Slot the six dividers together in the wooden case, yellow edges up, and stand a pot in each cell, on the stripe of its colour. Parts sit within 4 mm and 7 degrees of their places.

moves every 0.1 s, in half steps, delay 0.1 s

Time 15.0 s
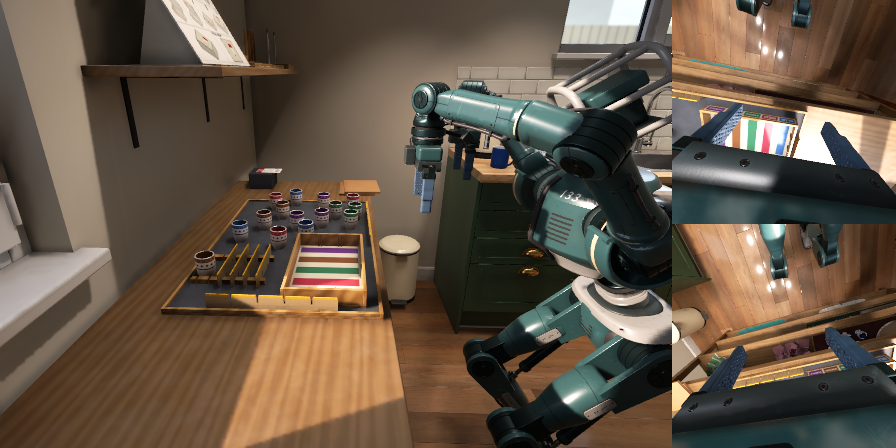C521 R591567511501600500492500400110e628525574 L549566447500600500492500400110e597523390

hold
R500496500 L500496500
R500484500e500484500 L500484500e500484500
R500468500e500466500 L500468500e500466500
R500456500e500456500 L500454500e500456500
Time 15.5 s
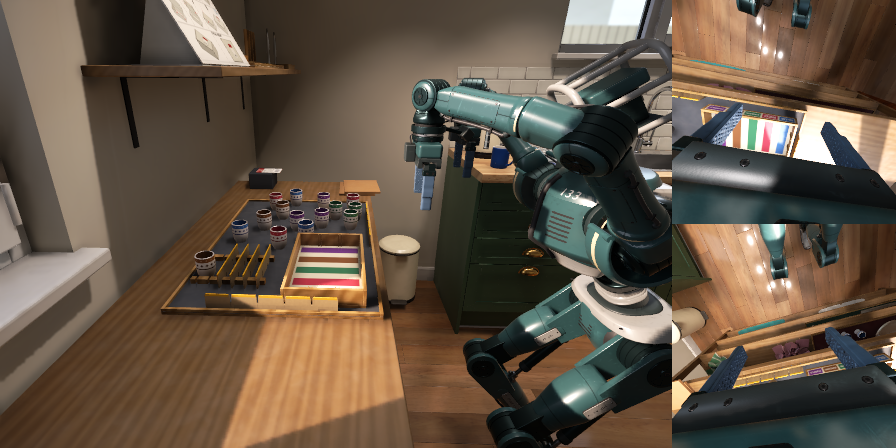C521 R591563511501600500491500400110e628522574 L549562447500600500492500400110e597520390

R500448500e500454498 L500446500e500454502
R500450500e500456498 L500450500e500456502
R500454500e500458500 L500456500e500458502
R500460500e500460500 L500462500e500460500
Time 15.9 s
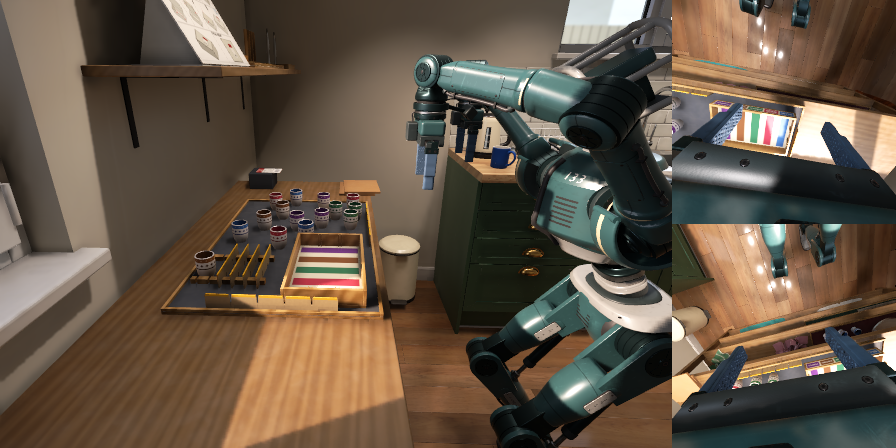C521 R591552511501600500492500400110e628512574 L549552446500600500492500400110e597510390

R500462500e500460500 L500462500e500460500
R500460500e500460500 L500460500e500460500
R500460500e500460500 L500460500e500460500
R500470500e500462502 L500470500e500462498
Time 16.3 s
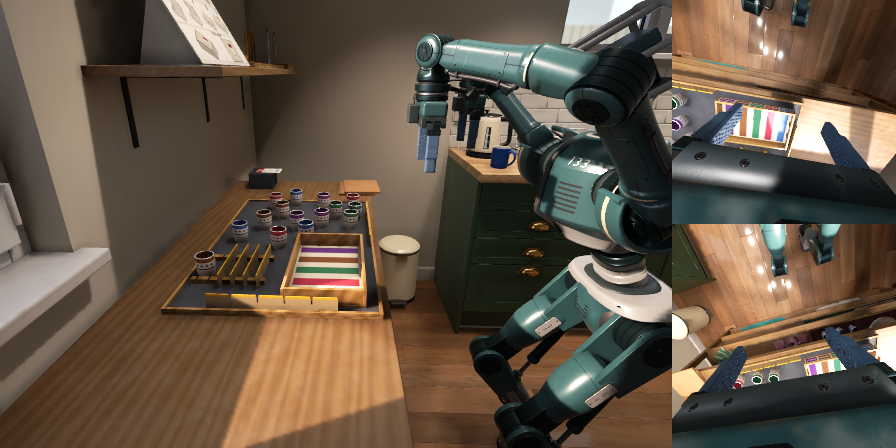C521 R591543511501600500492500400110e628503574 L549543446500600500492500400110e597501390

R500484500e498474502 L500484500e497474496
R500496500 Le497490496
hold
hold
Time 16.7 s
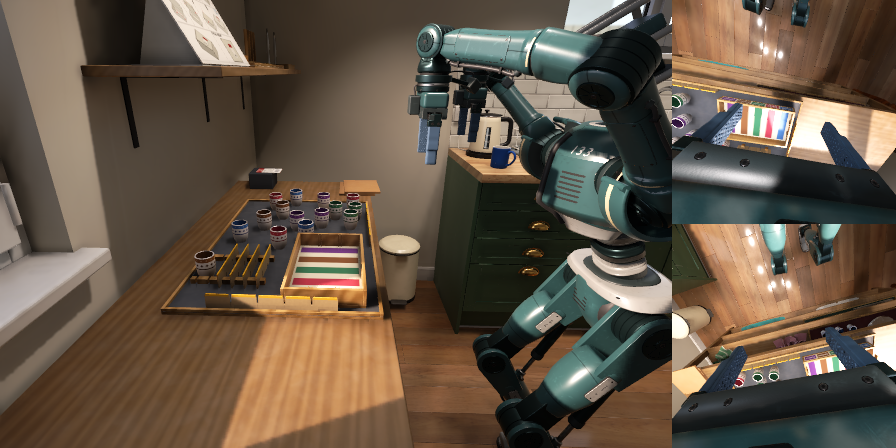C521 R591541511501600500492500400110e628500575 L549541446500600500492500400110e597498389

hold
hold
B502502502
B506505508
B512510515
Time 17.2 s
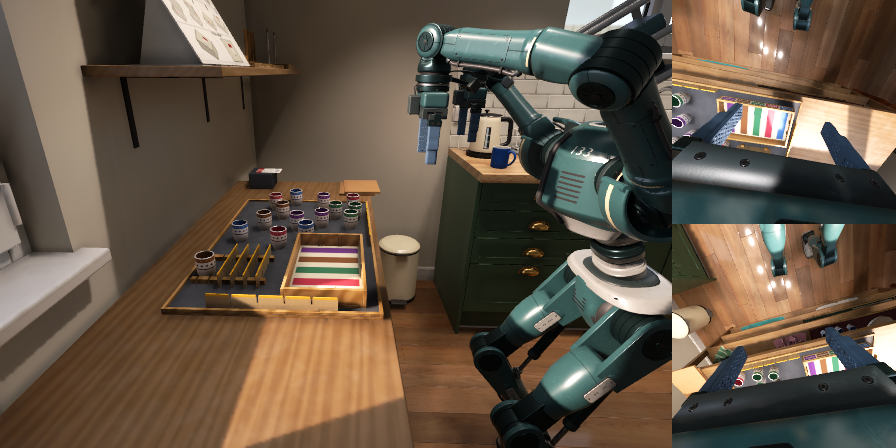C521 R590541509501600500492500400110e626500573 L548541445500600499493499400110e596498388

B518516521
L498502498 B524521528
B528525534
B532529539
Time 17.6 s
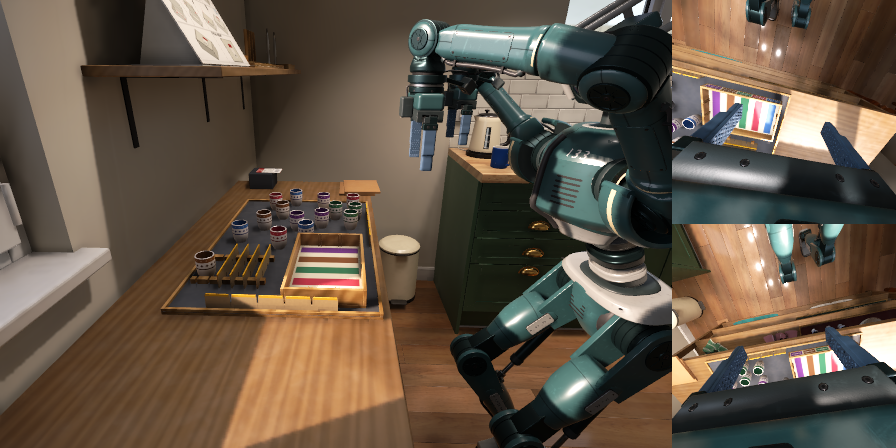C521 R576541495501600500501500400110e607500562 L540541427500600499501499400110e593498375

B535532542
B538535547
B540537549
B542539551
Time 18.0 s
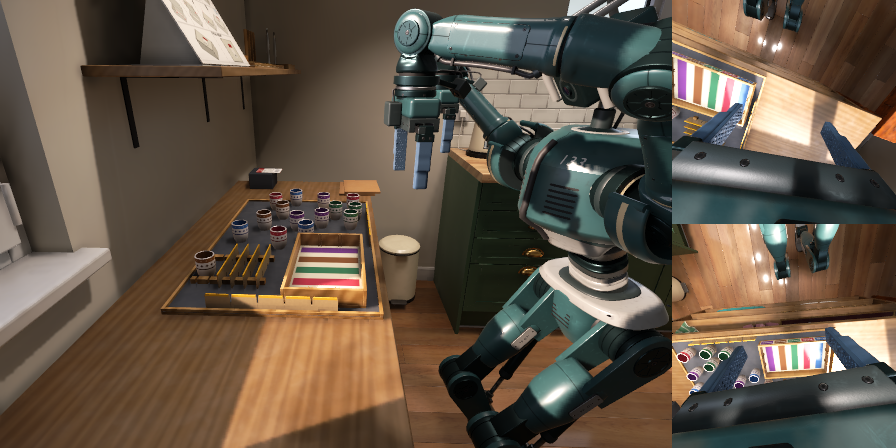C521 R556541468501600500514500401110e578500539 L529541396500600500515500401110e589498351

B542539552
B542539552
B540537550
B539536547
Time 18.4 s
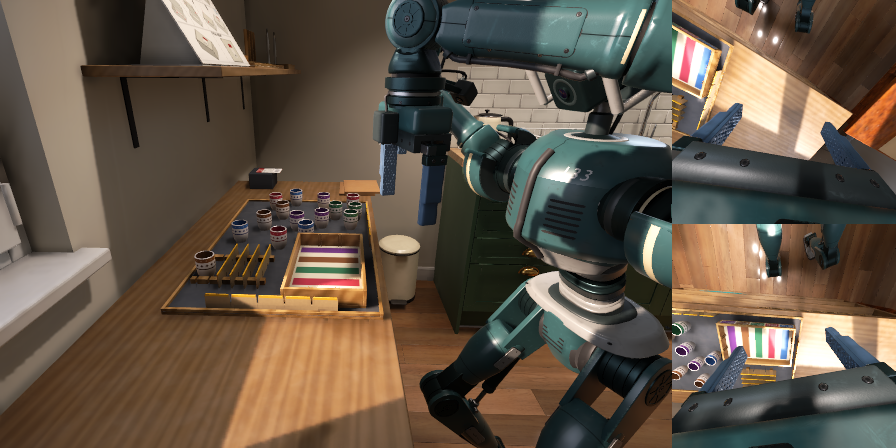C521 R538541434501600501530500405110e548500508 L523541359500600500530500405110e589498324

B536533544
B534531541
B530527537
B525522531
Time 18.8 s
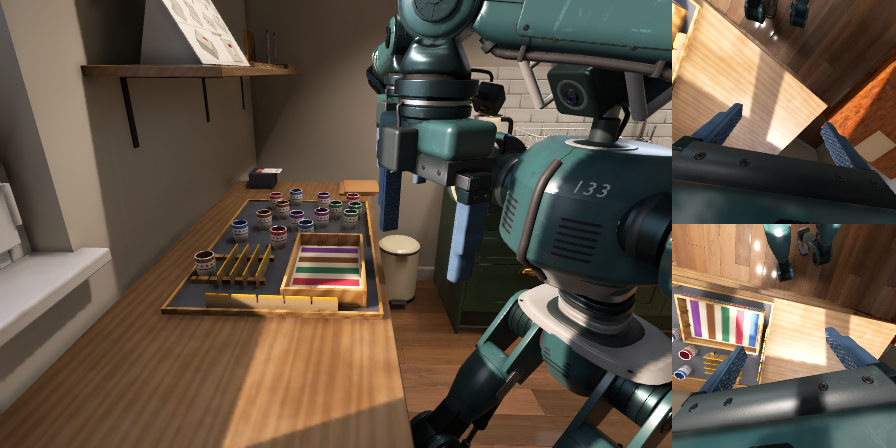C521 R528541408501600501540500408110e532500486 L521541332500600500541500409110e591498307

B520518524
B515513518
B509508511
B504503505
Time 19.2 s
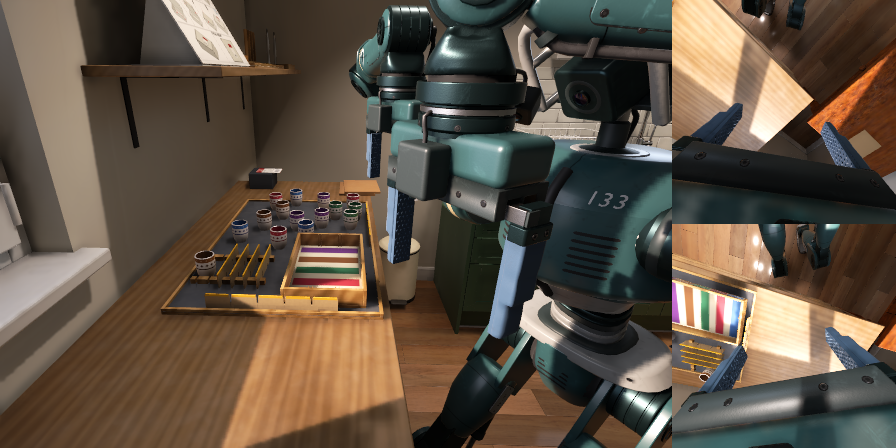C521 R524541392501600501547500412110e520500466 L522541315500600500547500412110e594498293

hold
hold
hold
hold
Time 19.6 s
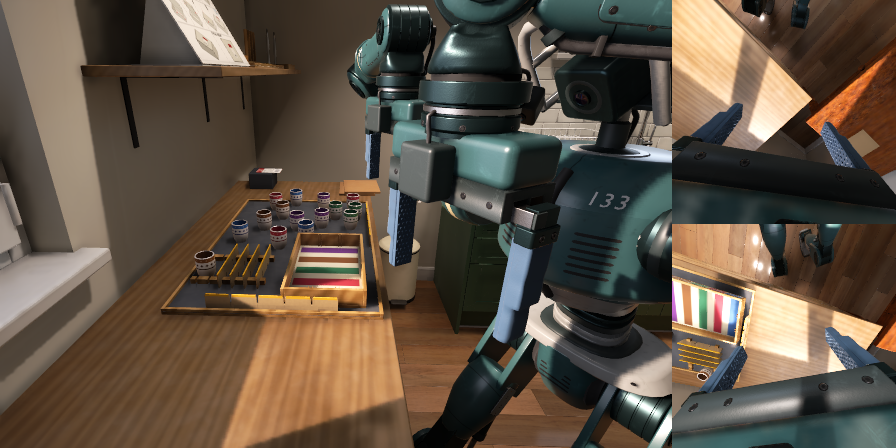C521 R524541392501600501547500412110e520500466 L523541315500600500547500412110e594498293

E498500
E481501
E453503
E423506
E408507
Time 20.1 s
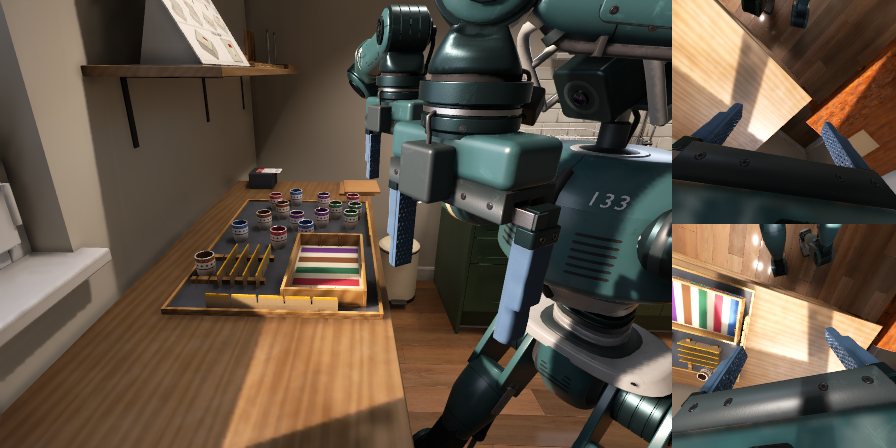C521 R524541392501600501547500412110e520500466 L523541315500600500547500412110e594498293

E413506
E439504
hold
hold
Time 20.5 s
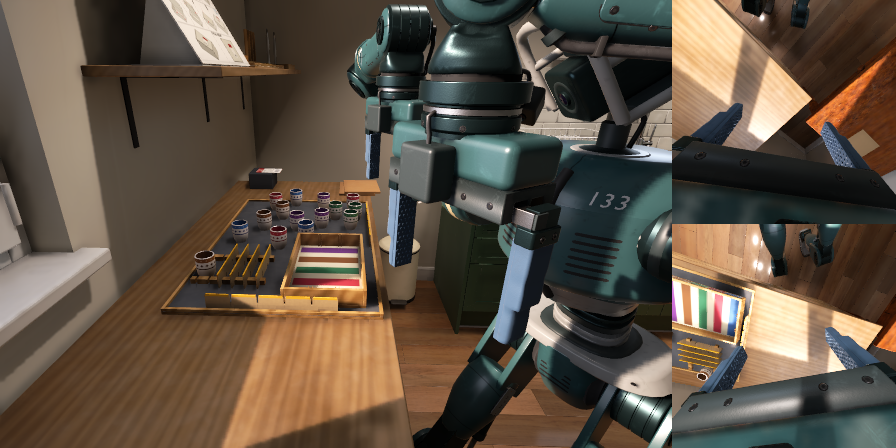C521 R524541392501600501547500412110e520500466 L523541315500600500547500412110e594498293

hold
hold
hold
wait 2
R496502500
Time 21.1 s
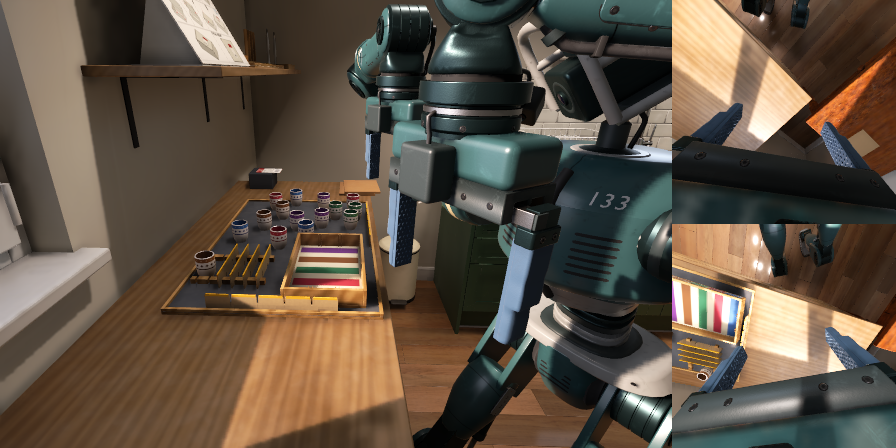C521 R524541392501600501547500412110e520500466 L523541315500600500547500412110e594498293

R486506502498502498500
R472514503496504498500e481526510
R455524509494508499500e472544517
R439536515492512497500e468558524
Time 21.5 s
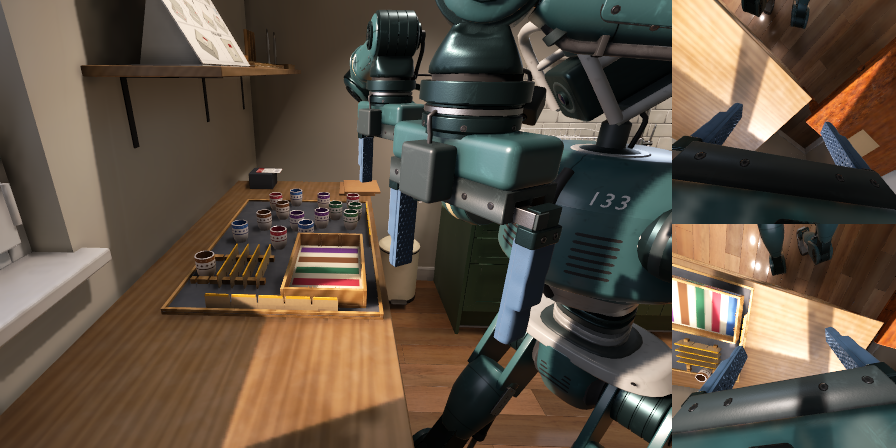C521 R518544393502600498544497410110e517505468 L523541315500600500547500412110e594498293

R426548521492516497500e467570532
R419558529494520497500e472576535
R414568542494524499500e478584539
R414578554496528500500e489586546
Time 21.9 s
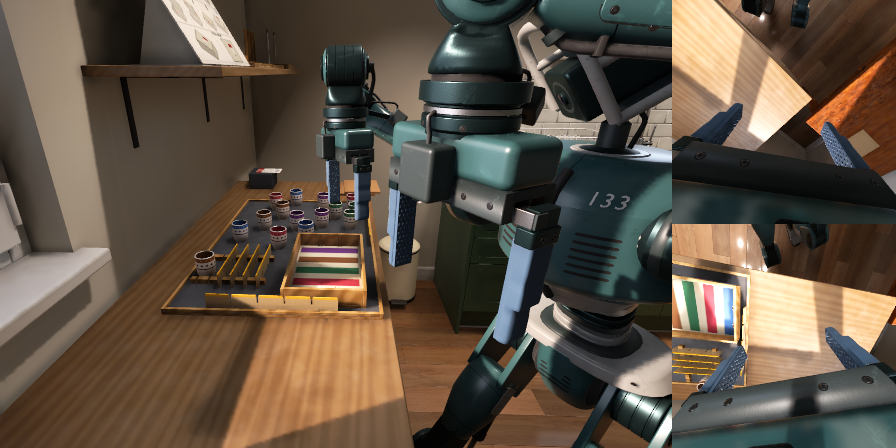C521 R501557399503600492530491405110e511522475 L523541315500600500547500412110e594498293

R419582564500530500500e499578546
R428584573504530500500e507572545
R440578577508530501500e515562545
R452570576510528503500e518548538
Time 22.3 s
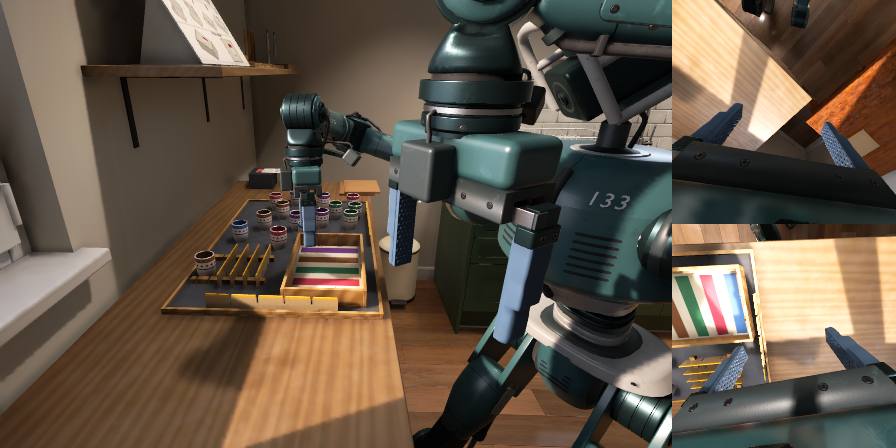C521 R485575415502600494508494401110e512538486 L523541315500600500547500412110e594498293

R464558569508522503500e520540534
R476544555508516503500
R486528536506510501500
R494512517
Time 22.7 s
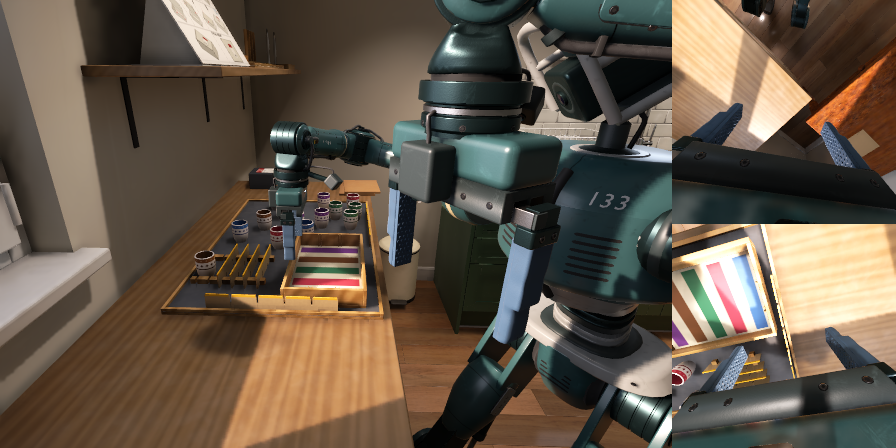C521 R479585427500600500495500400110e516544491 L523541315500600500547500412110e594498293

R498504504502502500500
hold
R500500500500500500500
R500498500500500500460
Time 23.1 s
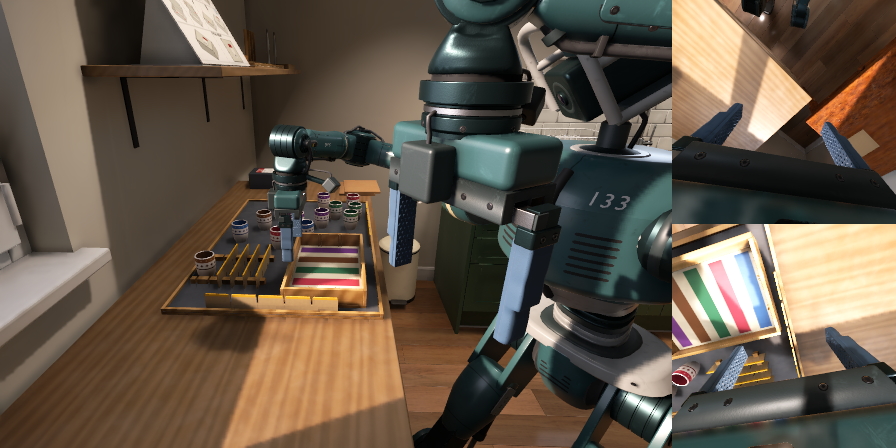C521 R479585427500600500494500400110e516544491 L523541315500600500547500412110e594498293

R492508499500500500460 L512500503
R479526496500500500460 L533500506
R463548494498500500460 L559500509
R447566492498500500460 L586500514
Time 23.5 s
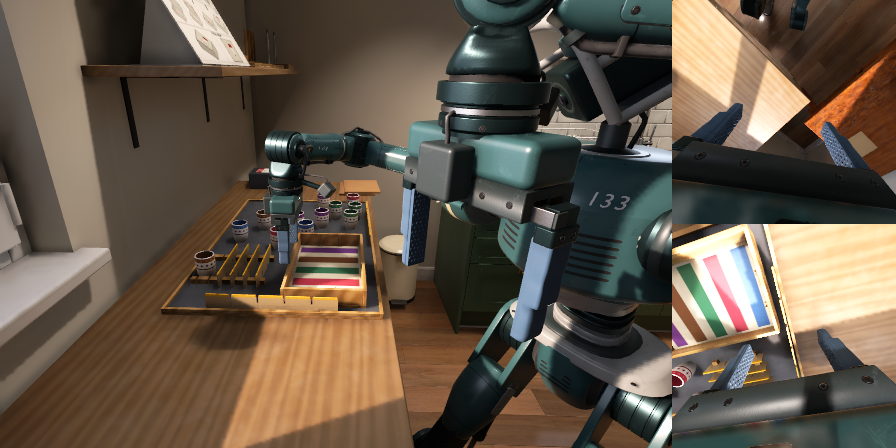C521 R475591427500600500494500400080e514545490 L530541316500600500547500412110e600497290

R449566494500500500460 L601500517e581492471
R459552495500500502460 L605500518e584494476
R476532499500500502468 L593500518e570502480
R490512499 L568500512e551506484
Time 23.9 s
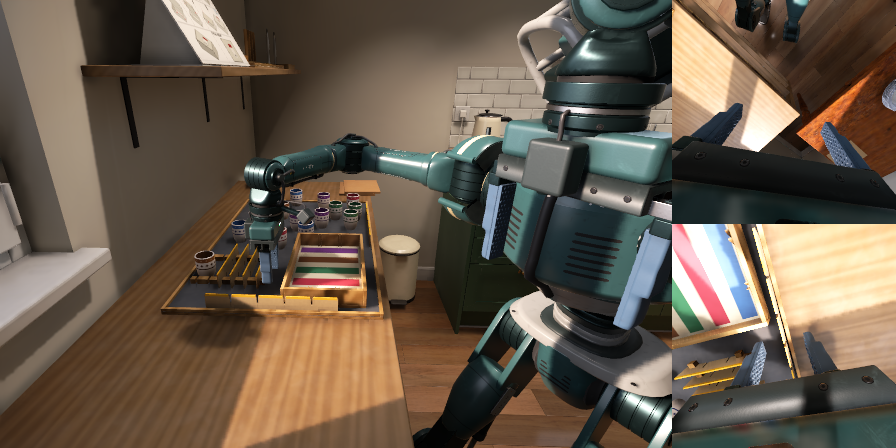C521 R466602426500600500494500400049e511547486 L549541319500600500547500412110e613496285

L539500506e527504491
R500500500 L514500502e510500497
hold
hold
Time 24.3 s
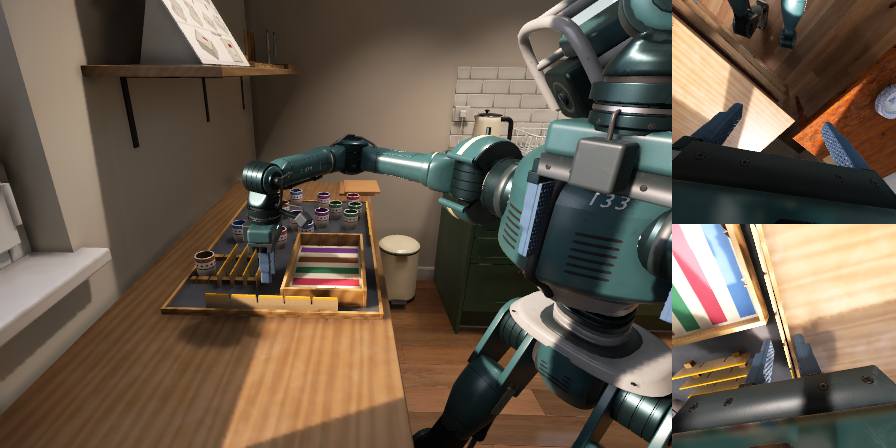C521 R466602426500600500494500400030e511548486 L556541321500600500547500412110e620497283

hold
R498502500500500500488
R493516509
R486536516500498500500
R489558513 L500500500
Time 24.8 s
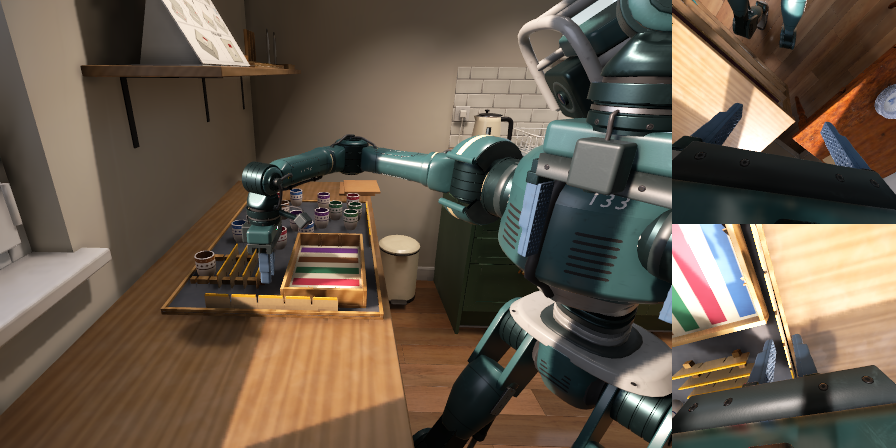C521 R465605427500600500495500400018e511549486 L556541321500600500547500412110e620497283

R494568503
R500560498
R500542500500500500482
R500522500
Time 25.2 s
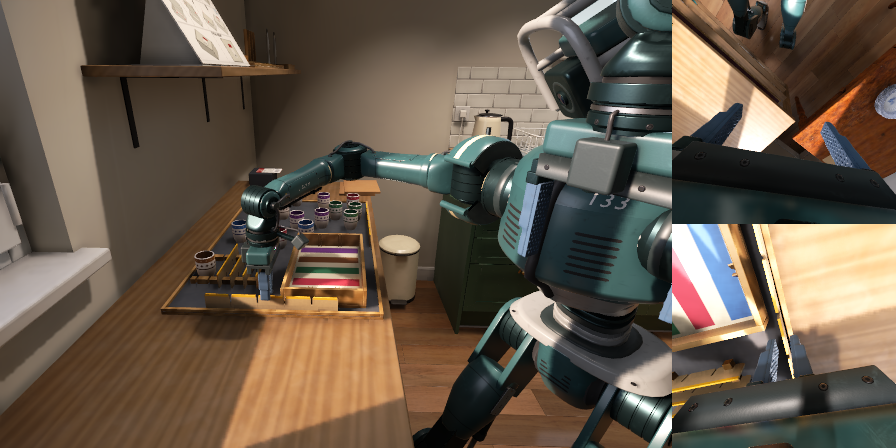C521 R464618428500600500495500400018e511552486 L556541321500600500547500412110e620497283

hold
hold
R500500500
hold
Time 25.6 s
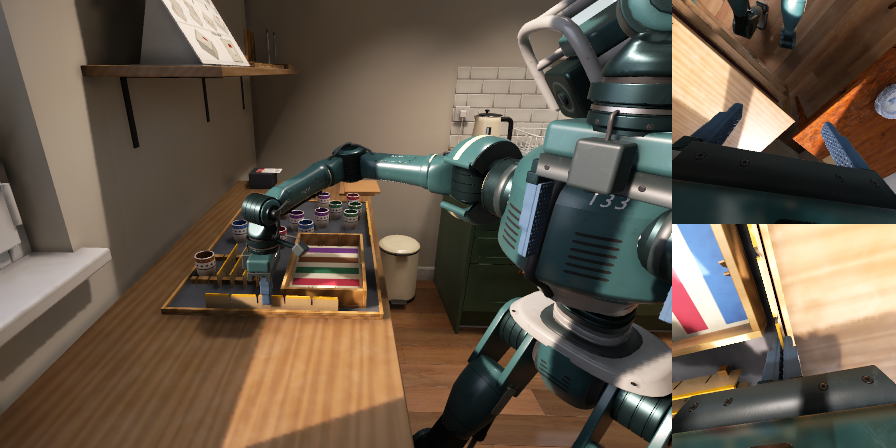C521 R464619428500600500495500400002e511553485 L556541321500600500547500412110e620497283

R500496500
R500478500
R500452500
R502422500
R502404504500504500500
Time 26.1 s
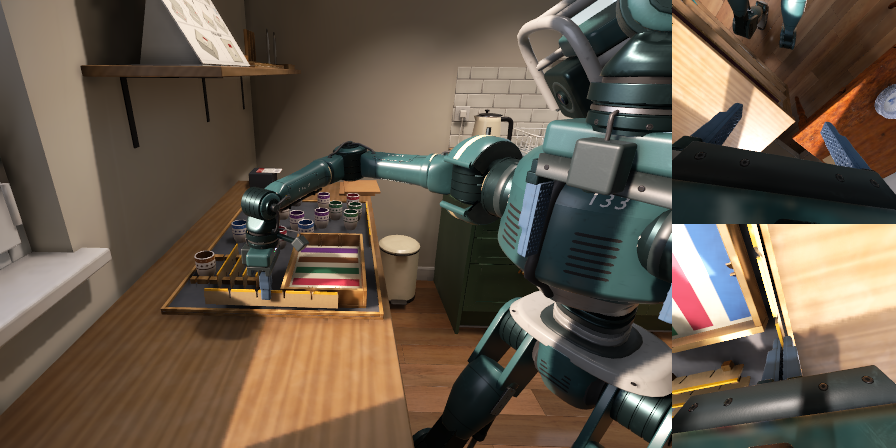C521 R464614428500600500495500400002e511551486 L556541321500600500547500412110e620497283

R510414519500526500500
R520440536500550500500
R528470553500562502500
R534494565500566502500
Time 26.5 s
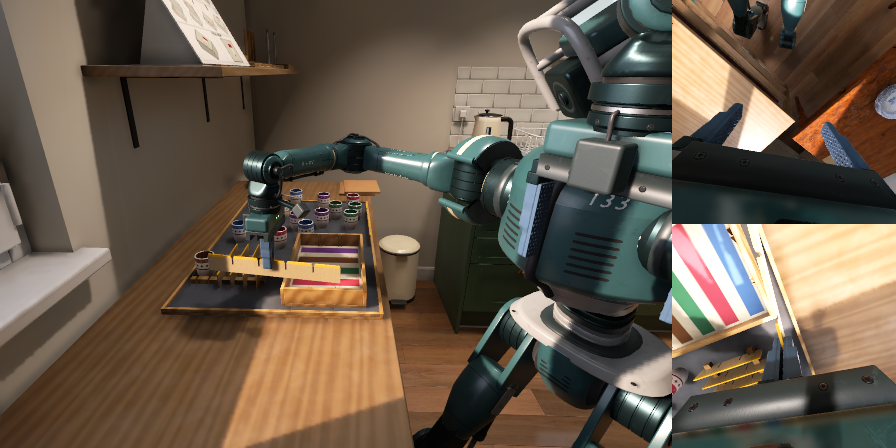C521 R467596433499600500471500404002e516548492 L556541321500600500547500412110e620497283

R538504568500566500500
R538506570500566500500
R538506570500568500500
R538504570500568500500
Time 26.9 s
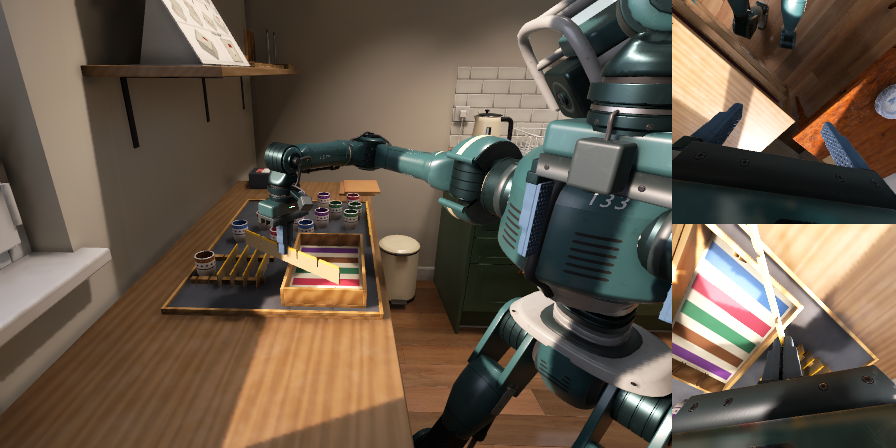C521 R475597448498600501428499430002e529549504 L556541321501600500547500412110e620497283

R538504570502566500500
R538506570502564500500
R538506568502566498500e562510531
R535506564500562498500e559514525 Le500502502
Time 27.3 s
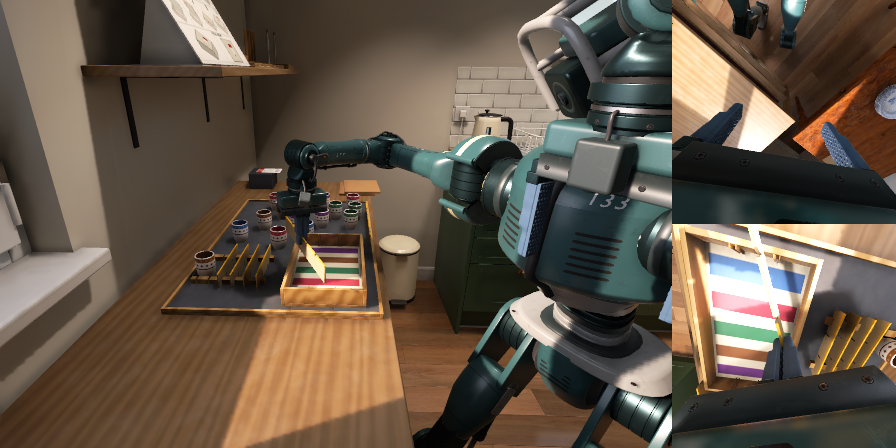C521 R483598463499600503404499473002e542550511 L556541321501600500547500412110e620497283

R526516547500546500500
R515526528502528500500
R508522513502512500500
hold
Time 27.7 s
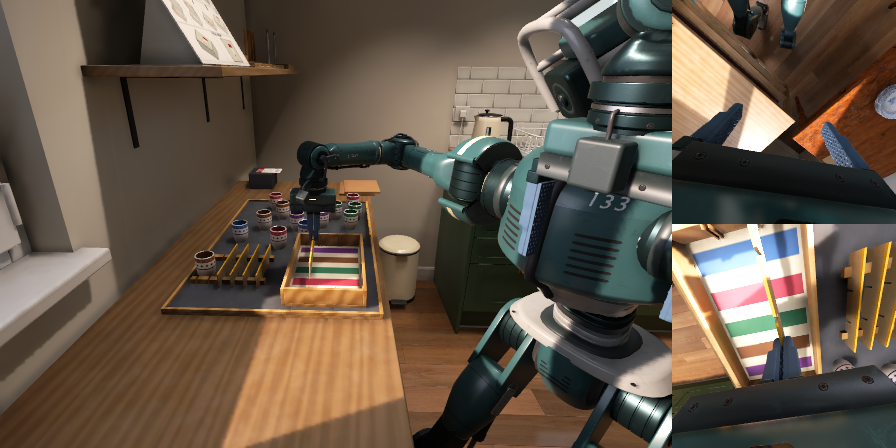C521 R488602472500600504400500503002e549552514 L556541321500600500547500412110e620497283

hold
hold
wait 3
R502508502
R504518504
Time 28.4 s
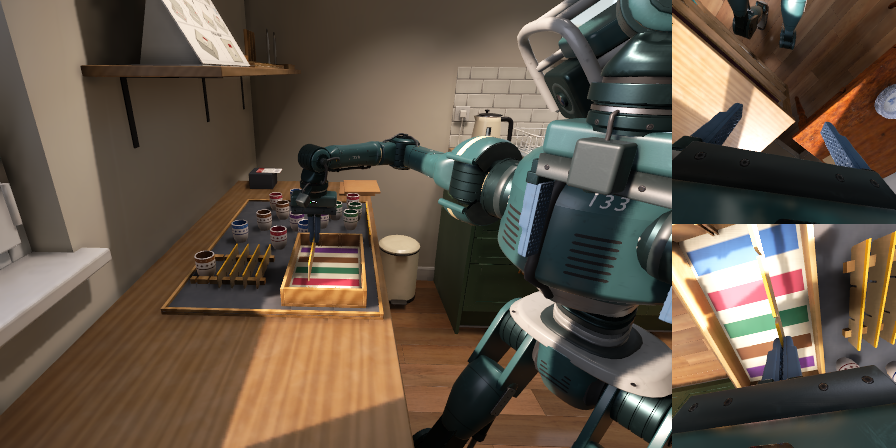C521 R488602472500600504400500503002e550552514 L556541321500600500547500412110e620497283

R504522502
R502520500
R500514498
R500508498498502498500
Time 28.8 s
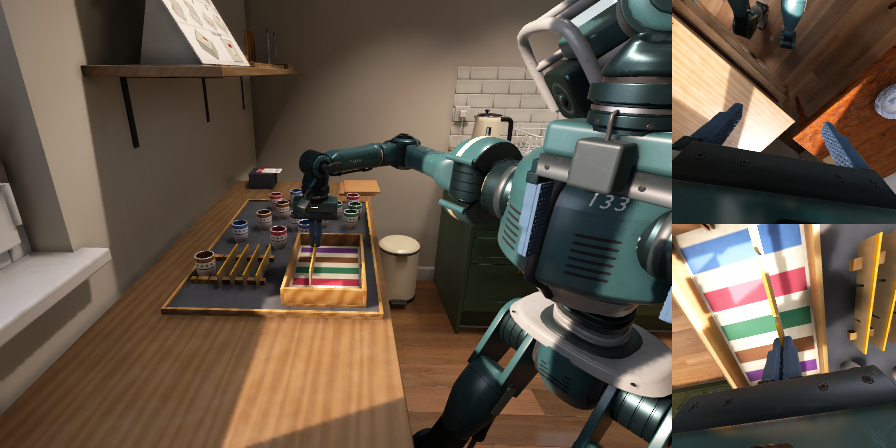C521 R489607473500600504400500503002e550551514 L556541321500600500547500412110e620497283

R500510498496500498500
R498514498494500501500
R500520500
R498528500498500500500
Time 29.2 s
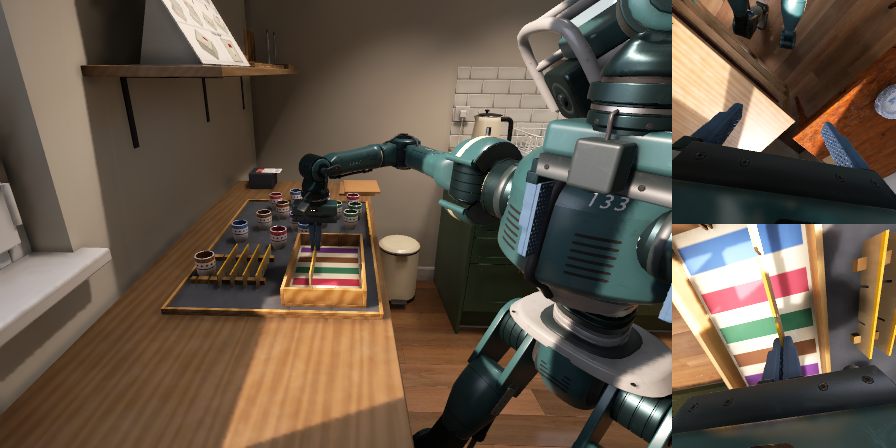C521 R489609473500600500400500504002e551551515 L556541321500600500547500412110e620497283

R498532500
R498530500
R498526500
R498520500
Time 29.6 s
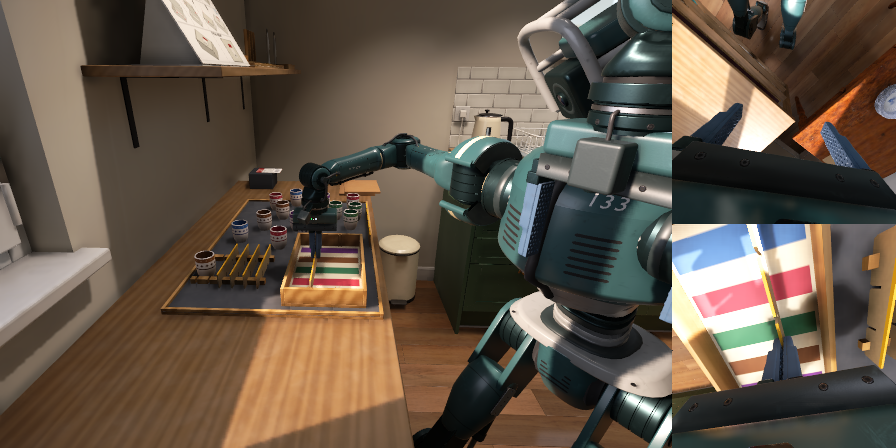C521 R489616473501600500400501504002e550551514 L556541321500600500547500412110e620497283

R498510500
hold
R498502500
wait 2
R498502500498500502516
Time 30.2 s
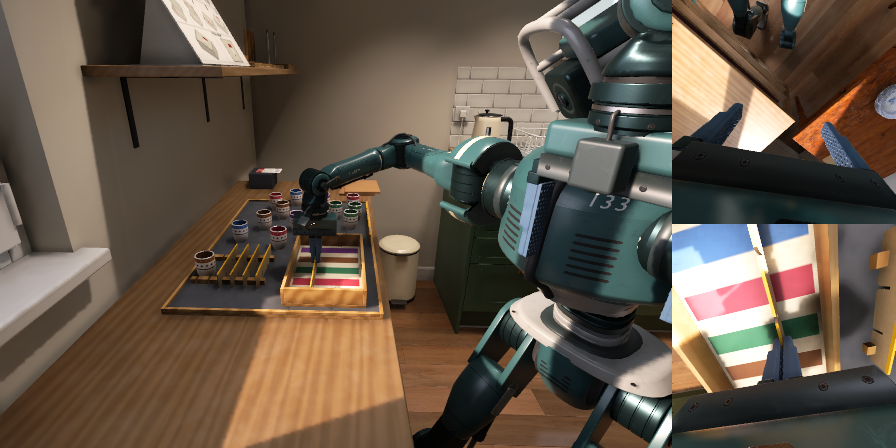C521 R489617473501600501400501503002e550551514 L556541321500600500547500412110e620497283

hold
hold
hold
R502492500
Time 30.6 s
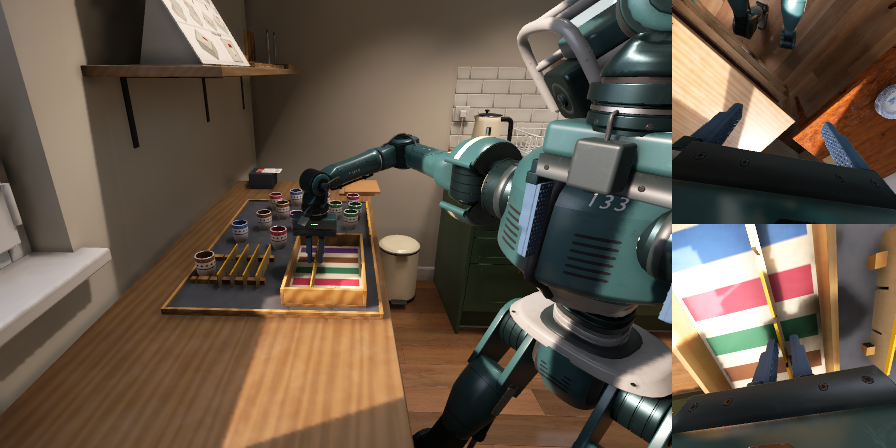C521 R489618473500600500400500503018e550551514 L556541321500600500547500412110e620497283

R500478500
R500458500e504506500
R500440500e506508501
R507438509500500500512e510506503
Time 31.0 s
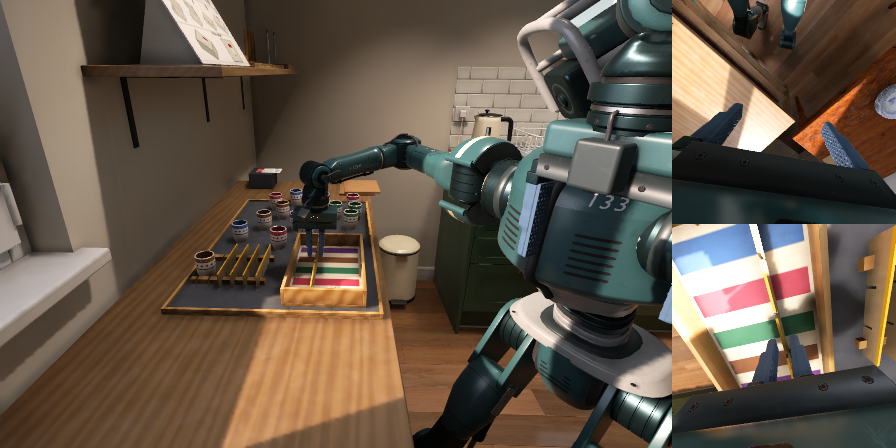C521 R489609473500600500400500503018e551552515 L556541321500600500547500412110e620497283

R515448526e523504505
R526468547e544506511
R536488568e564510513
R546502583
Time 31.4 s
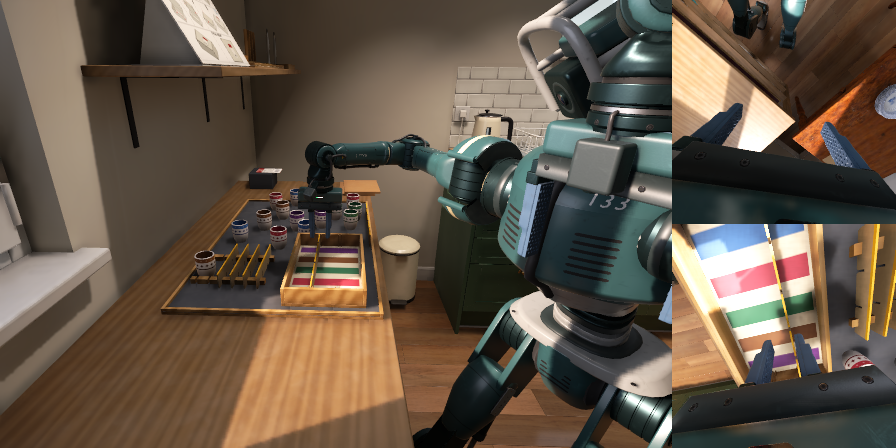C521 R494601482500600500400500503030e561553517 L556541321501600500547500412110e620497283

R548504589
R549504591
R549504591e568508498
R549504591502502498500e566508497
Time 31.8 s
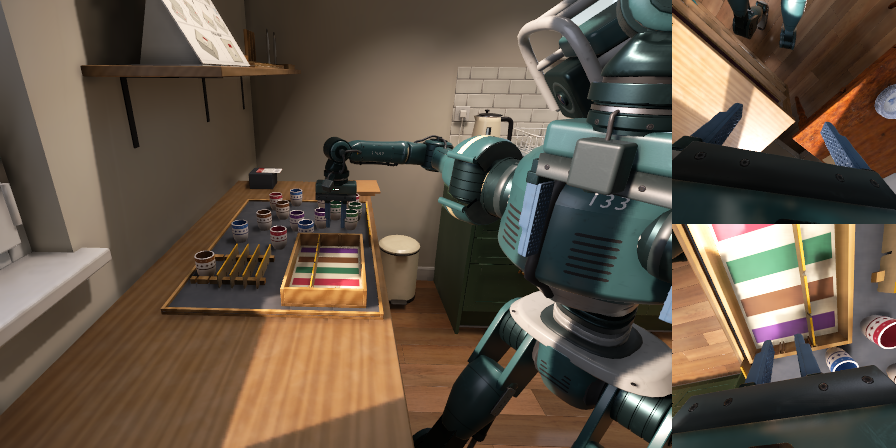C521 R504602502500600499400500503030e578555518 L556541321500600500547500412110e620497283

R549506591e558508493
R548504589
R548504589
R549504591e543502491
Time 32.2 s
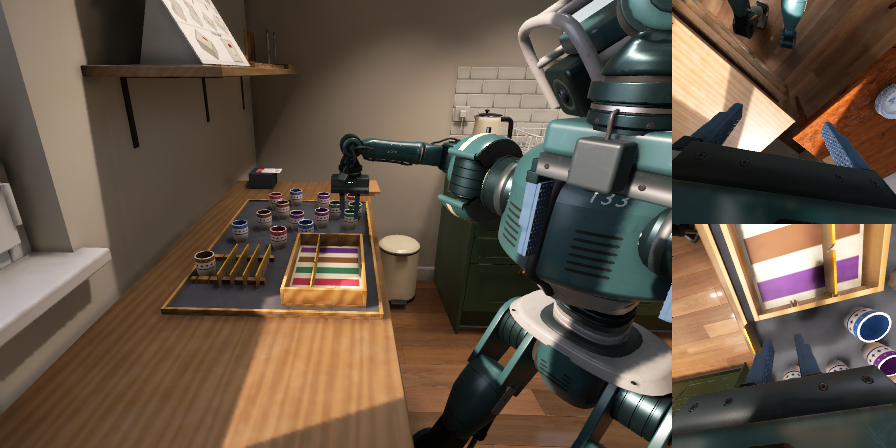C521 R515603522500600500400500504030e590555516 L556541321500600500547500412110e620496283

R548504589e535504492
R546504587e529502493
R546502585
R538502572
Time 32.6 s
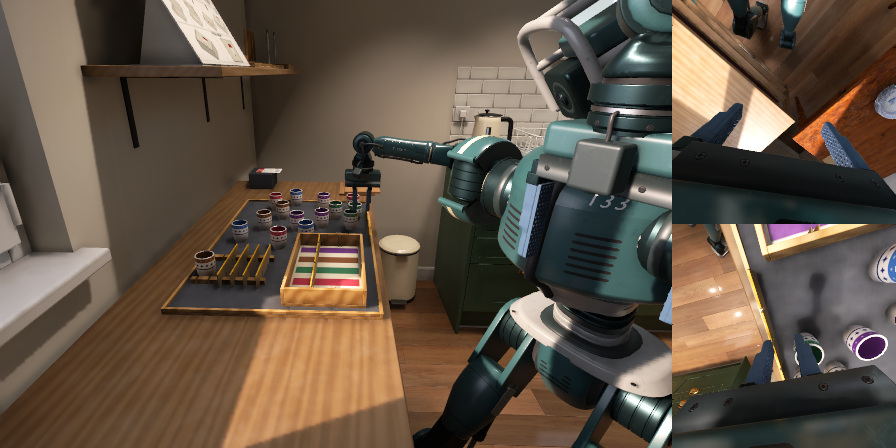C521 R525604541500600499400500504030e596555515 L556541321500600500547500412110e620497283

R528504553
R518502532
hold
R500500502
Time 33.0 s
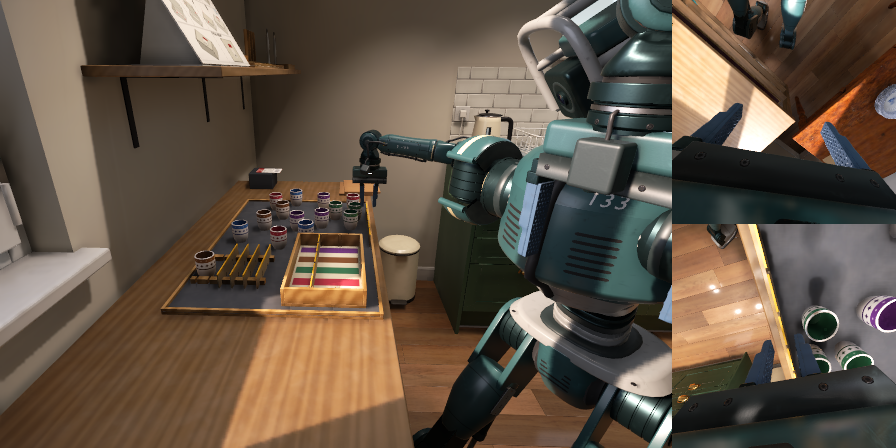C521 R530604549500600500400500504030e596554515 L556541321500600500547500412110e620497283

hold
hold
hold
R502516502500498502488
R504534504
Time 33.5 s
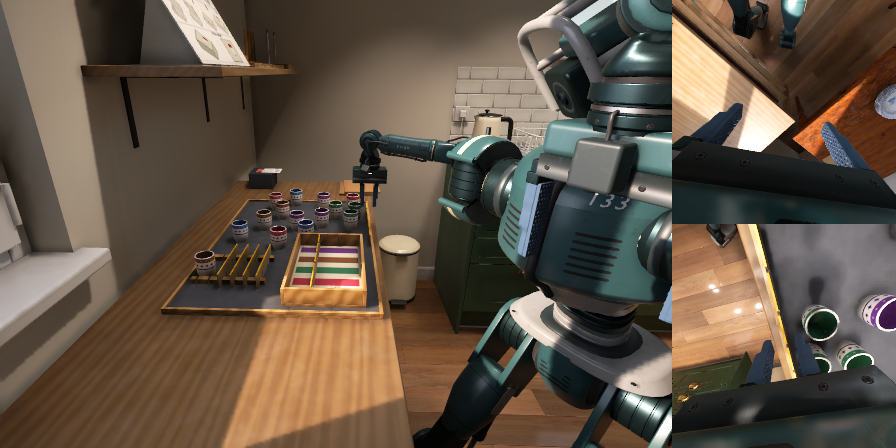C521 R530604549500600500400500504029e597554515 L556541321500600500547500412110e620497283

R504550504e502524498
R500558502e498528498
R500550500
R500534500
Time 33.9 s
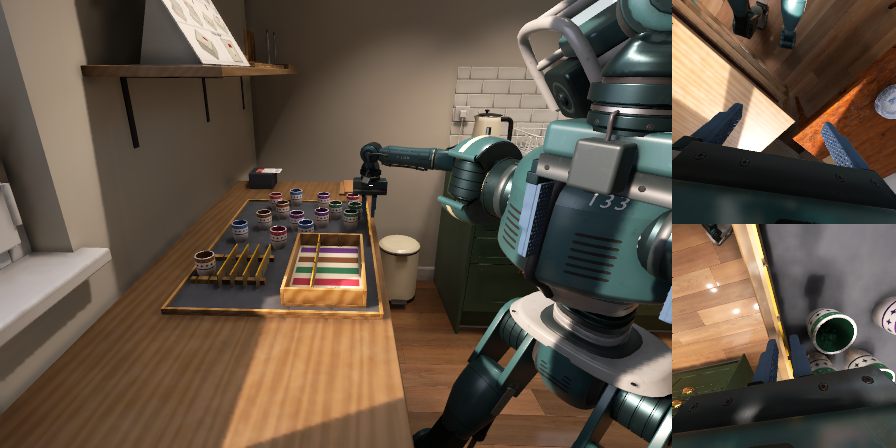C521 R530615549500600500400500503018e597559514 L556541321500600500547500412110e620497283

R500516500
R500506500
hold
R500500500500500500482
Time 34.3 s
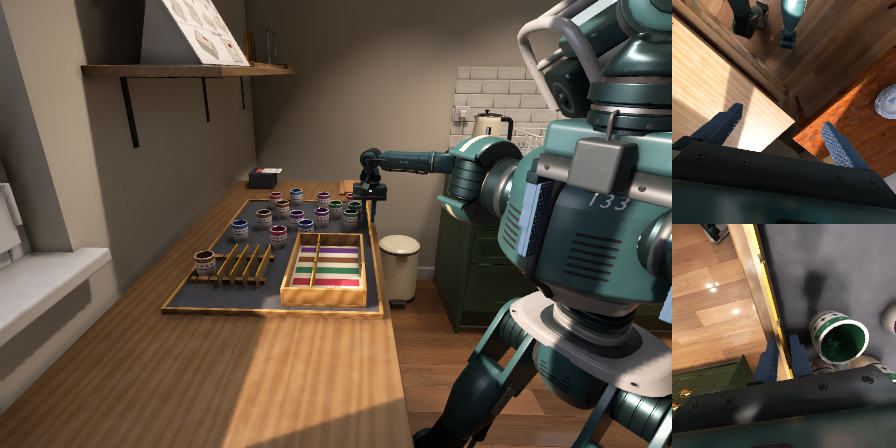C521 R530619549500600500400500503018e597560514 L556541321500600500547500412110e620497283

hold
hold
hold
R500496500
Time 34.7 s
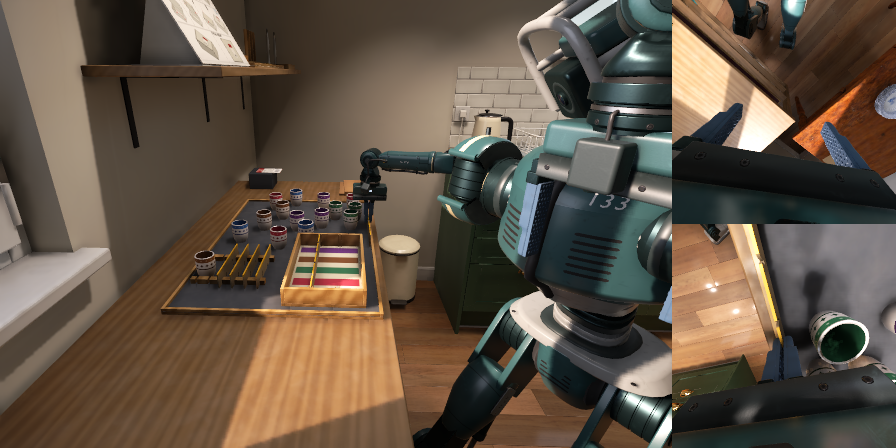C521 R530619549500600500400500503002e597560514 L556541321500600500547500412110e620497283

R500478500
R500454500
R502426500e502476502
R500408496e500474502
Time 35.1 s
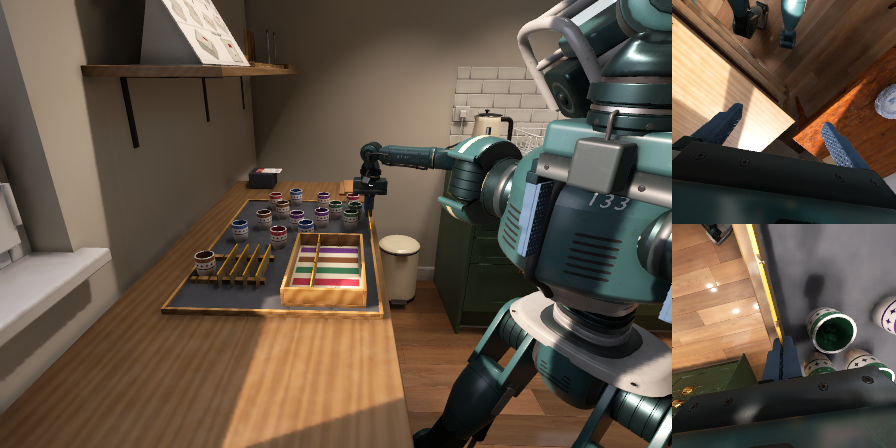C521 R530609549499600500400499503002e597557514 L556541321500600500547500412110e620497283

R496416480e498476502
R487440459
R478470434502500500500
R472492417
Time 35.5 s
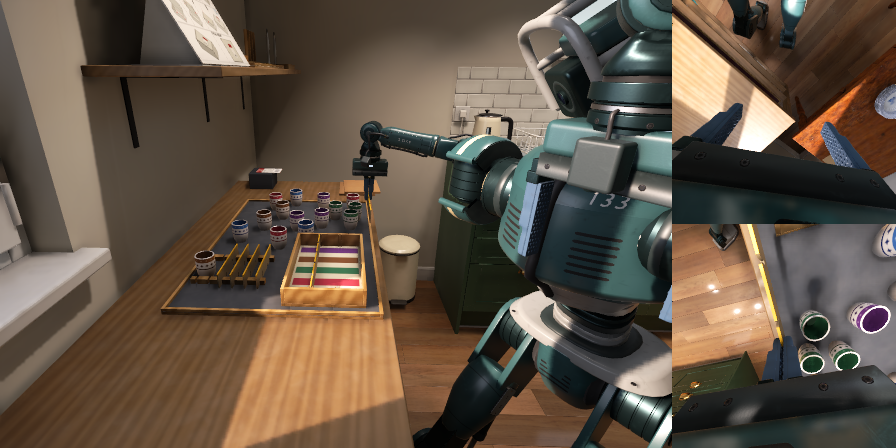C521 R528596541500600501400499503002e598552514 L556541321500600500547500412110e620497283

R469502407
R467504403500500500500e488510503
R467504403
R467504403
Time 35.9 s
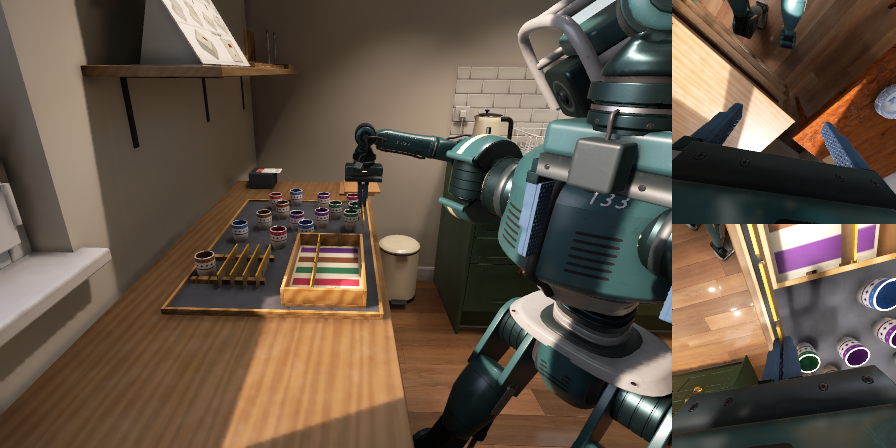C521 R521596520500600502400499503002e595553515 L556541321500600500547500412110e620496283

R467504401
R467502403500500500500e457502511
R469502403e447504510
R469502401500500500500e439500509
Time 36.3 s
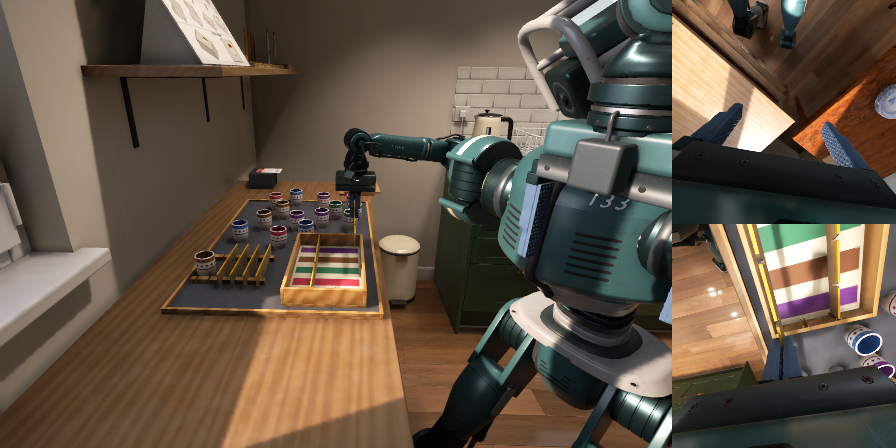C521 R514597499500600503400500503002e586553517 L556541321501600500547500412110e620498283

R467502403e428494506
R467506405500500500500e424494505
R470510411e421494499
R475514422500500500500e427494494 L500500500
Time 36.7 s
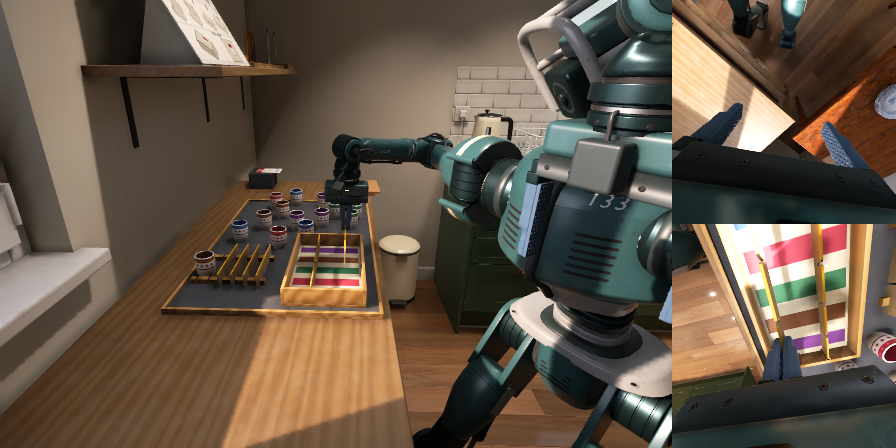C521 R508598480500600503400500503002e573552518 L556541321501600500547500412110e620497283

R482524450e451496493
R491532477
R497522494
hold
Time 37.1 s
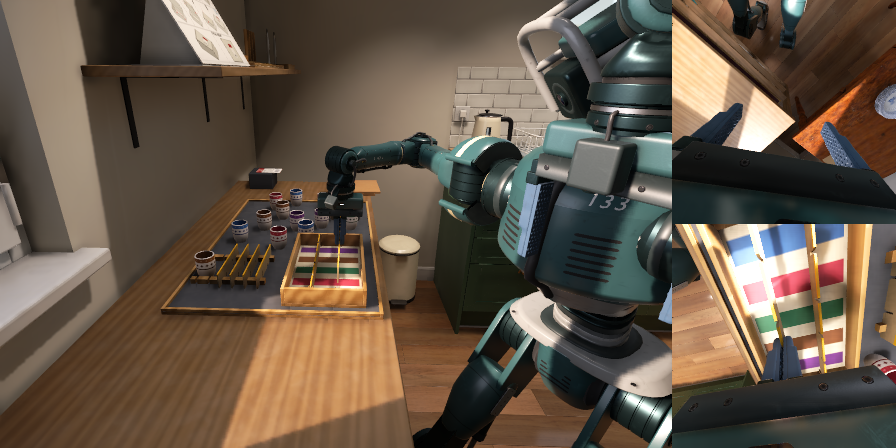C521 R505604471500600503400500503002e562551517 L556541321500600500547500412110e620497283

R500500500
hold
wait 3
R498502500502500500500
R496506500
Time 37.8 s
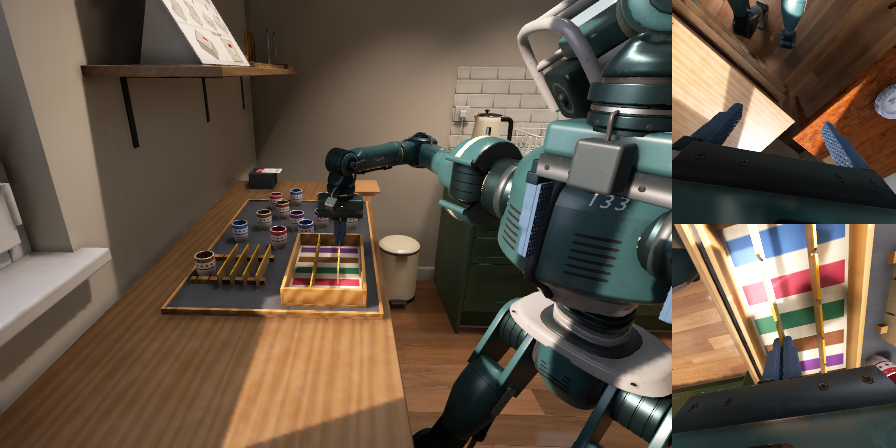C521 R504604471500600504400500503002e562551517 L556541321500600500547500412110e620497283

R496512500
R500516500
R502512498
R500508498498500500500
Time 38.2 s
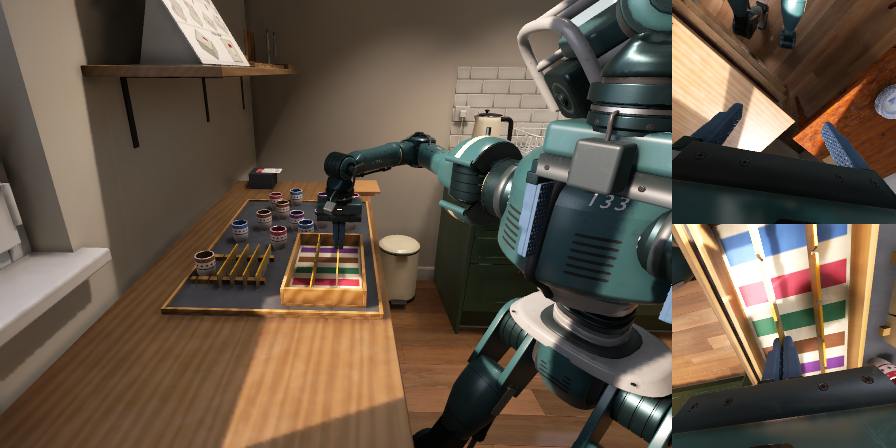C521 R504607471500600504400500503002e562551517 L556541321500600500547500412110e620497283

R498510498496500500500
R500512500494500501500
R500520502
R500526502498500500500
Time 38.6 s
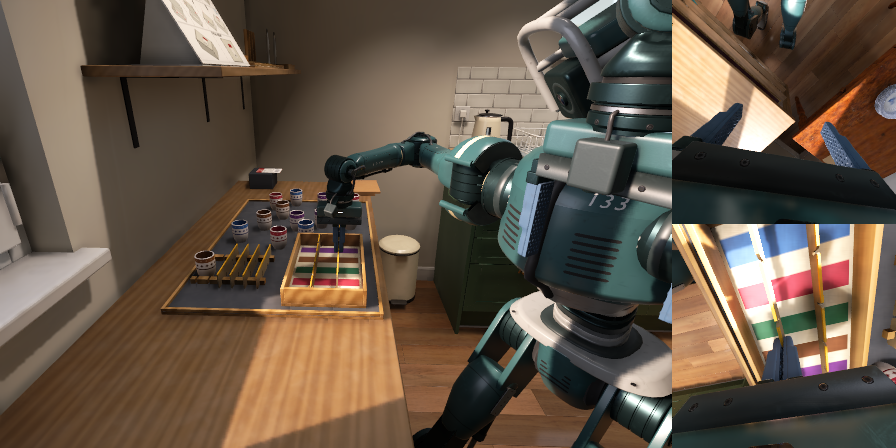C521 R504610471500600501400500503002e563550517 L556541321500600500547500412110e620497283

R498530500
R498530500
R498526500
R498520500
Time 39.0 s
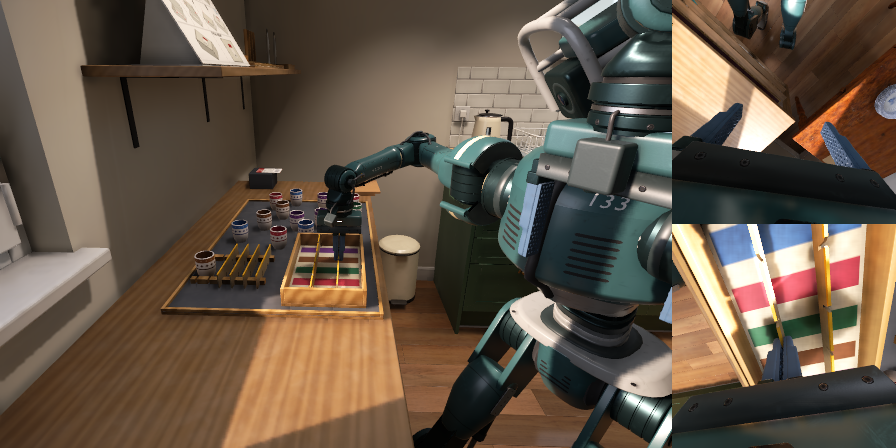C521 R504616471500600501400500503002e562550517 L556541321500600500547500412110e620497283

R500510500
R500504500
hold
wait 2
R498502500500500500516
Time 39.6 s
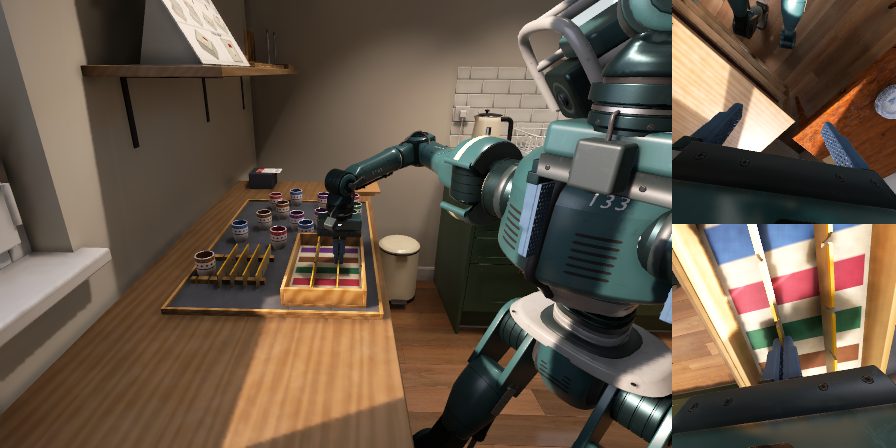C521 R504617471500600500400500503002e562550517 L556541321500600500547500412110e620497283

hold
R500502500
hold
R502492500
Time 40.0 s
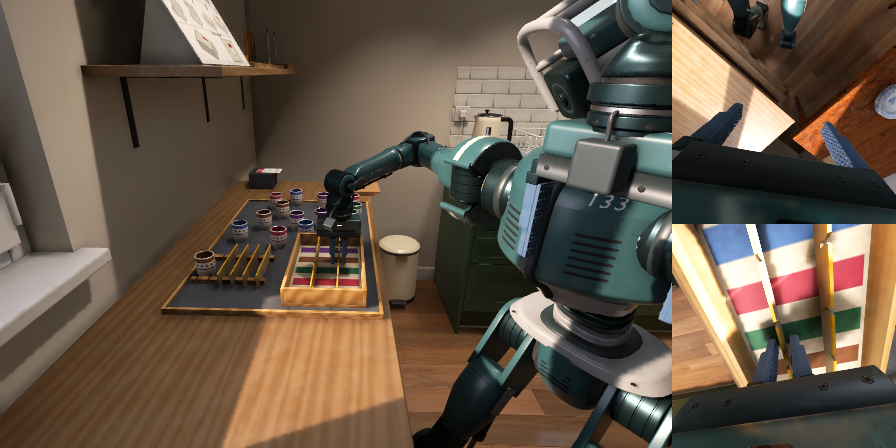C521 R504617471500600500400500503018e562550517 L556541321500600500547500412110e620497283

R500478500e504506502
R500458500e508510501
R500440502
R492436499500500500512
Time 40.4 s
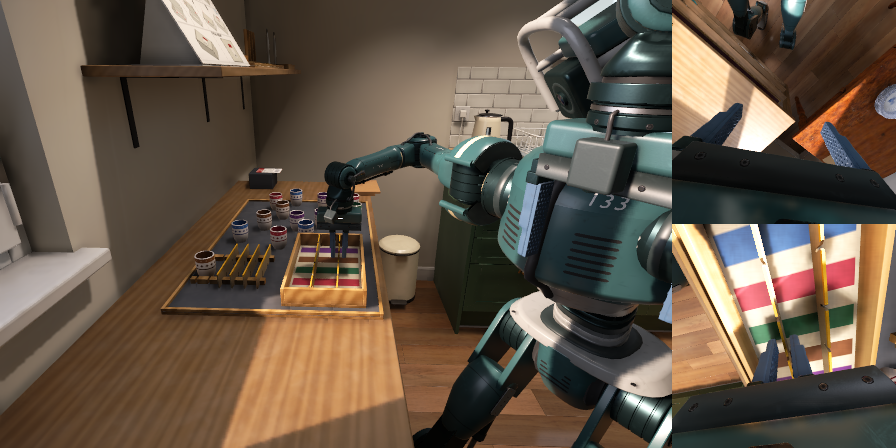C521 R504611471500600500400500503018e563551517 L556541321500600500547500412110e620497283

R473448495
R449468490
R426490486
R409504482
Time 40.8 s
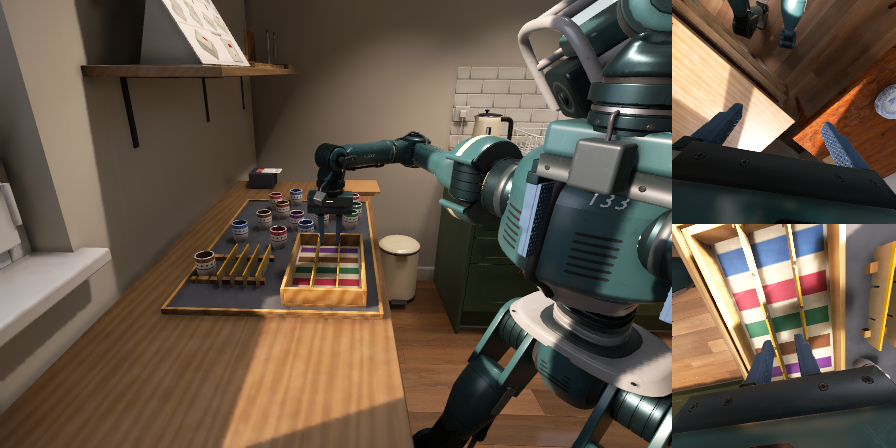C521 R494601469500600500400500503030e553550515 L556541321500600500547500412110e620497283

R403506481
R401506479
R399506479
R401506481
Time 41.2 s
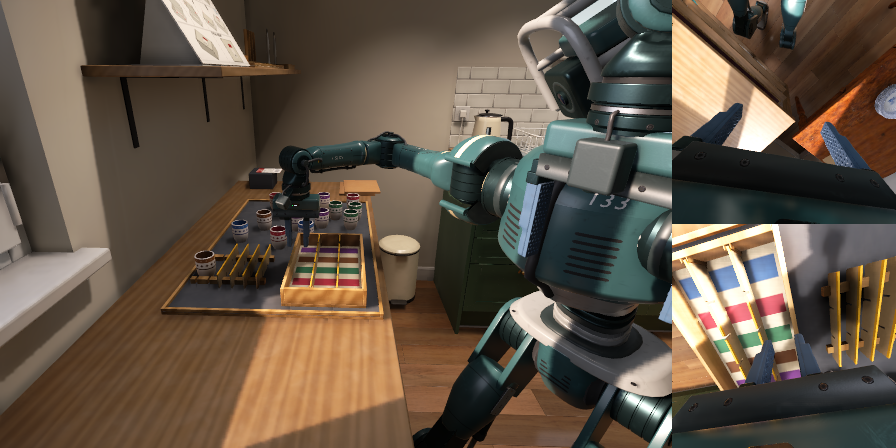C521 R475603465500600500400500503030e539550510 L556541321500600500547500412110e620497283

R405506483
R420506485
R440504489
R465500496
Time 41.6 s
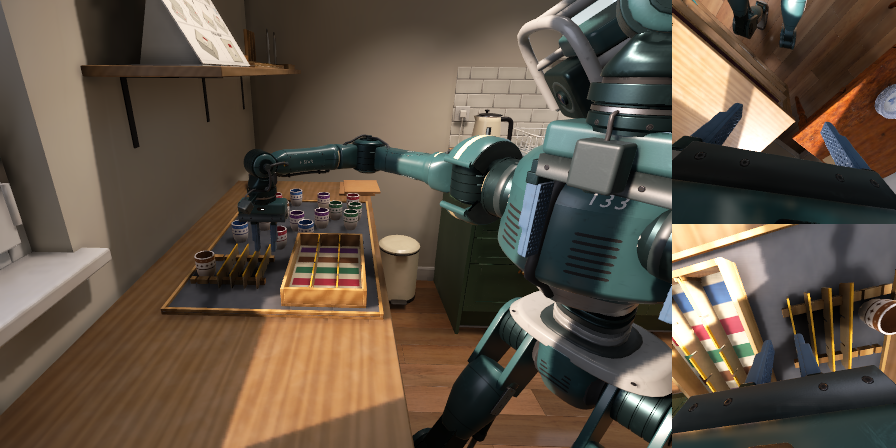C521 R455604461500600500400500503030e521550497 L556541321500600500547500412110e620497283

R486500500
hold
hold
hold
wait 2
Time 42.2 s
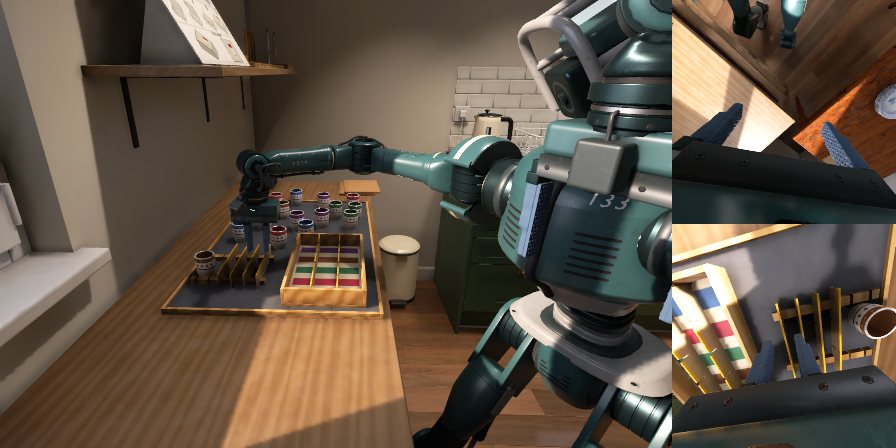C521 R453604461500600501400500503030e520550496 L556541321500600500547500412110e620497283

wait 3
R502516502498500498488
R504534502
R502552502e500502502
R502560500
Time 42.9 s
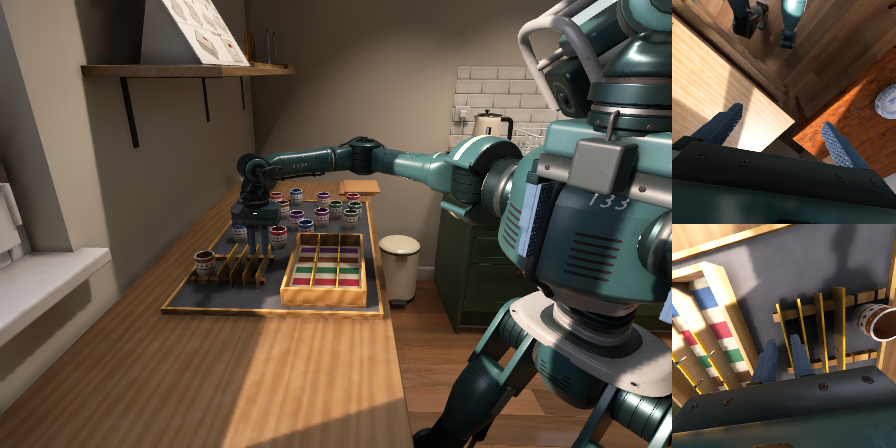C521 R454607462500600500400500503018e520551497 L556541321500600500547500412110e620497283

R500552498
R500536498500500500482
R500518500
hold
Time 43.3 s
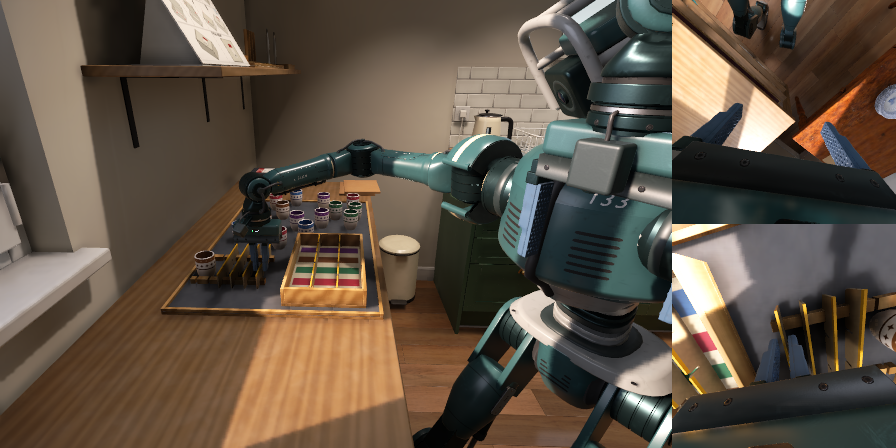C521 R454619462501600500400501503004e520552496 L556541321500600500547500412110e620497283

hold
R502498500
R502478500
R502450500
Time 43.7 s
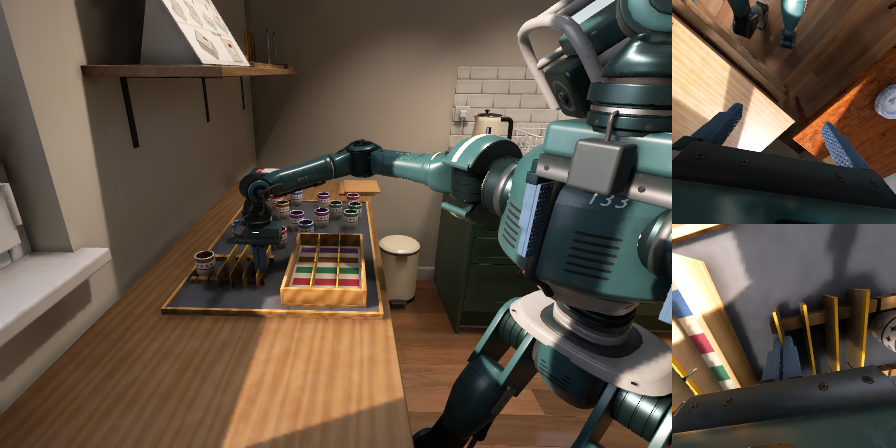C521 R454617462500600500400500503002e520552496 L555541321501600500547500412110e620497283

R502420500
R502408502500504500500
R508422503502526500500
R519448504502550500500
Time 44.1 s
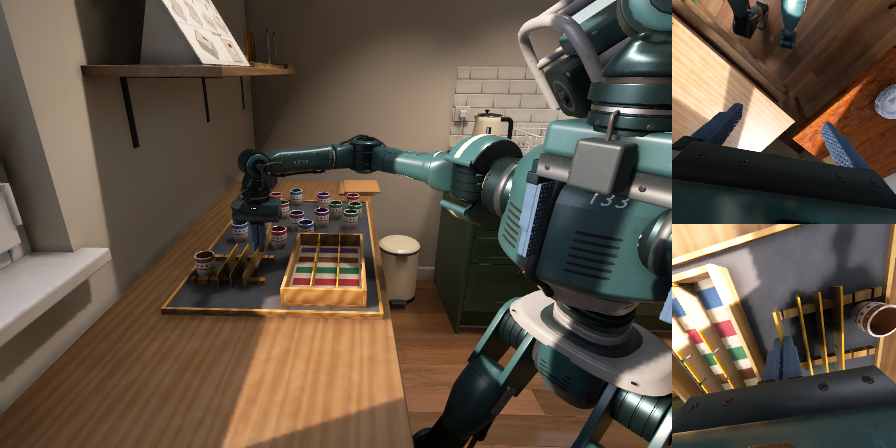C521 R454602462500600500400500507002e521550497 L556541321500600500547500412110e620497283

R533472504502562498500
R545488505502564498500
R551500504502566498500
R553504504502568498500
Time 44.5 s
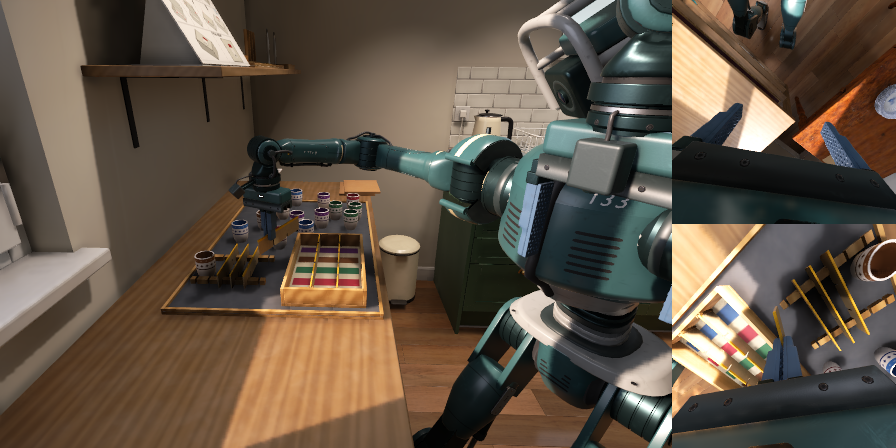C521 R462596463501600501414500550002e525549500 L556541321500600500547500412110e620497283

R553504504502568498500
R553504504502566496500
R551506504500566496500
R551506504500568496500
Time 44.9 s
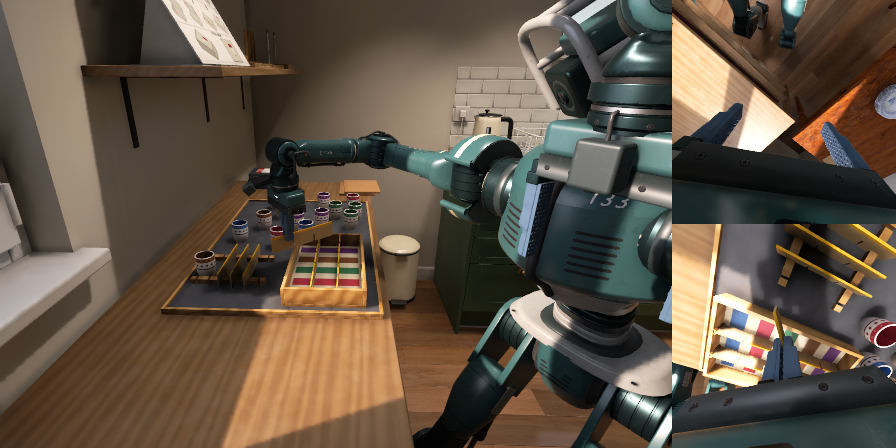C521 R475597464504600502454500589002e534549507 L556541321501600500547500412110e620497283

R549512503500568496500e534506518
R545520503502564498500e532508518
R532530502502548498500e523508511 Le500502502
R516532500500530498500
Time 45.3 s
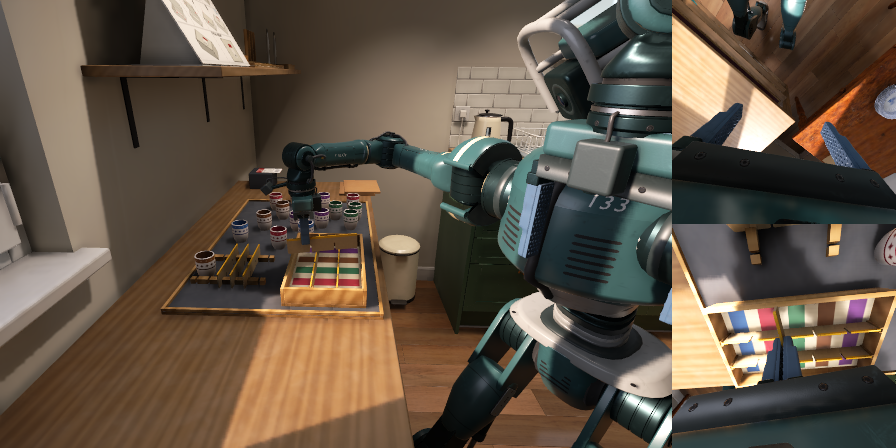C521 R485601464506600500497500600002e540550510 L556541321501600500547500412110e620497283

R504522500498514498500
hold
R500500500500500500500
hold
hold
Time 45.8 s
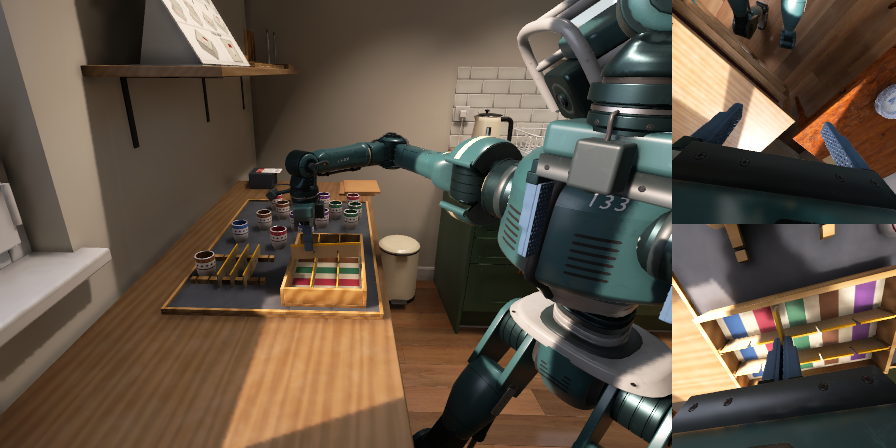C521 R485604464507600499504500600002e541550511 L556541321500600500547500412110e620497283

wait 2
R504504496
R505508491
R503514494
R500518496
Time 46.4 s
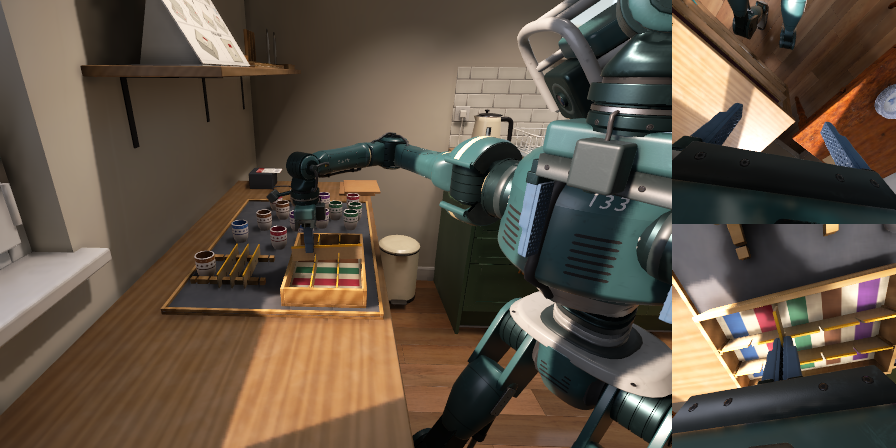C521 R486606463507600499504500600002e541550511 L556541321500600500547500412110e620497283

R498514500500500502500
R496508500500500504500
R498506500501500506500
R500510500501500508500
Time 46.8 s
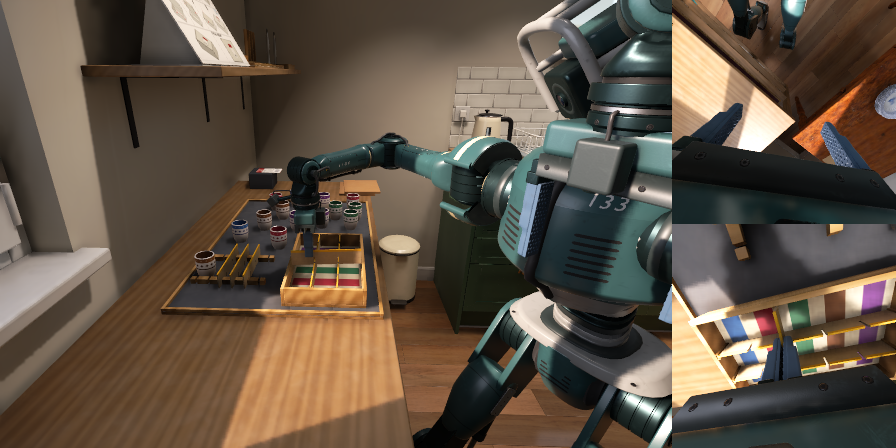C521 R485608463504600500504500600002e541550511 L556541321500600500547500412110e620497283

R502518500501500508500
R502526500
R502530500500500502500
R500532500
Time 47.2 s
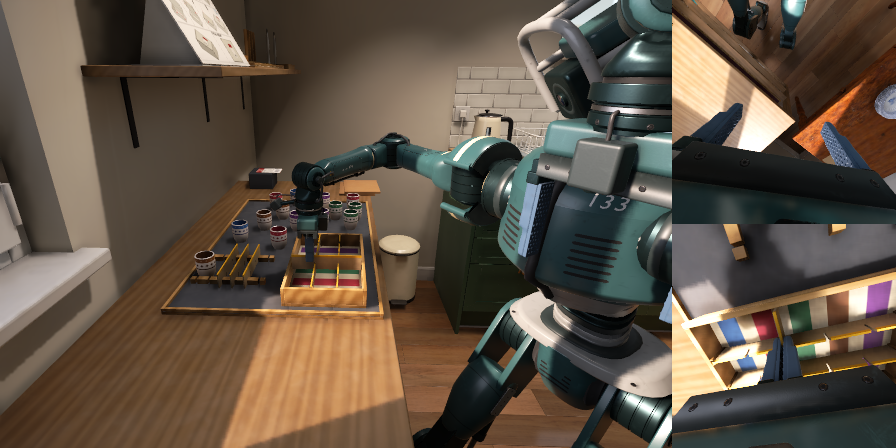C521 R486613463501600500503499600002e542550511 L556541321500600500547500412110e620497283

R500530498498500504500
R500526498
R502514500500500504500
hold
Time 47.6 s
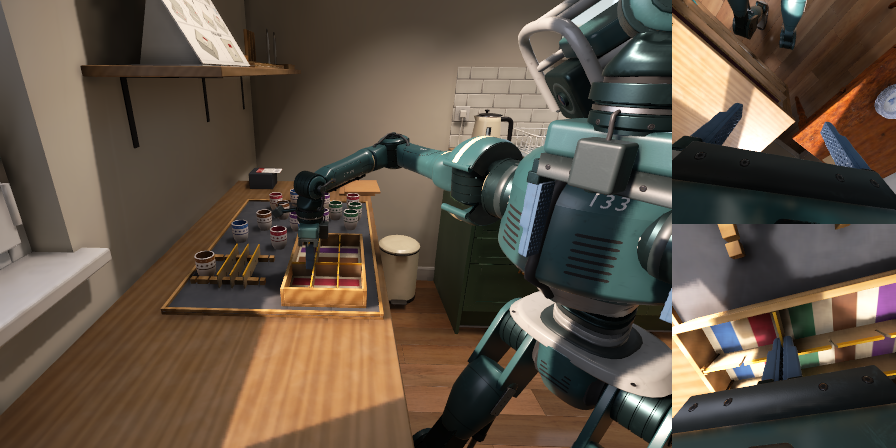C521 R486617463499600500503500600002e542550511 L556541321500600500547500412110e620497283

hold
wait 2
R502512500498500500516
hold
R500508500500500502500
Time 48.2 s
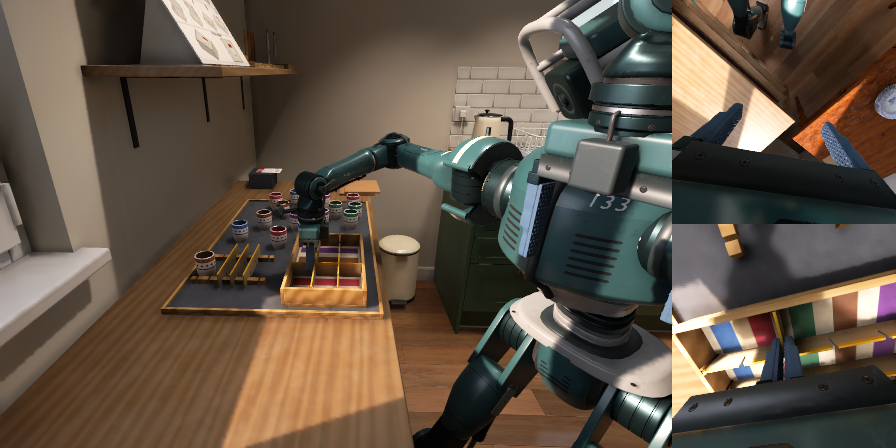C521 R486618463499600500503500600013e543550512 L556541321500600500547500412110e620497283

hold
R500490500
R500474500
R498452500500496500512
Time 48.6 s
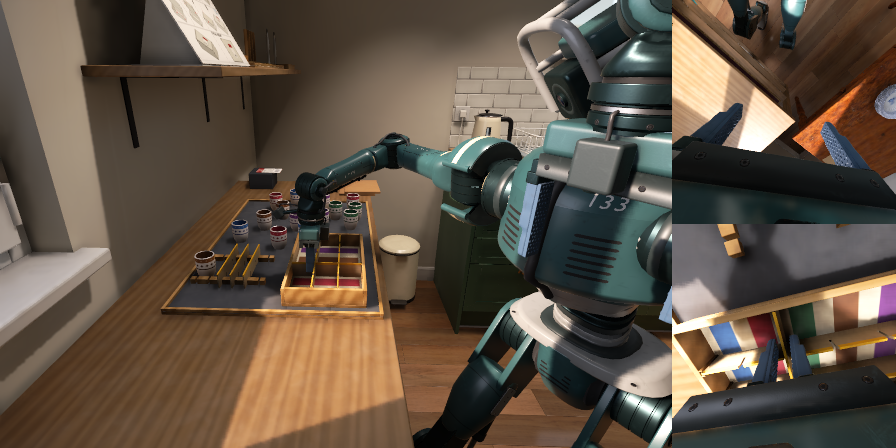C521 R486617463498600500503500600018e543550512 L556541321500600500547500412110e620497283

R500438500500492500500
R492438501500478500500
R478448500500456498500
R462468498502442498500
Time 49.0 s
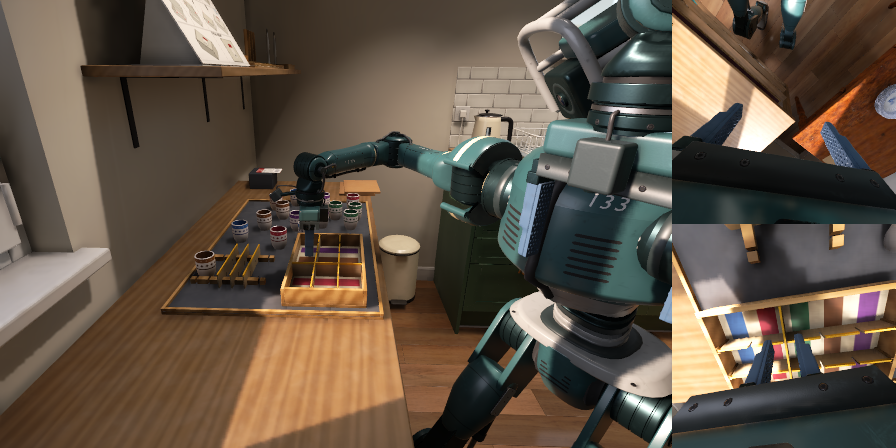C521 R484603463498600499485500599030e542550511 L556541321500600500547500412110e620497283

R449490498502438500500
R443502498502438500500
R441506499500438500500
R441506499500438500500
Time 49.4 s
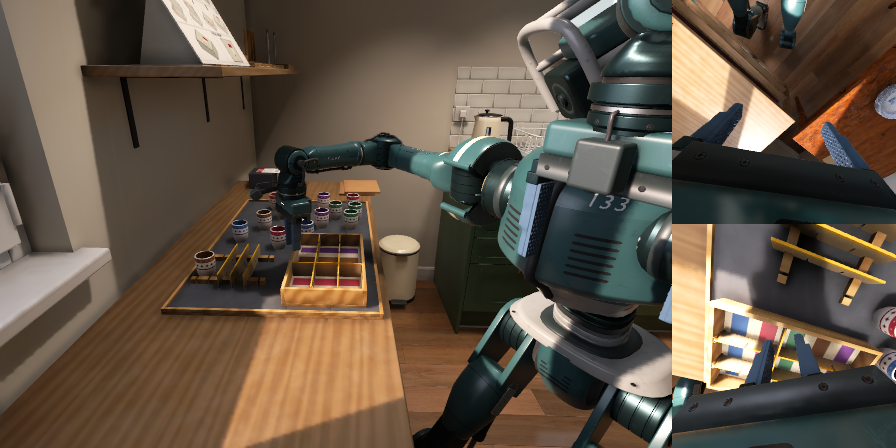C521 R472602463500600499442500582030e533550507 L556541321500600500547500412110e620497283

R441504499502438500500e459498472
R441504499502438502500e458492471 Le500498498
R443504498500438502500
R441502499500438502500
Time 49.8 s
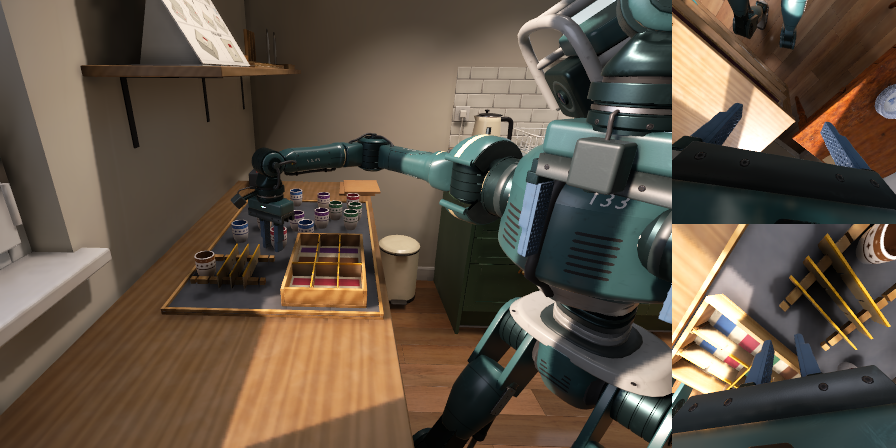C521 R459603462500600499412500547030e525549500 L556541321500600500547500412110e620497283

R441506499502438500500
R445506498502444500500
R453504497500456502500
R468502500500474502500
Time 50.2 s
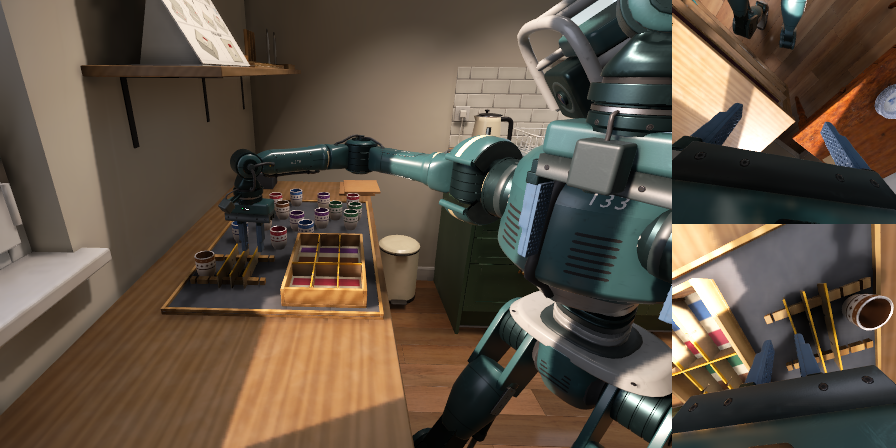C521 R448604462500600500400500509030e516550492 L556541321500600500547500412110e620497283

R486500500
R498500500500498500500
R500500500
hold
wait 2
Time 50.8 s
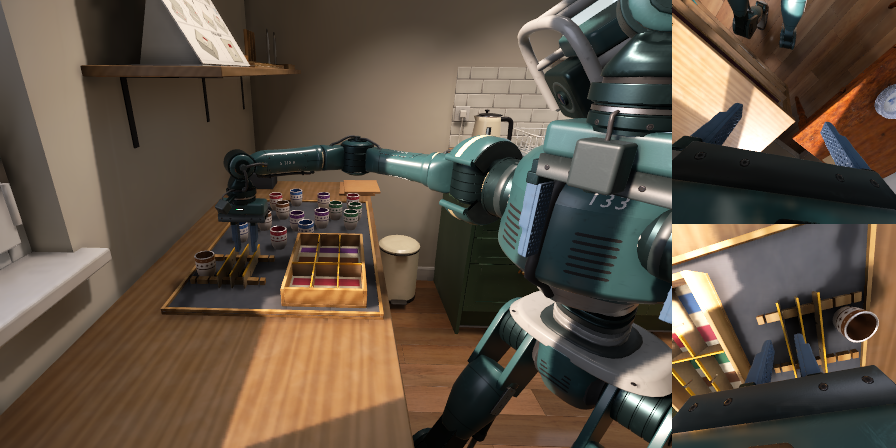C521 R446604462500600500400500504030e515550491 L556541321500600500547500412110e620497283

R502516500500498500488
R502534500
R502552500502498500500
R500558500
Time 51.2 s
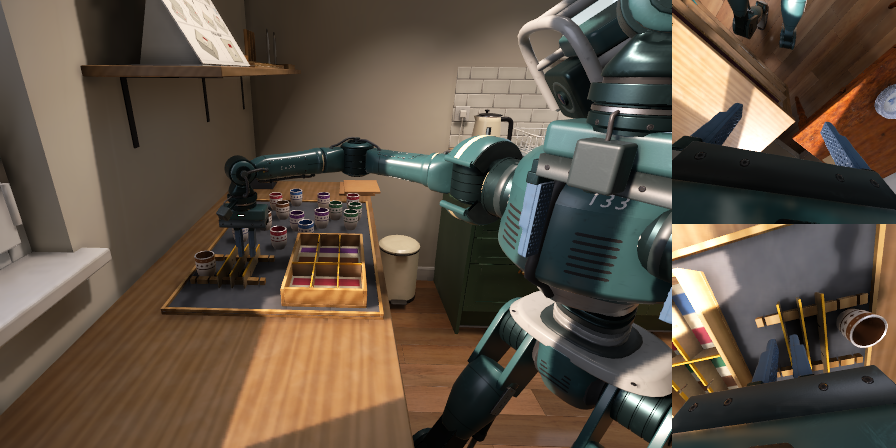C521 R446609462500600500400500503018e515550491 L556541321500600500547500412110e620497283

R500552500
R500536500498500500482
R500516500
R500504500
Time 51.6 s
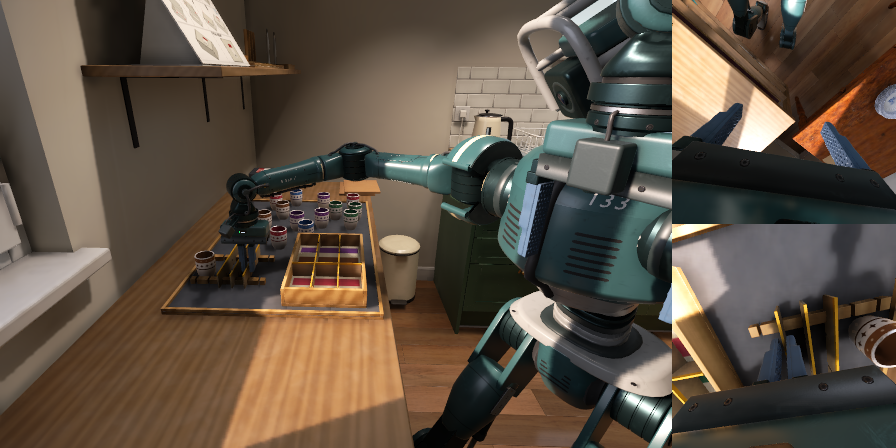C521 R446619462500600500400500503003e515553491 L556541321500600500547500412110e620497283

hold
R500496500
R502478500
R502452500
R502424500
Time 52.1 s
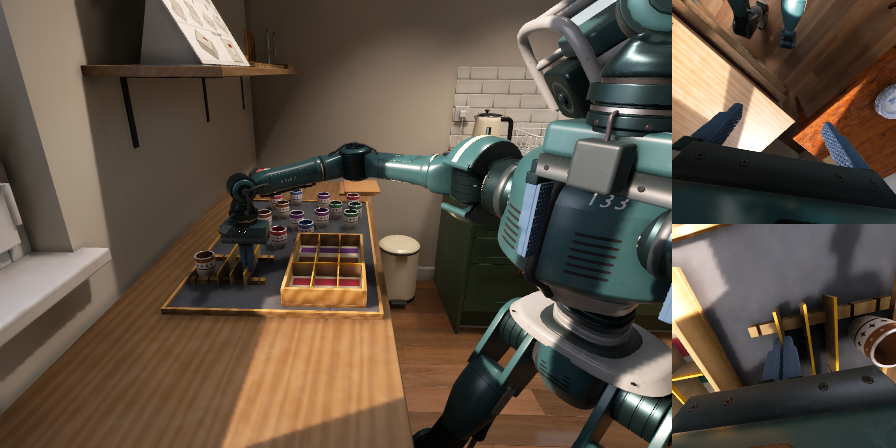C521 R446616462500600500400500503002e515552491 L556541321501600500547500412110e620497283

R504406502502504500500
R515418506502526500500
R530442515502550500500
R547470523502562500500
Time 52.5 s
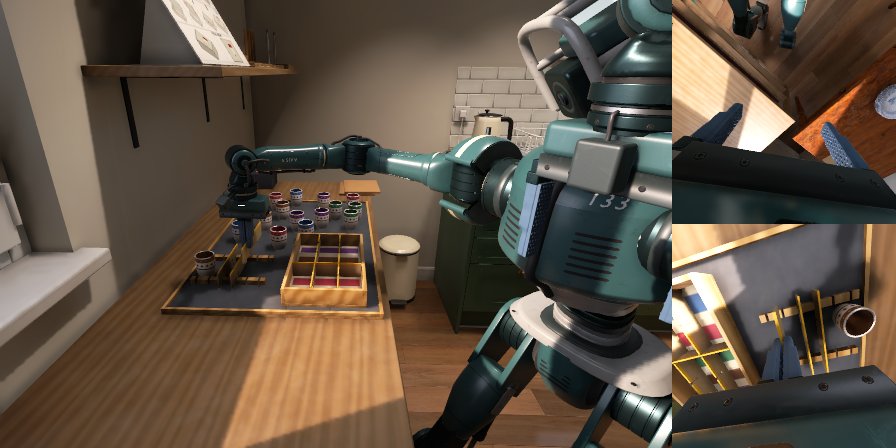C521 R448598463500600501401500516002e518549494 L556541320500600500547500412110e620497283

R559492525502566498500
R565504527502568498500
R565506527502568498500
R565506527500566498500
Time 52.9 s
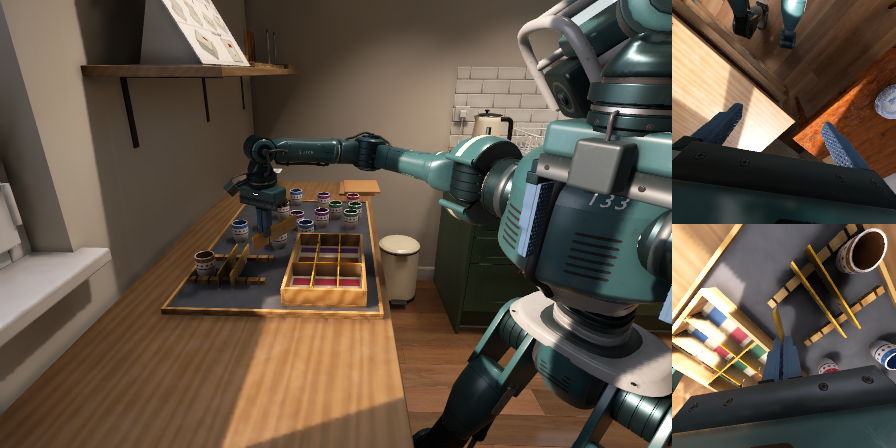C521 R461596468501600503421499561002e528549503 L556541321501600500547500412110e620497283

R566504529500566496500
R565504527500566496500
R565506527500568496500e556506532
R563512527500568496500e557512528 Le500502502
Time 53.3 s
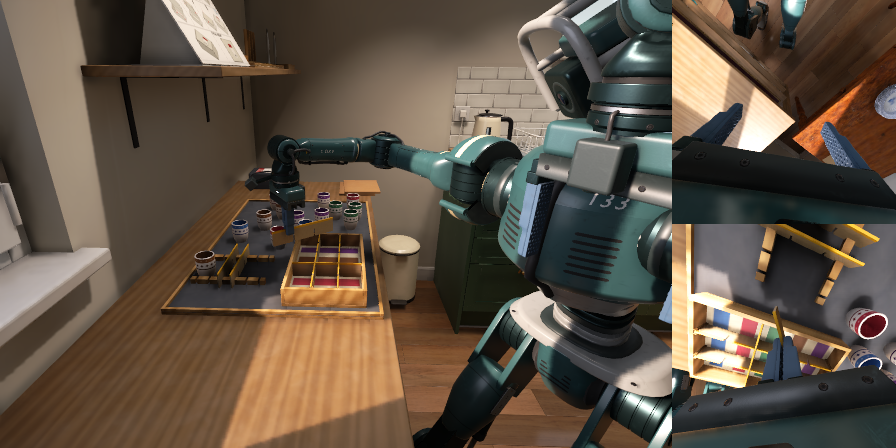C521 R475597474504600502459500591002e541550511 L556541321501600500547500412110e620497283

R557518524500562496500
R540528516500548498500
R521536508502530498500
R506526501500514498500
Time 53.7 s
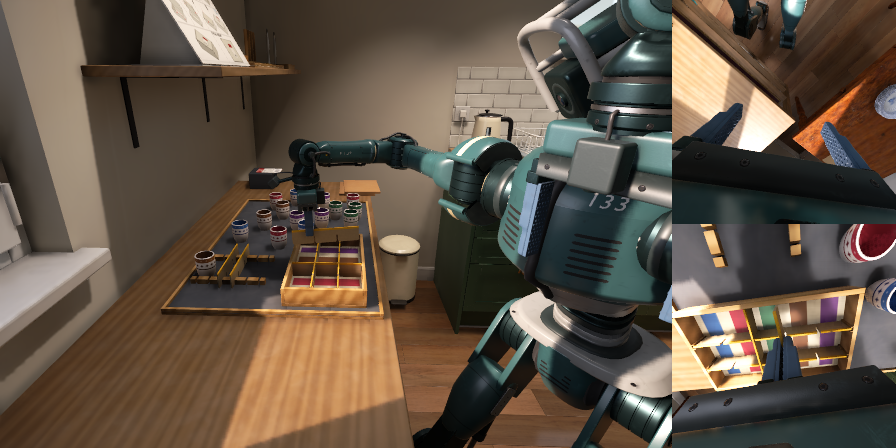C521 R486602479506600500499500600002e549551514 L556541321500600500547500412110e620497283

R502510500500504500500
hold
hold
hold
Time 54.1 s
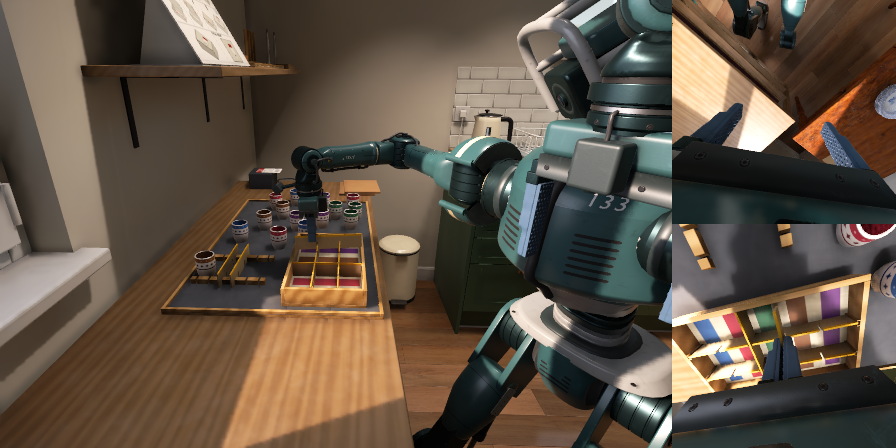C521 R487604478506600500503500600002e550551514 L556541321500600500547500412110e620497283

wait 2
R498502500
R498506498
R498512498500500498500
R500516498
R498514500
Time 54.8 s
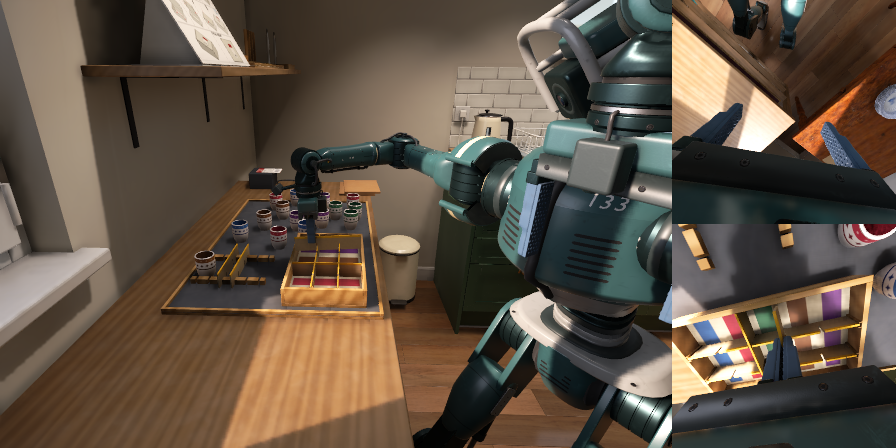C521 R486606478507600500503500600002e549551514 L556541321500600500547500412110e620497283

R496508500498500504500
R498506500499500508500
R500508498501500510500
R500518500501500508500
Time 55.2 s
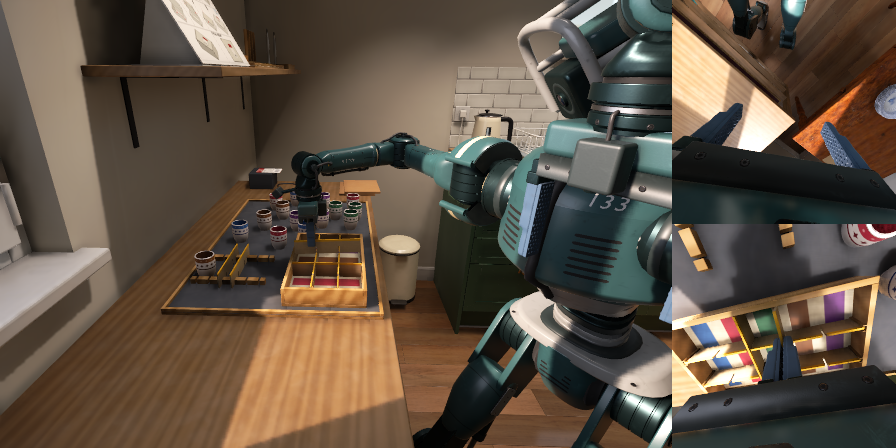C521 R486608478503600500503500600002e551551515 L556541321500600500547500412110e620497283

R500528500
R500532500
R500532500500500502500
R500530500500500504500
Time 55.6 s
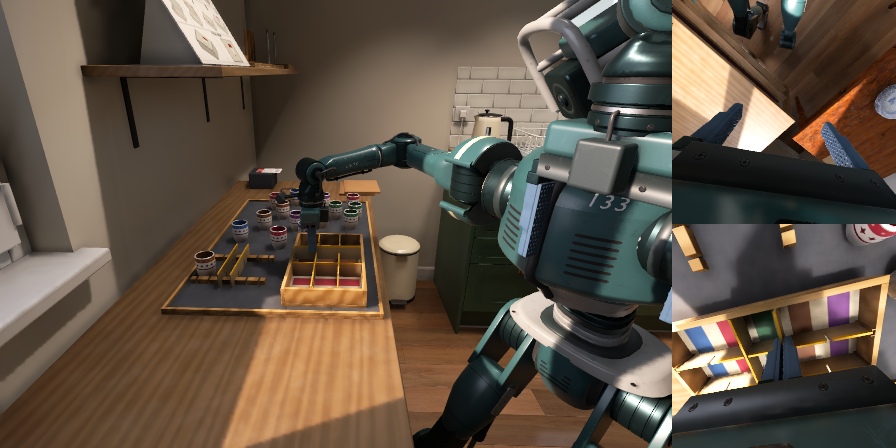C521 R486613478501600500503500600002e551551515 L556541321500600500547500412110e620497283

R500524500500500504500
R500516500
hold
hold
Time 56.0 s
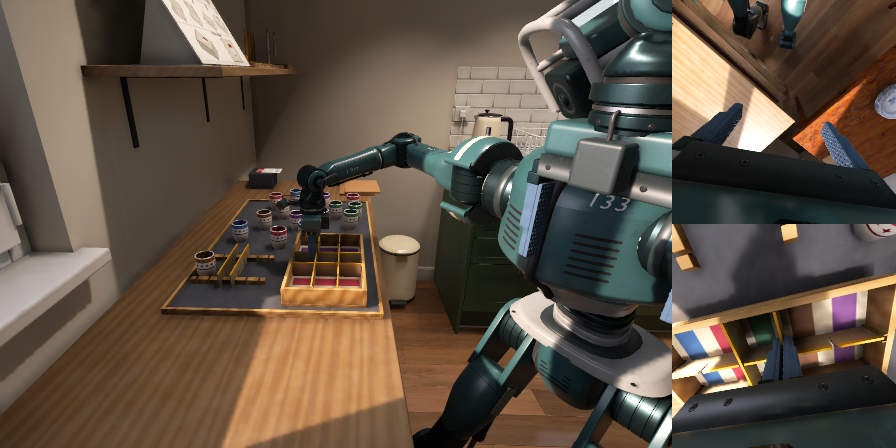C521 R486617478500600500503500600002e551550515 L556541320500600500547500412110e620497283

hold
hold
R500510500498500502516
hold
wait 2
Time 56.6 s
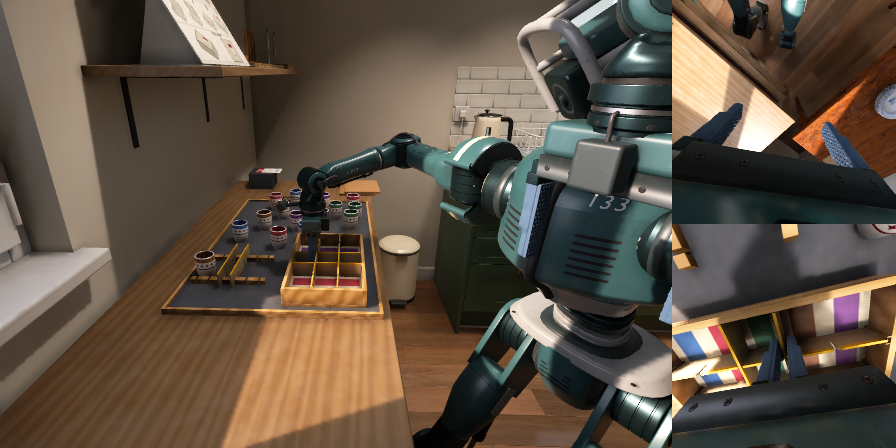C521 R486618478499600500503500600018e551550515 L556541321501600500547500412110e620497283

hold
hold
R498490500e504508502 Le500498500
R500476500
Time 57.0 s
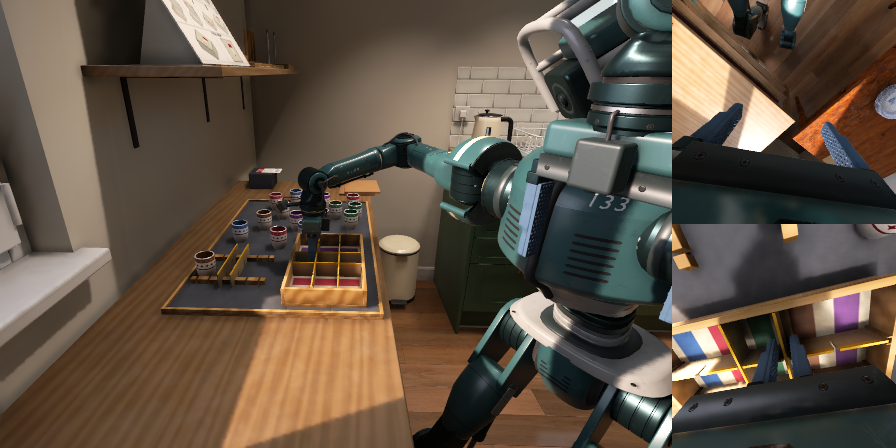C521 R486618478499600500503500600018e552550515 L556541321500600500547500412110e620497283

R500458500502498500512
R500438500502494500500
R490436497500480500500
R473448491500458500500
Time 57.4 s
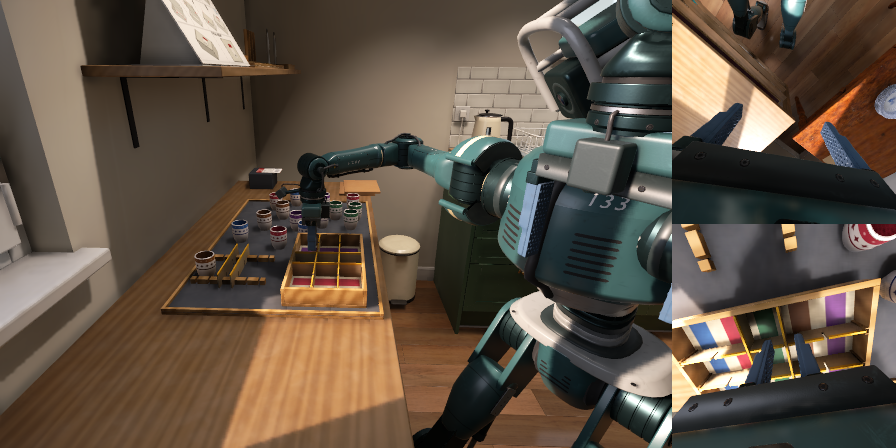C521 R485606478498600500496500600030e552551515 L556541321500600500547500412110e620497283

R452468485500444500500
R437490479500438498500
R431502476502436498500
R427504474502436500500
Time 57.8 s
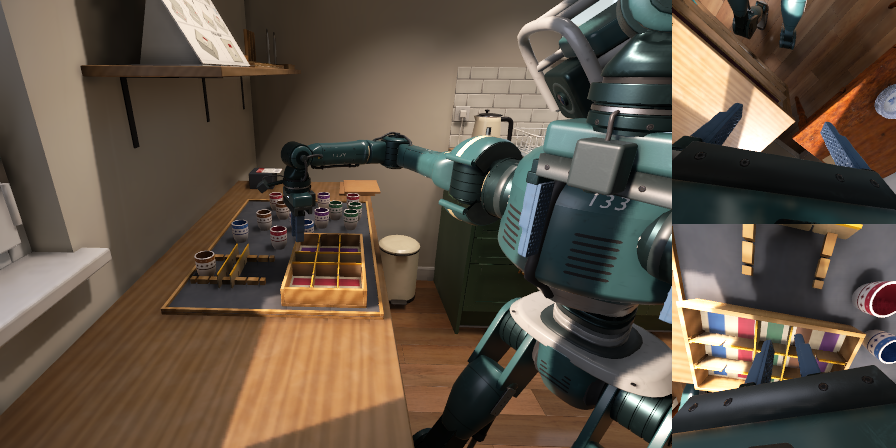C521 R473602474500600499453500588030e539550510 L556541321500600500547500412110e620497283

R427506476500436502500
R429506476500438502500
R429504476502438500500
R429504476502436500500e440492450 Le500500498
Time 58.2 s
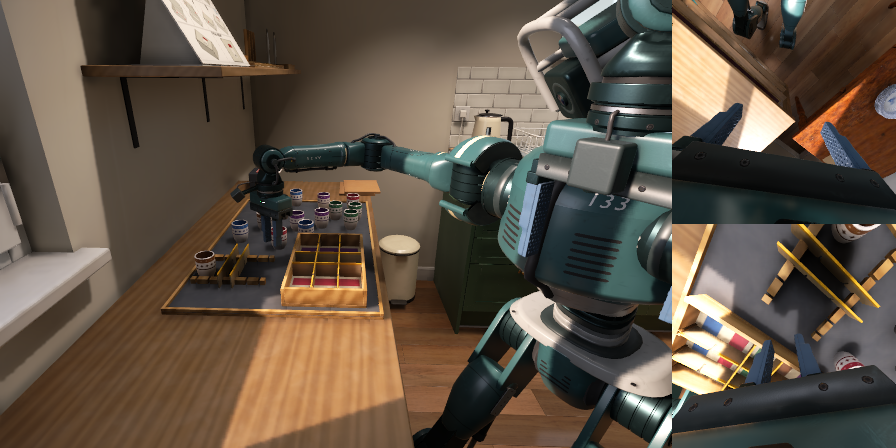C521 R459603469500600499421500562030e529550504 L556541321500600500547500412110e620497283

R429504476500436502500e444490448
R429502478500436502500
R437504479502444502500
R448504482500460502500
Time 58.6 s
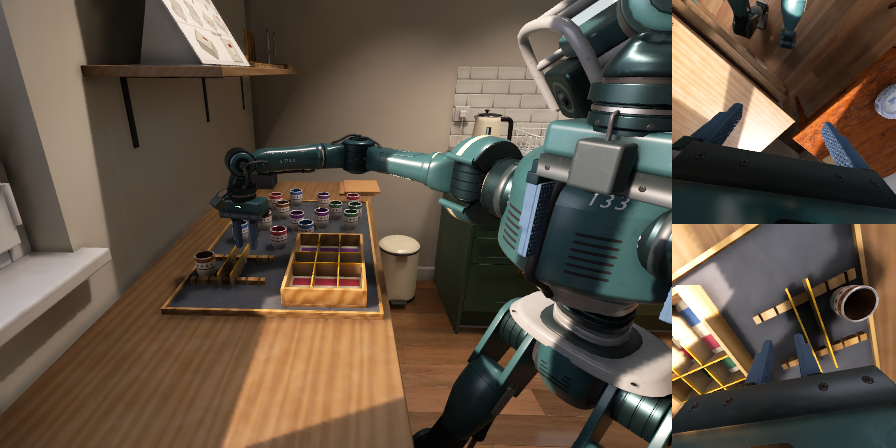C521 R442604464501600500401501515030e513549489 L556541321500600500547500412110e620497283

R465502490500476502500
R485502496
hold
R500500502500500500500
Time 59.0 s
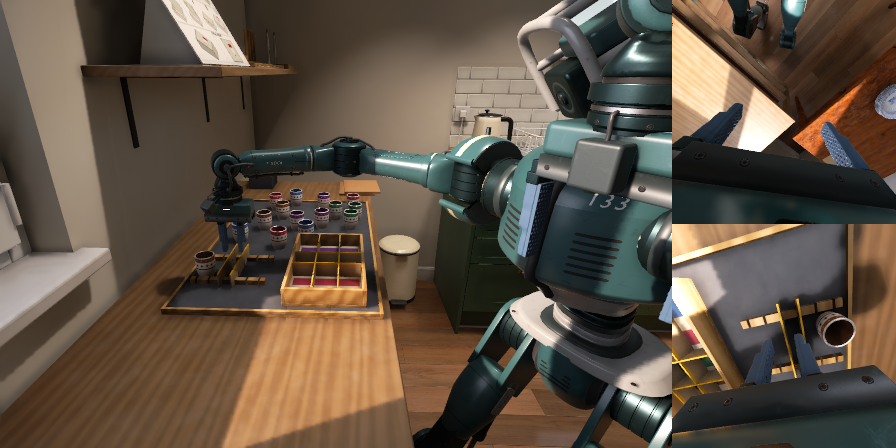C521 R438604462500600500400500504030e510549484 L556541321500600500547500412110e620497283

hold
hold
hold
R502516502500500500488
R504536502
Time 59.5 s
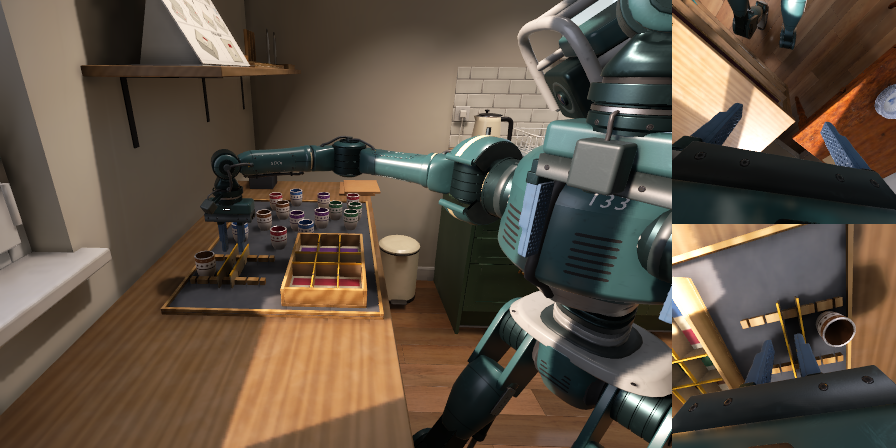C521 R438604462500600500400500504029e510549484 L556541321500600500547500412110e620497283

R502554502502498500500
R500558500
R500550500500500500500
R500534500498500500482
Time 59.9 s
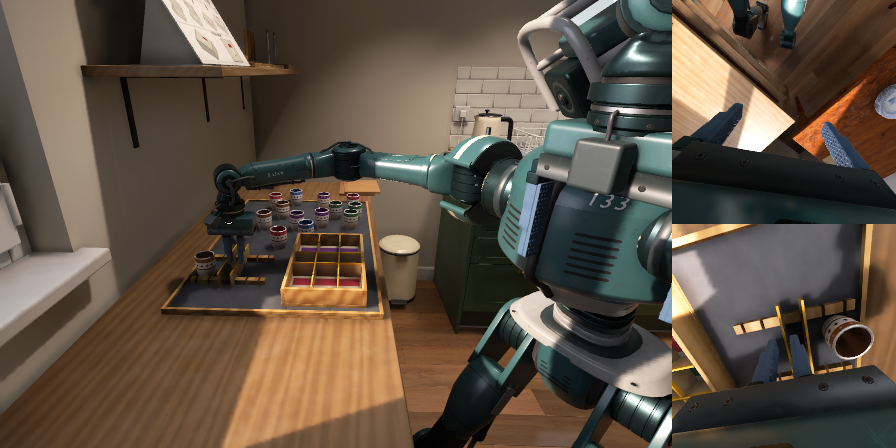C521 R438614462500600501400500503018e510552484 L556541321500600500547500412110e620497283

R500518500
R500504500500500500500
hold
R502498500
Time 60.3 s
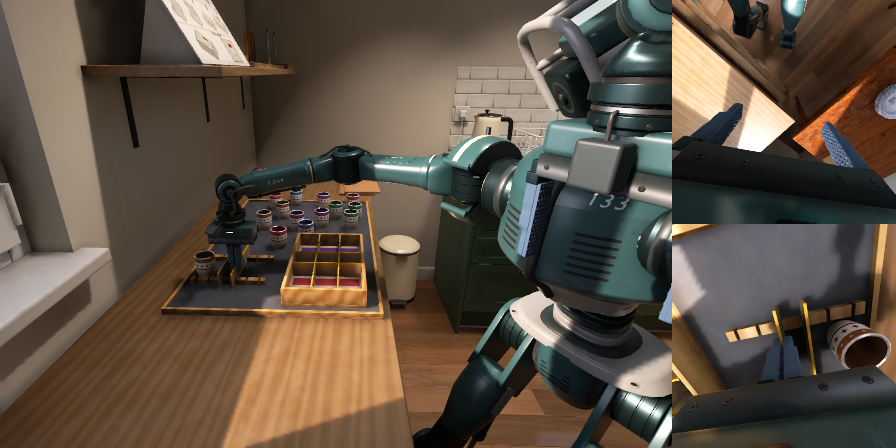C521 R438619463500600500400500503002e510554484 L556541321500600500547500412110e620497283

R502480500
R502454500
R502422500
R506404499500504500500
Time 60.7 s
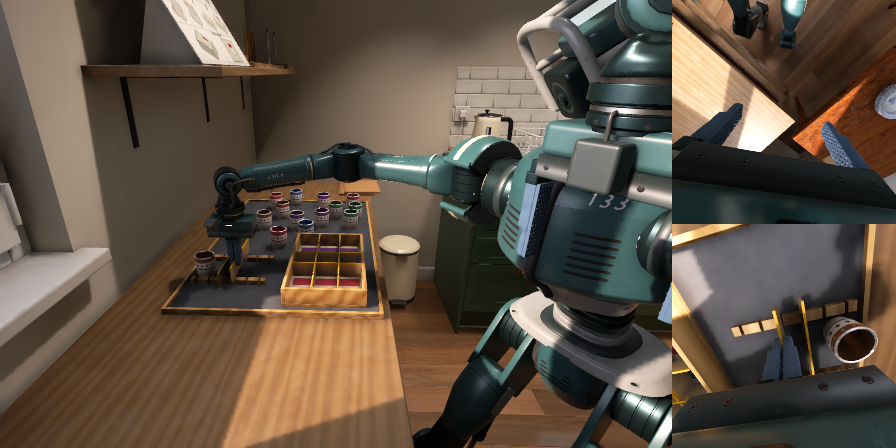C521 R438612462500600500400500503002e510552484 L556541321501600500547500412110e620497283

R519416494502526500500
R537440488502550500500
R556472484502564500500
R570492480502566498500
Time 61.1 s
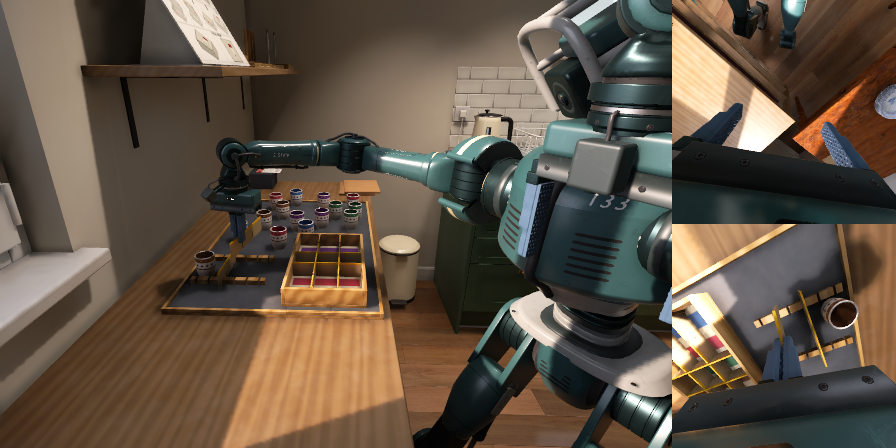C521 R446596460500600502406499534002e514548490 L556541321501600500547500412110e620497283

R576502477502566496500
R576506477500568498500
R576506477500568498500
R578506477500568496500
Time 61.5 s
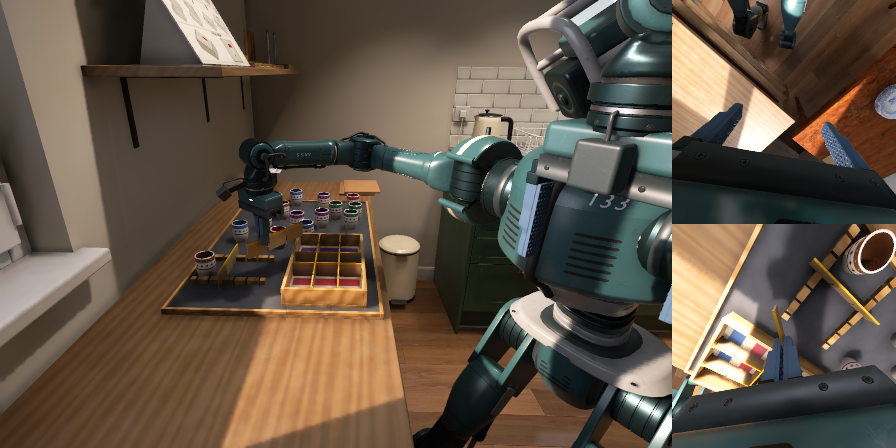C521 R462597455501600502434499575002e522549498 L556541321501600500547500412110e620497283

R578506475502566496500
R576506475502566496500
R576512475500568496500
R570518478498564496500
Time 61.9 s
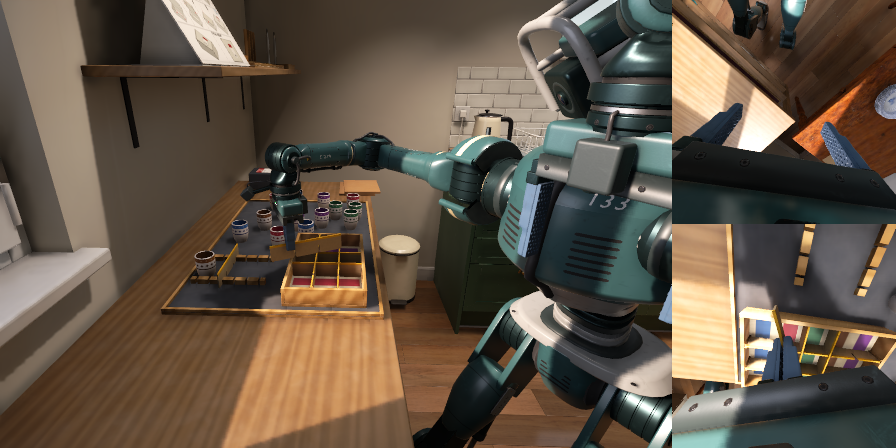C521 R479598450504600502478499598002e528549503 L556541321501600500547500412110e620497283

R547530487500548496500
R523536491500530498500
R508526497500514498500
hold
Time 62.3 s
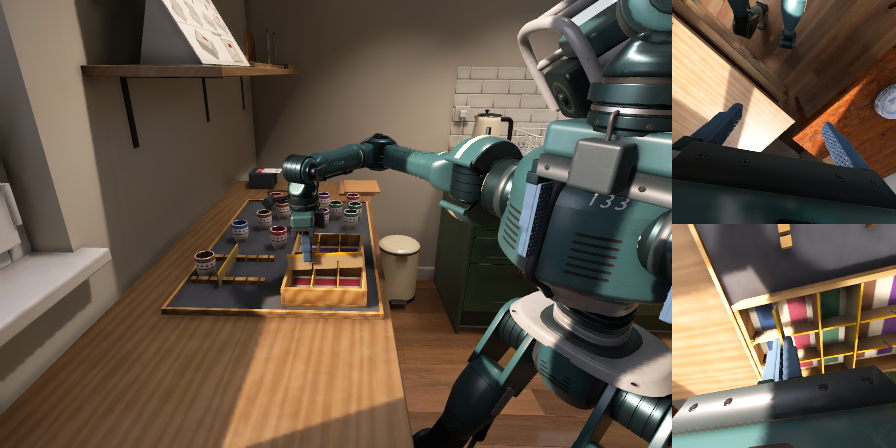C521 R486604448506600500503500600002e531550505 L556541321501600500547500412110e620497283

R500500500
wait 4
R500502500
R502506498498498500500
R502514498
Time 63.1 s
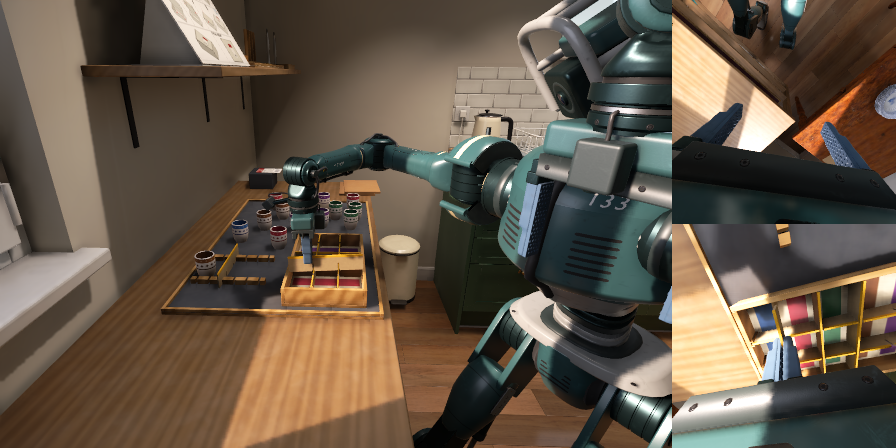C521 R486605448506600500503500600002e531550505 L556541321500600500547500412110e620497283

R500518500500500500500
R498514502
R496508500500500504500
R498506498499500508500
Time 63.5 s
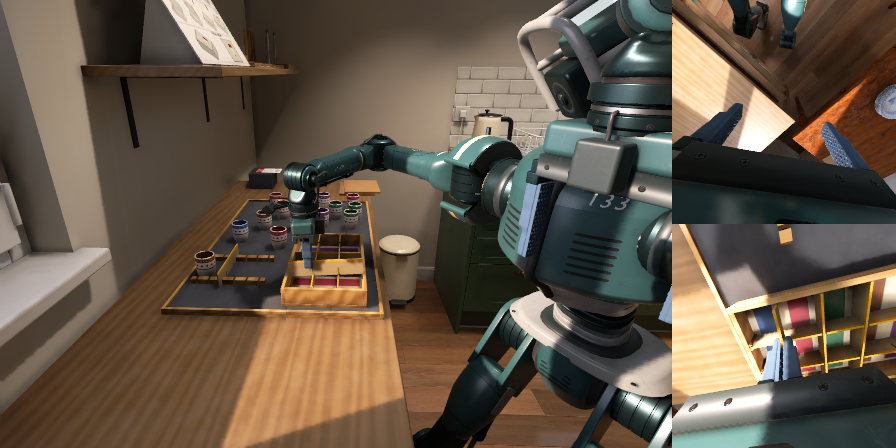C521 R486608448506600500503500600002e531550505 L556541321500600500547500412110e620497283

R502508500499500508500
R502518500501500506500
R502528500500500504500
R502532500
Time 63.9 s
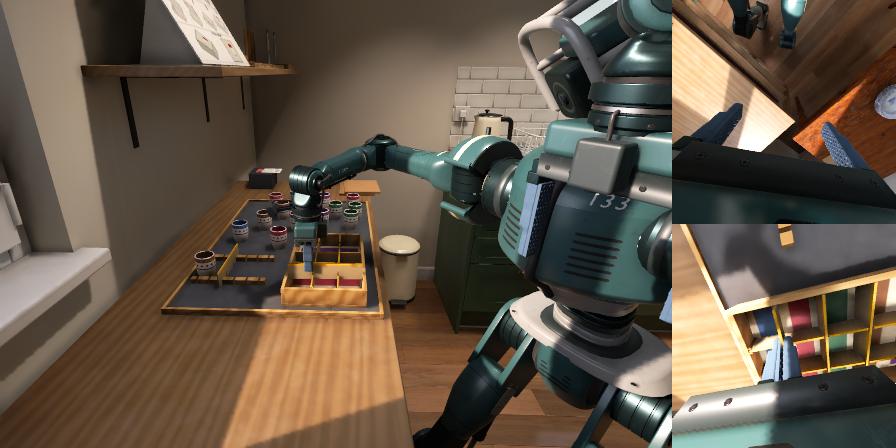C521 R486611448500600500502500600002e533550506 L556541321500600500547500412110e620497283

R502532500
R500530500500500502500
R502538500500500502500
R502540500
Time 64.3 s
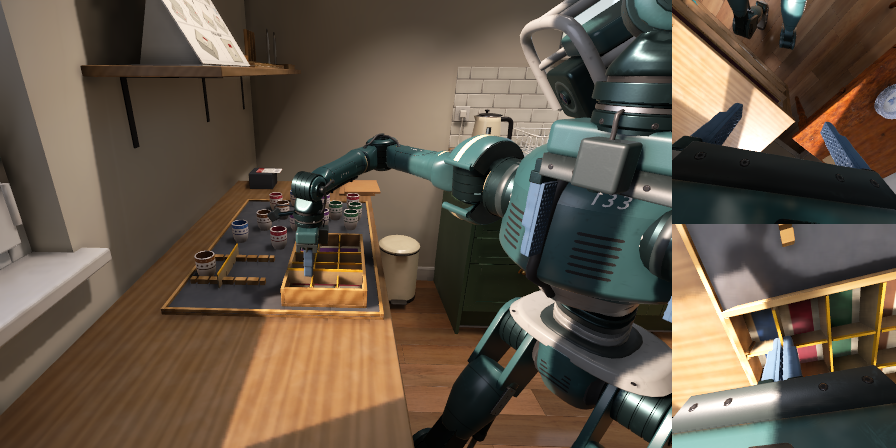C521 R486613448498600500503500600002e533550506 L556541320500600500547500412110e620497283

R502540502500500500500
hold
hold
hold
R502540500500500498516
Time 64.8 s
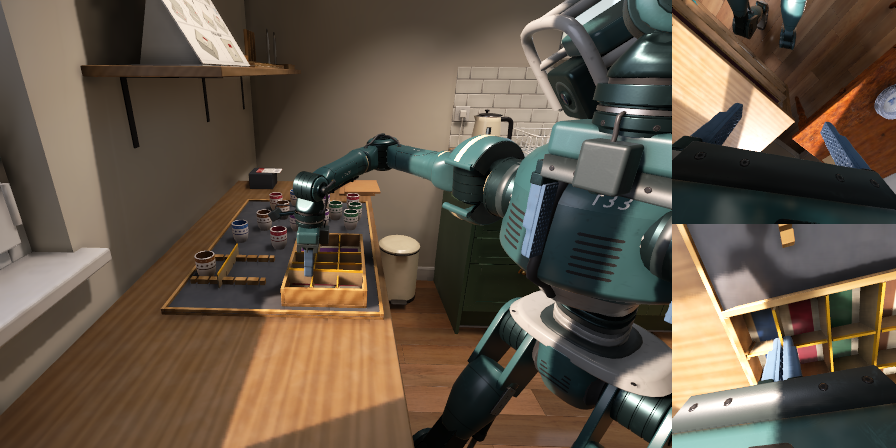C521 R486613448497600500503500600002e533551507 L557541320500600500547500412110e620497283

hold
hold
hold
R503532512
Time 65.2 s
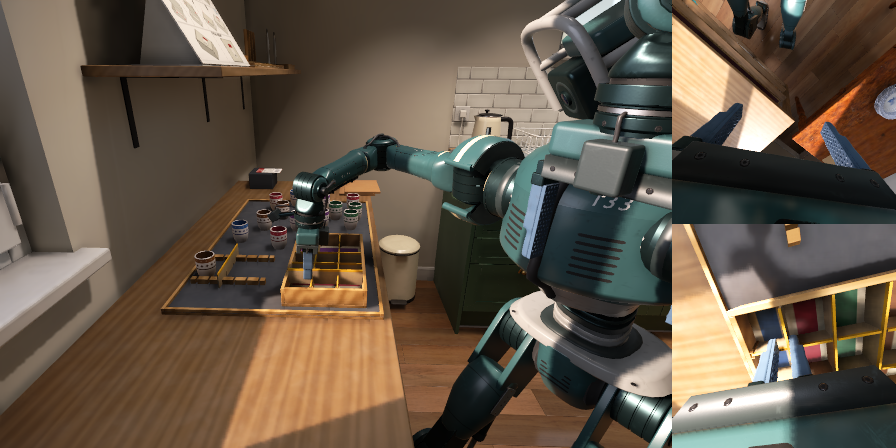C521 R486613446497600499502501600016e533551506 L556541320500600500547500412110e620497283

R503518512
R501500512
R501484512
R501474506500494500482
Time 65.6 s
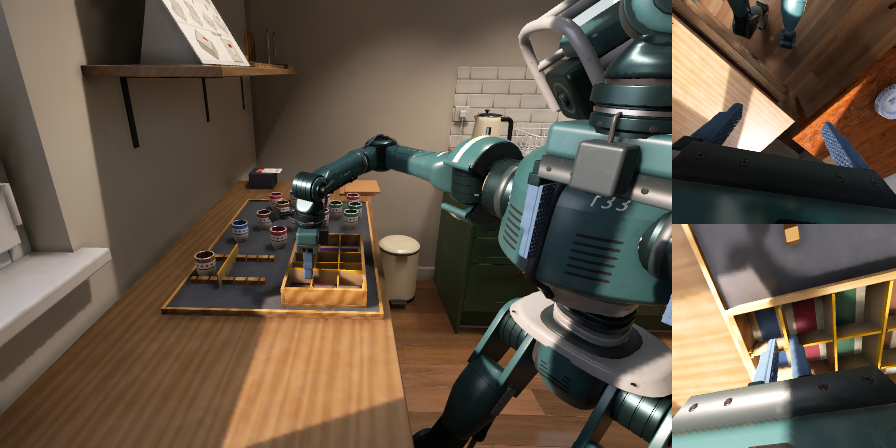C521 R486613447499600500502500600018e533551506 L556541320500600500547500412110e620497283

R500478500500480500500
R500488500500470500500
R502492500500466500500
R504494500500464500500
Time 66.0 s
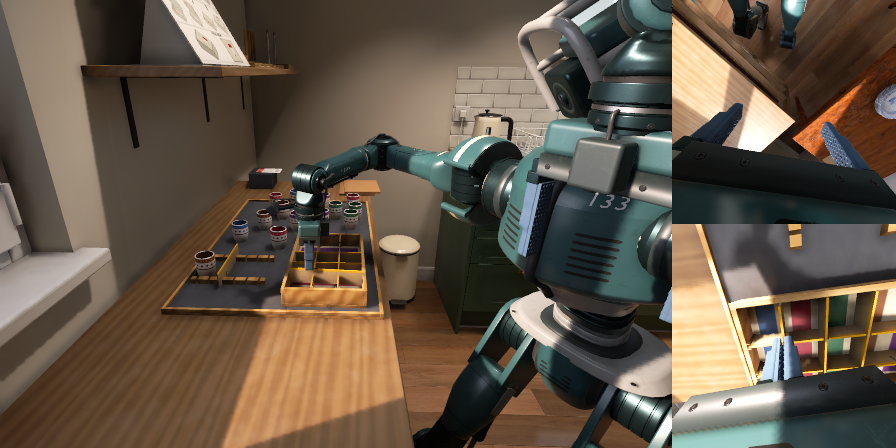C521 R486608448499600499487501599000e534550507 L556541321500600500547500412110e620497283

R506496499502464498500
R506496501502466498500
R506498501500466500500
R508498501500466500500
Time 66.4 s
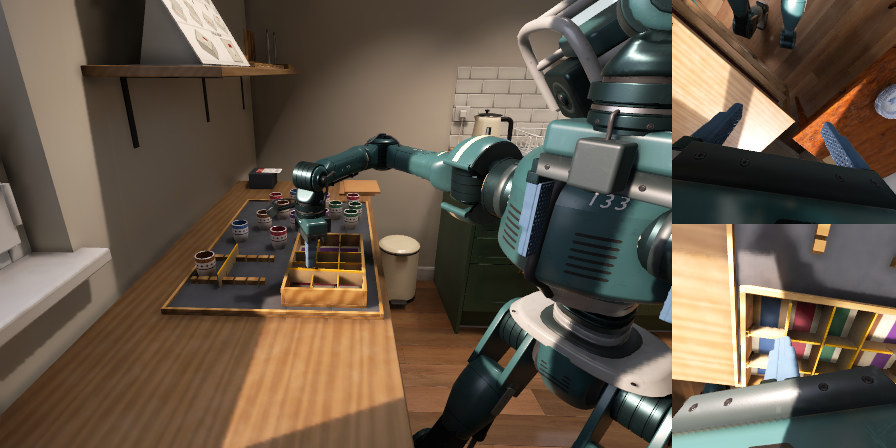C521 R487607448500600500461500592000e534550507 L556541321500600500547500412110e620497283

R508498499500466500500
R508500499500466498500
R508502499502464498500
R506502499502472500500
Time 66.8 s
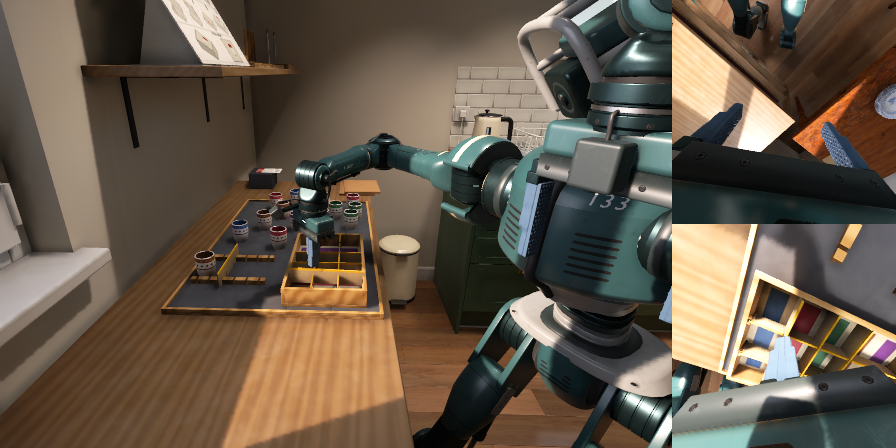C521 R489607448501600499439501579000e535550507 L556541321500600500547500412110e620497283

R504500500
hold
hold
hold
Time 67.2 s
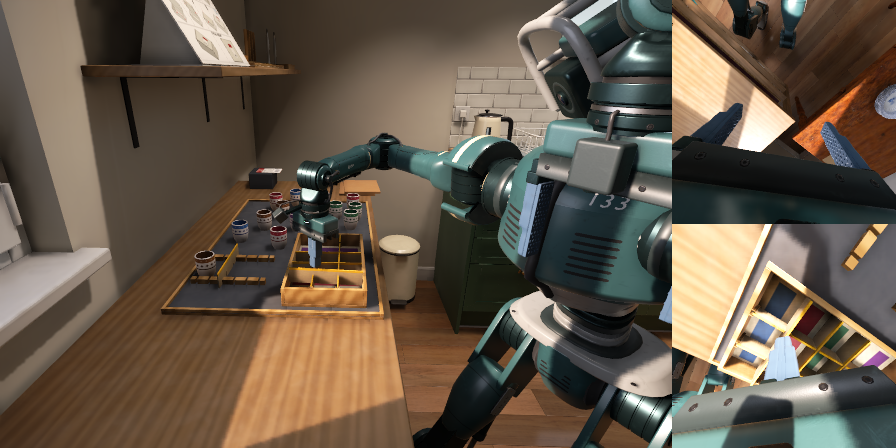C521 R490607448501600500432500573000e535550508 L556541321500600500547500412110e620497283

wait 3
R498490504
R499482506
R501494506
R500514504
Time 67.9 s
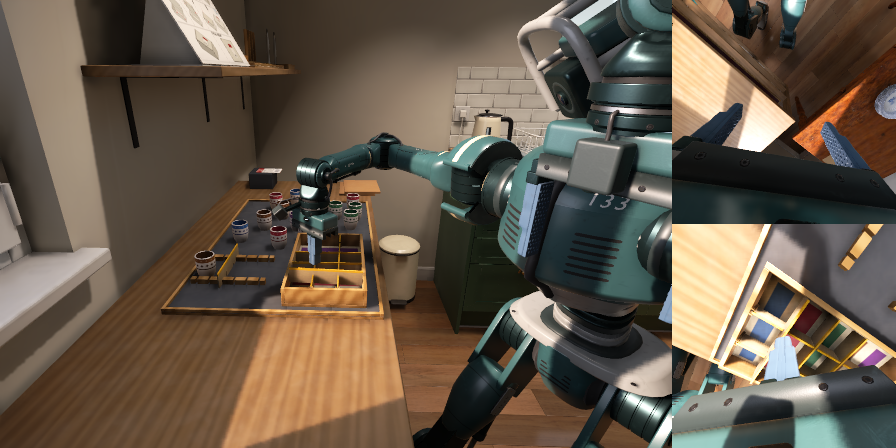C521 R490605448501600500432500573000e535550508 L556541321500600500547500412110e620497283

R500534502
R500544500
R500538500
R500528500
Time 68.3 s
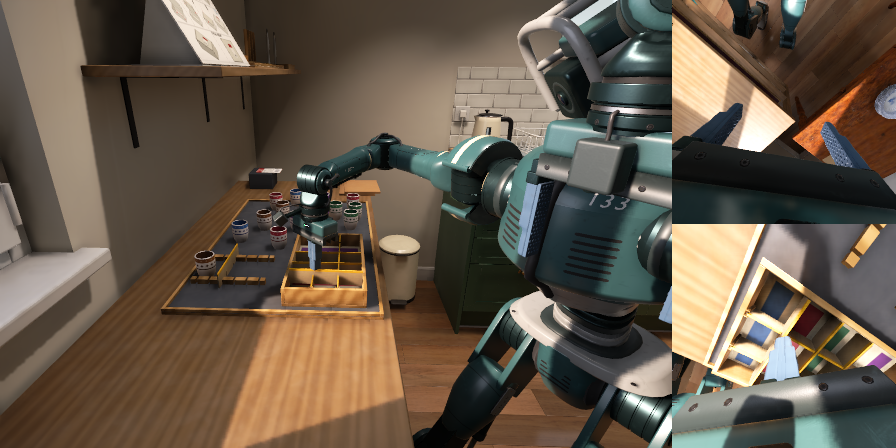C521 R490612449501600500432500573000e536550508 L556541321500600500547500412110e620497283

hold
R500508500
R500490500
R500470500
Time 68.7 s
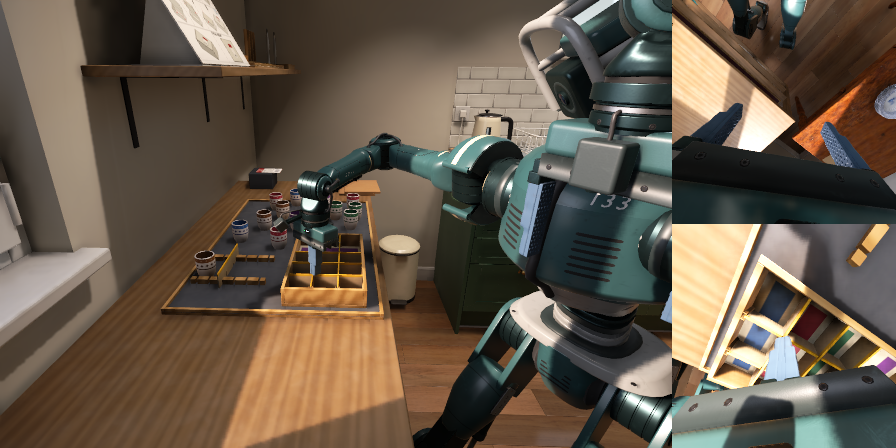C521 R490613449501600500432500573000e536550508 L556541321500600500547500412110e620497283

R502452500
R512450501
R530468501
R550490500
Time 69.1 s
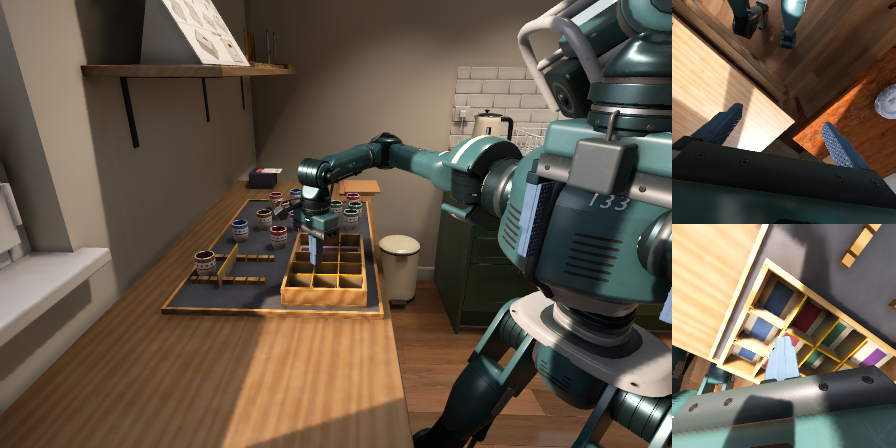C521 R491604449500600500432500573000e538549509 L556541321500600500547500412110e620497283

R560500499
R558506497e532502516
R540522497e519504510
R520540500e509502505
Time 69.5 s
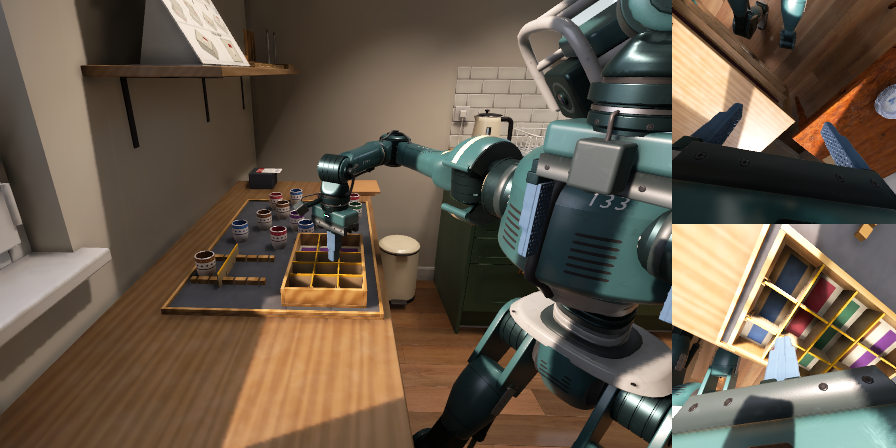C521 R504604449500600500432500573000e544549512 L556541321501600500547500412110e620498283

R506542499e500498500
R500534500e496500498
R498526500e496502500
R500520500
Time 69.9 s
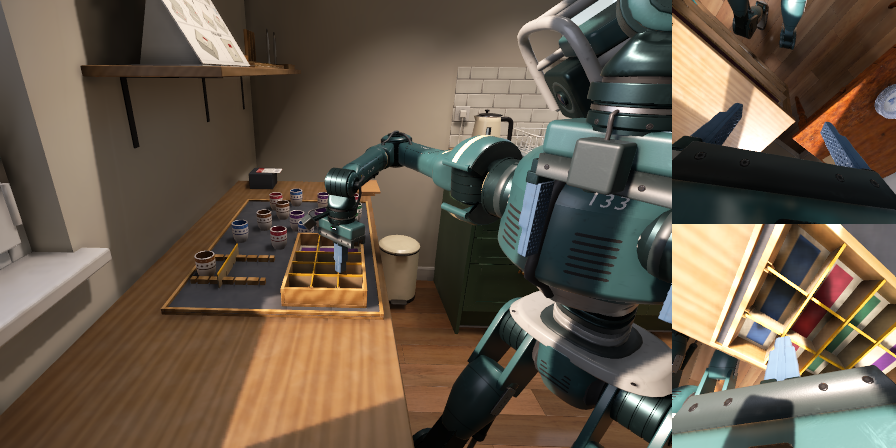C521 R505612449501600500432500573000e544549512 L556541321500600500547500412110e620497283

R500510500
R500508500
R500488500
R500464500
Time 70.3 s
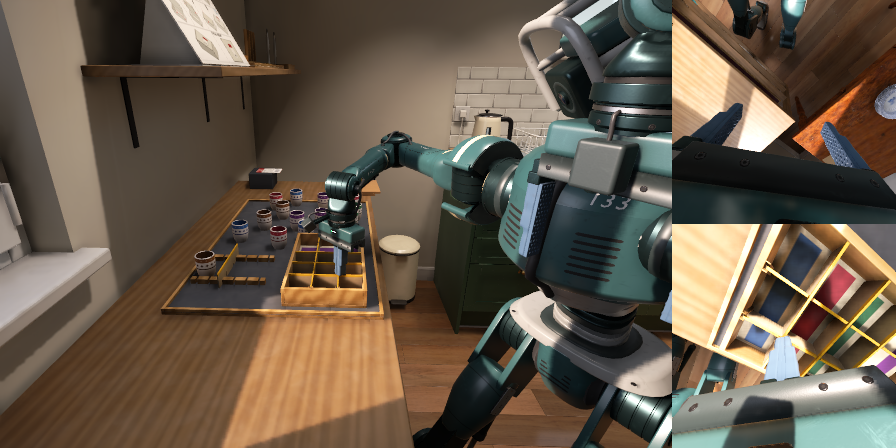C521 R505613449500600500432500573000e544549512 L556541321500600500547500412110e620497283

R502448500
R502448500
R500468502
hold
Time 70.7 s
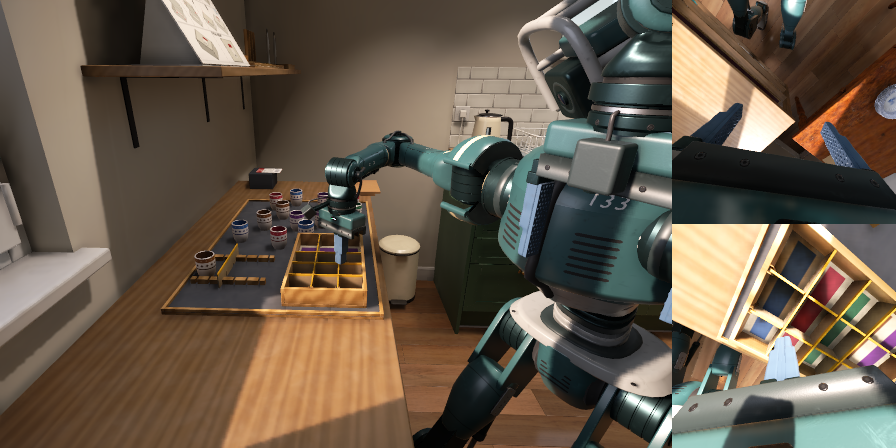C521 R505603448500600500432500573000e545549512 L556541321500600500547500412110e620497283

hold
R500500500
R496500500500498500530
R482500502500494500500
R462500504500488500500
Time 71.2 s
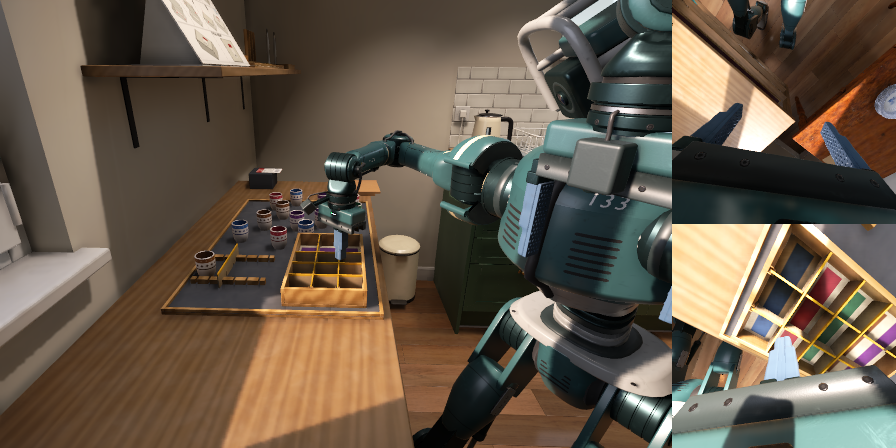C521 R504602449501600500431501572004e544549512 L556541321500600500547500412110e620497283

R436502507500480500500
R413502512500474500500
R403502513500470500500
R399502515500470502500
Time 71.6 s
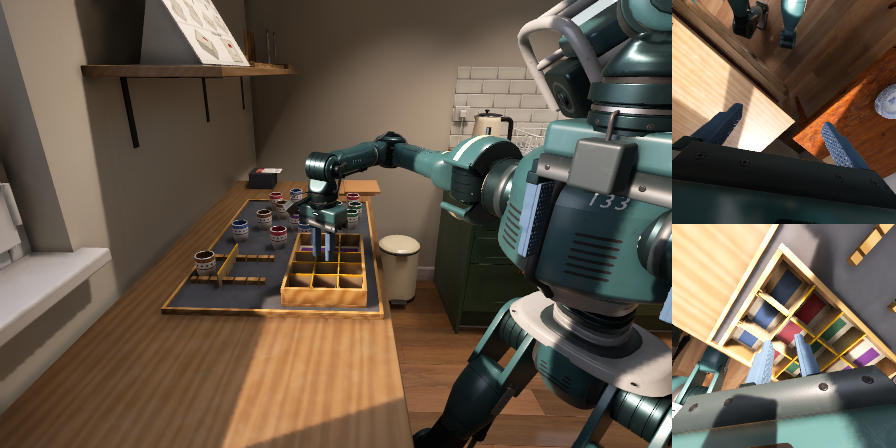C521 R489602451501600500420501560030e535550508 L556541321500600500547500412110e620497283

R397504516500470502500
R395504514500468502500
R395502514500468502500
R395502514500468502500e444498452 Le500500500
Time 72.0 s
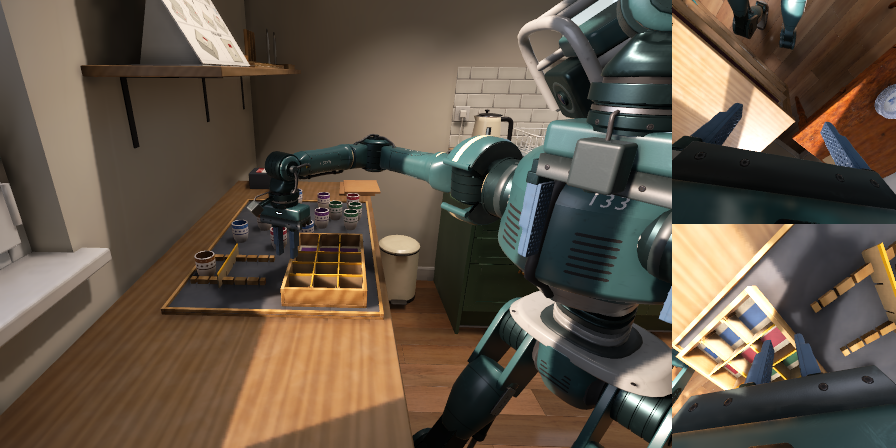C521 R469603454501600500410501543030e527551502 L556541321500600500547500412110e620497283

R395502516500468502500
R395500516500468502500
R399502514500468502500
R405504513500472502500
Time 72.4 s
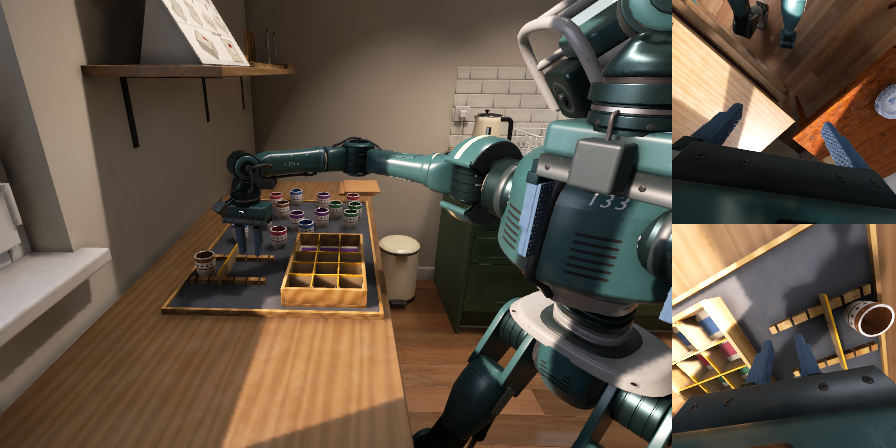C521 R447604457501600500402501520030e514551490 L556541321500600500547500412110e620497283

R425502511500480504500
R448500506502488504500
R472500503502494502500
hold
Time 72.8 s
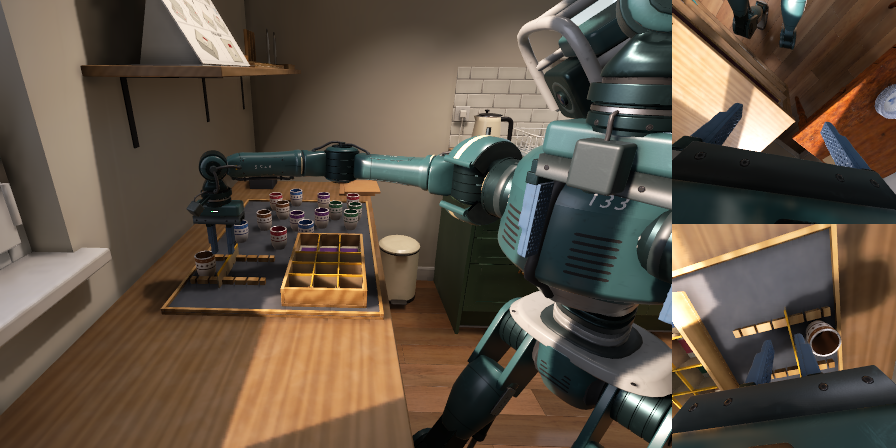C521 R430604459500600500400500504030e503551473 L556541321500600500547500412110e620497283

hold
hold
hold
R500516502500500502488
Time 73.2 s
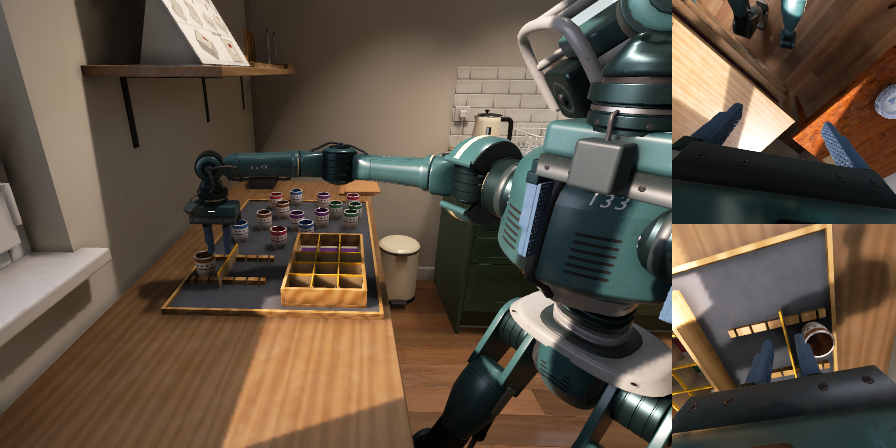C521 R430604459500600500400500504030e503551473 L556541321500600500547500412110e620497283

R502534502
R502552502
R500560500
R498552498
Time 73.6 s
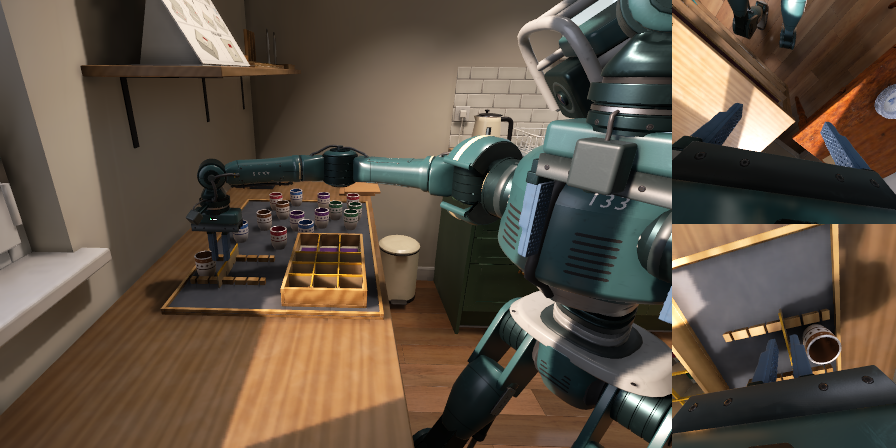C521 R430613460500600500400500504018e504555474 L556541321500600500547500412110e620497283

R500534498498500500482
R500516500
hold
hold
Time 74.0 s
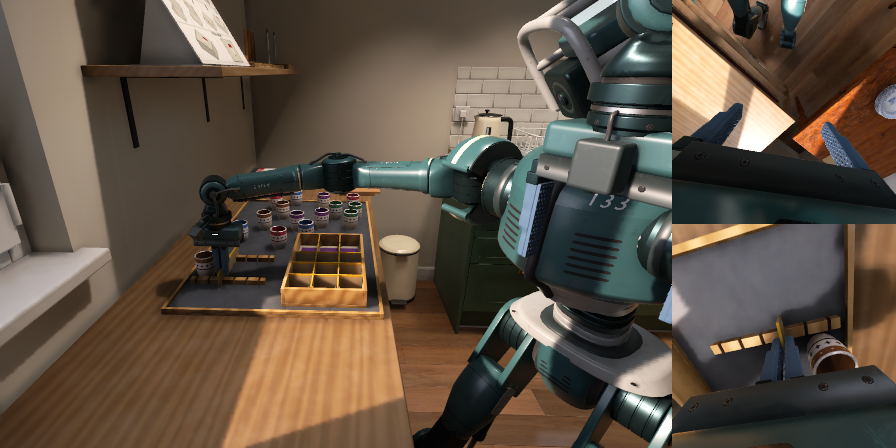C521 R430619459499600500400499504003e504557473 L556541321500600500547500412110e620497283

R500498500
R502480500
R502454500
R502422500
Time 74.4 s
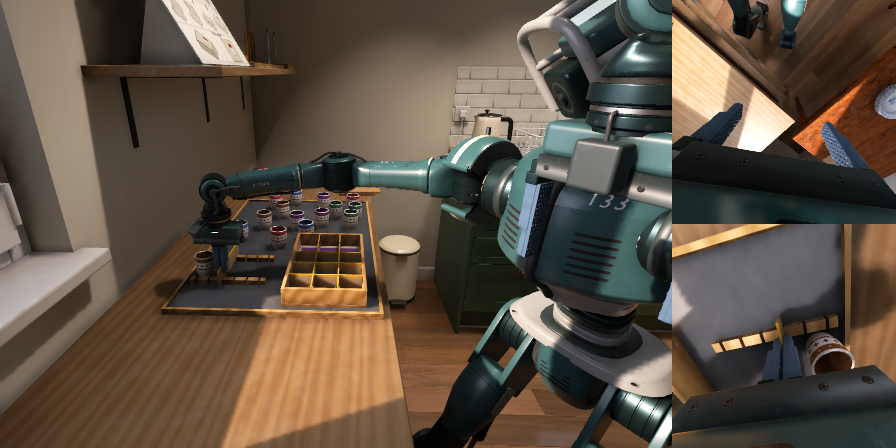C521 R430614459499600500400500504002e504555474 L556541321501600500547500412110e620497283

R504406502500502500500
R517416512502520500500
R533440524502540498500
R553470538502552498500
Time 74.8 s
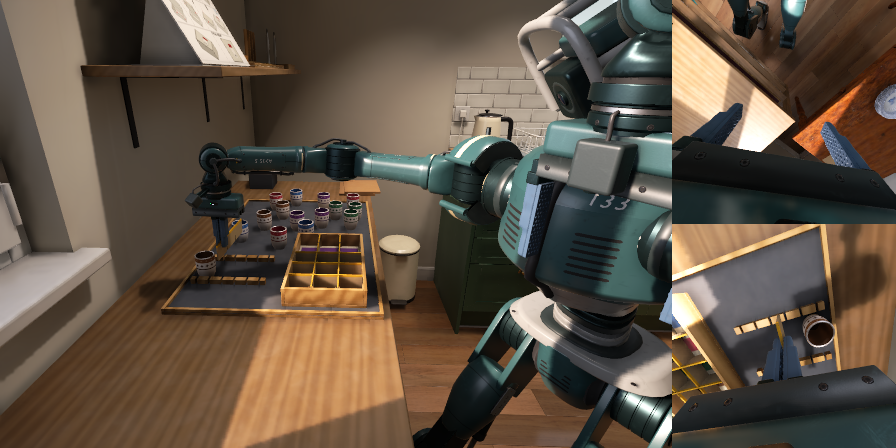C521 R434597462500600501402499519002e507549479 L556541321501600500547500412110e620497283

R568494547502556498500
R576504550502560498500
R578504549500560498500
R578504551500560498500
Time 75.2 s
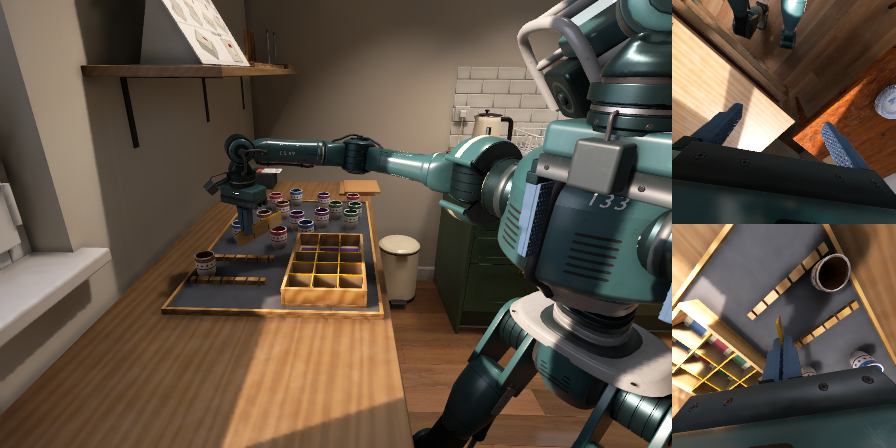C521 R447596471500600502416499554002e516549492 L556541321501600500547500412110e620497283

R576506552500562498500
R576506552502562496500
R578504551502560496500
R578504551500560496500
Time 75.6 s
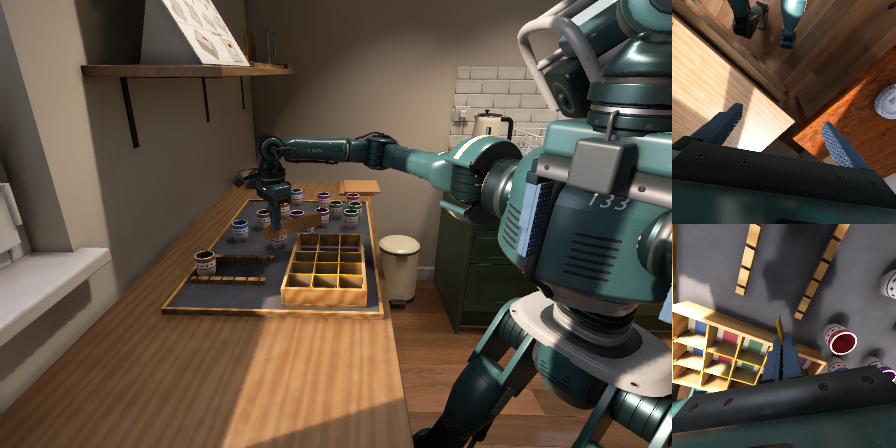C521 R464597482503600502448500585002e531550505 L556541321501600500547500412110e620497283

R576506552500560498500e575504538
R572514546500558496500e570506532
R561524539500554496500e563504525
R539532526500538498500e542498515
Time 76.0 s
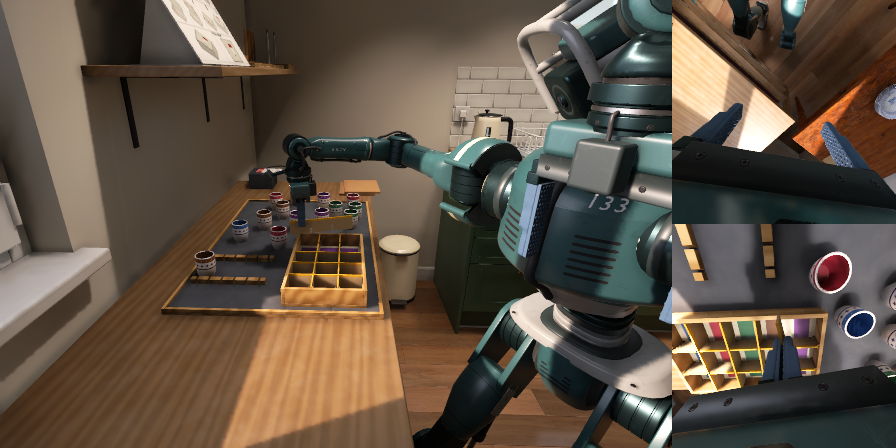C521 R482600494505600500495500600002e551550515 L556541321500600500547500412110e620497283

R517534512500518498500e519500508
R504522504500506498500
R500508500500502500500
hold
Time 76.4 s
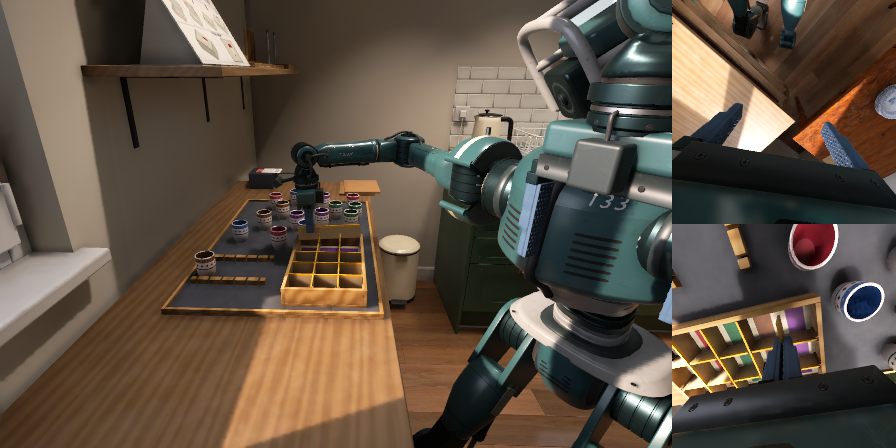C521 R484605495506600500503500600002e553550515 L556541321500600500547500412110e620497283

hold
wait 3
R499500494
R501502490
R501510492
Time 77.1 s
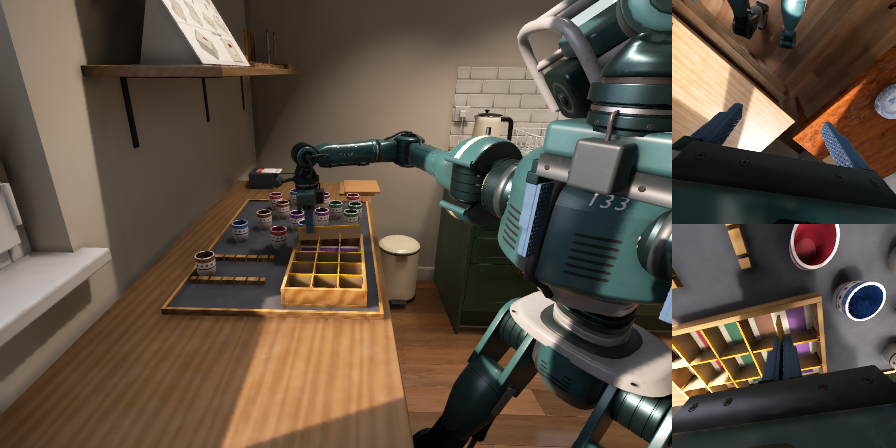C521 R484605494506600500503500600002e553550515 L556541321500600500547500412110e620497283

R500516498
R498512500
R496508500500500502500
R498506500501500506500
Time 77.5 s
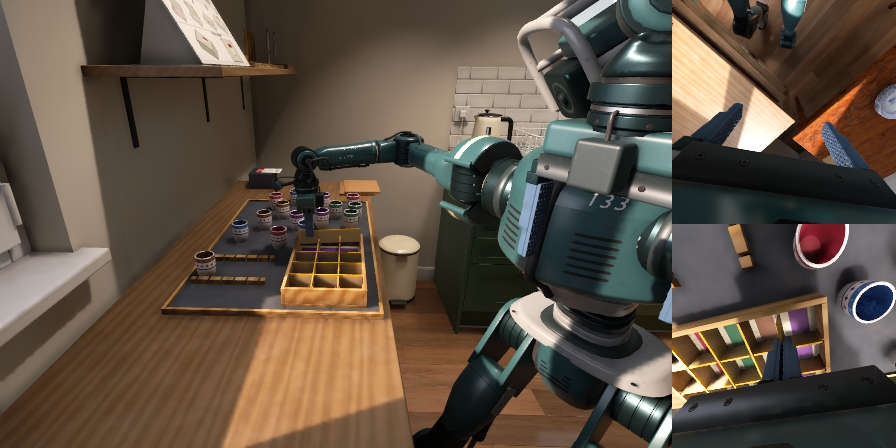C521 R484608494506600500503500600002e553550515 L556541321500600500547500412110e620497283

R502508500499500510500
R502516500
R502526500500500504500
R500532500
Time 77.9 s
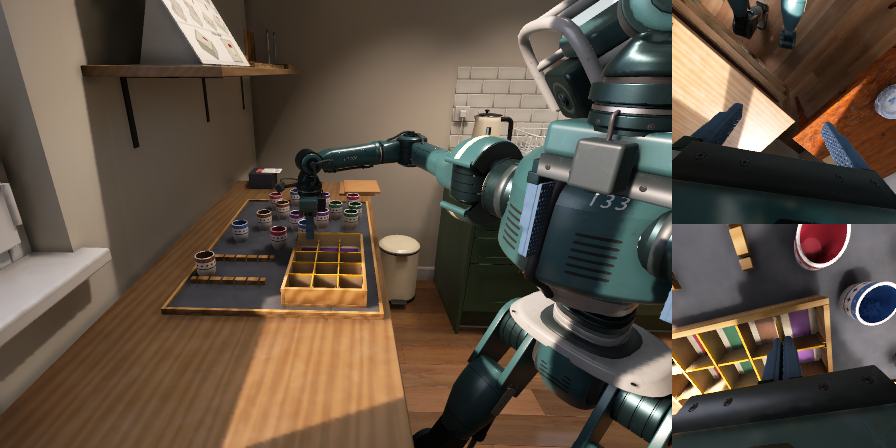C521 R484611494500600500503500600002e555550516 L556541321500600500547500412110e620497283

R502534500
R500530500500500502500
R502526500498500504500
R502516500498500504500
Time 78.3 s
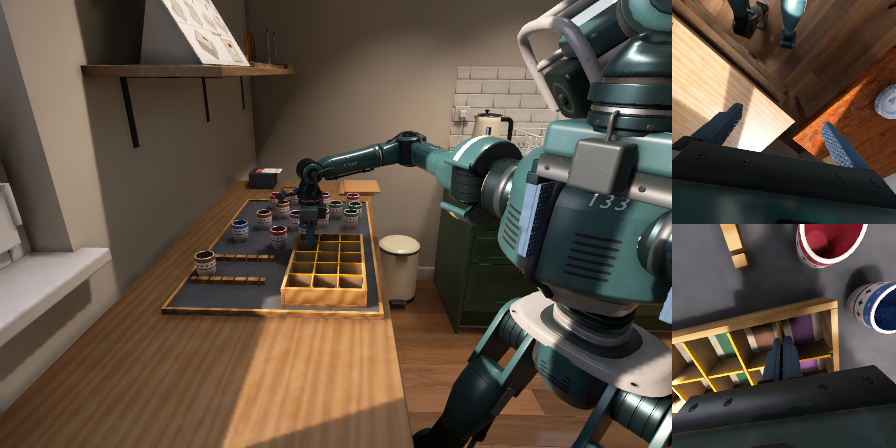C521 R484617494499600500503500600002e555549516 L556541321500600500547500412110e620497283

hold
hold
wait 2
R502508500500500502516
hold
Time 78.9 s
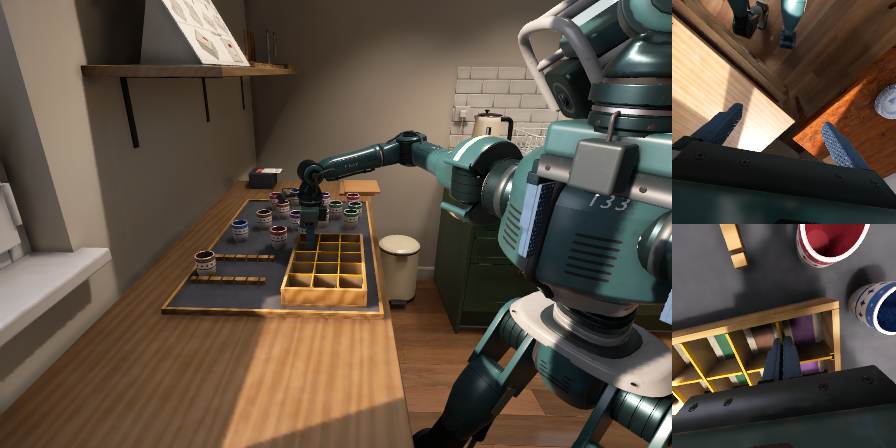C521 R484617494499600500503500600002e556549516 L556541320500600500547500412110e620497283

hold
hold
R498490500
R498478500
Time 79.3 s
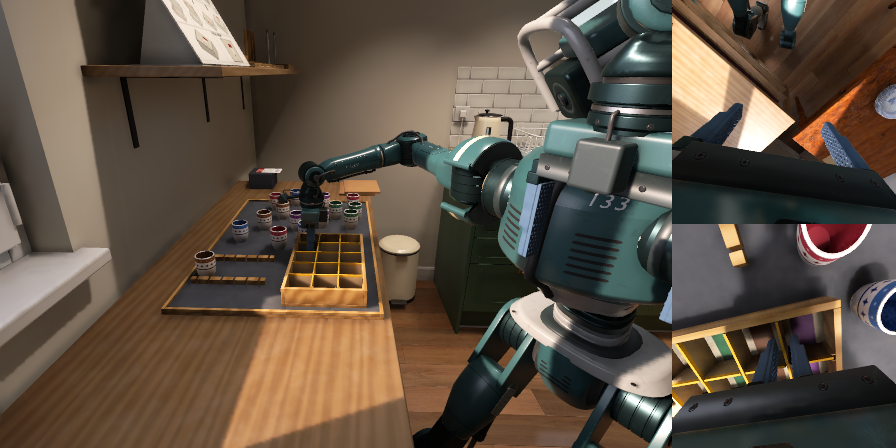C521 R484617494498600500503500600018e556549516 L556541321500600500547500412110e620497283

R498458500e506504503
R498438500500502500500e506508501
R487434495500506502540
R468446487500512504540
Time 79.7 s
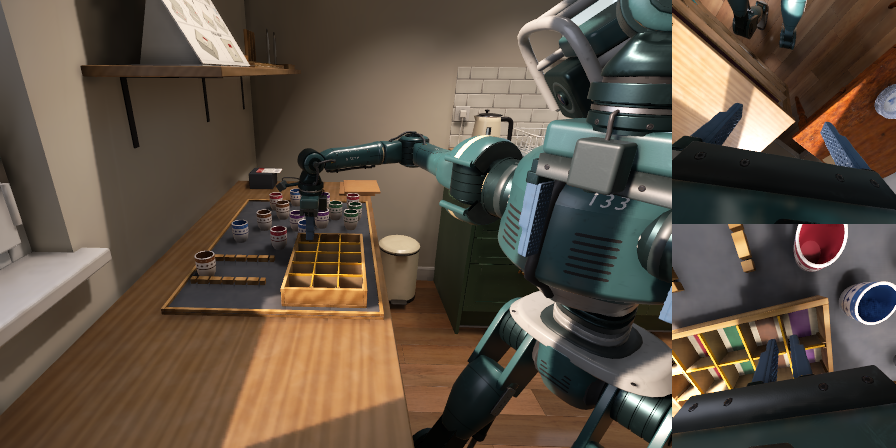C521 R483606493497600500505500600022e556550516 L556541321500600500547500412110e620497283

R441466477500516504540
R416488467501520506534
R401500461501522508500
R395502458501522508500
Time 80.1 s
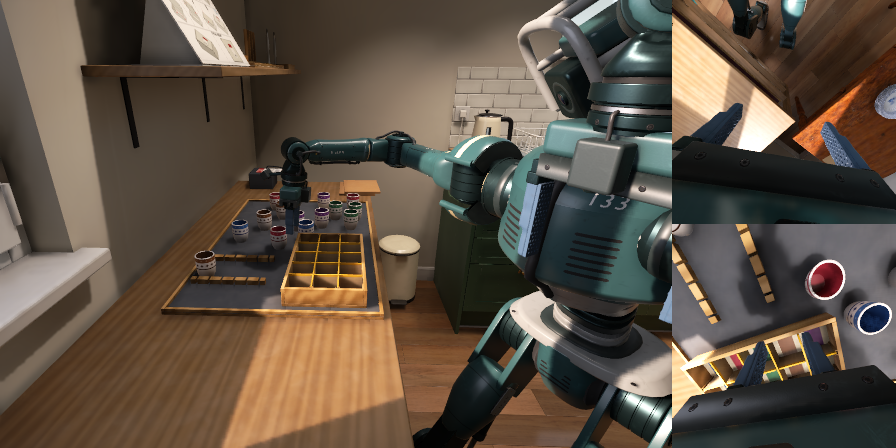C521 R466601487493600501519500598058e542550511 L556541321500600500547500412110e620497283

R392502456501522508500
R395504458503522508500
R395504460503524508500
R393502460503524510500e417496421 Le500500500
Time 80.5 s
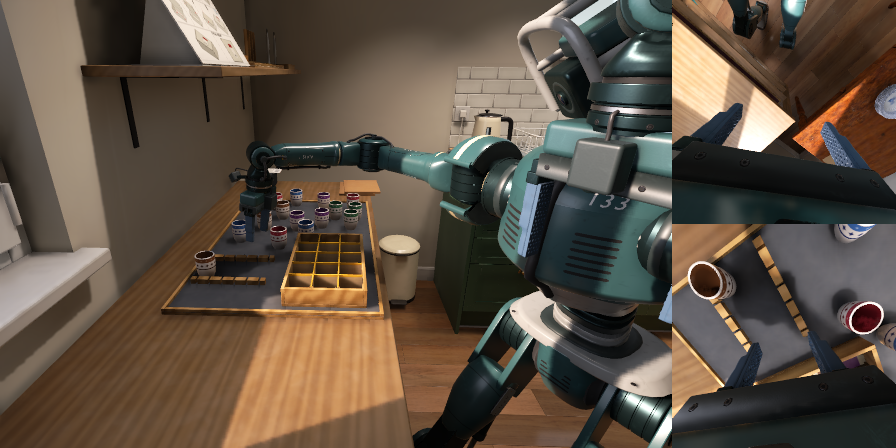C521 R443602478488599504536500593065e522550498 L556541321500600500547500412110e620497283

R395502460503522510500e422492412
R395500460505522509500
R410502466505520507500
R435502475502514504500
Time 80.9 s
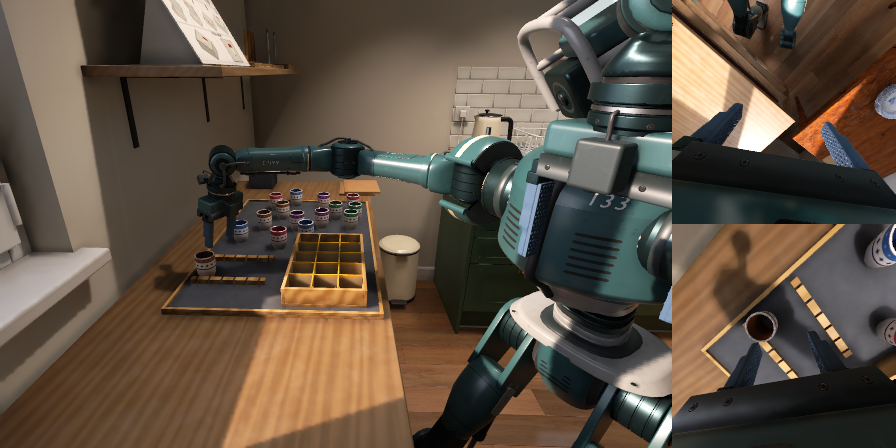C521 R424602470484598509549500587065e509549482 L556541321500600500547500412110e620497283

R460502486502506504500
hold
R496500502
hold
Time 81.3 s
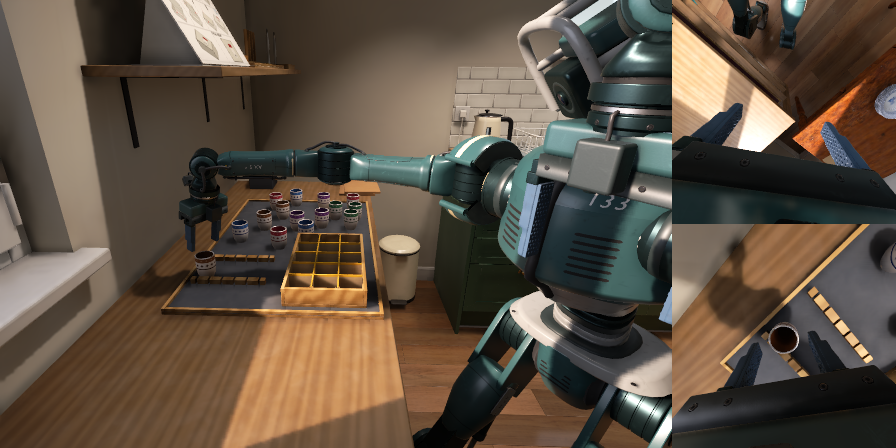C521 R417603467483598510553500585065e501549468 L556541321500600500547500412110e620497283

hold
hold
R502522496
R505546491498502500500
R503552494
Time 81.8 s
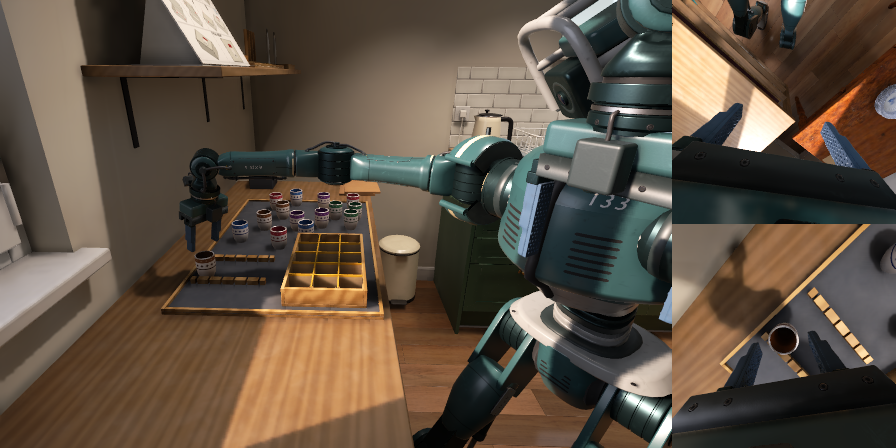C521 R417606467483598510553500585065e502551469 L556541321500600500547500412110e620497283

R502542498500500500500
R500524500
R500508500
hold
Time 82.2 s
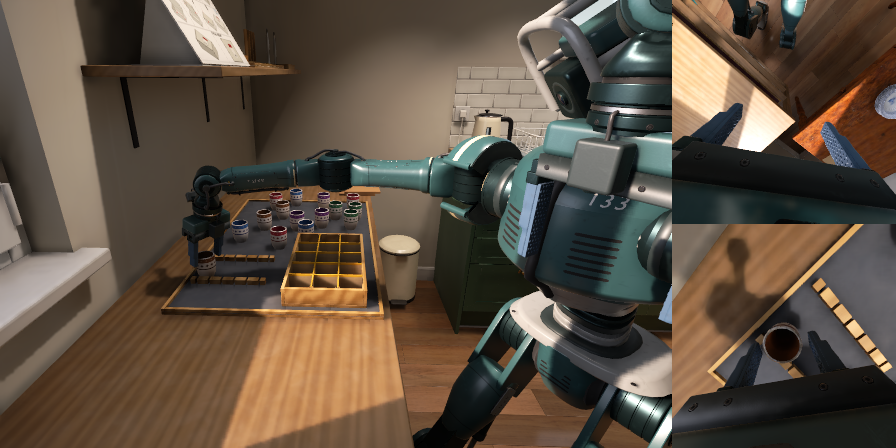C521 R418613467483598510553500585065e502554469 L556541321500600500547500412110e620497283

R500500500500500500479
hold
hold
hold
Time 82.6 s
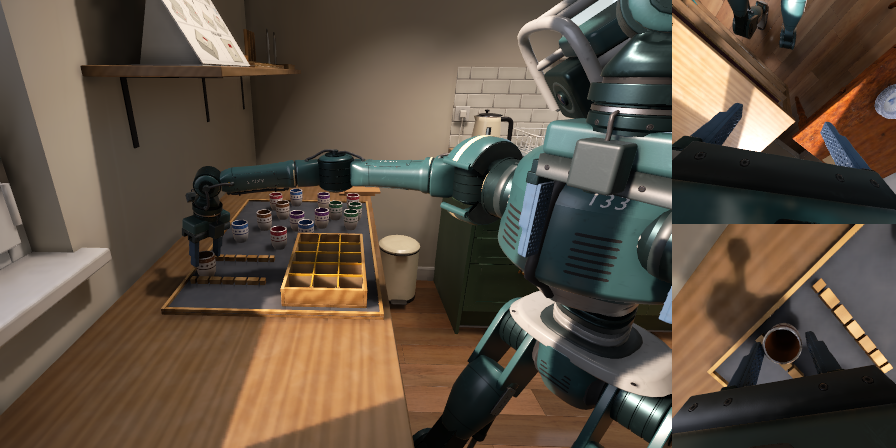C521 R418613466483598510553500585050e502554468 L556541321500600500547500412110e620497283

hold
hold
R500496500500500500490
R500480500500500500490
R500456500500500500490
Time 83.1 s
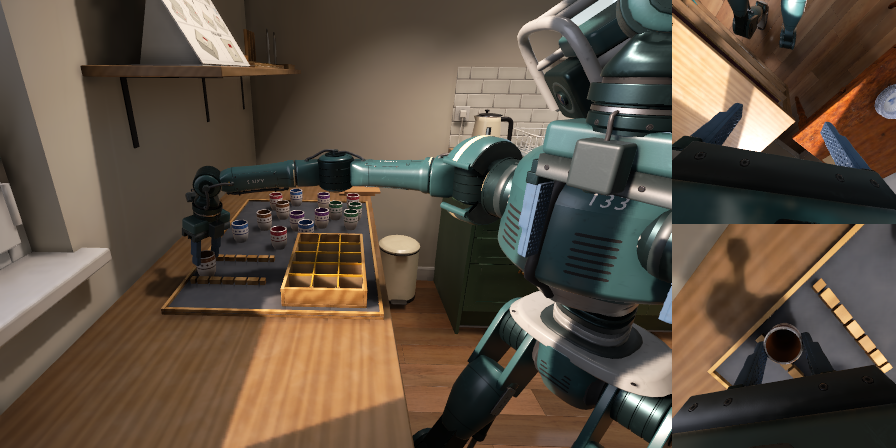C521 R418612466483598510553500585048e502553469 L556541321501600500547500412110e620497283

R500426500
R504408502
R523416507500504500500
R548440515500508500500
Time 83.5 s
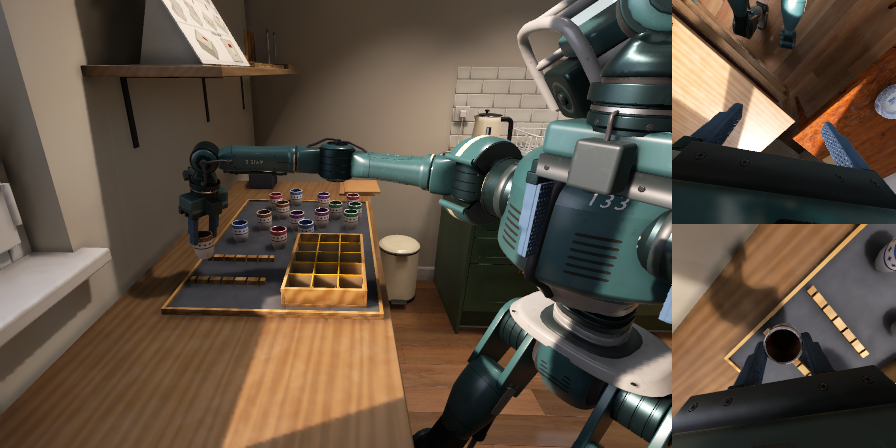C521 R419595467483598510554501584048e503546472 L556541320501600500547500412110e620497283

R573470526500510498500
R592492528500512498500
R602502531500512500500
R606502532498512500500
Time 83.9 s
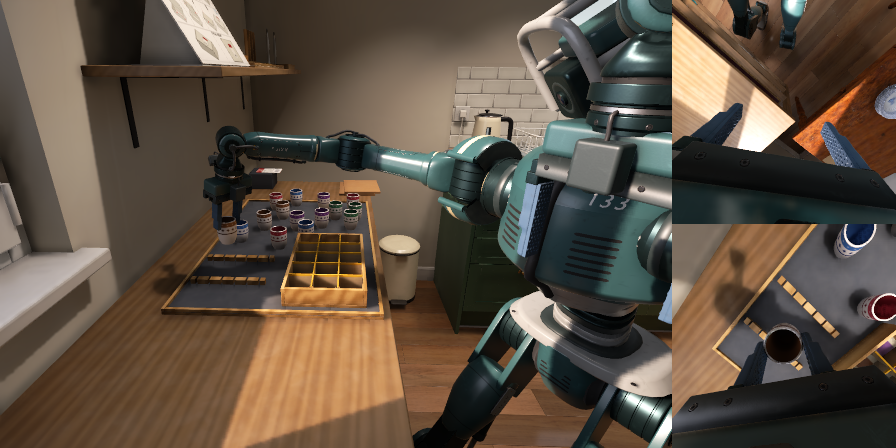C521 R438591473483598512561500580048e516547493 L556541321501600500547500412110e620497283

R608502532498512498500
R608504532500512498500
R608504532500512498500
R608504532500512498500
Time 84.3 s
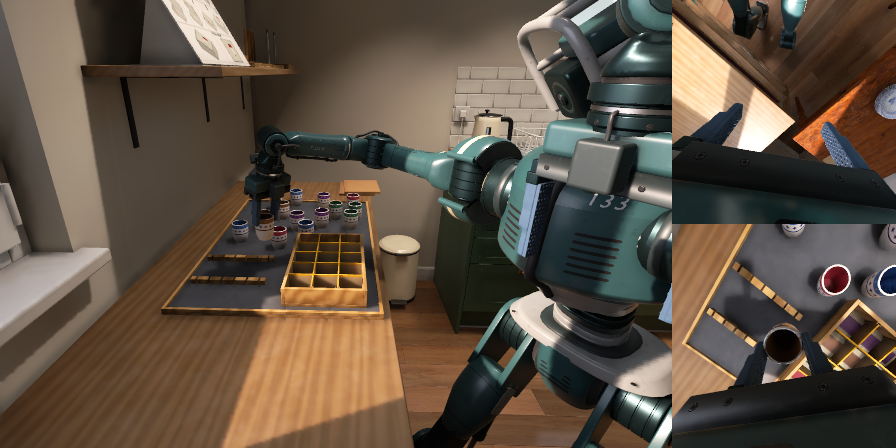C521 R461591480484598514568501574048e535549508 L556541321501600500547500412110e620497283

R604504530500512498500e587514540
R596504527500510498500e584516533
R569510520498506498500e565514521
R542518513498504498500
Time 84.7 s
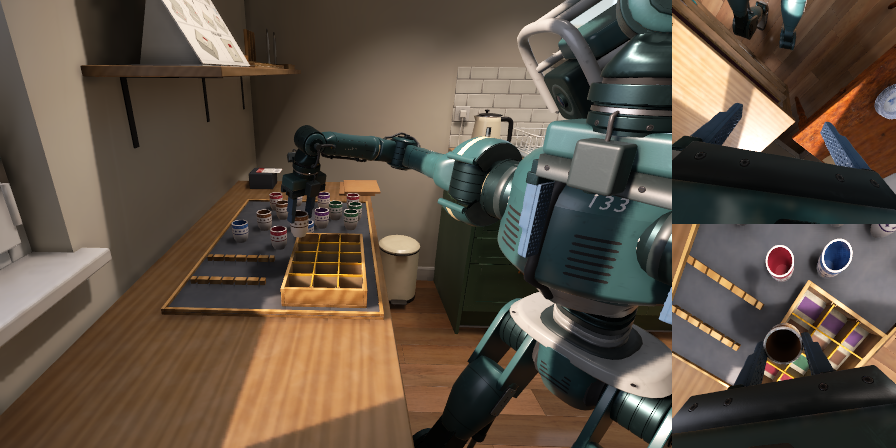C521 R481592485486598514572501569048e552552515 L556541321500600500547500412110e620497283

R519516506
hold
hold
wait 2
R498520498502500500500
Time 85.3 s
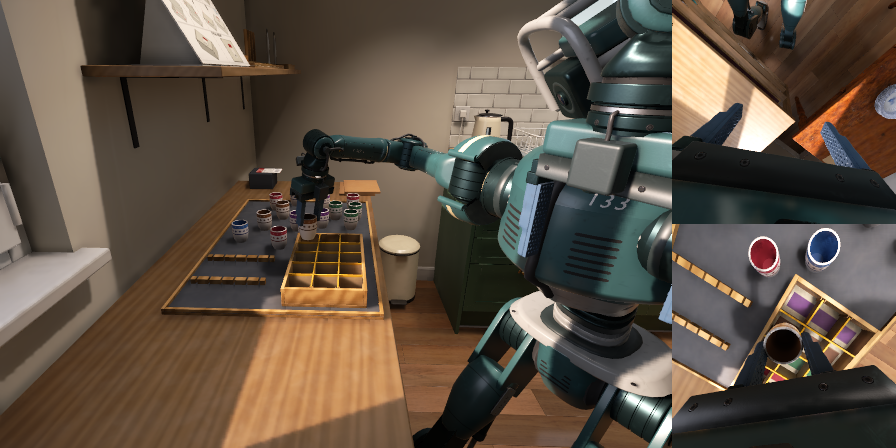C521 R483594486486598514573501568048e555553516 L556541321500600500547500412110e620497283

R496542498
R496562498
R498570498
R500558500
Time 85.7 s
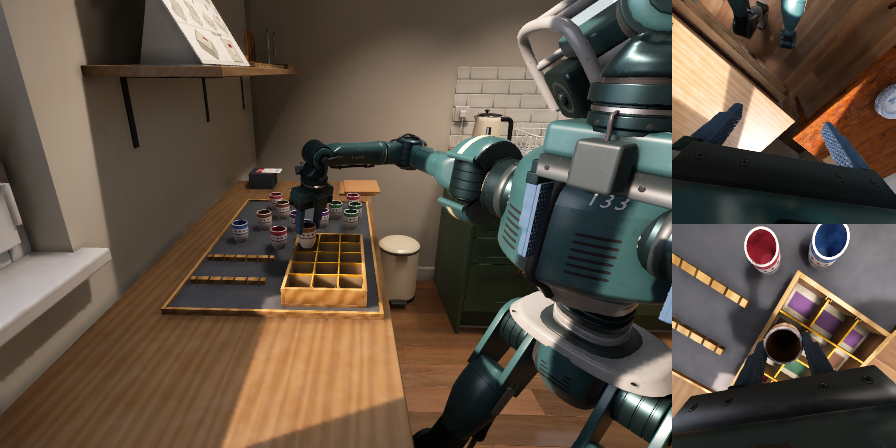C521 R482604486487598515573500568048e555552516 L556541321500600500547500412110e620497283

R500536500
R500516500
R500504500500500500510
R500502500
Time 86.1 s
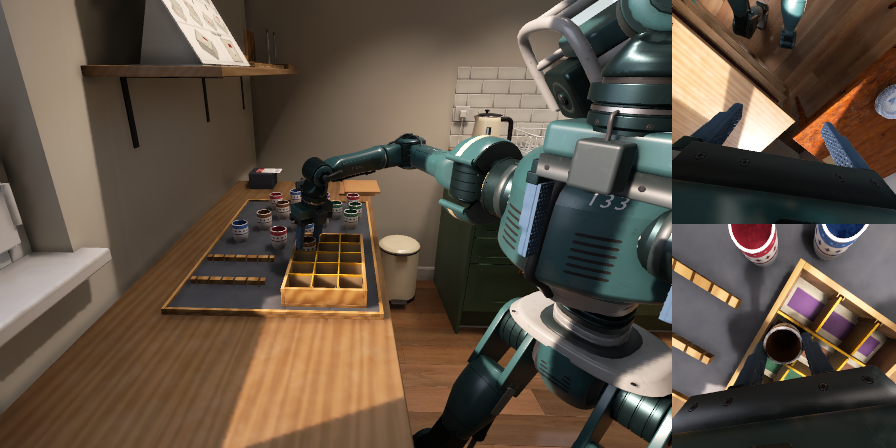C521 R482611486486598515573500568048e555551516 L556541321500600500547500412110e620497283

hold
hold
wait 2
R500476500
R500454500e502508500
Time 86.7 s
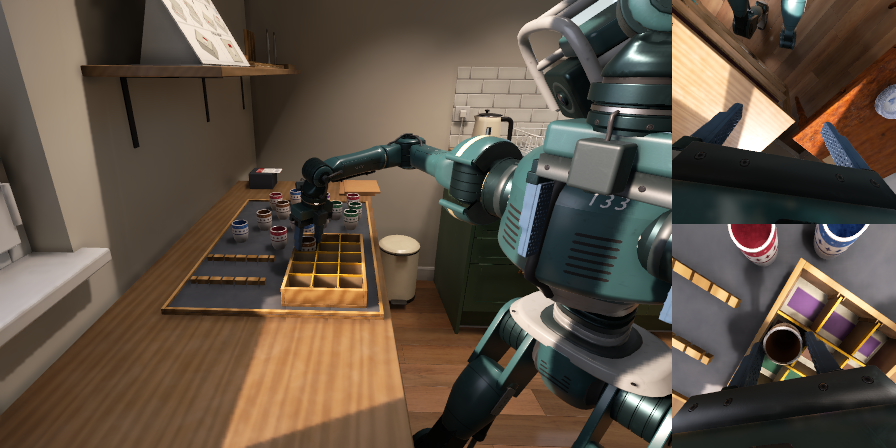C521 R482611486486598515573500568058e555551516 L556541321500600500547500412110e620497283

R502444500
R500448500
R500470500
hold
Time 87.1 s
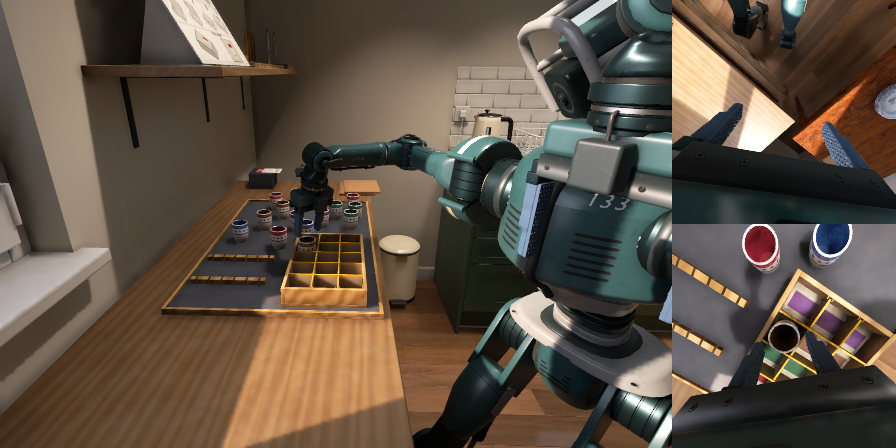C521 R482600486486598515573500568058e555552516 L556541321500600500547500412110e620497283

R500500500
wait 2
B498498500
B494494501
B491489502
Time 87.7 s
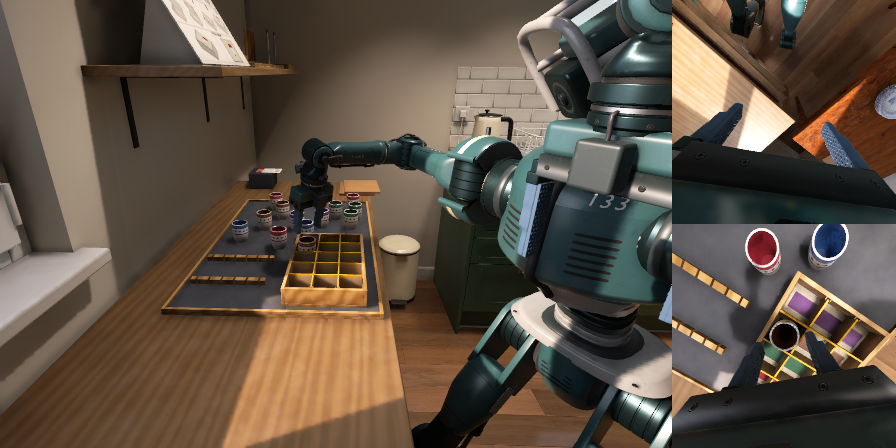C521 R482599486486598515573500568058e555552516 L556541321500600500547500412110e620497284

B487484502
B484480503
B480477504
B478474504
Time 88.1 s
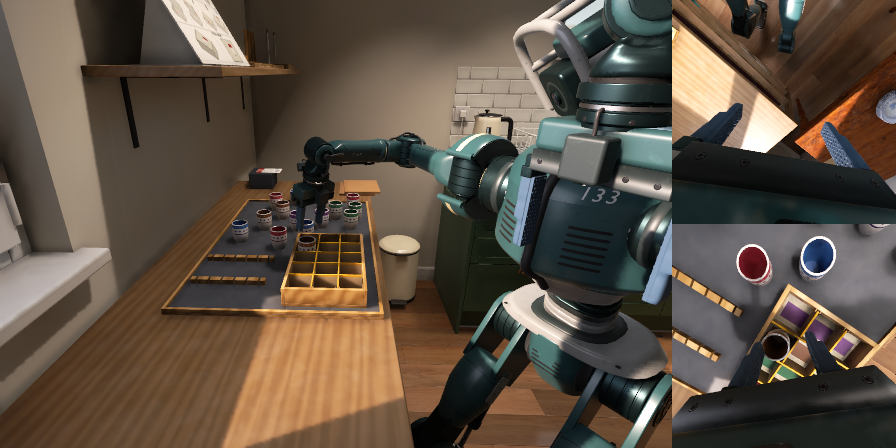C521 R484600495486598515573500569058e556552527 L558541330500600500548500412110e624497295

B475471504
B473468505
B471466506
B470464506
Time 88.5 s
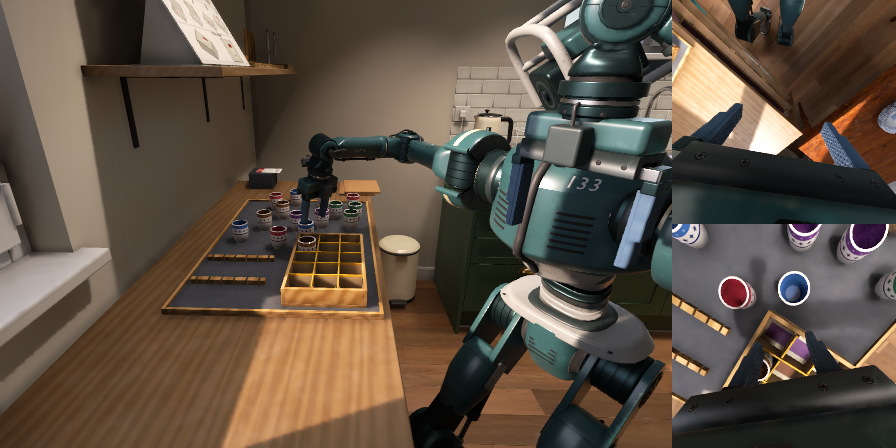C521 R486600508486598515572500570058e557552539 L562541344501600500549500413110e628497308

B469463506
B468462506
B468462506
B468462506
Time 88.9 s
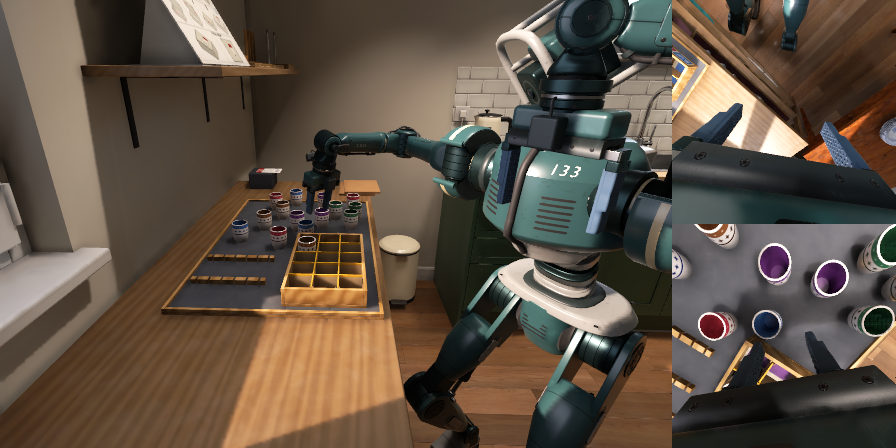C521 R488600528486598514570500571058e559552563 L568541366500600500551500414110e635497334

B469463506
B470465505
B472467505
B474469505
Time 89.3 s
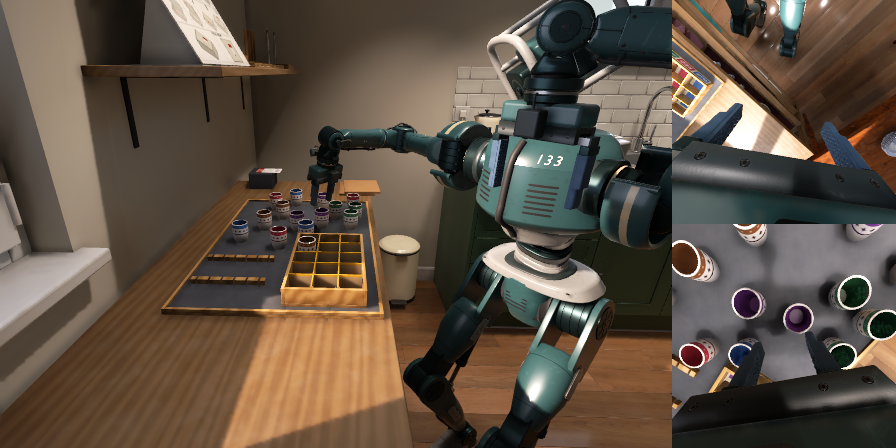C521 R490600547486598514569500572058e561552582 L573541386500600500552500415110e640497354

B476472505
B478475504
B481478503
B485482503
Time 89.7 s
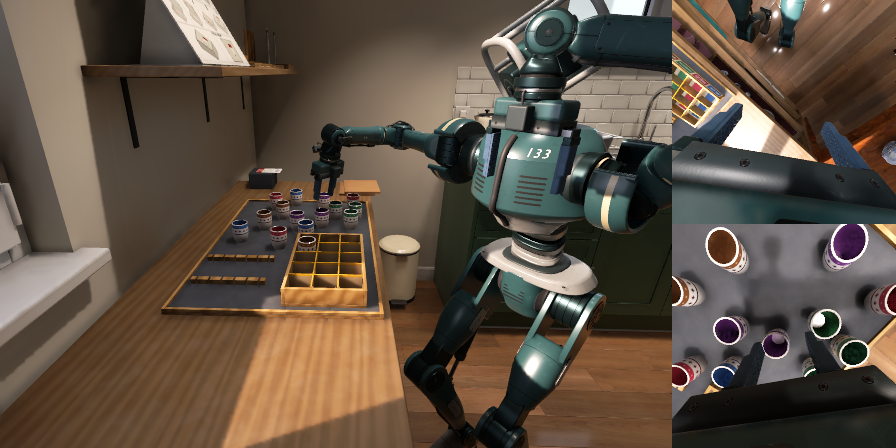C521 R492600560485598514568500573058e562552596 L577541400500600500554500416110e644497369

B489487502
B492491501
B496495501
hold
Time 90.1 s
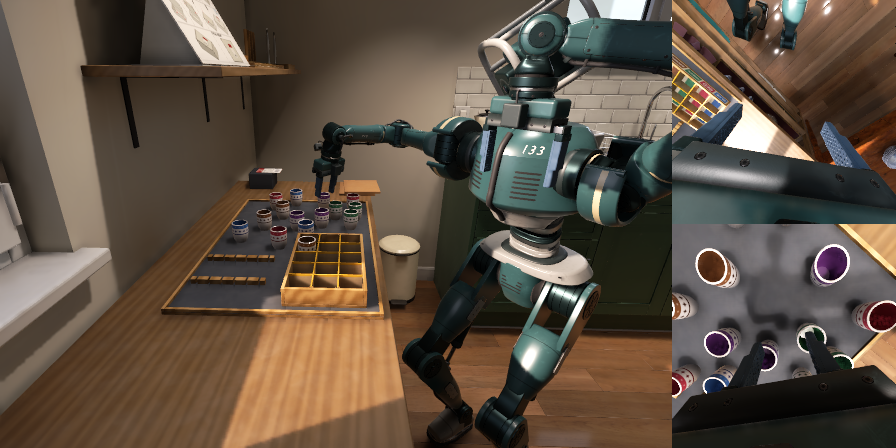C521 R492600566485598514568500574058e562552602 L578541407500600500554500416110e646497375

hold
hold
hold
hold
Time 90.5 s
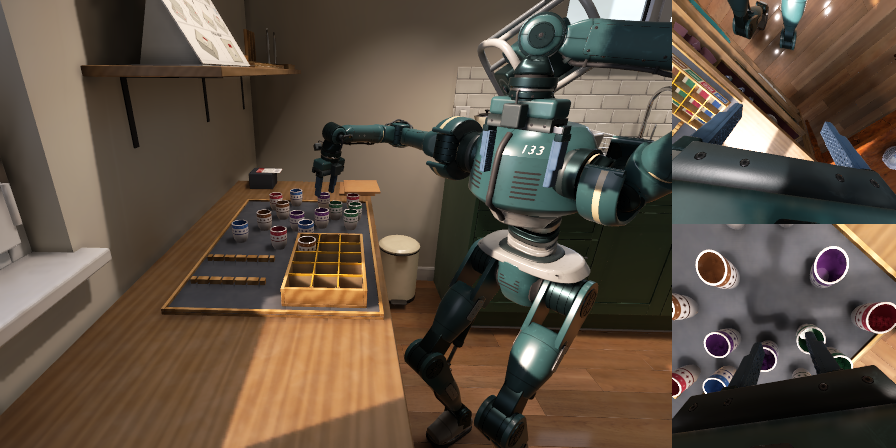C521 R492599566485598514568500574058e562552601 L578541407500600500554500416110e646497375

hold
R491502514498500498507
R479504531498502496500
R464506551496502494500
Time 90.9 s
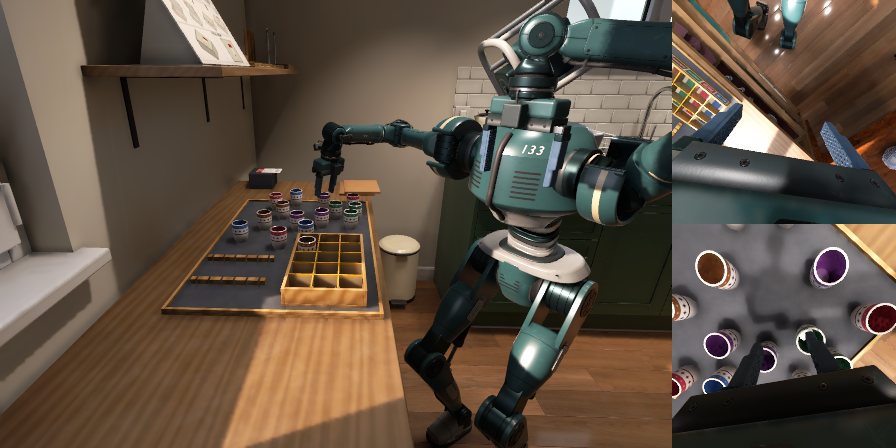C521 R491600568486598513568500573065e561552601 L578541407500600500554500416110e646497375

R450506566494502494500
R445508576492504492500
R443508580492504492500
R441508580492504492500
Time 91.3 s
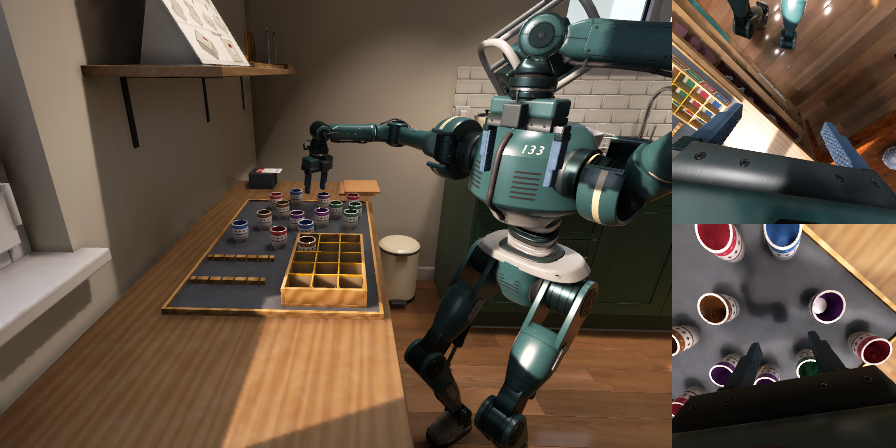C521 R482601581491599509569500572065e558551600 L578541407500600500554500416110e646497375

R441508580492504492500
R445508574494504494500
R450506568494502494500
R460504557496502496500
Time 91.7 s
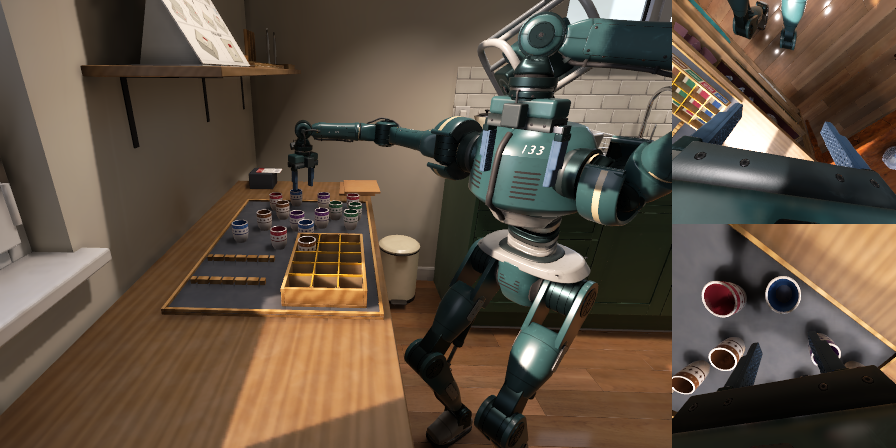C521 R468603600498600502572500570065e542550591 L578541407500600500554500416110e646497375

R469504541498502498500
R481502525
hold
R498500502
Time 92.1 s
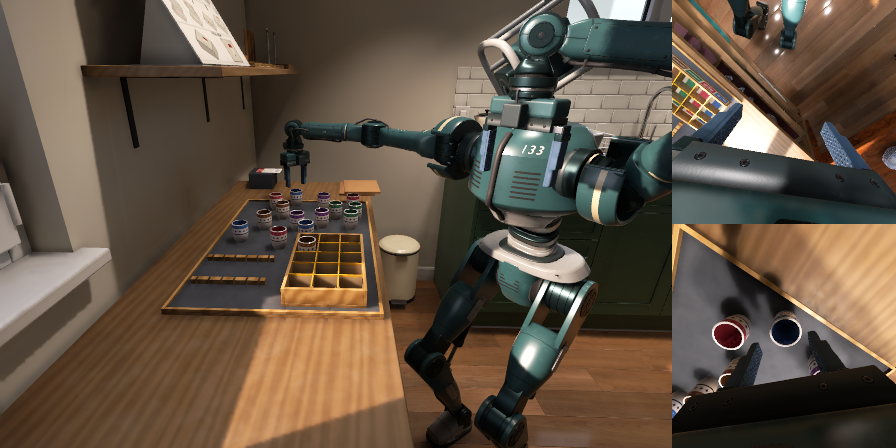C521 R463604607500600499572500569065e535550585 L578541407500600500554500416110e646497375

hold
hold
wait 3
R500500498
hold
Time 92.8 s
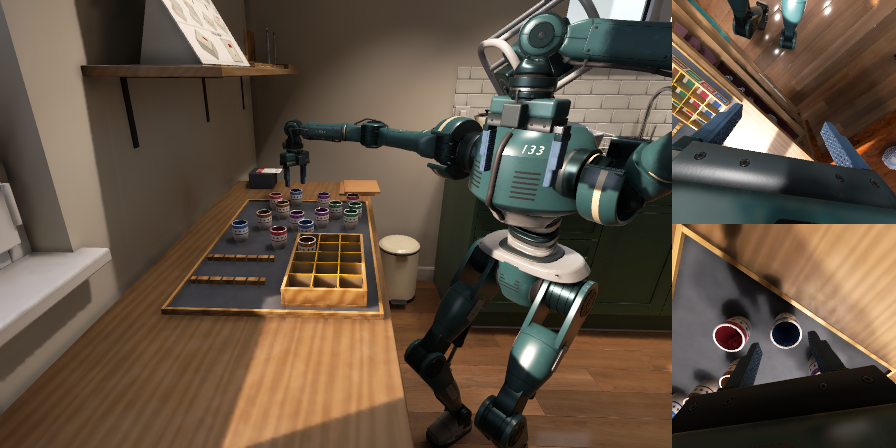C521 R463604607500600500572500569065e535550585 L578541407500600500554500416110e646497375

hold
R504520500
R508540502
R506544502
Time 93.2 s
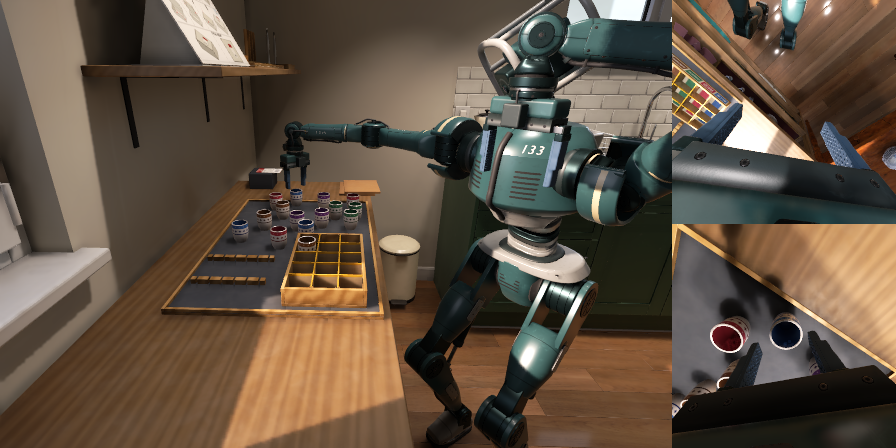C521 R463607607500600500572500569065e535550586 L578541407500600500554500416110e646497375

R502538500498500500500
R500522500
hold
hold
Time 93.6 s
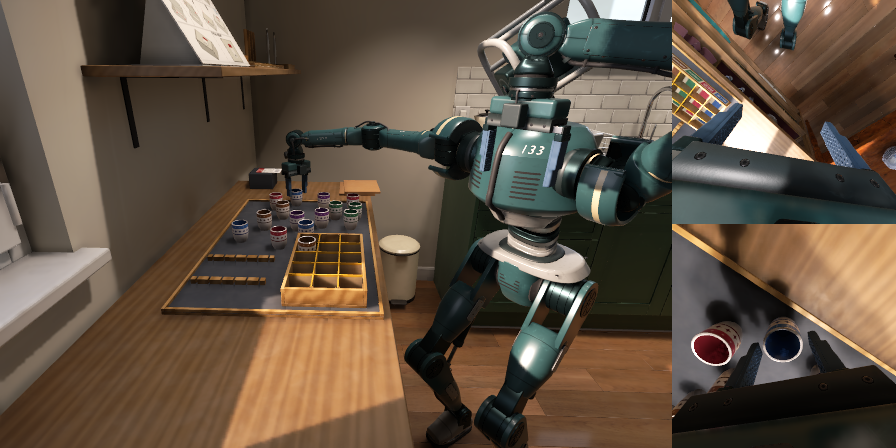C521 R464613607500600499572500569065e536552586 L578541407500600500554500416110e646497375

R500500498500500500480
hold
R500500500
hold
R500500500500500500494
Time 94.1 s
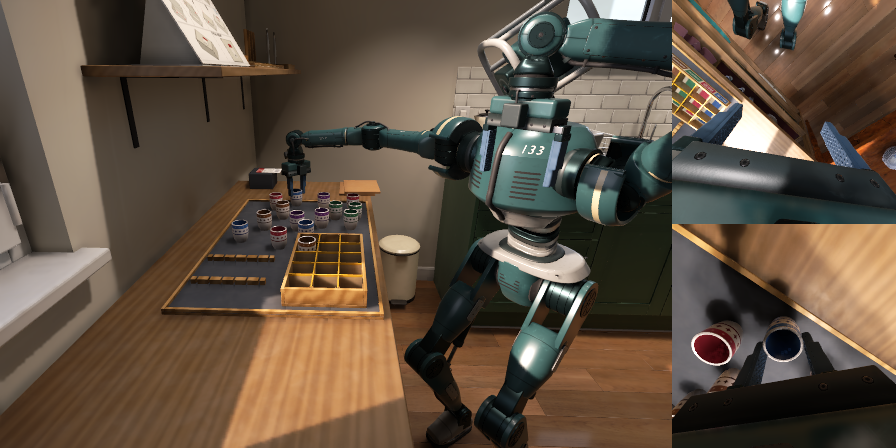C521 R464613607500600499573500569049e536552586 L578541407500600500554500416110e646497375

hold
R500496500500500500490
R500478500500500500490
R500456500500500500490
R500428500
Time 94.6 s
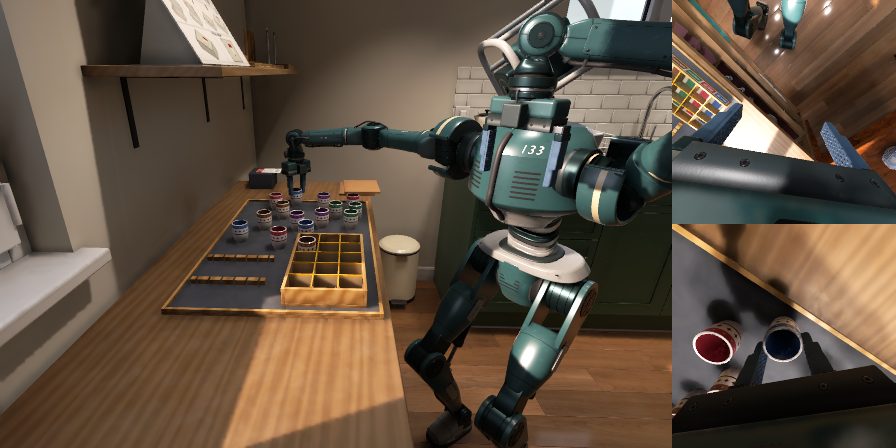C521 R464610607500600499572500569048e536551587 L578541407501600500554500416110e646497375

R500410498
R503418476
R504440450
R507466422
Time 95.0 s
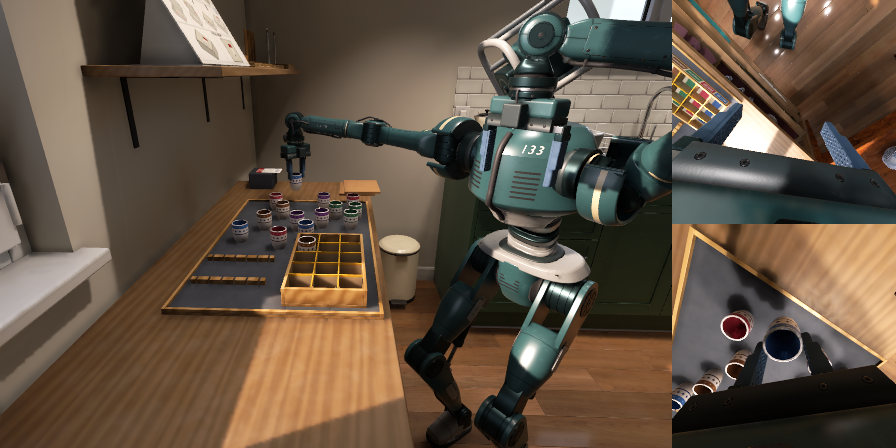C521 R464595605500600499573501569048e536549587 L578541407501600500554500416110e646497375

R510488400
R512500388
R512502386
R510502386
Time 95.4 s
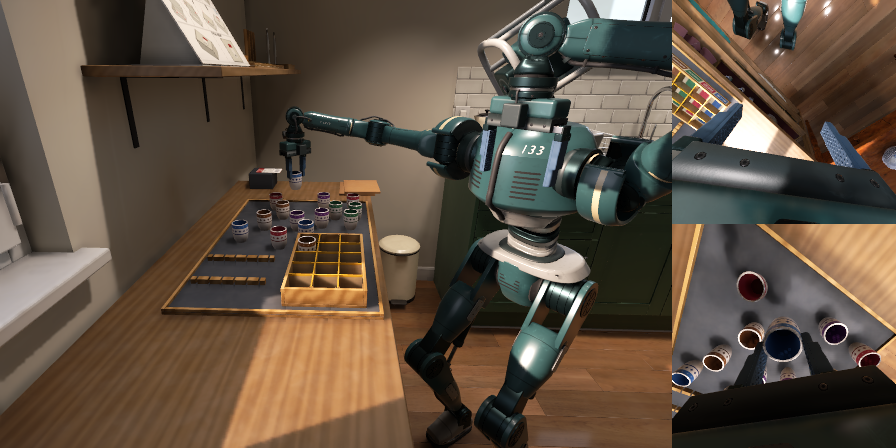C521 R466590582500600500573500569048e540549590 L578541407501600500554500416110e646497375

R510502386
R510500386
R510500386e475490479 Le500500500
R510500386
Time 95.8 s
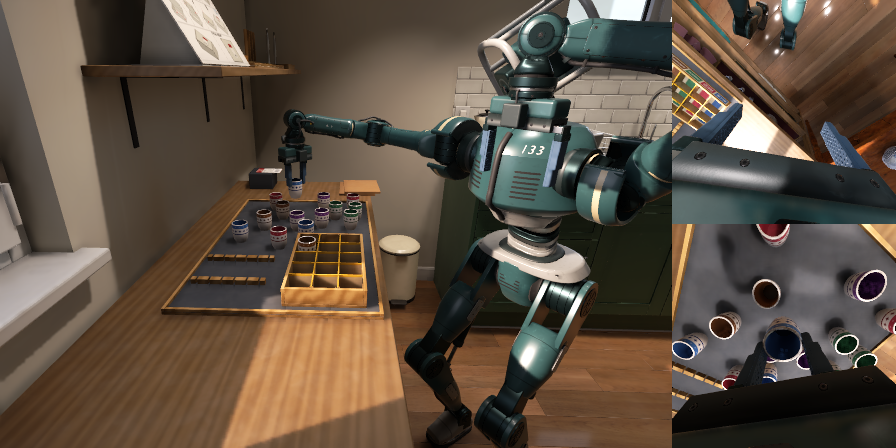C521 R468591557500600500573500569048e536548586 L578541407501600500554500416110e646497375

R510498388
R512502386
R510500388
R510498388
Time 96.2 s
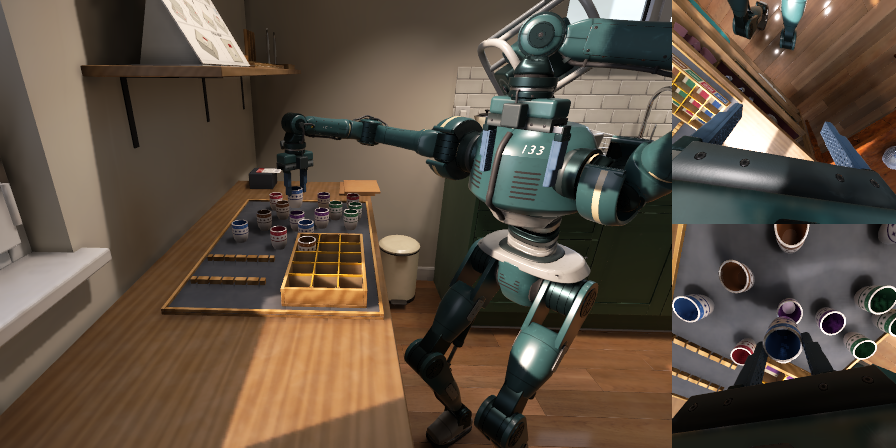C521 R470591536500600500573500569048e530547580 L578541407501600500554500416110e646497375

R510498388
R510500386e458486435
R510500386
R510498388
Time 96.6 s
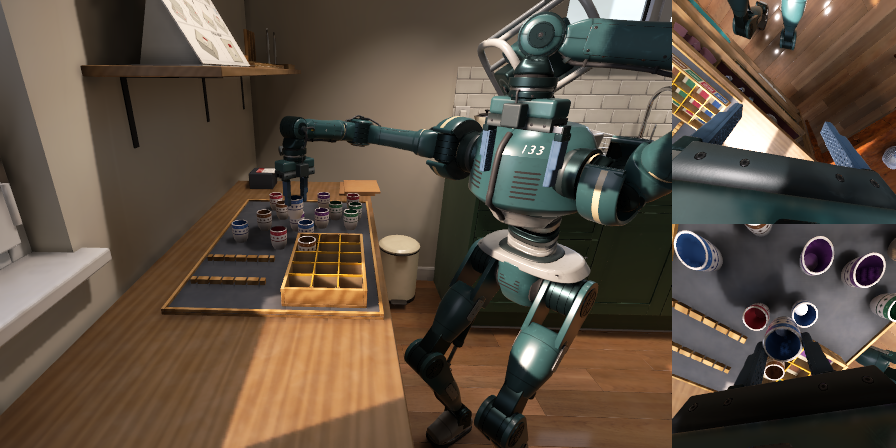C521 R473591511500600500573500569048e521545568 L578541407500600500554500416110e646497375

R512500390
R510500388
R510500388
R510500388
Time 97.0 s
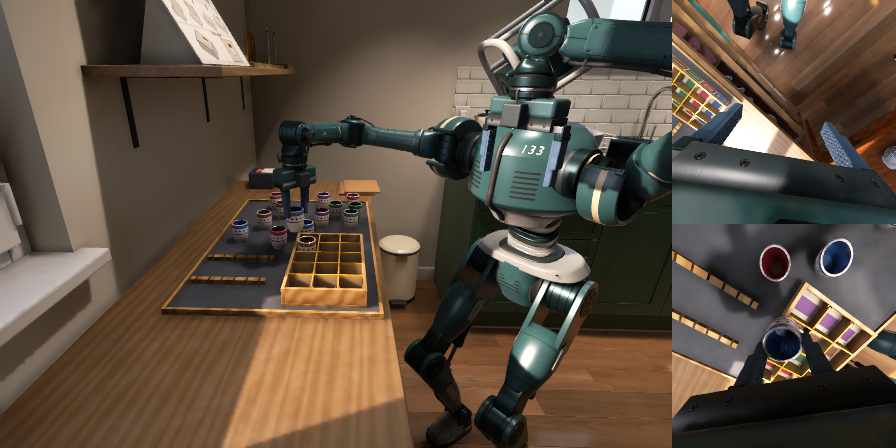C521 R475591484500600500573500569048e512543546 L578541407500600500554500416110e646497375

R510500388
R510500388
R510500388
R510498394
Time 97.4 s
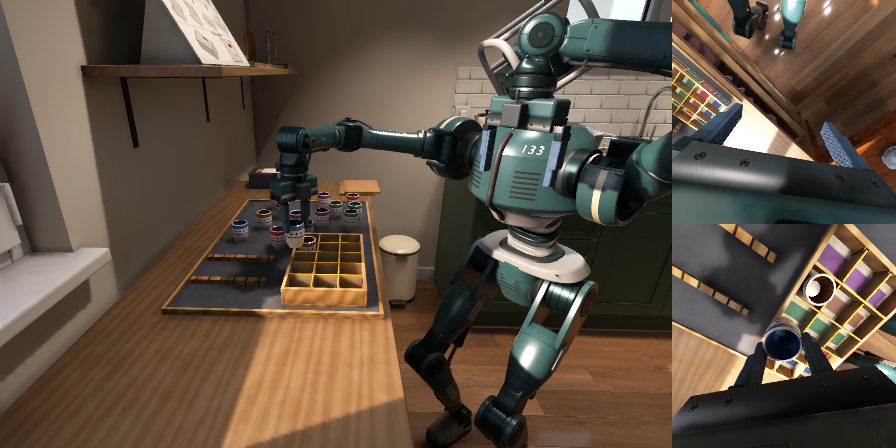C521 R477591459500600500573500569048e510543524 L578541407500600500554500416110e646497375

R511500404
R508510432
R503520460
R499516484
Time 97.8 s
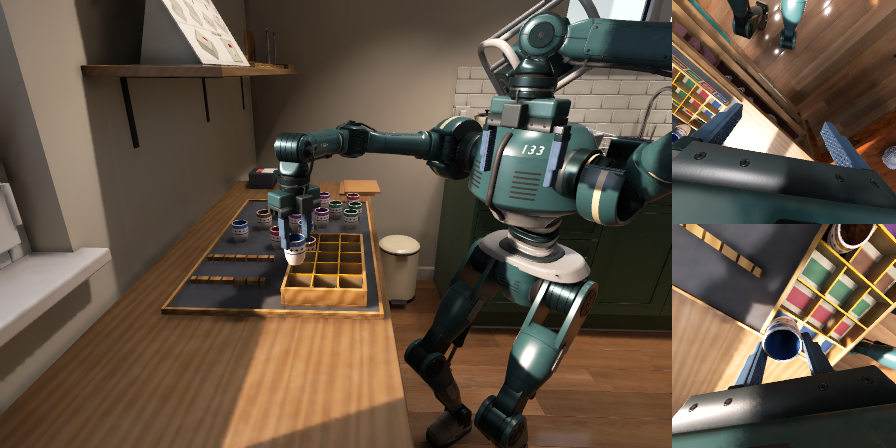C521 R479592441500600500573500569048e512543508 L578541407500600500554500416110e646497375

R500506496
R500500500500500498500
hold
R500500500500500500500
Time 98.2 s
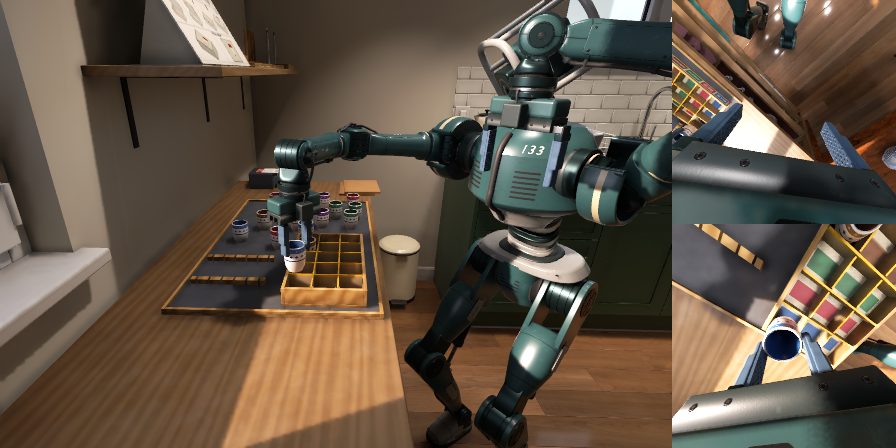C521 R479594440501600500573500569048e513544507 L578541407500600500554500416110e646497375

hold
hold
hold
R506518500
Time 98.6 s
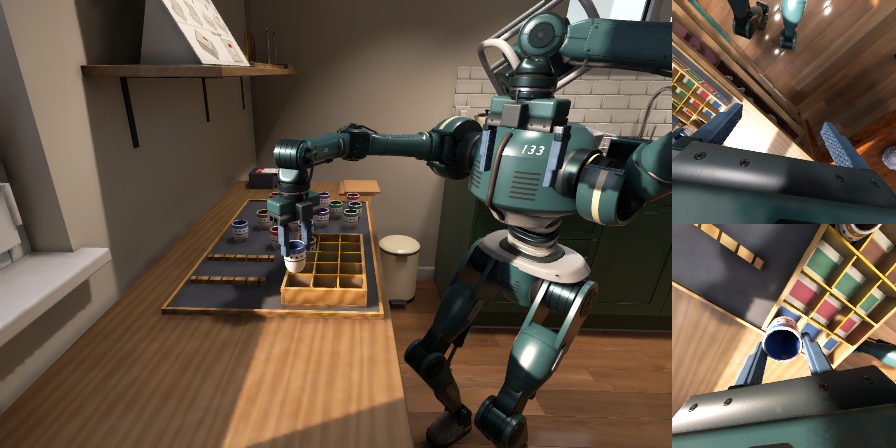C521 R479594440500600500573500569048e513544507 L578541407500600500554500416110e646497375

R512542500
R510562500
R504570498
R502560498
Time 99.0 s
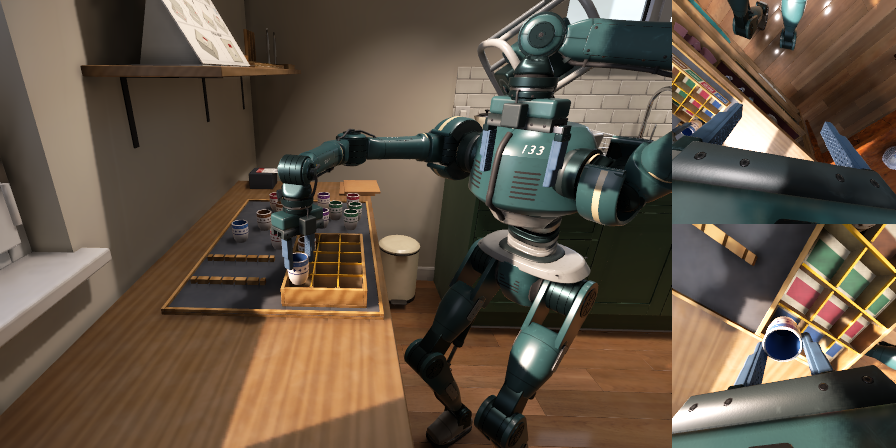C521 R481606440500600500573500569048e512550508 L578541407500600500554500416110e646497375

R502540500
R500518500
R500504500500500500510
hold
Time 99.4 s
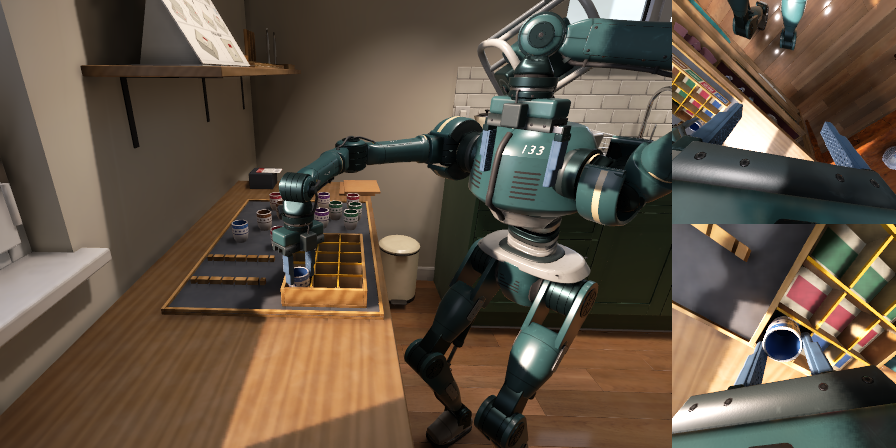C521 R481611440500600500573500569048e512552508 L578541407500600500554500416110e646497375

hold
hold
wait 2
R500478500
R500456504500500500507
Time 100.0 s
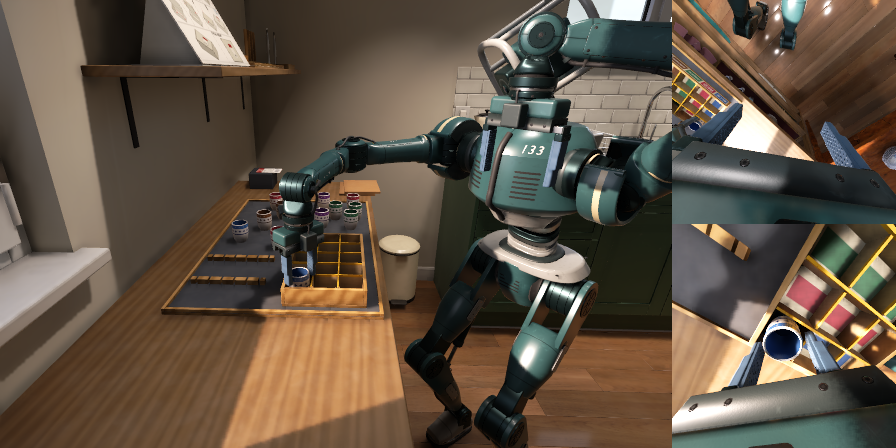C521 R481611440500600500573500569058e512551508 L578541407500600500554500416110e646497375

R499450522e495470526
R498460548e490472550
R497478578
R496494600
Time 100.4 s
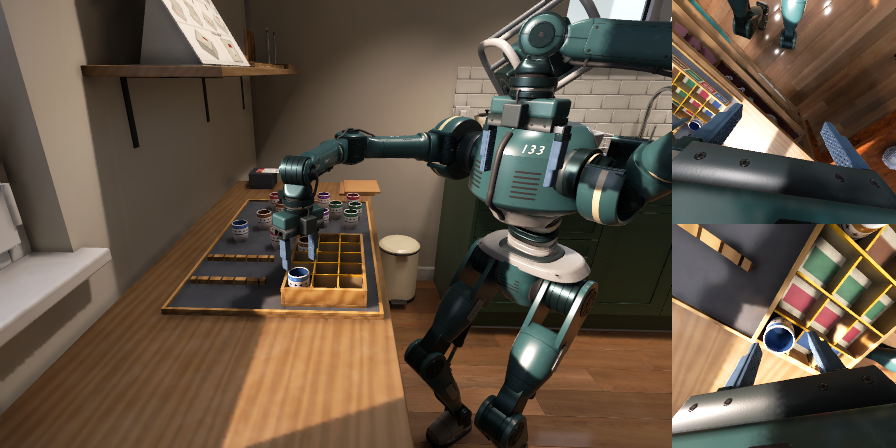C521 R481602447500600500573500569065e510546519 L578541407500600500554500416110e646497375

R496502610500500500500
R496504612
R496504614502500500500
R496504612
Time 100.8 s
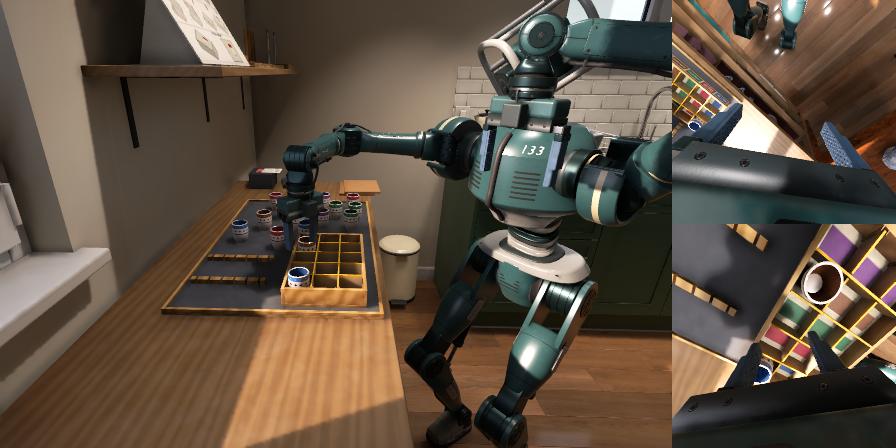C521 R480602467500600499573501569065e510547537 L578541407500600500554500416110e646497375

R496504612
R496504614
R496502612
R496502612
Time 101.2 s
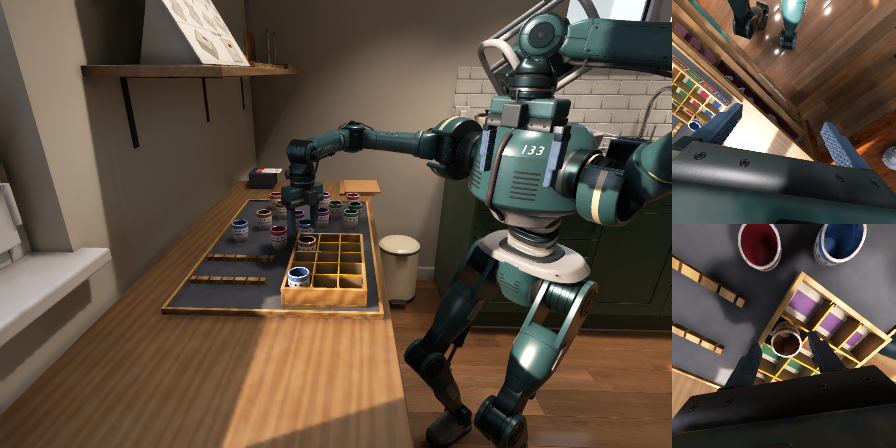C521 R479602495500600500573500569065e518548563 L578541407500600500554500416110e646497375

R496504608
R498504602
R497502582
R498500556
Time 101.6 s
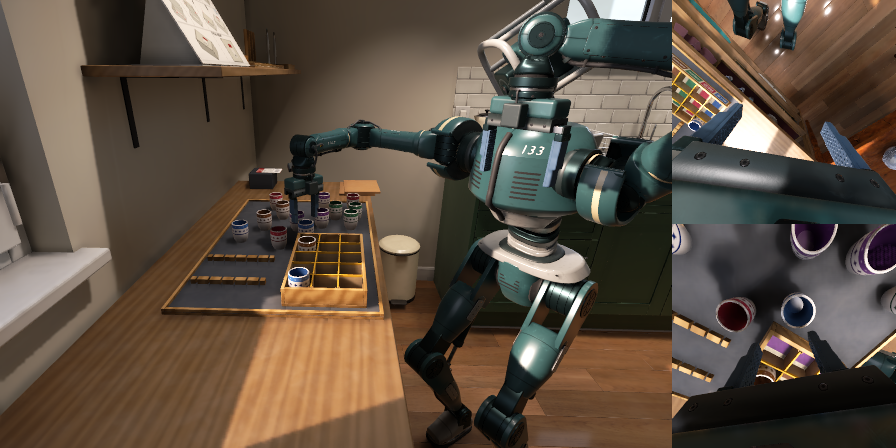C521 R479603518500600500573500569065e527549577 L578541407500600500554500416110e646497375

R499500528
hold
hold
hold
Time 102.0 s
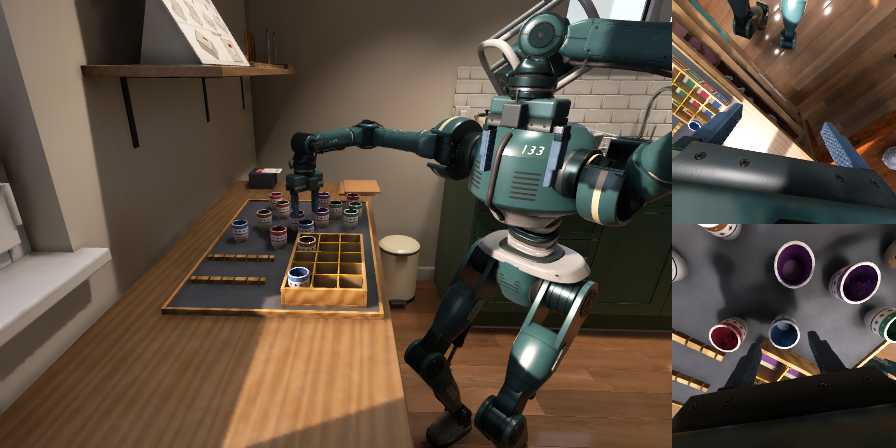C521 R478603523500600500572500569065e529549579 L578541407500600500554500416110e646497375

R502522504500502502500
R504544506
R504548504
R502540502
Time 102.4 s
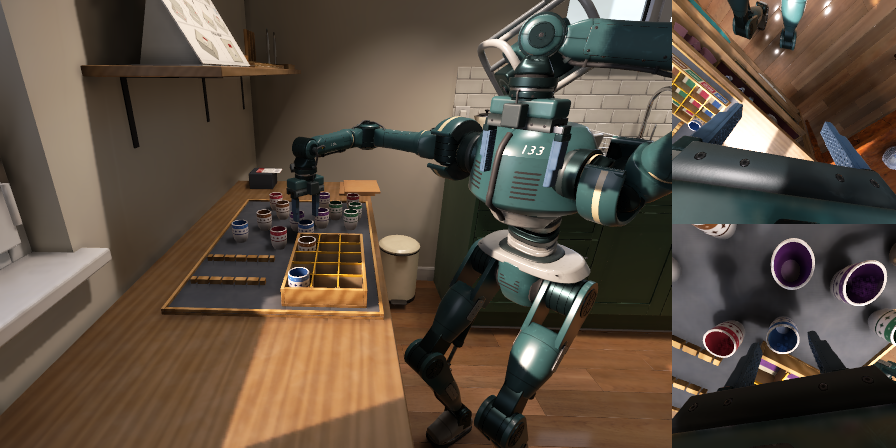C521 R479609524499600500573500568065e529551580 L578541407500600500554500416110e646497375

R500524500
hold
hold
R500498500500500500480
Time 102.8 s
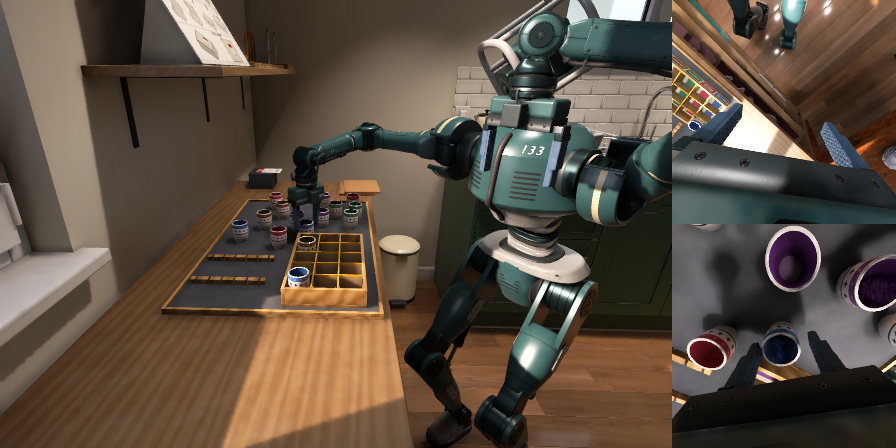C521 R479613524499600500573500568065e529551580 L578541407500600500554500416110e646497375

hold
hold
hold
R500498500500500500460
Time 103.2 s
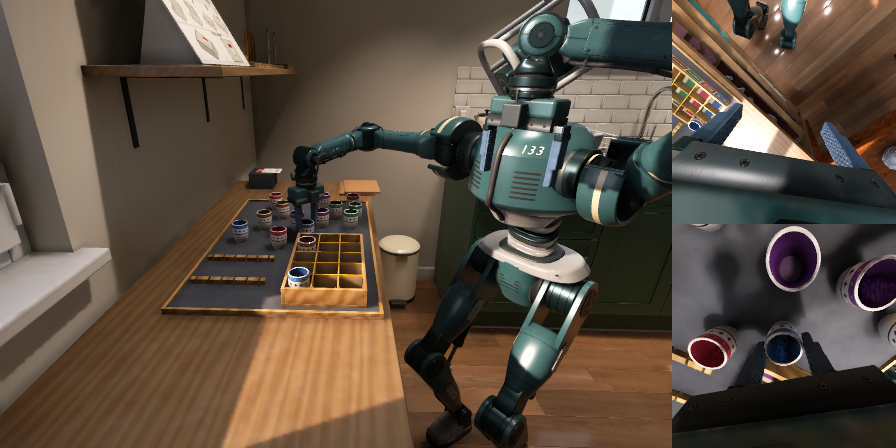C521 R479613524499600500573500568047e529551580 L578541407500600500554500416110e646497375

R500480500500500500490
R500456500500500500490
R502428500500500500490e502482500
R502410498e498478496
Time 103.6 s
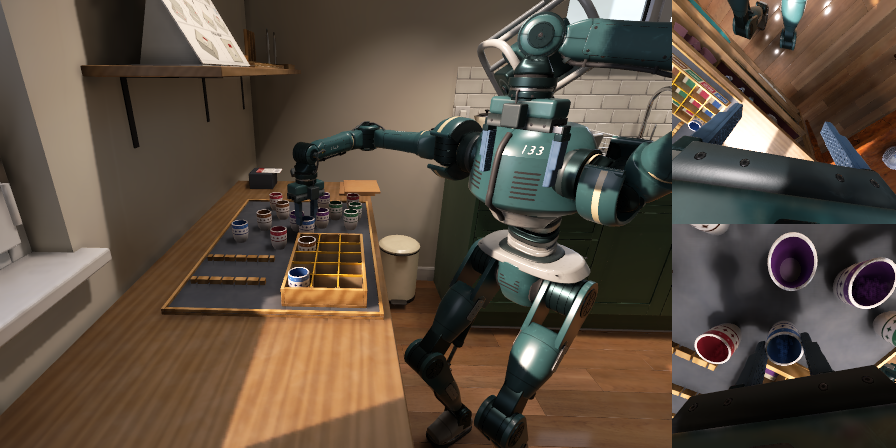C521 R479607524499600500573500568046e530549580 L578541407500600500554500416110e646497375

R505418480e490482486
R508440456e479488475
R514468429e469484459
R517490411e464488451
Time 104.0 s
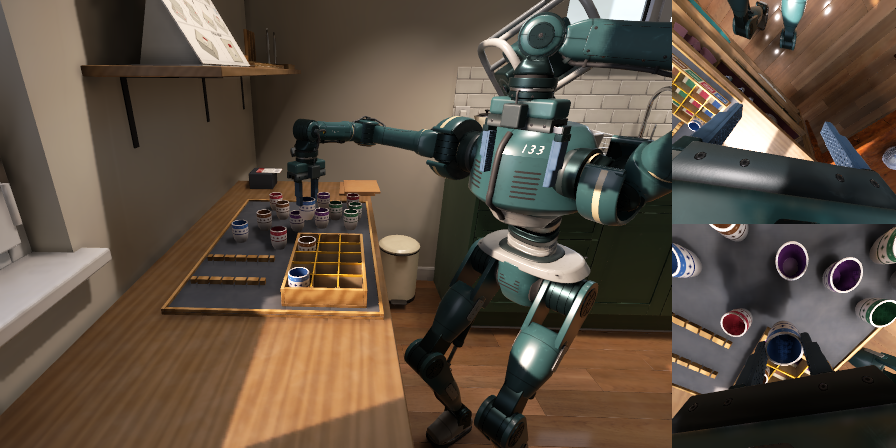C521 R480591518499600500573500568046e526546575 L578541407501600500554500416110e646497375

R520500399
R520502395
R520502397
R520502397
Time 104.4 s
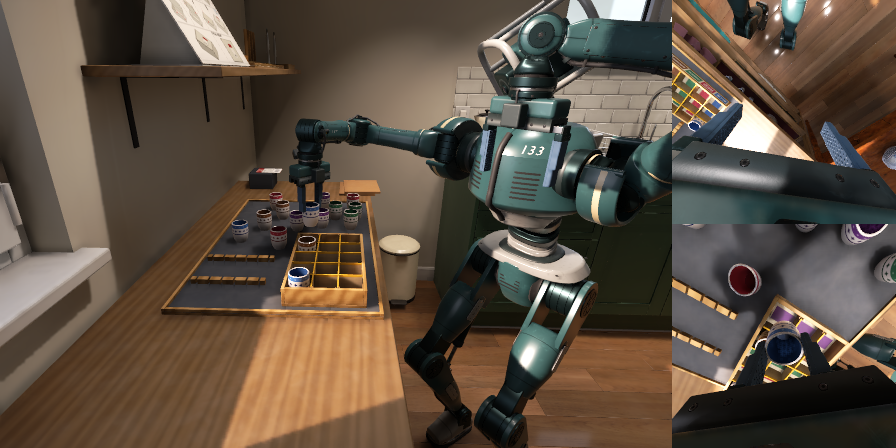C521 R484591499499600501573500568046e519545565 L578541407501600500554500416110e646497375

R520502397
R518502395
R520500395
R520500399e485488410
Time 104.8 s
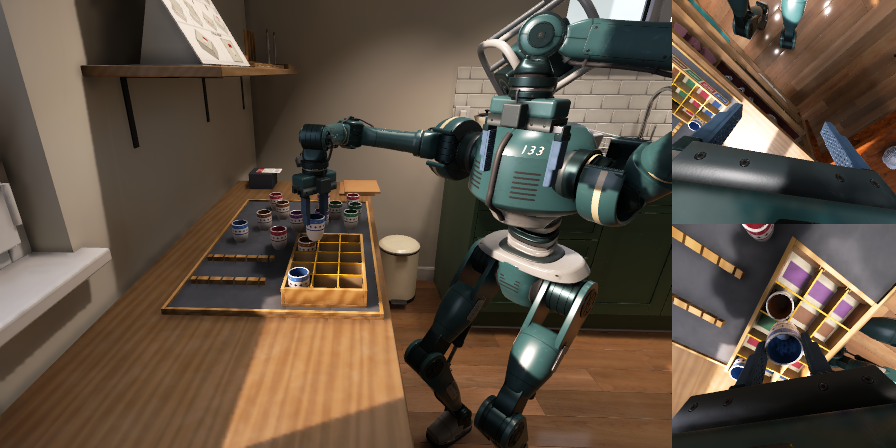C521 R489591473499600501573500568046e511543542 L578541407500600500554500416110e646497375

R520500399
R518500399
R519502403
R517504413
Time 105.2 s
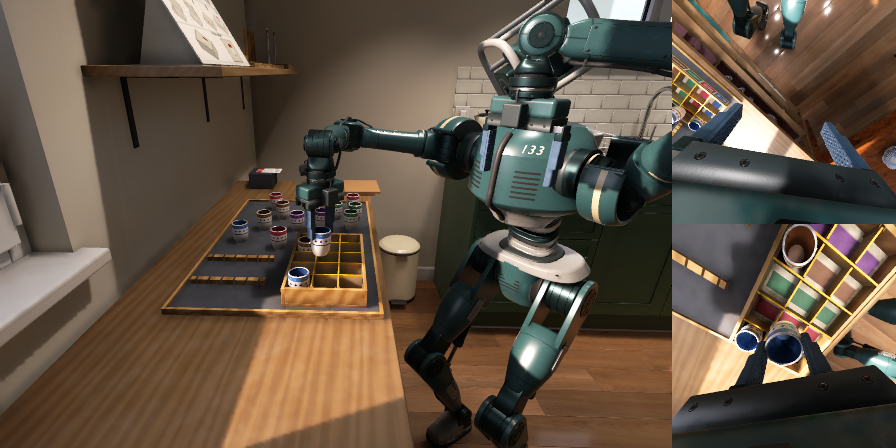C521 R493592451499600501573500568046e510542522 L578541407500600500554500416110e646497375

R512510440
R507514462
R501510484
hold
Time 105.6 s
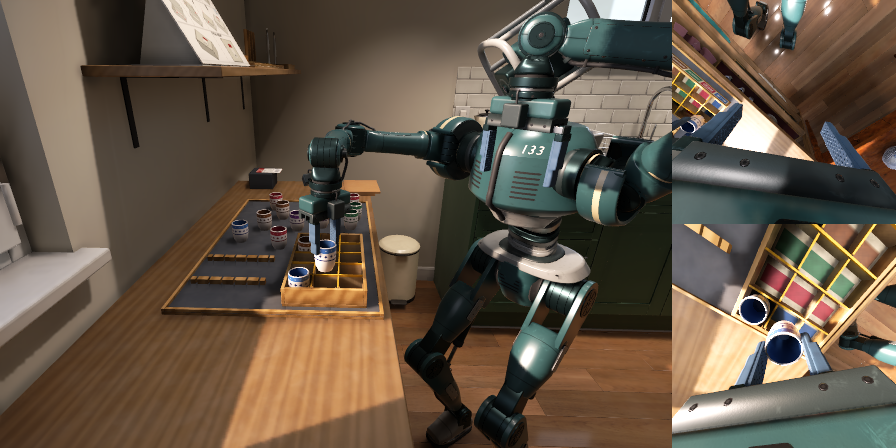C521 R496594440499600501573500568046e511543513 L578541407500600500554500416110e646497375

hold
R502500500500500498500
hold
hold
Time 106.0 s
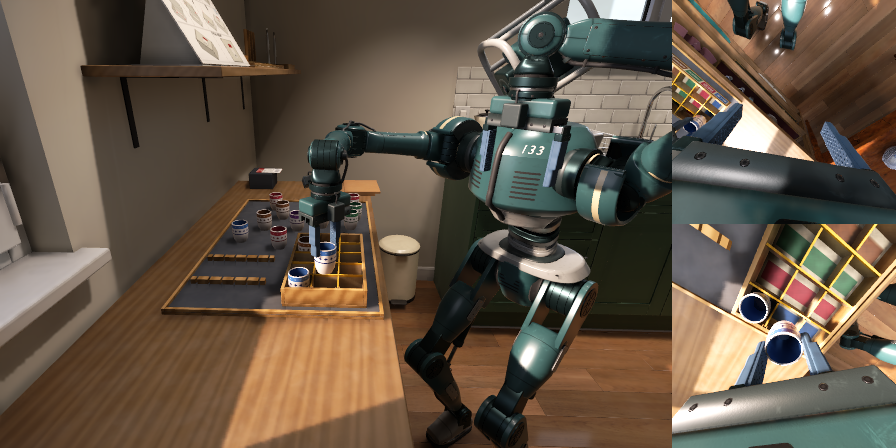C521 R496594439500600500573500568046e511543513 L578541407500600500554500416110e646497375

hold
R500520504
R500544504
R498564502
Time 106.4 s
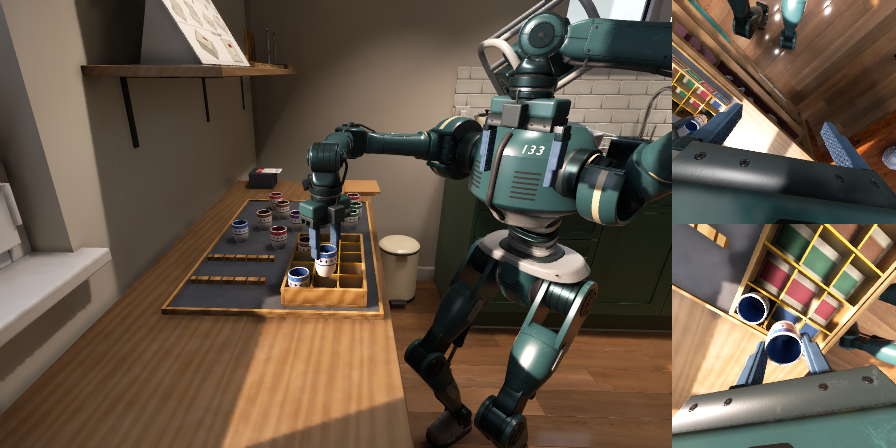C521 R496599440500600500573500568046e511545513 L578541407500600500554500416110e646497375

R498570500
R500558500
R500538500
R500518500
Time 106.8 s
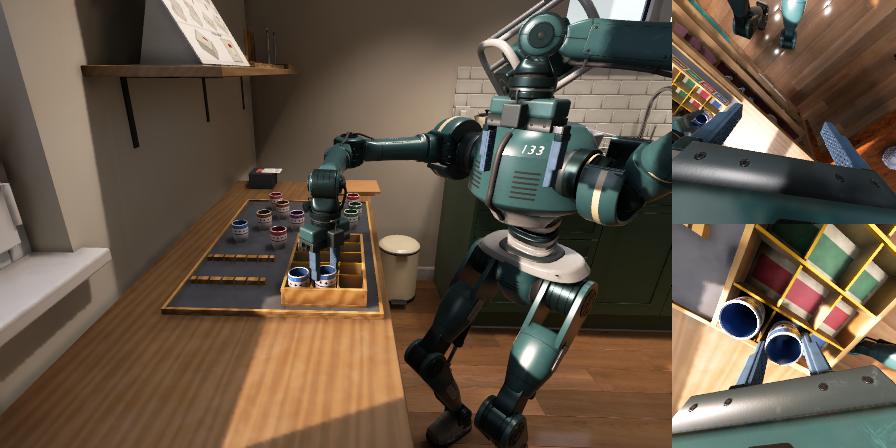C521 R496610440500600500573500568046e511550513 L578541407500600500554500416110e646497375

R500506500500498500512
hold
hold
hold
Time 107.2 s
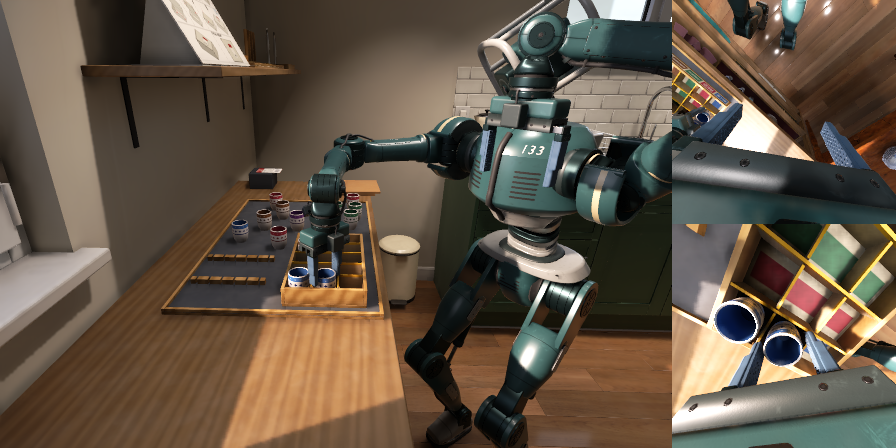C521 R496612440500600500573500569058e511551513 L578541407500600500554500416110e646497375

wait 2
R500476500
R498452504500500500507
R487448518500500502500
R471460537504500504500
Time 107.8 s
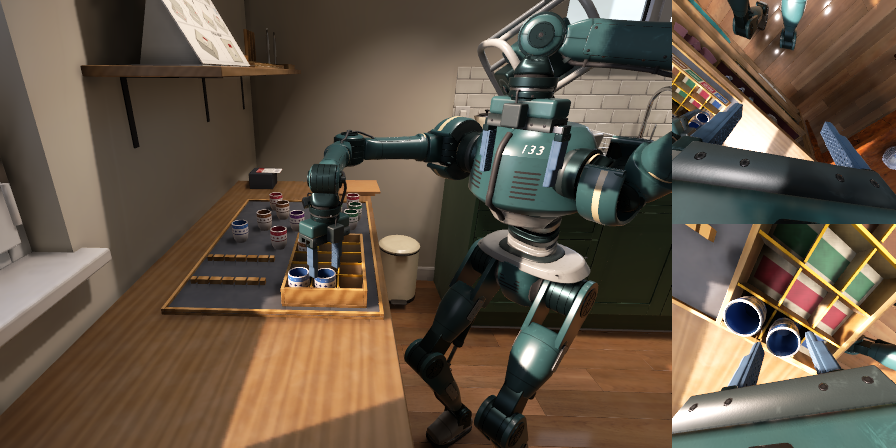C521 R495604442499600500573500569065e511548515 L578541407500600500554500416110e646497375

R452478560506500504500
R437494576506500506500
R429502585506502508500
R429502587508502508500
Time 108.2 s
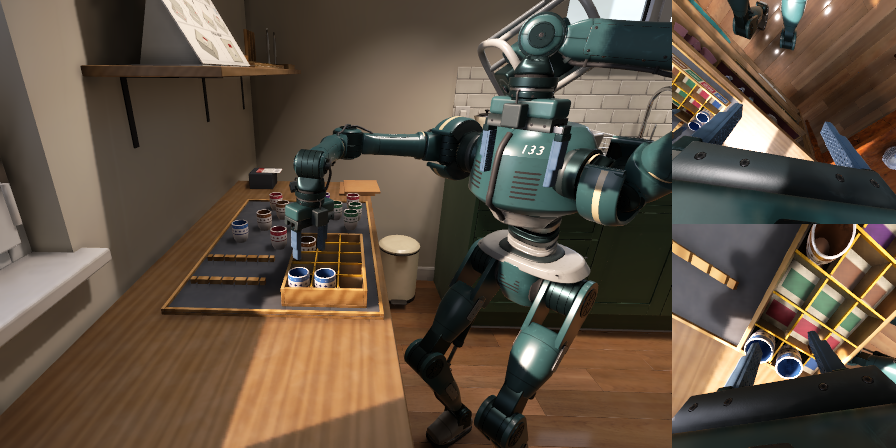C521 R484601454496600504573500569065e510546522 L578541407500600500554500416110e646497375

R429502589508500506500
R429502587506500506500
R429502587506500508500e501492538
R427502587508500508500
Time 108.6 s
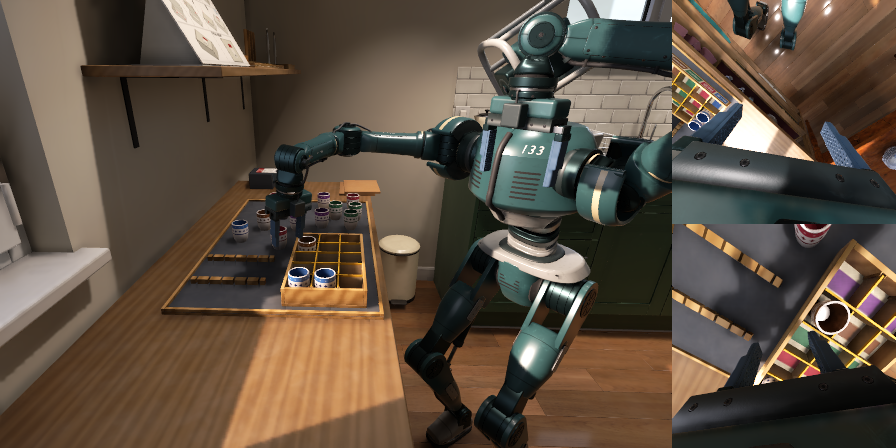C521 R466602476490599510573500568065e510545535 L578541407500600500554500416110e646497375

R429502585506500506500
R429502587506500506500
R429502589508500508500
R429502587508500508500
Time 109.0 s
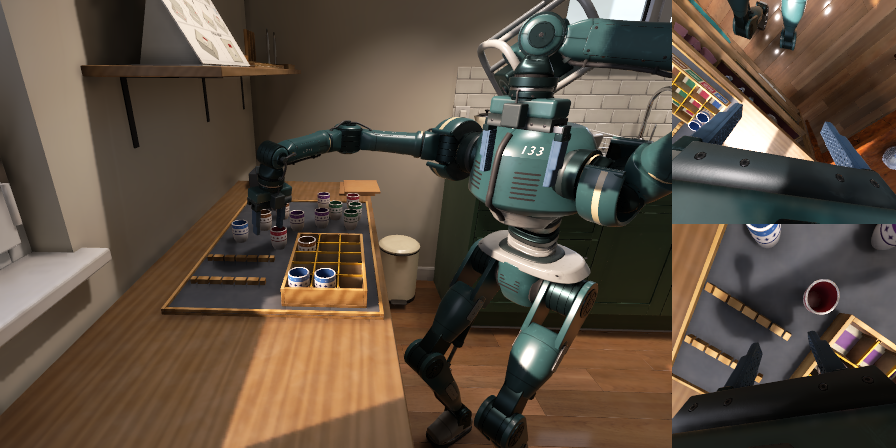C521 R451602495486598515573500568065e511546541 L578541407500600500554500416110e646497375

R429502587506500508500
R427502587506502508500
R431502584506502508500
R435502576506500506500
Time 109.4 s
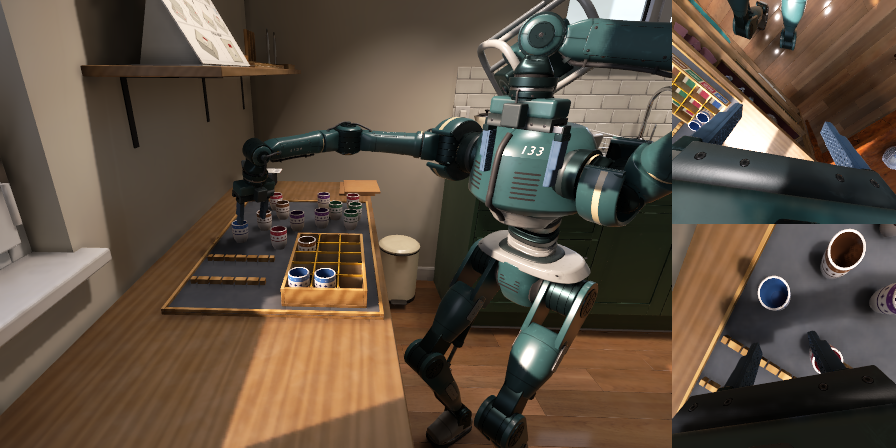C521 R437603511482596519573500568065e511547542 L578541407500600500554500416110e646497375

R448500562506500506500
R465500541
R483500521
hold
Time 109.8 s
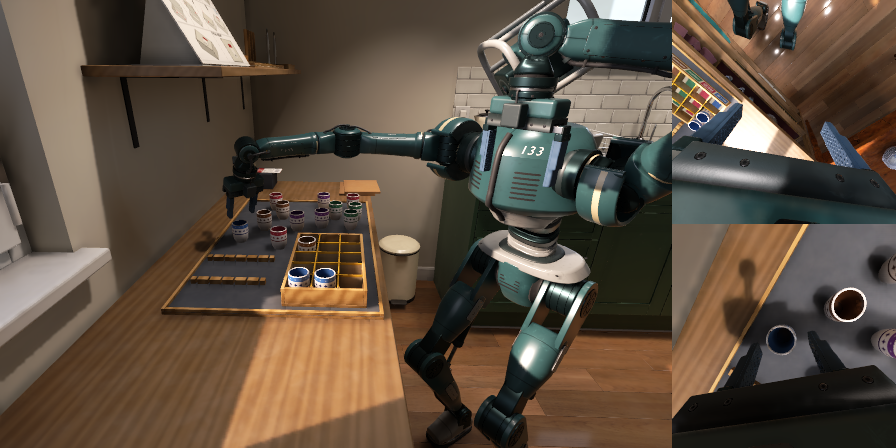C521 R427603524479595522573500568065e510548537 L578541407500600500554500416110e646497375

hold
hold
hold
R498522492502498500500
R496544486
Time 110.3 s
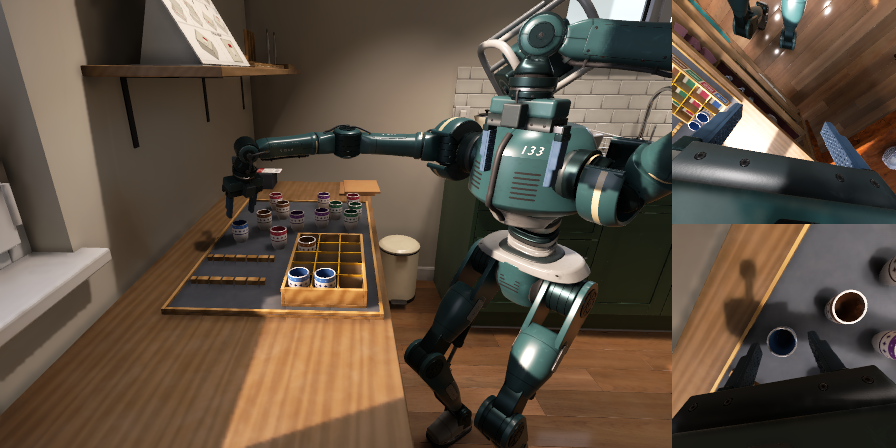C521 R427603524479595522573500568065e510548537 L578541407500600500554500416110e646497375

R496552488
R498544494
R500526500
hold
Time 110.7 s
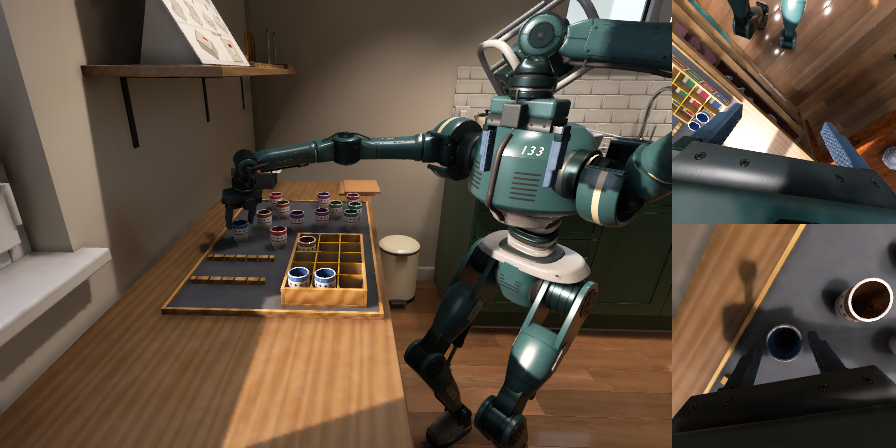C521 R427613522479595523573500569065e510553532 L578541407500600500554500416110e646497375

hold
R500498500500500500480
hold
hold
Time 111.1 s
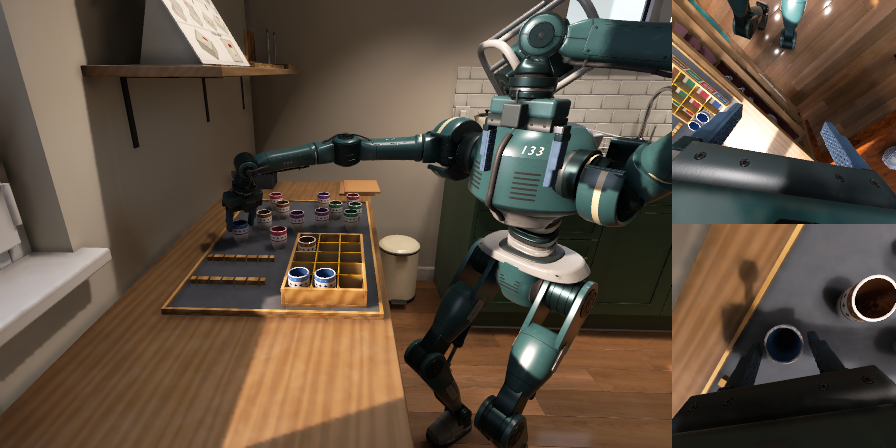C521 R427613522479595523573500569060e510553532 L578541407500600500554500416110e646497375

hold
R500498498500500500490
R500480498500500500490
R500456500500500500490
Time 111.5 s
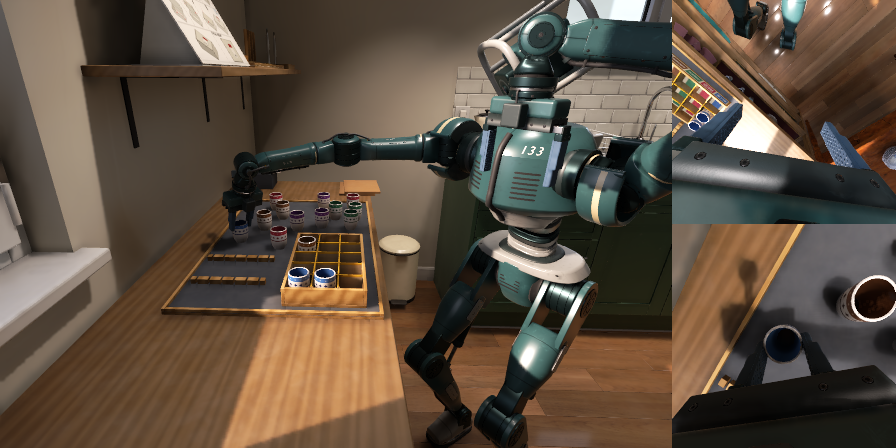C521 R427613522479595523573500569047e510553532 L578541407500600500554500416110e646497375

R502426502
R504408498
R517416483
R537438465
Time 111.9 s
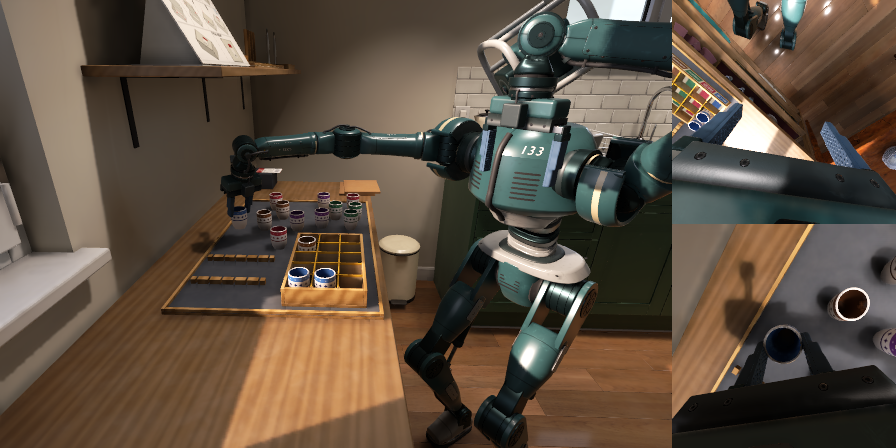C521 R427596521479595523573500569047e510544535 L578541407500600500554500416110e646497375

R556468446
R572490431500500500500e507484538
R579500423e505486524
R581502421
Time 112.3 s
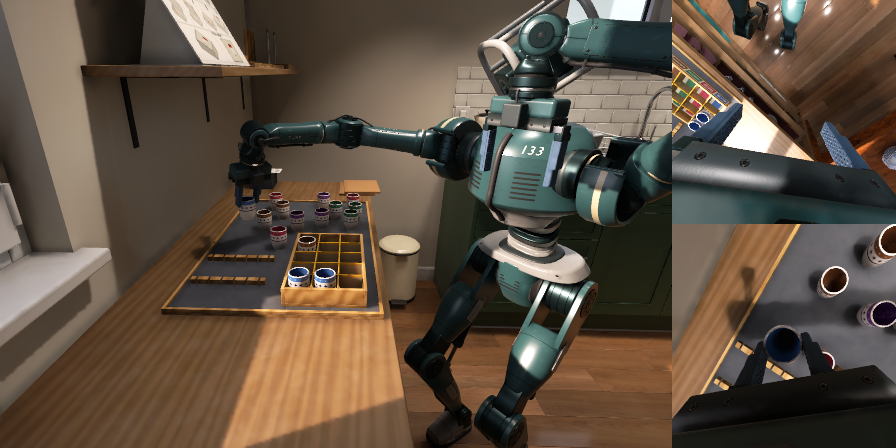C521 R438590510478595523573500569047e511541542 L578541407501600500554500416110e646497375

R583504421
R581504419
R581502419
R583502419
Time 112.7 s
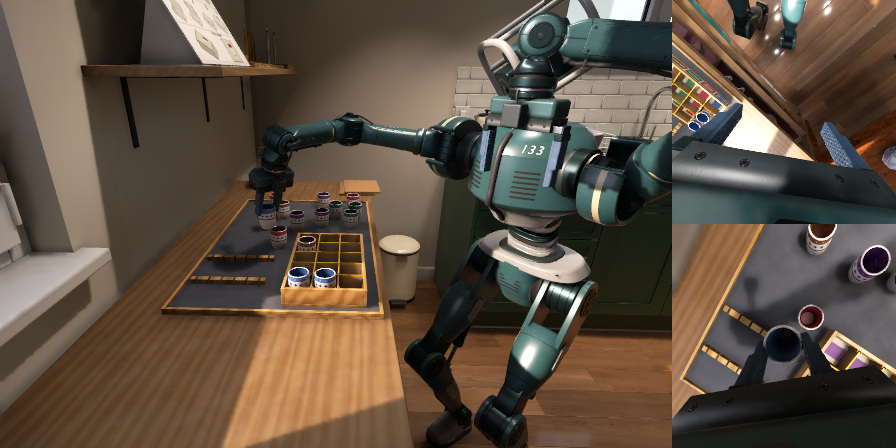C521 R458591491478595523573500569047e511540541 L578541407501600500554500416110e646497375

R581502421
R579502421
R579502421
R581502421e500488446
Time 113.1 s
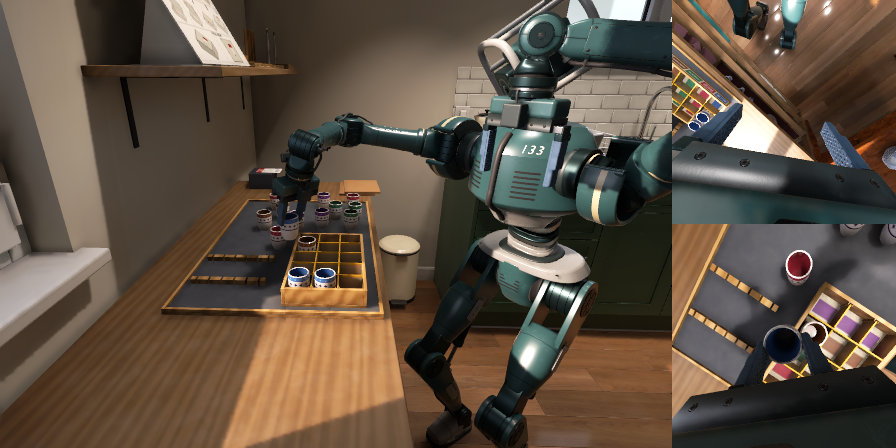C521 R476591474478595523573500569047e510540532 L578541407501600500554500416110e646497375

R581502421e502490438
R581500421
R579502423
R579502423e513486425
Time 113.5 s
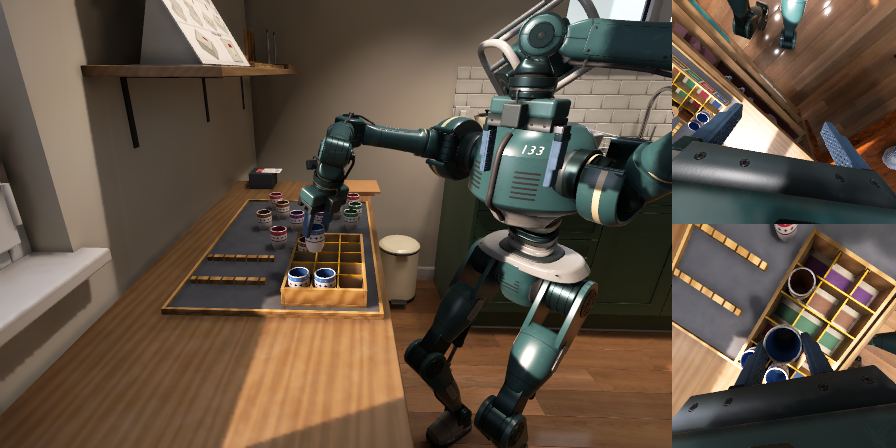C521 R493591457478595523573500569047e511538517 L578541407501600500554500416110e646497375

R577502425e519476423
R570502431e522484429
R548512450
R527518471
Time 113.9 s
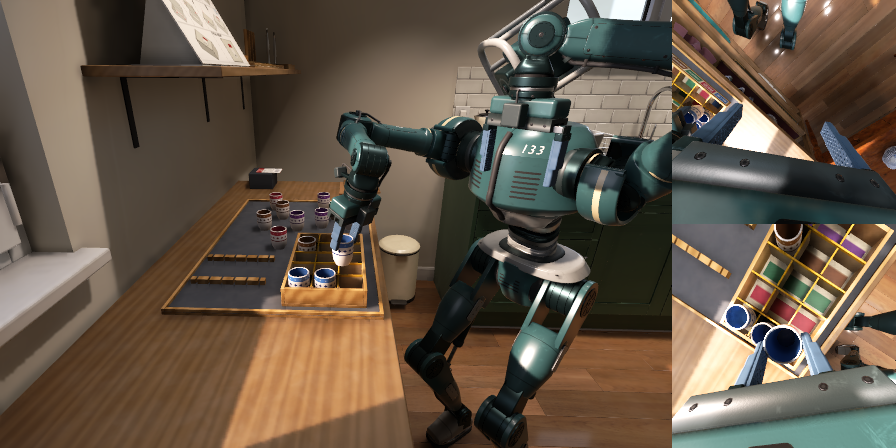C521 R509592442478595523573500569047e515535503 L578541407501600500554500416110e646497375

R512514490
hold
R500500500
hold
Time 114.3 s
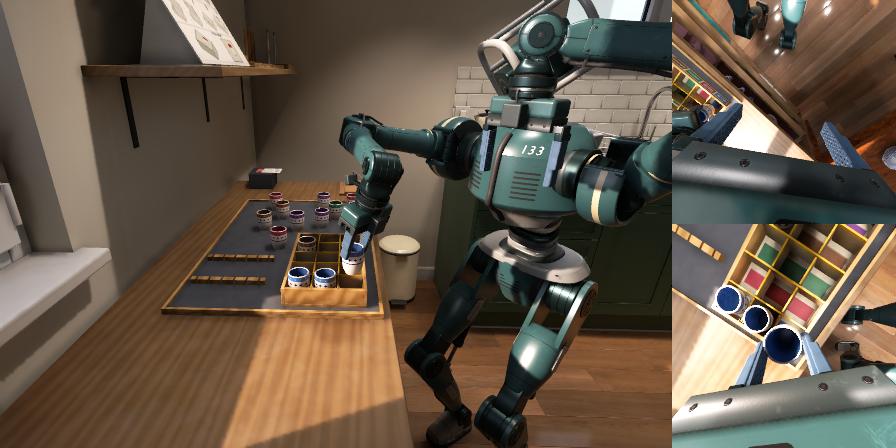C521 R511595439478595523573500569047e516536501 L578541407500600500554500416110e646497375

R500500500
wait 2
R498520502
R496542502
R496560500
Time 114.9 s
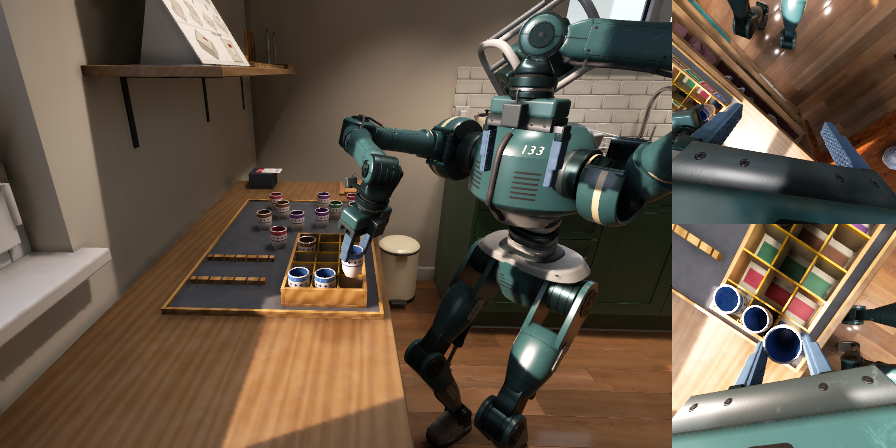C521 R511598440478595523573500569047e515537501 L578541407500600500554500416110e646497375

R498566500
R500556500
R500536500
R500516498
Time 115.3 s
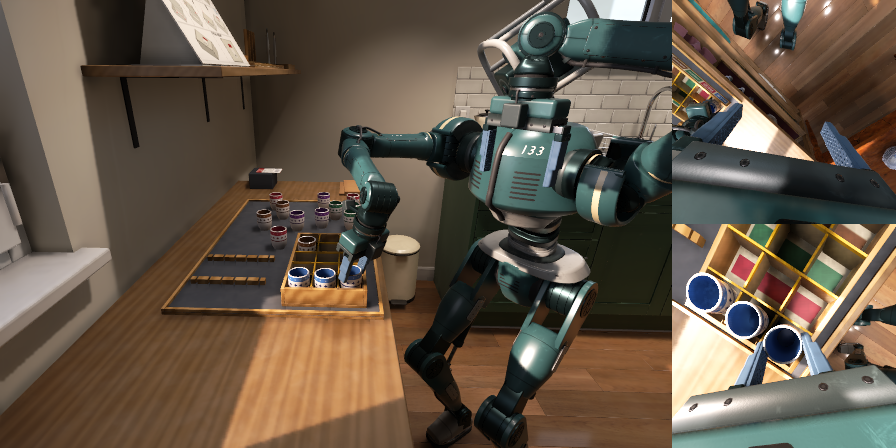C521 R511611440478595523573500569047e515545501 L578541407500600500554500416110e646497375

R500506500500500500511
hold
hold
hold
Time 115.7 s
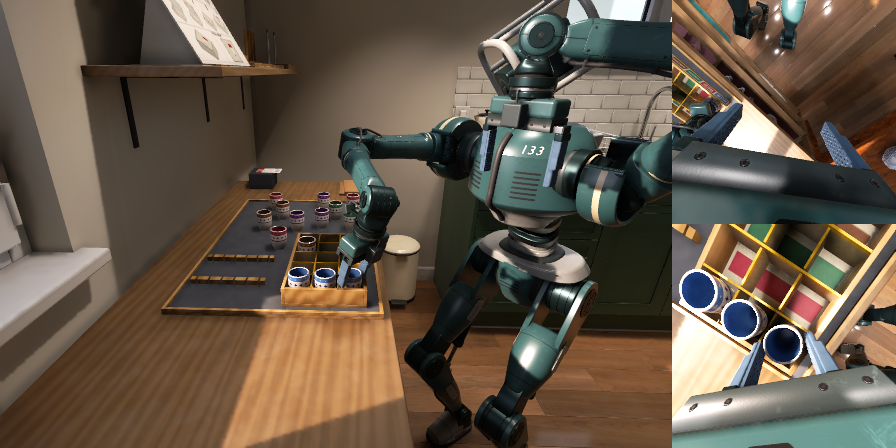C521 R511612440478595523573500569058e515545500 L578541407500600500554500416110e646497375

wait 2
R500472500
R500448504500500500507
R503446522498500498500
R504458546498500496500
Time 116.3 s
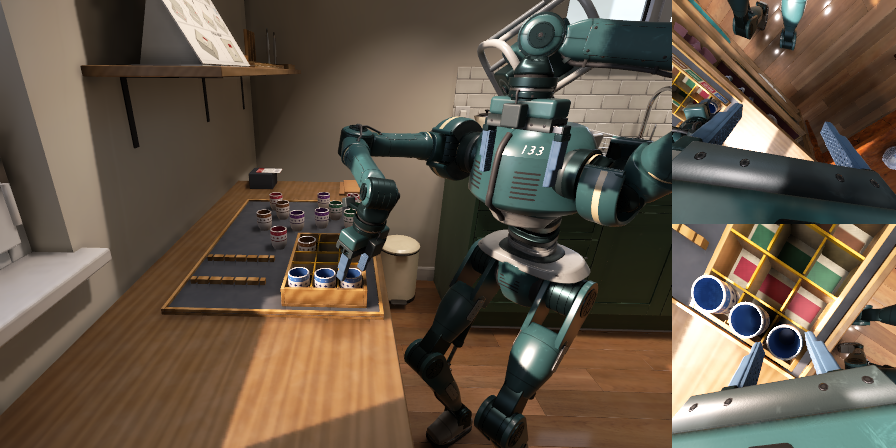C521 R511606440478595523573500569061e515542501 L578541407500600500554500416110e646497375

R505478574496500496500
R505494594496500496500
R506502608496500496500
R506504610496500496500
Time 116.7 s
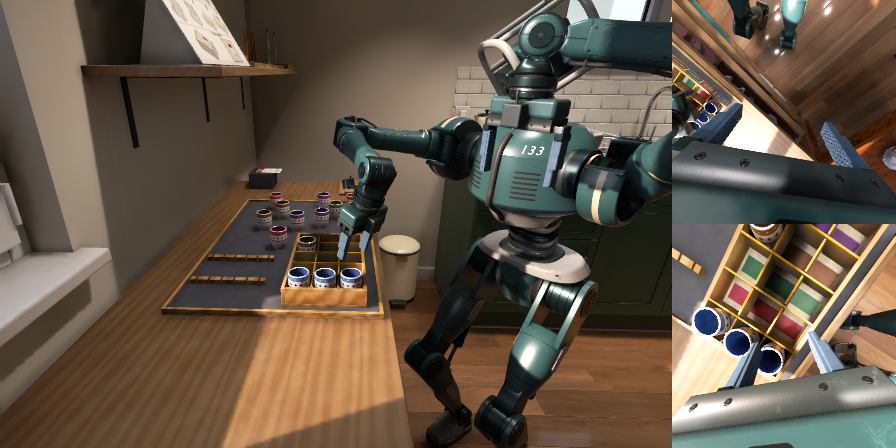C521 R512600455481596520573500569065e511539518 L578541407500600500554500416110e646497375

R506504612496500494500
R506504610498500494500e514502620
R506504610498500494500
R506504610496500494500
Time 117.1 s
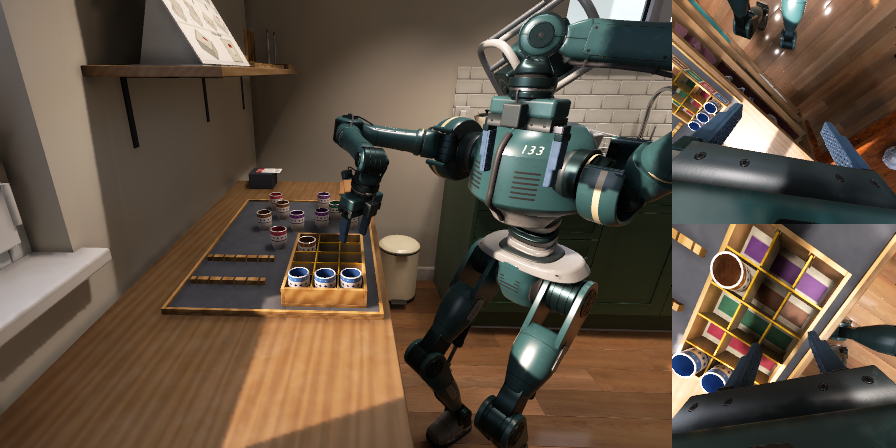C521 R513601479484597517572500569065e512540544 L578541407500600500554500416110e646497375

R506504612496500496500
R506502612496500496500
R506502610498500496500
R506504610498500496500
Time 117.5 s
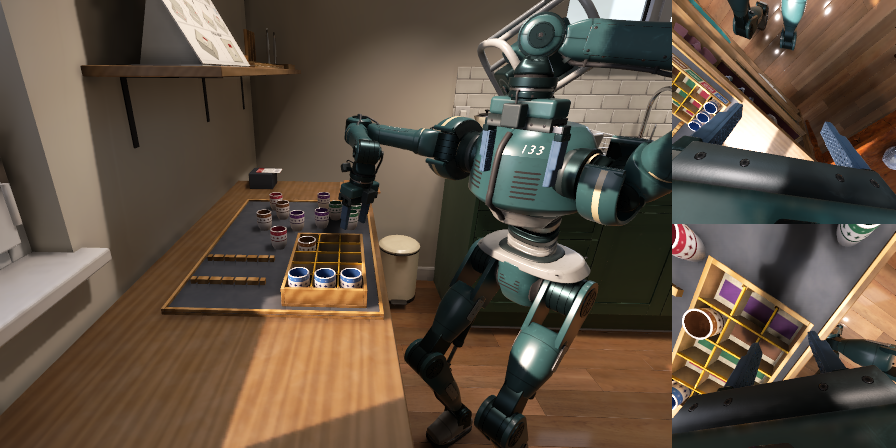C521 R515602506488598512572501569065e527546577 L578541407500600500554500416110e646497375

R506504610496502494500
R506504612496502494500
R508502612498500496500
R508502610498500496500e616536558
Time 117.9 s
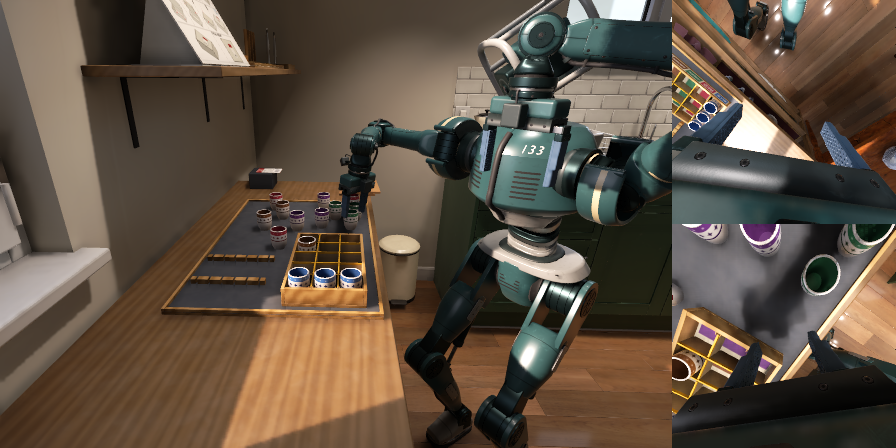C521 R516602529491599509573500569065e551552597 L578541407500600500554500416110e646497375

R506502610496500496500e616536544
R506504610496500494500e607532530
R508504610496500494500e601526520
R506502610496500496500
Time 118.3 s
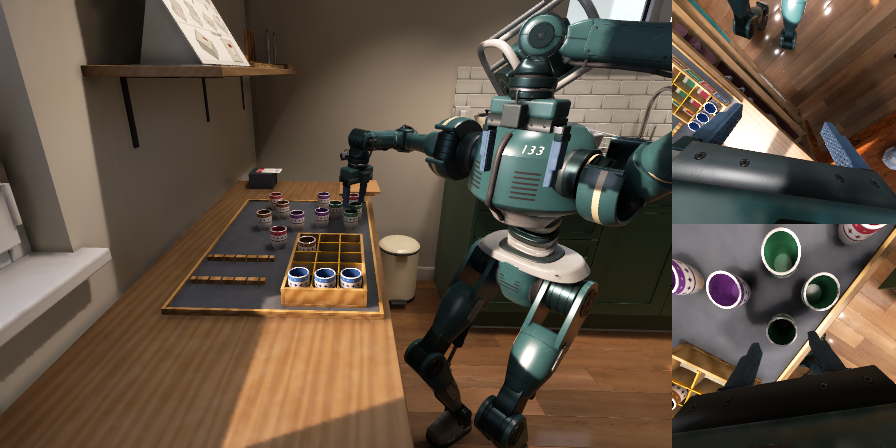C521 R517603550494600506573500569065e570558603 L578541407501600500554500416110e646497375

R506502610498500496500e576494507
R506502610498500496500e564484504
R506502608498500496500e552496500
R506502600496500496500
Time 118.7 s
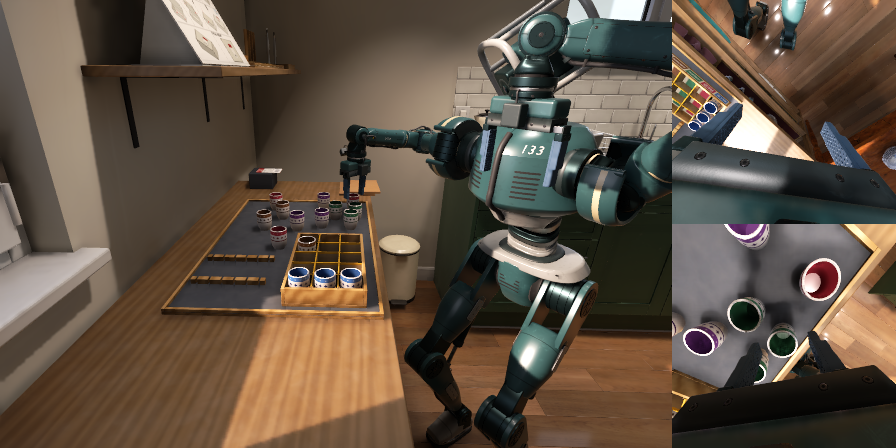C521 R519603574498600502573500569065e587559605 L578541407500600500554500416110e646497375

R505502580
R504502556500500498500
R501502528
hold
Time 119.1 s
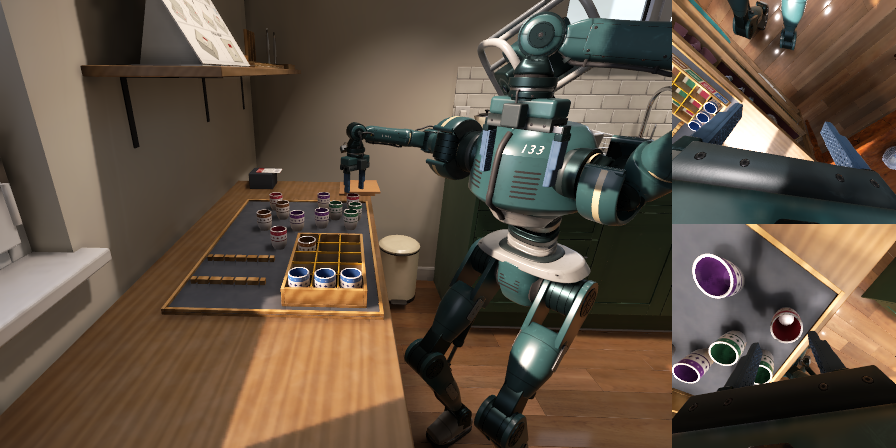C521 R520604593500600500573500569065e594558605 L578541407500600500554500416110e646497375

hold
hold
hold
R500518500
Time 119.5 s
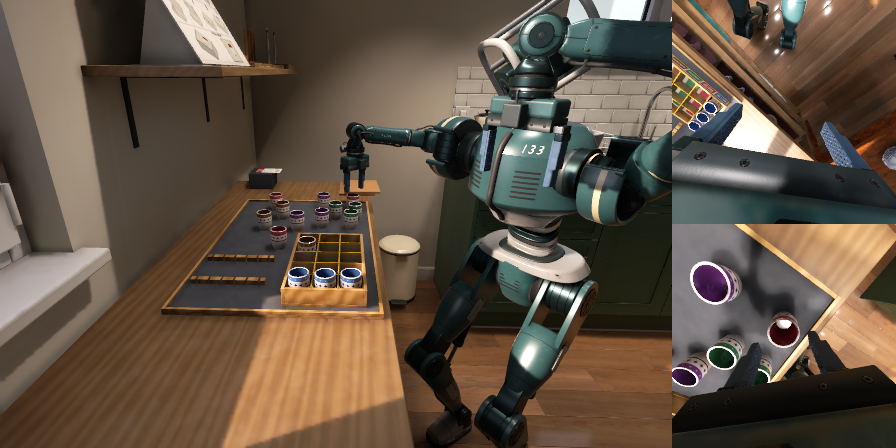C521 R520604593500600500573500569065e593558605 L578541407500600500554500416110e646497375

R500538500500498500500
R500542502e502514498
R500536500e500514498
R500520500e502504500
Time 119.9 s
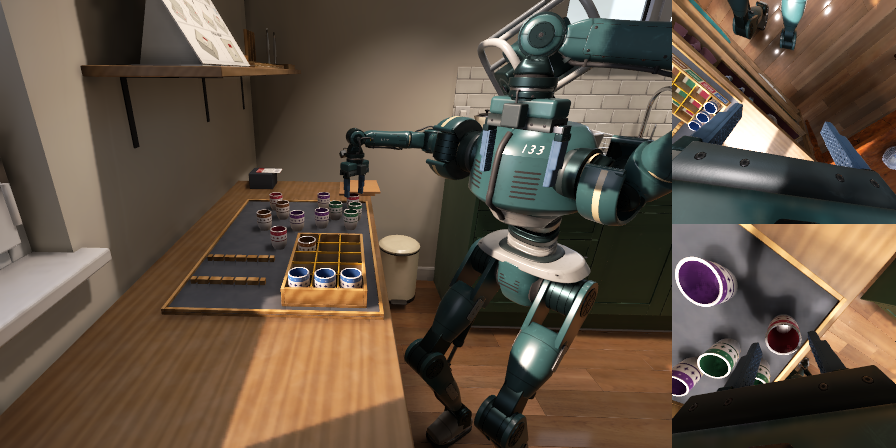C521 R520611593500600500572500569065e594560605 L578541407500600500554500416110e646497375

R500506500
hold
R500500500498500500480
hold
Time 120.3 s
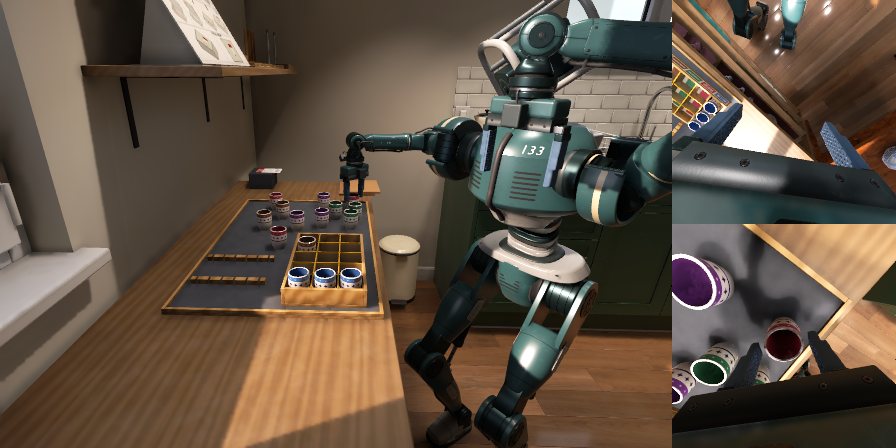C521 R520613593500600500572500569065e594560605 L578541407500600500554500416110e646497375

R500500500
hold
R500496500502500500490
R500480500502500500490
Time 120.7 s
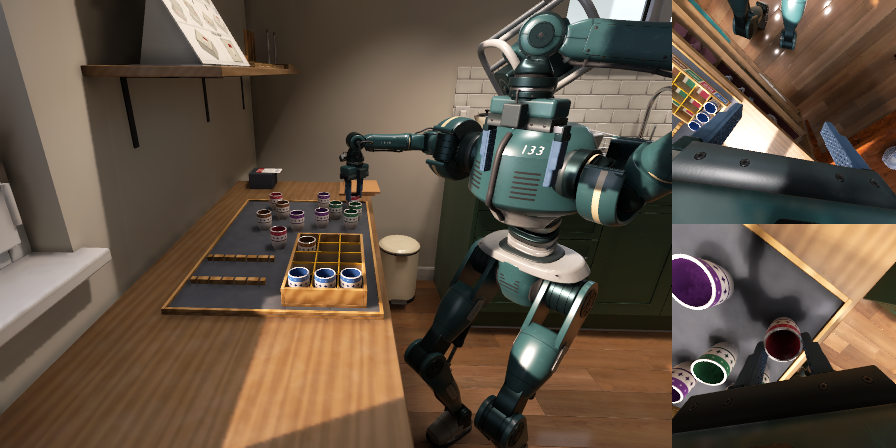C521 R520613593500600499572500569047e594560605 L578541407500600500554500416110e646497375

R500458500500500500490
R500430500
R500410496e494452504
R495418476e486442504
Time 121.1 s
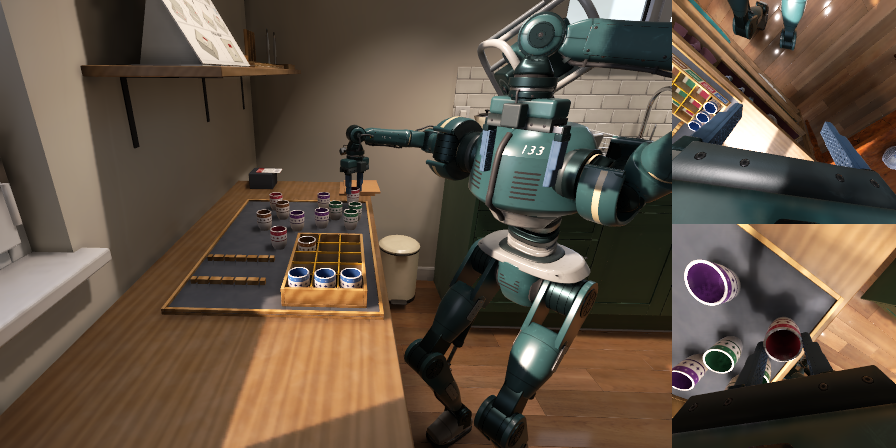C521 R520601593500600500572500569047e593554605 L578541407501600500554500416110e646497375

R488440450e470472503
R479470423e452500502
R473490403e438502500
R468498393e426496497
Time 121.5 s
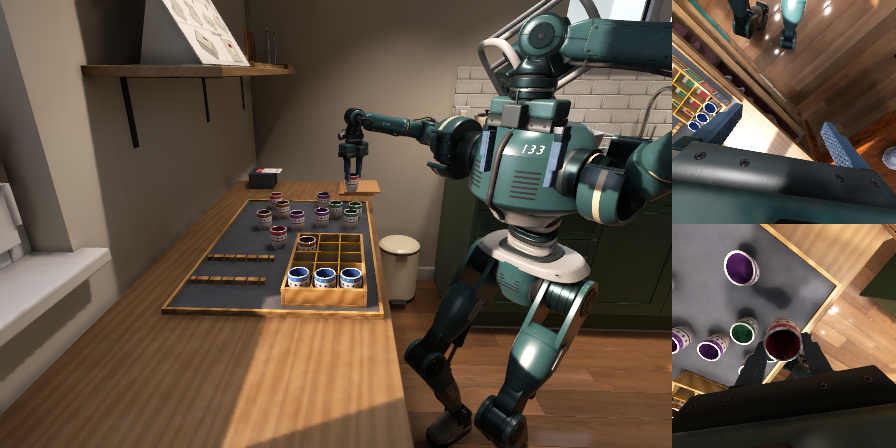C521 R517590580500600500572500569047e583551606 L578541407501600500554500416110e646497375

R470500393e420494491
R470500391e413496485
R470500389
R470500389
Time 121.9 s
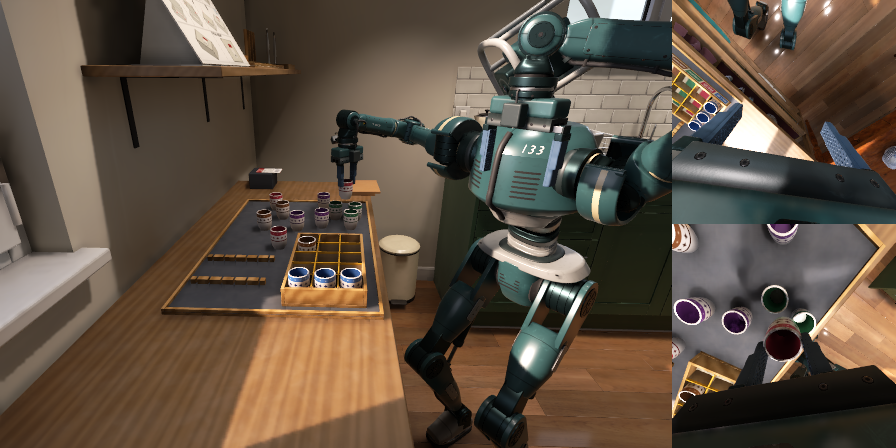C521 R510590557500600500572500569047e564550602 L578541407500600500554500416110e646497375

R470500391
R468500391
R468500391
R470500391
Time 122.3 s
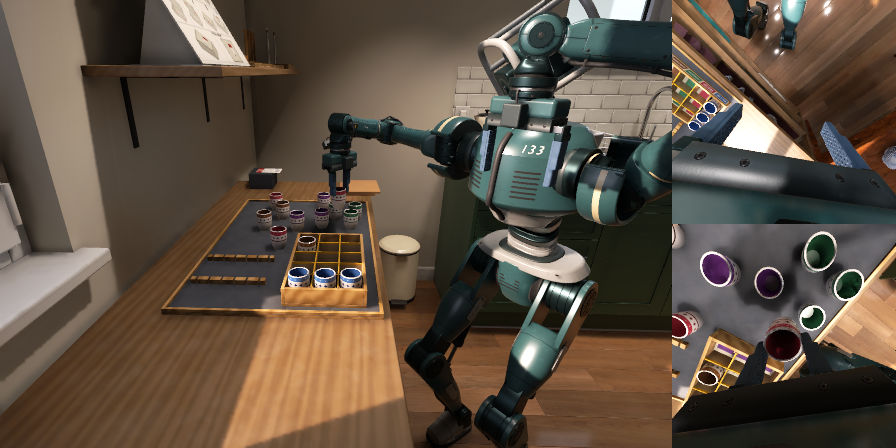C521 R504591536501600500572499569047e548549595 L578541407500600500554500416110e646497375

R472500393
R470500393
R470498391e429496416 Le502500500
R470498389
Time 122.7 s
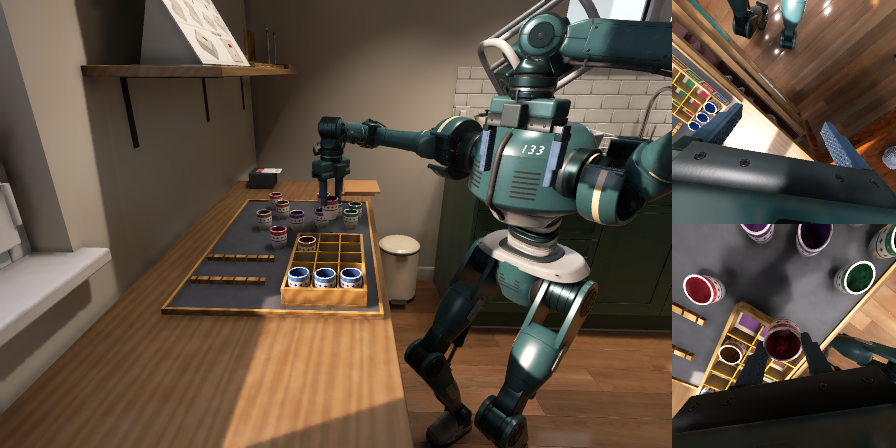C521 R497591509501600501572499569047e524549574 L578541407500600500554500416110e646497375

R470498391498500502500
R470500391
R470500391
R470500391
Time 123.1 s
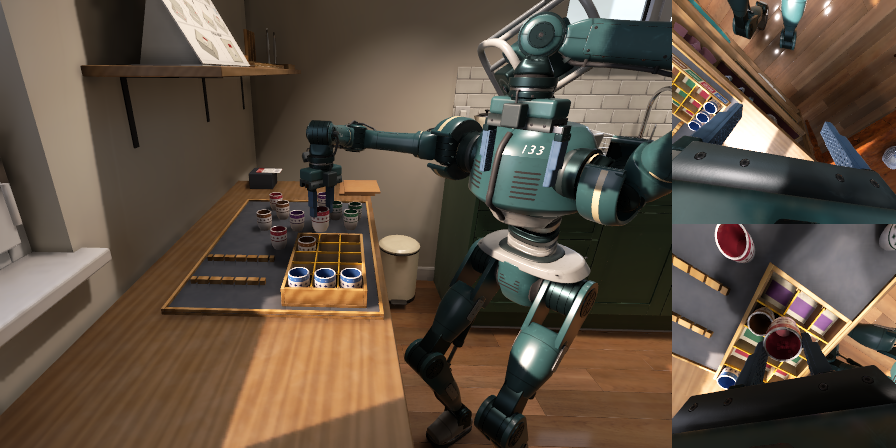C521 R491591488500600500572500569047e515549558 L578541407500600500554500416110e646497375

R470500393
R470500397
R475502407498500500500
R480512433
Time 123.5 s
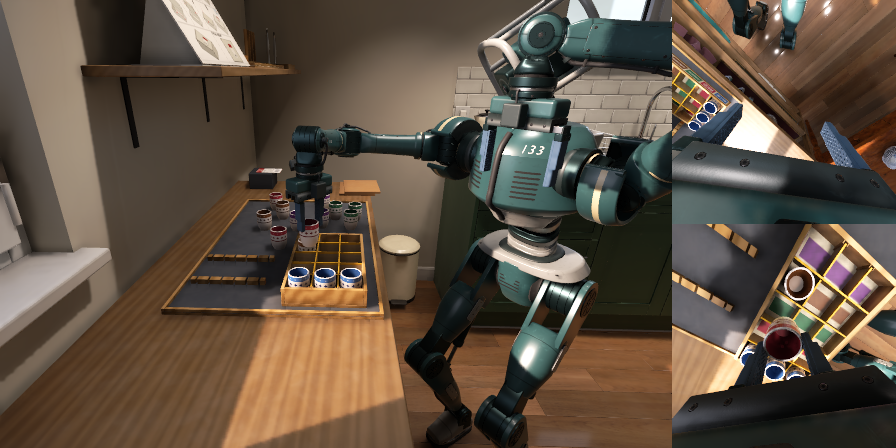C521 R485591465500600500572500569047e510548535 L578541407500600500554500416110e646497375

R487520462
R494516486
hold
hold
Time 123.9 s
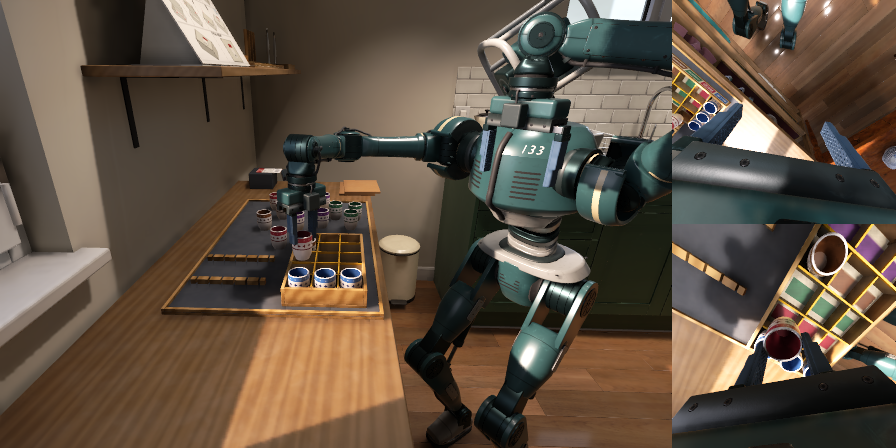C521 R482594455500600500572500569047e510549524 L578541407500600500554500416110e646497375

hold
hold
R498520502
R498544502502500500500
R498566502
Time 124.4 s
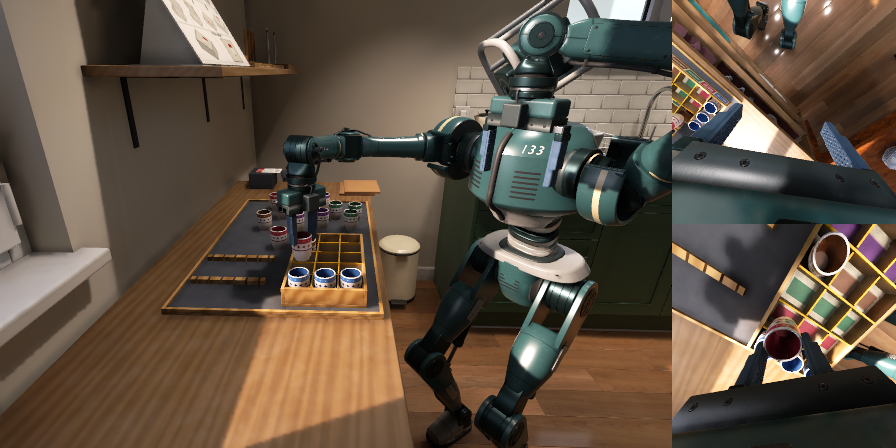C521 R482597455500600500572500569047e510551525 L578541407500600500554500416110e646497375

R500570500
R500558500
R500540500
R500518500
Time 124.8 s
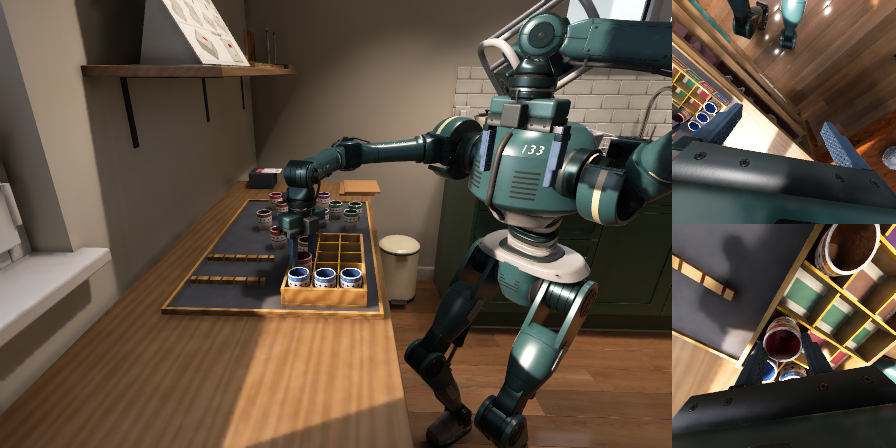C521 R482609455500600500572500569047e510556525 L578541407500600500554500416110e646497375

R500504500500500500511
hold
hold
hold
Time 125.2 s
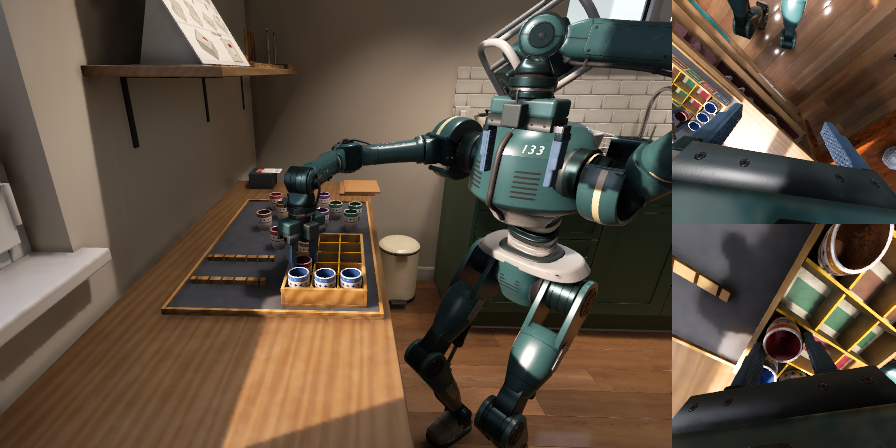C521 R482612455500600500572500569058e510557525 L578541407500600500554500416110e646497375

hold
hold
R500476500
R498454504500500500507
R491448522
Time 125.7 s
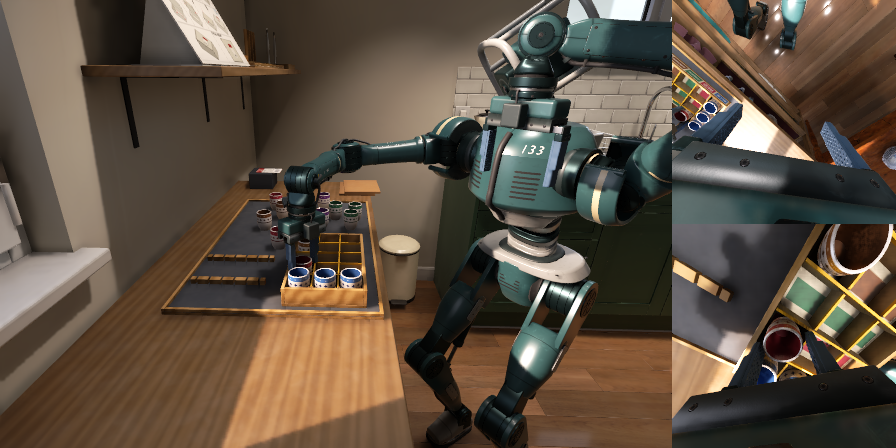C521 R482608455500600500572500569059e510555525 L578541407501600500554500416110e646497375

R483462543
R472480569
R463496591500502500500e505494572
R458504604e509494578
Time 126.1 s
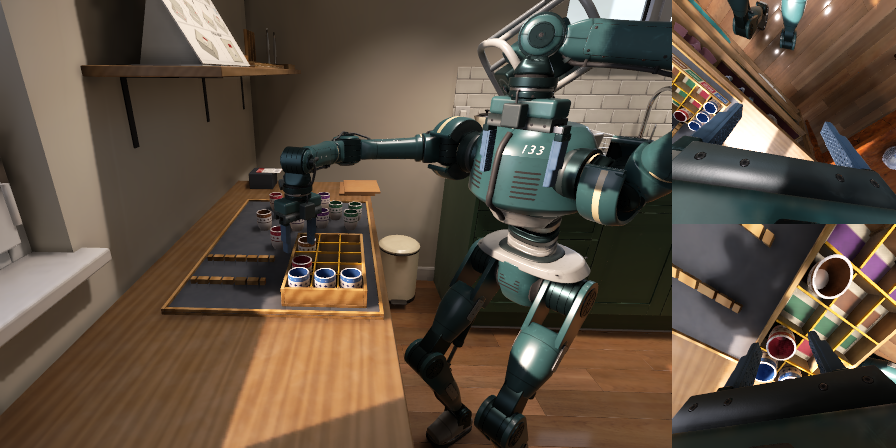C521 R478602464500600500572500569065e510553532 L578541407500600500554500416110e646497375

R458504604
R458504604
R458504604
R458506602
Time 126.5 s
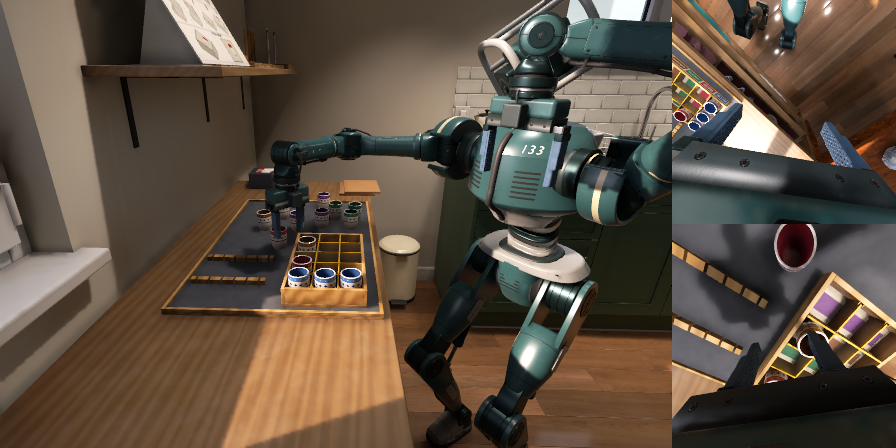C521 R468603489500600500573500568065e513552551 L578541407500600500554500416110e646497375

R461506595
R469504577
R480502553
R489500524
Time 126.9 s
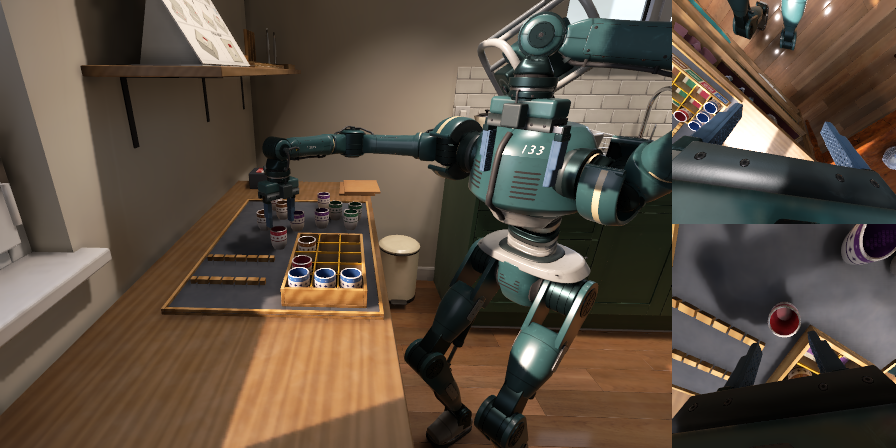C521 R460604508500600500573500568065e516552559 L578541407500600500554500416110e646497375

R496500506
hold
hold
R500500500
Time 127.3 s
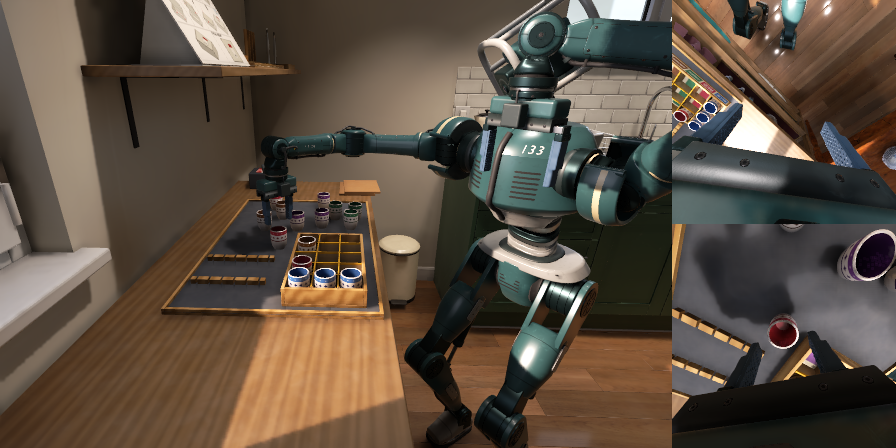C521 R459604510500600500573500568065e516552559 L578541407500600500554500416110e646497375

hold
R500504500
R502522496
R502540494
R500544496
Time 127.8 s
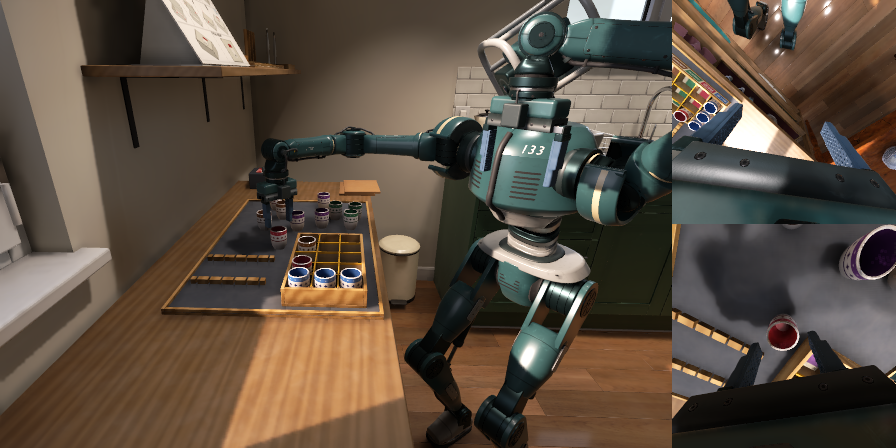C521 R460608509500600500573500568065e516554559 L578541407500600500554500416110e646497375

R500538500
R500522500498500502500
R500508500
R500500500500500500500
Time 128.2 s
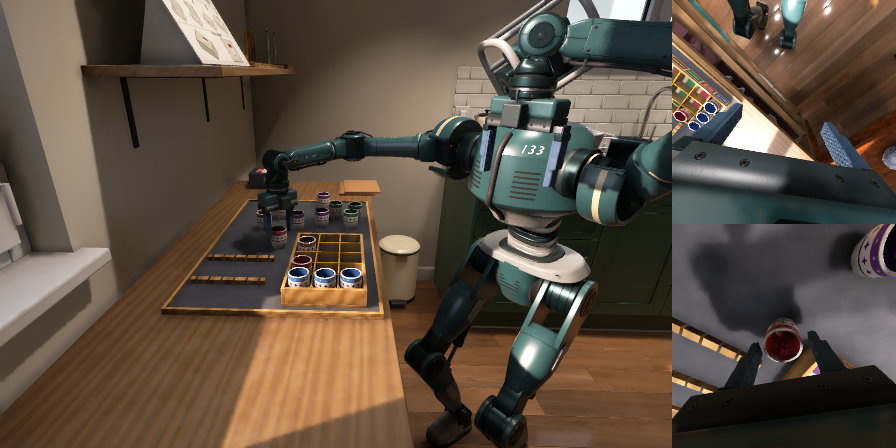C521 R460613509499600499573501568065e516556559 L578541407500600500554500416110e646497375

R500500500500500500480
R500500500500500500500
hold
hold
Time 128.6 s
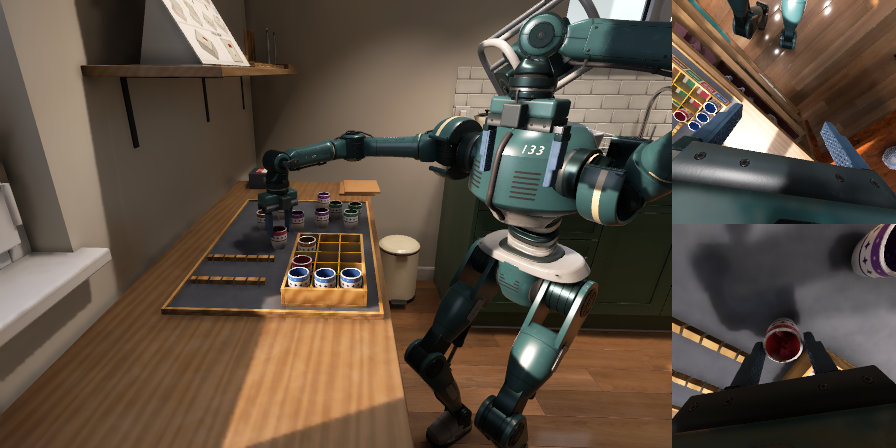C521 R460613509500600500573501568048e516556559 L578541407500600500554500416110e646497375

R500500500500500500494
hold
R500496500500500500490
R500480500500500500490
R500456500500500500490
R500426500
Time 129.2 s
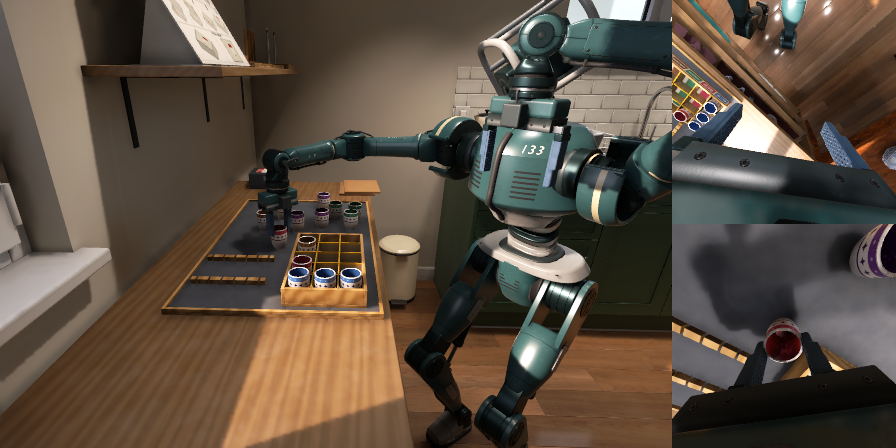C521 R460610509500600500573500568047e516554559 L578541407501600500554500416110e646497375

R504410498
R513418482
R527438461
R542468438e493484482
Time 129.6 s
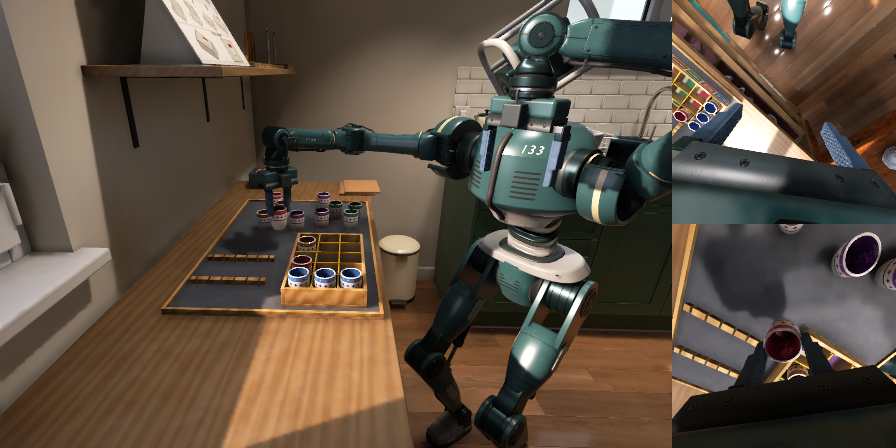C521 R462593507500600500573501568047e515549558 L578541407500600500554500416110e646497375

R553490422e491492476
R561502412e489498468
R561504410e487502460
R561500410e486500454
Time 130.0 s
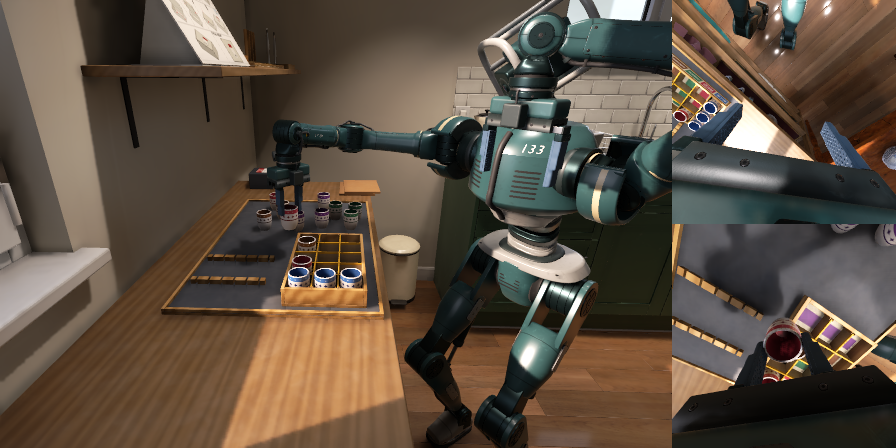C521 R472591492499600500573500568047e514548553 L578541407501600500554500416110e646497375

R561500412e486500448
R561502410e488498444
R561502412
R557500416
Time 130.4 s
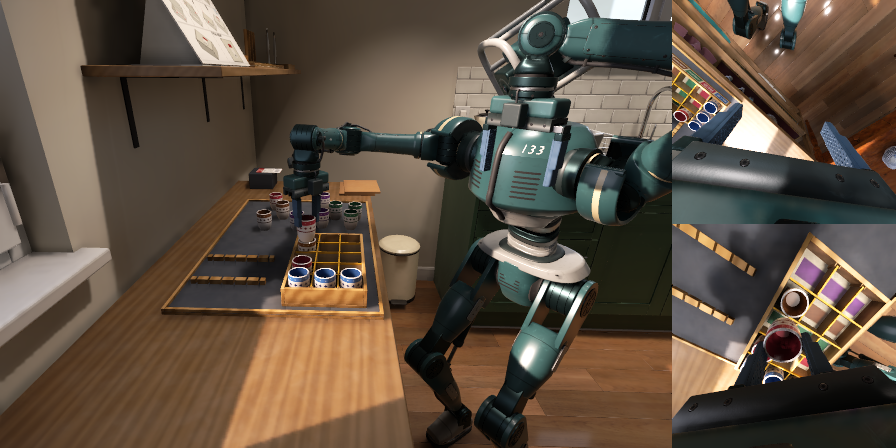C521 R486591470499600500573500568047e510548539 L578541407500600500554500416110e646497375

R551502424
R536510447
R523518469
R509512486
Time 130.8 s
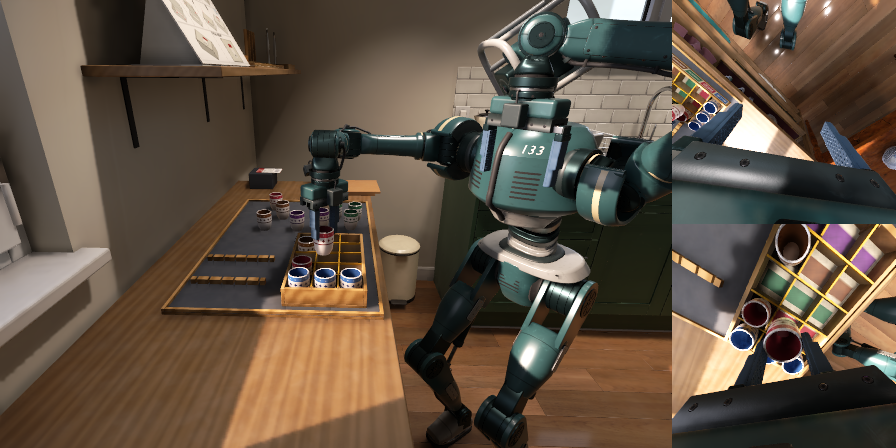C521 R496593456499600500573500568047e509549529 L578541407500600500554500416110e646497375

hold
hold
R500500500
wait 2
R500520500
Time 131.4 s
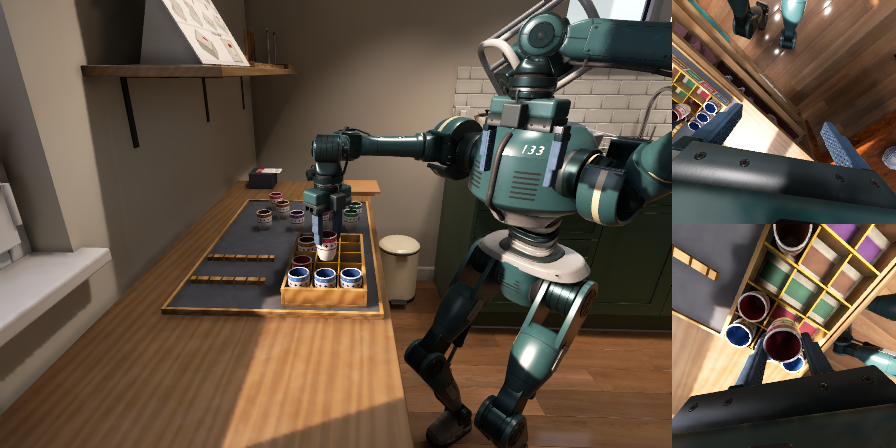C521 R497594455500600500573500568047e509549528 L578541407500600500554500416110e646497375

R500544500
R498564500
R498570500
R500560500
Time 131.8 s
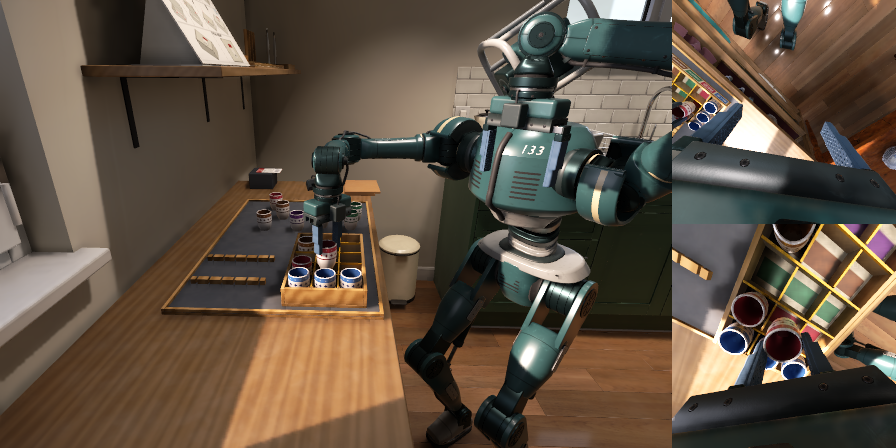C521 R497604455500600500573500568047e510554529 L578541407500600500554500416110e646497375

R500540500
R500518500
R500506500500500498510
hold
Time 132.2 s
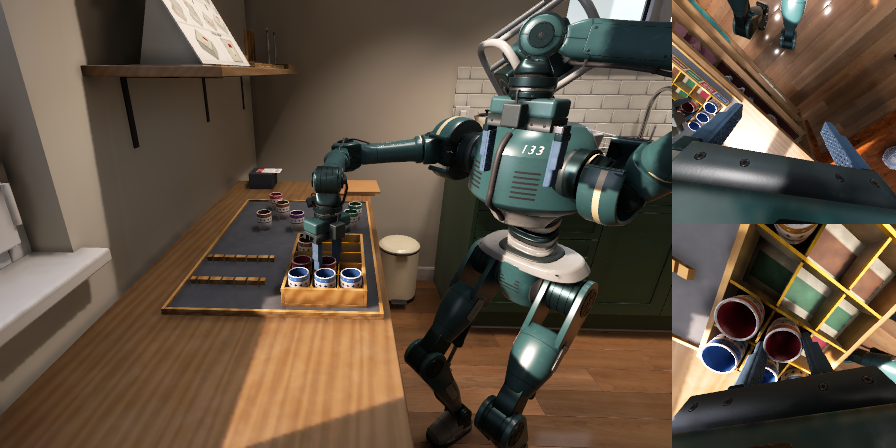C521 R497611455500600500573500568047e510557529 L578541407500600500554500416110e646497375

hold
hold
hold
hold
R500476500
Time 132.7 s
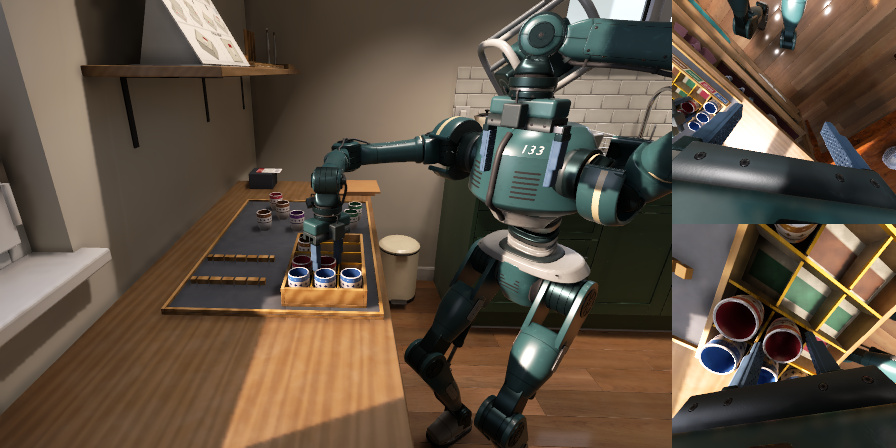C521 R497612455501600500573500568057e510557529 L578541407500600500554500416110e646497375

R500454504500498502508
R493450520500494502500
R485460541502490502500
R476478567502488502500
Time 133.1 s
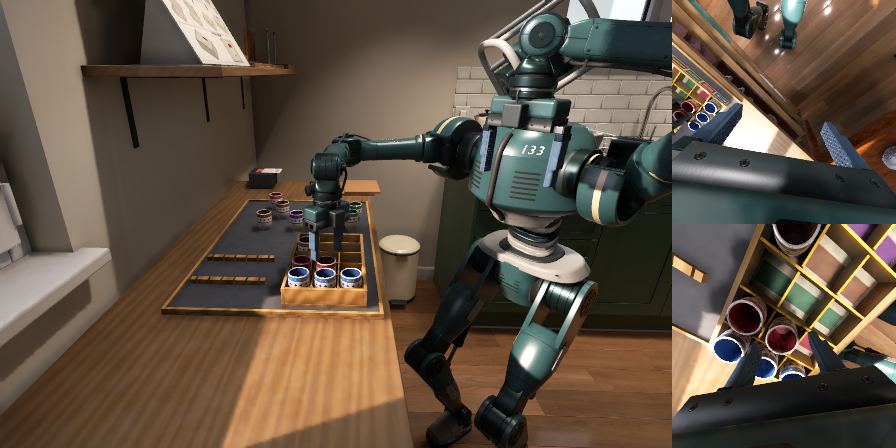C521 R495602459499600500570500571065e510553533 L578541407500600500554500416110e646497375

R469494587502486502500
R463500599504484504500
R462502601504484504500
R464502601504484504500
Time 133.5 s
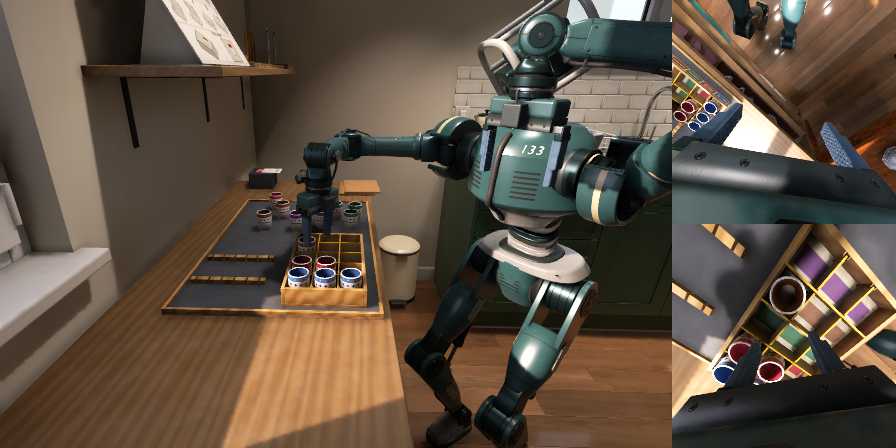C521 R488602479497600502562500579065e513552550 L578541407500600500554500416110e646497375

R464502601502484504500
R464502601502484504500e531492573
R463502599504484504500e532488567
R463500599504484504500
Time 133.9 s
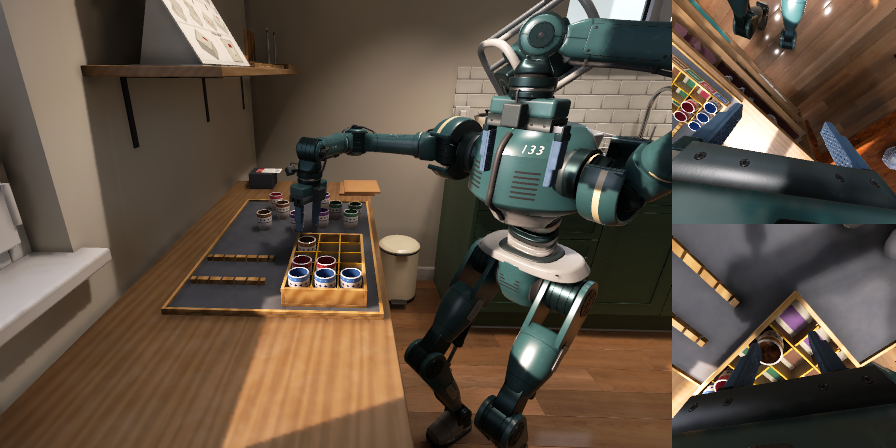C521 R480602501494600503551501586065e519551566 L578541407500600500554500416110e646497375

R462500601502484504500
R464502601502484504500
R463502599502484504500
R463502599502484504500
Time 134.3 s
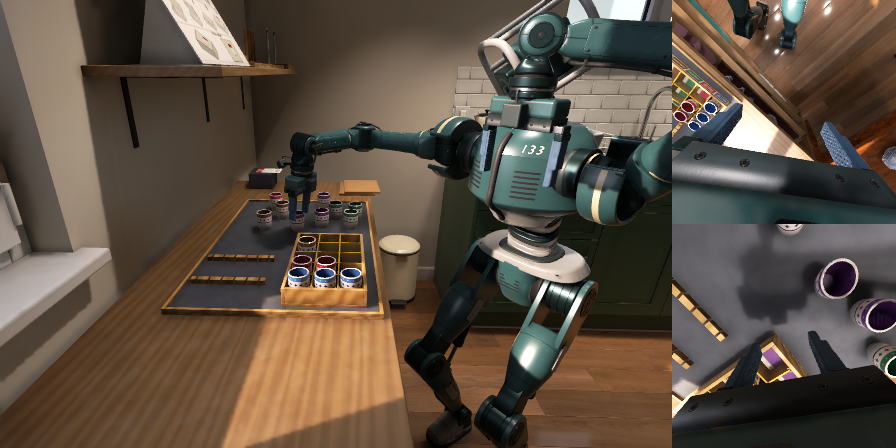C521 R472602523491600503541501591065e527551577 L578541407500600500554500416110e646497375

R463502599502484504500
R463502599502484504500
R461500599502484504500
R462500601502484506500
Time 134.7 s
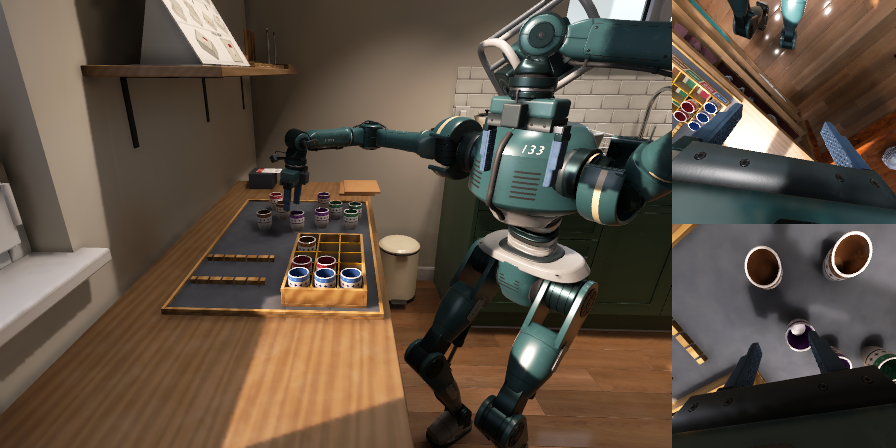C521 R464602545488599503529501596065e534551584 L578541407500600500554500416110e646497375

R463502599502484506500
R463502599502484506500
R463502599502484504500
R463502599502484504500
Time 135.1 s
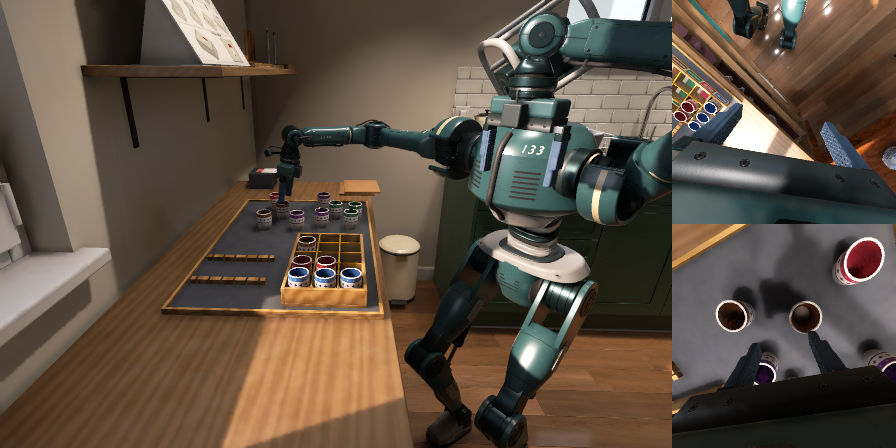C521 R456603567484599502518501598065e537551587 L578541407500600500554500416110e646497375

R463502597502484506500
R465500595500484506500
R467500589500486504500
R472502569502488502500
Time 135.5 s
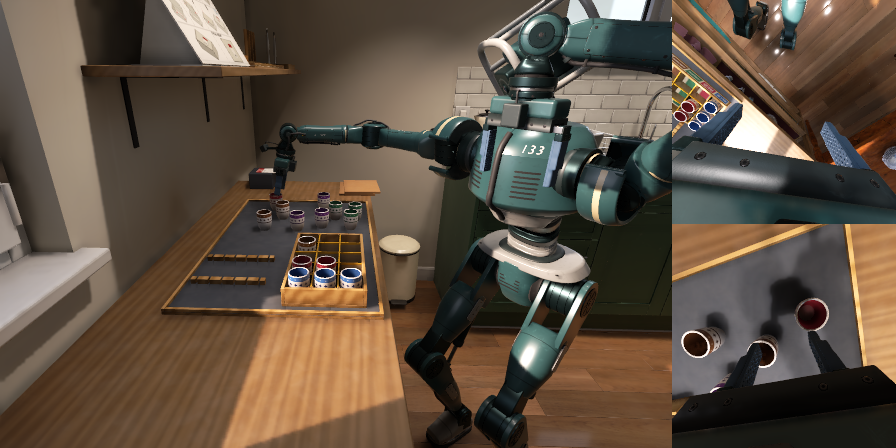C521 R449603586481598500508501600065e535551586 L578541407500600500554500416110e646497375

R482502547502492502500
R491500522
hold
hold
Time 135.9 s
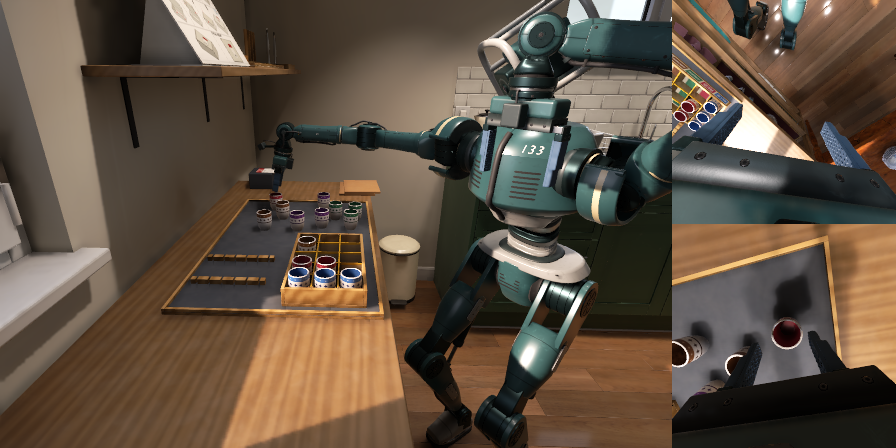C521 R446603594480598500503500600065e531551582 L578541407500600500554500416110e646497375

hold
hold
R496520504
R494540508
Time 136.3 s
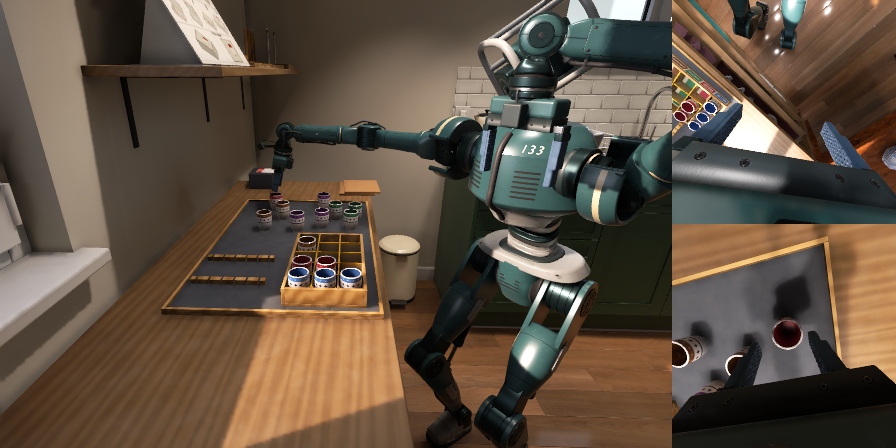C521 R446603594480598500503500600065e531551582 L578541407500600500554500416110e646497375

R494548506
R498540502
R500524500
hold
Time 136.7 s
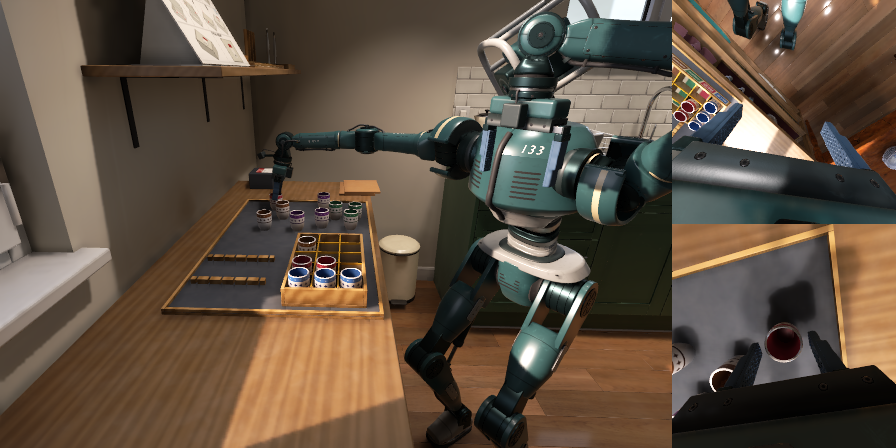C521 R445613595480598500503500600065e529554580 L578541407500600500554500416110e646497375

hold
R500498500500500500479
hold
hold
hold
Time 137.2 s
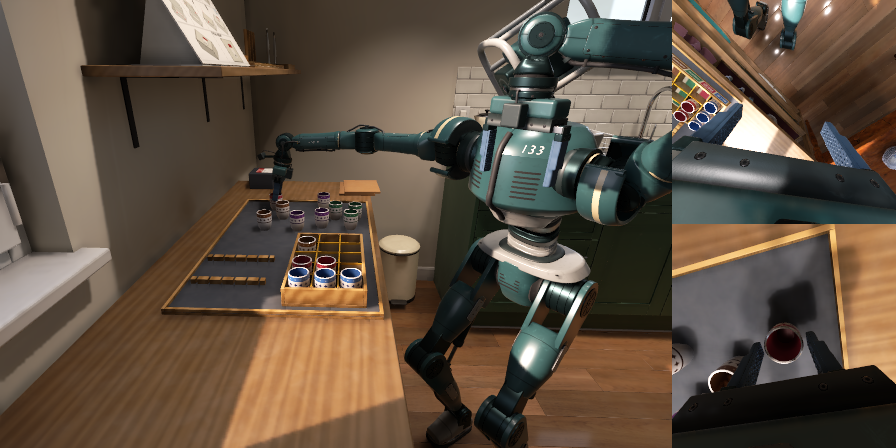C521 R445613595480598500503500600056e529554580 L578541407500600500554500416110e646497375

hold
hold
R500496500500500500490
R500480500500500500490
R500458500500500500490
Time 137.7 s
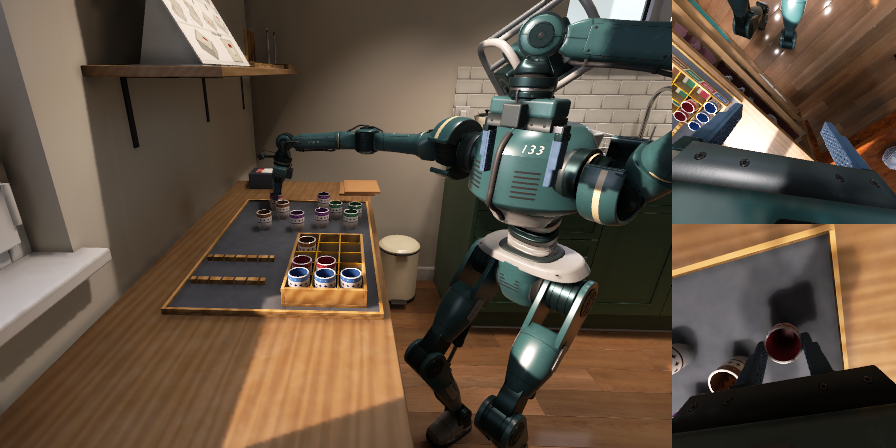C521 R445612595480598500503500600046e529554580 L578541407500600500554500416110e646497375

R502428500
R504410496
R511418478500496500500
R520438455500490500500
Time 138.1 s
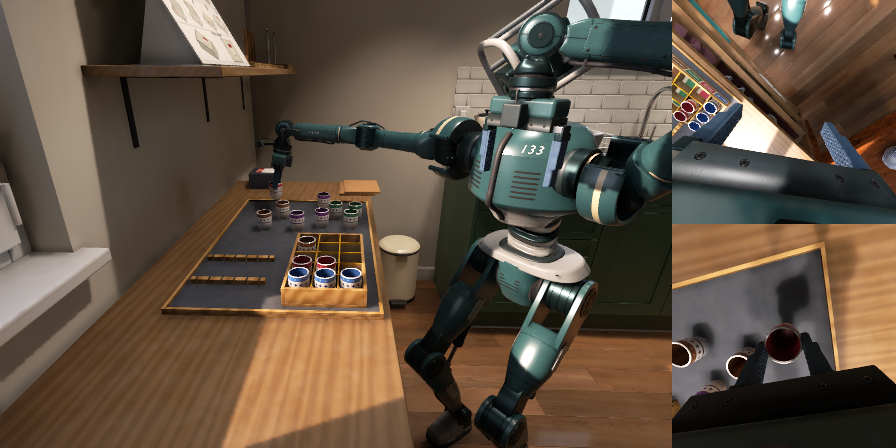C521 R445596594480598500503500600046e531550581 L578541407500600500554500416110e646497375

R534466429500486500500
R543490410500484500500
R548502398500484500500
R548502394498484500500
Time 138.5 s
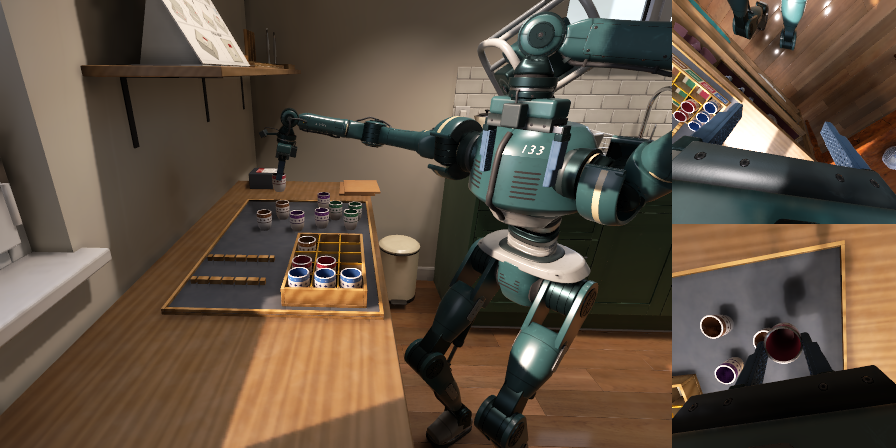C521 R453590578479598499492499600046e539549589 L578541407501600500554500416110e646497375

R548502396498484498500
R548502394500484498500
R550504394500484500500
R548502394498482500500
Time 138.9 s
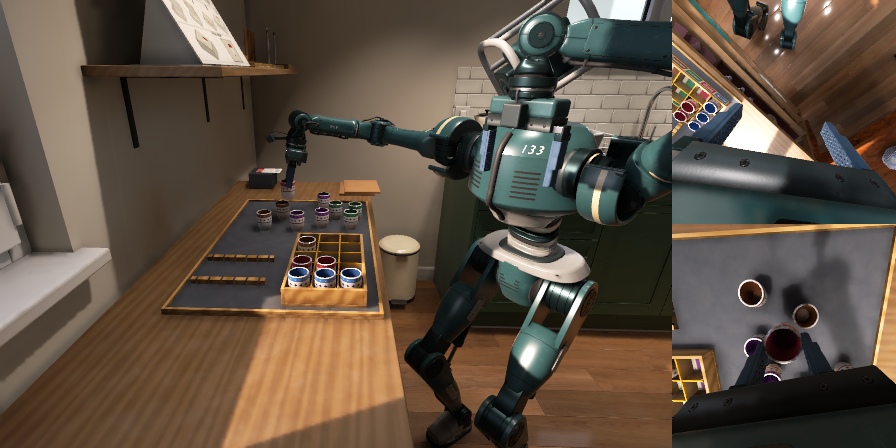C521 R464590556480598497481499598046e541549591 L578541407501600500554500416110e646497375

R548502394498482498500
R548502394500484498500
R548502396500484500500e475496481 Le502500500
R548500396498484500500
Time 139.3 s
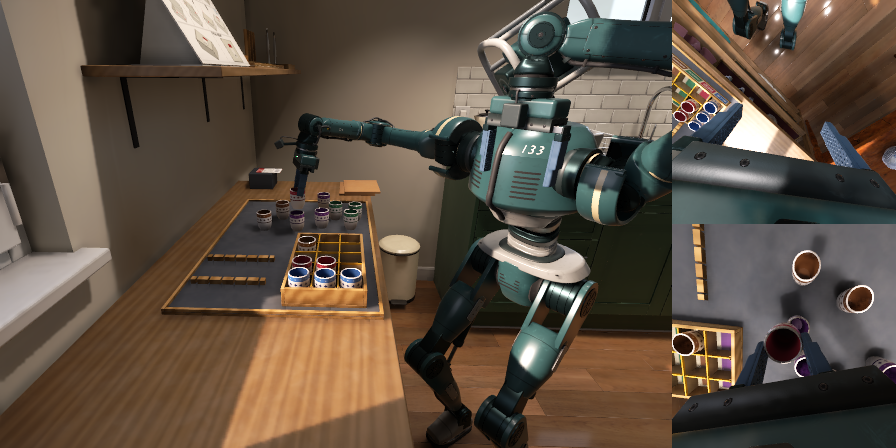C521 R473591536481598495470499595046e539550589 L578541407501600500554500416110e646497375

R548498396498484500500
R548504398500484498500
R546502396500484498500
R548500396500482500500
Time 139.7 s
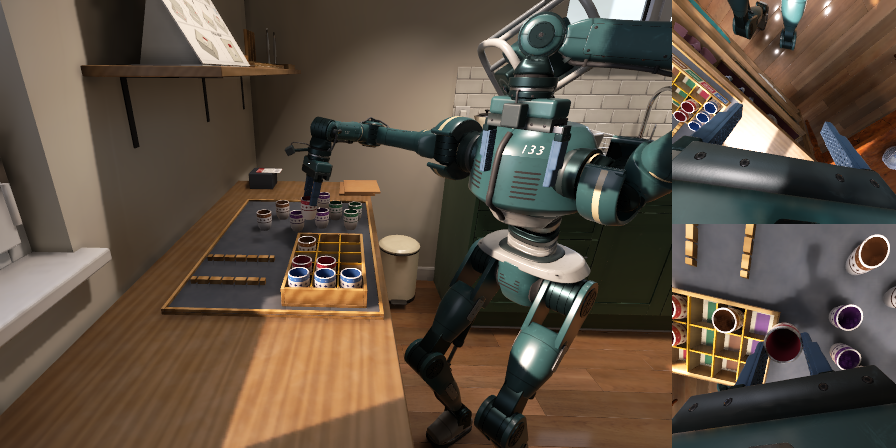C521 R483591514481598492459500591046e531549582 L578541407500600500554500416110e646497375

R548500398500482500500
R548500398498484500500e456492434
R548500396498484500500
R548500396500484500500
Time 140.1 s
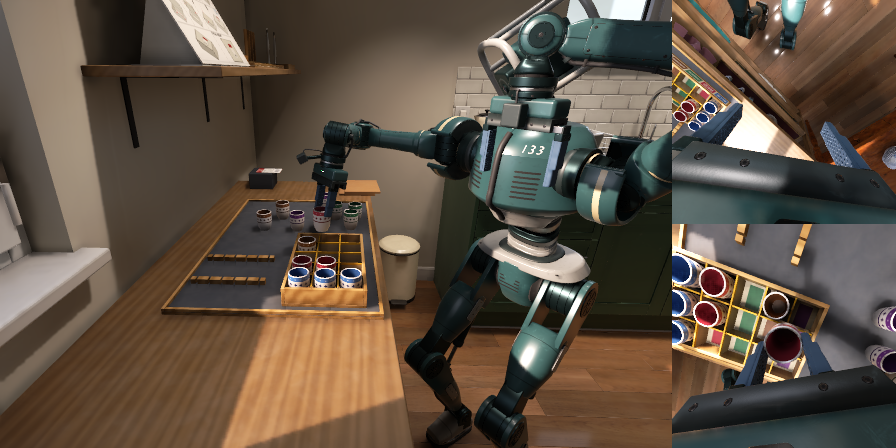C521 R494591491483598490448500585046e521548569 L578541407500600500554500416110e646497375

R548500396500484500500
R548500396500484500500
R547500402498484500500e475492411
R543502412498486498500
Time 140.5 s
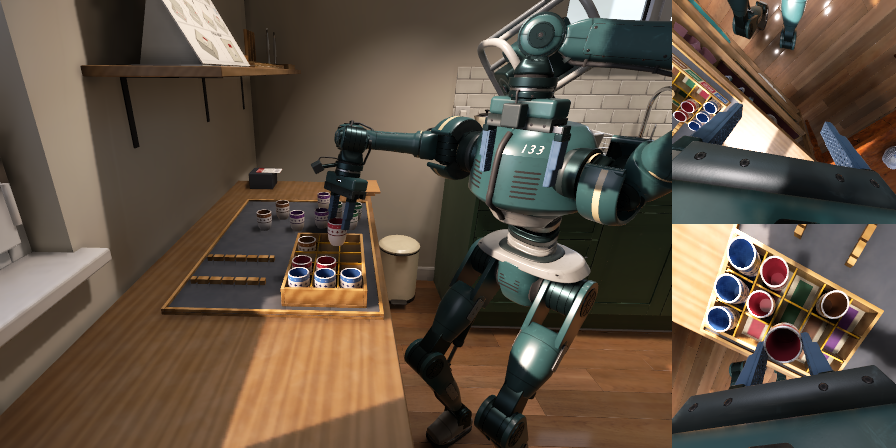C521 R504591469484598488438499578046e513547550 L578541407500600500554500416110e646497375

R530510439500490498500
R517518463500494500500
R507514484
hold
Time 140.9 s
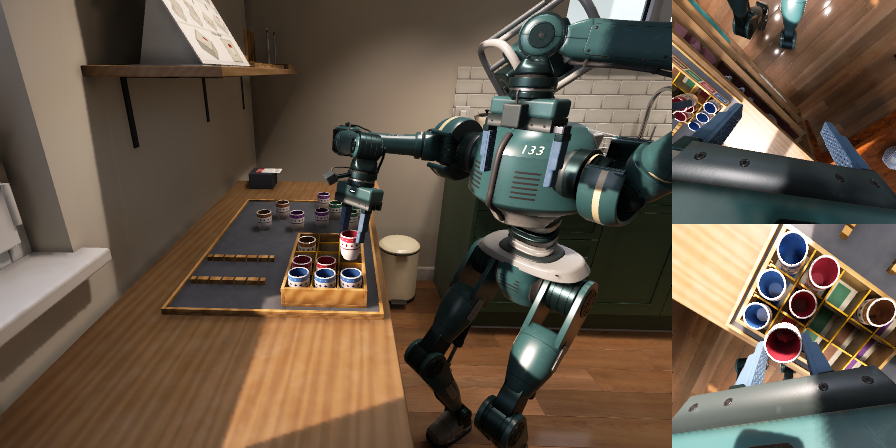C521 R512594454485598487431500573046e510548536 L578541407501600500554500416110e646497375

hold
hold
hold
R500520504
R500542508
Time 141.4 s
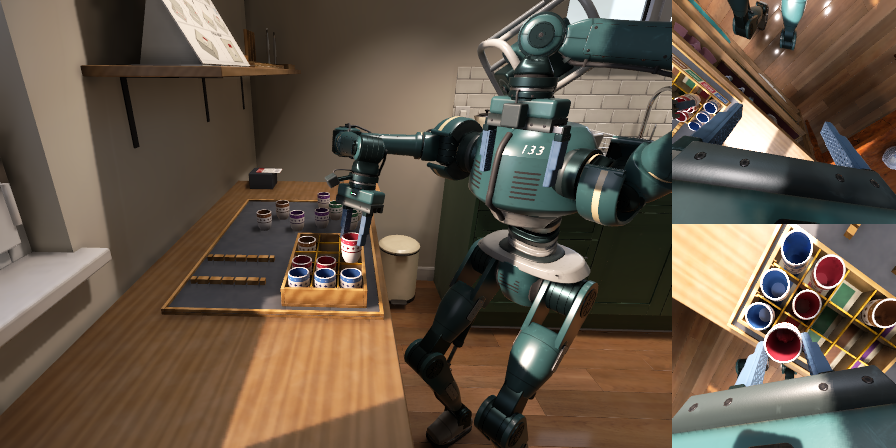C521 R512594454485598486431500573046e510548536 L578541407500600500554500416110e646497375

R498562508
R498568504
R500556500
R500538500
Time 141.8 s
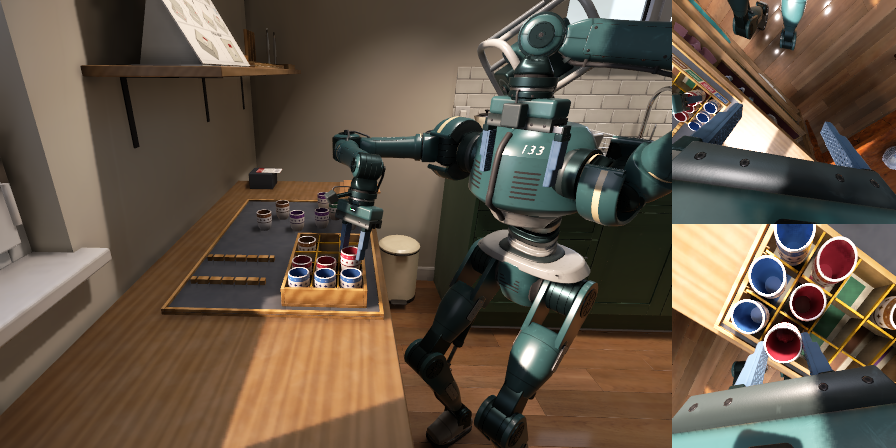C521 R512606455485598487431500573046e510553537 L578541407500600500554500416110e646497375

R500518500
R500504500500502500511
R500502500
hold
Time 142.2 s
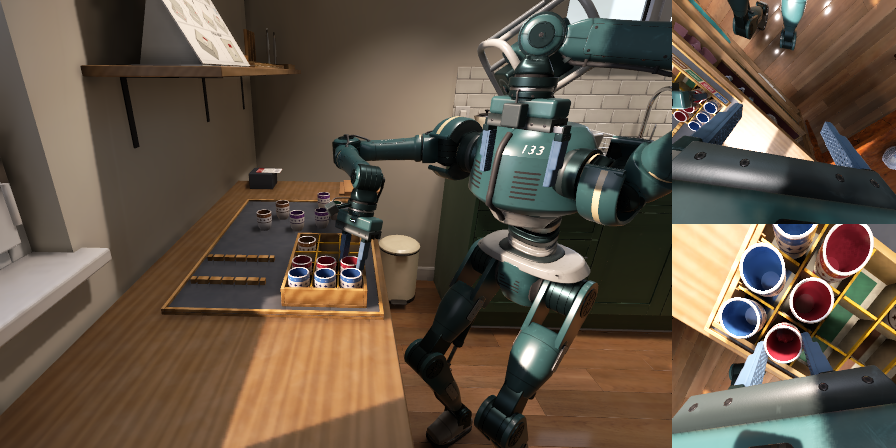C521 R512611455485598486432500573051e510556537 L578541407500600500554500416110e646497375

hold
hold
hold
R500476500
R502452504500498500508
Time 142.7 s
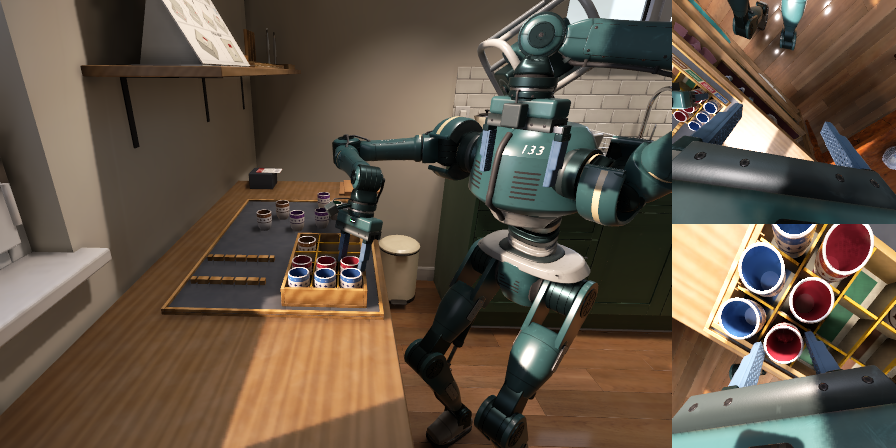C521 R512610455485598487432500573057e510555537 L578541407501600500554500416110e646497375

R503448522
R503460542502500498500
R502478570504500496500e510482564
R505494590504500496500
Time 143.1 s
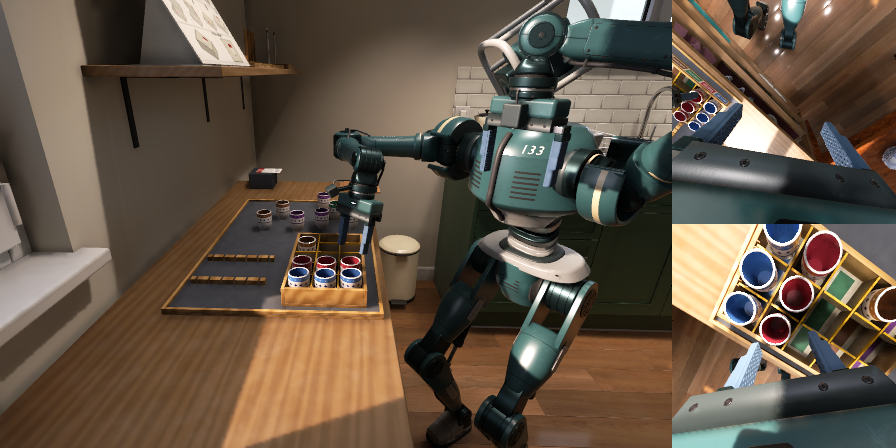C521 R512601462486598487432500573065e511552542 L578541407500600500554500416110e646497375

R508504602504500496500
R508504606504500496500
R508504606504500496500
R508504606506500496500
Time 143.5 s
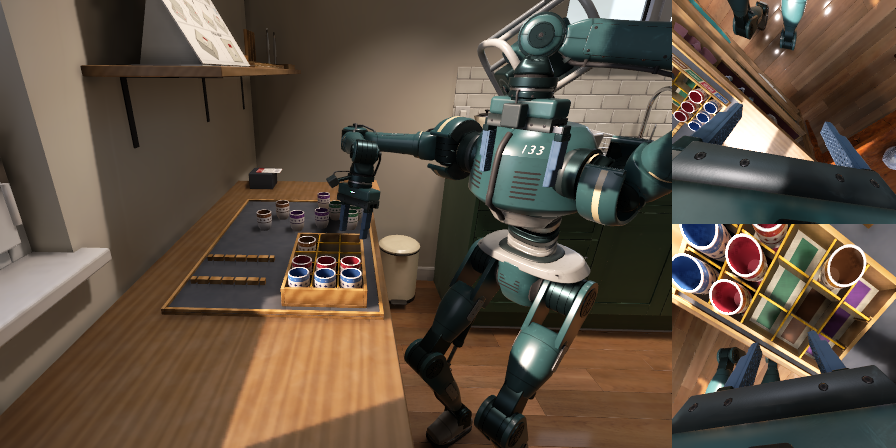C521 R514601487489599490431500573065e520551567 L578541407500600500554500416110e646497375

R508504606506500496500
R508504606504500496500
R508504606504500496500
R508504606506500496500
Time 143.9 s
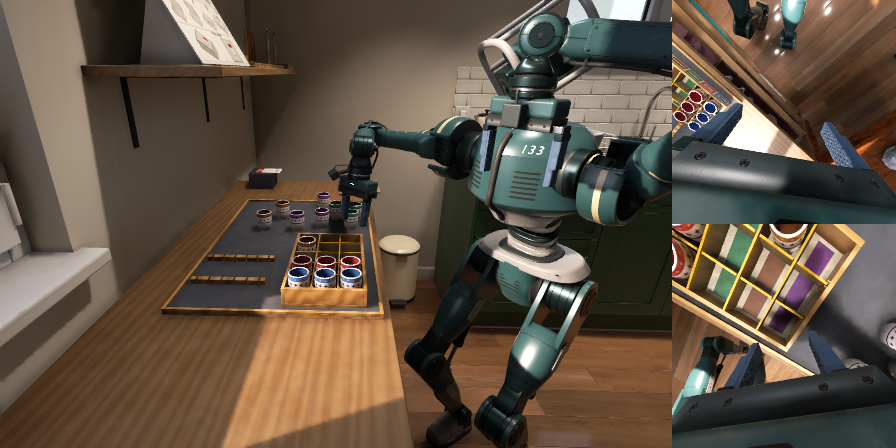C521 R515602507492599492431500573065e532550583 L578541407500600500554500416110e646497375

R508504606506500494500
R508504606
R508502606504500496500e598500551
R508502606506500496500
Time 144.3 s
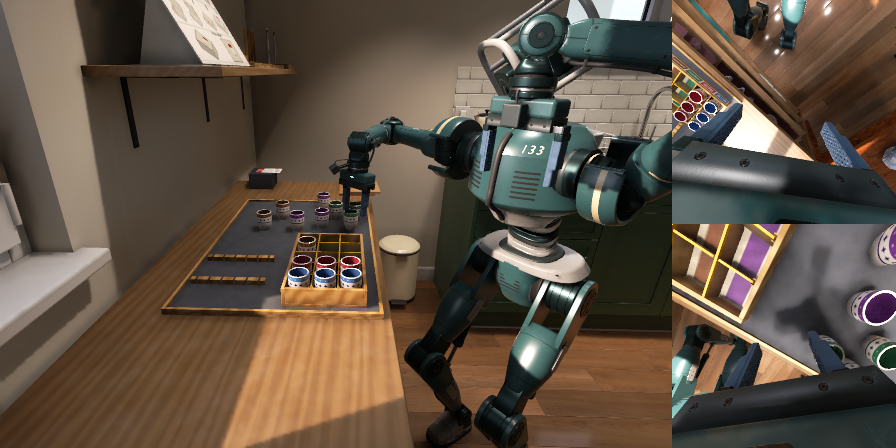C521 R517603533496600495431501573065e558549600 L578541407500600500554500416110e646497375

R506504604506500496500
R508504606506500496500
R508502604504500496500e581498515
R507502596504500496500e564502508
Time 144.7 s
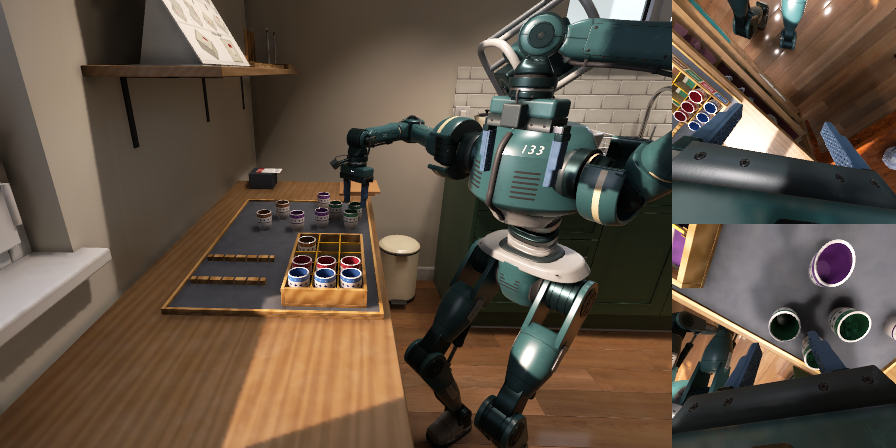C521 R519603556499600498431501573065e577548605 L578541407500600500554500416110e646497375

R505502574
R502502550
R501502526502500500500
hold
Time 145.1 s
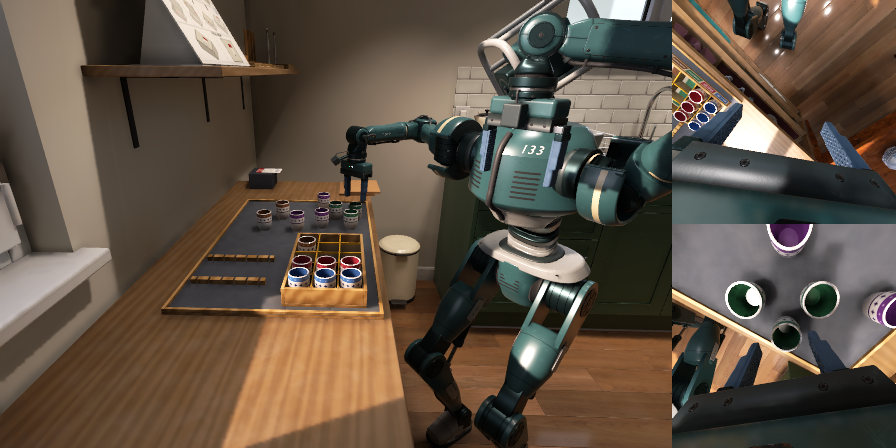C521 R520604567500600499431501573065e585548606 L578541407500600500554500416110e646497375

R500500500
hold
hold
R504518502
R508536506
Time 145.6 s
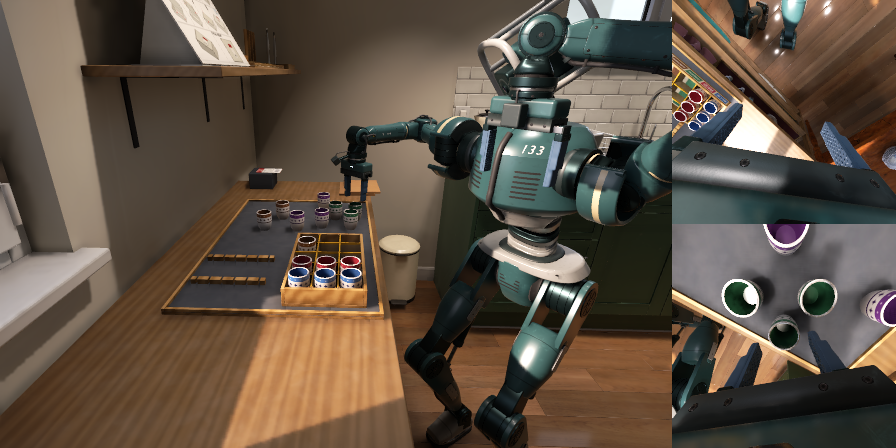C521 R520605568500600500431500573065e585548606 L578541407500600500554500416110e646497375

R506542506502500500500
R502536502
R500522500
hold
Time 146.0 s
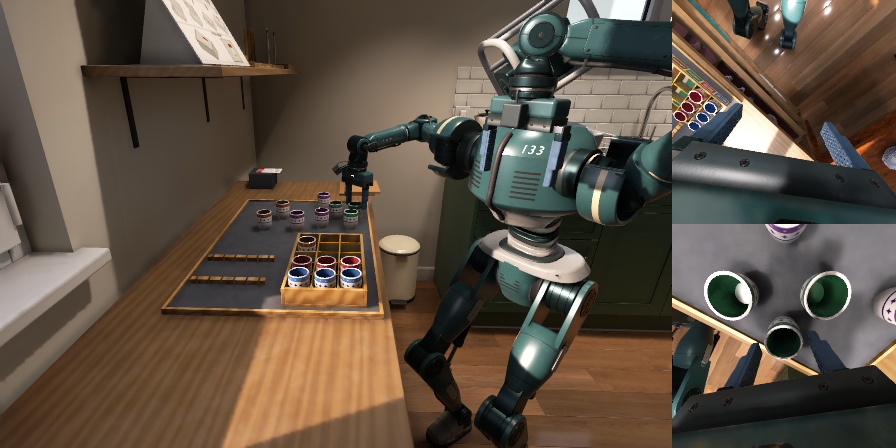C521 R521613568500600501431500573065e585547606 L578541407500600500554500416110e646497375

R500500500
R500498500500500500479
hold
R500500500
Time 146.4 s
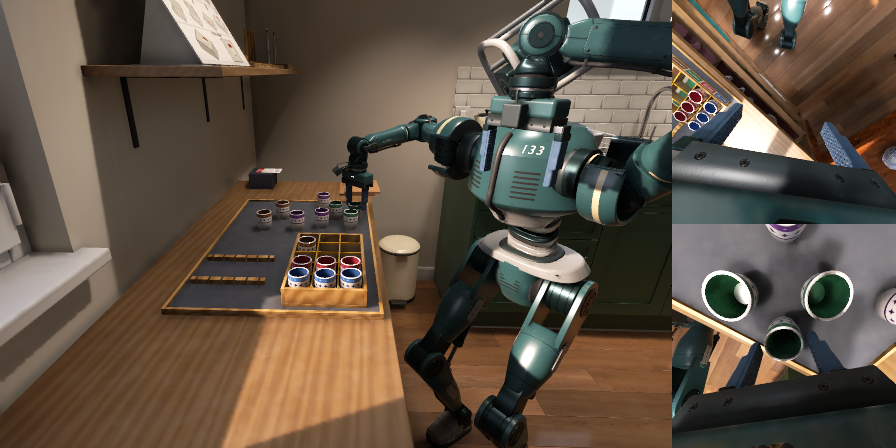C521 R521613568500600501431500573058e585547606 L578541407500600500554500416110e646497375

hold
R500498500500500500460
R500480500500500500490e502510500
R500458500500500500490
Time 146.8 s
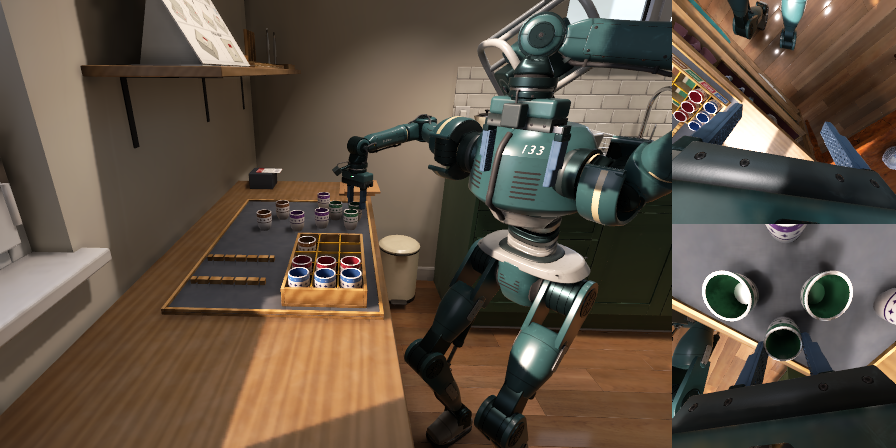C521 R521612568500600501431500573046e585547606 L578541407500600500554500416110e646497375

R500430500500502500490
R500412496
R491418478
R482438455e444504496
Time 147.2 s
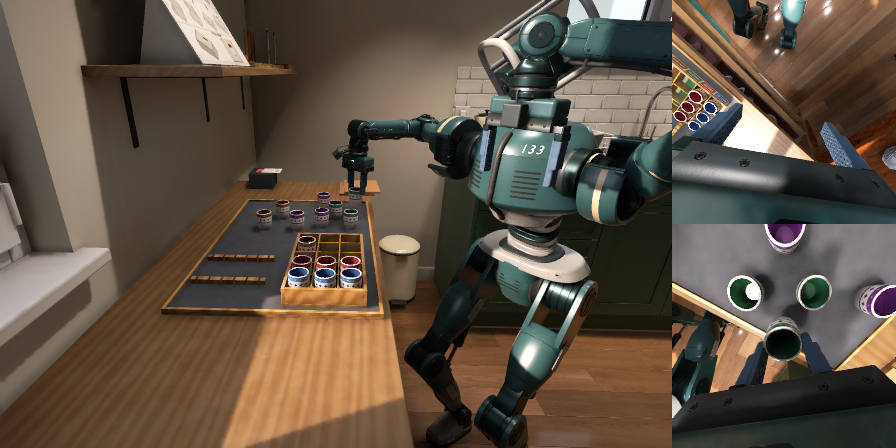C521 R520594567500600501432500573046e584547606 L578541407500600500554500416110e646497375

R471468427
R463490407
R458502399
R458502397498500500500
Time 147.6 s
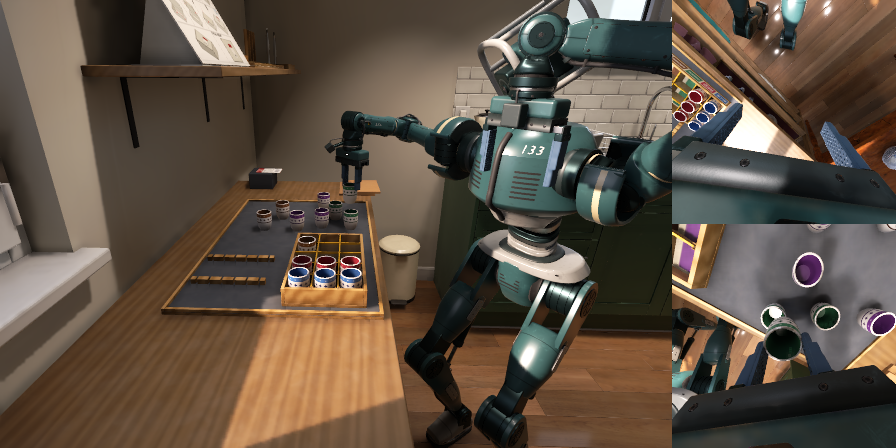C521 R514590551501600501432500573046e569548604 L578541407501600500554500416110e646497375

R458502395
R458500395
R460500397
R458500395
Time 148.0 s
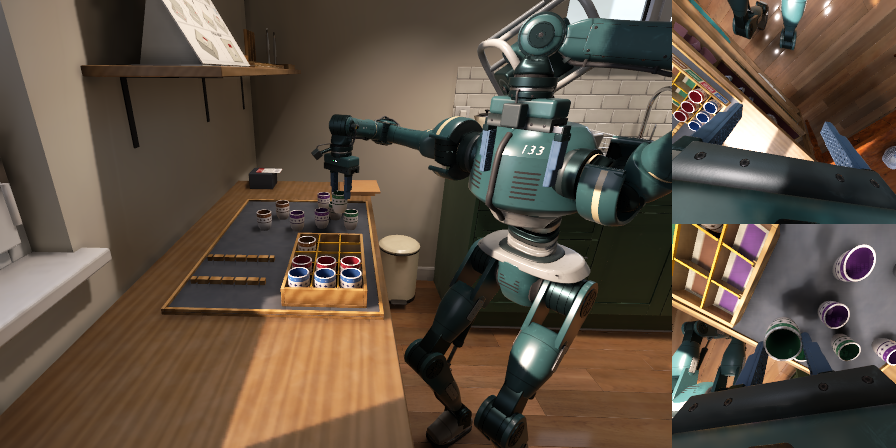C521 R505591529501600501432500573046e545549594 L578541407500600500554500416110e646497375

R458500395e413506421
R460502397e423502419
R458502397e431502412
R458500397
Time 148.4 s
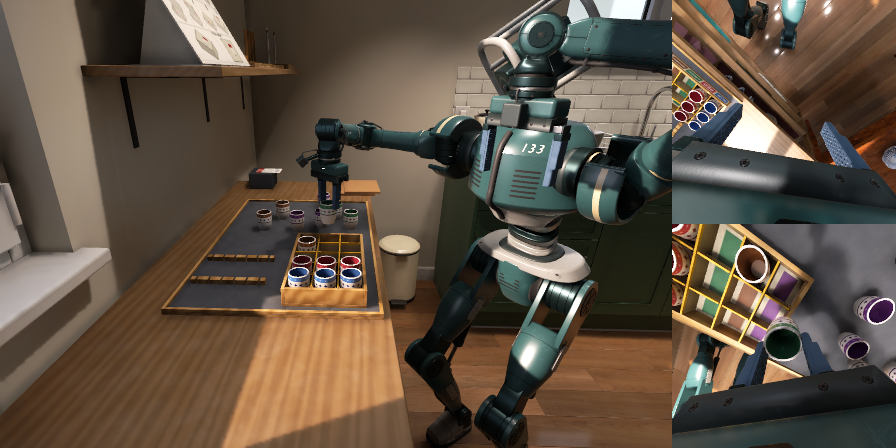C521 R496591506501600501432500573046e526550576 L578541407500600500554500416110e646496375

R458498395
R460500397
R461502403
R465502413
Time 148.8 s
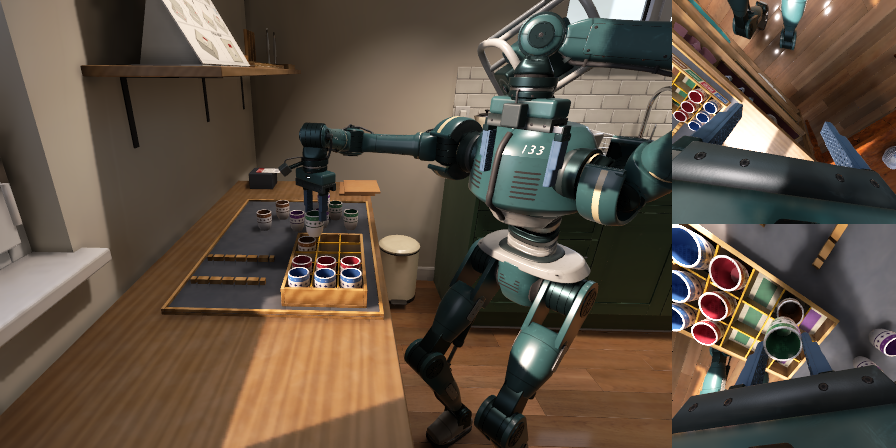C521 R487591484501600501432500573046e514551555 L578541407500600500554500416110e646497375

R474512437
R485520465
R494514486
R498504498
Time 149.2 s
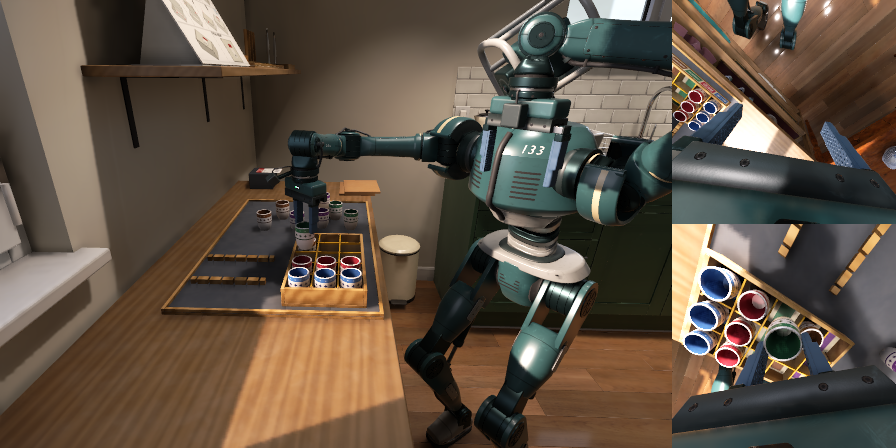C521 R483595472500600501432500573046e510552540 L578541407500600500554500416110e646497375

hold
hold
R500500500
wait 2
R500520502498498500500
R498542502
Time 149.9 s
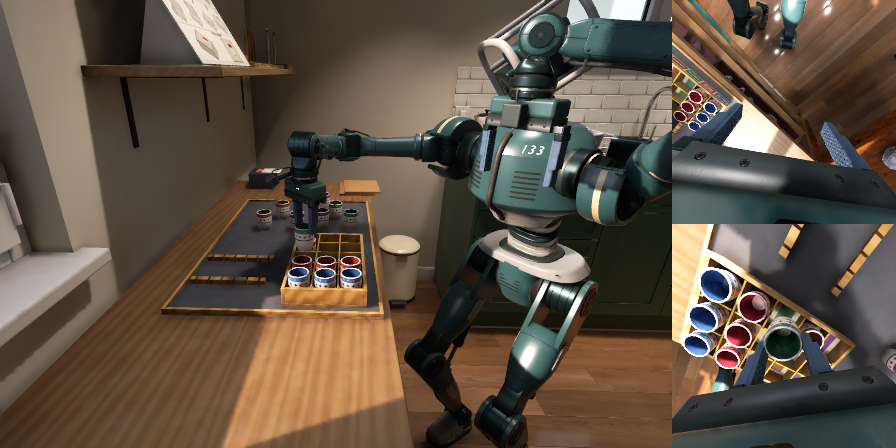C521 R483596472500600500431500573046e510553541 L578541407500600500554500416110e646497375

R498560502
R498566502
R500556500
R500536500
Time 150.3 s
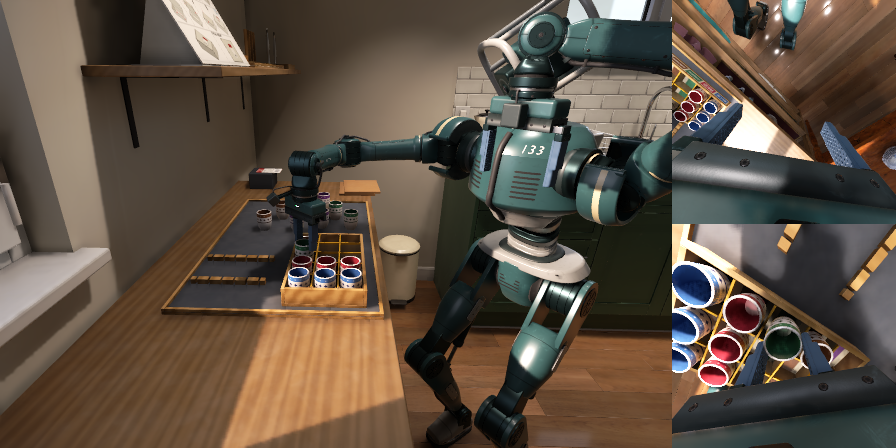C521 R482609472500600500431500572046e511558542 L578541407500600500554500416110e646497375

R500516500
R500504500500500500511
hold
hold
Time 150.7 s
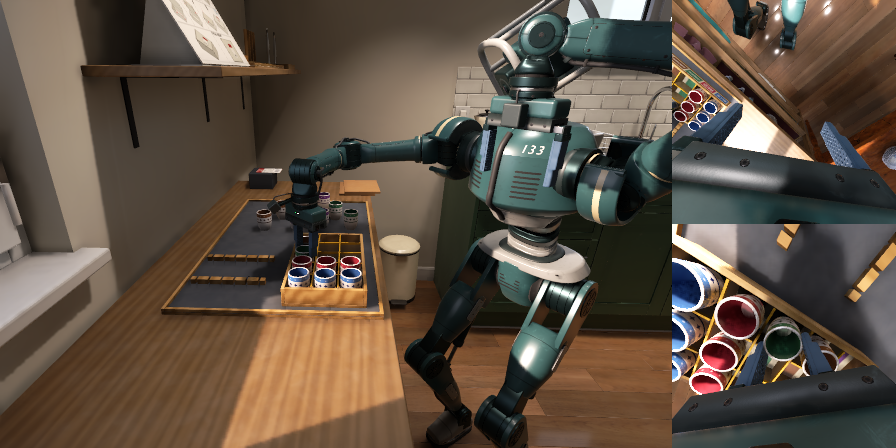C521 R482611472500600500431500572055e511559542 L578541407500600500554500416110e646497375

hold
hold
hold
R500478500
R502456504500500500508
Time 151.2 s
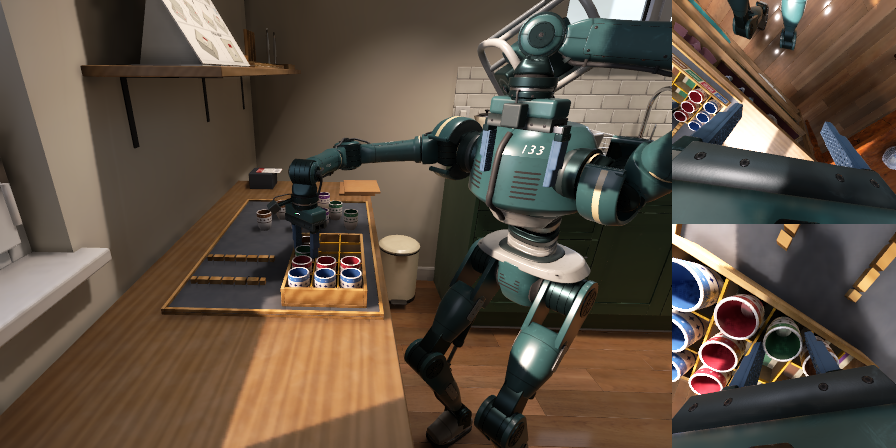C521 R482611472500600500431500572057e511559542 L578541407500600500554500416110e646497375

R509450522
R520460543
R531478571
R539496591
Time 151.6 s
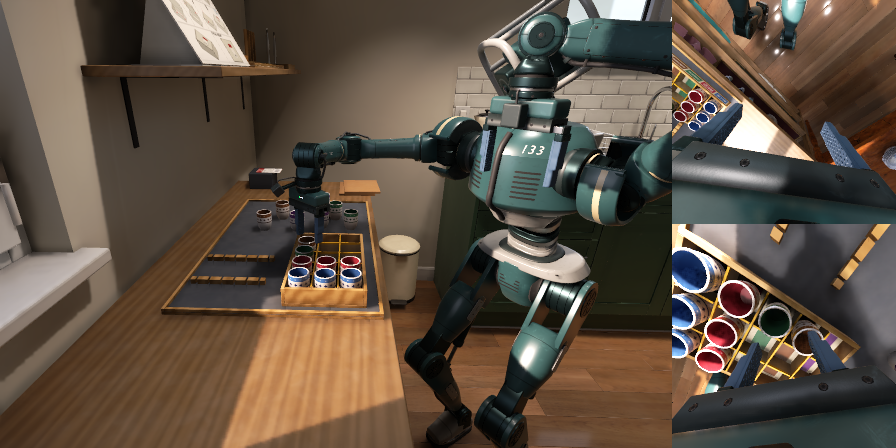C521 R486601481500600500431500573065e513555551 L578541407500600500554500416110e646497375

R544504603e542488605
R546504602500502498500
R546504602
R548506604
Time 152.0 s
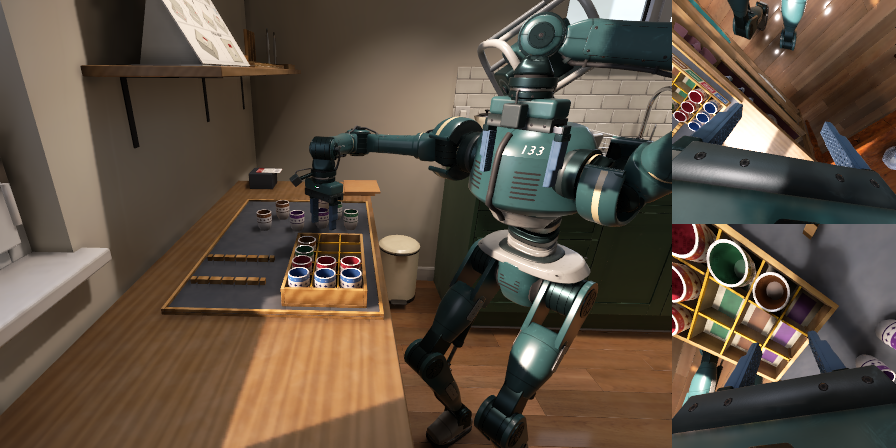C521 R495602500500600499432501573065e520554568 L578541407501600500554500416110e646497375

R546506604
R546504602
R546504602
R546504602
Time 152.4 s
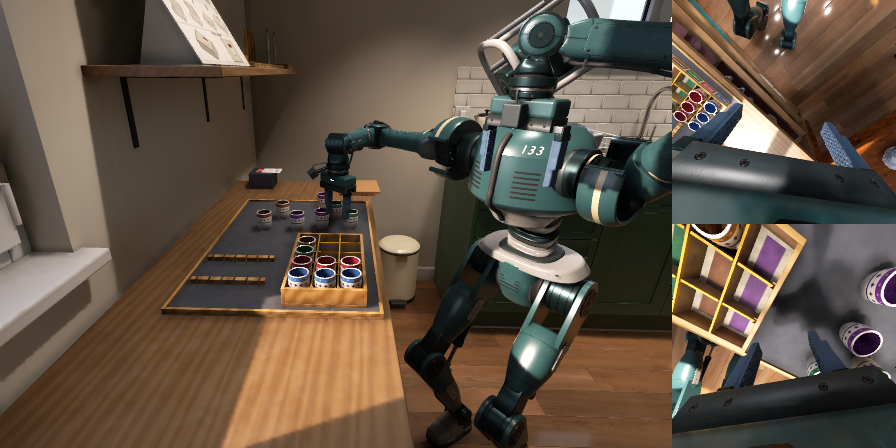C521 R506603526500600499432501573065e543550592 L578541407501600500554500416110e646497375

R544504601502500500500
R541502595
R533502575
R524502551
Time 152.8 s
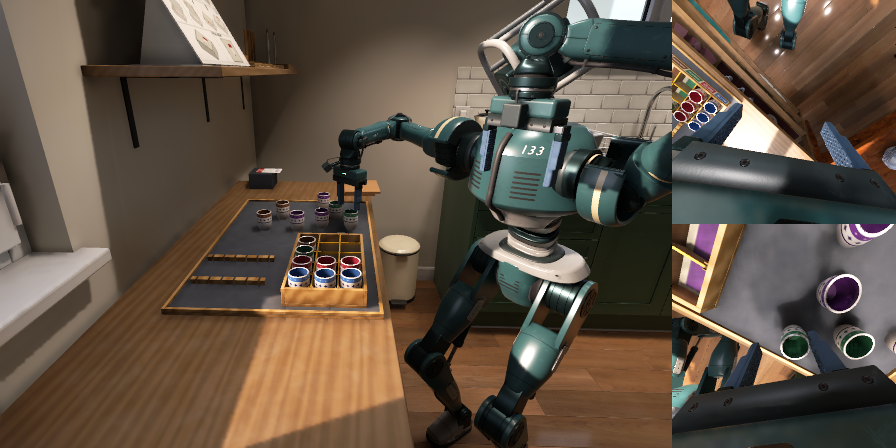C521 R515603545500600499432500573065e564545602 L578541407500600500554500416110e646497375

R511502528
hold
hold
hold
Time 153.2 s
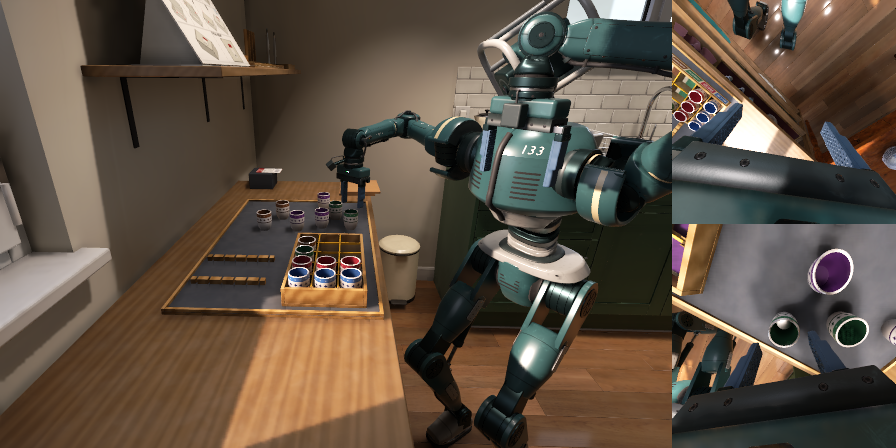C521 R516603549500600500432501573065e568544603 L578541407500600500554500416110e646497375

R502520504e504504502
R502540508e504504502
R500544506
R500536500
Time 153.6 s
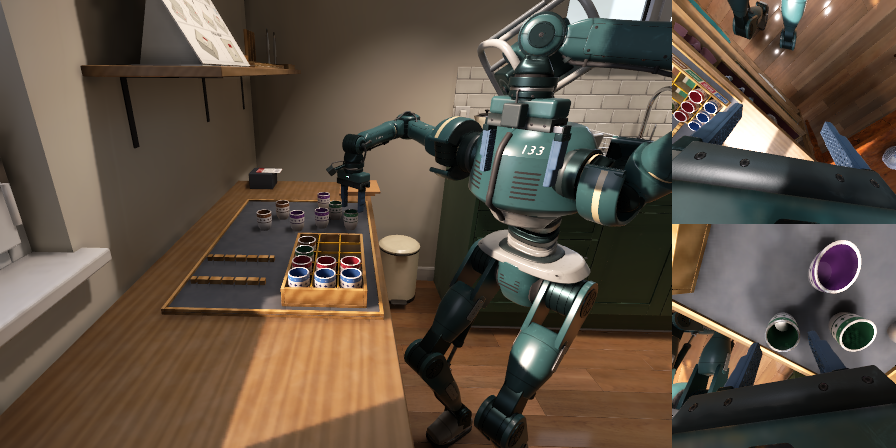C521 R516610550500600500432501573065e568544603 L578541407500600500554500416110e646497375

R500522500
R500506500
hold
R500500500500500502479
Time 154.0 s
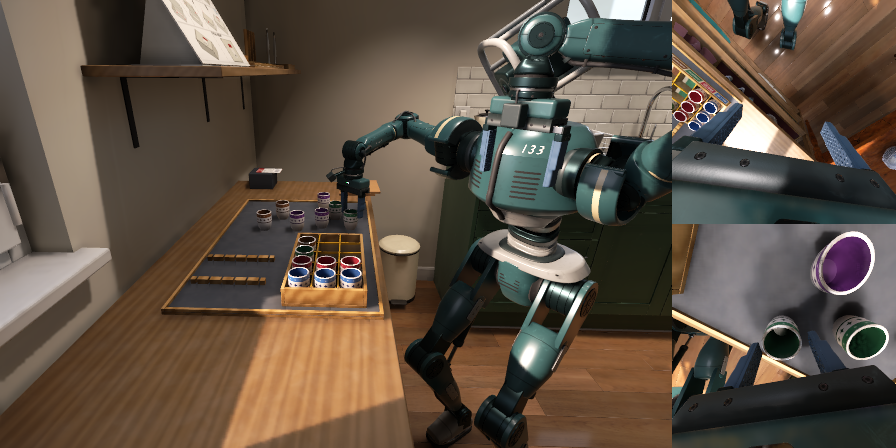C521 R517613550500600500432500573065e568544603 L578541407500600500554500416110e646497375

hold
hold
hold
R500496500500500500490
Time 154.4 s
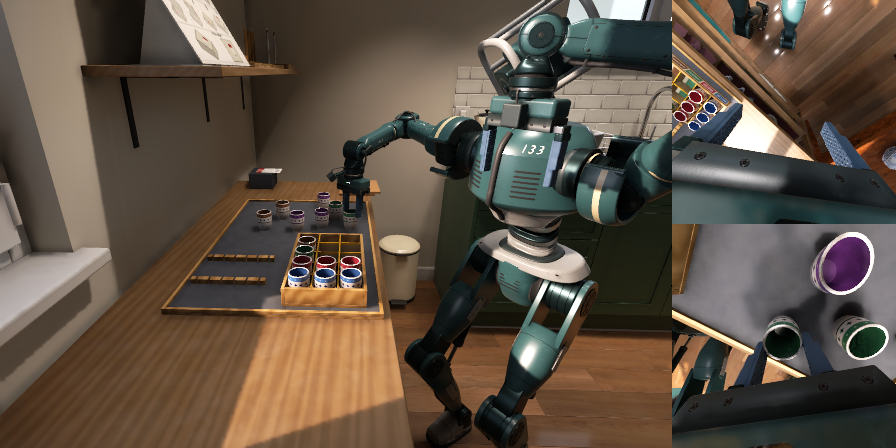C521 R517613550500600500432500573048e568544603 L578541407500600500554500416110e646497375

R500480500500500500490
R500456500500500500490
R500428500
R500410496e498512500
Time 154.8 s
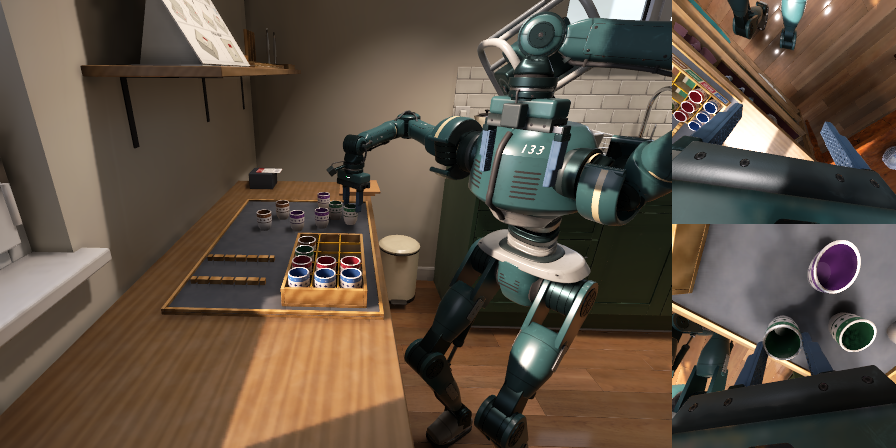C521 R516604550499600500432500573047e569544603 L578541407500600500554500416110e646497375

R495418476
R488440452
R481470425
R477492403
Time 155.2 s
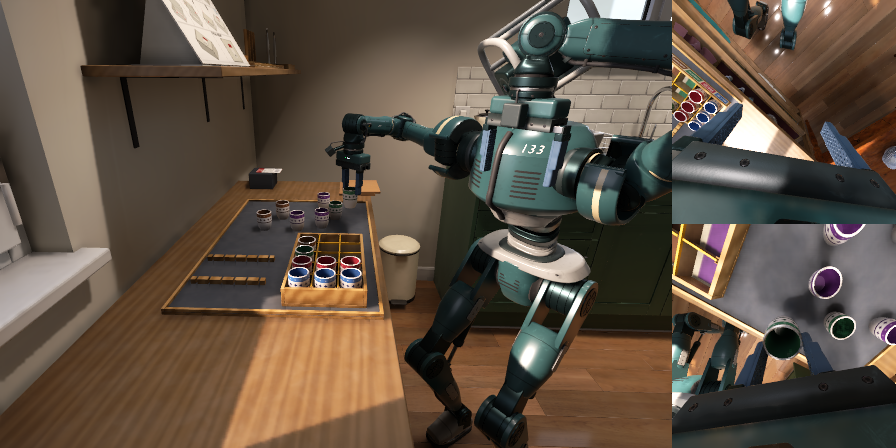C521 R514590540500600500432500573047e558546600 L578541407500600500554500416110e646497375

R474502393
R472502391
R472500391
R474500391
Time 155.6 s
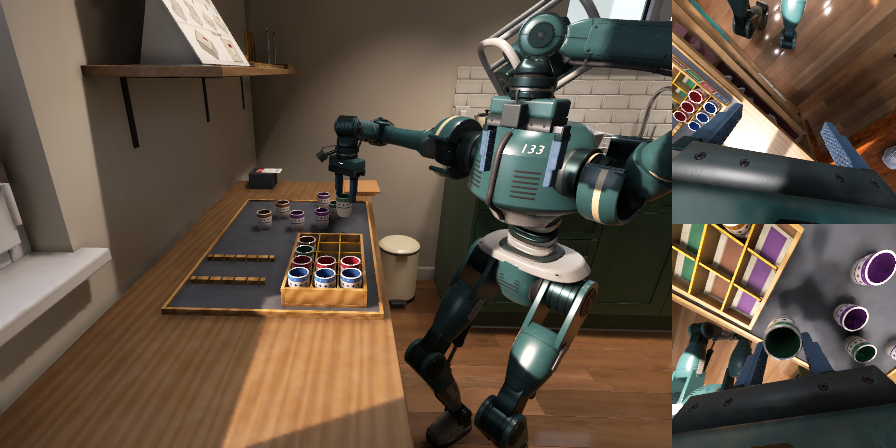C521 R508591517500600500432500573047e535550585 L578541407500600500554500416110e646497375

R474502391
R474502391498500500500
R474500393
R474500391
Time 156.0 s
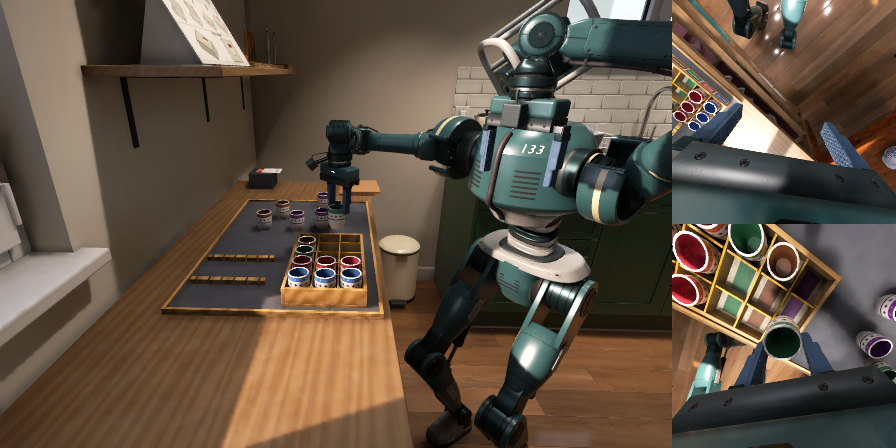C521 R503591493500600500432500573047e518553564 L578541407500600500554500416110e646497375

R474500395
R477502407
R484512435e484500443
R491520462e493502470
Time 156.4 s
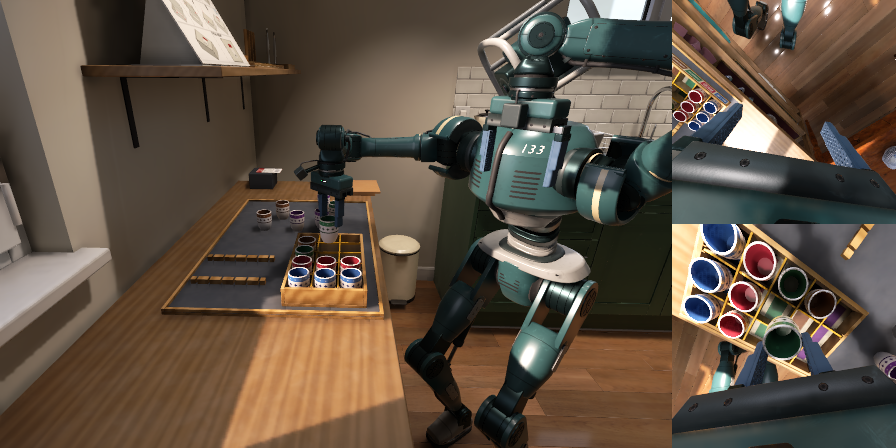C521 R498592475500600500432500573047e512554548 L578541407500600500554500416110e646497375

R496516486e498502490
R498506496
hold
hold
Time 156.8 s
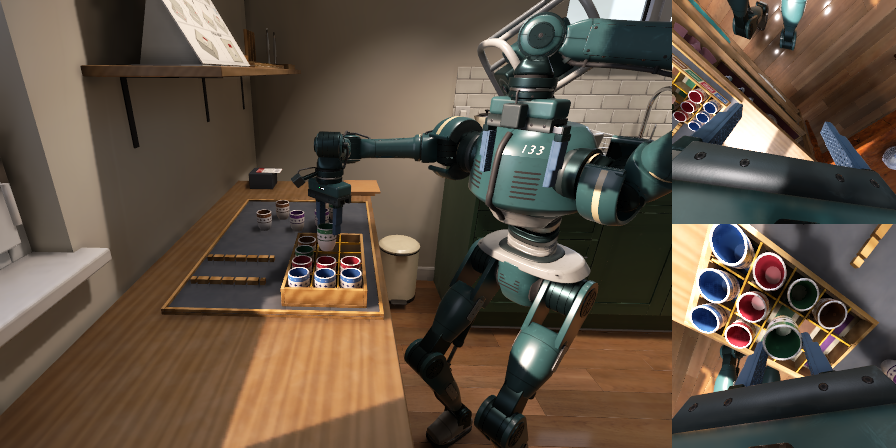C521 R497594471500600500432500573047e511555544 L578541407501600500554500416110e646497375

hold
R502520504
R504542504500500498500
R504562502
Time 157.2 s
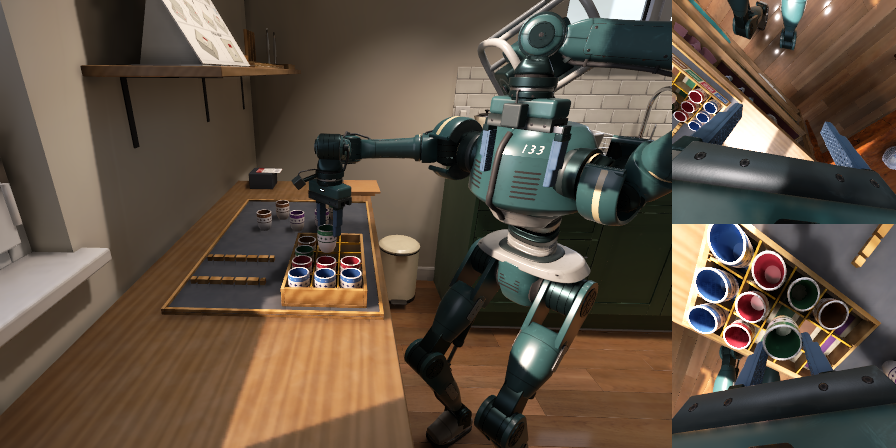C521 R498599472500600500432500573047e512556545 L578541407500600500554500416110e646497375

R502570500
R502558500
R500536500
R500516500
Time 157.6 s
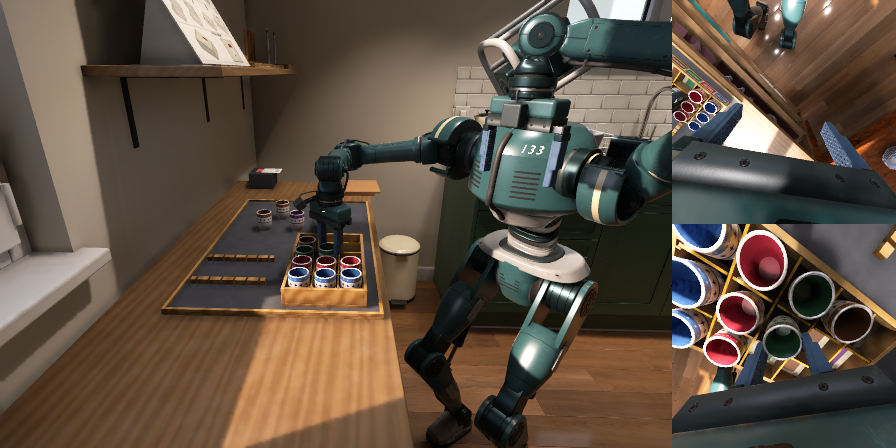C521 R498611472501600500432501573047e512561546 L578541407500600500554500416110e646497375

R500506502500500500510
hold
R500500500
hold
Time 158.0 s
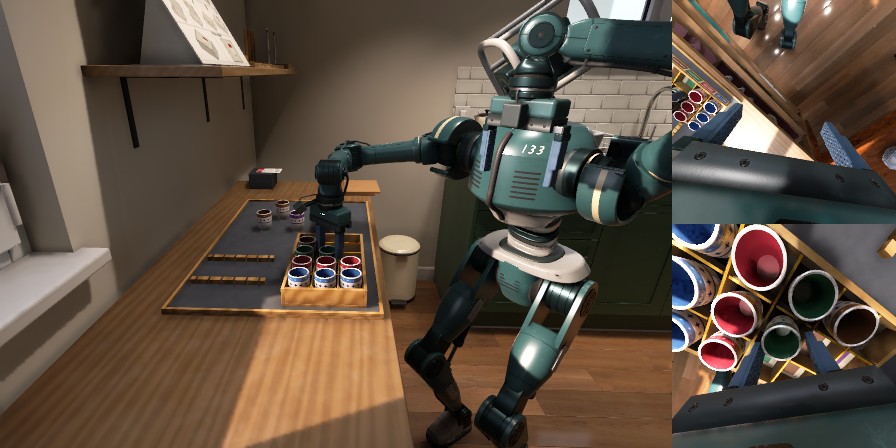C521 R498611472501600500432501573057e512562546 L578541407500600500554500416110e646497375

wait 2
R500478500
R500456504500500500508
R503452520
R503460542
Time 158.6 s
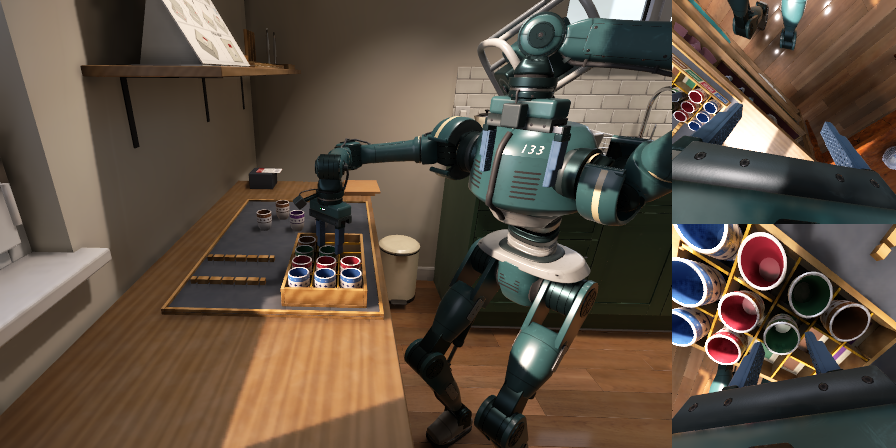C521 R498605473501600500432501573065e512559547 L578541407500600500554500416110e646497375

R502476570
R505494590
R506502600502500500500
R506504604
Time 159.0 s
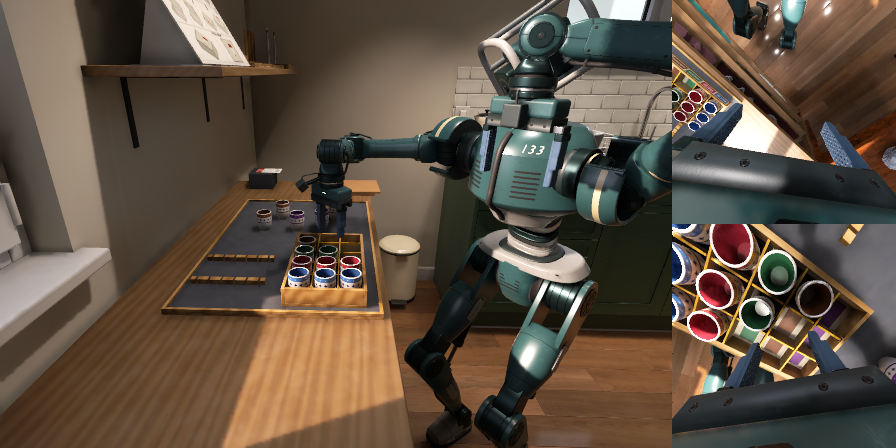C521 R499601489500600500432501573065e518557564 L578541407500600500554500416110e646497375

R506504604
R506502604500500500500
R506502604
R506502604
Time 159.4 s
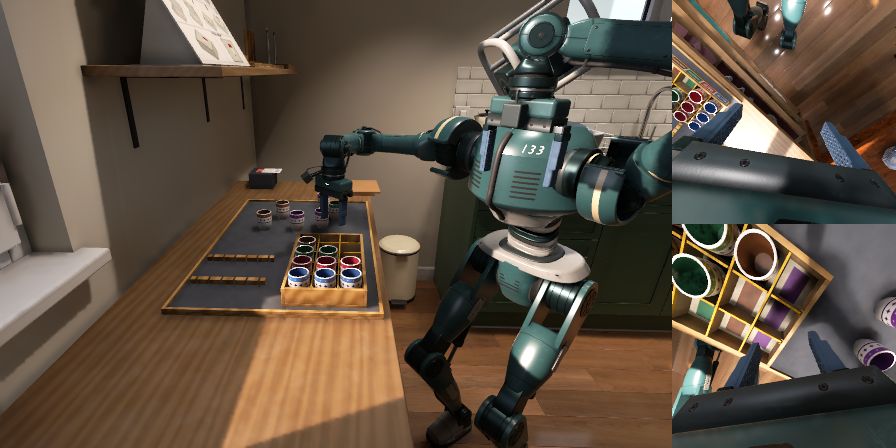C521 R500602509500600500432500573065e528554578 L578541407500600500554500416110e646497375

R506502604
R506502604
R506504606
R506504606e580478543
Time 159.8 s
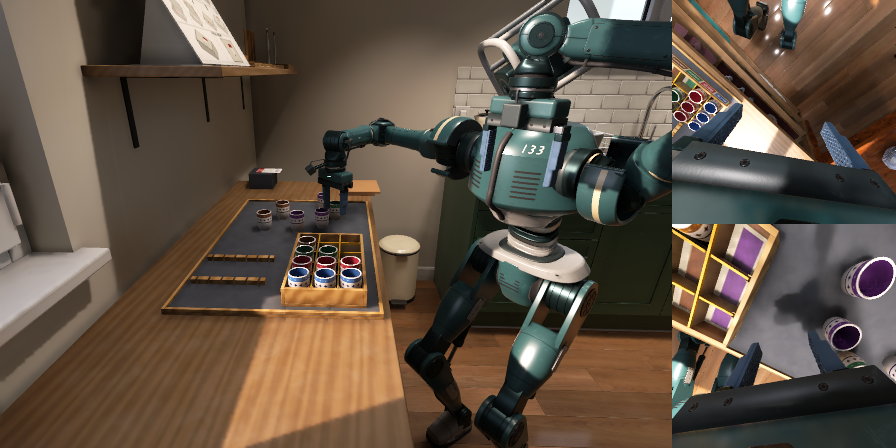C521 R502602531500600500432500573065e545549593 L578541407500600500554500416110e646497375

R506502606e579484537
R506500602502500502500e571486528
R506502600
R505502594
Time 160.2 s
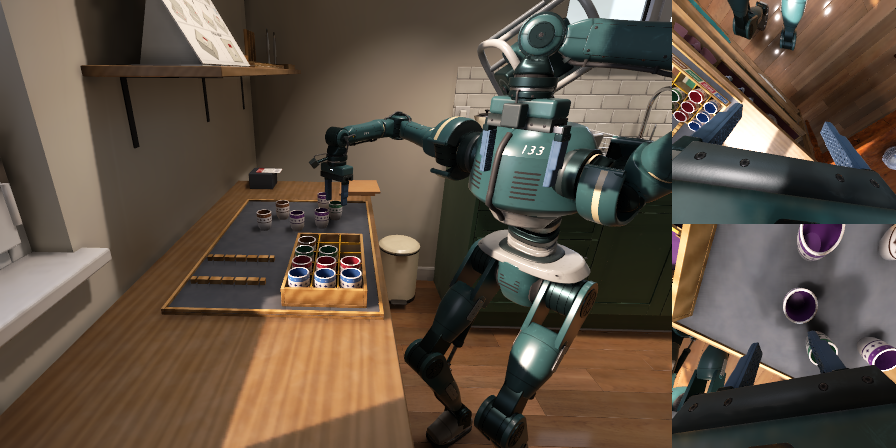C521 R503603554500600500432500573065e562544601 L578541407500600500554500416110e646497375

R505502574
R502502550
R501500526
hold
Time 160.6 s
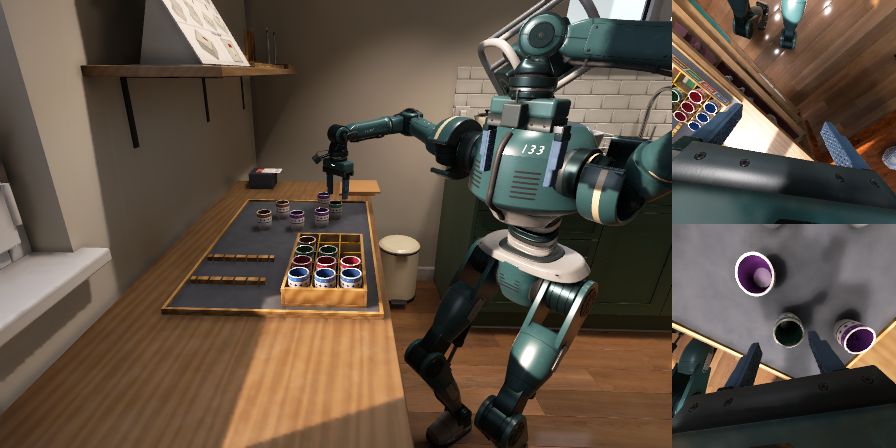C521 R504603571500600500432500573065e572541604 L578541407500600500554500416110e646497375

R500500500
hold
hold
R498522498500498500500
R496542498498498498500
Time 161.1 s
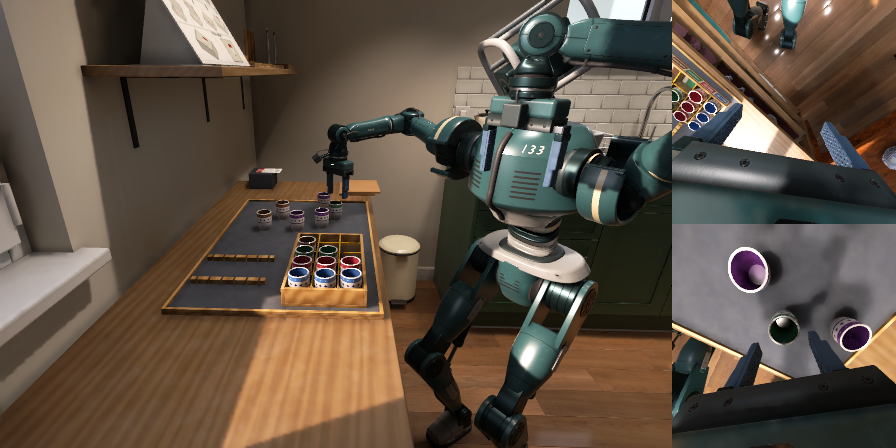C521 R504603571499600500432499573065e571541604 L578541407500600500554500416110e646497375

R496548498
R498540500
R500522500
R500506500
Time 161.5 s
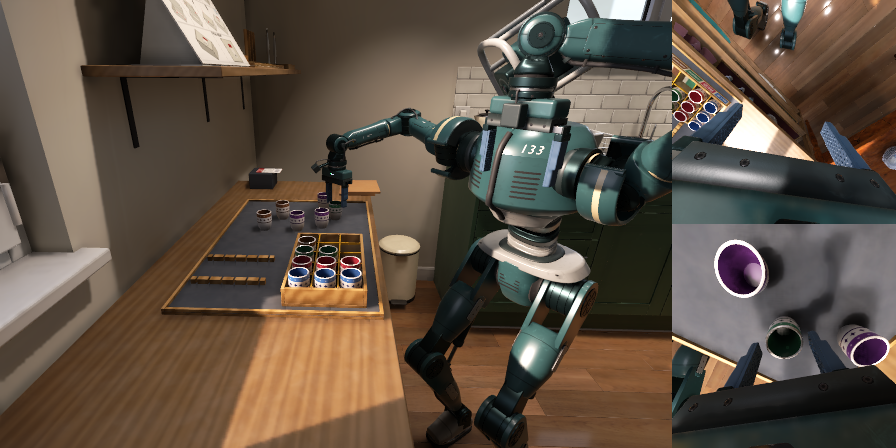C521 R503612571501600500431501573065e570541603 L578541407500600500554500416110e646497375

hold
R500500500500500500479
hold
hold
hold
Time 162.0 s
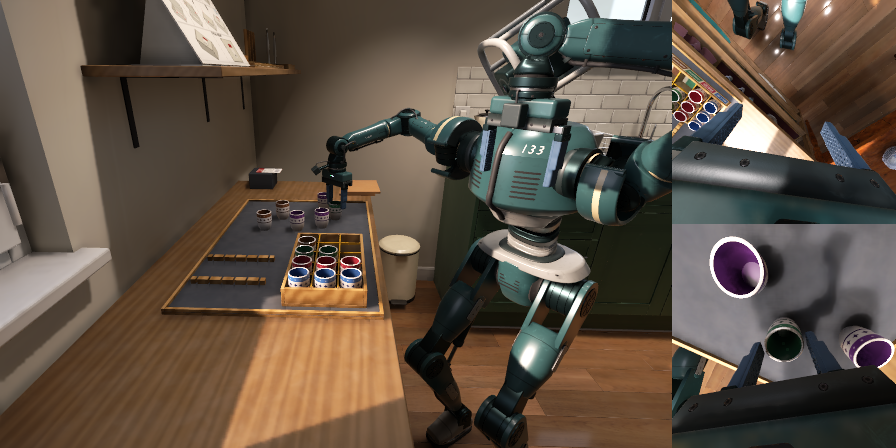C521 R503613571500600500431501573050e569541603 L578541407500600500554500416110e646497375

hold
hold
R500496500500500500490
R500480500500500500490
R500456500500500500490e510508504
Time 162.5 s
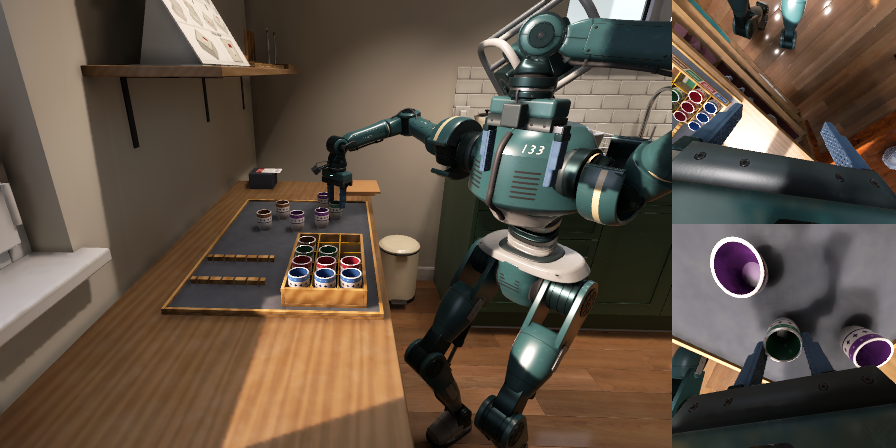C521 R503612571501600500431501573048e569541603 L578541407500600500554500416110e646497375

R500428500
R500410498
R503420480
R506438454
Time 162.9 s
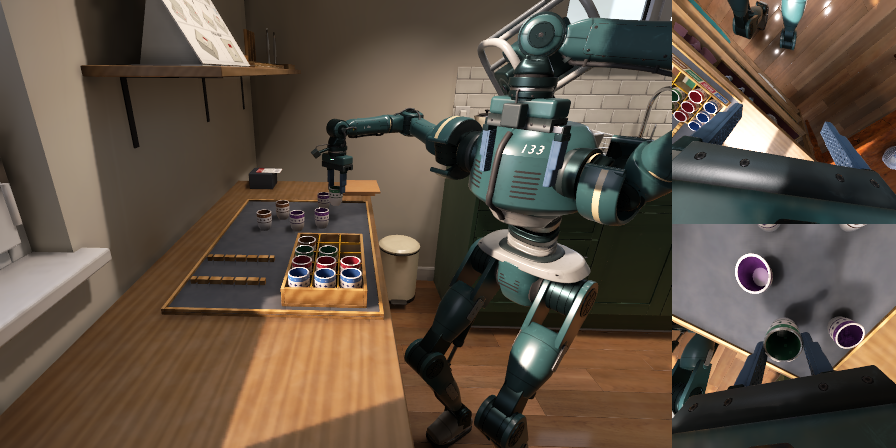C521 R503594570500600499431501573048e571542604 L578541407500600500554500416110e646497375

R507468424
R509490404
R510502394500500500500
R510502394
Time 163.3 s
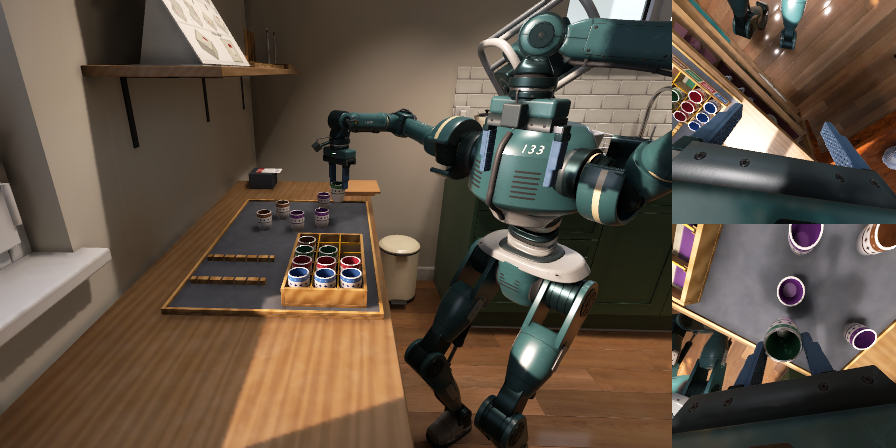C521 R505590553500600500431500573048e564543602 L578541407501600500554500416110e646497375

R510502392
R510500394
R510500394
R510500392
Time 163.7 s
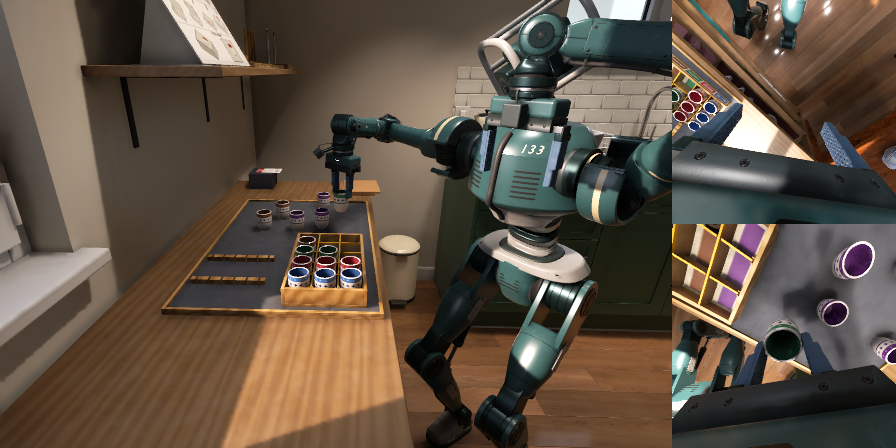C521 R508591527500600500431500573048e543548592 L578541407500600500554500416110e646497375

R512502392
R510500392e417522419
R510500392
R510500394
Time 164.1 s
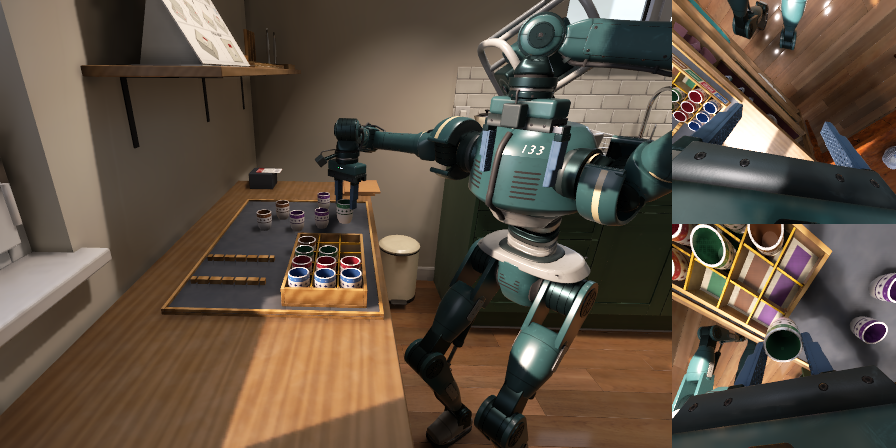C521 R510591503500600500431500573048e525554575 L578541407501600500554500416110e646497375

R512500392
R510500394498500500500
R510502400e461490407
R509502410e471482417
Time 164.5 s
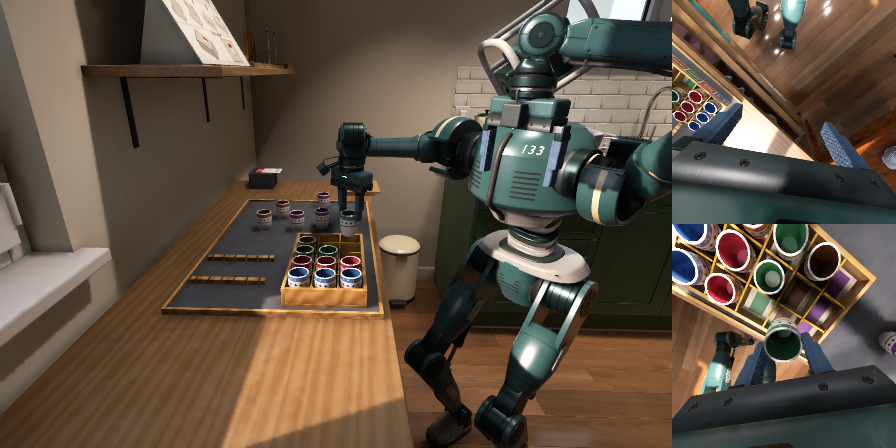C521 R512591483500600500431500573048e516556558 L578541407500600500554500416110e646497375

R506508436
R505520464
R502518486
hold
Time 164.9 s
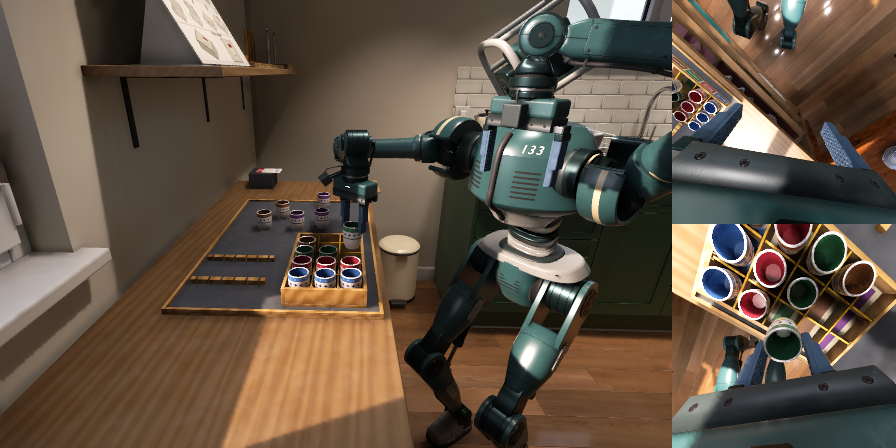C521 R513594471500600500431500573048e511555544 L578541407500600500554500416110e646497375

R500500500
hold
hold
R498520500
R496542502
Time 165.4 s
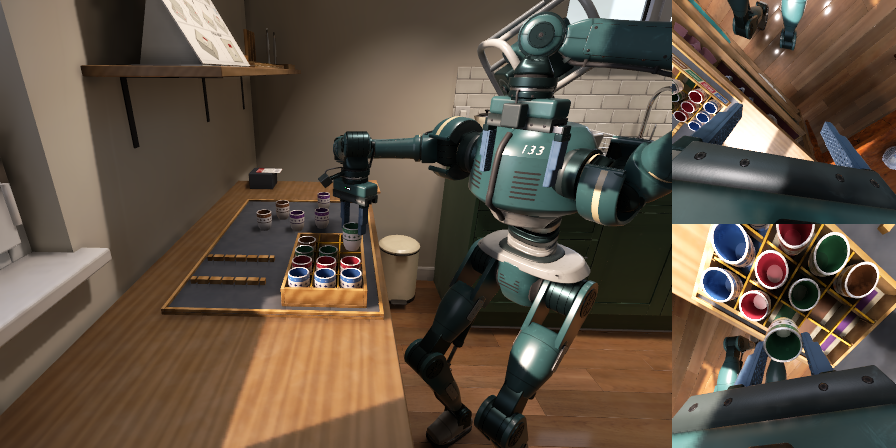C521 R513594471500600500431500573048e511555544 L578541407500600500554500416110e646497375

R496562502
R500570500
R500558500
R500536500500500500500
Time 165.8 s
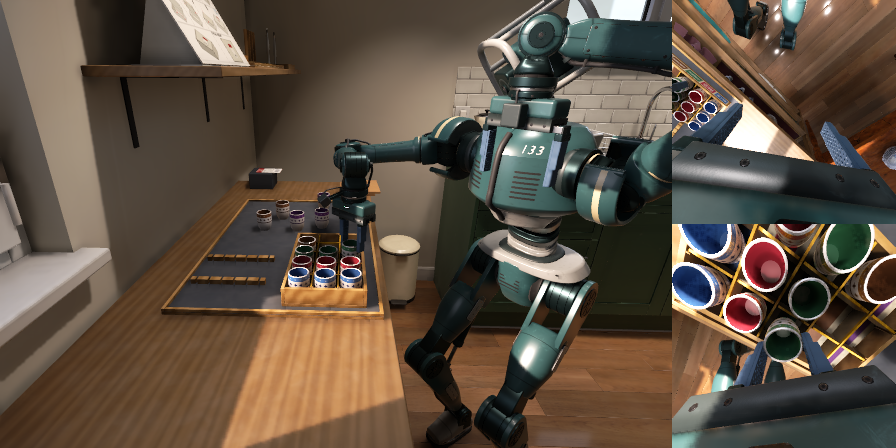C521 R513609471500600500431500573048e512562546 L578541407500600500554500416110e646497375

R500518500
R500506498500500500510
hold
R500502500
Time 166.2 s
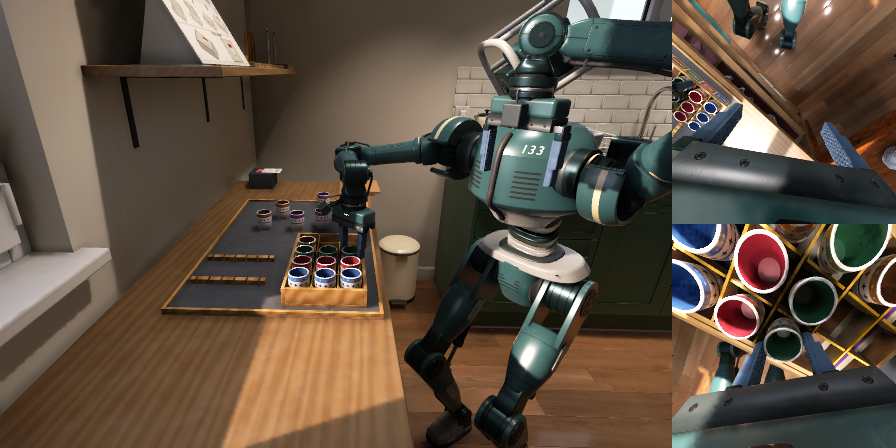C521 R513611471500600500431500573056e512562546 L578541407500600500554500416110e646497375

hold
hold
hold
R500476500
R498454504500500500507
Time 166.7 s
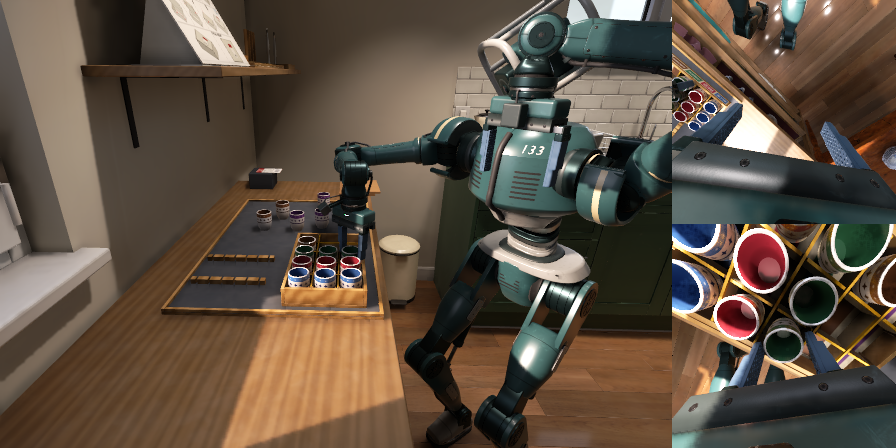C521 R513611471500600500431500573058e512562546 L578541407500600500554500416110e646497375

R491448518
R477458539
R462478565
R453494584
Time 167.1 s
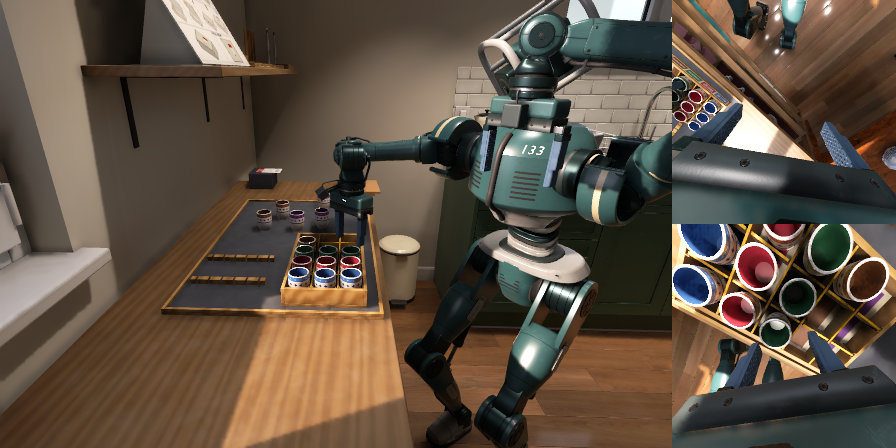C521 R510602475500600500431500573065e513559549 L578541407500600500554500416110e646497375

R447502592
R445502596
R445502596
R445502596
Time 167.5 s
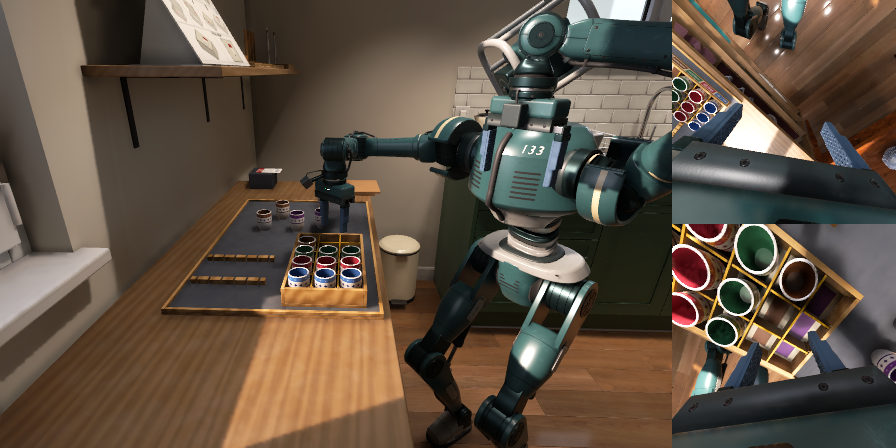C521 R499601494500600500431501573065e520557566 L578541407500600500554500416110e646497375

R445502596
R445502596
R447502596
R445502596
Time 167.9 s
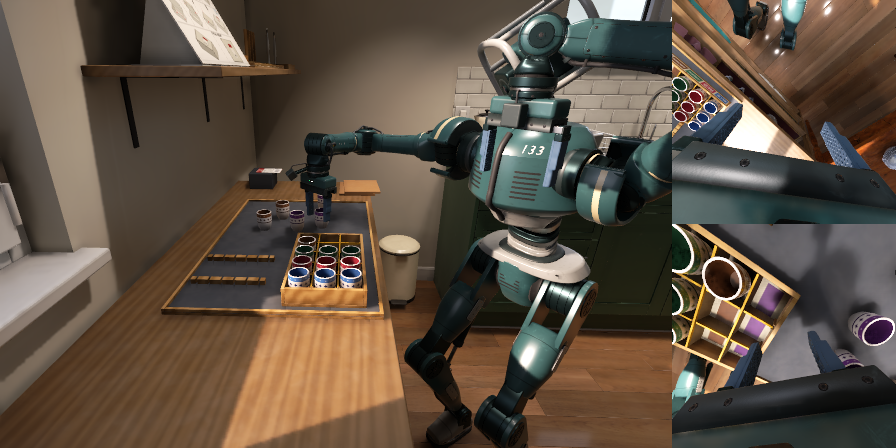C521 R486602518501600500431501573065e530554580 L578541407500600500554500416110e646497375

R445502594
R445502594
R445502596502500502500
R445502596
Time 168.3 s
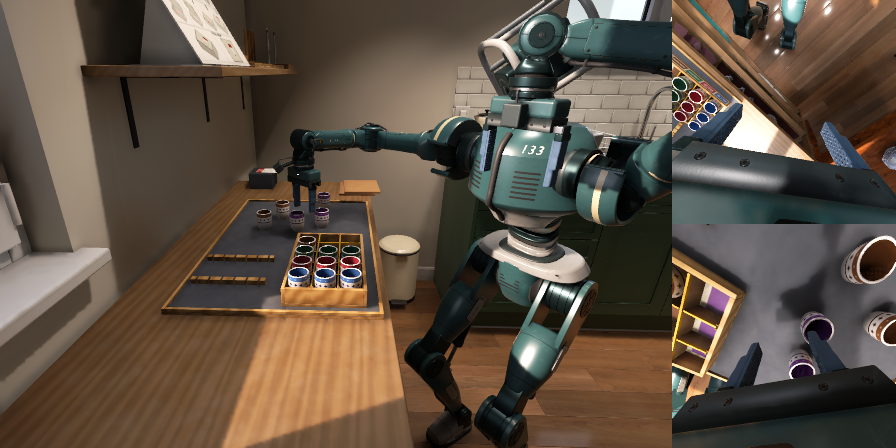C521 R476602536501600499431501573065e533553584 L578541407500600500554500416110e646497375

R445502596
R445502594
R447502592e488498490
R451502586e481498483
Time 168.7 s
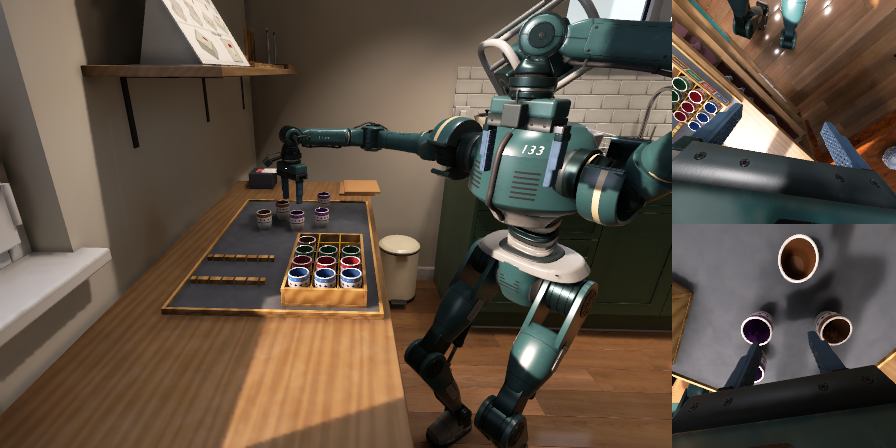C521 R462603560500600500431500573065e533553584 L578541407500600500554500416110e646497375

R460502567e481498483
R472502545
R485500523
R496500506
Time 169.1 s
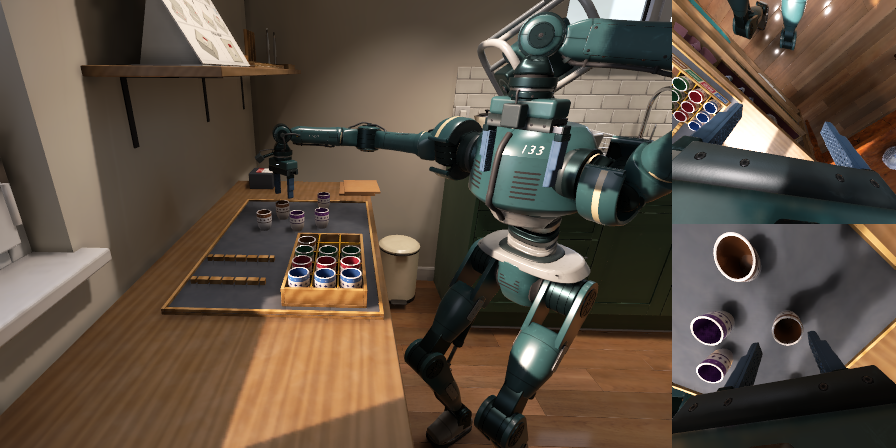C521 R455603573500600500431500573065e530553580 L578541407500600500554500416110e646497375

hold
hold
R498522500
R496544500500502500500
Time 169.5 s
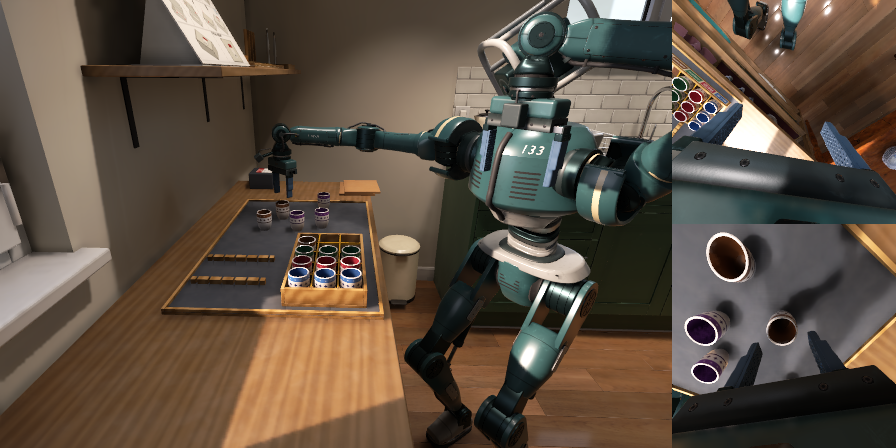C521 R455605573500600500431500573065e530553580 L578541407500600500554500416110e646497375

R496548498
R498540498
R500522498
hold
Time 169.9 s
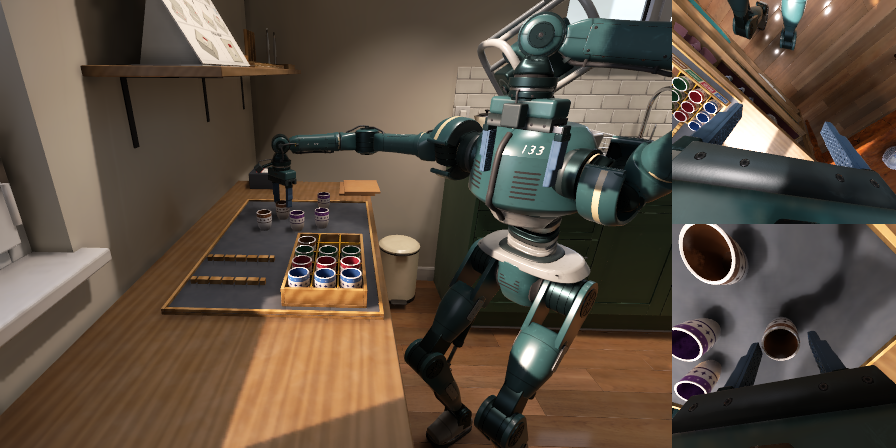C521 R454613573500600500432500573065e529555580 L578541407500600500554500416110e646497375

hold
R500500500500500500480
hold
hold
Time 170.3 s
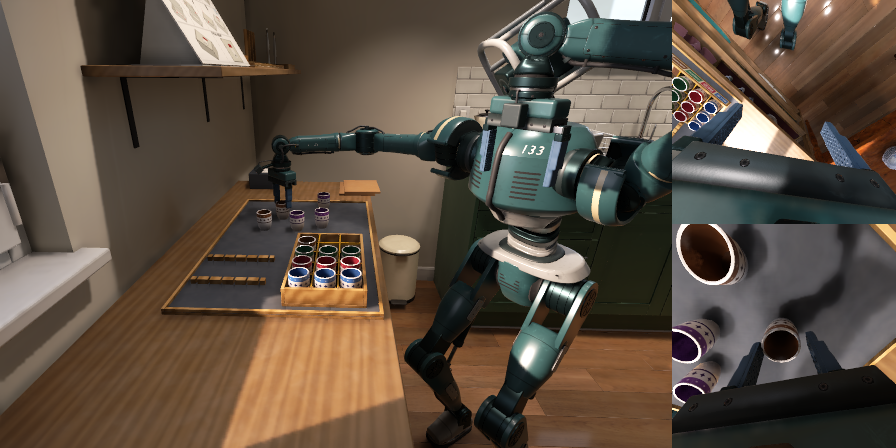C521 R454613573500600500432500573055e529555580 L578541407500600500554500416110e646497375

hold
R500496500500500500490
R500480500500500500490
R500456502500500500490
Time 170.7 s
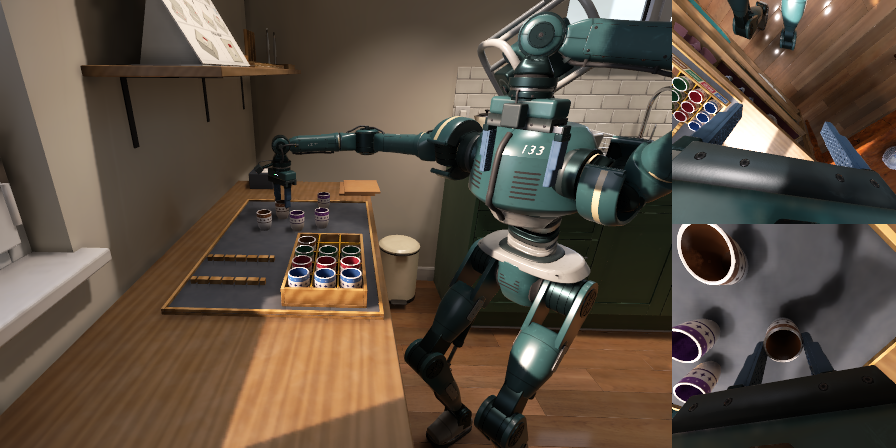C521 R454612573500600500432500573048e529555580 L578541407500600500554500416110e646497375

R500428500
R504408498
R511418482
R521440461
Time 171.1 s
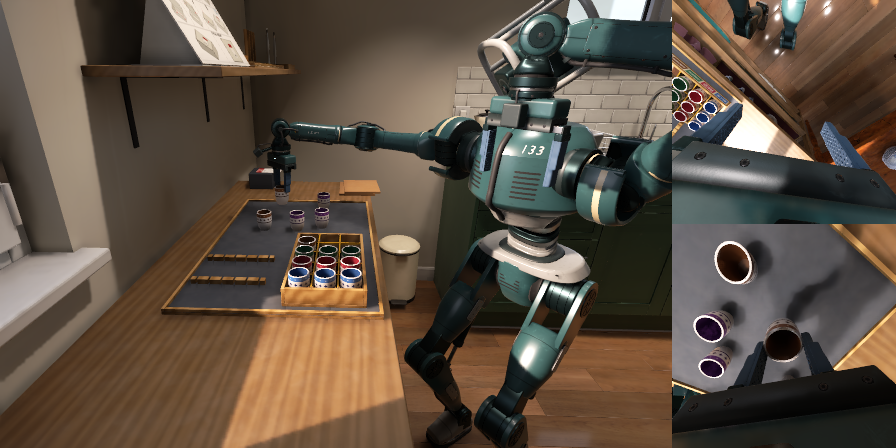C521 R455595571499600500432500573048e529551580 L578541407500600500554500416110e646497375

R532468437
R541490418
R545500408
R547502406
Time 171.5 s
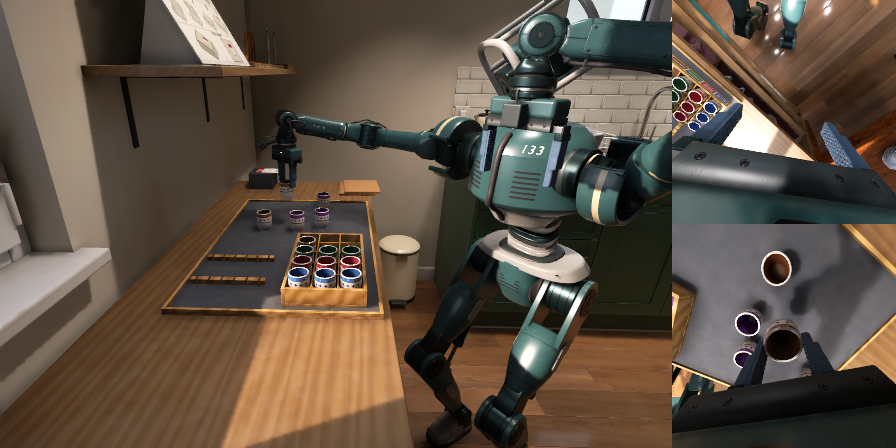C521 R463590555499600501432499573048e532551583 L578541407501600500554500416110e646497375

R547502406
R549502404
R549502404
R547502406
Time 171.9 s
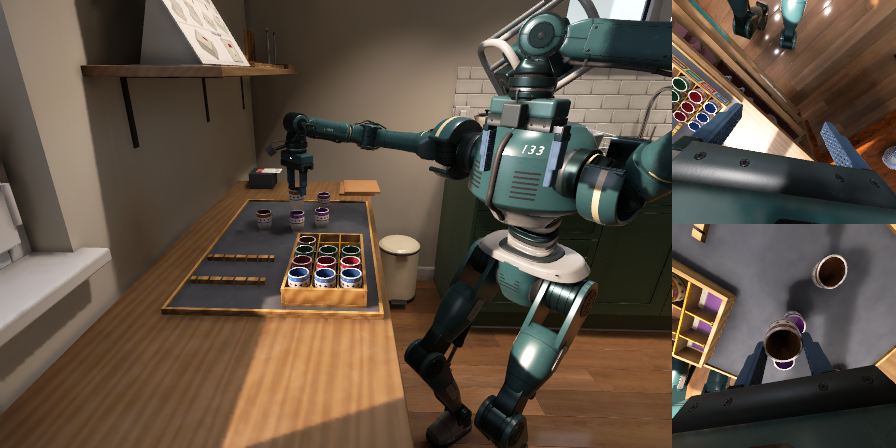C521 R472591537499600501432499573048e531551582 L578541407501600500554500416110e646497375

R547502406e477500477
R547502406e475498471
R547500406
R547502406
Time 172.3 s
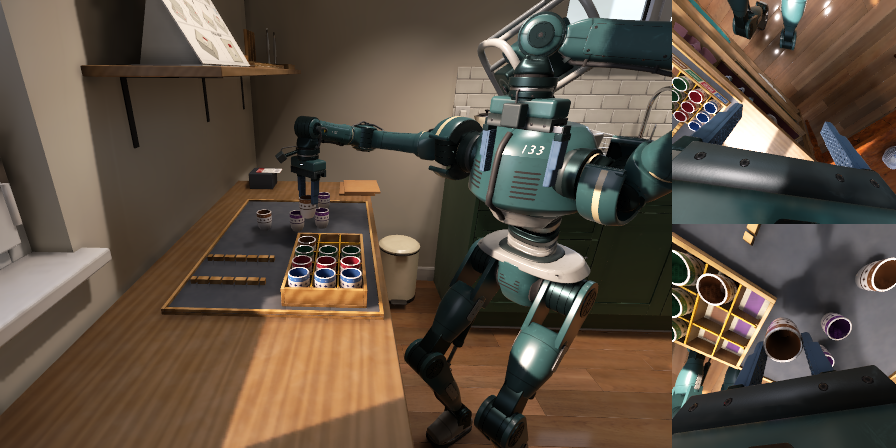C521 R484591514499600501432499573048e525552575 L578541407500600500554500416110e646497375

R547502406
R547500406
R543500412
R537502423
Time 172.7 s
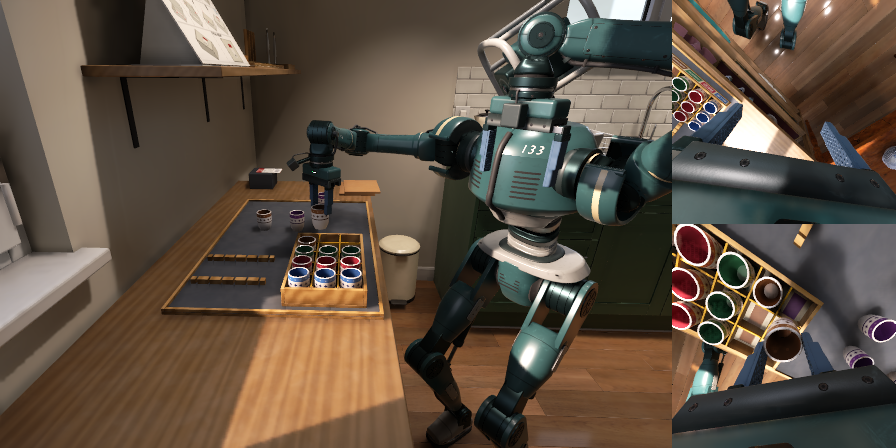C521 R493591497500600501432499573048e520553566 L578541407500600500554500416110e646497375

R526512445
R515520469
R508516488
hold
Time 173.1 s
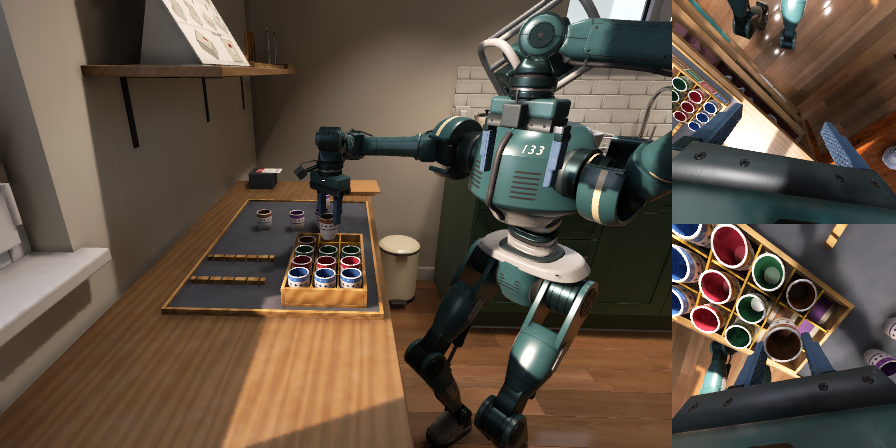C521 R498594486500600500432499573048e515555558 L578541407501600500554500416110e646497375

hold
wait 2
R500520502500498498500
R502542504
R502562502
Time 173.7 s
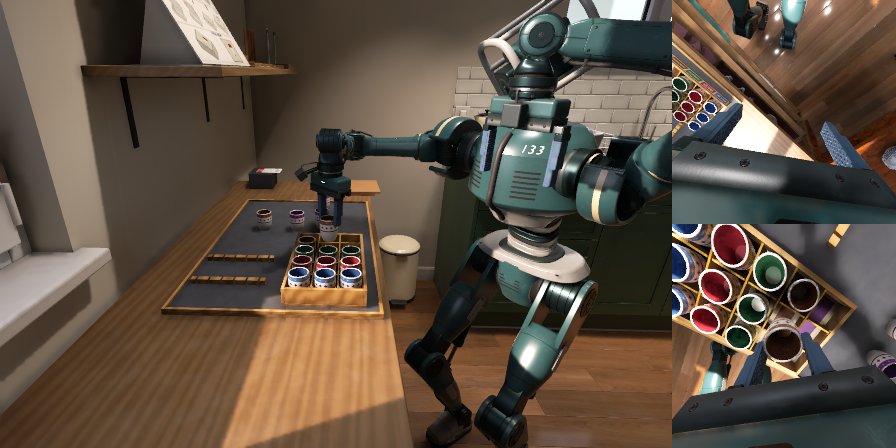C521 R498598487501600500431500573048e516557558 L578541407500600500554500416110e646497375

R500570500
R500558500e504514506
R500538500e502504504
R500516500
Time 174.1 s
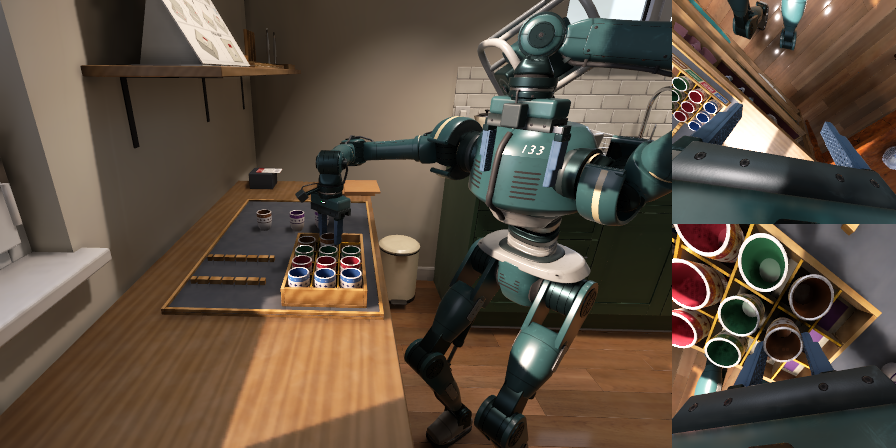C521 R498611487501600500431500573048e517560559 L578541407500600500554500416110e646497375

R500506500498500500510
R500506500500500500509
R500502500500500500500
hold
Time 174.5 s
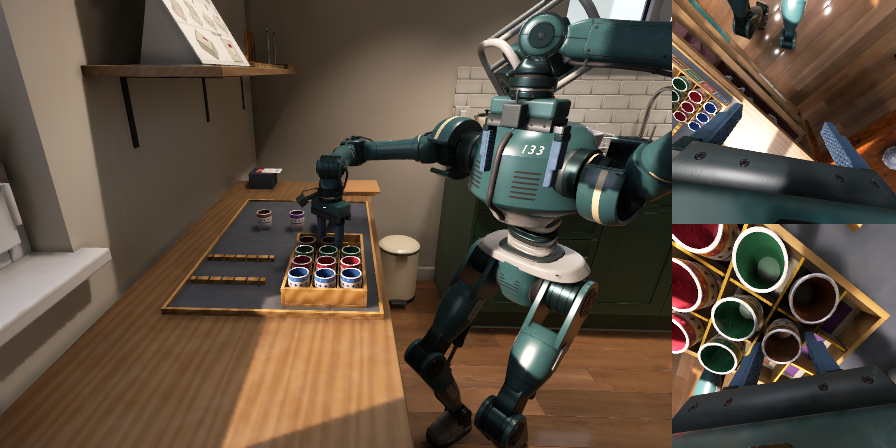C521 R498612487500600500431500573057e517560560 L578541407500600500554500416110e646497375

hold
hold
R502500498
R504500496500500500487
hold
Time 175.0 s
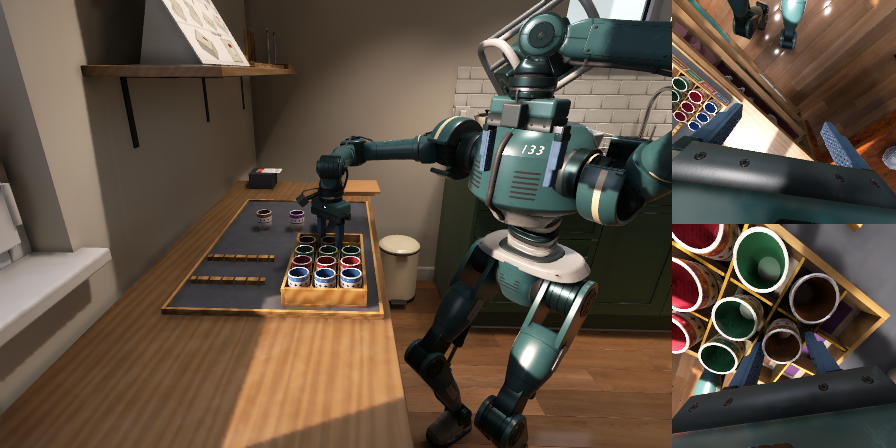C521 R499612487500600500431500573057e517560560 L578541407500600500554500416110e646497375

hold
hold
hold
R500492500500500500494
R500484500
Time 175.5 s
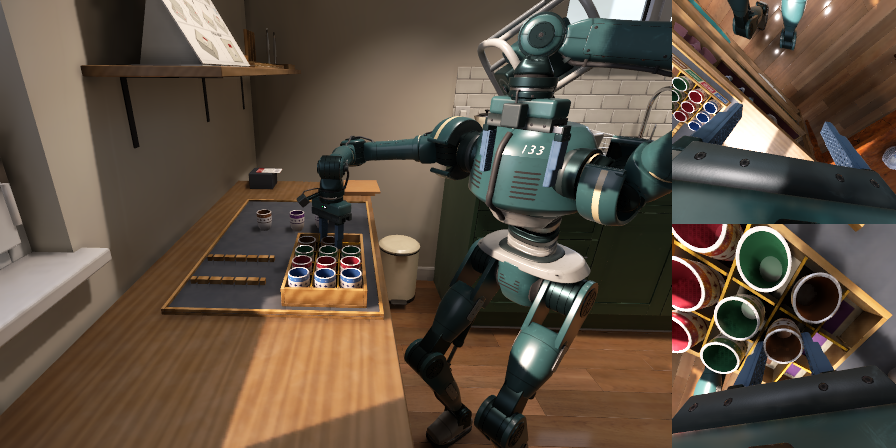C521 R499611486500600500431500573048e517560559 L578541407500600500554500416110e646497375

R498484500
R496490500
R496500500
R498510500
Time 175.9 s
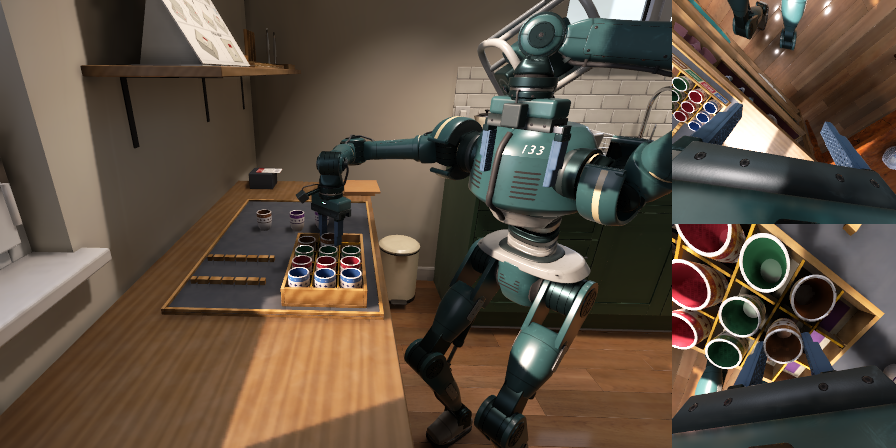C521 R498609486500600500431500573048e517559559 L578541407500600500554500416110e646497375

R500514500
R500514500
hold
R500502500500500500510
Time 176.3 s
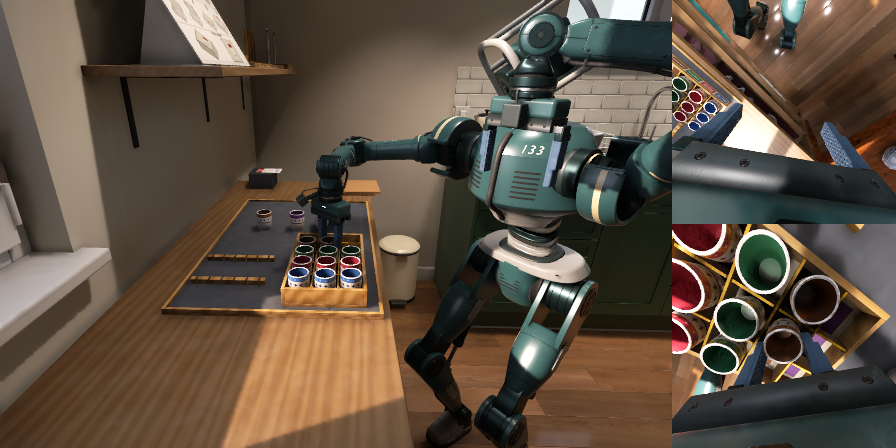C521 R498612486500600500431500573048e517560559 L578541407500600500554500416110e646497375

R500502500500500500509
hold
R500500500
hold
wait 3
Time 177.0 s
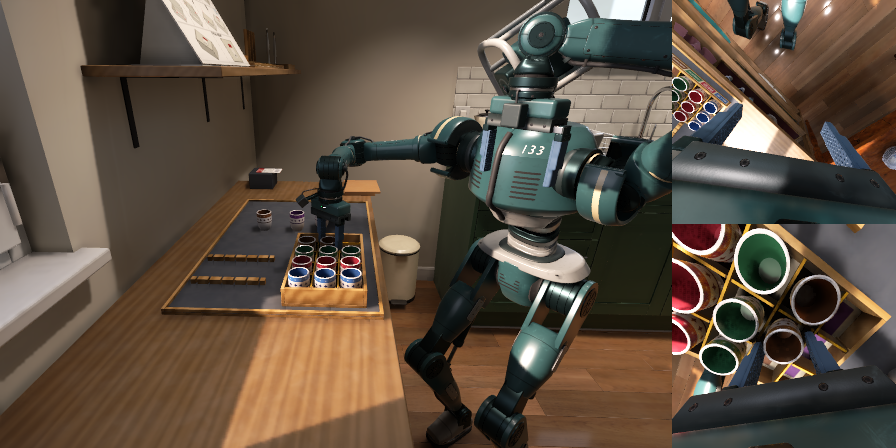C521 R498612486500600500431500573057e517560559 L578541407500600500554500416110e646497375

hold
R500476500
R498452502500500500508
R485446517
R469460535
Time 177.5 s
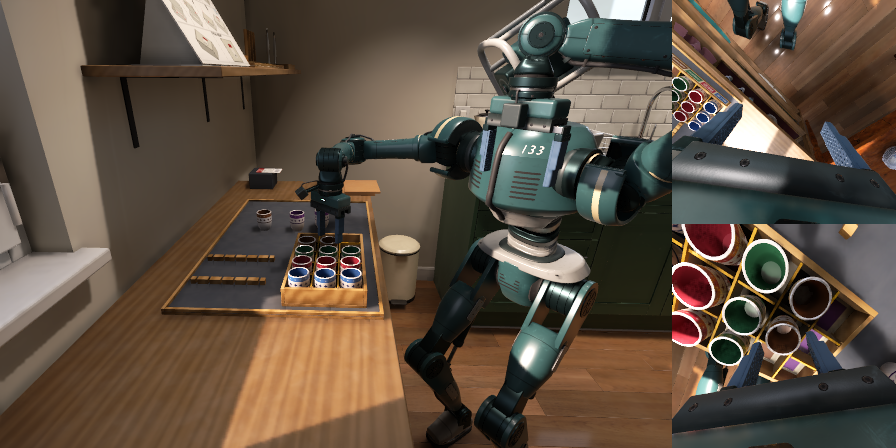C521 R497604488500600500431500573065e517558560 L578541407500600500554500416110e646497375

R450480556
R435494572
R427502581
R425504581
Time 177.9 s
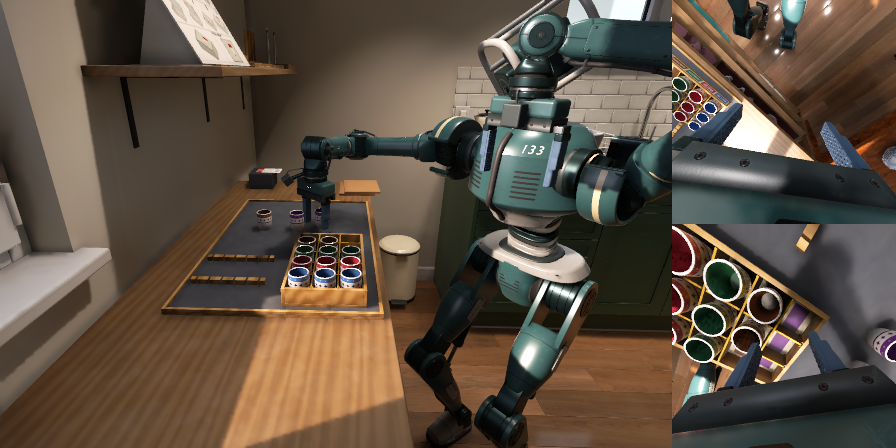C521 R486601500501600500431501573065e519556565 L578541407500600500554500416110e646497375

R425504581
R425504583
R425504583
R423504583
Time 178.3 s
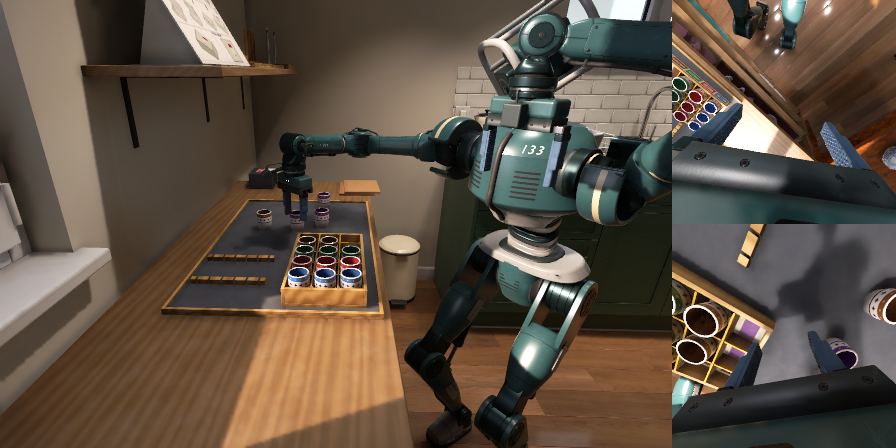C521 R468602520501600499431501573065e522555571 L578541407500600500554500416110e646497375

R423504583
R425502581
R427502577
R431502573
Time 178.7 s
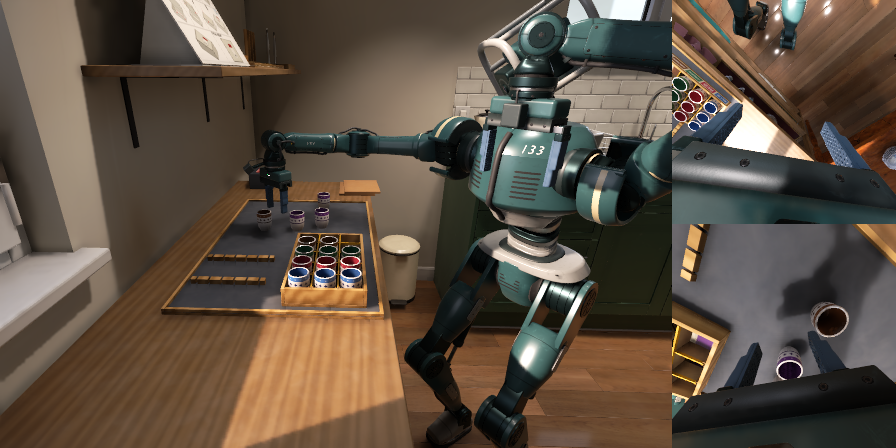C521 R451603538501600499432501573065e520555567 L578541407500600500554500416110e646497375

R446502558
R463502537
R479502519
R492500504
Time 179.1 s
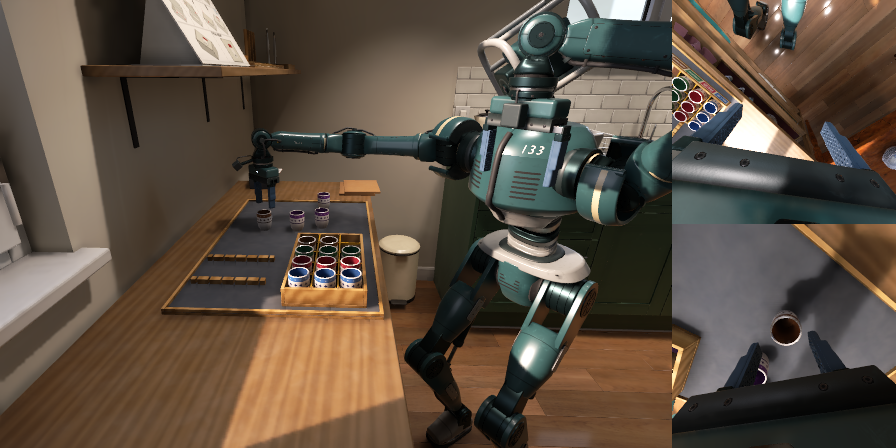C521 R443604547501600499431501573065e516554560 L578541407500600500554500416110e646497375

hold
hold
hold
R500520498
R500540498502500500500
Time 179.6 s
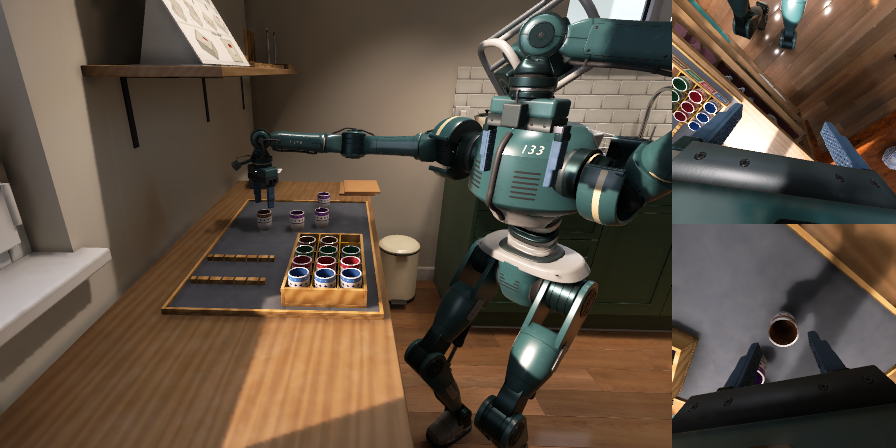C521 R442604547500600500431500573065e516555560 L578541407500600500554500416110e646497375

R500546498
R500538498
R500522500
hold
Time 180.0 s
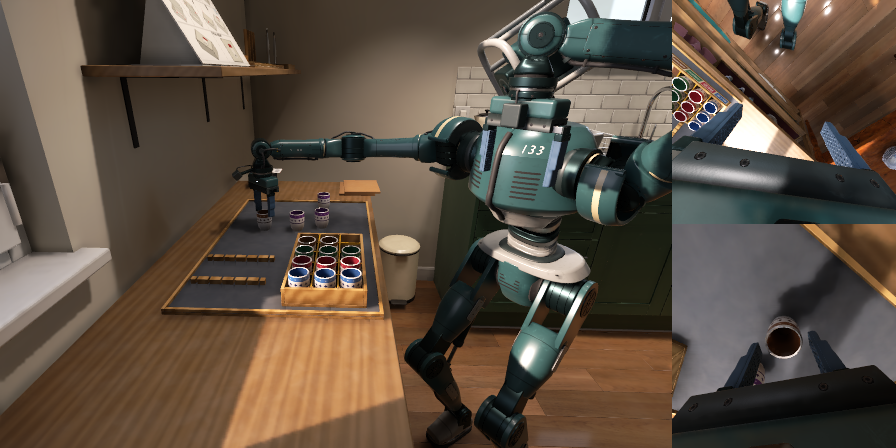C521 R442612547500600501431500573065e516557559 L578541407500600500554500416110e646497375

hold
R500500500500500500479
hold
hold
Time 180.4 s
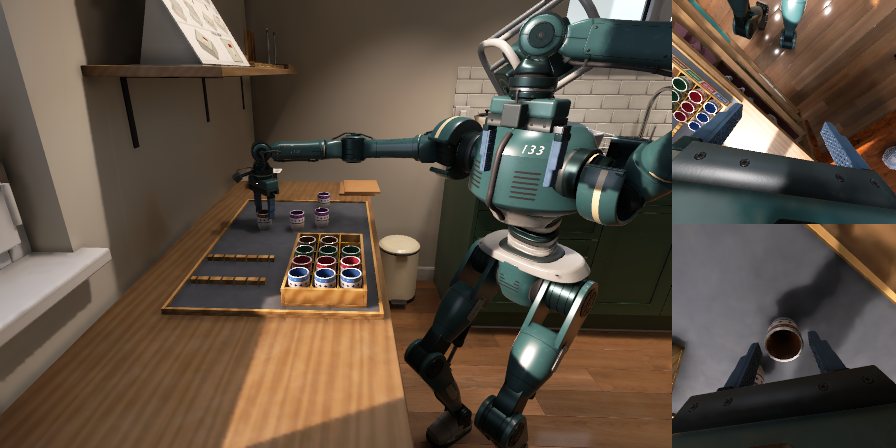C521 R443613547500600501431500573062e516558559 L578541407500600500554500416110e646497375

hold
R500496498500500500490
R500480498500500500490
R500456500500500500490
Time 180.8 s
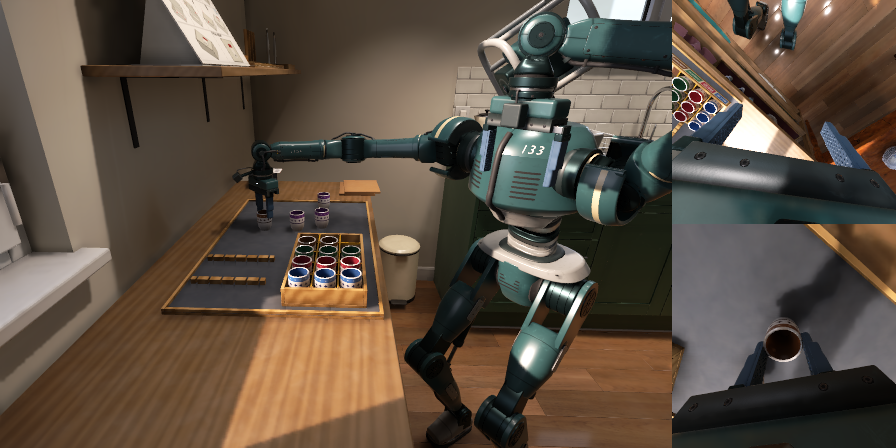C521 R442612547500600501431500573047e516557559 L578541407500600500554500416110e646497375

R500428502
R504410498
R519416483
R539440469
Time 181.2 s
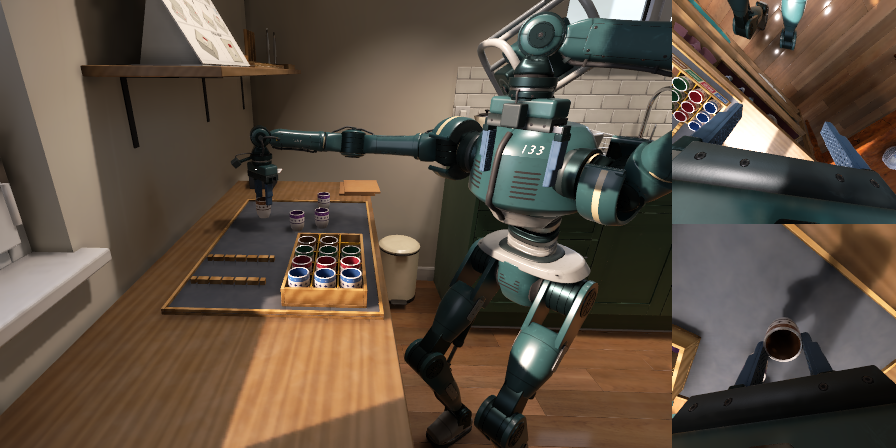C521 R443596546500600500431500573047e517551561 L578541407500600500554500416110e646497375

R558468450e524494547
R576490435
R586502429
R587504427
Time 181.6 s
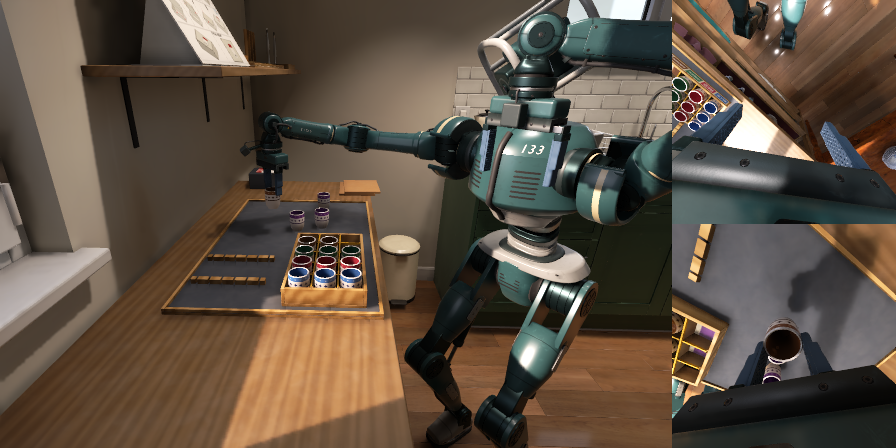C521 R454590536500600501431499573047e521551568 L578541407501600500554500416110e646497375

R587502425
R587502425
R587504427
R587504425
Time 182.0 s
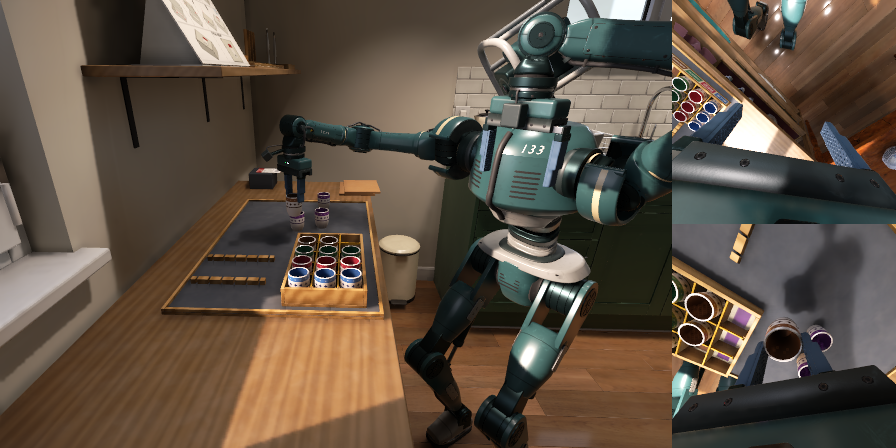C521 R473591521500600501431499573047e524552573 L578541407501600500554500416110e646497375

R585502425
R587502425e485498479
R587502427e483498475
R587502425e479504467
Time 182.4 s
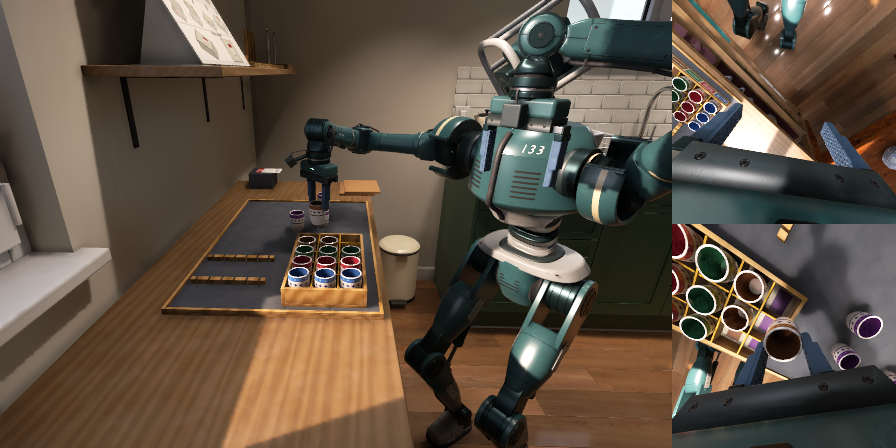C521 R494591503500600501431499573047e521552569 L578541407501600500554500416110e646497375

R582504429e474504455
R574504435
R550512454
R529520473
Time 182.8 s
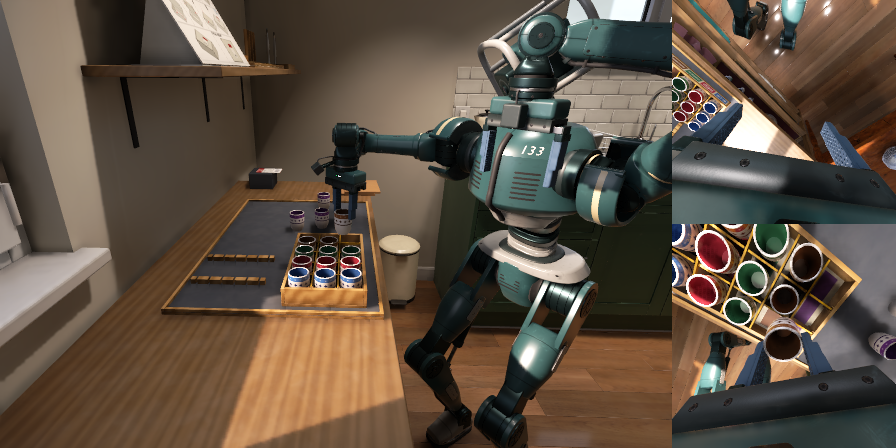C521 R511592488500600501431499573047e517553560 L578541407501600500554500416110e646497375

R514516490
R504506498
hold
hold
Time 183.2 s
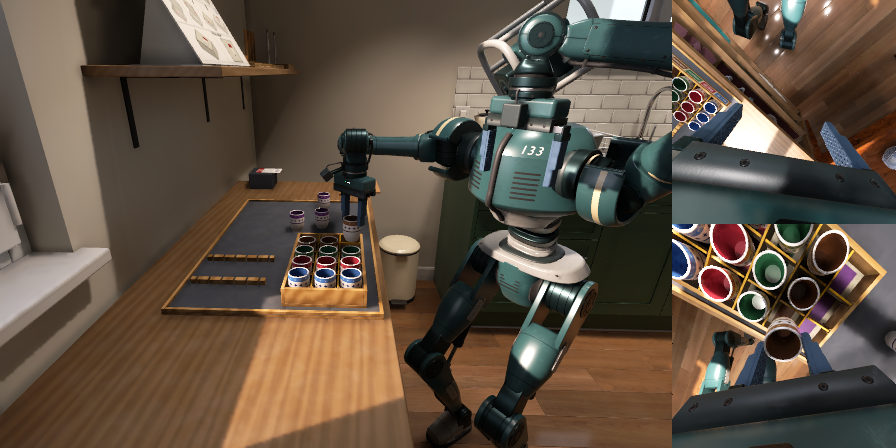C521 R514595486500600501431500573047e516554559 L578541407500600500554500416110e646497375

hold
R498520500
R498542500498500502500
R498562500
R498568500
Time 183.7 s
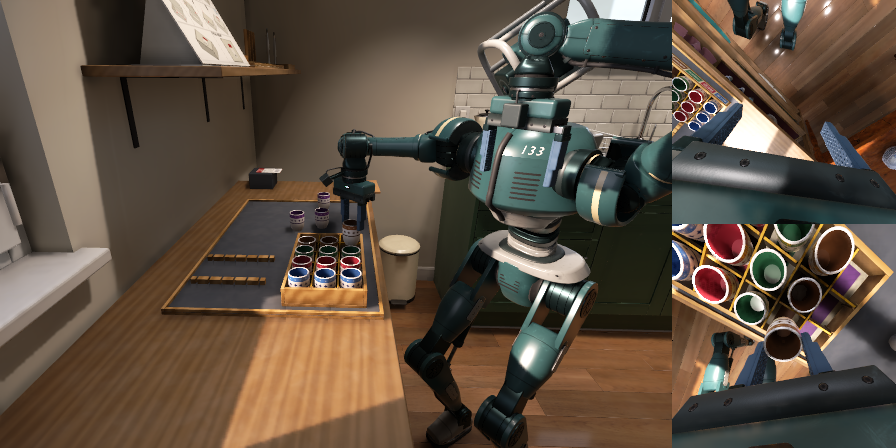C521 R514599486500600500431500573047e517556560 L578541407500600500554500416110e646497375

R500556500
R500536500
R500518500
R500506500500500500511
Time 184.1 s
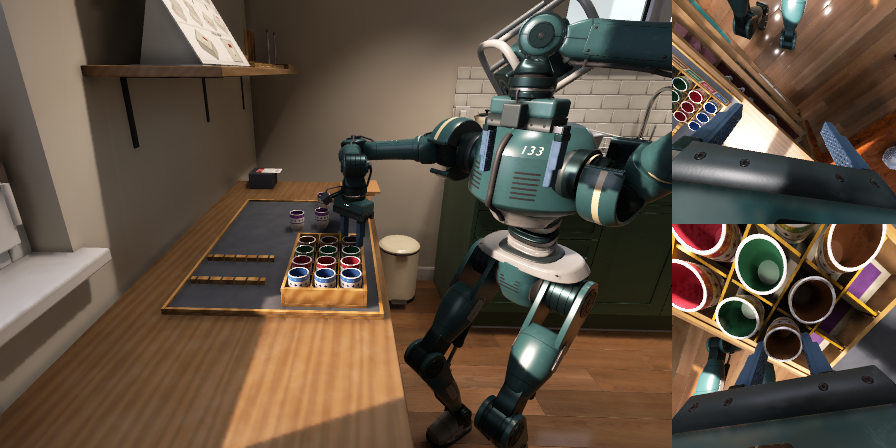C521 R513611486499600499431500573047e518560561 L578541407500600500554500416110e646497375

hold
hold
R500500500
hold
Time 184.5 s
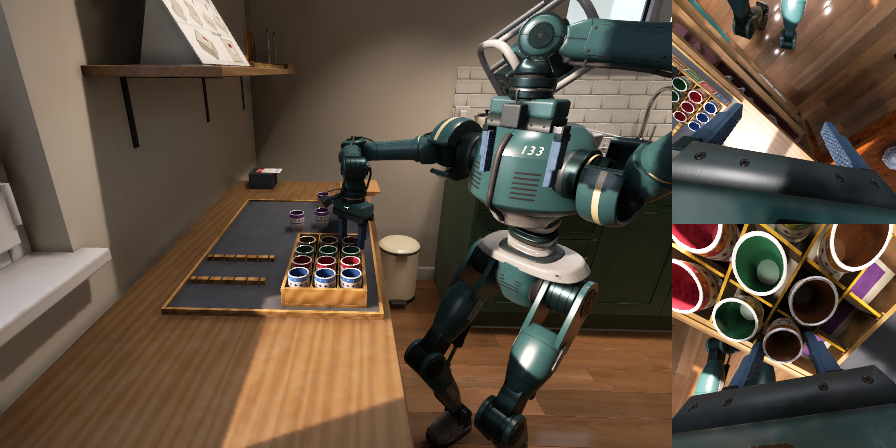C521 R513612486500600500431500573058e518560561 L578541407500600500554500416110e646497375

hold
R500474500
R498452504500500500507
R493450520
R485460543
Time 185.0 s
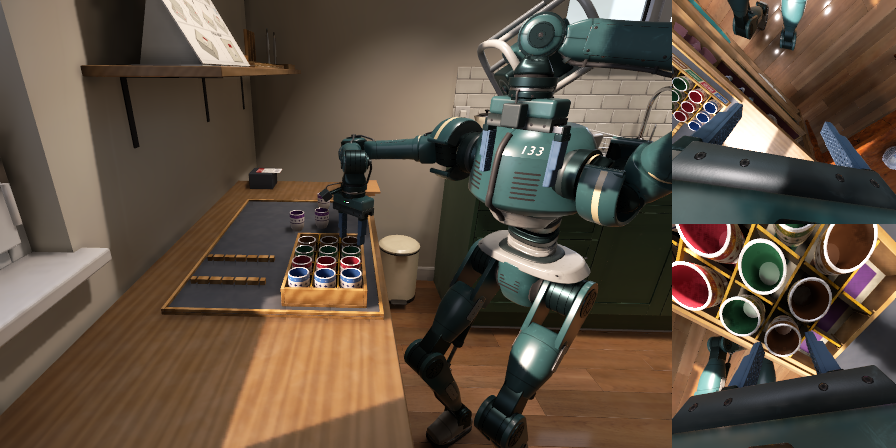C521 R513605487499600500431500573065e518558563 L578541407500600500554500416110e646497375

R476478571
R469494591
R466504601
R464506605
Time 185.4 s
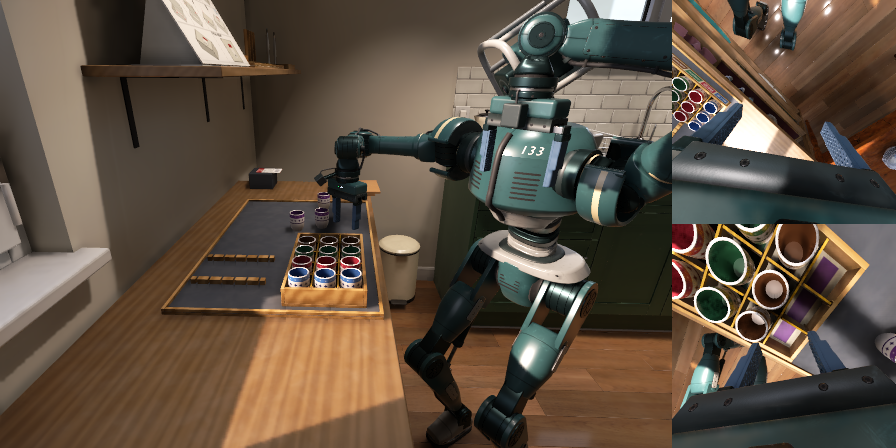C521 R508601503500600499431500573065e528554578 L578541407500600500554500416110e646497375

R464504605
R466504605
R464504605
R464504605502500500500
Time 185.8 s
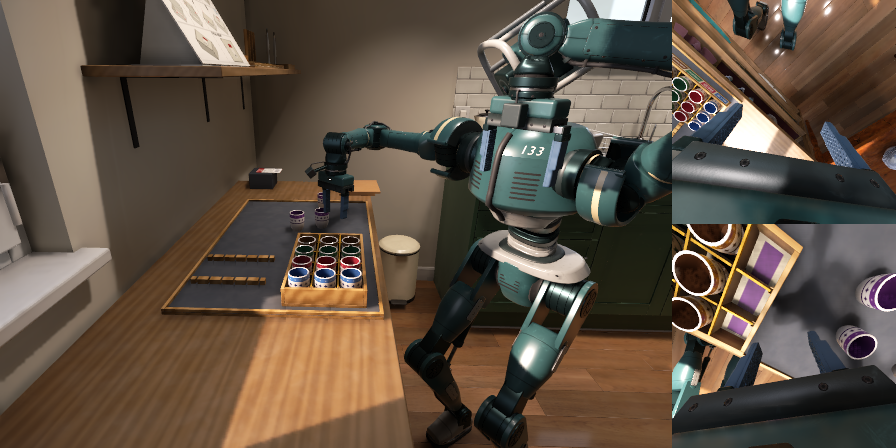C521 R501602523500600499431500573065e538551589 L578541407500600500554500416110e646497375

R466504603
R467504597
R475502575
R482502551
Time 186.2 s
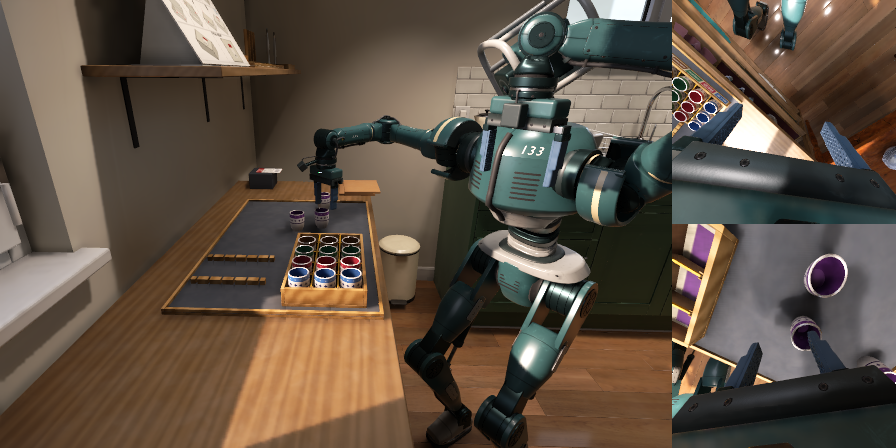C521 R493603545500600500431500573065e549547596 L578541407500600500554500416110e646497375

R491502526
hold
hold
hold
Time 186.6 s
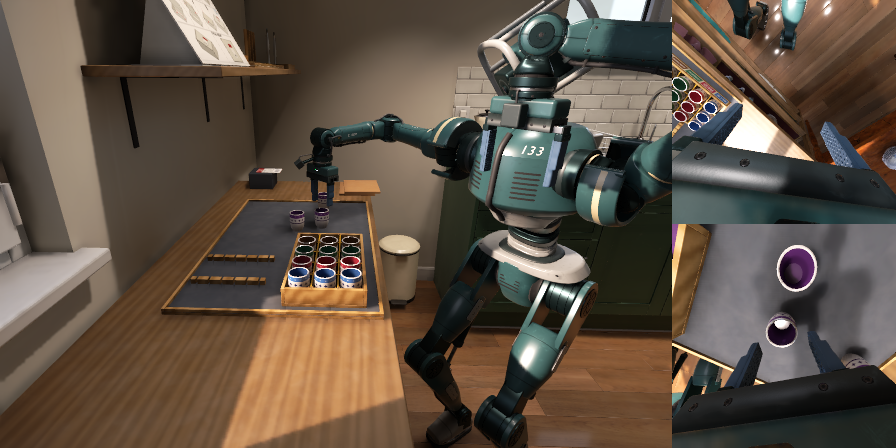C521 R491603552500600500432500573065e552546597 L578541407500600500554500416110e646497375

hold
R502520496
R504540494
R502544496
R500538498
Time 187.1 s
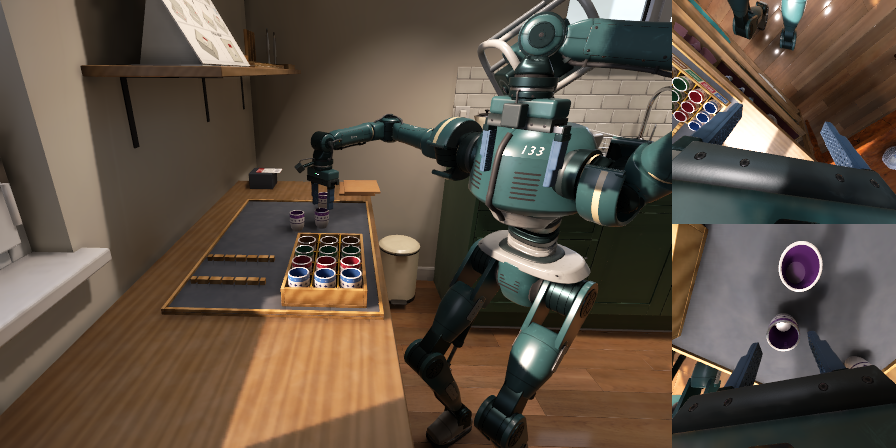C521 R491609552500600500431500573065e551546597 L578541407500600500554500416110e646497375

R500522500
hold
hold
R500500500500500500480
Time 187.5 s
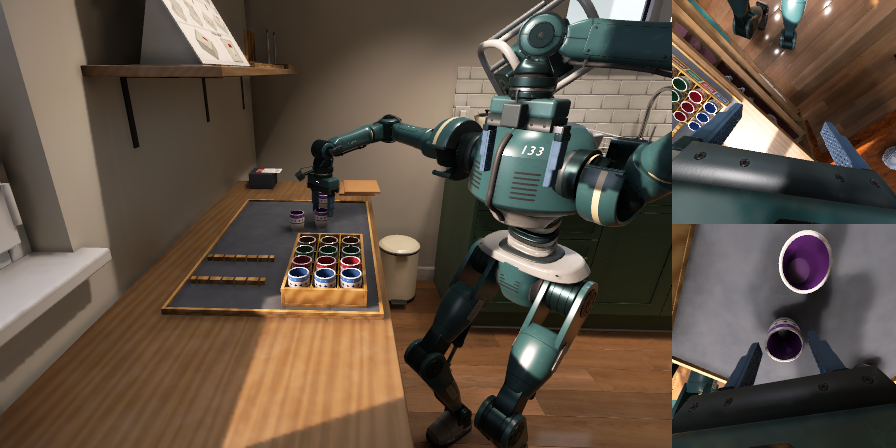C521 R491613552500600500432500573065e551547597 L578541407500600500554500416110e646497375

hold
hold
hold
hold
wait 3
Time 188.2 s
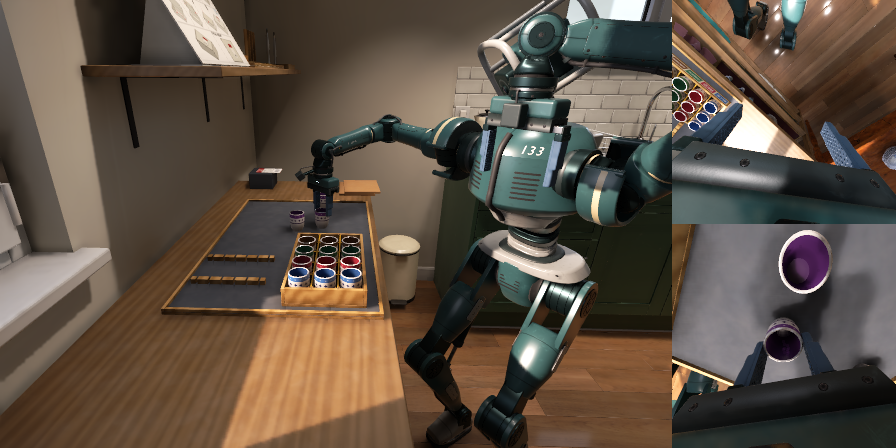C521 R491613552500600500432500573048e551547597 L578541407500600500554500416110e646497375

R500496500500500500490
R500480500500500500490
R500456500500500500490
R500428500
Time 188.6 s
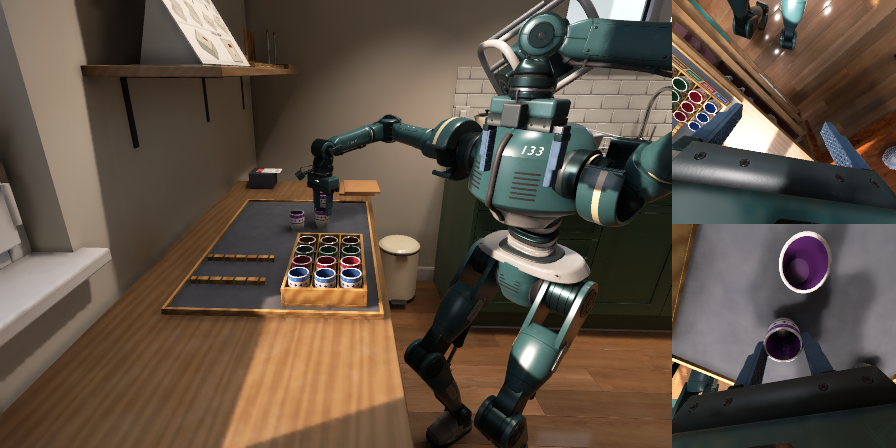C521 R491610552500600500431500573048e551546597 L578541407501600500554500416110e646497375

R500410496
R497418480
R495438458
R490470432
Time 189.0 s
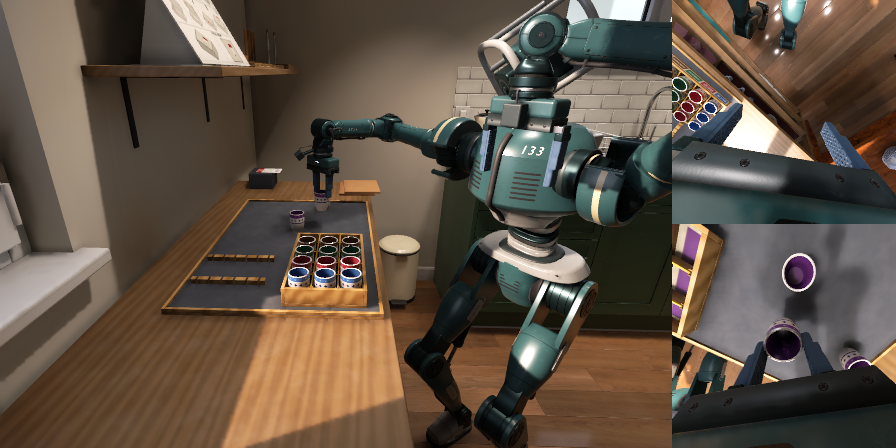C521 R491593549500600500431500573048e548547595 L578541407500600500554500416110e646497375

R485492412
R484502400e428518449
R484502398e432510442 Le500496498
R482502399e434508436
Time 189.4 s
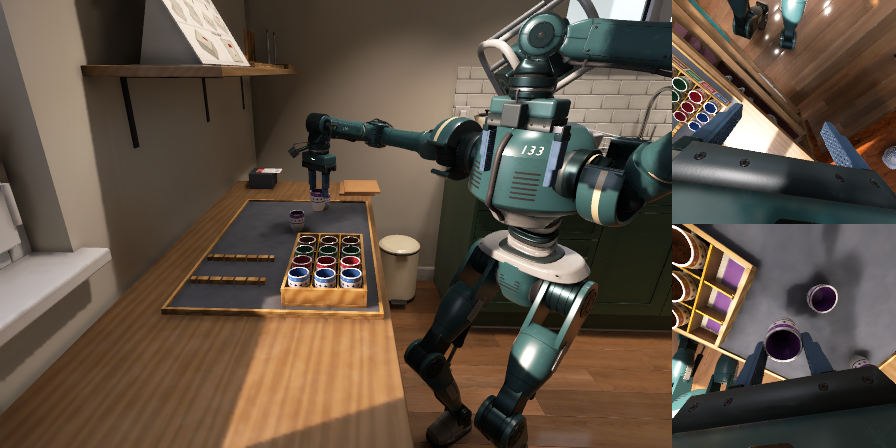C521 R488591529500600500431500573048e533551584 L578541407500600500554500416110e646497375

R482502401
R485502406
R487504416
R492512440
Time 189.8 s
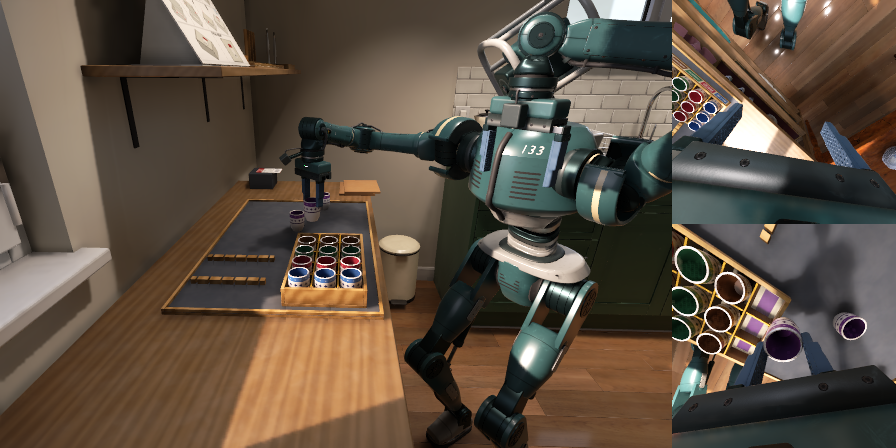C521 R485591511500600501431500573048e524553573 L578541407501600500554500416110e646497375

R495520466
R498516488
R500506498
hold
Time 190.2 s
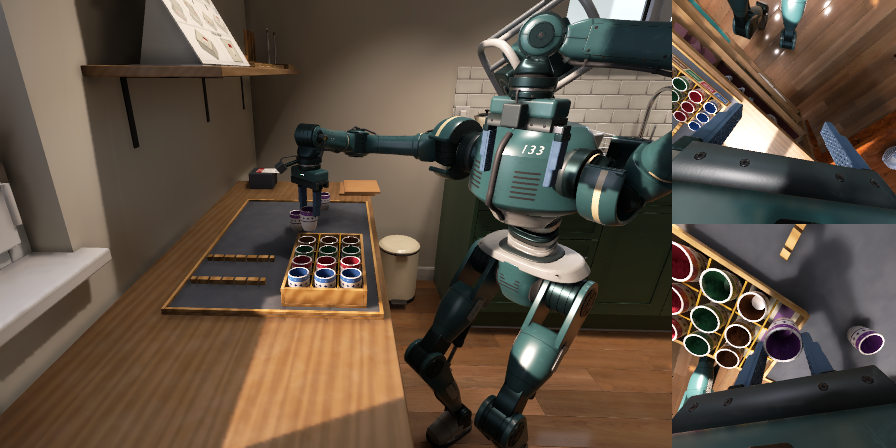C521 R483594502500600500431500573048e520554566 L578541407500600500554500416110e646497375

hold
hold
R500520500
R500544500
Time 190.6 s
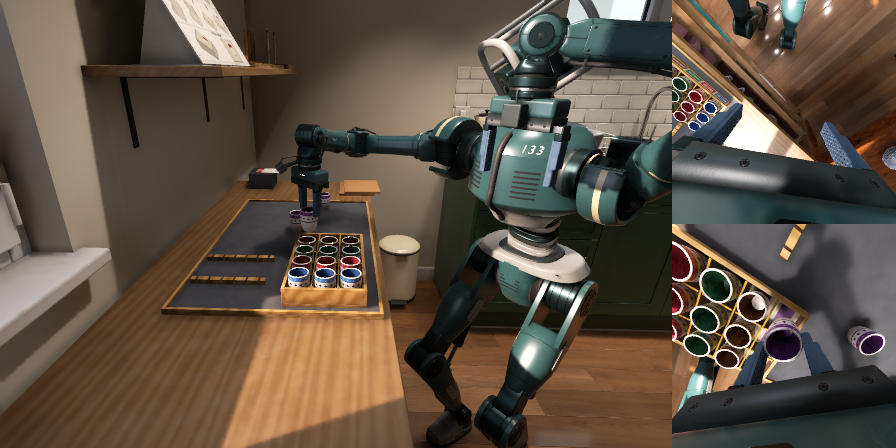C521 R483596502500600500431500573048e520555566 L578541407500600500554500416110e646497375

R500564500
R500570500
R500558502
R500538500
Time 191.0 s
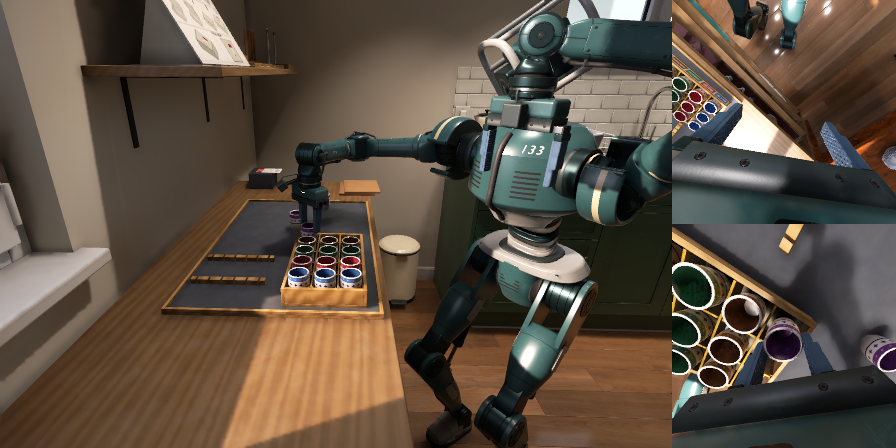C521 R484608502500600500431500573048e520558567 L578541407500600500554500416110e646497375

R500518500
R500506500500500498510
hold
hold
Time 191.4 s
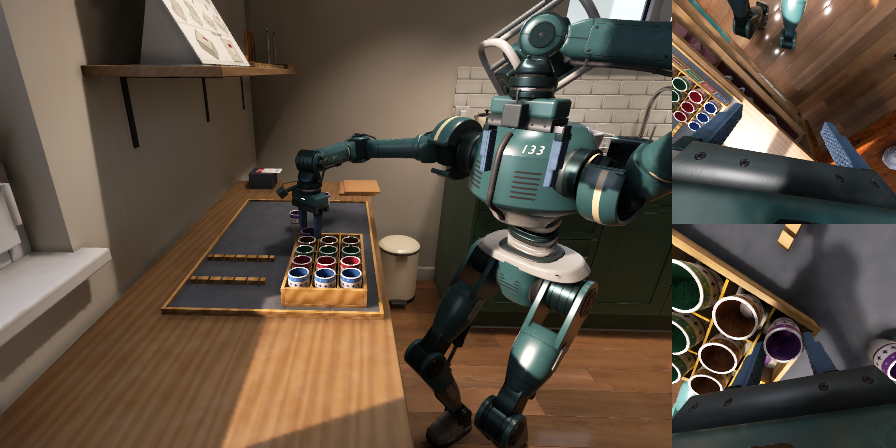C521 R483612502501600500431501573058e521559567 L578541407500600500554500416110e646497375

hold
hold
hold
R500474500
R502452504500500500507
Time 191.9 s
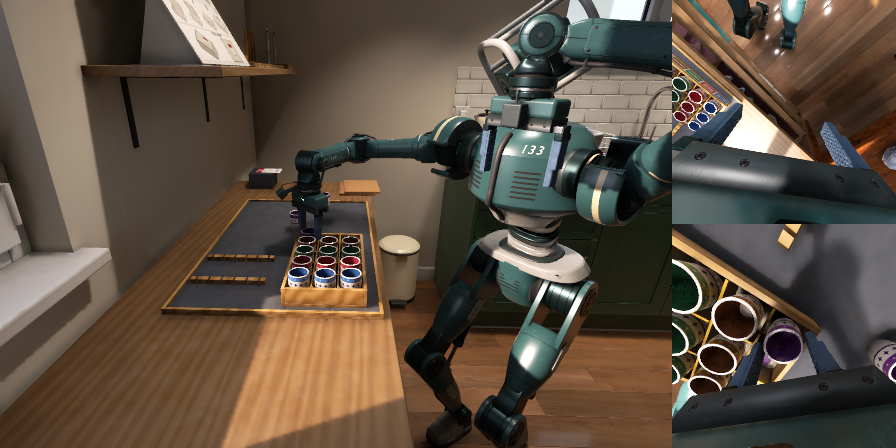C521 R484611502501600500431500573058e521559567 L578541407500600500554500416110e646497375

R503448522
R506460546
R507478576
R509494598
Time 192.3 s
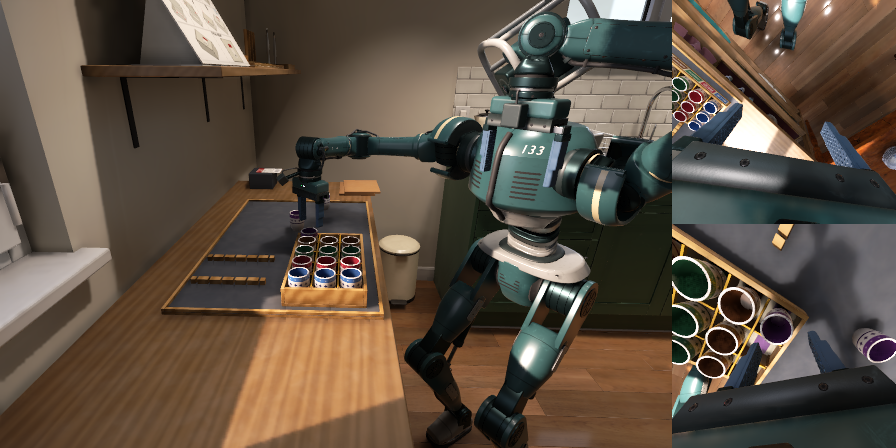C521 R484602507501600500431500573065e523556571 L578541407500600500554500416110e646497375

R512504608500500502500
R512504610
R510504612
R510502612
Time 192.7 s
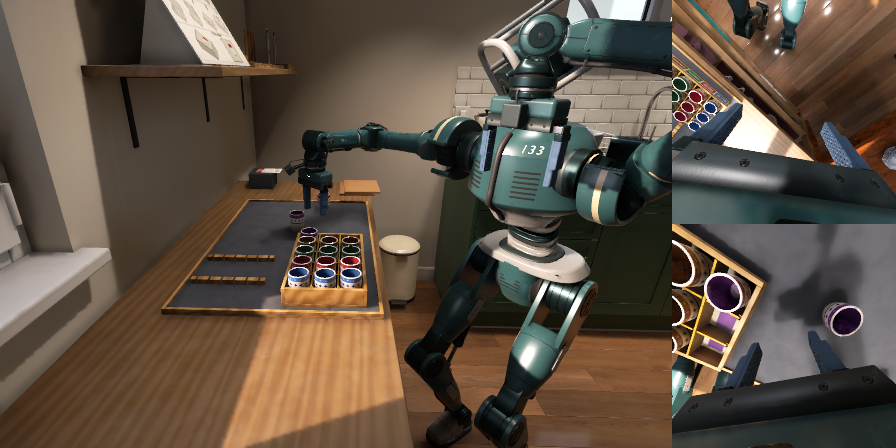C521 R487602533500600500431500573065e540551589 L578541407500600500554500416110e646497375

R512504610
R510504612
R510504612e561482532
R510502612e557488526
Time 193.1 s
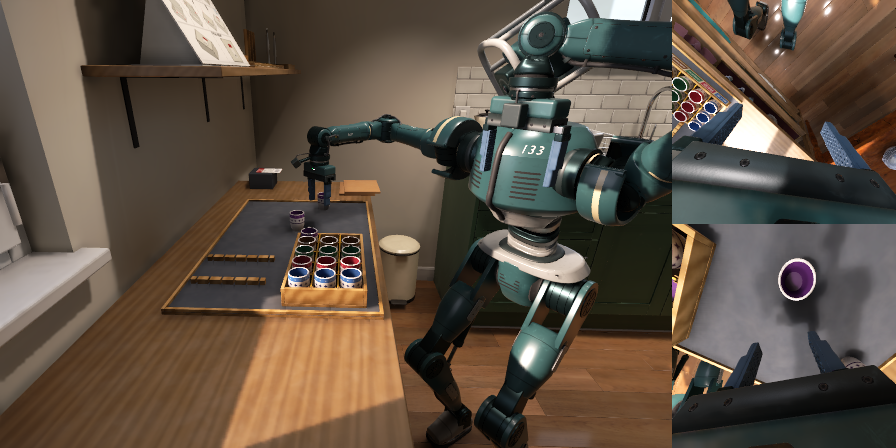C521 R489603557500600500432500573065e554545598 L578541407500600500554500416110e646497375

R512502612
R512504610
R510504608
R510504602
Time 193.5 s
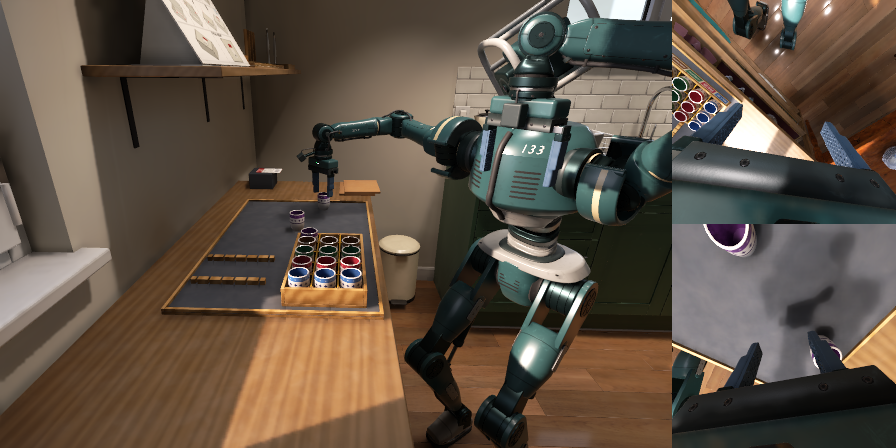C521 R491603581500600500432500573065e565542602 L578541407500600500554500416110e646497375

R507502580
R506502556
R503500528
R500500508
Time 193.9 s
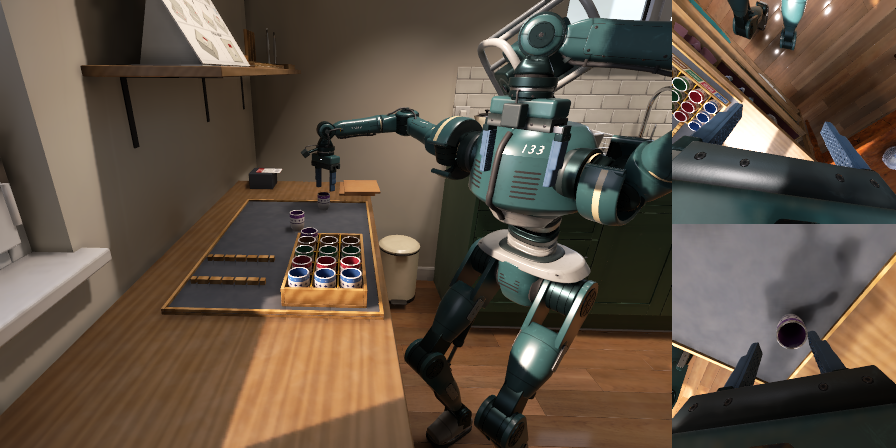C521 R493604597500600500432500573065e568541603 L578541407500600500554500416110e646497375

hold
hold
hold
R496520502
R492538506500498500500
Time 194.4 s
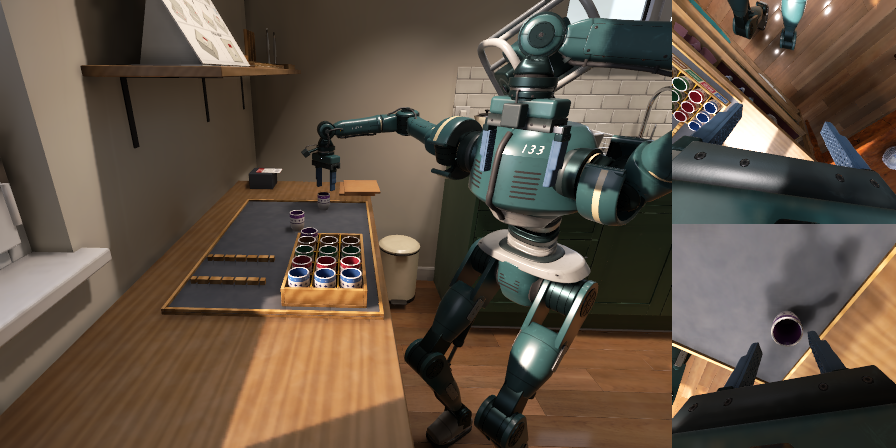C521 R493604597500600500432500573065e568541603 L578541407500600500554500416110e646497375

R494544504e490510498
R498538500e496512500
R498522500e500506500
hold
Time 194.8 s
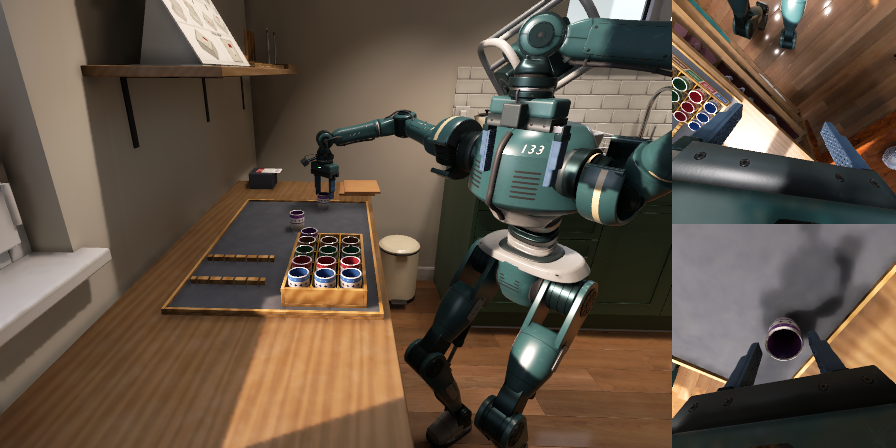C521 R492613598500600500431500572065e566543602 L578541407500600500554500416110e646497375

R500500500
R500498500500500500480
hold
R500500500
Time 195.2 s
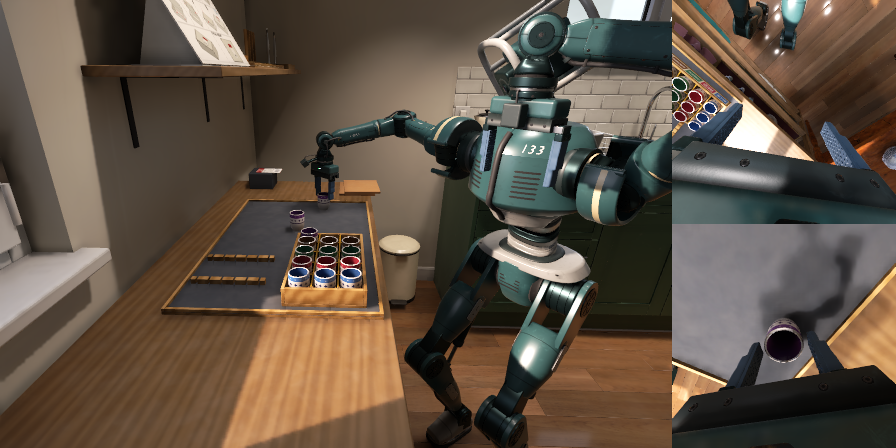C521 R492613598500600500431500572053e565543602 L578541407500600500554500416110e646497375

hold
R500498500500500500490
R502480500500500500490
R502456500500500500490
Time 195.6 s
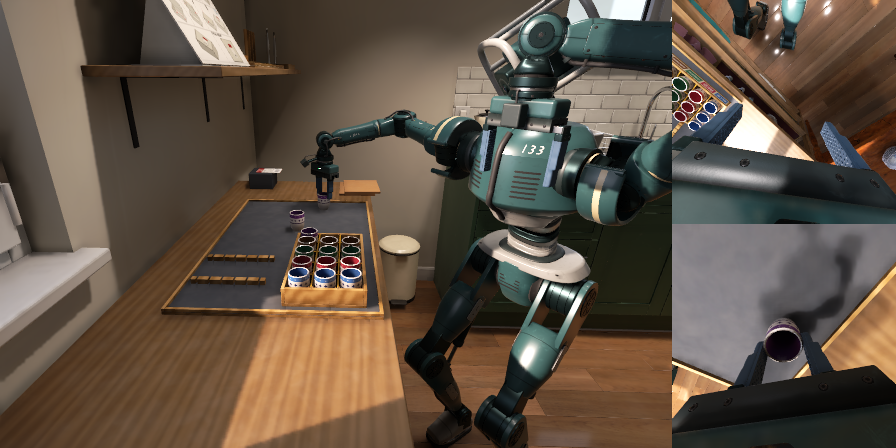C521 R492612598500600500431500572048e565543602 L578541407500600500554500416110e646497375

R502428500
R502412496
R501418480
R505440458
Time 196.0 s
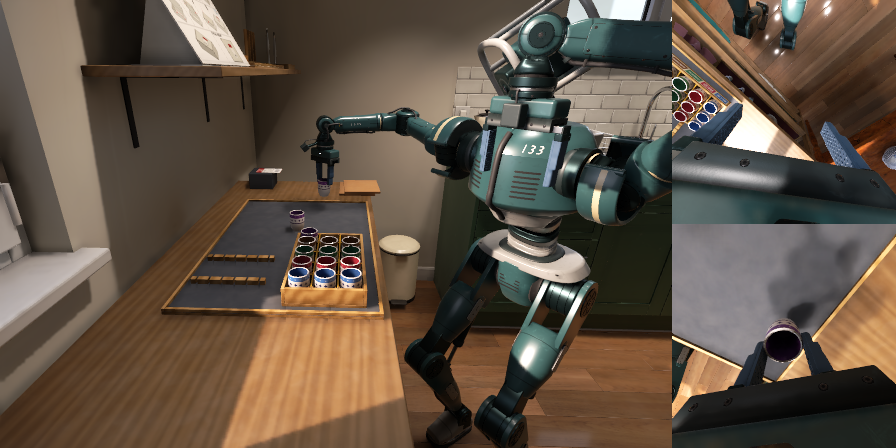C521 R492596597500600500431500572048e567541603 L578541407500600500554500416110e646497375

R506468430e492504498
R507490410e490510498
R506500398
R506502396
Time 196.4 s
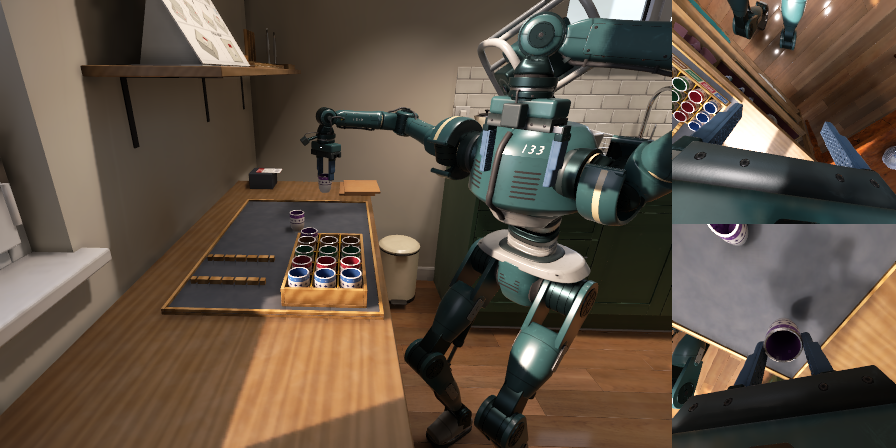C521 R493590581500600500431500572048e566542602 L578541407501600500554500416110e646497375

R508502396
R508500396
R508502398
R508502396
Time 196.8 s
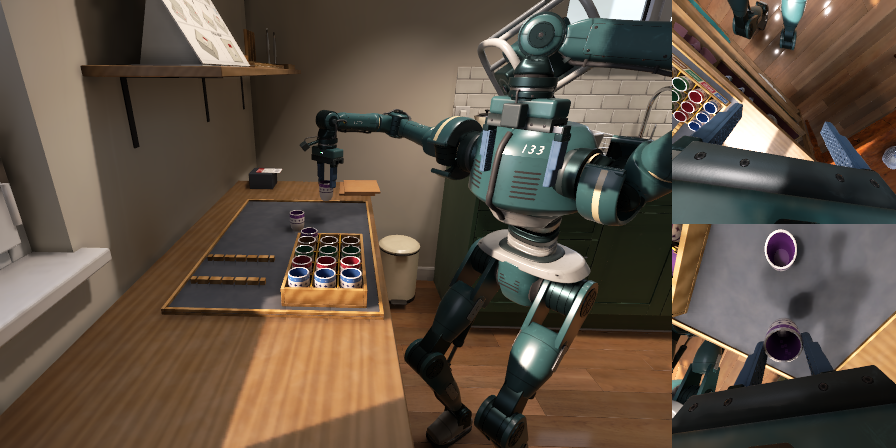C521 R495591555500600500431500572048e556544599 L578541407500600500554500416110e646497375

R508500396
R508500396
R508500396
R508502396
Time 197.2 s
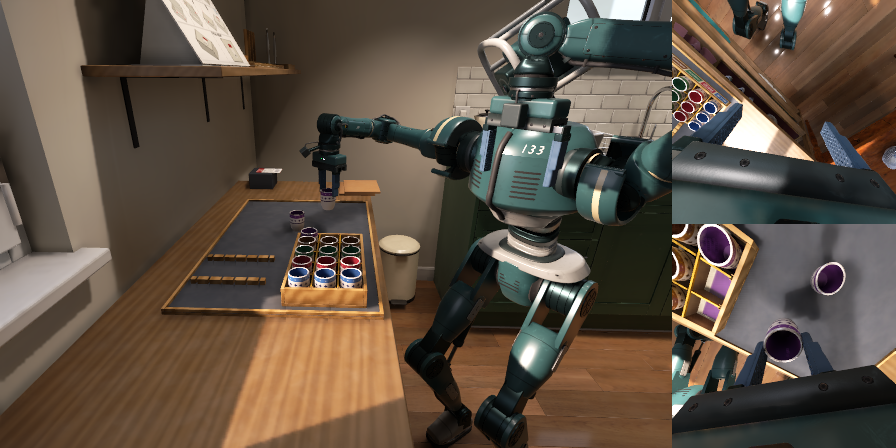C521 R497591535500600500431500572048e546547594 L578541407500600500554500416110e646497375

R508502398
R508500398
R507500404e438516432
R507502416
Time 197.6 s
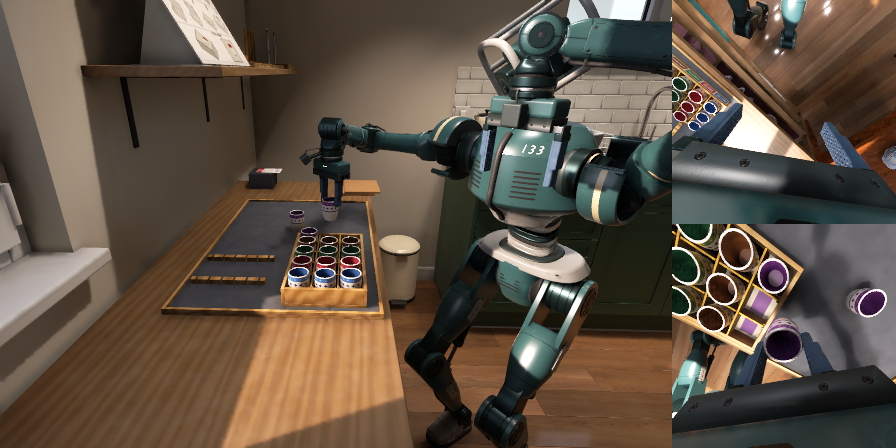C521 R499591511500600501431500572048e527554578 L578541407500600500554500416110e646497375

R506512440
R503522466
R500516486
hold
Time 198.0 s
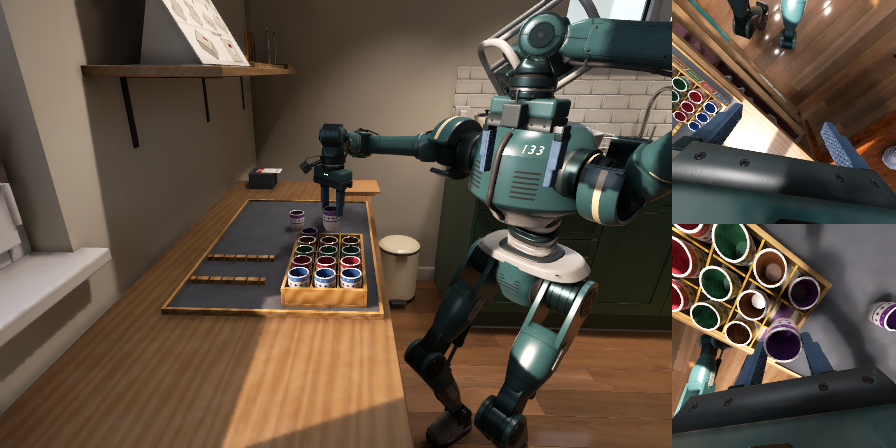C521 R500594502500600500431500572048e523556571 L578541407500600500554500416110e646497375

R500500500
hold
hold
R496520502
R494542502
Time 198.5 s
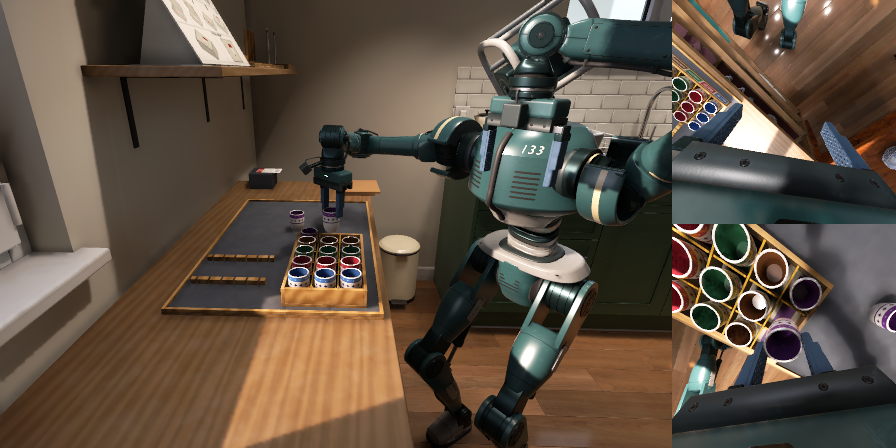C521 R499595501500600500431500572048e523556571 L578541407500600500554500416110e646497375

R494562502500502500500
R496568500
R500556500
R500536500
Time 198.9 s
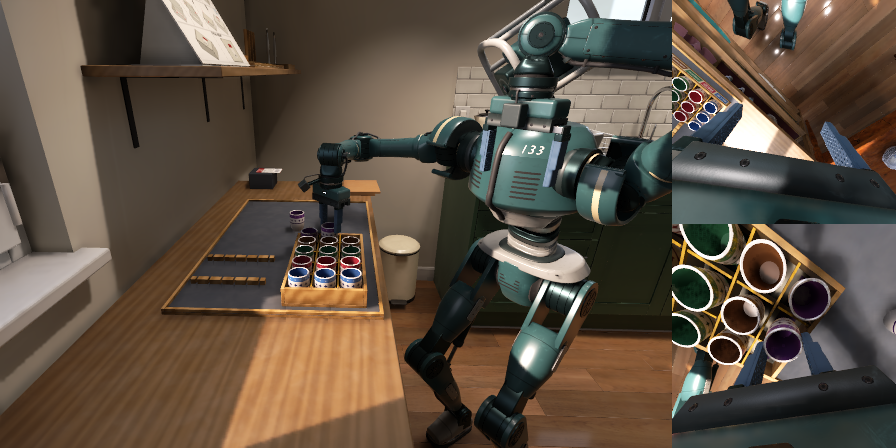C521 R498609502500600500431500573048e524560572 L578541407500600500554500416110e646497375

R500516500
R500506498498500500510
hold
R500502500
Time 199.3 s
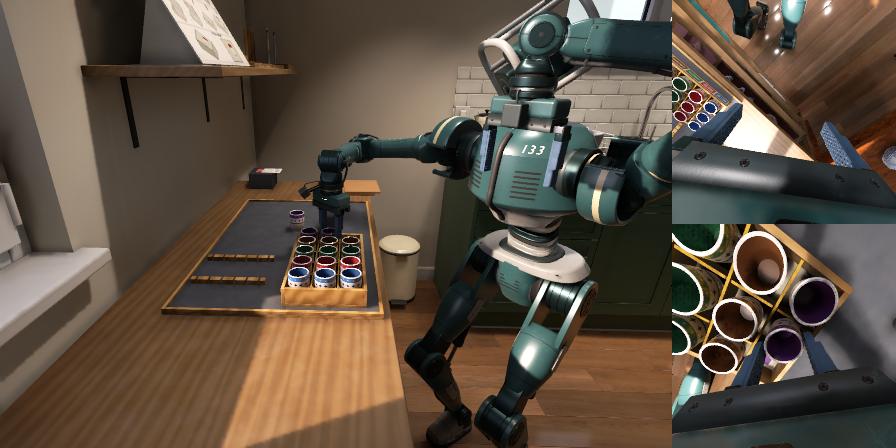C521 R498612502500600499431500573057e524560573 L578541407500600500554500416110e646497375

hold
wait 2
R500476500
R500454504500500500507
R491450516
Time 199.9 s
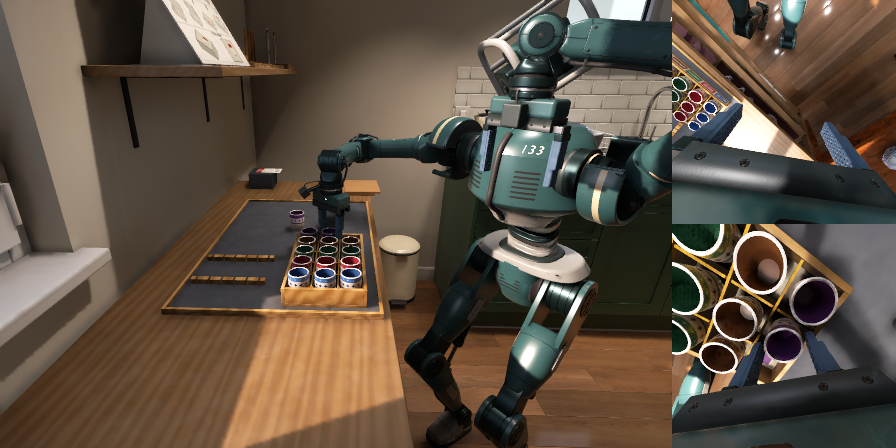C521 R498608502500600499431500573058e524559573 L578541407500600500554500416110e646497375

R479460533
R464478555502500500500
R453494572
R447504584
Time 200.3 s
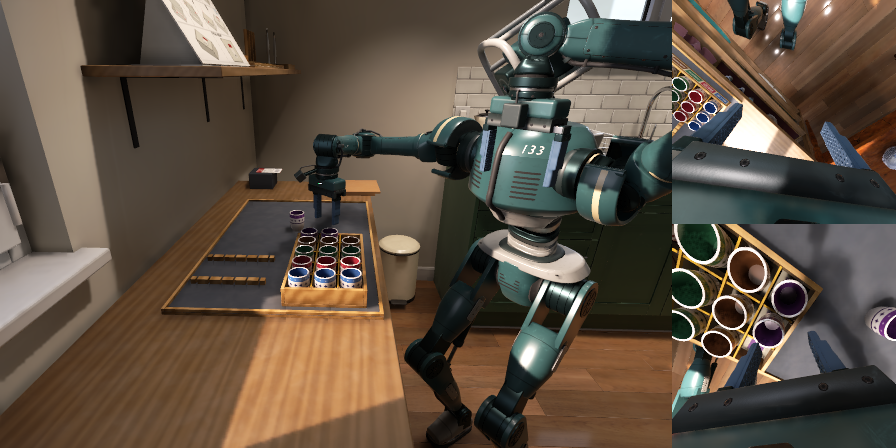C521 R494601509500600500431500573065e526557576 L578541407500600500554500416110e646497375

R445506586
R445504586
R447504584
R447504584
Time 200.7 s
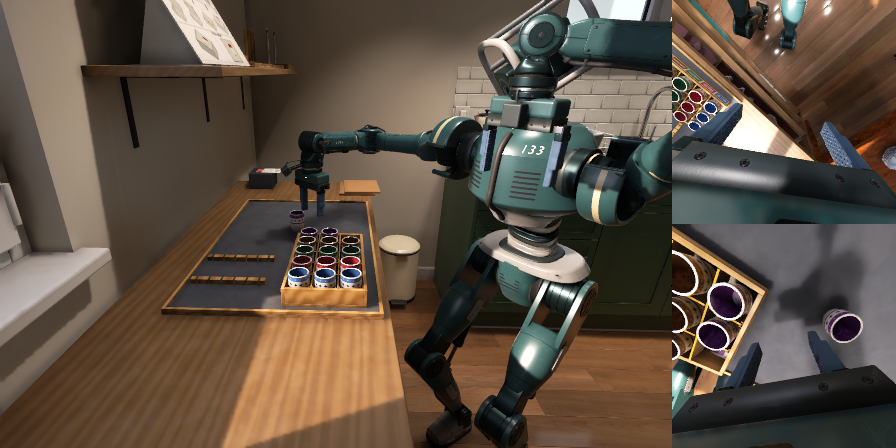C521 R481602529500600500431500573065e533554584 L578541407500600500554500416110e646497375

R451502578
R462502561
R475502539
R487502520
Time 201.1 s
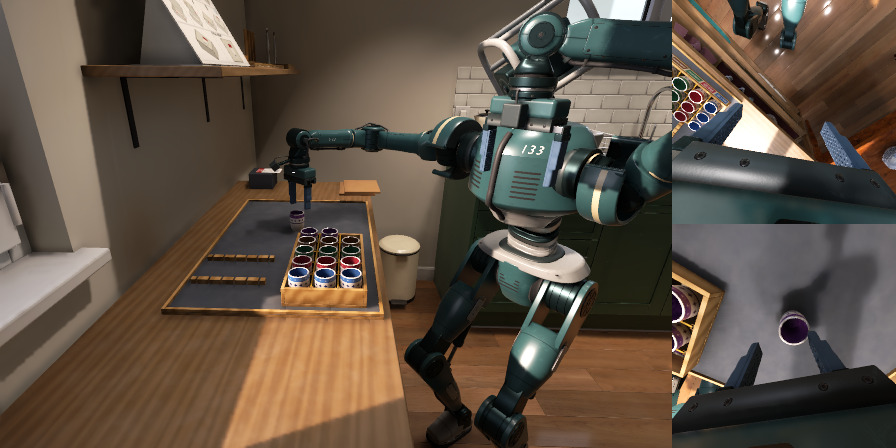C521 R472603543500600500431500573065e534553585 L578541407500600500554500416110e646497375

hold
hold
hold
hold
R500522498
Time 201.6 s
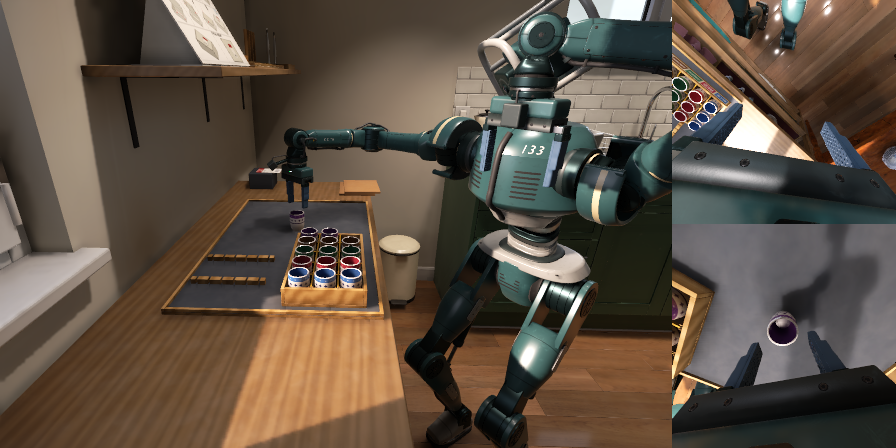C521 R471603546500600500431500573065e535553585 L578541407500600500554500416110e646497375

R500544496
R500548496
R500538498
R500522500
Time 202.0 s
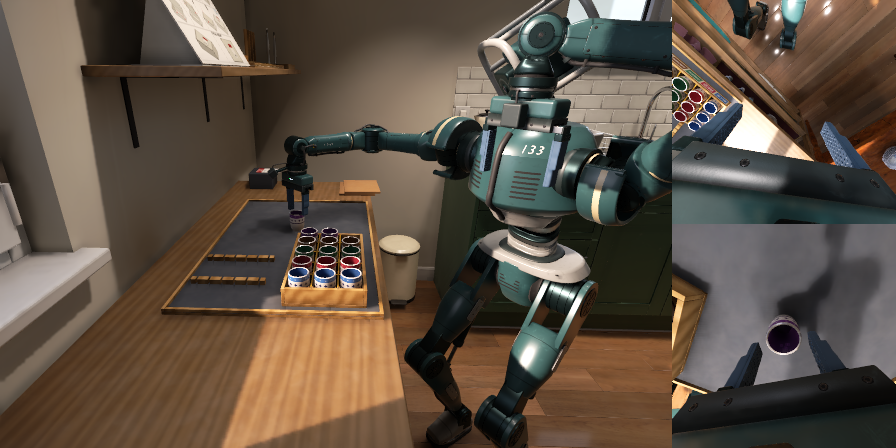C521 R470611545500600500431500573065e534555585 L578541407500600500554500416110e646497375

R500508500
hold
R500500500502500500480
hold
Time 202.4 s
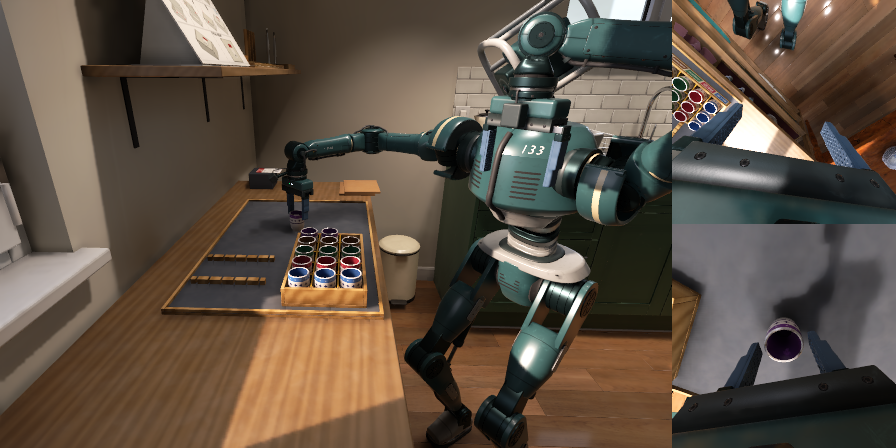C521 R471613545500600500431500573065e534555585 L578541407500600500554500416110e646497375

hold
hold
R500496500498500500490
R502478500500500500490
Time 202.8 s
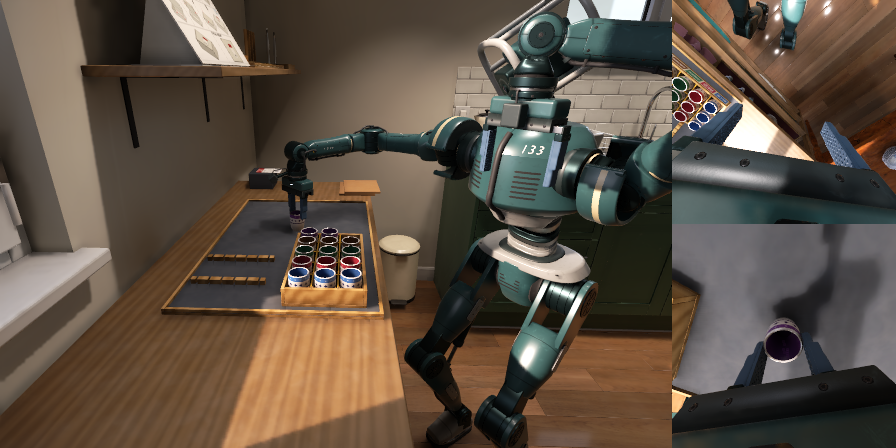C521 R471613545500600501431499573048e534555585 L578541407500600500554500416110e646497375

R500456500500500500490
R500428500
R504410498
R517418485
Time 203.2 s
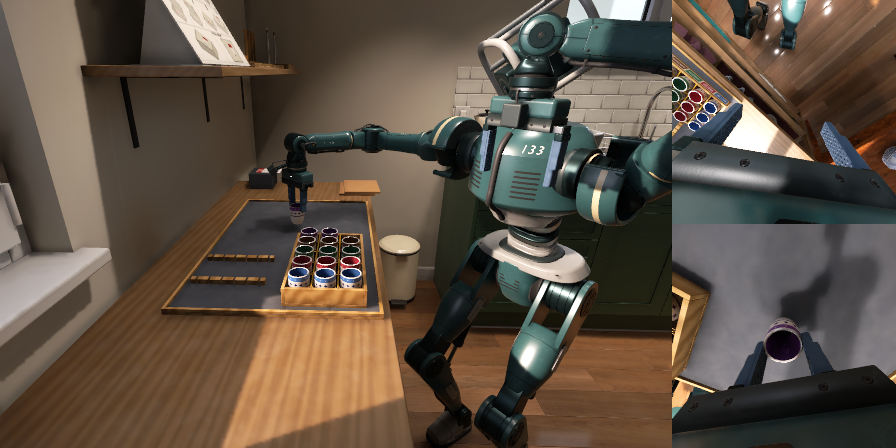C521 R471601545500600500431500573048e534553585 L578541407501600500554500416110e646497375

R531440469
R548470450
R562490436
R570502429
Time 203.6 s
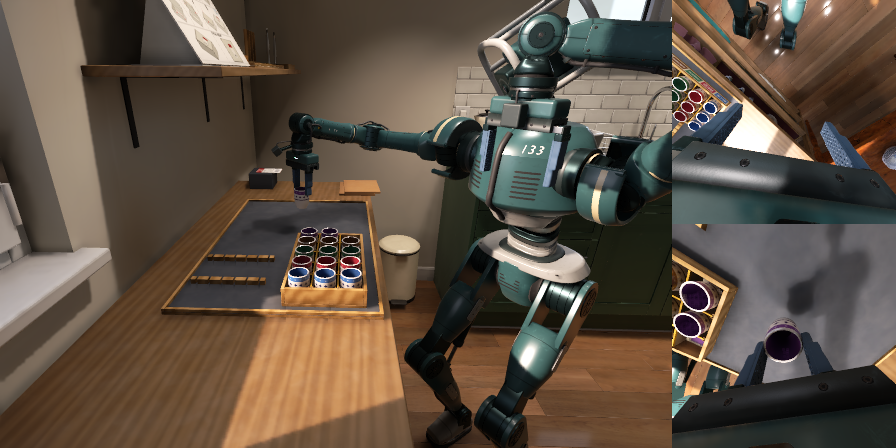C521 R479591537500600501431499573048e534552585 L578541407501600500554500416110e646497375

R573504425e494498496
R573504423e488498490
R573502425
R573502427
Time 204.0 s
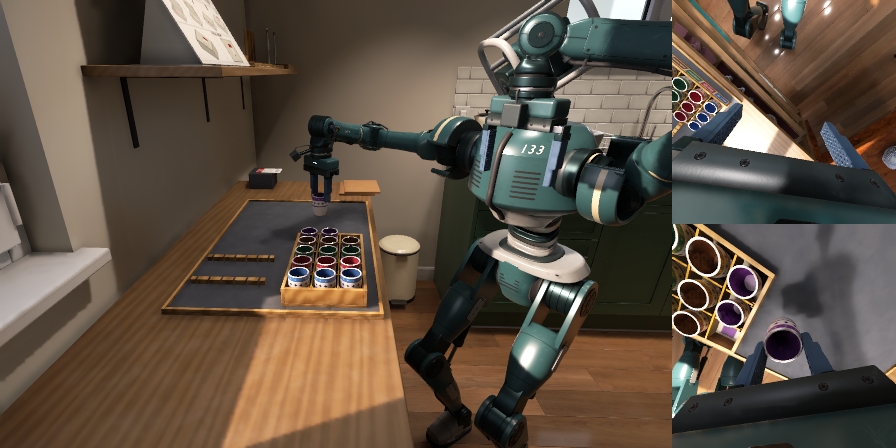C521 R494591521499600501431499573048e532552583 L578541407501600500554500416110e646497375

R573502427
R568502432
R560504438
R542512456
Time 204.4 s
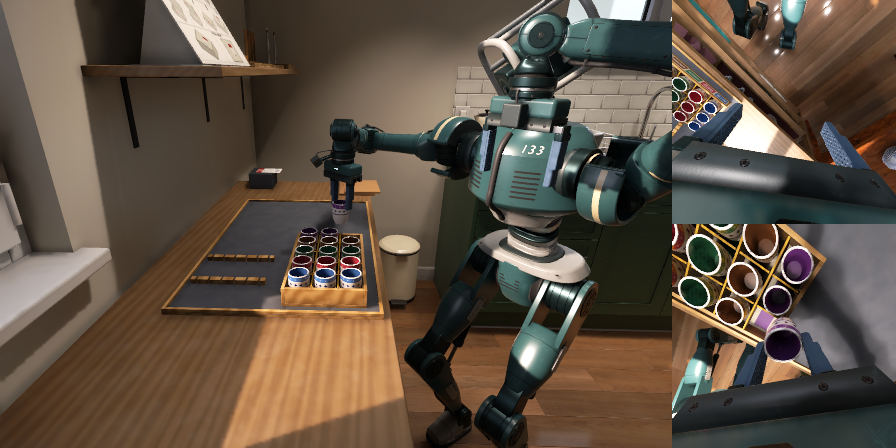C521 R510592506500600501431499573048e526555575 L578541407501600500554500416110e646497375

R523520475
R510516490
hold
hold
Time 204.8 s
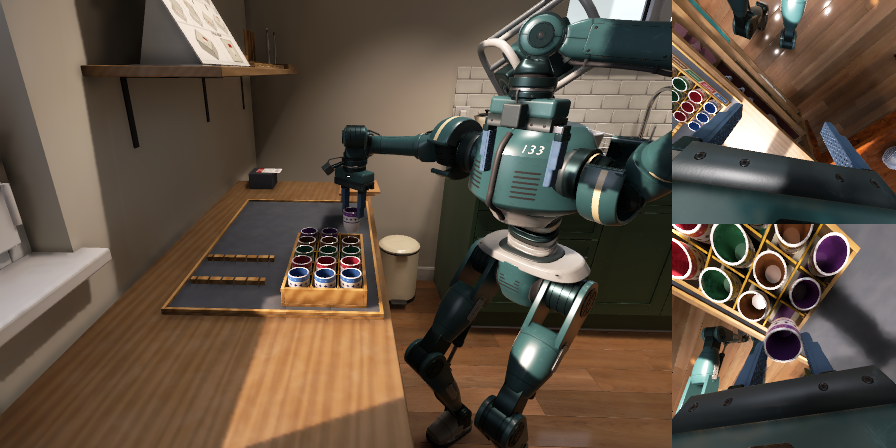C521 R514595501500600501431500573048e524556573 L578541407500600500554500416110e646497375

hold
hold
R496520500
R494542500498500500500
R496562502
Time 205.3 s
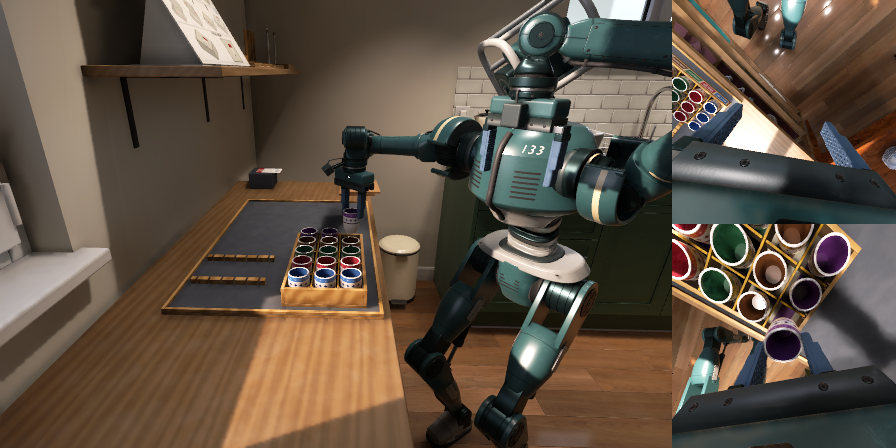C521 R514598501500600500431500573048e525557574 L578541407500600500554500416110e646497375

R498568500
R500558500
R500538500
R500518500
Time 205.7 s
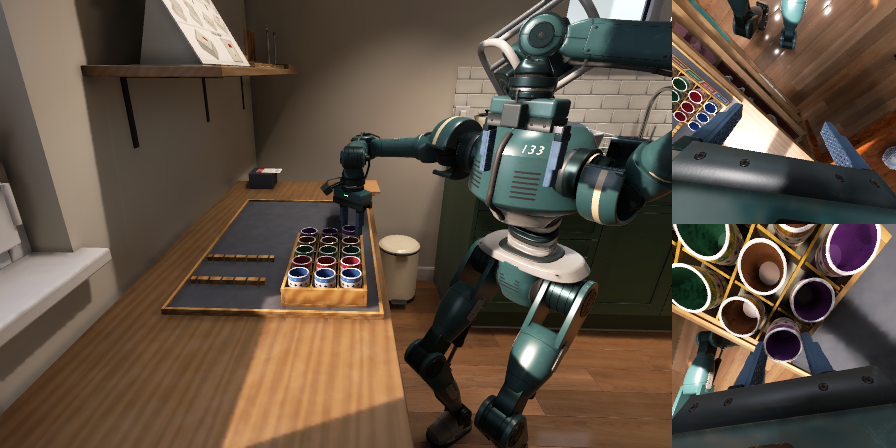C521 R514610501500600500431500573048e526560575 L578541407500600500554500416110e646497375

R500506500500500500510
hold
hold
hold
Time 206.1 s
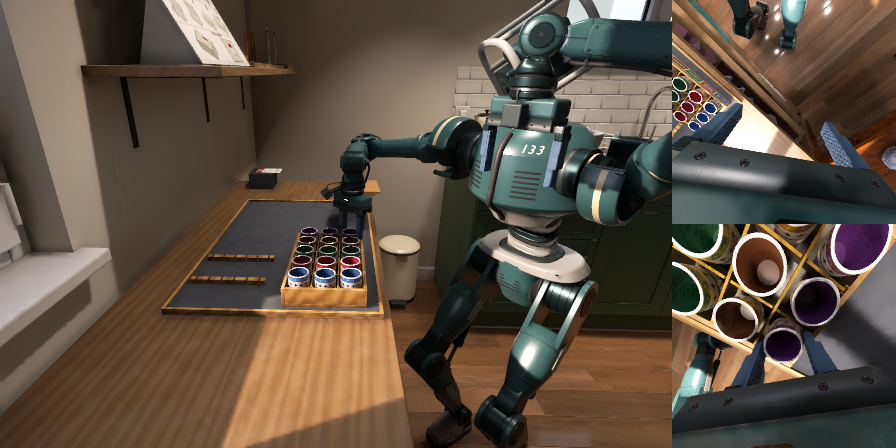C521 R514612501500600500431500573057e526560575 L578541407500600500554500416110e646497375

hold
hold
R500474500
R502448504500500500532e498480500
R509426518e506470514
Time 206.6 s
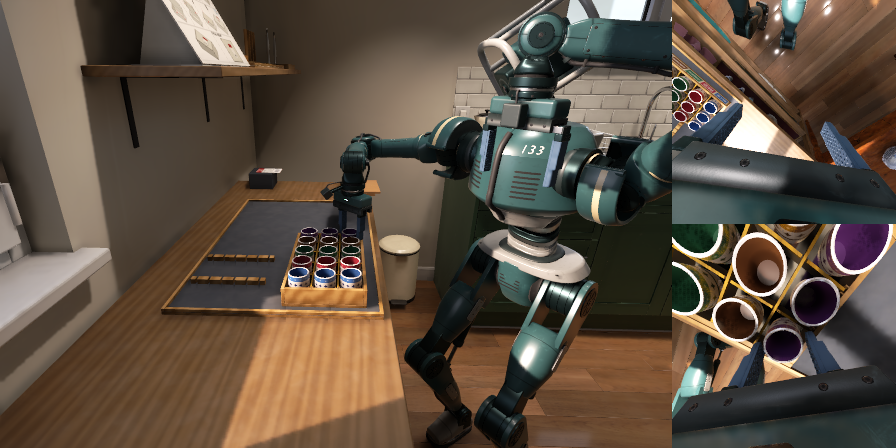C521 R514608501500600500431500573058e526559575 L578541407501600500554500416110e646497375

R517418537
R530426561
R537442579
R539450587
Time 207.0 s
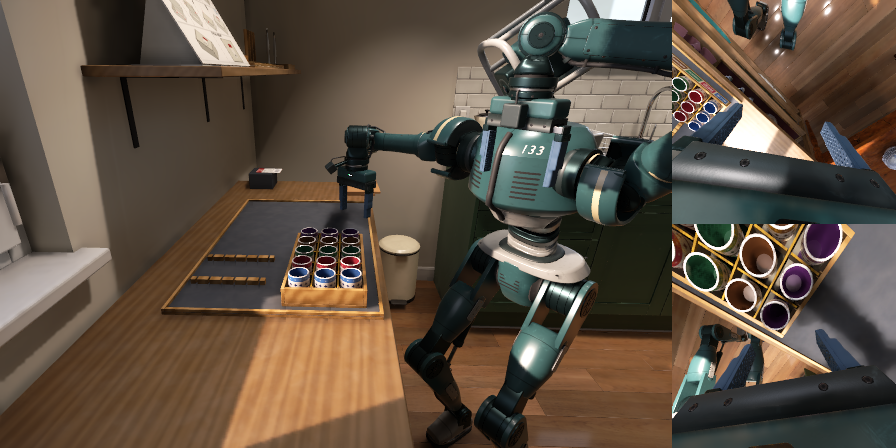C521 R517594509500600499431500573089e531553582 L578541407501600500554500416110e646497375

R539454583
R530464563
R520476543
R511488524
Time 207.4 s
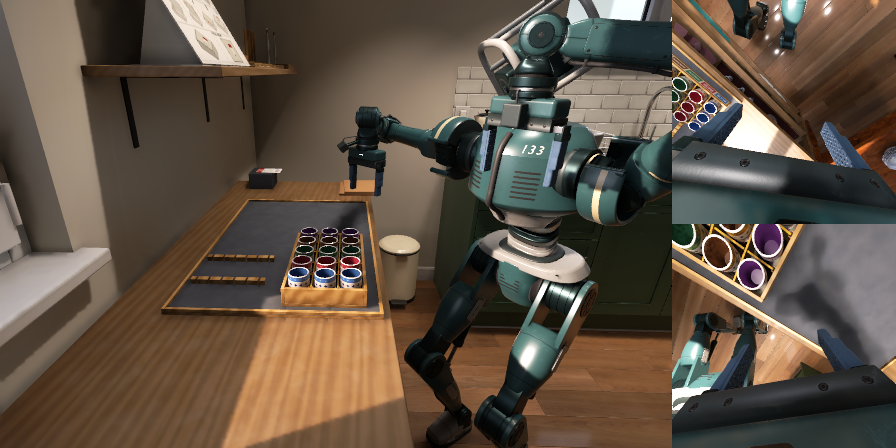C521 R525583527500600499431501573090e551546597 L578541407500600500554500416110e646497375

hold
hold
hold
hold
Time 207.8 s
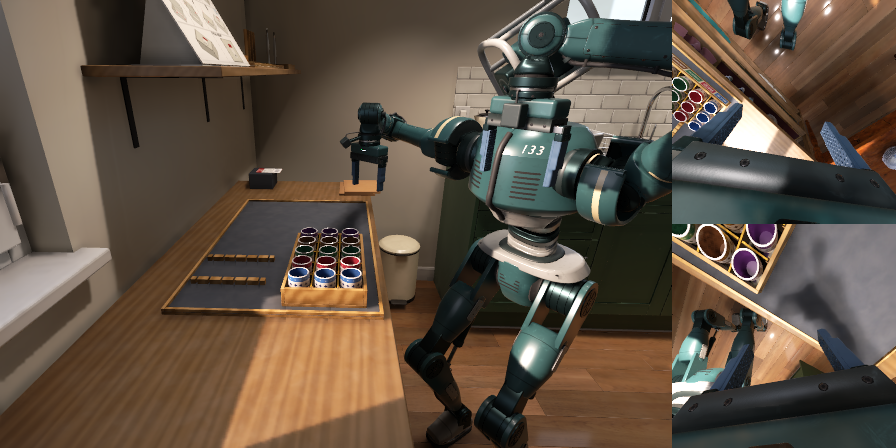C521 R526582528500600499431501573090e552546597 L578541407500600500554500416110e646497375

hold
hold
hold
hold
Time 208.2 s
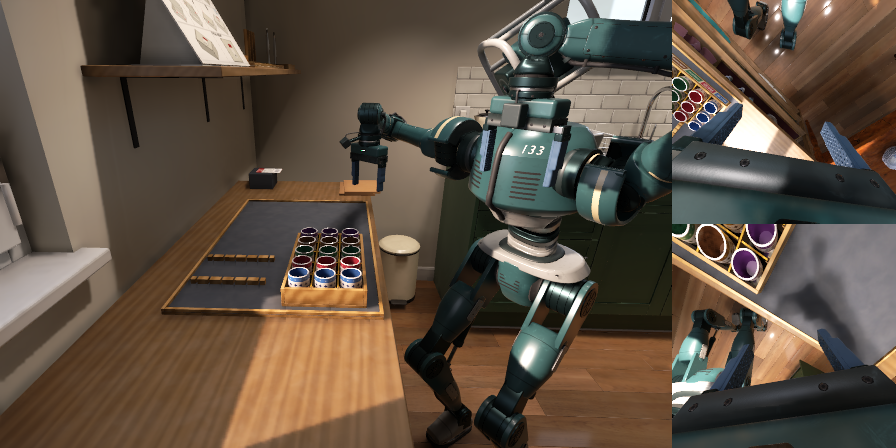C521 R526582528500600499431501573090e552546597 L578541407500600500554500416110e646497375

hold
hold
hold
hold
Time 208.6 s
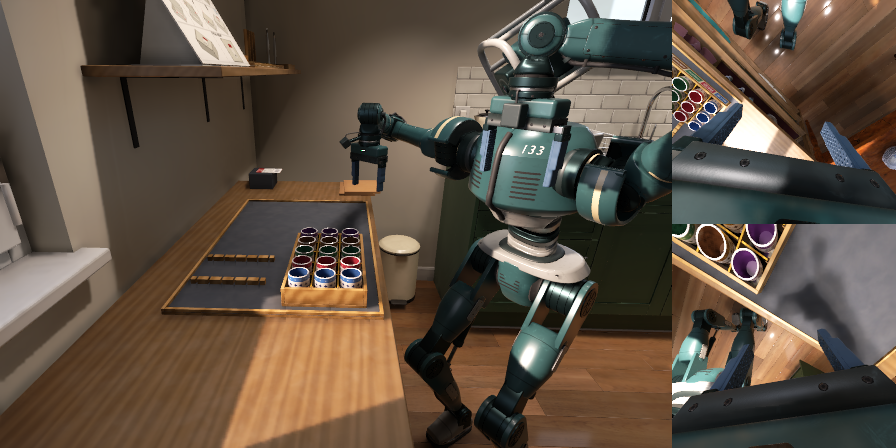C521 R526582528500600499431501573090e552546597 L578541407500600500554500416110e646497375

done
